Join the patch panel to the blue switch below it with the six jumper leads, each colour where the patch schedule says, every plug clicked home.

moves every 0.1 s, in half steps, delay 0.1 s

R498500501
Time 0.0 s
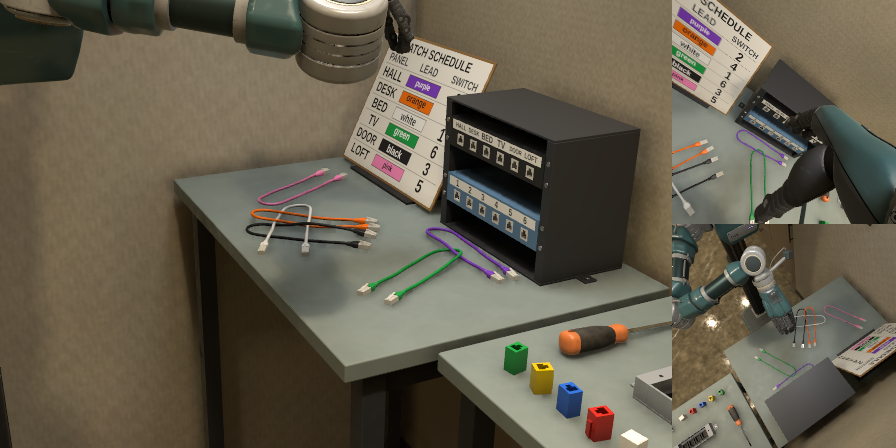C522 R508564587500600500592500540096t515488623i521606624m504606625r487607622l472604602e498542500

hold
Rm500499500
R496498501i498500500m500488501r500494501l500499500
Ri496500500m500457488r500467498l502482507
Ri495500500m502442464r502438474l505451500
Rm502455454r502444453l507437475
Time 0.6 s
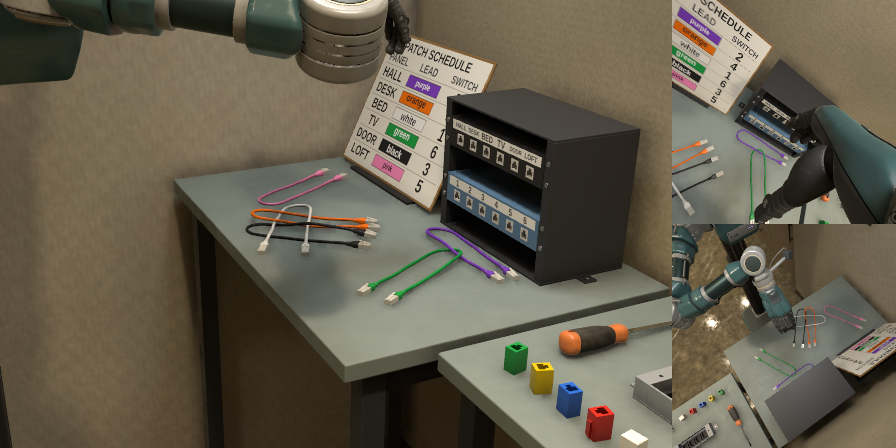C522 R508564587500600500592500540082t515488623i517606624m504564613r487571618l474583609e498542500

Ri498500500m502479465r503468451l505455455
Rl503483458
Rm500498493r500499490l500499479
Rm500500495l500501493
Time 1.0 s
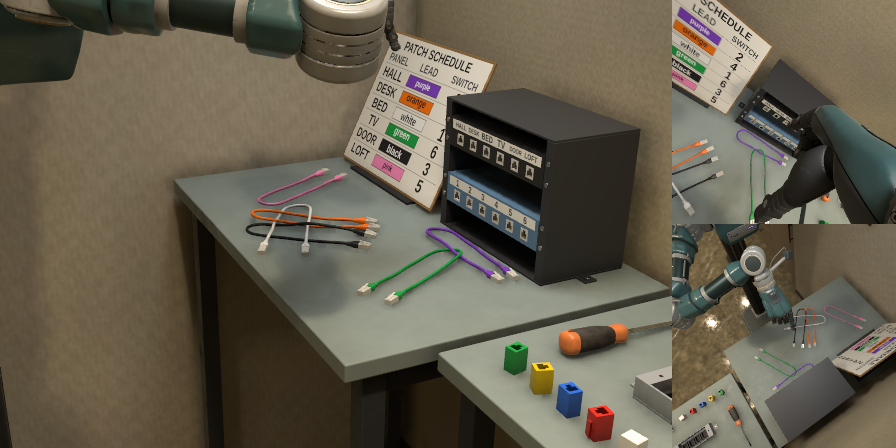C522 R508564587500600500592500540071t515488623i516605624m506543578r490539570l478538562e498542500

R498502501r501500498
R498510501e499512498
R498524501r500500498l501500499e499524498
R496536501r500501498e499534496
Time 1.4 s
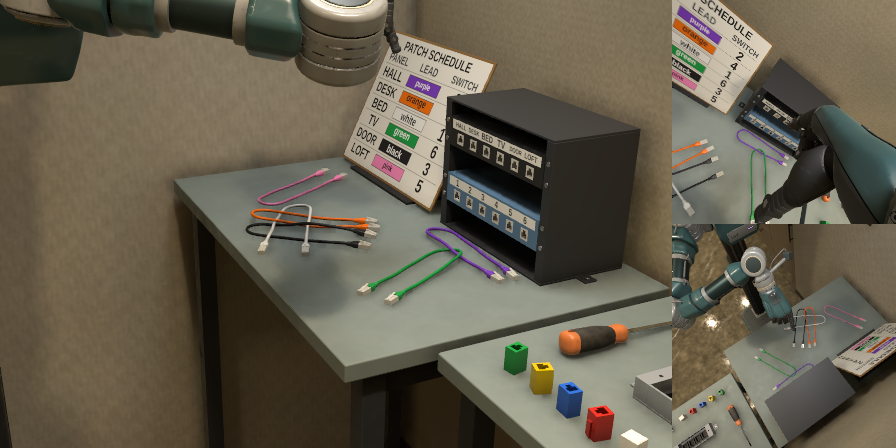C522 R508566587500600500592500540072t515488623i516605624m506544574r490539568l478539560e498544500

R496544501e499542496
R498544501e499544498
R498538501e501538498
R498538501e501540498
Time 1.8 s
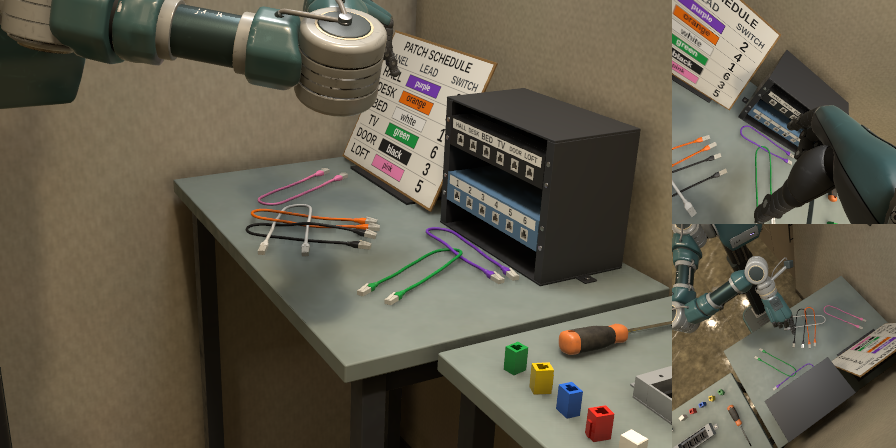C522 R508576587500600499592500540072t515488623i516605624m506544574r490540567l479539560e498553499

R496540501e501544498
R496544501e501546498
R498546501e499548498
R498540501e500542500
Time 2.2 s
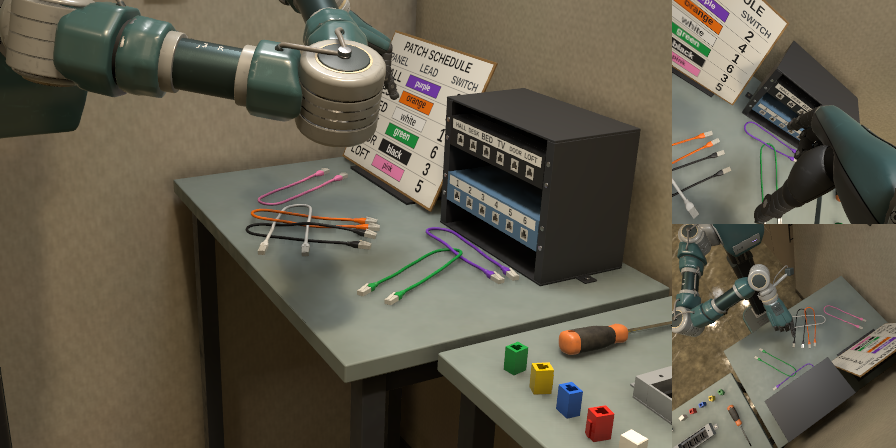C522 R508585587500600500592500540072t515488623i516605624m506544574r490540567l479539560e498563499

R498540501e500542500
R496542501e500546500
R496546501e499548498
R498540501e501542498
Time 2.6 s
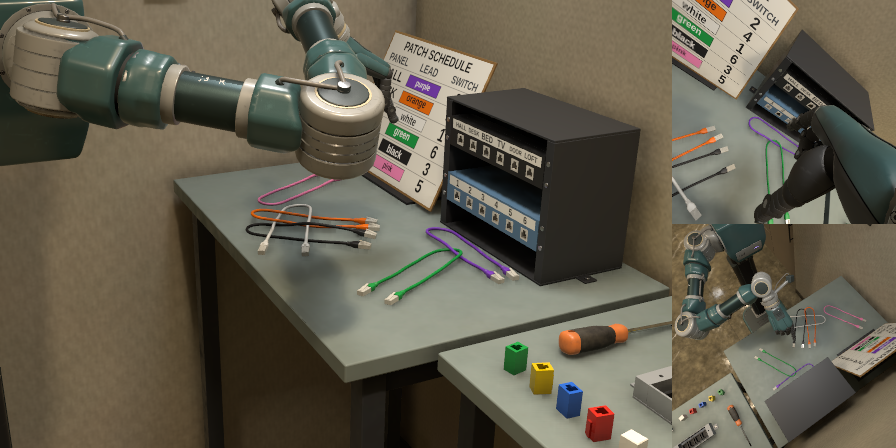C522 R508593587500600500592500540072t515488623i516605624m506544574r490540567l479539560e498570499

R498536501e500540500
R498530501e502538501
R498520501e501526498
Re500512500
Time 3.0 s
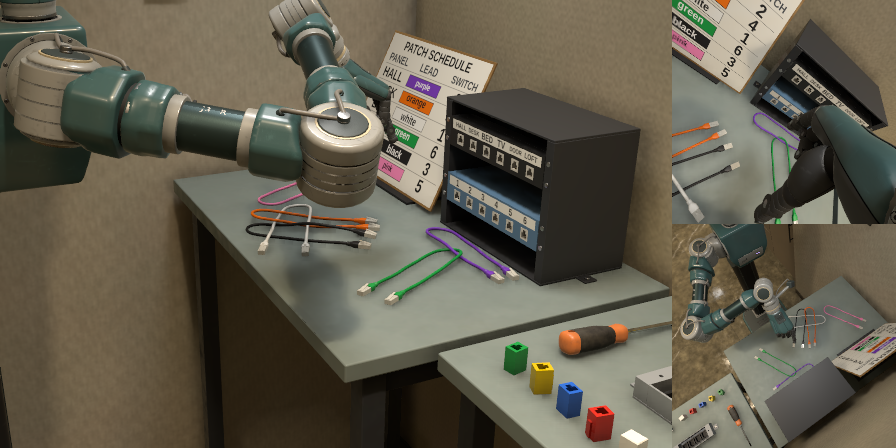C522 R508601587500600500592500540072t515488623i516605624m506544574r490540567l479539560e498580500

hold
R496500501
hold
hold
B500502501
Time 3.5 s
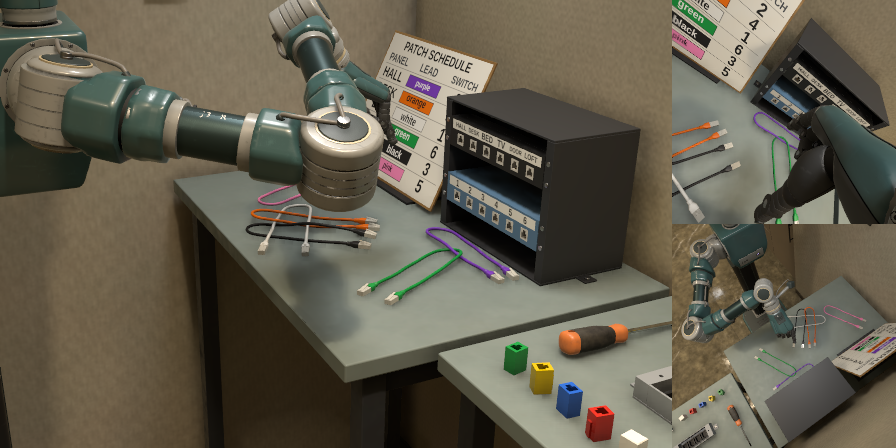C522 R508601587500600500592500540072t515488623i516605624m506544574r490540567l479539560e498580500

B503512505
B506527510
B509541516
B509548519
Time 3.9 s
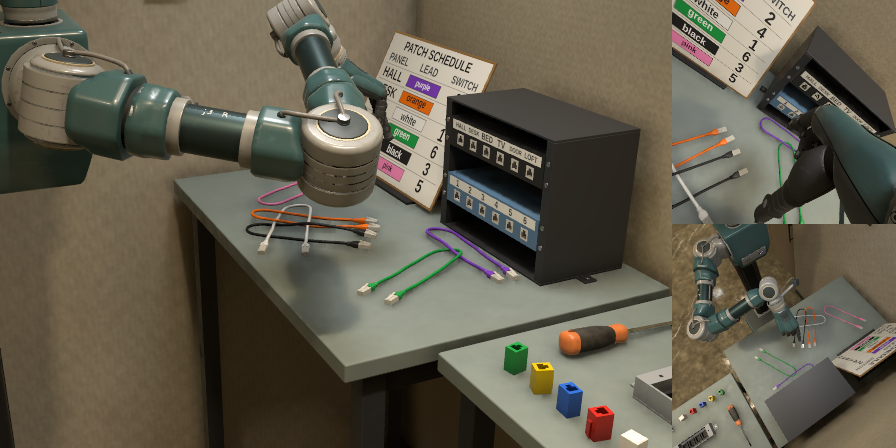C522 R505601599500600500591500542072t515488623i516605624m506544574r490540567l479539560e497580513

B509547518
B507536513
B504519507
hold
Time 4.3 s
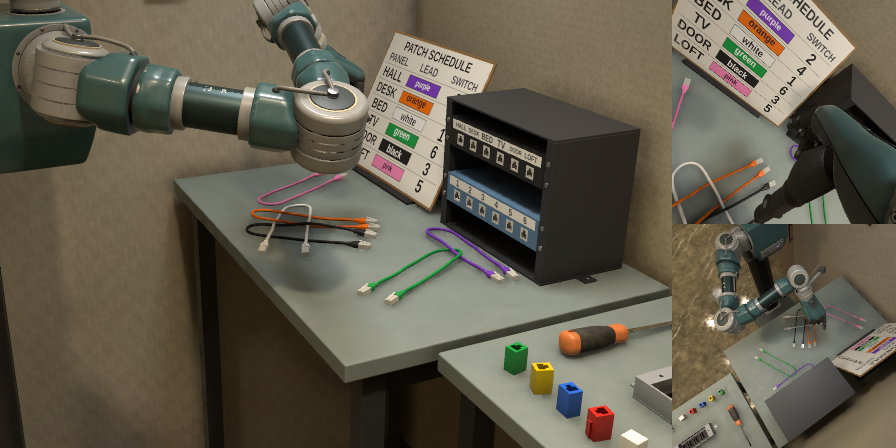C522 R499601622500600499589500546072t515488623i516605624m506544574r490540567l479539560e495580533

hold
hold
hold
hold
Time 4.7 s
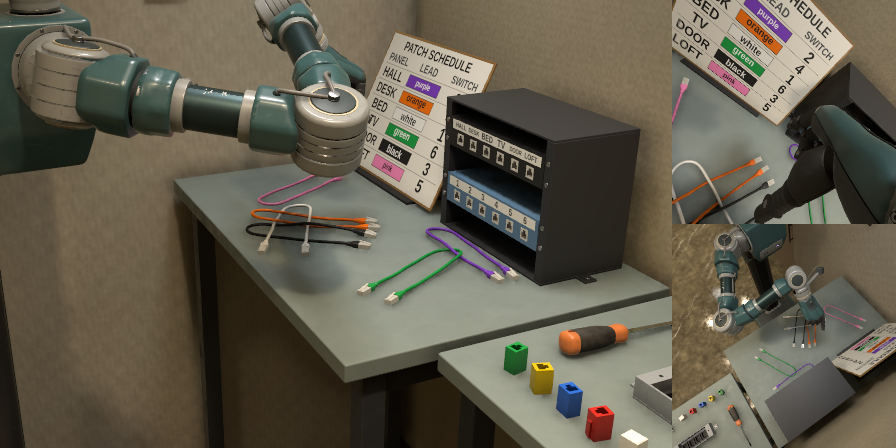C522 R500601619500600500589500546072t515488623i516605624m506544574r490540567l479539560e495580532

hold
hold
hold
hold
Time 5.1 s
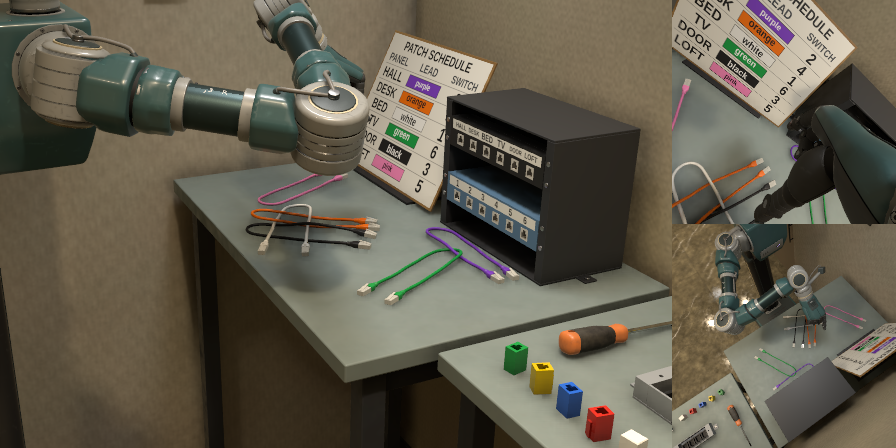C522 R499601620500600500589500546072t515488623i516605624m506544574r490540567l479539560e495580532

R496500501500502500500
R494500500500512500500t500506501i500495501
R490500497502524501500t500511501i500489501e502484513
R479502492504538501500t500511501i500489501e505470512
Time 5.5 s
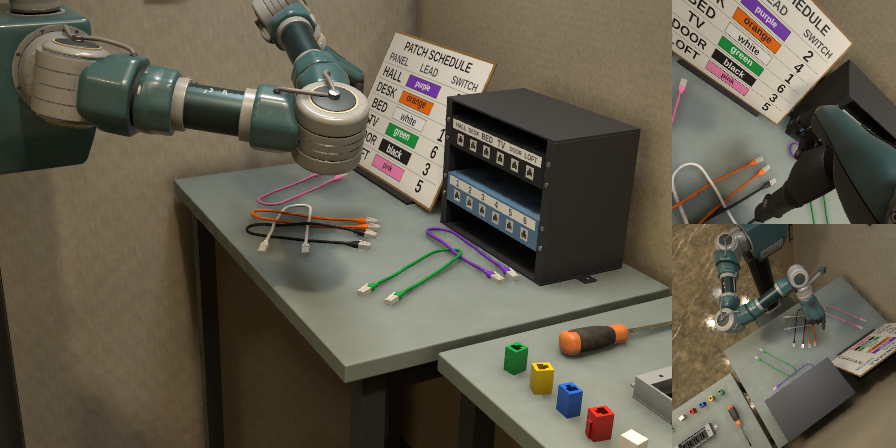C522 R499601620500600500591500540067t515491624i516602625m506544574r490540567l479539560e495580533

R469506485504550501500t500511500i499487496e505460518
R460508480504556501500t500511494i499487487e504450522
R457510477504558501500t500512487i501486483e505446526
R454510479504560501500t500511483i501490487
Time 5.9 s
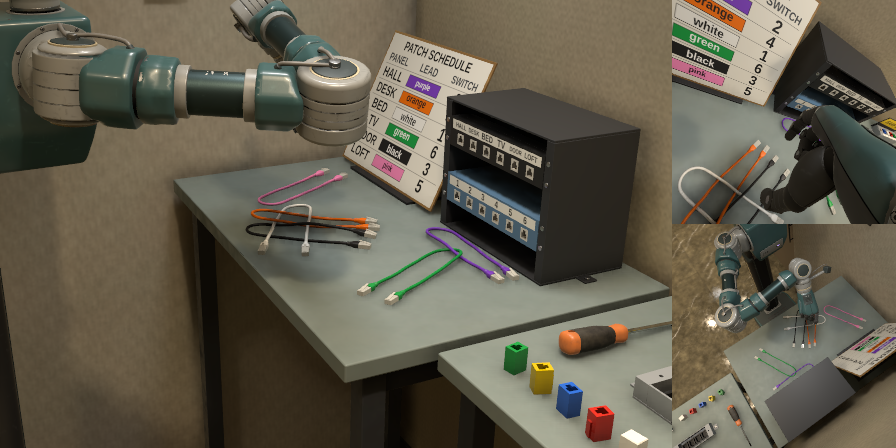C522 R493603616500600504600500505041t515507622i515583617m506544574r490540567l479539560e496572537

R454512479504560501500t501509487i502490494e496424534
R454508479504560499500t501511493i501490498e493406533
R453508474504562499500t501510498i501492500e488418534
R453510476504562501500t501511499e485436537
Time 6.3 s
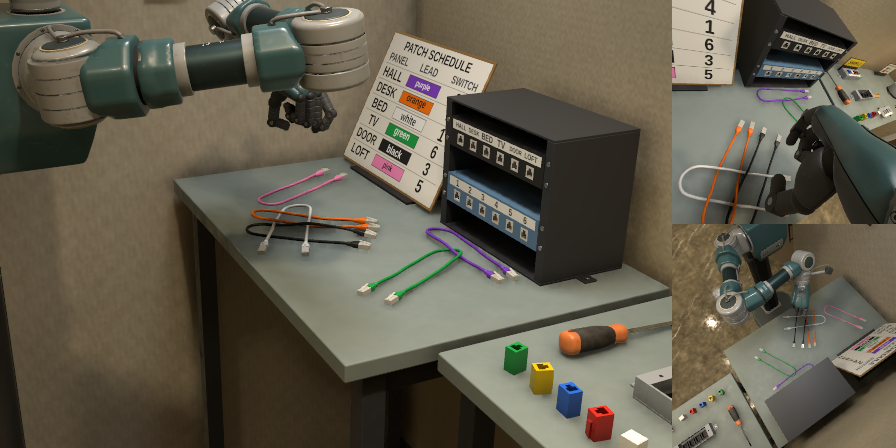C522 R483605611503600507592500462022t516520607i517570607m506544574r490540567l479539560e496556544

R457510477504560499500t500504500i500499500e484442535
R459510476502560499500t500501499i501494498m500500499r500500498l500501499e481438532
R462510474502560499500t500496500i500497500m501500500r500500499l500501500e475434528
R466510474503560497500t500501500e471432523
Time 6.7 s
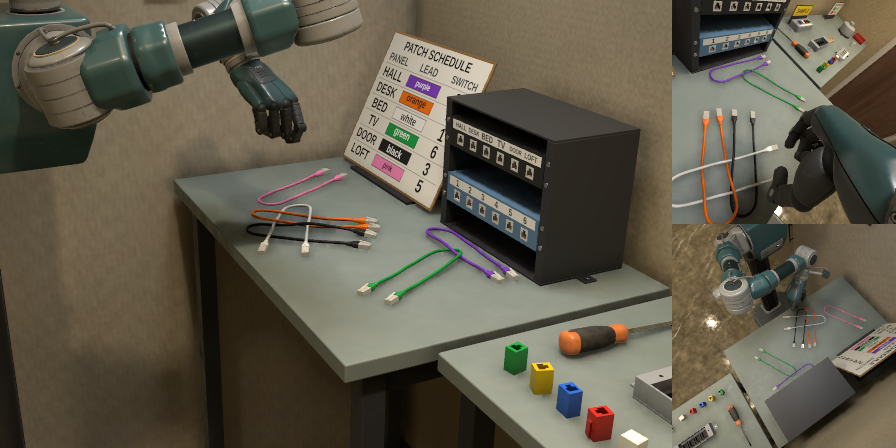C522 R474608605508599507563501422013t517526606i518565607m506543573r490540565l479539559e490539553

R471510471503560497500t500502500i500498500m500500501e468432516
R478510469503560497500t501512496i502490495m500500498r500500498l500500498e468436510
R482510468503560497500t501502500i500501500m499500500r500500501l500499500e481462501
R485510466501560496500e499492487
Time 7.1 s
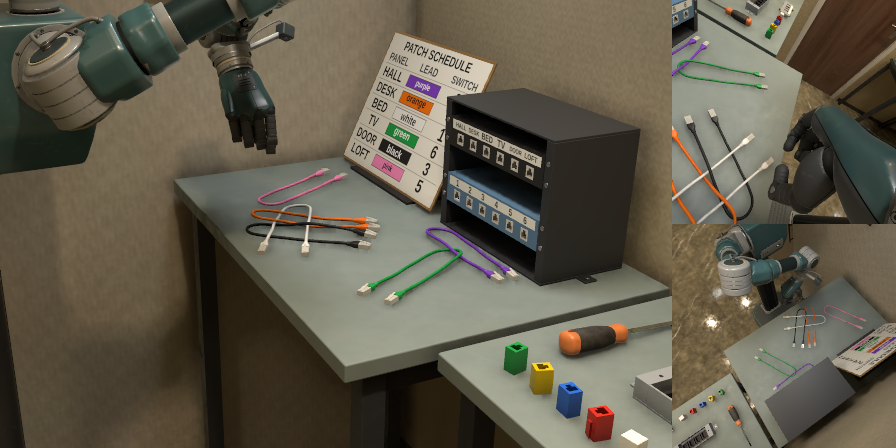C522 R470610599514599506528501404005t517531605i519559605m506543573r490540565l479540558e485528556

R490510464501560496500i499506503e509506477
R496510462501560496500m500500501e509508469
R499508460501560496500
R503508459499558496500e516520452
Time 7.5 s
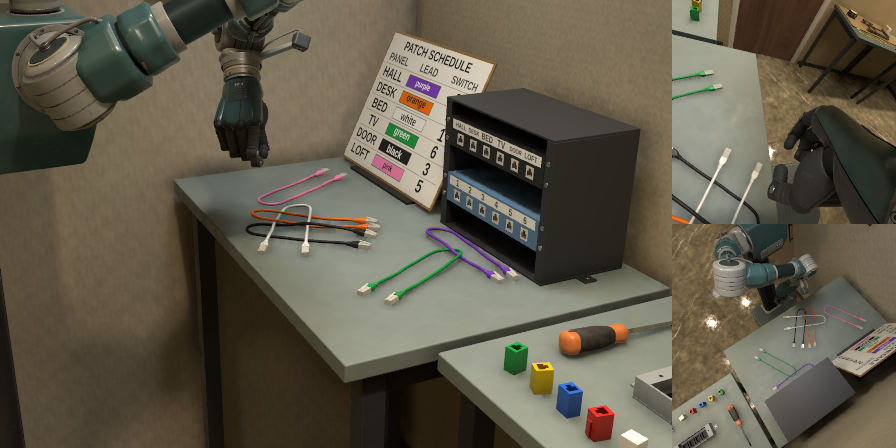C522 R469613589518598498478503402010t518529606i518565608m506543574r490540566l479539559e486528550

R510508457497558495500e518524445
R515510454497560495500e511516439
R520510452497560495500
R524510451497558495500
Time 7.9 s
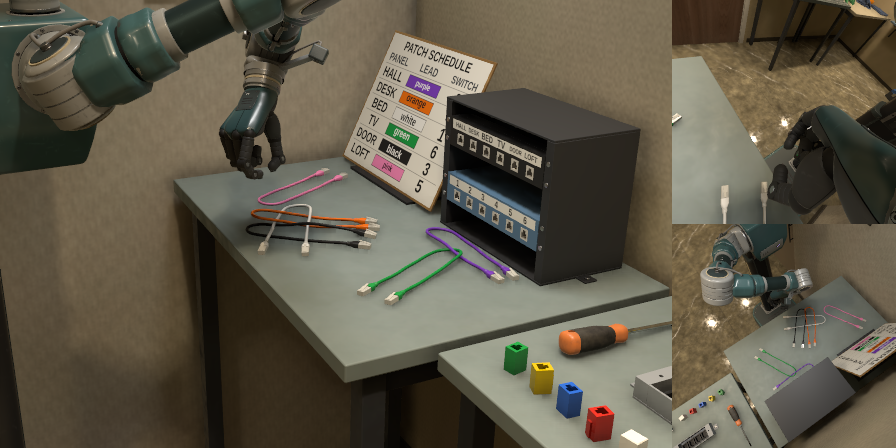C522 R472614580519598490443503418011t518529606i518565608m506543574r490540566l479539559e488531541

R528510452497558495500
R530510452497560497500e501530423
R535512452495560496500e502542420
R541516449495558496500e498544427
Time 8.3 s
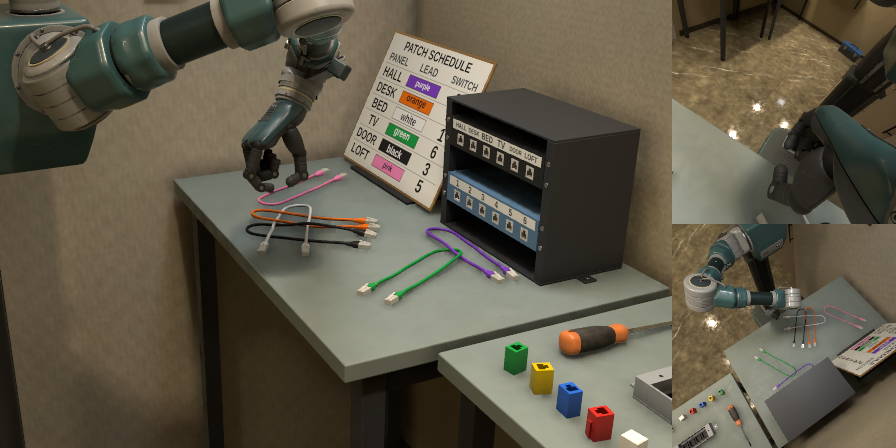C522 R478617569515597480413503450011t518529606i518565608m506543574r490540566l479539559e488535525

R549518452495558496500e494548427
R557520452493558496500e491546435
R566522452492558498500e493548446
R578528452492558498500e495548459
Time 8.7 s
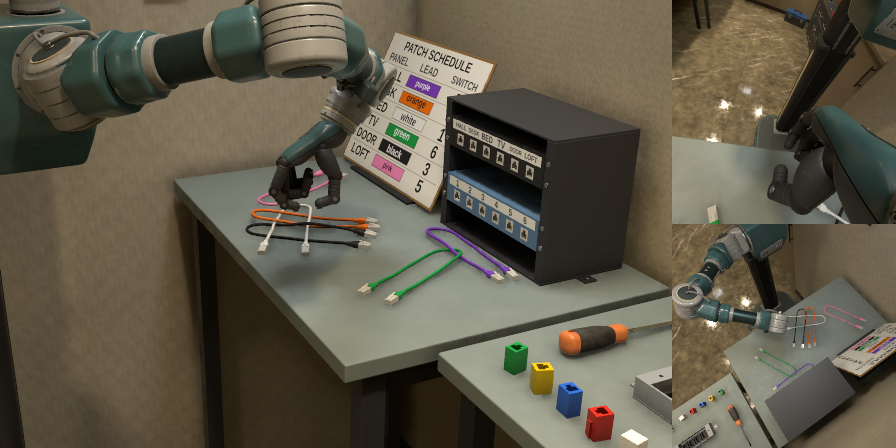C522 R490621558506595470400503492011t518529606i518565608m506543574r490540566l479539559e487545510

R590532453490556499500
R600534456490554499500
R601536460490552499500
R591536464492548500500
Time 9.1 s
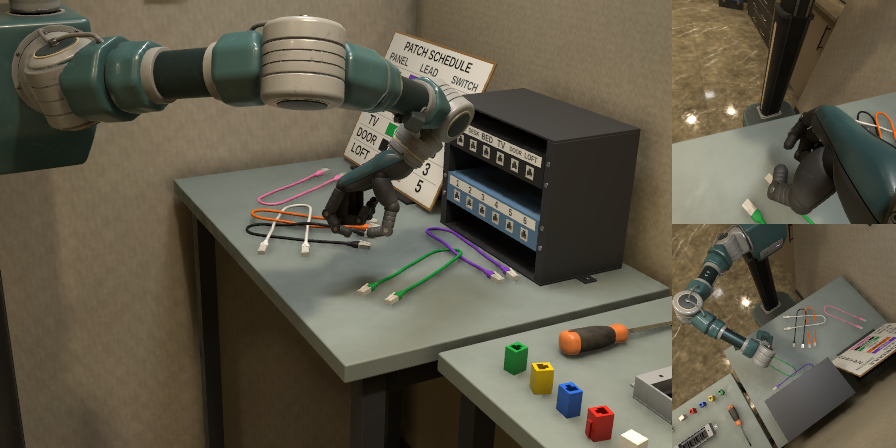C522 R509628548491593464406504533011t518529606i518565608m506543574r490540566l479539559e487553505

R577532470494544500500
R546524484496536501500
R518514495496526499500
R501504502498512499500
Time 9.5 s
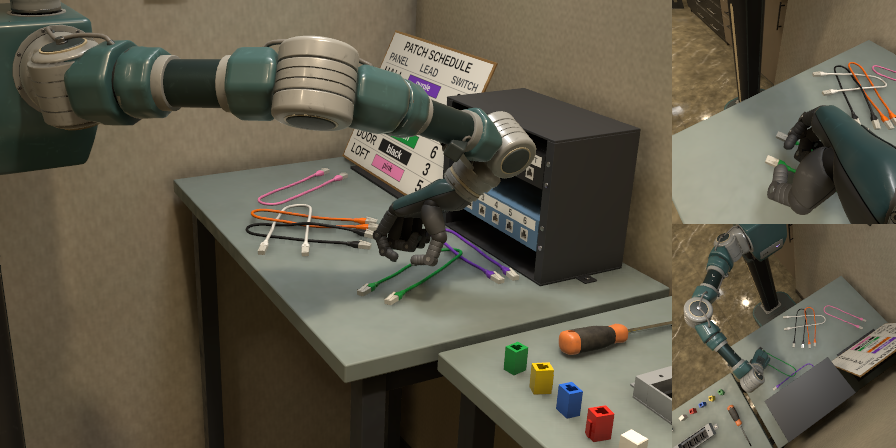C522 R523635542478591465420504560011t518529606i518565608m506543574r490540566l479539559e490560510

R497500503
hold
R498498501501500498500
R498498501
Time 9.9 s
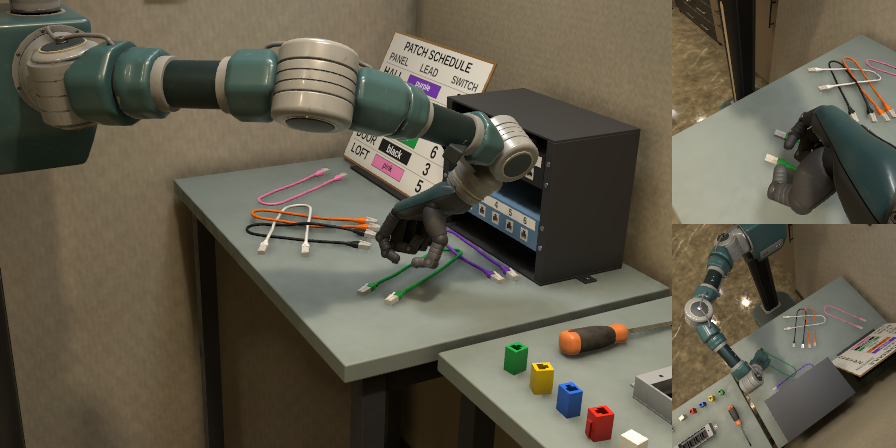C522 R523635542477591465422505563011t518529606i518565608m506543574r490540566l479539559e491561510

hold
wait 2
R496498501
R493496502
hold
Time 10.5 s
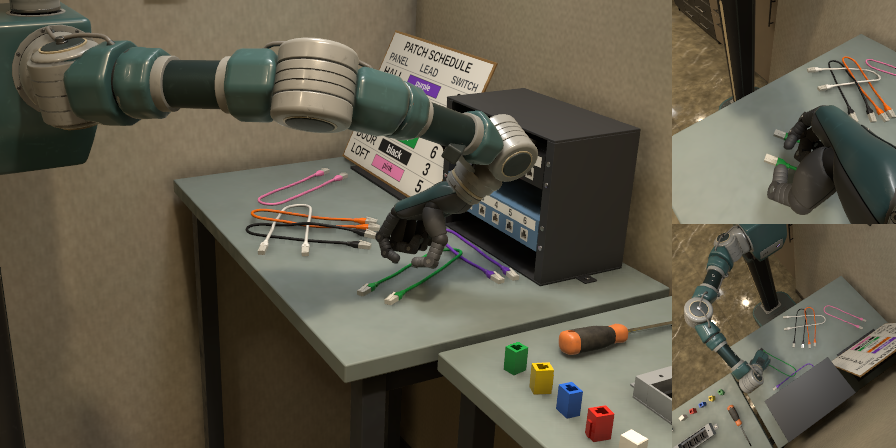C522 R523635542478591465422505563011t518529606i518565608m506543574r490540566l479539559e490560510

hold
hold
R495510503499498504500
R491522504498498508500
R488534507499498512500
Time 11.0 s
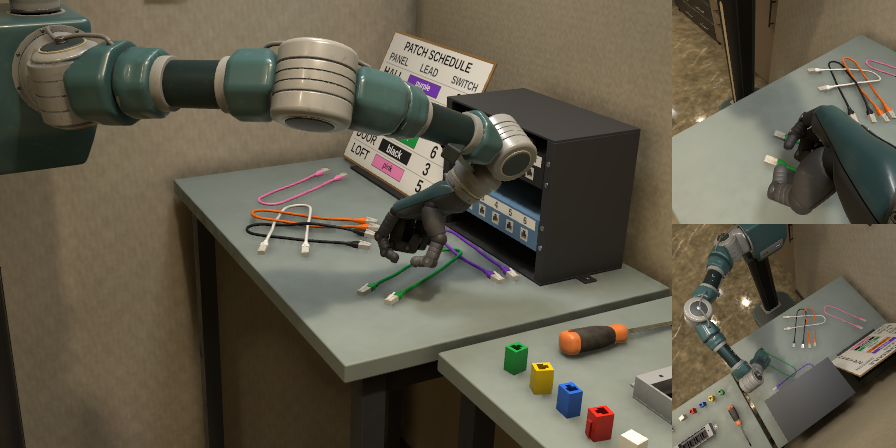C522 R522636543476590464422504562011t518529606i518565608m506543574r490540566l479539559e491562512

R487542509499498512500
R490544507499498512500
R490540505499500510500
R493532504
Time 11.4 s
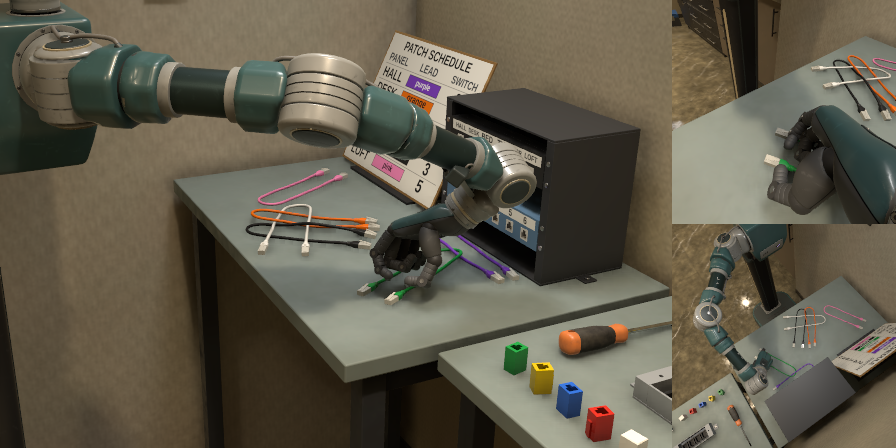C522 R520645544468587463421497561011t518529606i518565608m506543574r490540566l479539559e493569518

R494522500
R496512501
hold
hold
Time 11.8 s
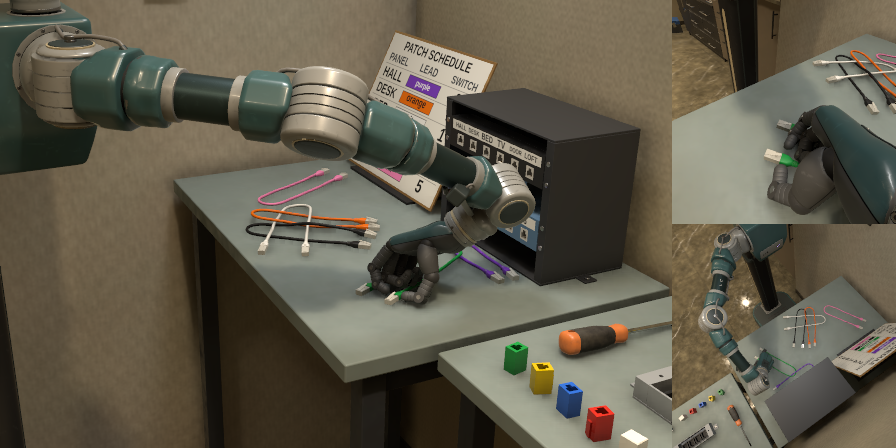C522 R520649544467587463421496562010t518529606i518565608m506543574r490540566l479539559e493571519

Rt499500500
hold
R498496499
hold
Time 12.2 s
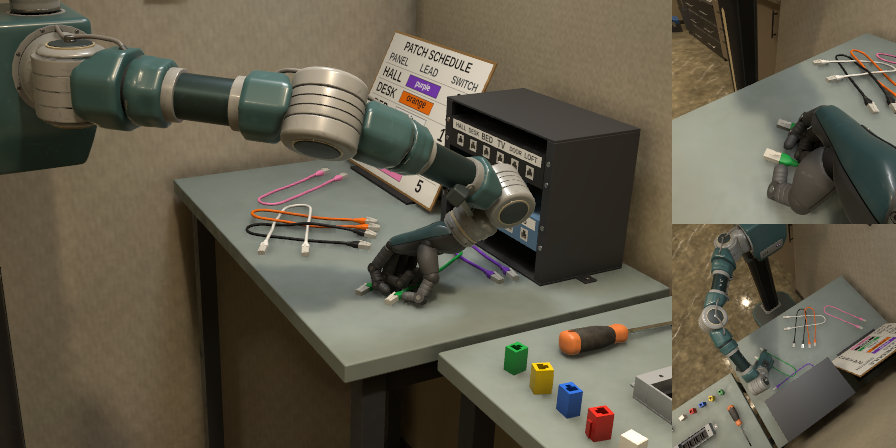C522 R520649544467587463421496562010t518529606i518565608m506543574r490540566l479539559e493571519

R498496499
hold
hold
R496498501
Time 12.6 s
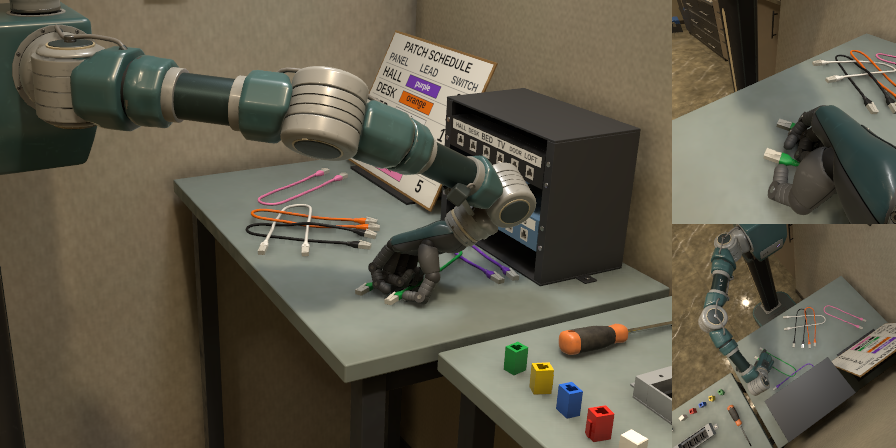C522 R520649544467587463421496562010t517529606i518565608m506543574r490540566l479539559e493571519

hold
Rt500502500i500497500
Rt500505500i500495500
Ri500495500
Ri501495500
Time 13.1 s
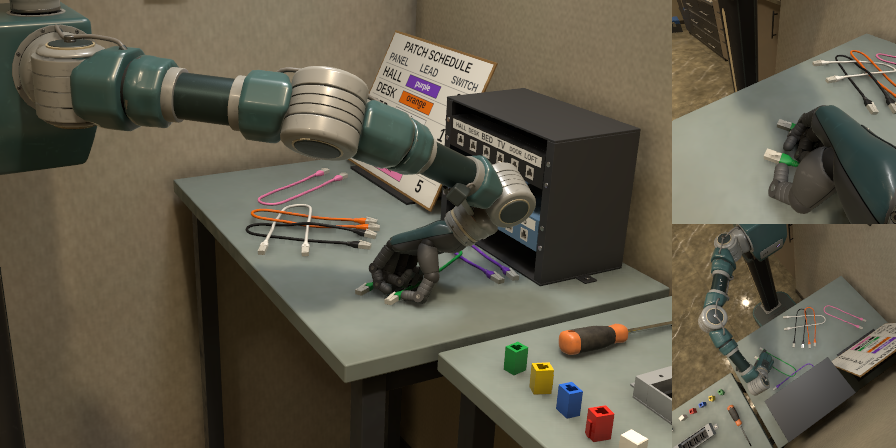C522 R520649544467587463421496562005t517532606i518561608m506543574r490540566l479539559e493571519

Ri501494499
Rt500501500
Rt501505497i501493496m500500499r500500498l500501499
Rt502515491i503486491m500500497r500500497l501501498
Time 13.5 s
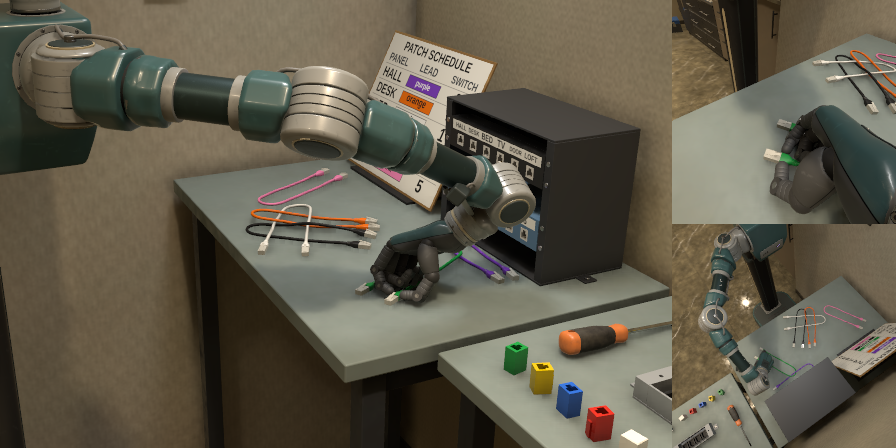C522 R520649544467587463421496562003t517533607i519558608m506543574r490540566l479539559e493571519

Rt503522486i504481486l501500497
Rm500500497r500500497l501500497
Rt503523485i505479485m500500497r500500497
Rt503523485m500500497l500500498
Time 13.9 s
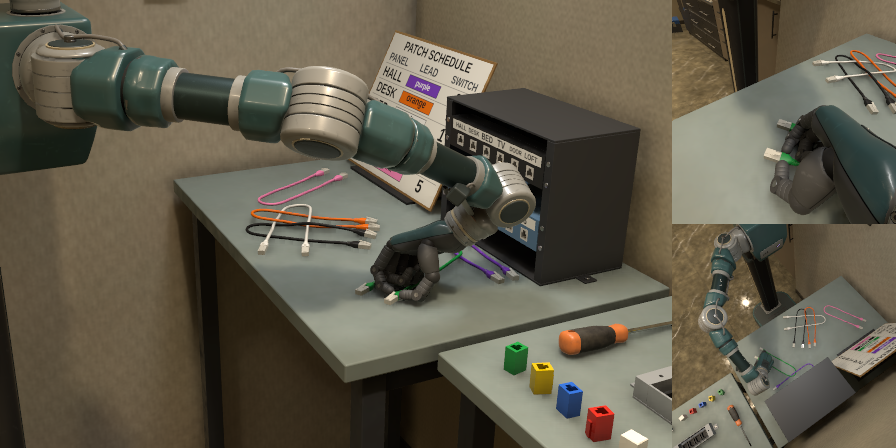C522 R520649544467587463421496562002t518534606i519558608m506543571r491540563l479539556e493571519

Rm500500497r500500497l500500498
R494496498500498500500
R482482491498496499500t503523484m500500497r499500497l500501498
R464470479499494498500
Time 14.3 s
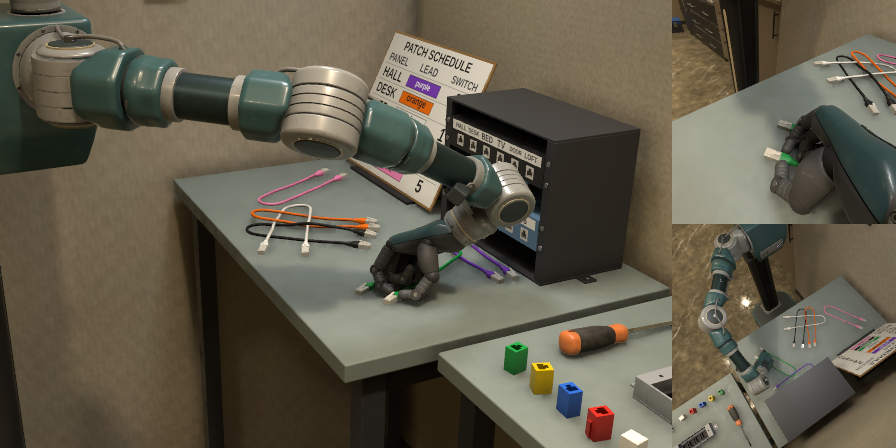C522 R519648544467587463421496561001t518534607i518558608m506543567r491540560l479539554e493571518

R435466467499488498500m500500497r500501498l500501498
R413470454497480495500
R413468440497466495500
R427464427499454496500m500501499r499501499l500501499
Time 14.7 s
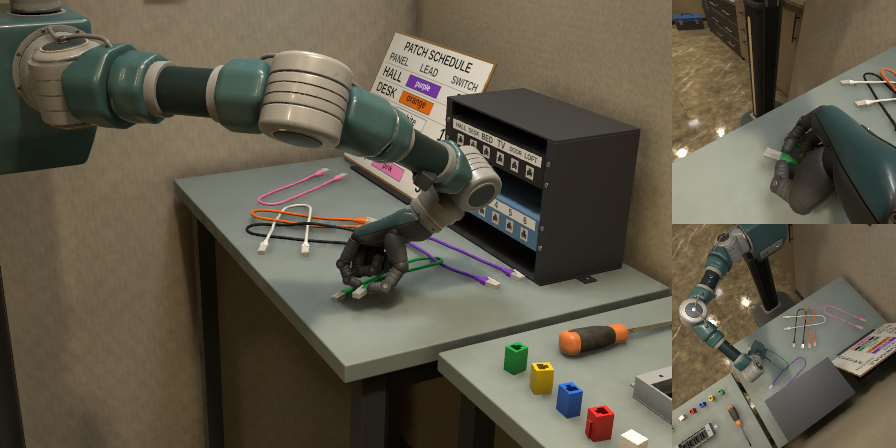C522 R506642535475587458414500551001t518534607i518558608m506543564r491541557l479541552e488563504

R455464423499446498500
R481464422501442498500
R502466428500440500500m500501499r500502499
R512470435500440500500
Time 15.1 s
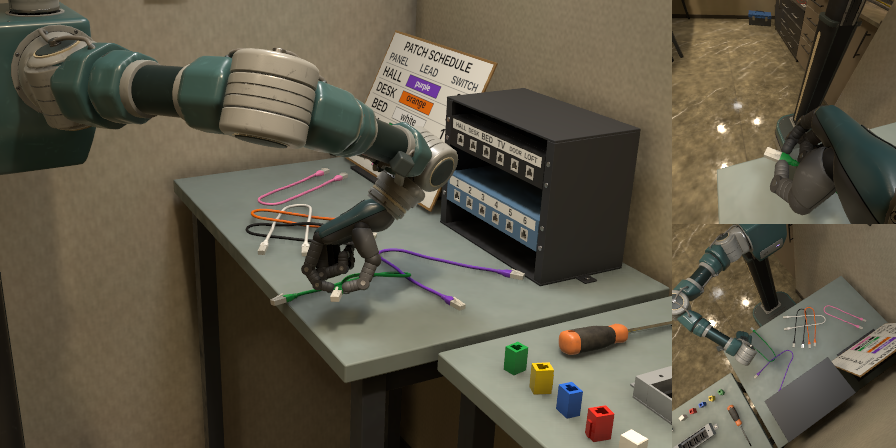C522 R499635519496588453401502513002t518534607i518558608m506544563r490541557l478542551e479559489

R521476454498444499500
R524482474498450499500
R522488490498460499500
R516492496499472502500
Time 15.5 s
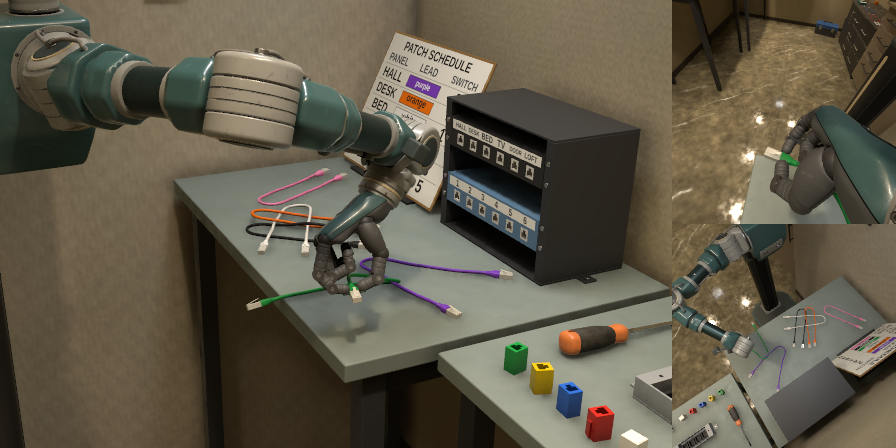C522 R504630510515588456403503474002t518534607i518558608m506545563r490543556l478542551e475559484

R509496498499484502500
hold
hold
hold
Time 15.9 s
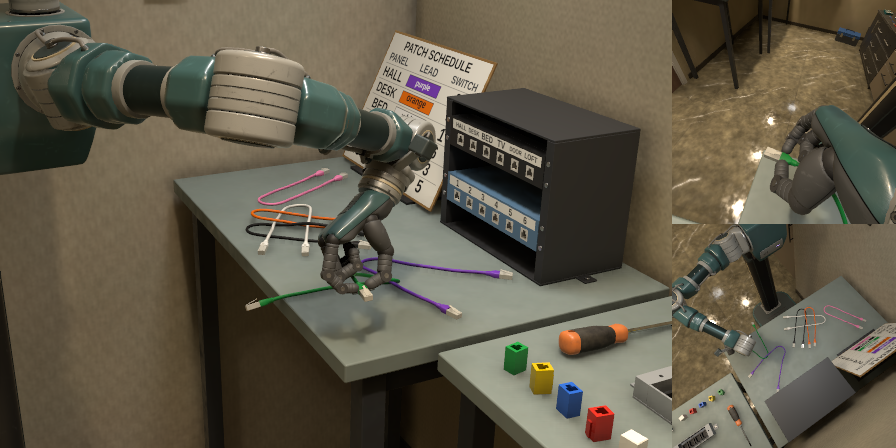C522 R506630510518588457406502465002t518534607i518558608m506545563r490543556l478542551e475558485

R506498500498490499500
R519498499498476499500
R532500497498464499500
R540500497498454501500
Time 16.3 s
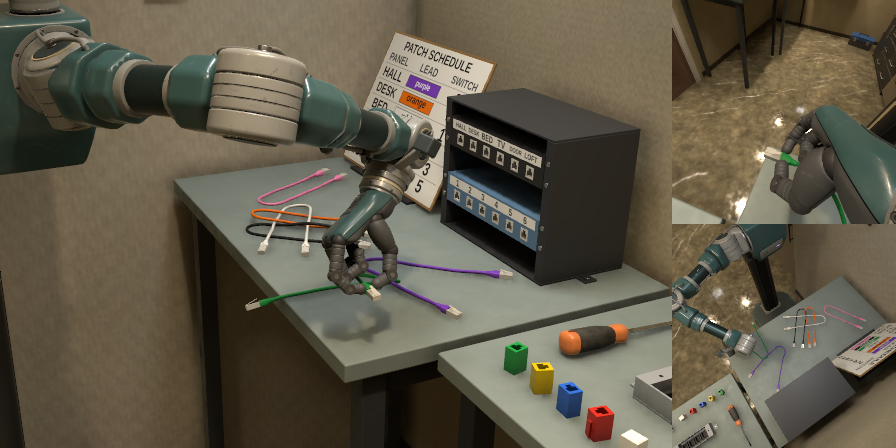C522 R511630510525588459413502451002t518534607i518558608m506545563r490543556l478542551e476558486

R547500503498448501500
R551500510498446499500
R552500521498444499500e509488513
R554502530498444499500e509494513
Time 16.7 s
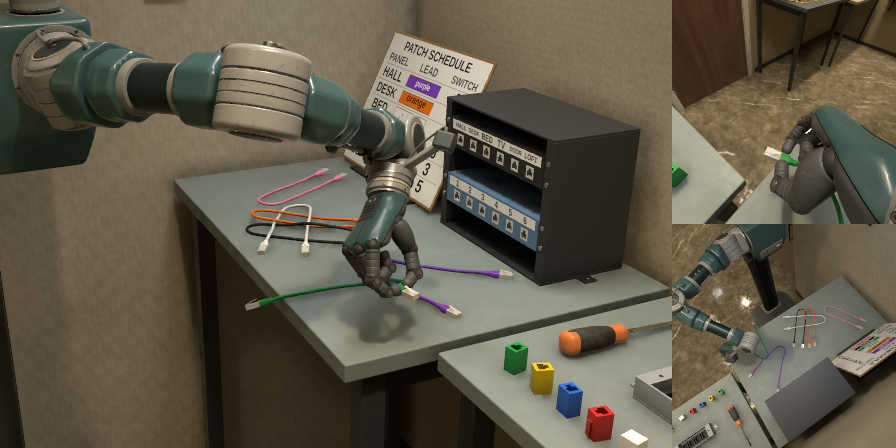C522 R522631512538588471439500421002t518534607i518558608m506545563r490543556l478542551e477557488

R554502536500444500500e508508509
R556502539500444500500
R556502543500446500500e507512506
R559504550501446498500e507516506
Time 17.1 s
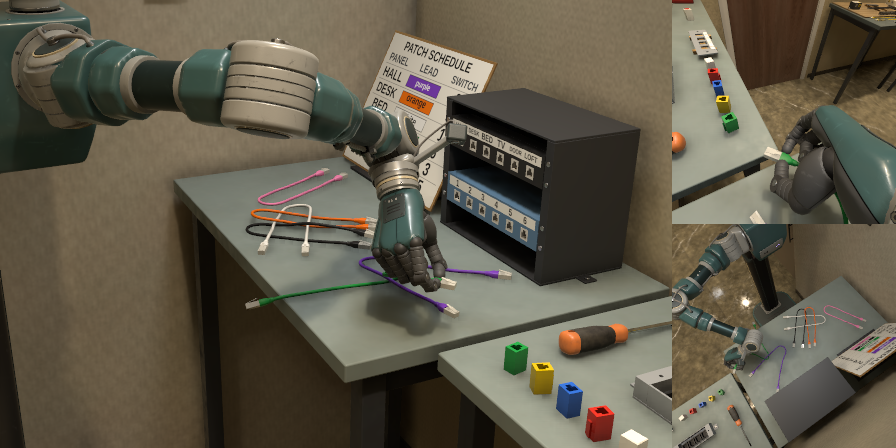C522 R534631519545588486471500404002t518534607i518558608m506545563r490543556l478542551e479557489

R559502556501444498500e505514505
R559498565500444500500e511512513
R555494578498448499500e518500526
R549492591498452499500
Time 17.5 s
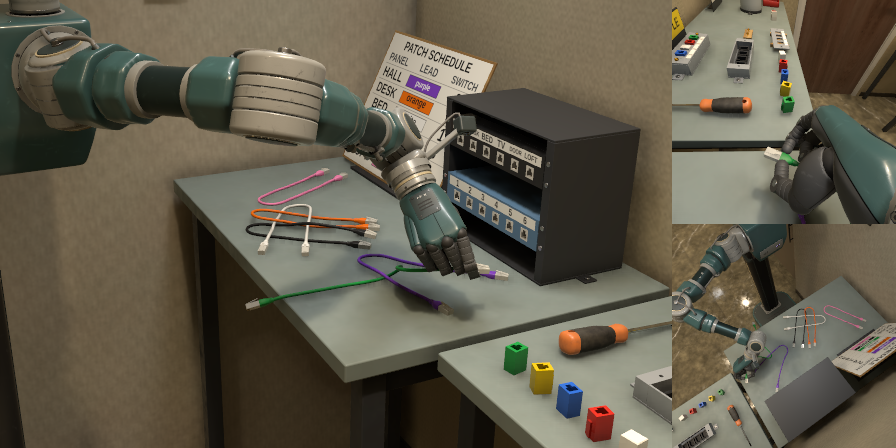C522 R547632533547588504511499401002t518534607i518558608m506545563r490543556l478542551e481560492

R538490600498462499500
R529486604498472499500
R527494595498480499500
R531502580498484499500
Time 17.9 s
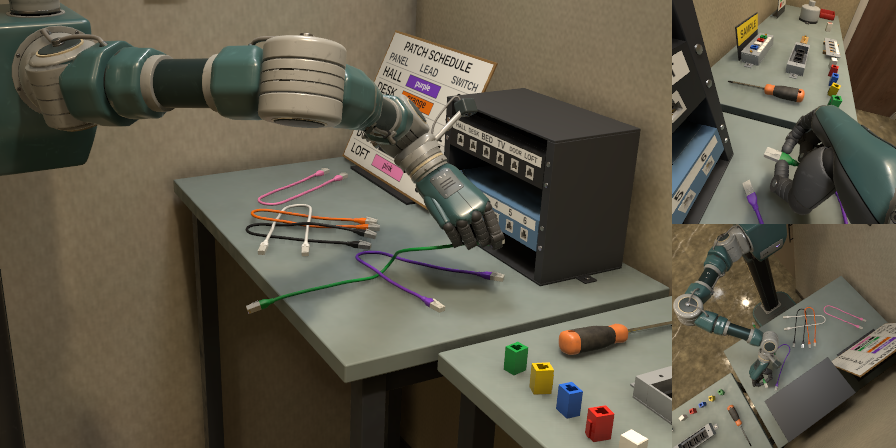C522 R556630557544589515537497407002t518534607i518558608m506545563r490543556l478542551e489558507

R533512551500490500500
R530516525
R519510507501498498500
R503502503
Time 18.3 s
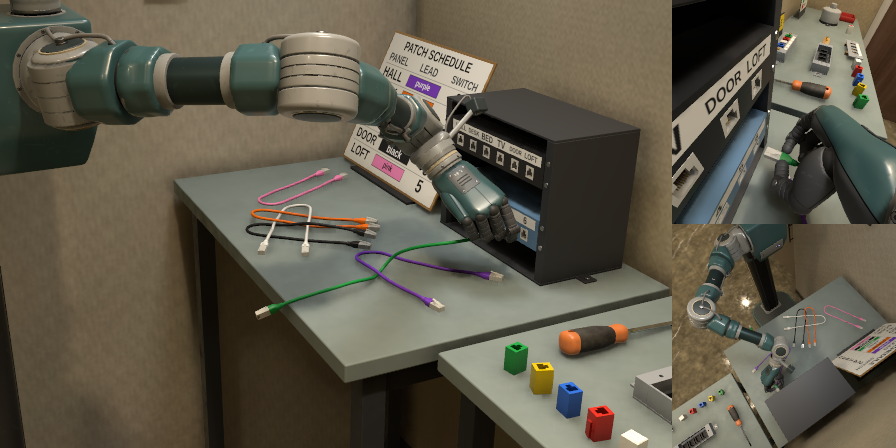C522 R563633564543589517542497409002t518534607i518558608m506545563r490543556l478542551e492559514

hold
R496498501500500500500t502523483i505479486
hold
hold
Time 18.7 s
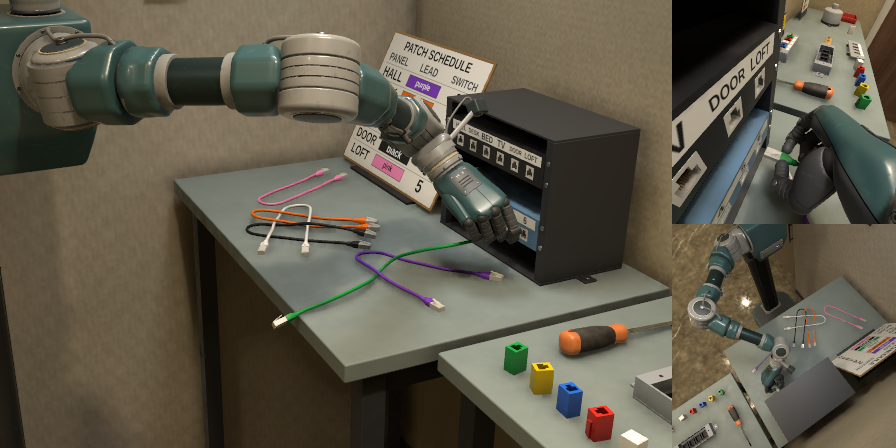C522 R563633564543589517542497409002t518534607i518558608m506545563r490543556l478542551e492560514

hold
hold
hold
R500498500
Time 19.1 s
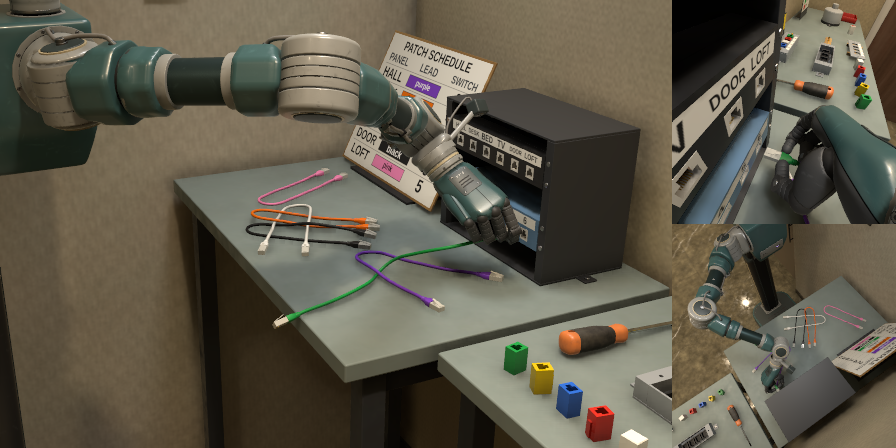C522 R563633564543589517542497409002t518534607i518558609m506545563r490543556l478542551e492560514

R504500499499498498500
R506502500497496497500
R506502500
R506500502
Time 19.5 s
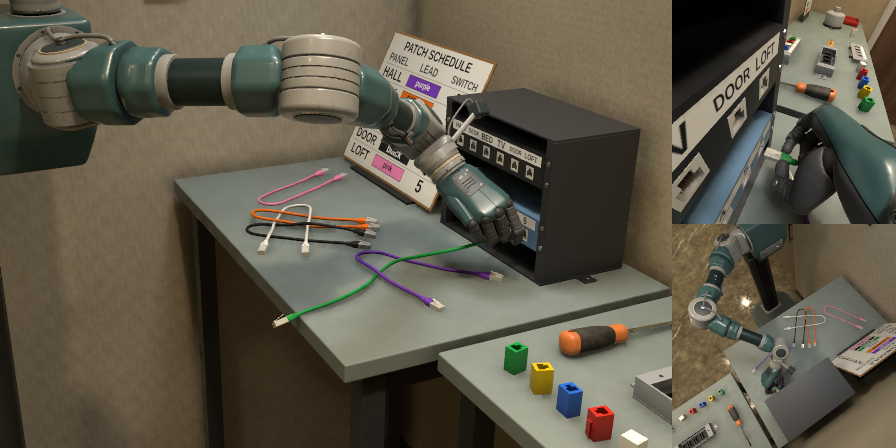C522 R564634564544588517544495410002t518535607i518558609m506545563r490543556l478542551e492560515

R505498504
R505498505
R505498505
R503498503501498498500
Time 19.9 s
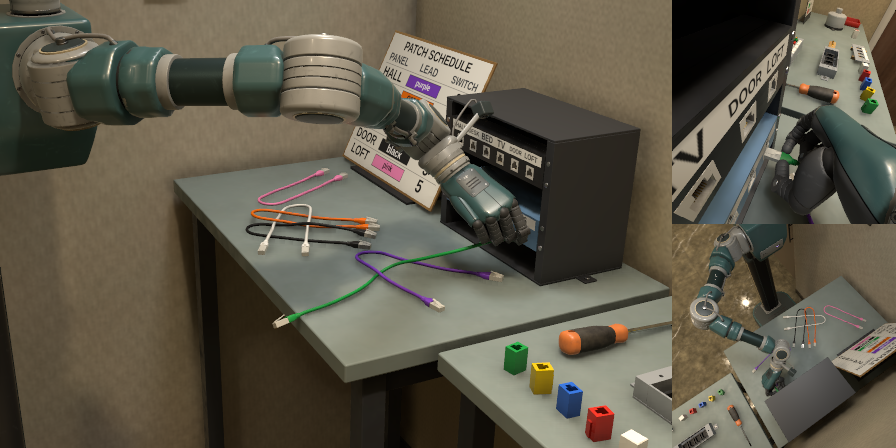C522 R566634564544589516543495410002t518535607i518558609m506545563r490543556l478542551e492560516

R503498503
R501498502501498498500
hold
R498498501
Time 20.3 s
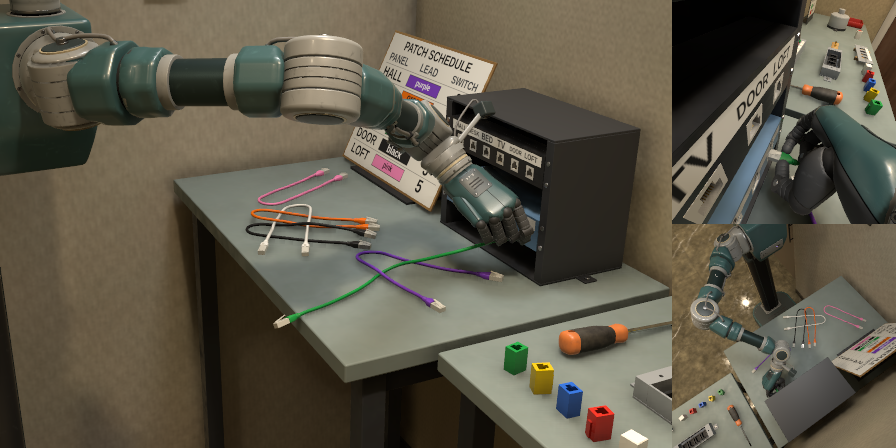C522 R567634565544588517545495411002t518535607i518558609m506545563r490543556l478542551e493560516

hold
hold
R499498502501500498500
R503498503501498498500
R505498505501498498500
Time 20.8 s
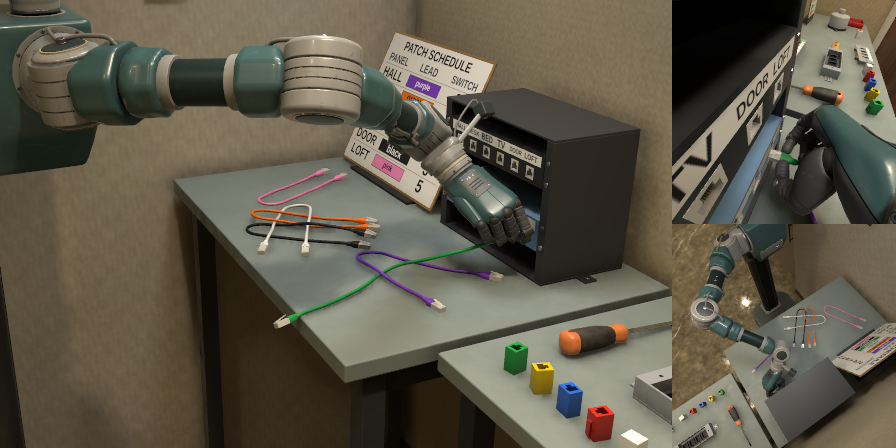C522 R567634565545588518545495411002t518535607i518558609m506545563r490543556l478542551e493561516

R507498506501498498500
R505498505
R503498503
hold
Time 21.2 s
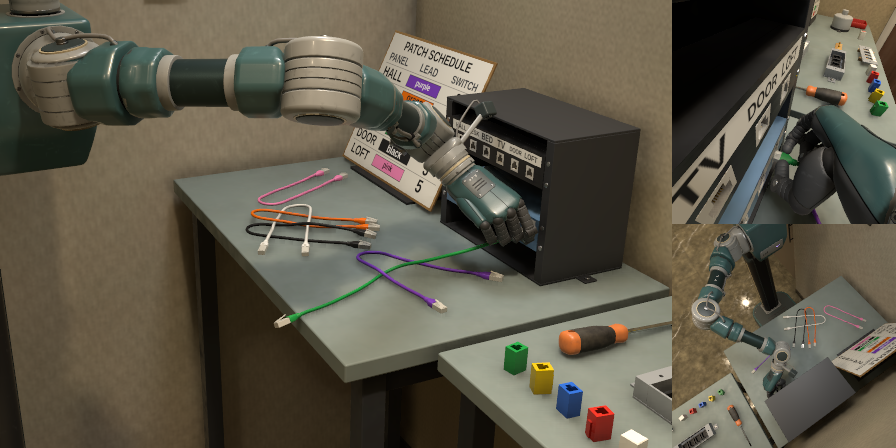C522 R569634565545587518546495411002t518535607i518558609m506545563r490543556l478542551e493561517

R499498502
R496498501
R492498498
hold
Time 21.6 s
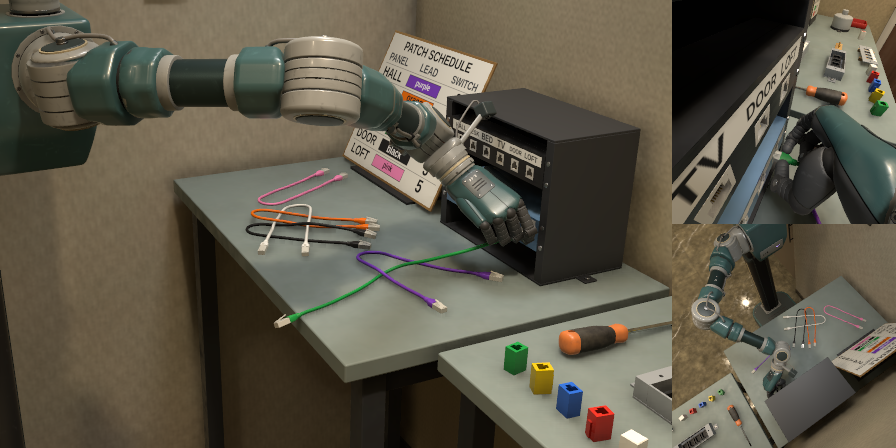C522 R569634565546587518546495411002t518535607i518558609m506545563r490543556l478542551e493561517

hold
R494496500t501515491i503486492
R496494501t500503499i500497499
R496492501t500499500i500501500
R496492501t500498500i500502500
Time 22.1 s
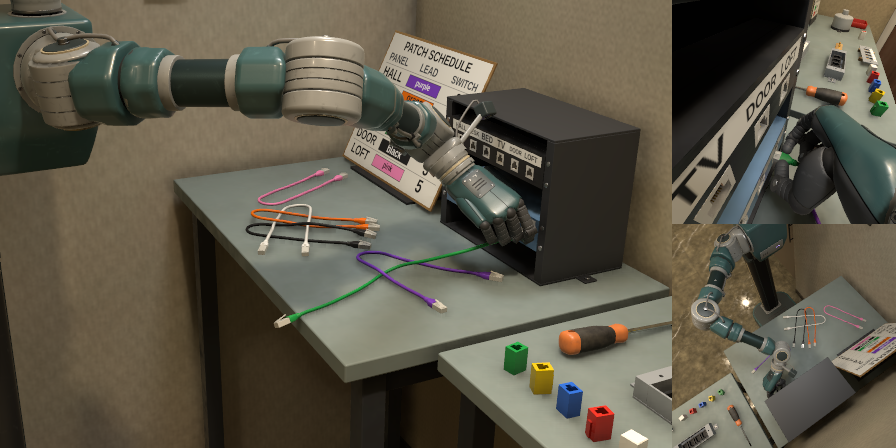C522 R569634565545587518546495411002t518534607i518558609m506545563r490543556l478542551e493561516

Rt500498499i500502499
R498498501t500497500i500503500
Rt500495500i499506500m500499504r500498503l500499503
Ri499505500m500499506r500497504
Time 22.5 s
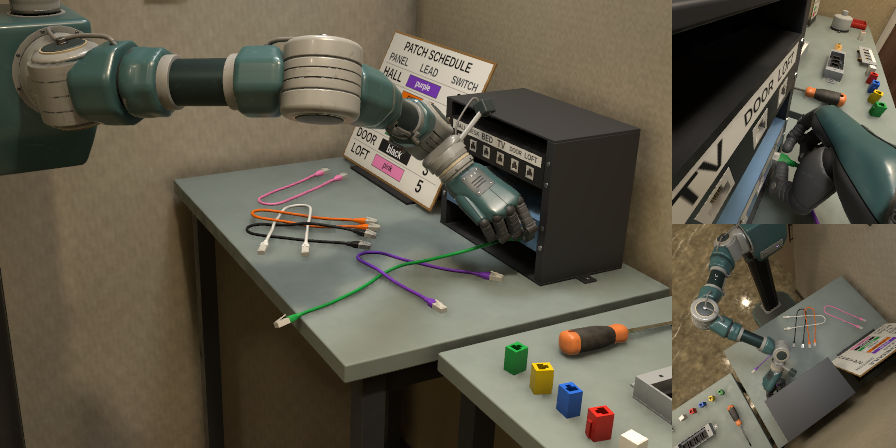C522 R568633565545587518546495411007t518531607i518561609m506545563r490543556l478542551e493561516

Rt500498500m500500506r500499505l501498506
R492490498500502500500i500501499m500500506r500499503
R479472492500508500500m500500505l500500503
R466456486499518502500m500499504r500500502l500500502e496478493
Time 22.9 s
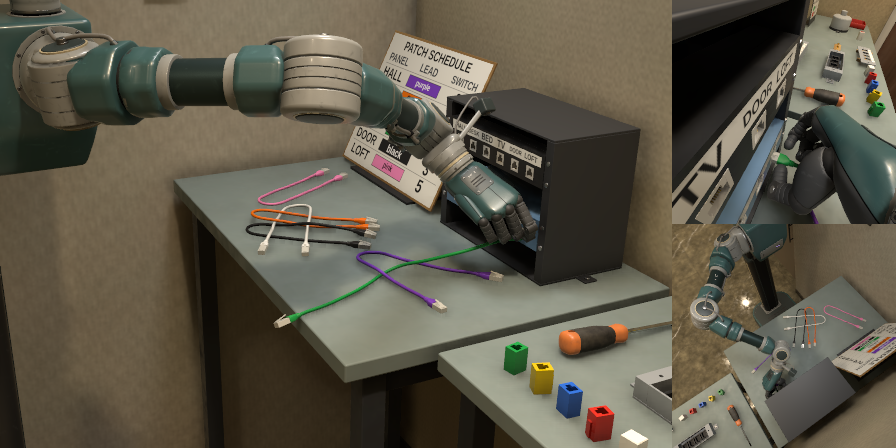C522 R568632565545587518545495411011t518529607i517565608m506544570r490541561l479539557e492560516

R457450484499534502500m500500502r500500502l500500502e498472506
R451454482499548502500m500500502r500500502
R451460482499556504500r500500502
R453462482499558504500r500500502
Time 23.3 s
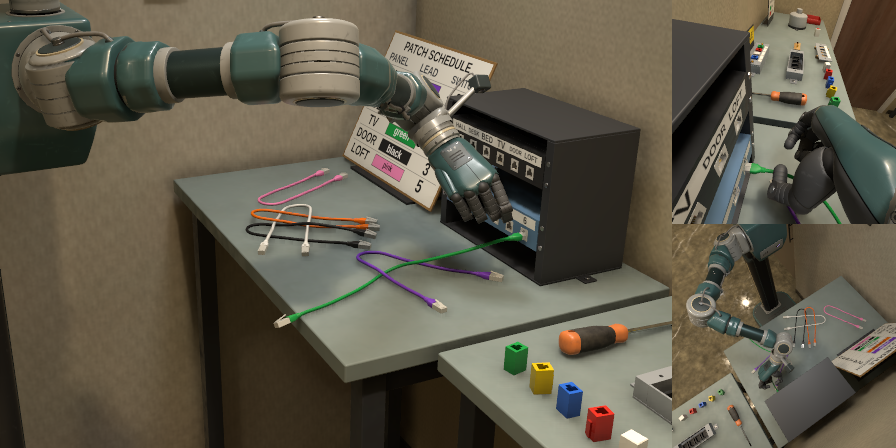C522 R558621560547588503514495401011t518529607i517566608m506544574r490540564l478539559e492555517

R454466481499560504500r500500502
R450470479501560504500e506494524
R444474478501560504500e502478523
R436482476499560502500e498468520
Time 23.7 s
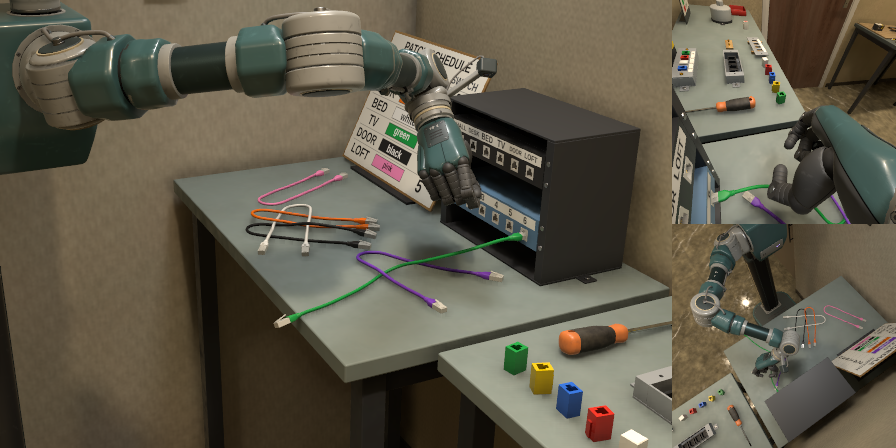C522 R547615555542589483471496404011t518529607i517566608m506544574r490540566l478539559e493552522

R423496472499560502500e497482503
R424522466500560500500e498502491
R448562462503556497500
R479590465505550495500
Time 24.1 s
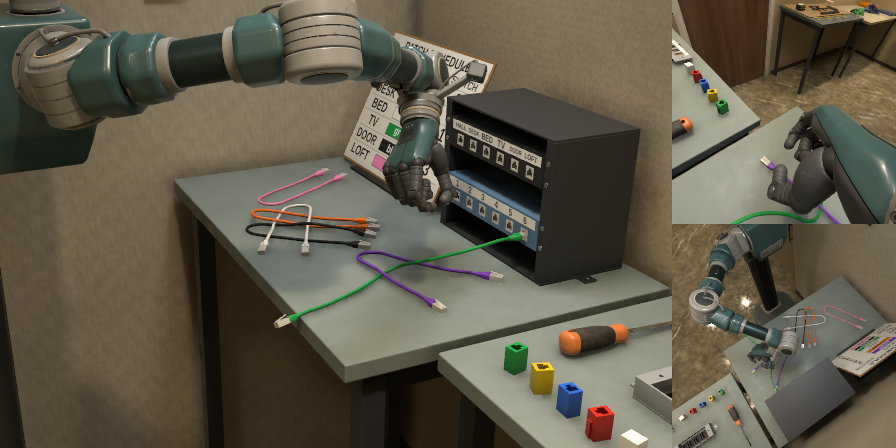C522 R534617548533589469438496421011t518529607i517566608m506544574r490540566l478539559e492549521

R501596469506540493500
R510584478505530491500
R508562488504522493500
R504538495503516497500
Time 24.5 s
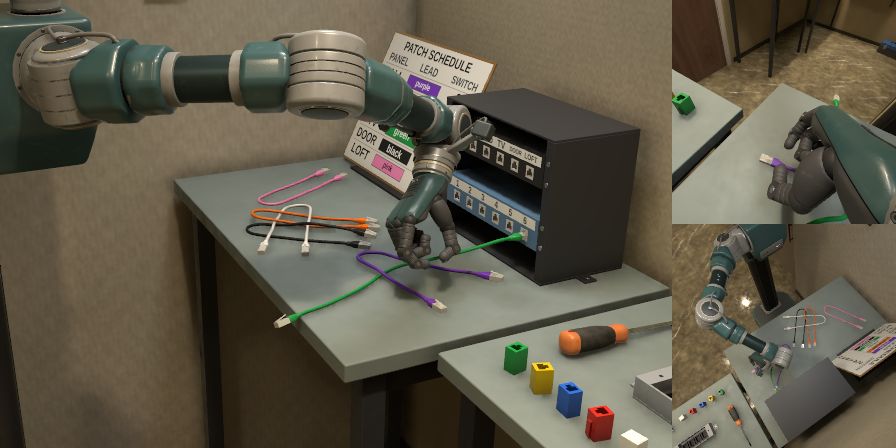C522 R535637542529589464419502441011t518529607i517566608m506544574r490540566l478539559e494560521

R499516498501508498500
R498504499
hold
hold
R493508494496498499500
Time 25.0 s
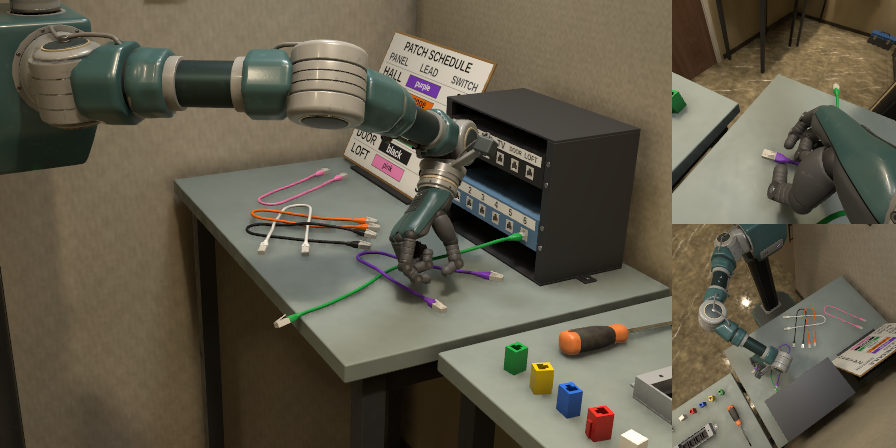C522 R535640542528589463416503446011t518529607i517566608m506544574r490540566l478539559e494563522

R491518487492494500500
R490530485490492499500
R489536487490492497500
R492534491
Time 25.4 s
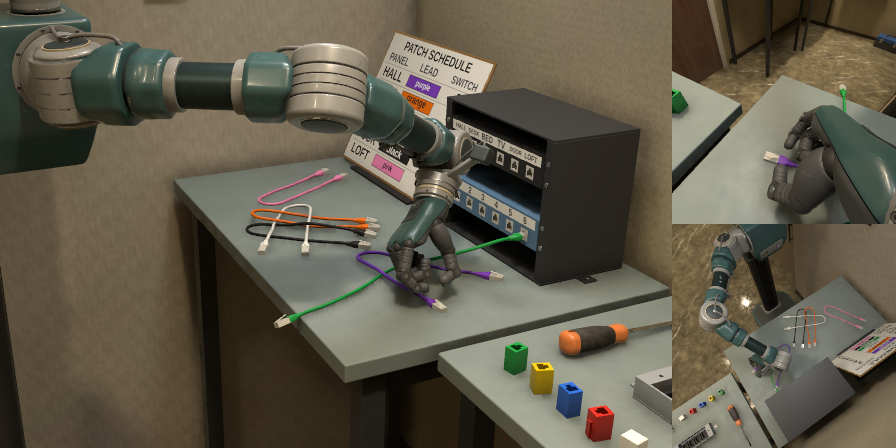C522 R534644539529587460418501443011t518529607i517566608m506544574r490540566l478539559e494565522

R494524498
R498512501
R498502501500500500500
Rt499500500
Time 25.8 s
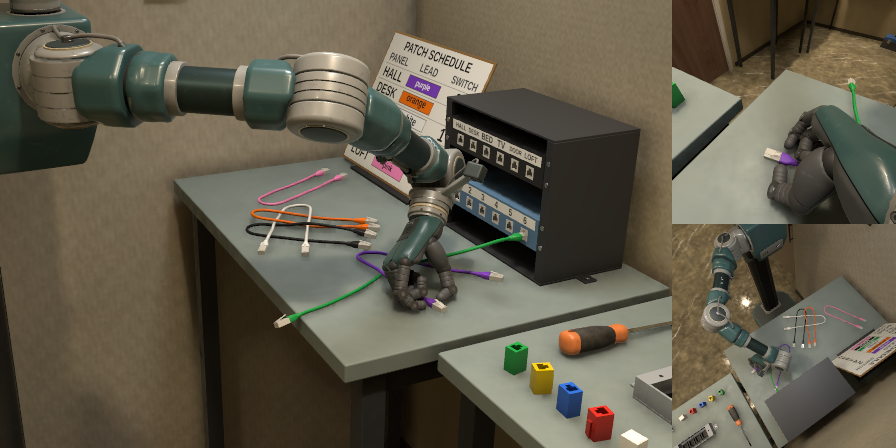C522 R533649538531585458419500441011t518529607i518566607m506544574r490540566l478539559e495568523

hold
Ri500499501
R498498501
R498496501
hold
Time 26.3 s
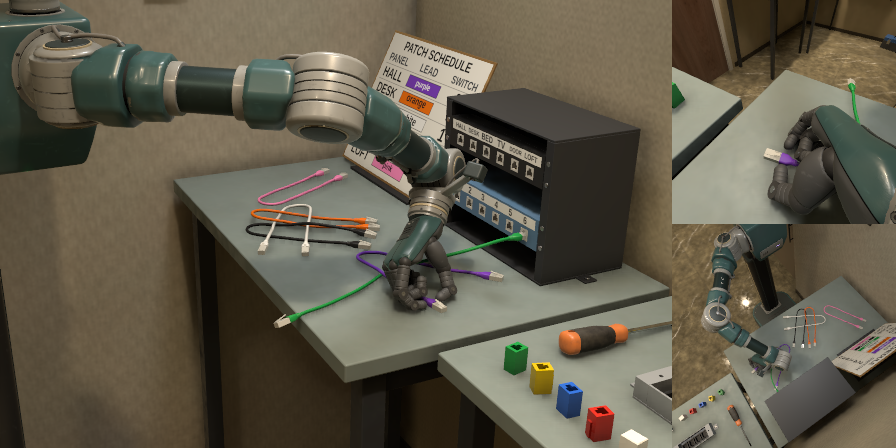C522 R533649538531585458419500441011t517529607i518565608m506544574r490540566l478539559e495568523

hold
R498496501
hold
R498496501
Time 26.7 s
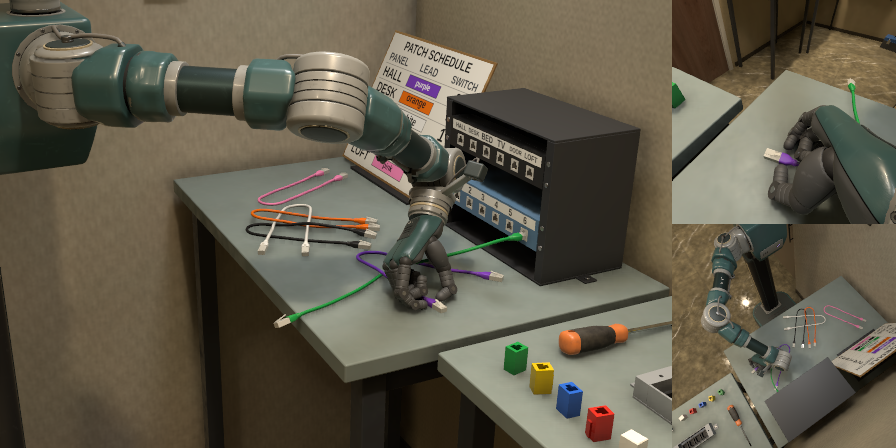C522 R533649538531585458419500441010t517529607i518565608m506544574r490540566l478539559e495567523

hold
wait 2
Rt500505500i500494500
R498498499
Ri501494500
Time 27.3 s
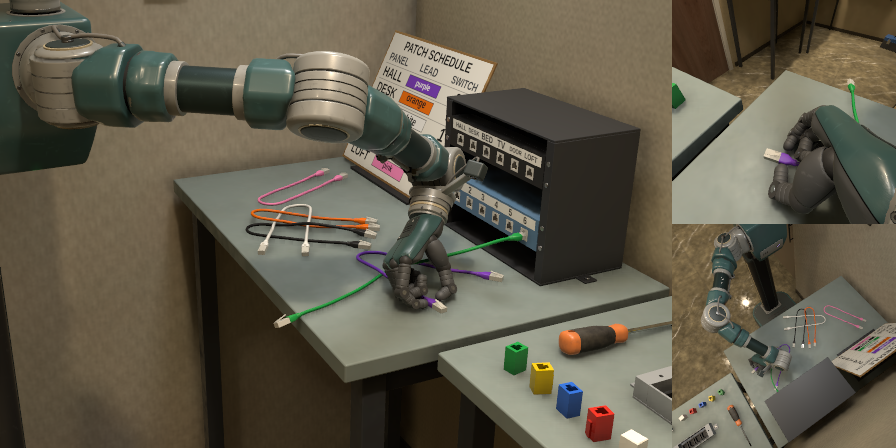C522 R533649538531585458419500441005t517532607i518561609m506544574r490540566l478539559e495567523

Ri501494499
Rt500499500i500498499
Rt501506496i501492495m500500498r500500499
Rt502515491i503485490m500500497r500500497l501500498
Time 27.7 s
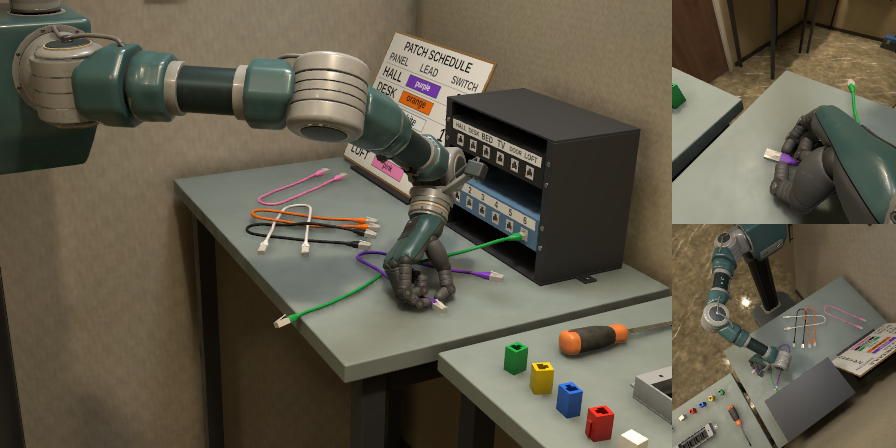C522 R533649538531585458419500441004t517532607i518558608m506544574r490540566l478539559e495567523

Rt503521486i505480485m500500497
Rt503522486i505478484m500500497r500500497l501500497
Rm500500497r500500497
Rm500500497l500500498
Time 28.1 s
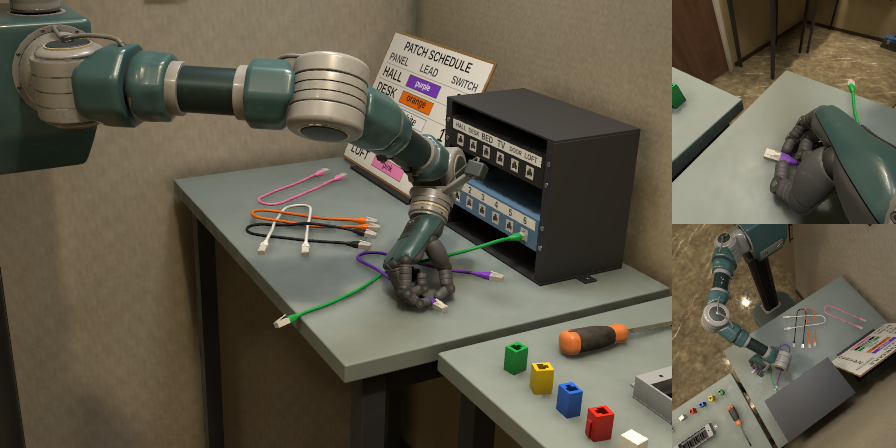C522 R534649538531585458419500441002t518534606i519558608m506544570r490540562l479540556e495567523

Rm500500497r500500497l500500498
Rt502522485m500500497l500501498
R496486501
R492464500501498498500m500500497r500501497l500501498
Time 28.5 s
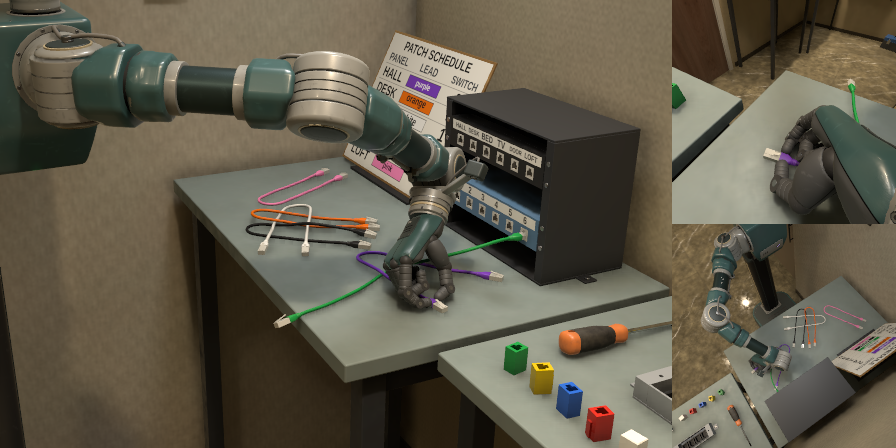C522 R533648538531585458419500441002t518534607i519558608m506544566r490540559l479540554e494567523

R485438496502496494500
R475418493505492491500e483450449
R471404494506488487500m500501498r499501499l500501498e475440441
R470396498506484485500
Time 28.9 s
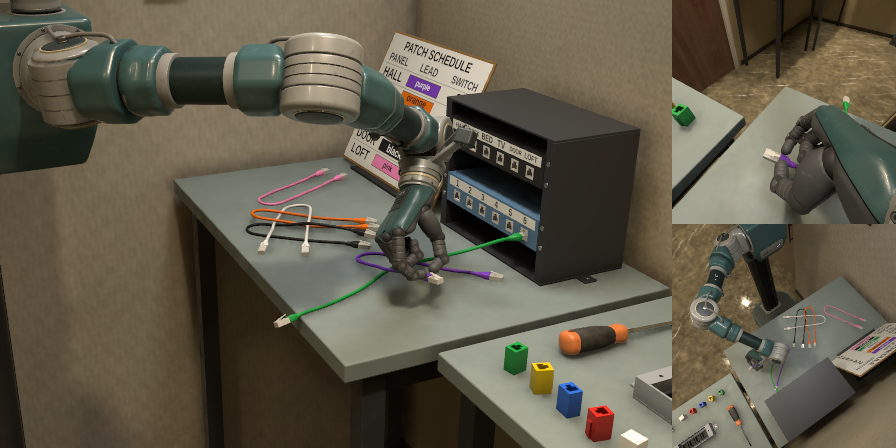C522 R530634537537585462422506437002t518534607i519557608m506544564r490541557l479541552e492560516

R479400517505476489500
R495410546504466493500r500502499
R513428572501460496500
R525450588498456499500
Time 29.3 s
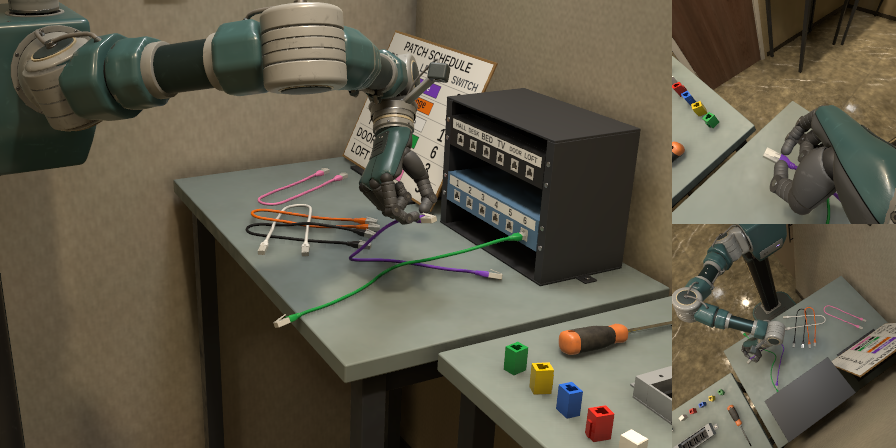C522 R529613546551583477441514421002t518534608i519557608m506545563r490543556l478542551e488548510

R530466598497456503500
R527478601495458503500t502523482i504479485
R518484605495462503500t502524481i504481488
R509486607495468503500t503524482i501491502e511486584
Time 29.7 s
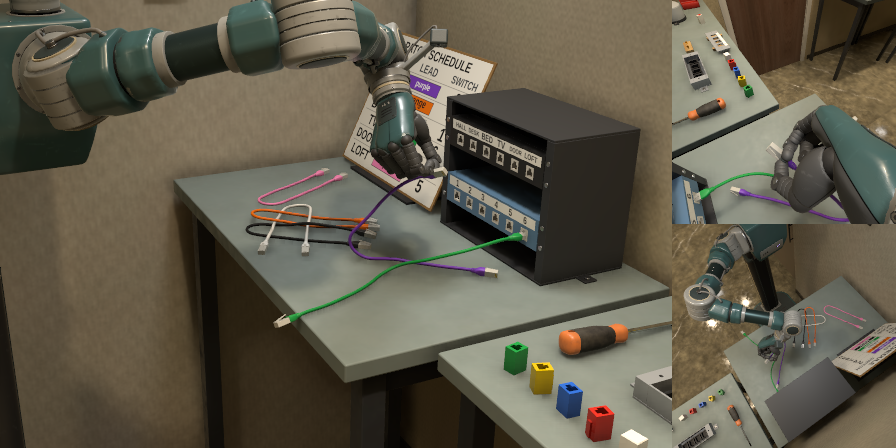C522 R535608568554584490467510406000t518537608i522542595m506545563r490543556l478542551e492544525

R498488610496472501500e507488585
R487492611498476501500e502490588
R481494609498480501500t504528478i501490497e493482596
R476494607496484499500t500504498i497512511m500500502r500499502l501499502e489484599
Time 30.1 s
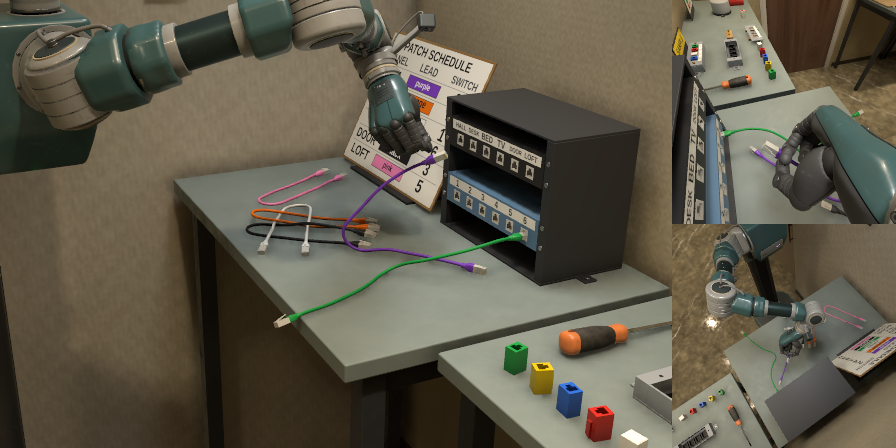C522 R534606591554584498484507401000t517539608i522538596m506545563r490543556l478542551e492540545

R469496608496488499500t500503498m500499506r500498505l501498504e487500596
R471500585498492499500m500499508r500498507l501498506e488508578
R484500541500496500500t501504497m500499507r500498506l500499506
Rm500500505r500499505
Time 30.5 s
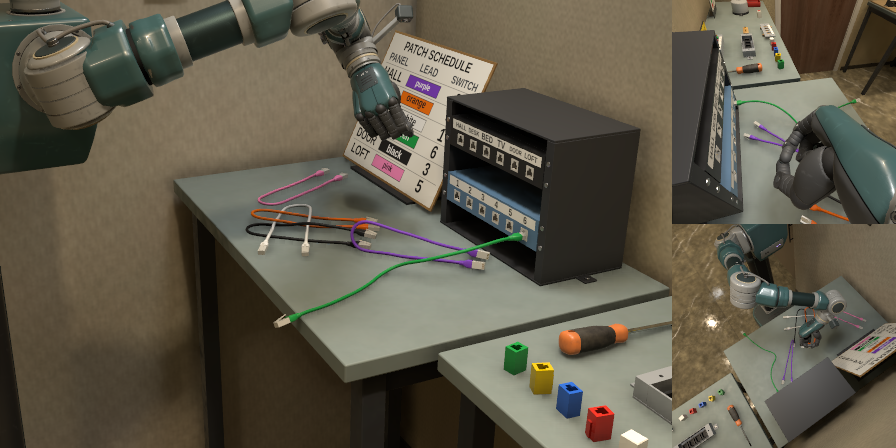C522 R530606609554584499491505401000t516538610i521543599m506543570r490541562l479539556e489540560

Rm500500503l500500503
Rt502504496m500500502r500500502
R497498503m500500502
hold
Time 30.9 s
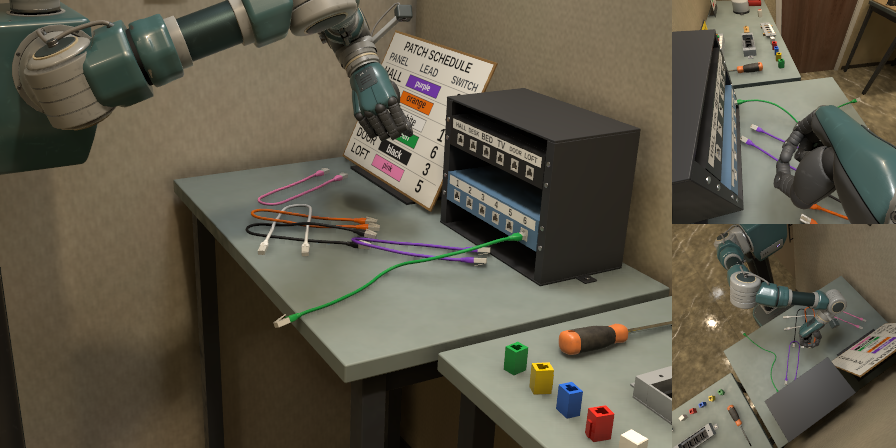C522 R530605608554584500491505401000t516539610i521543600m507543573r490540566l479539559e489540560

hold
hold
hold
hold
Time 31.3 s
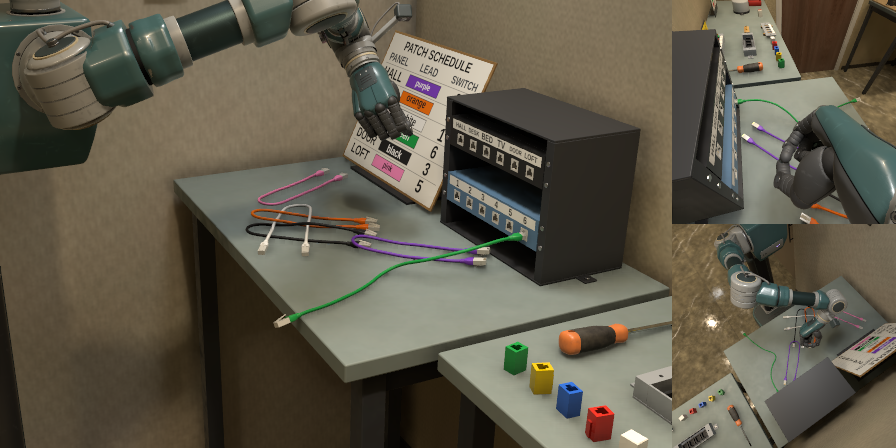C522 R530605608554584500491505401000t516539610i521543600m507543574r490540566l479539559e489540560

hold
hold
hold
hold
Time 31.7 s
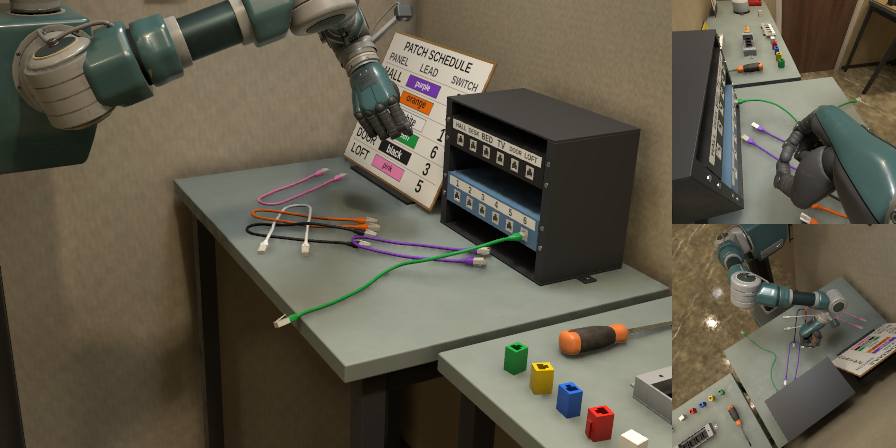C522 R530605608554584500491505401000t516539610i521543600m507543574r490540566l479539559e489540560

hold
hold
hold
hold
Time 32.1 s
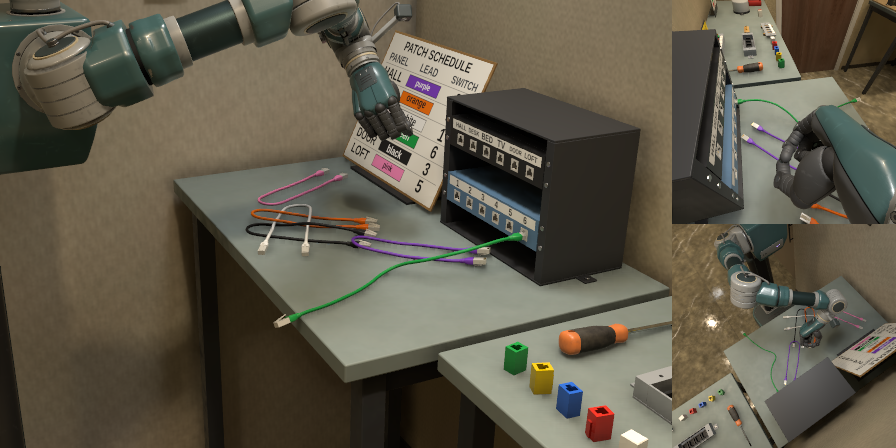C522 R530605608554584500491505401000t516539610i521543600m507543574r490540566l479539559e489540560

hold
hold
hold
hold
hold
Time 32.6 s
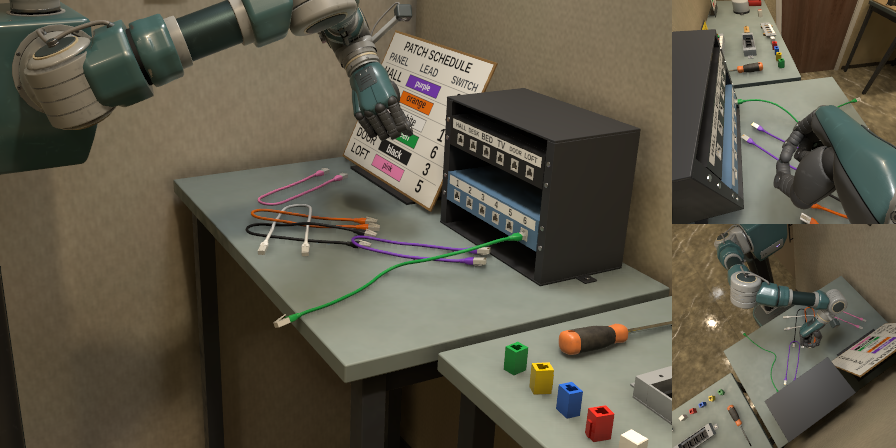C522 R530605608554584500491505401000t516539610i521543600m507543574r490540566l479539559e489540560

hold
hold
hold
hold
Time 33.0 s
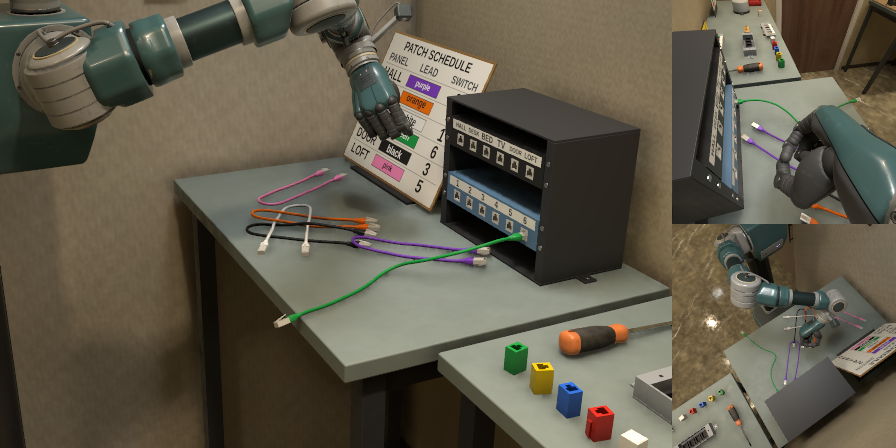C522 R530605608554584500491505401000t516539610i521543600m507543574r490540566l479539559e489540560

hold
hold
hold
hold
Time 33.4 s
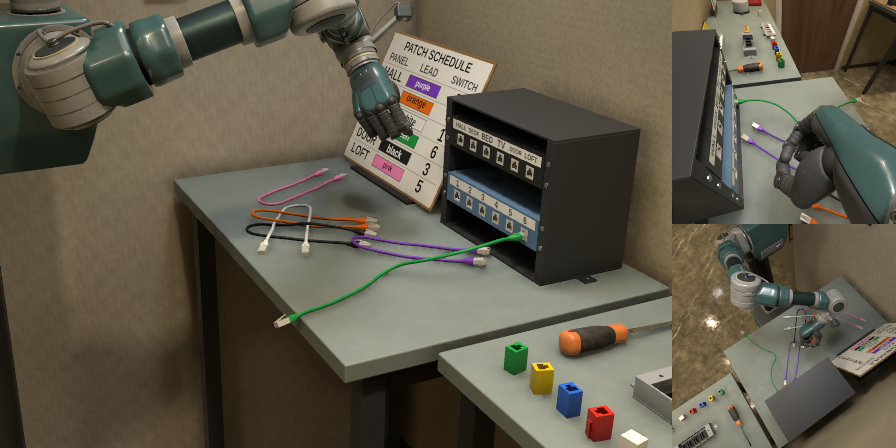C522 R530605608554584500491505401000t516539610i521543600m507543574r490540566l479539559e489540560

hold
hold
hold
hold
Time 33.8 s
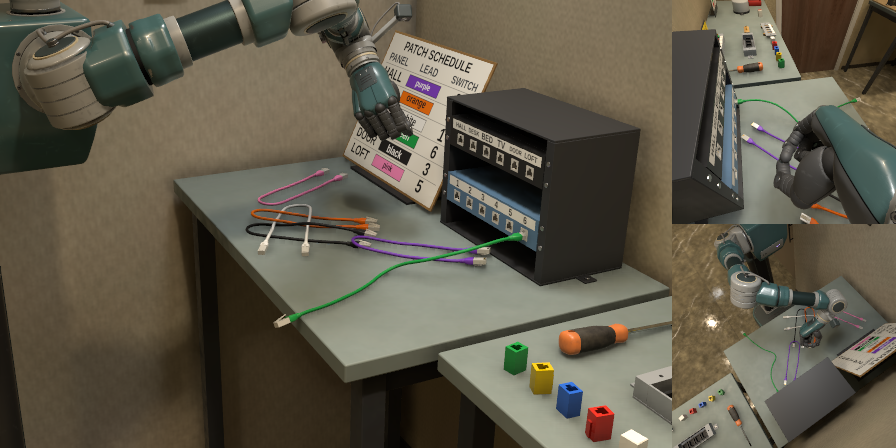C522 R530605608554584500491505401000t516539610i521543600m507543574r490540566l479539559e489540560

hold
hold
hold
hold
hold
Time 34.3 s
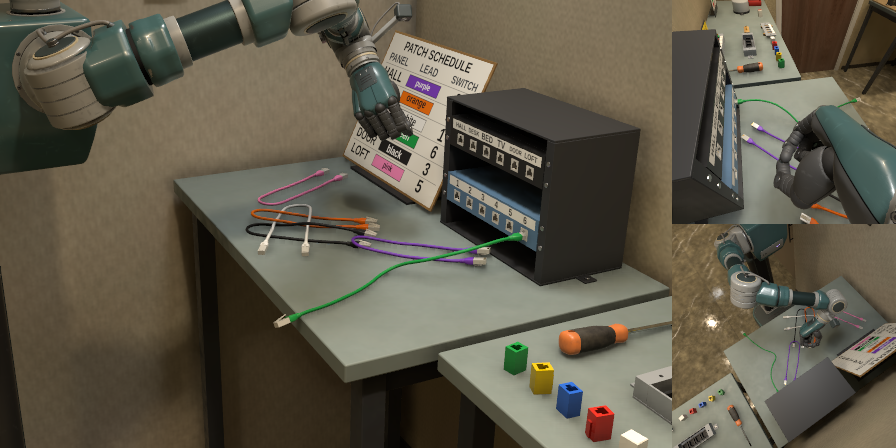C522 R530605608554584500491505401000t516539610i521543600m507543574r490540566l479539559e489540560

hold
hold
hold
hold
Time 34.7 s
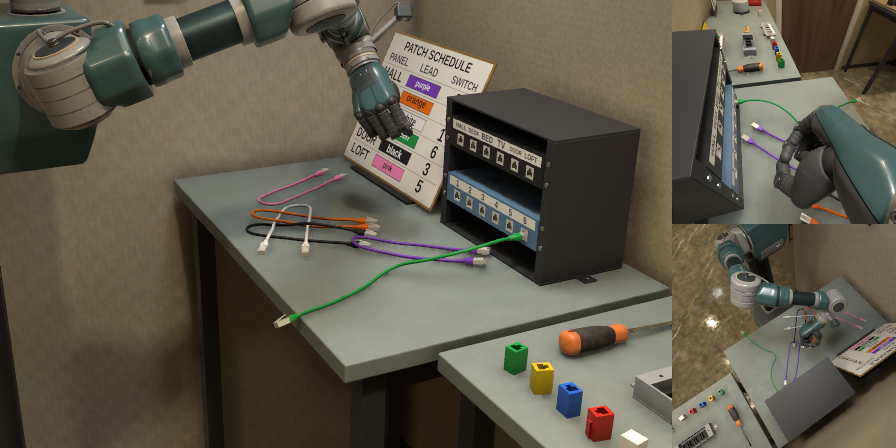C522 R530605608554584500491505401000t516539610i521543600m507543574r490540566l479539559e489540560

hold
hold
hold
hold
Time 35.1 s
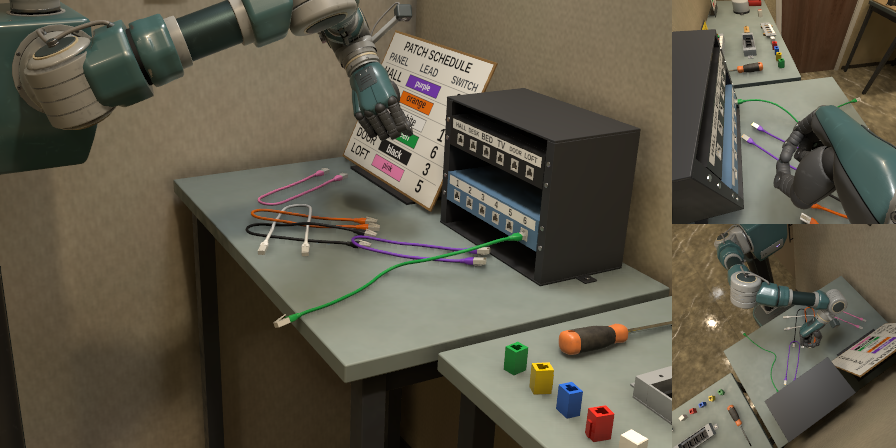C522 R530605608554584500491505401000t516539610i521543600m507543574r490540566l479539559e489540560

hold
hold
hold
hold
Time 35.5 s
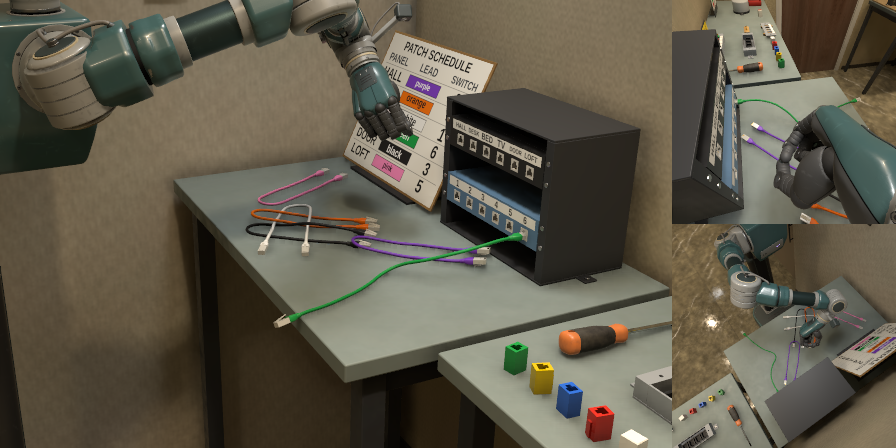C522 R530605608554584500491505401000t516539610i521543600m507543574r490540566l479539559e489540560

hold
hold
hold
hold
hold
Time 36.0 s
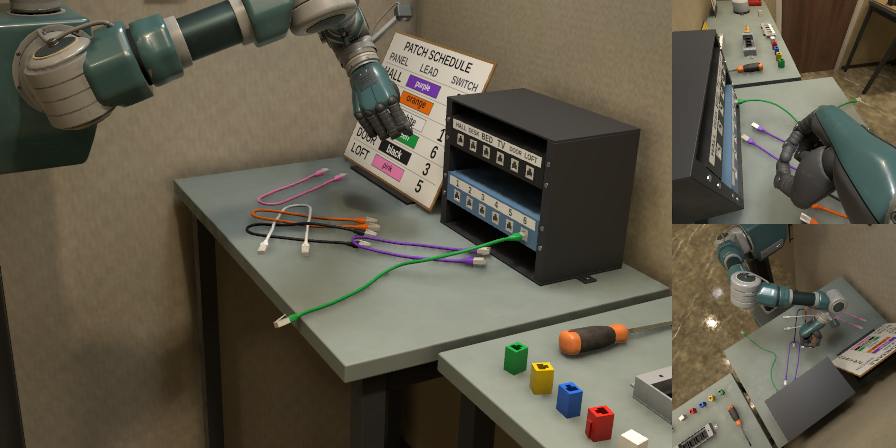C522 R530605608554584500491505401000t516539610i521543600m507543574r490540566l479539559e489540560

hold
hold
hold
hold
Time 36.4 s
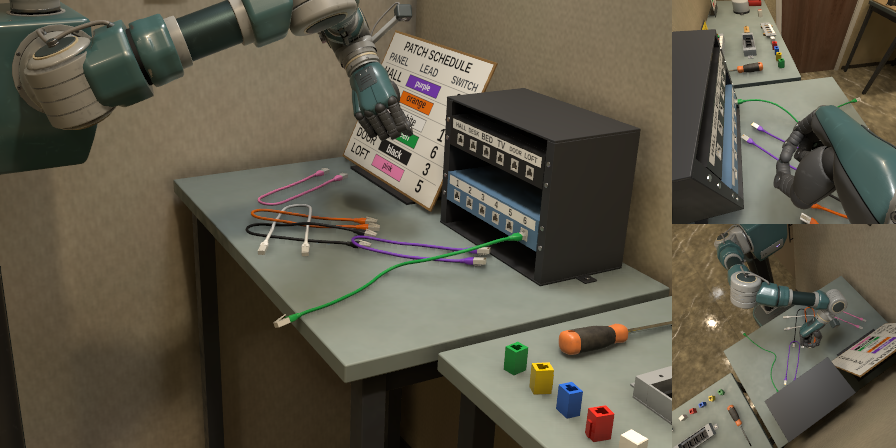C522 R530605608554584500491505401000t516539610i521543600m507543574r490540566l479539559e489540560

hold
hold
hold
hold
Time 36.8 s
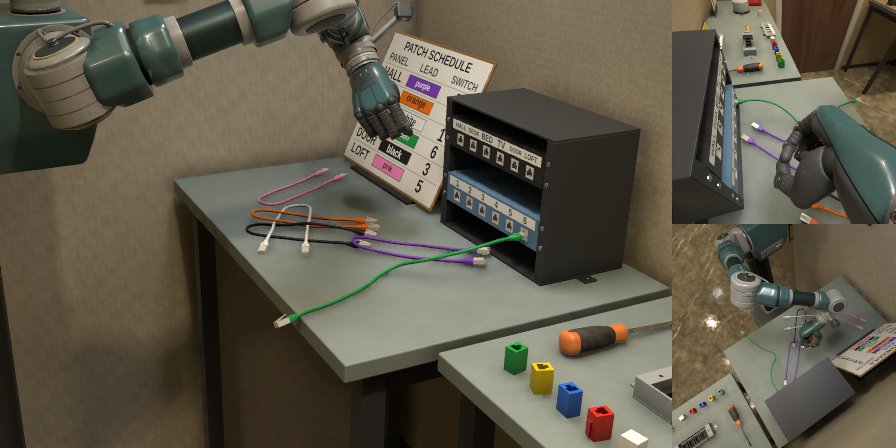C522 R530605608554584500491505401000t516539610i521543600m507543574r490540566l479539559e489540560

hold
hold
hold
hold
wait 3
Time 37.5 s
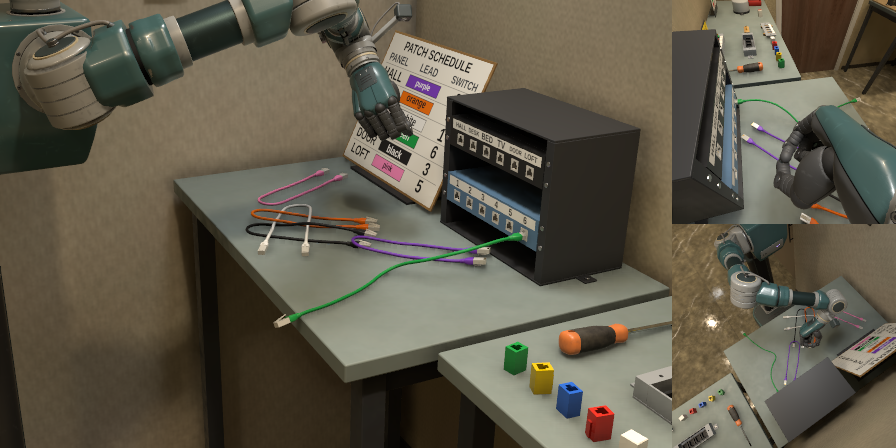C522 R530605608554584500491505401000t516539610i521543600m507543574r490540566l479539559e489540560

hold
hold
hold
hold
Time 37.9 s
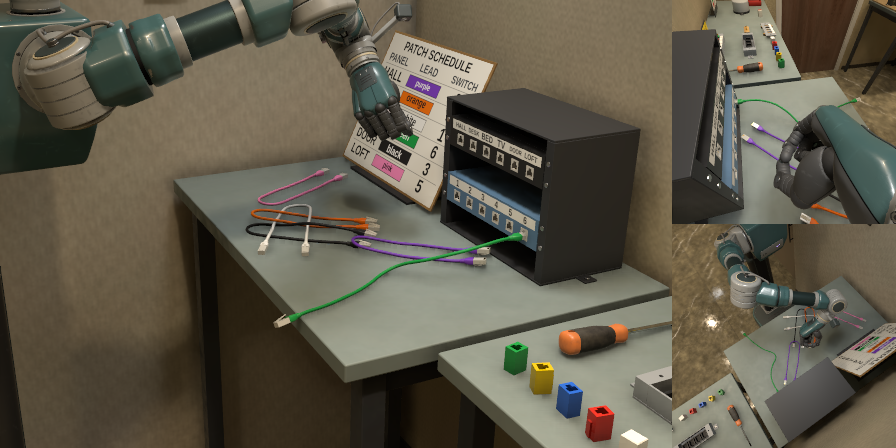C522 R530605608554584500491505401000t516539610i521543600m507543574r490540566l479539559e489540560

hold
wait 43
R506512485
R519528470502502501500t502502497i498510508
R530544454502504499500t502496498i497517509
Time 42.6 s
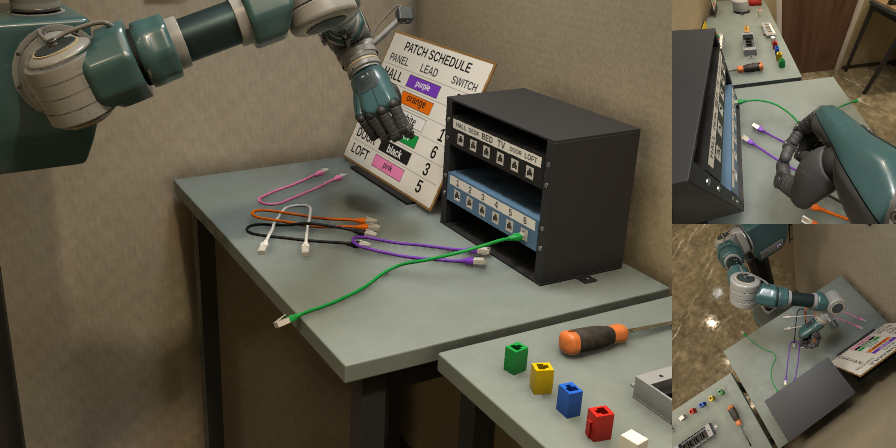C522 R532608605554584500490506401000t516539610i521543600m507543574r490540566l479539559e490541557

R537554444502506499500t501491496i496521508
R541562437t501491497i497519506
R541564435502504499500
R542566433504504499500t500497499
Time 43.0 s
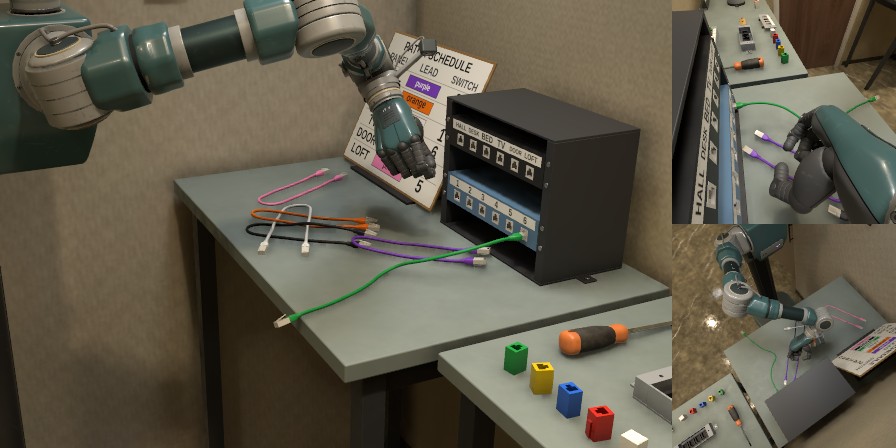C522 R541621592554584499487508401010t517529607i518565607m507543574r490540566l479539559e494548549

R542564433504504499500
R537558438502504499500
R530552444500504500500
R522544460e505542474
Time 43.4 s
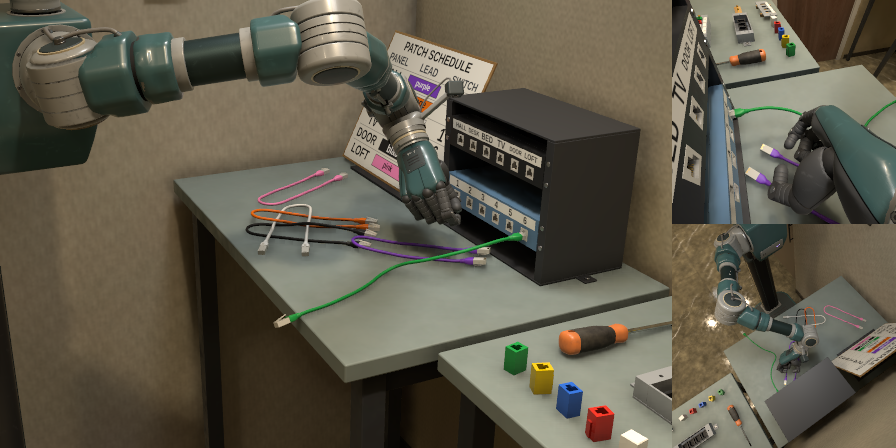C522 R549633580555584500484510402011t517529606i518565607m507543574r490540566l479539559e495553542

R510534478502502499500
R503518490
hold
R498498501
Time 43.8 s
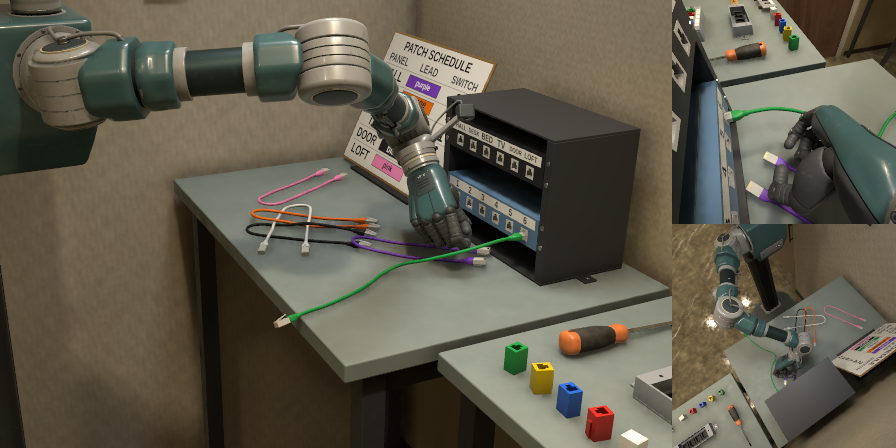C522 R551639576555584500483511402011t517529606i518565607m507543574r490540566l479539559e496559538

hold
R498500499
R501508498
R504518495
R504530493
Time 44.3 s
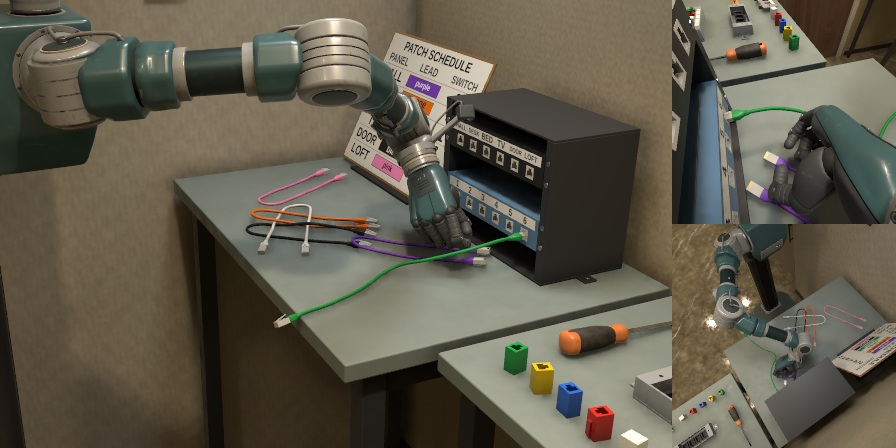C522 R552641575555584500483511402011t517529606i518565607m507543574r490540566l479539559e496561538

R504536493
R501532496
R500522500500502500500
R498512501
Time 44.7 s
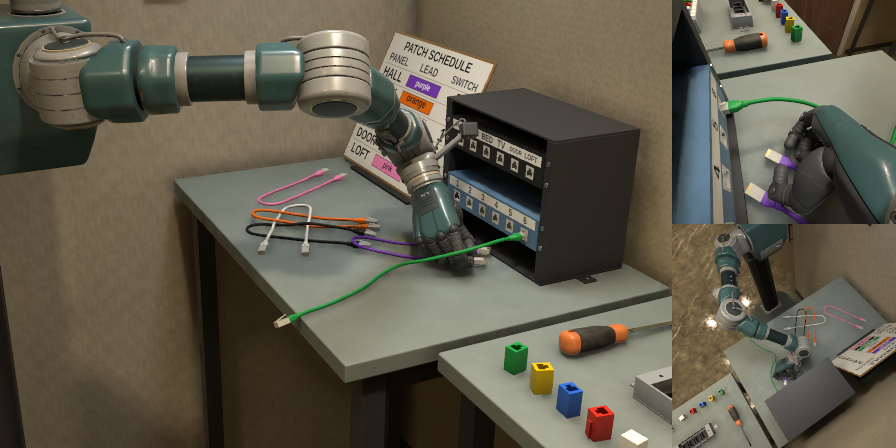C522 R553648574555584500483511402011t517529606i518565607m507543574r490540566l479539559e496565540

hold
hold
hold
hold
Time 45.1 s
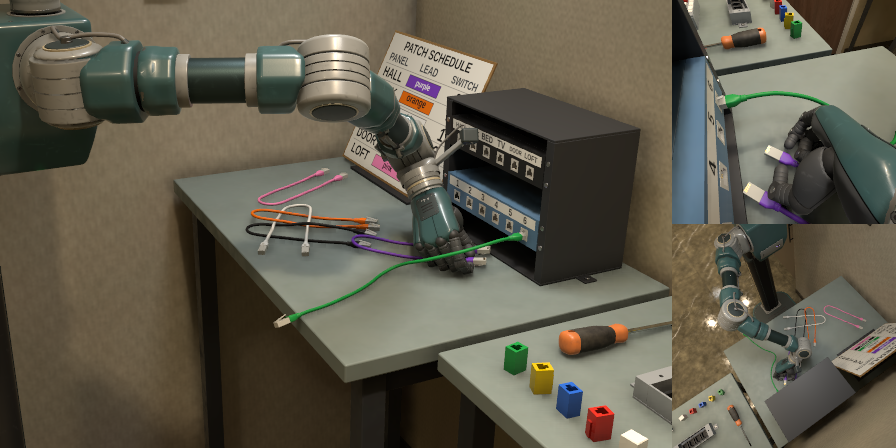C522 R553649574554584499482511402011t517529606i518565607m507543574r490540566l479539559e496565540

Rr500500501
hold
hold
Rt500505500i500496500
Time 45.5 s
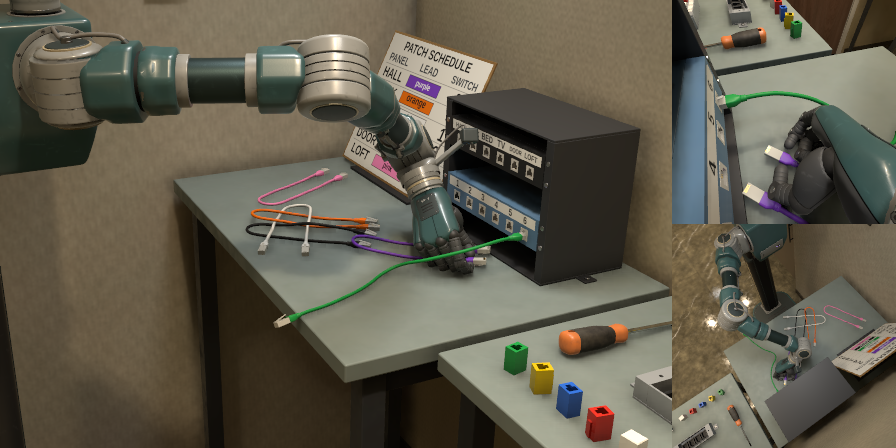C522 R553649574554584499482511402011t517529606i518565607m507543574r490540566l479539559e496565540

hold
Ri500496500
Ri500496500
Ri500496500
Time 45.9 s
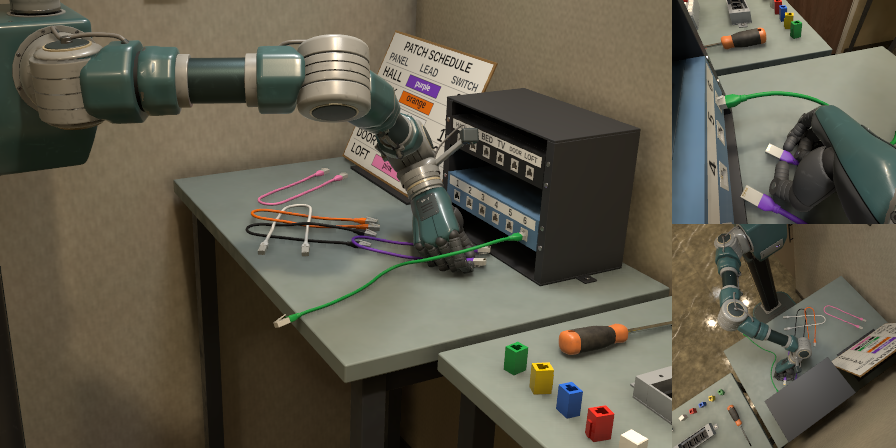C522 R553649574554584499482511402004t517533606i518561608m507543574r490540566l479539559e496565540

Rt500501500i500495500
Rt501502498i501497498r500500499
Rt501511494i502489493m500500497r500500497l500500498
Rt503518489i504484488
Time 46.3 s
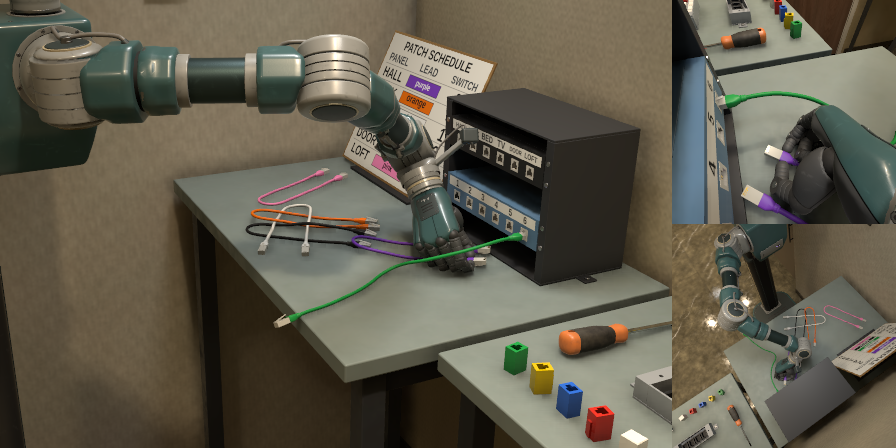C522 R553649574554584499482511402003t518533606i518559608m507543574r490540566l479539559e496565540

Rt502514493i503487492m500500497r500500497l501500497
Rt502515493i503485491m500500497r500500497
Rm500500497r500500497l501501498
R498498499i503484491m500500497r500500497l501501498
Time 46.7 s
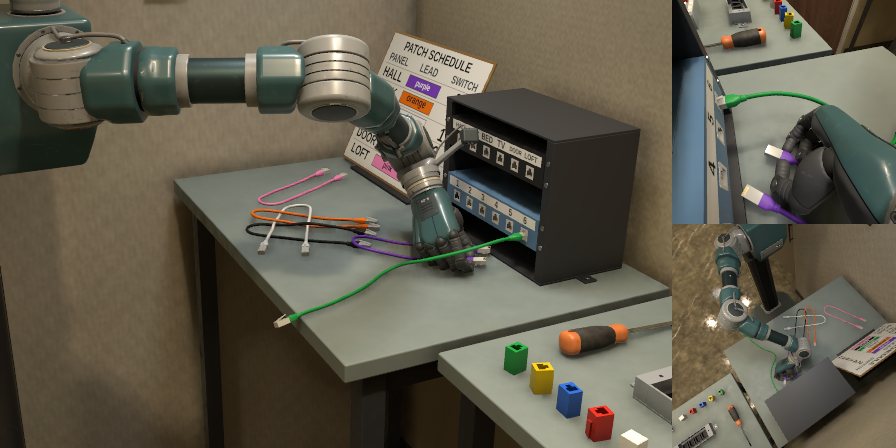C522 R553649574554584499482511402001t518535605i519559608m507543570r490540562l479539556e496565540

Rt501511495i502488493m500500497r500500497l500500498
Rt501509496i501489494m500500497l500500498
Rt501507497i501491495
Rt500503499i500497498m500500501r500501500l500501500
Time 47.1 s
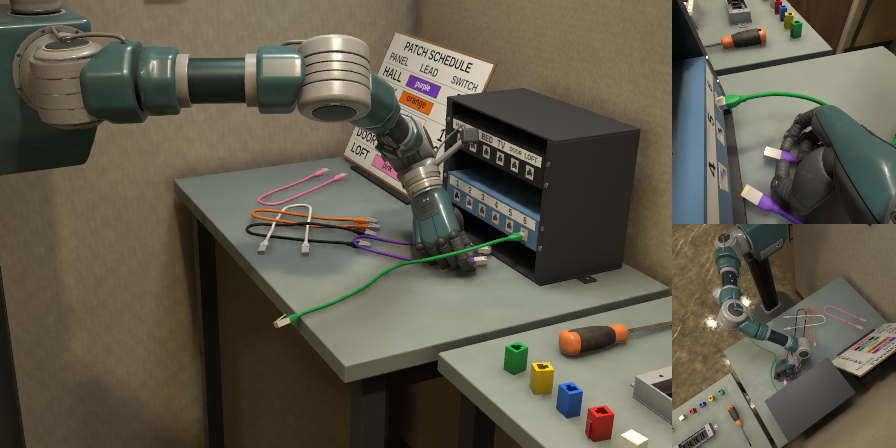C522 R553649574554584499482511402001t518535606i520558608m507544566r490540559l479540554e496565540

Rt500499500i500501500m500500502r500500501l500500501
hold
Rt500498500i499502500l501500501
Rt500497500i500502500
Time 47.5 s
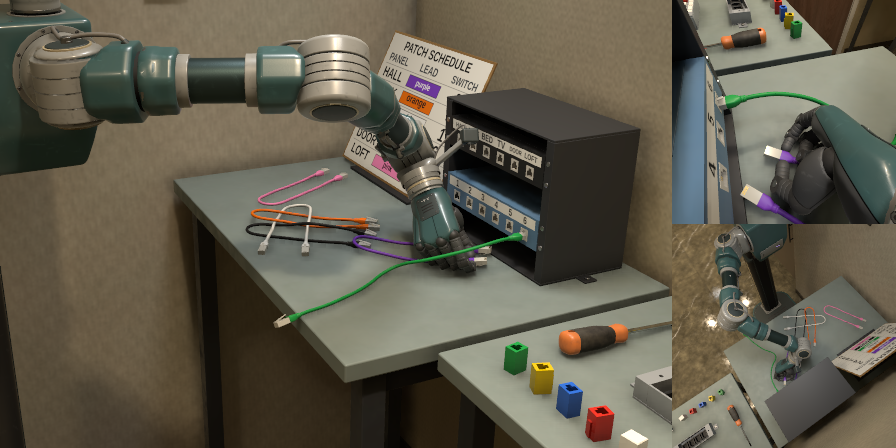C522 R553649574554584499482511402003t518534606i520560609m507544568r490540560l478540554e496565540

Rt500495500i500506499m500500501r500500501
Ri499505499m500500503r500500502l500500502
Rm500500505
Rt500500501i499500500r500500502l500500503
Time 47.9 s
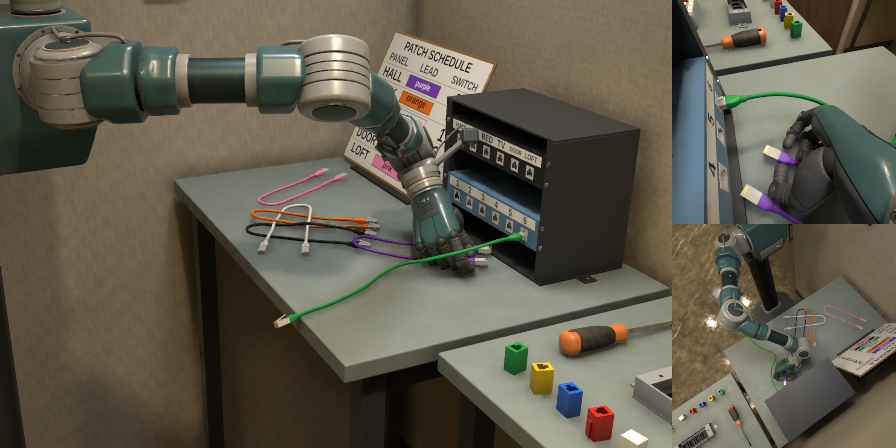C522 R553649574554584499482511402011t517529606i519566608m507543571r490540562l479540556e496565540

Ri499500500m500500503r500500502
Rr500500502l500500502
Rr500500502l500499501
Rr500500502l500499501
Rr499500502
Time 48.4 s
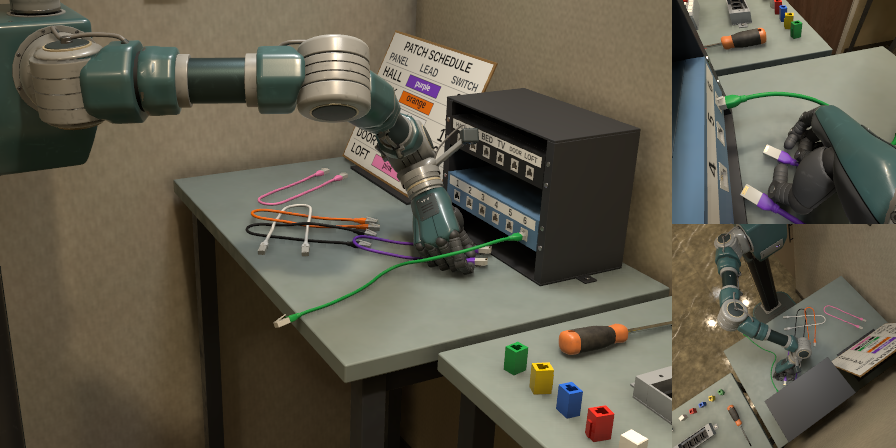C522 R553649574554584499482511402010t518529607i518566608m507543574r490540565l479540559e496565540

Rr499501502l500499501
Rr499501502
Rt500502500i500498500
Rt500505500i500495500r501500500
hold
Ri501495500r500500499
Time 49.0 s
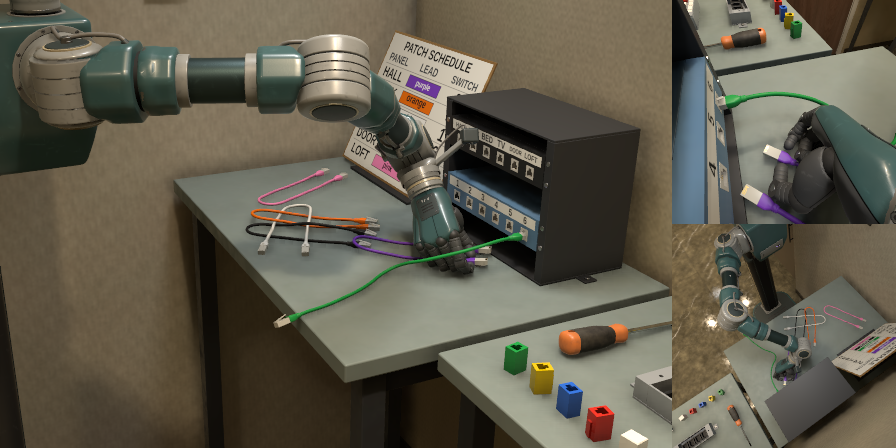C522 R553649574554584499482511402006t518532607i518563608m507543574r490540567l478539560e496565540

Ri501495500
Ri500497500
Rt501505496i501493496m500500499r500500499l501500499
Rt502514491i503487491m500500497r500500497l501500497
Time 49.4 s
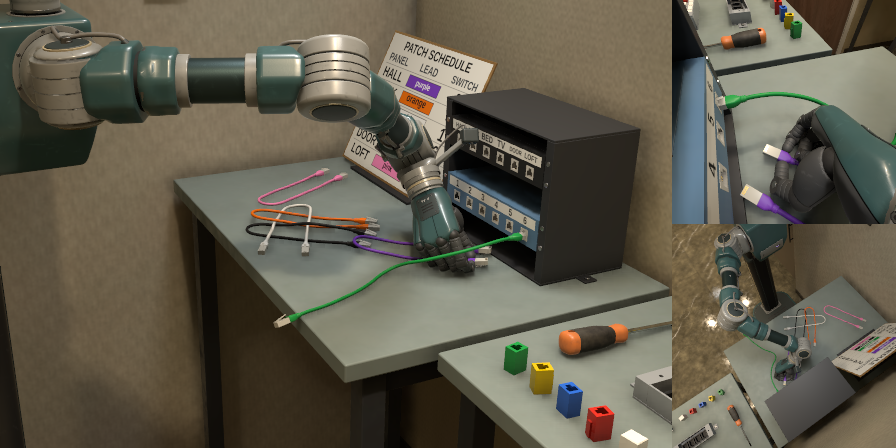C522 R553649574554584499482511402003t517533607i518559608m507543574r490540566l478539560e496565540

Rt503521486i505481485
Rt502519488i504481486m500500497r500500497l501500497
Rt502521487i503478485m500500497r500500497l501501497
Rt502520488i504479487m500500497
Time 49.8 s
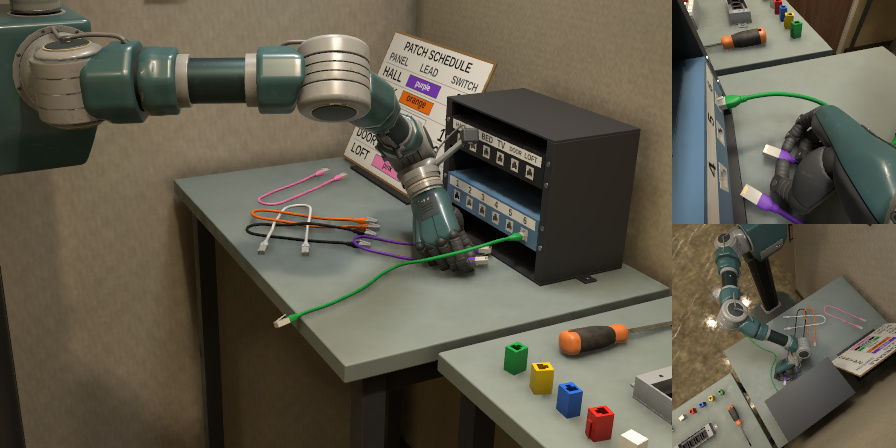C522 R553649574554584499482511402001t518535606i518559608m507543570r490540563l479539556e496565540

Rt501516491i503483490m500500497r500500497l500500498
Rt501512493i503487492m500500497r500501497l500500498
Rt500509495i501489493m500500497l500500498
R493486502i502489493m500500497r500501497l500501498
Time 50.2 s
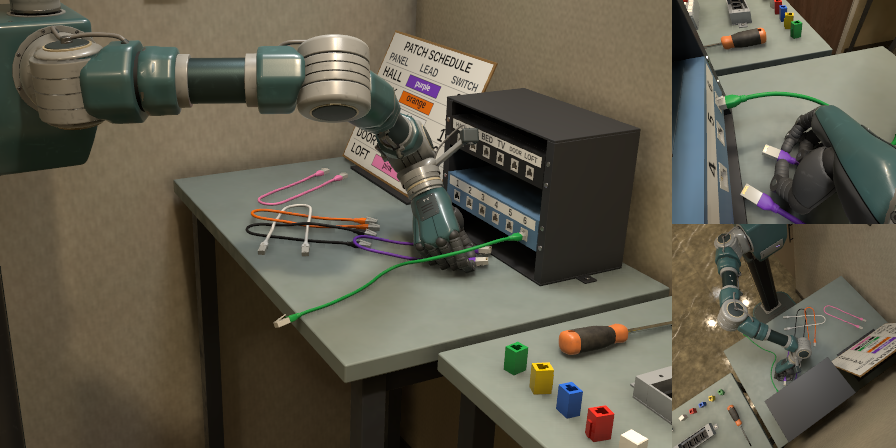C522 R553649574554584499482511402001t518535606i519558609m507543567r490540560l479539554e496565540

R486462504498498501500
R481436509497496503500
R475414514495496505500m500501499r500501499l500501499
R474398518495496505500
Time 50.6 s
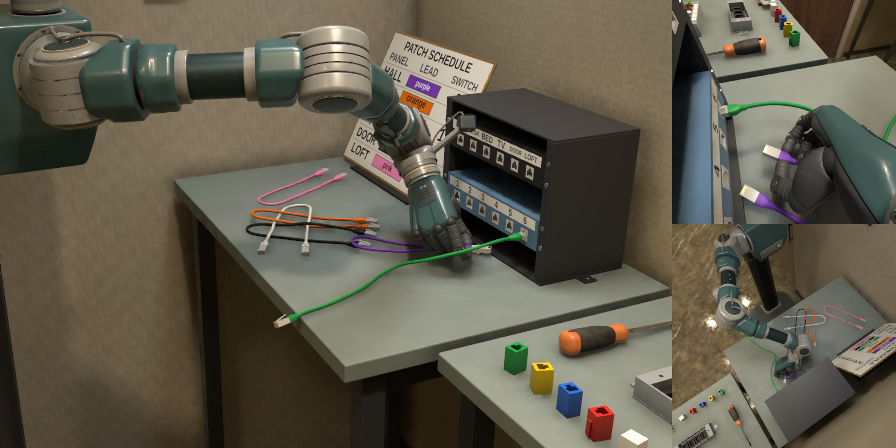C522 R551642575554584499483509402001t518534606i519558608m507543564r490541557l479540552e496561538

R471392523492494506500t501511494i502488492m500501499l500501499
R465398536492494506500t501513493i502486491r499501499
R459408557492492506500t502516491i504484489
R456426575495492505500t502518490i504482488
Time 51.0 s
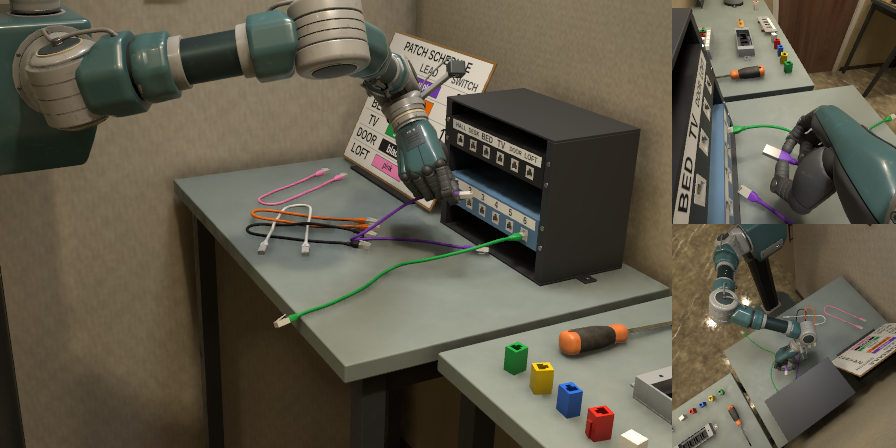C522 R544618581550587497488503401002t518535606i520558608m507545563r490542556l478542551e494547540

R453446591497492503500t502520488i502481485r500501500
R451464598498492501500t502519489i504481486e484472585
R451476605498492501500t502515492i504485490m500501499r500501499l500501500e476470597
R451486607498492499500t501510495i502488493l500501499e474486597
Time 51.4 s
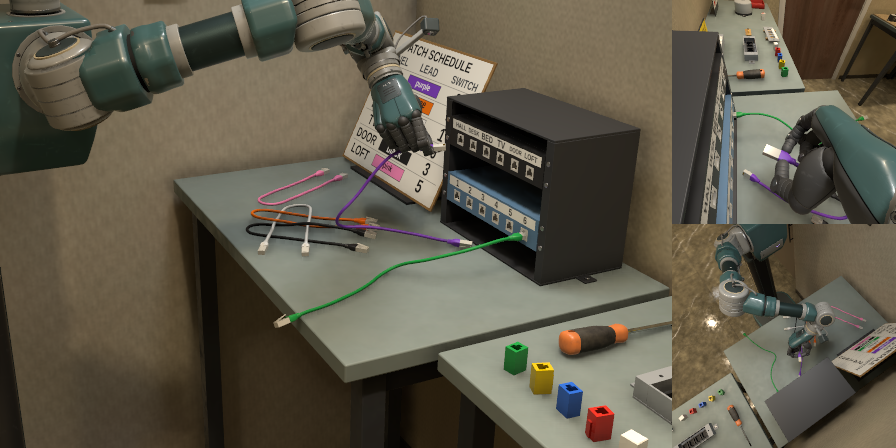C522 R536608598548588497493501400002t518534606i519558608m507545563r490543556l478542551e492543551

R451496607500494500500i502489493
R455506599500494500500
R459514592500494500500t501510495l501499501
R468518576502494499500
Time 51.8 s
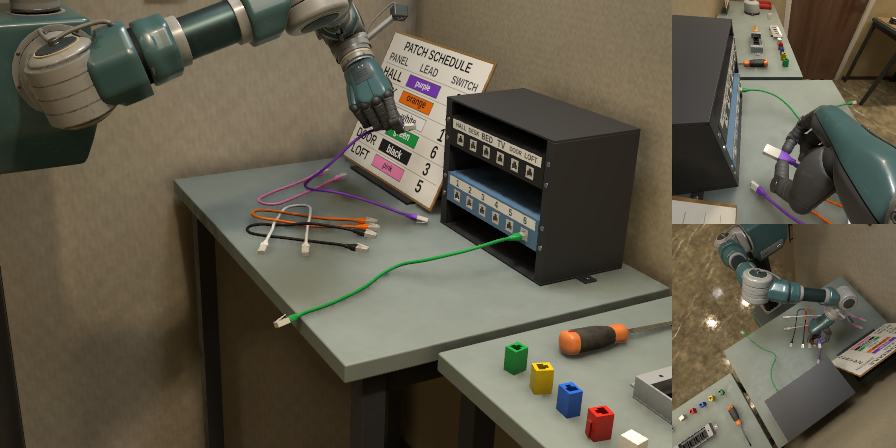C522 R525607623548588499499499400002t518534606i518558608m507546562r490543555l478543550e485544576

R476520556
R485516531501498498500m500499501
R492508512
hold
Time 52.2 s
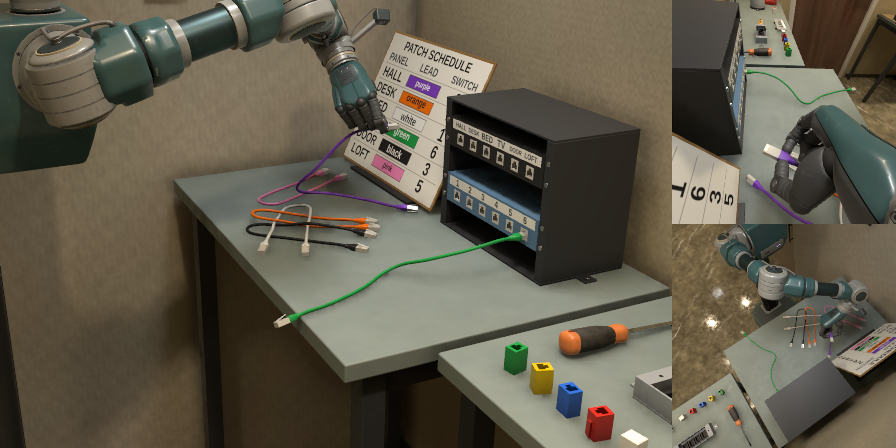C522 R521611633548587500501500400002t518534606i518558608m507545562r490543555l478542550e482547583

hold
hold
hold
hold
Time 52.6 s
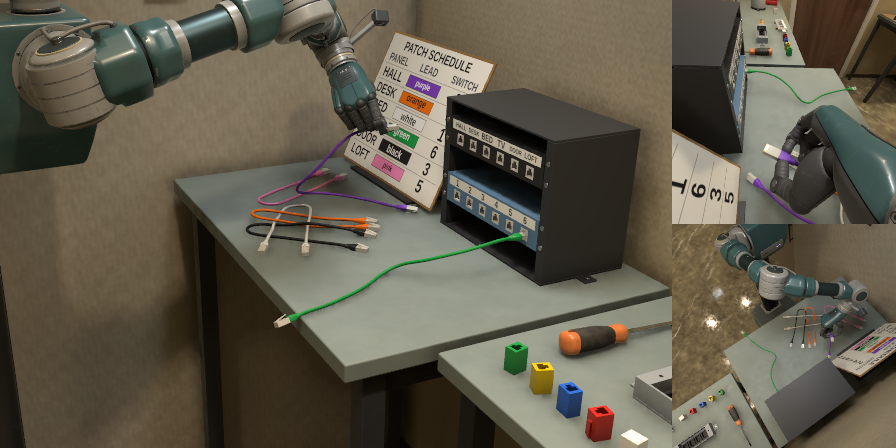C522 R521611633549587500501500400002t518534606i518558608m507545563r490543555l478542550e482547583

hold
R482490512507490498500
R466486524512482495500
R460508524509480498500
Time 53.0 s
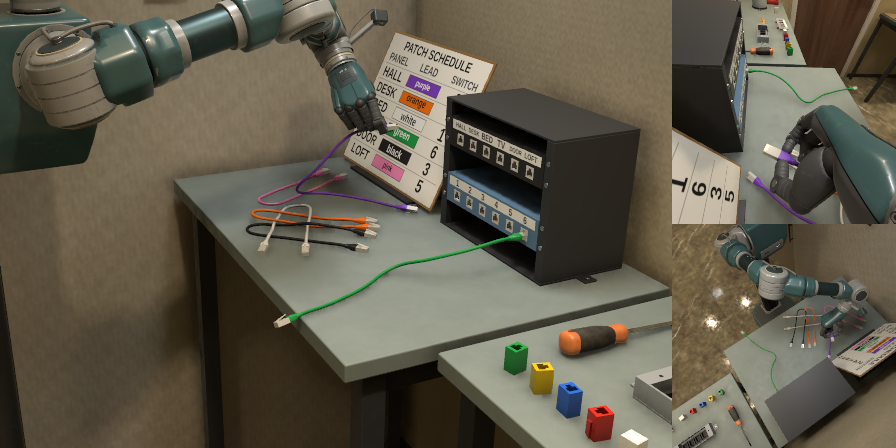C522 R519610635549587506506503400002t518534606i518558608m507545563r490543555l478542550e482545582

R466544517505486504500
R492574500498496506500
R519592478494508507500
R532598468494514507500
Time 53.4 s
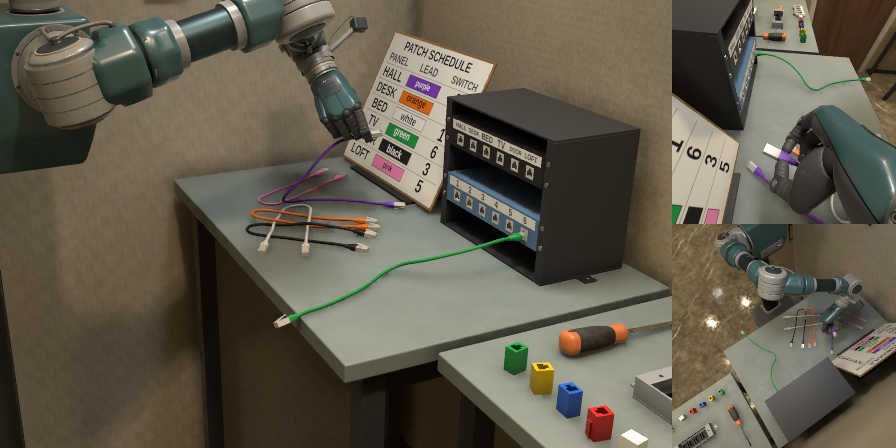C522 R515621637547588510512505401002t518534606i518558608m507545563r490543555l478542550e483552583

R535596464495516505500
R532588468495516505500
R529578473495512505500
R521560479497508503500t501512495i503487491
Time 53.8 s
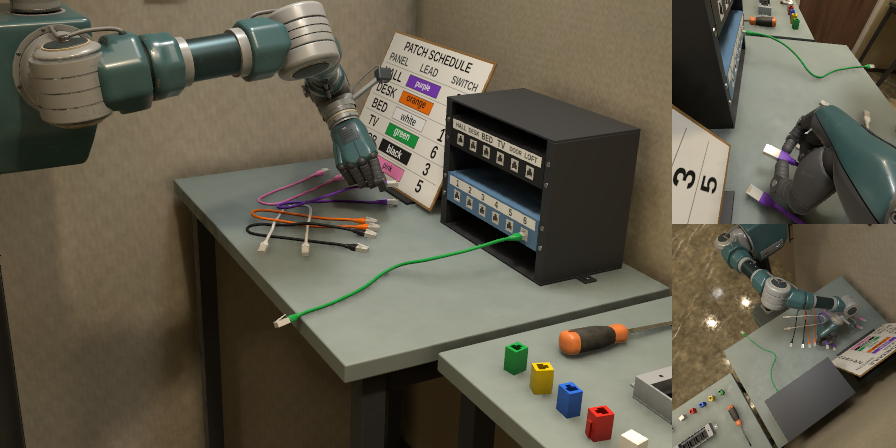C522 R523641629544590501500501400002t518534606i518558608m507545563r490543555l478542550e484566584

R513542485499504504500t500509496i502489492
R505520491
R501506496
R498500499
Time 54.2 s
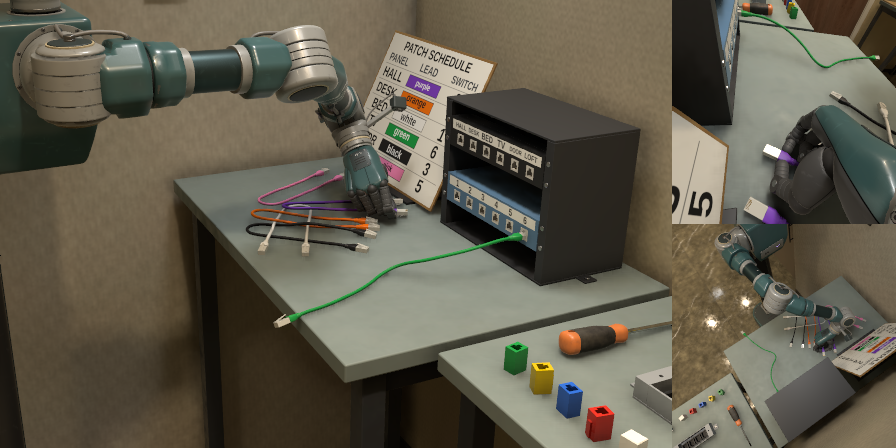C522 R526649627542591499498500400002t518534606i518558608m507545563r490543555l478542550e484570584

hold
hold
Rt500505498i501494496
Rt500501500i500499500
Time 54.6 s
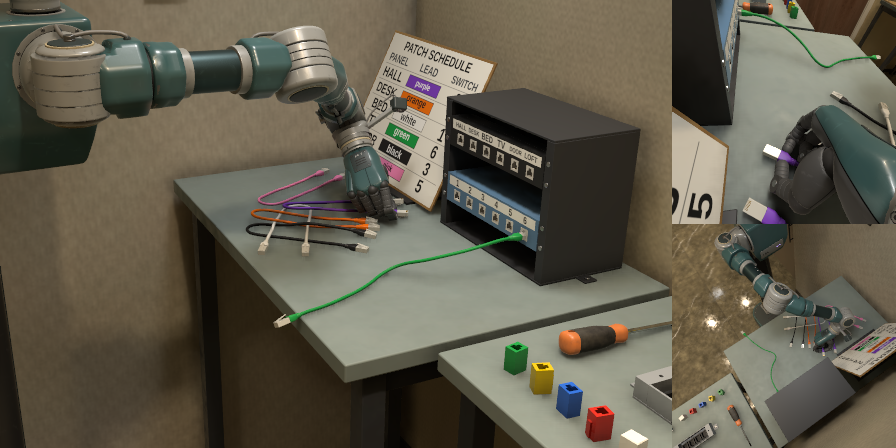C522 R526649626542591499498500400002t518534606i518558608m507545563r490543555l478542550e484570584

Rt500499500i500501500
R498498501t500498500i500502500
Rt500497500i500502499
Rt500497501i499502500
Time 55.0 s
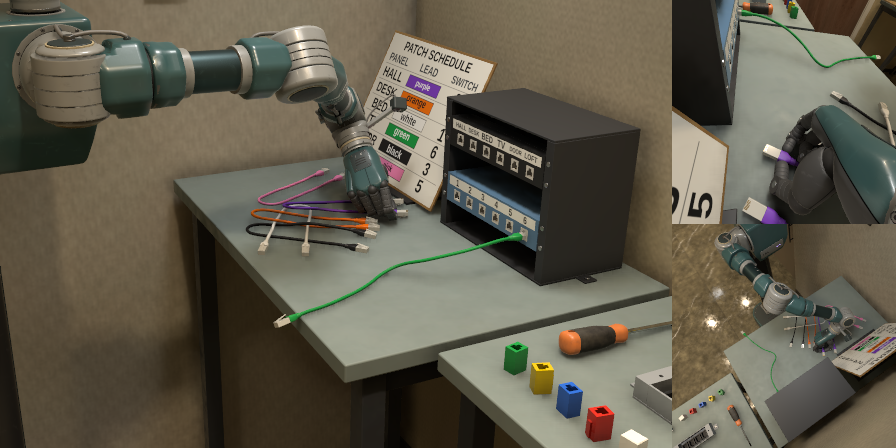C522 R526649627542591499498500400005t518532606i518560608m507545563r490543555l478542550e484570584

Rt500495501i499505500m500499504r500499502l500499501
Rt499498500m500499506r500498506l501498505
Rm500500506r500498504l500499504
Rm500500506r500498506l500500505
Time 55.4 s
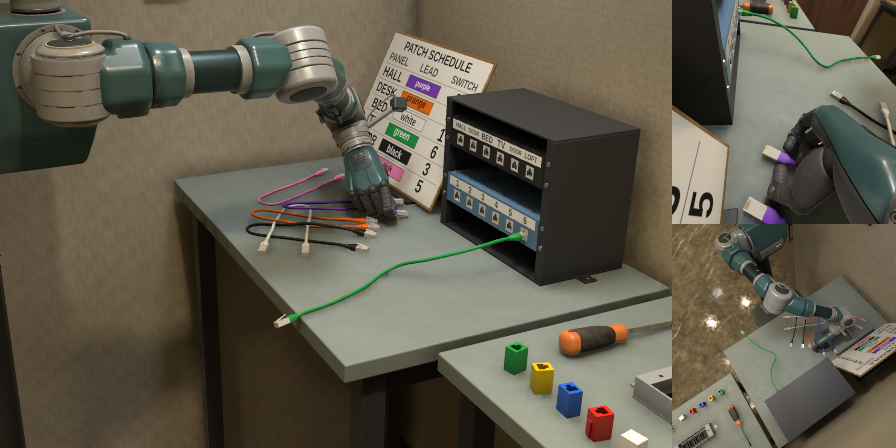C522 R526649627542591499498500400011t518528607i518564608m507544567r490542559l478540553e484570584

Rm499500505r500500504l500499504
R498496499m499500504l501499504
R498492499r500500502
R496490499r500500502
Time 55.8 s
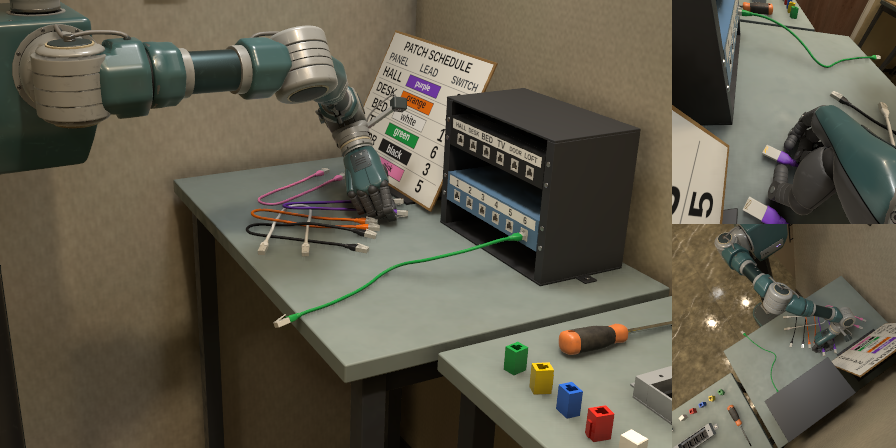C522 R526649627542591499498500400011t517529607i517565608m506544573r490541564l478539558e484570584

R493480504500502494500m500500501l500500501
R488464511499506481500r500499501
R485460515498508477500r500499501e495496511
R489476509e496506507
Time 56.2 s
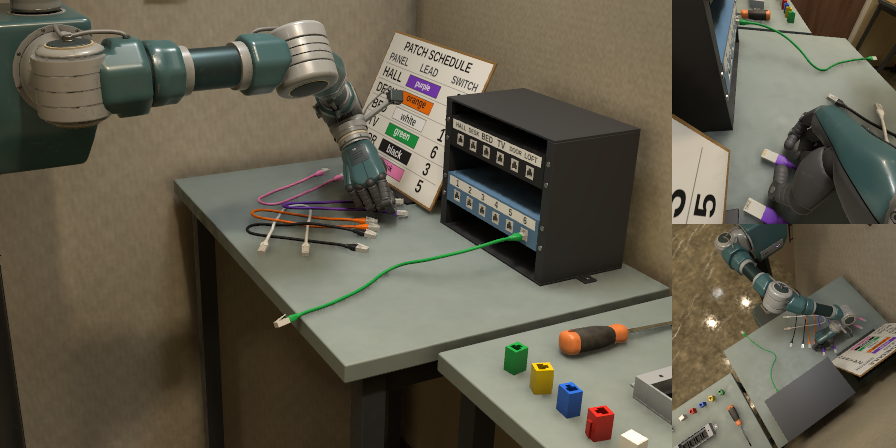C522 R525643628549587498495500400011t517529607i517565608m506543574r490540566l478539559e484567585

Re501506502
hold
hold
hold
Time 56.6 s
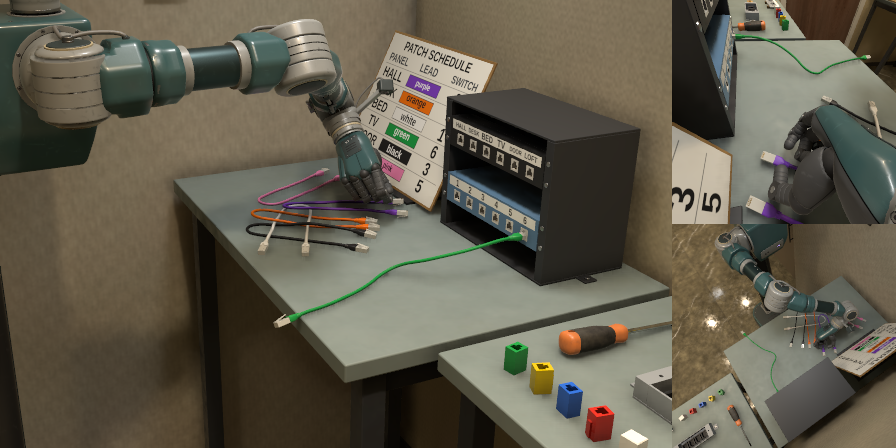C522 R524641629552585497494500400011t517529607i517565608m506543574r490540566l478539559e484568585

R490496512500490500500e502504501
R482492526500478500500e502502501
R468486545501466498500
R459482563501458498500
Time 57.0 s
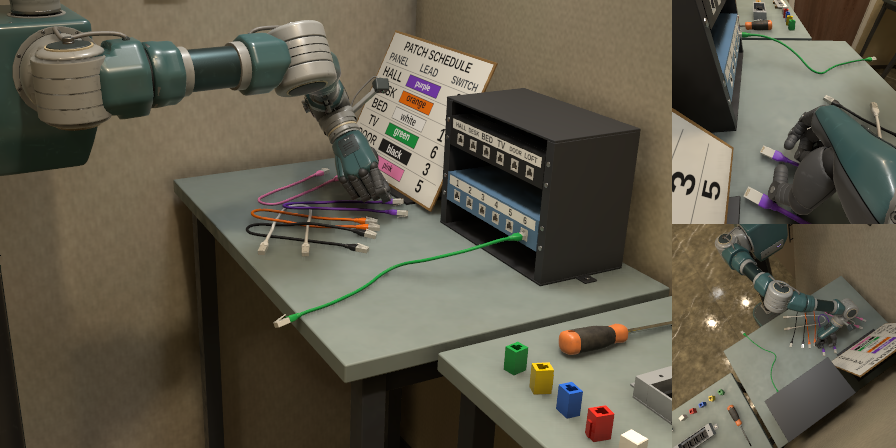C522 R523641631552585501502500400011t517529607i517565608m506543574r490540566l478539560e484568585

R451486576500452500500
R450490581500450500500
R449498583500450500500
R449502583500452500500
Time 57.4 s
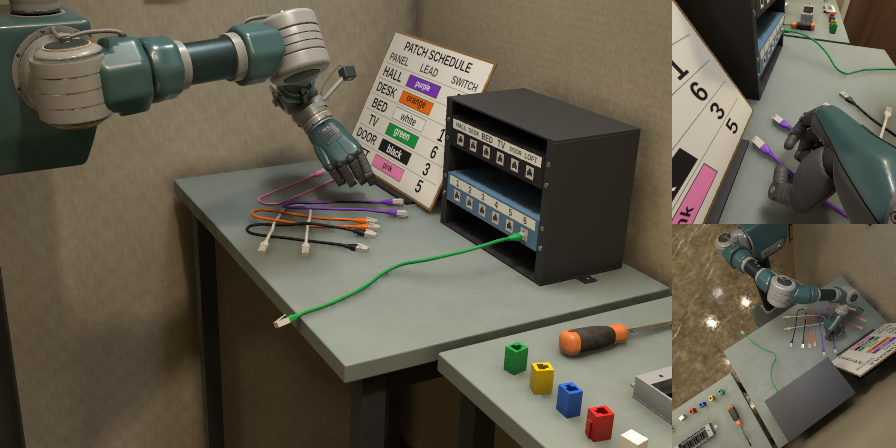C522 R512638649548585520539500408011t517529607i517565608m506543574r490540566l478539560e479563591

R451502584500454500500
R453500584500458500500
R459500580501464498500
R463502571502470499500
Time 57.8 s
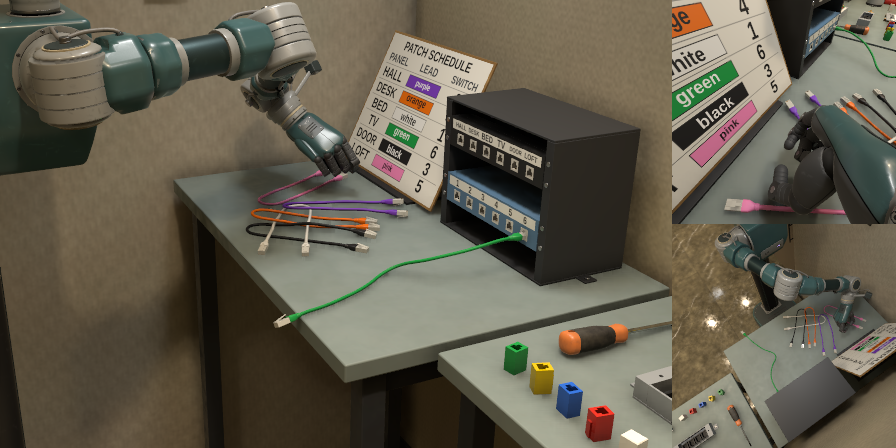C522 R503638666540586533564500423011t517529607i517565608m506543574r490540566l478539560e475563597

R473508552502476501500
R482512532500482500500
R494508513500490500500
R498502501
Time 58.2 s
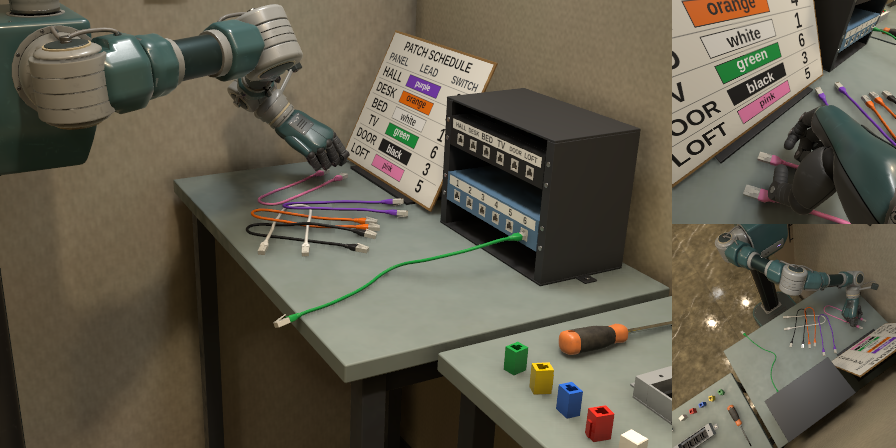C522 R497640679533585540577499437011t517529607i517565608m506543574r490540566l478539560e470566602

hold
hold
hold
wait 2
R506506500503498503500
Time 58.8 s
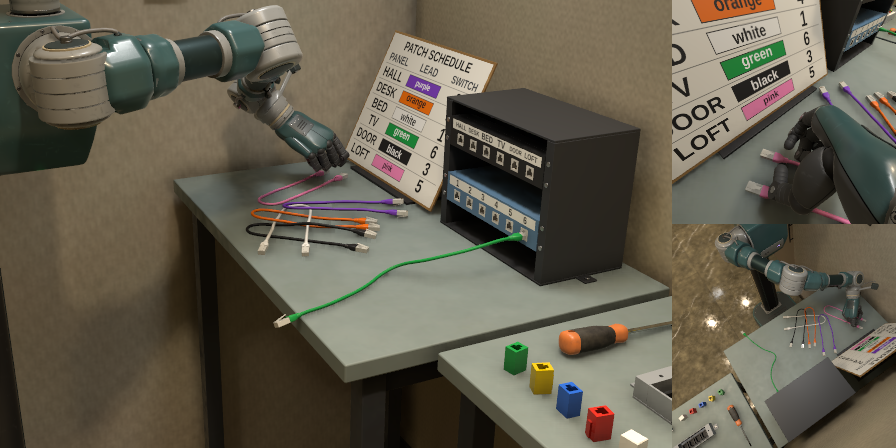C522 R497640679533585540578500437011t517529607i517565608m506543574r490540566l478539560e470565602

R517516499505498505500e516522488
R523526498507498506500
R523532498507498506500e518550482
R513530499e511548484
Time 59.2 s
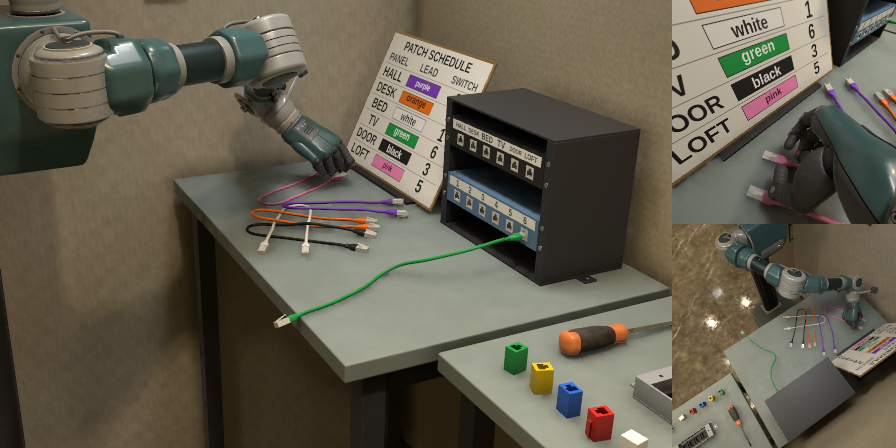C522 R501645679529585544579505438011t517529607i517565608m506543574r490540566l478539560e473572598

R503524497501500502500e504538495
R496510499
R498504499
hold
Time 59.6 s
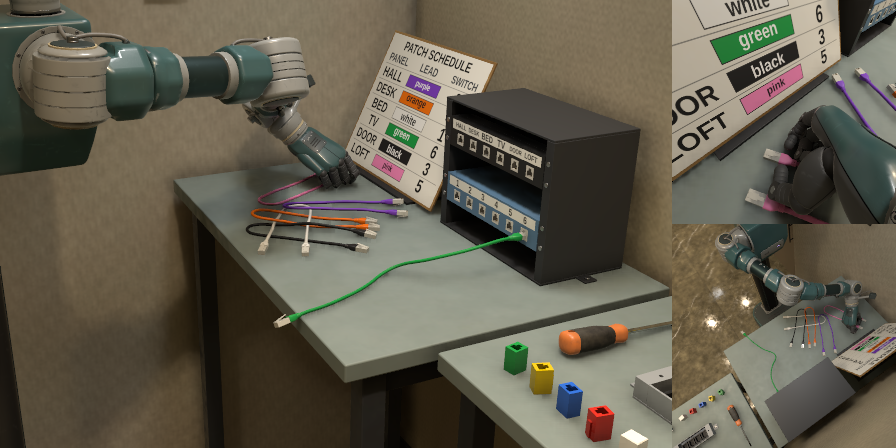C522 R502649679527585545579507439011t517529607i517565608m506543574r490540566l478539560e474576597

hold
R498498499
R498496499e501510498
hold
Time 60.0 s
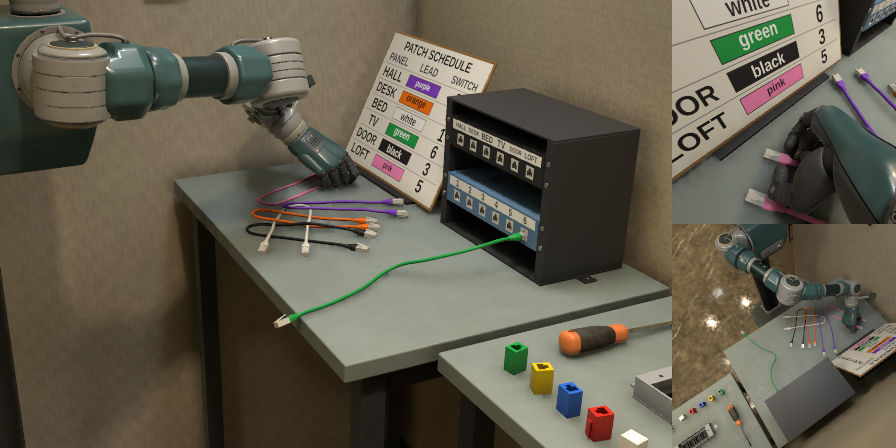C522 R502649679527585545579507439011t517529607i517565608m506543574r490540566l478539560e474576597

R499498498
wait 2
Rt500503500i500497500
Rt501505500i501495500
Ri501495500e500512500
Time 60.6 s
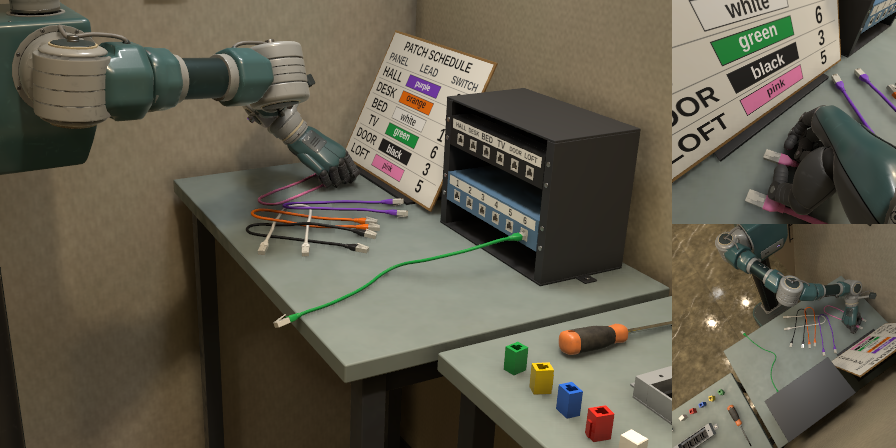C522 R502648679527585545579507439010t517529607i517565608m506543574r490540566l478539560e474577597

Rt500503500i501494500
Ri501495500
Rt499496500i500494500
Rt500498499i500499499
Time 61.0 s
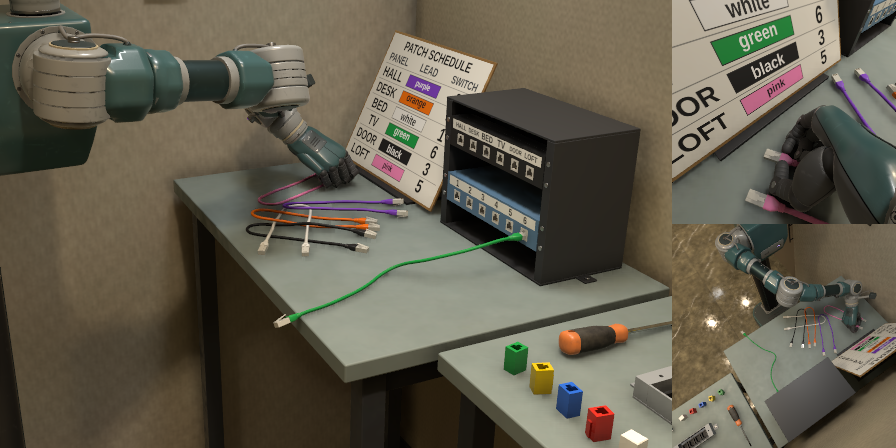C522 R502648679527585545579507439002t518534607i519558609m506544574r490540566l478539560e475578596

Rt501506496i501493495m500500499r500500499l501500499
Rt502515492i503487490m500500497r500500497l501500497
Rt502521488i504481487
Rt502519489i504482488m500500497r500500497
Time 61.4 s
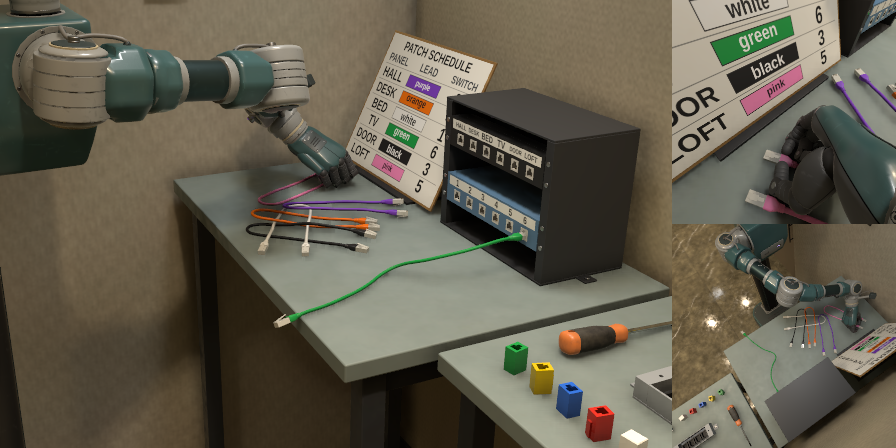C522 R502648679527585545579507439002t518533606i519557608m506544572r490540564l479539558e475578596

Rt501514492i503486491m500500497r500500497l501501497
Rt500510494i502489493m500500497
Rm500500497r500500497
Rm500500497r500501497l500500498
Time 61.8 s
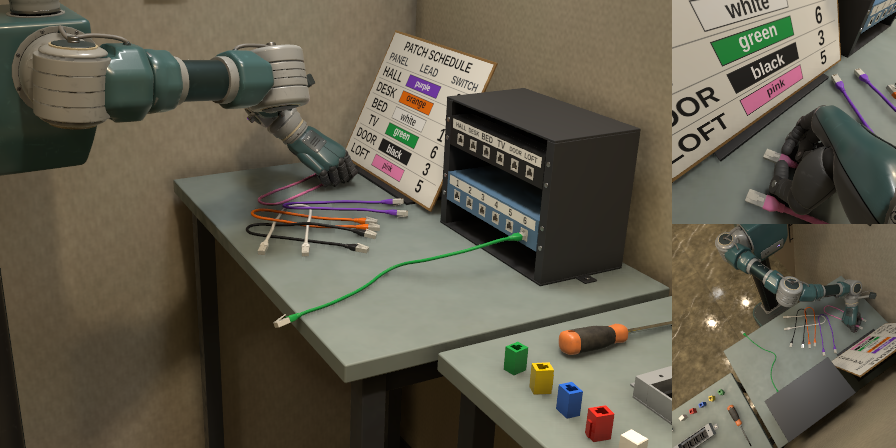C522 R502648679527585545579507439002t518533607i518557608m506544568r490540561l479540555e475578596

hold
Rm500500497r500501497l500500498
R501500498
hold
Rm500501498r499501499l500501499
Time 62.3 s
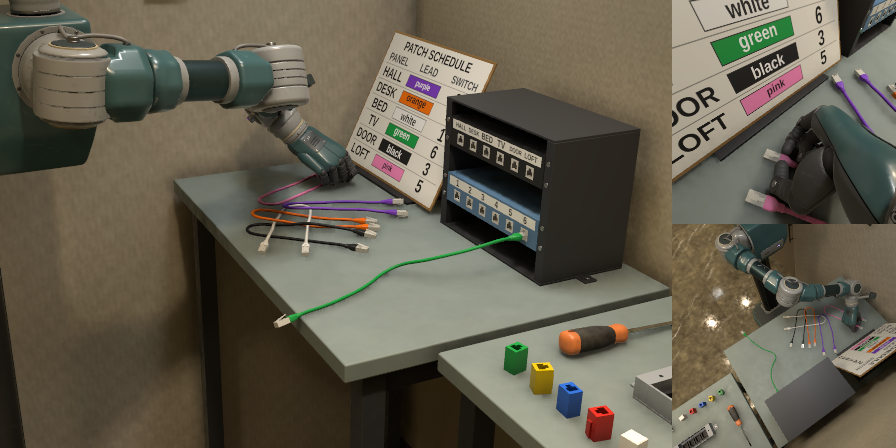C522 R502648679527585545579507439002t518533607i518557608m506544565r490541557l479540552e475578596

hold
hold
Rt500505498i501494497
Rt499500500i500499500m500499501r501499500l500499500
Rt500499500i500501500
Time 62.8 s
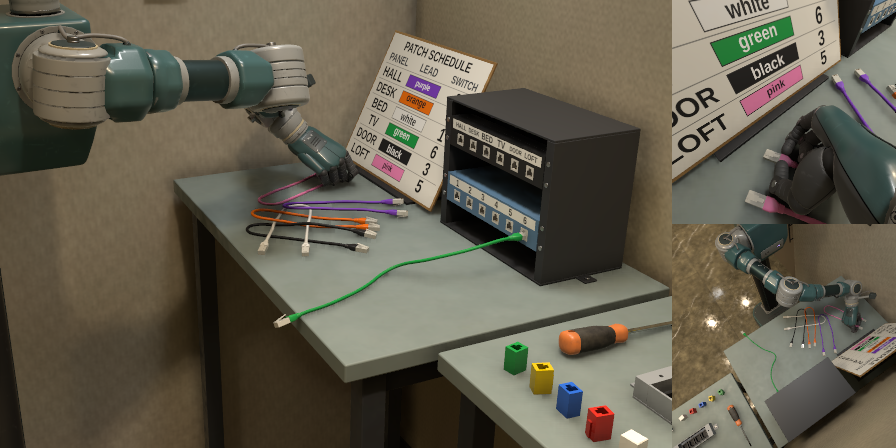C522 R502648679527585545579507439002t518533607i518557609m506545563r490541556l478541551e475578596

Rt500498500i500502500
Rt500497500i500503500
R498500499t500496500i499504500
Rt499495500i499507499m500500504r499500503l501499502
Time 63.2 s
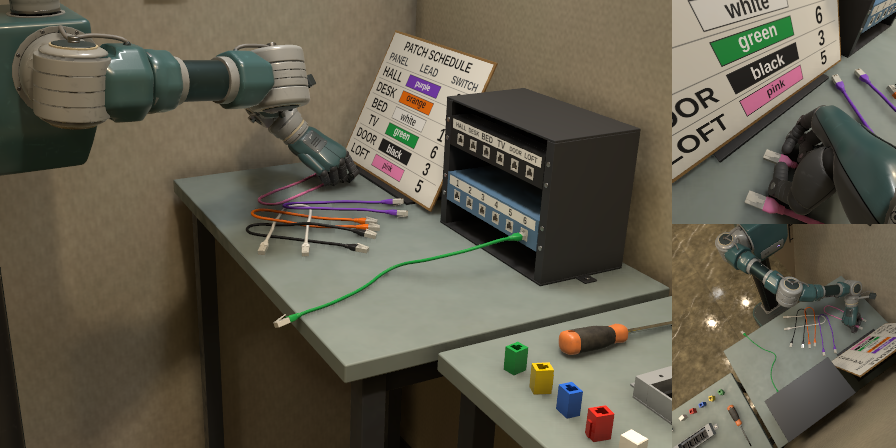C522 R502649679527585545579507439007t518530607i518560609m506544564r491541557l478540551e475578596

Rt499498500i499505499m500500506r500499504l501499505
Rm500500506r500500507
Rt500501500m500500506r500500505
Rt500501500m500500505l500500502
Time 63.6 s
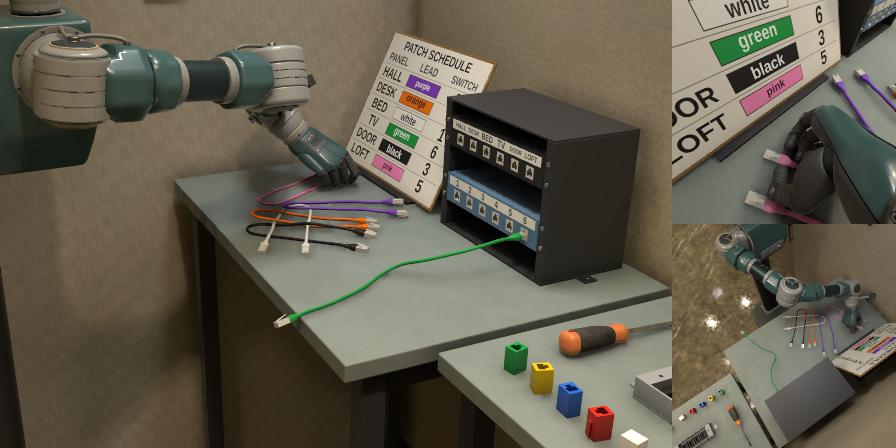C522 R502649679527585545579507439011t517528607i517565608m506544570r491540562l479539556e475578596

R498502499r500500502l500500502e498514499
Rr500500502e498516499
Rl500500502
hold
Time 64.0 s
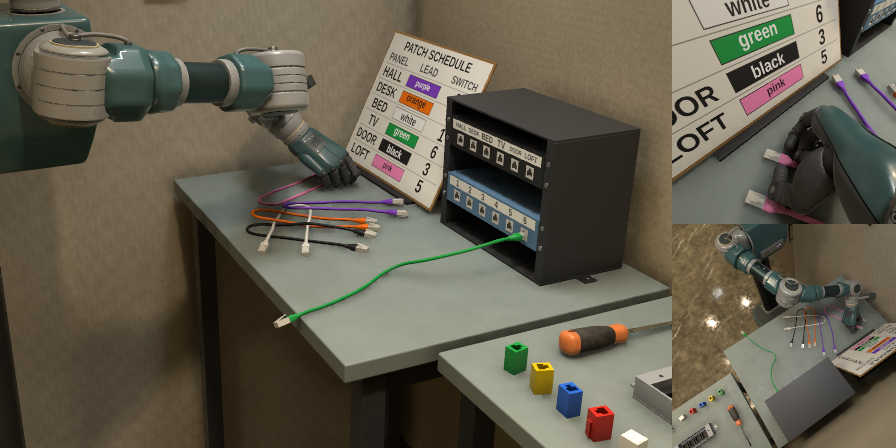C522 R502649679527585545579507439011t518529607i517565608m506543574r490540565l479539559e475580596

hold
R498498499
R498496499e501512498
hold
hold
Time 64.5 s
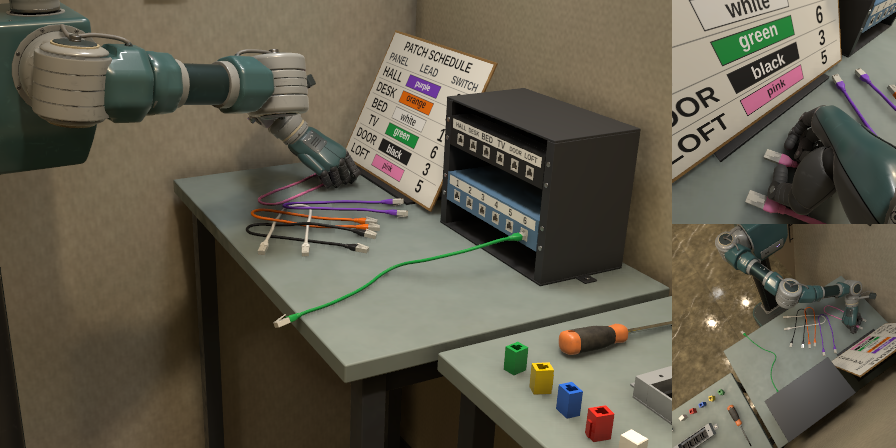C522 R502649679527585545579507439011t518529607i517565608m506543574r490540566l478539559e475581595

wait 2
Rt500503500i500497500
Rt500505500i501495500
Re501512498
Ri501495500
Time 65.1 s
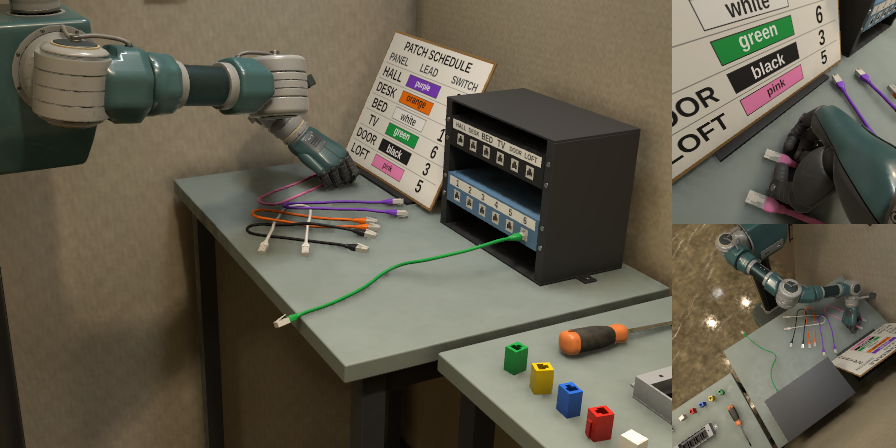C522 R502648679527585545579507439006t518532607i518562608m506543574r490540566l478539559e475581595

Ri500495500
Rt500496500i500495500
Rt500498500i500499500
Rt501507496i502493496m500500499r500500499l501500499
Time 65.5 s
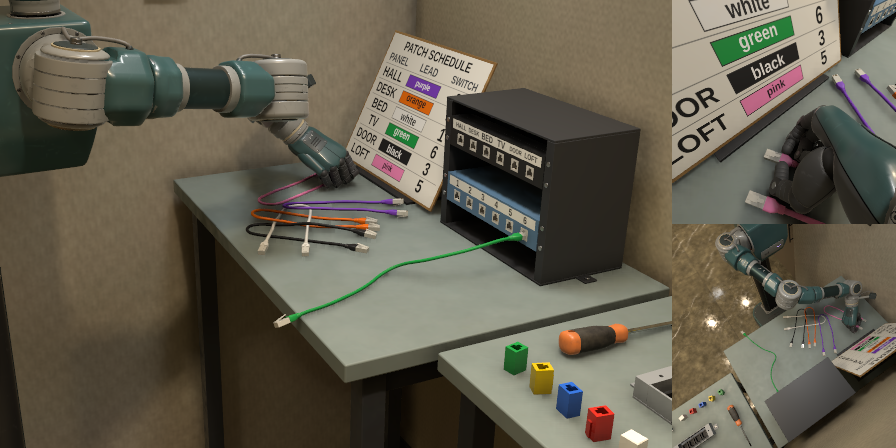C522 R502648679527585545579507439004t518531607i518557608m506543574r490540566l478539559e475582595

Rt502515493i503488492m500500497r500500497l501500497
Rt501512495i502490494
Ri502489494m500500497r500500497
Rt500512494m500500497r500500497l501500498
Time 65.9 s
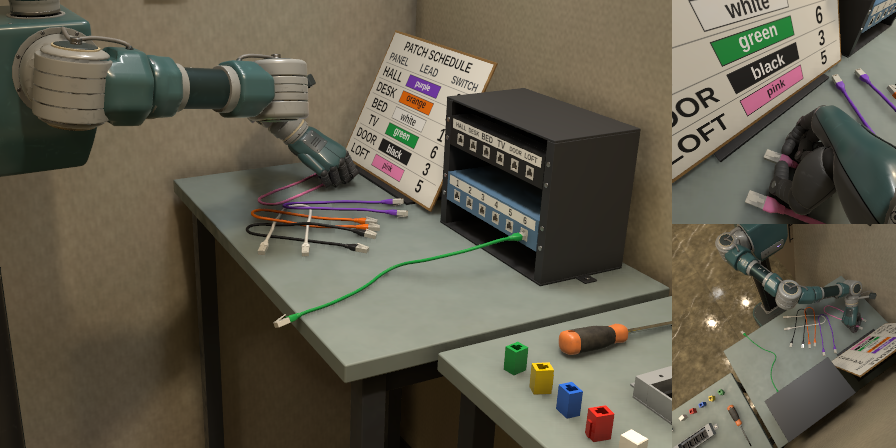C522 R502648679527585545579507439002t518533607i519557608m506544571r491540563l479539556e475582595

Ri502488493m500500497l501501498
Rt501514493i503487492m500500497r500500497l500501498
Rt501516491i503485490m500500497r499500497l500500498
R499498498t502519488i504482487m500500497l500500498
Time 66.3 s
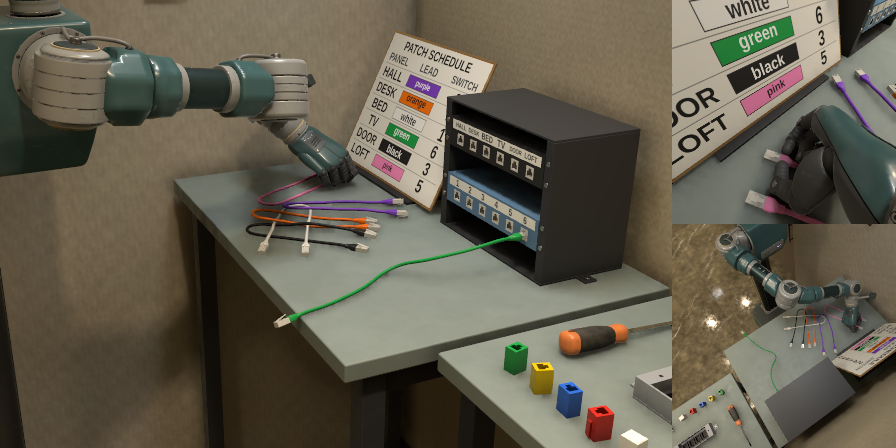C522 R502648679527585545579507439002t518533607i518557608m506544568r491540560l479540554e475582595

R499486498t502521487i504480486m500500497r500501498l500501498e501506498
R498474499499500498500t502522486i504480485m500500497e502508494
R498480499495500495500t502523485i504479484m500501498r500501499l500501499e496512501
R498496499494500492500i504478484r499501499l500501499e490518507
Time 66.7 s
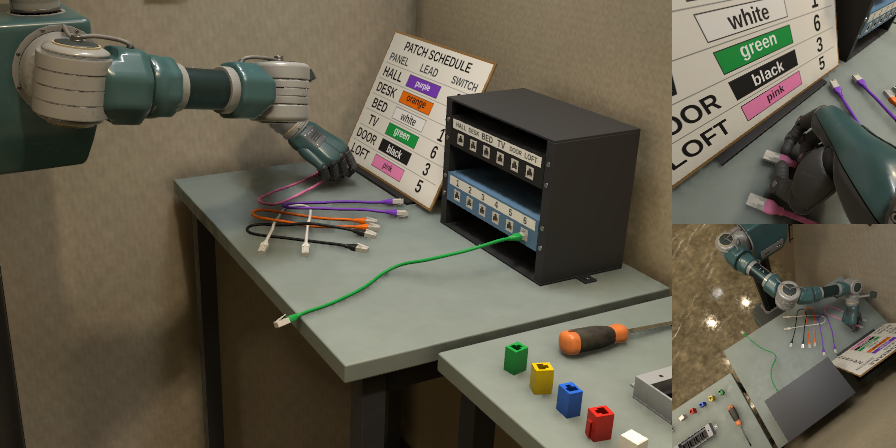C522 R502645678529585544579505439002t518533607i519557608m506544563r490541557l479541552e475584594

R498512499494500492500e485528508
R498522499t503524483i505478483r500501499e486536504
R499516498499500498500e493520502
Re497508503
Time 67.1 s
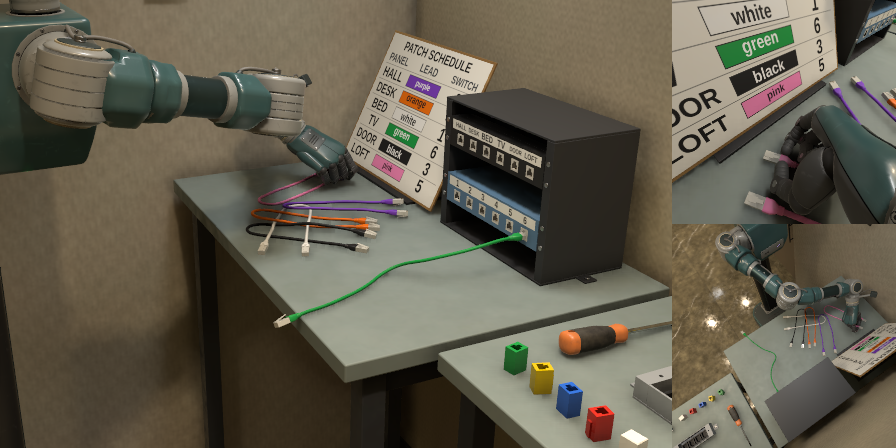C522 R502648678532585541579500438002t518533607i519557609m506545563r490542556l478542551e473589595

R498502499r500502499
R498502499
Rt502519488i504482488r500501500
Rt500507497i501493497r500499500
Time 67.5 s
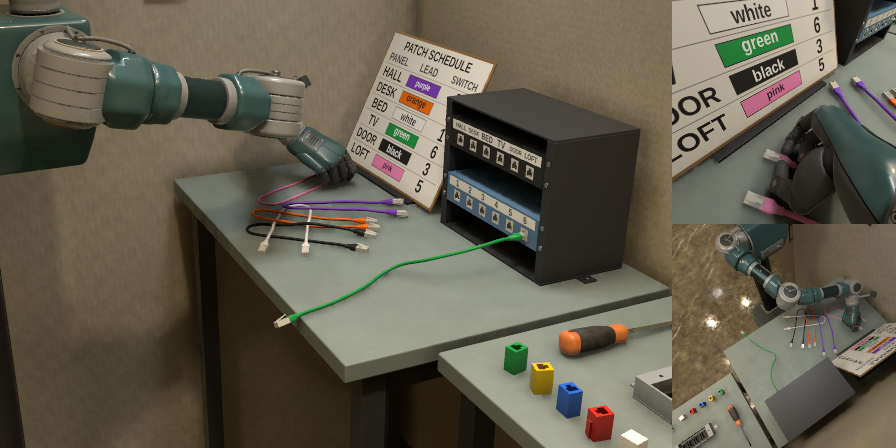C522 R502648678532585541579500439002t518533607i518557609m506545563r490543556l478542551e473589595

Rt500499500i500501500
Rt500498500r500499500
Rt500497500i500502499
Rt500497500i500503500
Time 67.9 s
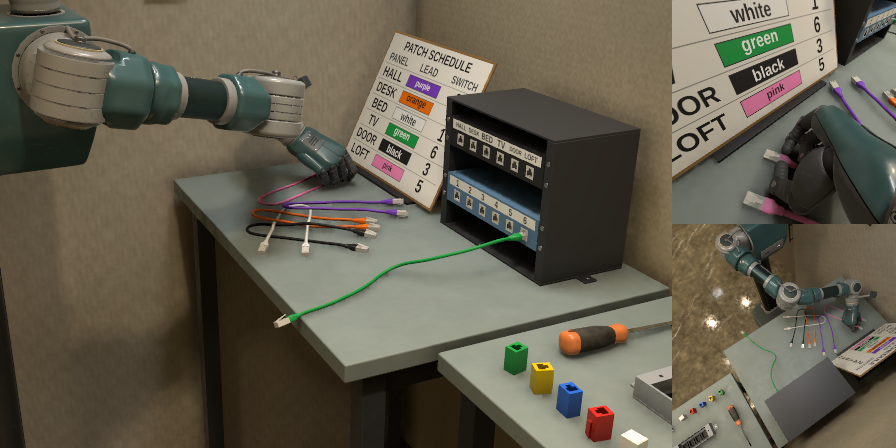C522 R502648678532585541579500439004t519532607i518557609m506545563r490542556l478542551e473589595

Rt500494500i499508500m500500502r500499502l500499501
Rt499496500m500499506r500497503
Rt499499499i499505499m500498507r500499506l500498505
Ri500501499m500499507r500499504l500499504
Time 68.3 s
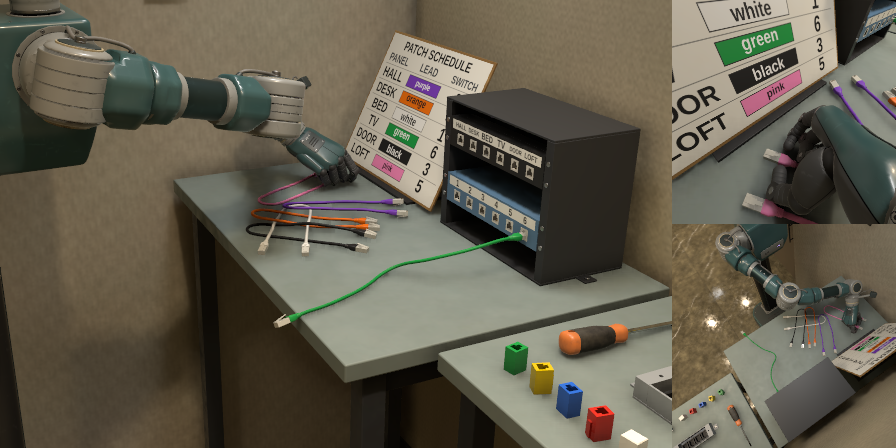C522 R502648678532585541579500439012t518527607i518565609m506544567r491540558l478541552e473589595

Rm500500505r500500503
R498496499t500501500m500501504r500500502l501499503
R498494499r500500502l501499503
R498492499r500500502
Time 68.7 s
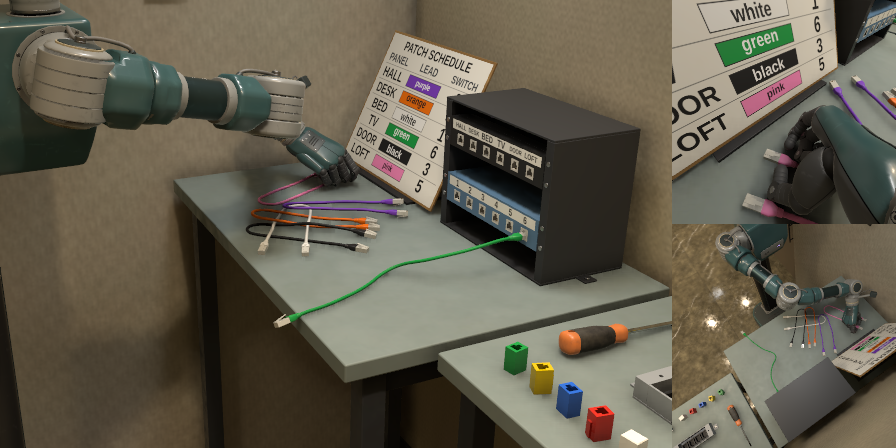C522 R502648678532585541579500439011t518529606i518565608m506544574r491540563l479539558e473589595

R496486499500502500500r500500502l500500502
R486472498501504498500
R476462497501506498500r499500502
R480470498500506500500
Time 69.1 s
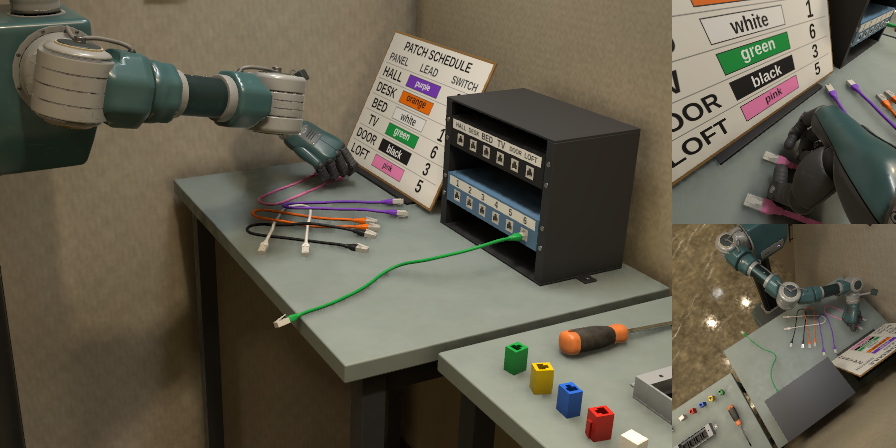C522 R501644678533585541578500437011t518529606i518565608m506544574r491540565l479539559e473587595

hold
hold
hold
R504506499501500502500
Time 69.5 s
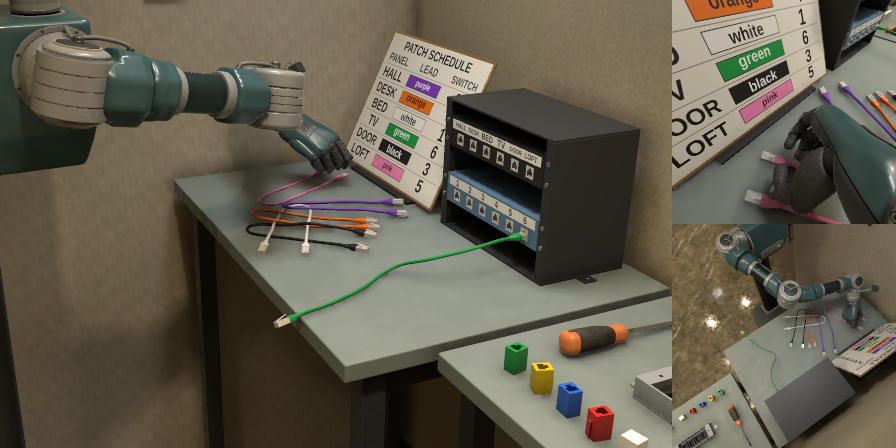C522 R499641678534585540576500435010t518529606i518565608m506544574r490540566l479539560e473586596

R513514499503500505500
R516524501502500507500
R515530500502500507500
R506526500
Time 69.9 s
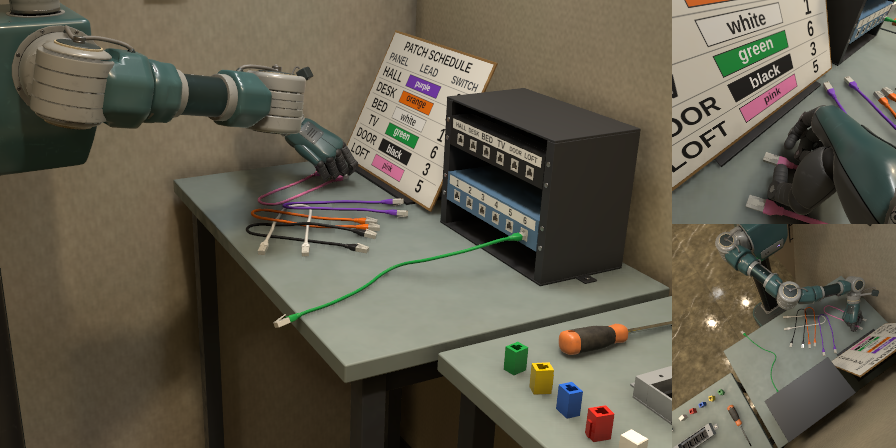C522 R502646679530586541576505435010t518529606i518565608m506544574r490540566l479539560e473588595

R501518498
R498510499
hold
hold
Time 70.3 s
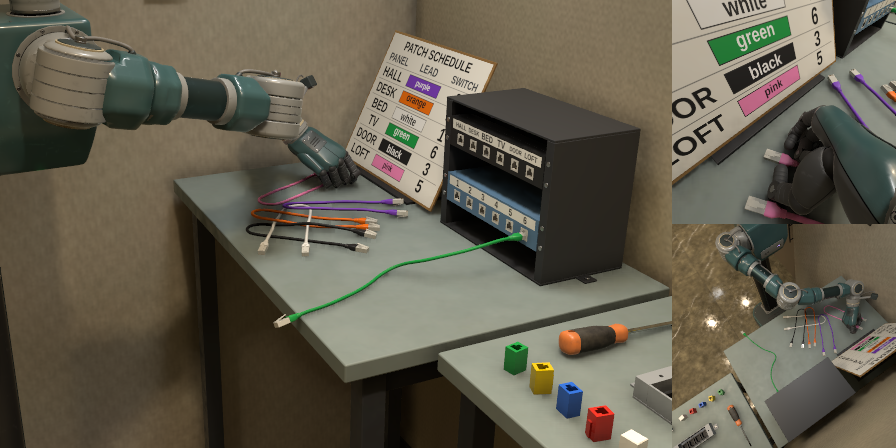C522 R503649679530586541576505435010t518529606i518565608m506544574r490540566l479539560e473589595

hold
Rt500505500i501495500
R496498499
Ri500495500
Ri500495500
Ri500495500
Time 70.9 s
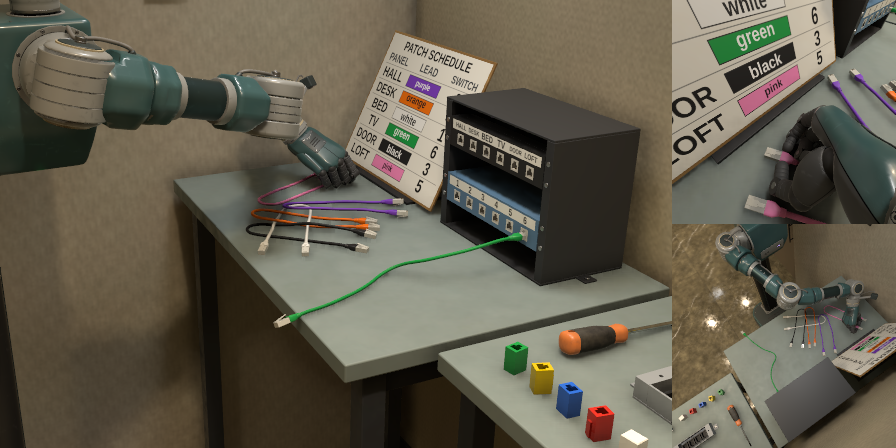C522 R502649679530586541576505435004t518533606i518561608m506544574r490540566l479539560e473589595

Rt500497500i500499500
Rt501506496i502493495m500500498r500501498l500501499
Rt502516491i503486490m500500497r500500497l501500497
Rt502522486i504481486m500500497
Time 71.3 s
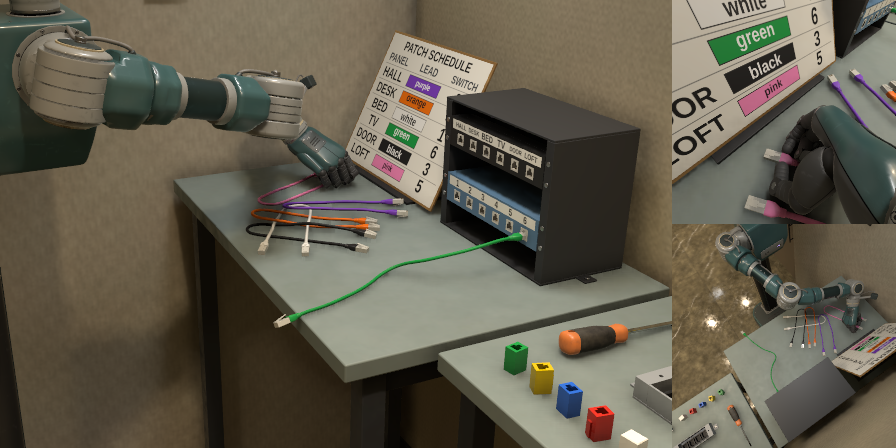C522 R502649679530586541576505435002t518533606i519558607m506544573r490540565l478539559e473589595

Rt502520488m500500497r500500497l501501497
Rt503522486i504479485m500500497r500500497l501501497
Rt503522486m500500497
Rm500500497r500500497l500500498
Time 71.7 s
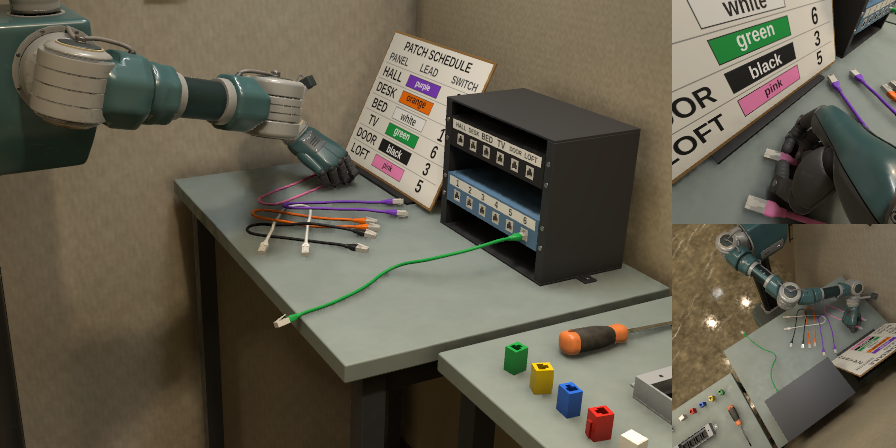C522 R502649679530586541576505435002t518534606i519558608m506544570r490540562l479540556e473589595

Rm500500497l500500498
hold
R500488500m500500497r500501498l500501498
R501464502500502500500
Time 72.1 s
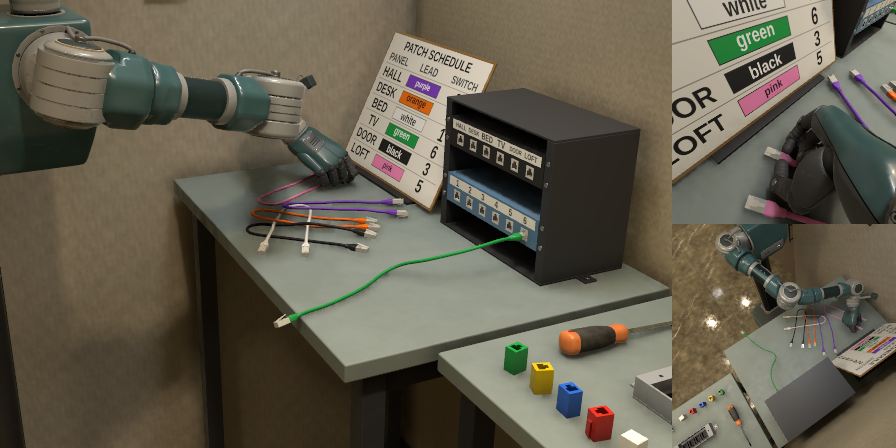C522 R502649679529586541576505435001t519534607i518558608m506544566r490540559l479540553e473589595

R501436498500504500500
R495412490500504500500m500501498r500501499l500501499
R491398481500506500500
R490388476500506500500
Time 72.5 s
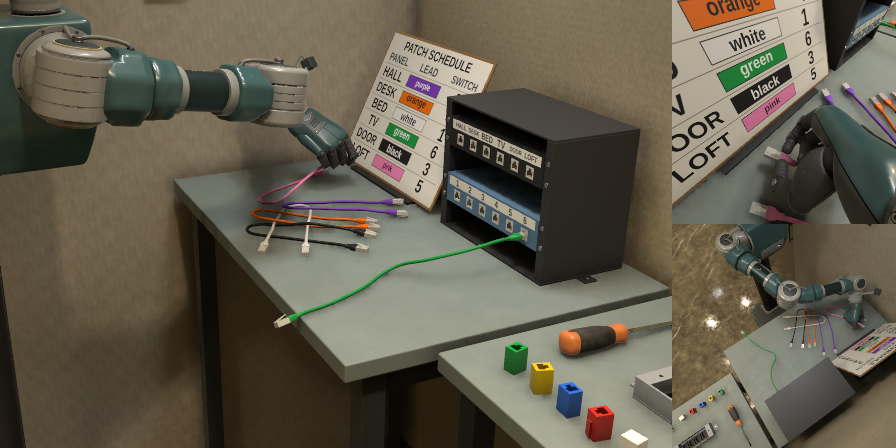C522 R502634678531586541574505433002t519534607i518558608m507544563r490541557l478541552e476580594

R488386478498506499500r500501499
R488386476498508499500
R489386474498508499500
R492388469498508499500e505398483
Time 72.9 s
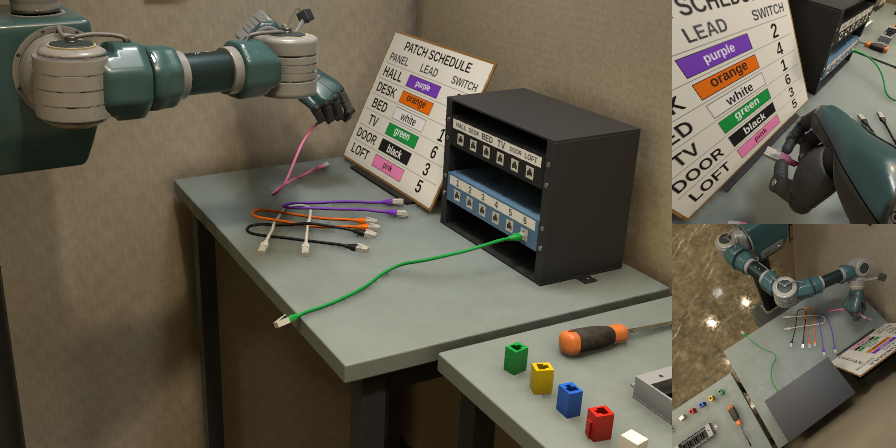C522 R500613673533586539571504430002t519534607i518558608m506545562r490542556l478542551e479570592

R501392461498506499500e505388474
R512394451498508499500e507406462
R523404440500508500500e506408450
R532412432500508500500e499396437
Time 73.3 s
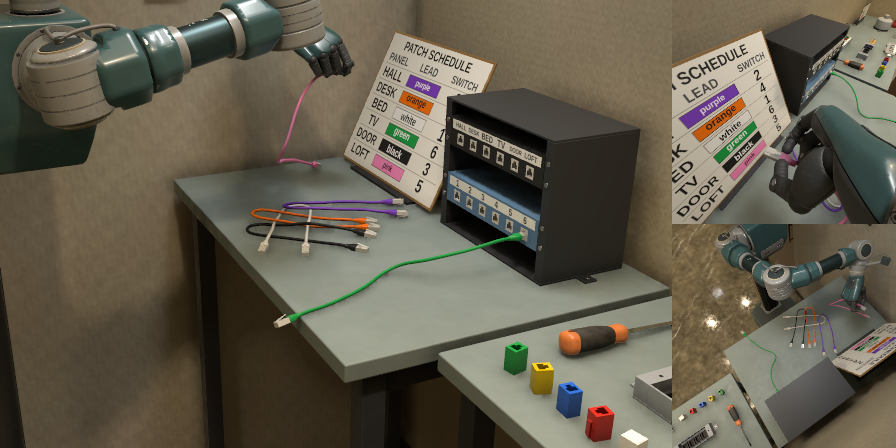C522 R501589665535586536568503426002t519534607i518558608m507545562r490542556l478542551e481549586

R540420424498508499500e493394431
R548432420498506499500e496420426
R555444416498506499500e508454421
R562456414498506499500e510468422
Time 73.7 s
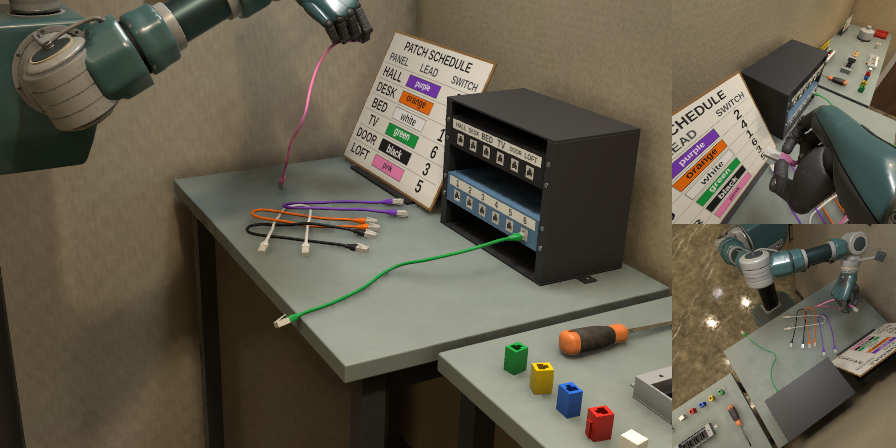C522 R511571647538586534563503423002t519534607i518558608m507545562r490542556l478542551e481527567

R565462412499506498500e505468423
R565468412501506498500e507480423
R565476410500506500500e511496424
R567484411498508499500
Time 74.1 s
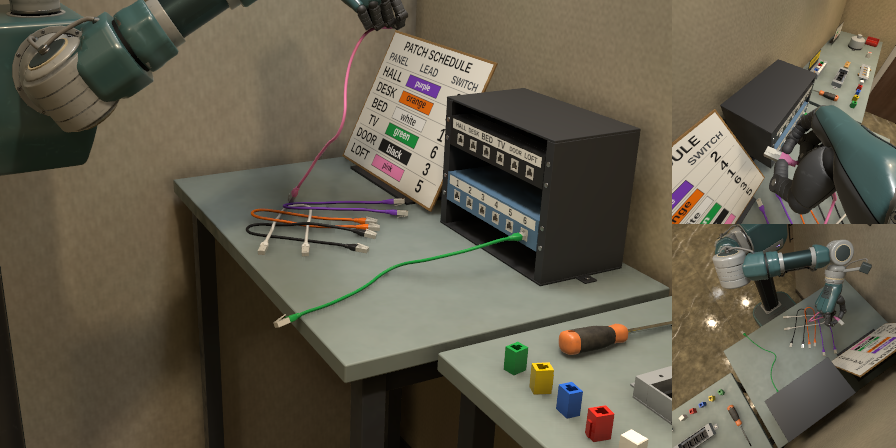C522 R526564628540586532560502420002t519534607i518558608m507545562r490542556l478542551e482522549

R566492408499508498500
R562500407499508498500
R556512406498508499500
R550528406496510501500
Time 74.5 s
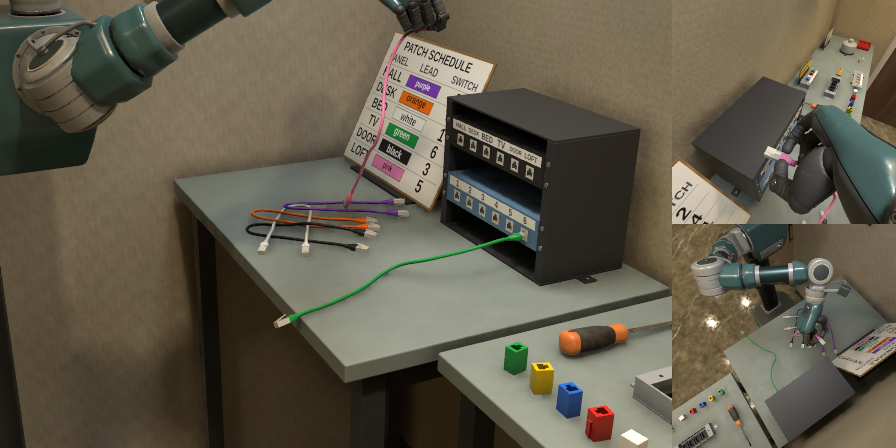C522 R540563607542586529555502417002t519534607i518558608m507545562r490542556l478542551e484525534

R540548412496512501500
R527568418498514501500
R511584432498514501500
R497598445495512503500t501522485r500501499e509536467
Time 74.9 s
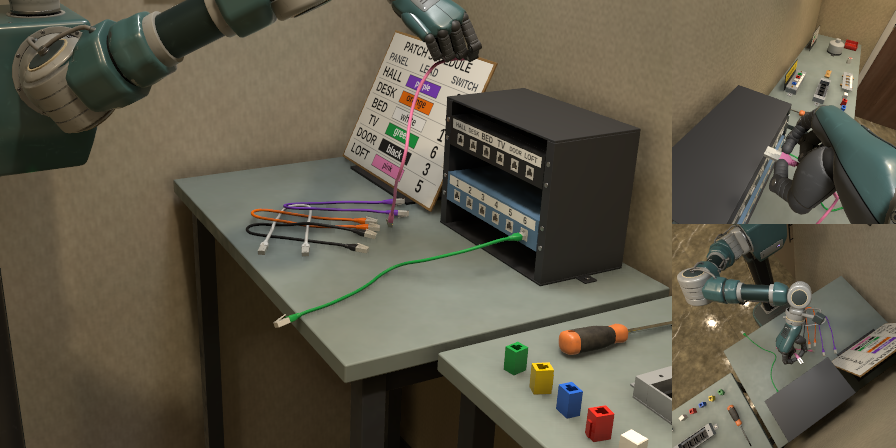C522 R548573590543587524549500413002t519534607i518558608m506545562r490542556l478542551e486530524

R489604457495512503500
R486606461497510503500
R488608461497508503500
R493608460497508503500
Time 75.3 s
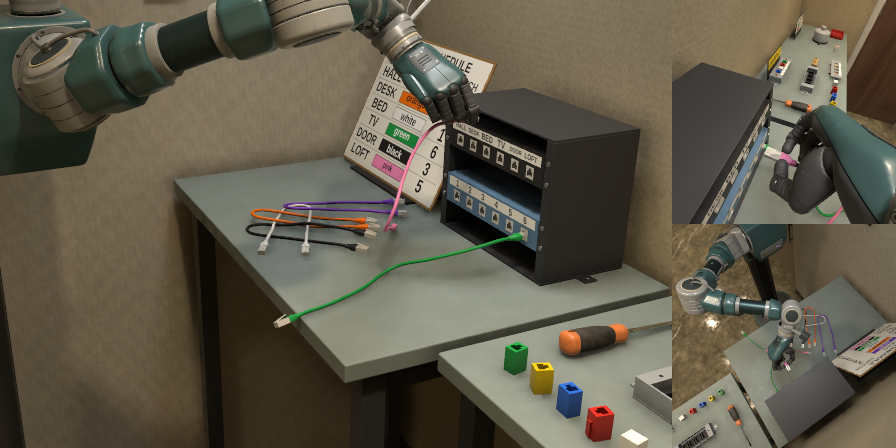C522 R547598579542589518541499409002t519534607i518558608m507545562r490543556l478542551e489541517

R504606464
R518606466498498499500
R530596473499494498500
R542582485499492496500
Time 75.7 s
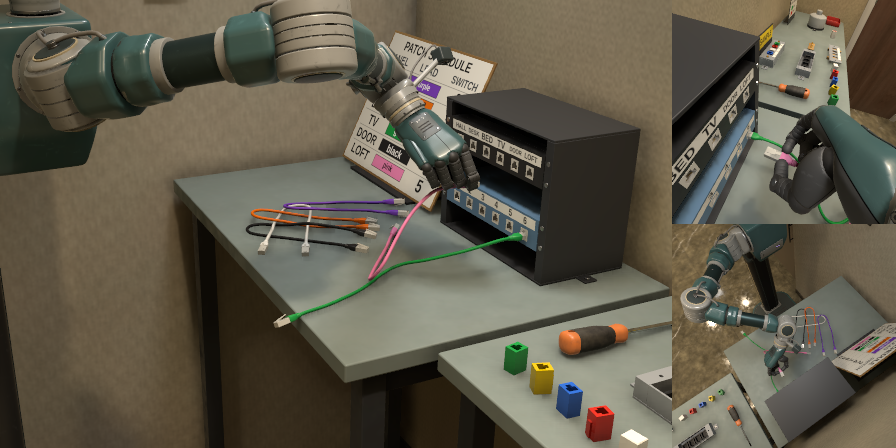C522 R549621571542589516540498408002t519534607i518558608m506545562r490543556l478542551e491552515

R546562499501492498500
R541540510
R527520514
hold
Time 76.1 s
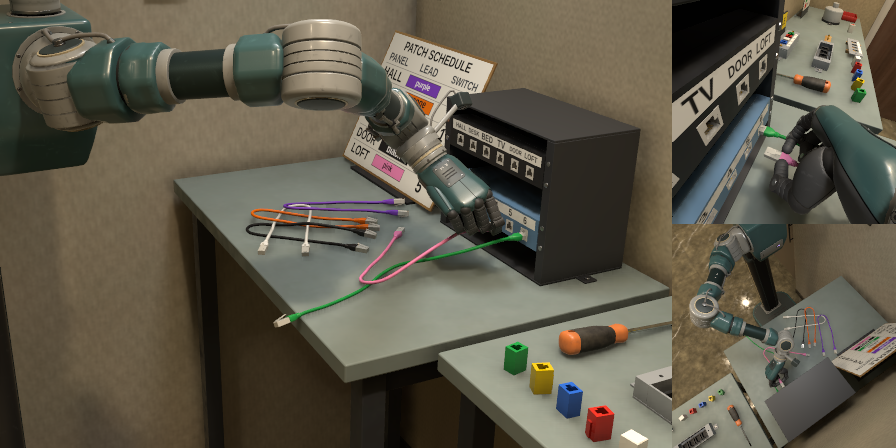C522 R559633571542589518543498410002t519534607i518558608m507545562r490543556l478542551e493557520

hold
hold
hold
hold
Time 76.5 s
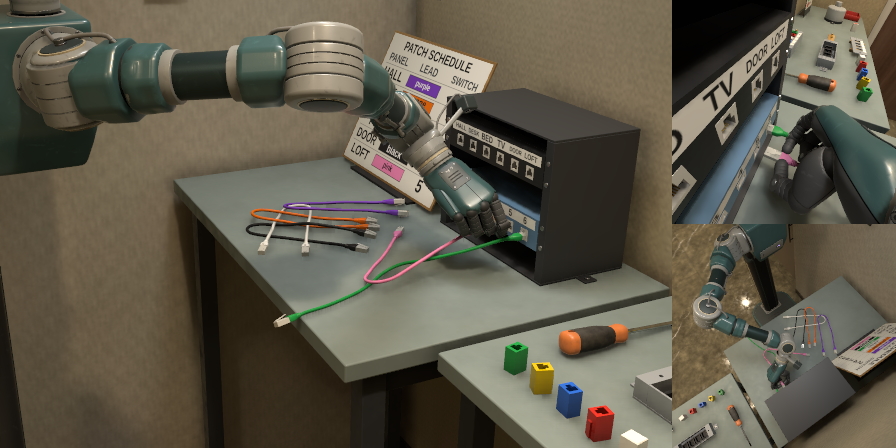C522 R560634571542589518543498410002t519534607i518558608m507545562r490543556l478542551e493557520

hold
R497496503
hold
hold
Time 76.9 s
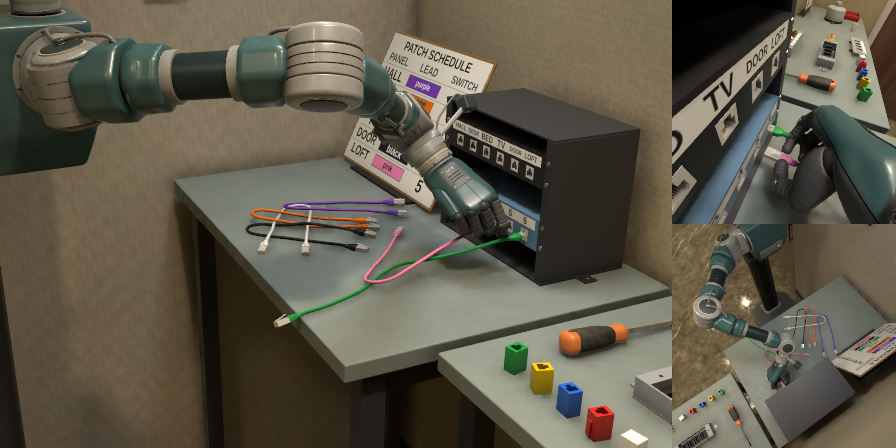C522 R560634571542589518543498410002t519534607i518558608m507545562r490543556l478542551e493557520

hold
R498498501
R501498504500496500500
R502498507
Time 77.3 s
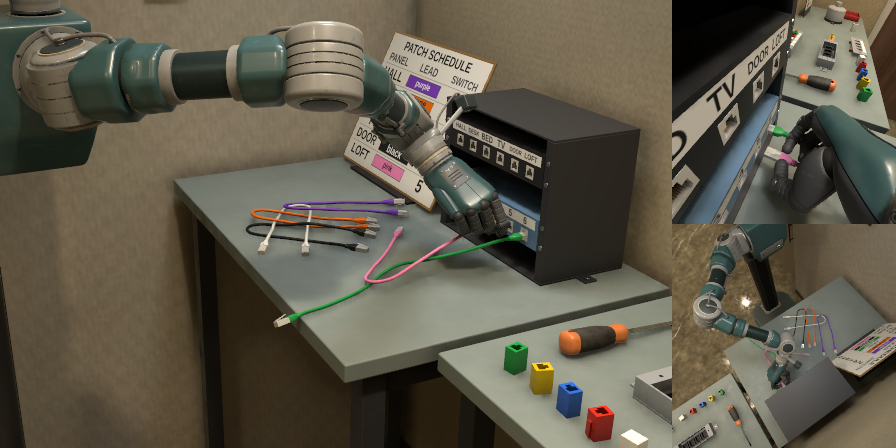C522 R560633571542589518543498410002t519534607i518558608m507545562r490543556l478542551e493557520

R504498507498496499500
R505498505498496501500
R503498505
R503498503t500522485i505478484
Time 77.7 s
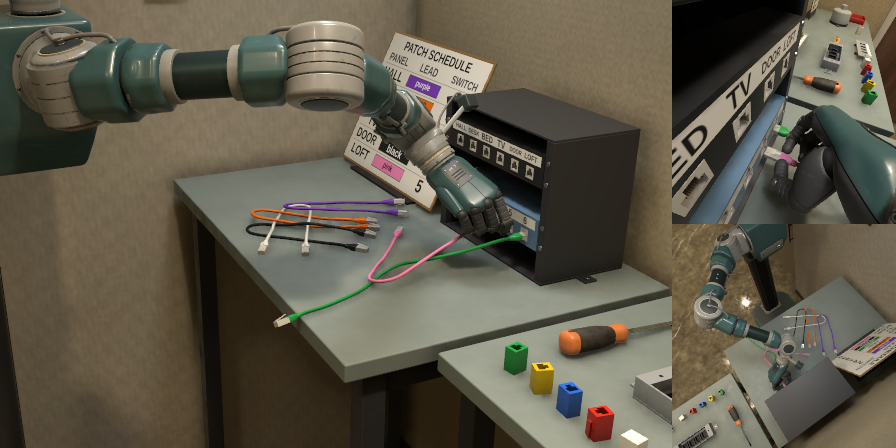C522 R561633573541589518546497411002t519534607i518558608m506545562r490543556l478542551e493557521

R505498504501500498500
R505498504
R498498501500500500500
hold
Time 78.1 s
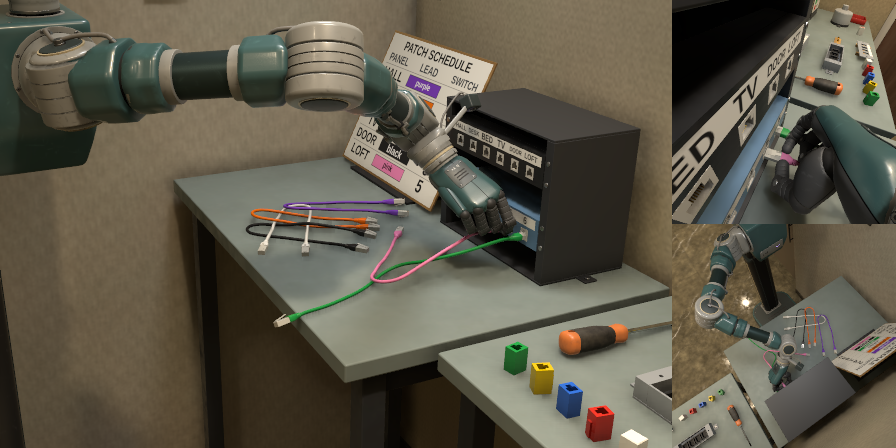C522 R562633573541589518546497411002t517535606i518558608m507545562r490543556l478542551e494558522

R498500501500500500500
hold
hold
hold
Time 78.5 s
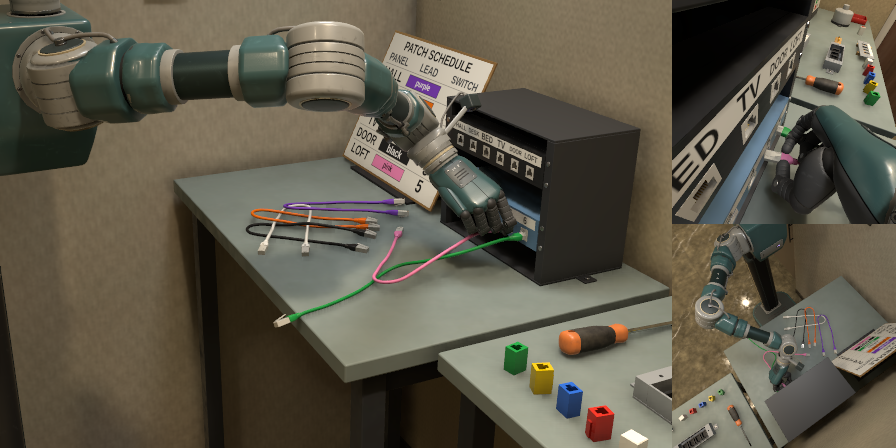C522 R562633573541589519546497411002t517535606i518558609m507545562r490543556l478542551e494558522

R496498501
R492496500
R488496497
hold
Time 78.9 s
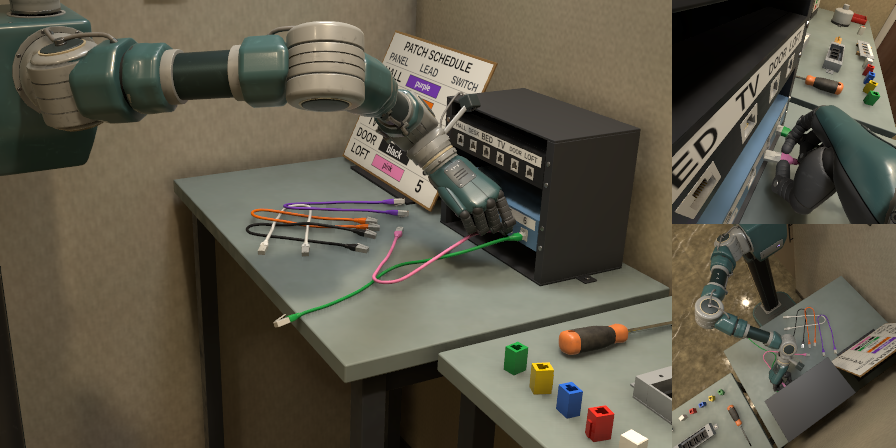C522 R561633573541589519546497411002t517535606i518558609m507545562r490543556l478542551e494557521

hold
hold
hold
R498498501502514501500
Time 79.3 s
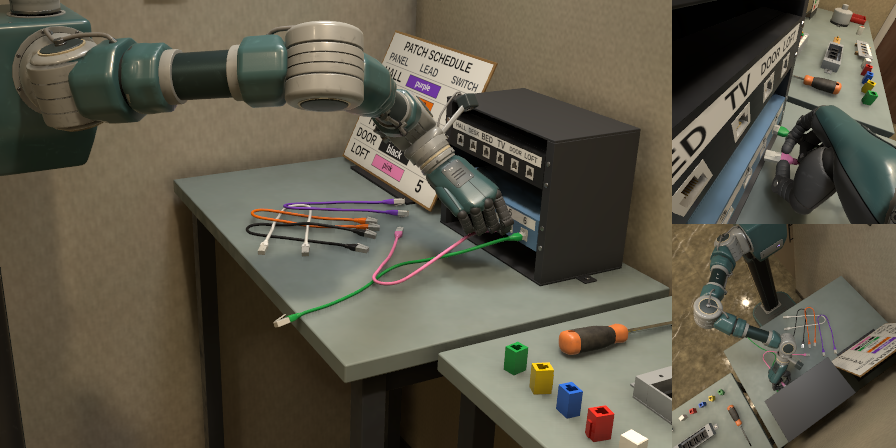C522 R561633573541589519546497411002t517535606i518558609m507545562r490543556l478542551e493557521

R500498500501528502500
R499498502501522502500
hold
hold
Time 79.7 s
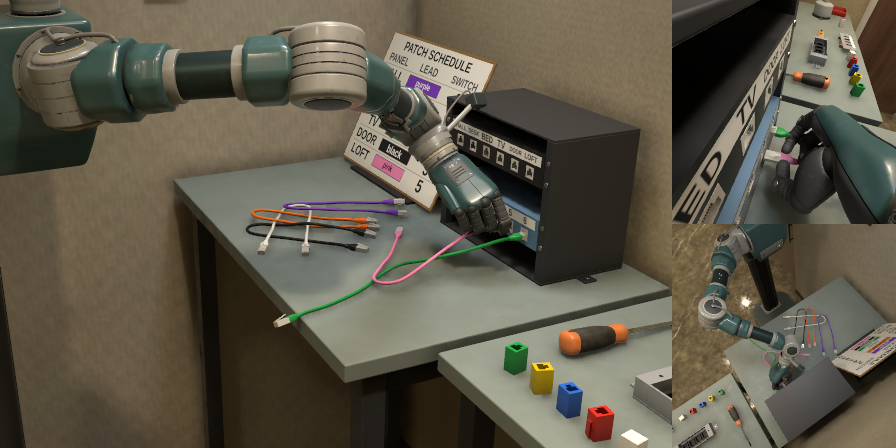C522 R561633573542590514534499406002t517535606i518558609m507545562r490543556l478542551e494558525

hold
hold
hold
hold
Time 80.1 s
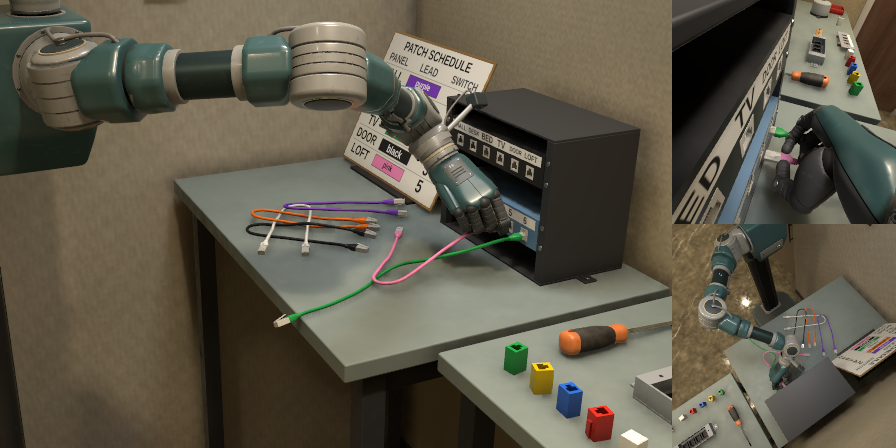C522 R561633572542590514534499406002t517535606i518558609m507545562r490543556l478542551e494558524

hold
R499498502
R501498502
R503498503
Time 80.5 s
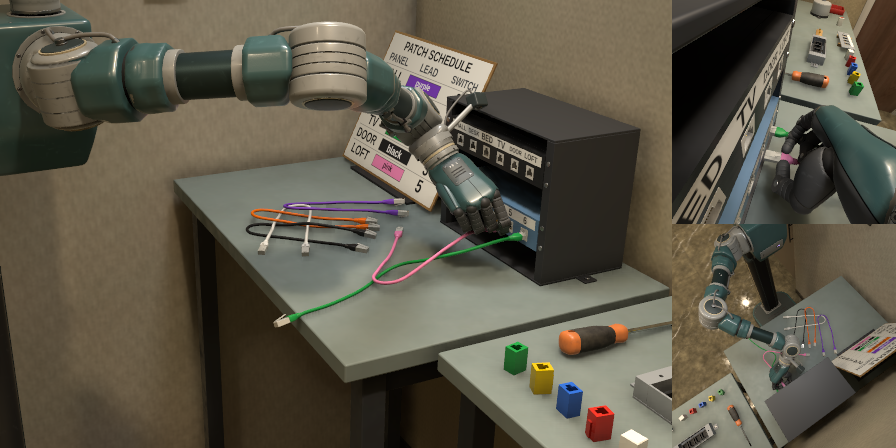C522 R561633572542590514534499406002t517535606i518558609m507545562r490543556l478542551e494558525

R505498504
R505498504499500498500t503521486i505478482
R498498501500500500500
R498498501500500500500
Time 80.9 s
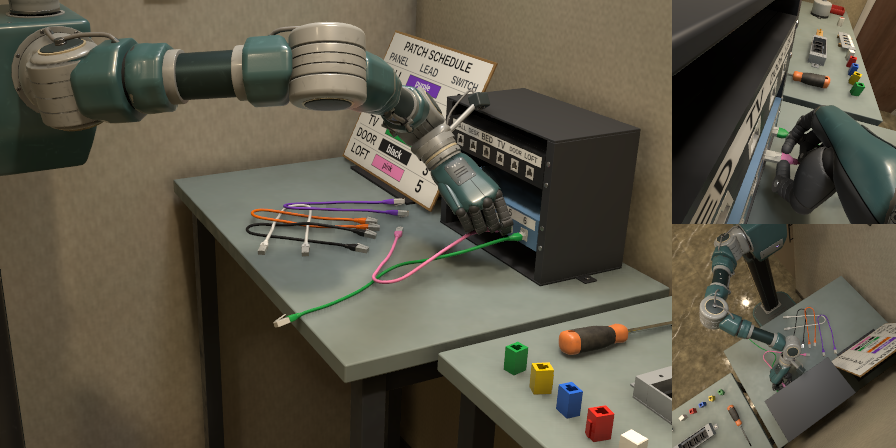C522 R562633573542590514534498406002t517535606i518558609m507545562r490543556l478542551e494558525

hold
hold
hold
hold
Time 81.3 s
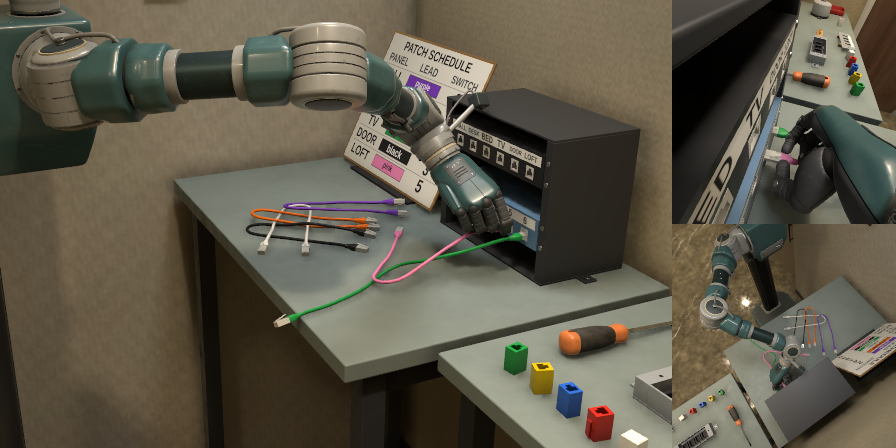C522 R562633573542590514534498406002t517535606i518558609m507545562r490543556l478542551e494558525

R498496501
R494496498501500498500
R490496497
hold
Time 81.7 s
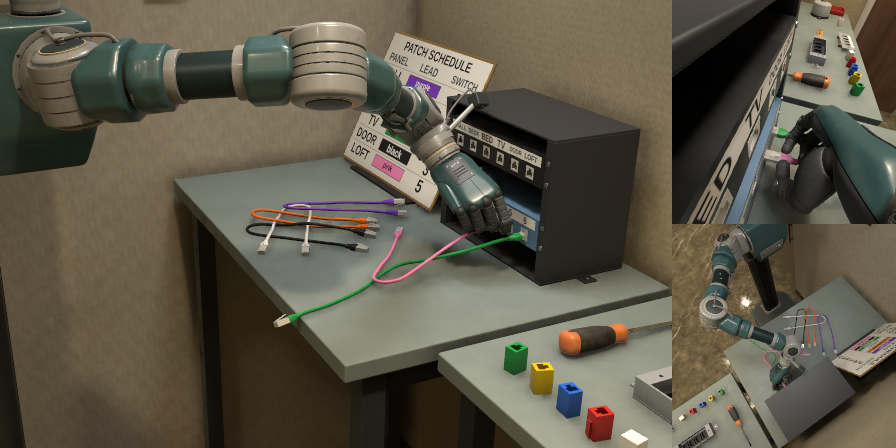C522 R562633573543589514534498406002t517535606i519558609m507545562r490543556l478542551e494558525

hold
hold
hold
hold
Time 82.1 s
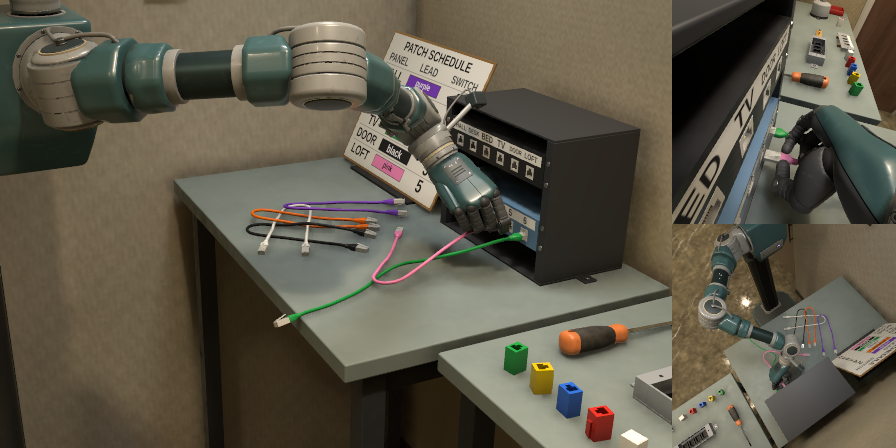C522 R561633572543589514534498406002t517535606i519558609m507545562r490543556l478542551e494558524

R496500501
hold
hold
hold
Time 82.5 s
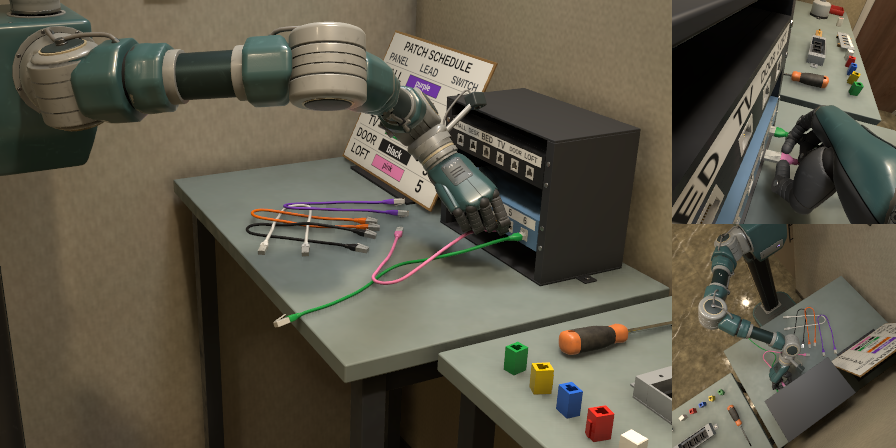C522 R561633572543589514534498406002t517535606i519558609m507545562r490543556l478542551e494558524

hold
hold
R498498499
R500498500
R503498503
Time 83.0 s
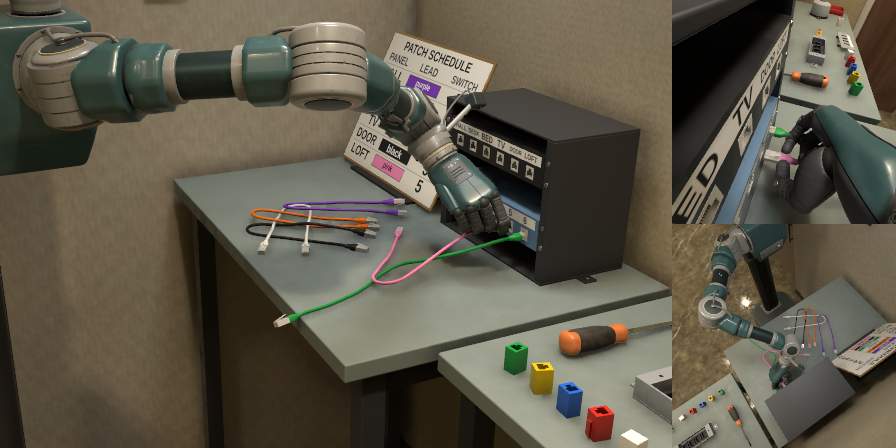C522 R561633572543589514534498406002t517535606i519558609m507545562r490543556l478542551e494558524

R503500505
R505500505
R505498504
R498498501500500500500
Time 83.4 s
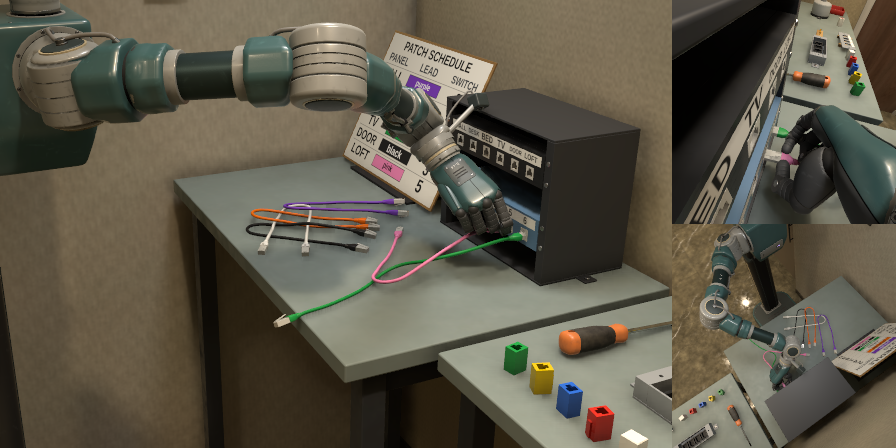C522 R562633573542589514534498406002t517535606i518558608m507545562r490543556l478542551e494559525

R498498501
hold
hold
Rt504521486
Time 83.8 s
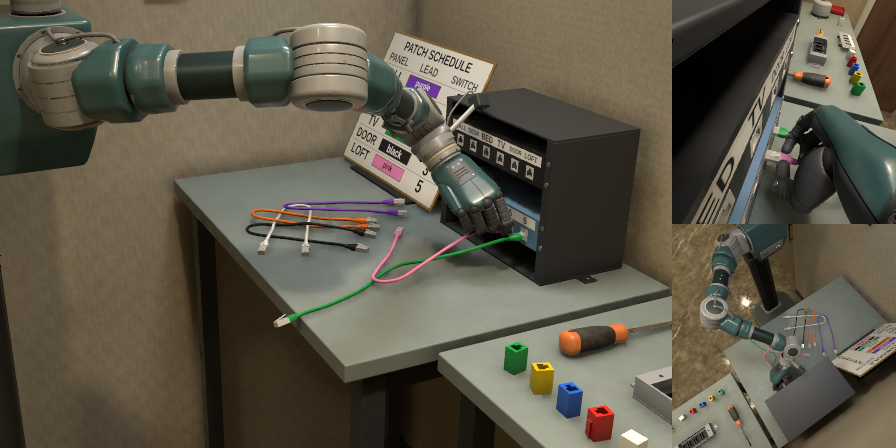C522 R562633573542590514534499406002t517535606i519558608m507545562r490543556l478542551e495559525

hold
hold
hold
R492496498501500498500
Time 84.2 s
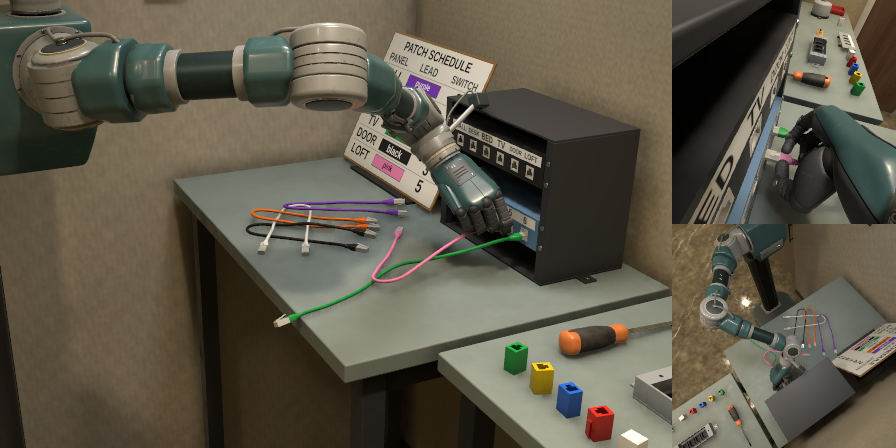C522 R562633573542590514534498406002t518535607i519558608m507545562r490543556l478542551e494559525

R489496495
hold
hold
hold
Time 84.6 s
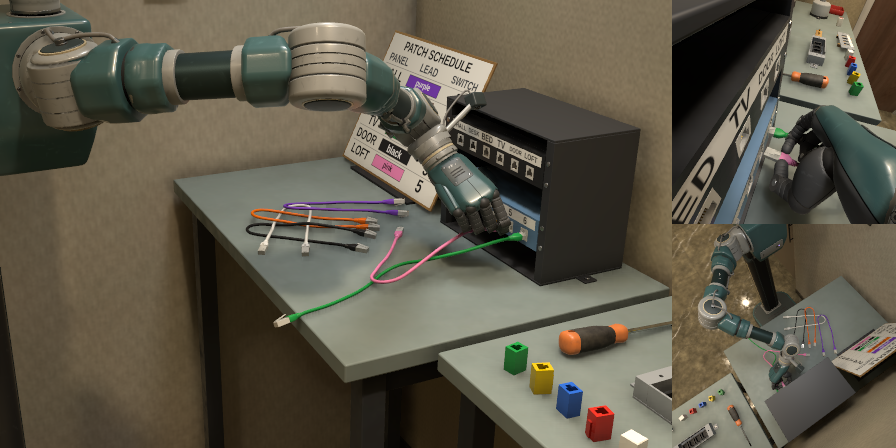C522 R561633572543589514534499406002t519534607i519558608m507545562r490543556l478542551e494558524

hold
hold
R496498501498486501500
R493500502497474503500
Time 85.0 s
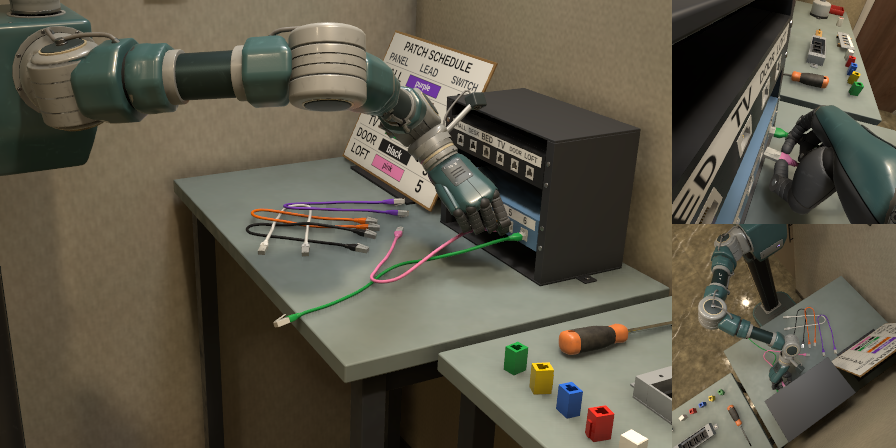C522 R561633572543589514535498406002t519534607i519558608m507545562r490543556l478542551e494558524

R496498501498480501500
hold
R497498503500498500500
hold
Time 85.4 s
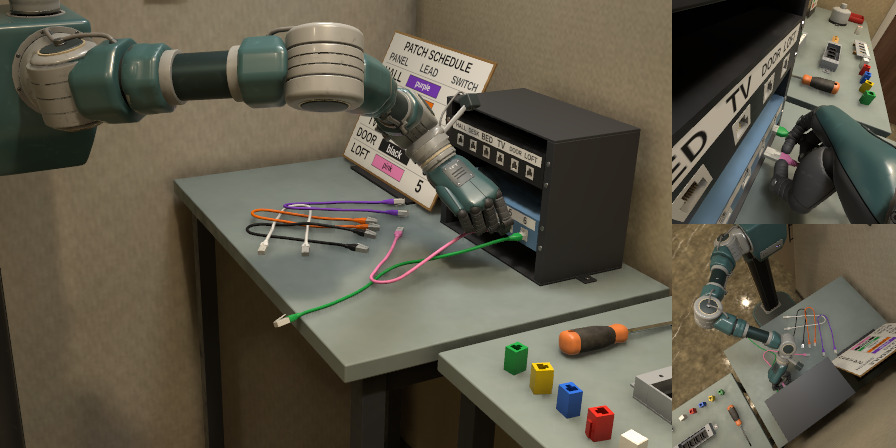C522 R560633573540590518546498411002t519534607i519558608m507545562r490543556l478542551e493558521

hold
hold
hold
R500496500
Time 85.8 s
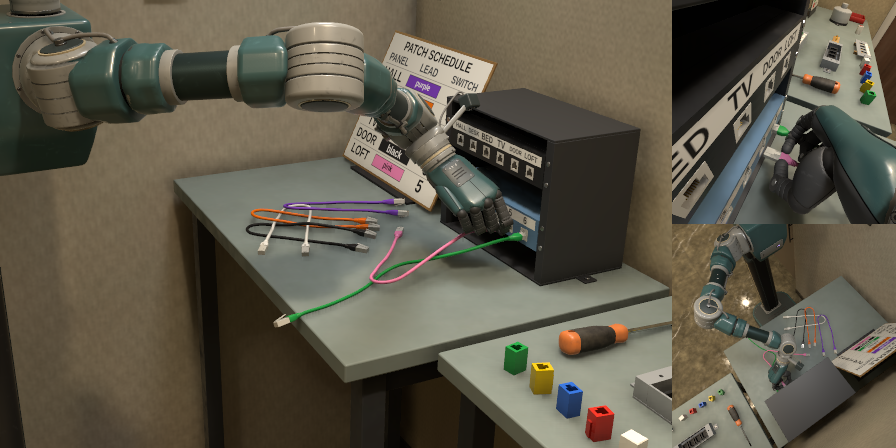C522 R560633573539590518546498411002t519534607i519558608m507545562r490543556l478542551e493558521

R504496501
R505498504
R505498505
R505498505
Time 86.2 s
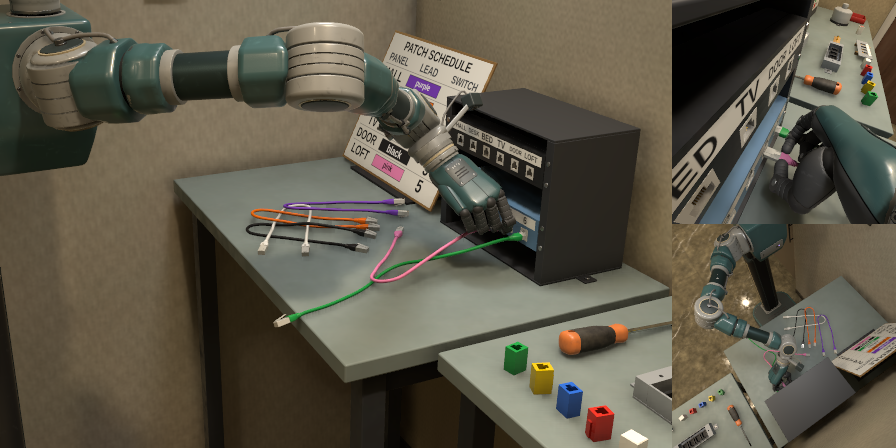C522 R562633573539590518546498411002t519534607i519558608m507545562r490543556l478542551e494558521

R505498505499498496500
R498498501500500500500
hold
hold
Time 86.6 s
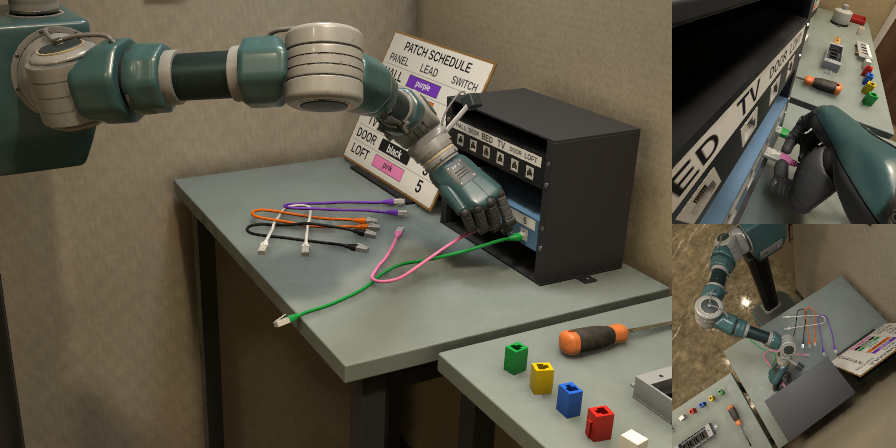C522 R562633573539590518546498411002t519534607i519558608m507545562r490543556l478542551e494558521

hold
hold
hold
R494498500501500498500
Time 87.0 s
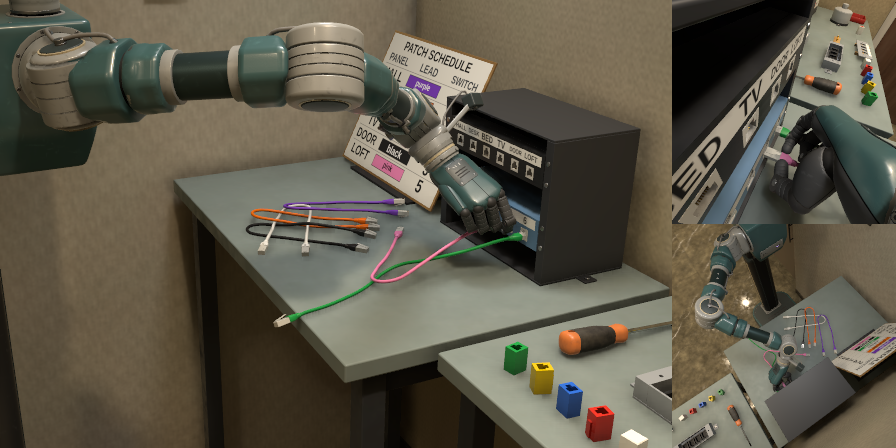C522 R562633573539590518546498411002t519534607i519558608m507545562r490543556l478542551e494558521

R490496499
hold
R494498498
hold
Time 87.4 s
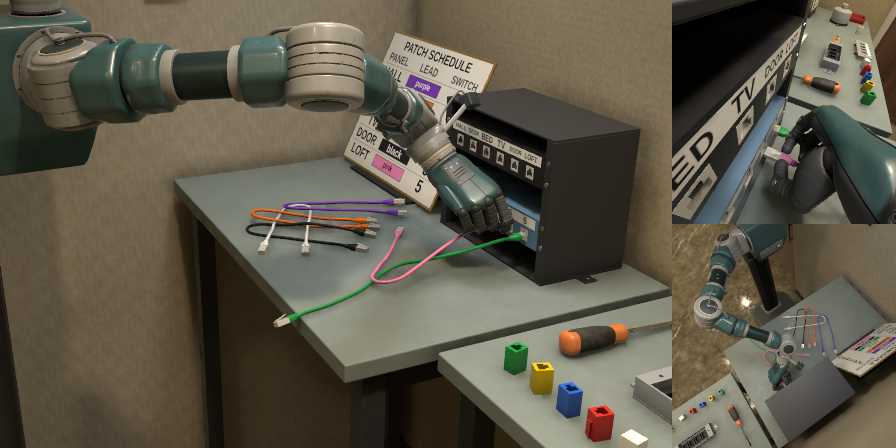C522 R561633573540590518546498411002t519534607i519558608m506545562r490543556l478542551e493558521

hold
hold
R498500499
R500504500
hold
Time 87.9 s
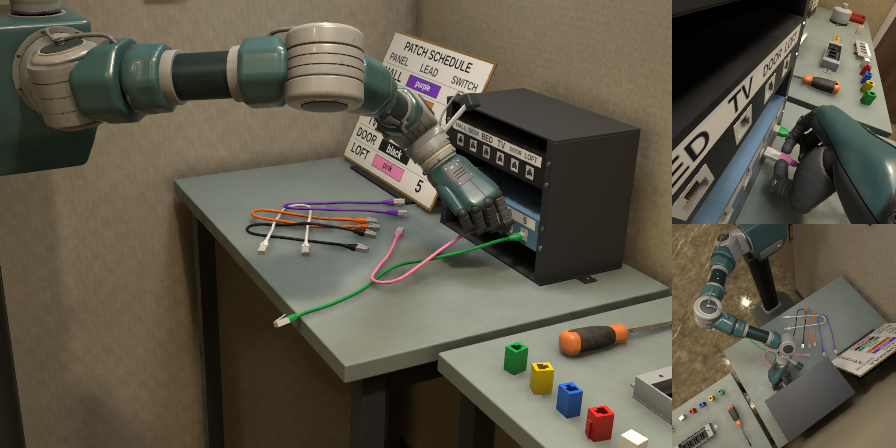C522 R561633572540590518546498411002t519534607i519558608m507545562r490543556l478542551e493558520

R501500502
R505498504
R505498505
R505498505497498497500
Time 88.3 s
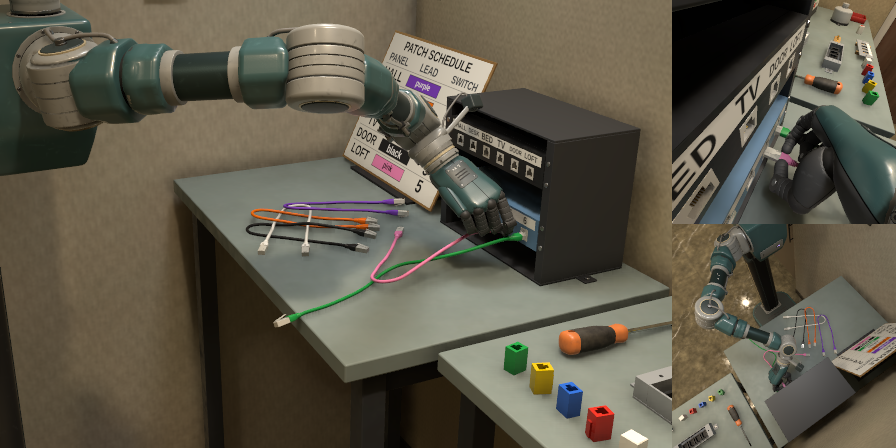C522 R562634573540590518546498411002t519534607i519558608m507545562r490543556l478542551e494558522

R503498503495498495500
R499498502495498495500
hold
hold
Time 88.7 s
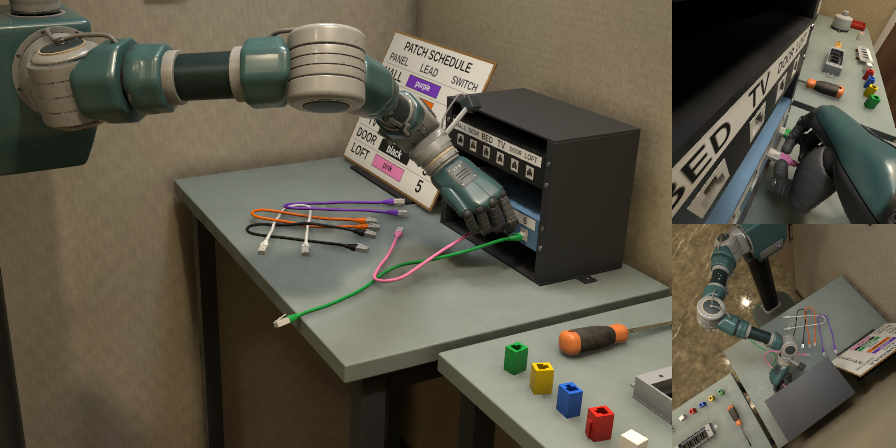C522 R563634573542589516547494412002t519534607i519558608m507545562r490543556l478542551e494558523

R501500502497500497500
R505500504495498495500
R507500504498498493500
R511500505t500521486
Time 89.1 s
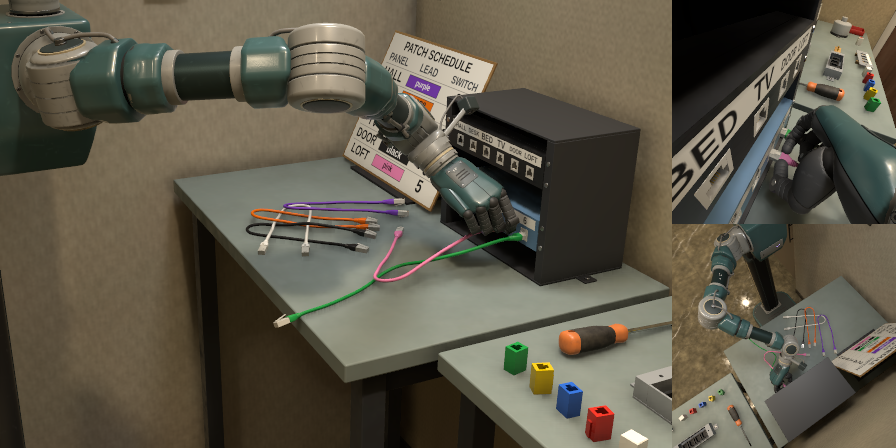C522 R563634574545588515547491412002t519534607i518558608m507545562r490543556l478542551e494559524

R511500505501498498500
hold
hold
R502500501
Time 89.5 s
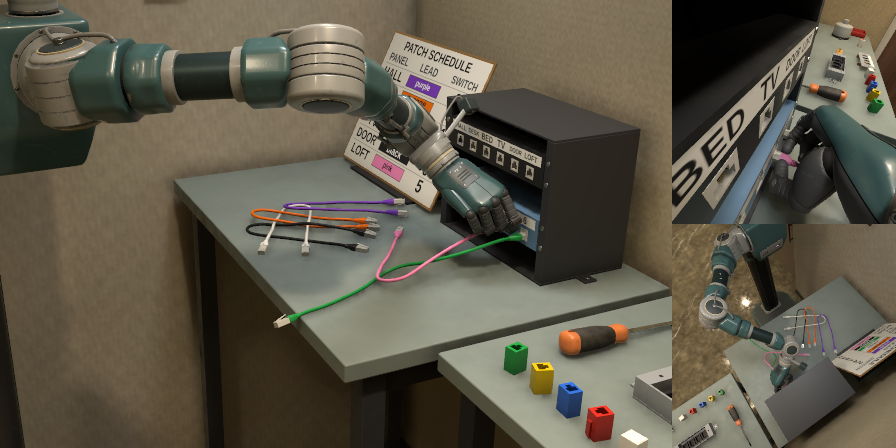C522 R564634574545588515548490413002t519534607i518558608m507545562r490543556l478542551e494559525

R498500499500500500500
R494498498499500502500
R494498498
hold
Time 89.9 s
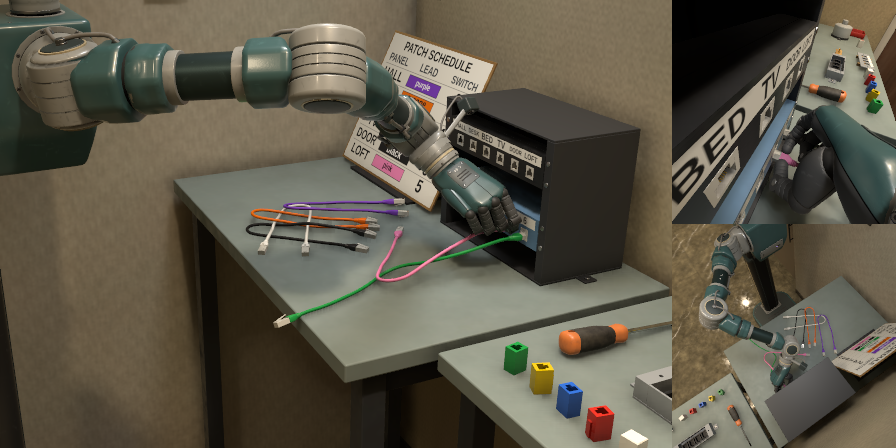C522 R564634574545588514548490413002t519534607i518558608m507545562r490543556l478542551e494559524

hold
R499500502
R505500504501500498500
R509500505
R509500505
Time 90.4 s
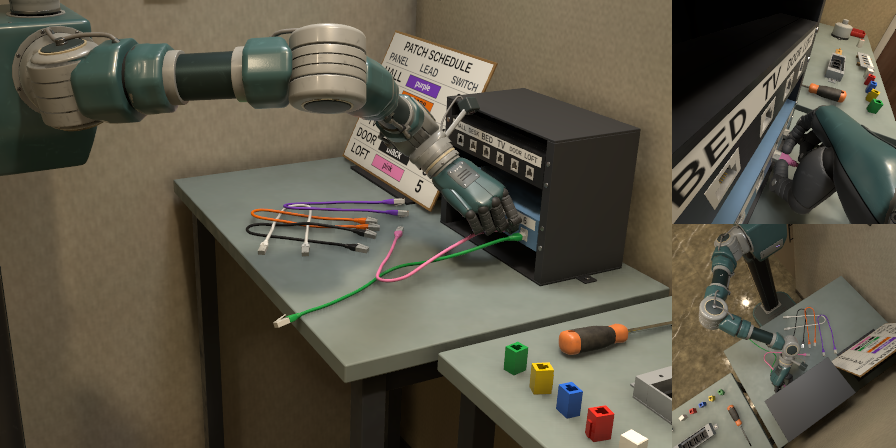C522 R564634574545588514548490413002t519534607i518558608m507545562r490543556l478542551e494559525

R507500504
R501500502
R498500499
R492500498
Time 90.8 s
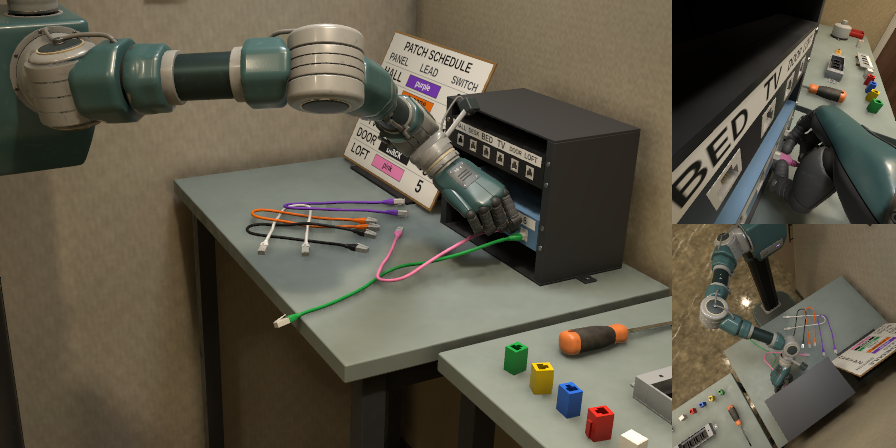C522 R565634574546588514547490412002t519534607i518558608m507545562r490543556l478542551e494559525

R492500498501500502500
hold
hold
R496498501t500517491i504482487
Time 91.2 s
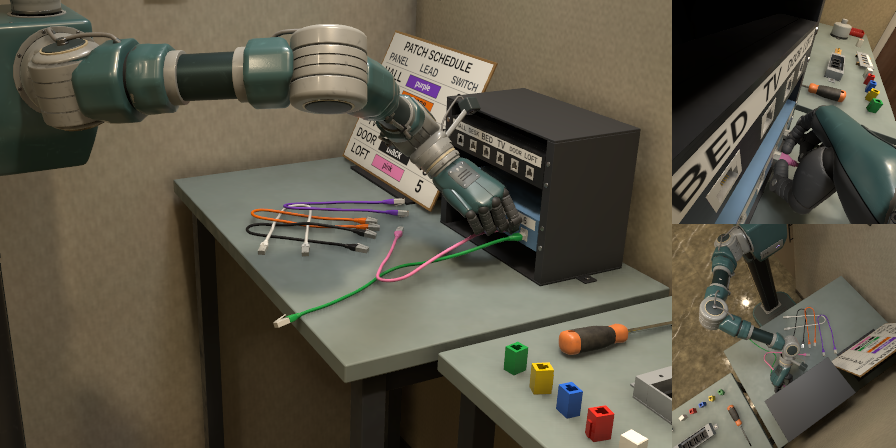C522 R565634574545588514547490412002t519534607i518558609m507545562r490543556l478542551e494559524

Rt500506497i501493496
R498496501500498500500t500499500i500501500
R496494501t500498500i500502500
Rt500497500i500503500
R498496499t500497500
Rt500495501i499506500m500499503r500499502l500499501
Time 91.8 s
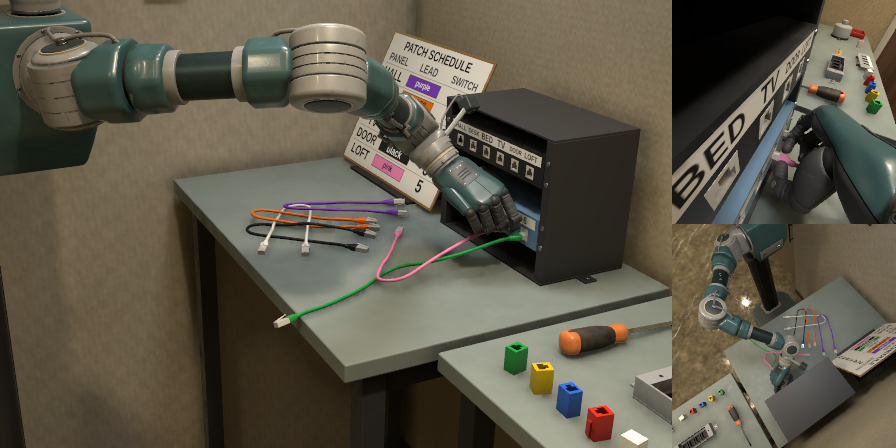C522 R564633574545588514548490413005t519533607i518560609m507545562r490543556l478542551e494559524

Rt499497499i499505499m500499507r500498506l500500503
Rt499498499m500499509r500499504l500499503
R494494500t499500499r500497504l501498506
R485480496500498500500m500500505r500499505
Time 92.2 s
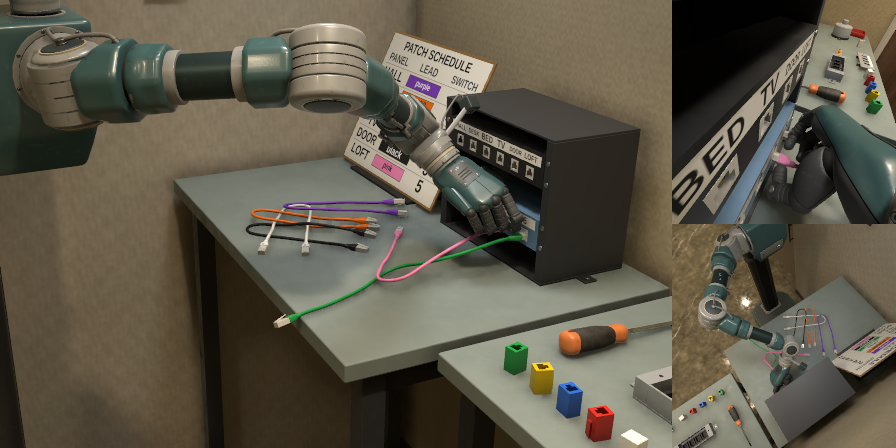C522 R564633574545588515548490413011t518529606i517565608m507544569r490541560l478541553e494559524

R470464496500492500500l500500503
R451462513499478498500l500500502
R434470533499464498500r500500502
R425484551499452498500
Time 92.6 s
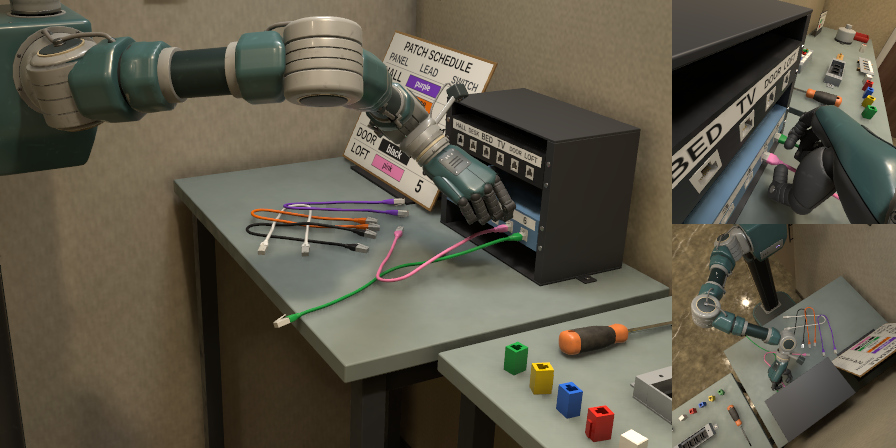C522 R557627575544588519557489419011t518529606i517565608m507543574r490540565l478540558e492554516

R423494559499448498500e490488476
R418504560501448498500m500500501
R418512560501452496500
R421528557503456497500
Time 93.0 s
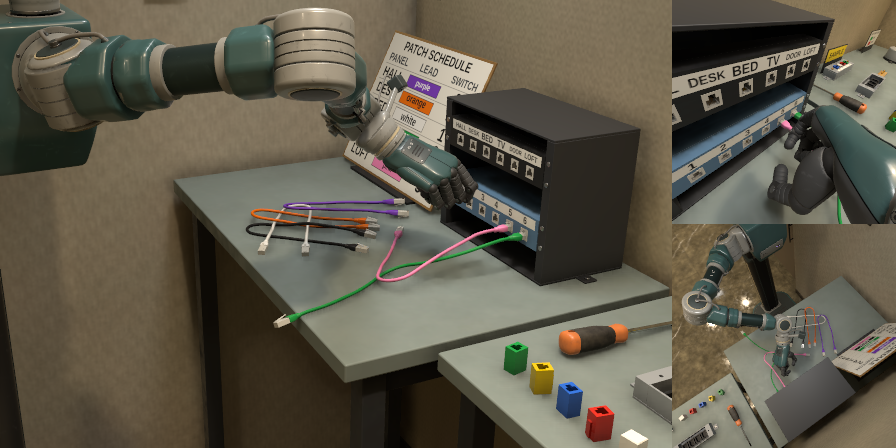C522 R542626586537587532580488441011t518529606i517565608m507543574r490540566l478539559e490552513

R426542556505462497500
R434548550505468497500e508546509
R446548543505474495500e508552509
R463542529505480497500
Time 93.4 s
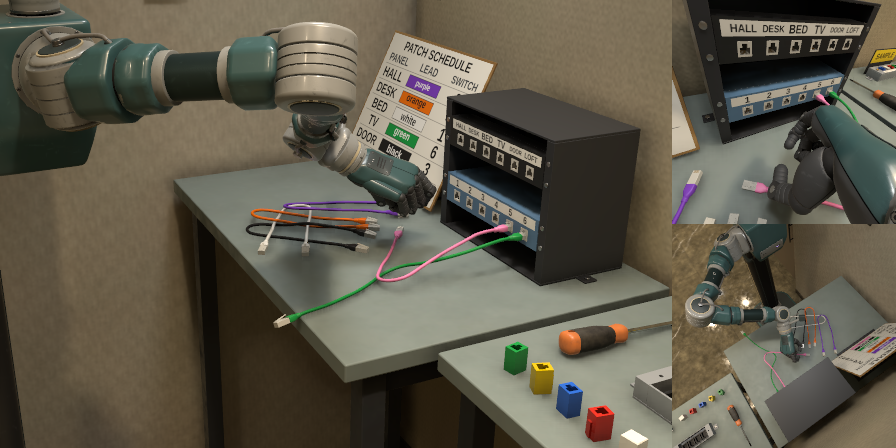C522 R527633598528586544593487466011t518529606i517565608m507543574r490540566l478539559e491558514

R476532518502486499500
R488516507
hold
hold
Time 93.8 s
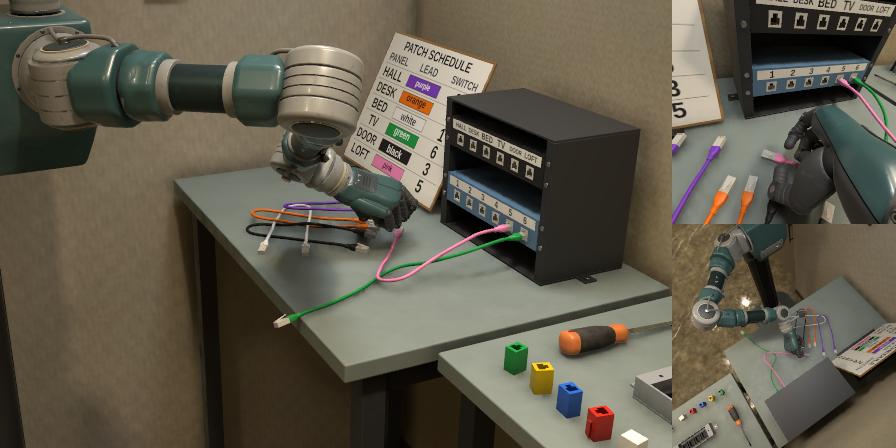C522 R521641603524584548596486476011t518529606i517565608m507543574r490540566l478539559e492564515

hold
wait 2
R499498502501498498500
hold
R500500500500500500500
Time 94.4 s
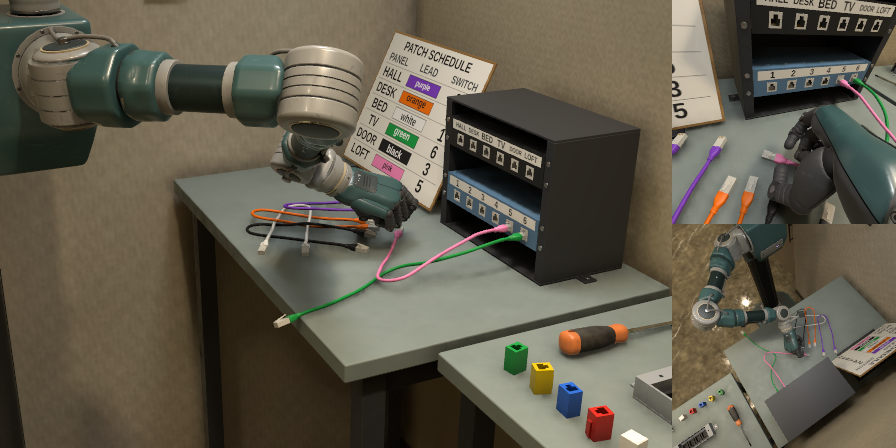C522 R521640603525584549596486477011t518529606i517565608m507543574r490540566l478539559e492564515

hold
R498498501
R499500502499500502500
R507506504500500506500
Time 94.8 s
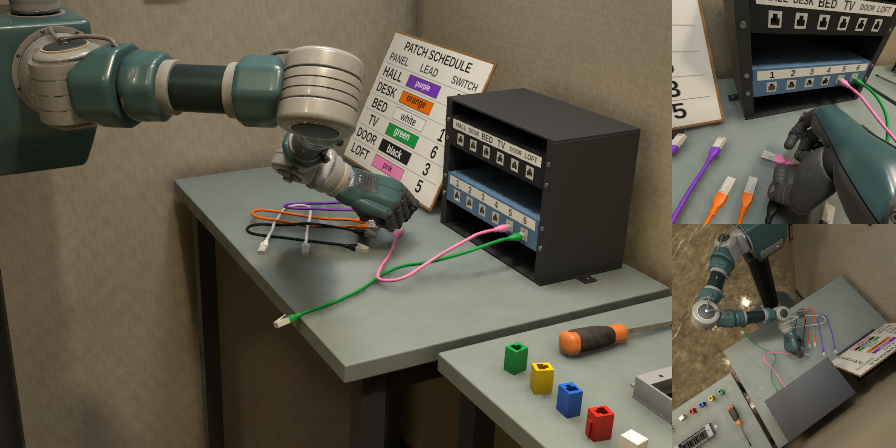C522 R522641603524584548596487476011t518529606i517565608m507543574r490540566l478539559e492564515

R517514507501500513500
R521524508499502516500
R521530508499502516500
R511528505
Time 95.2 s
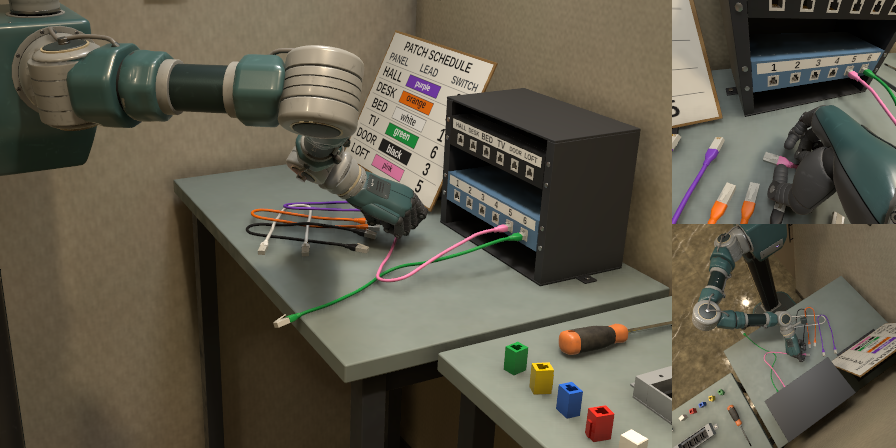C522 R526646604515586548597497475011t518529606i517565608m507543574r490540566l478539559e493564516

R502522501
R496512499
hold
hold
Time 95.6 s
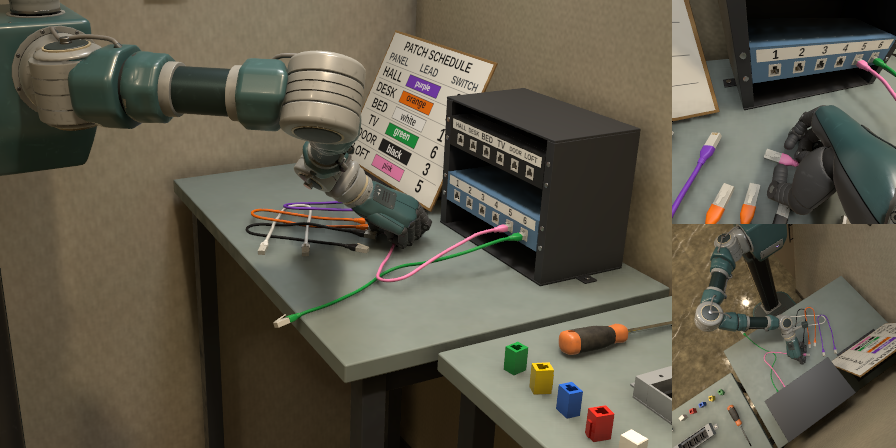C522 R526648604514586548597498475011t518529606i517565608m507543574r490540566l478539559e493566517

hold
Rt499500500
R499496502
hold
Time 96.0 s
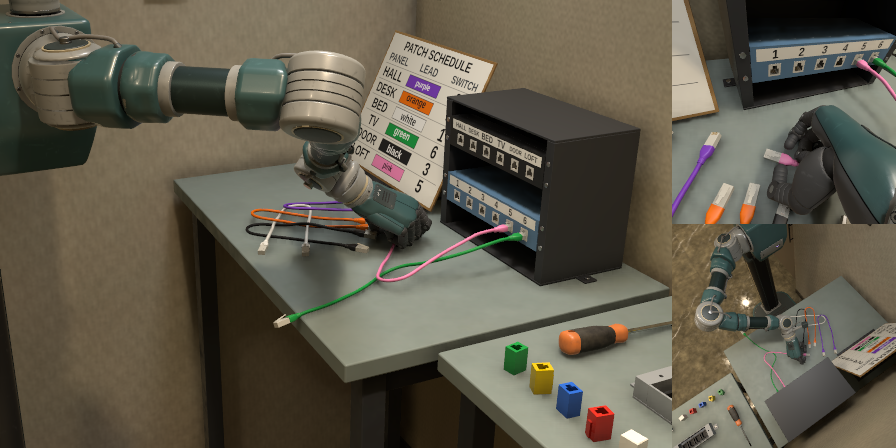C522 R526648604514587548597498475011t518529606i517565608m507543574r490540566l478539559e493566517

R498498501500500500500
hold
hold
R498496499t499500501
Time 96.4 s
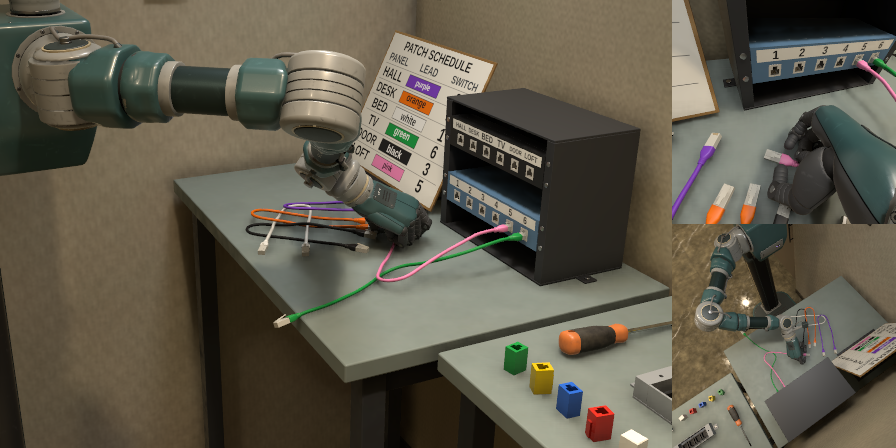C522 R526648605514587548597498475011t518529606i517565608m507543574r490540566l478539559e493566517

hold
hold
R498498501
Rt500500499
Rt501500499
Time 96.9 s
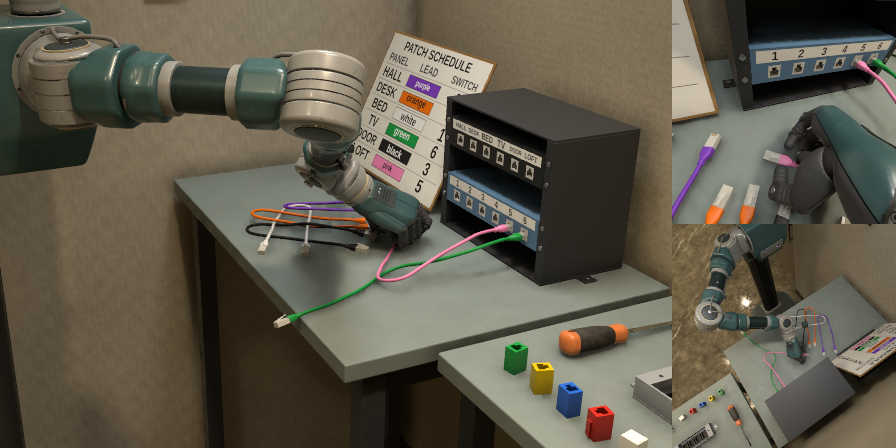C522 R526648604514587548597498475011t517529607i517565608m507543574r490540566l478539559e493566517

R498498501t501503499i501497500
Rt501505500i501495500
hold
Rt500503500i500495500
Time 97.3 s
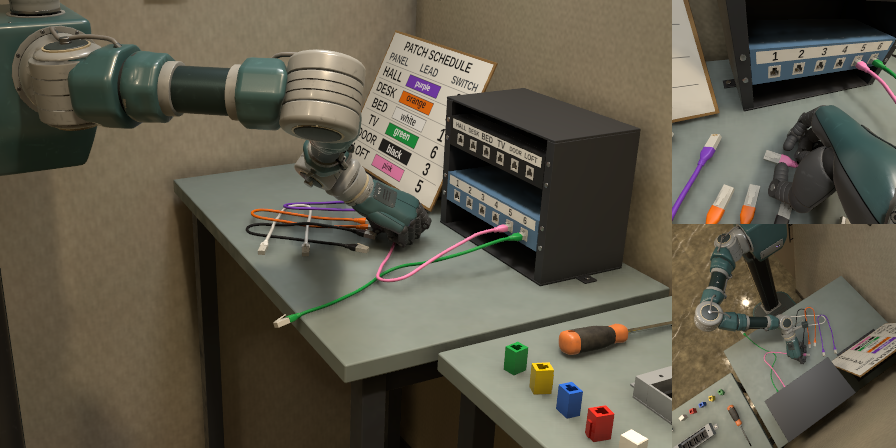C522 R526648604514587548597498475005t518533606i518561608m507543574r490540566l478539559e493566517

Ri500495500
Rt499501500i500495500
Rt500502500i501495500
Rt500503498i501496498m500500499
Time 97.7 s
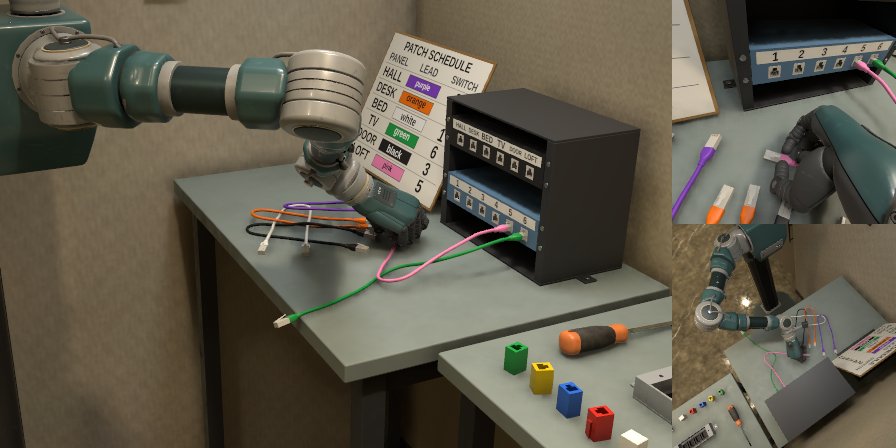C522 R526648604514586548597498475002t517534607i518558609m507543574r490540566l478539559e493566517

Rt502512493i503488492m500500497r500501498l501500498
Rt502520487i504481485r500500497
Rt503522485i503480484m500500497l501500497
Rt503524485i501478484m500500497r500500497
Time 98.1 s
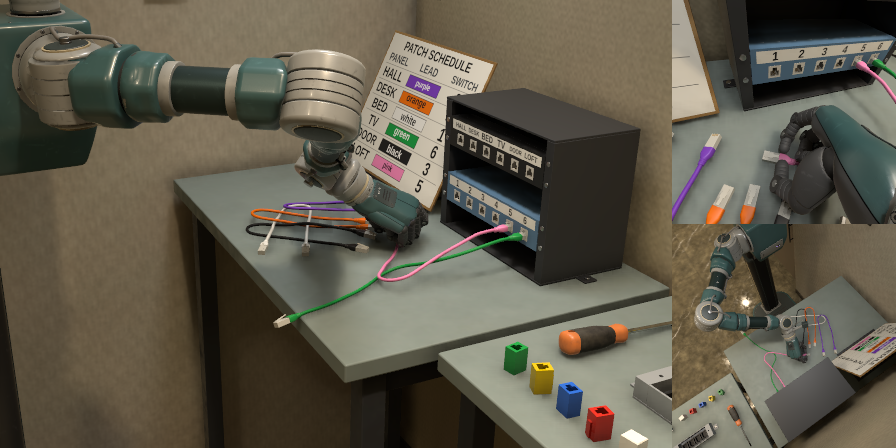C522 R526648604514587548597498475001t518534606i521557608m507543572r490540564l479539557e493566517

Rm500500497r500500497l500500498
Rm500500497l500500498
Rt504524483i505478483m500500497r500500497l500501498
R498498501
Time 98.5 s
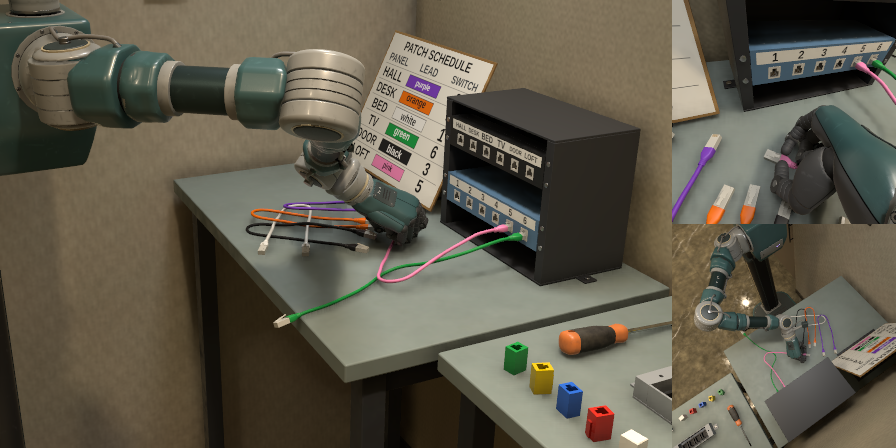C522 R526648604514586548597498475001t518534607i519557609m507544568r491540560l479540554e493566517

R498486501m500500497r500500497l500501498
R498474501
R498478499502500501500
R500496500506498502500m500501498r499501499l500501498e497496489
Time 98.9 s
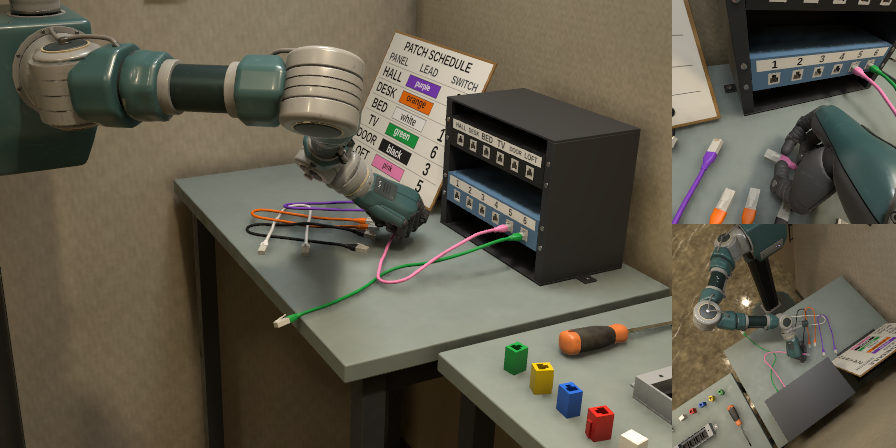C522 R526644604514586549597499475001t518534607i518557609m507544565r491540558l479541552e493564515

R502512501e499506496
R500522500504500499500e501512502
R498516501m500501499r500502499e501510502
Re500506500
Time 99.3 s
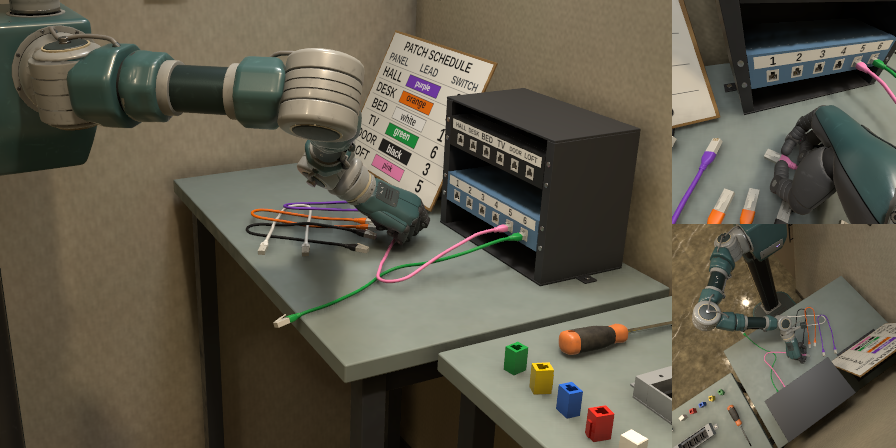C522 R527647604513585552597500476002t518534608i518557609m507545563r490541557l478542551e493565515

hold
hold
Rt502519488i504483488
Rt500507497i501493497
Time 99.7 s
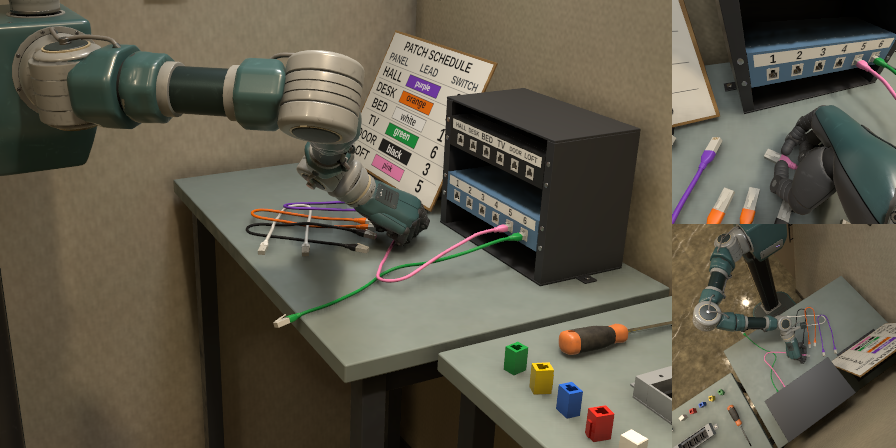C522 R527647604513585552597500476002t518534608i518557609m507545563r490542556l478542551e493566515

Rt500499500i500501500e498508491
Rt500498500
Rt501498500i500503500
Rt500497500i499505500m500500501r500500501l500500501
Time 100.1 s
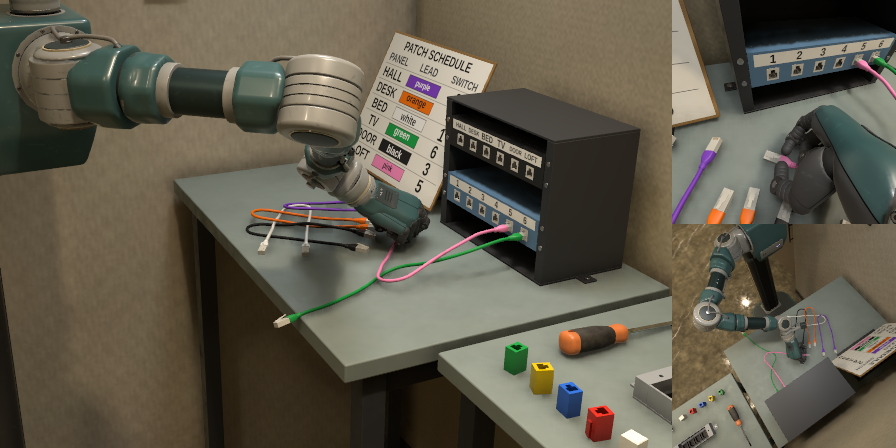C522 R527647604513585552597500476004t518532607i518558609m507545563r490542556l478542551e492567515

Rt500495499i499508499m500499505r500500503l500499503
Rt499497499i499506499m500498507r500499503l501497504
Rm500498508r500498507l501498505
Rm500500506l500499503
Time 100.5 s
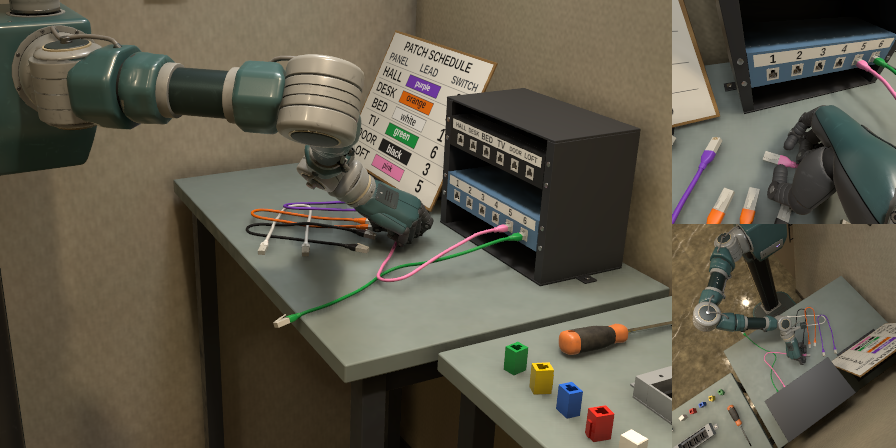C522 R527647604513585552597500476011t517528607i517565608m507543569r490541560l479539555e492567515

Rm500500504r500500504l500500502
Rm500500503r500500502l500500502e499510496
R498496499r500500502
R498492499
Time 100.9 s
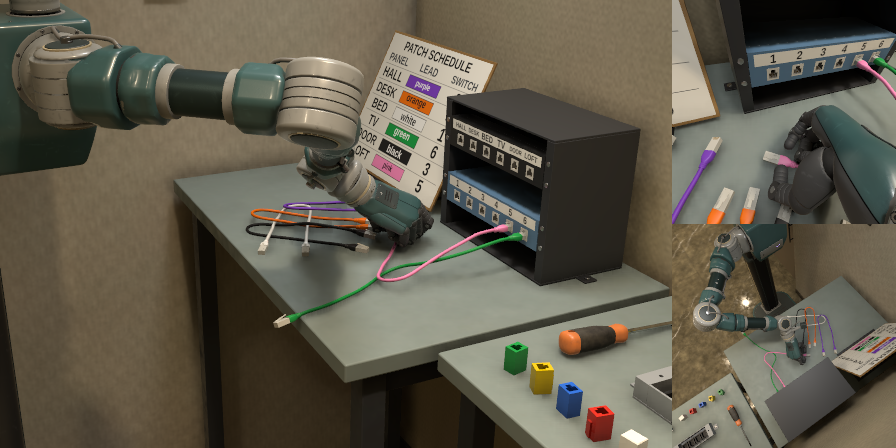C522 R527647604513585551597500476011t517529607i517566608m507543574r490540565l478539558e492568514

R496484501l500500502
R484472498500506500500
R477464493500512500500
R481474495498510499500
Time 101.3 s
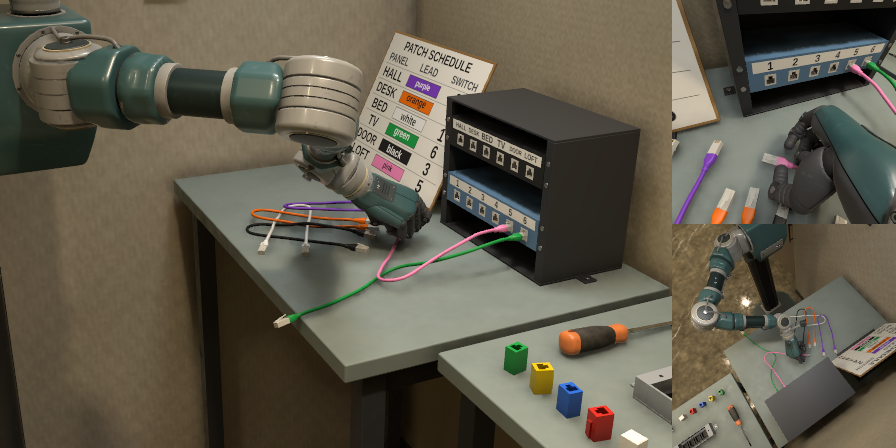C522 R525643604515585551596500473011t517529607i517566608m507543574r490540566l478539559e492566513

hold
hold
hold
R498498501
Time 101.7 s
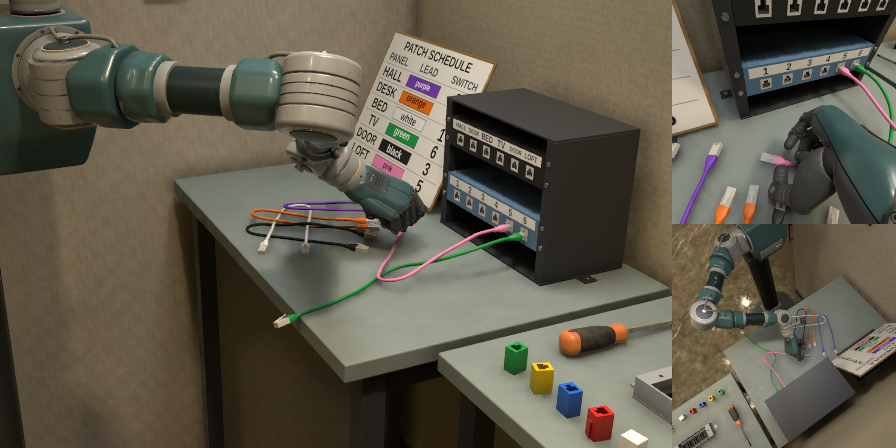C522 R524641603516585550595500470011t517529607i517566608m507543574r490540566l478539560e492565513

hold
R501502504499498498500
R506510508497494497500
R510520509495492496500
R510526509493492494500
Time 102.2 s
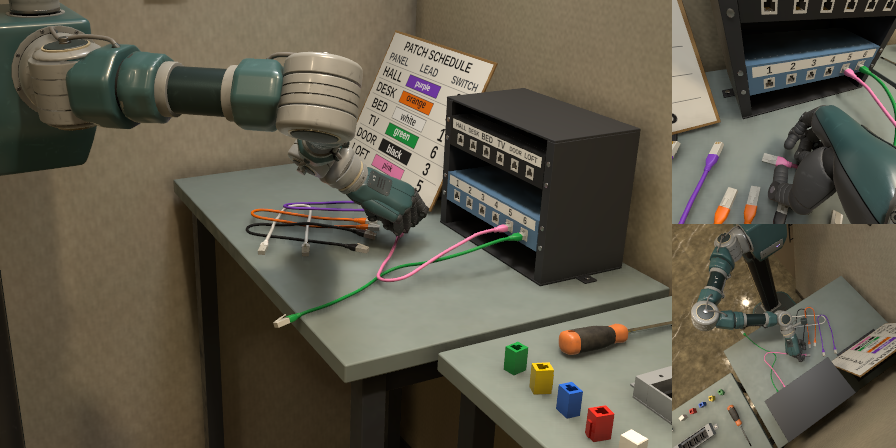C522 R526643604516586549596497473011t517529607i517566608m507543574r490540566l478539560e492566515

R507528506495494495500
R501524502
R498514501
hold
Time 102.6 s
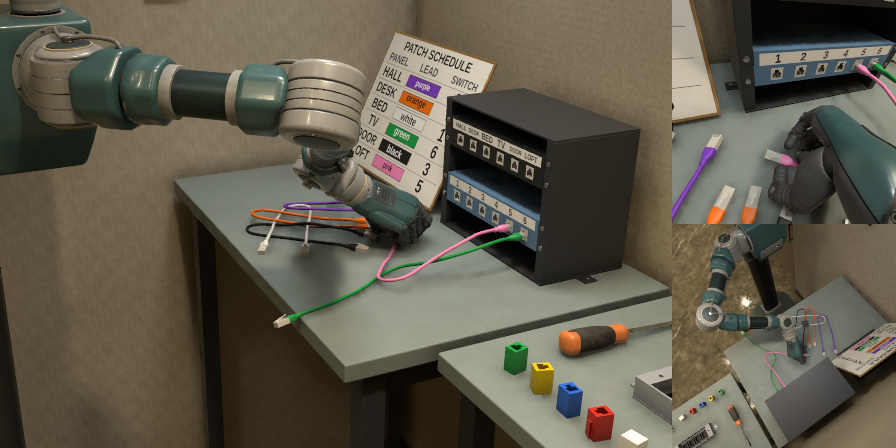C522 R527648605517586548597495476011t517529607i517566608m507543574r490540566l478539560e493568516

hold
R498500499
hold
Rt500505500i500495500
Ri501495500
Ri501495500
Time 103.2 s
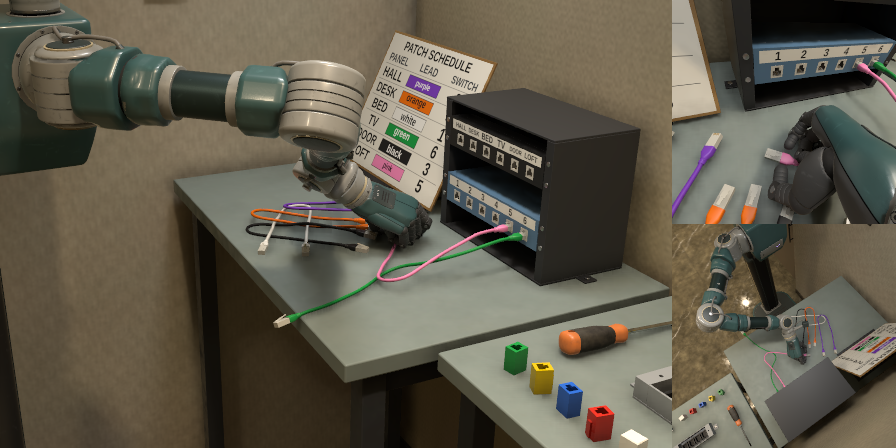C522 R527649605517586548597495476010t517529607i517565608m507543574r490540566l478539560e493569517

Ri501495500
Rt500501500i500495500
Ri500499500
Rt501506496i501493495m500500499r500500499l501500499
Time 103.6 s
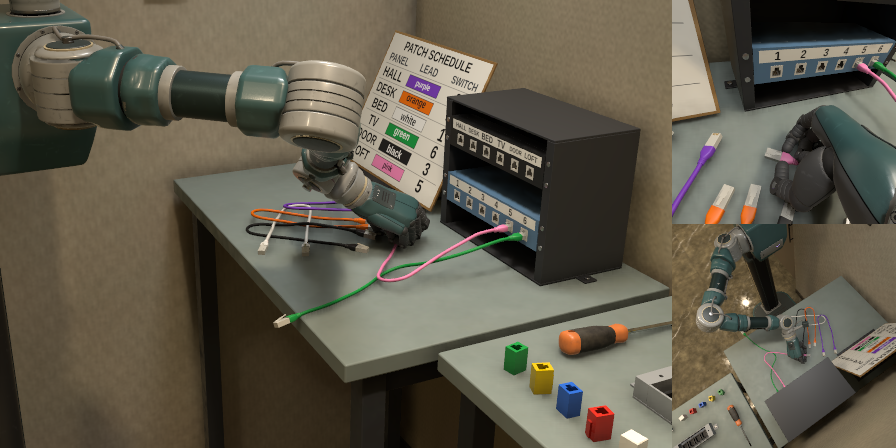C522 R527649605517586548597495476003t517533607i518559609m507543574r490540566l478539560e493569517

Rt502515491i503485490m500500497r500500497l501500497
Rt503521486i505480485
Rt503520488m500500497r500500497
Rt503522487i504478485m500500497r500500497l501501497
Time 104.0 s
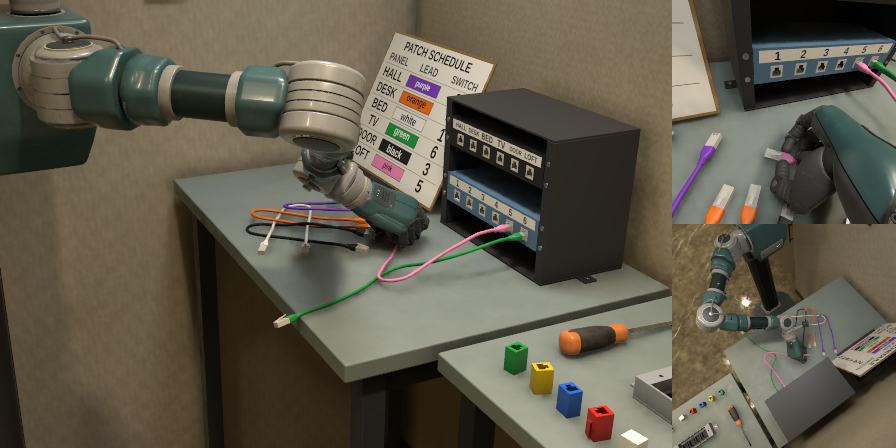C522 R527649605517586548597495476001t518534606i519558608m507543572r490540563l479539557e493569517

Rm500500497
Rt502522486m500500497r500500497
Rt502522485i505478483m500500497r500500497l500500498
hold
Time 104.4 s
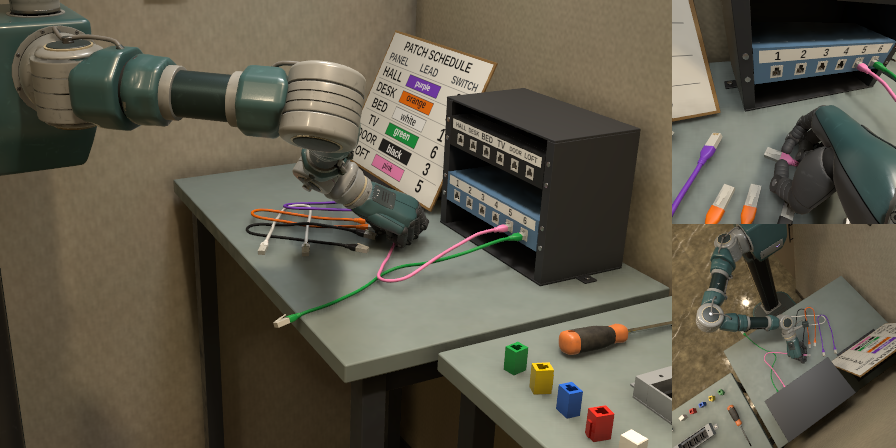C522 R527649605517586548597495476001t518534607i518558609m507543568r491540560l479540554e493569517

R500488500499502502500m500500497r499501497l500500498
R508470500499506504500
R520452487498512506500
R536442462497518512500m500501498r500501499l500501499
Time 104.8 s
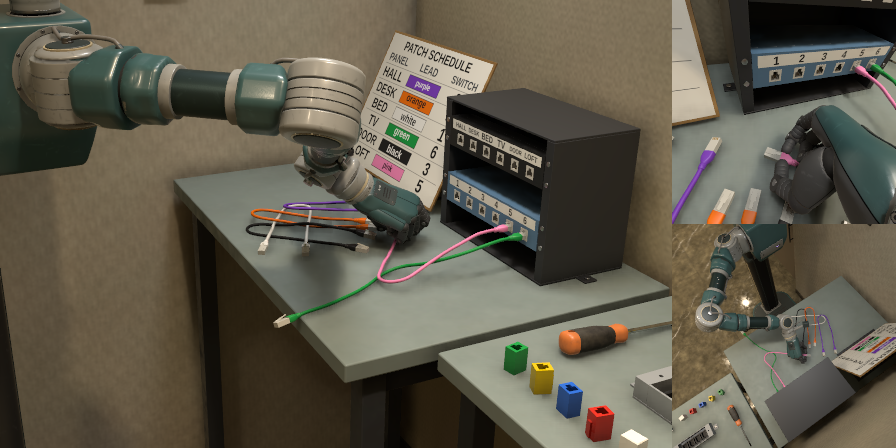C522 R528646605516587547596496474001t518534607i519558609m507543565r490541557l479540552e493567516

R546436440498524516500
R550434427498528516500
R549434424495530511500m500501499r500502499l500501499e481466463
R549434424492534506500e484466475
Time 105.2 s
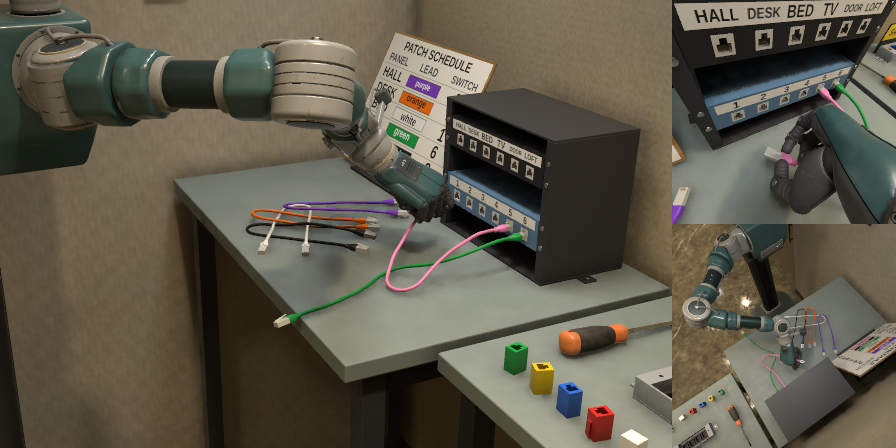C522 R537634593515589543591505458002t519535607i519558609m507544563r490542556l478541551e490560508

R549436424491538504500e488472484
R547436424492542500500e489476487
R542434425493544496500
R537430427496546491500
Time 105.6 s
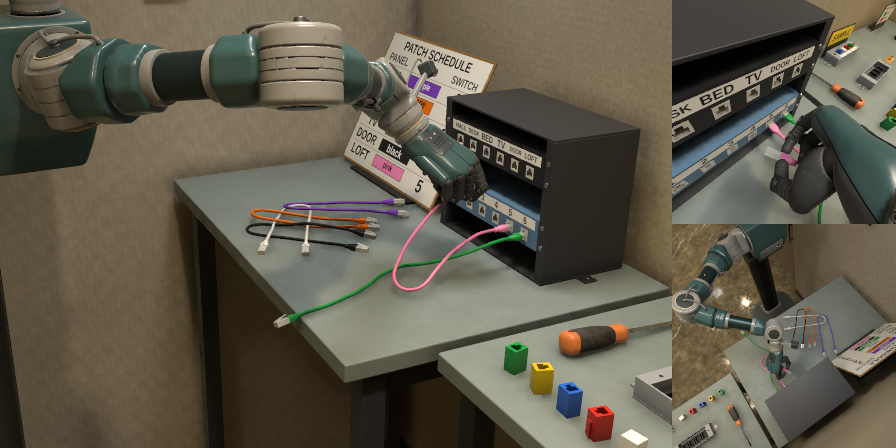C522 R548620576522592533576505435002t519535607i519558609m507545562r490543556l478542550e487553504

R537438438499546487500
R538452455502544484500
R539476480502532486500
R536502504502518492500
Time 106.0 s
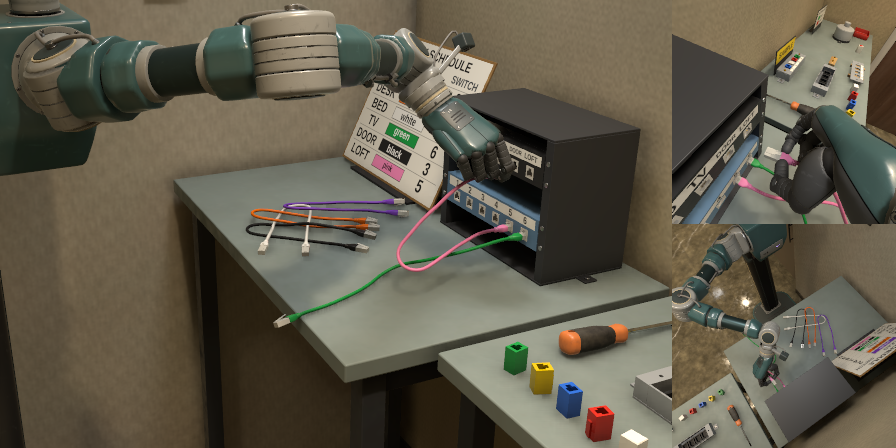C522 R559607562541589522548499412002t519535607i519558609m507545562r490543556l478542550e486550505

R526514512
hold
hold
hold
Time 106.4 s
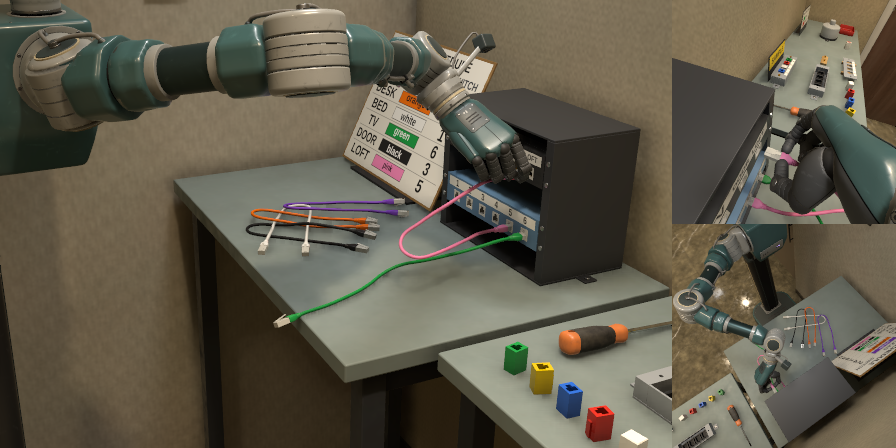C522 R564609563543588520543499410002t519535607i519558609m507545562r490543556l478542550e488551508

hold
hold
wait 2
Rt501521486
R499500504
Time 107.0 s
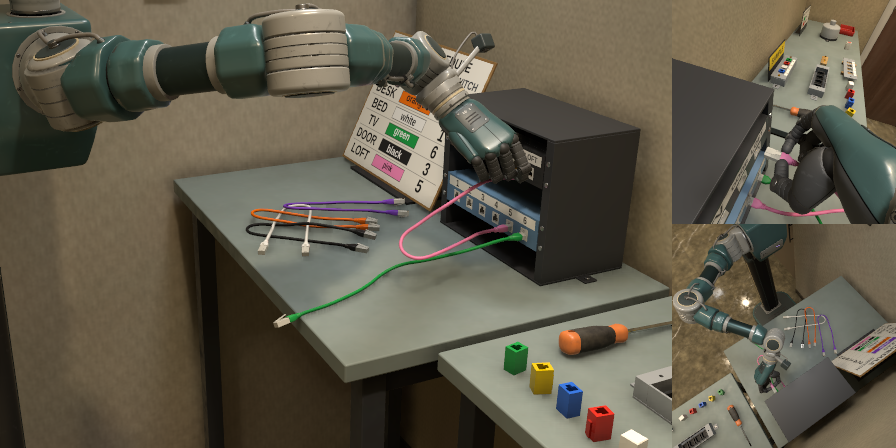C522 R564608563544588520543499410002t519535607i519558609m507545562r490543556l478542550e488551508

R502502507
R504502507
R502500507
R503498505
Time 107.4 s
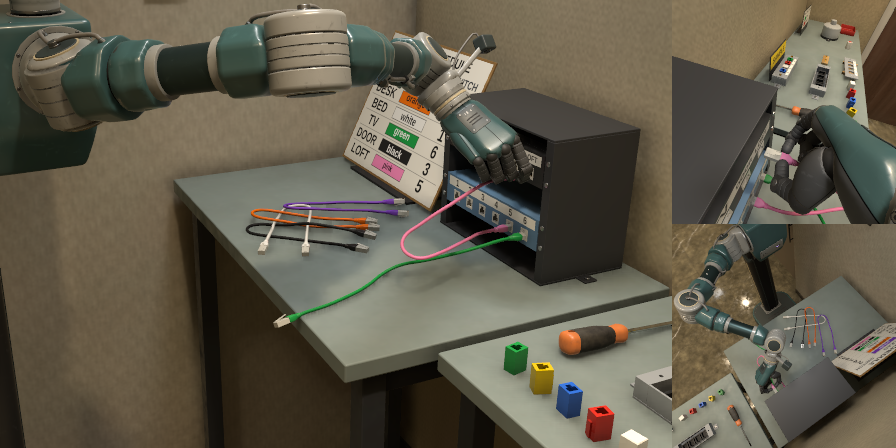C522 R565609564544588520543499410002t518534607i519558609m507545562r490543556l478542550e489551509

R503498505
R505498505
R505498505
R505498504
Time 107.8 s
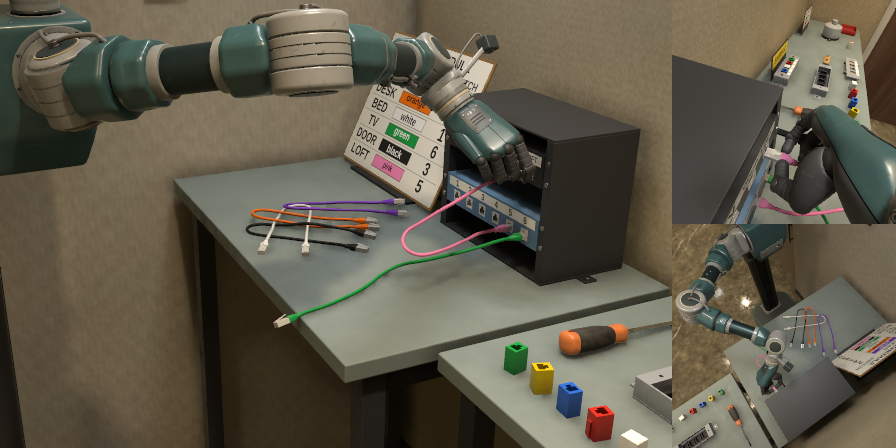C522 R566609565543588520543499410002t517535606i519558609m507545562r490543556l478542550e489551511

R507498506500498500500
R498500501500500500500
R497500503
R497498503
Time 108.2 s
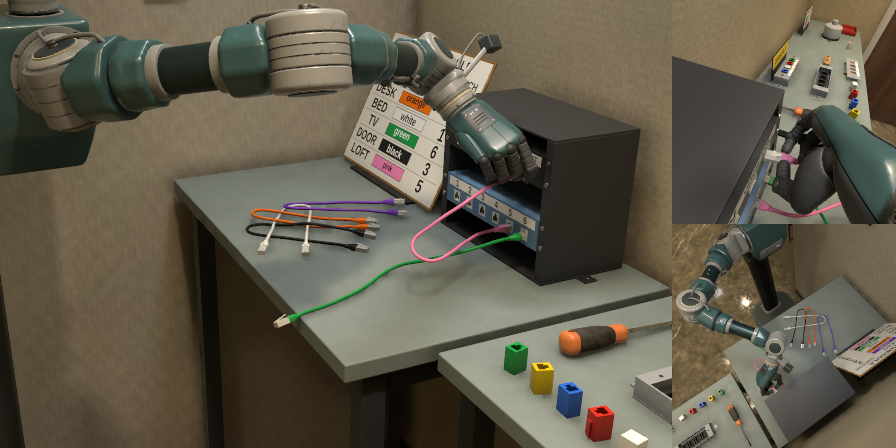C522 R566609564543588520543499410002t517535606i519558609m507545562r490543556l478542550e489551511

Ri505477482
hold
hold
hold
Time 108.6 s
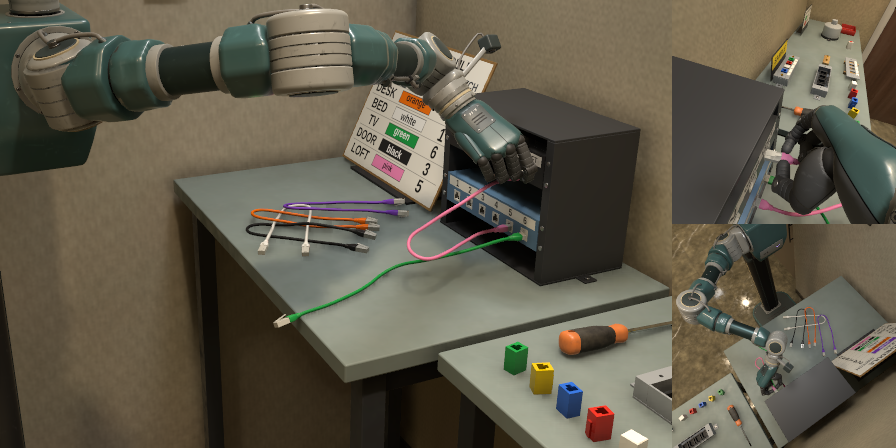C522 R566609564543588520543499410002t517535606i518558609m507545562r490543556l478542550e489551511

R499498504
R501498504498496499500
R503498505
R505498505498496499500
R506498508
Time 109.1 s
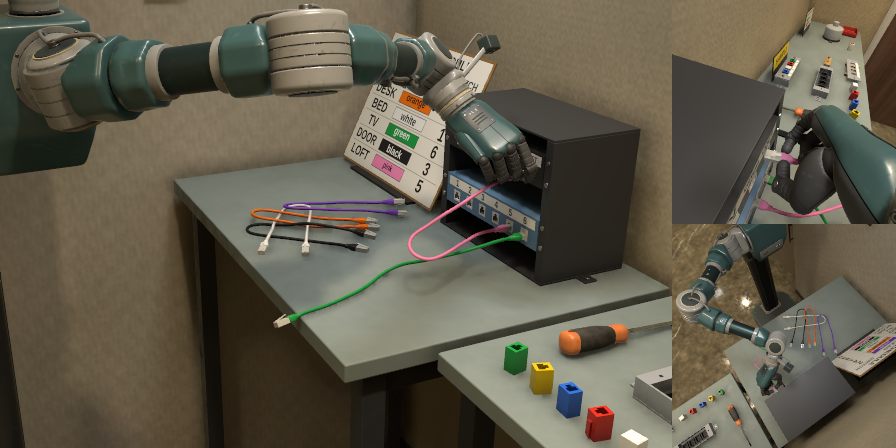C522 R566609564543588520544498410002t516535606i518558609m507545562r490543556l478542550e489551511

R506498508
R498500501500500500500
R497500503
hold
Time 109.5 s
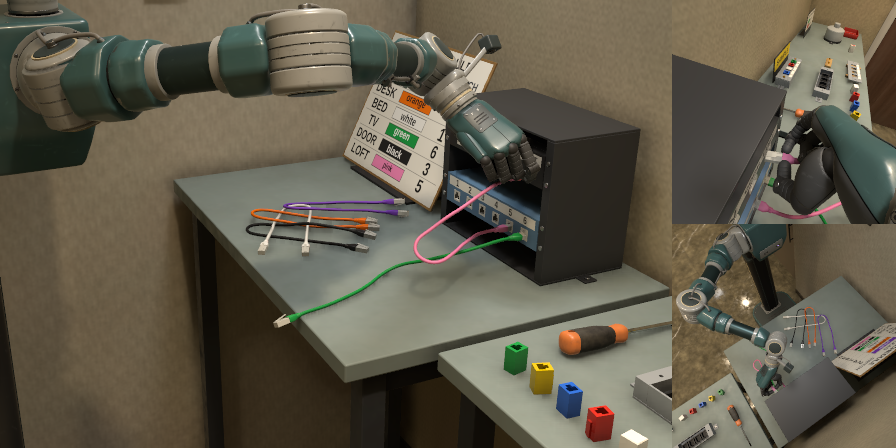C522 R567609564543588520545498411002t516535606i518558609m507545562r490543556l478542550e489551511

hold
hold
hold
hold
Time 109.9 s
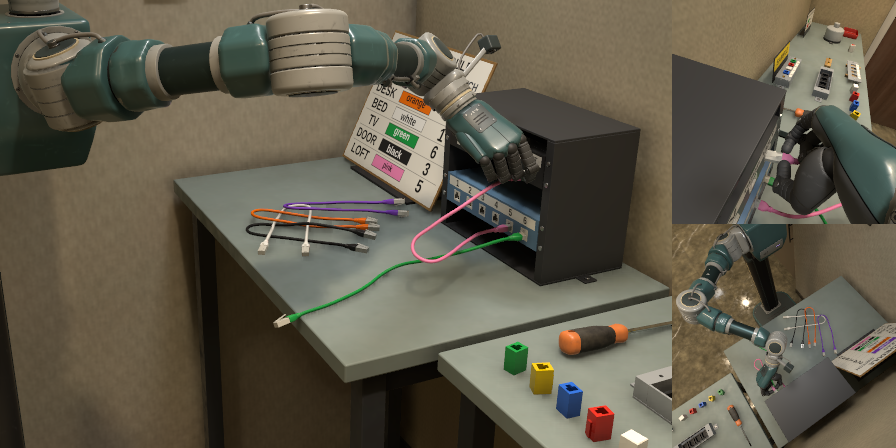C522 R566609564543588520545498411002t516535606i519558609m507545562r490543556l478542550e489551511

R491498502
R485498500t504520488i505477481
hold
R492498498
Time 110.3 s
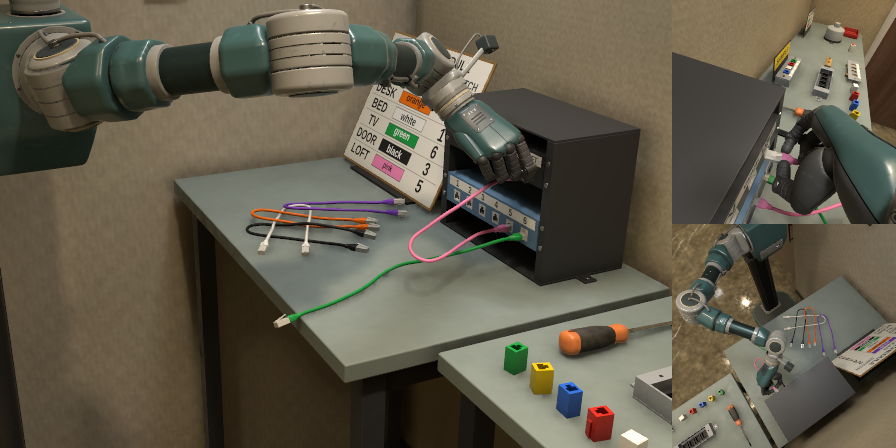C522 R565609565543588520545498411002t516535606i519558609m507545562r490543556l478542550e489551510

hold
hold
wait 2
R496496499
hold
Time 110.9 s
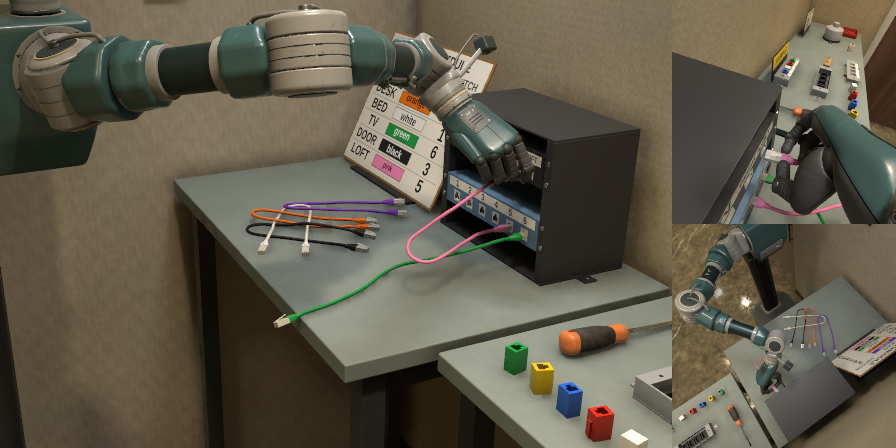C522 R565609564543588520545498411002t516535606i519558609m507545562r490543556l478542550e489551510

hold
hold
R498498501501512502500
R499498502501524504500
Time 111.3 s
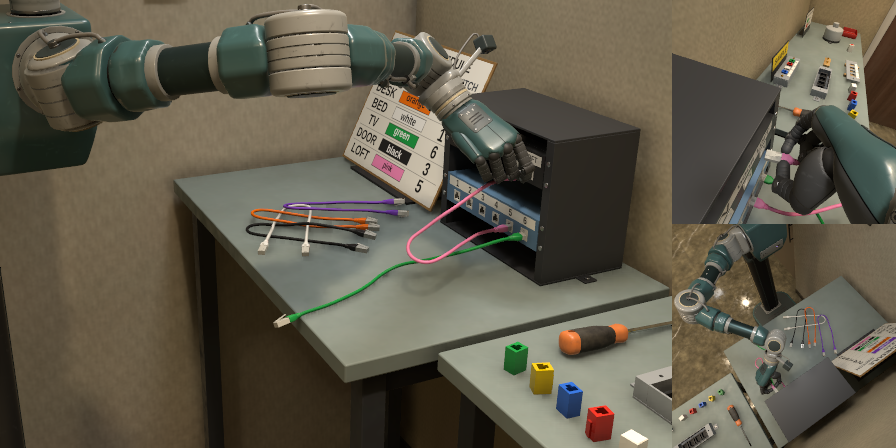C522 R565609564543588520545498411002t516535606i519558609m507545562r490543556l478542550e489551509

R499498504499518504500
R498498501
hold
hold
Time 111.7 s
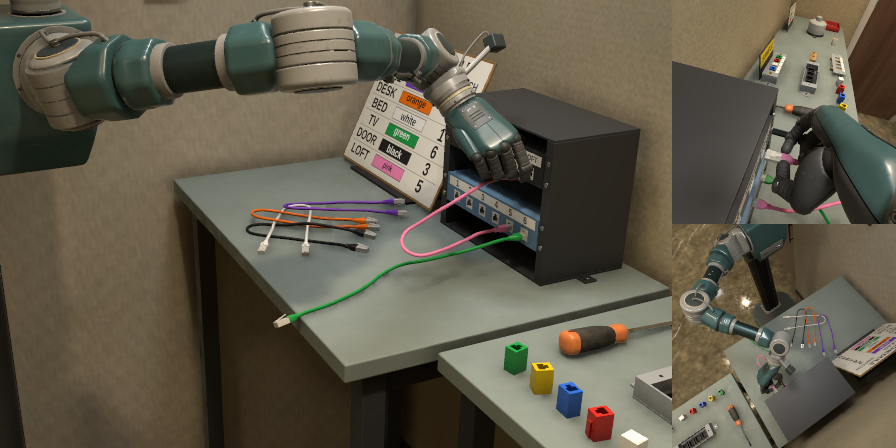C522 R565609564543589515535499406002t516535606i519558609m507545562r490543556l478542550e490551514

hold
hold
hold
hold
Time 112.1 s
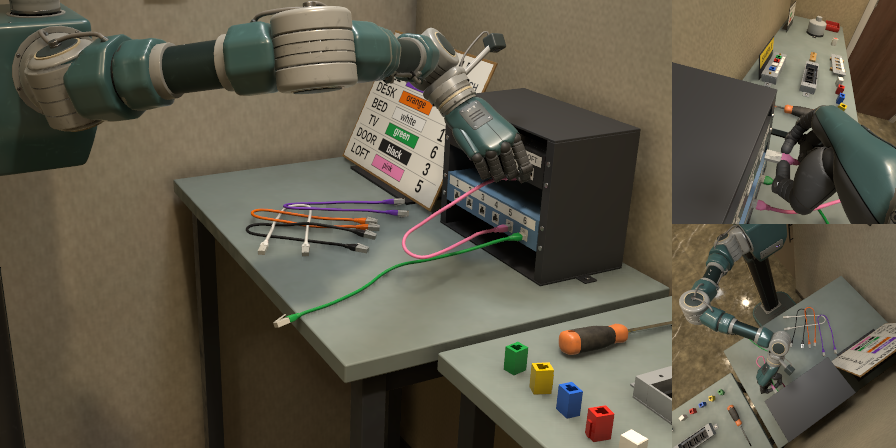C522 R565609564543589515535499406002t516535606i519558609m507545562r490543556l478542550e490551514

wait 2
R500498500t504521487i505477480
R501498502
R503498503
R503498505
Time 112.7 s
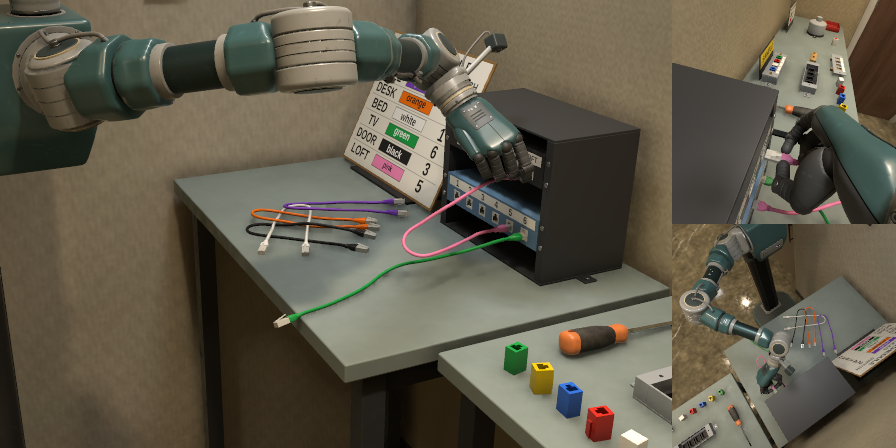C522 R566609564543589515535499406002t517534606i519558609m507545562r490543556l478542550e490551514

R505498505
R505496505
R498498501
hold
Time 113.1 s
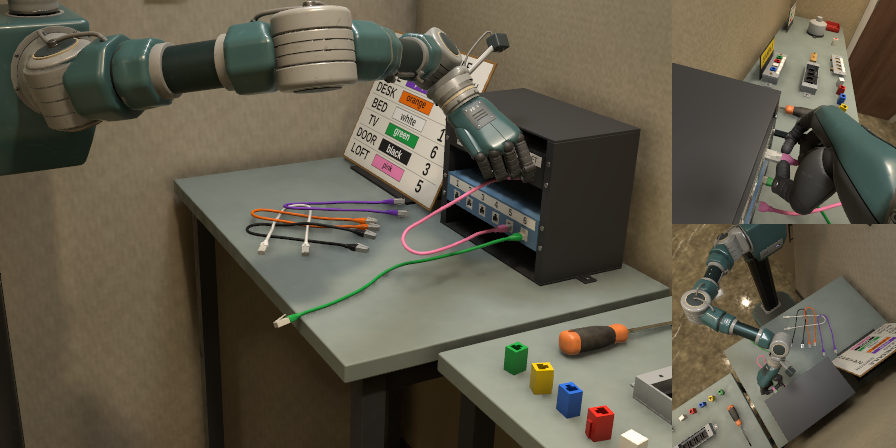C522 R566609564543589515535499406002t517534607i519558609m507545562r490543556l478542550e491551515

hold
hold
hold
hold
R494496498
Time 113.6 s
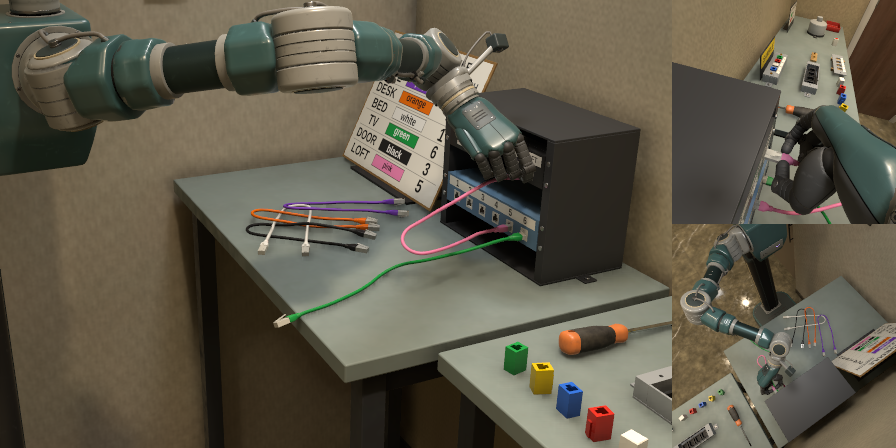C522 R566609564543589515535499406002t517534607i519558609m507545562r490543556l478542550e491551514

R490496497
R490498497
hold
hold
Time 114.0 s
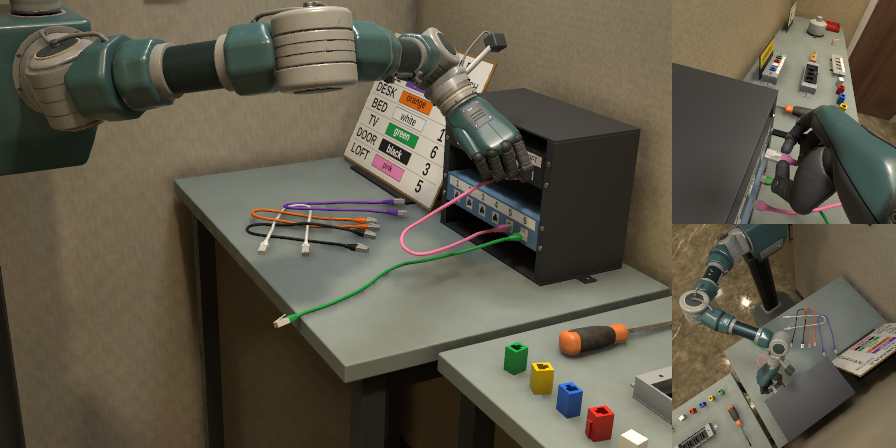C522 R565609564543589515535499406002t517534607i519558609m507545562r490543556l478542550e490551513

Rt504521488
hold
R498498501502500501500
R497498503
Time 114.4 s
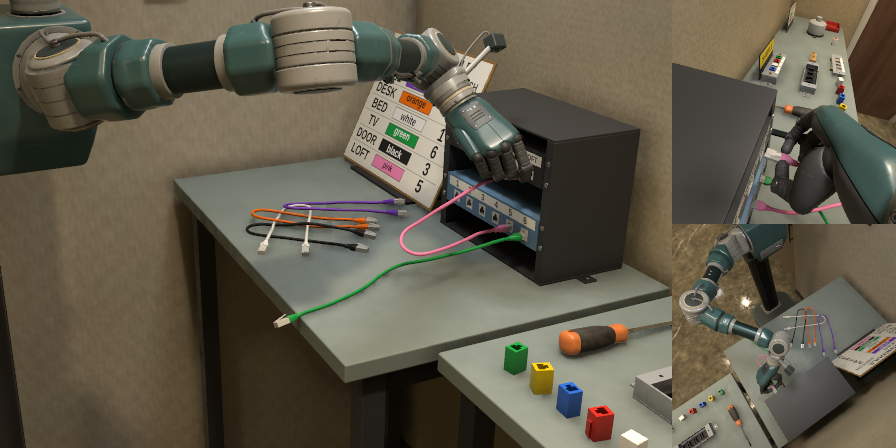C522 R565609564543589515535499406002t518534607i519557609m507545562r490543556l478542550e490551513

R499498504
R503498505
R505498505
R505498505
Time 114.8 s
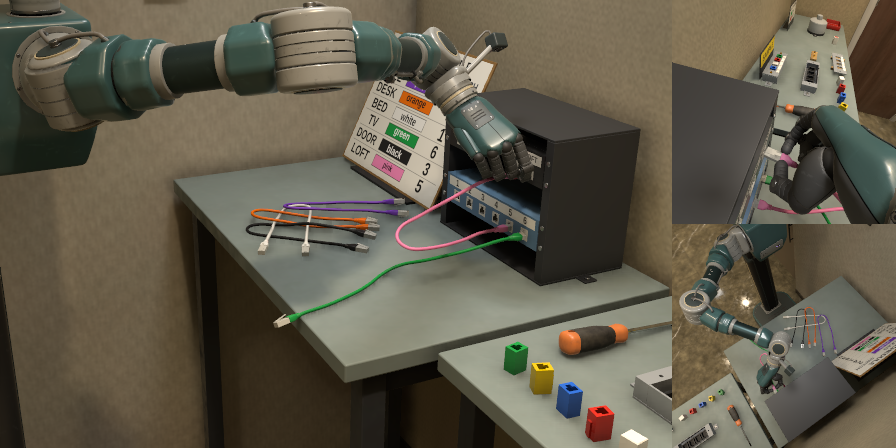C522 R566609564542589516535500406002t519534607i519557608m507545562r490543556l478542550e490551514

R505498505
R498498501
hold
hold
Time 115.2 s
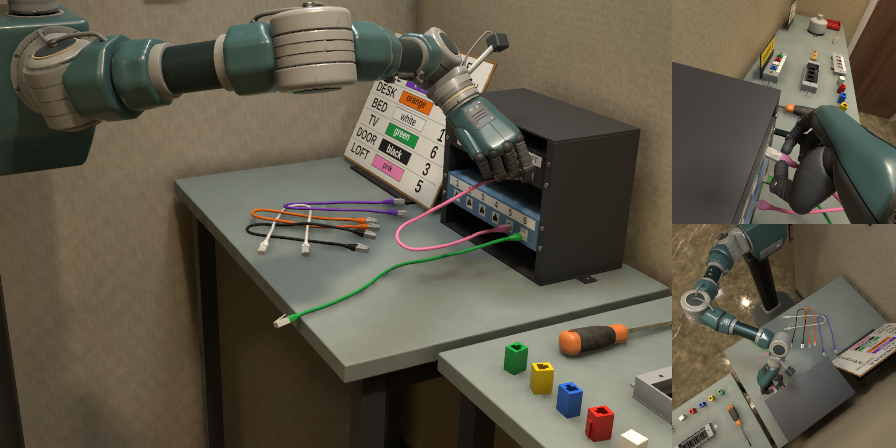C522 R566609564542589516535500406002t518534607i519557608m507545562r490543556l478542550e491551514

hold
hold
hold
R494498498
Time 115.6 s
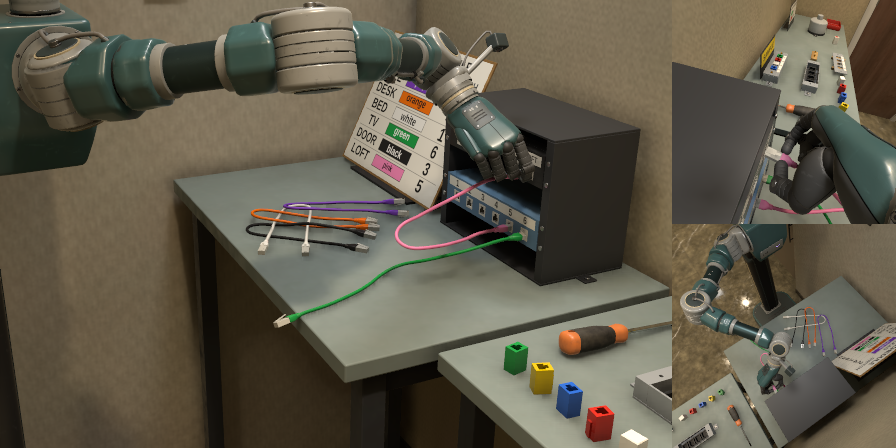C522 R566609564542589516535500406002t518534607i519557608m507545562r490543556l478542550e491551514

R488498497
hold
hold
hold
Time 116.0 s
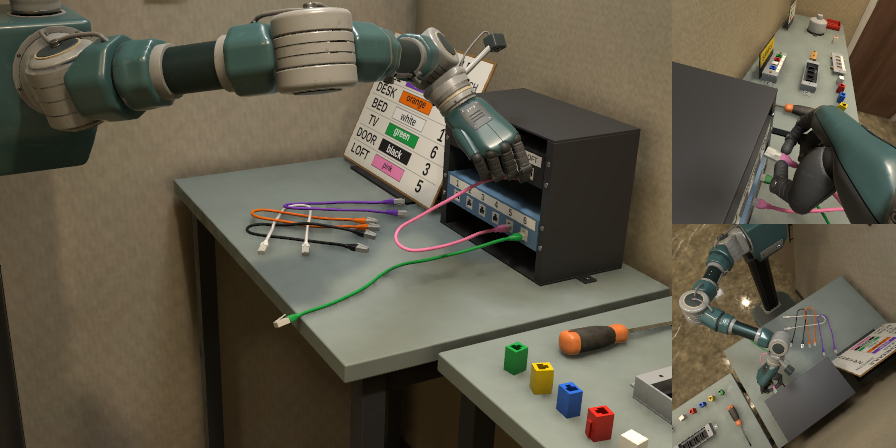C522 R565609564542589516535500406002t519534607i519557608m507545562r490543556l478542550e490551513

R498498499499492502500
R496498499499484504500
R497496497501480504500
R496496499501480504500
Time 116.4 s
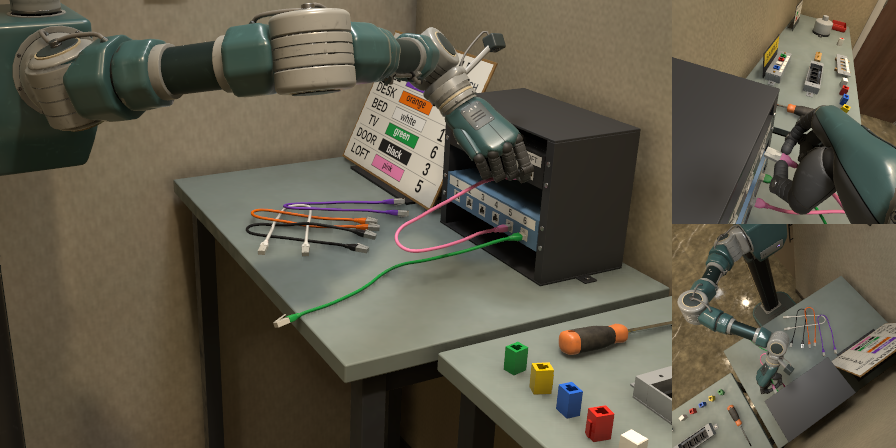C522 R565609564540590518540500408002t519534607i519557608m507545562r490543556l478542550e490551511

hold
R498498501
hold
hold
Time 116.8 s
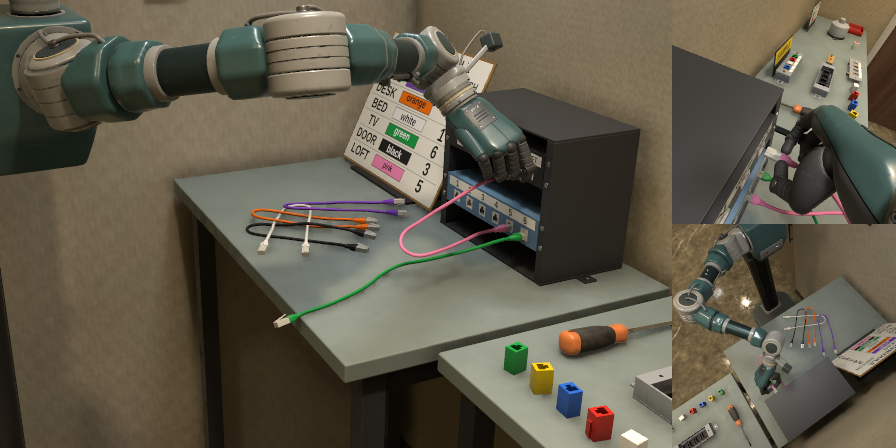C522 R565609564536591521548502412002t519534607i519557608m507545562r490543556l478542550e488551508

hold
R499498502
R501500504
R503500505
R503498505
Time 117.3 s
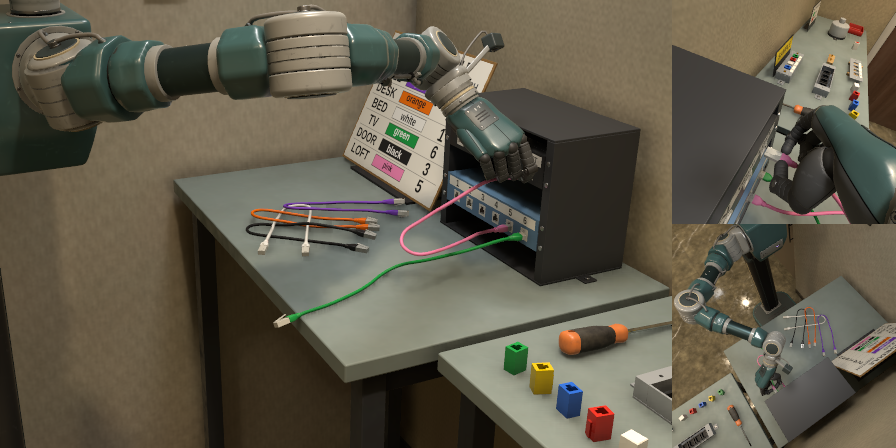C522 R565609564536591521548501412002t519534607i519557608m507545562r490543556l478542550e489551509

R503498505500498500500
R505498505
R505498504
R503498503
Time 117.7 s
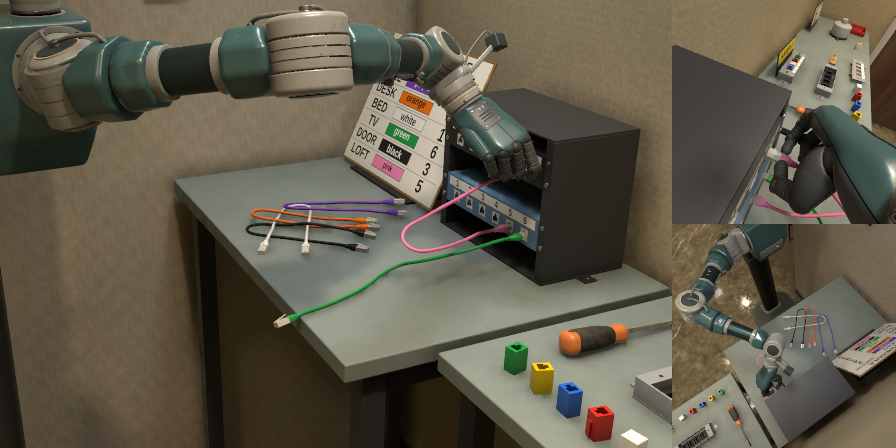C522 R567609565536591522548502413002t519534607i519557608m507545562r490543556l478542550e489551510

hold
R498498501
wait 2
R499498502
R503498503500498500500
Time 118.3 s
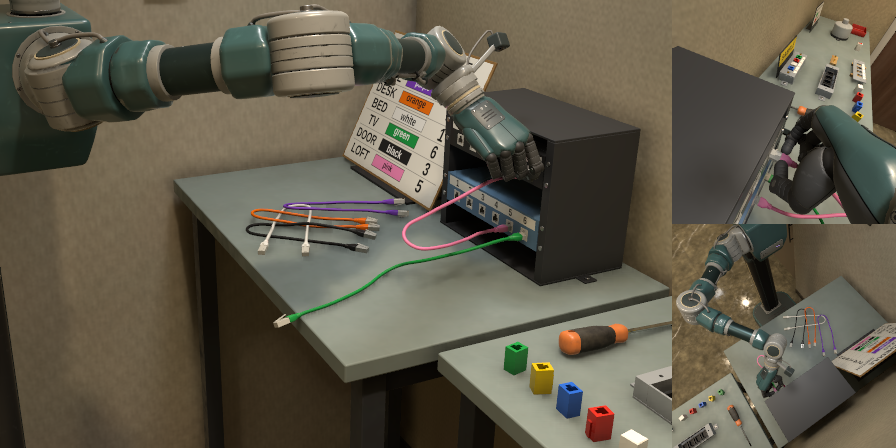C522 R567609565536591522548502413002t519534607i519557608m507545562r490543556l478542550e489551511

R507498504
R507498504
R505498505t502522486i505478481
hold
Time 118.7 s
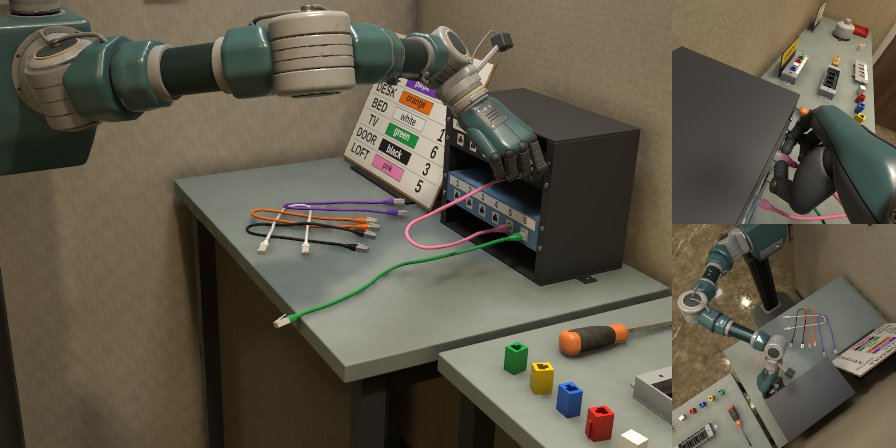C522 R569609565536591522549502413002t518533607i519557608m507545562r490543556l478542550e490552512

hold
R501496502
R496496501
R494496498
R492498498
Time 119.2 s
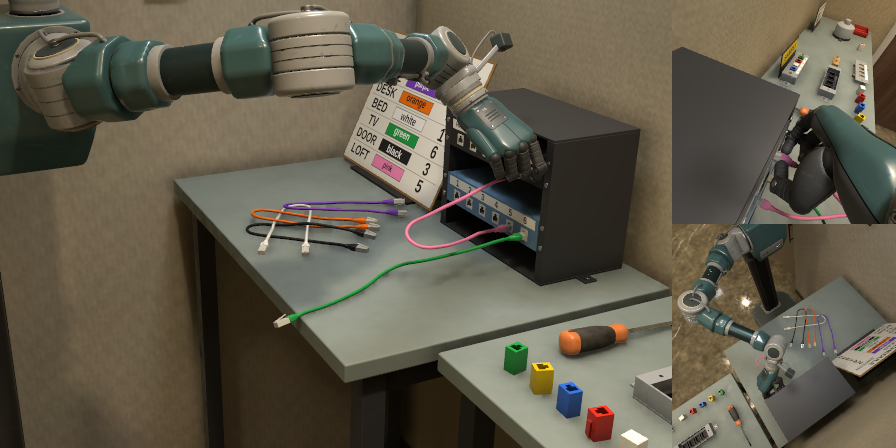C522 R569609565536591522549502413002t518533607i519557608m507545562r490543556l478542550e490552512

hold
R494496500
hold
Rt501517491i504483487
R496496501t500506497i501493496
R498494501t500499500i500501500
Rt500498500
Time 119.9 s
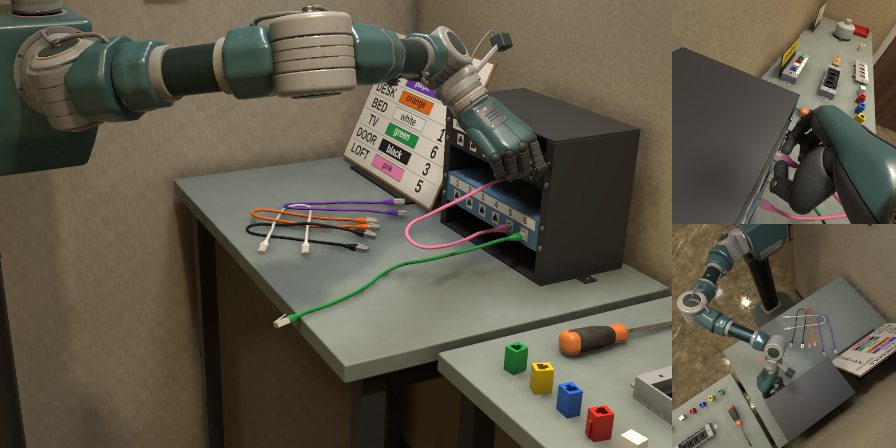C522 R569609565536591522549502413003t518533607i518557608m507545562r490543556l478542550e490552511

R498492501t500498500i500502500
Rt500497500i500503500
Rt500494501i499507500m500499503r500499502l500499501
Rt499497499i499506499m500499506r500496504l501498505
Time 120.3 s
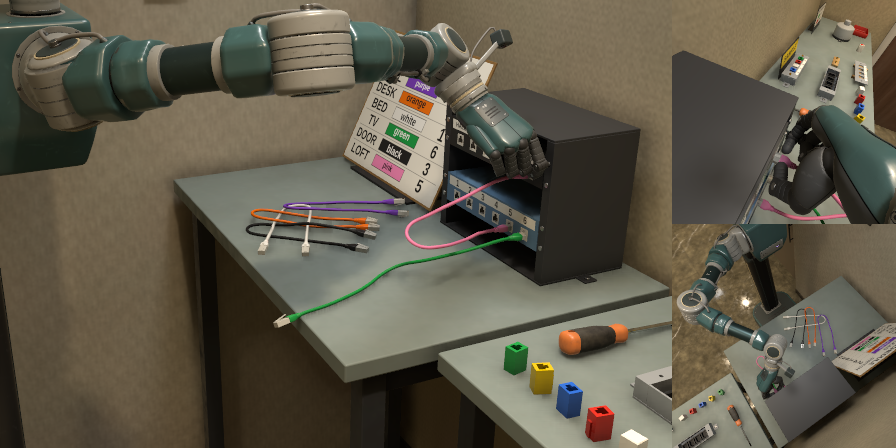C522 R569608565536591522549502413007t518530607i518560609m507545562r490543556l478542550e490551511

Rr500499505l500499504
R494496500t500501499m500500506r500499503l501498504
R482482497499502502500t500501500m499500506r500501505l500499504
R466468495501508502500l501499504
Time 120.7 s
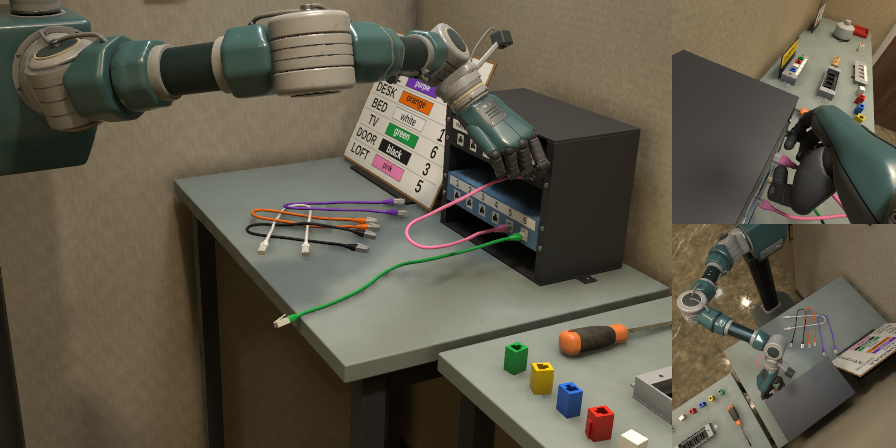C522 R569608565536591522549502413011t517528606i517565608m507544569r490541560l478540555e490551511

R443484504512518508500m500500503l500500503
R420512519523528513500r500500502
R411534535529534516500m500500501l500500501
R410546545529536515500e505512505
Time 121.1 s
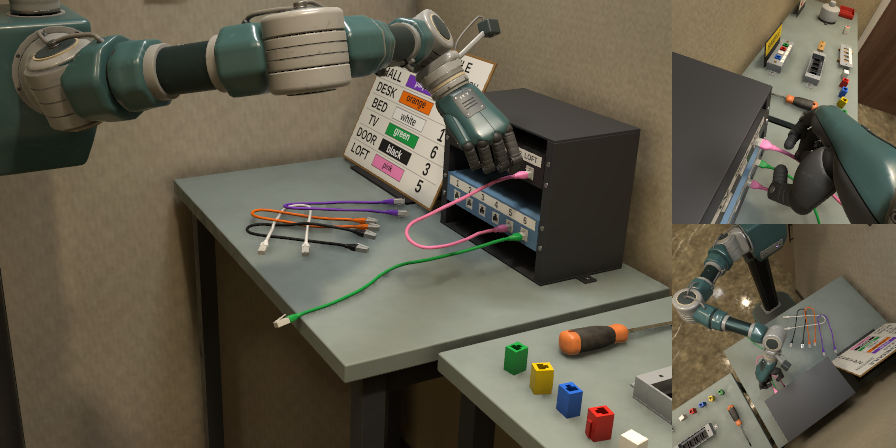C522 R557606566534591526538512408011t518528607i517565608m506544574r490541564l478539559e488550508

R411548556522534510500r500499501
R413542565512532508500
R415538573505530505500
R418538576497528503500
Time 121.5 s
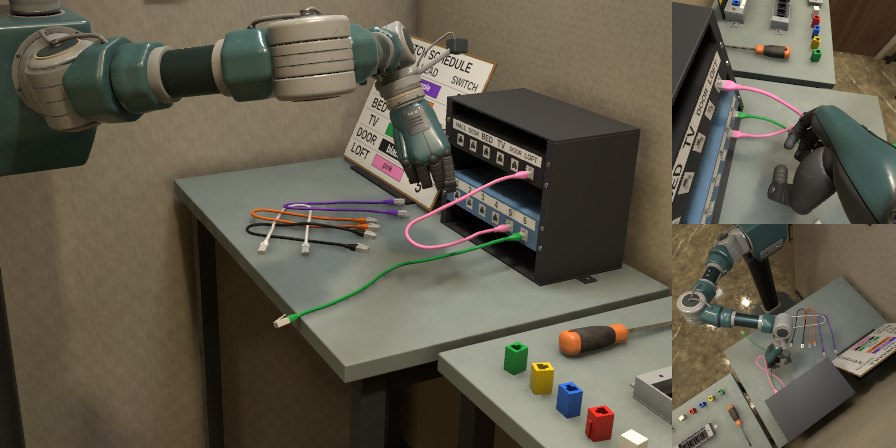C522 R539615578535588531513529405011t518528607i517565608m506544574r490540566l478539559e490553513

R420544575491526504500
R422550569489528503500
R422558561486528504500e511514607
R424564555484528506500e502508609
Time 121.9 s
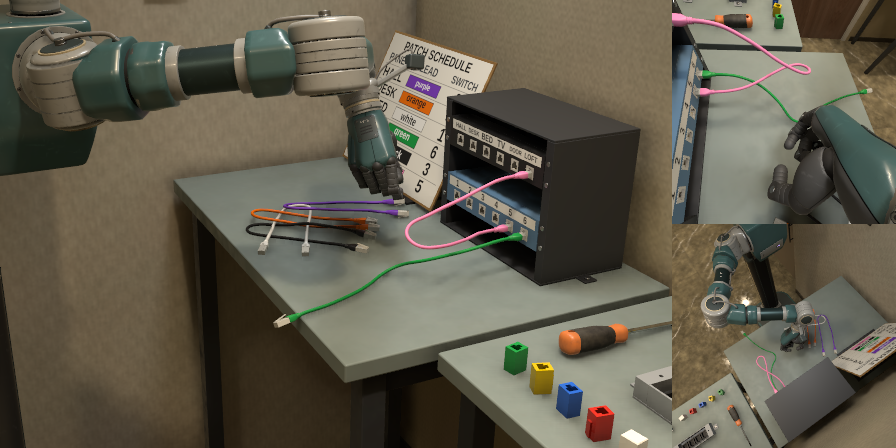C522 R523624593538590519492524403011t518528607i517565608m506544574r490540566l478539559e495557532

R431562547483526508500e498522603
R439558539485522508500e492518587
R457548525490518505500e492518566
R472536517495514503500e493520538
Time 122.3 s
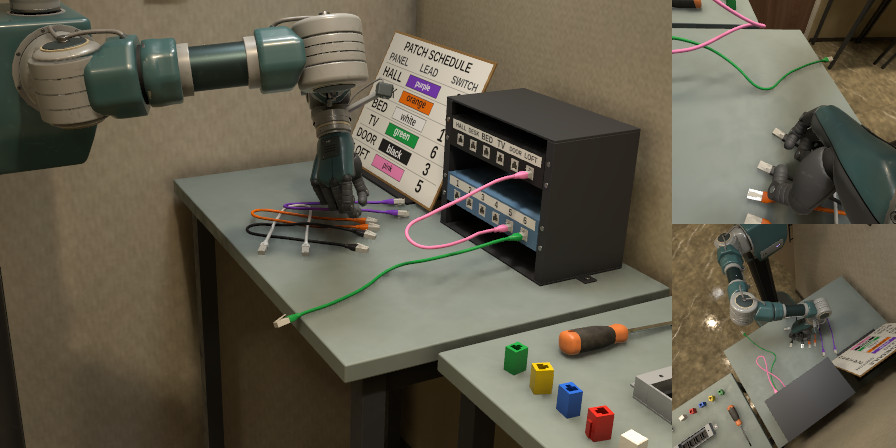C522 R507639603535594499471510405011t518528607i517565608m506544574r490540566l478539559e494560557

R485520508499508502500
hold
hold
R498498499500500500500
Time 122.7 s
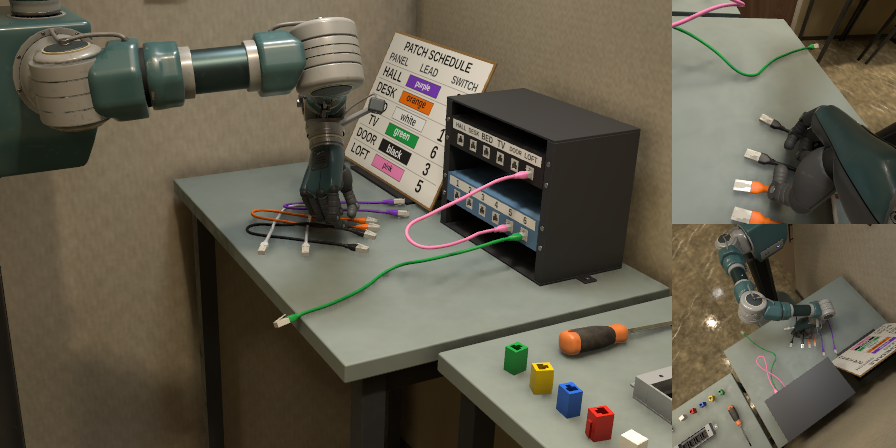C522 R505643604534594496466509406011t518528607i517565608m506544574r490540566l478539559e494562559

R498502499
R498510501499500502500
R495520503
R495524503
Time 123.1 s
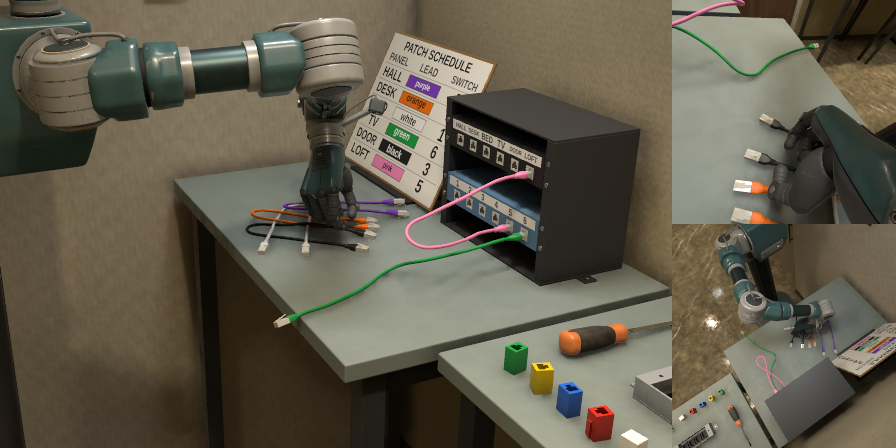C522 R505644604534594496466508406011t518528607i517565608m506544574r490540566l478539559e494563560

R494520500501500502500
R491512493501506502500
R490504485500514500500
R486500477500524500500
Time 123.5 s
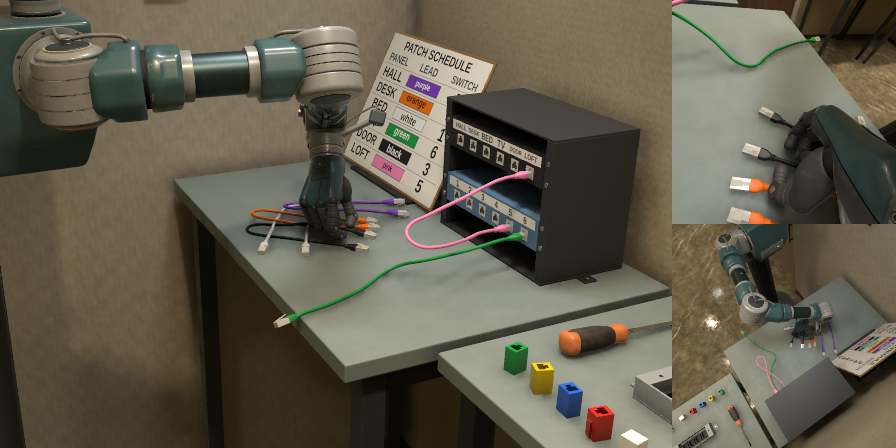C522 R504648604532595496464508407011t518528607i517565608m506544574r490540566l478539559e494566560

R484498470501530502500
R482498468503530505500
R484498470504526507500
R487500480504520507500
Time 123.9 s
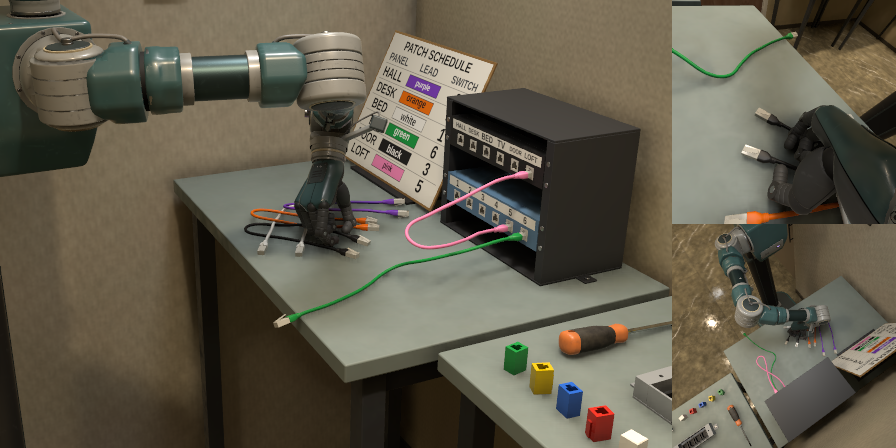C522 R500648597528595491445508417011t518528607i517565608m506544574r490540566l478539559e496567552

R489498487505514505500
R496484499
R502470513502498499500
R509468536509488492500
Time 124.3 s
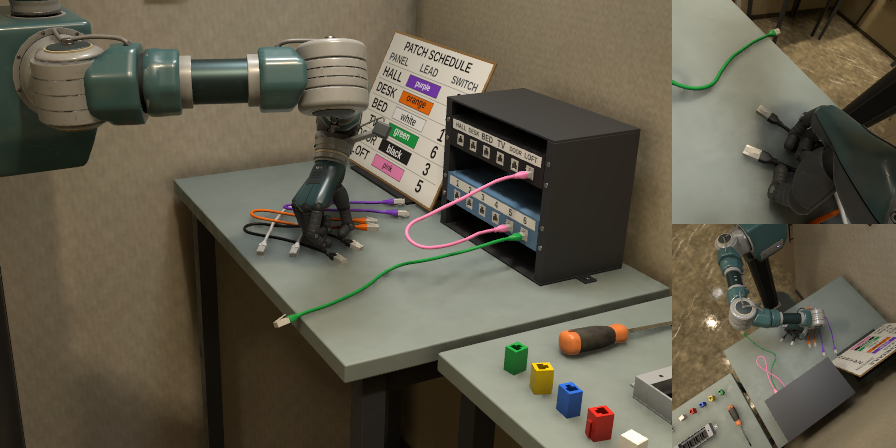C522 R499646595525597491438509422011t518528607i517565608m506544574r490540566l478539559e496566549

R512476553516480488500
R514482560520474487500
R515486563522472488500
R515490563522470490500
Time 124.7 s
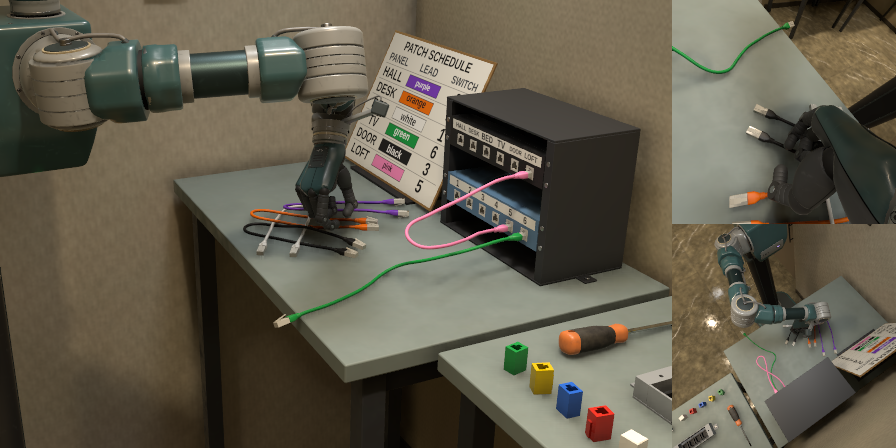C522 R503642607532594507452523415011t518528607i517565608m506544574r490540566l478539559e495562553

R513492562524470490500
R513494558523474492500
R513496549521478493500
R510502536514482496500
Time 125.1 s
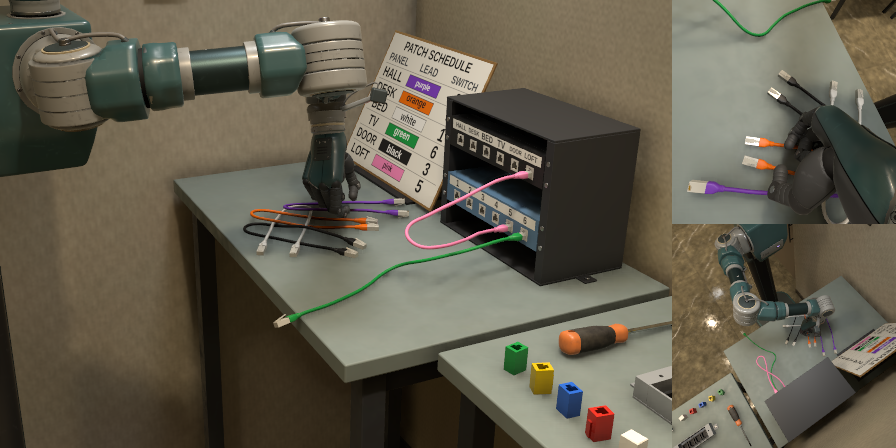C522 R506640620534589529471539413011t518528607i517565608m506544574r490540566l478539559e495562555

R504506522509488498500
R499506510
R499502504
R498500501501500498500
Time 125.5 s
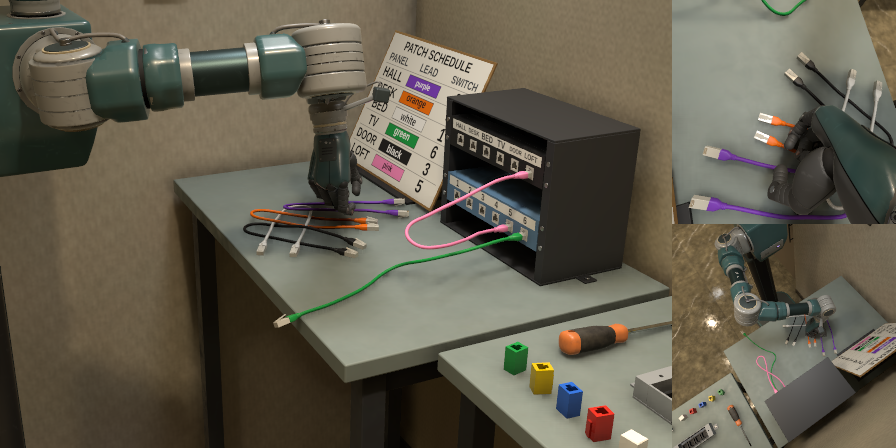C522 R508641625533587536478545413011t518528607i517565608m506544574r490540566l478539559e495563555

hold
hold
R496500493493498502500
R494502484487494502500
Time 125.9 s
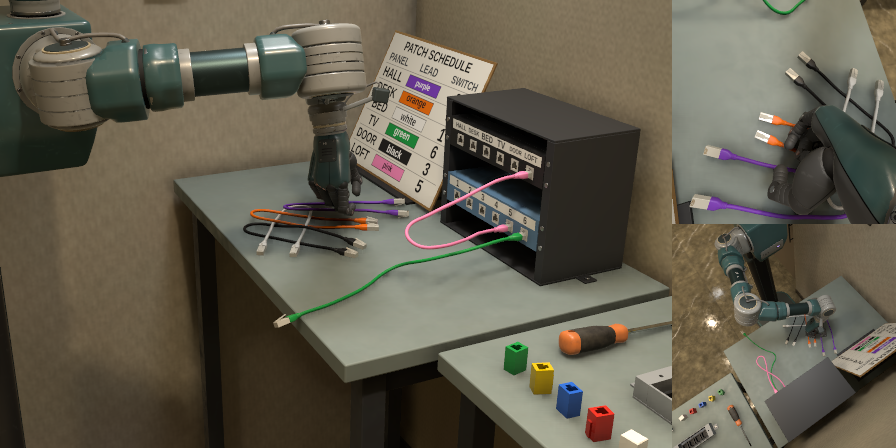C522 R508641624533587536478545413011t518528607i517565608m506544574r490540566l478539559e495563555

R494502477480490503500
R491504473474488505500
R490506470471488506500
R490508468470488504500
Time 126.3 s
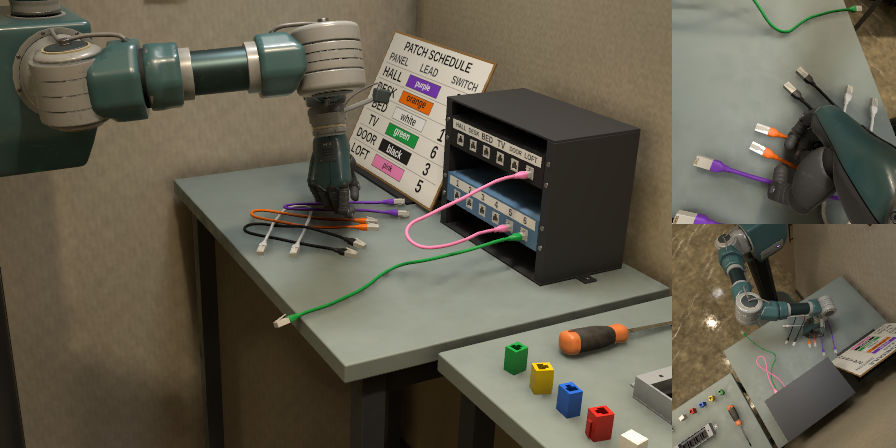C522 R507642620529592526483532407011t518528607i517565608m506544574r490540566l478539559e494562557

R490514470472488502500
R491520474476490504500
R494524484485494502500
R498524493
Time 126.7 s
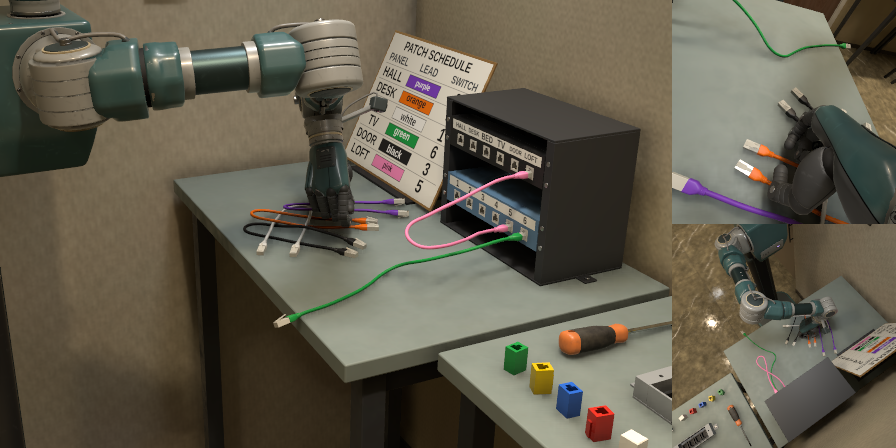C522 R505645612524597510490512401011t518528607i517565608m506544574r490540566l478539559e494563561

R498514493499506496500
R498504485498512493500
R500500477495518488500e500498500
R503500474492520485500e498496506
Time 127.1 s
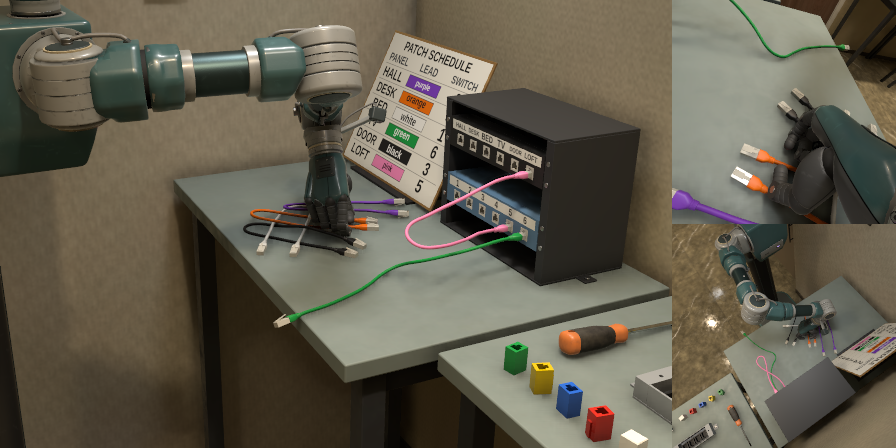C522 R505649610527596506487509401011t518528607i517565608m506544574r490540566l478539559e494565562

R514498481490516485500
R522498490489508487500
R520500495490504491500
R513500498491502493500
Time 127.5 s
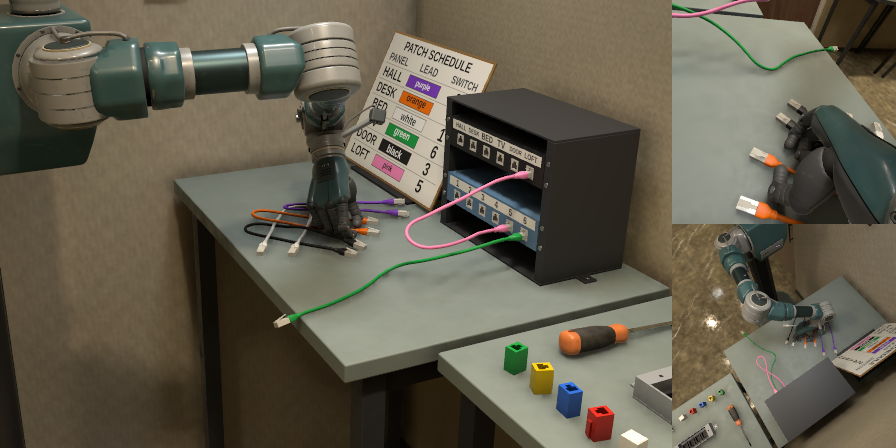C522 R509648605537593496477505403011t517528607i517565608m506544574r490540566l478539559e493565563

R507498498
R502498501
hold
hold
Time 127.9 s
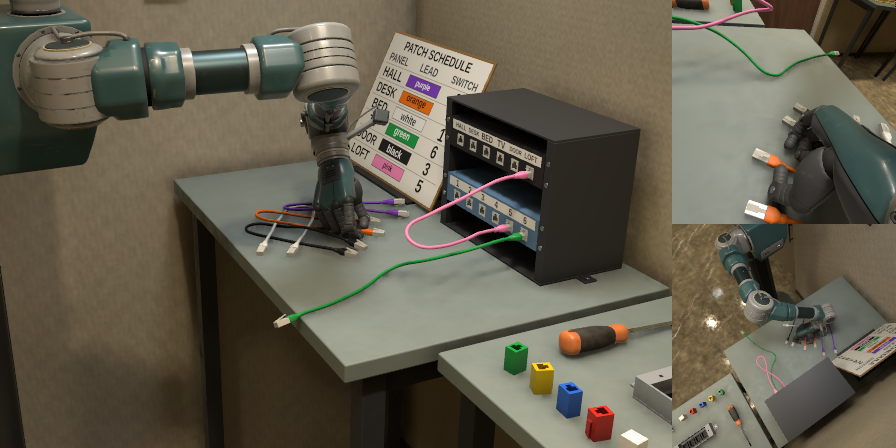C522 R511648605539592492477502403011t517528607i517565608m506544574r490540566l478539559e493565565

hold
hold
R498500501
hold
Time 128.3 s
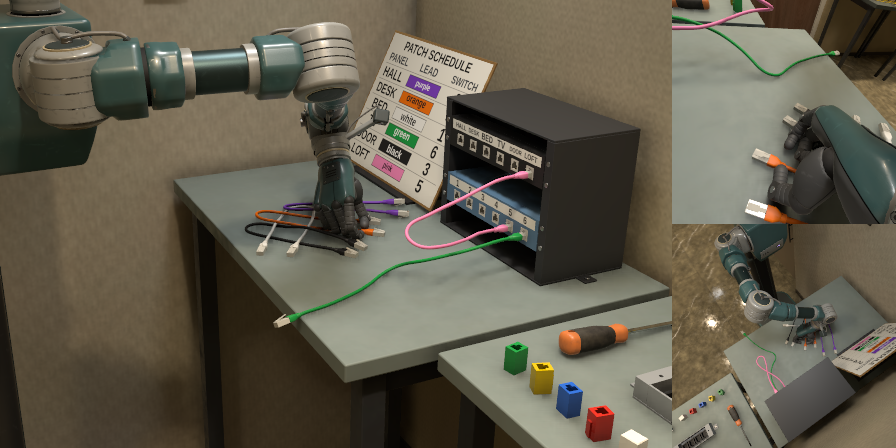C522 R511648605539592492477502403011t517528607i517565608m506544574r490540566l478539559e493565565

R498500501
hold
hold
R502498507
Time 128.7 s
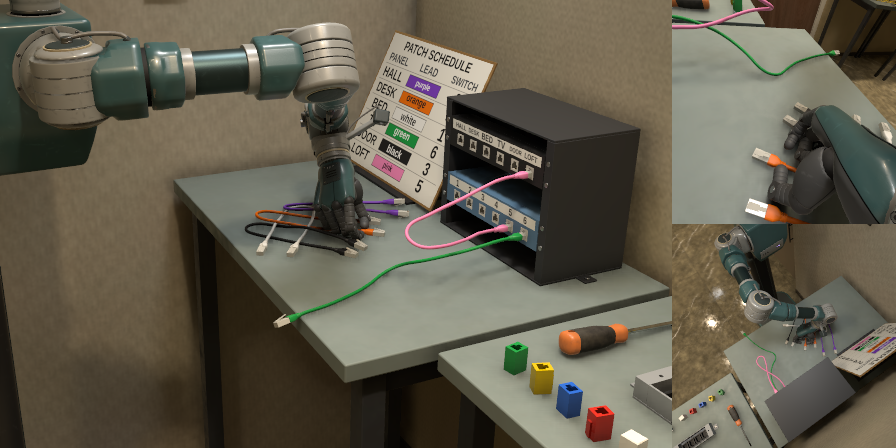C522 R511649605539592492477502403011t517528607i517565608m506544574r490540566l478539559e493566565

R507498512
R512500510497504497500
R516502502495508495500
R511502499495506495500
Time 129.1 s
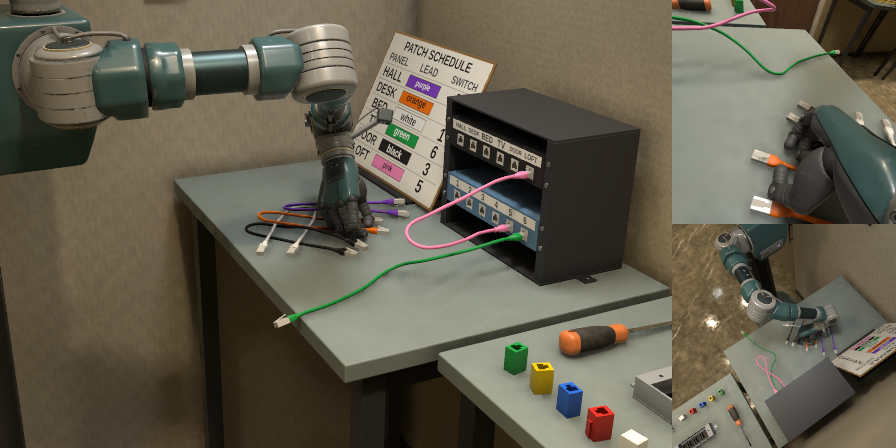C522 R514649606540591489474500403011t517529607i517565608m506544574r490540566l478539559e492567568

hold
hold
R498500508t500497500i500503500
R501500513
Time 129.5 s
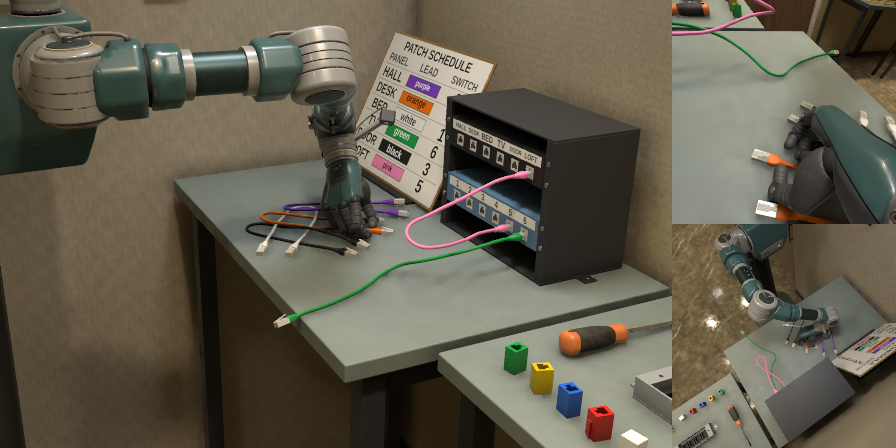C522 R515649607541590488473500404011t517528607i518566608m506544574r490540566l478539559e491567569

R501500513t500497500
R500498508
R498498506
hold
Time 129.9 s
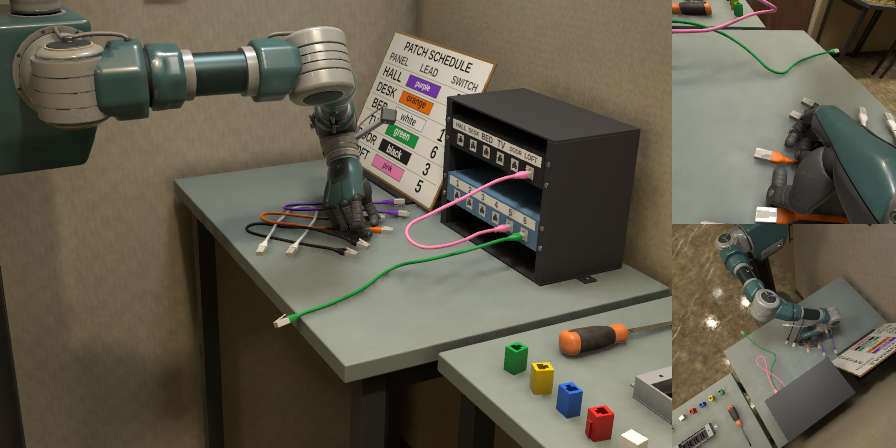C522 R515649609541590488473500404015t517525606i517568608m506544574r490540566l478539559e491568571

hold
hold
R509500498501490498500t500501500i500499500
R517500499499482496500t500506498i501494498m500500499r500500499l500500499
R513500498499486498500t500502500i500498500m500500501r499500500l501500500
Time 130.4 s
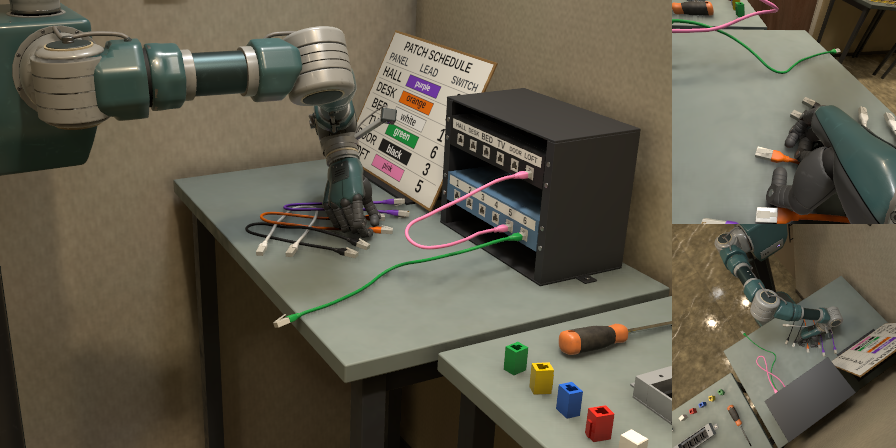C522 R516649609542590489476500403015t518525607i517568608m506544574r490540566l478539559e491568571

Rt500505498i500495498m500500499r500500499
Rt501511496i502490496m500500497r500500498l500501498
R498498501t500499500i500499500m500500501r500500501l500500501
Rt500503499i500495499m500500499r500500499l500500499
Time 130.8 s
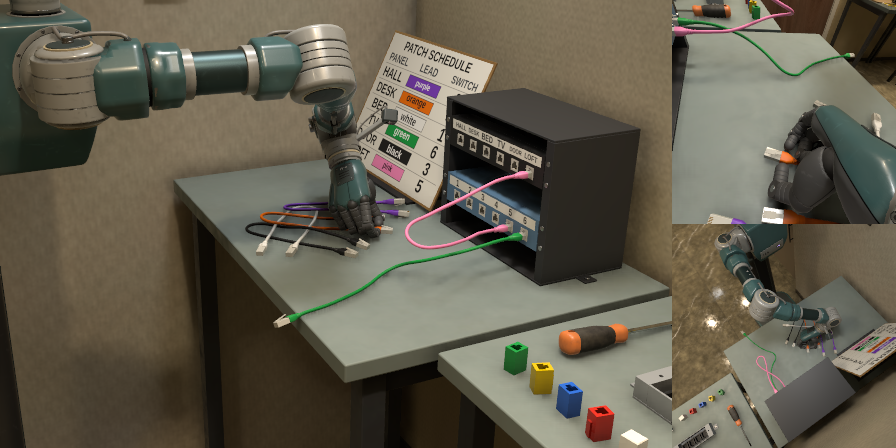C522 R518649608543590492482500402003t518534604i519560605m506544572r490540564l479539558e491567570

Rt501509497i501491496m500500497r500501498l500500498
Rt502519491i503482490m500500497r500500497l501500497
Rt503519490i504482490m500500497r500500497
Rt502520488i504480488m500500497r500500497l501501498
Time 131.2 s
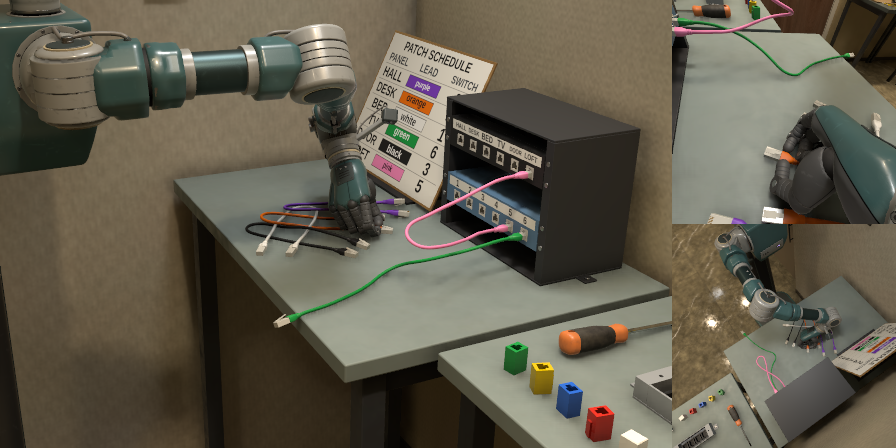C522 R518649609543590492482500402002t518535605i519559606m506544570r490541563l479539557e491567570

Rt502521487i503480487l500501498
Ri504479486m500500497r500500497l500500498
Rm500500497r500500497l500500498
Rm500500497l500501498
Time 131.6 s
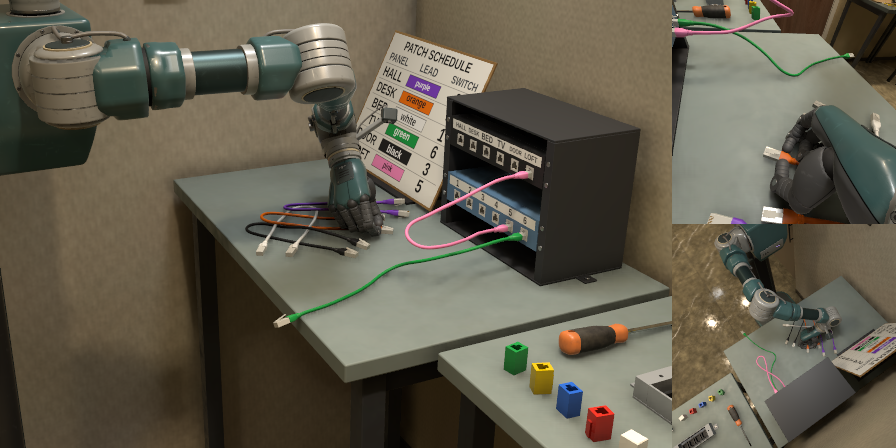C522 R518649609543590492482500402001t518535606i519559607m506544567r490540560l479540554e491567570

hold
R499496502i504479485m500501498r500501498l500501498
R499488504
R493484510501498496500
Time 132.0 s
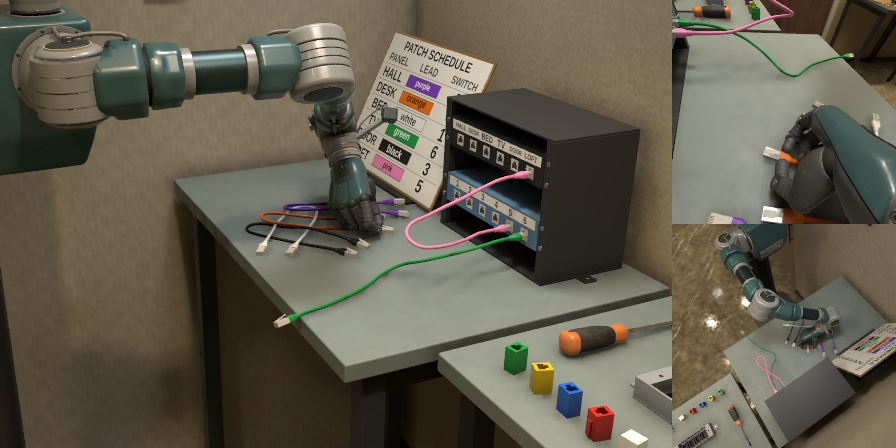C522 R518648609543590492482500402001t518535606i519559608m506544563r490541557l478541551e491566570

R484486518500494494500r499501499
R493490533498488491500
R512490551499478489500
R533480553498470491500
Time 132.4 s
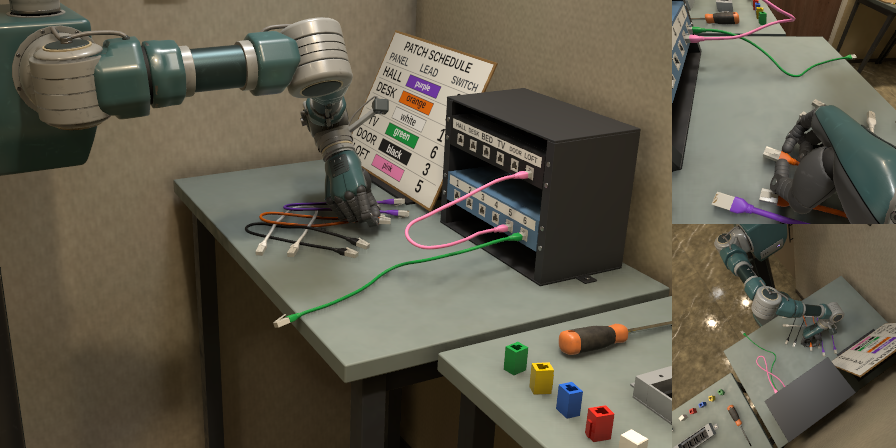C522 R519646616549587496491500400001t518535606i519559608m506545563r490542556l478541551e489565575

R543464539500464494500
R540442507501464496500
R527420470501470498500
R513432462500480500500
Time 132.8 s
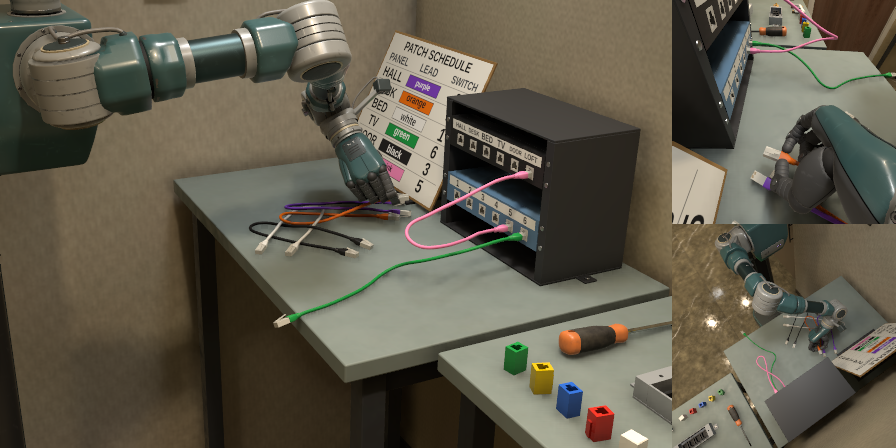C522 R527634619551586508516500401001t518535606i519559608m506545563r490542556l478541551e490555570

R504468480500490500500
hold
hold
hold
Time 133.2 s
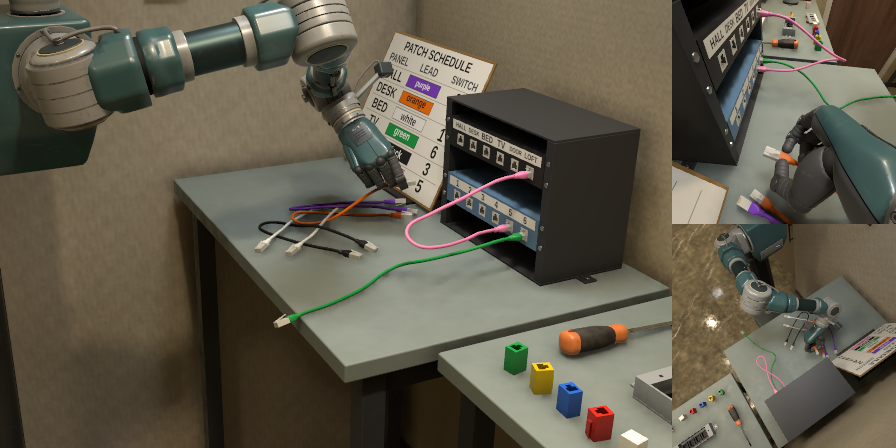C522 R528630617551586511520500402001t518535606i519559608m506545563r490542556l478541551e491552566

R496498499
R496496499502500499500
R495492503510500495500
R496486507520498489500
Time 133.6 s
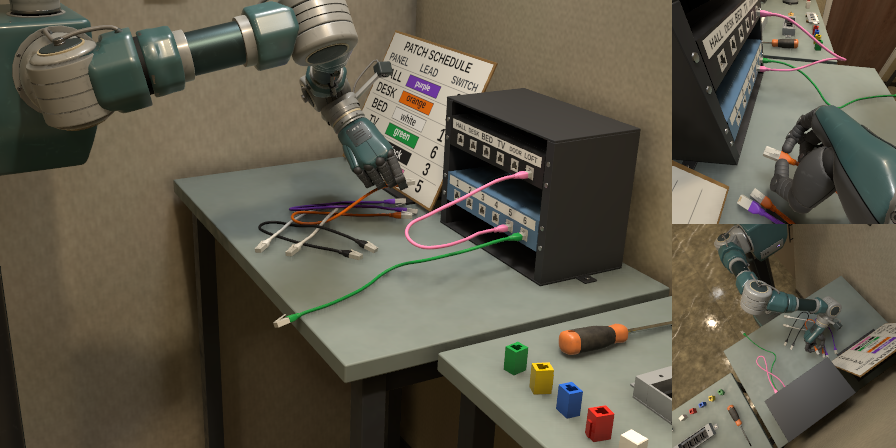C522 R527630616551585512520502402001t518535606i519559608m506545563r490542556l478541551e491552566

R493478509532496482500
R495468503539492480500
R504450480542490485500
R513430456538488492500
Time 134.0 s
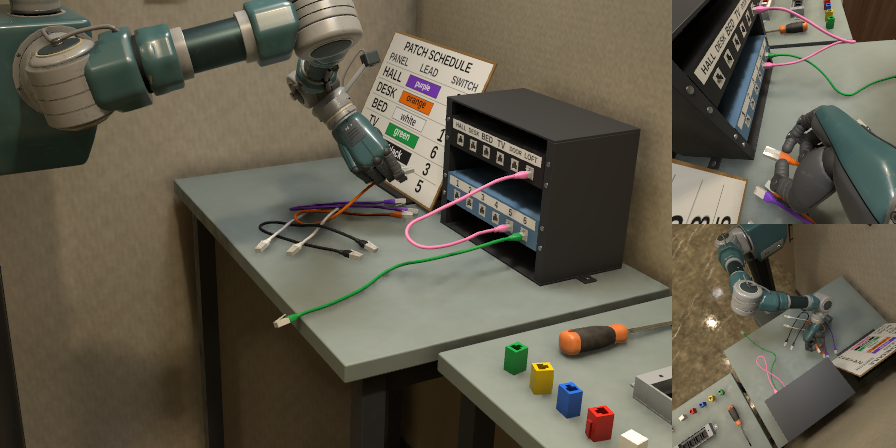C522 R527624618560573533526522406001t518535606i519559608m506545563r490542556l478541551e492548558

R518420437527488499500
R523420427517490507500e484462375
R524424424509492511500
R524426422504494514500
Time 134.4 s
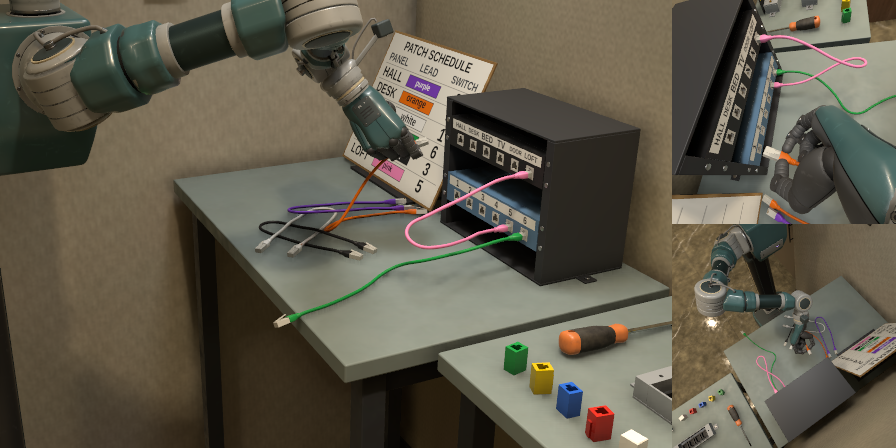C522 R533606602555566551532540414001t518535606i519559608m506545563r490542556l478541551e490538525

R527430418499492516500
R531436419495490519500
R535452421483488524500
R536478431471484527500
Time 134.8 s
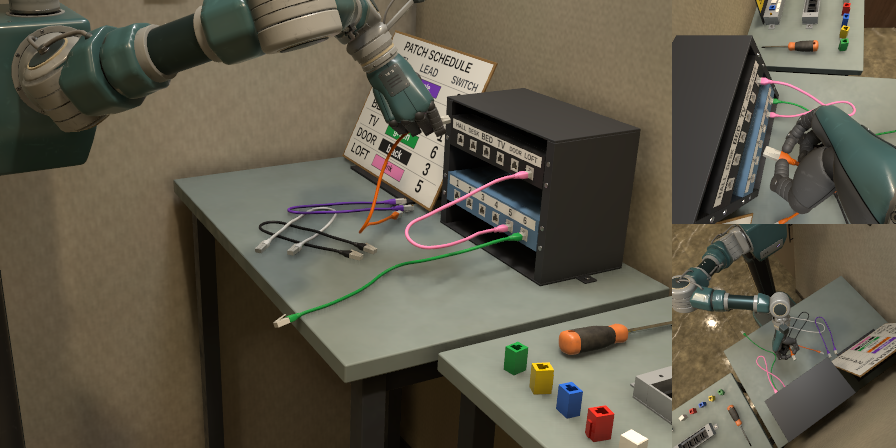C522 R539593585541575552532541415001t518535606i519559608m506545563r490542556l478541551e483537507

R532518455460480524500e504494516
R527552479456480517500e518498545
R521580493460482503500e528524548
R518600497467488491500e531546538
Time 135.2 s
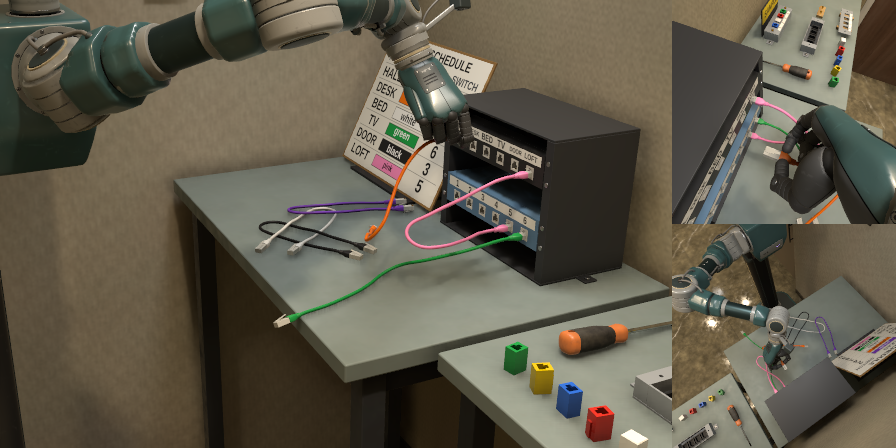C522 R545603578524592532540520411001t518535606i519559608m506545563r490542556l478541551e486538513

R513610499476496481500e531564530
R511606505486500475500e529570529
R515594513492502477500e524558538
R522578517495502482500e520542547
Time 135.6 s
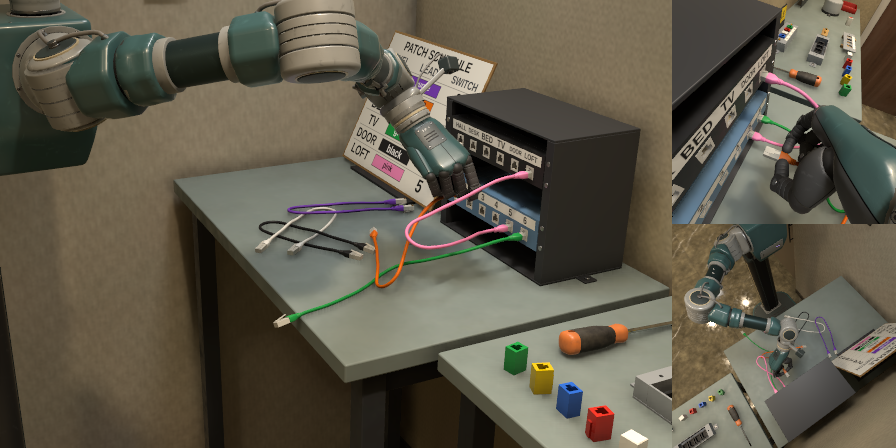C522 R549626578538590520543503410001t518535606i519559608m506545563r490542556l478541551e492551521

R528552518497502489500
R527528516
R514510508
hold
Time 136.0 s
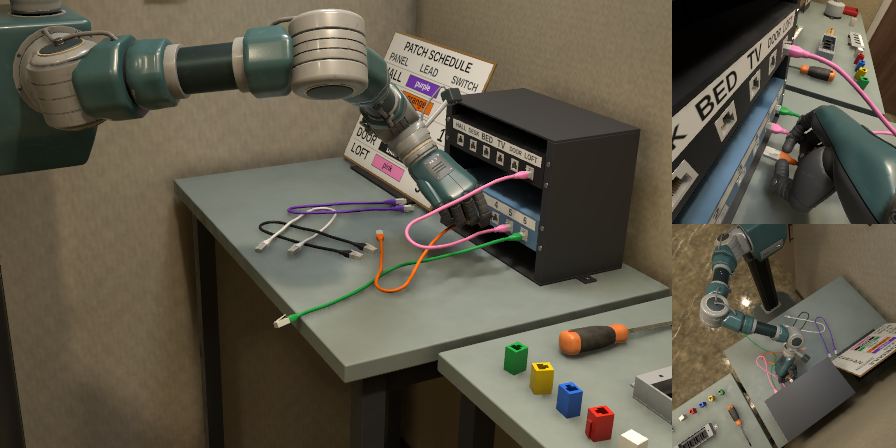C522 R555634581542589519542499409001t518535606i519559608m506545563r490542556l478541551e494555528

R498498499
hold
R498498501
hold
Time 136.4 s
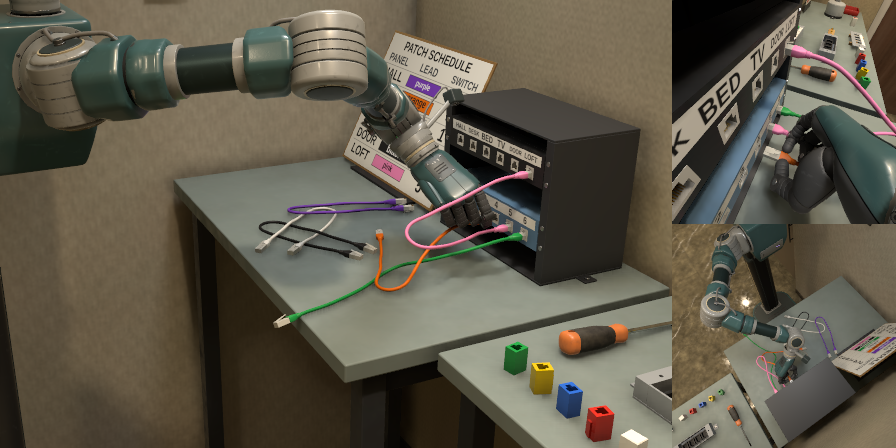C522 R555633581542589519542499409001t518535606i519559608m506545563r490542556l478541551e494555527

hold
hold
R498498501499500502500
R503498503495500511500
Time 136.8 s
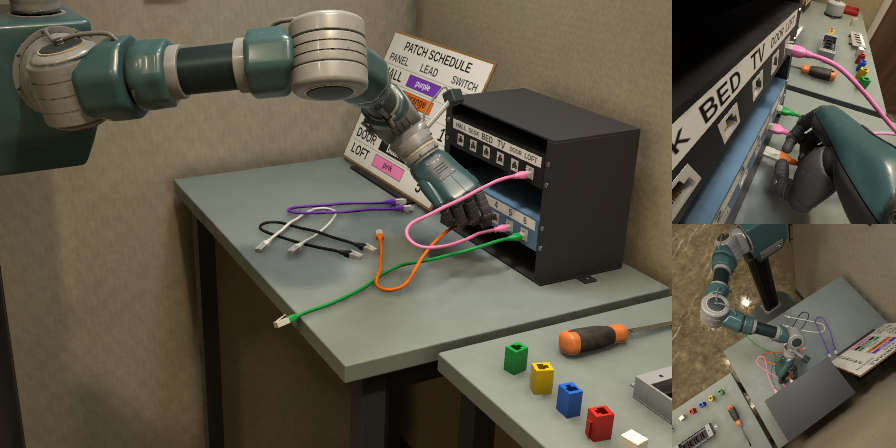C522 R555634581542589519542499409001t518535606i519559608m506545563r490542556l478541551e494555528

R507496504490500520500
R505496505491500516500
hold
R498498499500500500500
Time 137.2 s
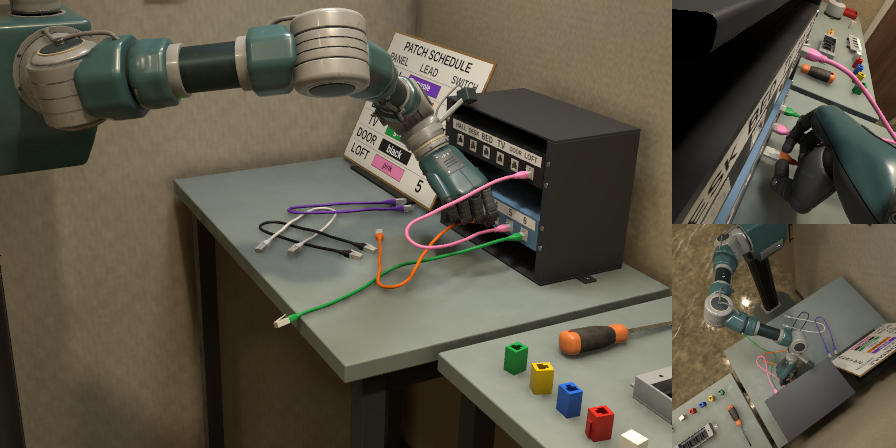C522 R556633581532594514542499409001t518535606i519559608m506545563r490542556l478541551e495555531

hold
hold
hold
hold
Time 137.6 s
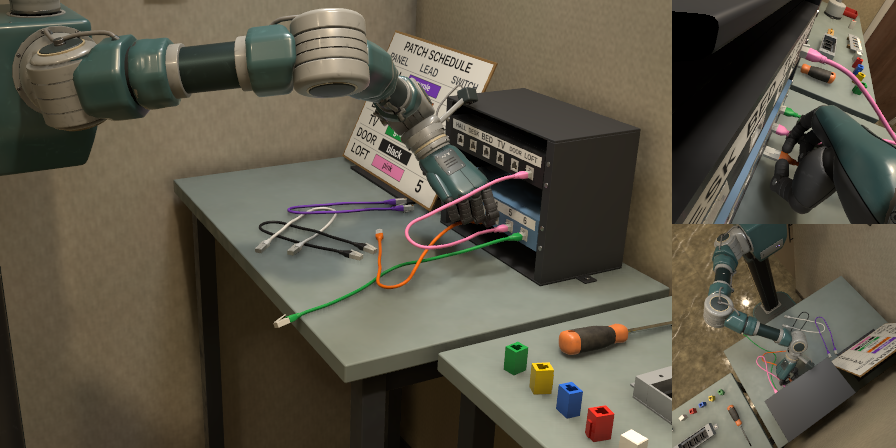C522 R556633581532593515542499409001t518535606i519559608m506545563r490542556l478541551e495555531

R496498501
hold
hold
hold
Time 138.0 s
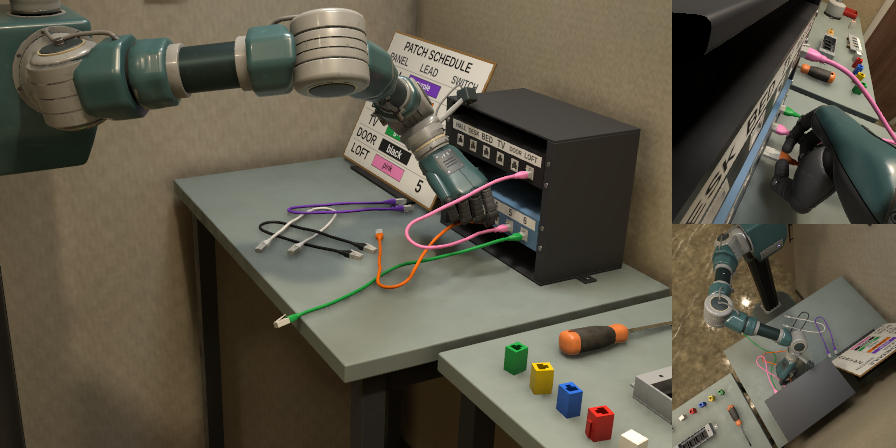C522 R556633581532593515542499409001t518535606i519559608m506545563r490542556l478541551e495555531

R499498502
R501498502
R503500503
R503500503501500498500
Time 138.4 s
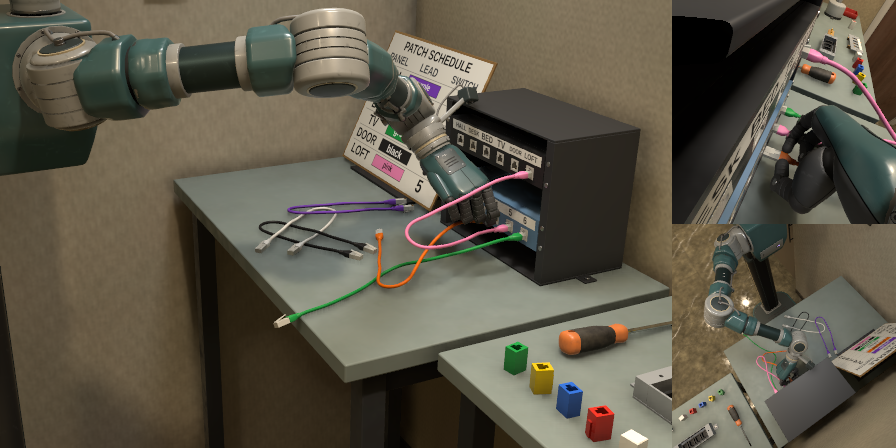C522 R557633581532593514542499409001t518535606i519559608m506545563r490542556l478541551e495555531

R505500505501500496500
R503498505500500494500
R503498505496498493500
hold
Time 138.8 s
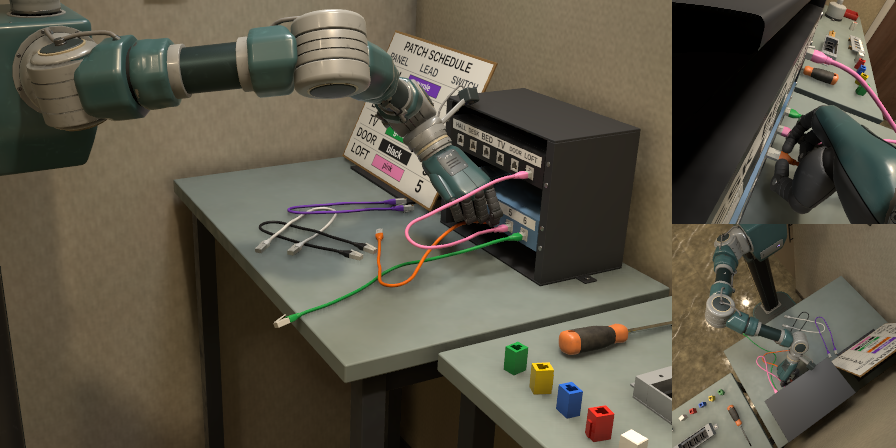C522 R558634582535592514542498409001t519535606i518559608m506545563r490542556l478541551e495556532

R499498502499500498500
hold
hold
hold
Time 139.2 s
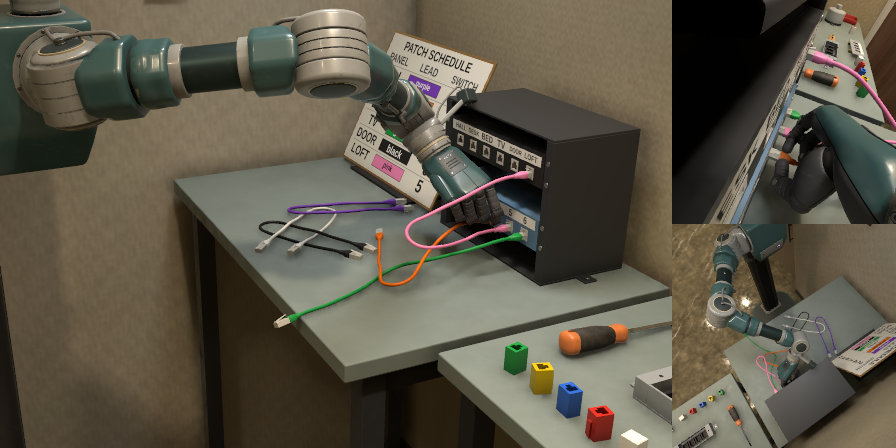C522 R559634582537592513543496410001t519535606i518559608m506545563r490542556l478541551e495556533

R499498502497500495500
R503500505494498492500
R507500506496498493500
R507500506500500494500e501514498
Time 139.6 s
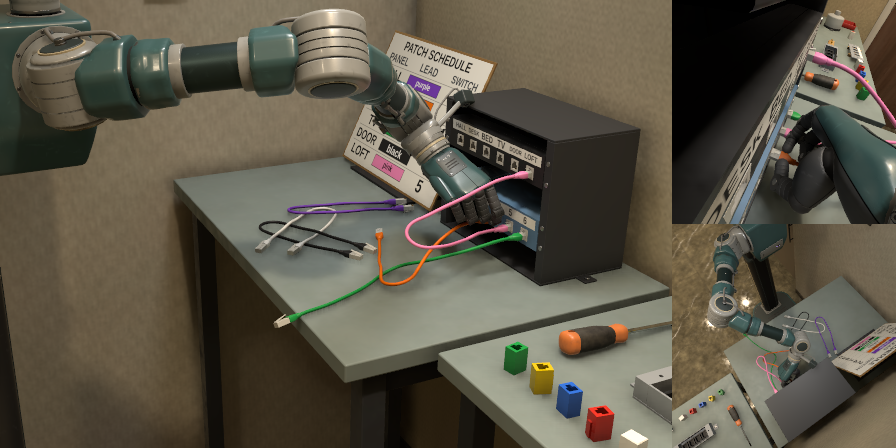C522 R560634583540591511543492410001t519535606i518559608m506545563r490542556l478541551e495556535

R505500504504500495500t500520486i505479484r500501500l500501500e503520497
R503500503503500497500e502518494
hold
R499498502499500502500
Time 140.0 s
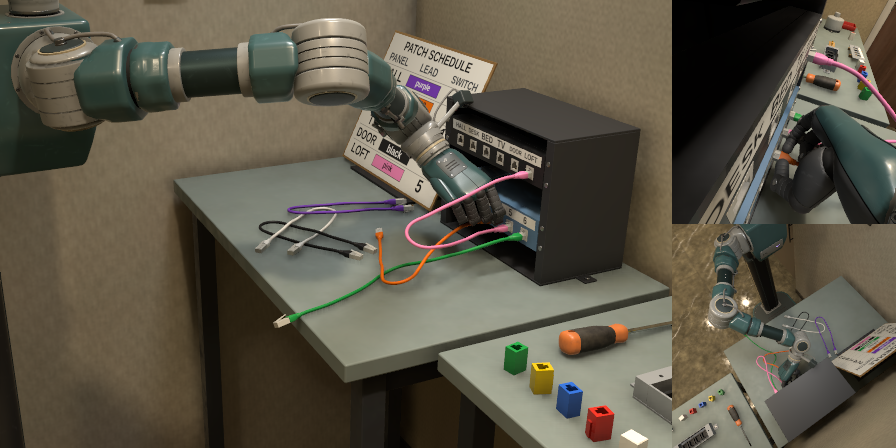C522 R560634583542590512543492410001t518535606i518559608m506545563r490542556l478542551e496559534

R496498501499500504500
R494498500498500506500
R492498500
hold
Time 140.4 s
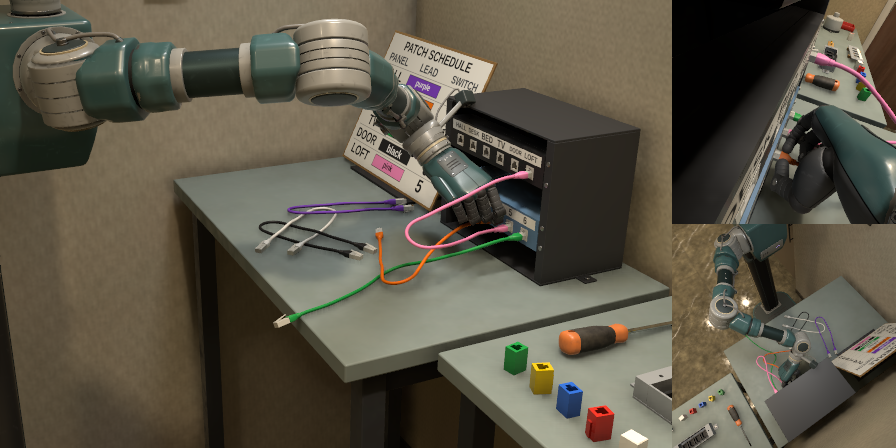C522 R560634583540591511542492410001t518535606i518559608m506545563r490543556l478542551e496559534

hold
R496498501t500511494i503488493
R496496501t500500499i500499500
R498494501t499499500i499501500
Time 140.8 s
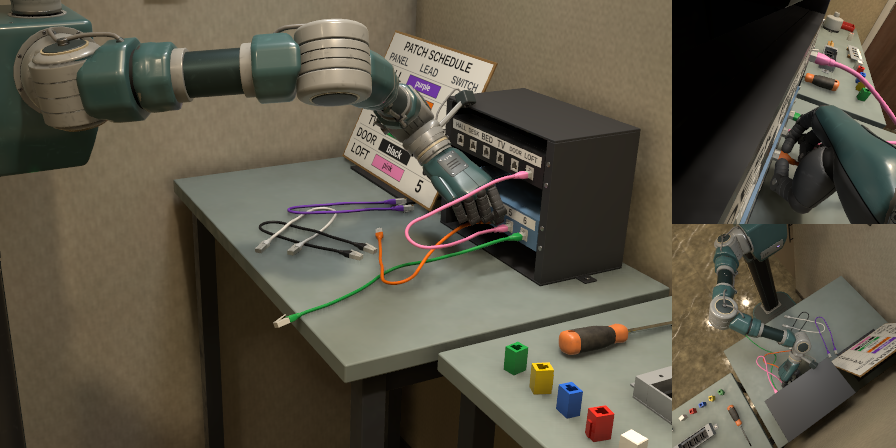C522 R560634582540591511543492410001t519535606i521559608m506545563r490543556l478542551e496559534

R499492504t499498500i497502500
R498494501t500497500i499503499
Rt500496500i499503499
Rt500495501i499505500m500499504r500500503l501498502
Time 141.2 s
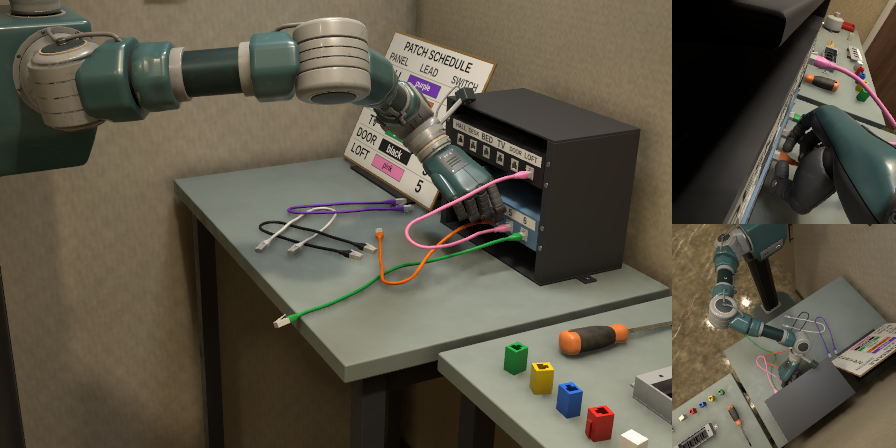C522 R560633583540591511543492410006t518533606i518562608m506545563r490543556l478542551e495558533

Rt500496500i500503500m500499507r500499504l500499503
Ri500502500m500498507r500498507l501498505
Rt499499500m500500506l500499503
R490488497m500500505r500501503l501498504
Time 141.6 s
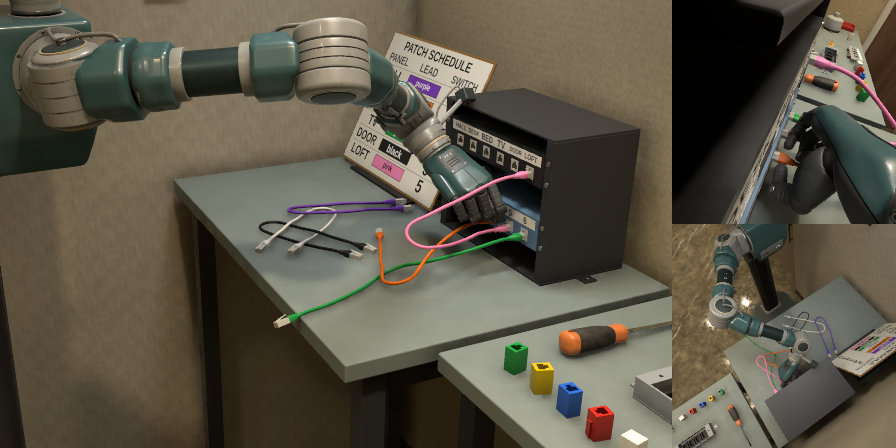C522 R560633583540591511543492410010t518529606i518565608m506543571r490541563l478540556e495558533

R477468491500504500500r500500502
R462442487501514498500r500500502l501499503
R451422482502524499500
R440410483505534497500
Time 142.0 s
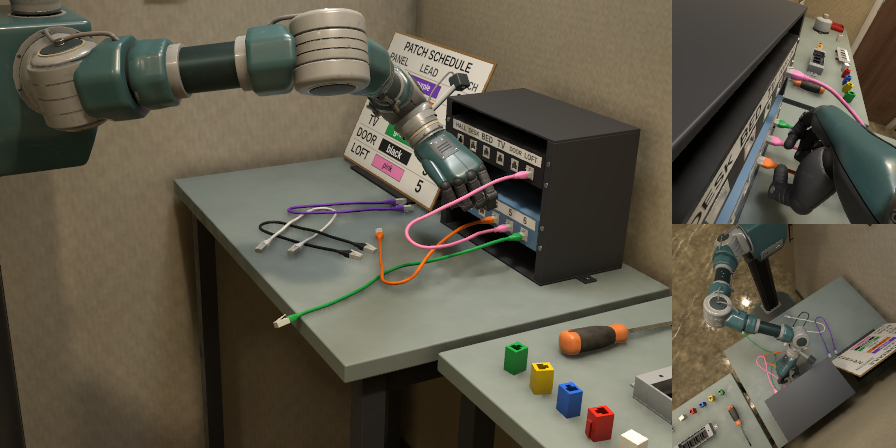C522 R553622580541591508534493406010t517529607i518565608m506543574r490541565l479538559e494553529

R434404483503542497500r500499501
R423410495503548497500e489448516
R407426513504552495500e484426543
R396454531504552495500e481426567
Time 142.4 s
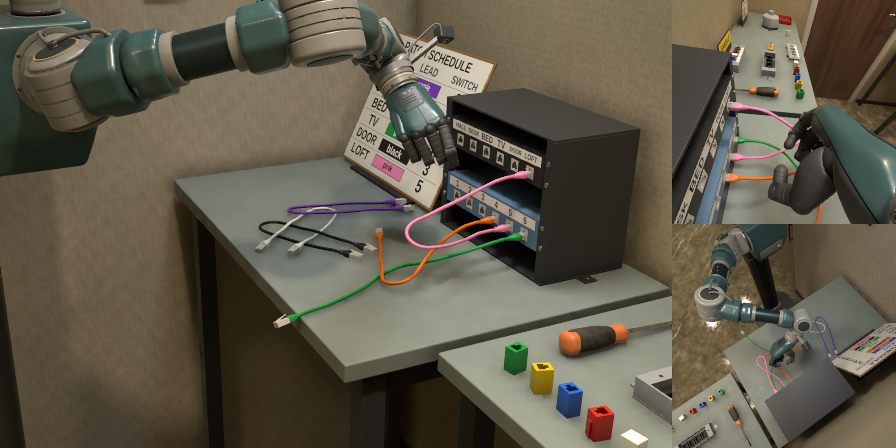C522 R538604578546589497501496400011t517529607i518565608m506543574r490540566l479538559e491541532

R390490543502550494500e483446582
R399530542502546494500e492482579
R412566533501540496500e506522566
R426592518501534496500e515548550
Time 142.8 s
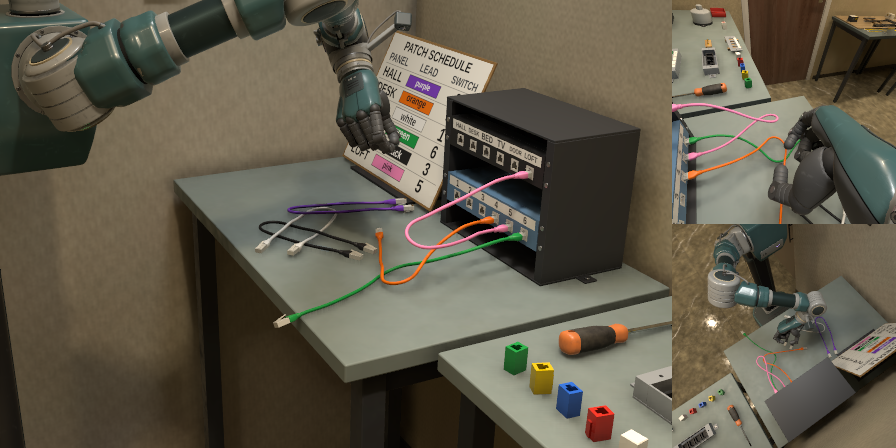C522 R517608585546587483469498405011t517529607i518565608m506543574r490540566l479538559e490536547

R440608508501526496500e517560542
R451608503501522498500
R460600501501518498500
R468582501501516498500
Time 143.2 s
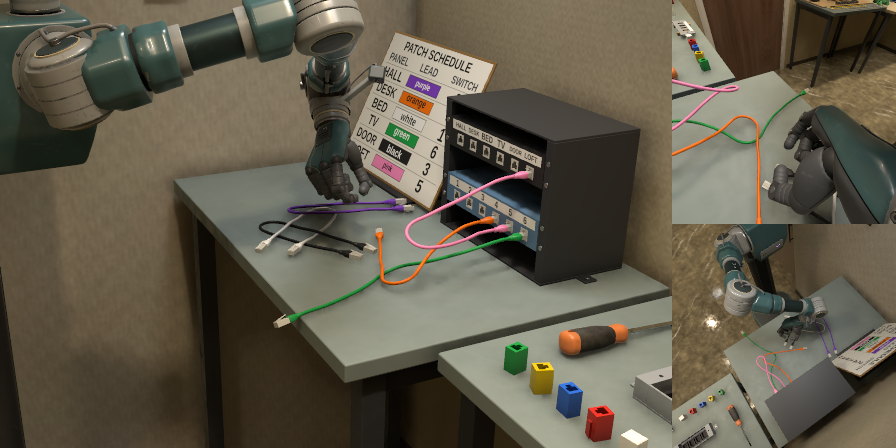C522 R507631586545586475453499412011t517529607i518565608m506543574r490540566l479538559e493549555

R479562500501514498500
R487538501502510499500
R494516500
R496502501
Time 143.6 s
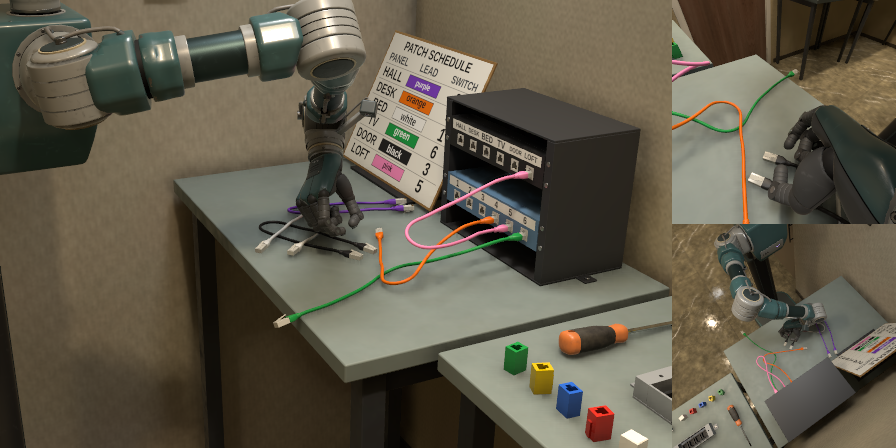C522 R504640586544585472447500415011t517529607i518565608m506543574r490540566l479538559e494555557

R496498501500500500500
hold
hold
hold
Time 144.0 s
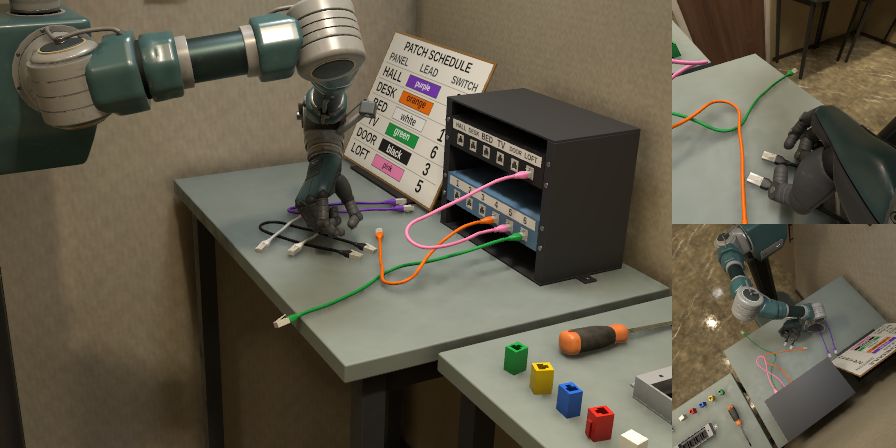C522 R504640586544585472447500415011t517529607i518565608m506543574r490540566l479538559e494555557

R500506494508500502500
R499514487515500504500
R501522482521500506500
R502528480525500507500
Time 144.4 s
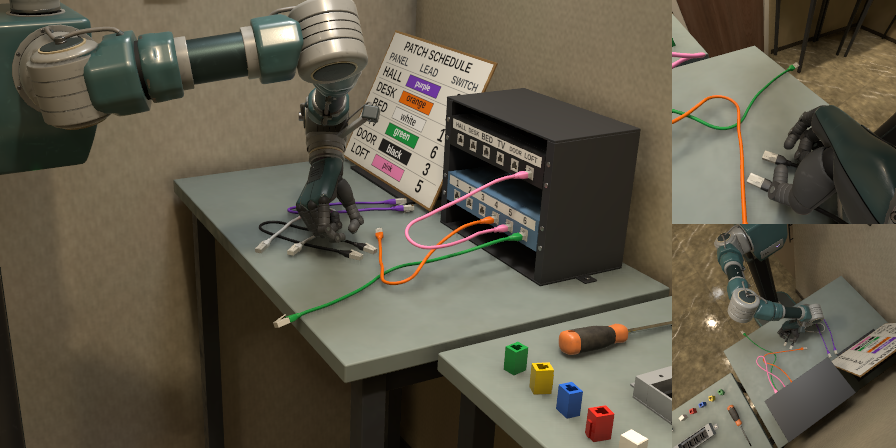C522 R504642584542588479447505416011t517529607i518565608m506543574r490540566l479538559e494555553

R499530487517500505500
R497526495
R495514496500504500500
R491504493498508499500
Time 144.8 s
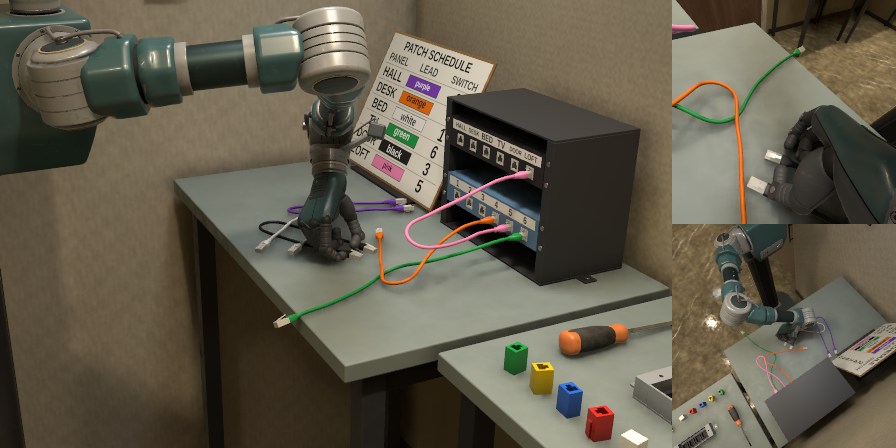C522 R504648582540591487446512417011t517529607i518565608m506543574r490540566l479538559e496557546

R487500486496512501500
R484500483494516500500
R485500485489514501500
R488502490486510504500
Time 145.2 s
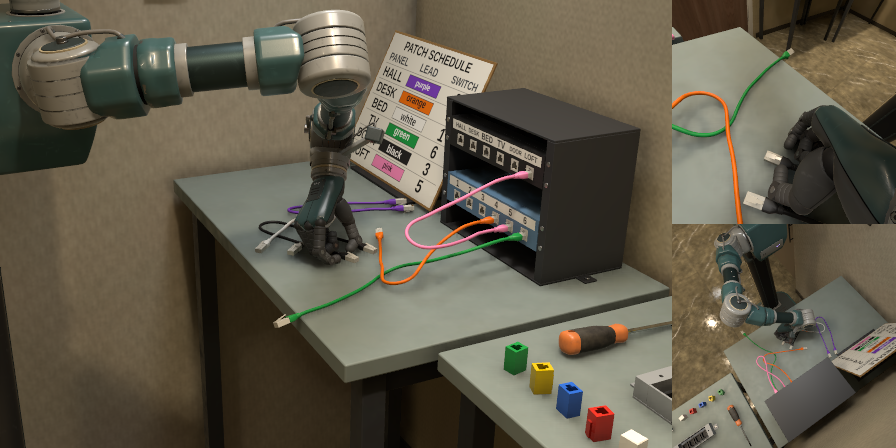C522 R502649579538590480438509422011t517529607i518565608m506543574r490540566l479538559e496558545

R491502493486506504500
R495502496491504504500
R496500499495502503500
hold
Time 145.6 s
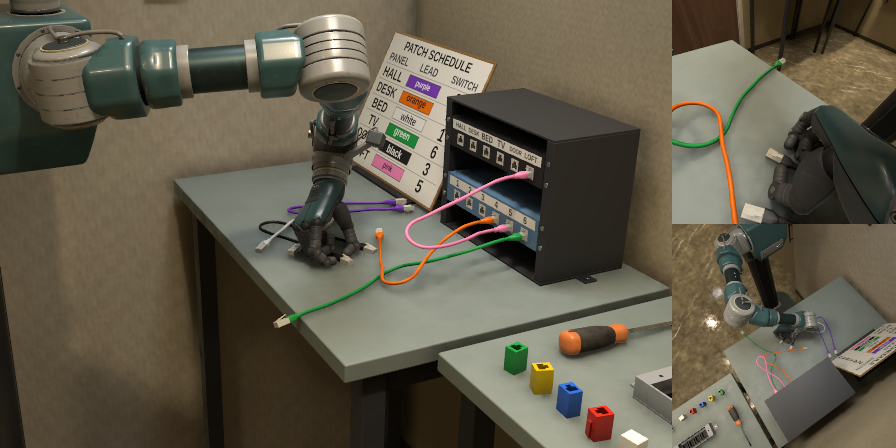C522 R501649577534590471435501424011t517529607i518565608m506543574r490540566l479538559e496560548

hold
hold
R497500503t500505500i500495500
hold
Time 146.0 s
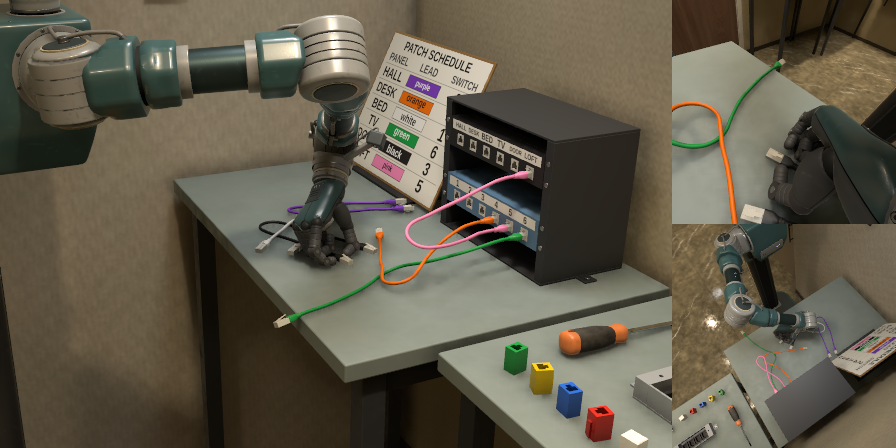C522 R501649577534590471435500424009t517529607i518565608m506543574r490540566l479538559e496561548

R495498503i500495500
Ri501495500
R498498501t500501500i501495500
Rt500497499i500499499
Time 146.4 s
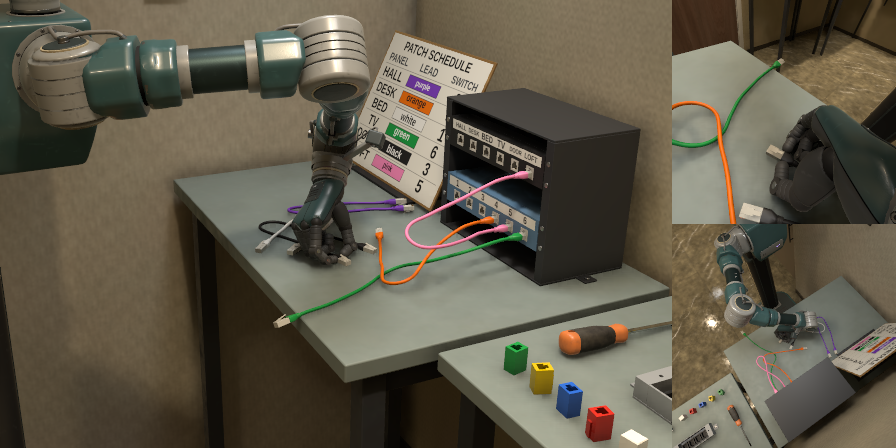C522 R500649578534590471435500424003t517533607i518560609m506543574r490540566l479538559e496561548

Rt501507495i501492495m500500499r500500499l500501499
Rt502516490i503485489m500500497r500500497l500501498
Rt503522487i504481487l501500497
Rt503521488m500500497r500500497l501500497
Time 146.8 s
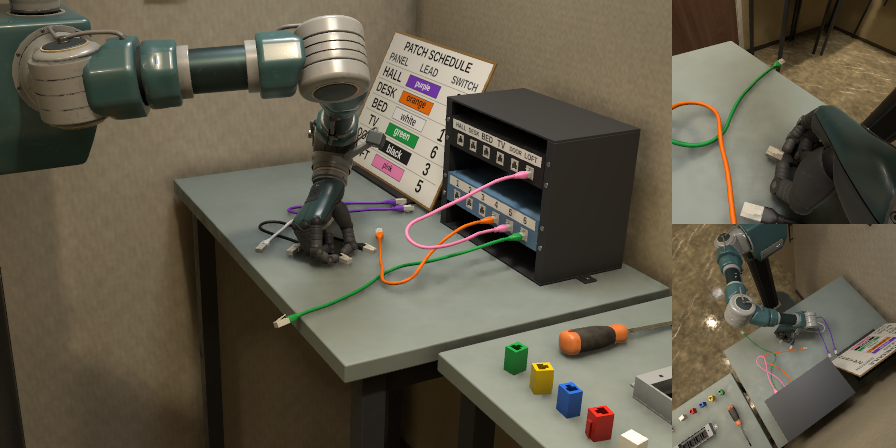C522 R501649578534590471435500424002t517534605i519558607m506543572r490540564l479539557e496561549

Rt503522487i504479486m500500497r500500497
Rm500500497r500500497l500500498
Rt503522486m500500497r500500497l500500498
R498498499
R506486500500498500500i504479484m500500497r500501497l500501498
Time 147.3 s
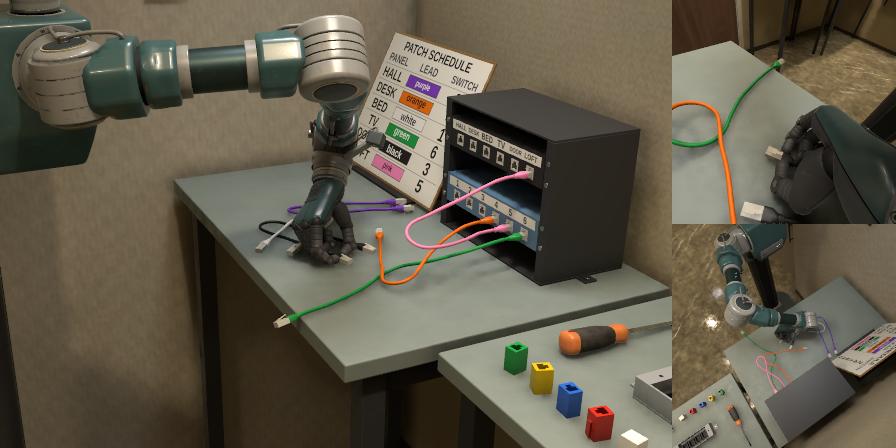C522 R501649578534590471435500424001t517534606i519558608m506543568r490540560l479539554e496561548

R514474502501494502500
R518470516507486506500m500500497l500501498
R517468528512480510500
R501452527514476510500m500501498r500501499l500501499e496464486
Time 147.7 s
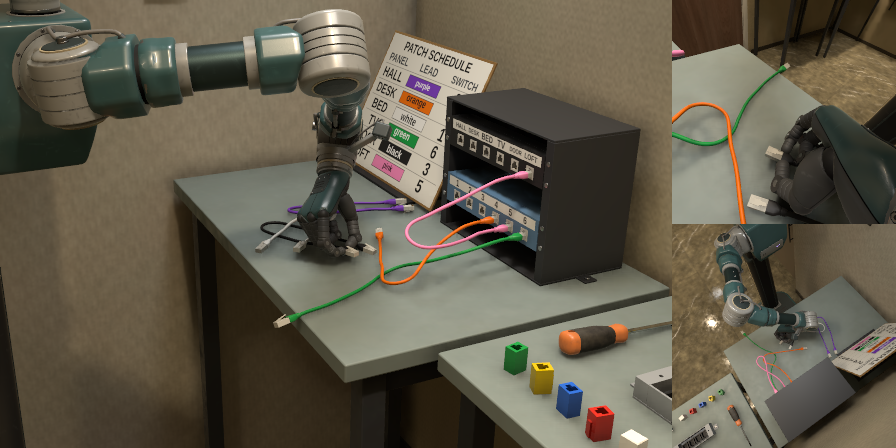C522 R504644580532592477440501420001t517534606i519558608m506543565r490541558l479540552e495557547

R481432517514474508500e493450473
R468422510515474504500e491444460
R472420504515474504500m500501499r499501499l500501499
R491424504511472505500
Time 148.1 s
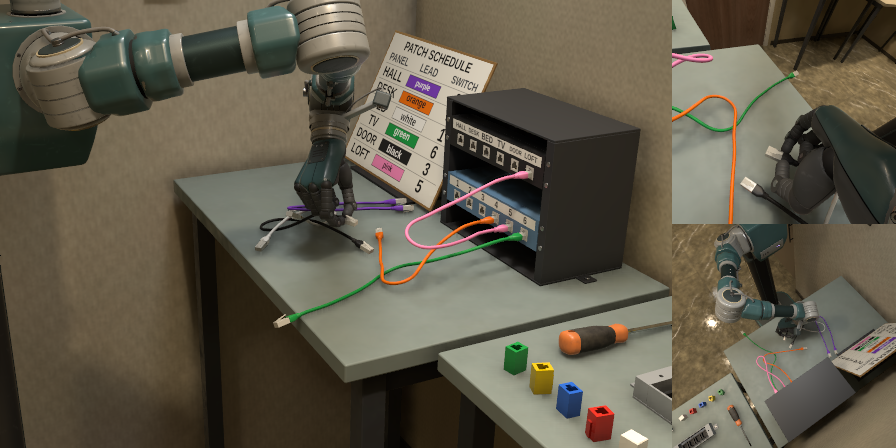C522 R500630584530595493456508410002t517534606i519558608m506544563r490541557l478541551e493546540

R513428506509470505500
R538436507508470502500
R555444505504470501500
R561458505502472501500
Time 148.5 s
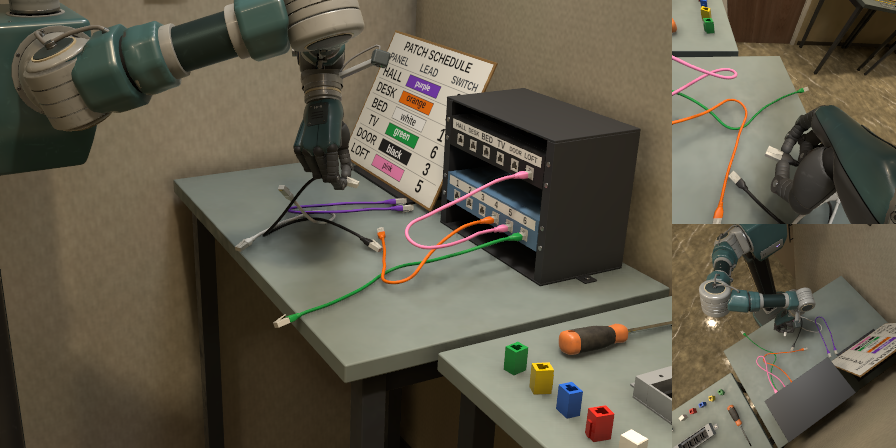C522 R505616585528596506477513404002t517534606i519558608m506545562r490542556l478542551e491539533

R559468504500476500500
R549478504499480498500
R534486504499486498500
R516492502
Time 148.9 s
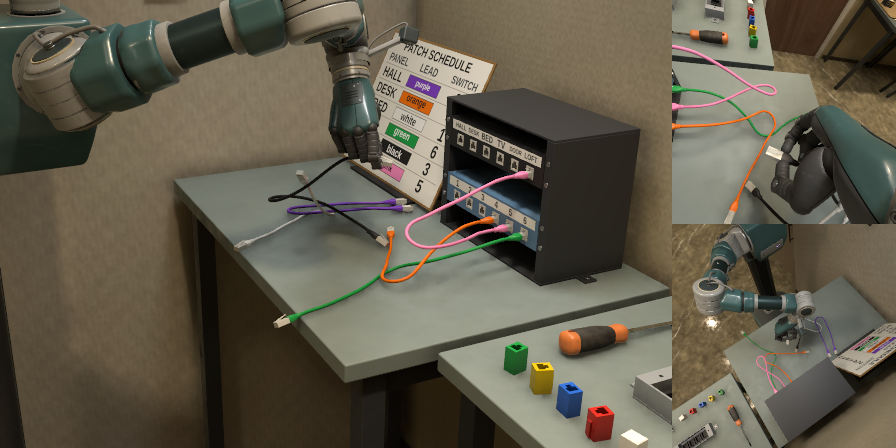C522 R517610586526596511493513401002t517534606i519558608m506545562r490542556l478542551e491538531

hold
hold
R496500501
hold
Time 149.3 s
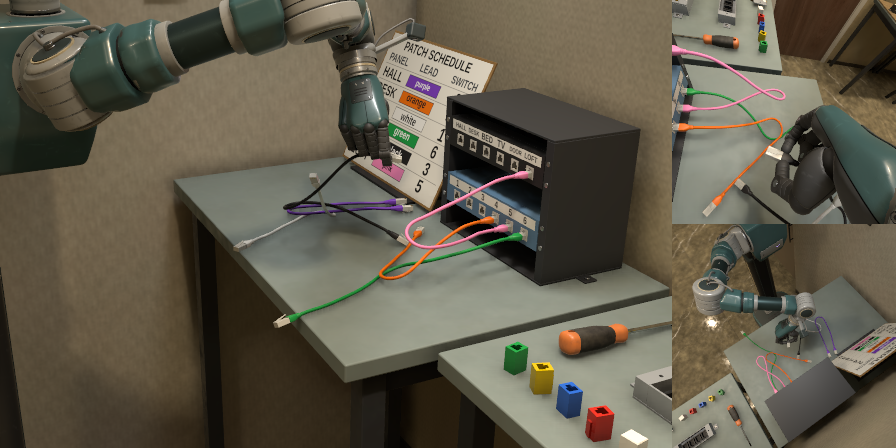C522 R519609586526596511494513401002t517534606i519558608m506545562r490542556l478542551e491538531

hold
R502504499501492498500
R509508496501482498500
R516514494501474498500
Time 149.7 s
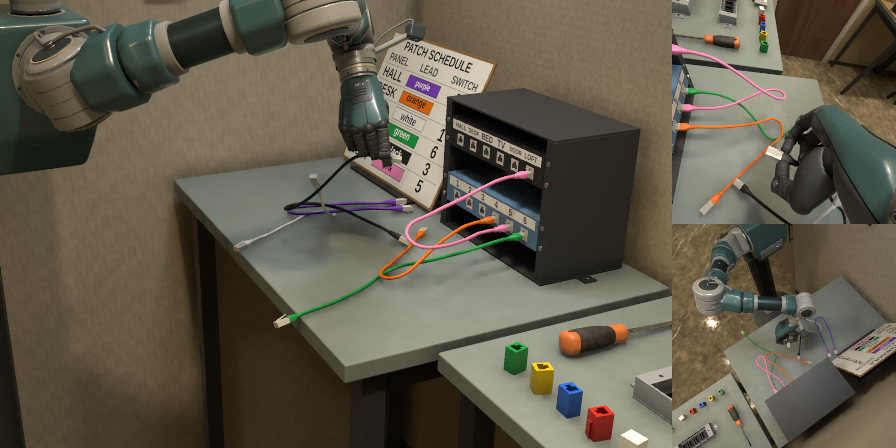C522 R519610586526596512497513401002t517534606i519558608m506545562r490542556l478542551e491538531

R520516495501468496500e497502480
R520516495501464496500
R517512499501462496500
R510506503501462498500
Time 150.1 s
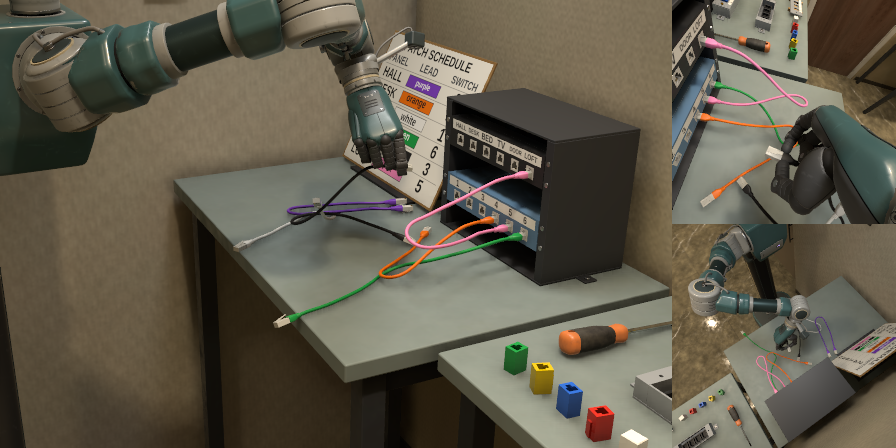C522 R523613585525595518519514403002t517534606i519558608m506545562r490542556l478542551e490539526

R499498510500462500500
R484486518499462502500
R474476526499462504500
R469472529499466504500
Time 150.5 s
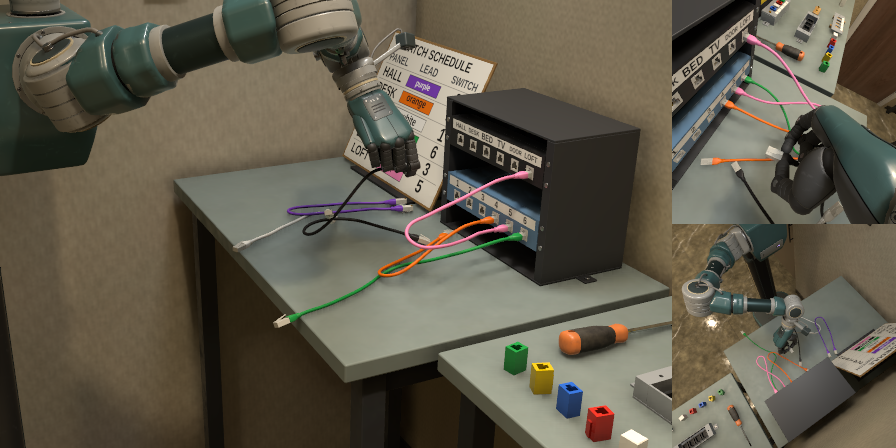C522 R524613587518595525546514412002t517534606i519558608m506545562r490542556l478542551e489539522

R468470526499470504500
R471476521499476504500
R479482517499484504500
R488490511499492502500t504522486i504478483r500501500
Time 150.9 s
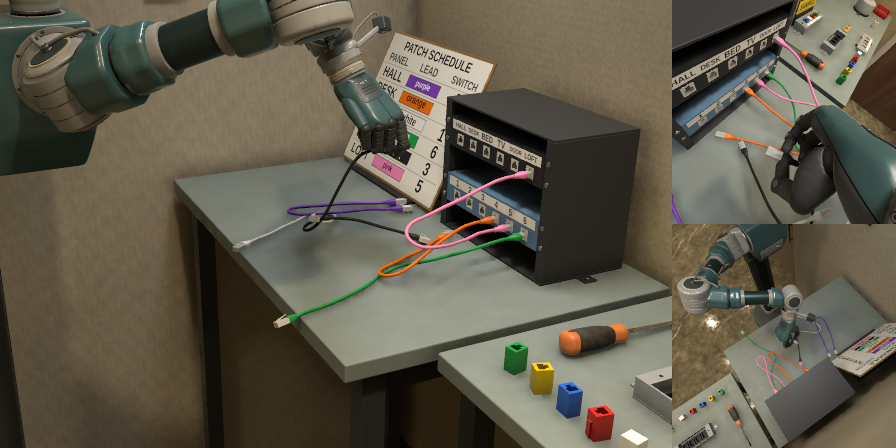C522 R517608593509596527564515425002t517534606i519558608m506545562r490542556l478542551e488537520

R495496505
hold
R498498499500500500500
hold
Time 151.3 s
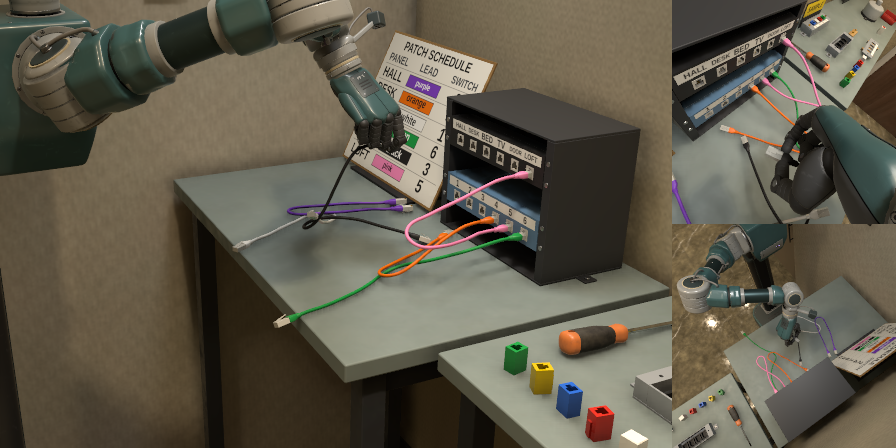C522 R516607594508596527566515427002t518534606i519558608m506545562r490543556l478542550e488536521

R495496503
R489482518501500498500
R482464534504500495500e495476524
R473444552505500491500
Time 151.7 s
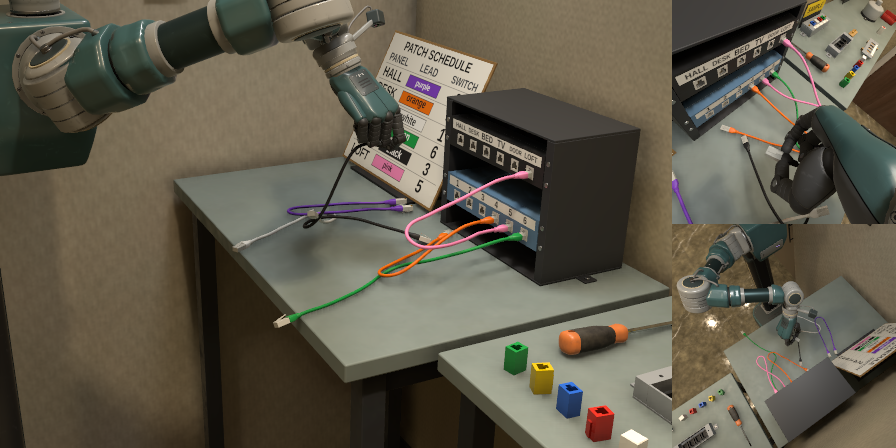C522 R516605595508596527567515427002t518534606i519558608m506545562r490543556l478542550e488535522

R465430565505498489500
R463422573507498490500
R472420569508500488500
R507438541505498489500
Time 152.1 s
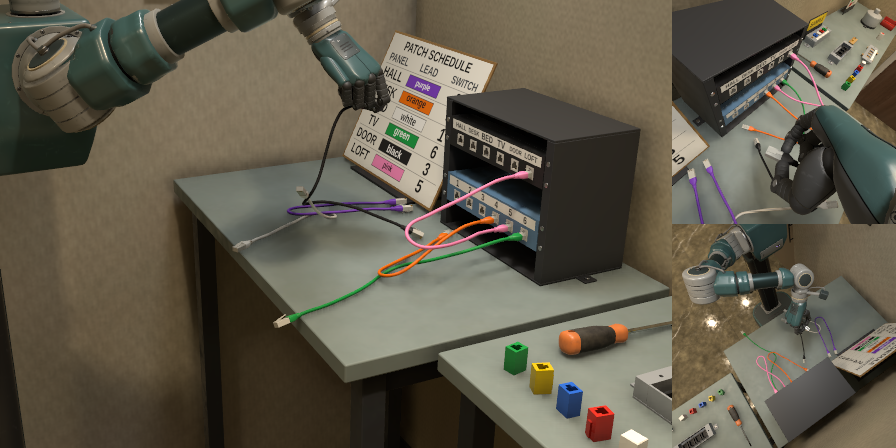C522 R509589610516593532568513428002t518534606i519558608m506545562r490543556l478542550e485525534

R546462507500494492500
R574498467497492495500
R581528442494492498500e508526448
R580546431493494502500e509532446
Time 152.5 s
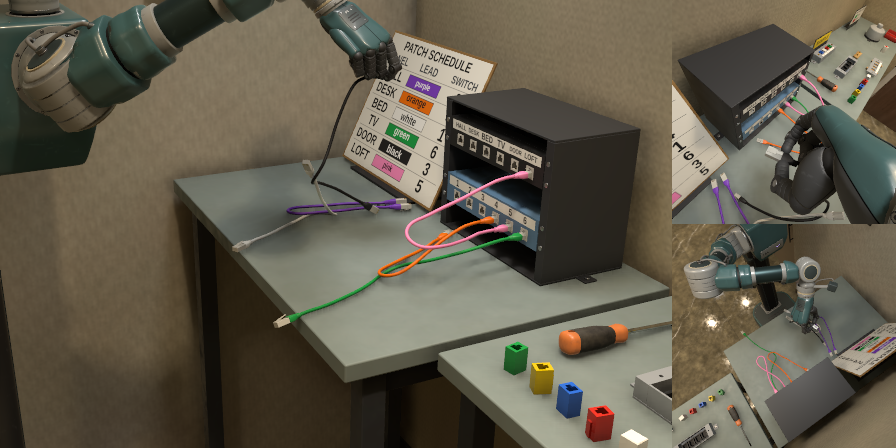C522 R518583611519593533571510431002t518534606i519558608m506545562r490543556l478542550e485526531

R577550433493496502500e510538451
R575554434492498500500e510540459
R571560435492500498500e508538465
R563570441495506496500
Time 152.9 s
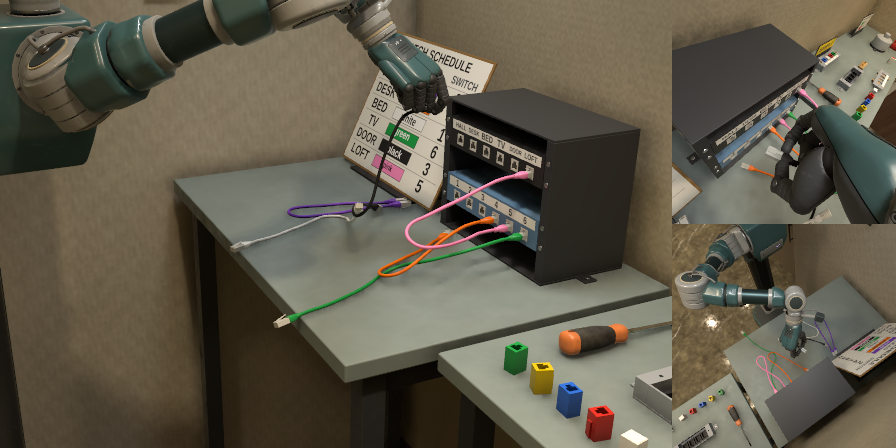C522 R535594596516594528573508433002t518534606i519558608m506545562r490543556l478542550e486533521

R552584450498514491500
R527598470501528484500
R502608492502538478500e530566540
R494604513501542475500e532572561
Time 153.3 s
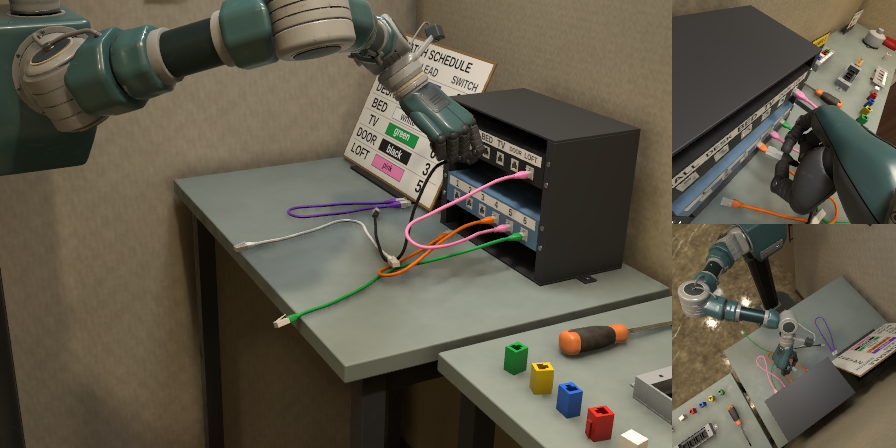C522 R547615585528593524563501422002t518534606i519558608m506545562r490543556l478542550e491546522

R502592521502538480500e527564574
R516562523501524488500
R524534517500512494500
R518512509501506498500
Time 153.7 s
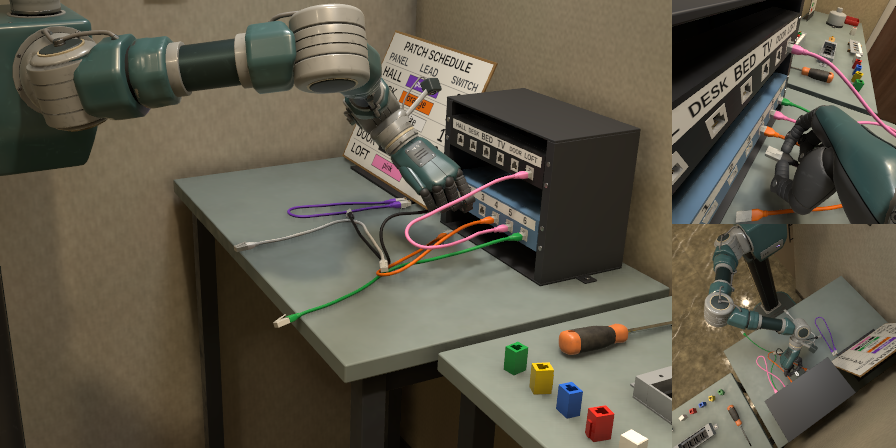C522 R550632589543589516544495410002t518534606i519558608m506545562r490543556l478542550e495556535

hold
hold
hold
hold
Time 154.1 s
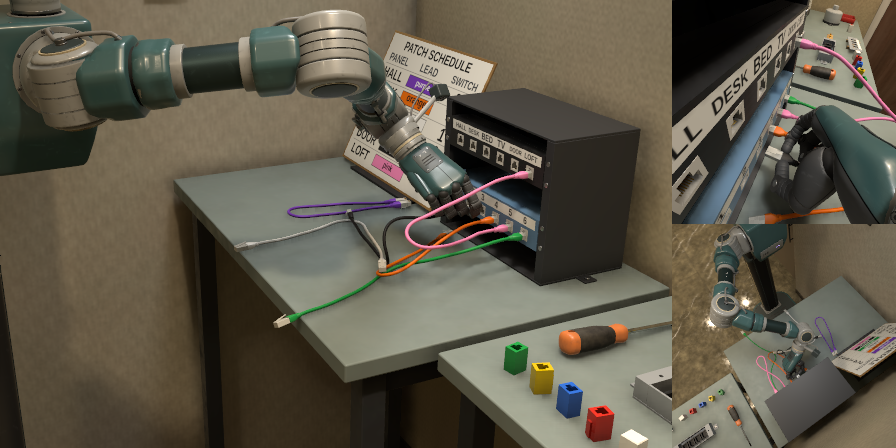C522 R552633589544589515542495410002t518534606i519558608m506545562r490543556l478542550e495557536

hold
R503502503494496513500
R507504504491494523500
R505502505493496517500
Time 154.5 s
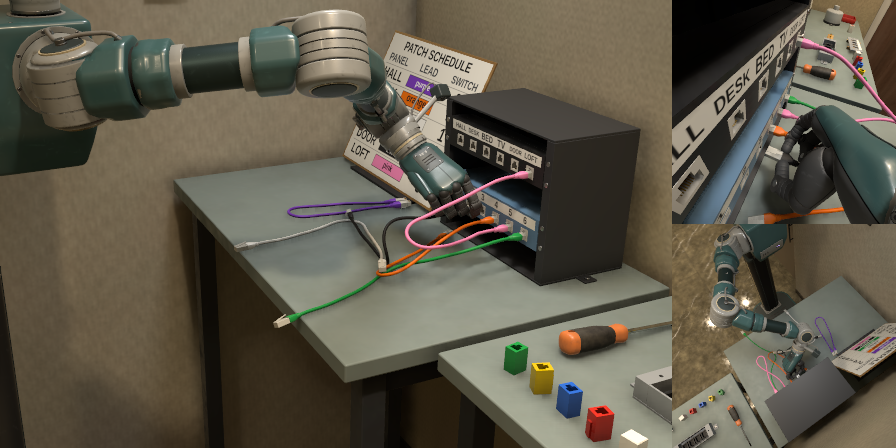C522 R552633589538591514544495410002t518534606i519558608m506545562r490543556l478542550e495557537

Rt505522486
hold
hold
hold
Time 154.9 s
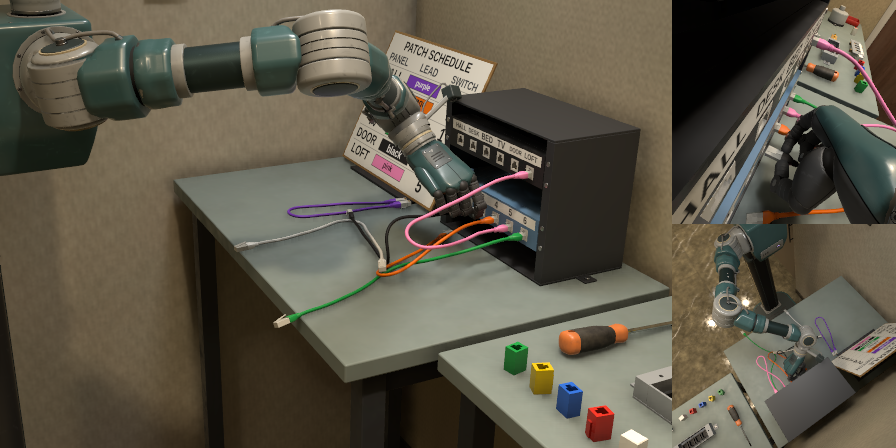C522 R553634590533594512546496411002t518534607i519558608m506545562r490543556l478542550e496557538

R498500499
R501500498
hold
R498498499
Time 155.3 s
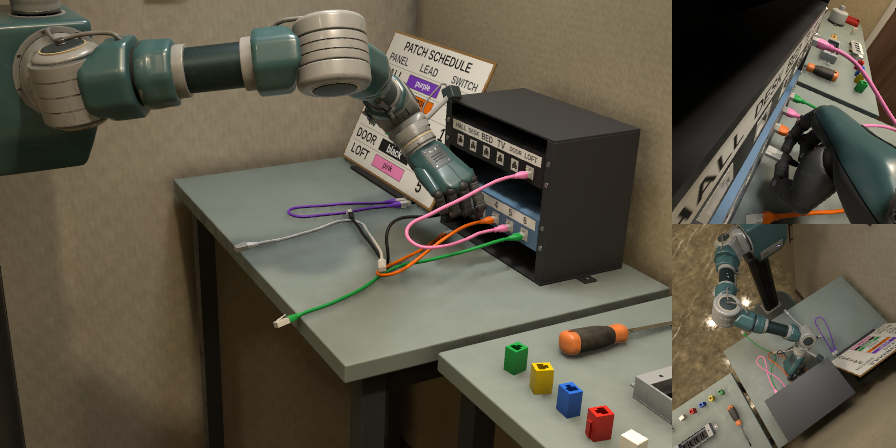C522 R553634589533593512545496411002t518534607i519558608m506545562r490543556l478542550e496557537

hold
hold
hold
R498498501499500502500
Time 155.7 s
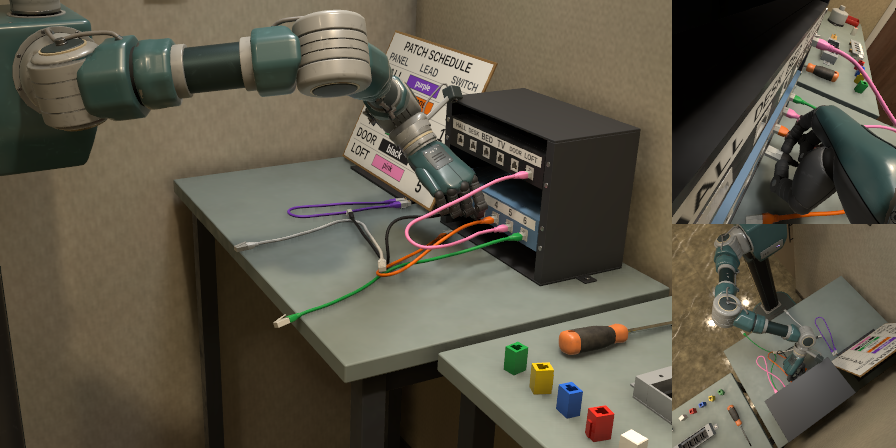C522 R553634589533593512545496411002t518534607i519558608m506545562r490543556l478542550e496557537

R497498503
R499498504
R503498505500498500500
R505498504501498496500
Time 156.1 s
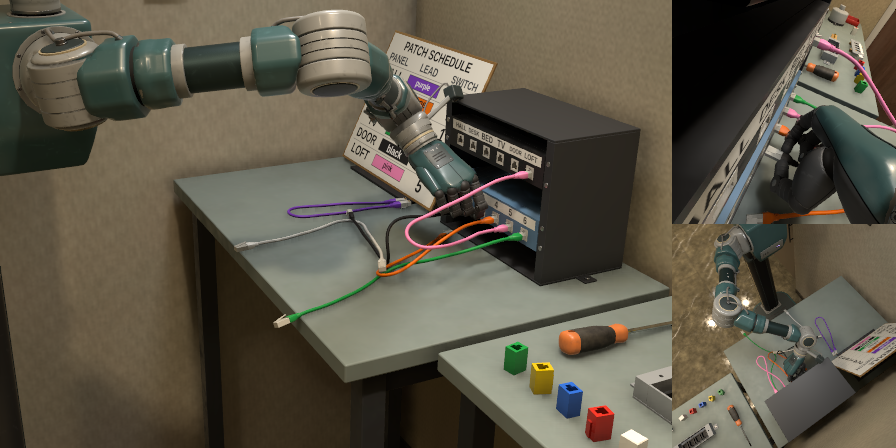C522 R553634590532594512546496411002t518534607i519558608m506545562r490543556l478542550e496557538

R505500504
R503500503498498493500
R503500505496498493500
hold
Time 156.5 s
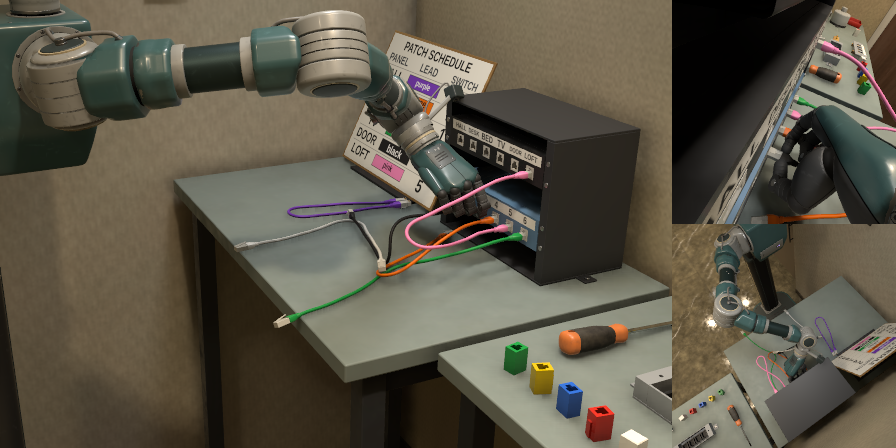C522 R555634590536593512547494412002t520534607i519557608m506545562r490543556l478542550e496557539

hold
hold
R501500502497498497500
R505500504495498495500
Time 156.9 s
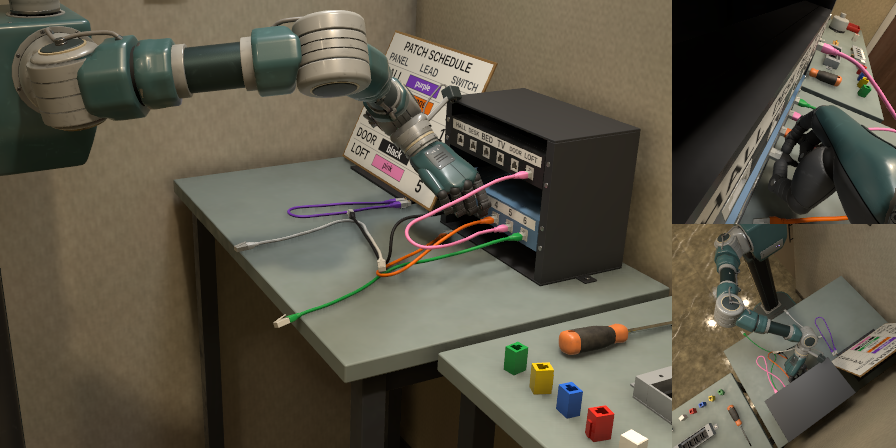C522 R555634591537592511546492412002t520534607i519557608m506545562r490543556l478542550e496557539

R509500505498498493500
R511500505500498492500
R511500505
R509498505501498496500
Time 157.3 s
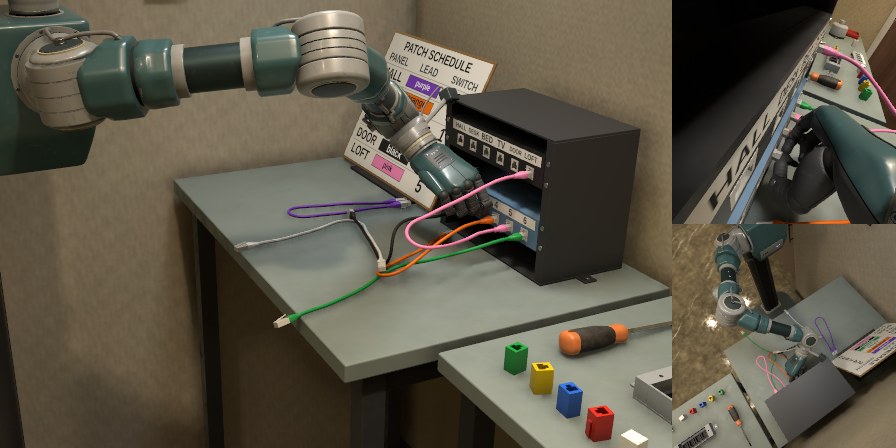C522 R556634591540591510547489412002t520534607i519557608m506545562r490543556l478542550e496558541

hold
R502498501500498500500
R498498499499500504500
R494498498498500506500
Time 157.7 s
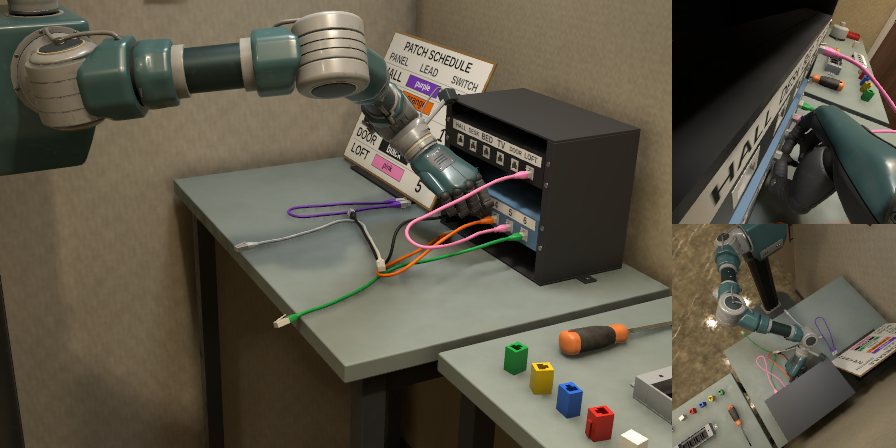C522 R557634591541590510547488413002t520534607i519557608m506545562r490543556l478542550e496558541

hold
Rt502522486i505479482
hold
hold
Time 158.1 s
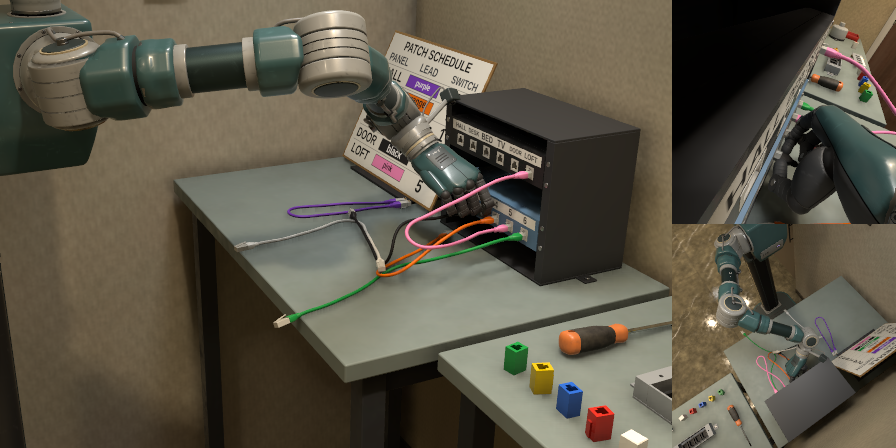C522 R557634591540591509547488413002t520534607i519557608m506545562r490543556l478542550e496558541

R496496501t500512494i502488492
R498496501t501500500i501500500
R499492502t499499500i499501500
R501490502t500498500i497502500
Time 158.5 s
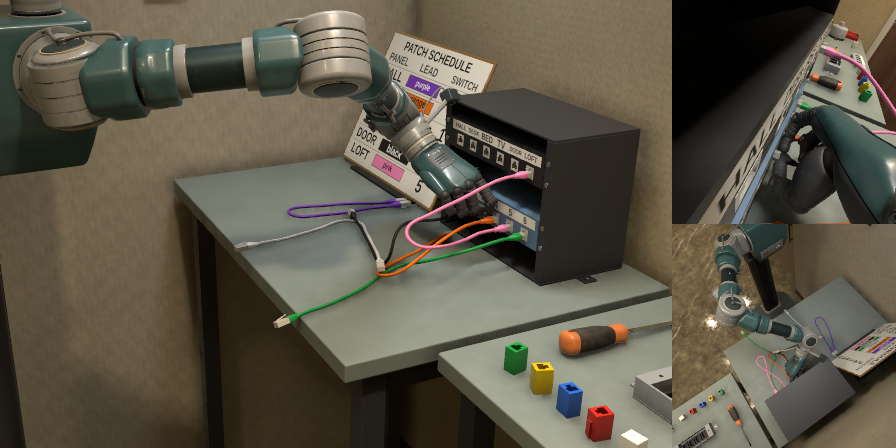C522 R557634591539591509547488413004t520533607i520558609m506545562r490543556l478542550e496558541

Rt500498500i499502499
Rt500497500i499503500
Rt499495500i499506499m500499504r500499502l500499503
Rt498497499i498505499m500498507r500498506
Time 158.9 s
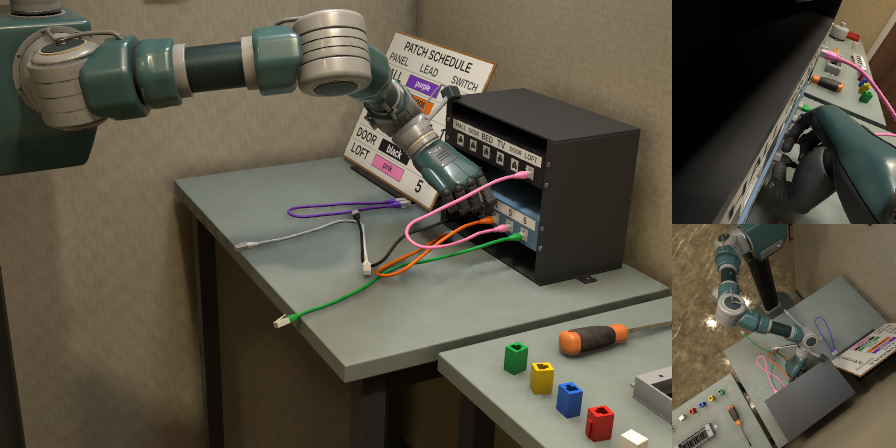C522 R557633591539591509548488413009t520530607i519562609m506545563r490543556l478542551e496557541

Rt498499499m500499509r500499505l501498506
Rm500500507l501499503
R496498501t499501500m500500505r500500502l501498504
Rr500500502l501499503
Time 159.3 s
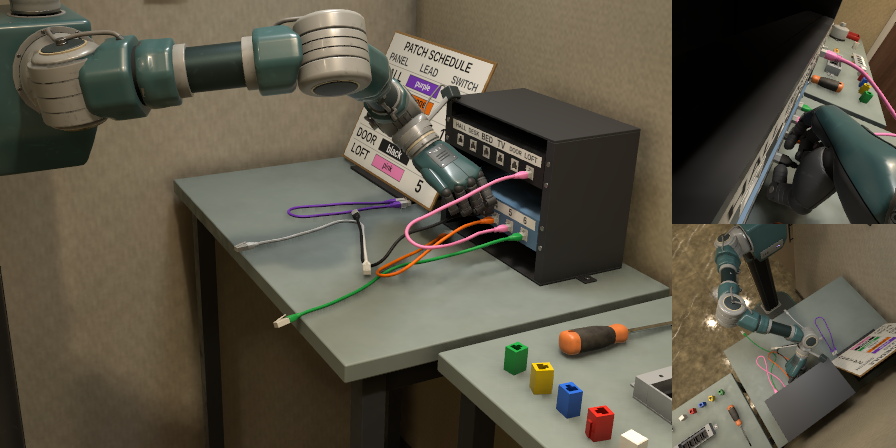C522 R557633591539591509548488413011t518528606i517565608m506543573r490541562l478540556e496557541

Rr500500502
Rr500500502l500500502
Rr500500502
hold
R490490497500504500500r500499501
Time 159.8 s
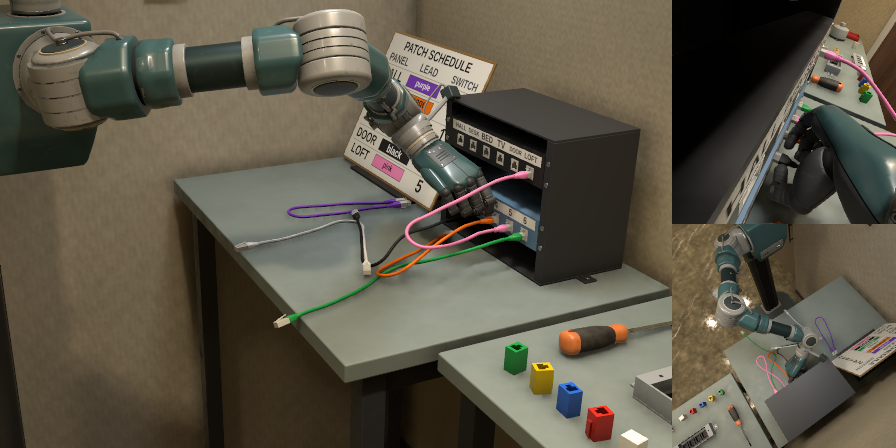C522 R557633591539591509548488413010t518529606i517565608m506543574r490541565l478539559e496557541

R477472491501508502500r500499501
R457466477502512507500
R435476457505514518500
R421490442509516527500
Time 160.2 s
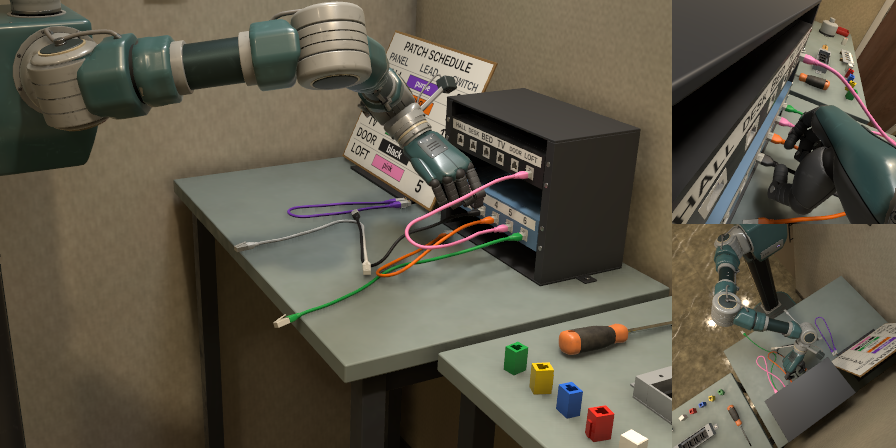C522 R550629588536593508542491410010t518529606i517565608m506543574r490540566l478539559e495554538

R417502435509516534500
R414508436509522536500e488498432
R413508440509532536500e487500442
R421502450508542531500
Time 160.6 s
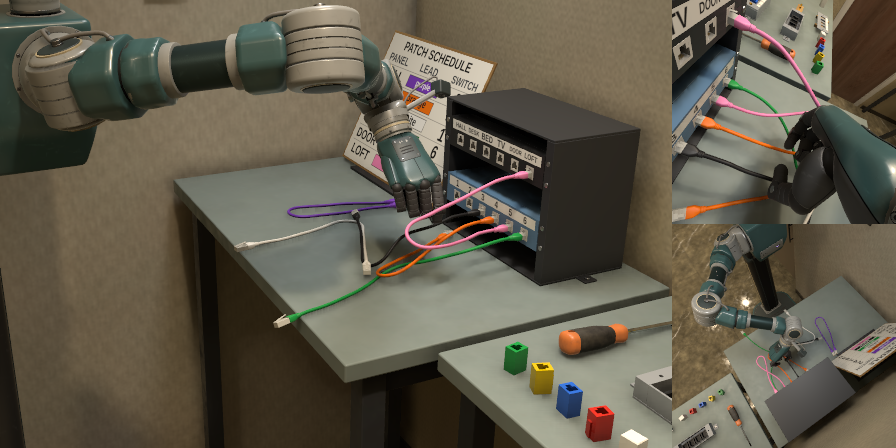C522 R532629574515598511529506404010t518529606i517565608m506543574r490540566l478539559e493552522

R433498464507550527500
R446494478505554520500
R458492488501556517500
R466488496502556513500
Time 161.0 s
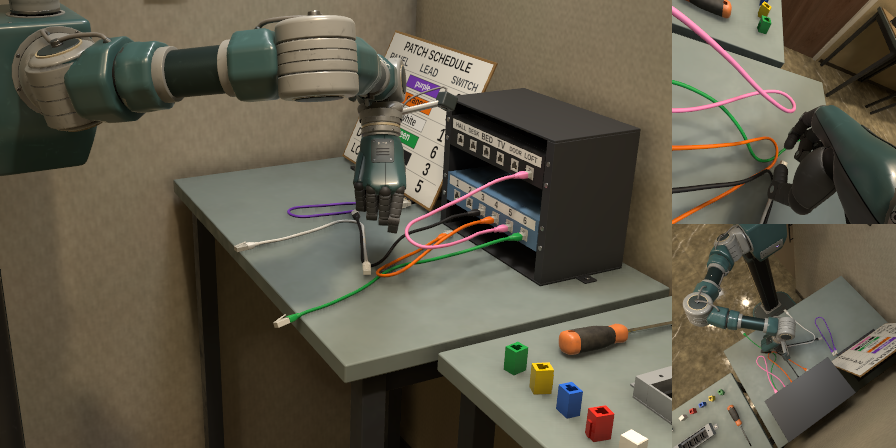C522 R519628567503599513491513401010t518529606i517565608m506543574r490540566l478539559e491554515

R471488500501556511500
R475492501500556506500
R479496502499558502500e499504496
R482498503497556497500e499498498
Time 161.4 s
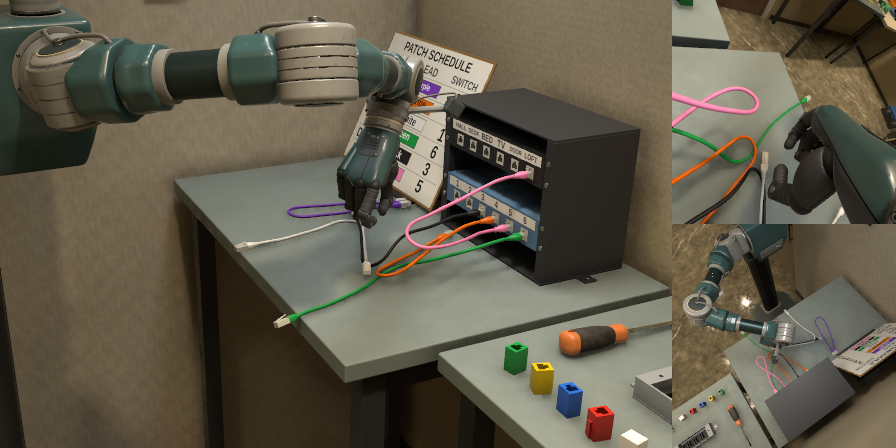C522 R513627567503599512446512417010t518529606i517565608m506543574r490540566l478539559e491555514

R486502504493556494500
R488508507490554491500
R491514508487554488500
R496518507481552486500
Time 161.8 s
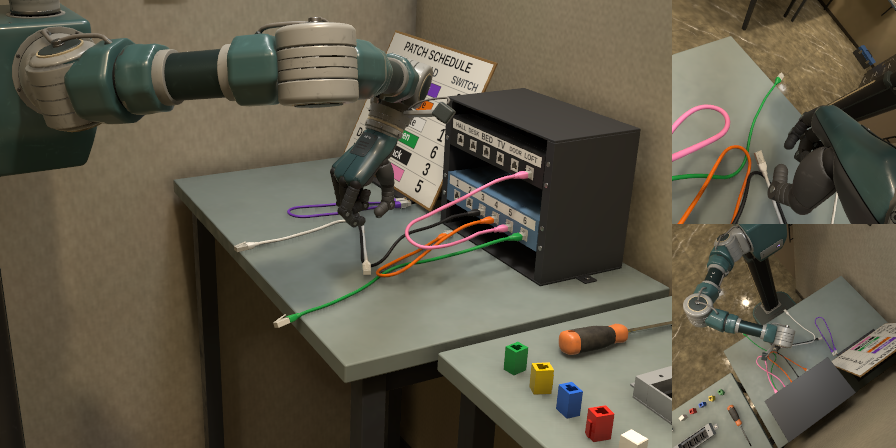C522 R511628567511599504421511440010t518529606i517565608m506543574r490540566l478539559e491555514

R500520508477550487500
R502522509474548488500
R502524509474550490500
R502524507475548493500
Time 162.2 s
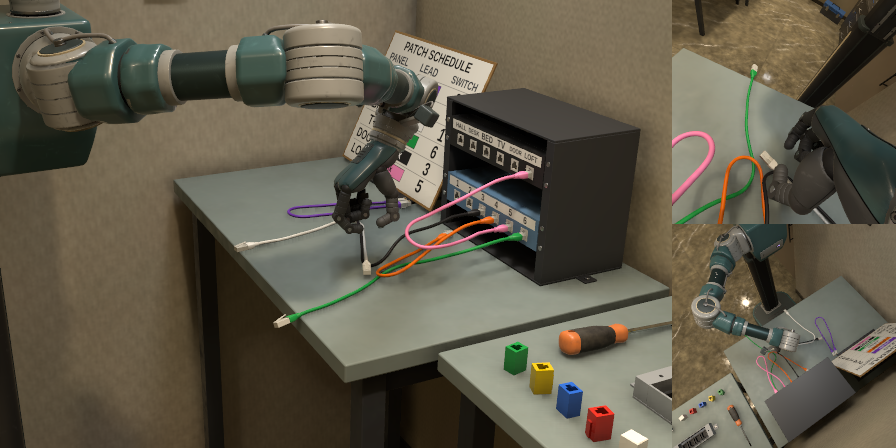C522 R512632568517597481405511471010t518529606i517565608m506543574r490540566l478539559e493557520

R504522507476542495500
R503520505482536499500e507512533
R501518504490528499500
R499512502494518498500
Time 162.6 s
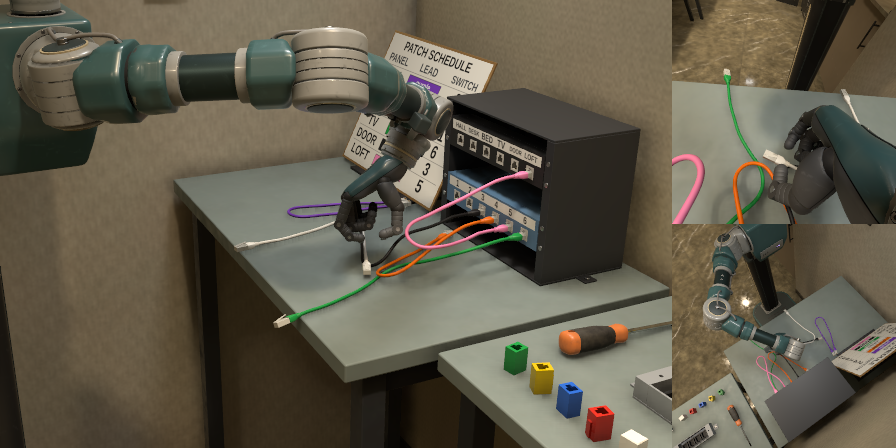C522 R513637569511592461401511499010t518529606i517565608m506543574r490540566l478539559e495560527

R498506499499508498500
hold
hold
hold
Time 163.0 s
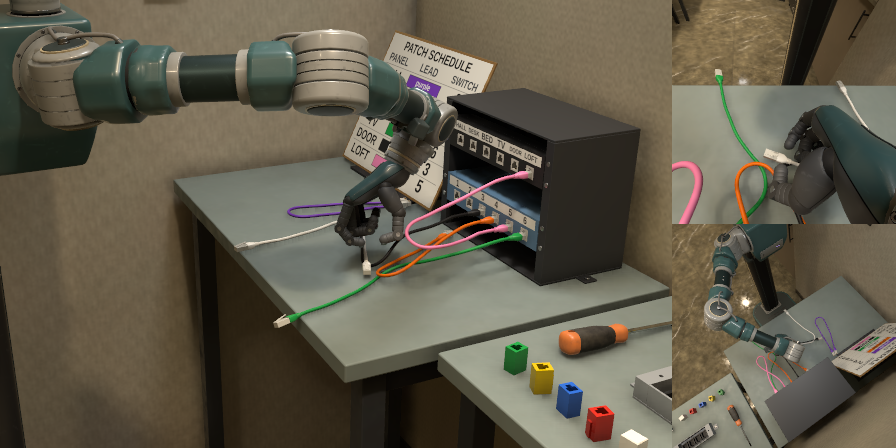C522 R513639568509591460401512504010t518529606i517565608m506543574r490540566l478539559e495561528

R492508500
R488518499498500501500
R485530496
R487536496498498499500
R490532497
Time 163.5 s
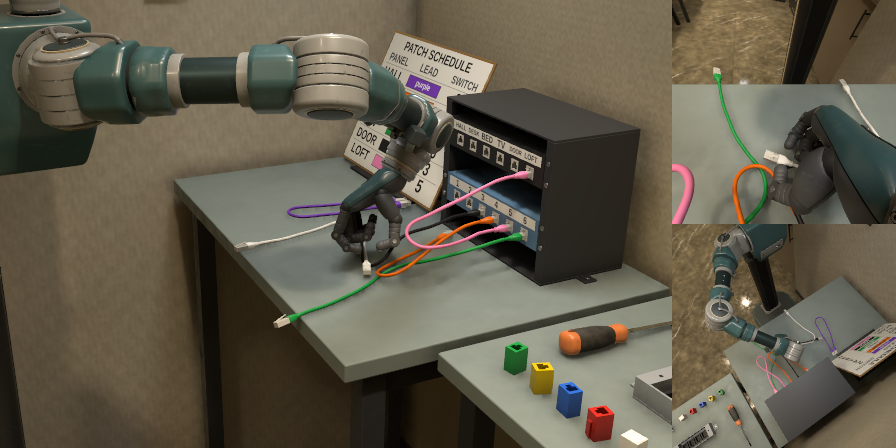C522 R511642568509591459401511504010t518529606i517565608m506543574r490540566l478539559e495563528

R496522501
R498510501
hold
hold
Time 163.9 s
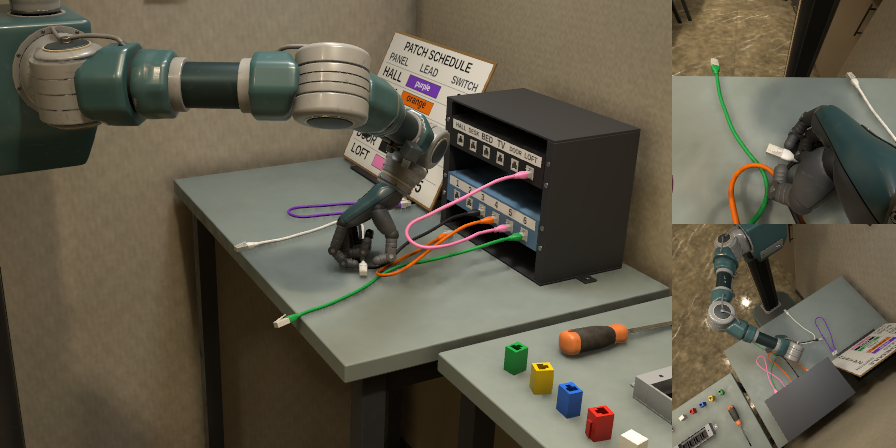C522 R511648568510591459401512503010t518529606i517565608m506543574r490540566l478539559e496565529

hold
hold
hold
hold
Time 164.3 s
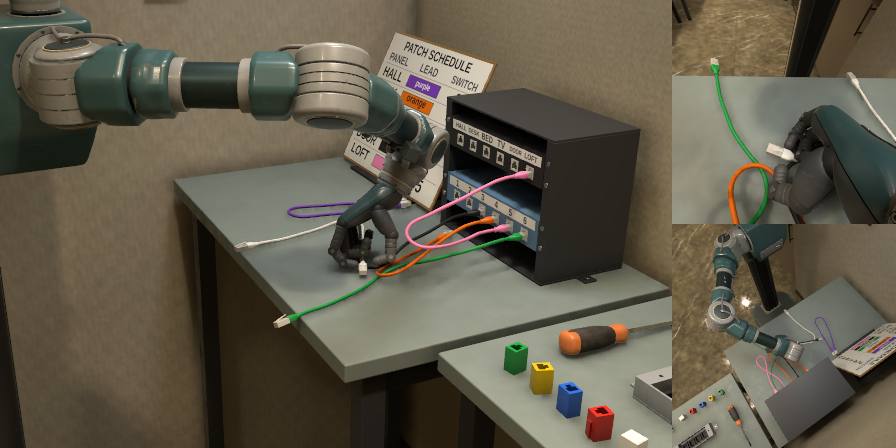C522 R511648568510591459401512503010t518529606i517565608m506543574r490540566l478539559e496565529

hold
R496500501t500505500i501495500
hold
Ri501495500
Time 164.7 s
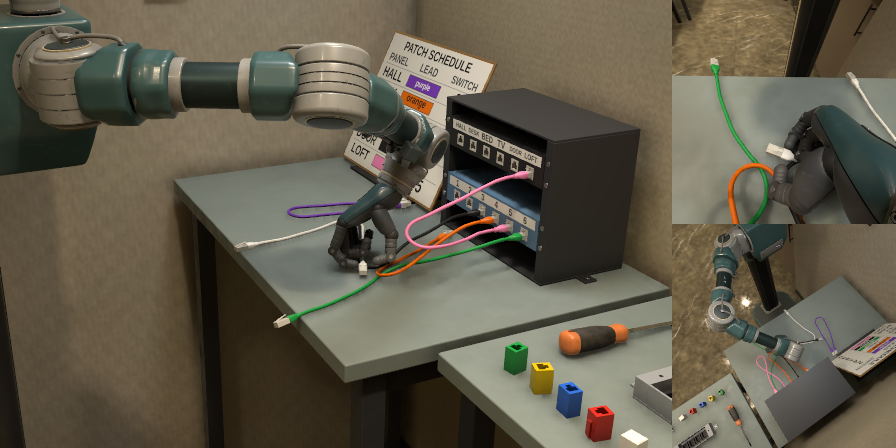C522 R510648568510591459401512503007t518531606i518563608m506543574r490540566l478539559e496565529

Ri500495500
R496498501t500501500i500495500
Rt500498500i500499500
Rt501508496i502491495m500500499r500500499l501500499
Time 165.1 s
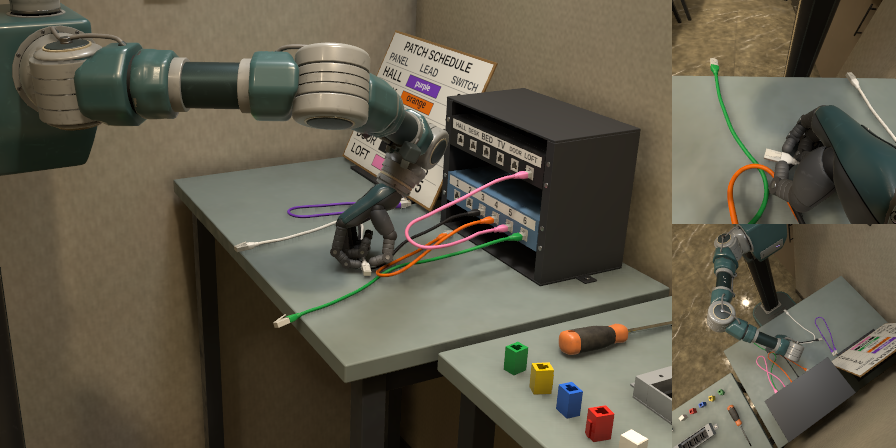C522 R510648568510591459401512503003t518533607i518559609m506543574r490540566l478539559e496565529

Rt502517490i504483489m500500497r500500497l501500497
Rt503523486i505478485
Rm500500497r500500497
Rt502523485i505478484m500500497r500500497l501501497
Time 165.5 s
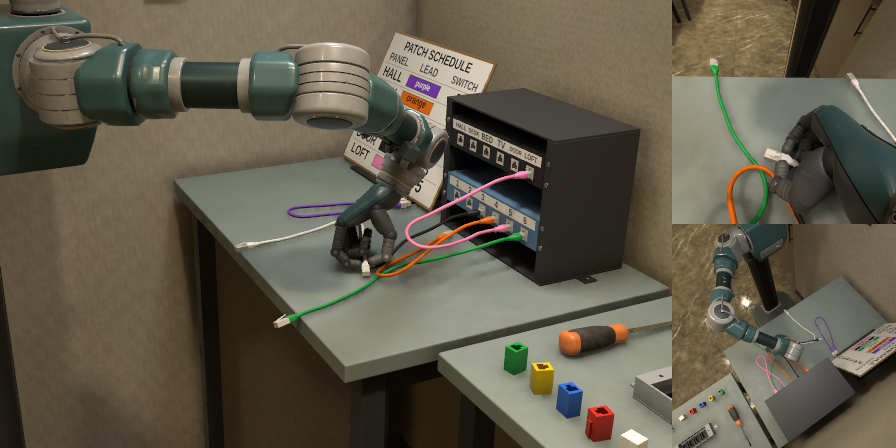C522 R510648568510591459401512503001t518534606i518558608m506543571r490540564l479539557e496565529

Rm500500497
Rt502522486i505478485m500500497r500500497
Rt502518489i504482488m500500497r500501497l500500498
R498498499t501514492i503485491m500500497l500500498
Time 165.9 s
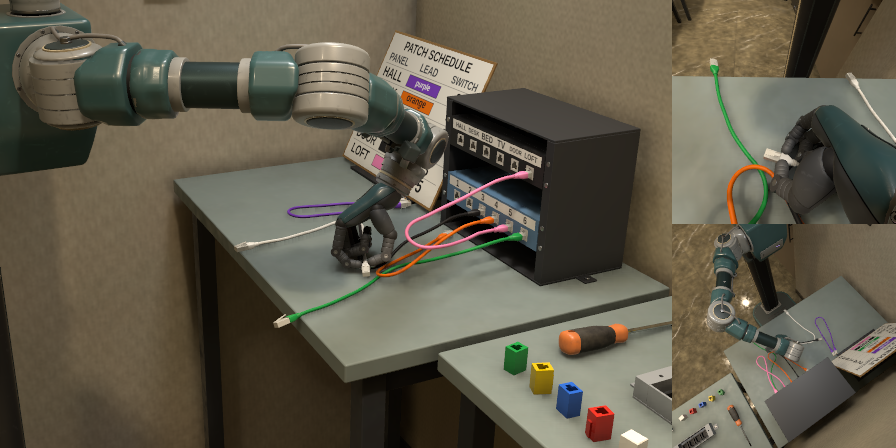C522 R510648568510591459401512503001t518534607i518558609m507543567r490540560l479540554e496565529

R498490499m500500497r500501497l500500498
R498480501l500501498
R500474515498498499500
R505474526499494498500m500501499r500501499
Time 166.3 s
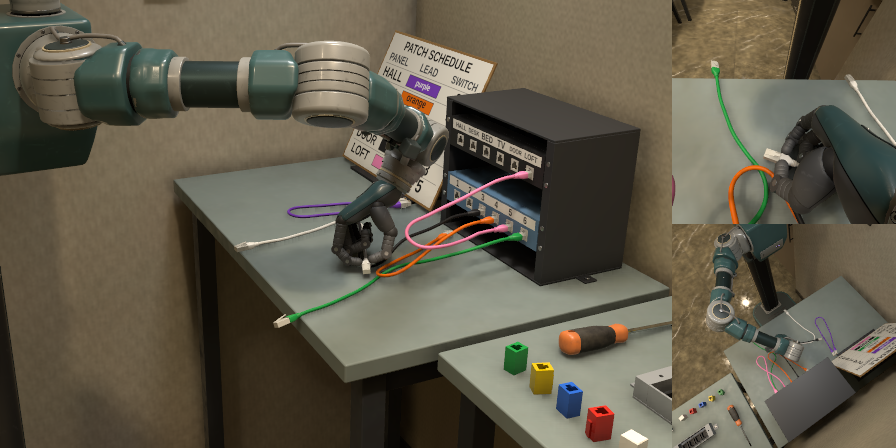C522 R510645568510591459401512503001t518534607i518558609m507543564r490541557l479540551e496564529

R509484540501490498500
R510496545501490498500m500501499r499501499l500501500
R509508542502490499500
R507514533502492499500
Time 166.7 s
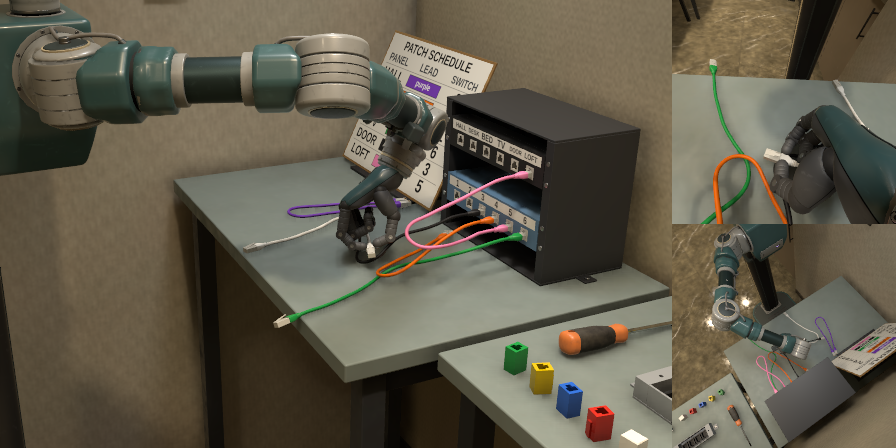C522 R513642575513590459401513497002t518534607i518558609m507544563r490542556l479541551e496564535

R505516520502496501500
R500516508501498502500
R498510501
hold
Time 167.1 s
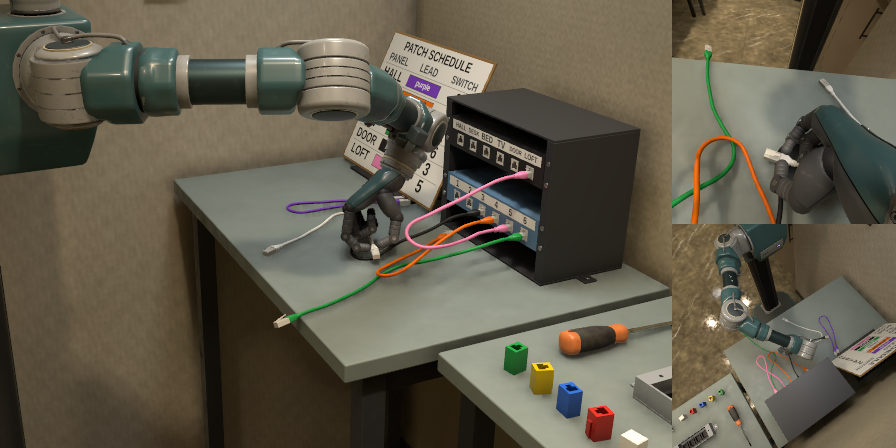C522 R514646580514591461401512494002t518534607i518558609m507544563r490542556l478542551e496566541

hold
hold
hold
hold
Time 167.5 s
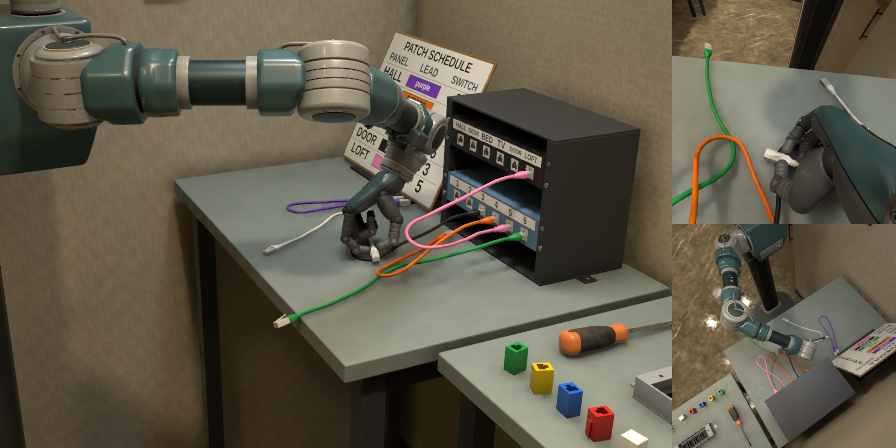C522 R514646580514591461401512494002t518534607i518558609m507544563r490542556l478542551e496567541

hold
hold
Rt501513493i503487492m500500501r500501500
Rt500506497i501495495m500500505r501498502l501498502
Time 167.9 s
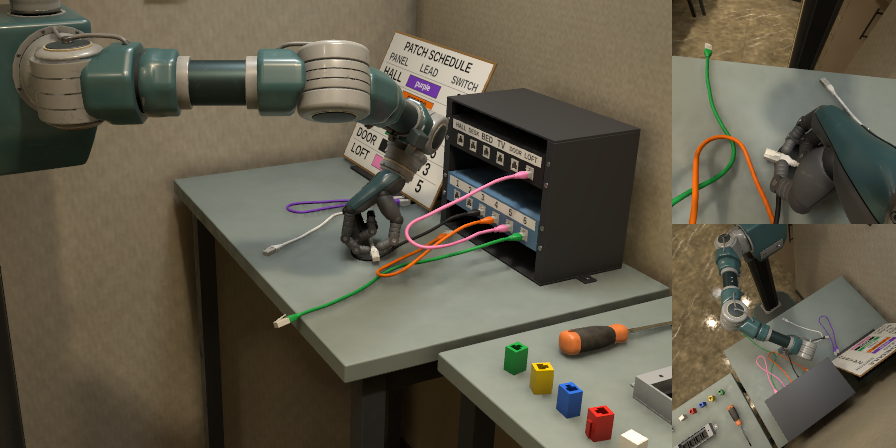C522 R514646580514591461401512494002t518534607i518558609m507544563r490542556l478542551e496567541

Rt500498499i500504498m500500506r500499505l500499504
Rt499494501i499507499m500500506r500498509l501498505
Rt499493502i499508500l500499504
Rt499495500i499505500m500500502l500500502
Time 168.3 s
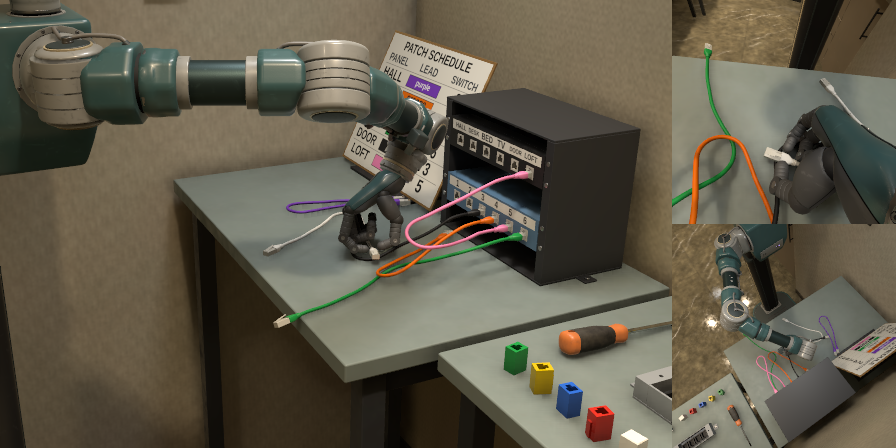C522 R514646580514591461401512494007t518531607i518563608m507544569r490540563l479540555e496567541

Ri500501500m500499505r500500502l500500502
Rt500500499l501499502
R498498501l501499503
R498494501
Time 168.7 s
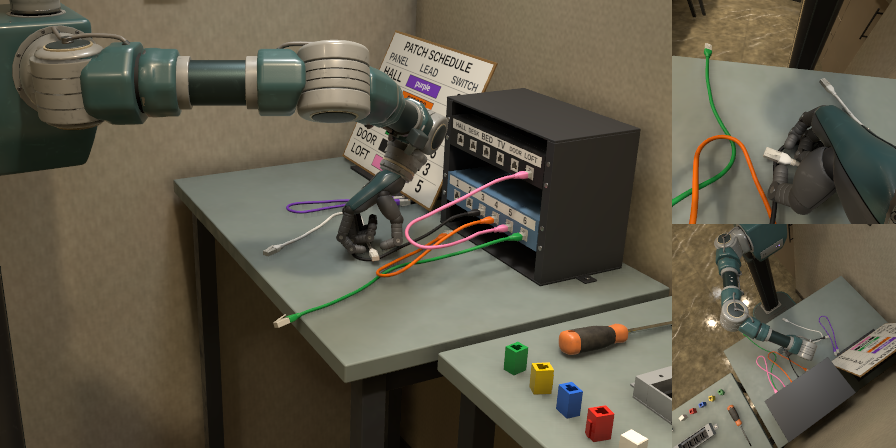C522 R514646580514591461401512494011t517528607i518565608m507543574r490540566l479539559e496567541

R498492501
hold
hold
hold
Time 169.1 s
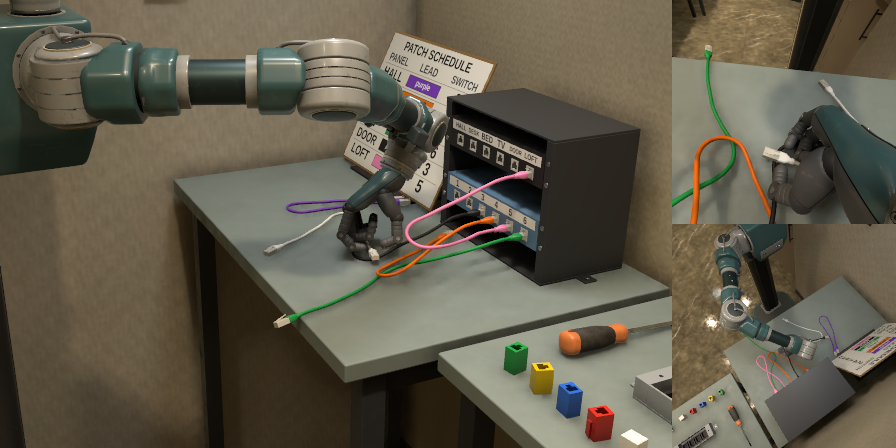C522 R514646580514591461401512494011t517528607i518565608m507543575r490540566l479539560e496566541

R496480501500490500500
R495460505499478502500
R494456513499466502500
R493464519499454502500
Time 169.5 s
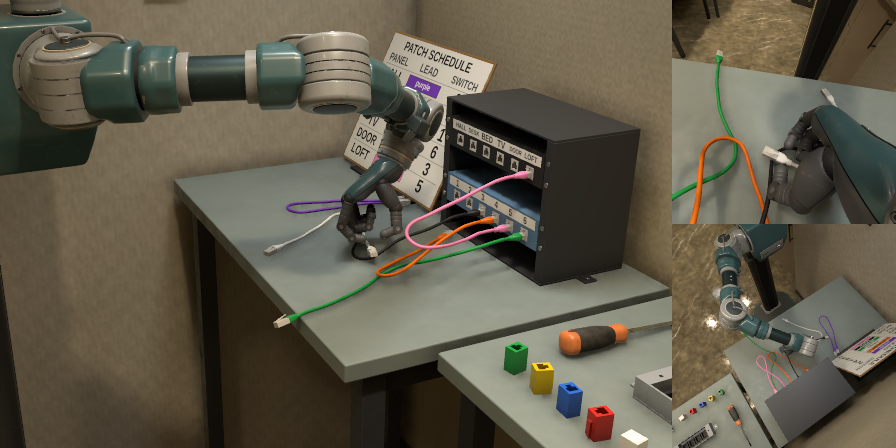C522 R514640581517591463402511483011t517528607i518565608m507543575r490540566l479539560e496564541

R493472523499446502500
R492476527499444502500e495472532
R492478527499444502500e496476530
R494480527499444502500e495478526
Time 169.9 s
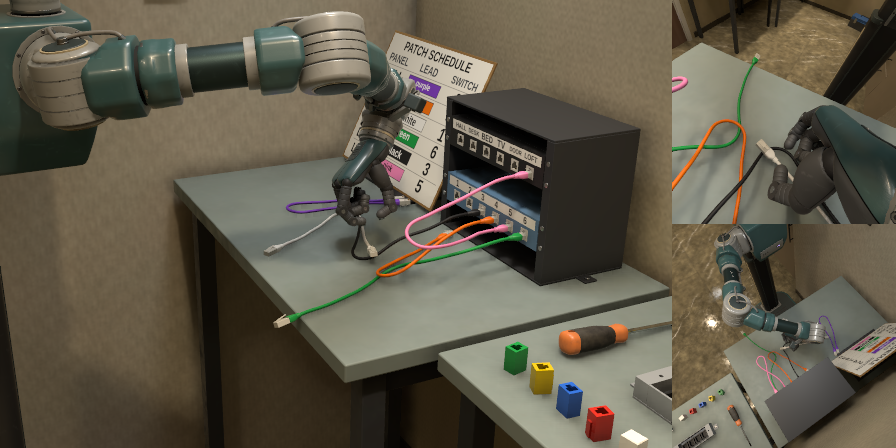C522 R513634587530592474419510442011t517528607i518565608m507543575r490540566l479539560e495557547

R494482527499442502500e496484522
R494482527499442502500e495482517
R492482527498444501500
R492484529498444501500
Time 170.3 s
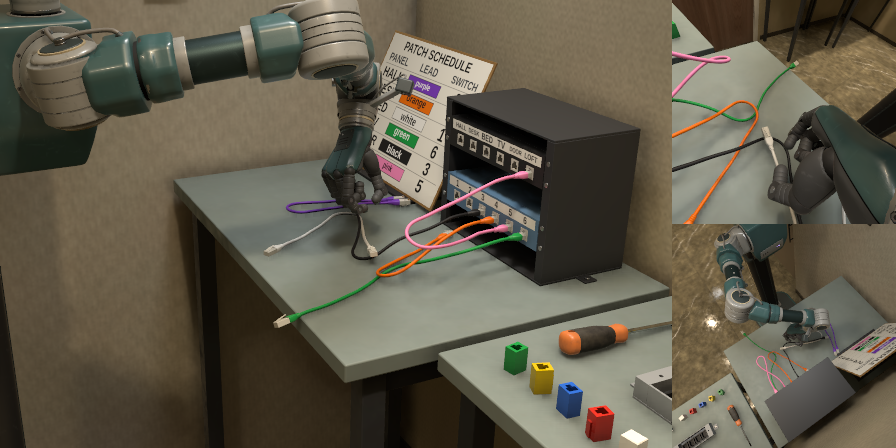C522 R513631592536592486446508416011t517528607i518565608m507543575r490540566l479539560e495554550

R492486529499444502500
R494486529500442500500
R494486529500442500500
R491490531498444499500
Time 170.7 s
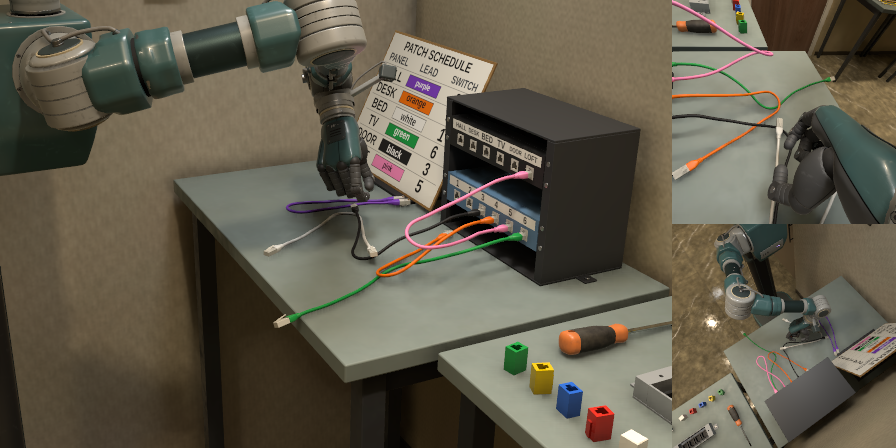C522 R512628600537593503491508401011t517528607i518565608m507543575r490540566l479539560e493548552

R491490533498444499500
R491492533499444502500
R493492533499444502500
R493494533500442500500e496482493
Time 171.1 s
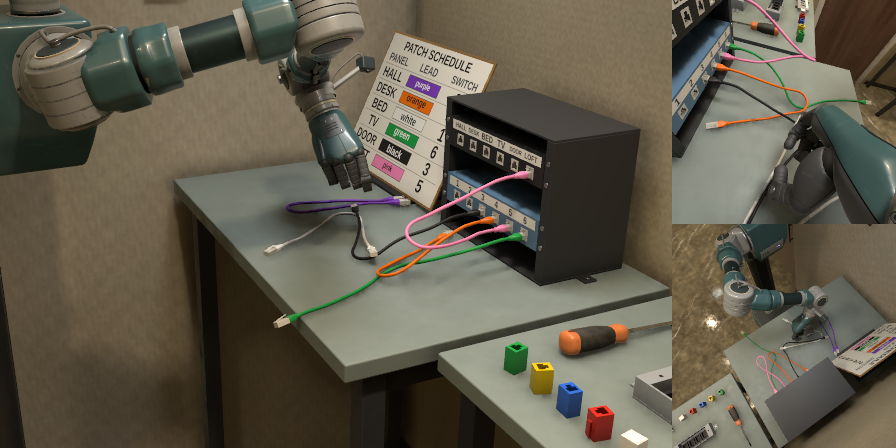C522 R511626607532593517532507405011t517528607i518565608m507543575r490540566l479539560e492545551

R490496535500442500500e496482491
R490498537500444500500
R490502537501444498500
R489506538502442499500
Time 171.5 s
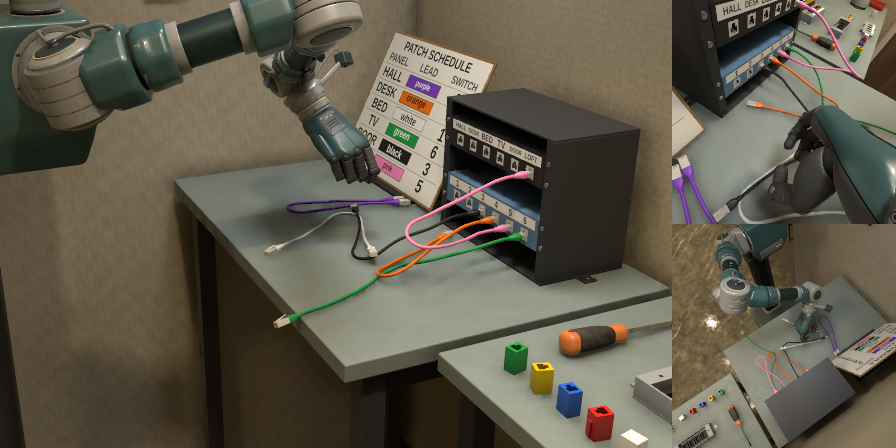C522 R509626615522593529568507427011t517528607i518565608m507543575r490540566l479539560e492542549

R491510539502442499500
R491516539501444496500
R488526540502444492500
R490536543505444491500
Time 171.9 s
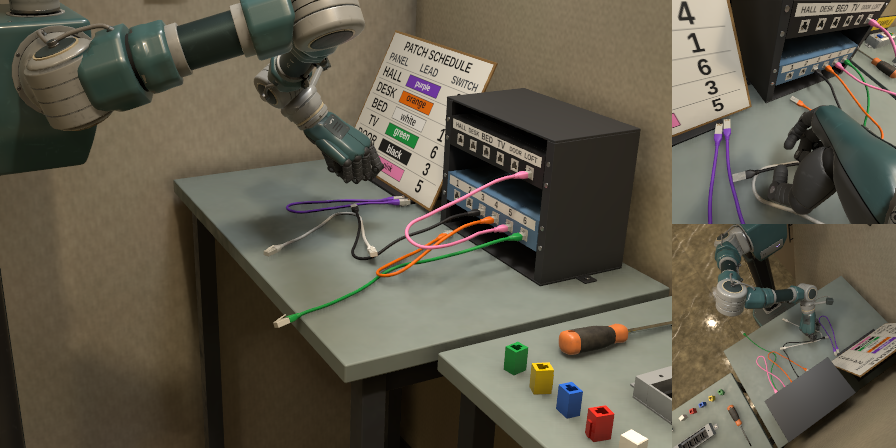C522 R507629623511593536590506457011t517528607i518565608m507543575r490540566l479539560e492543547

R489540538506448493500e507522491
R491540531507456496500e507526490
R495532519505464495500e510538480
R497520510503474497500e510542472
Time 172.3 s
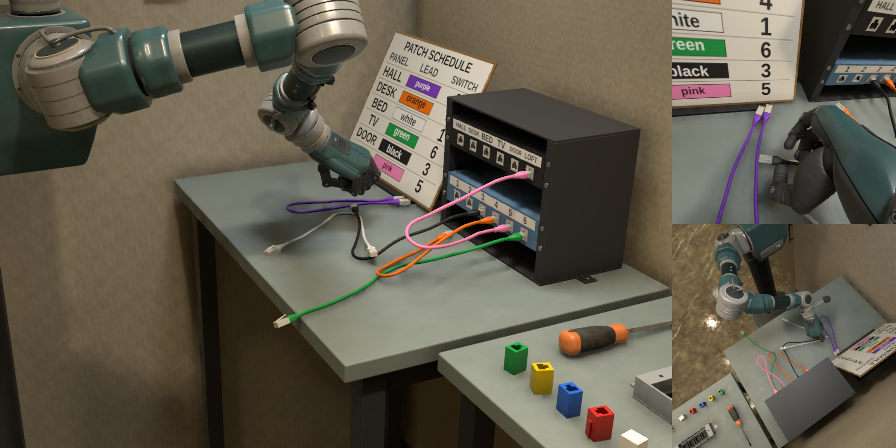C522 R505638631500591542600502495011t517528607i518565608m507543575r490540566l479539560e494550544

R499508502e506528479
R498502499500496500500
hold
R498500501
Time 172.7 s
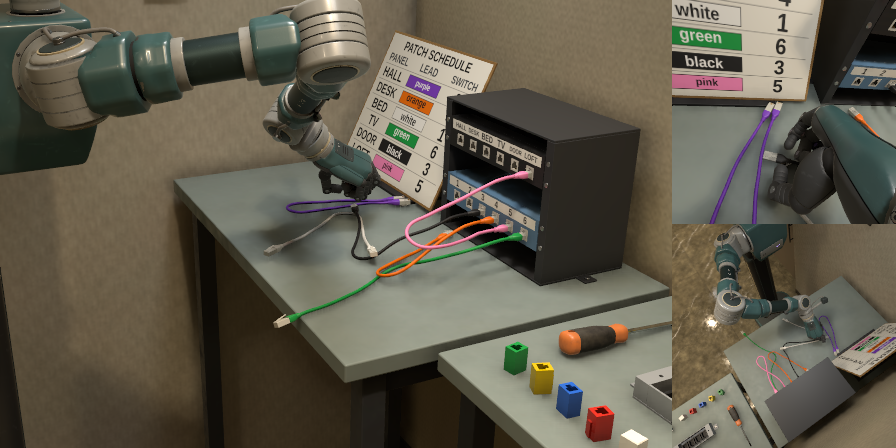C522 R505639631498590543600502501011t517528607i518565608m507543575r490540566l479539560e495553542

hold
hold
hold
R498500501
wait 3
R503508503501500496500
R511520505502498494500
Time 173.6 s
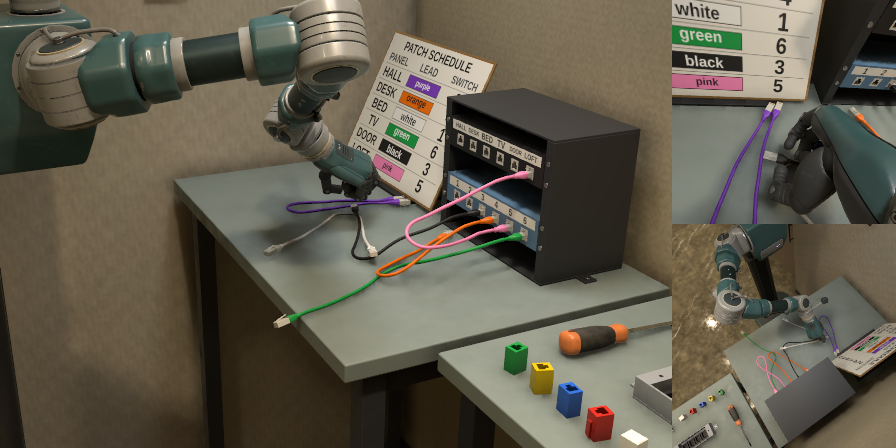C522 R505640631498590543600501501011t517528607i518565608m507543575r490540566l479539560e495554542

R513532506500496494500
R511536505500496494500
R505532504
R501524502
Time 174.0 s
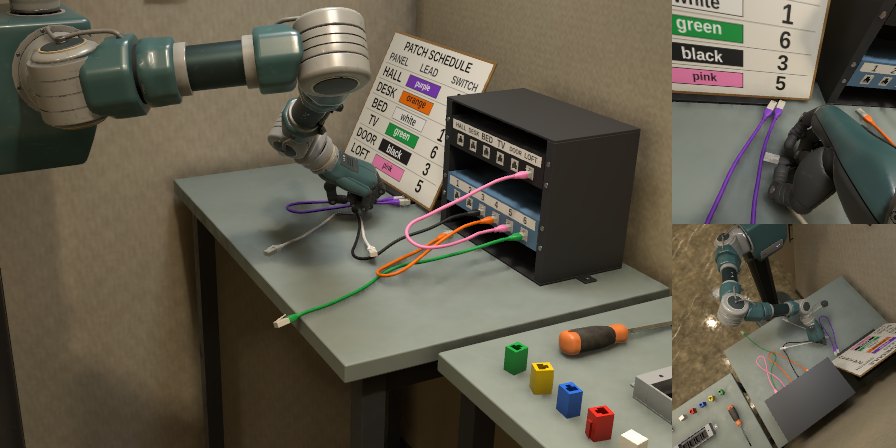C522 R508646632501590543600498503011t517528607i518565608m507543575r490540566l479539560e496558543

R498512499501500498500
hold
hold
R498500501
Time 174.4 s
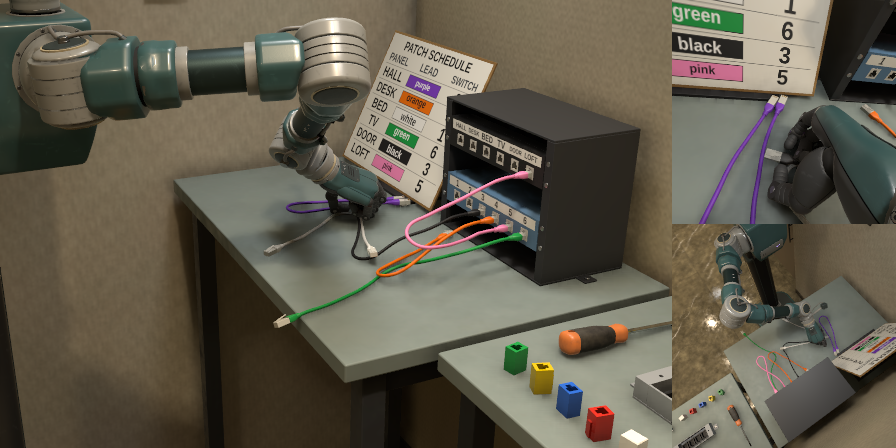C522 R508649632502590543600496504010t518529606i518565608m507543575r490540566l479539560e496561544

Rt500502500i500497500
Rt500505500i501495500
Ri501495500
Ri501495500
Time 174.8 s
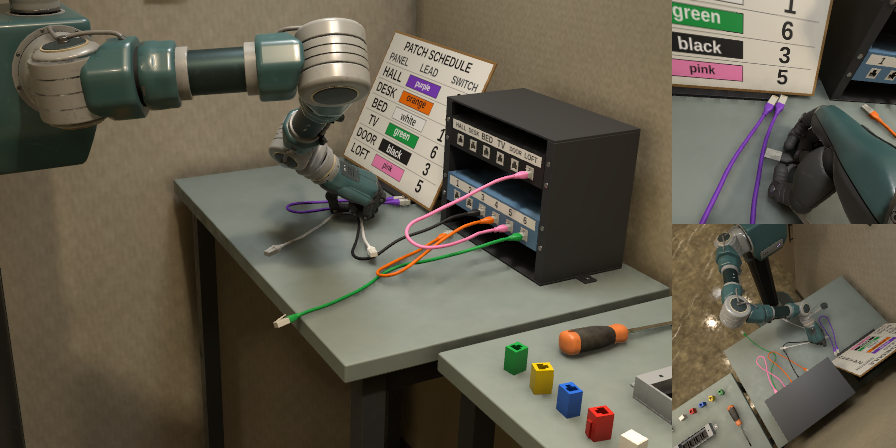C522 R508649633501590543600497504008t518530607i518563608m507543575r490540566l479539560e496561544

Ri500495500
Ri499500500
Rt500507496i501491495m500500498r500500499l500501499
Rt502517490i504483489m500500497r500500497l501500497
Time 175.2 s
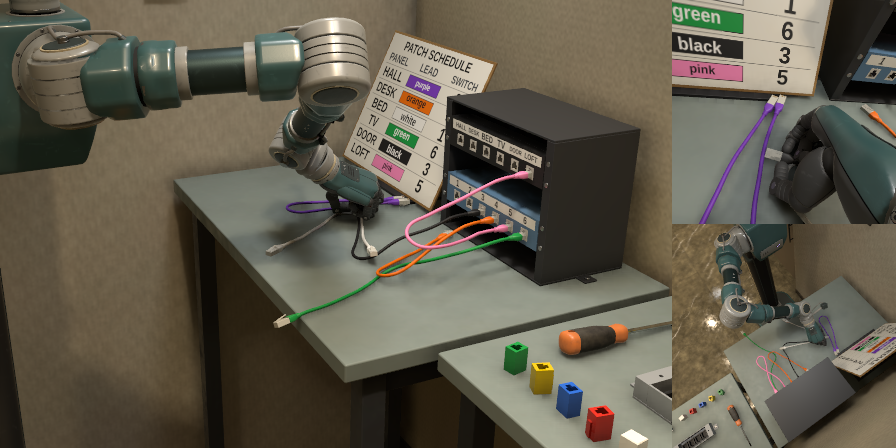C522 R508649633502590543600497504004t518533607i518559609m507543575r490540566l479539560e496561544

Rt503522486i505478485m500500497
Rt503522487m500500497r500500497l501500497
Ri505478484m500500497r500500497l501500497
Rt502518490i504481487m500500497
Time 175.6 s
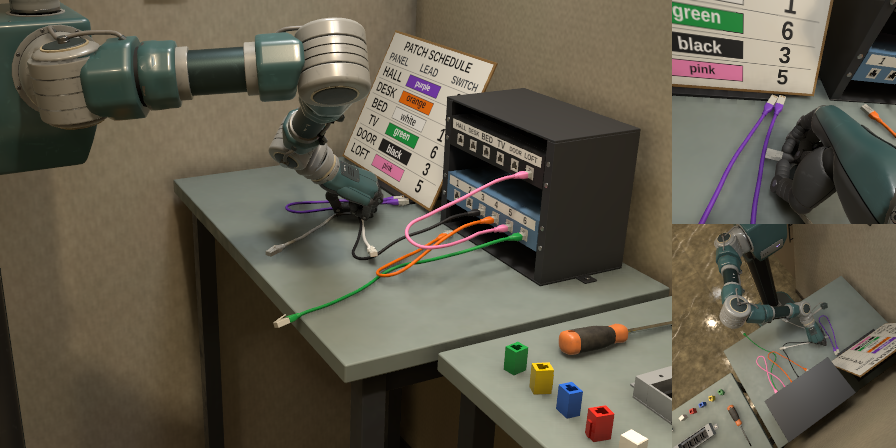C522 R508649633502590543600497504001t518535605i518558608m507543571r490540563l479539556e496561544

Rt501513493i503485491m500500497r500500497l500500498
Rt501508496i502490494
Rt500503498i500496498m500500501r500501500l500501500
Rt500499500i499500500r500500502l500500501
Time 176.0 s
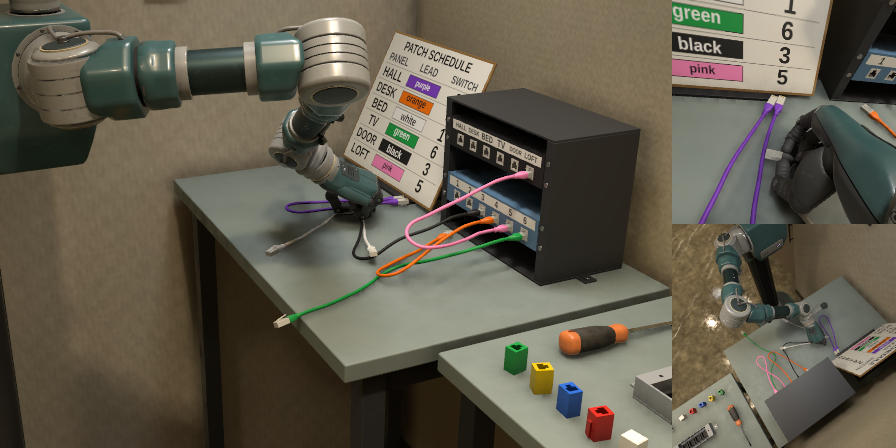C522 R508649633502590543600497504001t518535606i519558608m507543567r490540560l479539554e496561544

Rt500499500i500501500
Rt500498500i500502500
Rt500497500i500502499
Rt500494500i499507499m500500501l501500501
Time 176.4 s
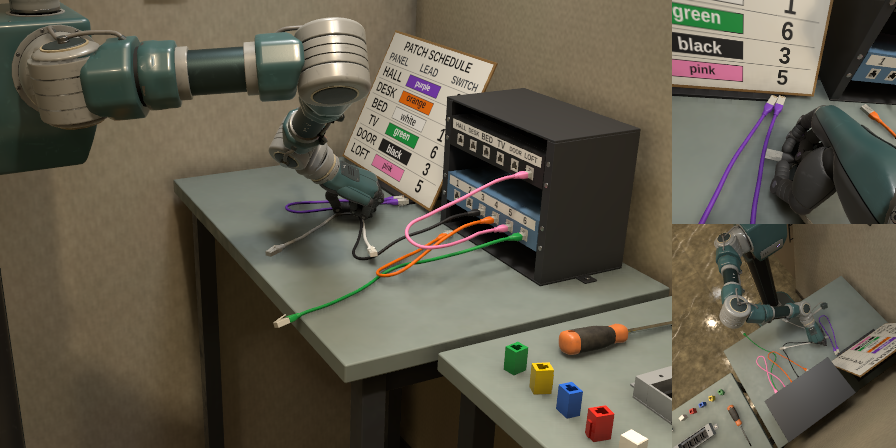C522 R508649633502590543600497504004t518533606i518560609m507543569r490540562l479539555e496561544

Rt500494501m500500503r500500502l500500502
Rt500497501i500504500m500500504
Rt500500501r500501503l500500502
Ri500499500r500500502
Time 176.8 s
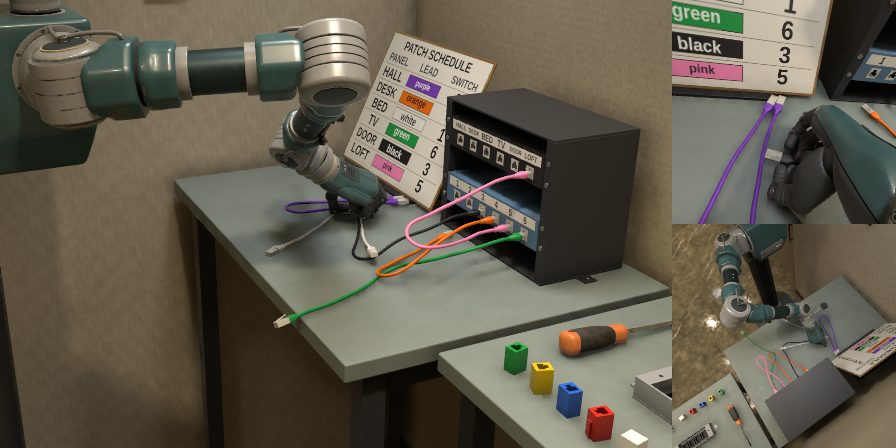C522 R509649633502590543600497504012t518528606i518566608m507543573r490540564l478539557e496561544

R498500501m500500501l500500502
R498502501r500500501
hold
hold
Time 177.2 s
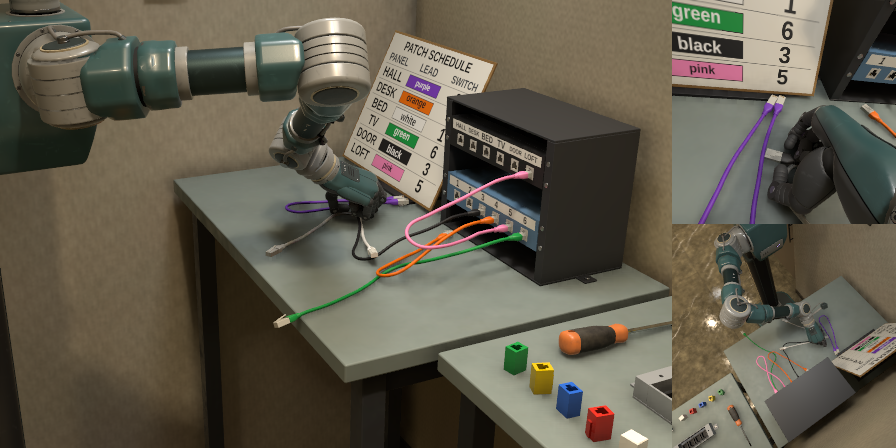C522 R508649633501590543600497504011t517529606i518565608m507543574r490540565l478539559e496561544

hold
Rt500505500i501495500
hold
Ri501495500
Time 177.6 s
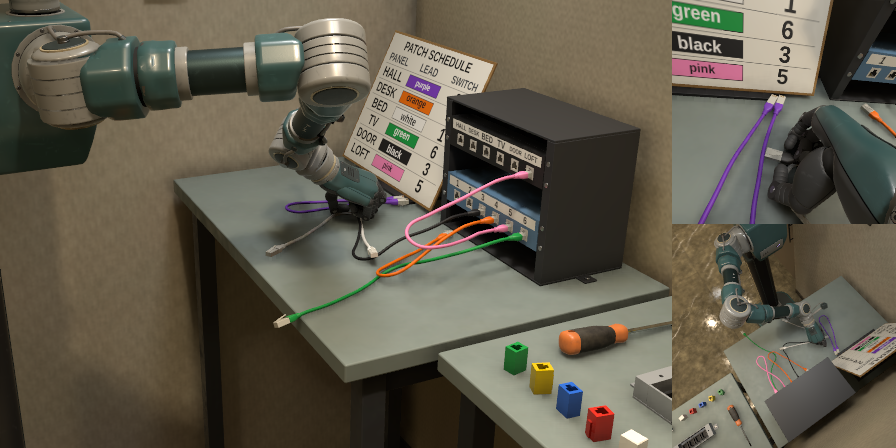C522 R508649633501590543600497504009t518529606i518564608m507543574r490540566l478539559e496561544

Ri500495500
Ri499500500
Rt500503500
Rt501507497i502492496m500500499r500500499
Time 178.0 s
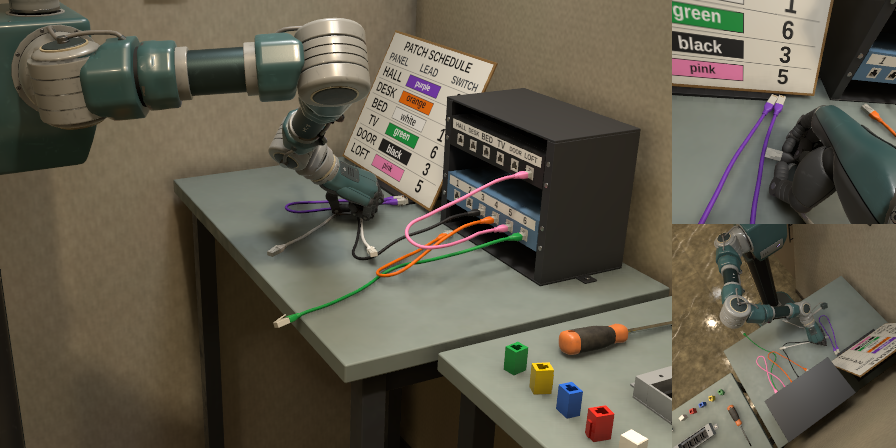C522 R508649633501590543600497504004t518532607i518560608m507543574r490540566l478539559e496561544

Rt501515491i503483490m500500497r500500497l501501498
Rt502522486i505477485
Rm500500497r500500497l501501497
Rt503520489i503479486m500500497r500500497
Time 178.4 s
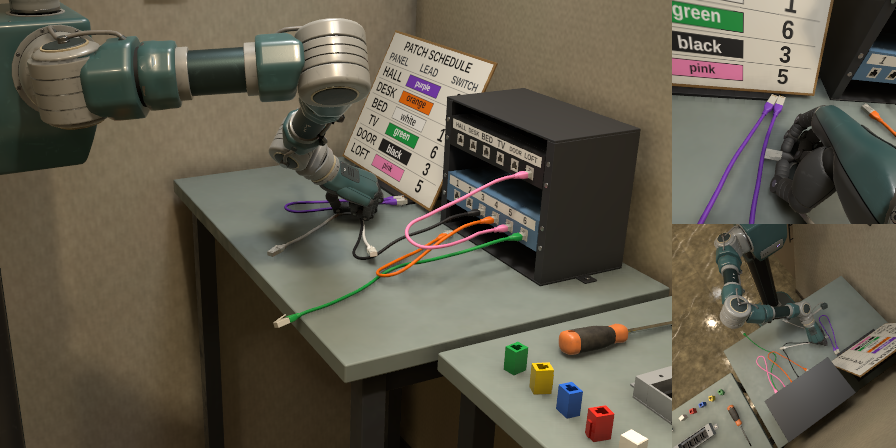C522 R508649633501590543600497504001t518535605i520558608m507543571r490540563l479540557e496561544

Rm500500497l500500498
R498502499t503520487i505478485m500500497r500500497l500500498
Rm500500497l500500498
Rm500500497r500500497l500501498
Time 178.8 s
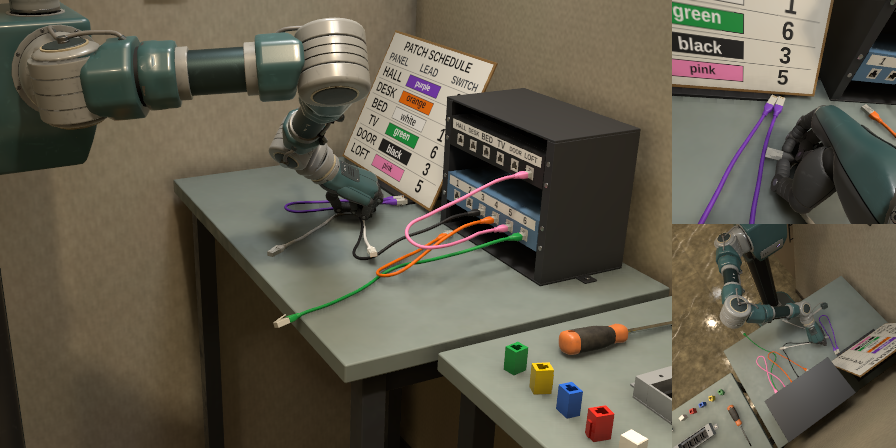C522 R509649633502590543600496504000t518536605i518558608m507543567r491540560l479540555e496561544

R498496499
R499482498m500501498r499501498l500501498
R508472494500506500500
R521470491501518502500e497476495
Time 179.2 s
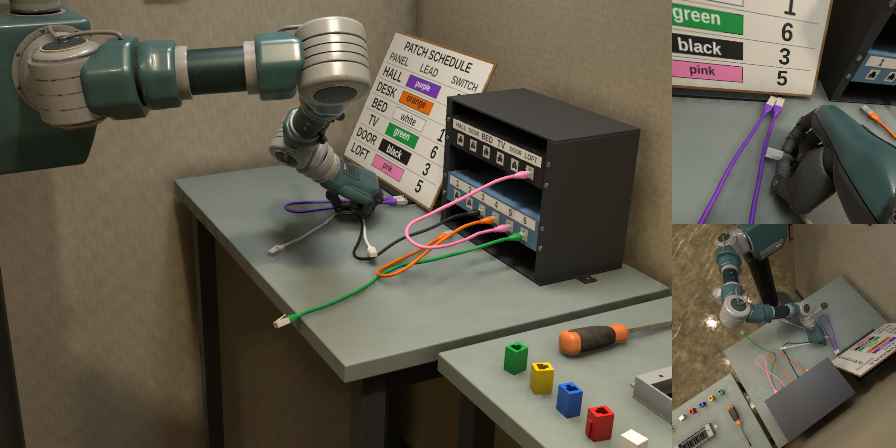C522 R509648632501590543600497504000t518535605i518557608m507543565r490540558l479541553e496560544

R534476489503526503500m500501498r500501499l500501499
R541486489503530503500
R546494486501532502500
R546502484501534502500r500502499
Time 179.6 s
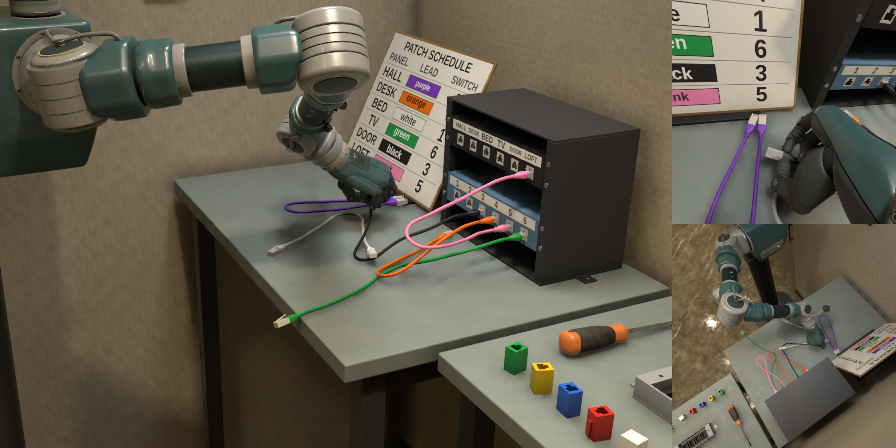C522 R516643630507590544599499487001t518536605i518558608m507545563r490541556l478542551e496557543

R544508483502532501500
R540516482502528499500
R529522485502522499500
R515524492501512498500
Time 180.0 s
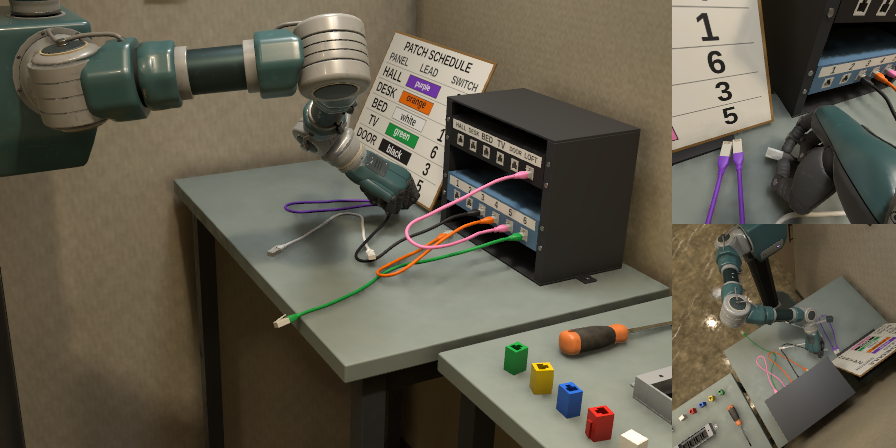C522 R526645626516589543593500464001t518536605i518558608m507545562r490543556l478542551e496560544

R504520499501506498500
R500510500500502500500
hold
hold
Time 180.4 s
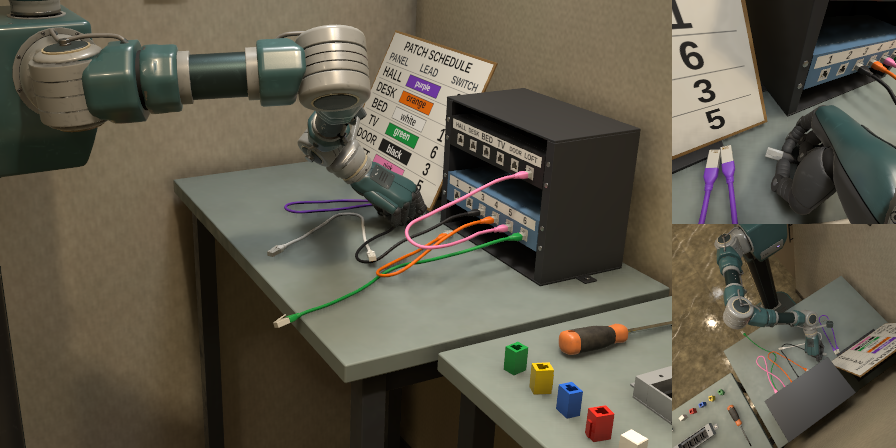C522 R529649625519589542591500459001t518536605i518558608m507545562r490543556l478542551e496563546

hold
Rt502512494i503487492
Rt500501499i500498499
Rt500499500i500501500
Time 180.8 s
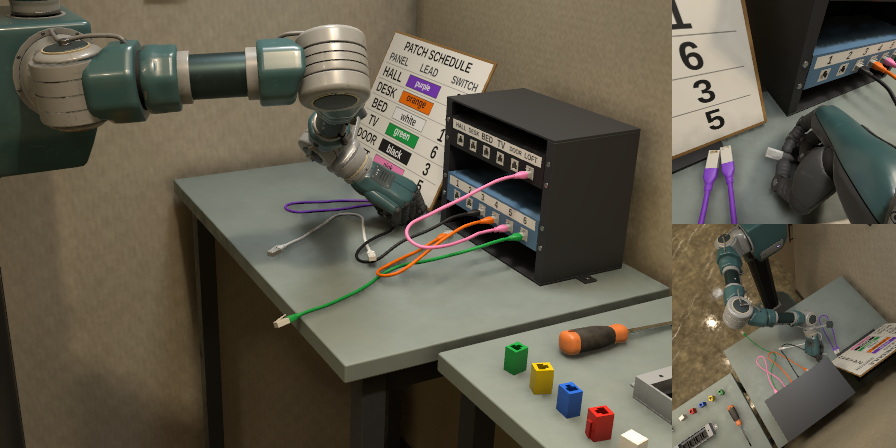C522 R529649625519589542591500459001t518535606i518558608m507545562r490543556l478542551e496563546

Rt500498500i500501500
Rt500498500i500501499
Rt500497500i500502499
Rt499493501i499507499m500499504r500499502l500499501
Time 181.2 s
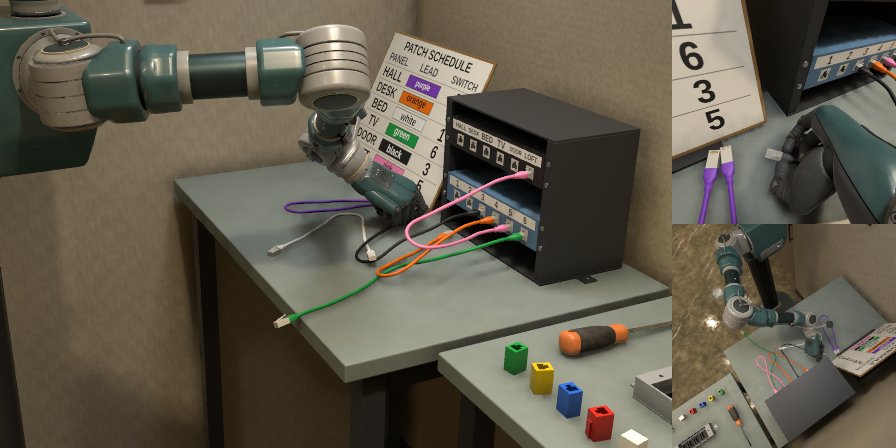C522 R529649625519589542591500459005t518533606i518560609m507545562r490543556l478542551e496563546

Ri499506500m500499506r500498506l501498505
Rt500498500i500503500m499500507r500498504l500498503
Rm499500506r500497505l501498505
Rm500500505r500498504l500500503
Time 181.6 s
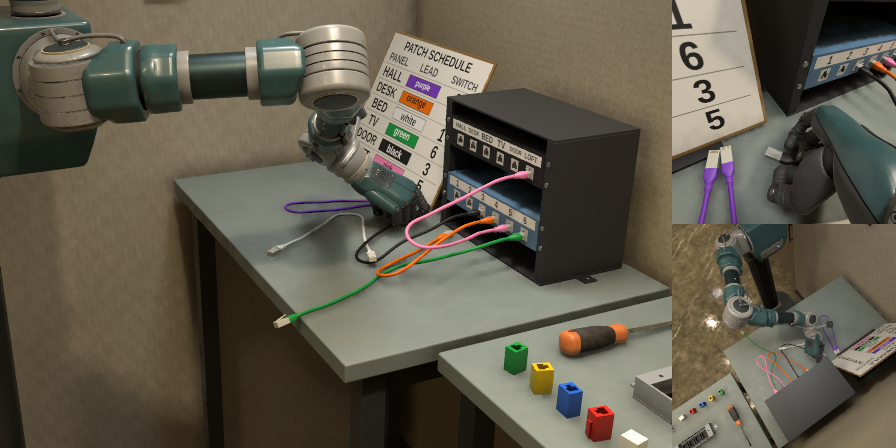C522 R529649625519589542591500459012t517527606i517566608m506544569r490541560l478540555e496563546

Rt500501500m500499504
Rr500500502l500500502
Rr500500502
Rm500500501
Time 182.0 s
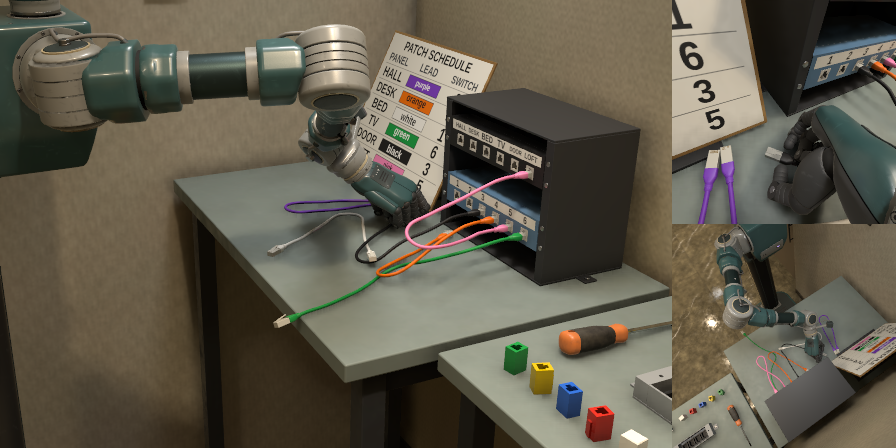C522 R529649625519589542591500459010t518529606i518565608m506543573r490539564l478540558e496563546

Rr500501501l500500501
Rr500501501
Rl501499501
hold
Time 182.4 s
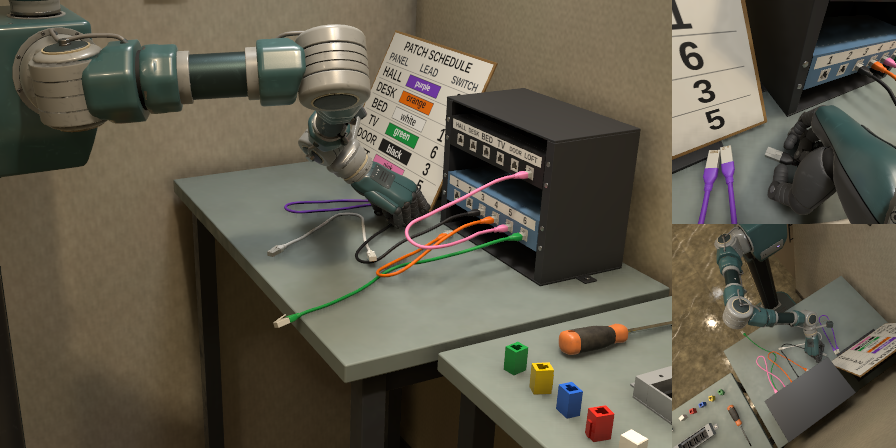C522 R529649625519589542591500459010t518529606i518565608m506543574r490540566l478540559e496563546

hold
hold
hold
Rt500503500i500496500
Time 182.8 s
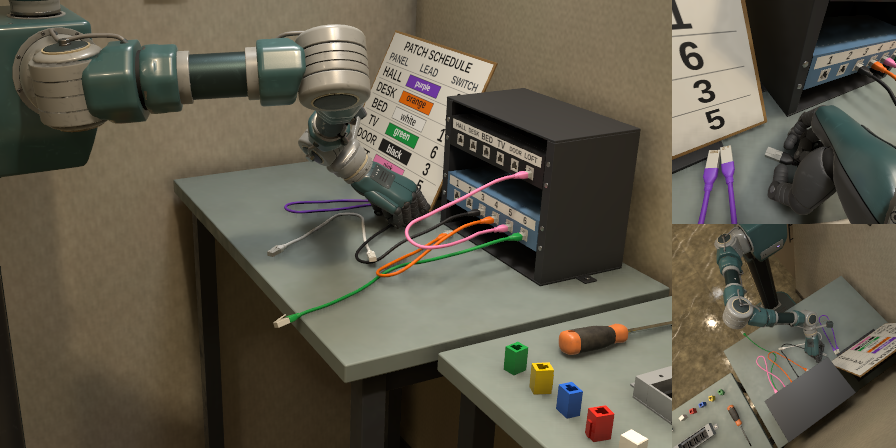C522 R529649625519589542591500459010t518529606i518565608m506543574r490540566l479539560e496563546

R498500501t500505500i500495500
Ri500495500
Ri501494500
Ri501494500
Rt500499500i500499499
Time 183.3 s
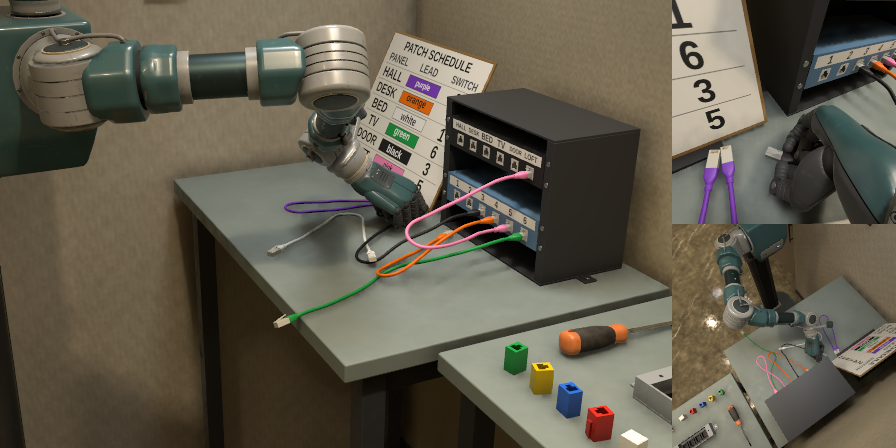C522 R529649625519589542591500459003t517533606i518559609m506543574r490540566l479539560e496563546

Rt501507496i502492495m500500498r500500498l500501498
Rt502516491i503485489m500500497r500500497l500500497
Rt503521487i504480486m500500497
Ri504480485m500500497r500500497l501500497
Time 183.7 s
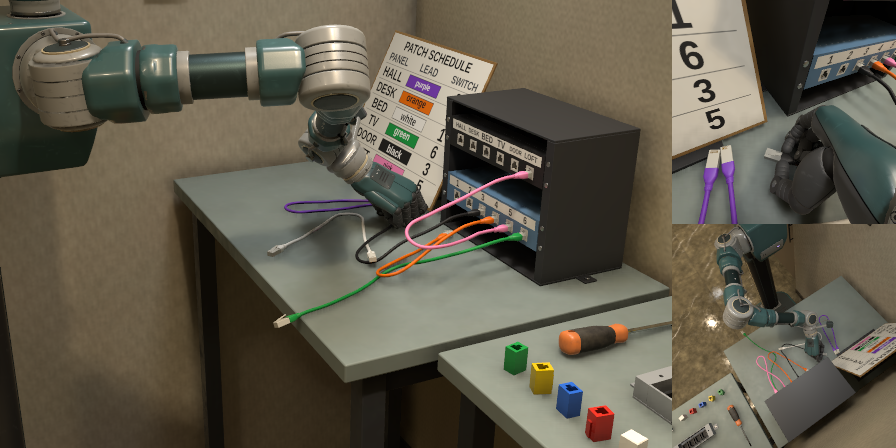C522 R529649625519589542591500459001t518534606i519558608m506543572r490540564l479539558e496563546

Rt503522486i504478484m500500497r500500497
Rm500500497l501501498
Rm500500497r500500497l500500498
R497494497m500500497l500500498
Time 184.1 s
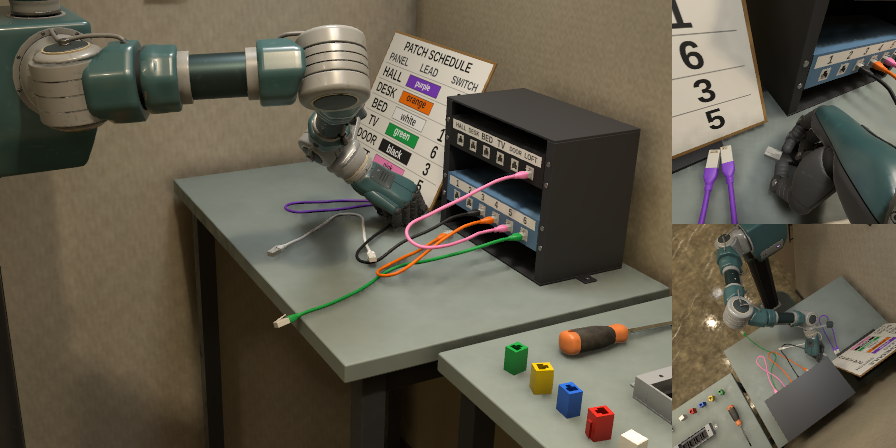C522 R529649625519589542591500459001t519534606i519558608m506543568r491540561l479540555e496563546

R498478487500504500500
R501458473500508500500m500500497r499501498l500501498
R512444451501518498500e498464464
R520440429501528498500e496462449
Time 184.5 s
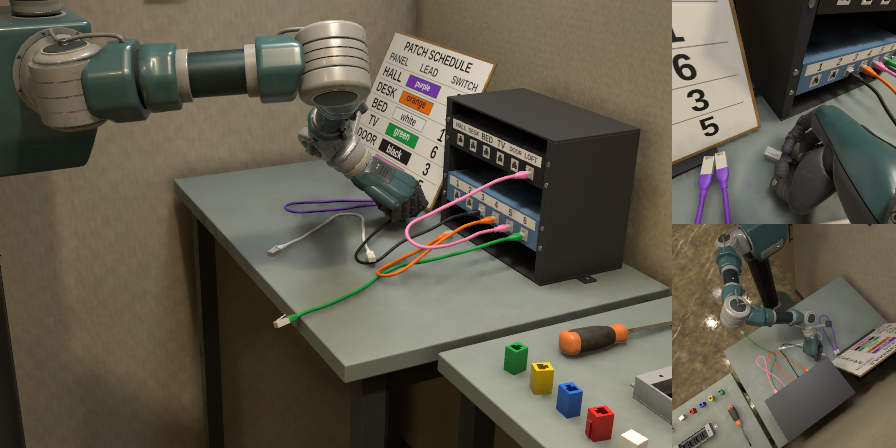C522 R529645622520589542590500456001t519535606i519558608m506543566r491540559l479540553e496560543

R524438417500534500500m500501498r500501499l500501499e493464444
R525436412500534500500e490468435
R527434412500532500500e486468432
R527434412500530500500m500501500r500501499l500501499e483470435
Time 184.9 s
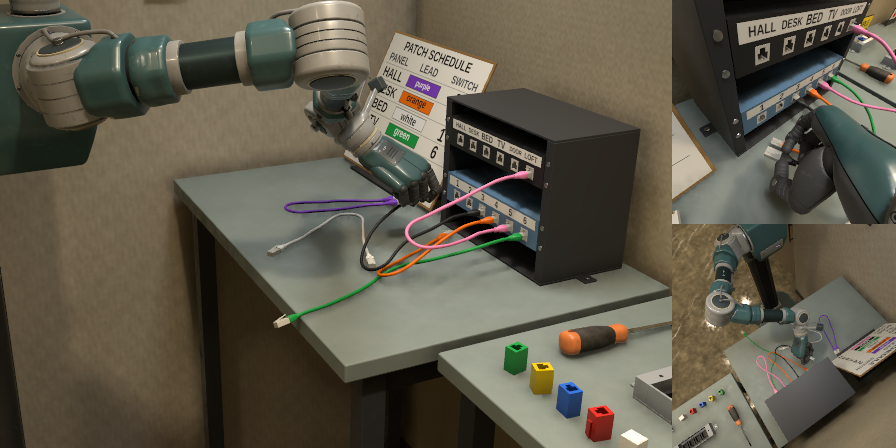C522 R535630603530588536576500435002t519535606i519558608m506544563r490541557l478541552e494551527

R529434413498530499500e482472441
R535436412498530499500e480478445
R543438416496530499500t502522485r500501499e482482455
R550442421496532499500e486486469
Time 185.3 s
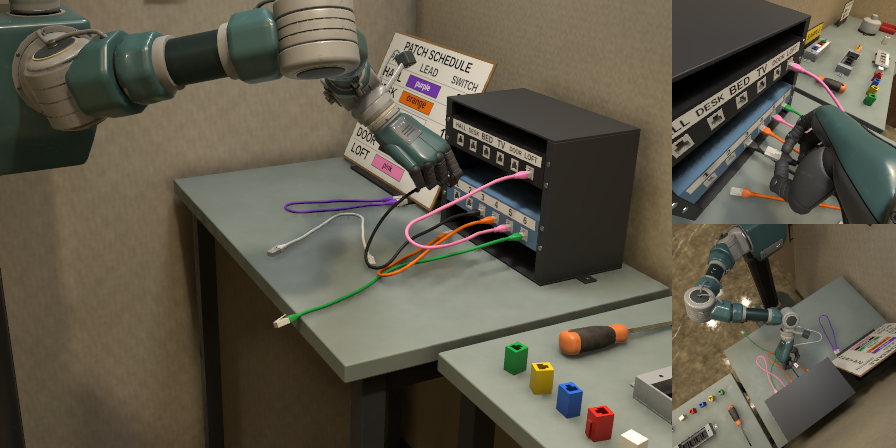C522 R543616583538588528560500420002t519535606i519558608m506545563r490542556l478542551e489546515

R556452435496530499500e493490488
R559464454496524499500e501496504
R550486485496514499500e507500521
R538500507
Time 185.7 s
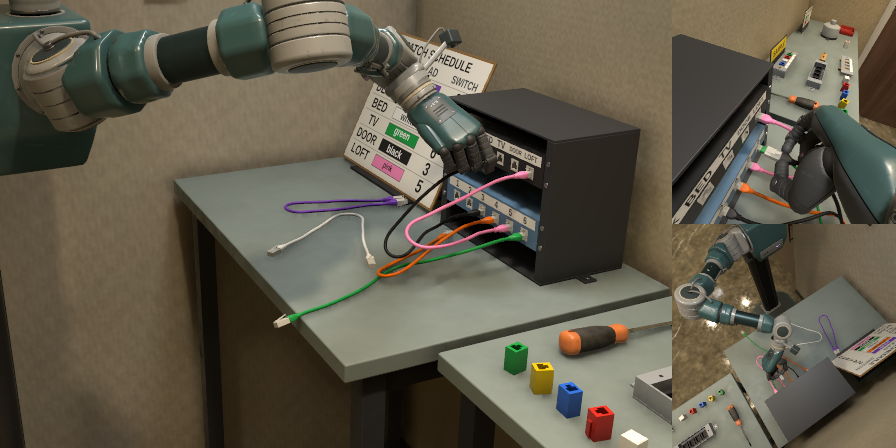C522 R556607570542589518543498410002t519535606i519558608m506545563r490543556l478542551e489544515

R520504510
hold
hold
hold
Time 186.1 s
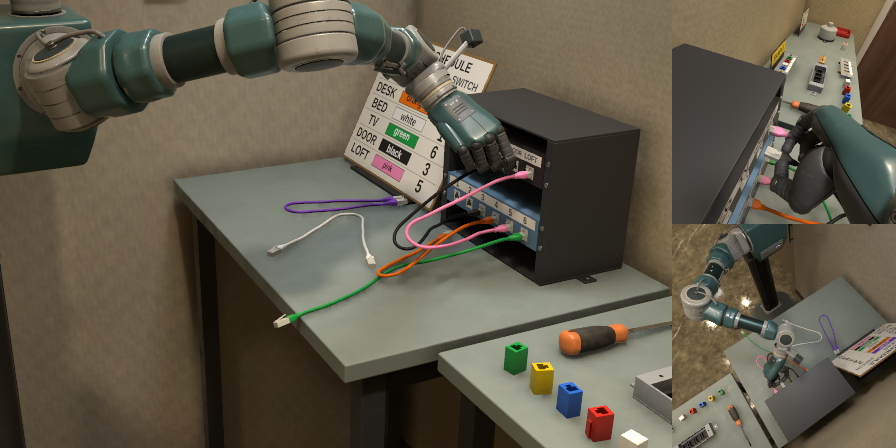C522 R560608572543589517542497410002t519535606i519558608m506545563r490543556l478542551e490544517

hold
hold
R499500504499500502500
R501500504496498505500
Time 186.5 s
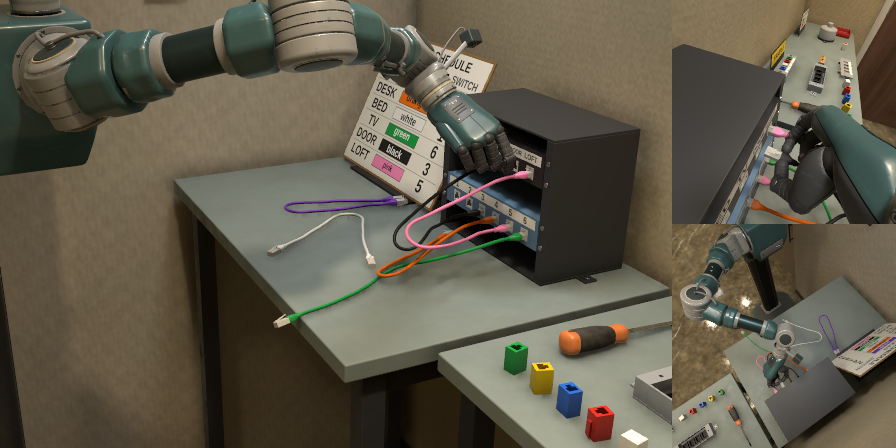C522 R560608572542589517542497410002t519535606i519558608m506545563r490543556l478542551e490545518

R502500507496498507500
R502502507496498507500
R502502507496498505500
R503498503
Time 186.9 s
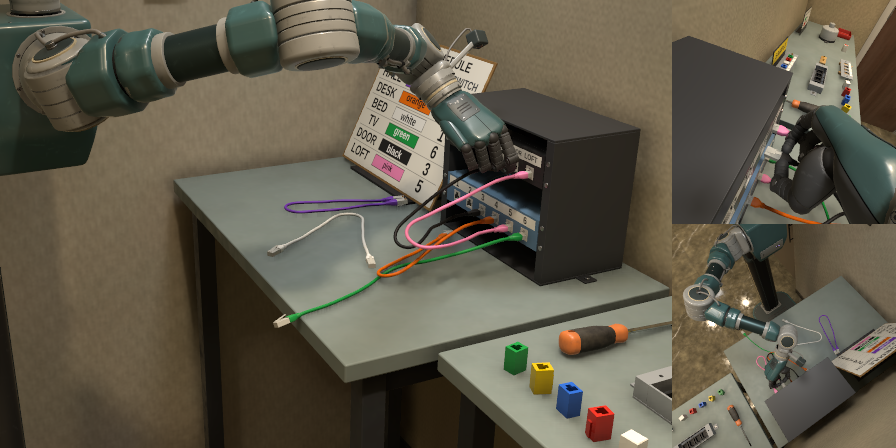C522 R561609573538591515544497410002t519535606i519558608m506545563r490543556l478542551e490545520

R503498503
R505498504
R505498505499500498500
R503498505497498495500
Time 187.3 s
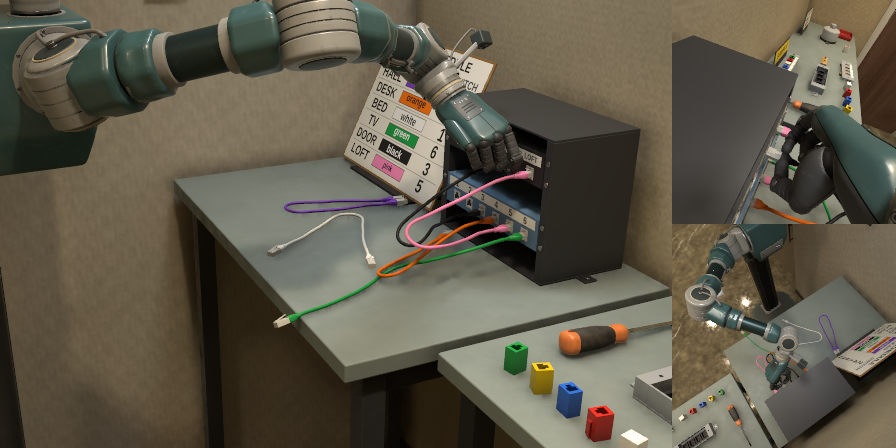C522 R563609573538591514544496410002t519535606i519558608m506545563r490543556l478542551e491545522

R501500502497498495500
R499498502
hold
hold
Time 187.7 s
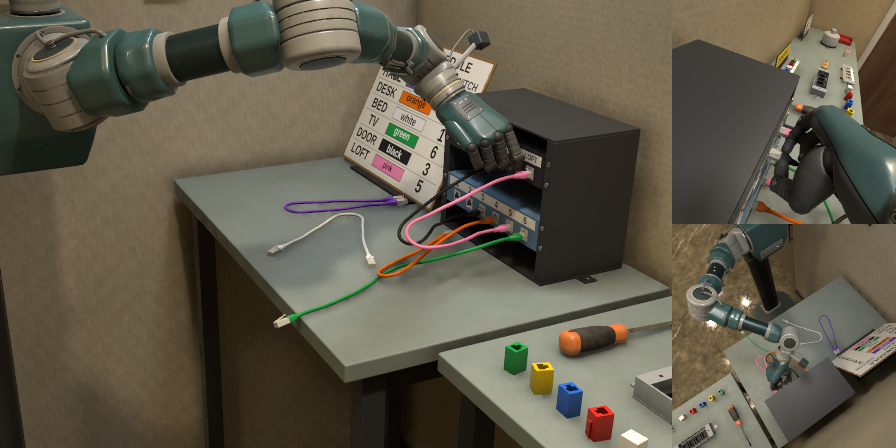C522 R563609574540591514545494411002t519535606i518558609m506545563r490543556l478542551e491545522

R501500502497498497500
R505500504493496494500
R507500504496498493500
R509500505499498496500
R509500505
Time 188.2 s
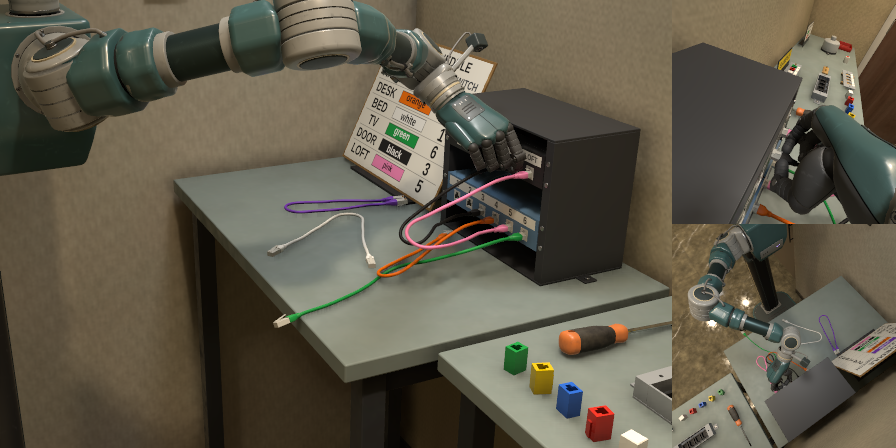C522 R564609574543590511545490412002t519535606i518558609m506545563r490543556l478542551e491545524

hold
hold
R501500502
R496498501
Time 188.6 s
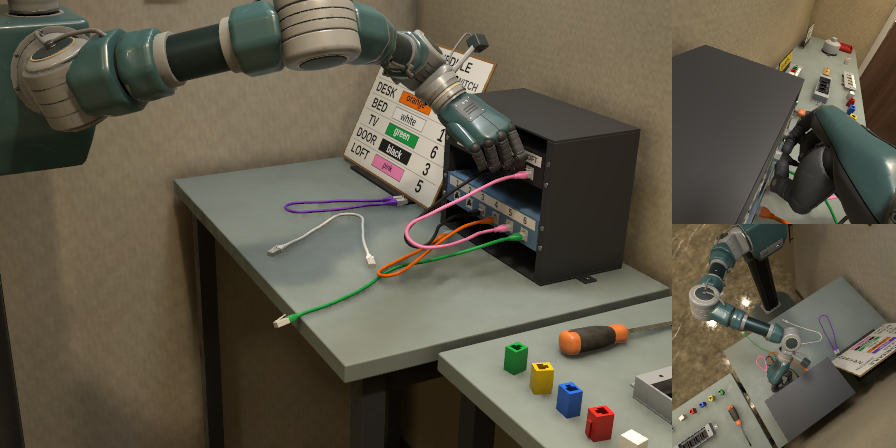C522 R565609574543590511546489412002t518535607i518558609m506545563r490543556l478542551e492545524

R492498498499500502500
hold
hold
R496498501t501517490i504482488
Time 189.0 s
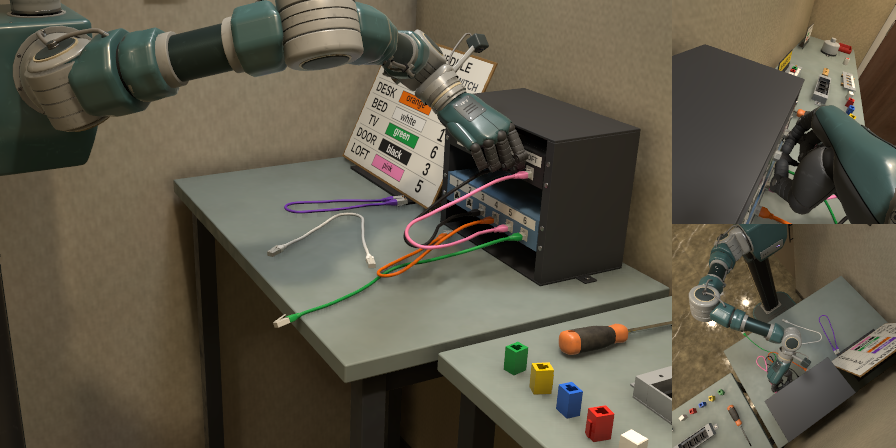C522 R565609574542590511546489412002t519535607i519558609m506545563r490543556l478542551e492545524

R498496501t500506497i501493497
R498494501t500499500i500501500
R496494501i500502500
R496494501t500498500i500503500
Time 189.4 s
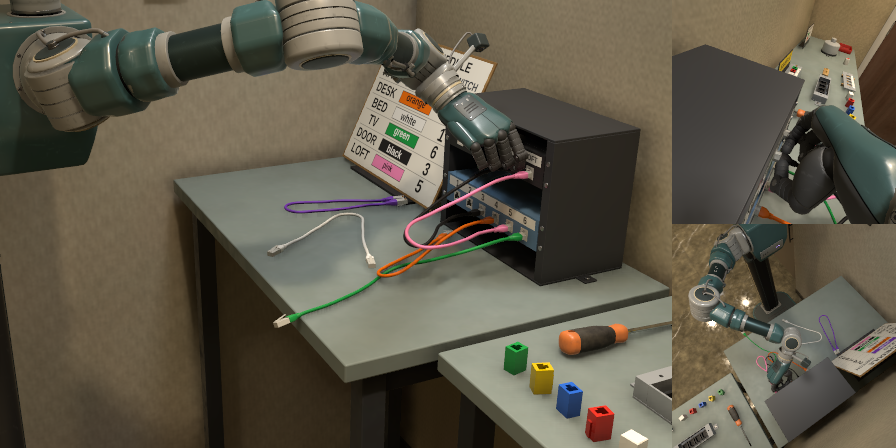C522 R565609574542590511546489412003t518534607i518559610m506545563r490543556l478542551e491545524

Rt500497499i500502499
Rt500494500i499506499m500499502r500499502l500499501
R498498501t499496500m500499505r500497503
Rm500498507r500498506l501498505
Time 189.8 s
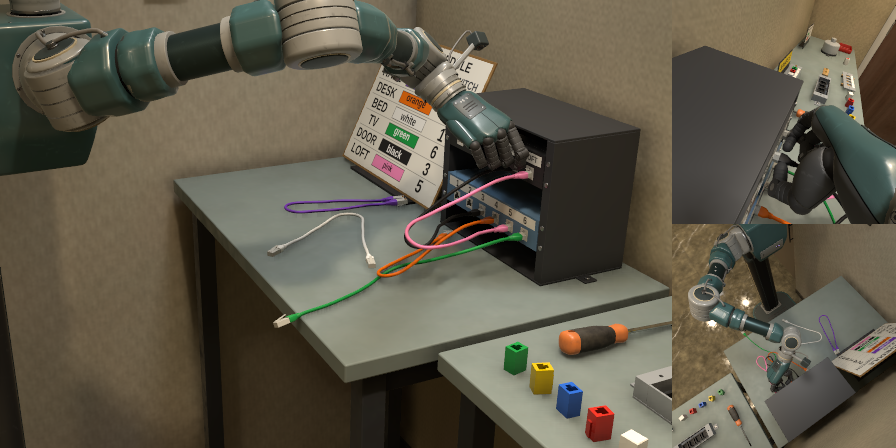C522 R564608574542590511546489412011t518529606i517565608m506544565r490541557l478541551e491545523

Ri500501499m500499507r500499504l500499503
Rm500500506r500500503l501499506
Rr500501504
Rl501499504
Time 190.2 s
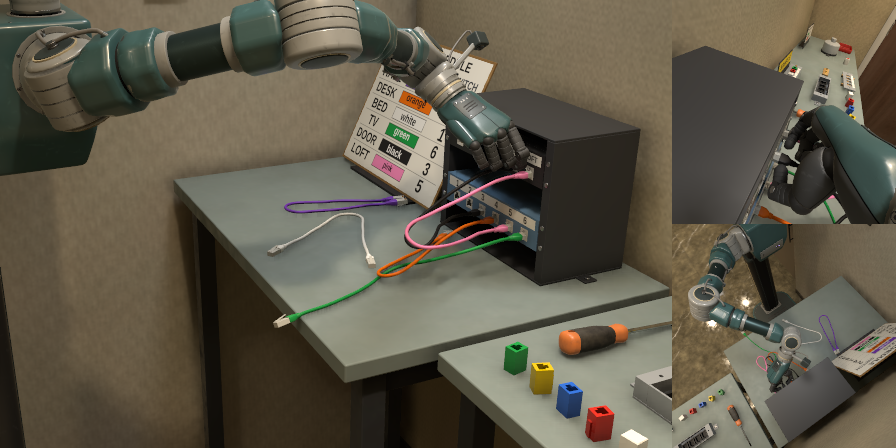C522 R564608574542590511546489412011t517528606i517566608m506543573r490540562l479540557e491545523

Rm500500501l500500502
Rm500500501r500500502
Rl500500501
R490488499r500499501
R479470494
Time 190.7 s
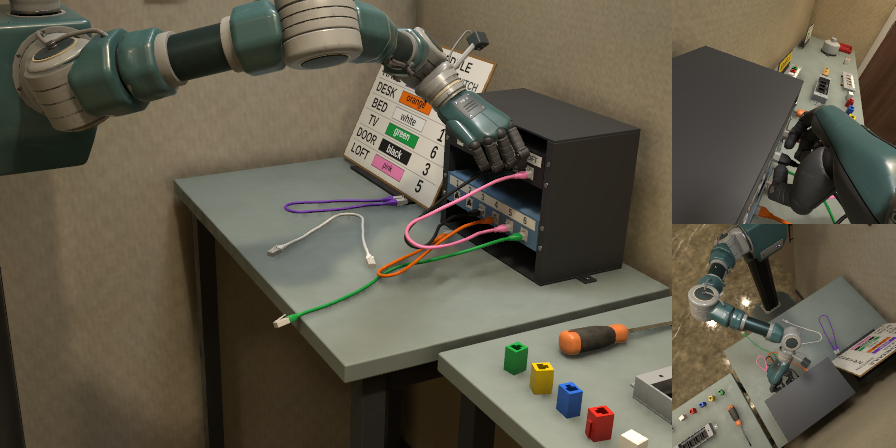C522 R564608574542590511546489412011t517528606i517566608m506544574r490541566l479539560e491544523

R461468506502496499500
R445484534507488498500
R439508560507484498500
R442532573506482500500e507504525
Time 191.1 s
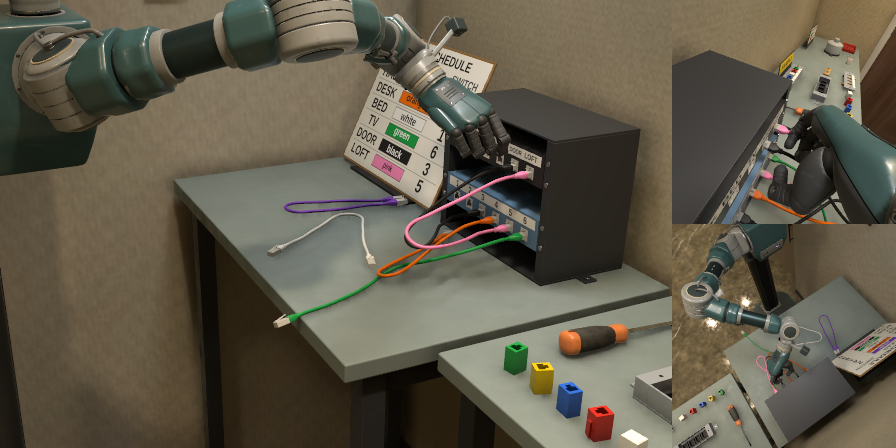C522 R556604578543589516551492414011t517528606i517566608m506544574r490540566l479539560e490542520

R448552574506482500500
R453562572506482500500
R457574563506482502500
R464582552506482502500
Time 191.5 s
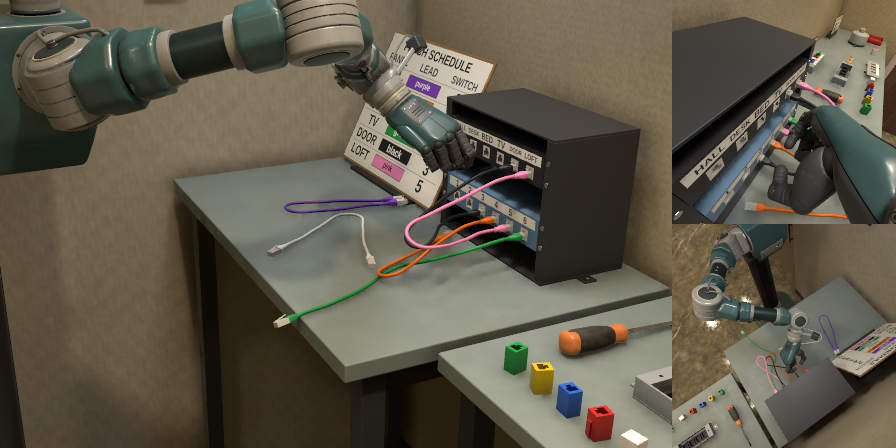C522 R545615594540588525561495421011t517528606i517566608m506544574r490540566l479539560e492545527

R474588538506484502500
R483586522506488502500
R490574512506490502500
R494556507504492501500e505528505
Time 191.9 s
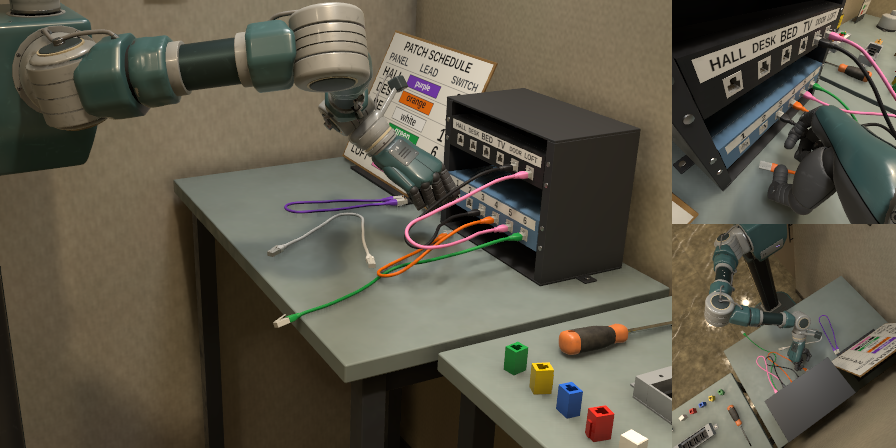C522 R541635602535587533570499429011t517528606i517566608m506544574r490540566l479539560e495556532

R495534503e502512507
R498514501500498500500e501504504
Re501504498
hold
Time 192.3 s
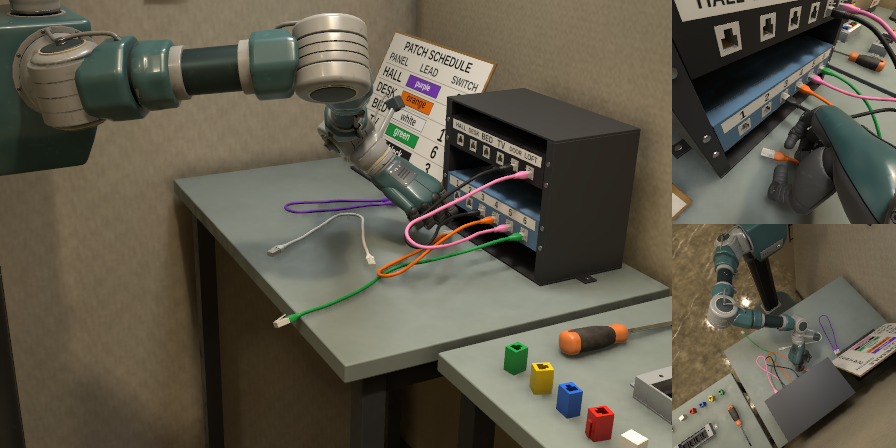C522 R540640602534587535571500430011t517528606i517566608m506544574r490540566l479539560e495558533

hold
R506506500497498495500
R515516500494496492500
R519526499492494491500
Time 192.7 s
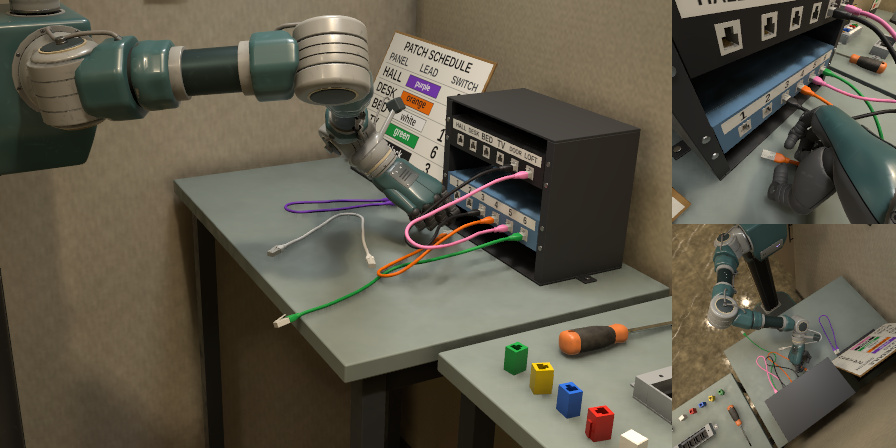C522 R542641602536587534572498431011t517528606i517566608m506544574r490540566l479539560e496558533

R517532499492494491500
R509530498
R502524499
R498512499
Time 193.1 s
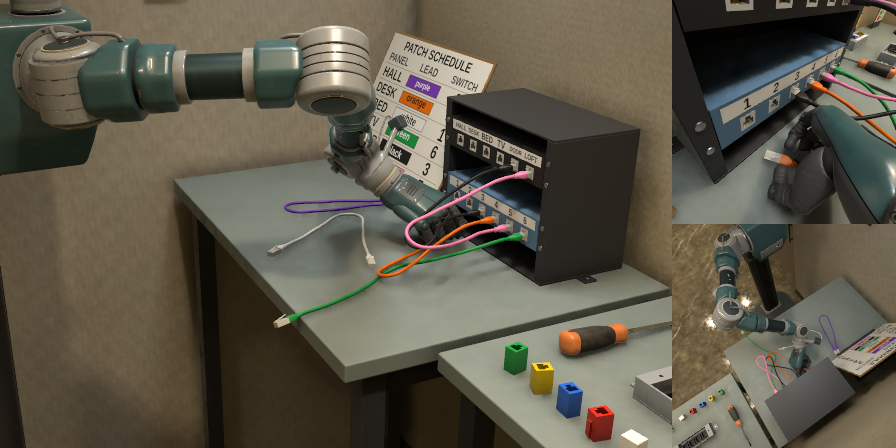C522 R545648601538587531574492433011t517528606i517566608m506544574r490540566l479539560e496563537

R498502501
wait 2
Rt500503500i500497500
Rt500505500i500495500
hold
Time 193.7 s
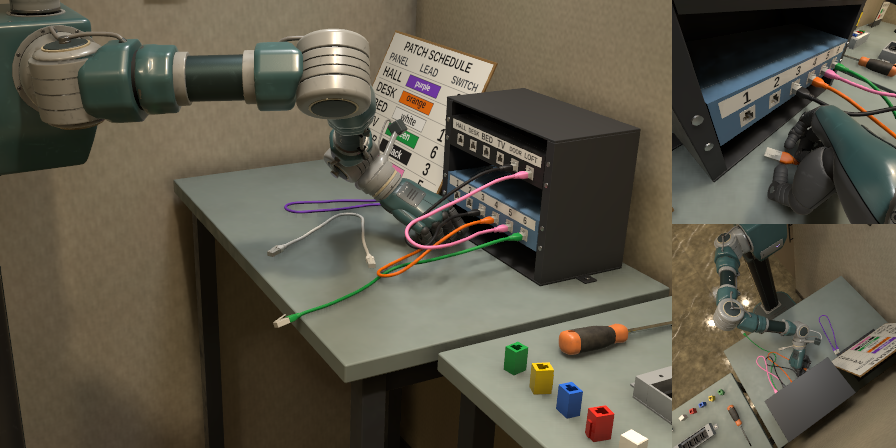C522 R545649601538587532574492433009t517530606i518564608m506544574r490540566l479539560e496563537

Ri501495500
Ri501495500
Rt500501500i501495500
Rt500498500i500499500
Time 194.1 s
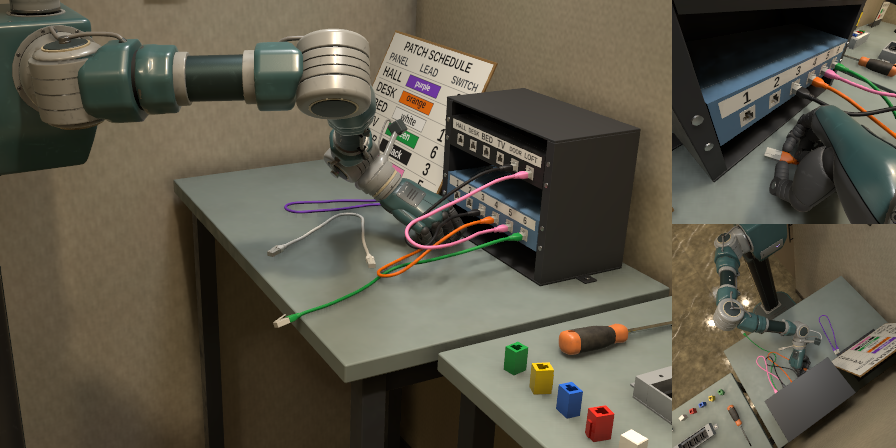C522 R545649601538587532574492433003t517533607i519559608m506544574r490540566l479539560e496563537

Rt501507495i501493495m500500499r500500499l500500498
Rt502516490i503485489m500500497r500500497
Rt503522487i504481486l501500497
Rm500500497r500500497
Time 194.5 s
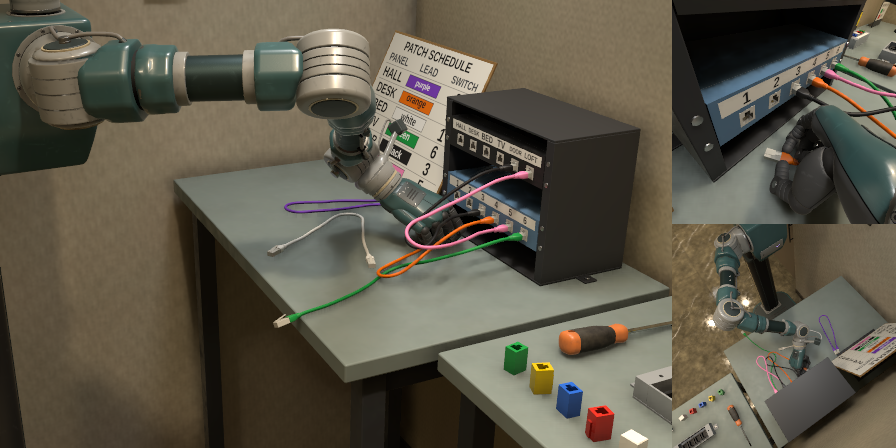C522 R545649601538587532574492433002t518534605i519558607m506544572r490540564l479539558e496563537

Rt503522487i505479486m500500497r500500497l501501497
Ri504479485m500500497
Rt502522486m500500497r500500497l500500498
Ri505479484m500500497r500500497l500500498
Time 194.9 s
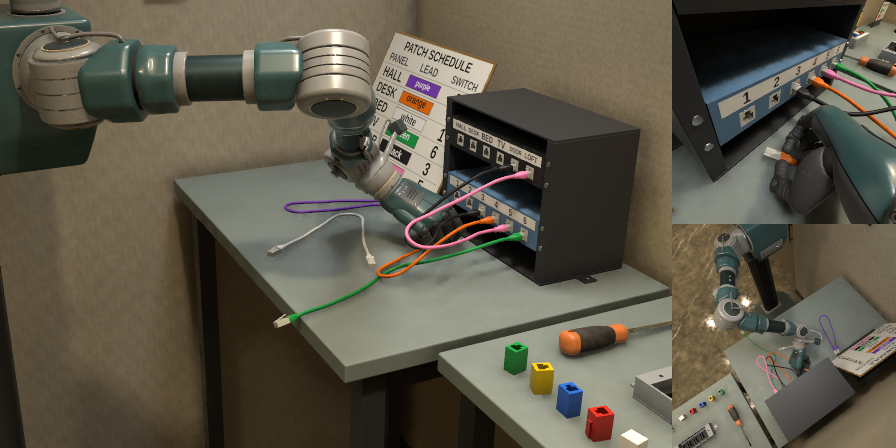C522 R545649601538587532574492433002t519534606i519558608m506544569r491540561l479540555e496563537

R496496501
R492476506500502500500m500500497r499501498l500501498
R487452511500506500500
R481424509501518502500
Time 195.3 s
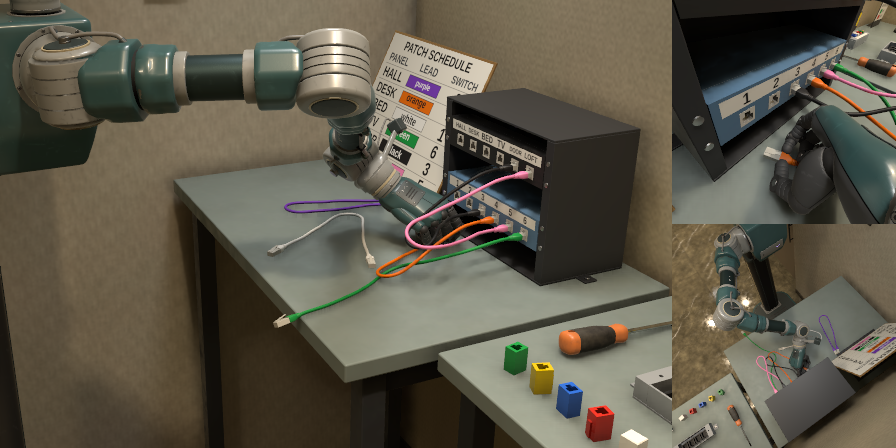C522 R545647602538587531574492433001t519534606i518558608m506544566r490540558l479540553e496562537

R480404505503528505500m500501498r500501499l500501498
R487390494505534505500e492446500
R495390482505534504500e489444495
R503396476503532505500r500501499
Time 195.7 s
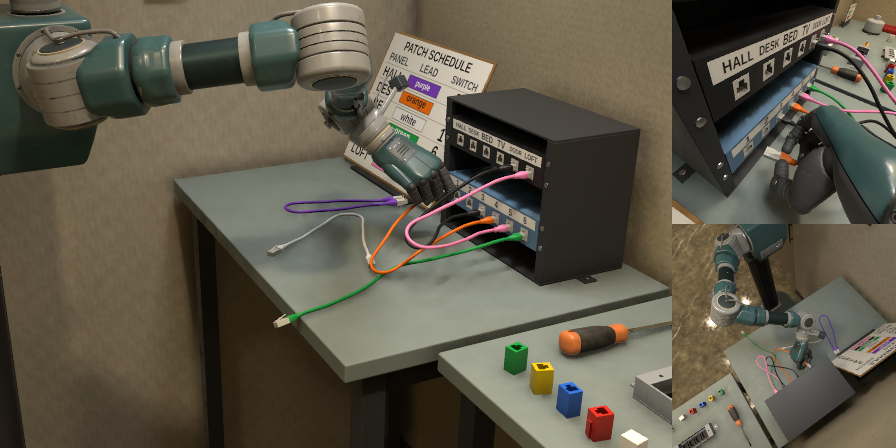C522 R542628602541587526561495421002t519534606i518558608m506545563r490541557l478542551e495553537

R511410476500528506500
R522438488499520504500
R529466500499510502500
R520486504
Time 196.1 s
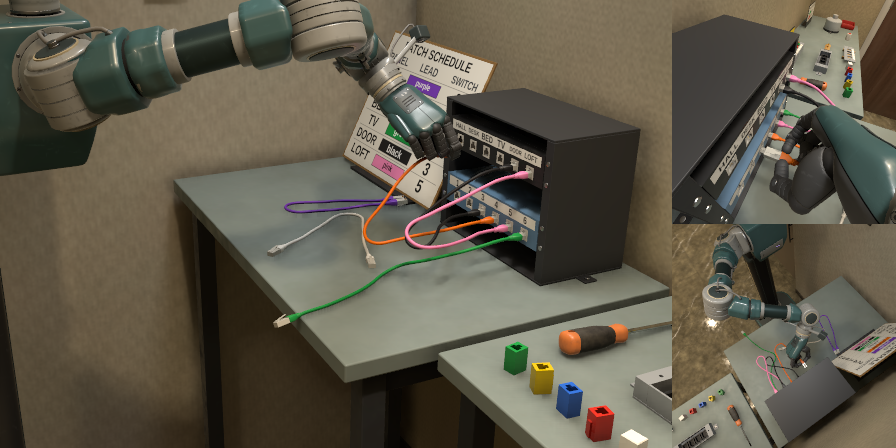C522 R545609597543588519543498410002t519534606i518558608m506545563r490542556l478542551e493544537

hold
hold
R496498501
hold
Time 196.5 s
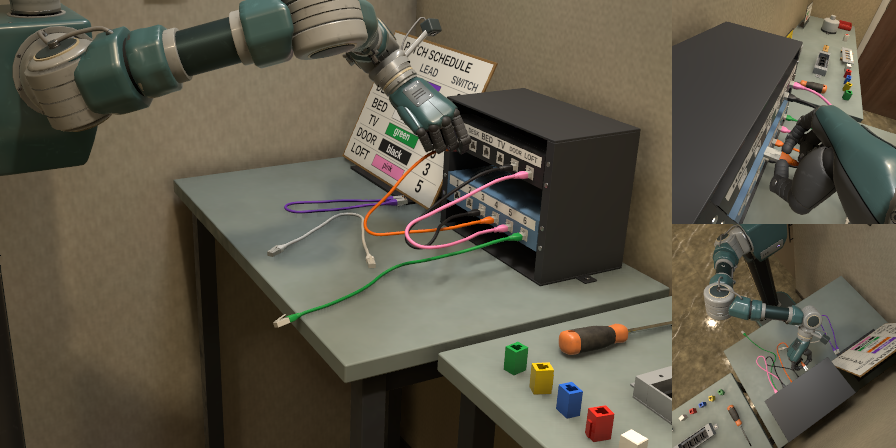C522 R547608597543589518543498410002t519534606i518558608m506545563r490542556l478542551e493544537

hold
R499500502
R501502502498502501500
R503502503
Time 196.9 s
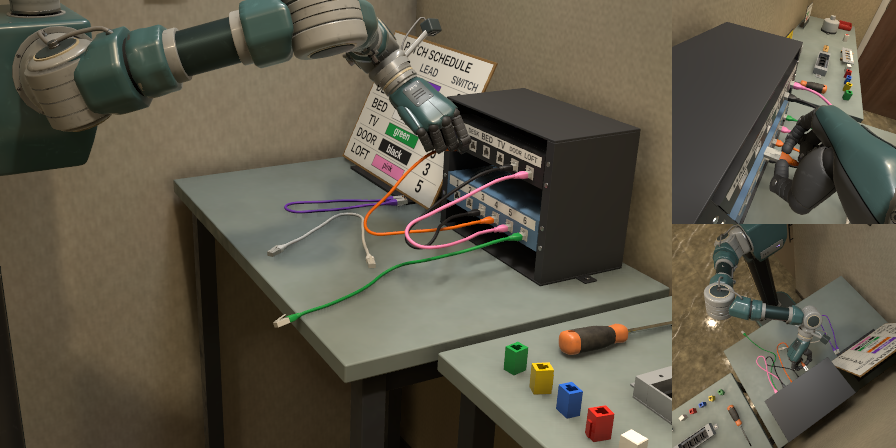C522 R548609598542589518542498409002t519534606i518558608m506545563r490542556l478542551e493544538

R505502505499500502500
R505500505
R503500503
R503498503
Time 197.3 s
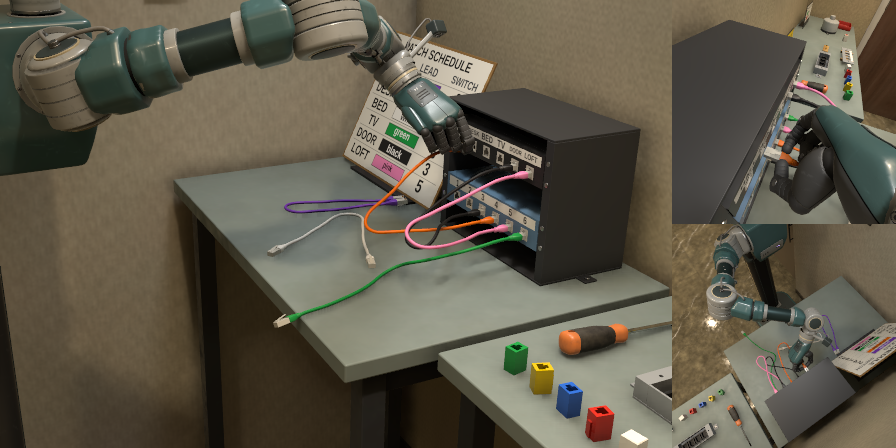C522 R549609598542589517542498409002t519534606i518558608m506545563r490542556l478542551e493545539

R505498505
R505498505499500502500
R505498504499498502500
hold
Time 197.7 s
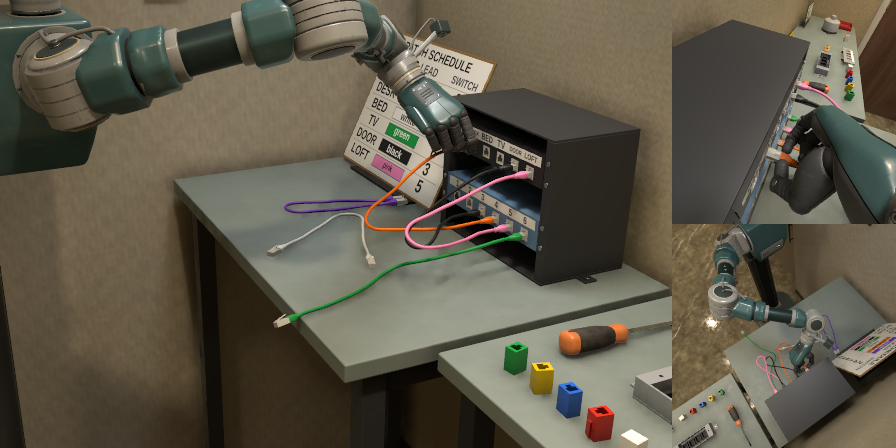C522 R551609599541590517542498409002t519534606i518558608m506545563r490542556l478542551e493545540

hold
R498498501
hold
hold
R499498502
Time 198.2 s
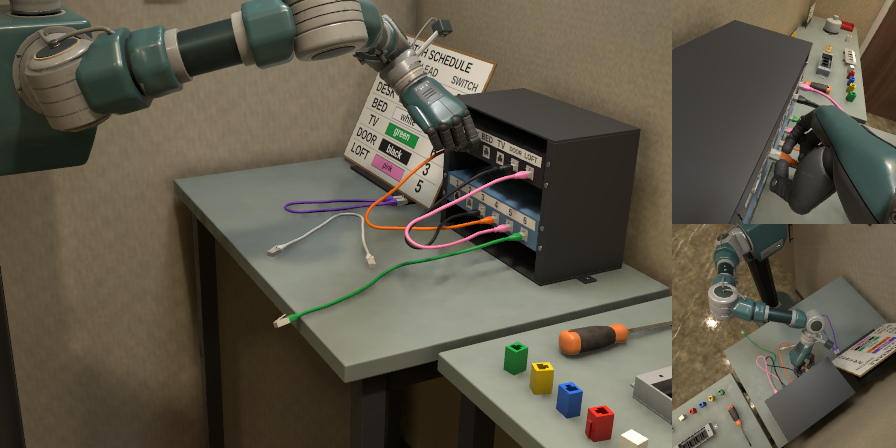C522 R551609599541590518543498410002t519534606i518558608m506545563r490542556l478542551e493545540

R501498502498500501500t501522486i505478483r500501499
R505498505
R505498505499498502500
R505498505
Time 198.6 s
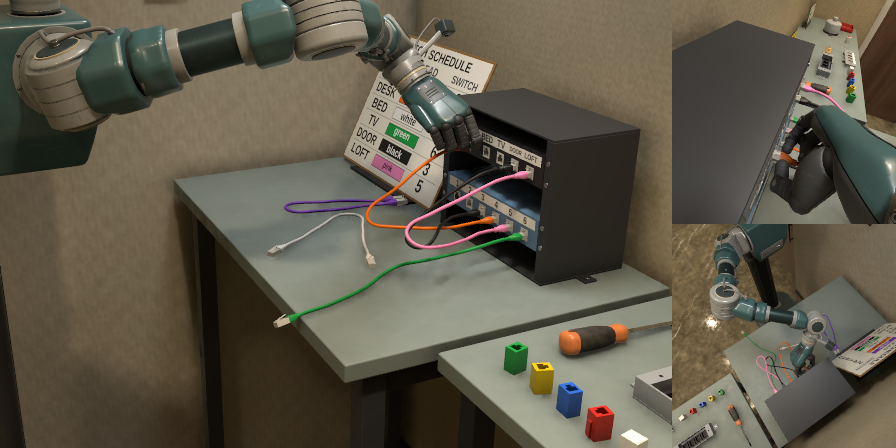C522 R553609600539590517543498410002t518534606i518558608m506545563r490543556l478542551e493546541

R503498503
hold
R499498502
R498498501
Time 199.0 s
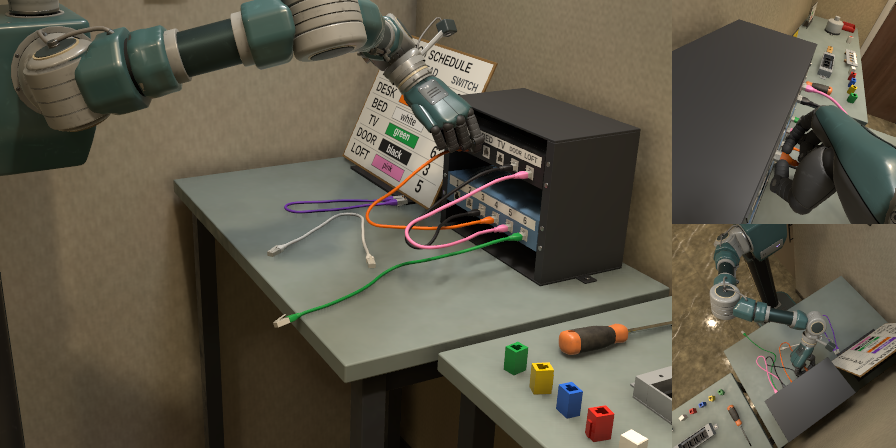C522 R553609600539590517544498410002t518534606i518558608m506545563r490543556l478542551e493546541

R492498500501500498500
hold
R492498500
hold
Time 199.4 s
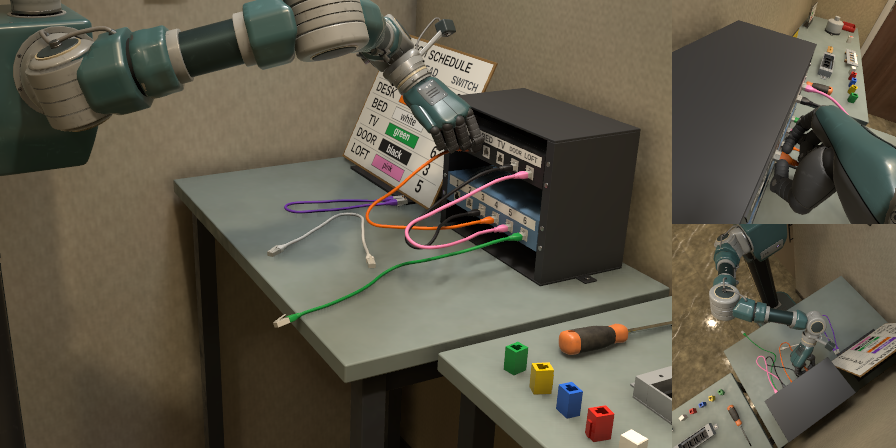C522 R553609600540590517544498410002t518534607i519558608m506545563r490543556l478542551e493546541

hold
R494496500t500516491i503483489
R496496501t500505498i501494497
R496494501t500499500i500501500
R498492501t500498500
Rt500497500i500502500
R498496501t500497500i500502500
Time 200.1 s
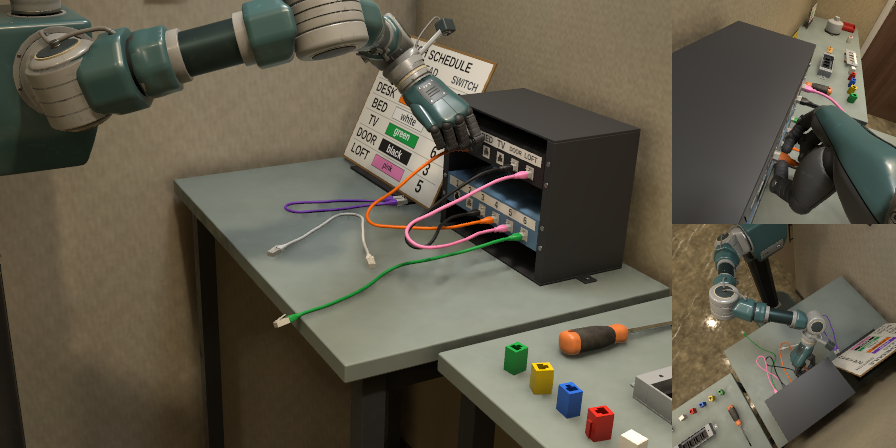C522 R552608600540590517544498410004t518533607i519559609m506545563r490543556l478542551e493545540

Rt500495501i499506500m500499502r500499502l500499501
Rt499497500i499505499m500499506r500498504l500499503
Rm500498507r500498507l500498506
Rm500499507
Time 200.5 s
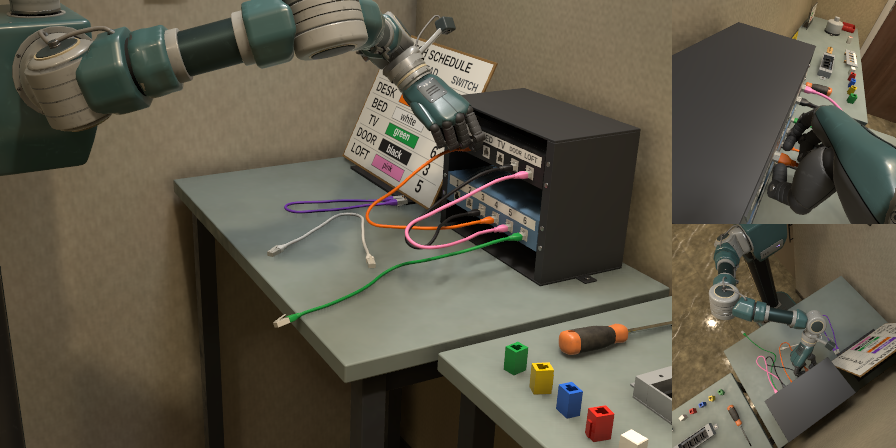C522 R553608600540590517544498410010t518529607i518564608m506544567r490541558l478541552e493545540

R488488497500504500500m500500506l500499502
R476472491502512501500r500500502l501500502
R463470477505524504500r500500502
R454486456512536510500
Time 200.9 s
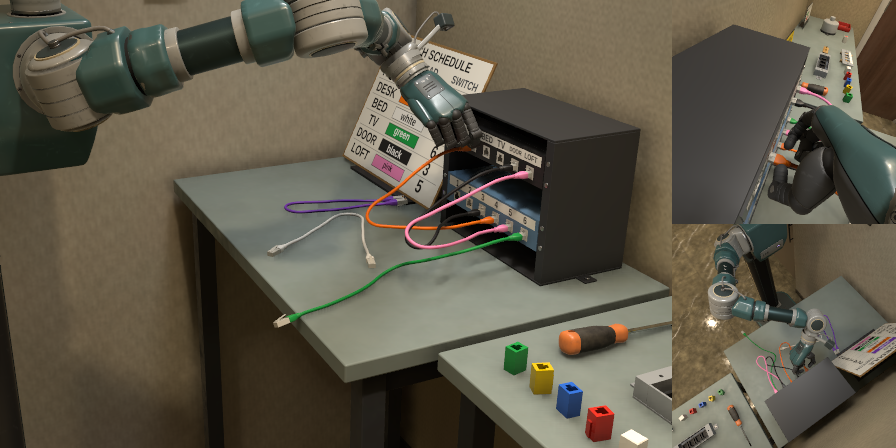C522 R550605598540590516538499408010t518529607i518565608m506543573r490541563l478539557e493543539

R452506441520544512500r500500502l500500502
R450520434524548511500
R450530436524550511500
R449534446521552508500
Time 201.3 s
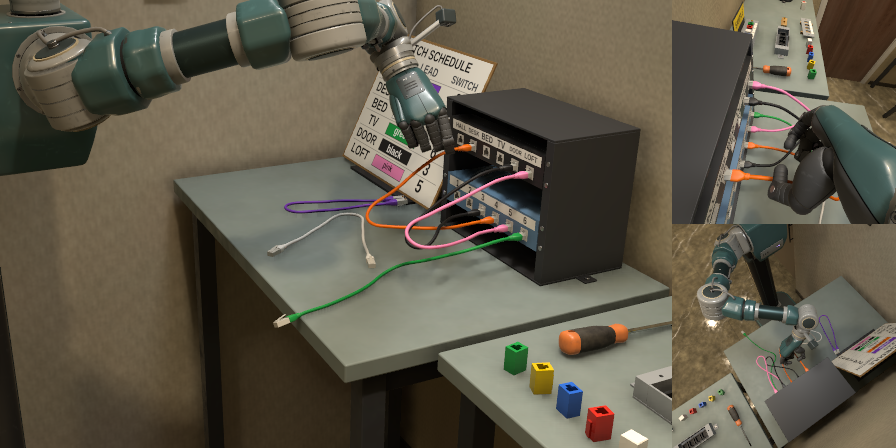C522 R541606587539591516511513401010t518529607i518565608m506543574r490541565l479539559e492545530

R447536454515556504500e499518468
R446534462510556503500
R447532466508556502500
R448534471506556502500
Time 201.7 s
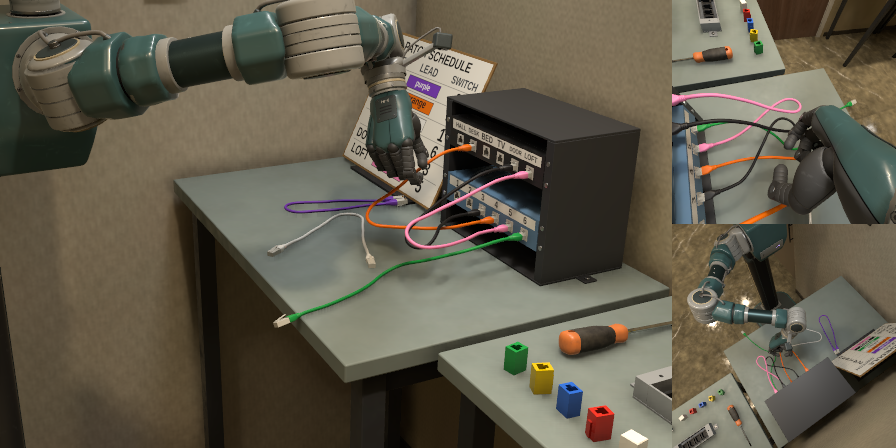C522 R529614576542590510467525409010t518529607i518565608m506543574r490541566l479539559e492550521

R449536473504558501500
R450536477501558502500
R452534478499558502500
R452532478499556502500
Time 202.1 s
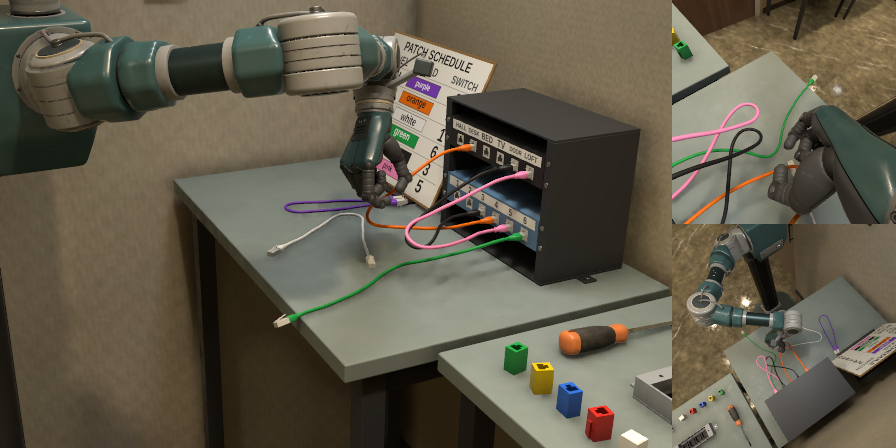C522 R519622570542591494432526431010t518529607i518565608m506543574r490541566l479539559e492555518

R453532476501556502500e496514478
R451532474501556502500e494516471
R454528470500558500500e490518462
R455526468500558500500e486520454
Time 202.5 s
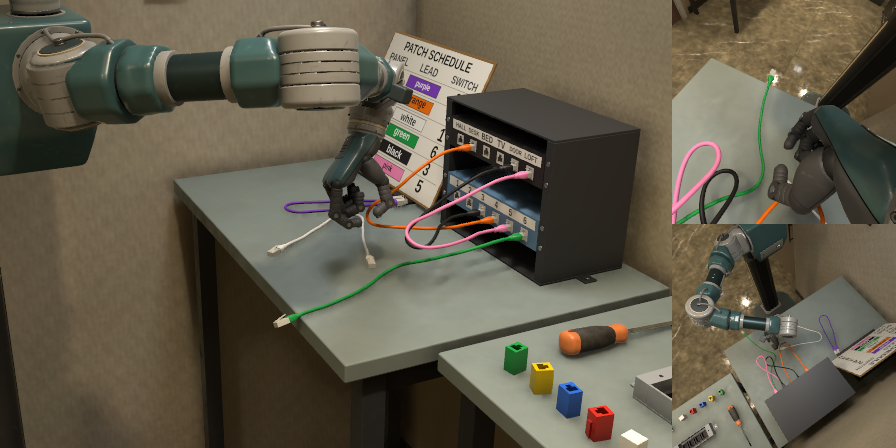C522 R509629563535591477410526465010t518529607i518565608m506543574r490541566l479539559e491558512

R457524463501556502500e481518449
R456522458501556502500
R457518454502556501500
R458514449500556500500
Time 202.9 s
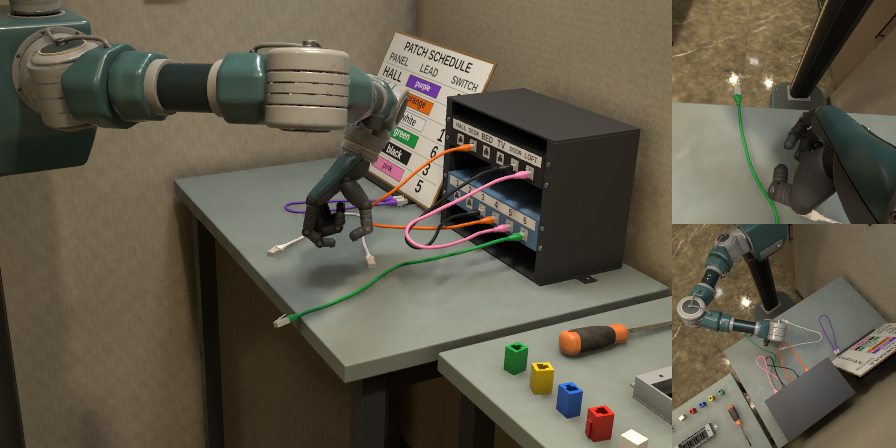C522 R500633556524591467403525500010t518529607i518565608m506543574r490541566l479539559e488561504

R460512443499556502500
R462510437499556502500
R463506433502558501500
R463504433502558501500
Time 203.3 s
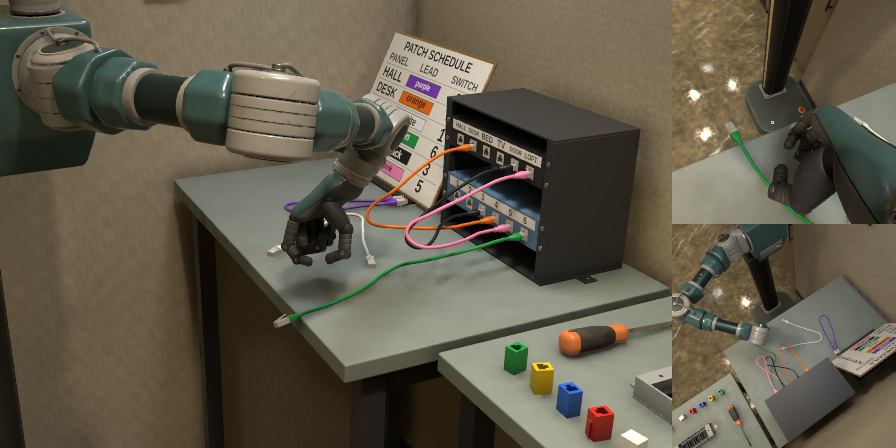C522 R491637542505591460414525544010t518529607i518565608m506543574r490541566l479539559e474565482

R464506438500554500500
R470508446498548499500
R478508460498540499500
R488510478500530500500
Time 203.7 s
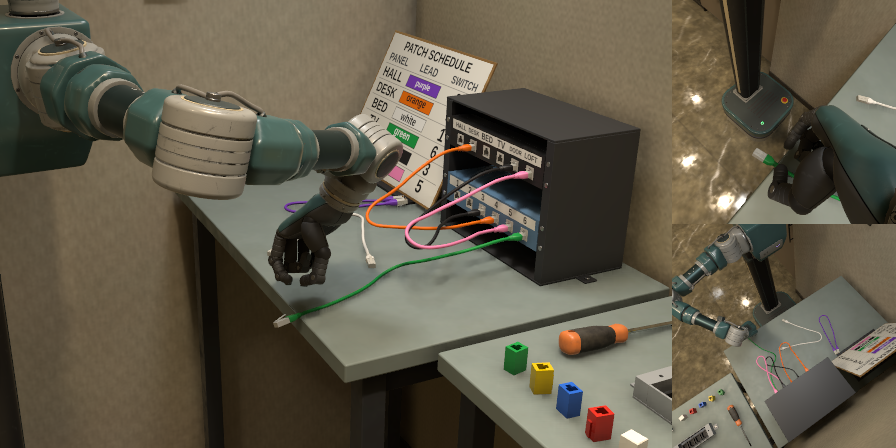C522 R484638530491592461434525571010t518529607i518565608m506543574r490541566l479539559e461568471

R494510492501520498500
hold
hold
hold
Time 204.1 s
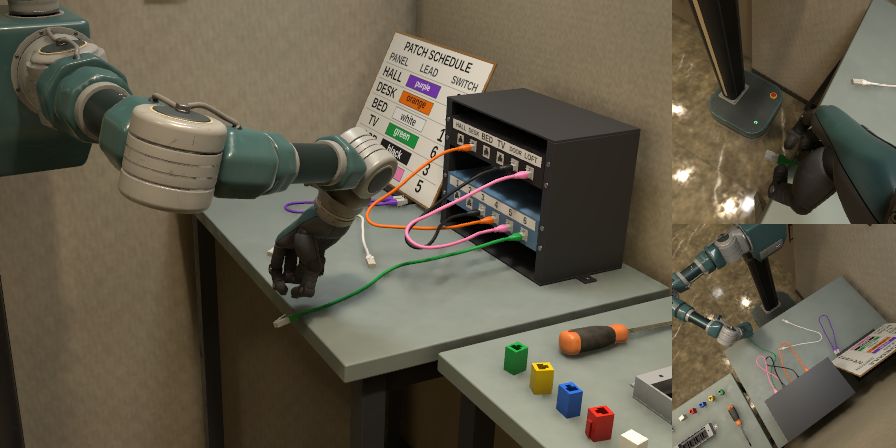C522 R482640527486592463447525581010t518529607i518565608m506543574r490541566l479539559e456569468

R498504501500494500500
R498512501502488501500
R495520503504482499500
R495526505504478499500
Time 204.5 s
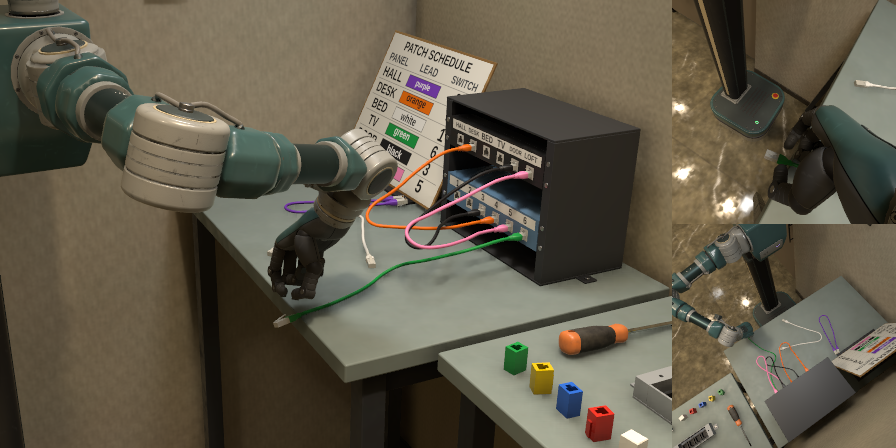C522 R482642527488592463442524578010t518529607i518565608m506543574r490541566l479539559e457569469

R495530505504480499500
R495532503504484499500
R495528503
R498520501
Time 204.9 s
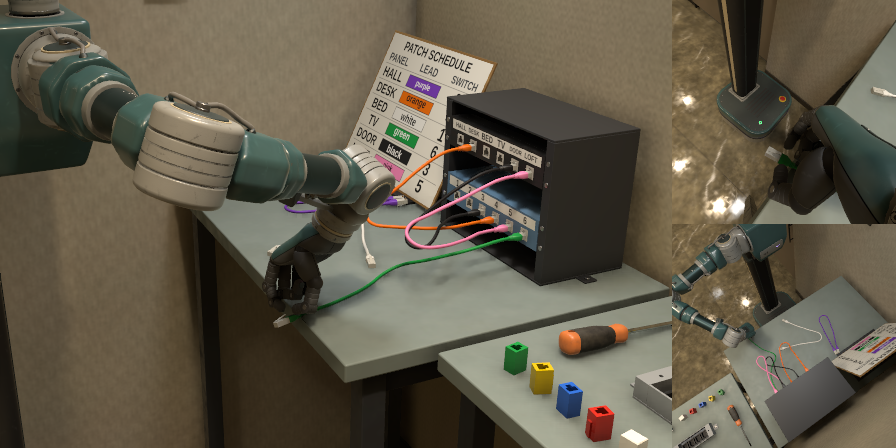C522 R482648528493593464432522570010t518529607i518565608m506543574r490541566l479539559e460570470

R498510499
hold
hold
hold
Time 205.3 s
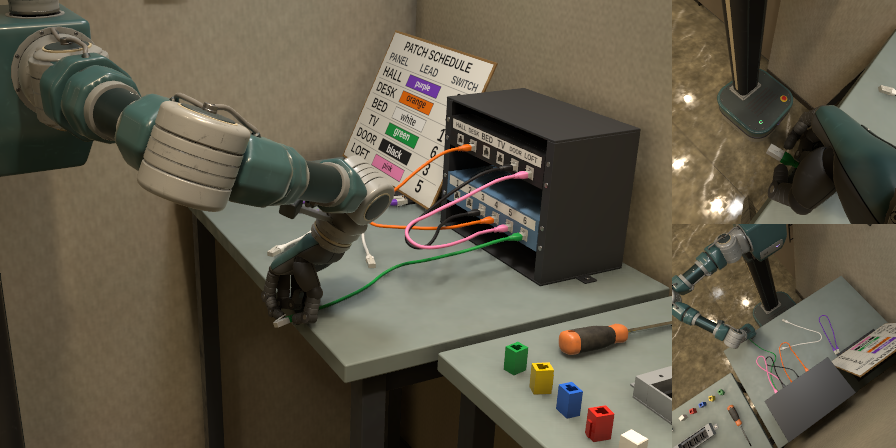C522 R482650528493593465432522570010t518529607i518565608m506543574r490541566l479539559e460570471

R499498504495504495500t500503500i500497500
R499496504490508491500t500505500i500495500
R497496503491506493500
Ri501495500
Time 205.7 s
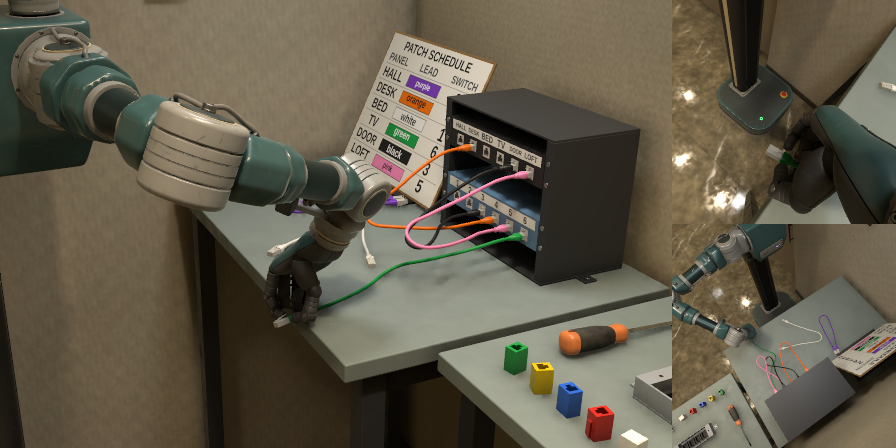C522 R482650528495592462435526571007t518531607i518563608m506543574r490541566l479539559e460570471

Rt500502500i501495500
Rt500498500i500499500
Rt501506496i501493496m500500499r500500499l500500499
Rt502515490i503486490m500500497r500500497l500500497
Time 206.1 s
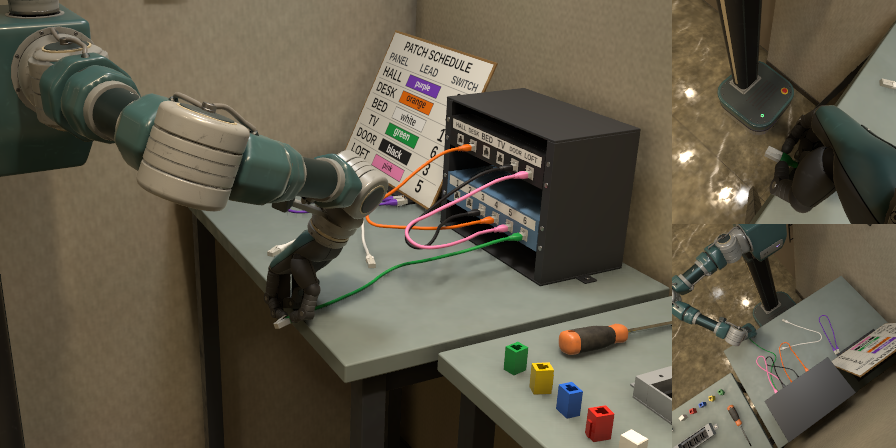C522 R482650528496592460436528571004t517532607i518559608m506543574r490541566l479539559e460570471

Rt503522486i505481486l501500497
Rt503521487m500500497r500500497
Rt503523486i505479486m500500497r500500497l501501498
Rm500500497l500501498
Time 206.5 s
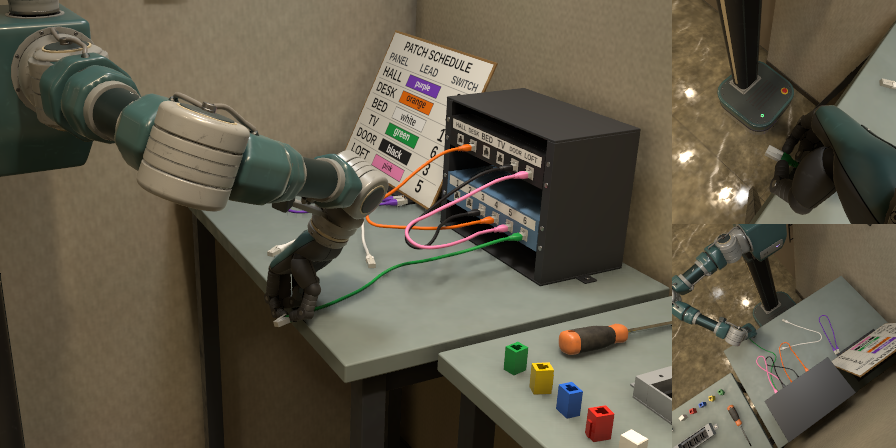C522 R482650528496592460436528571002t518534606i518558607m507543571r490541563l479539556e460570471

Rt502523485m500500497r500500497l500500498
Rm500500497r500500497l500500498
hold
Rm500500497r499501498l500501498
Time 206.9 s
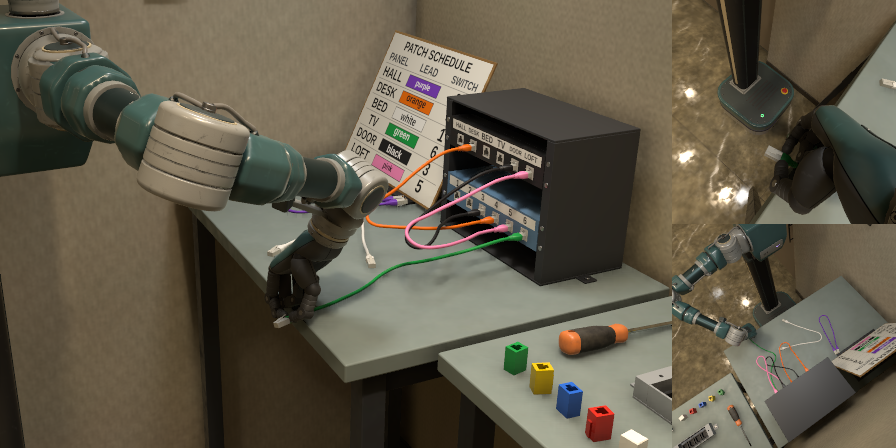C522 R482650528496592460436528571002t518534607i518558608m507543566r491541559l479540553e460570471

R499496502500498500500
R505480504498488499500
R515466504496476499500t502523484m500501499r500501499l500501499
R531464509494464500500
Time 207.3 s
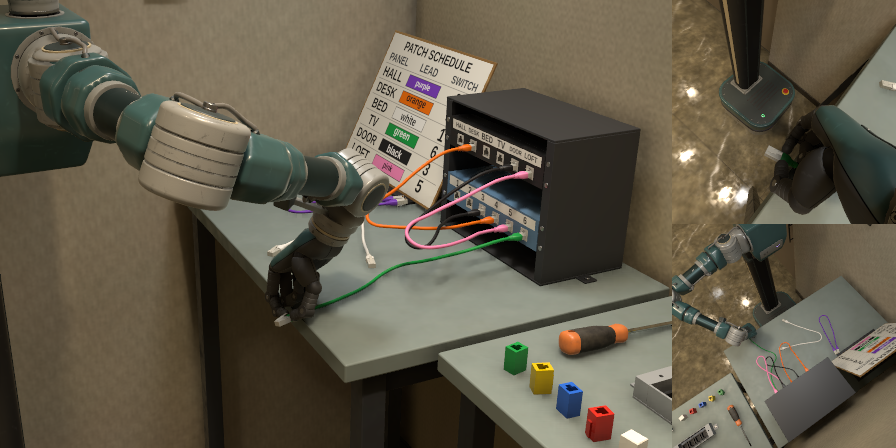C522 R483647528498591459432529567001t518534607i518558608m507543564r490541557l478541552e462569472

R547468509491454502500
R557470510489448501500m500501499r500501499
R559470511487446501500
R557472510486446498500e549468555
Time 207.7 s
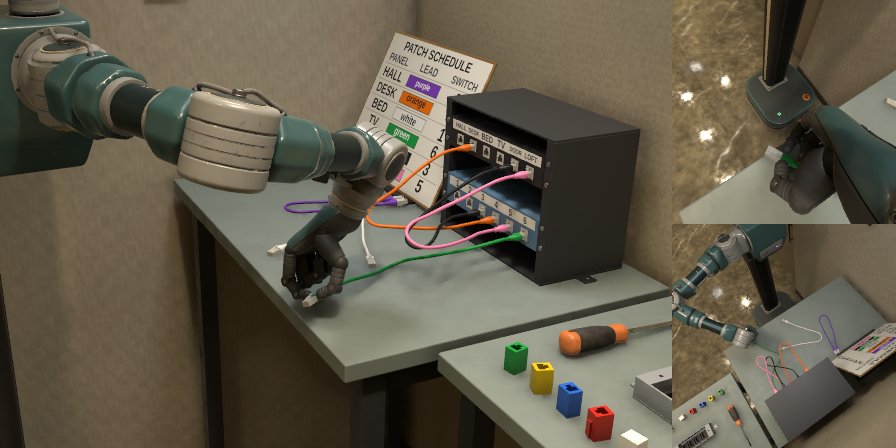C522 R493641529510589456415531543002t518534607i518558608m507544563r490542557l478542551e470568479

R560472509487444496500
R560472509489444495500
R555474510488446497500
R551474510489446495500
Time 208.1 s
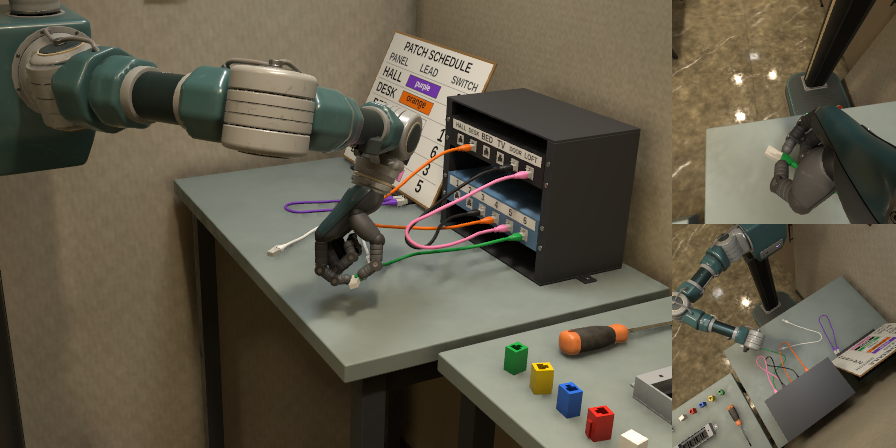C522 R507636531530585456406534503002t518534607i518558608m507545563r490543556l478542551e479562489

R547472511491444495500
R540472513491444495500
R535472516493444496500
R528472518492444498500e504482509
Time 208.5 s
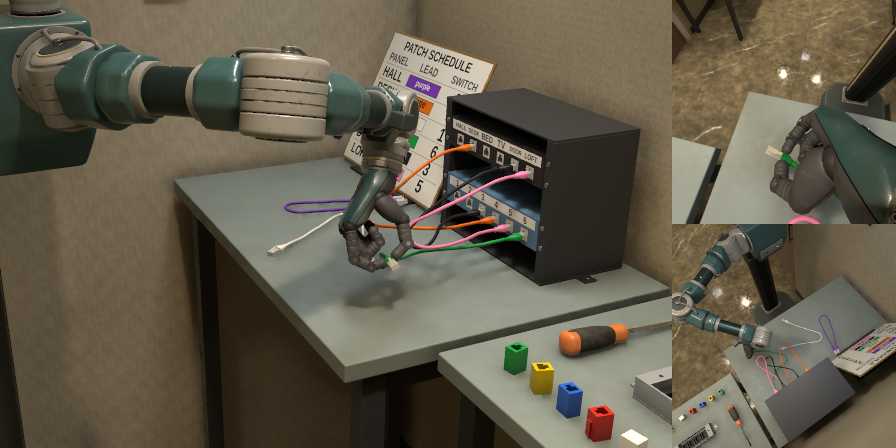C522 R520629535550581469416536458002t518534607i518558608m507545563r490543556l478542551e483559495

R523472521492444498500
R516472525492444500500
R507472527491444502500
R499470531491444502500
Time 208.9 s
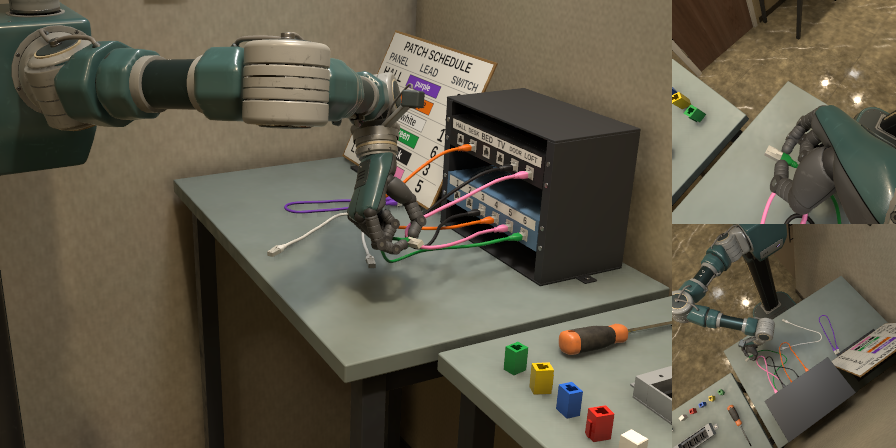C522 R525624539559579485437534430002t518534607i518558608m507545563r490543556l478542551e483557496

R496470534491446504500
R499470539489446503500
R506470545487446502500e502478509
R517468551484446504500
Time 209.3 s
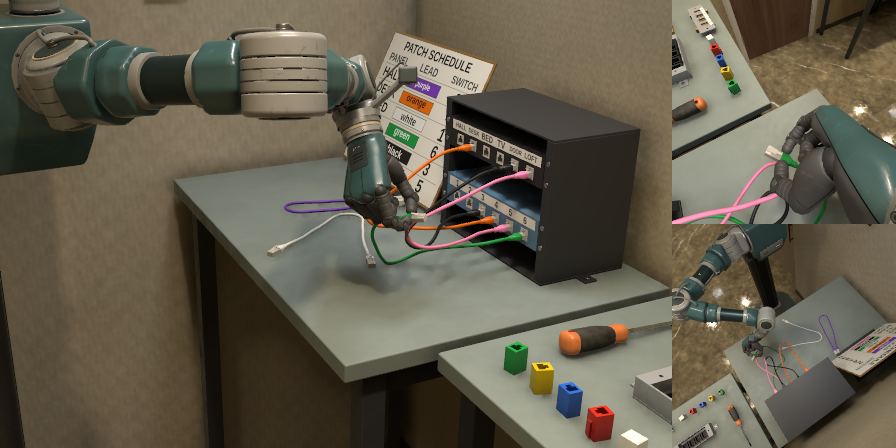C522 R525617548559581506475525407002t518534607i518558608m507545563r490543556l478542551e483553497

R529466558482446505500
R546464565480448505500
R559464571478452504500
R570466574476456504500
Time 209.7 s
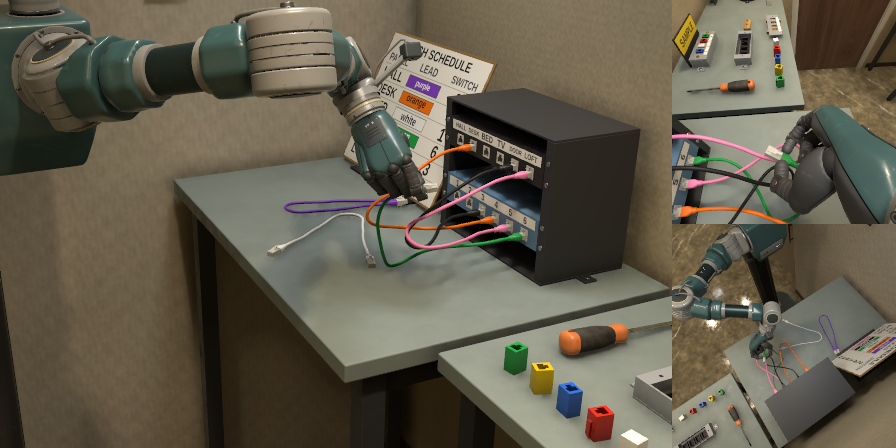C522 R533610561551585516512512401002t518534607i518558608m507545563r490543556l478542551e486547506

R574470575477458502500e520472570
R572478568479464500500
R565488556484472499500
R550506537490486499500
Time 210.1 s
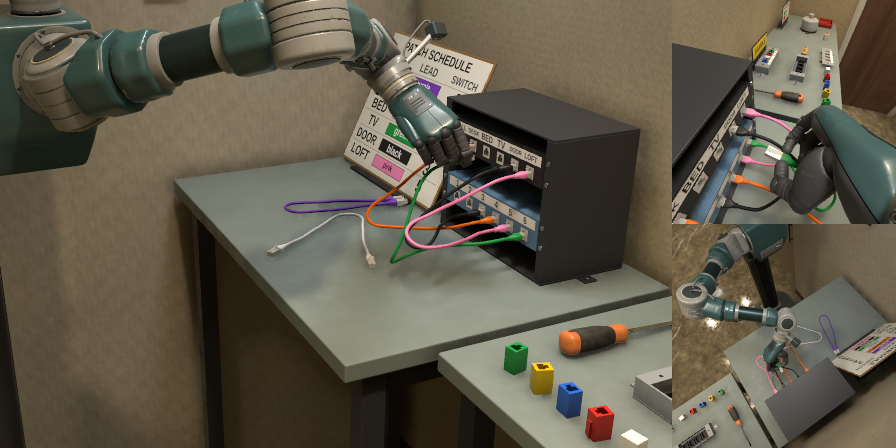C522 R549605576544588516540496408002t518534607i518558608m507545563r490543556l478542551e490543520

R533516522
R514512508501498498500
R501504502
hold
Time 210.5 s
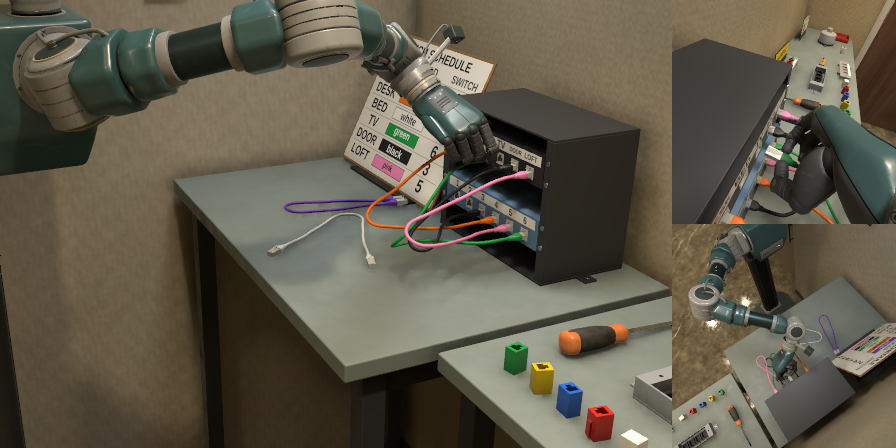C522 R556608580544589515544494410002t518534607i518558608m507545563r490543556l478542551e491545524

hold
R498498501
hold
hold
R498500501496500507500
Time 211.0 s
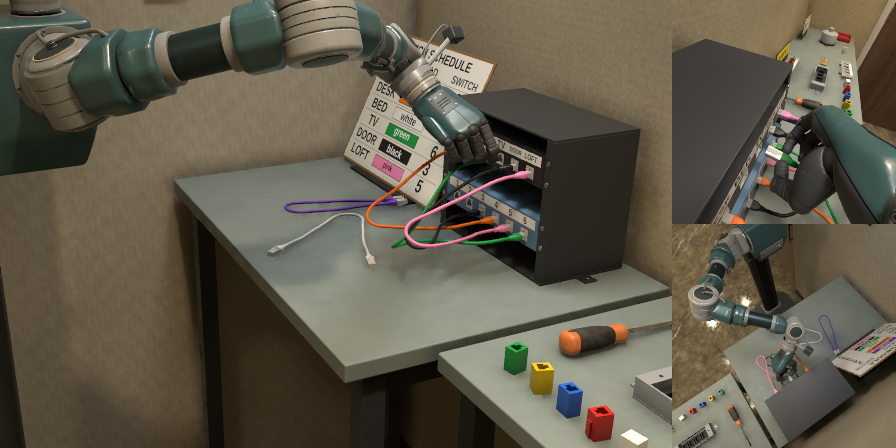C522 R556608580544588515544494410002t518534607i518558608m507545563r490543556l478542551e491545524

R501502502493498517500
R503502505489498524500
R503502503489498524500
R501500502491498516500
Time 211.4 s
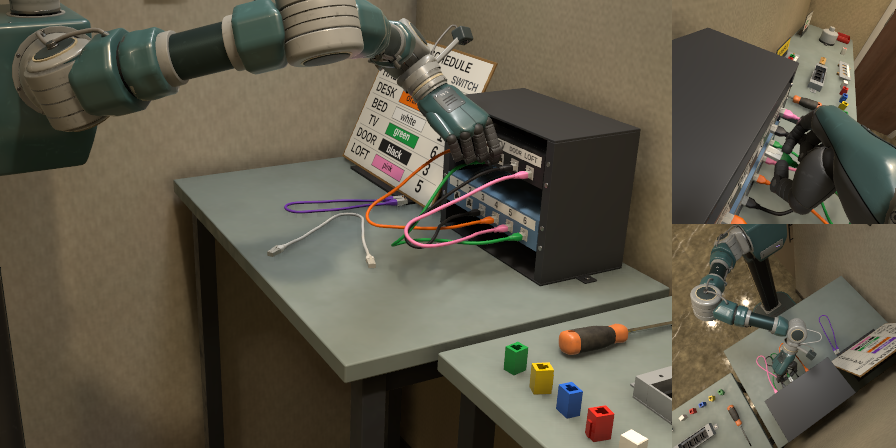C522 R556608581534593511545494411002t518534607i518558608m507545563r490543556l478542551e492544527

R498500501496498507500
hold
hold
hold
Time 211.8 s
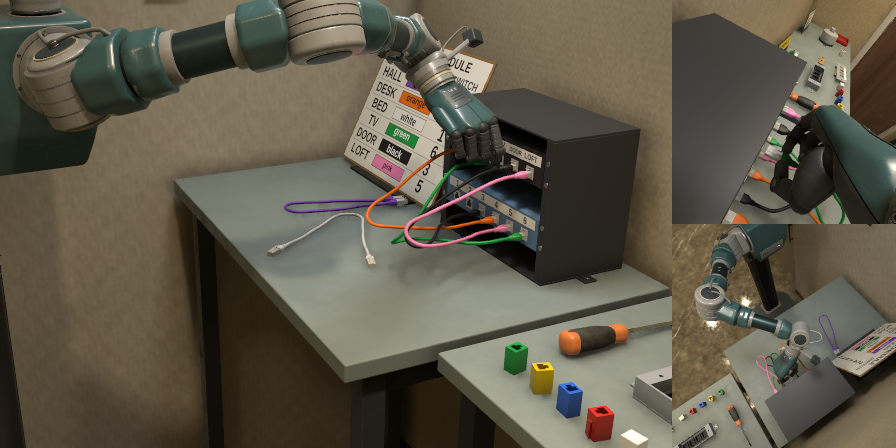C522 R556609581527596508547494412002t518534607i518558608m507545563r490543556l478542551e492545529

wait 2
R501498502
R505496504
R505498504
R503498505
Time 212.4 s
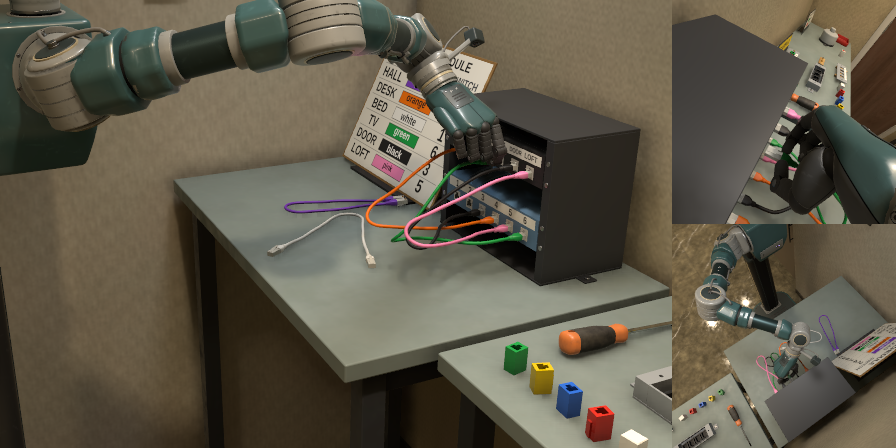C522 R557609581527596508547494412002t518534607i518558608m507545563r490543556l478542551e492545530

R505498505
R505498505501500498500
R503498503497500495500
R503498503495498495500
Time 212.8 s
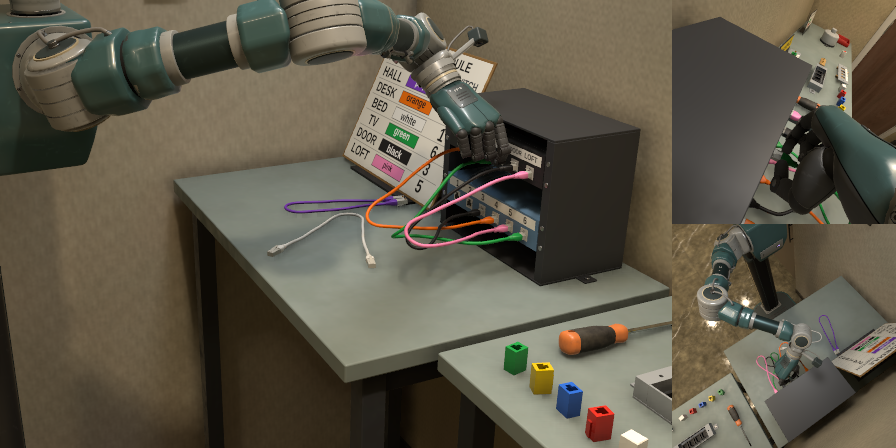C522 R559609582528596508547494412002t518534607i518558608m507545563r490543556l478542551e493545531

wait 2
R498498501
hold
R498498501499500498500
R501500504495498495500
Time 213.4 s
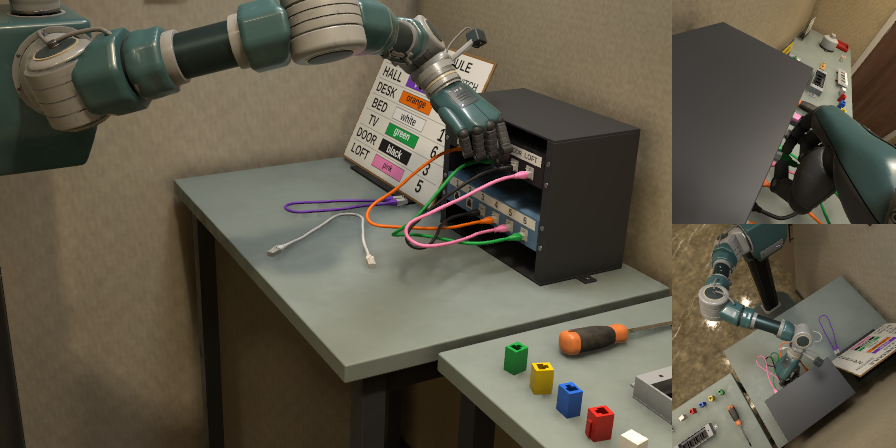C522 R559609582529595506547491412002t518534607i518558608m507545563r490543556l478542551e493545532

R503500505496498493500
R507500506497498495500
R507498506
R505498505
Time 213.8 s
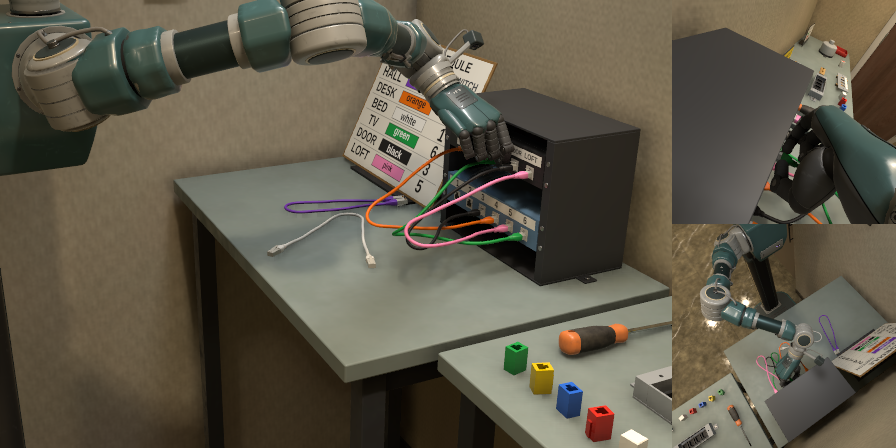C522 R561609582533594504548487413002t518534607i518558608m507545563r490543556l478542551e493545533

R505498505
R503498505
R501498502
R496498501
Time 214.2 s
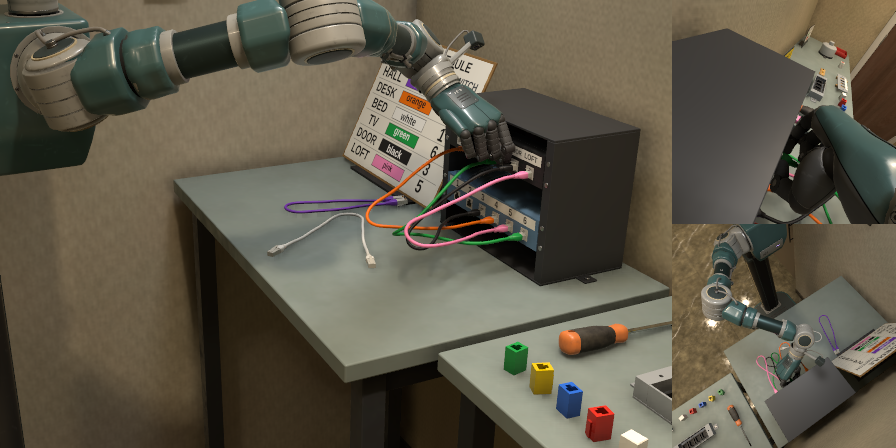C522 R561609582533594504548487413002t518534607i518558608m507545563r490543556l478542551e493546534

R494498500500500500500
hold
hold
R495496503t501516491i503485491
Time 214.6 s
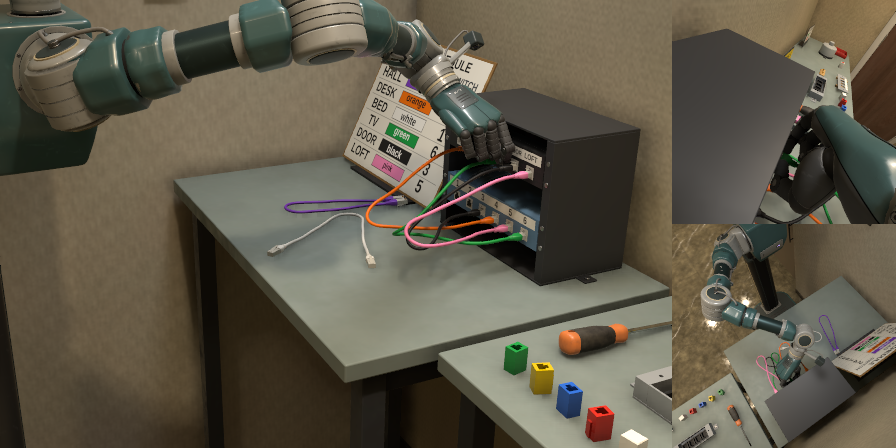C522 R561609582533594504548487413002t518534607i518558608m507545563r490543556l478542551e493545533

R497496503t500504498i501496498
R497494503t500499500i500501500
R497492503t500498500
Rt500497500i499502500
R498496501t500497500i499502500
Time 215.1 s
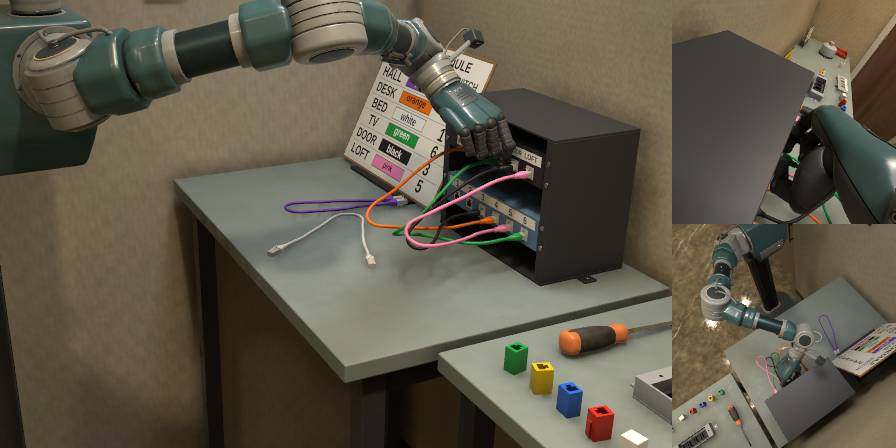C522 R561608583533594504548487413005t518533607i518560609m507545563r490543556l478542551e493545534

Rt500495501i499506499m500499503r500499502l500499501
Rt500497500m500499507r500497503l500500503
Rt500498499m500498507r500498506l500499504
Ri500501500m500499507r500499504l501497504
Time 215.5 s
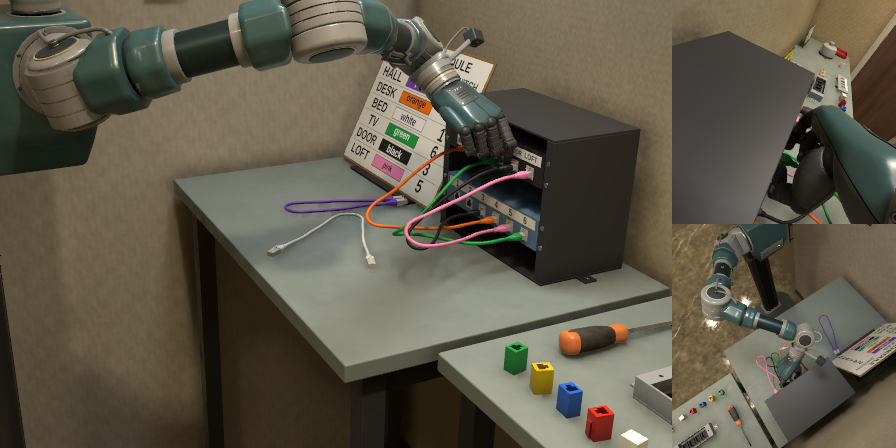C522 R561608583533594504548487413011t518529607i517565608m507544567r490541558l478541553e493545534

R497500497m500500505r500500503l501498505
Rr500500502
Rr500500502
Rm500500501r500500502l500500502
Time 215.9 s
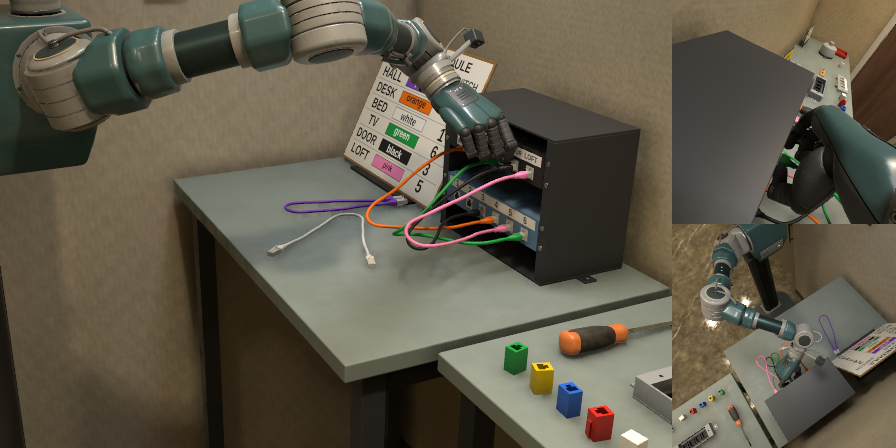C522 R561608582533594504548487413011t518529606i517566608m507544573r490540563l479539558e493545533

Rr500500502
Rr500500502
R493488504
R483468508500502500500
R468460526503502505500
R452464551507500510500
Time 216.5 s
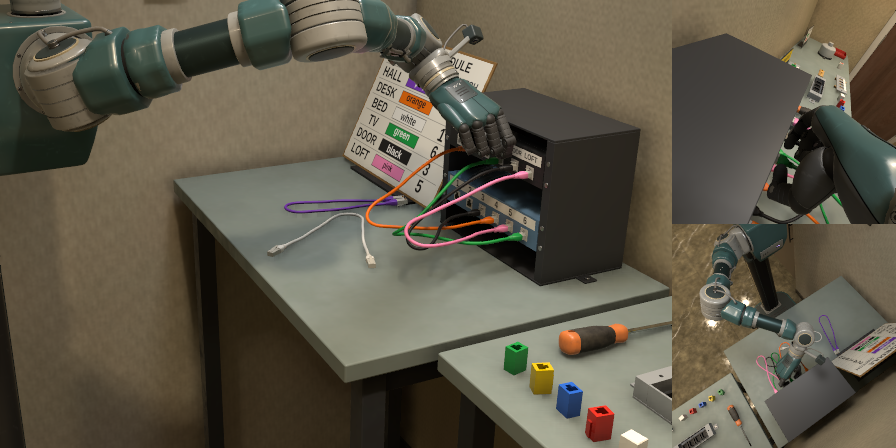C522 R560606583533594504547487413011t518529606i517566608m507543574r490540566l478539560e492544533

R442480571511500513500
R438494580512500516500
R437514582513506514500
R439530582511512512500e502512567
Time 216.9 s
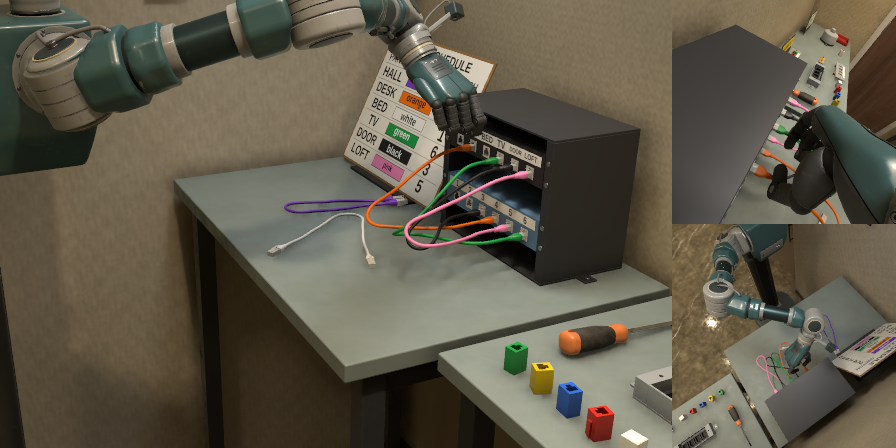C522 R547601599523597512547499412011t518529606i517566608m507543574r490540566l478539560e492542542

R442544581508520509500
R445552576507526504500
R446562572506528502500
R449566571506530500500
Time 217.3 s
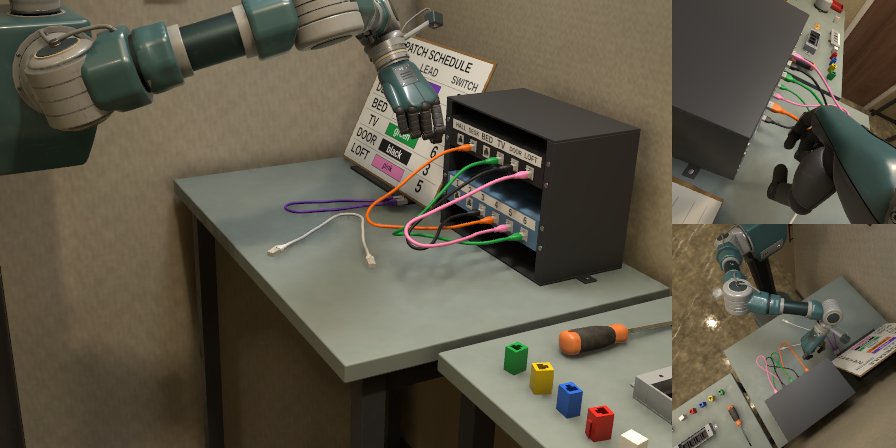C522 R535611616520597514533507406011t518529606i517566608m507543574r490540566l478539560e492548559

R447566570505530497500
R445566570502528494500
R443566567496524491500
R440564566493520490500
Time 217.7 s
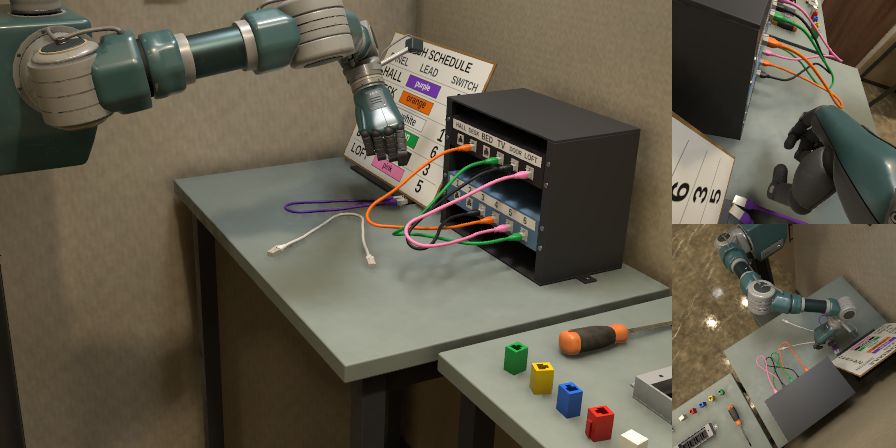C522 R524626630526596511512508401011t518529606i517566608m507543574r490540566l479539560e487559578

R438560563489516487500e451570592
R440554558487514486500
R450546544487512488500e442580573
R465536529490508491500e451570546
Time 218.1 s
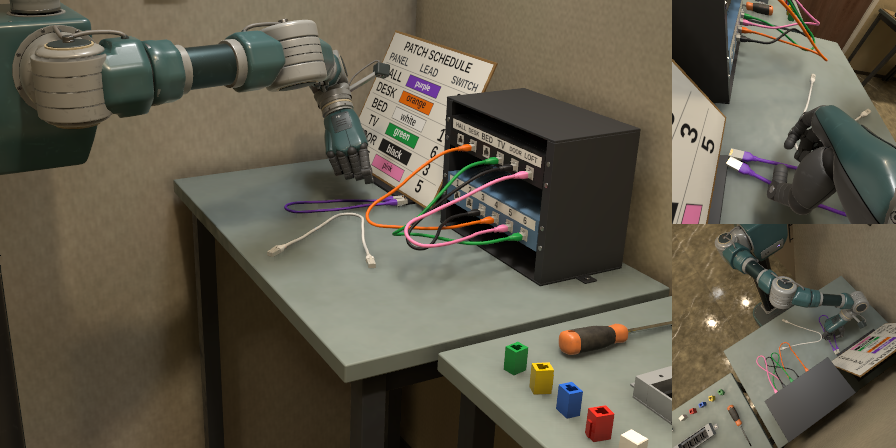C522 R512638643535593499500499400011t518529606i517566608m507543574r490540566l478539560e476574595

R480528513495506495500e468546526
hold
R498502499500500500500
R499498498
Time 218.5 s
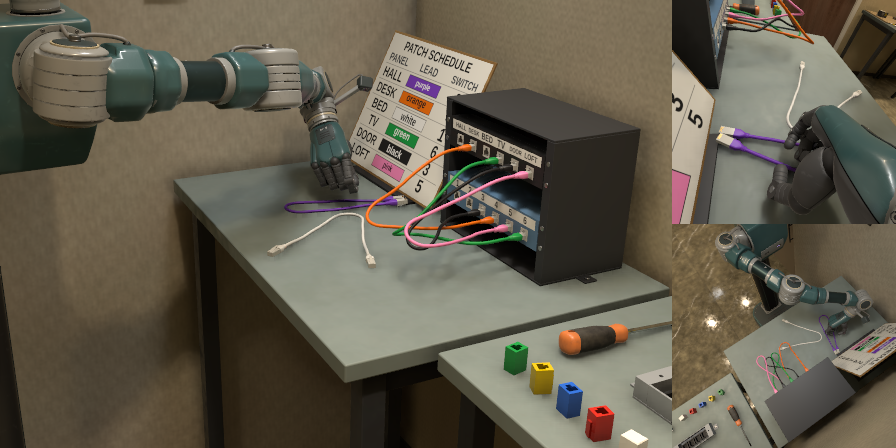C522 R509643646538592494496495400011t518529606i517566608m507543574r490540566l479539560e472579599

hold
R499502498
R499510496500498500500
R501518496500496500500e499520496
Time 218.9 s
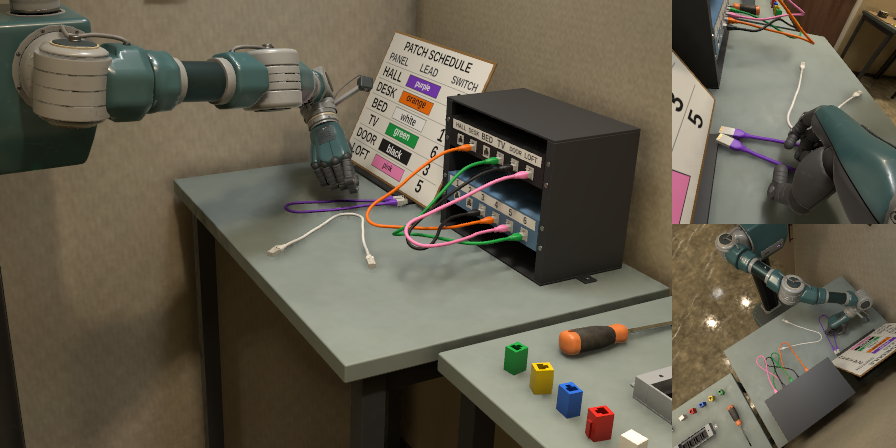C522 R509643646538592494497495400011t518529606i517566608m507543574r490540566l479539560e472579599

R502522494500494500500e502524494
R499522496e497522495
R499518498e493520502
R495510505501496498500e493516504
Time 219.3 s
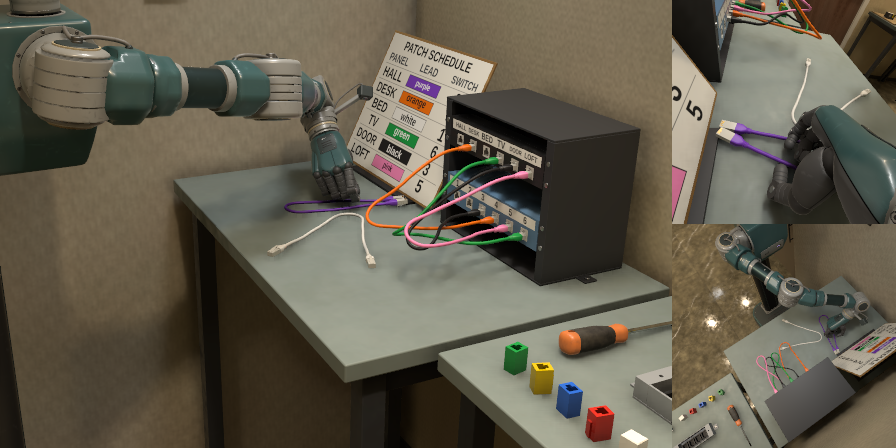C522 R510648645538592496500495400011t518529606i517566608m507543574r490540566l479539560e472583597

R487504511502492499500e497512503
R478500519502486501500e496506501
R472500525504480499500
R466498530504478499500
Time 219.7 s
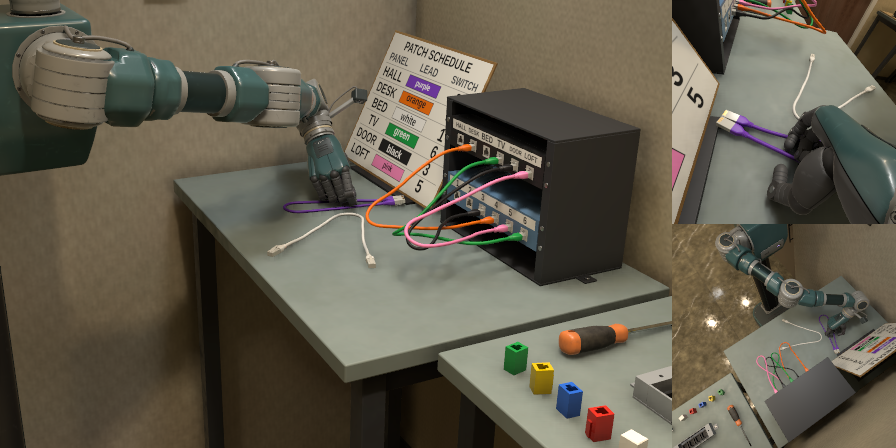C522 R507649648538592500507496400011t518529606i517566608m507543574r490540566l479539560e472585597

R466498526504480499500
R469500520502484499500e496510499
R477500514502488499500i500499499e497516497
R485492508502492499500
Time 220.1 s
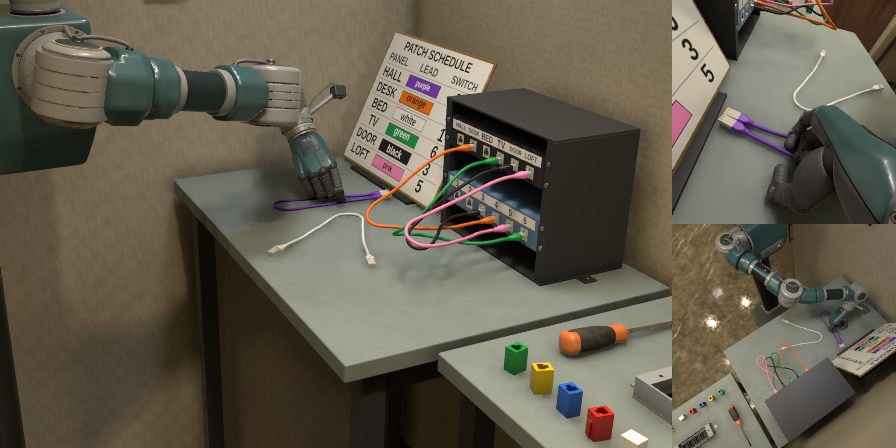C522 R501649654539592507521499402011t518529606i518566608m507543574r490540566l479539560e472587597

R494478500503496497500
R510466501502500492500
R530464504503502488500
R545470511504502487500
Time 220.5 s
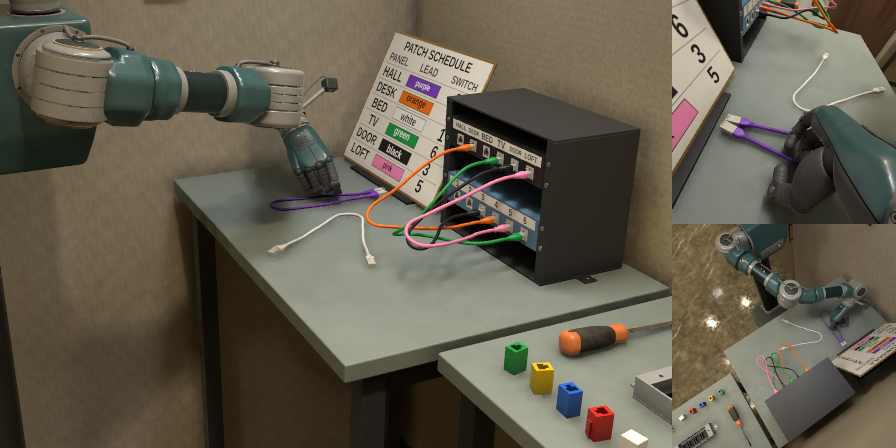C522 R501645655541591510523500403011t518529606i518565607m507543574r490540566l479539560e473585596

R550478514501502488500
R544484515501502488500
R532490511503500490500
R521494506
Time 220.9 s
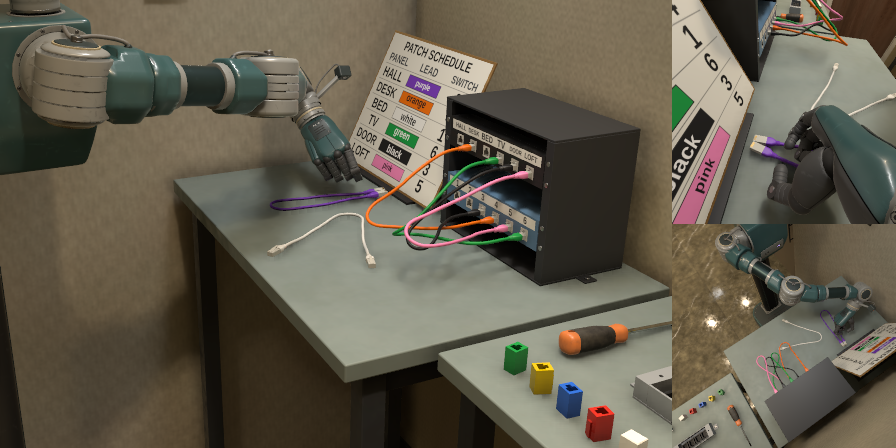C522 R512640658550586511522500402011t518529606i518565607m507543574r490540566l479539560e470582600

R508496502501500498500
hold
hold
R499500498
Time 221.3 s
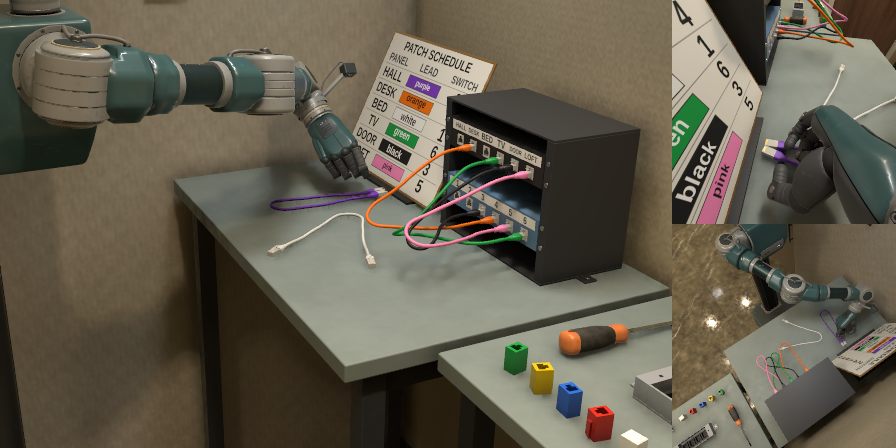C522 R514639659551585511522500402010t518529606i518565607m507543574r490540566l479539560e470581601

hold
hold
R499500498
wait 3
R494498498507500504500
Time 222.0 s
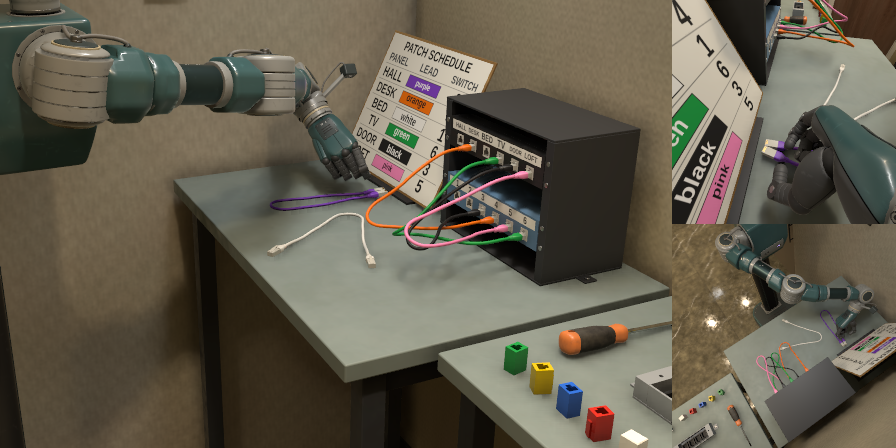C522 R514640659551585511522500402010t518529606i518565607m507543574r490540566l479539560e470582600

R490498497512500508500
R485498496520500512500
R480498496525502515500
R478496496526502518500
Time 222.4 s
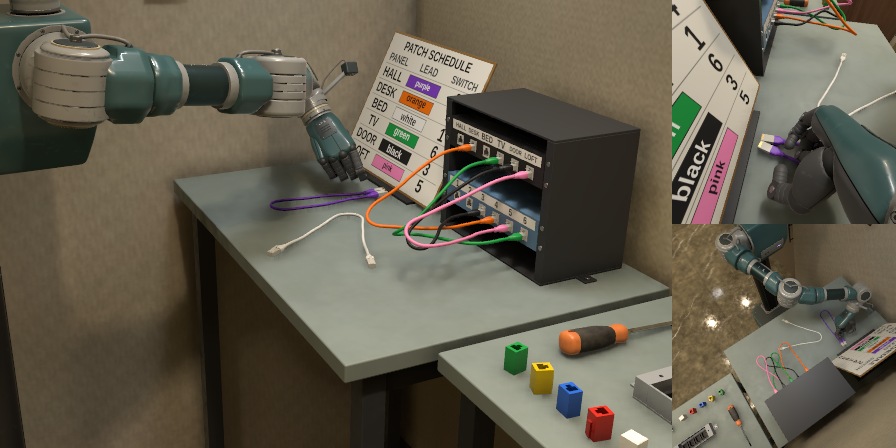C522 R512640659545587521522512403010t518529606i518565607m507543574r490540566l479539560e474581596

R476498495528502518500
R474500495530502519500
R476504495528504518500
R478512496525504515500
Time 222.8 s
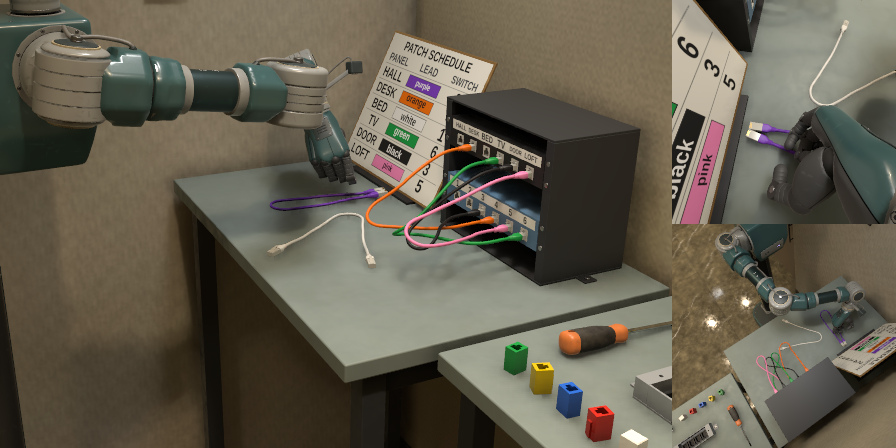C522 R506639658534586538516535408011t518529606i518565607m507543574r490540566l479539560e482582586

R482520499519504514500e510528472
R488526499510502507500e502528484
R492524500
R496516499
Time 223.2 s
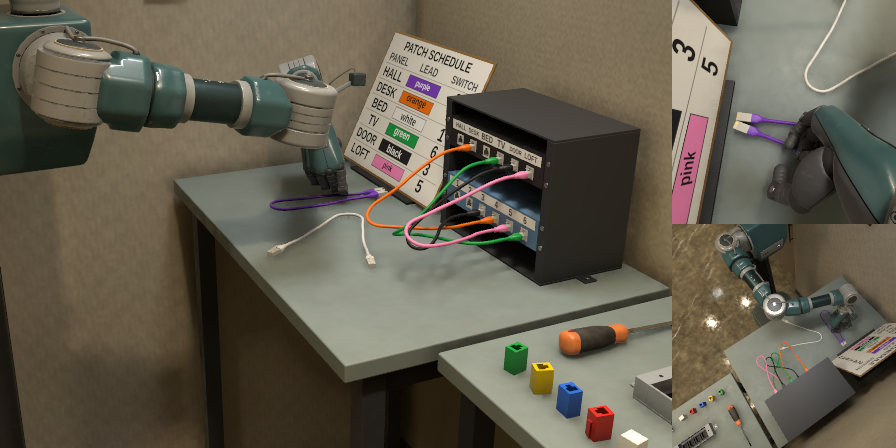C522 R503645658529583547511546412010t518529606i518565607m507543574r490540566l479539560e485587579

R498504499500500500500
hold
hold
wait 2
R497498503
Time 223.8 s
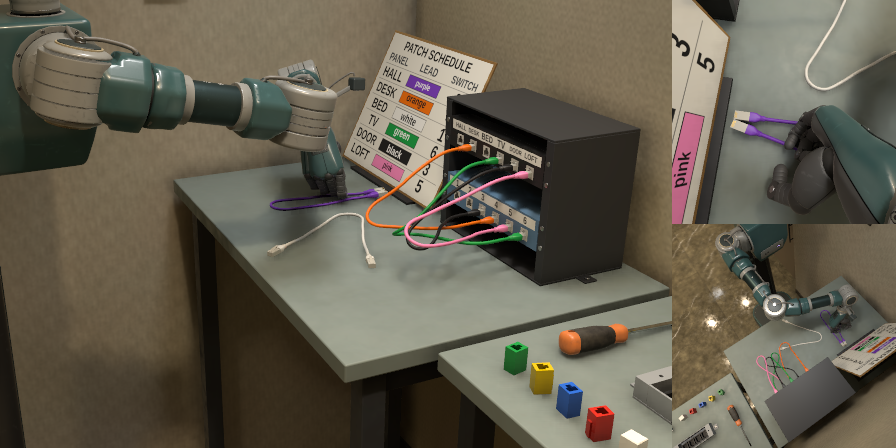C522 R503645658529583547511546412010t518529606i518565607m507543574r490540566l479539560e485588579

hold
hold
hold
R491500508500496500500
R483500516500492500500
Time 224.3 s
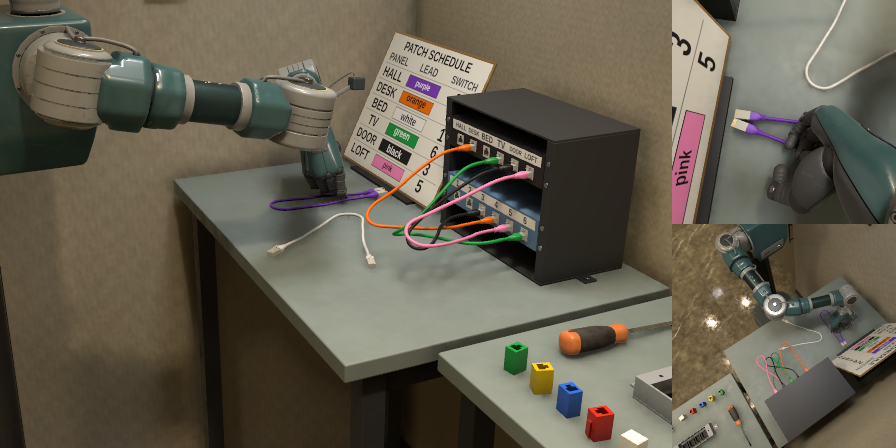C522 R503645659529583547511546412010t518529606i518565607m507543574r490540566l479539560e484588580

R474500526500490500500
R468498532500488500500
R466498532500488500500
R468500531500490500500
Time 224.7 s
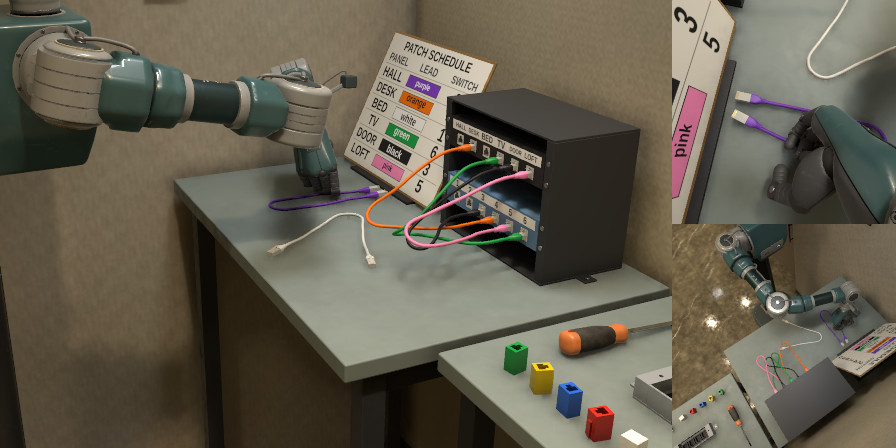C522 R498645665524583549518546413010t518529606i518565607m507543574r490540566l479539560e482587584

R474500524500492500500
R481496517501492498500
R492484506499496498500
R502472499497498497500
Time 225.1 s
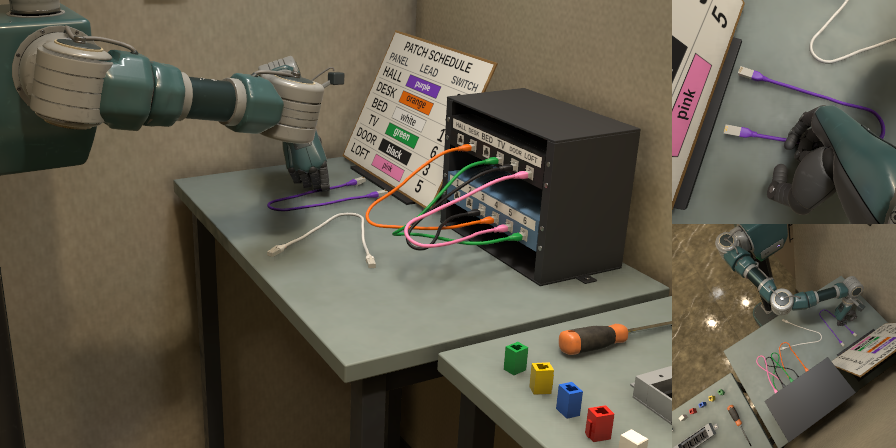C522 R493645669522583551523546414010t518529606i518565607m507543574r490540566l479539560e480587587

R513474498490496491500
R520484497482494484500
R523490500477494479500
R525494501475496478500
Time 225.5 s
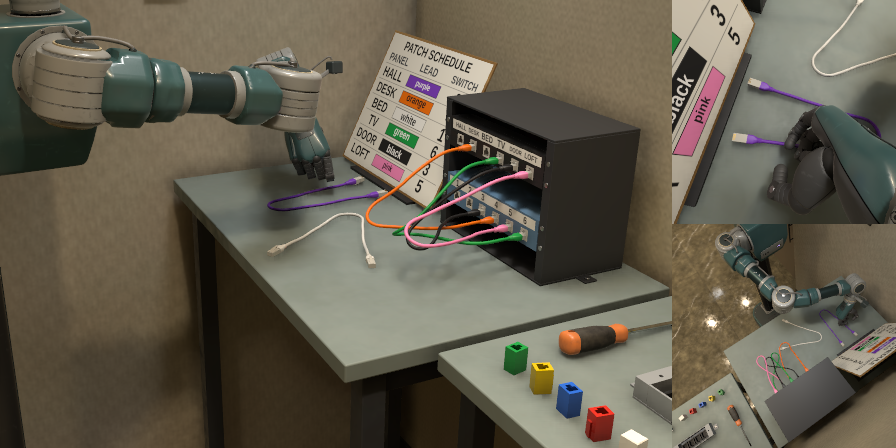C522 R497640669527586543530535411010t518529606i518565607m507543574r490540566l479539560e477582592

R525496501475496478500
R525496499475496478500
R521498500479496479500
R519498499481498480500e467514528
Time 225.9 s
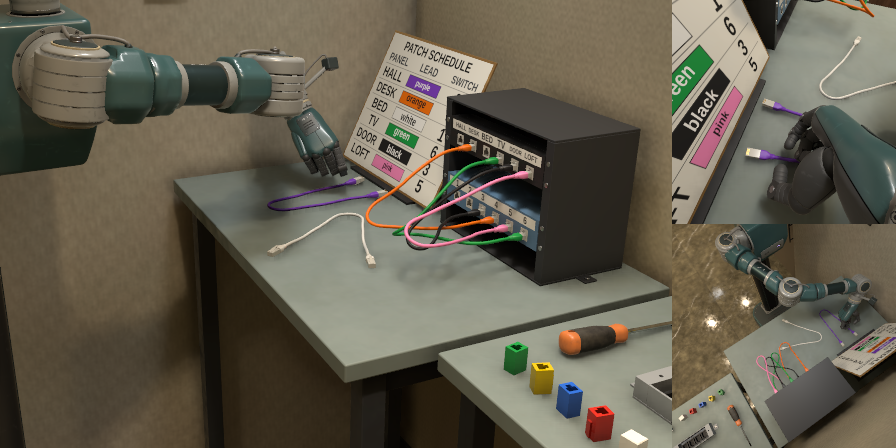C522 R503640668540587528537513408010t518529606i518565607m507543574r490540566l479539560e471580600

R515498500485498485500e473518521
R511498499489498488500e479514517
hold
hold
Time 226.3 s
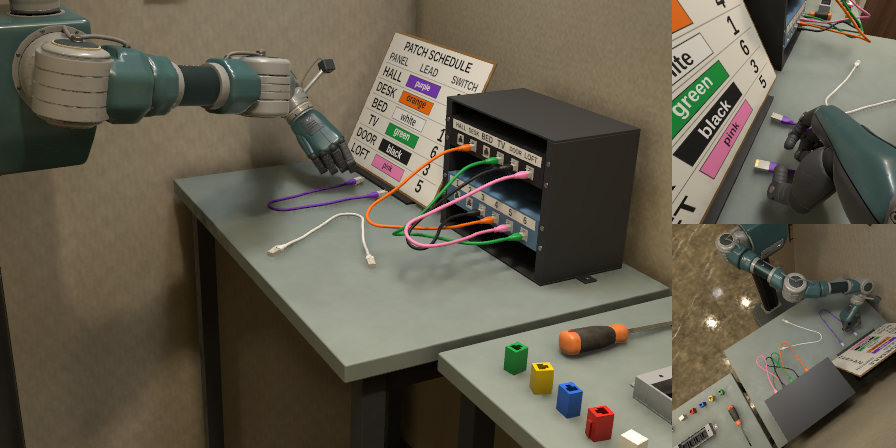C522 R506639668547586521539501408010t518529606i518565607m507543574r490540566l479539560e467583603

hold
hold
hold
R499500498
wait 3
R502506501500494500500
R507516504501486498500
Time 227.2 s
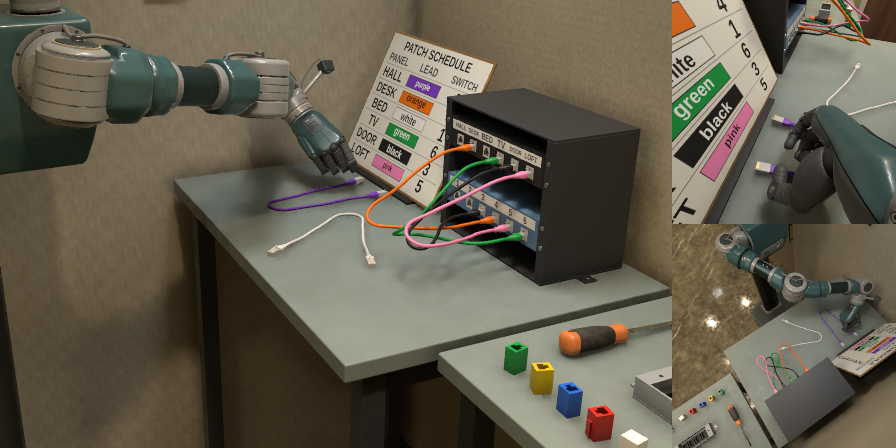C522 R507640668548585520539500408010t518529606i518565607m507543574r490540566l479539560e467583603

R509528507501480498500e508522486
R509534507501478498500e509530484
R505530504501486498500e502524492
R502524501e495516496
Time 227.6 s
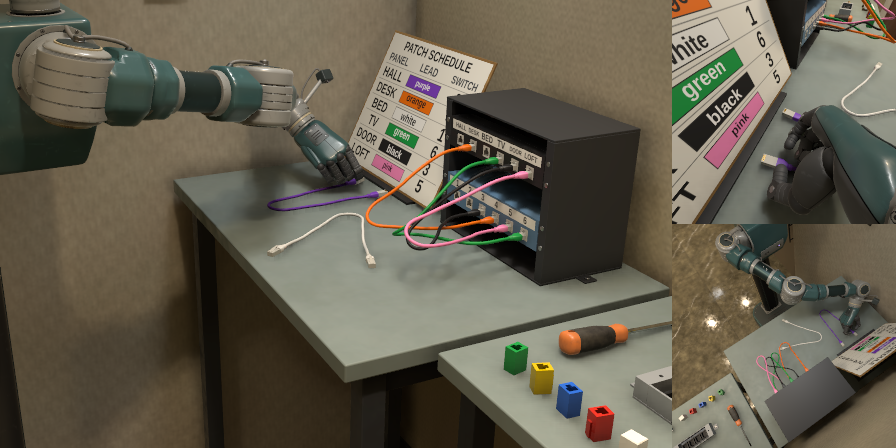C522 R509646670546585527551500414010t518529606i518565607m507543574r490540566l479539560e469588600

hold
R498504499
hold
hold
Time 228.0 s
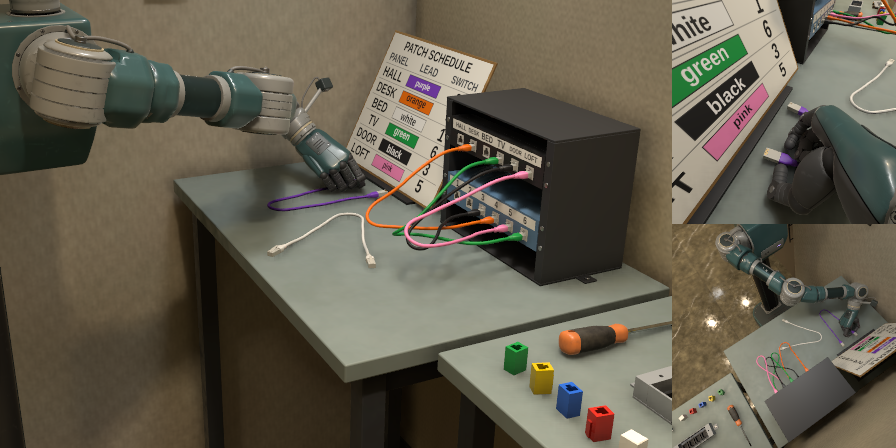C522 R509648670546584528552500415010t518529606i518565607m507543574r490540566l479539560e468589600

Rt499503500i500498500
Rt499505500i500496500
R496498499
Rt500503500i500496500
Ri500496500
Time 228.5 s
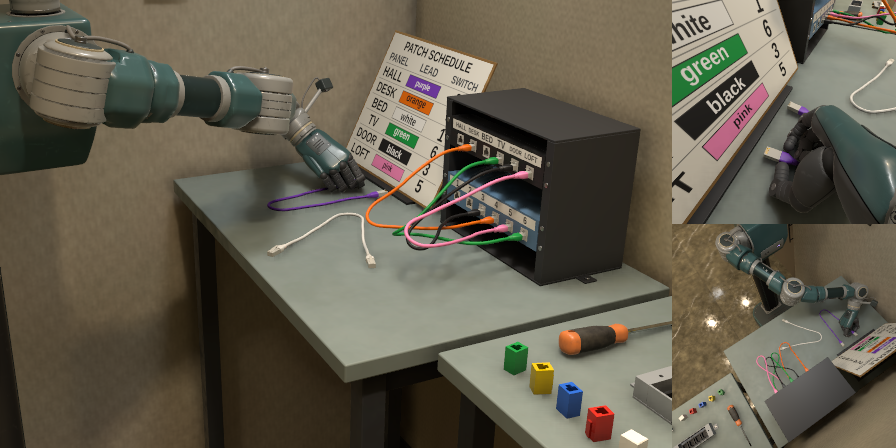C522 R509648670546584528552500415005t517532606i518562607m507543574r490540566l479539560e468589600

Rt500501500i500496500
Rt500499500i500500501
Rt501507496i501493496m500500499r500500499l500500499
Rt502516491i503486491m500500497r500500497l501500497
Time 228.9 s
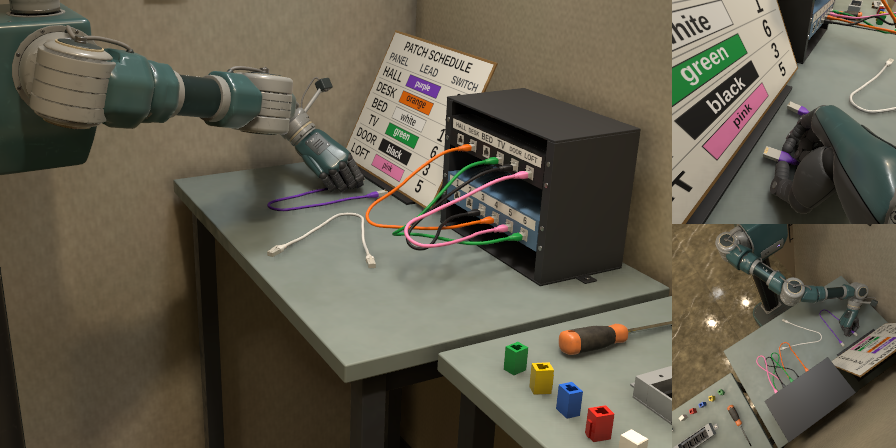C522 R509648670546584528552500415003t517533607i518559608m507543574r490540566l479539560e468589600

Rt503521487i504480486
Rm500500497r500500497
Rt503522486i504479485m500500497r500500497l501500497
Rm500500497
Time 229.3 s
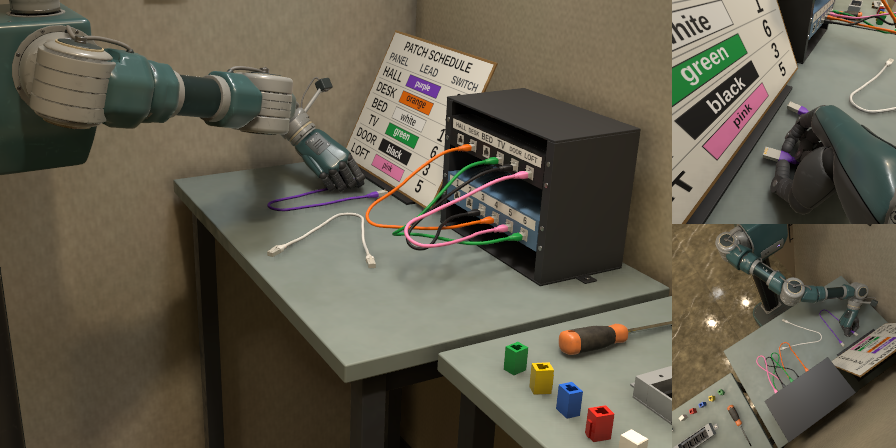C522 R509648670546584528552500415001t517535606i519559608m507543571r490540563l479539557e468589600

Rm500500497r500500497
Rm500500497r500501497l500500498
R498496499502500501500
R493480502504500501500m500500497r500501498l500501498
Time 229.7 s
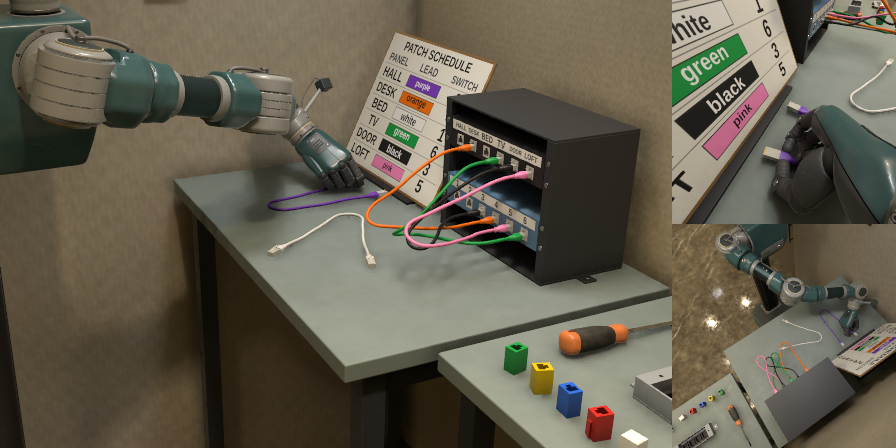C522 R509648670546584528552500415001t517535606i519559608m507543567r490540559l479539554e468589600

R488460507509500505500
R479444517522500510500
R472436525535500516500m500501498r499501499l500501499
R468434531544502521500
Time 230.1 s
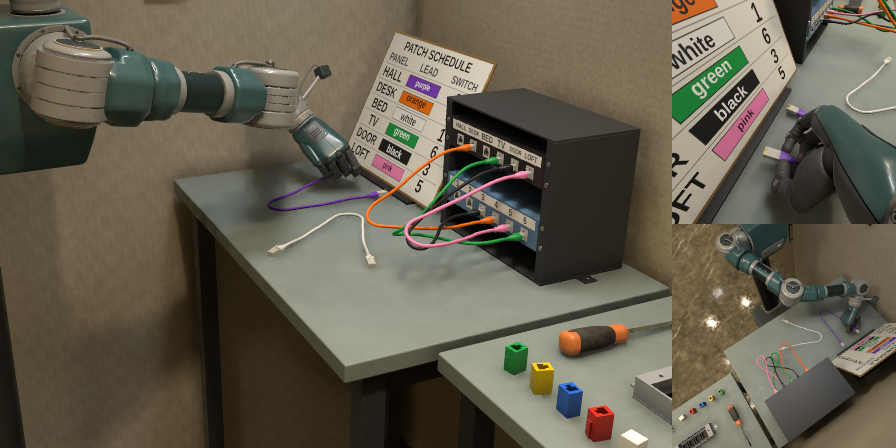C522 R506641673543584535552509415001t517535606i519559608m507543564r491541557l479540552e472585598

R466432532548502522500
R462438533548502522500m500501500r500501499l500501499e530476469
R457444534548502520500e527472470
R446454535550504514500e520484474
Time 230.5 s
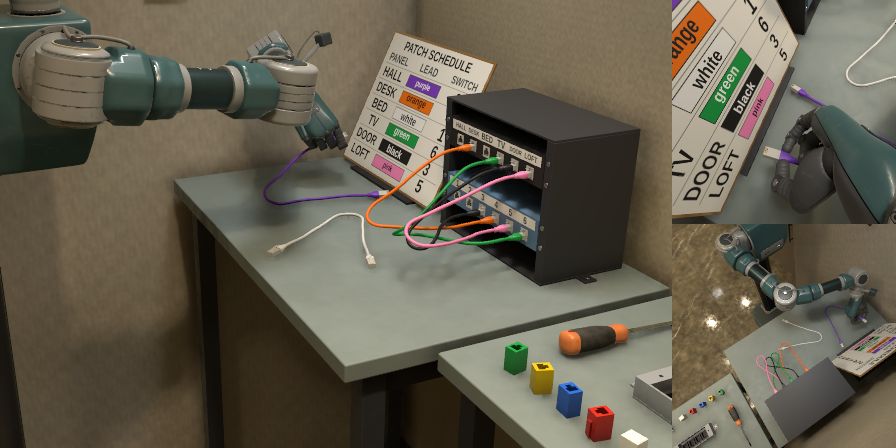C522 R499627681531573561546544423002t517535606i519559608m507545563r490542557l478541552e478581591

R438472528551506510500e515508475
R438504505549506504500e517538463
R452532478548502501500
R490540447543492504500
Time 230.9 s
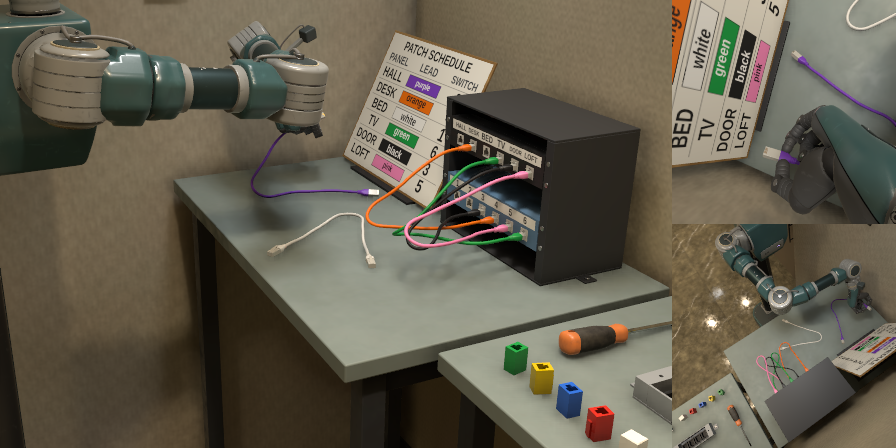C522 R486621686529545584540575447002t517535606i519559608m507545563r490542556l478542551e484585581

R530536423537482509500
R554530413531476509500
R558526413526474510500
R559524417524474511500
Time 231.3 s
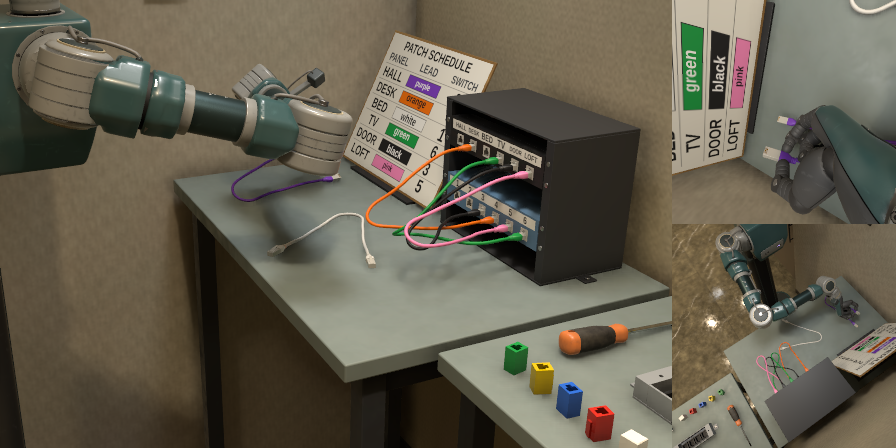C522 R490627673518525595540587470002t517535606i519559608m507545563r490542556l478542551e491593559

R558524421521474512500
R554522428520476512500
R550518435518480511500
R537514450514484508500
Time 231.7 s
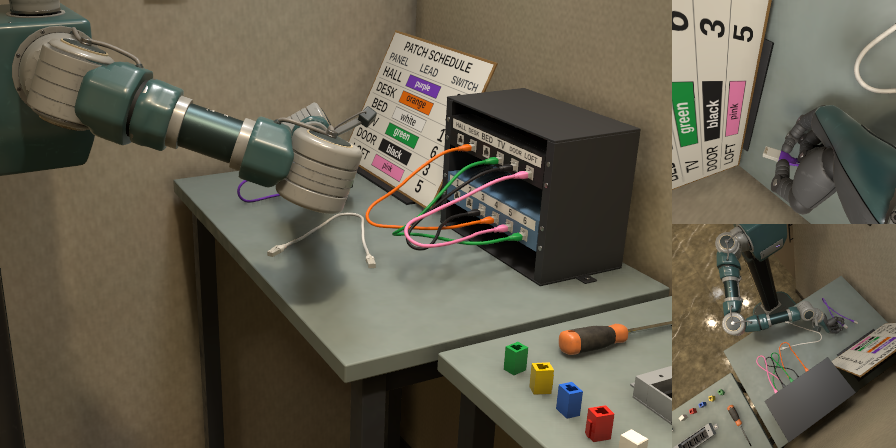C522 R503633654497508600534594494002t517535606i519559608m507545563r490542556l478542551e491593527

R527508464511488505500
R513502483
R504500495502498501500
hold
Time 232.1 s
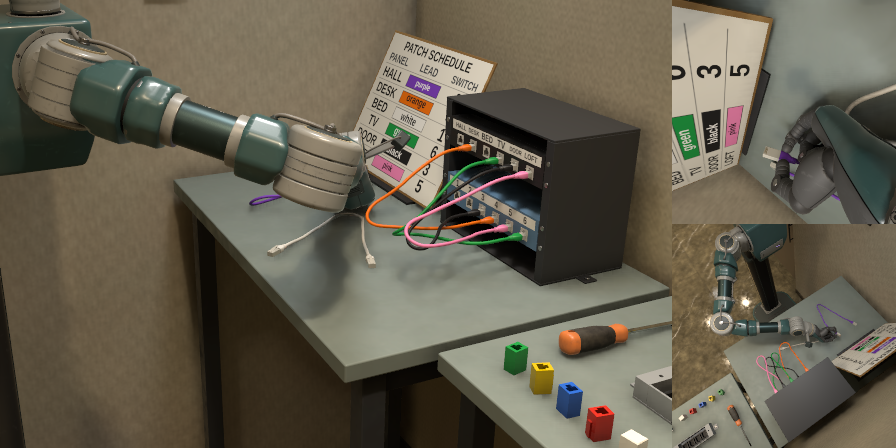C522 R508634647490501599531595502002t518535606i519559608m507545563r490542556l478542551e491590522

hold
hold
hold
R495498503
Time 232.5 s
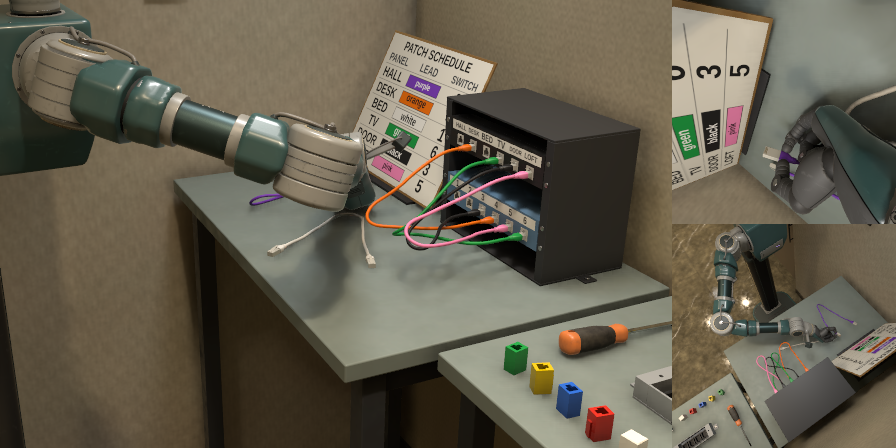C522 R508634648490501599531595502002t517535606i519559608m507545563r490542556l478542551e491590522

R495498505
hold
hold
hold
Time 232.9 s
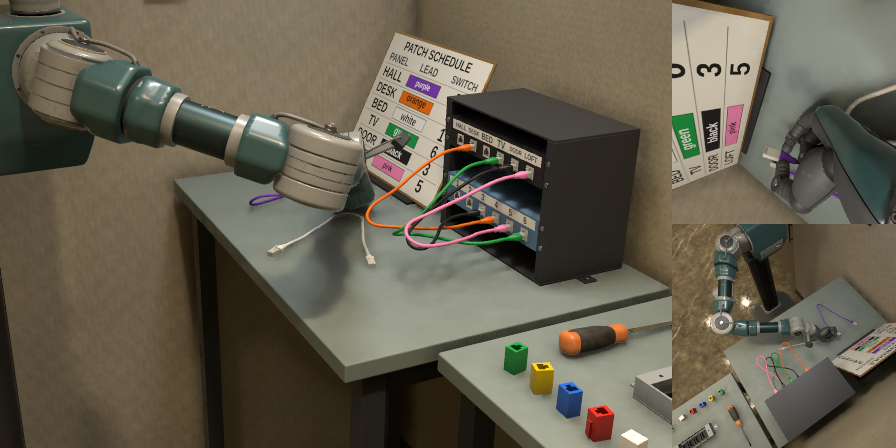C522 R508634648490501599531595502002t517535606i519559608m507545563r490542556l478542551e491590522

hold
R498504499488502497500t502516491i503484491
R499510496476506491500t500504498i500496498
R502512494465510486500t500499500i500501500
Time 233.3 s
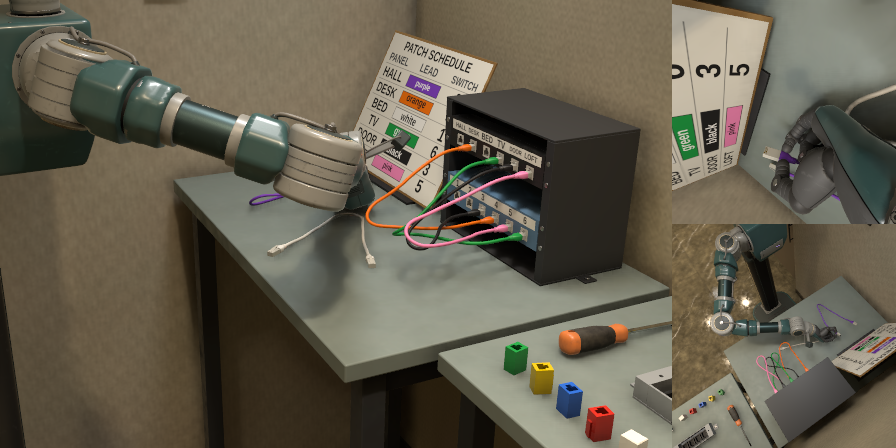C522 R508635648491507599532595497002t518535606i518559608m507545563r490542556l478542551e492589523

R502512494455512481500t500498500
R502504492450514479500t500497501i500502500
R500496492445516480500t500497501i500503500e517452565
R499492496445518480500t500495501i500505500m500499503r500499502l500499501
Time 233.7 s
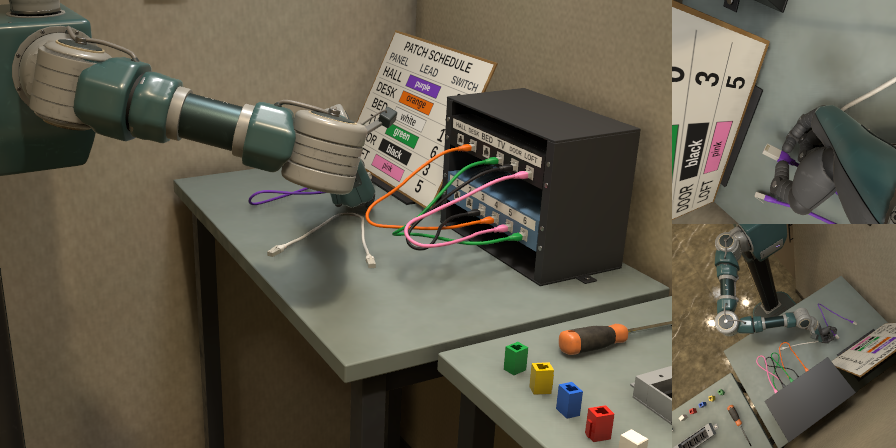C522 R509638646501534594541585469005t517533607i518560608m507545563r490542556l478542551e494585530

R496492501446518478500t500497499m500499507r500497503l501497503
R489496509446518478500t500498499i499502499m500498507r500499506l500499504
R485498515444516478500m500499507r500499504l500499503
R484500518444516478500r500500503l500500502
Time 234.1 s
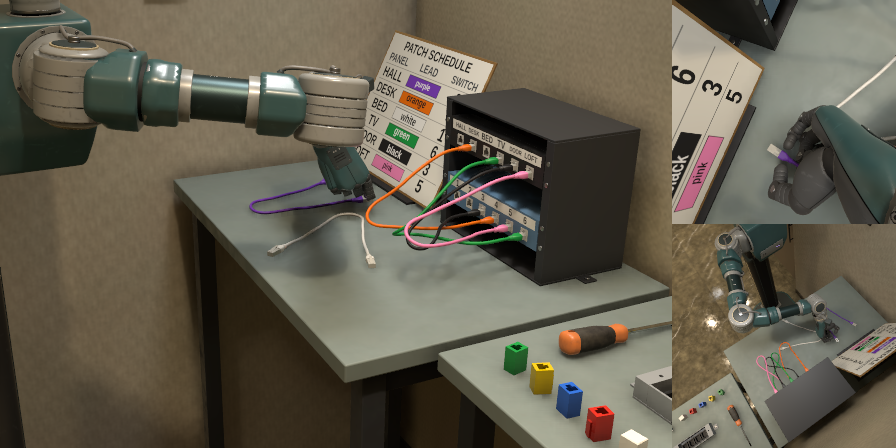C522 R510638645522569569546555430010t517529606i518565608m507543570r490540560l478540554e495575555

R484502520446514476500m500500503r500500502l500500503
R481504522450514477500r500500502
R481506522456512479500m499500501r500500502l500500503
R484504518466508482500r500500502
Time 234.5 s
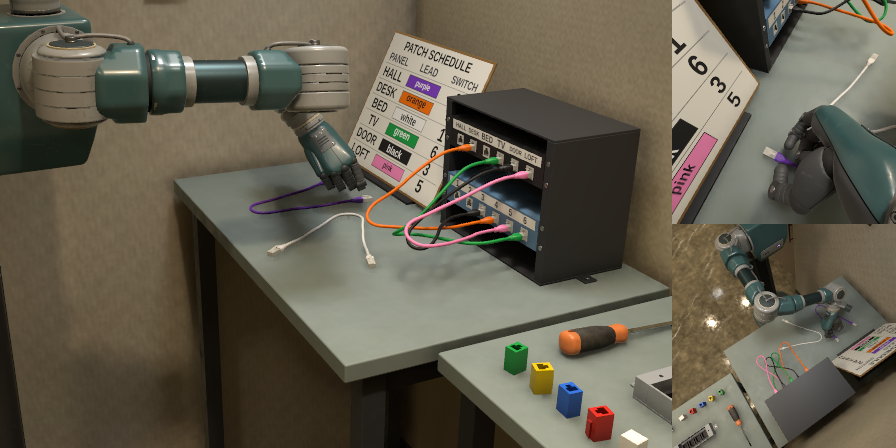C522 R508639648540584536544517412010t517529606i518565607m507543573r490540563l478540557e487573580

R488504513477506487500r500500502l501500501
R494500507487504494500r500500502l501500501e481518530
Re493512509
Rl500499501
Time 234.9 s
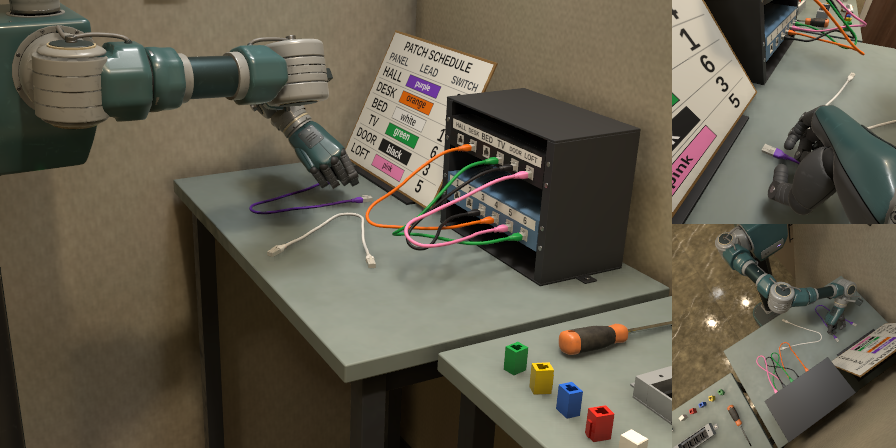C522 R506640650547585521542500409010t517529606i518565607m506543574r490540566l479540559e482575587

R498500499
R498502499
R505506497499502502500
R510512493497506503500e499520498
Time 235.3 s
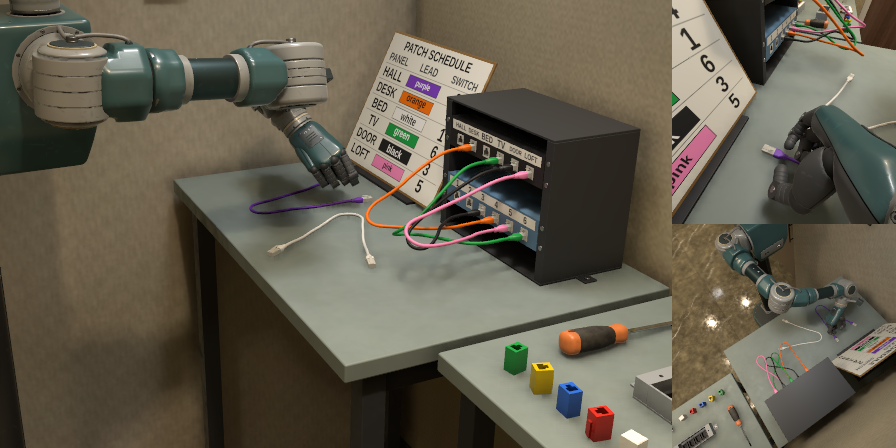C522 R506640650547586522542500409010t517529606i518565607m506543574r490540566l478539560e482575587

R518518488496508507500e499534496
R521522485493510509500e497538497
R518526487494508507500e494540498
R510528493496506505500e492540500
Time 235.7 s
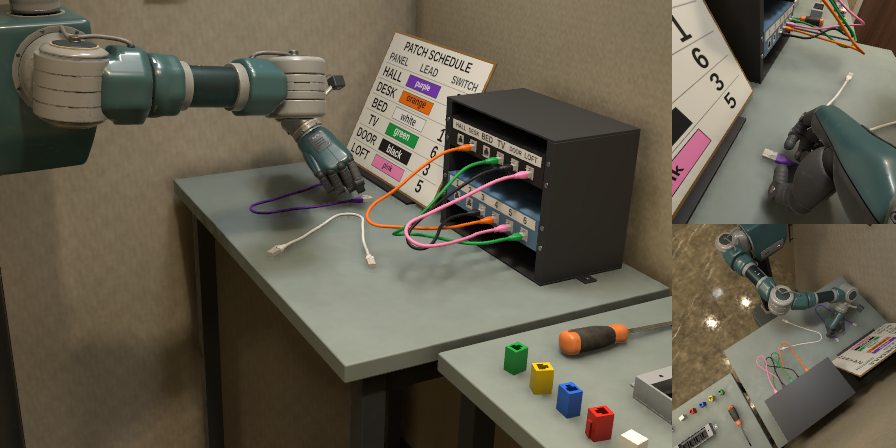C522 R511644647544589515536498407010t517529606i518565607m506543574r490540566l478539560e482582586

R505524495e492536498
R501518498e494526498
Re496514499
hold
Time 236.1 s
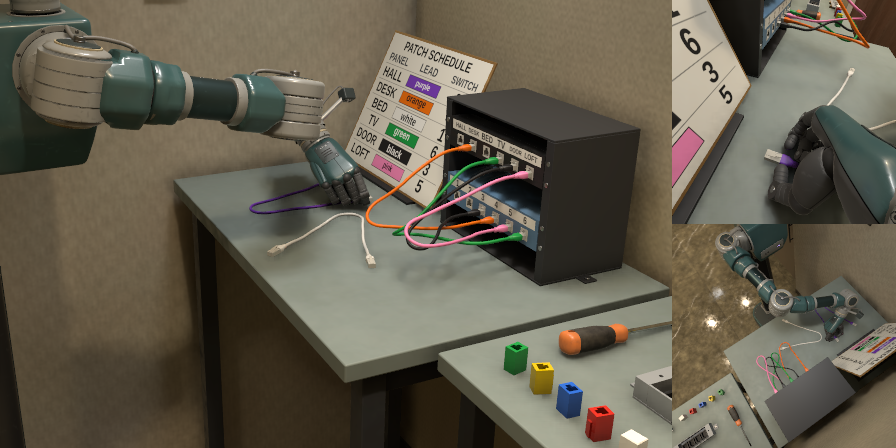C522 R512649646542590513534498406010t517529606i518565607m506543574r490540566l478539560e481587585

hold
R498500501
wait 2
R498498499
R498496499
hold
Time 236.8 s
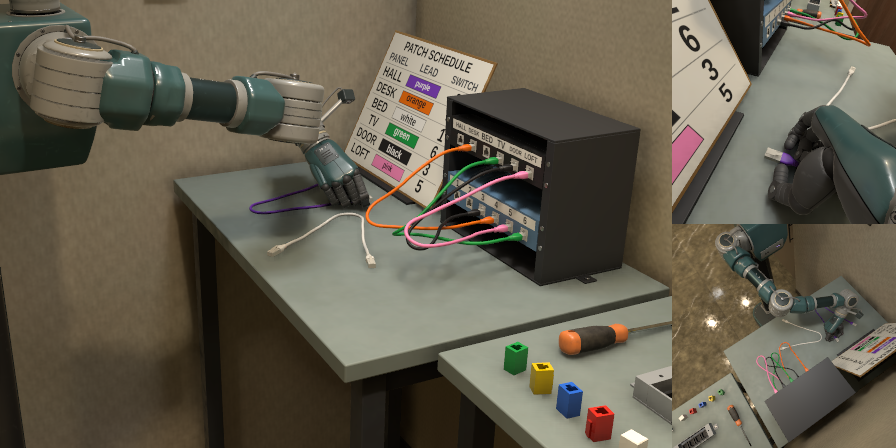C522 R512649646542590514534498406010t517529606i518565607m506543574r490540566l478539560e480588585

hold
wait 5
Rt500505500i500495500
hold
hold
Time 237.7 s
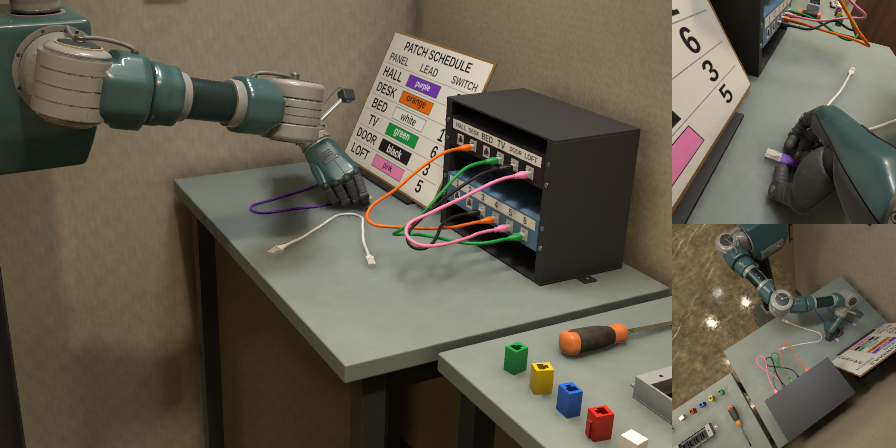C522 R512649646542590514534498406007t517531606i518563608m506543574r490540566l478539560e481588585

Ri501495500
Rt500501500i501495500m500501501
Rt500499500i500499500
Rt501506496i501493495m500500499r500500499l501501499
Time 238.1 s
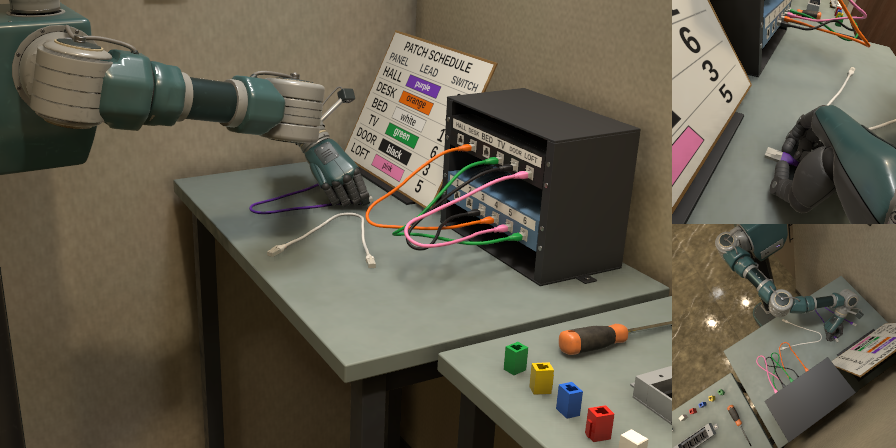C522 R512649646542590514534498406003t517533607i519559608m506543574r490540566l478539560e481588585

Rt502515491i503486490m500500497r500500497l501500497
Rt503521487i504481486
Rm500500497r500500497l501500497
Rt503522486i505479486m500500497r500500497l501500497
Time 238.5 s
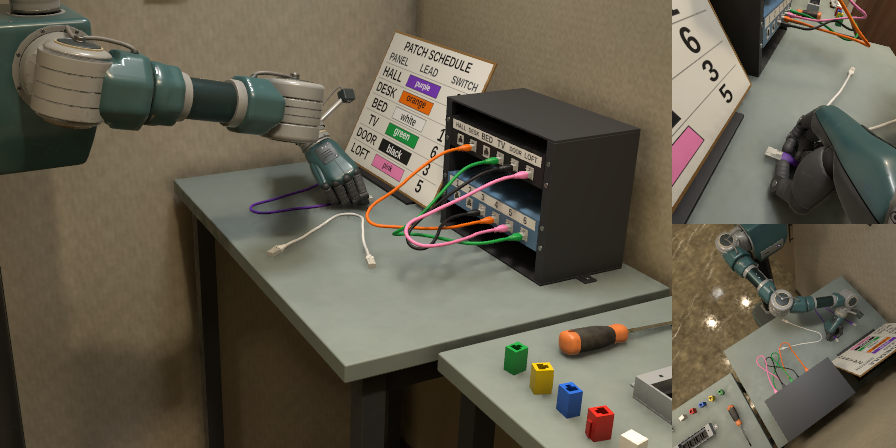C522 R512649646542590514534498406002t518534606i519558607m506544571r490540563l479539557e481588585

Rm500500497r500500497
Rt502522486m500500497r500500497l500500498
Rm500500497r500500497l500500498
hold
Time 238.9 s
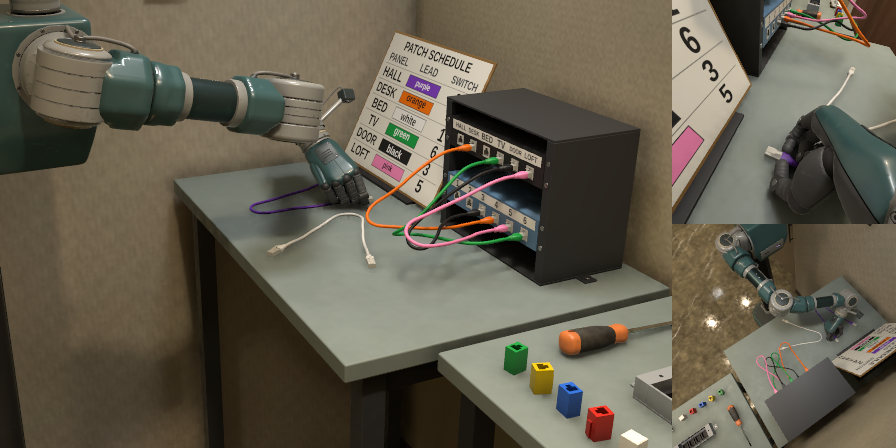C522 R512649646542590514534498406001t519534606i518558608m506544568r491540560l479539554e481588585

R502486499m500500497r500501498l500501498
R511466499501504498500
R517442492501512496500
R519420483504520493500m500501498r499501499l500501499e513446498
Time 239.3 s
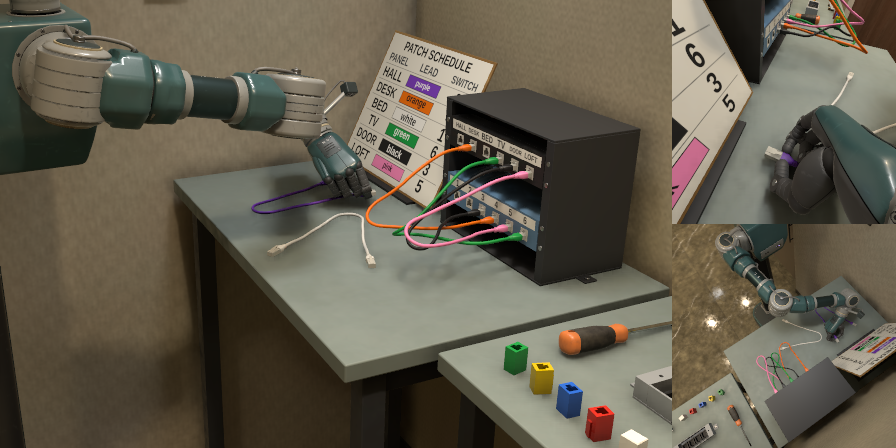C522 R514644646544589513532498405001t519534606i518558608m506544564r491540558l479540552e481586585

R527410470505524491500e518418488
R536410454505524491500
R547426438502516492500r500501499l500501499
R555450422501508496500
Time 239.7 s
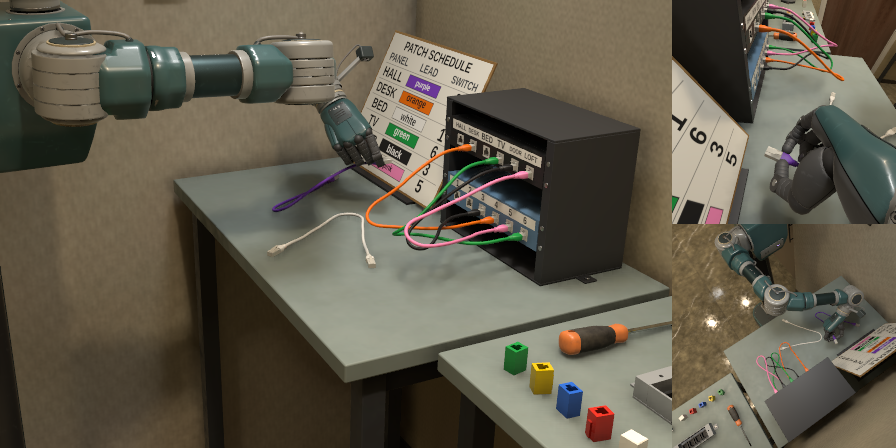C522 R522624636551586508516500401002t519534606i518558608m506545563r490541557l478541551e487570579

R561470411500500500500
R562486405498492501500r500502499
R557506404495482503500
R551522402493474504500
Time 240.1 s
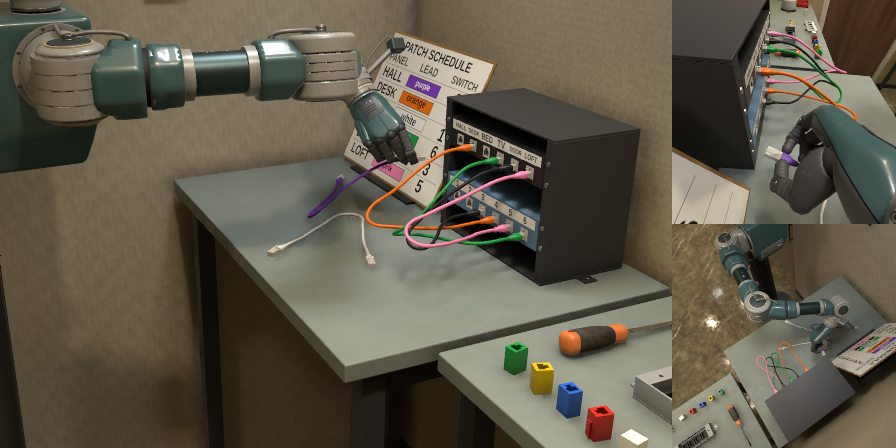C522 R536621616550586510521499402002t519534606i518558608m506545563r490543556l478542551e494566559

R547534409491470504500e508438421
R541540422491472504500e502444436
R535534441493478504500e502488449
R531536463495486503500t502523484i505478484
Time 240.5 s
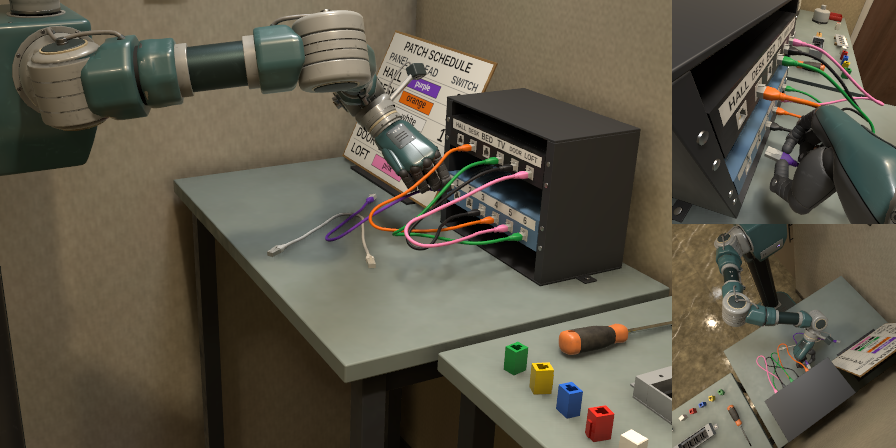C522 R545629600545588514540494409002t519534606i518558608m506545563r490543555l478542551e496559543

R524526482498492499500
hold
hold
R496498501
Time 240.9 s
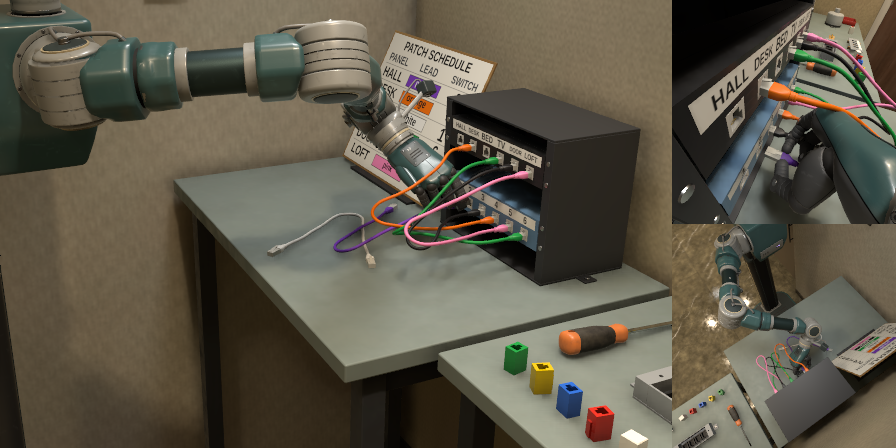C522 R548633598544588515544493410002t519535606i519558608m506545563r490543555l478542551e496560541

hold
hold
hold
hold
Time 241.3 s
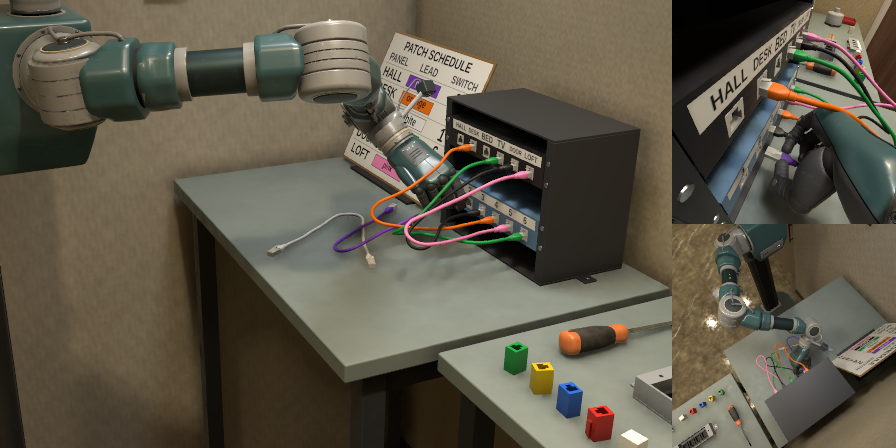C522 R548633598544588515543493410002t519535607i519558608m506545563r490543555l478542551e496560541

hold
R498498501499500502500
R499498502498500506500
R503500505498500508500
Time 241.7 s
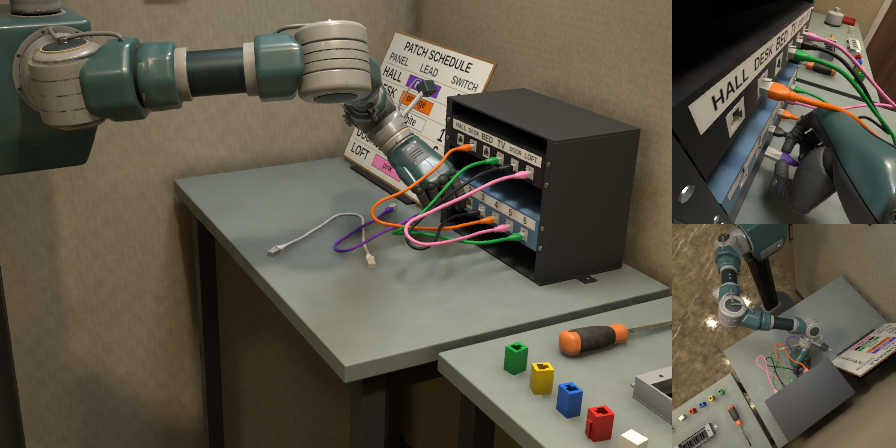C522 R548633598543589514543494410002t519535607i519558608m506545563r490543555l478542551e496560541

R505500505497500510500
R505500505497500510500
R503500505498500506500
R503500503
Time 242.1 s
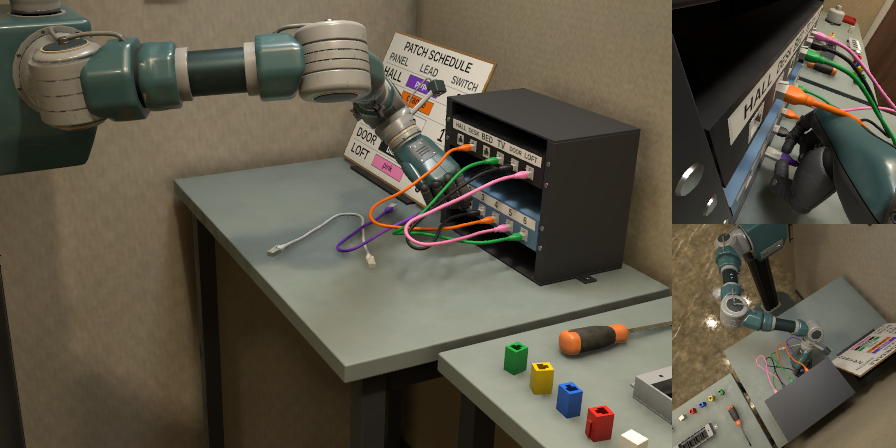C522 R549634598537592513544495410002t519535607i519558608m506545563r490543555l478542551e496561543

R505498504
R505498504
R505498504497498497500
R503498503495498496500
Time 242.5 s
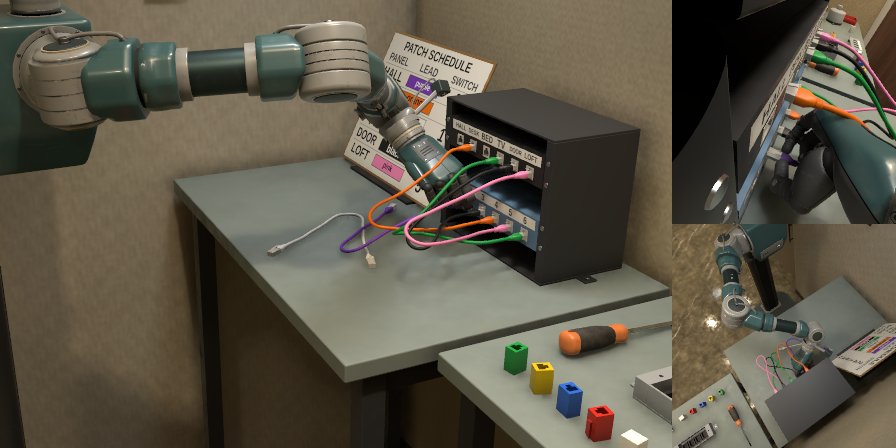C522 R551634599537592513544495410002t519535607i519558608m506545563r490543555l478542551e496561544

R501498502495498496500
hold
hold
hold
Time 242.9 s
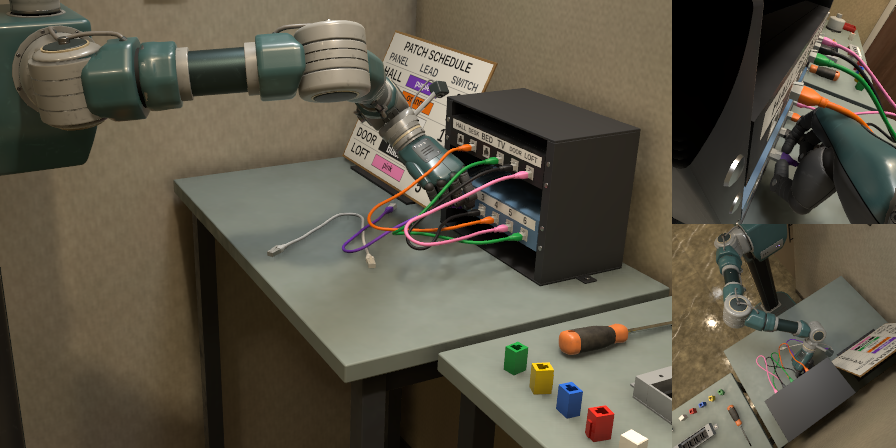C522 R551634599539592510545491411002t518535607i518558608m506545563r490543555l478542551e496561546

R501498502497500497500
R505500504495498495500
R507500506498498493500
R509498505500498492500
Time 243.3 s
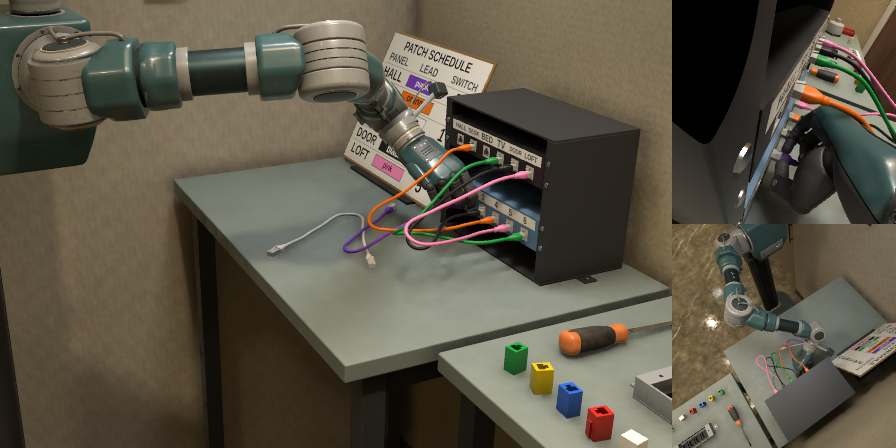C522 R552634600541591509545488411002t518535606i518558609m506545563r490543555l478542551e496561547

R507498504
R505498504501500496500
R501498502
R499498502500500500500
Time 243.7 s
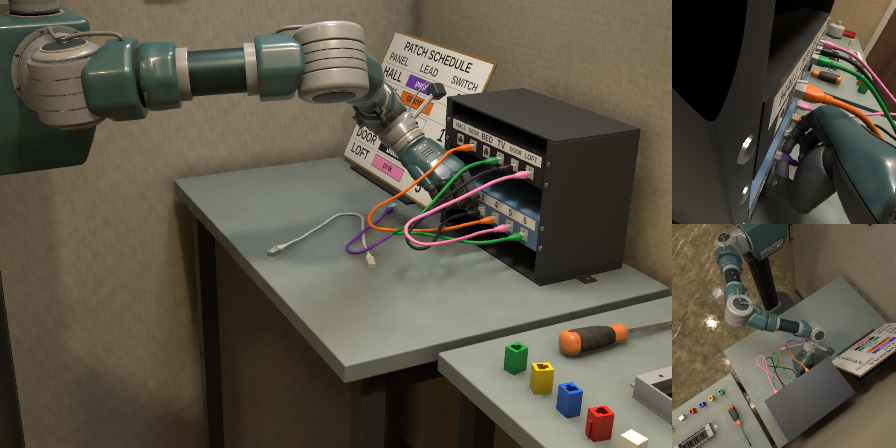C522 R553634600544589509545487411002t518535606i518558609m506545563r490543555l478542551e496562547

R498498499499500504500
R494498498498500506500
hold
hold
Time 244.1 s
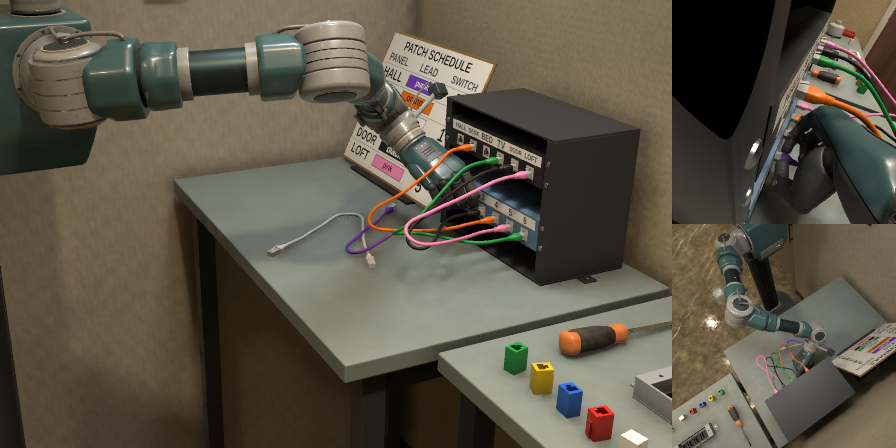C522 R553634600542591509545488411002t518535607i518558609m506545563r490543555l478542551e496562547

R496496501t502518489i504482488
Rt500507497i501493497
R498494501t500499500i500501500
R498492501
Rt500498500i500503500
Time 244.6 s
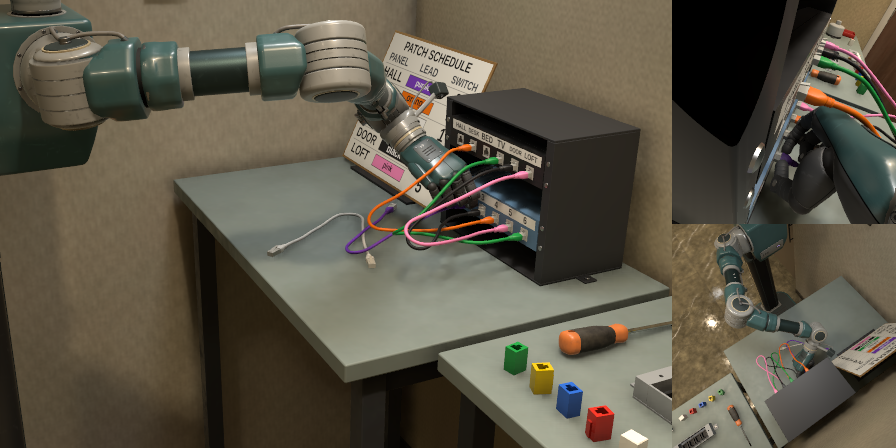C522 R553633600541591509545488412003t518534607i518559609m506545563r490543555l478542551e496561547

Rt500497500
Rt500494500i499506499m500499503r500498502l500499502
Rt499496500m500499507r500499504l500499503
Rm500498507r500498507l501498506
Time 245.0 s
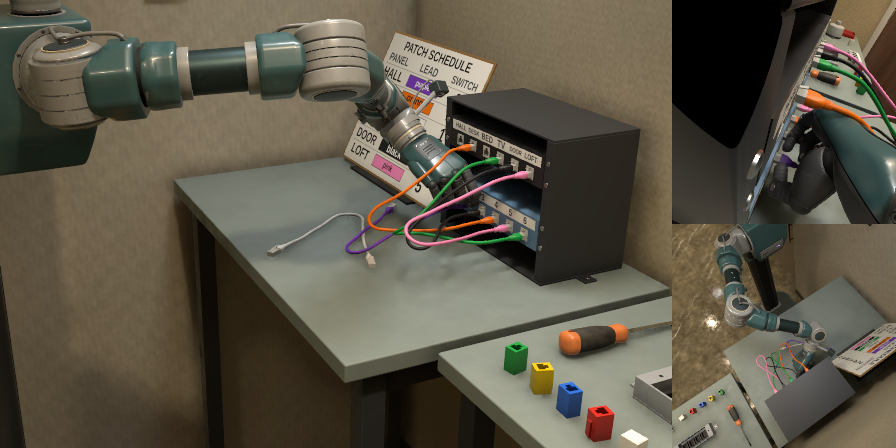C522 R553633600541591509545488412010t518529607i518564608m506544566r490542557l478541552e496561547

R496498501m500500506l500499504
R488488497m500500505r500499503
R477470493500496500500m500501504r500500502l500500502
R459466505501488498500r500500502
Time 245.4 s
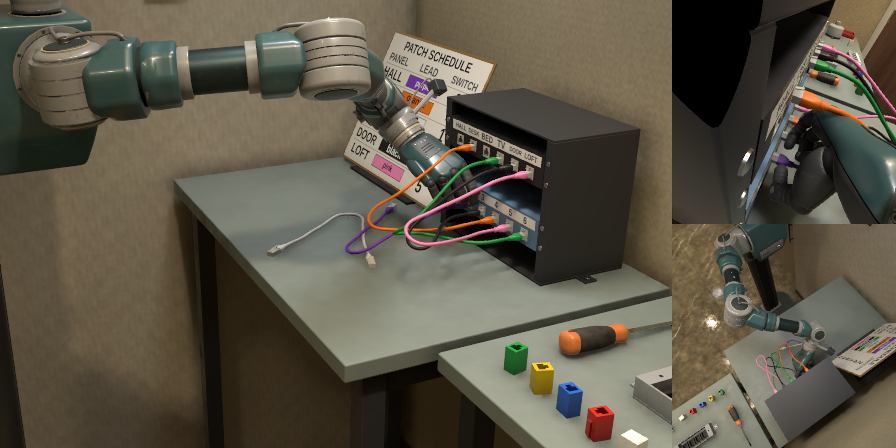C522 R552632599541591509545488412011t517528607i517565608m506543572r490541562l478540556e496560547

R435480529502476494500
R420494554504466493500r500500502l501500502
R418510570504460493500
R426526579505456495500r500499501
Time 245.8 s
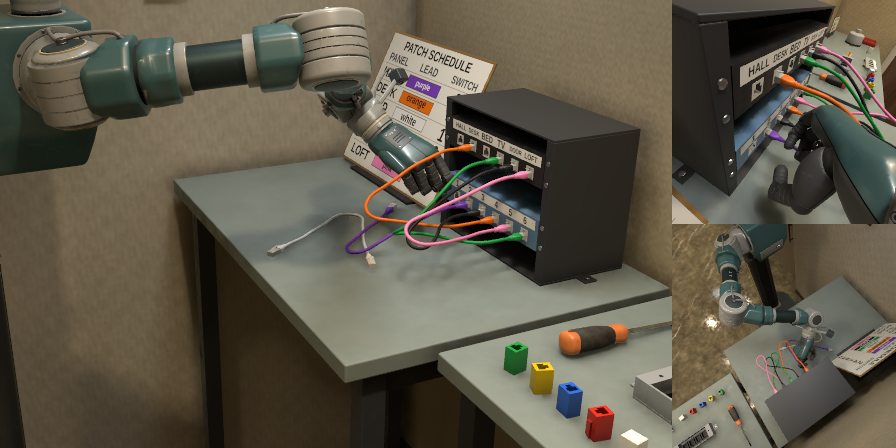C522 R536629609541589521564488424011t517528607i517565608m506544574r490541565l479540559e495557545

R431532580508454500500r500499501l500499501
R439530576508454502500
R446528572504458501500
R458528561502466501500
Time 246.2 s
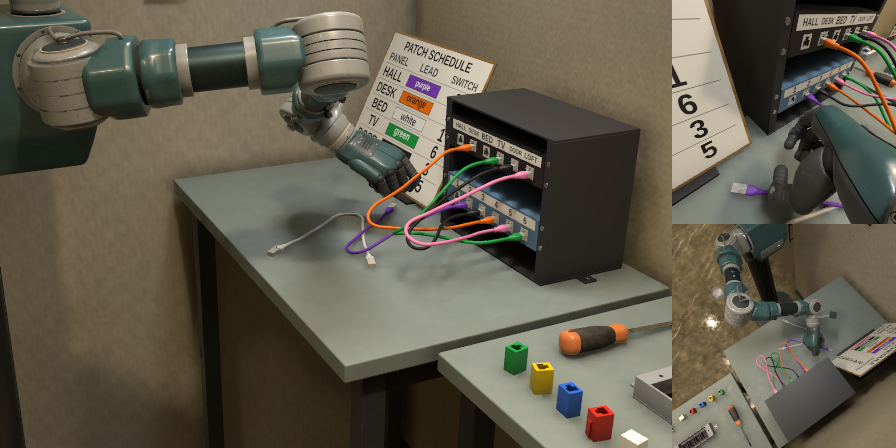C522 R524635624532588535584491446011t517528607i517565608m506544574r490540566l479539560e495559548

R471528544502474501500
R485520523500484500500
R493508509500492500500
hold
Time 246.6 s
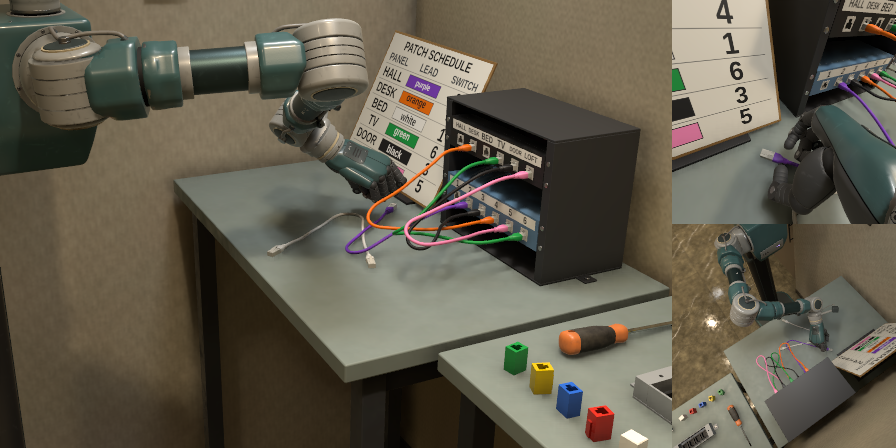C522 R519640633526588540591491461011t517528607i517565608m506544574r490540566l479539560e495562552

hold
hold
R508506502499502502500
R518516503499502504500
R522526504498502506500e499512510
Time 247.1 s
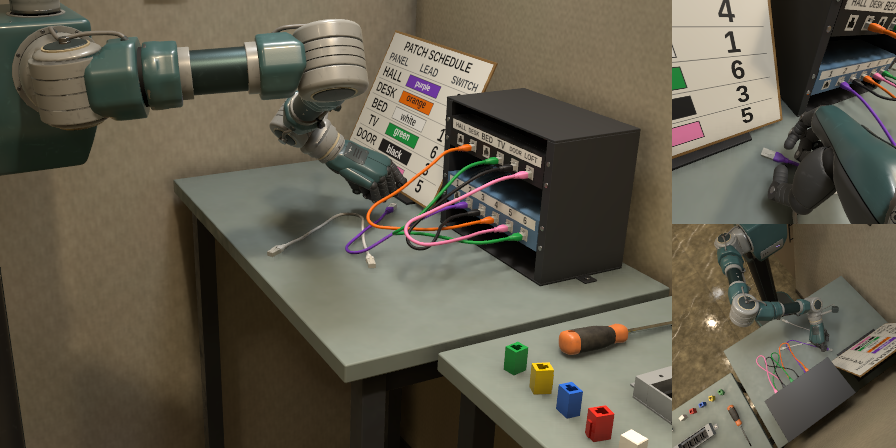C522 R520641633525588540591492460011t517528607i517565608m506544574r490540566l479539560e495562552

R520532504498502506500
R512530503
R504524501
R498512499
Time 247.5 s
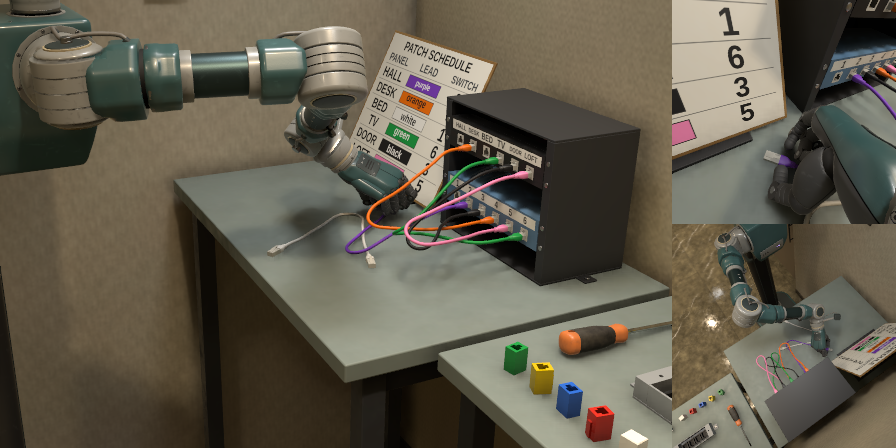C522 R524647633523589539591495459011t517528607i517565608m506544574r490540566l479539560e495565554

hold
hold
Rt500505500i500495500
hold
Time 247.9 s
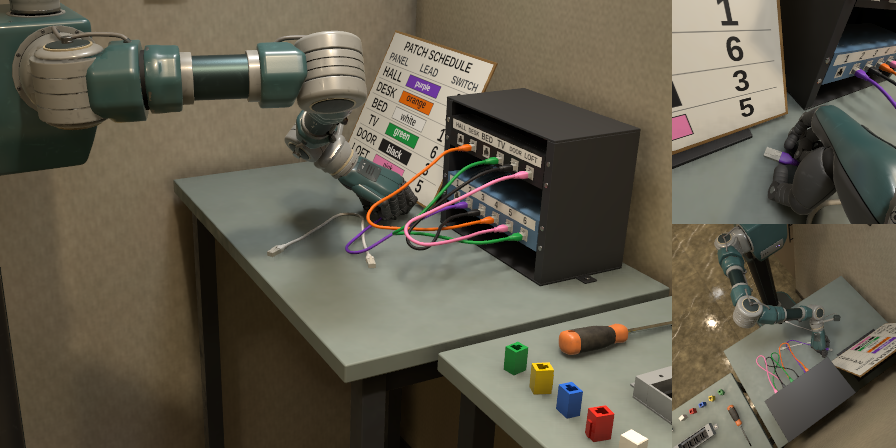C522 R524649633523589539591495459011t517528607i517565608m506544574r490540566l479539560e495566554

R498500501i500495500
Ri501495500
Rt500501500i501495500
Rt500502500i500497500
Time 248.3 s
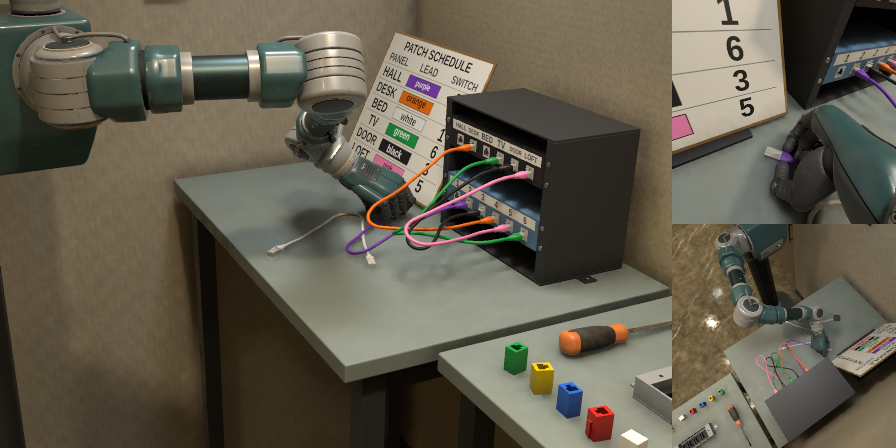C522 R524649633523589539591495459003t517533607i518560608m506544574r490540566l479539560e495567554

Rt501502497i501496497l500500499
Rt501511493i502488492m500500498r500500498l501500498
Rt502519487i504481486m500500497r500500497l501500497
Rt503521488i505480486m500500497
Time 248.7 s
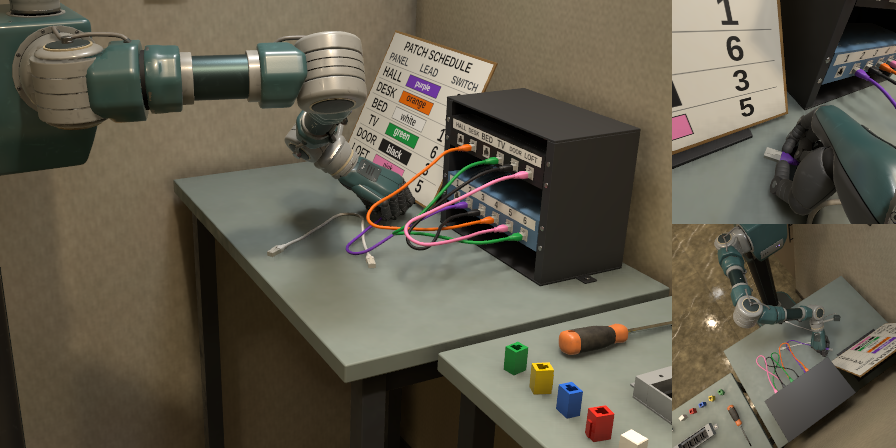C522 R524649633523589539591495459002t518534606i518558608m506544573r490540565l479539559e495567554

Rt503522487i505478485m500500497r500500497l501500497
Rm500500497r500500497
Rm500500497l501500497
Rt502523485m500500497r500500497
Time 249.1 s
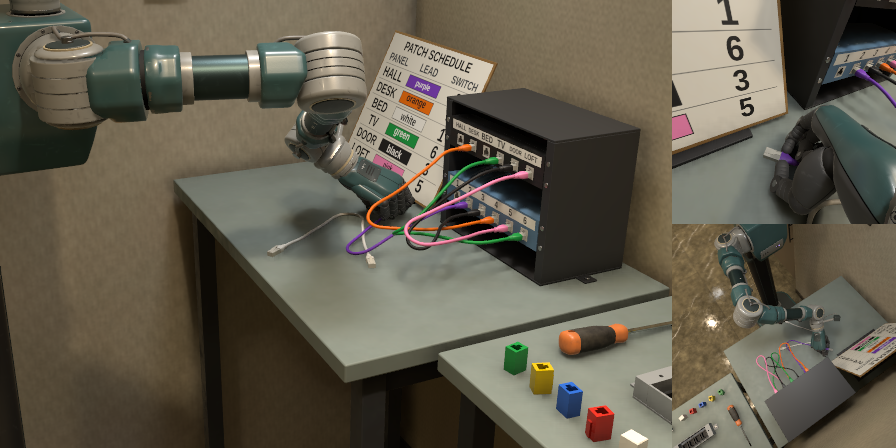C522 R524649633523589539591495459002t518534606i518557609m506544568r491540561l480539555e495567554

Rm500500497l500500498
R499488498500502500500i505478483m500500497r500500497l500501498
R498468493500506500500
R500444485500512500500m500501497r499501498l500501499
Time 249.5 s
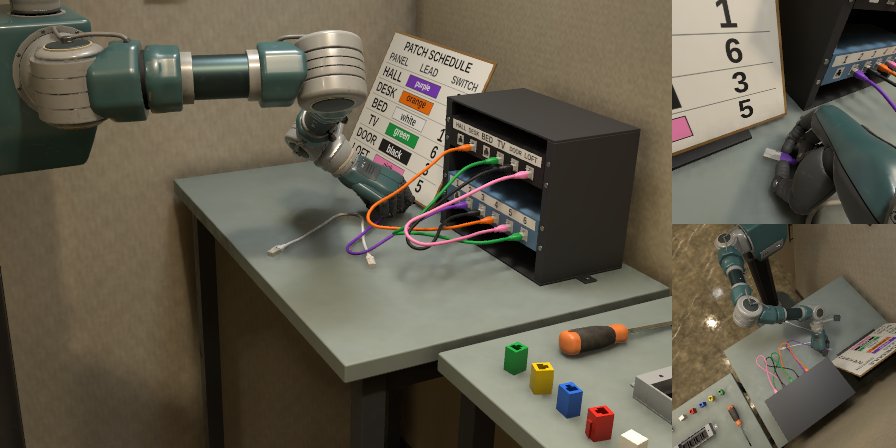C522 R525648633523589539591495458001t517534606i518558609m506544565r491539558l479539553e495566554

R503428474502520501500
R510416465502526501500
R514412458502532501500r500502499l500501499
R518414453502534501500
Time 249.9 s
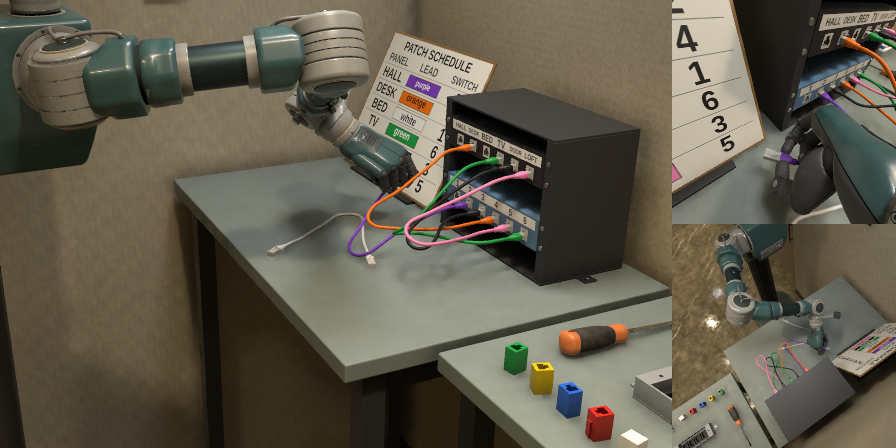C522 R527629625530589536581496442002t517534606i519558609m506545563r490541557l479540552e495556548

R523418448500536500500
R528422446500538500500e493460481
R530424444500542500500t503522486r499501499l500501500
R534432447498542499500
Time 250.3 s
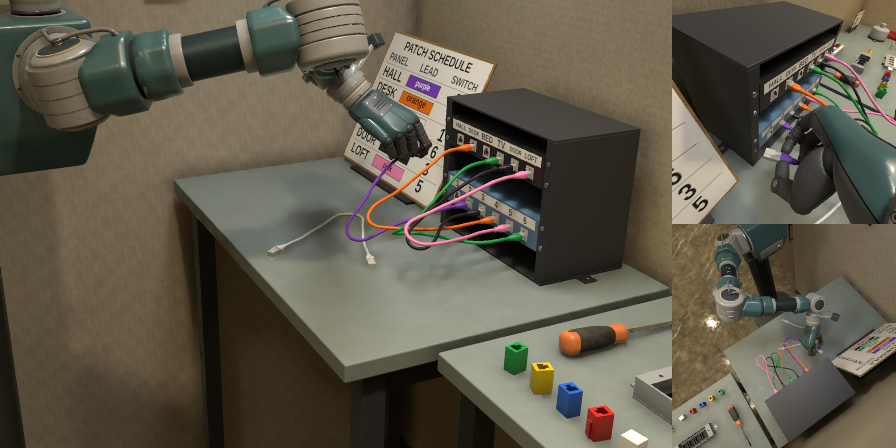C522 R533615615537588528565497424002t517534606i519558609m506545563r490542556l478541551e494550544

R541448451496540499500
R541474466496530499500
R535502487498518499500
R523514500
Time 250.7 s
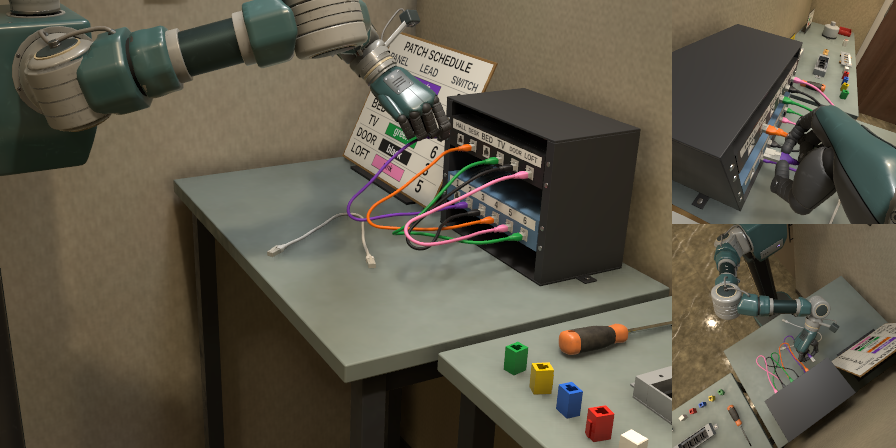C522 R542606605543589516543495410002t518534606i519558609m506545563r490543556l478542551e493546544

hold
R498500501
hold
hold
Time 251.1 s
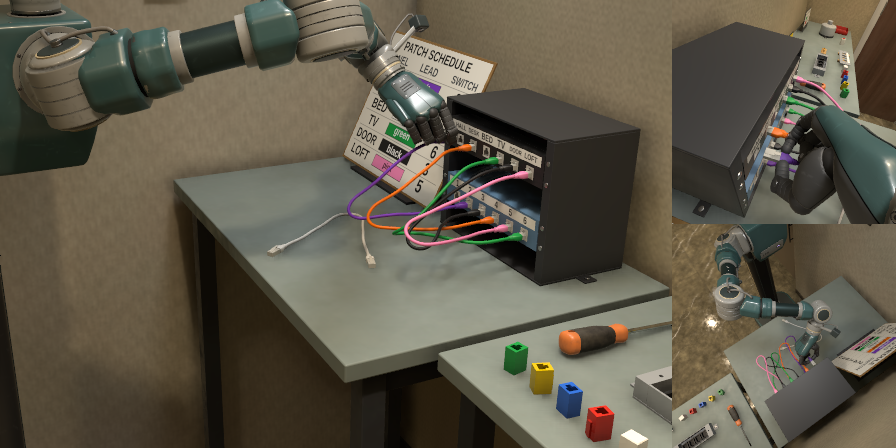C522 R544608606544589515542495410002t518534606i519558609m506545563r490543556l478542551e494547544

hold
R505502505493506510500
R508504509488508520500
R506502508492506514500
R499500502498502506500
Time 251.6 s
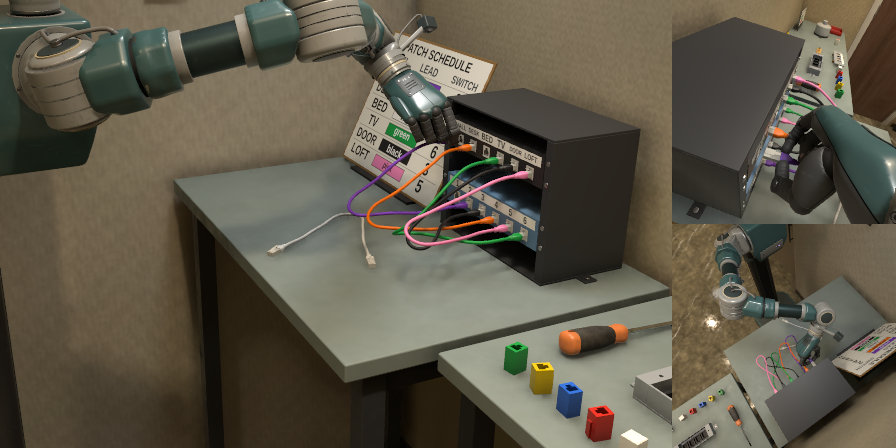C522 R545609606536593509539494408002t518534606i519558609m506545563r490543556l478542551e493548550

hold
hold
hold
hold
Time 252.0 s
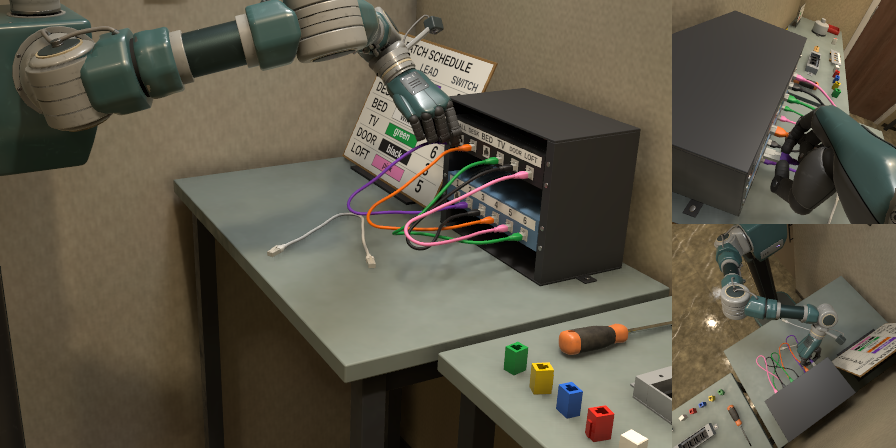C522 R545609606535593509539494408002t518534606i519558609m506545563r490543556l478542551e493548549

hold
R495498503
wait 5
R500498500
R502498501
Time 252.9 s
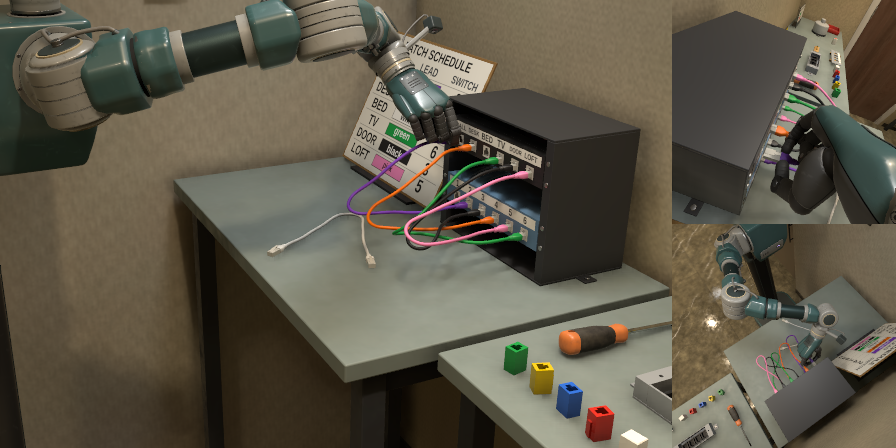C522 R545608607535593509539494408002t518534606i519558609m506545563r490543556l478542551e493548549

R503500503
R505500505
R505498505499500498500
R503498503497500495500
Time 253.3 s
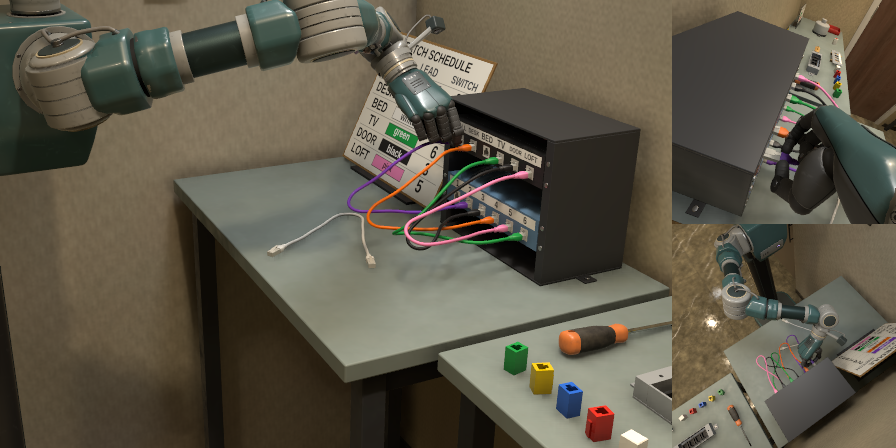C522 R546609607535593509539494408002t518534606i519558609m506545563r490543556l478542551e493548550

R501500502498500491500
R501498502498500493500
hold
R498498501
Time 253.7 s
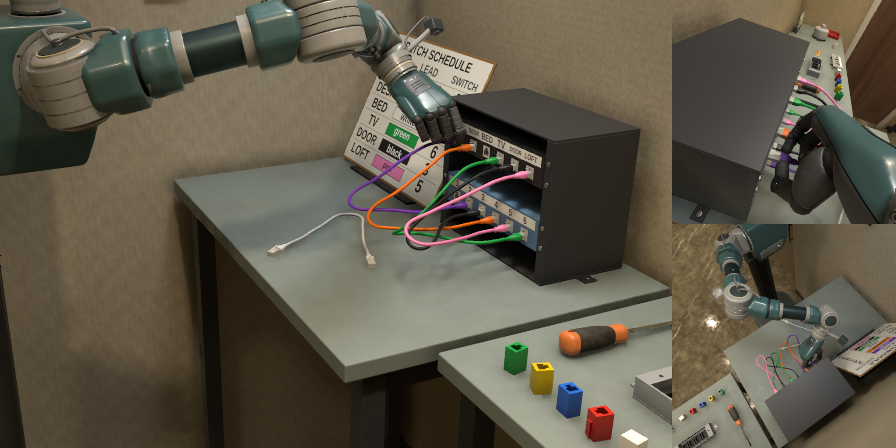C522 R547609607539592508539491408002t518534606i519558609m506545563r490543556l478542551e493549552

hold
Ri505478482
R499498502499500498500
R501498504498502493500
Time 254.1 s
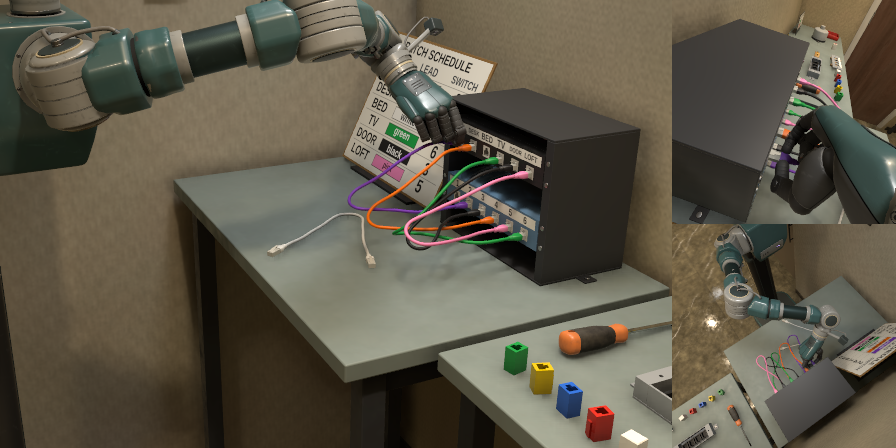C522 R547609607539592507539491408002t518534606i518558609m506545563r490543556l478542551e493549552

R504500507497502489500
R508500509
R509498507499500496500
R507498504
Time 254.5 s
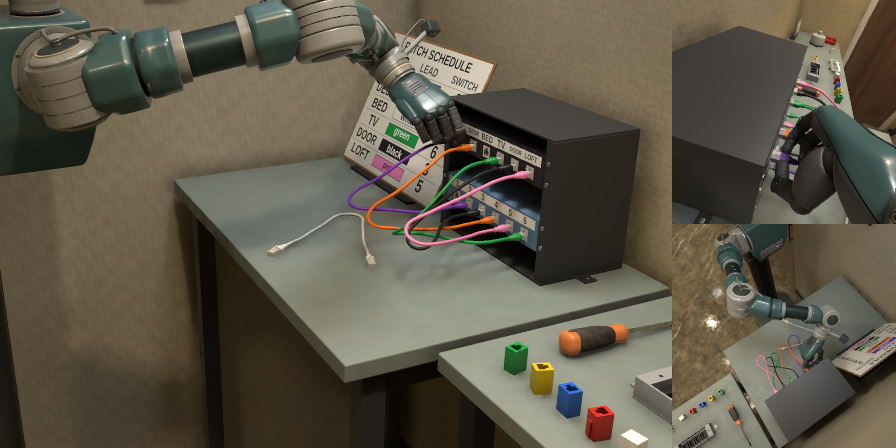C522 R548609608544590505537487408002t518534606i518558609m506545563r490543556l478542551e493549554

R505498504
R501498502
R499498502
R494498500501498502500
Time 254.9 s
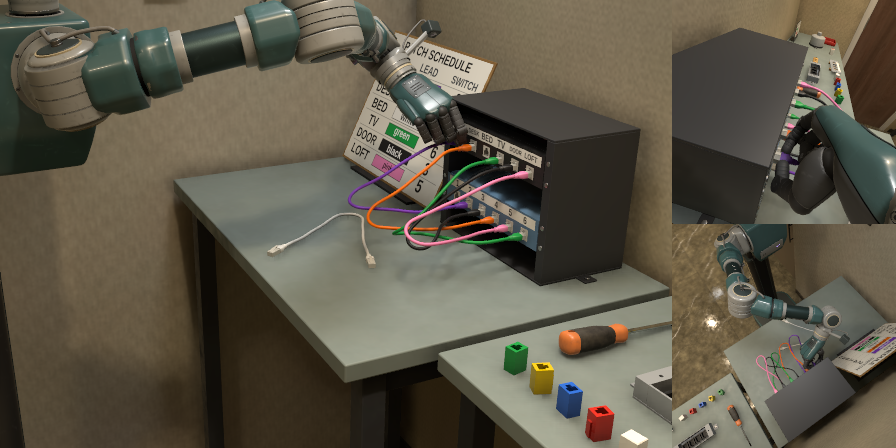C522 R549609608545589505537487408002t517534607i518558609m506545563r490543556l478542551e493549554

R492496500
R492496500499500502500t503521487i506478481
hold
hold
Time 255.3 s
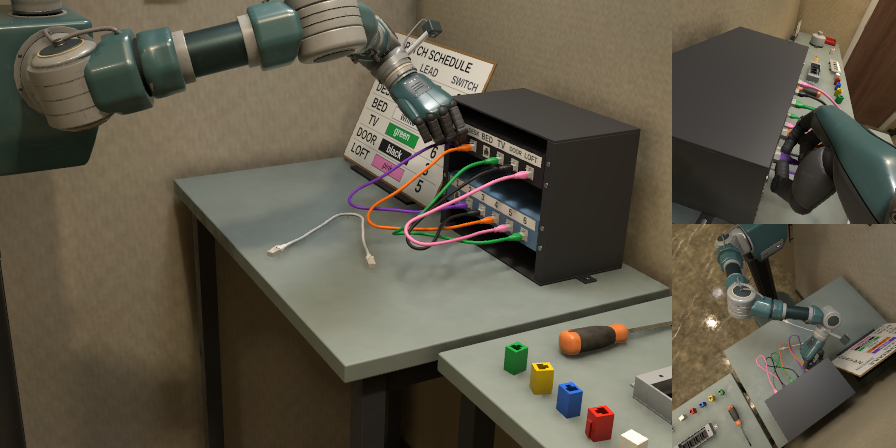C522 R549609608544590505537487408002t518534607i518558609m506545563r490543556l478542551e493549554

R494496500t502513493i503486490
R496494501t500501499i500499499
R496492501t500499500i500501500
R498492501t500498500i500502500
R498494501t500497500i500502500
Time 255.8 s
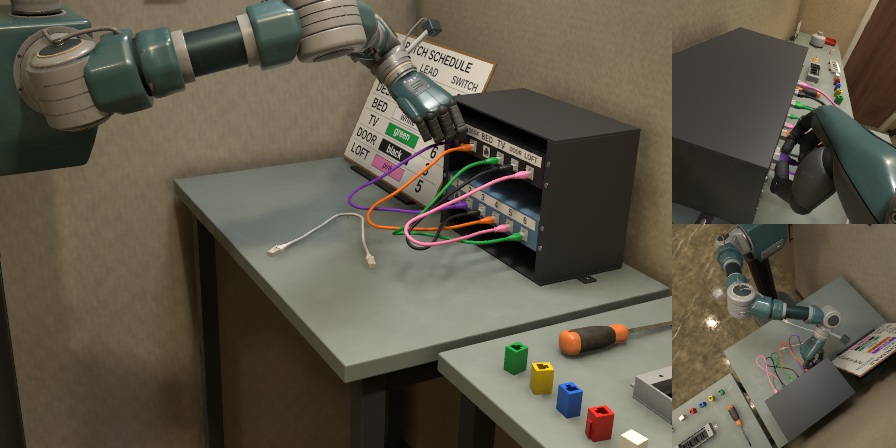C522 R549608608544590505537487408003t518533607i518559609m506545563r490543556l478542551e493549554

Rt500497500i500503500
Rt500495501i499507499m500499505r500498503l500500502
Rt500497500i499505499m500499506r500498506l501498505
Rm500500506r501498506l501497505
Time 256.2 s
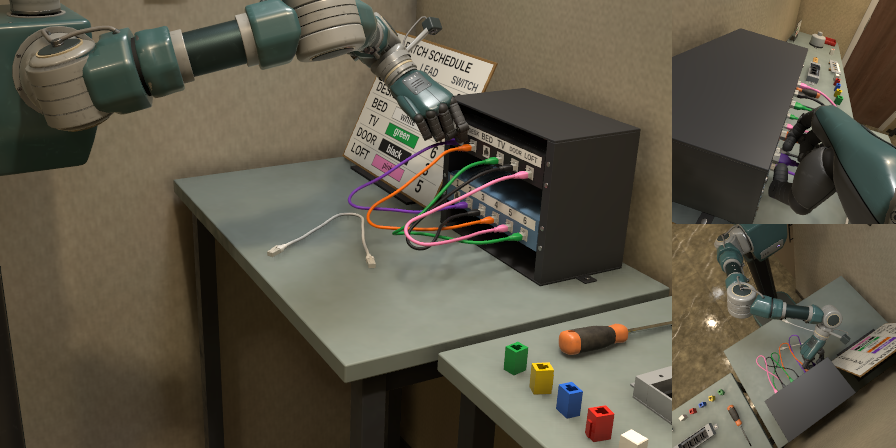C522 R549608608543590505537487408010t518529607i518564609m506544565r490541557l478542552e493549554

Rt500500499i500500499m500500506r500500503l501498505
Rm500500505r500500502l500500503
R496498499m500500504r500500502l500500502
Rr500499503l500500502
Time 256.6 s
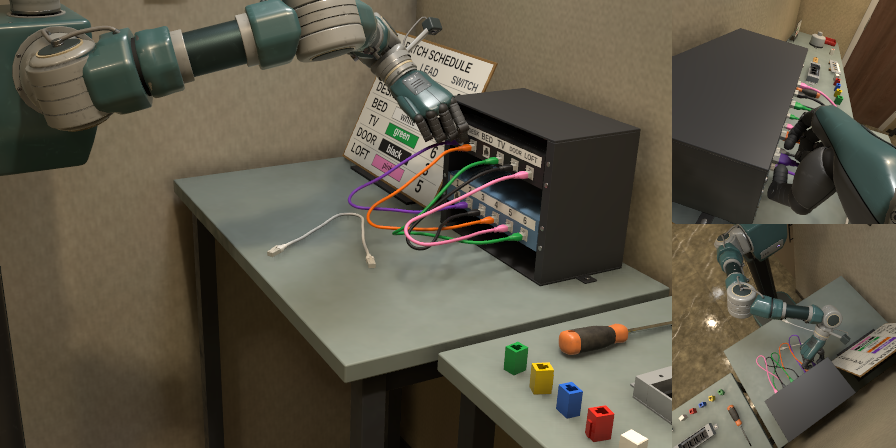C522 R549608608543590505537487408011t518528606i518565608m506544573r490540563l478540558e493549554

Rr500500502
Rm500500501r500500502
hold
R488490499502504501500
R474474495504512501500
R451468488506524502500e493472504
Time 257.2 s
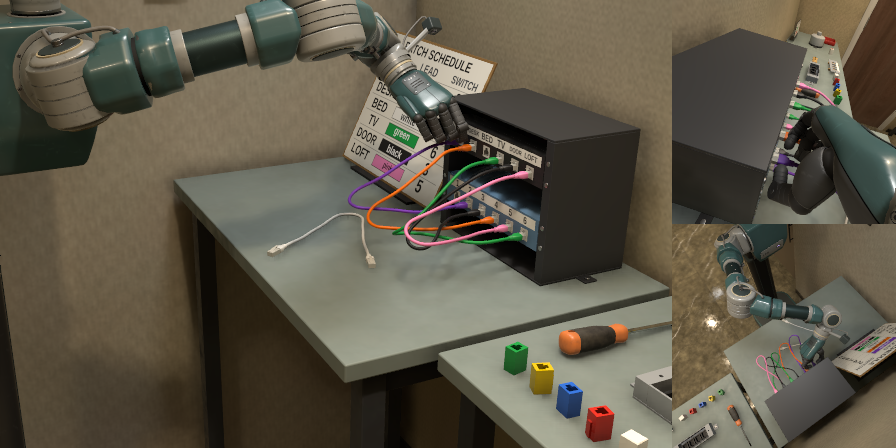C522 R547607608543590505535488407011t518528606i518565608m506544574r490540566l478539559e493547553

R423474480506538502500e486456513
R403486474508548502500e482452512
R394498472510554503500e489470503
R390510469510556503500
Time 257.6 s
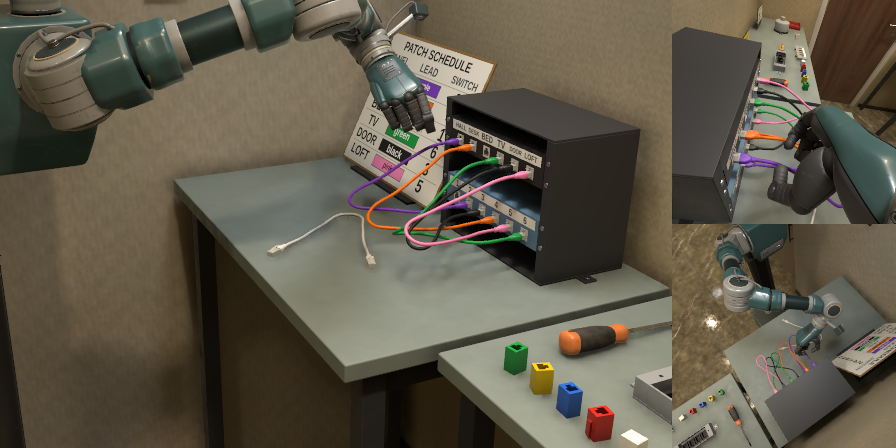C522 R534602604543590499512493401011t518528606i518565608m506544574r490540566l478539559e490540554

R393522467510558501500
R397538468510556501500
R402554470511554499500
R410564474509554498500
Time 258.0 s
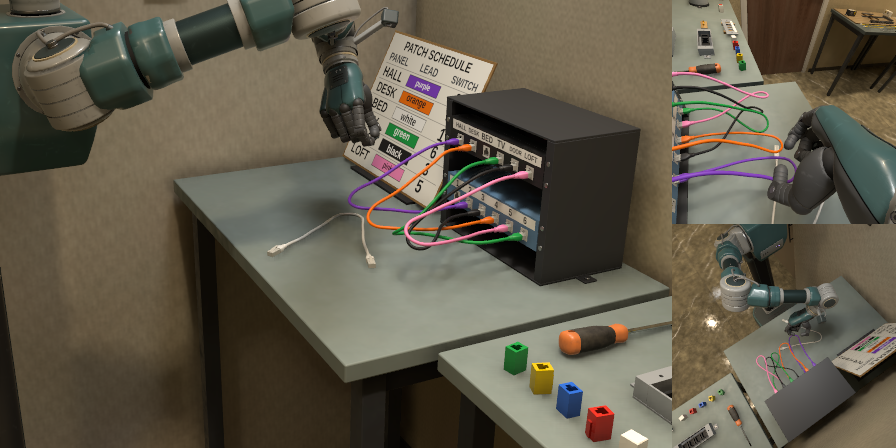C522 R509608596540591488468502405011t518528606i518565608m506544574r490540566l478539559e492543550

R417572476507554498500e512536489
R430568482507556498500
R444558486504556499500
R455546489502558501500
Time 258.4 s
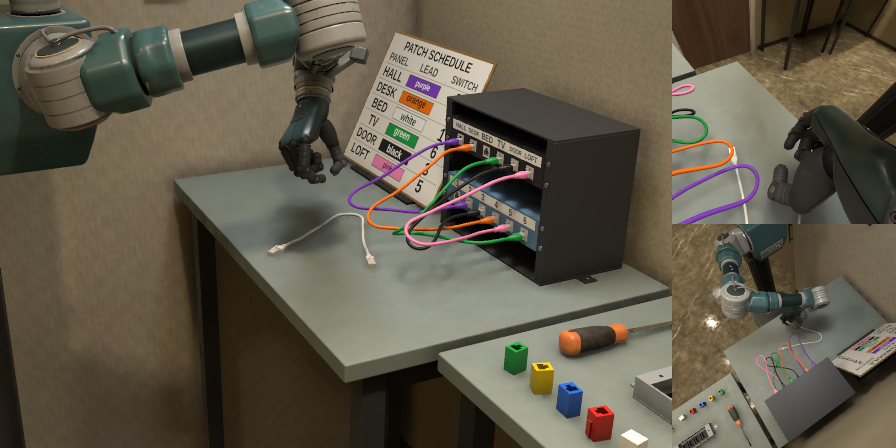C522 R493622591536590477434508426011t518528606i518565608m506544574r490540566l478539559e494550549

R465538492500558500500
R472530496500558500500
R476526497498556499500
R480522496498556501500
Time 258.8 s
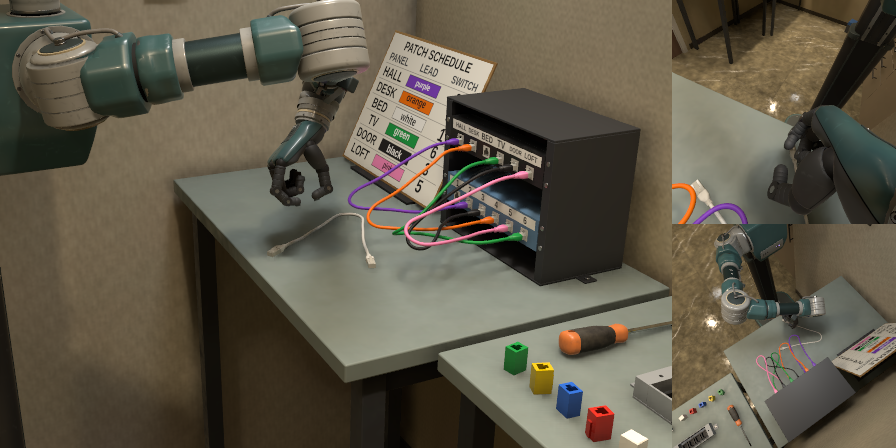C522 R486630588524590464409508460011t518528606i518565608m506544574r490540566l478539559e495556545

R484518498499556504500
R488516499499556502500
R488514499499556502500e501512461
R488514497499556502500e499510458
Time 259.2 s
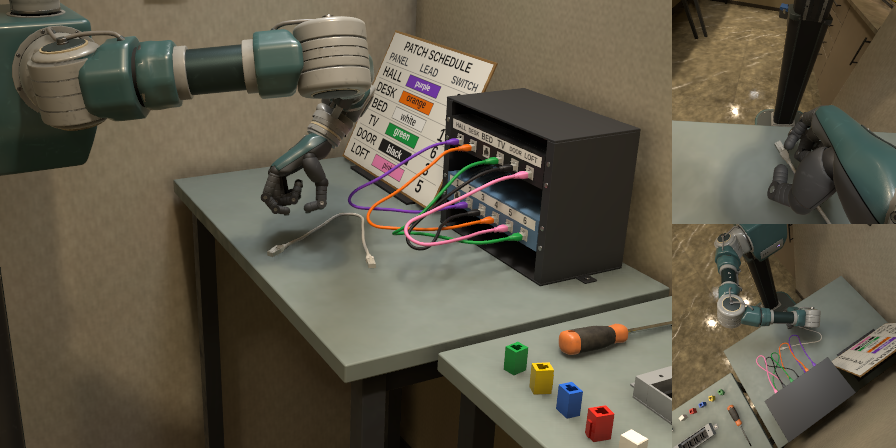C522 R483634587506590456400506500011t518528606i518565608m506544574r490540566l478539559e496560538

R488514497501556502500e498512449
R489516495501554504500e496516447
R491516495501550504500e495510453
R492516498499540502500e494508461
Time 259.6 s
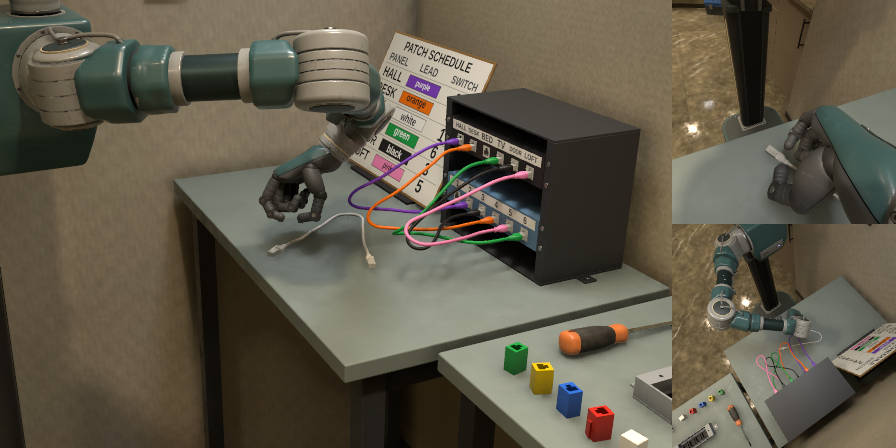C522 R480637587485590458408504540011t518528606i518565608m506544574r490540566l478539559e495562528

R494512500500530500500e495512467
R496510501500520500500e497512480
hold
hold
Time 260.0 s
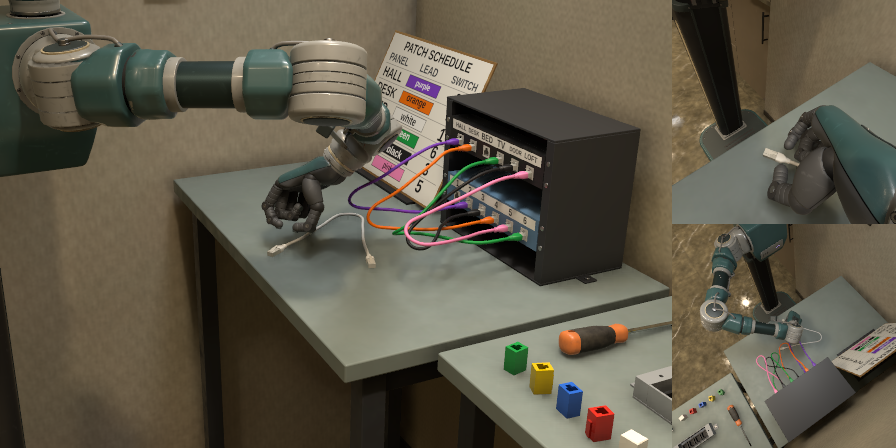C522 R479640586477589461418503557011t518528606i518565608m506544574r490540566l478539559e494563523

hold
R498500499
hold
hold
hold
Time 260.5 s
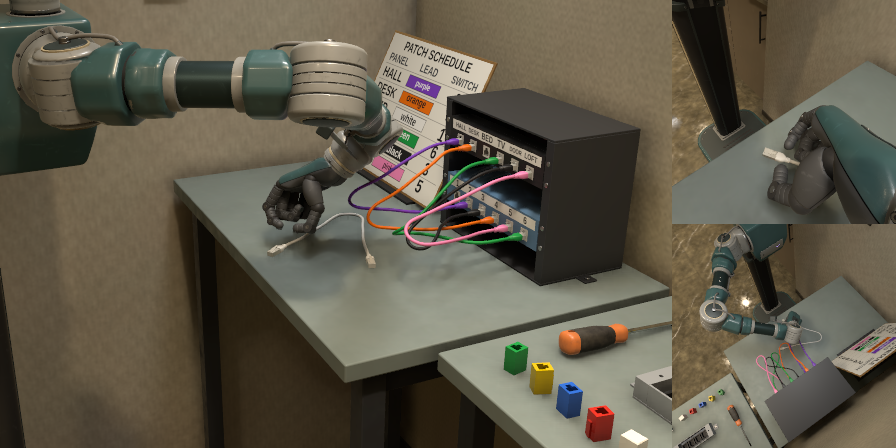C522 R479640586477589462418503557011t518528606i518565608m506544574r490540566l478539559e494563523

hold
R491508502502500501500
R483518501501500502500
R479530502503498505500
R480534503
R487532502
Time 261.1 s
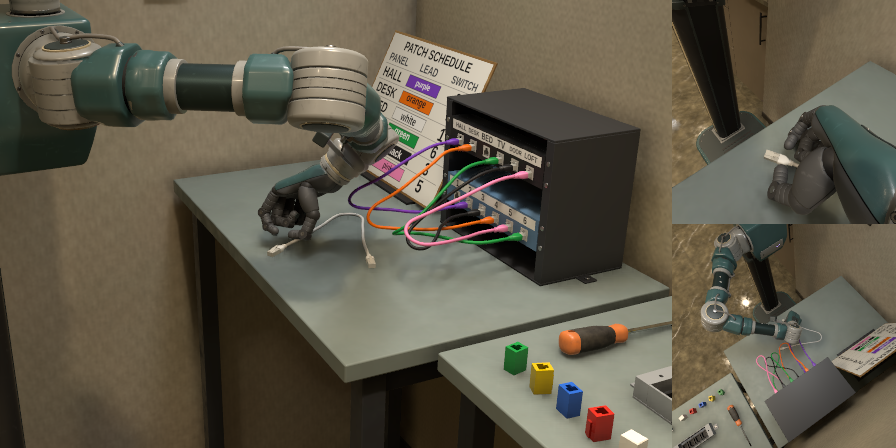C522 R476645587475589463418500557011t518528606i518565608m506544574r490540566l478539559e495567524

R493524502
R496512501
hold
hold
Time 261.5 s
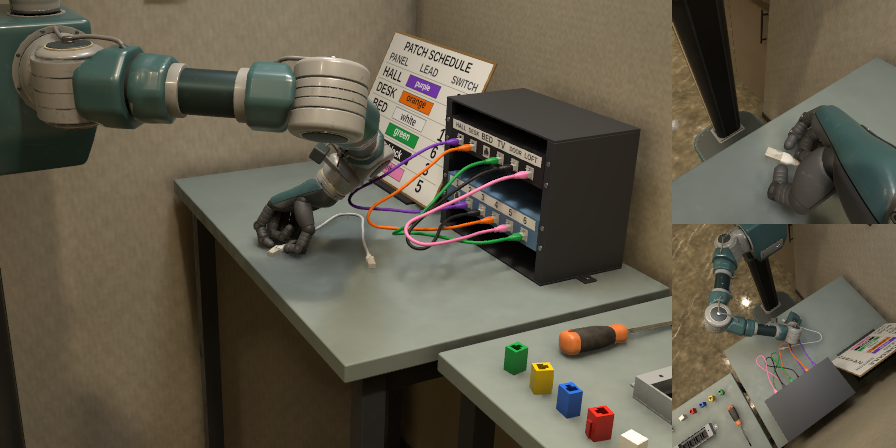C522 R475649587475589463418500557011t518528606i518565608m506544574r490540566l478539559e495569524

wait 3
R499498504
hold
R498500501
hold
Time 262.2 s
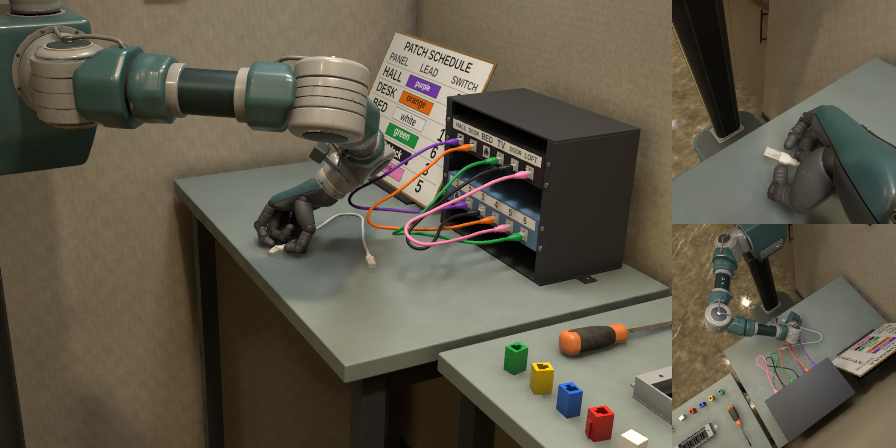C522 R475649587475589463418500557011t518528606i518565608m506544574r490540566l478539559e495569525

hold
Rt500505500i501495500
hold
Ri500495500
Rt500502500i500495500
Ri500495500
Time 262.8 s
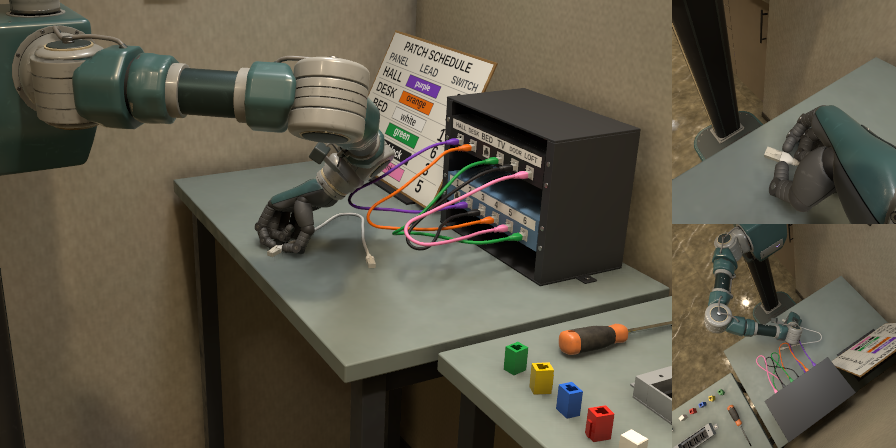C522 R475649587475589463418500557004t518533606i518560608m506544574r490540566l478539559e495569525

Rt500497500i500499500
Rt501506496i502493495m500500498r500500499l501500499
Rt502516491i503486490m500500497r500500497l501500497
Rt503522487i504481487m500500497
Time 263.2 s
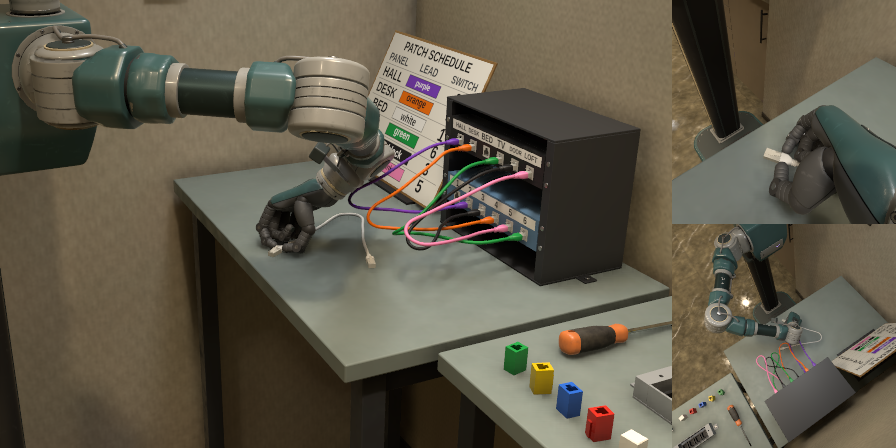C522 R475649587475589463418500557003t518533606i519557607m506544573r490540565l479539559e495569525

Rm500500497r500500497
R496498499t503522486i504479485m500500497r500500497l500500498
Rm500500497l500500498
Rt502522486m500500497r500500497l500501498
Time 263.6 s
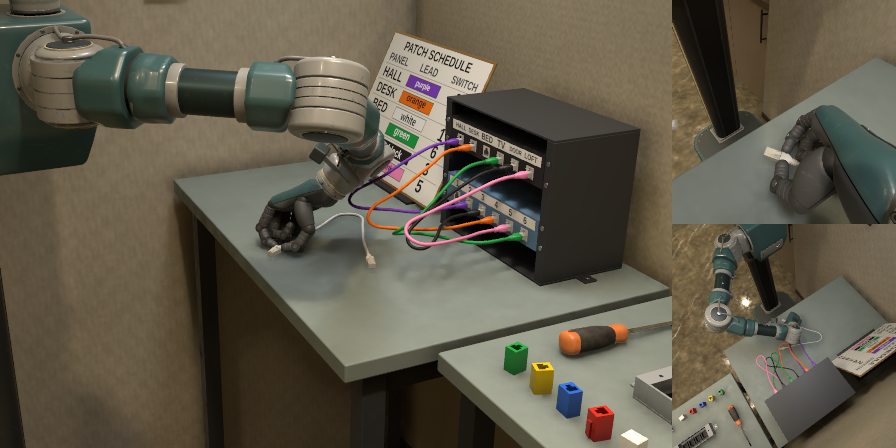C522 R475649587475589463418500557002t518534606i519558608m506544570r490540562l479539556e495569524

R498500501m500500497r500501497l501501498
hold
R496488505500496500500t502522485i505478484m500500497r500501498l500501498
R497466512500488500500
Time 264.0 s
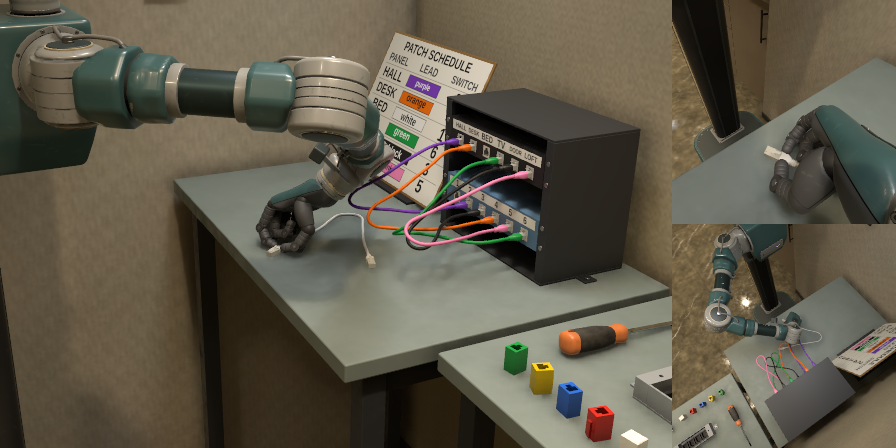C522 R475649587475589463418500557002t519534606i518558608m506544566r490541559l479541553e495568525

R499444525501474498500
R499430539501460496500m500501498r500501499l500501498
R500424550501450496500
R502420552501444496500
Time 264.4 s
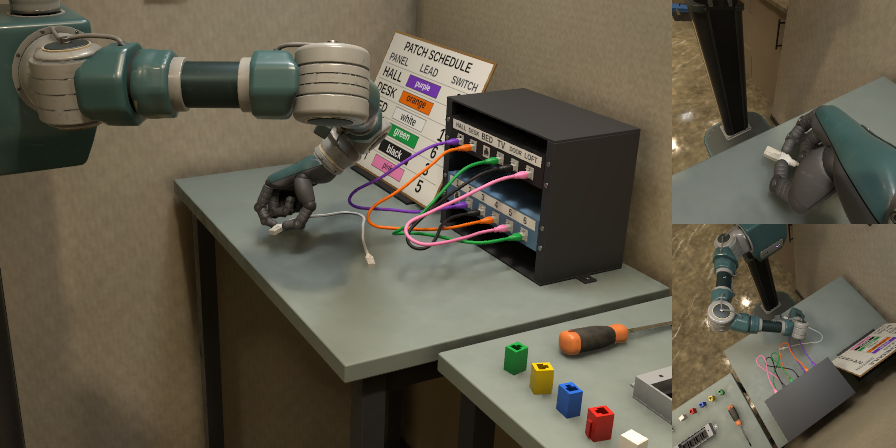C522 R476637593485590459407501537002t519534607i519558608m506544563r490541557l478542551e496562536

R500424550501442496500r499501499
R499434546502444494500
R497446539504444495500e487466575
R497456532503444497500
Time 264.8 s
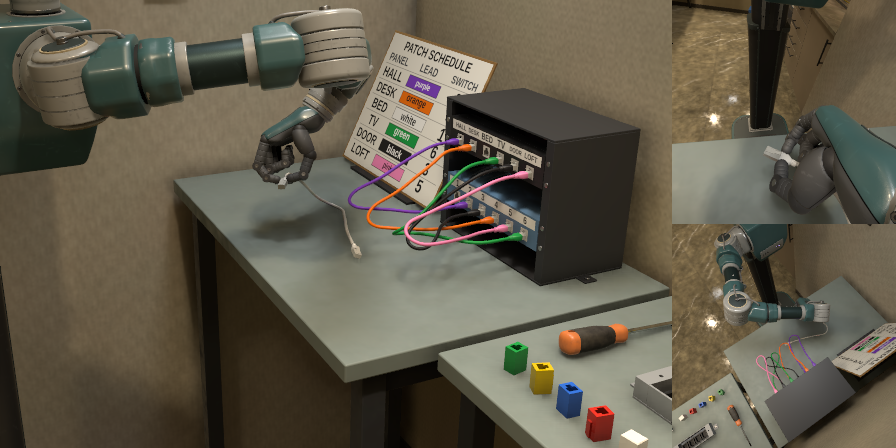C522 R477622603506591459400504496002t519534607i519558608m506545563r490542556l478542551e494554553

R494466527503442497500
R493476525504442499500
R492484521504444499500e479464544
R494492515506444500500e479462536
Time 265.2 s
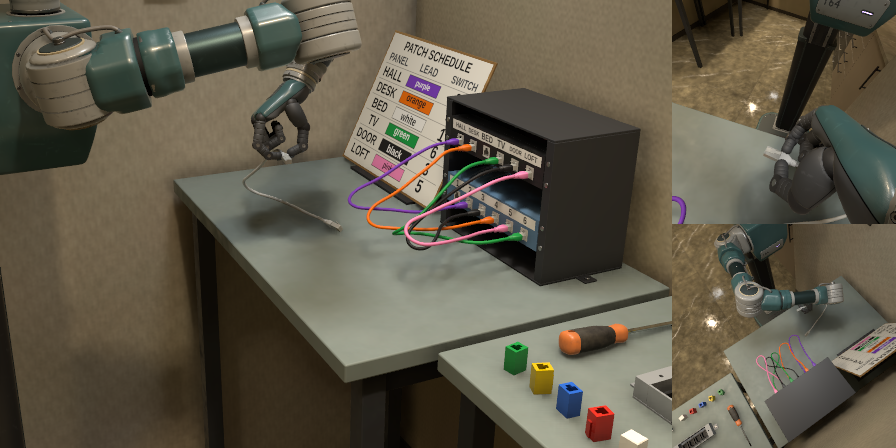C522 R477615609522592468411506455002t519534607i519558608m506545563r490542556l478542551e491548564

R494496513506444500500
R499500510504444501500
R507502510504444501500
R518506511504442501500
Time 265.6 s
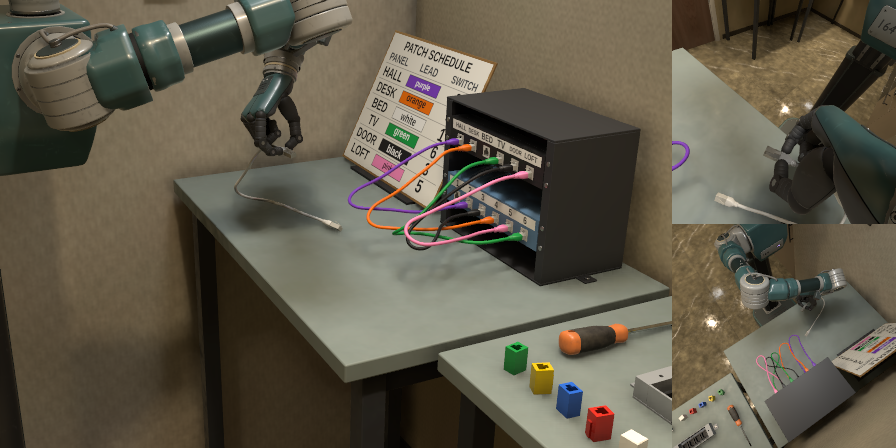C522 R478615612532593483437508423002t519534607i519558608m506545563r490542556l478542551e488545568

R532508513504442501500e496494505
R546510513502444501500e493478504
R567512513500444500500e494478500
R585514514498444499500
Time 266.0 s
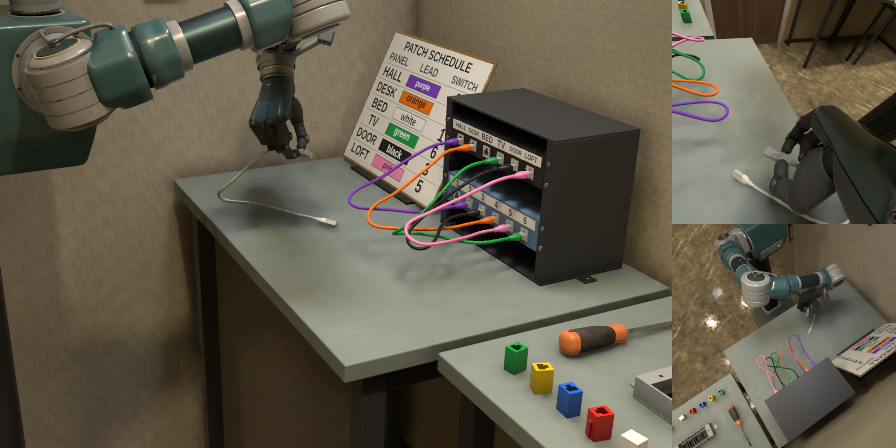C522 R485616615535594498469509405002t519534607i519558608m506545563r490542556l478542551e488543568

R600516514499448498500
R607518512497454495500
R610520508497458495500
R612520503498460493500
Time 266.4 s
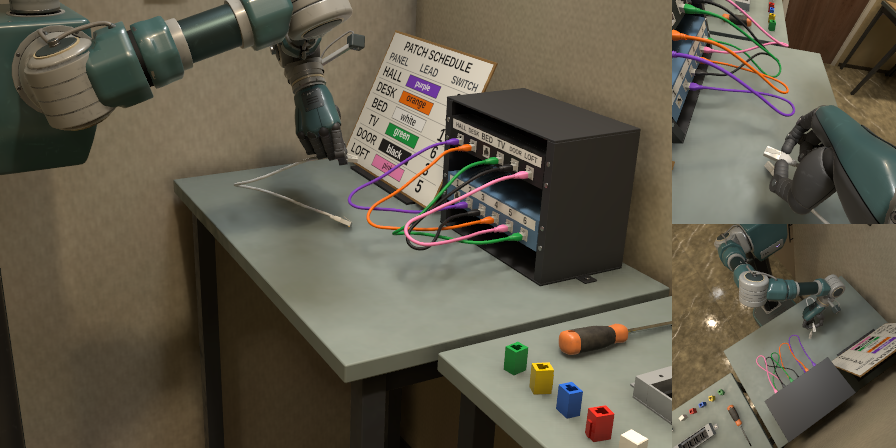C522 R505620618534594510507508401002t519534607i519558608m506545563r490542556l478542551e488543566

R607522489495462488500
R602524471492466485500
R590526455490474483500
R574528446493482481500e517530455
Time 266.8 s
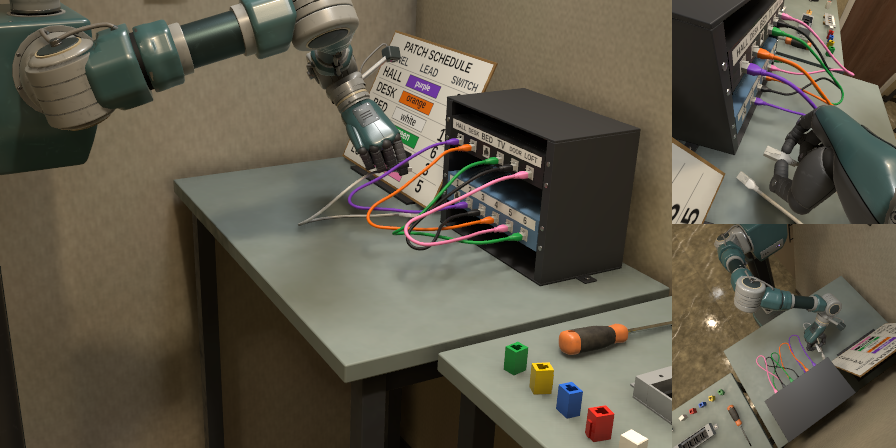C522 R529625616536592515535502406002t519534607i519558608m506545563r490542556l478542551e491546561

R554530451494490484500t502524484i505477483r500501500e518544457
R539532465
R523524484499498498500
R508510494
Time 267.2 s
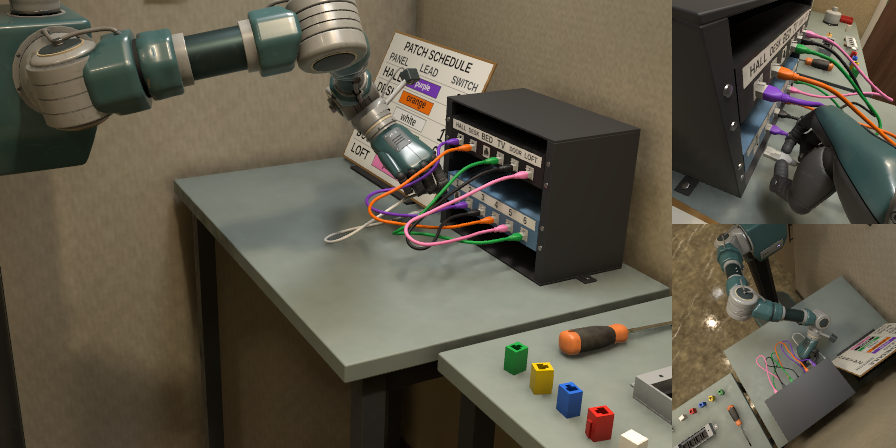C522 R543632606544589515543494410002t519534607i519558609m506545563r490543556l478542551e494553553

hold
R498498499
hold
hold
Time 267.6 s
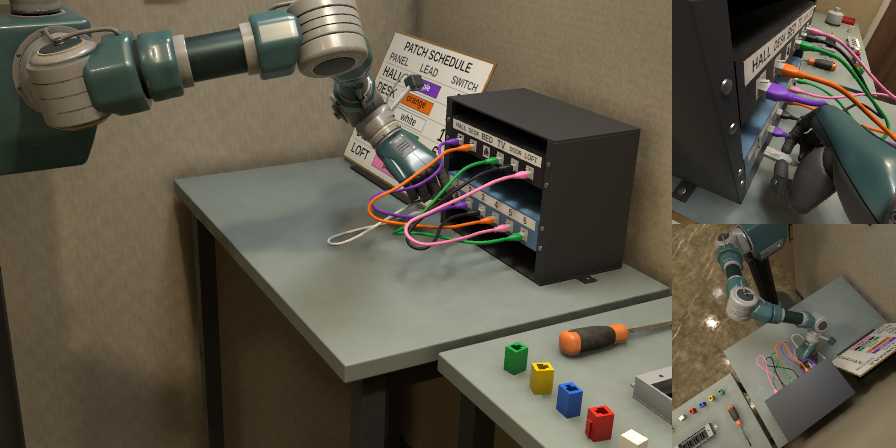C522 R544633606544589515543493410002t519534607i519558609m506545563r490543556l478542551e494553553

R498500501
R501502502498500506500
R503502503497500510500
R505502504497500512500
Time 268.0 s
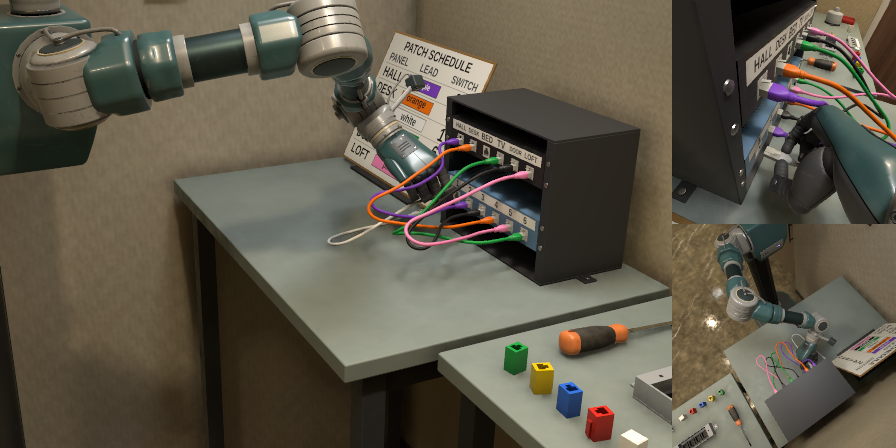C522 R544633606542590514543494410002t519534607i519558609m506545563r490543556l478542551e494554553

R505502504497500512500
R507500506
R505500505
R505498505
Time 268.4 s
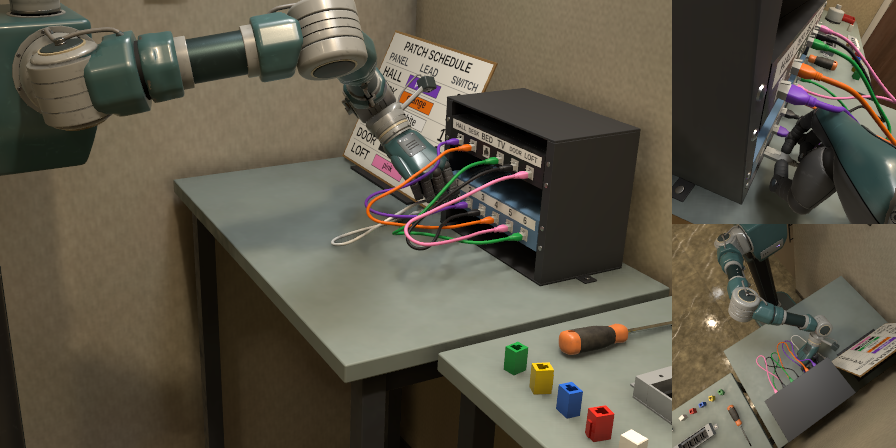C522 R546634607536592512543495410002t519534607i519558609m506545563r490543556l478542551e494554555

R505498504499498498500
R503498503497498497500
R501498502495498495500
R501500502
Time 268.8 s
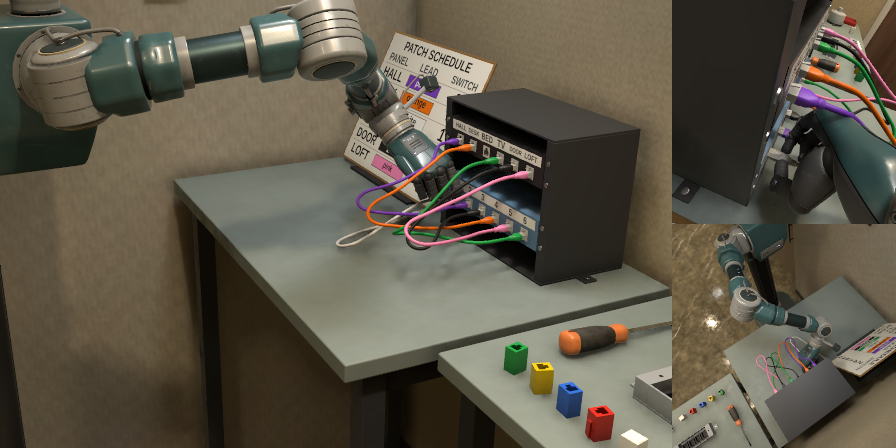C522 R547634607537592511544493411002t519534607i519558609m506545563r490543556l478542551e494555556

hold
hold
R501500502497498497500
R505500504493498494500
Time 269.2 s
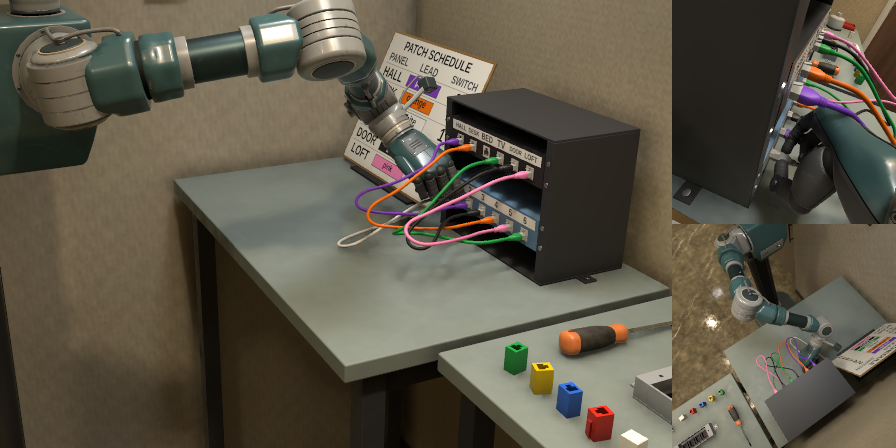C522 R547634608539592510544491411002t519534607i519557609m506545563r490543556l478542551e494555557

R507500506496498493500
R509498507500498494500e502514501
R507498504e504520493
R505498504503500497500e504516495
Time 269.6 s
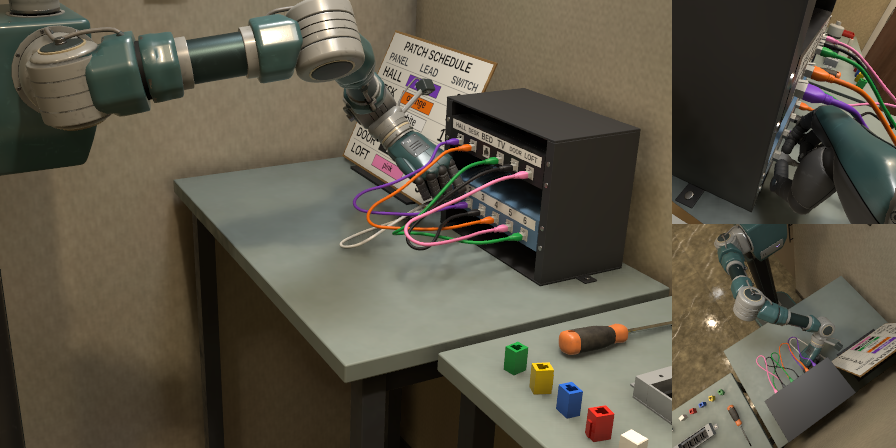C522 R549634608542590508545487412002t518534607i518558609m506545563r490543556l478542551e494556558

R503498503502500499500e502508494
R501498502
R498498501499500504500
R494498498
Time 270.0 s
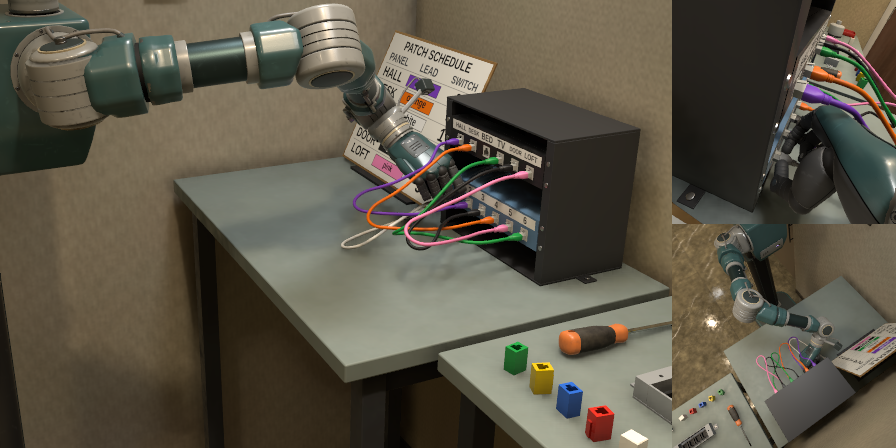C522 R549634608543590509545487412002t518534607i518558609m506545563r490543556l478542551e494558557

R494498498499500504500
hold
hold
R496496501t502519488i504481487
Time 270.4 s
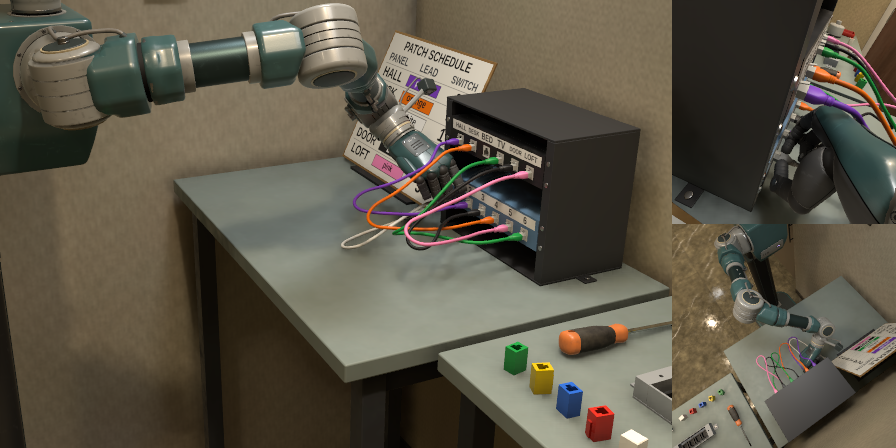C522 R549634608541591508545487412002t519534607i518557609m506545563r490543556l478542551e494558557

R498496501t500507497i501493497
R498494501t500499500i500501500
R498492501
Rt500498500i500502500
Rt500497500i500502499
Rt500494500i499507499m500500502r500499501l500499501
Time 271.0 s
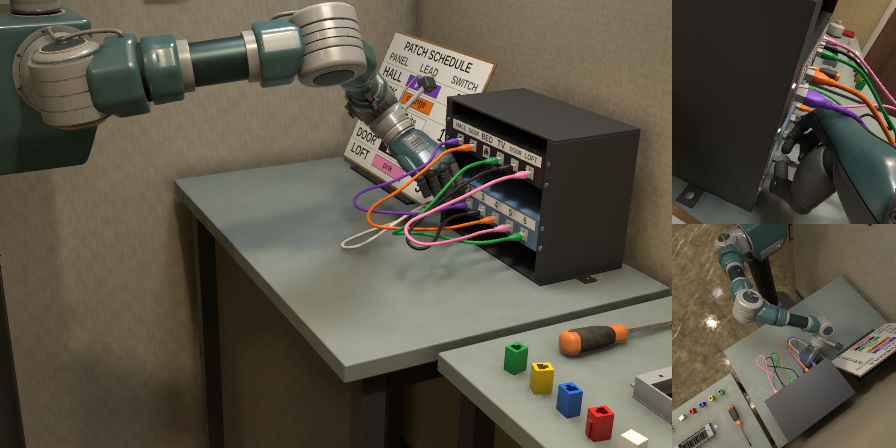C522 R549633608541591508545488412004t518533607i518559609m506545563r490543556l478542551e494557557

Rt499496500m500499506r500500503
Rt499498499m500498507r500499504l501498505
R494494500m500499507r500499503l500499504
R485480496m500500506r500497504l501498506
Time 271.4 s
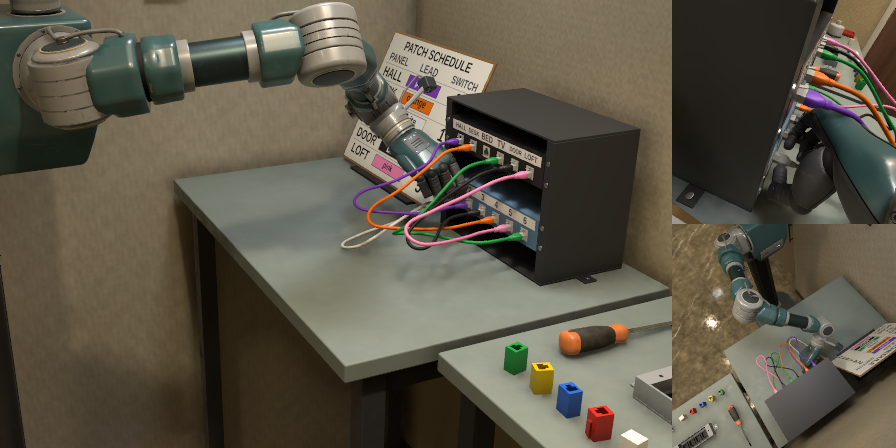C522 R549633608541591508545488412011t518528607i518565608m506544568r490543559l478541552e494557557

R471470500501496498500i500499500r500498504
R455474518503490497500l501499504
R442486542508486494500r500500502
R445504563510482493500r500500502
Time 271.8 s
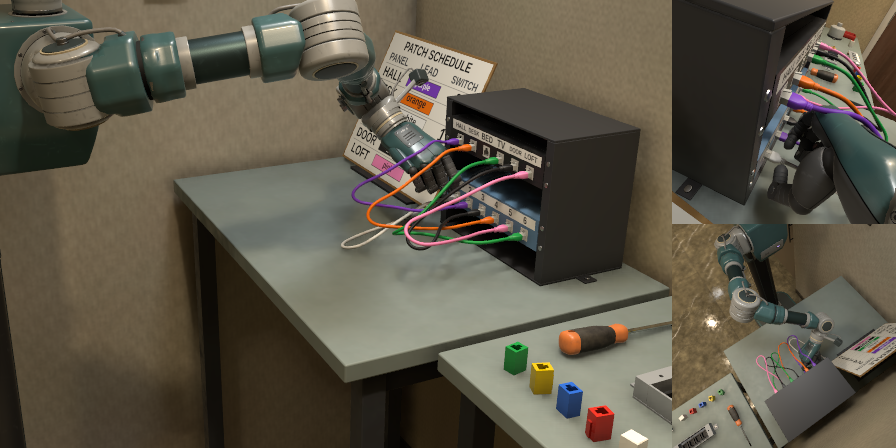C522 R543629610541591512549489414011t518528606i517565608m506543574r490540564l479539559e494553555

R457524571508480494500m500500501r500500502
R469540566507480498500
R478542554506482500500
R486536535504486499500
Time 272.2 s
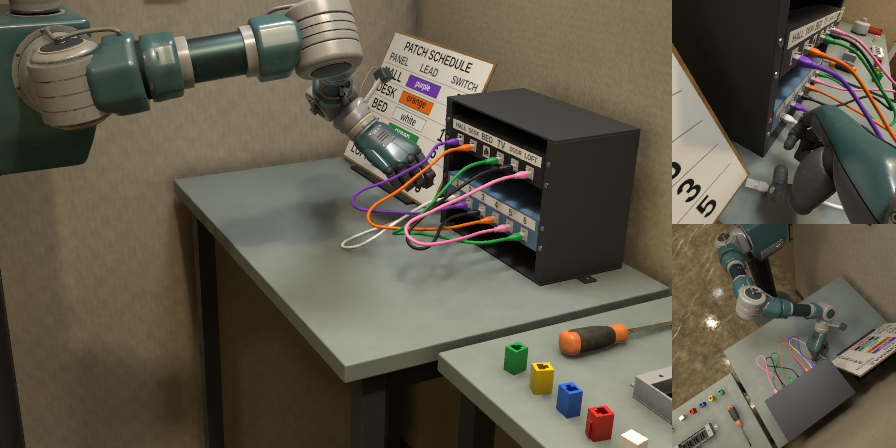C522 R534635625541588523561492421011t518528606i517565608m506543574r490540566l479539560e493558562

R493528519502490499500
R496514507
R498504501
hold
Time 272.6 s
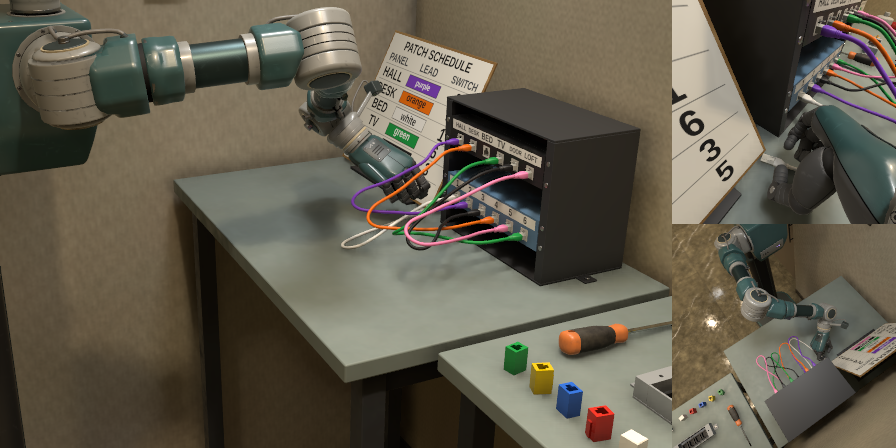C522 R533640628540588527565493424011t518528606i517565608m506543574r490540566l479539560e493560564

hold
R504508499499500502500
R511518499499498502500
R513530498499498502500
R513534498499498502500
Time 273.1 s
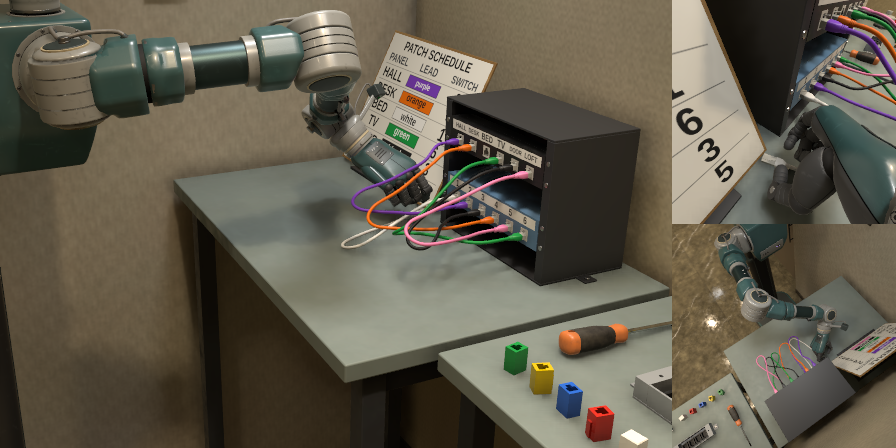C522 R535642628539588527566494425011t518528606i517565608m506543574r490540566l479539560e493563564

R505532497
R500522500
R498512501
hold
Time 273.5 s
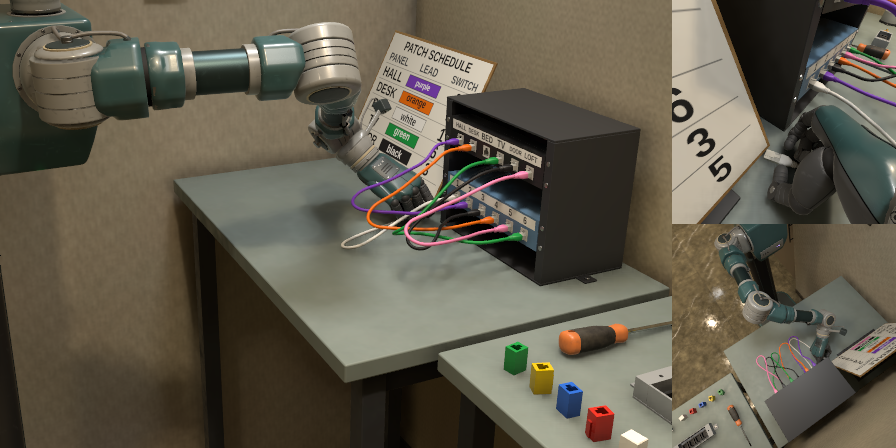C522 R536648628538589527566494426011t518528606i517565608m506543574r490540566l479539560e493566564

R498498499
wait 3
Rt500505500i501494499
hold
hold
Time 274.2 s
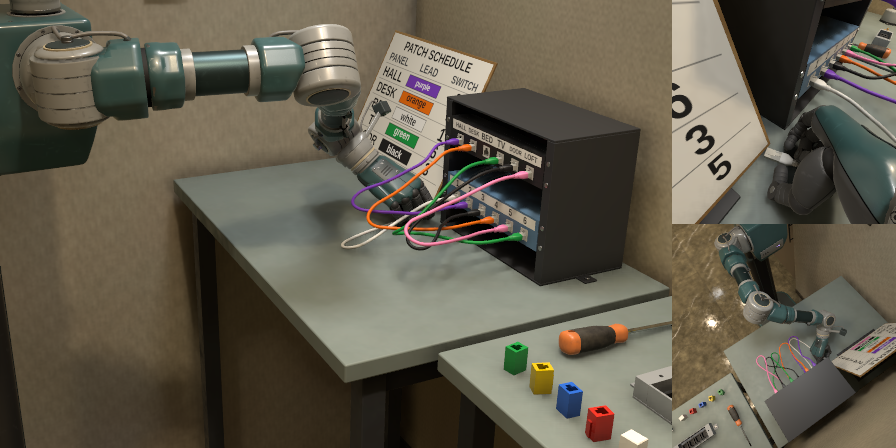C522 R537649628538589527566494425010t518529606i518564608m506543574r490540566l479539560e493566564

Rt500502500i500495500
Rt500502500
Rt500498500i499500500
Rt501507496i502493495m500500498r500500499l500500499
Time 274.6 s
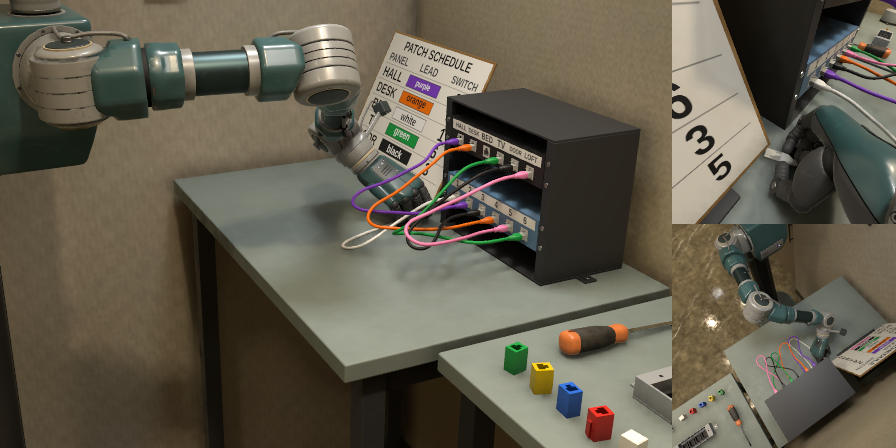C522 R537649628538588527566494425003t517533607i518558608m507543574r490540566l479539560e493566564

Rt502515491i503485490m500500497r500500497l500500497
Rt503521487i505481486m500500497l501500497
Rm500500497r500500497
Rt502522486i504478485m500500497r500500497l501501497
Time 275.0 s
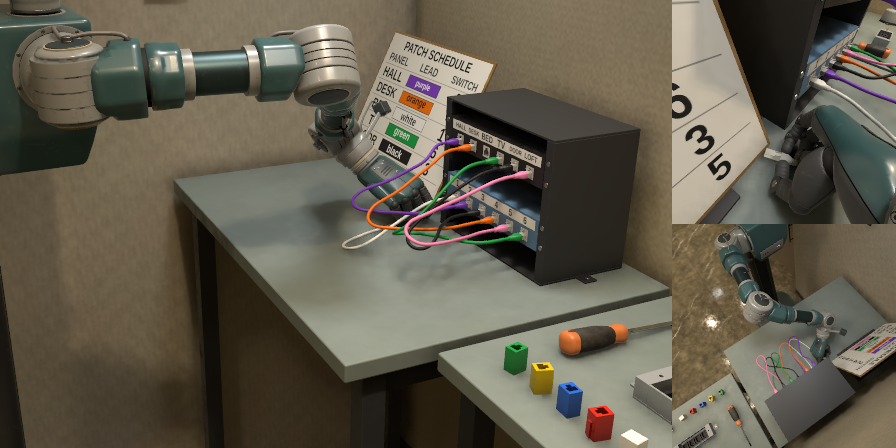C522 R537649628538589527566494425002t518534606i519558607m507543572r490540563l479539557e493566564

Rt502522486m500500497
Rm500500497r500500497
Rm500500497r500501497l500500498
hold
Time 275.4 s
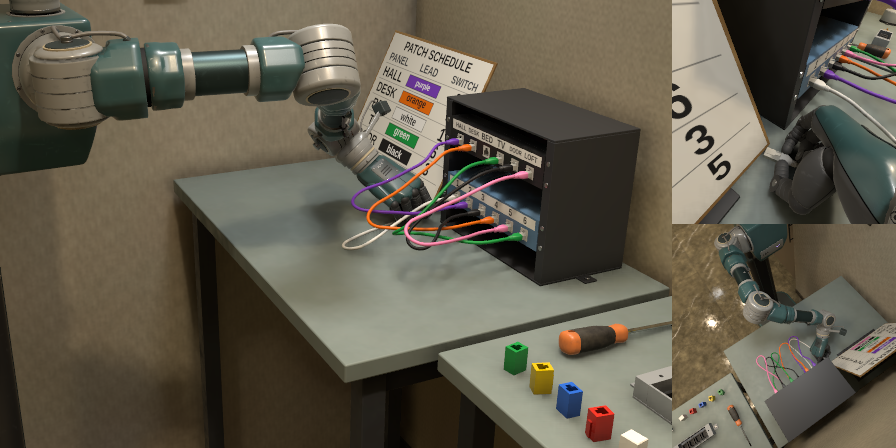C522 R536649628538588527566494425001t518534607i518558608m507544568r490540560l479540554e493566564

R492488498i505478483m500500497r500501498l500500498
R481468495502502501500
R470442489501504502500
R460420487503506503500m500501498r500501499l500501499
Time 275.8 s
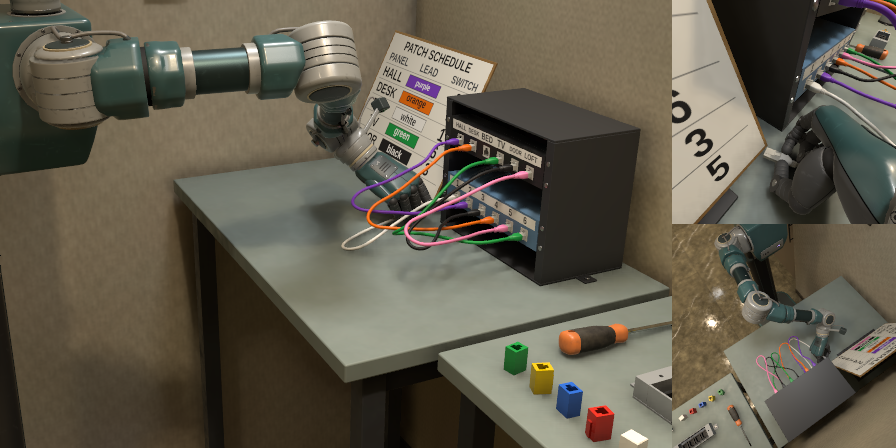C522 R534644627538588527566495425001t518534607i519557608m507544564r490541558l479540552e493562562

R455406483503510503500
R450400477503512503500
R452402465503510503500r499501499l500501499
R452408449504506501500e494438442
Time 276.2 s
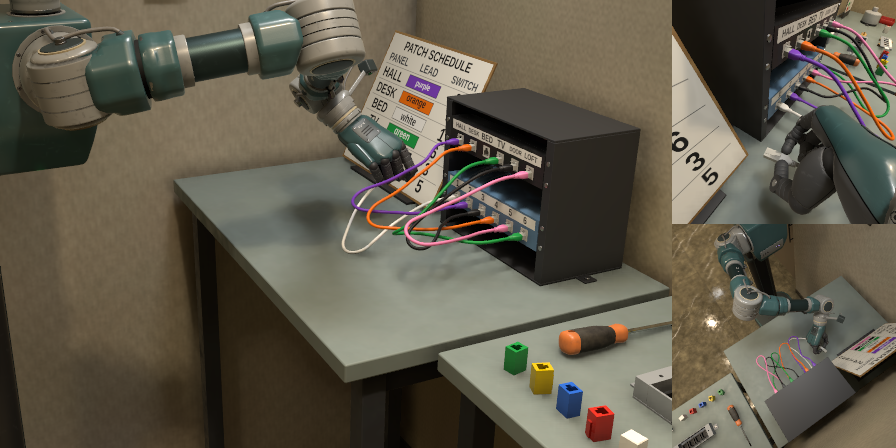C522 R525624622538588527560499420002t518534607i519557608m507545563r490542557l478541551e493549554

R457418432
R463426417502502499500
R481440405
R504452399501506498500
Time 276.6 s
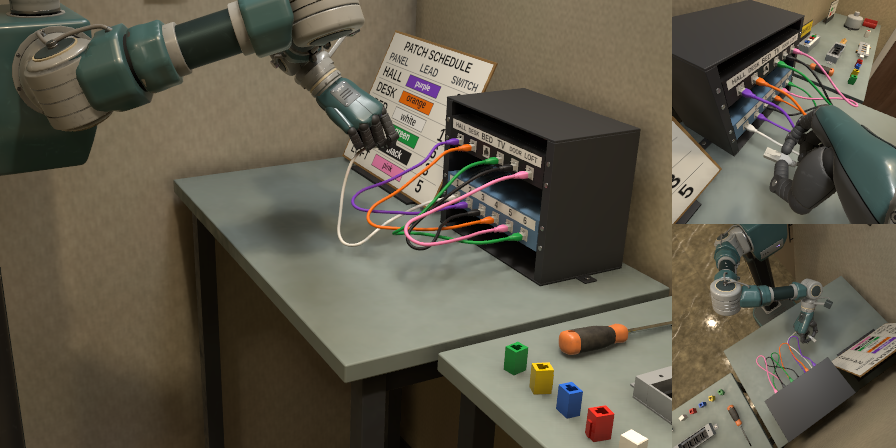C522 R518609609539588529559500419002t518534607i519557608m507545563r490542556l478542551e492540541

R530466401501510498500
R555482410500512500500
R577494433498514501500
R596502469496518501500e502506494
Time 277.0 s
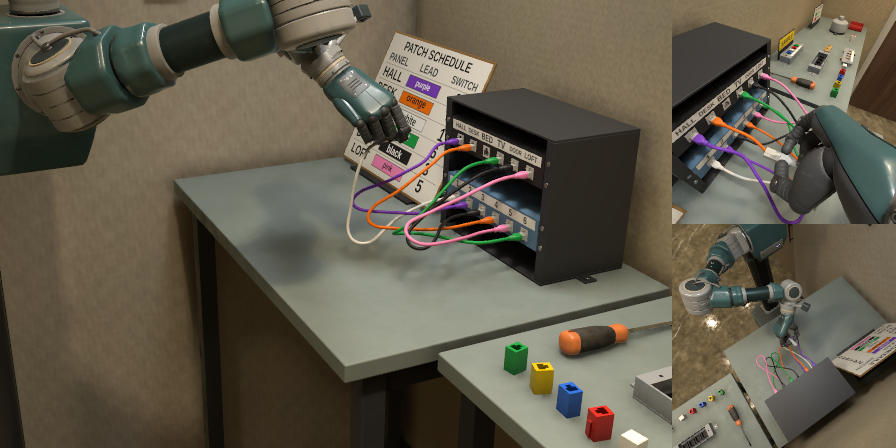C522 R524602588541587527554501416002t518534607i519557608m507545563r490542556l478542551e488539519

R599512501495516503500
R590518526497514503500
R571522529498510501500
R550524523
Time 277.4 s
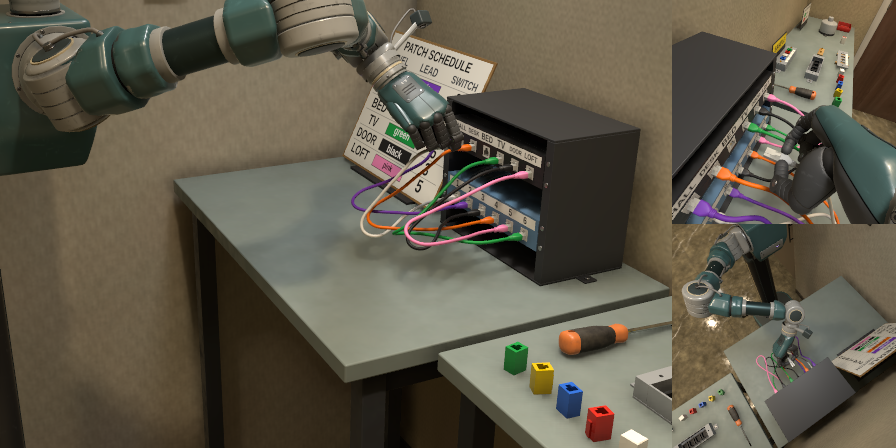C522 R546605587541589520543500410002t518534607i519557608m507545563r490542556l478542551e491542526

R528520512
hold
hold
hold
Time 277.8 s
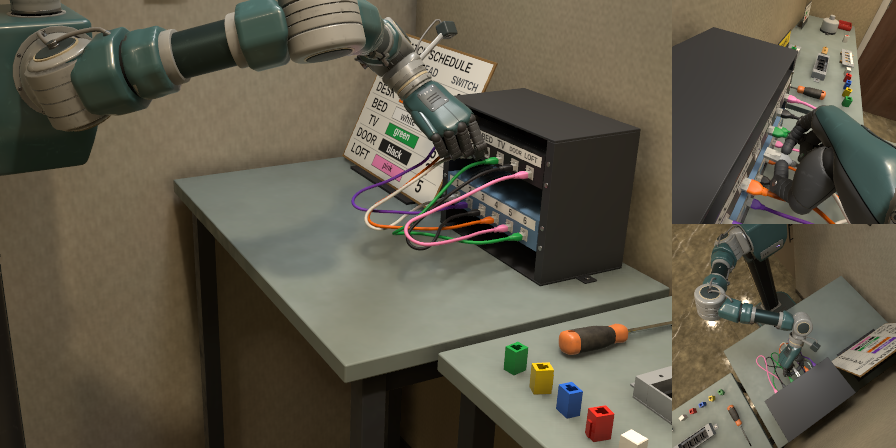C522 R552608588542589519542499409002t518534607i519557608m507545563r490542556l478542551e492544529

hold
R501498504496496507500
R503498505494494515500
R504496507493492517500
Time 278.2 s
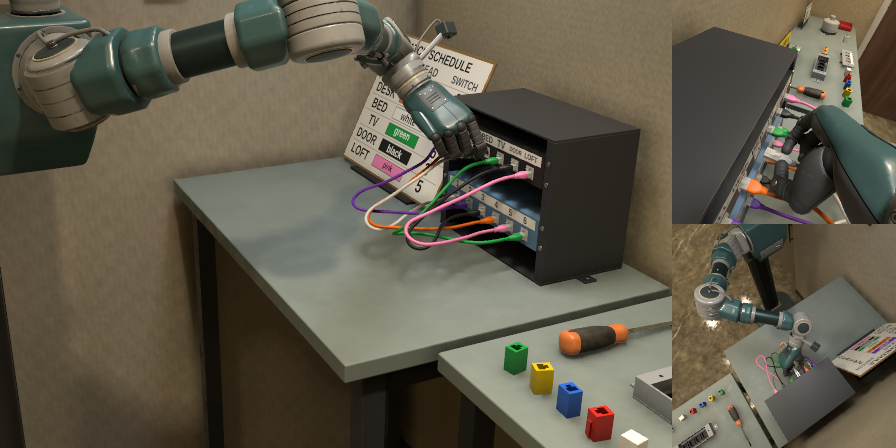C522 R552608589539591518544499410002t518534607i519557608m507545563r490542556l478542551e492544530

R502496507493492517500
R501496504495496511500
R498498501
hold
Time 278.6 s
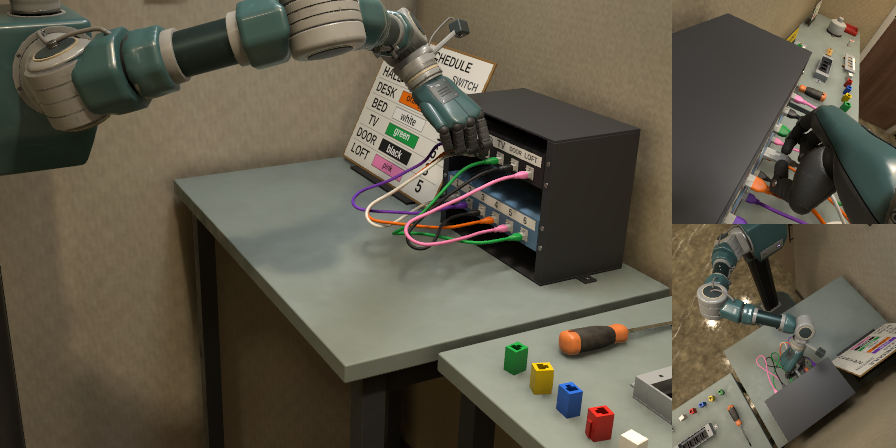C522 R553608590529595515547500412002t518534607i519557608m507545563r490542556l478542551e492544532

hold
R498498499
R498498499499500502500
R500498500
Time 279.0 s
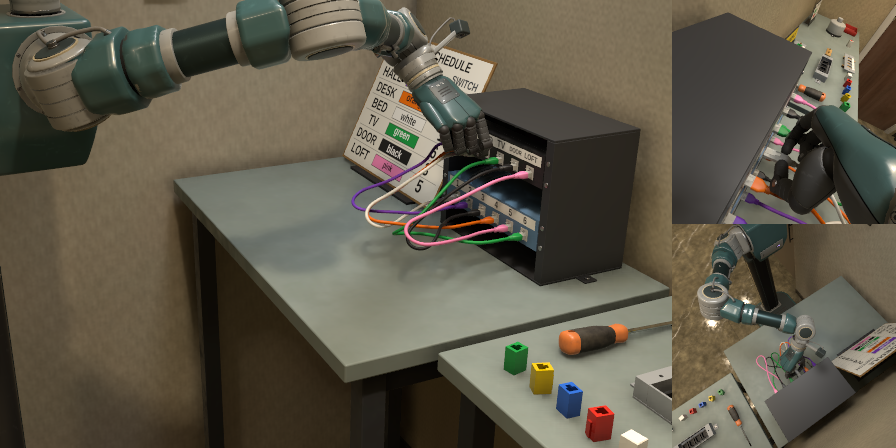C522 R553608589528595515547500412002t518534607i519557608m507545563r490542556l478542551e492544532

R501498502498500501500
R503498503
R505498504500500500500
R505498504
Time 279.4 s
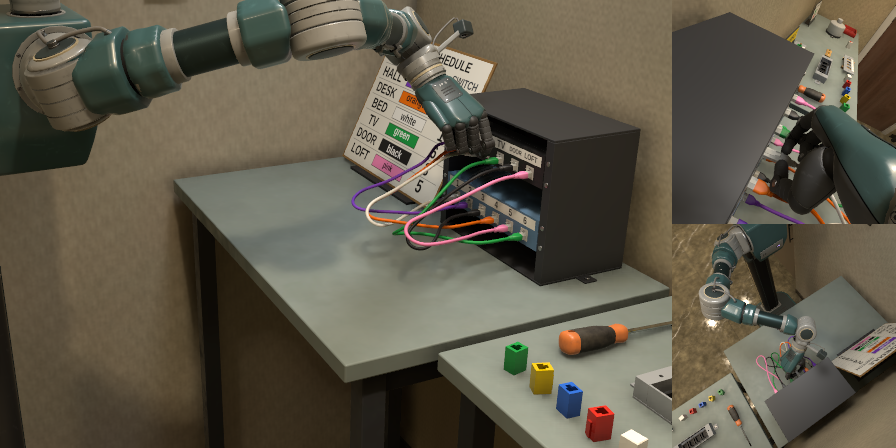C522 R554608590527595514547500412002t518534607i519557608m507545563r490542556l478542551e493544533

R503500505501500496500
R501500504504502493500
R499500502
R500500500501500498500
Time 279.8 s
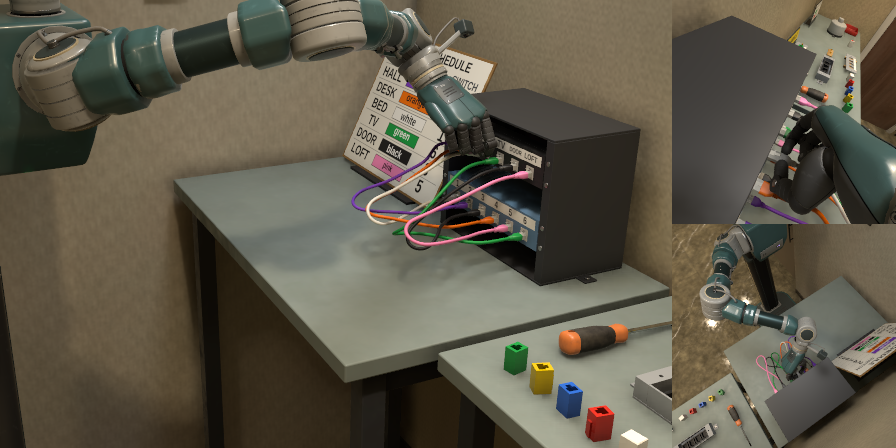C522 R555608590530594516547500412002t518534607i519557608m507545563r490542556l478542551e493544533

hold
hold
R499498502
R499496502501500498500
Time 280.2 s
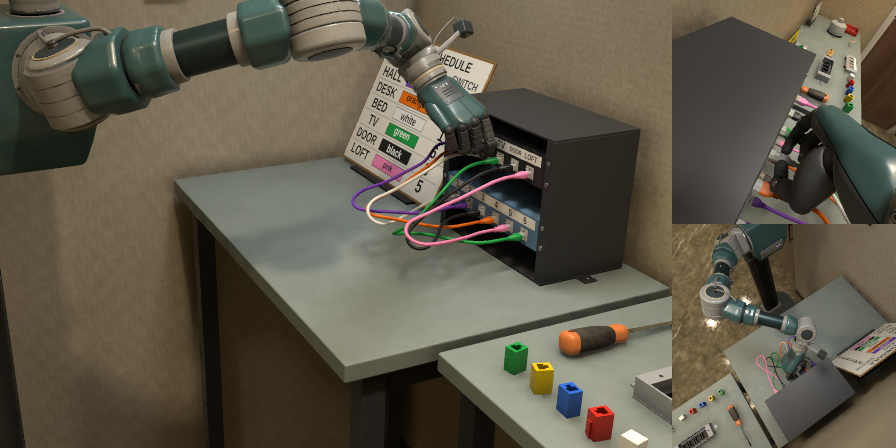C522 R555608590531594516547500412002t518534607i518557608m507545563r490542556l478542551e493544533

R501496502504502495500
R503498503504502493500
R507498506504502493500
R509498507502500494500
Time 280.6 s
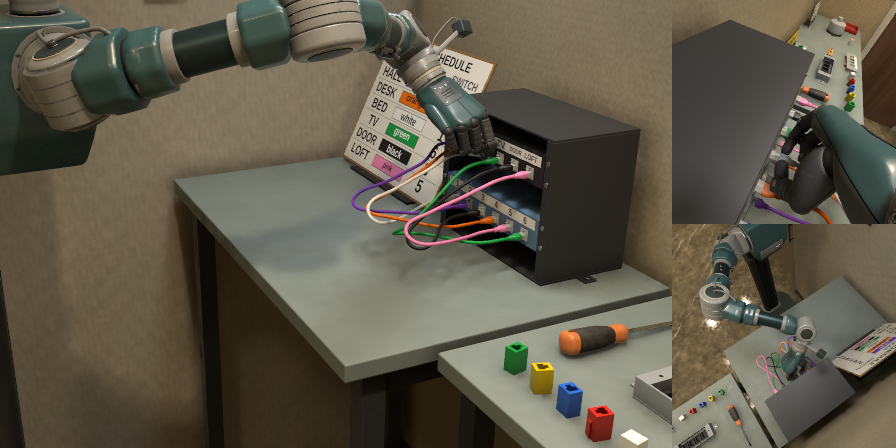C522 R556608591534592517546500411002t518534607i518557609m507545563r490542556l478542551e493545533

R507498504501500496500
hold
hold
R498498501t501517490i504482487
Rt500506497i501493496
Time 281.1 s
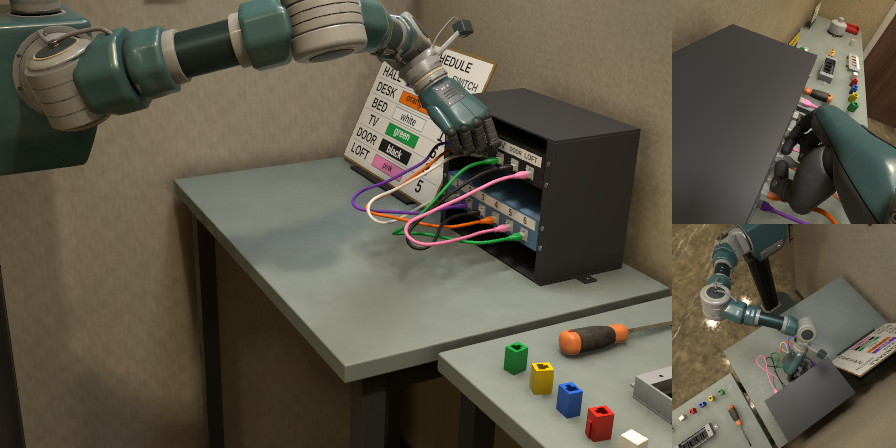C522 R557608591536592518546499411002t518534607i519557609m507545563r490542556l478542551e493545534

R498496501t500499500i500501500
R498494501t500498500
R498494501t500498500i500503500
Rt500497500i499504500m500500501
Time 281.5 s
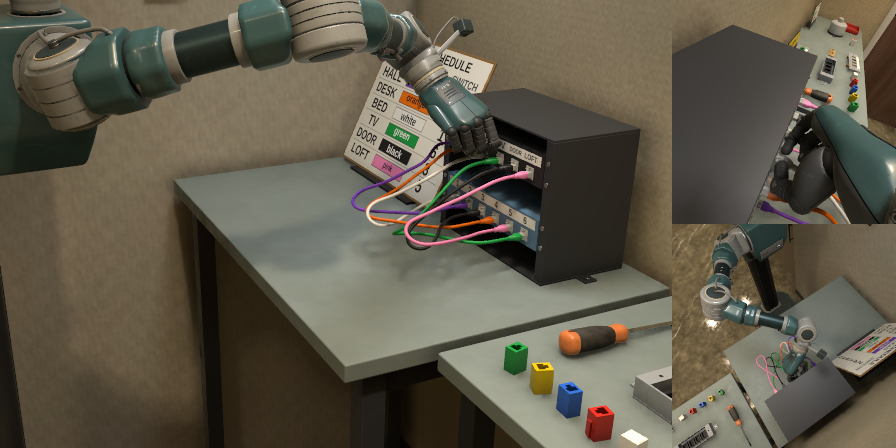C522 R557608591536592518546499411003t518533607i519558608m507545563r490542556l478542551e493545534

Rt500495501i499507500m500499505r500498503l500499501
Rt500497499i499506499m500500506r500498506l501498505
Rm500500506r500498505l500498504
R496494501m500500506l501498504
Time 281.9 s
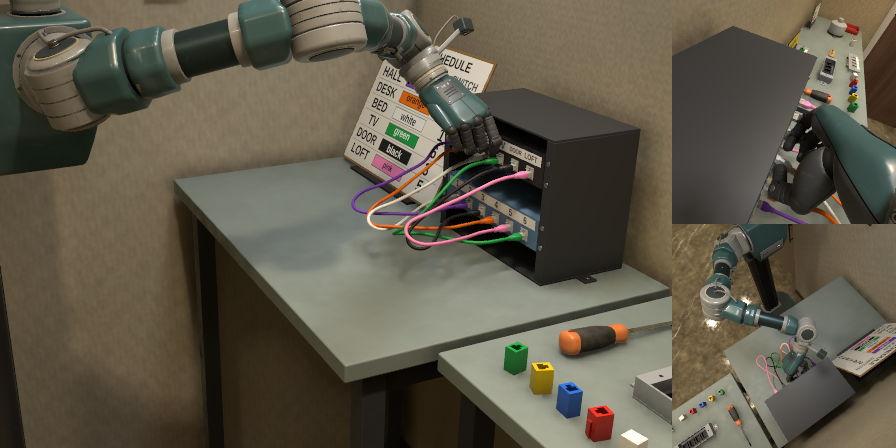C522 R557607591536592518546499411011t518529607i518565608m507544568r490540560l478540554e493545534

R494486500m500499505r500500502l501498503
R487476496r500500502l501499503
R479470492i500499500r500500502
R472468488m500500501r500500502
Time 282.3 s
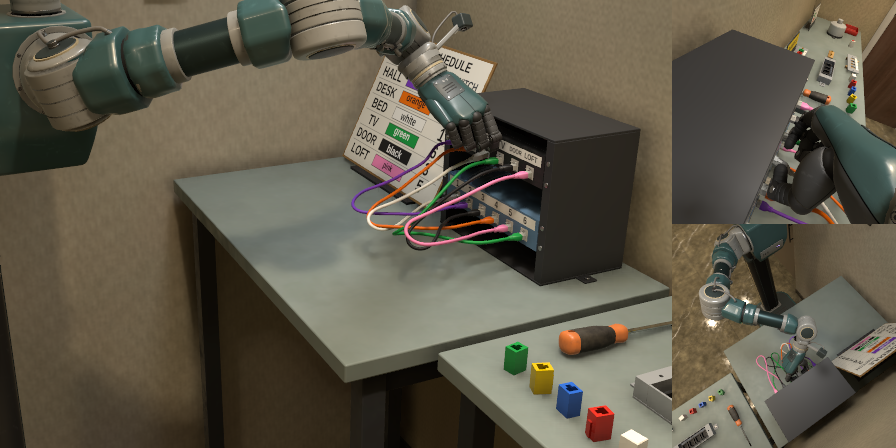C522 R556605591536592518546499411011t518529606i517566608m507543573r490540563l479538557e492543533

R470472487r500500502l500501501
R472476490r500500502
R477484493l500501501
R485488496
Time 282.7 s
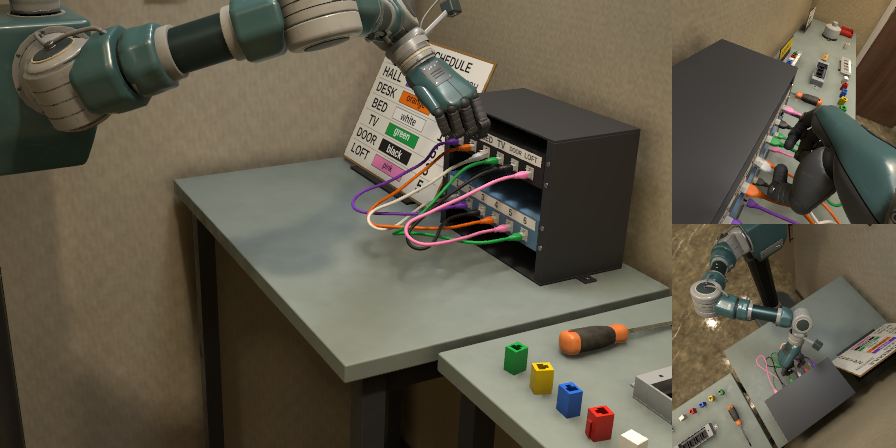C522 R550599588536592518546500411010t518529606i517565608m507543574r490540566l479539559e490540527

hold
hold
hold
Rt500500501i500501502
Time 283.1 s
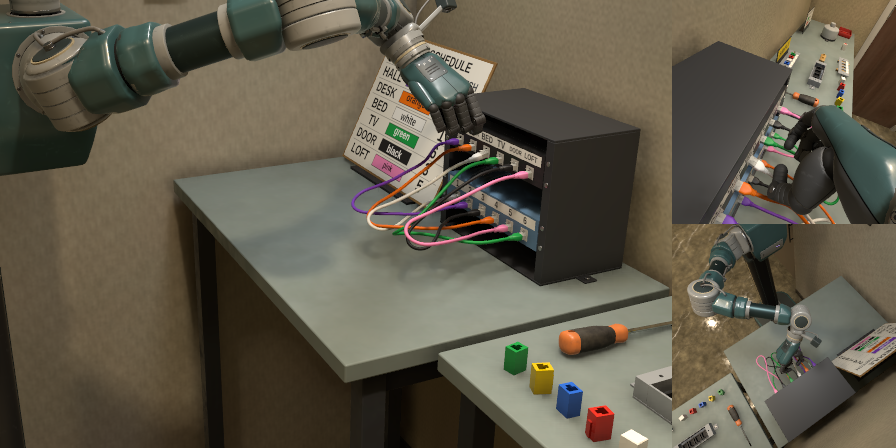C522 R549598588536592518546499411010t518529606i517565608m507543574r490540566l478539559e490539527

Rt500494508i498508510
Rt500481517i497523517
Rt500468516i498531514
Rt500468509i500530505
Rt498477501
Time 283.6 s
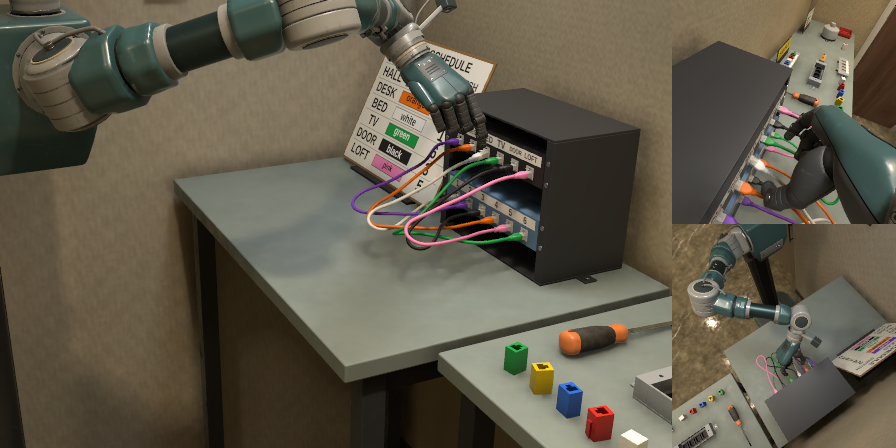C522 R549598588536592518546499411056t518499625i515597625m507543574r490540566l478539559e490539527

Rt497489499i500508499
hold
Ri500501500
Rt499506501i500498500
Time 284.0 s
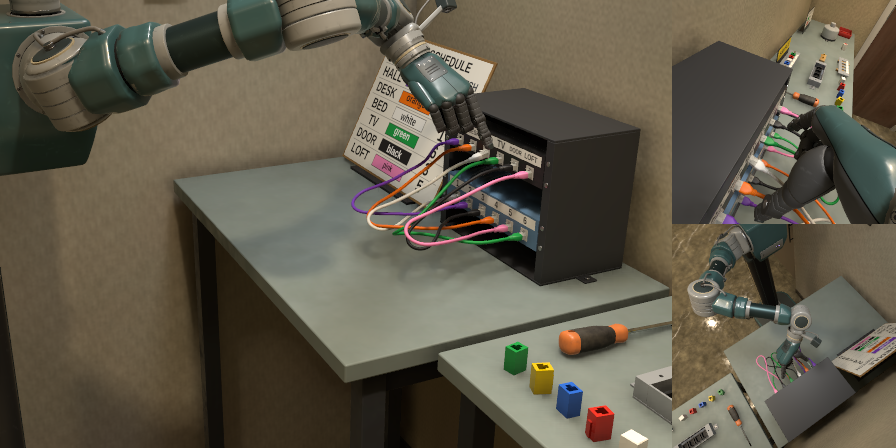C522 R549598588536592518546499411070t515488623i515604624m507543574r490540566l478539559e490539527

R499500502501502498500t500512501i500494501
R501504504501502496500t500515501i500488501
R501506504502502494500t500513500i500485501
R501506504504502495500t500512500i500487500e501500504
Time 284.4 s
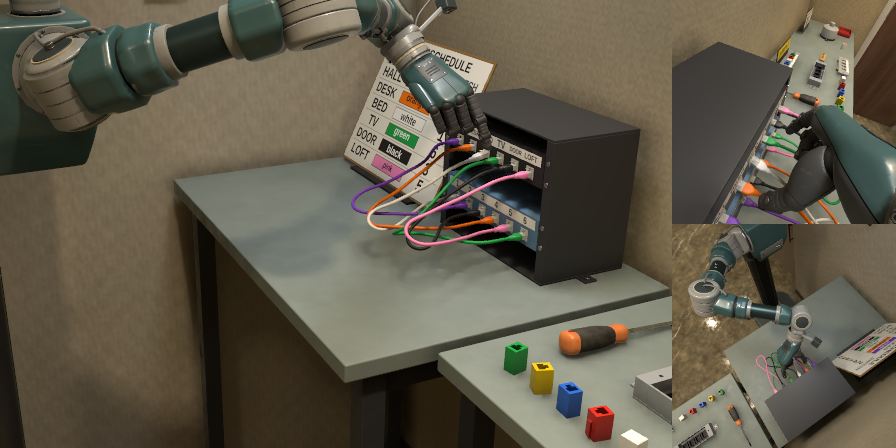C522 R550599588537591518545499411053t515502624i515595625m507543574r490540566l478539559e491540527

R501504504504502495500t500513500i500488500
R501504504504502493500t500514500i500488500
R503506505t500512500i500487500
R503506503502502494500t500509500i500488500
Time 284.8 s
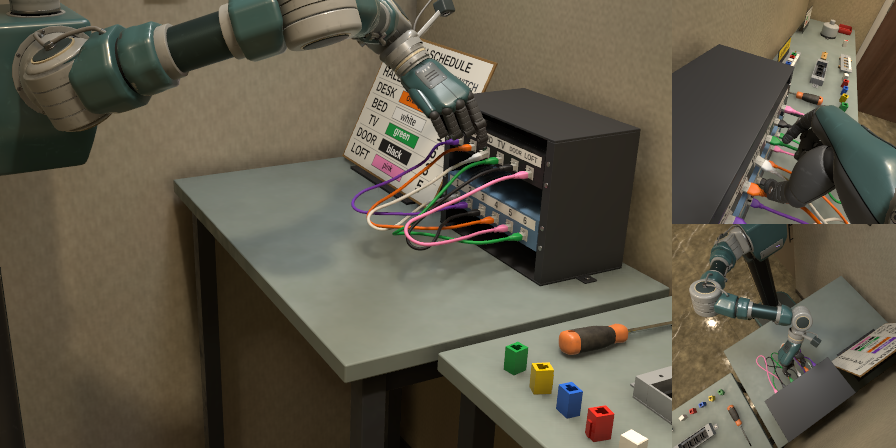C522 R551600589542589520543500410026t515519624i515577625m507543574r490540566l478539559e491540528

R503504505502502494500t500508500i500488500
R501504504502502494500t500507500i500495500
R501504504504502495500t500503500i500495500
R501504504504502493500t500499500i500499500
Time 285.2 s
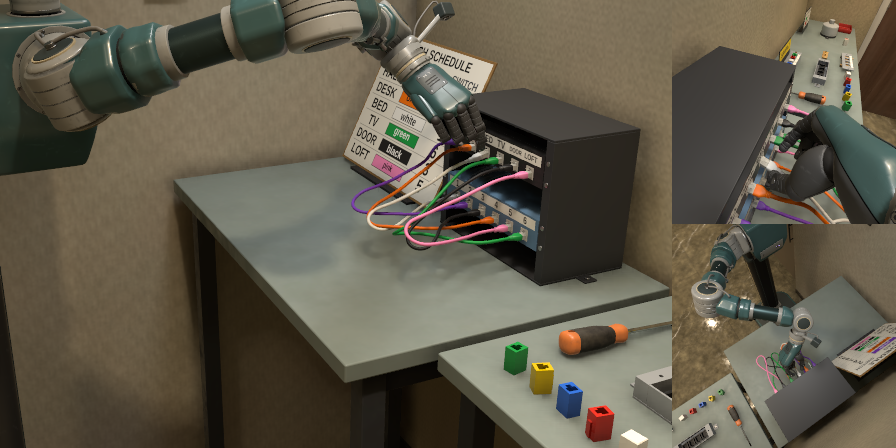C522 R552601590546587521542500409013t515527625i515567625m507543574r490540566l478539559e491541529

R499502504t500507498i501490498m500500499r500500499
Rt500502500i500498500m499500500r500501500
R498500501t501507498i501494498
Rt500499501i499504501r500500501
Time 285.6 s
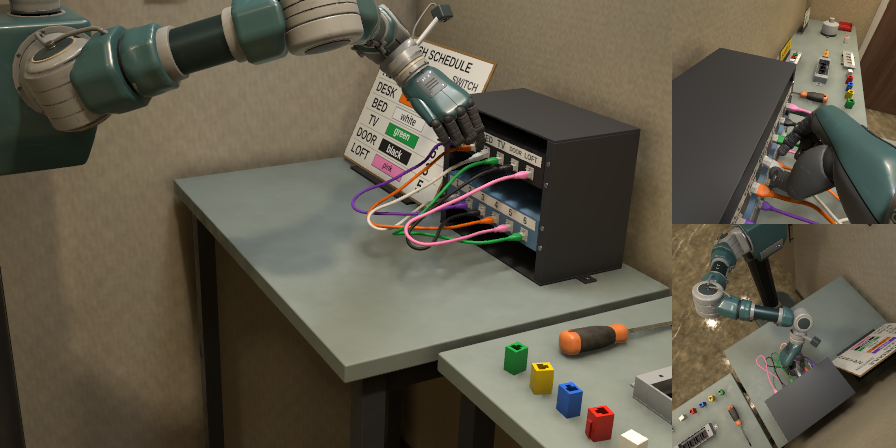C522 R553602590547585522542500409007t515530624i516562625m506543574r490541566l478539559e491541529

hold
R498504501i499504501
R499510502
R503518503
R503522503
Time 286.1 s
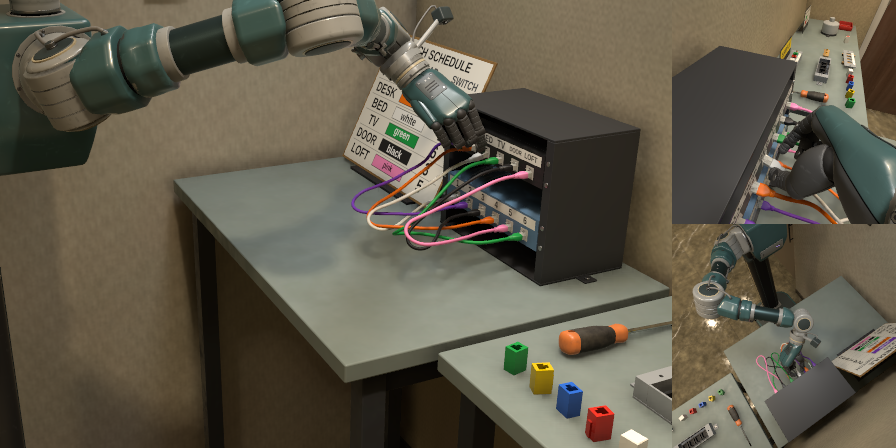C522 R553603590547585522542500409010t515529625i515564625m506543574r490540566l478539559e492542529

R501518502
R499512502
R498506501
R498502501
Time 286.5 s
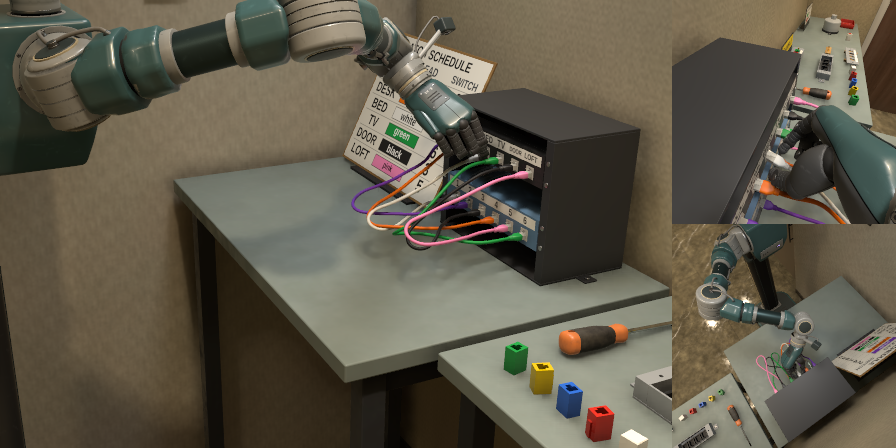C522 R554607591547585521542500409010t515529625i515564625m506543574r490540566l478539559e492544531

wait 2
Rt500503500i500499500
Rt500506500i500496500
Rt500506500
Rt500506500i500496500
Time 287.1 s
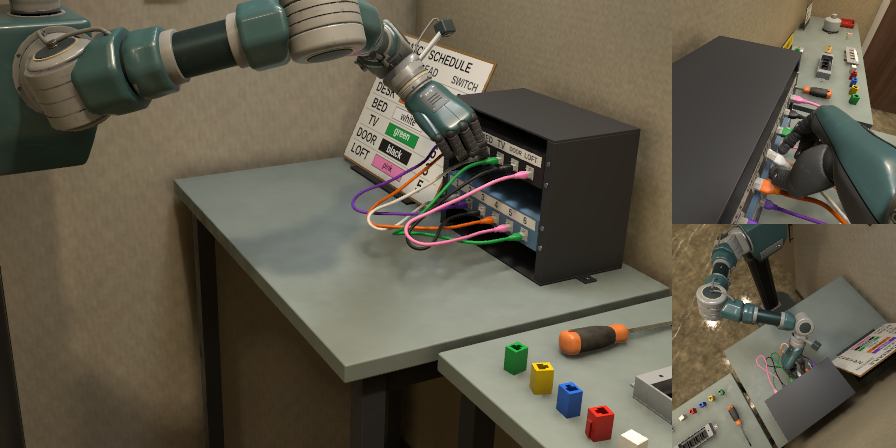C522 R554608591547585522542500409005t515533625i515562625m506543574r490540566l478539559e492544531

Rt500501499i501496500
Ri501495500
Rt501515495i502487496m500500499r500500499
Rt504531487i505474487m501500497r500500497l501500497
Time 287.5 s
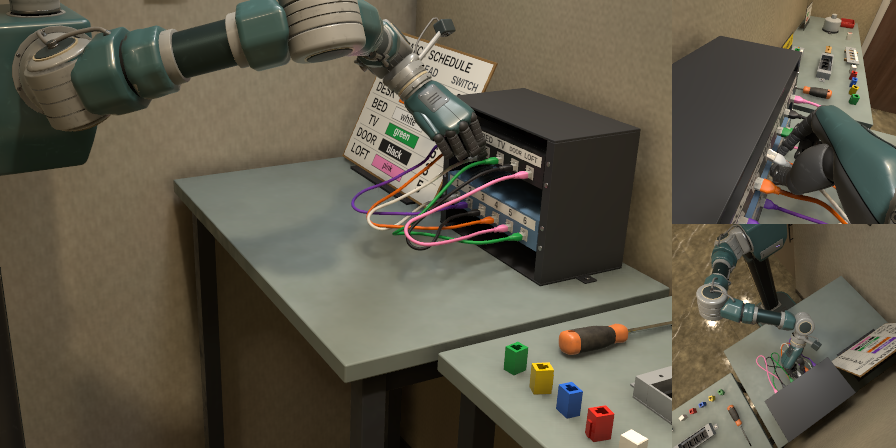C522 R554608591547585521542500409003t515534624i516559626m506543574r490540566l478539559e492544531

Rt506543477i508463477
Rm500500497r500500497
Ri508463477m500500497r500500497l501500498
Rm500500497l501500498
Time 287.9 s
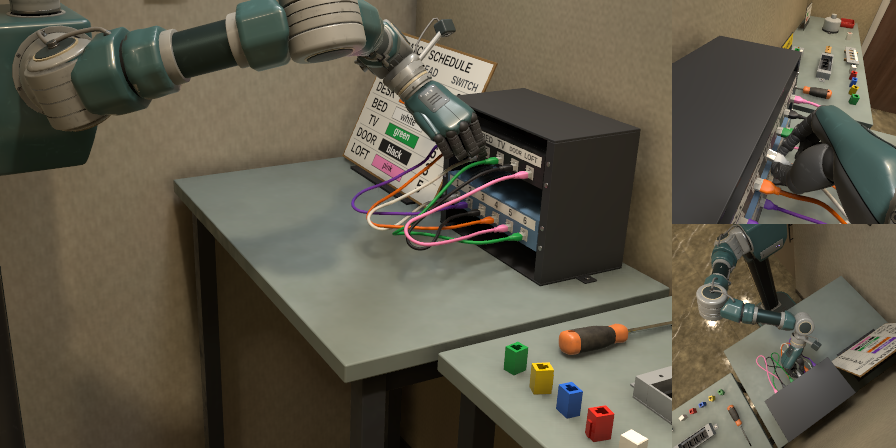C522 R554608591547585521541500409000t515537624i516558625m506543571r490540563l479539556e492544531

Rm500500497r500500497l500500498
Rm500500497r500500497l500500498
R498492499
R499488498499500502500m500500497r500501497l500501498
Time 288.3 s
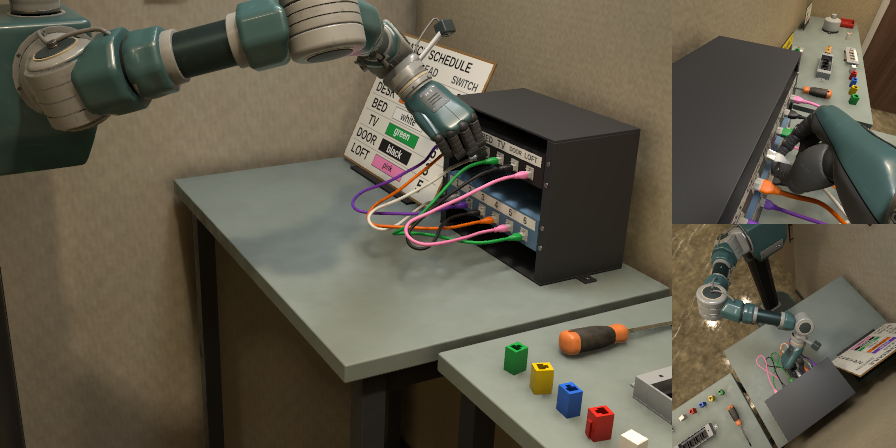C522 R554608591547585521542500409000t515537624i516558625m507544567r490540560l479539554e492544531

R499488498
hold
Rm500501498r500501499l500501499
hold
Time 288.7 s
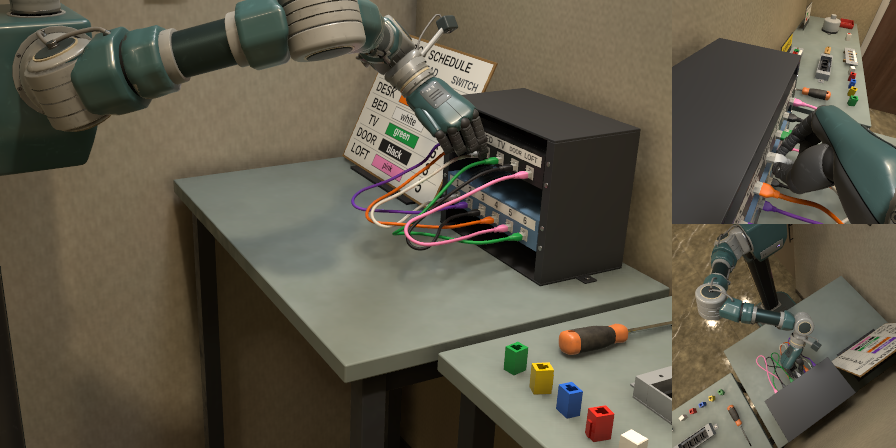C522 R554606590546586521541500409000t513537624i516558625m507544565r490541557l479540552e492544530

hold
R501496502t509540478r500501499l500501499
R505496505498500499500
R505496505
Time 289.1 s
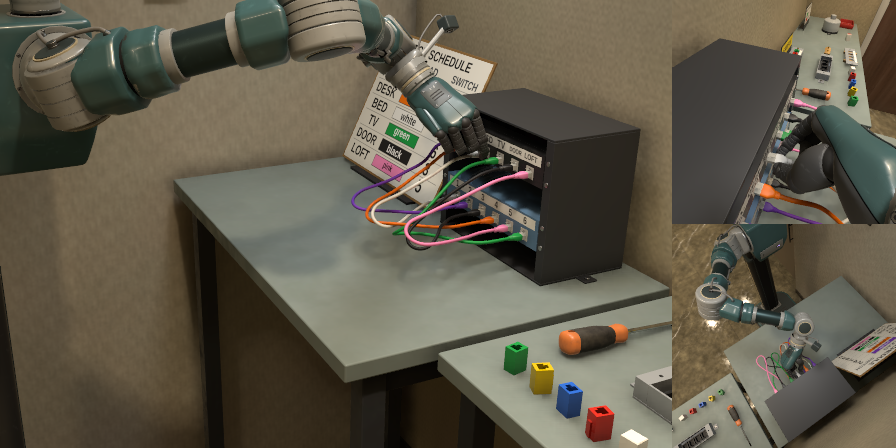C522 R555606591546586521541500409000t513538624i516558625m507545563r490542556l478542551e492544531

hold
hold
R498496499
R494496498
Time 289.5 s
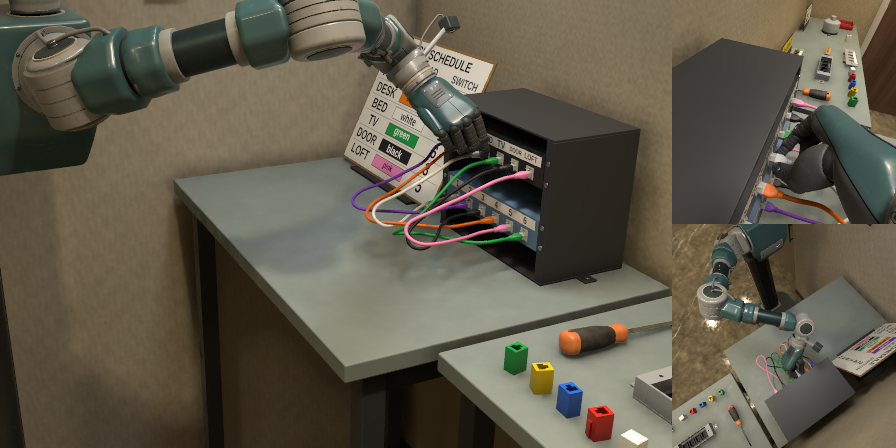C522 R555606591546586520541499409000t513537624i516558625m507545563r490542556l478542551e492544531

R492496498
R492496498
R492496498
hold
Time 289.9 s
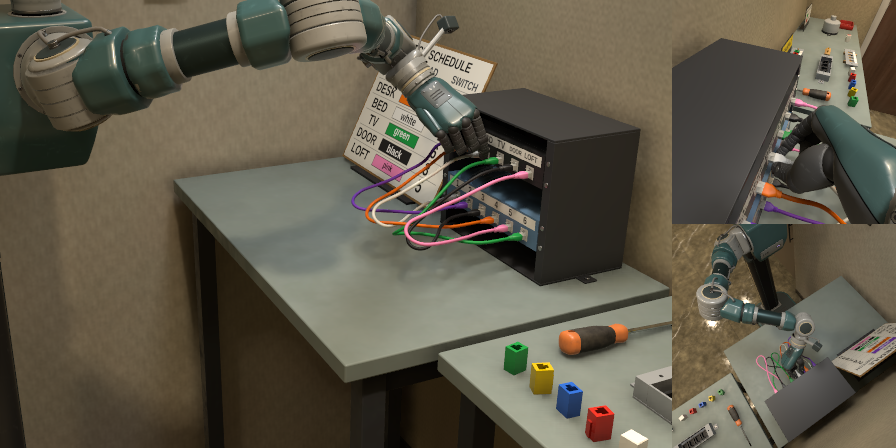C522 R555606591547586521541499409000t515537624i516558625m507545563r490542556l478542551e492544531

hold
R496494499t505524490i504477490
Rt500502499i500498499
R496492501t500499500i500501500
R496490501t500499500i500502500
Rt500499500i500502500
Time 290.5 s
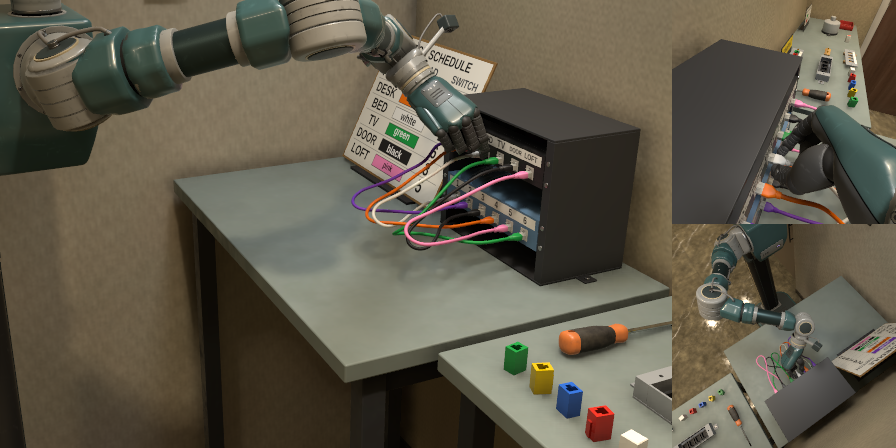C522 R555605591547586521541499409003t514534625i516560625m507545563r490542556l478542551e492543531

Rt501499500i500502500
Rt501494499i500505500m500499503r500499502l500499501
Rt501493499i499504500m500500504r500498506l501498505
Rt500496500i499502500m500497506l500498504
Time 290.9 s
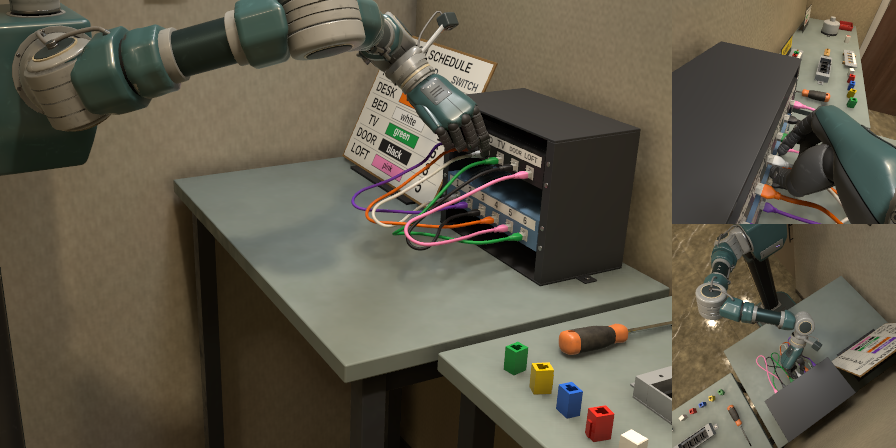C522 R555605591547586521541499409010t515530624i516565625m507544566r490541558l478541552e492543531

R494490498t500496500i499503500m500499507l501498504
R488470497t500493500i500508500r500500502l500499504
R475450499502500501500t500492500i500509500r500500502
R451440511503498505500i500506500m500500502r500500502
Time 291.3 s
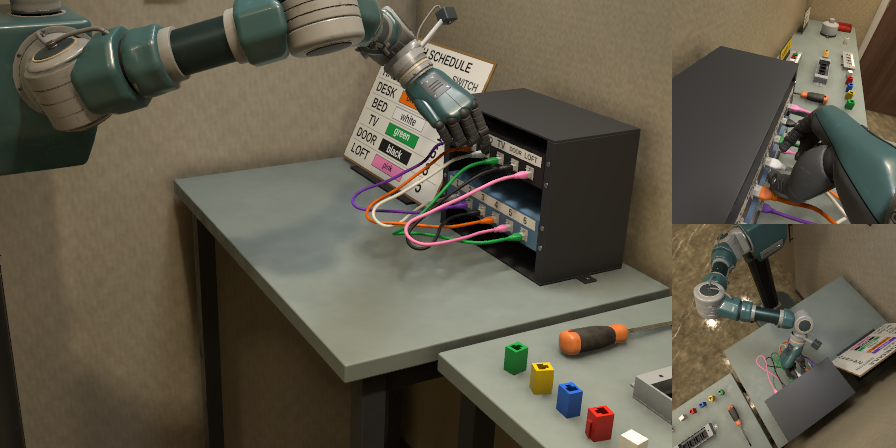C522 R554601590547586521541499409017t515524624i515570625m507543572r490540563l478539557e492542530

R428442525502498507500m500501502r500500502l501500502
R413454542502498507500r500500502
R406466554502496507500e491470524
R404476558502492507500e493474533
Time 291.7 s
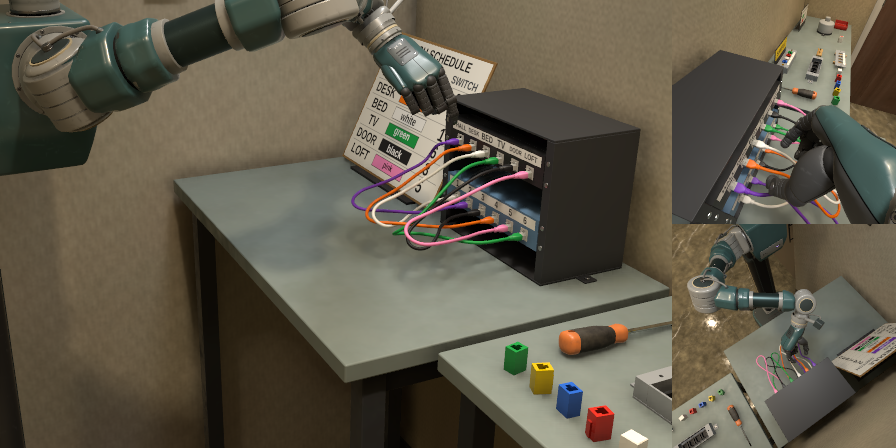C522 R536590598542588524543504410024t515520624i515574625m507544574r490540565l479539560e489534531

R407480557502492507500e494478536
R416482553503492505500e490474537
R426486548503492505500e481462536
R442490535501494504500e485470529
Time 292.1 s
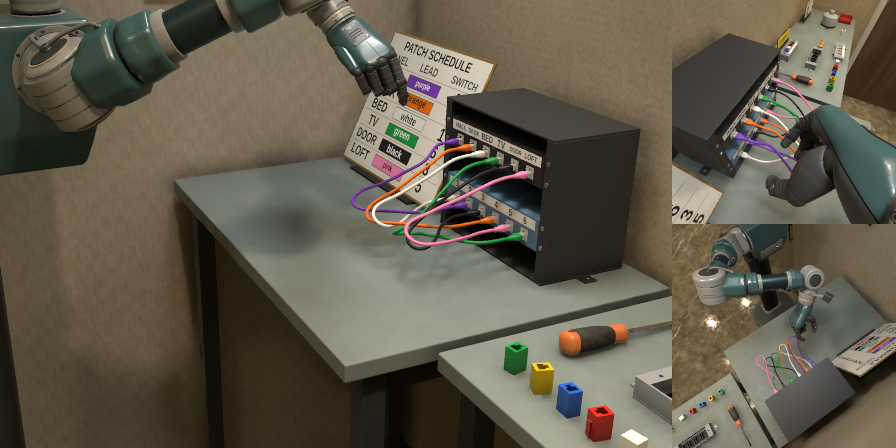C522 R518586609537589528549507413024t515520624i515574625m507544574r490540566l479539560e486527539

R460492524501496502500e493486519
hold
hold
hold
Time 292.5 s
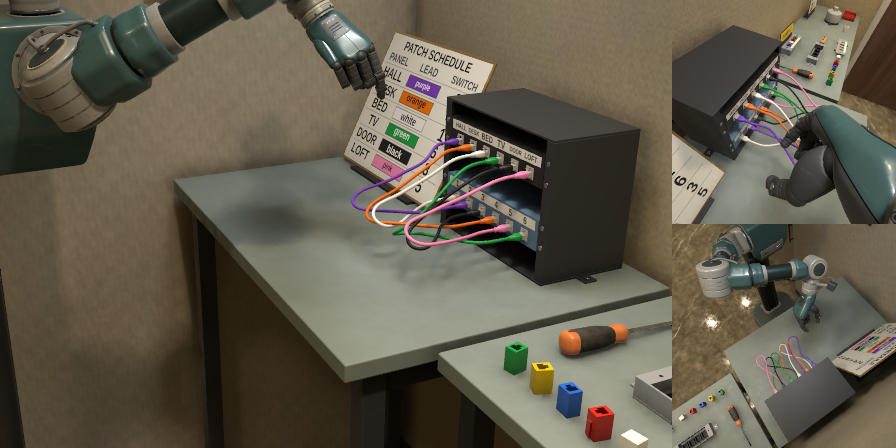C522 R513585612536589529550508414024t515520624i515574625m507544574r490540566l479539560e485525541

hold
hold
hold
hold
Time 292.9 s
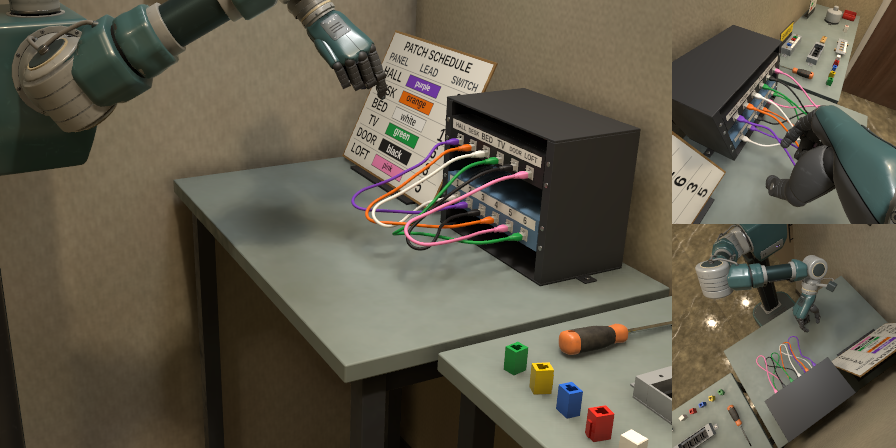C522 R513585612535589529550508414024t515520624i515574625m507544574r490540566l479539560e485526541

hold
hold
hold
hold
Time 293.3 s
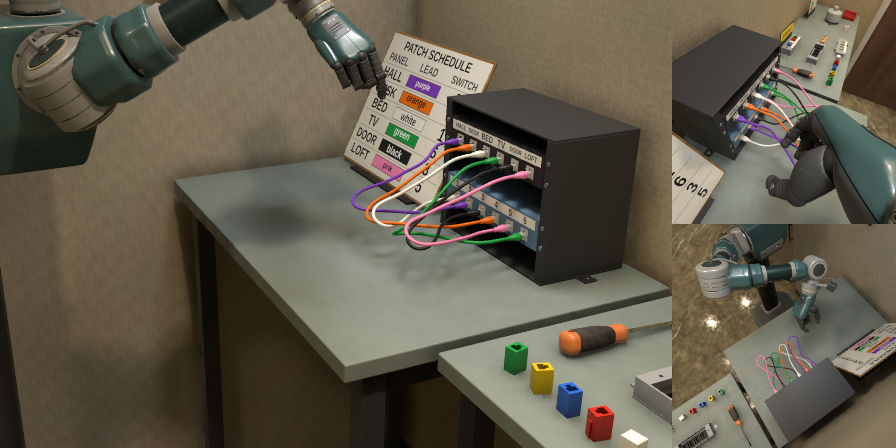C522 R513585612535589529550508414024t515520624i515574625m507544574r490540566l479539560e485526541

done
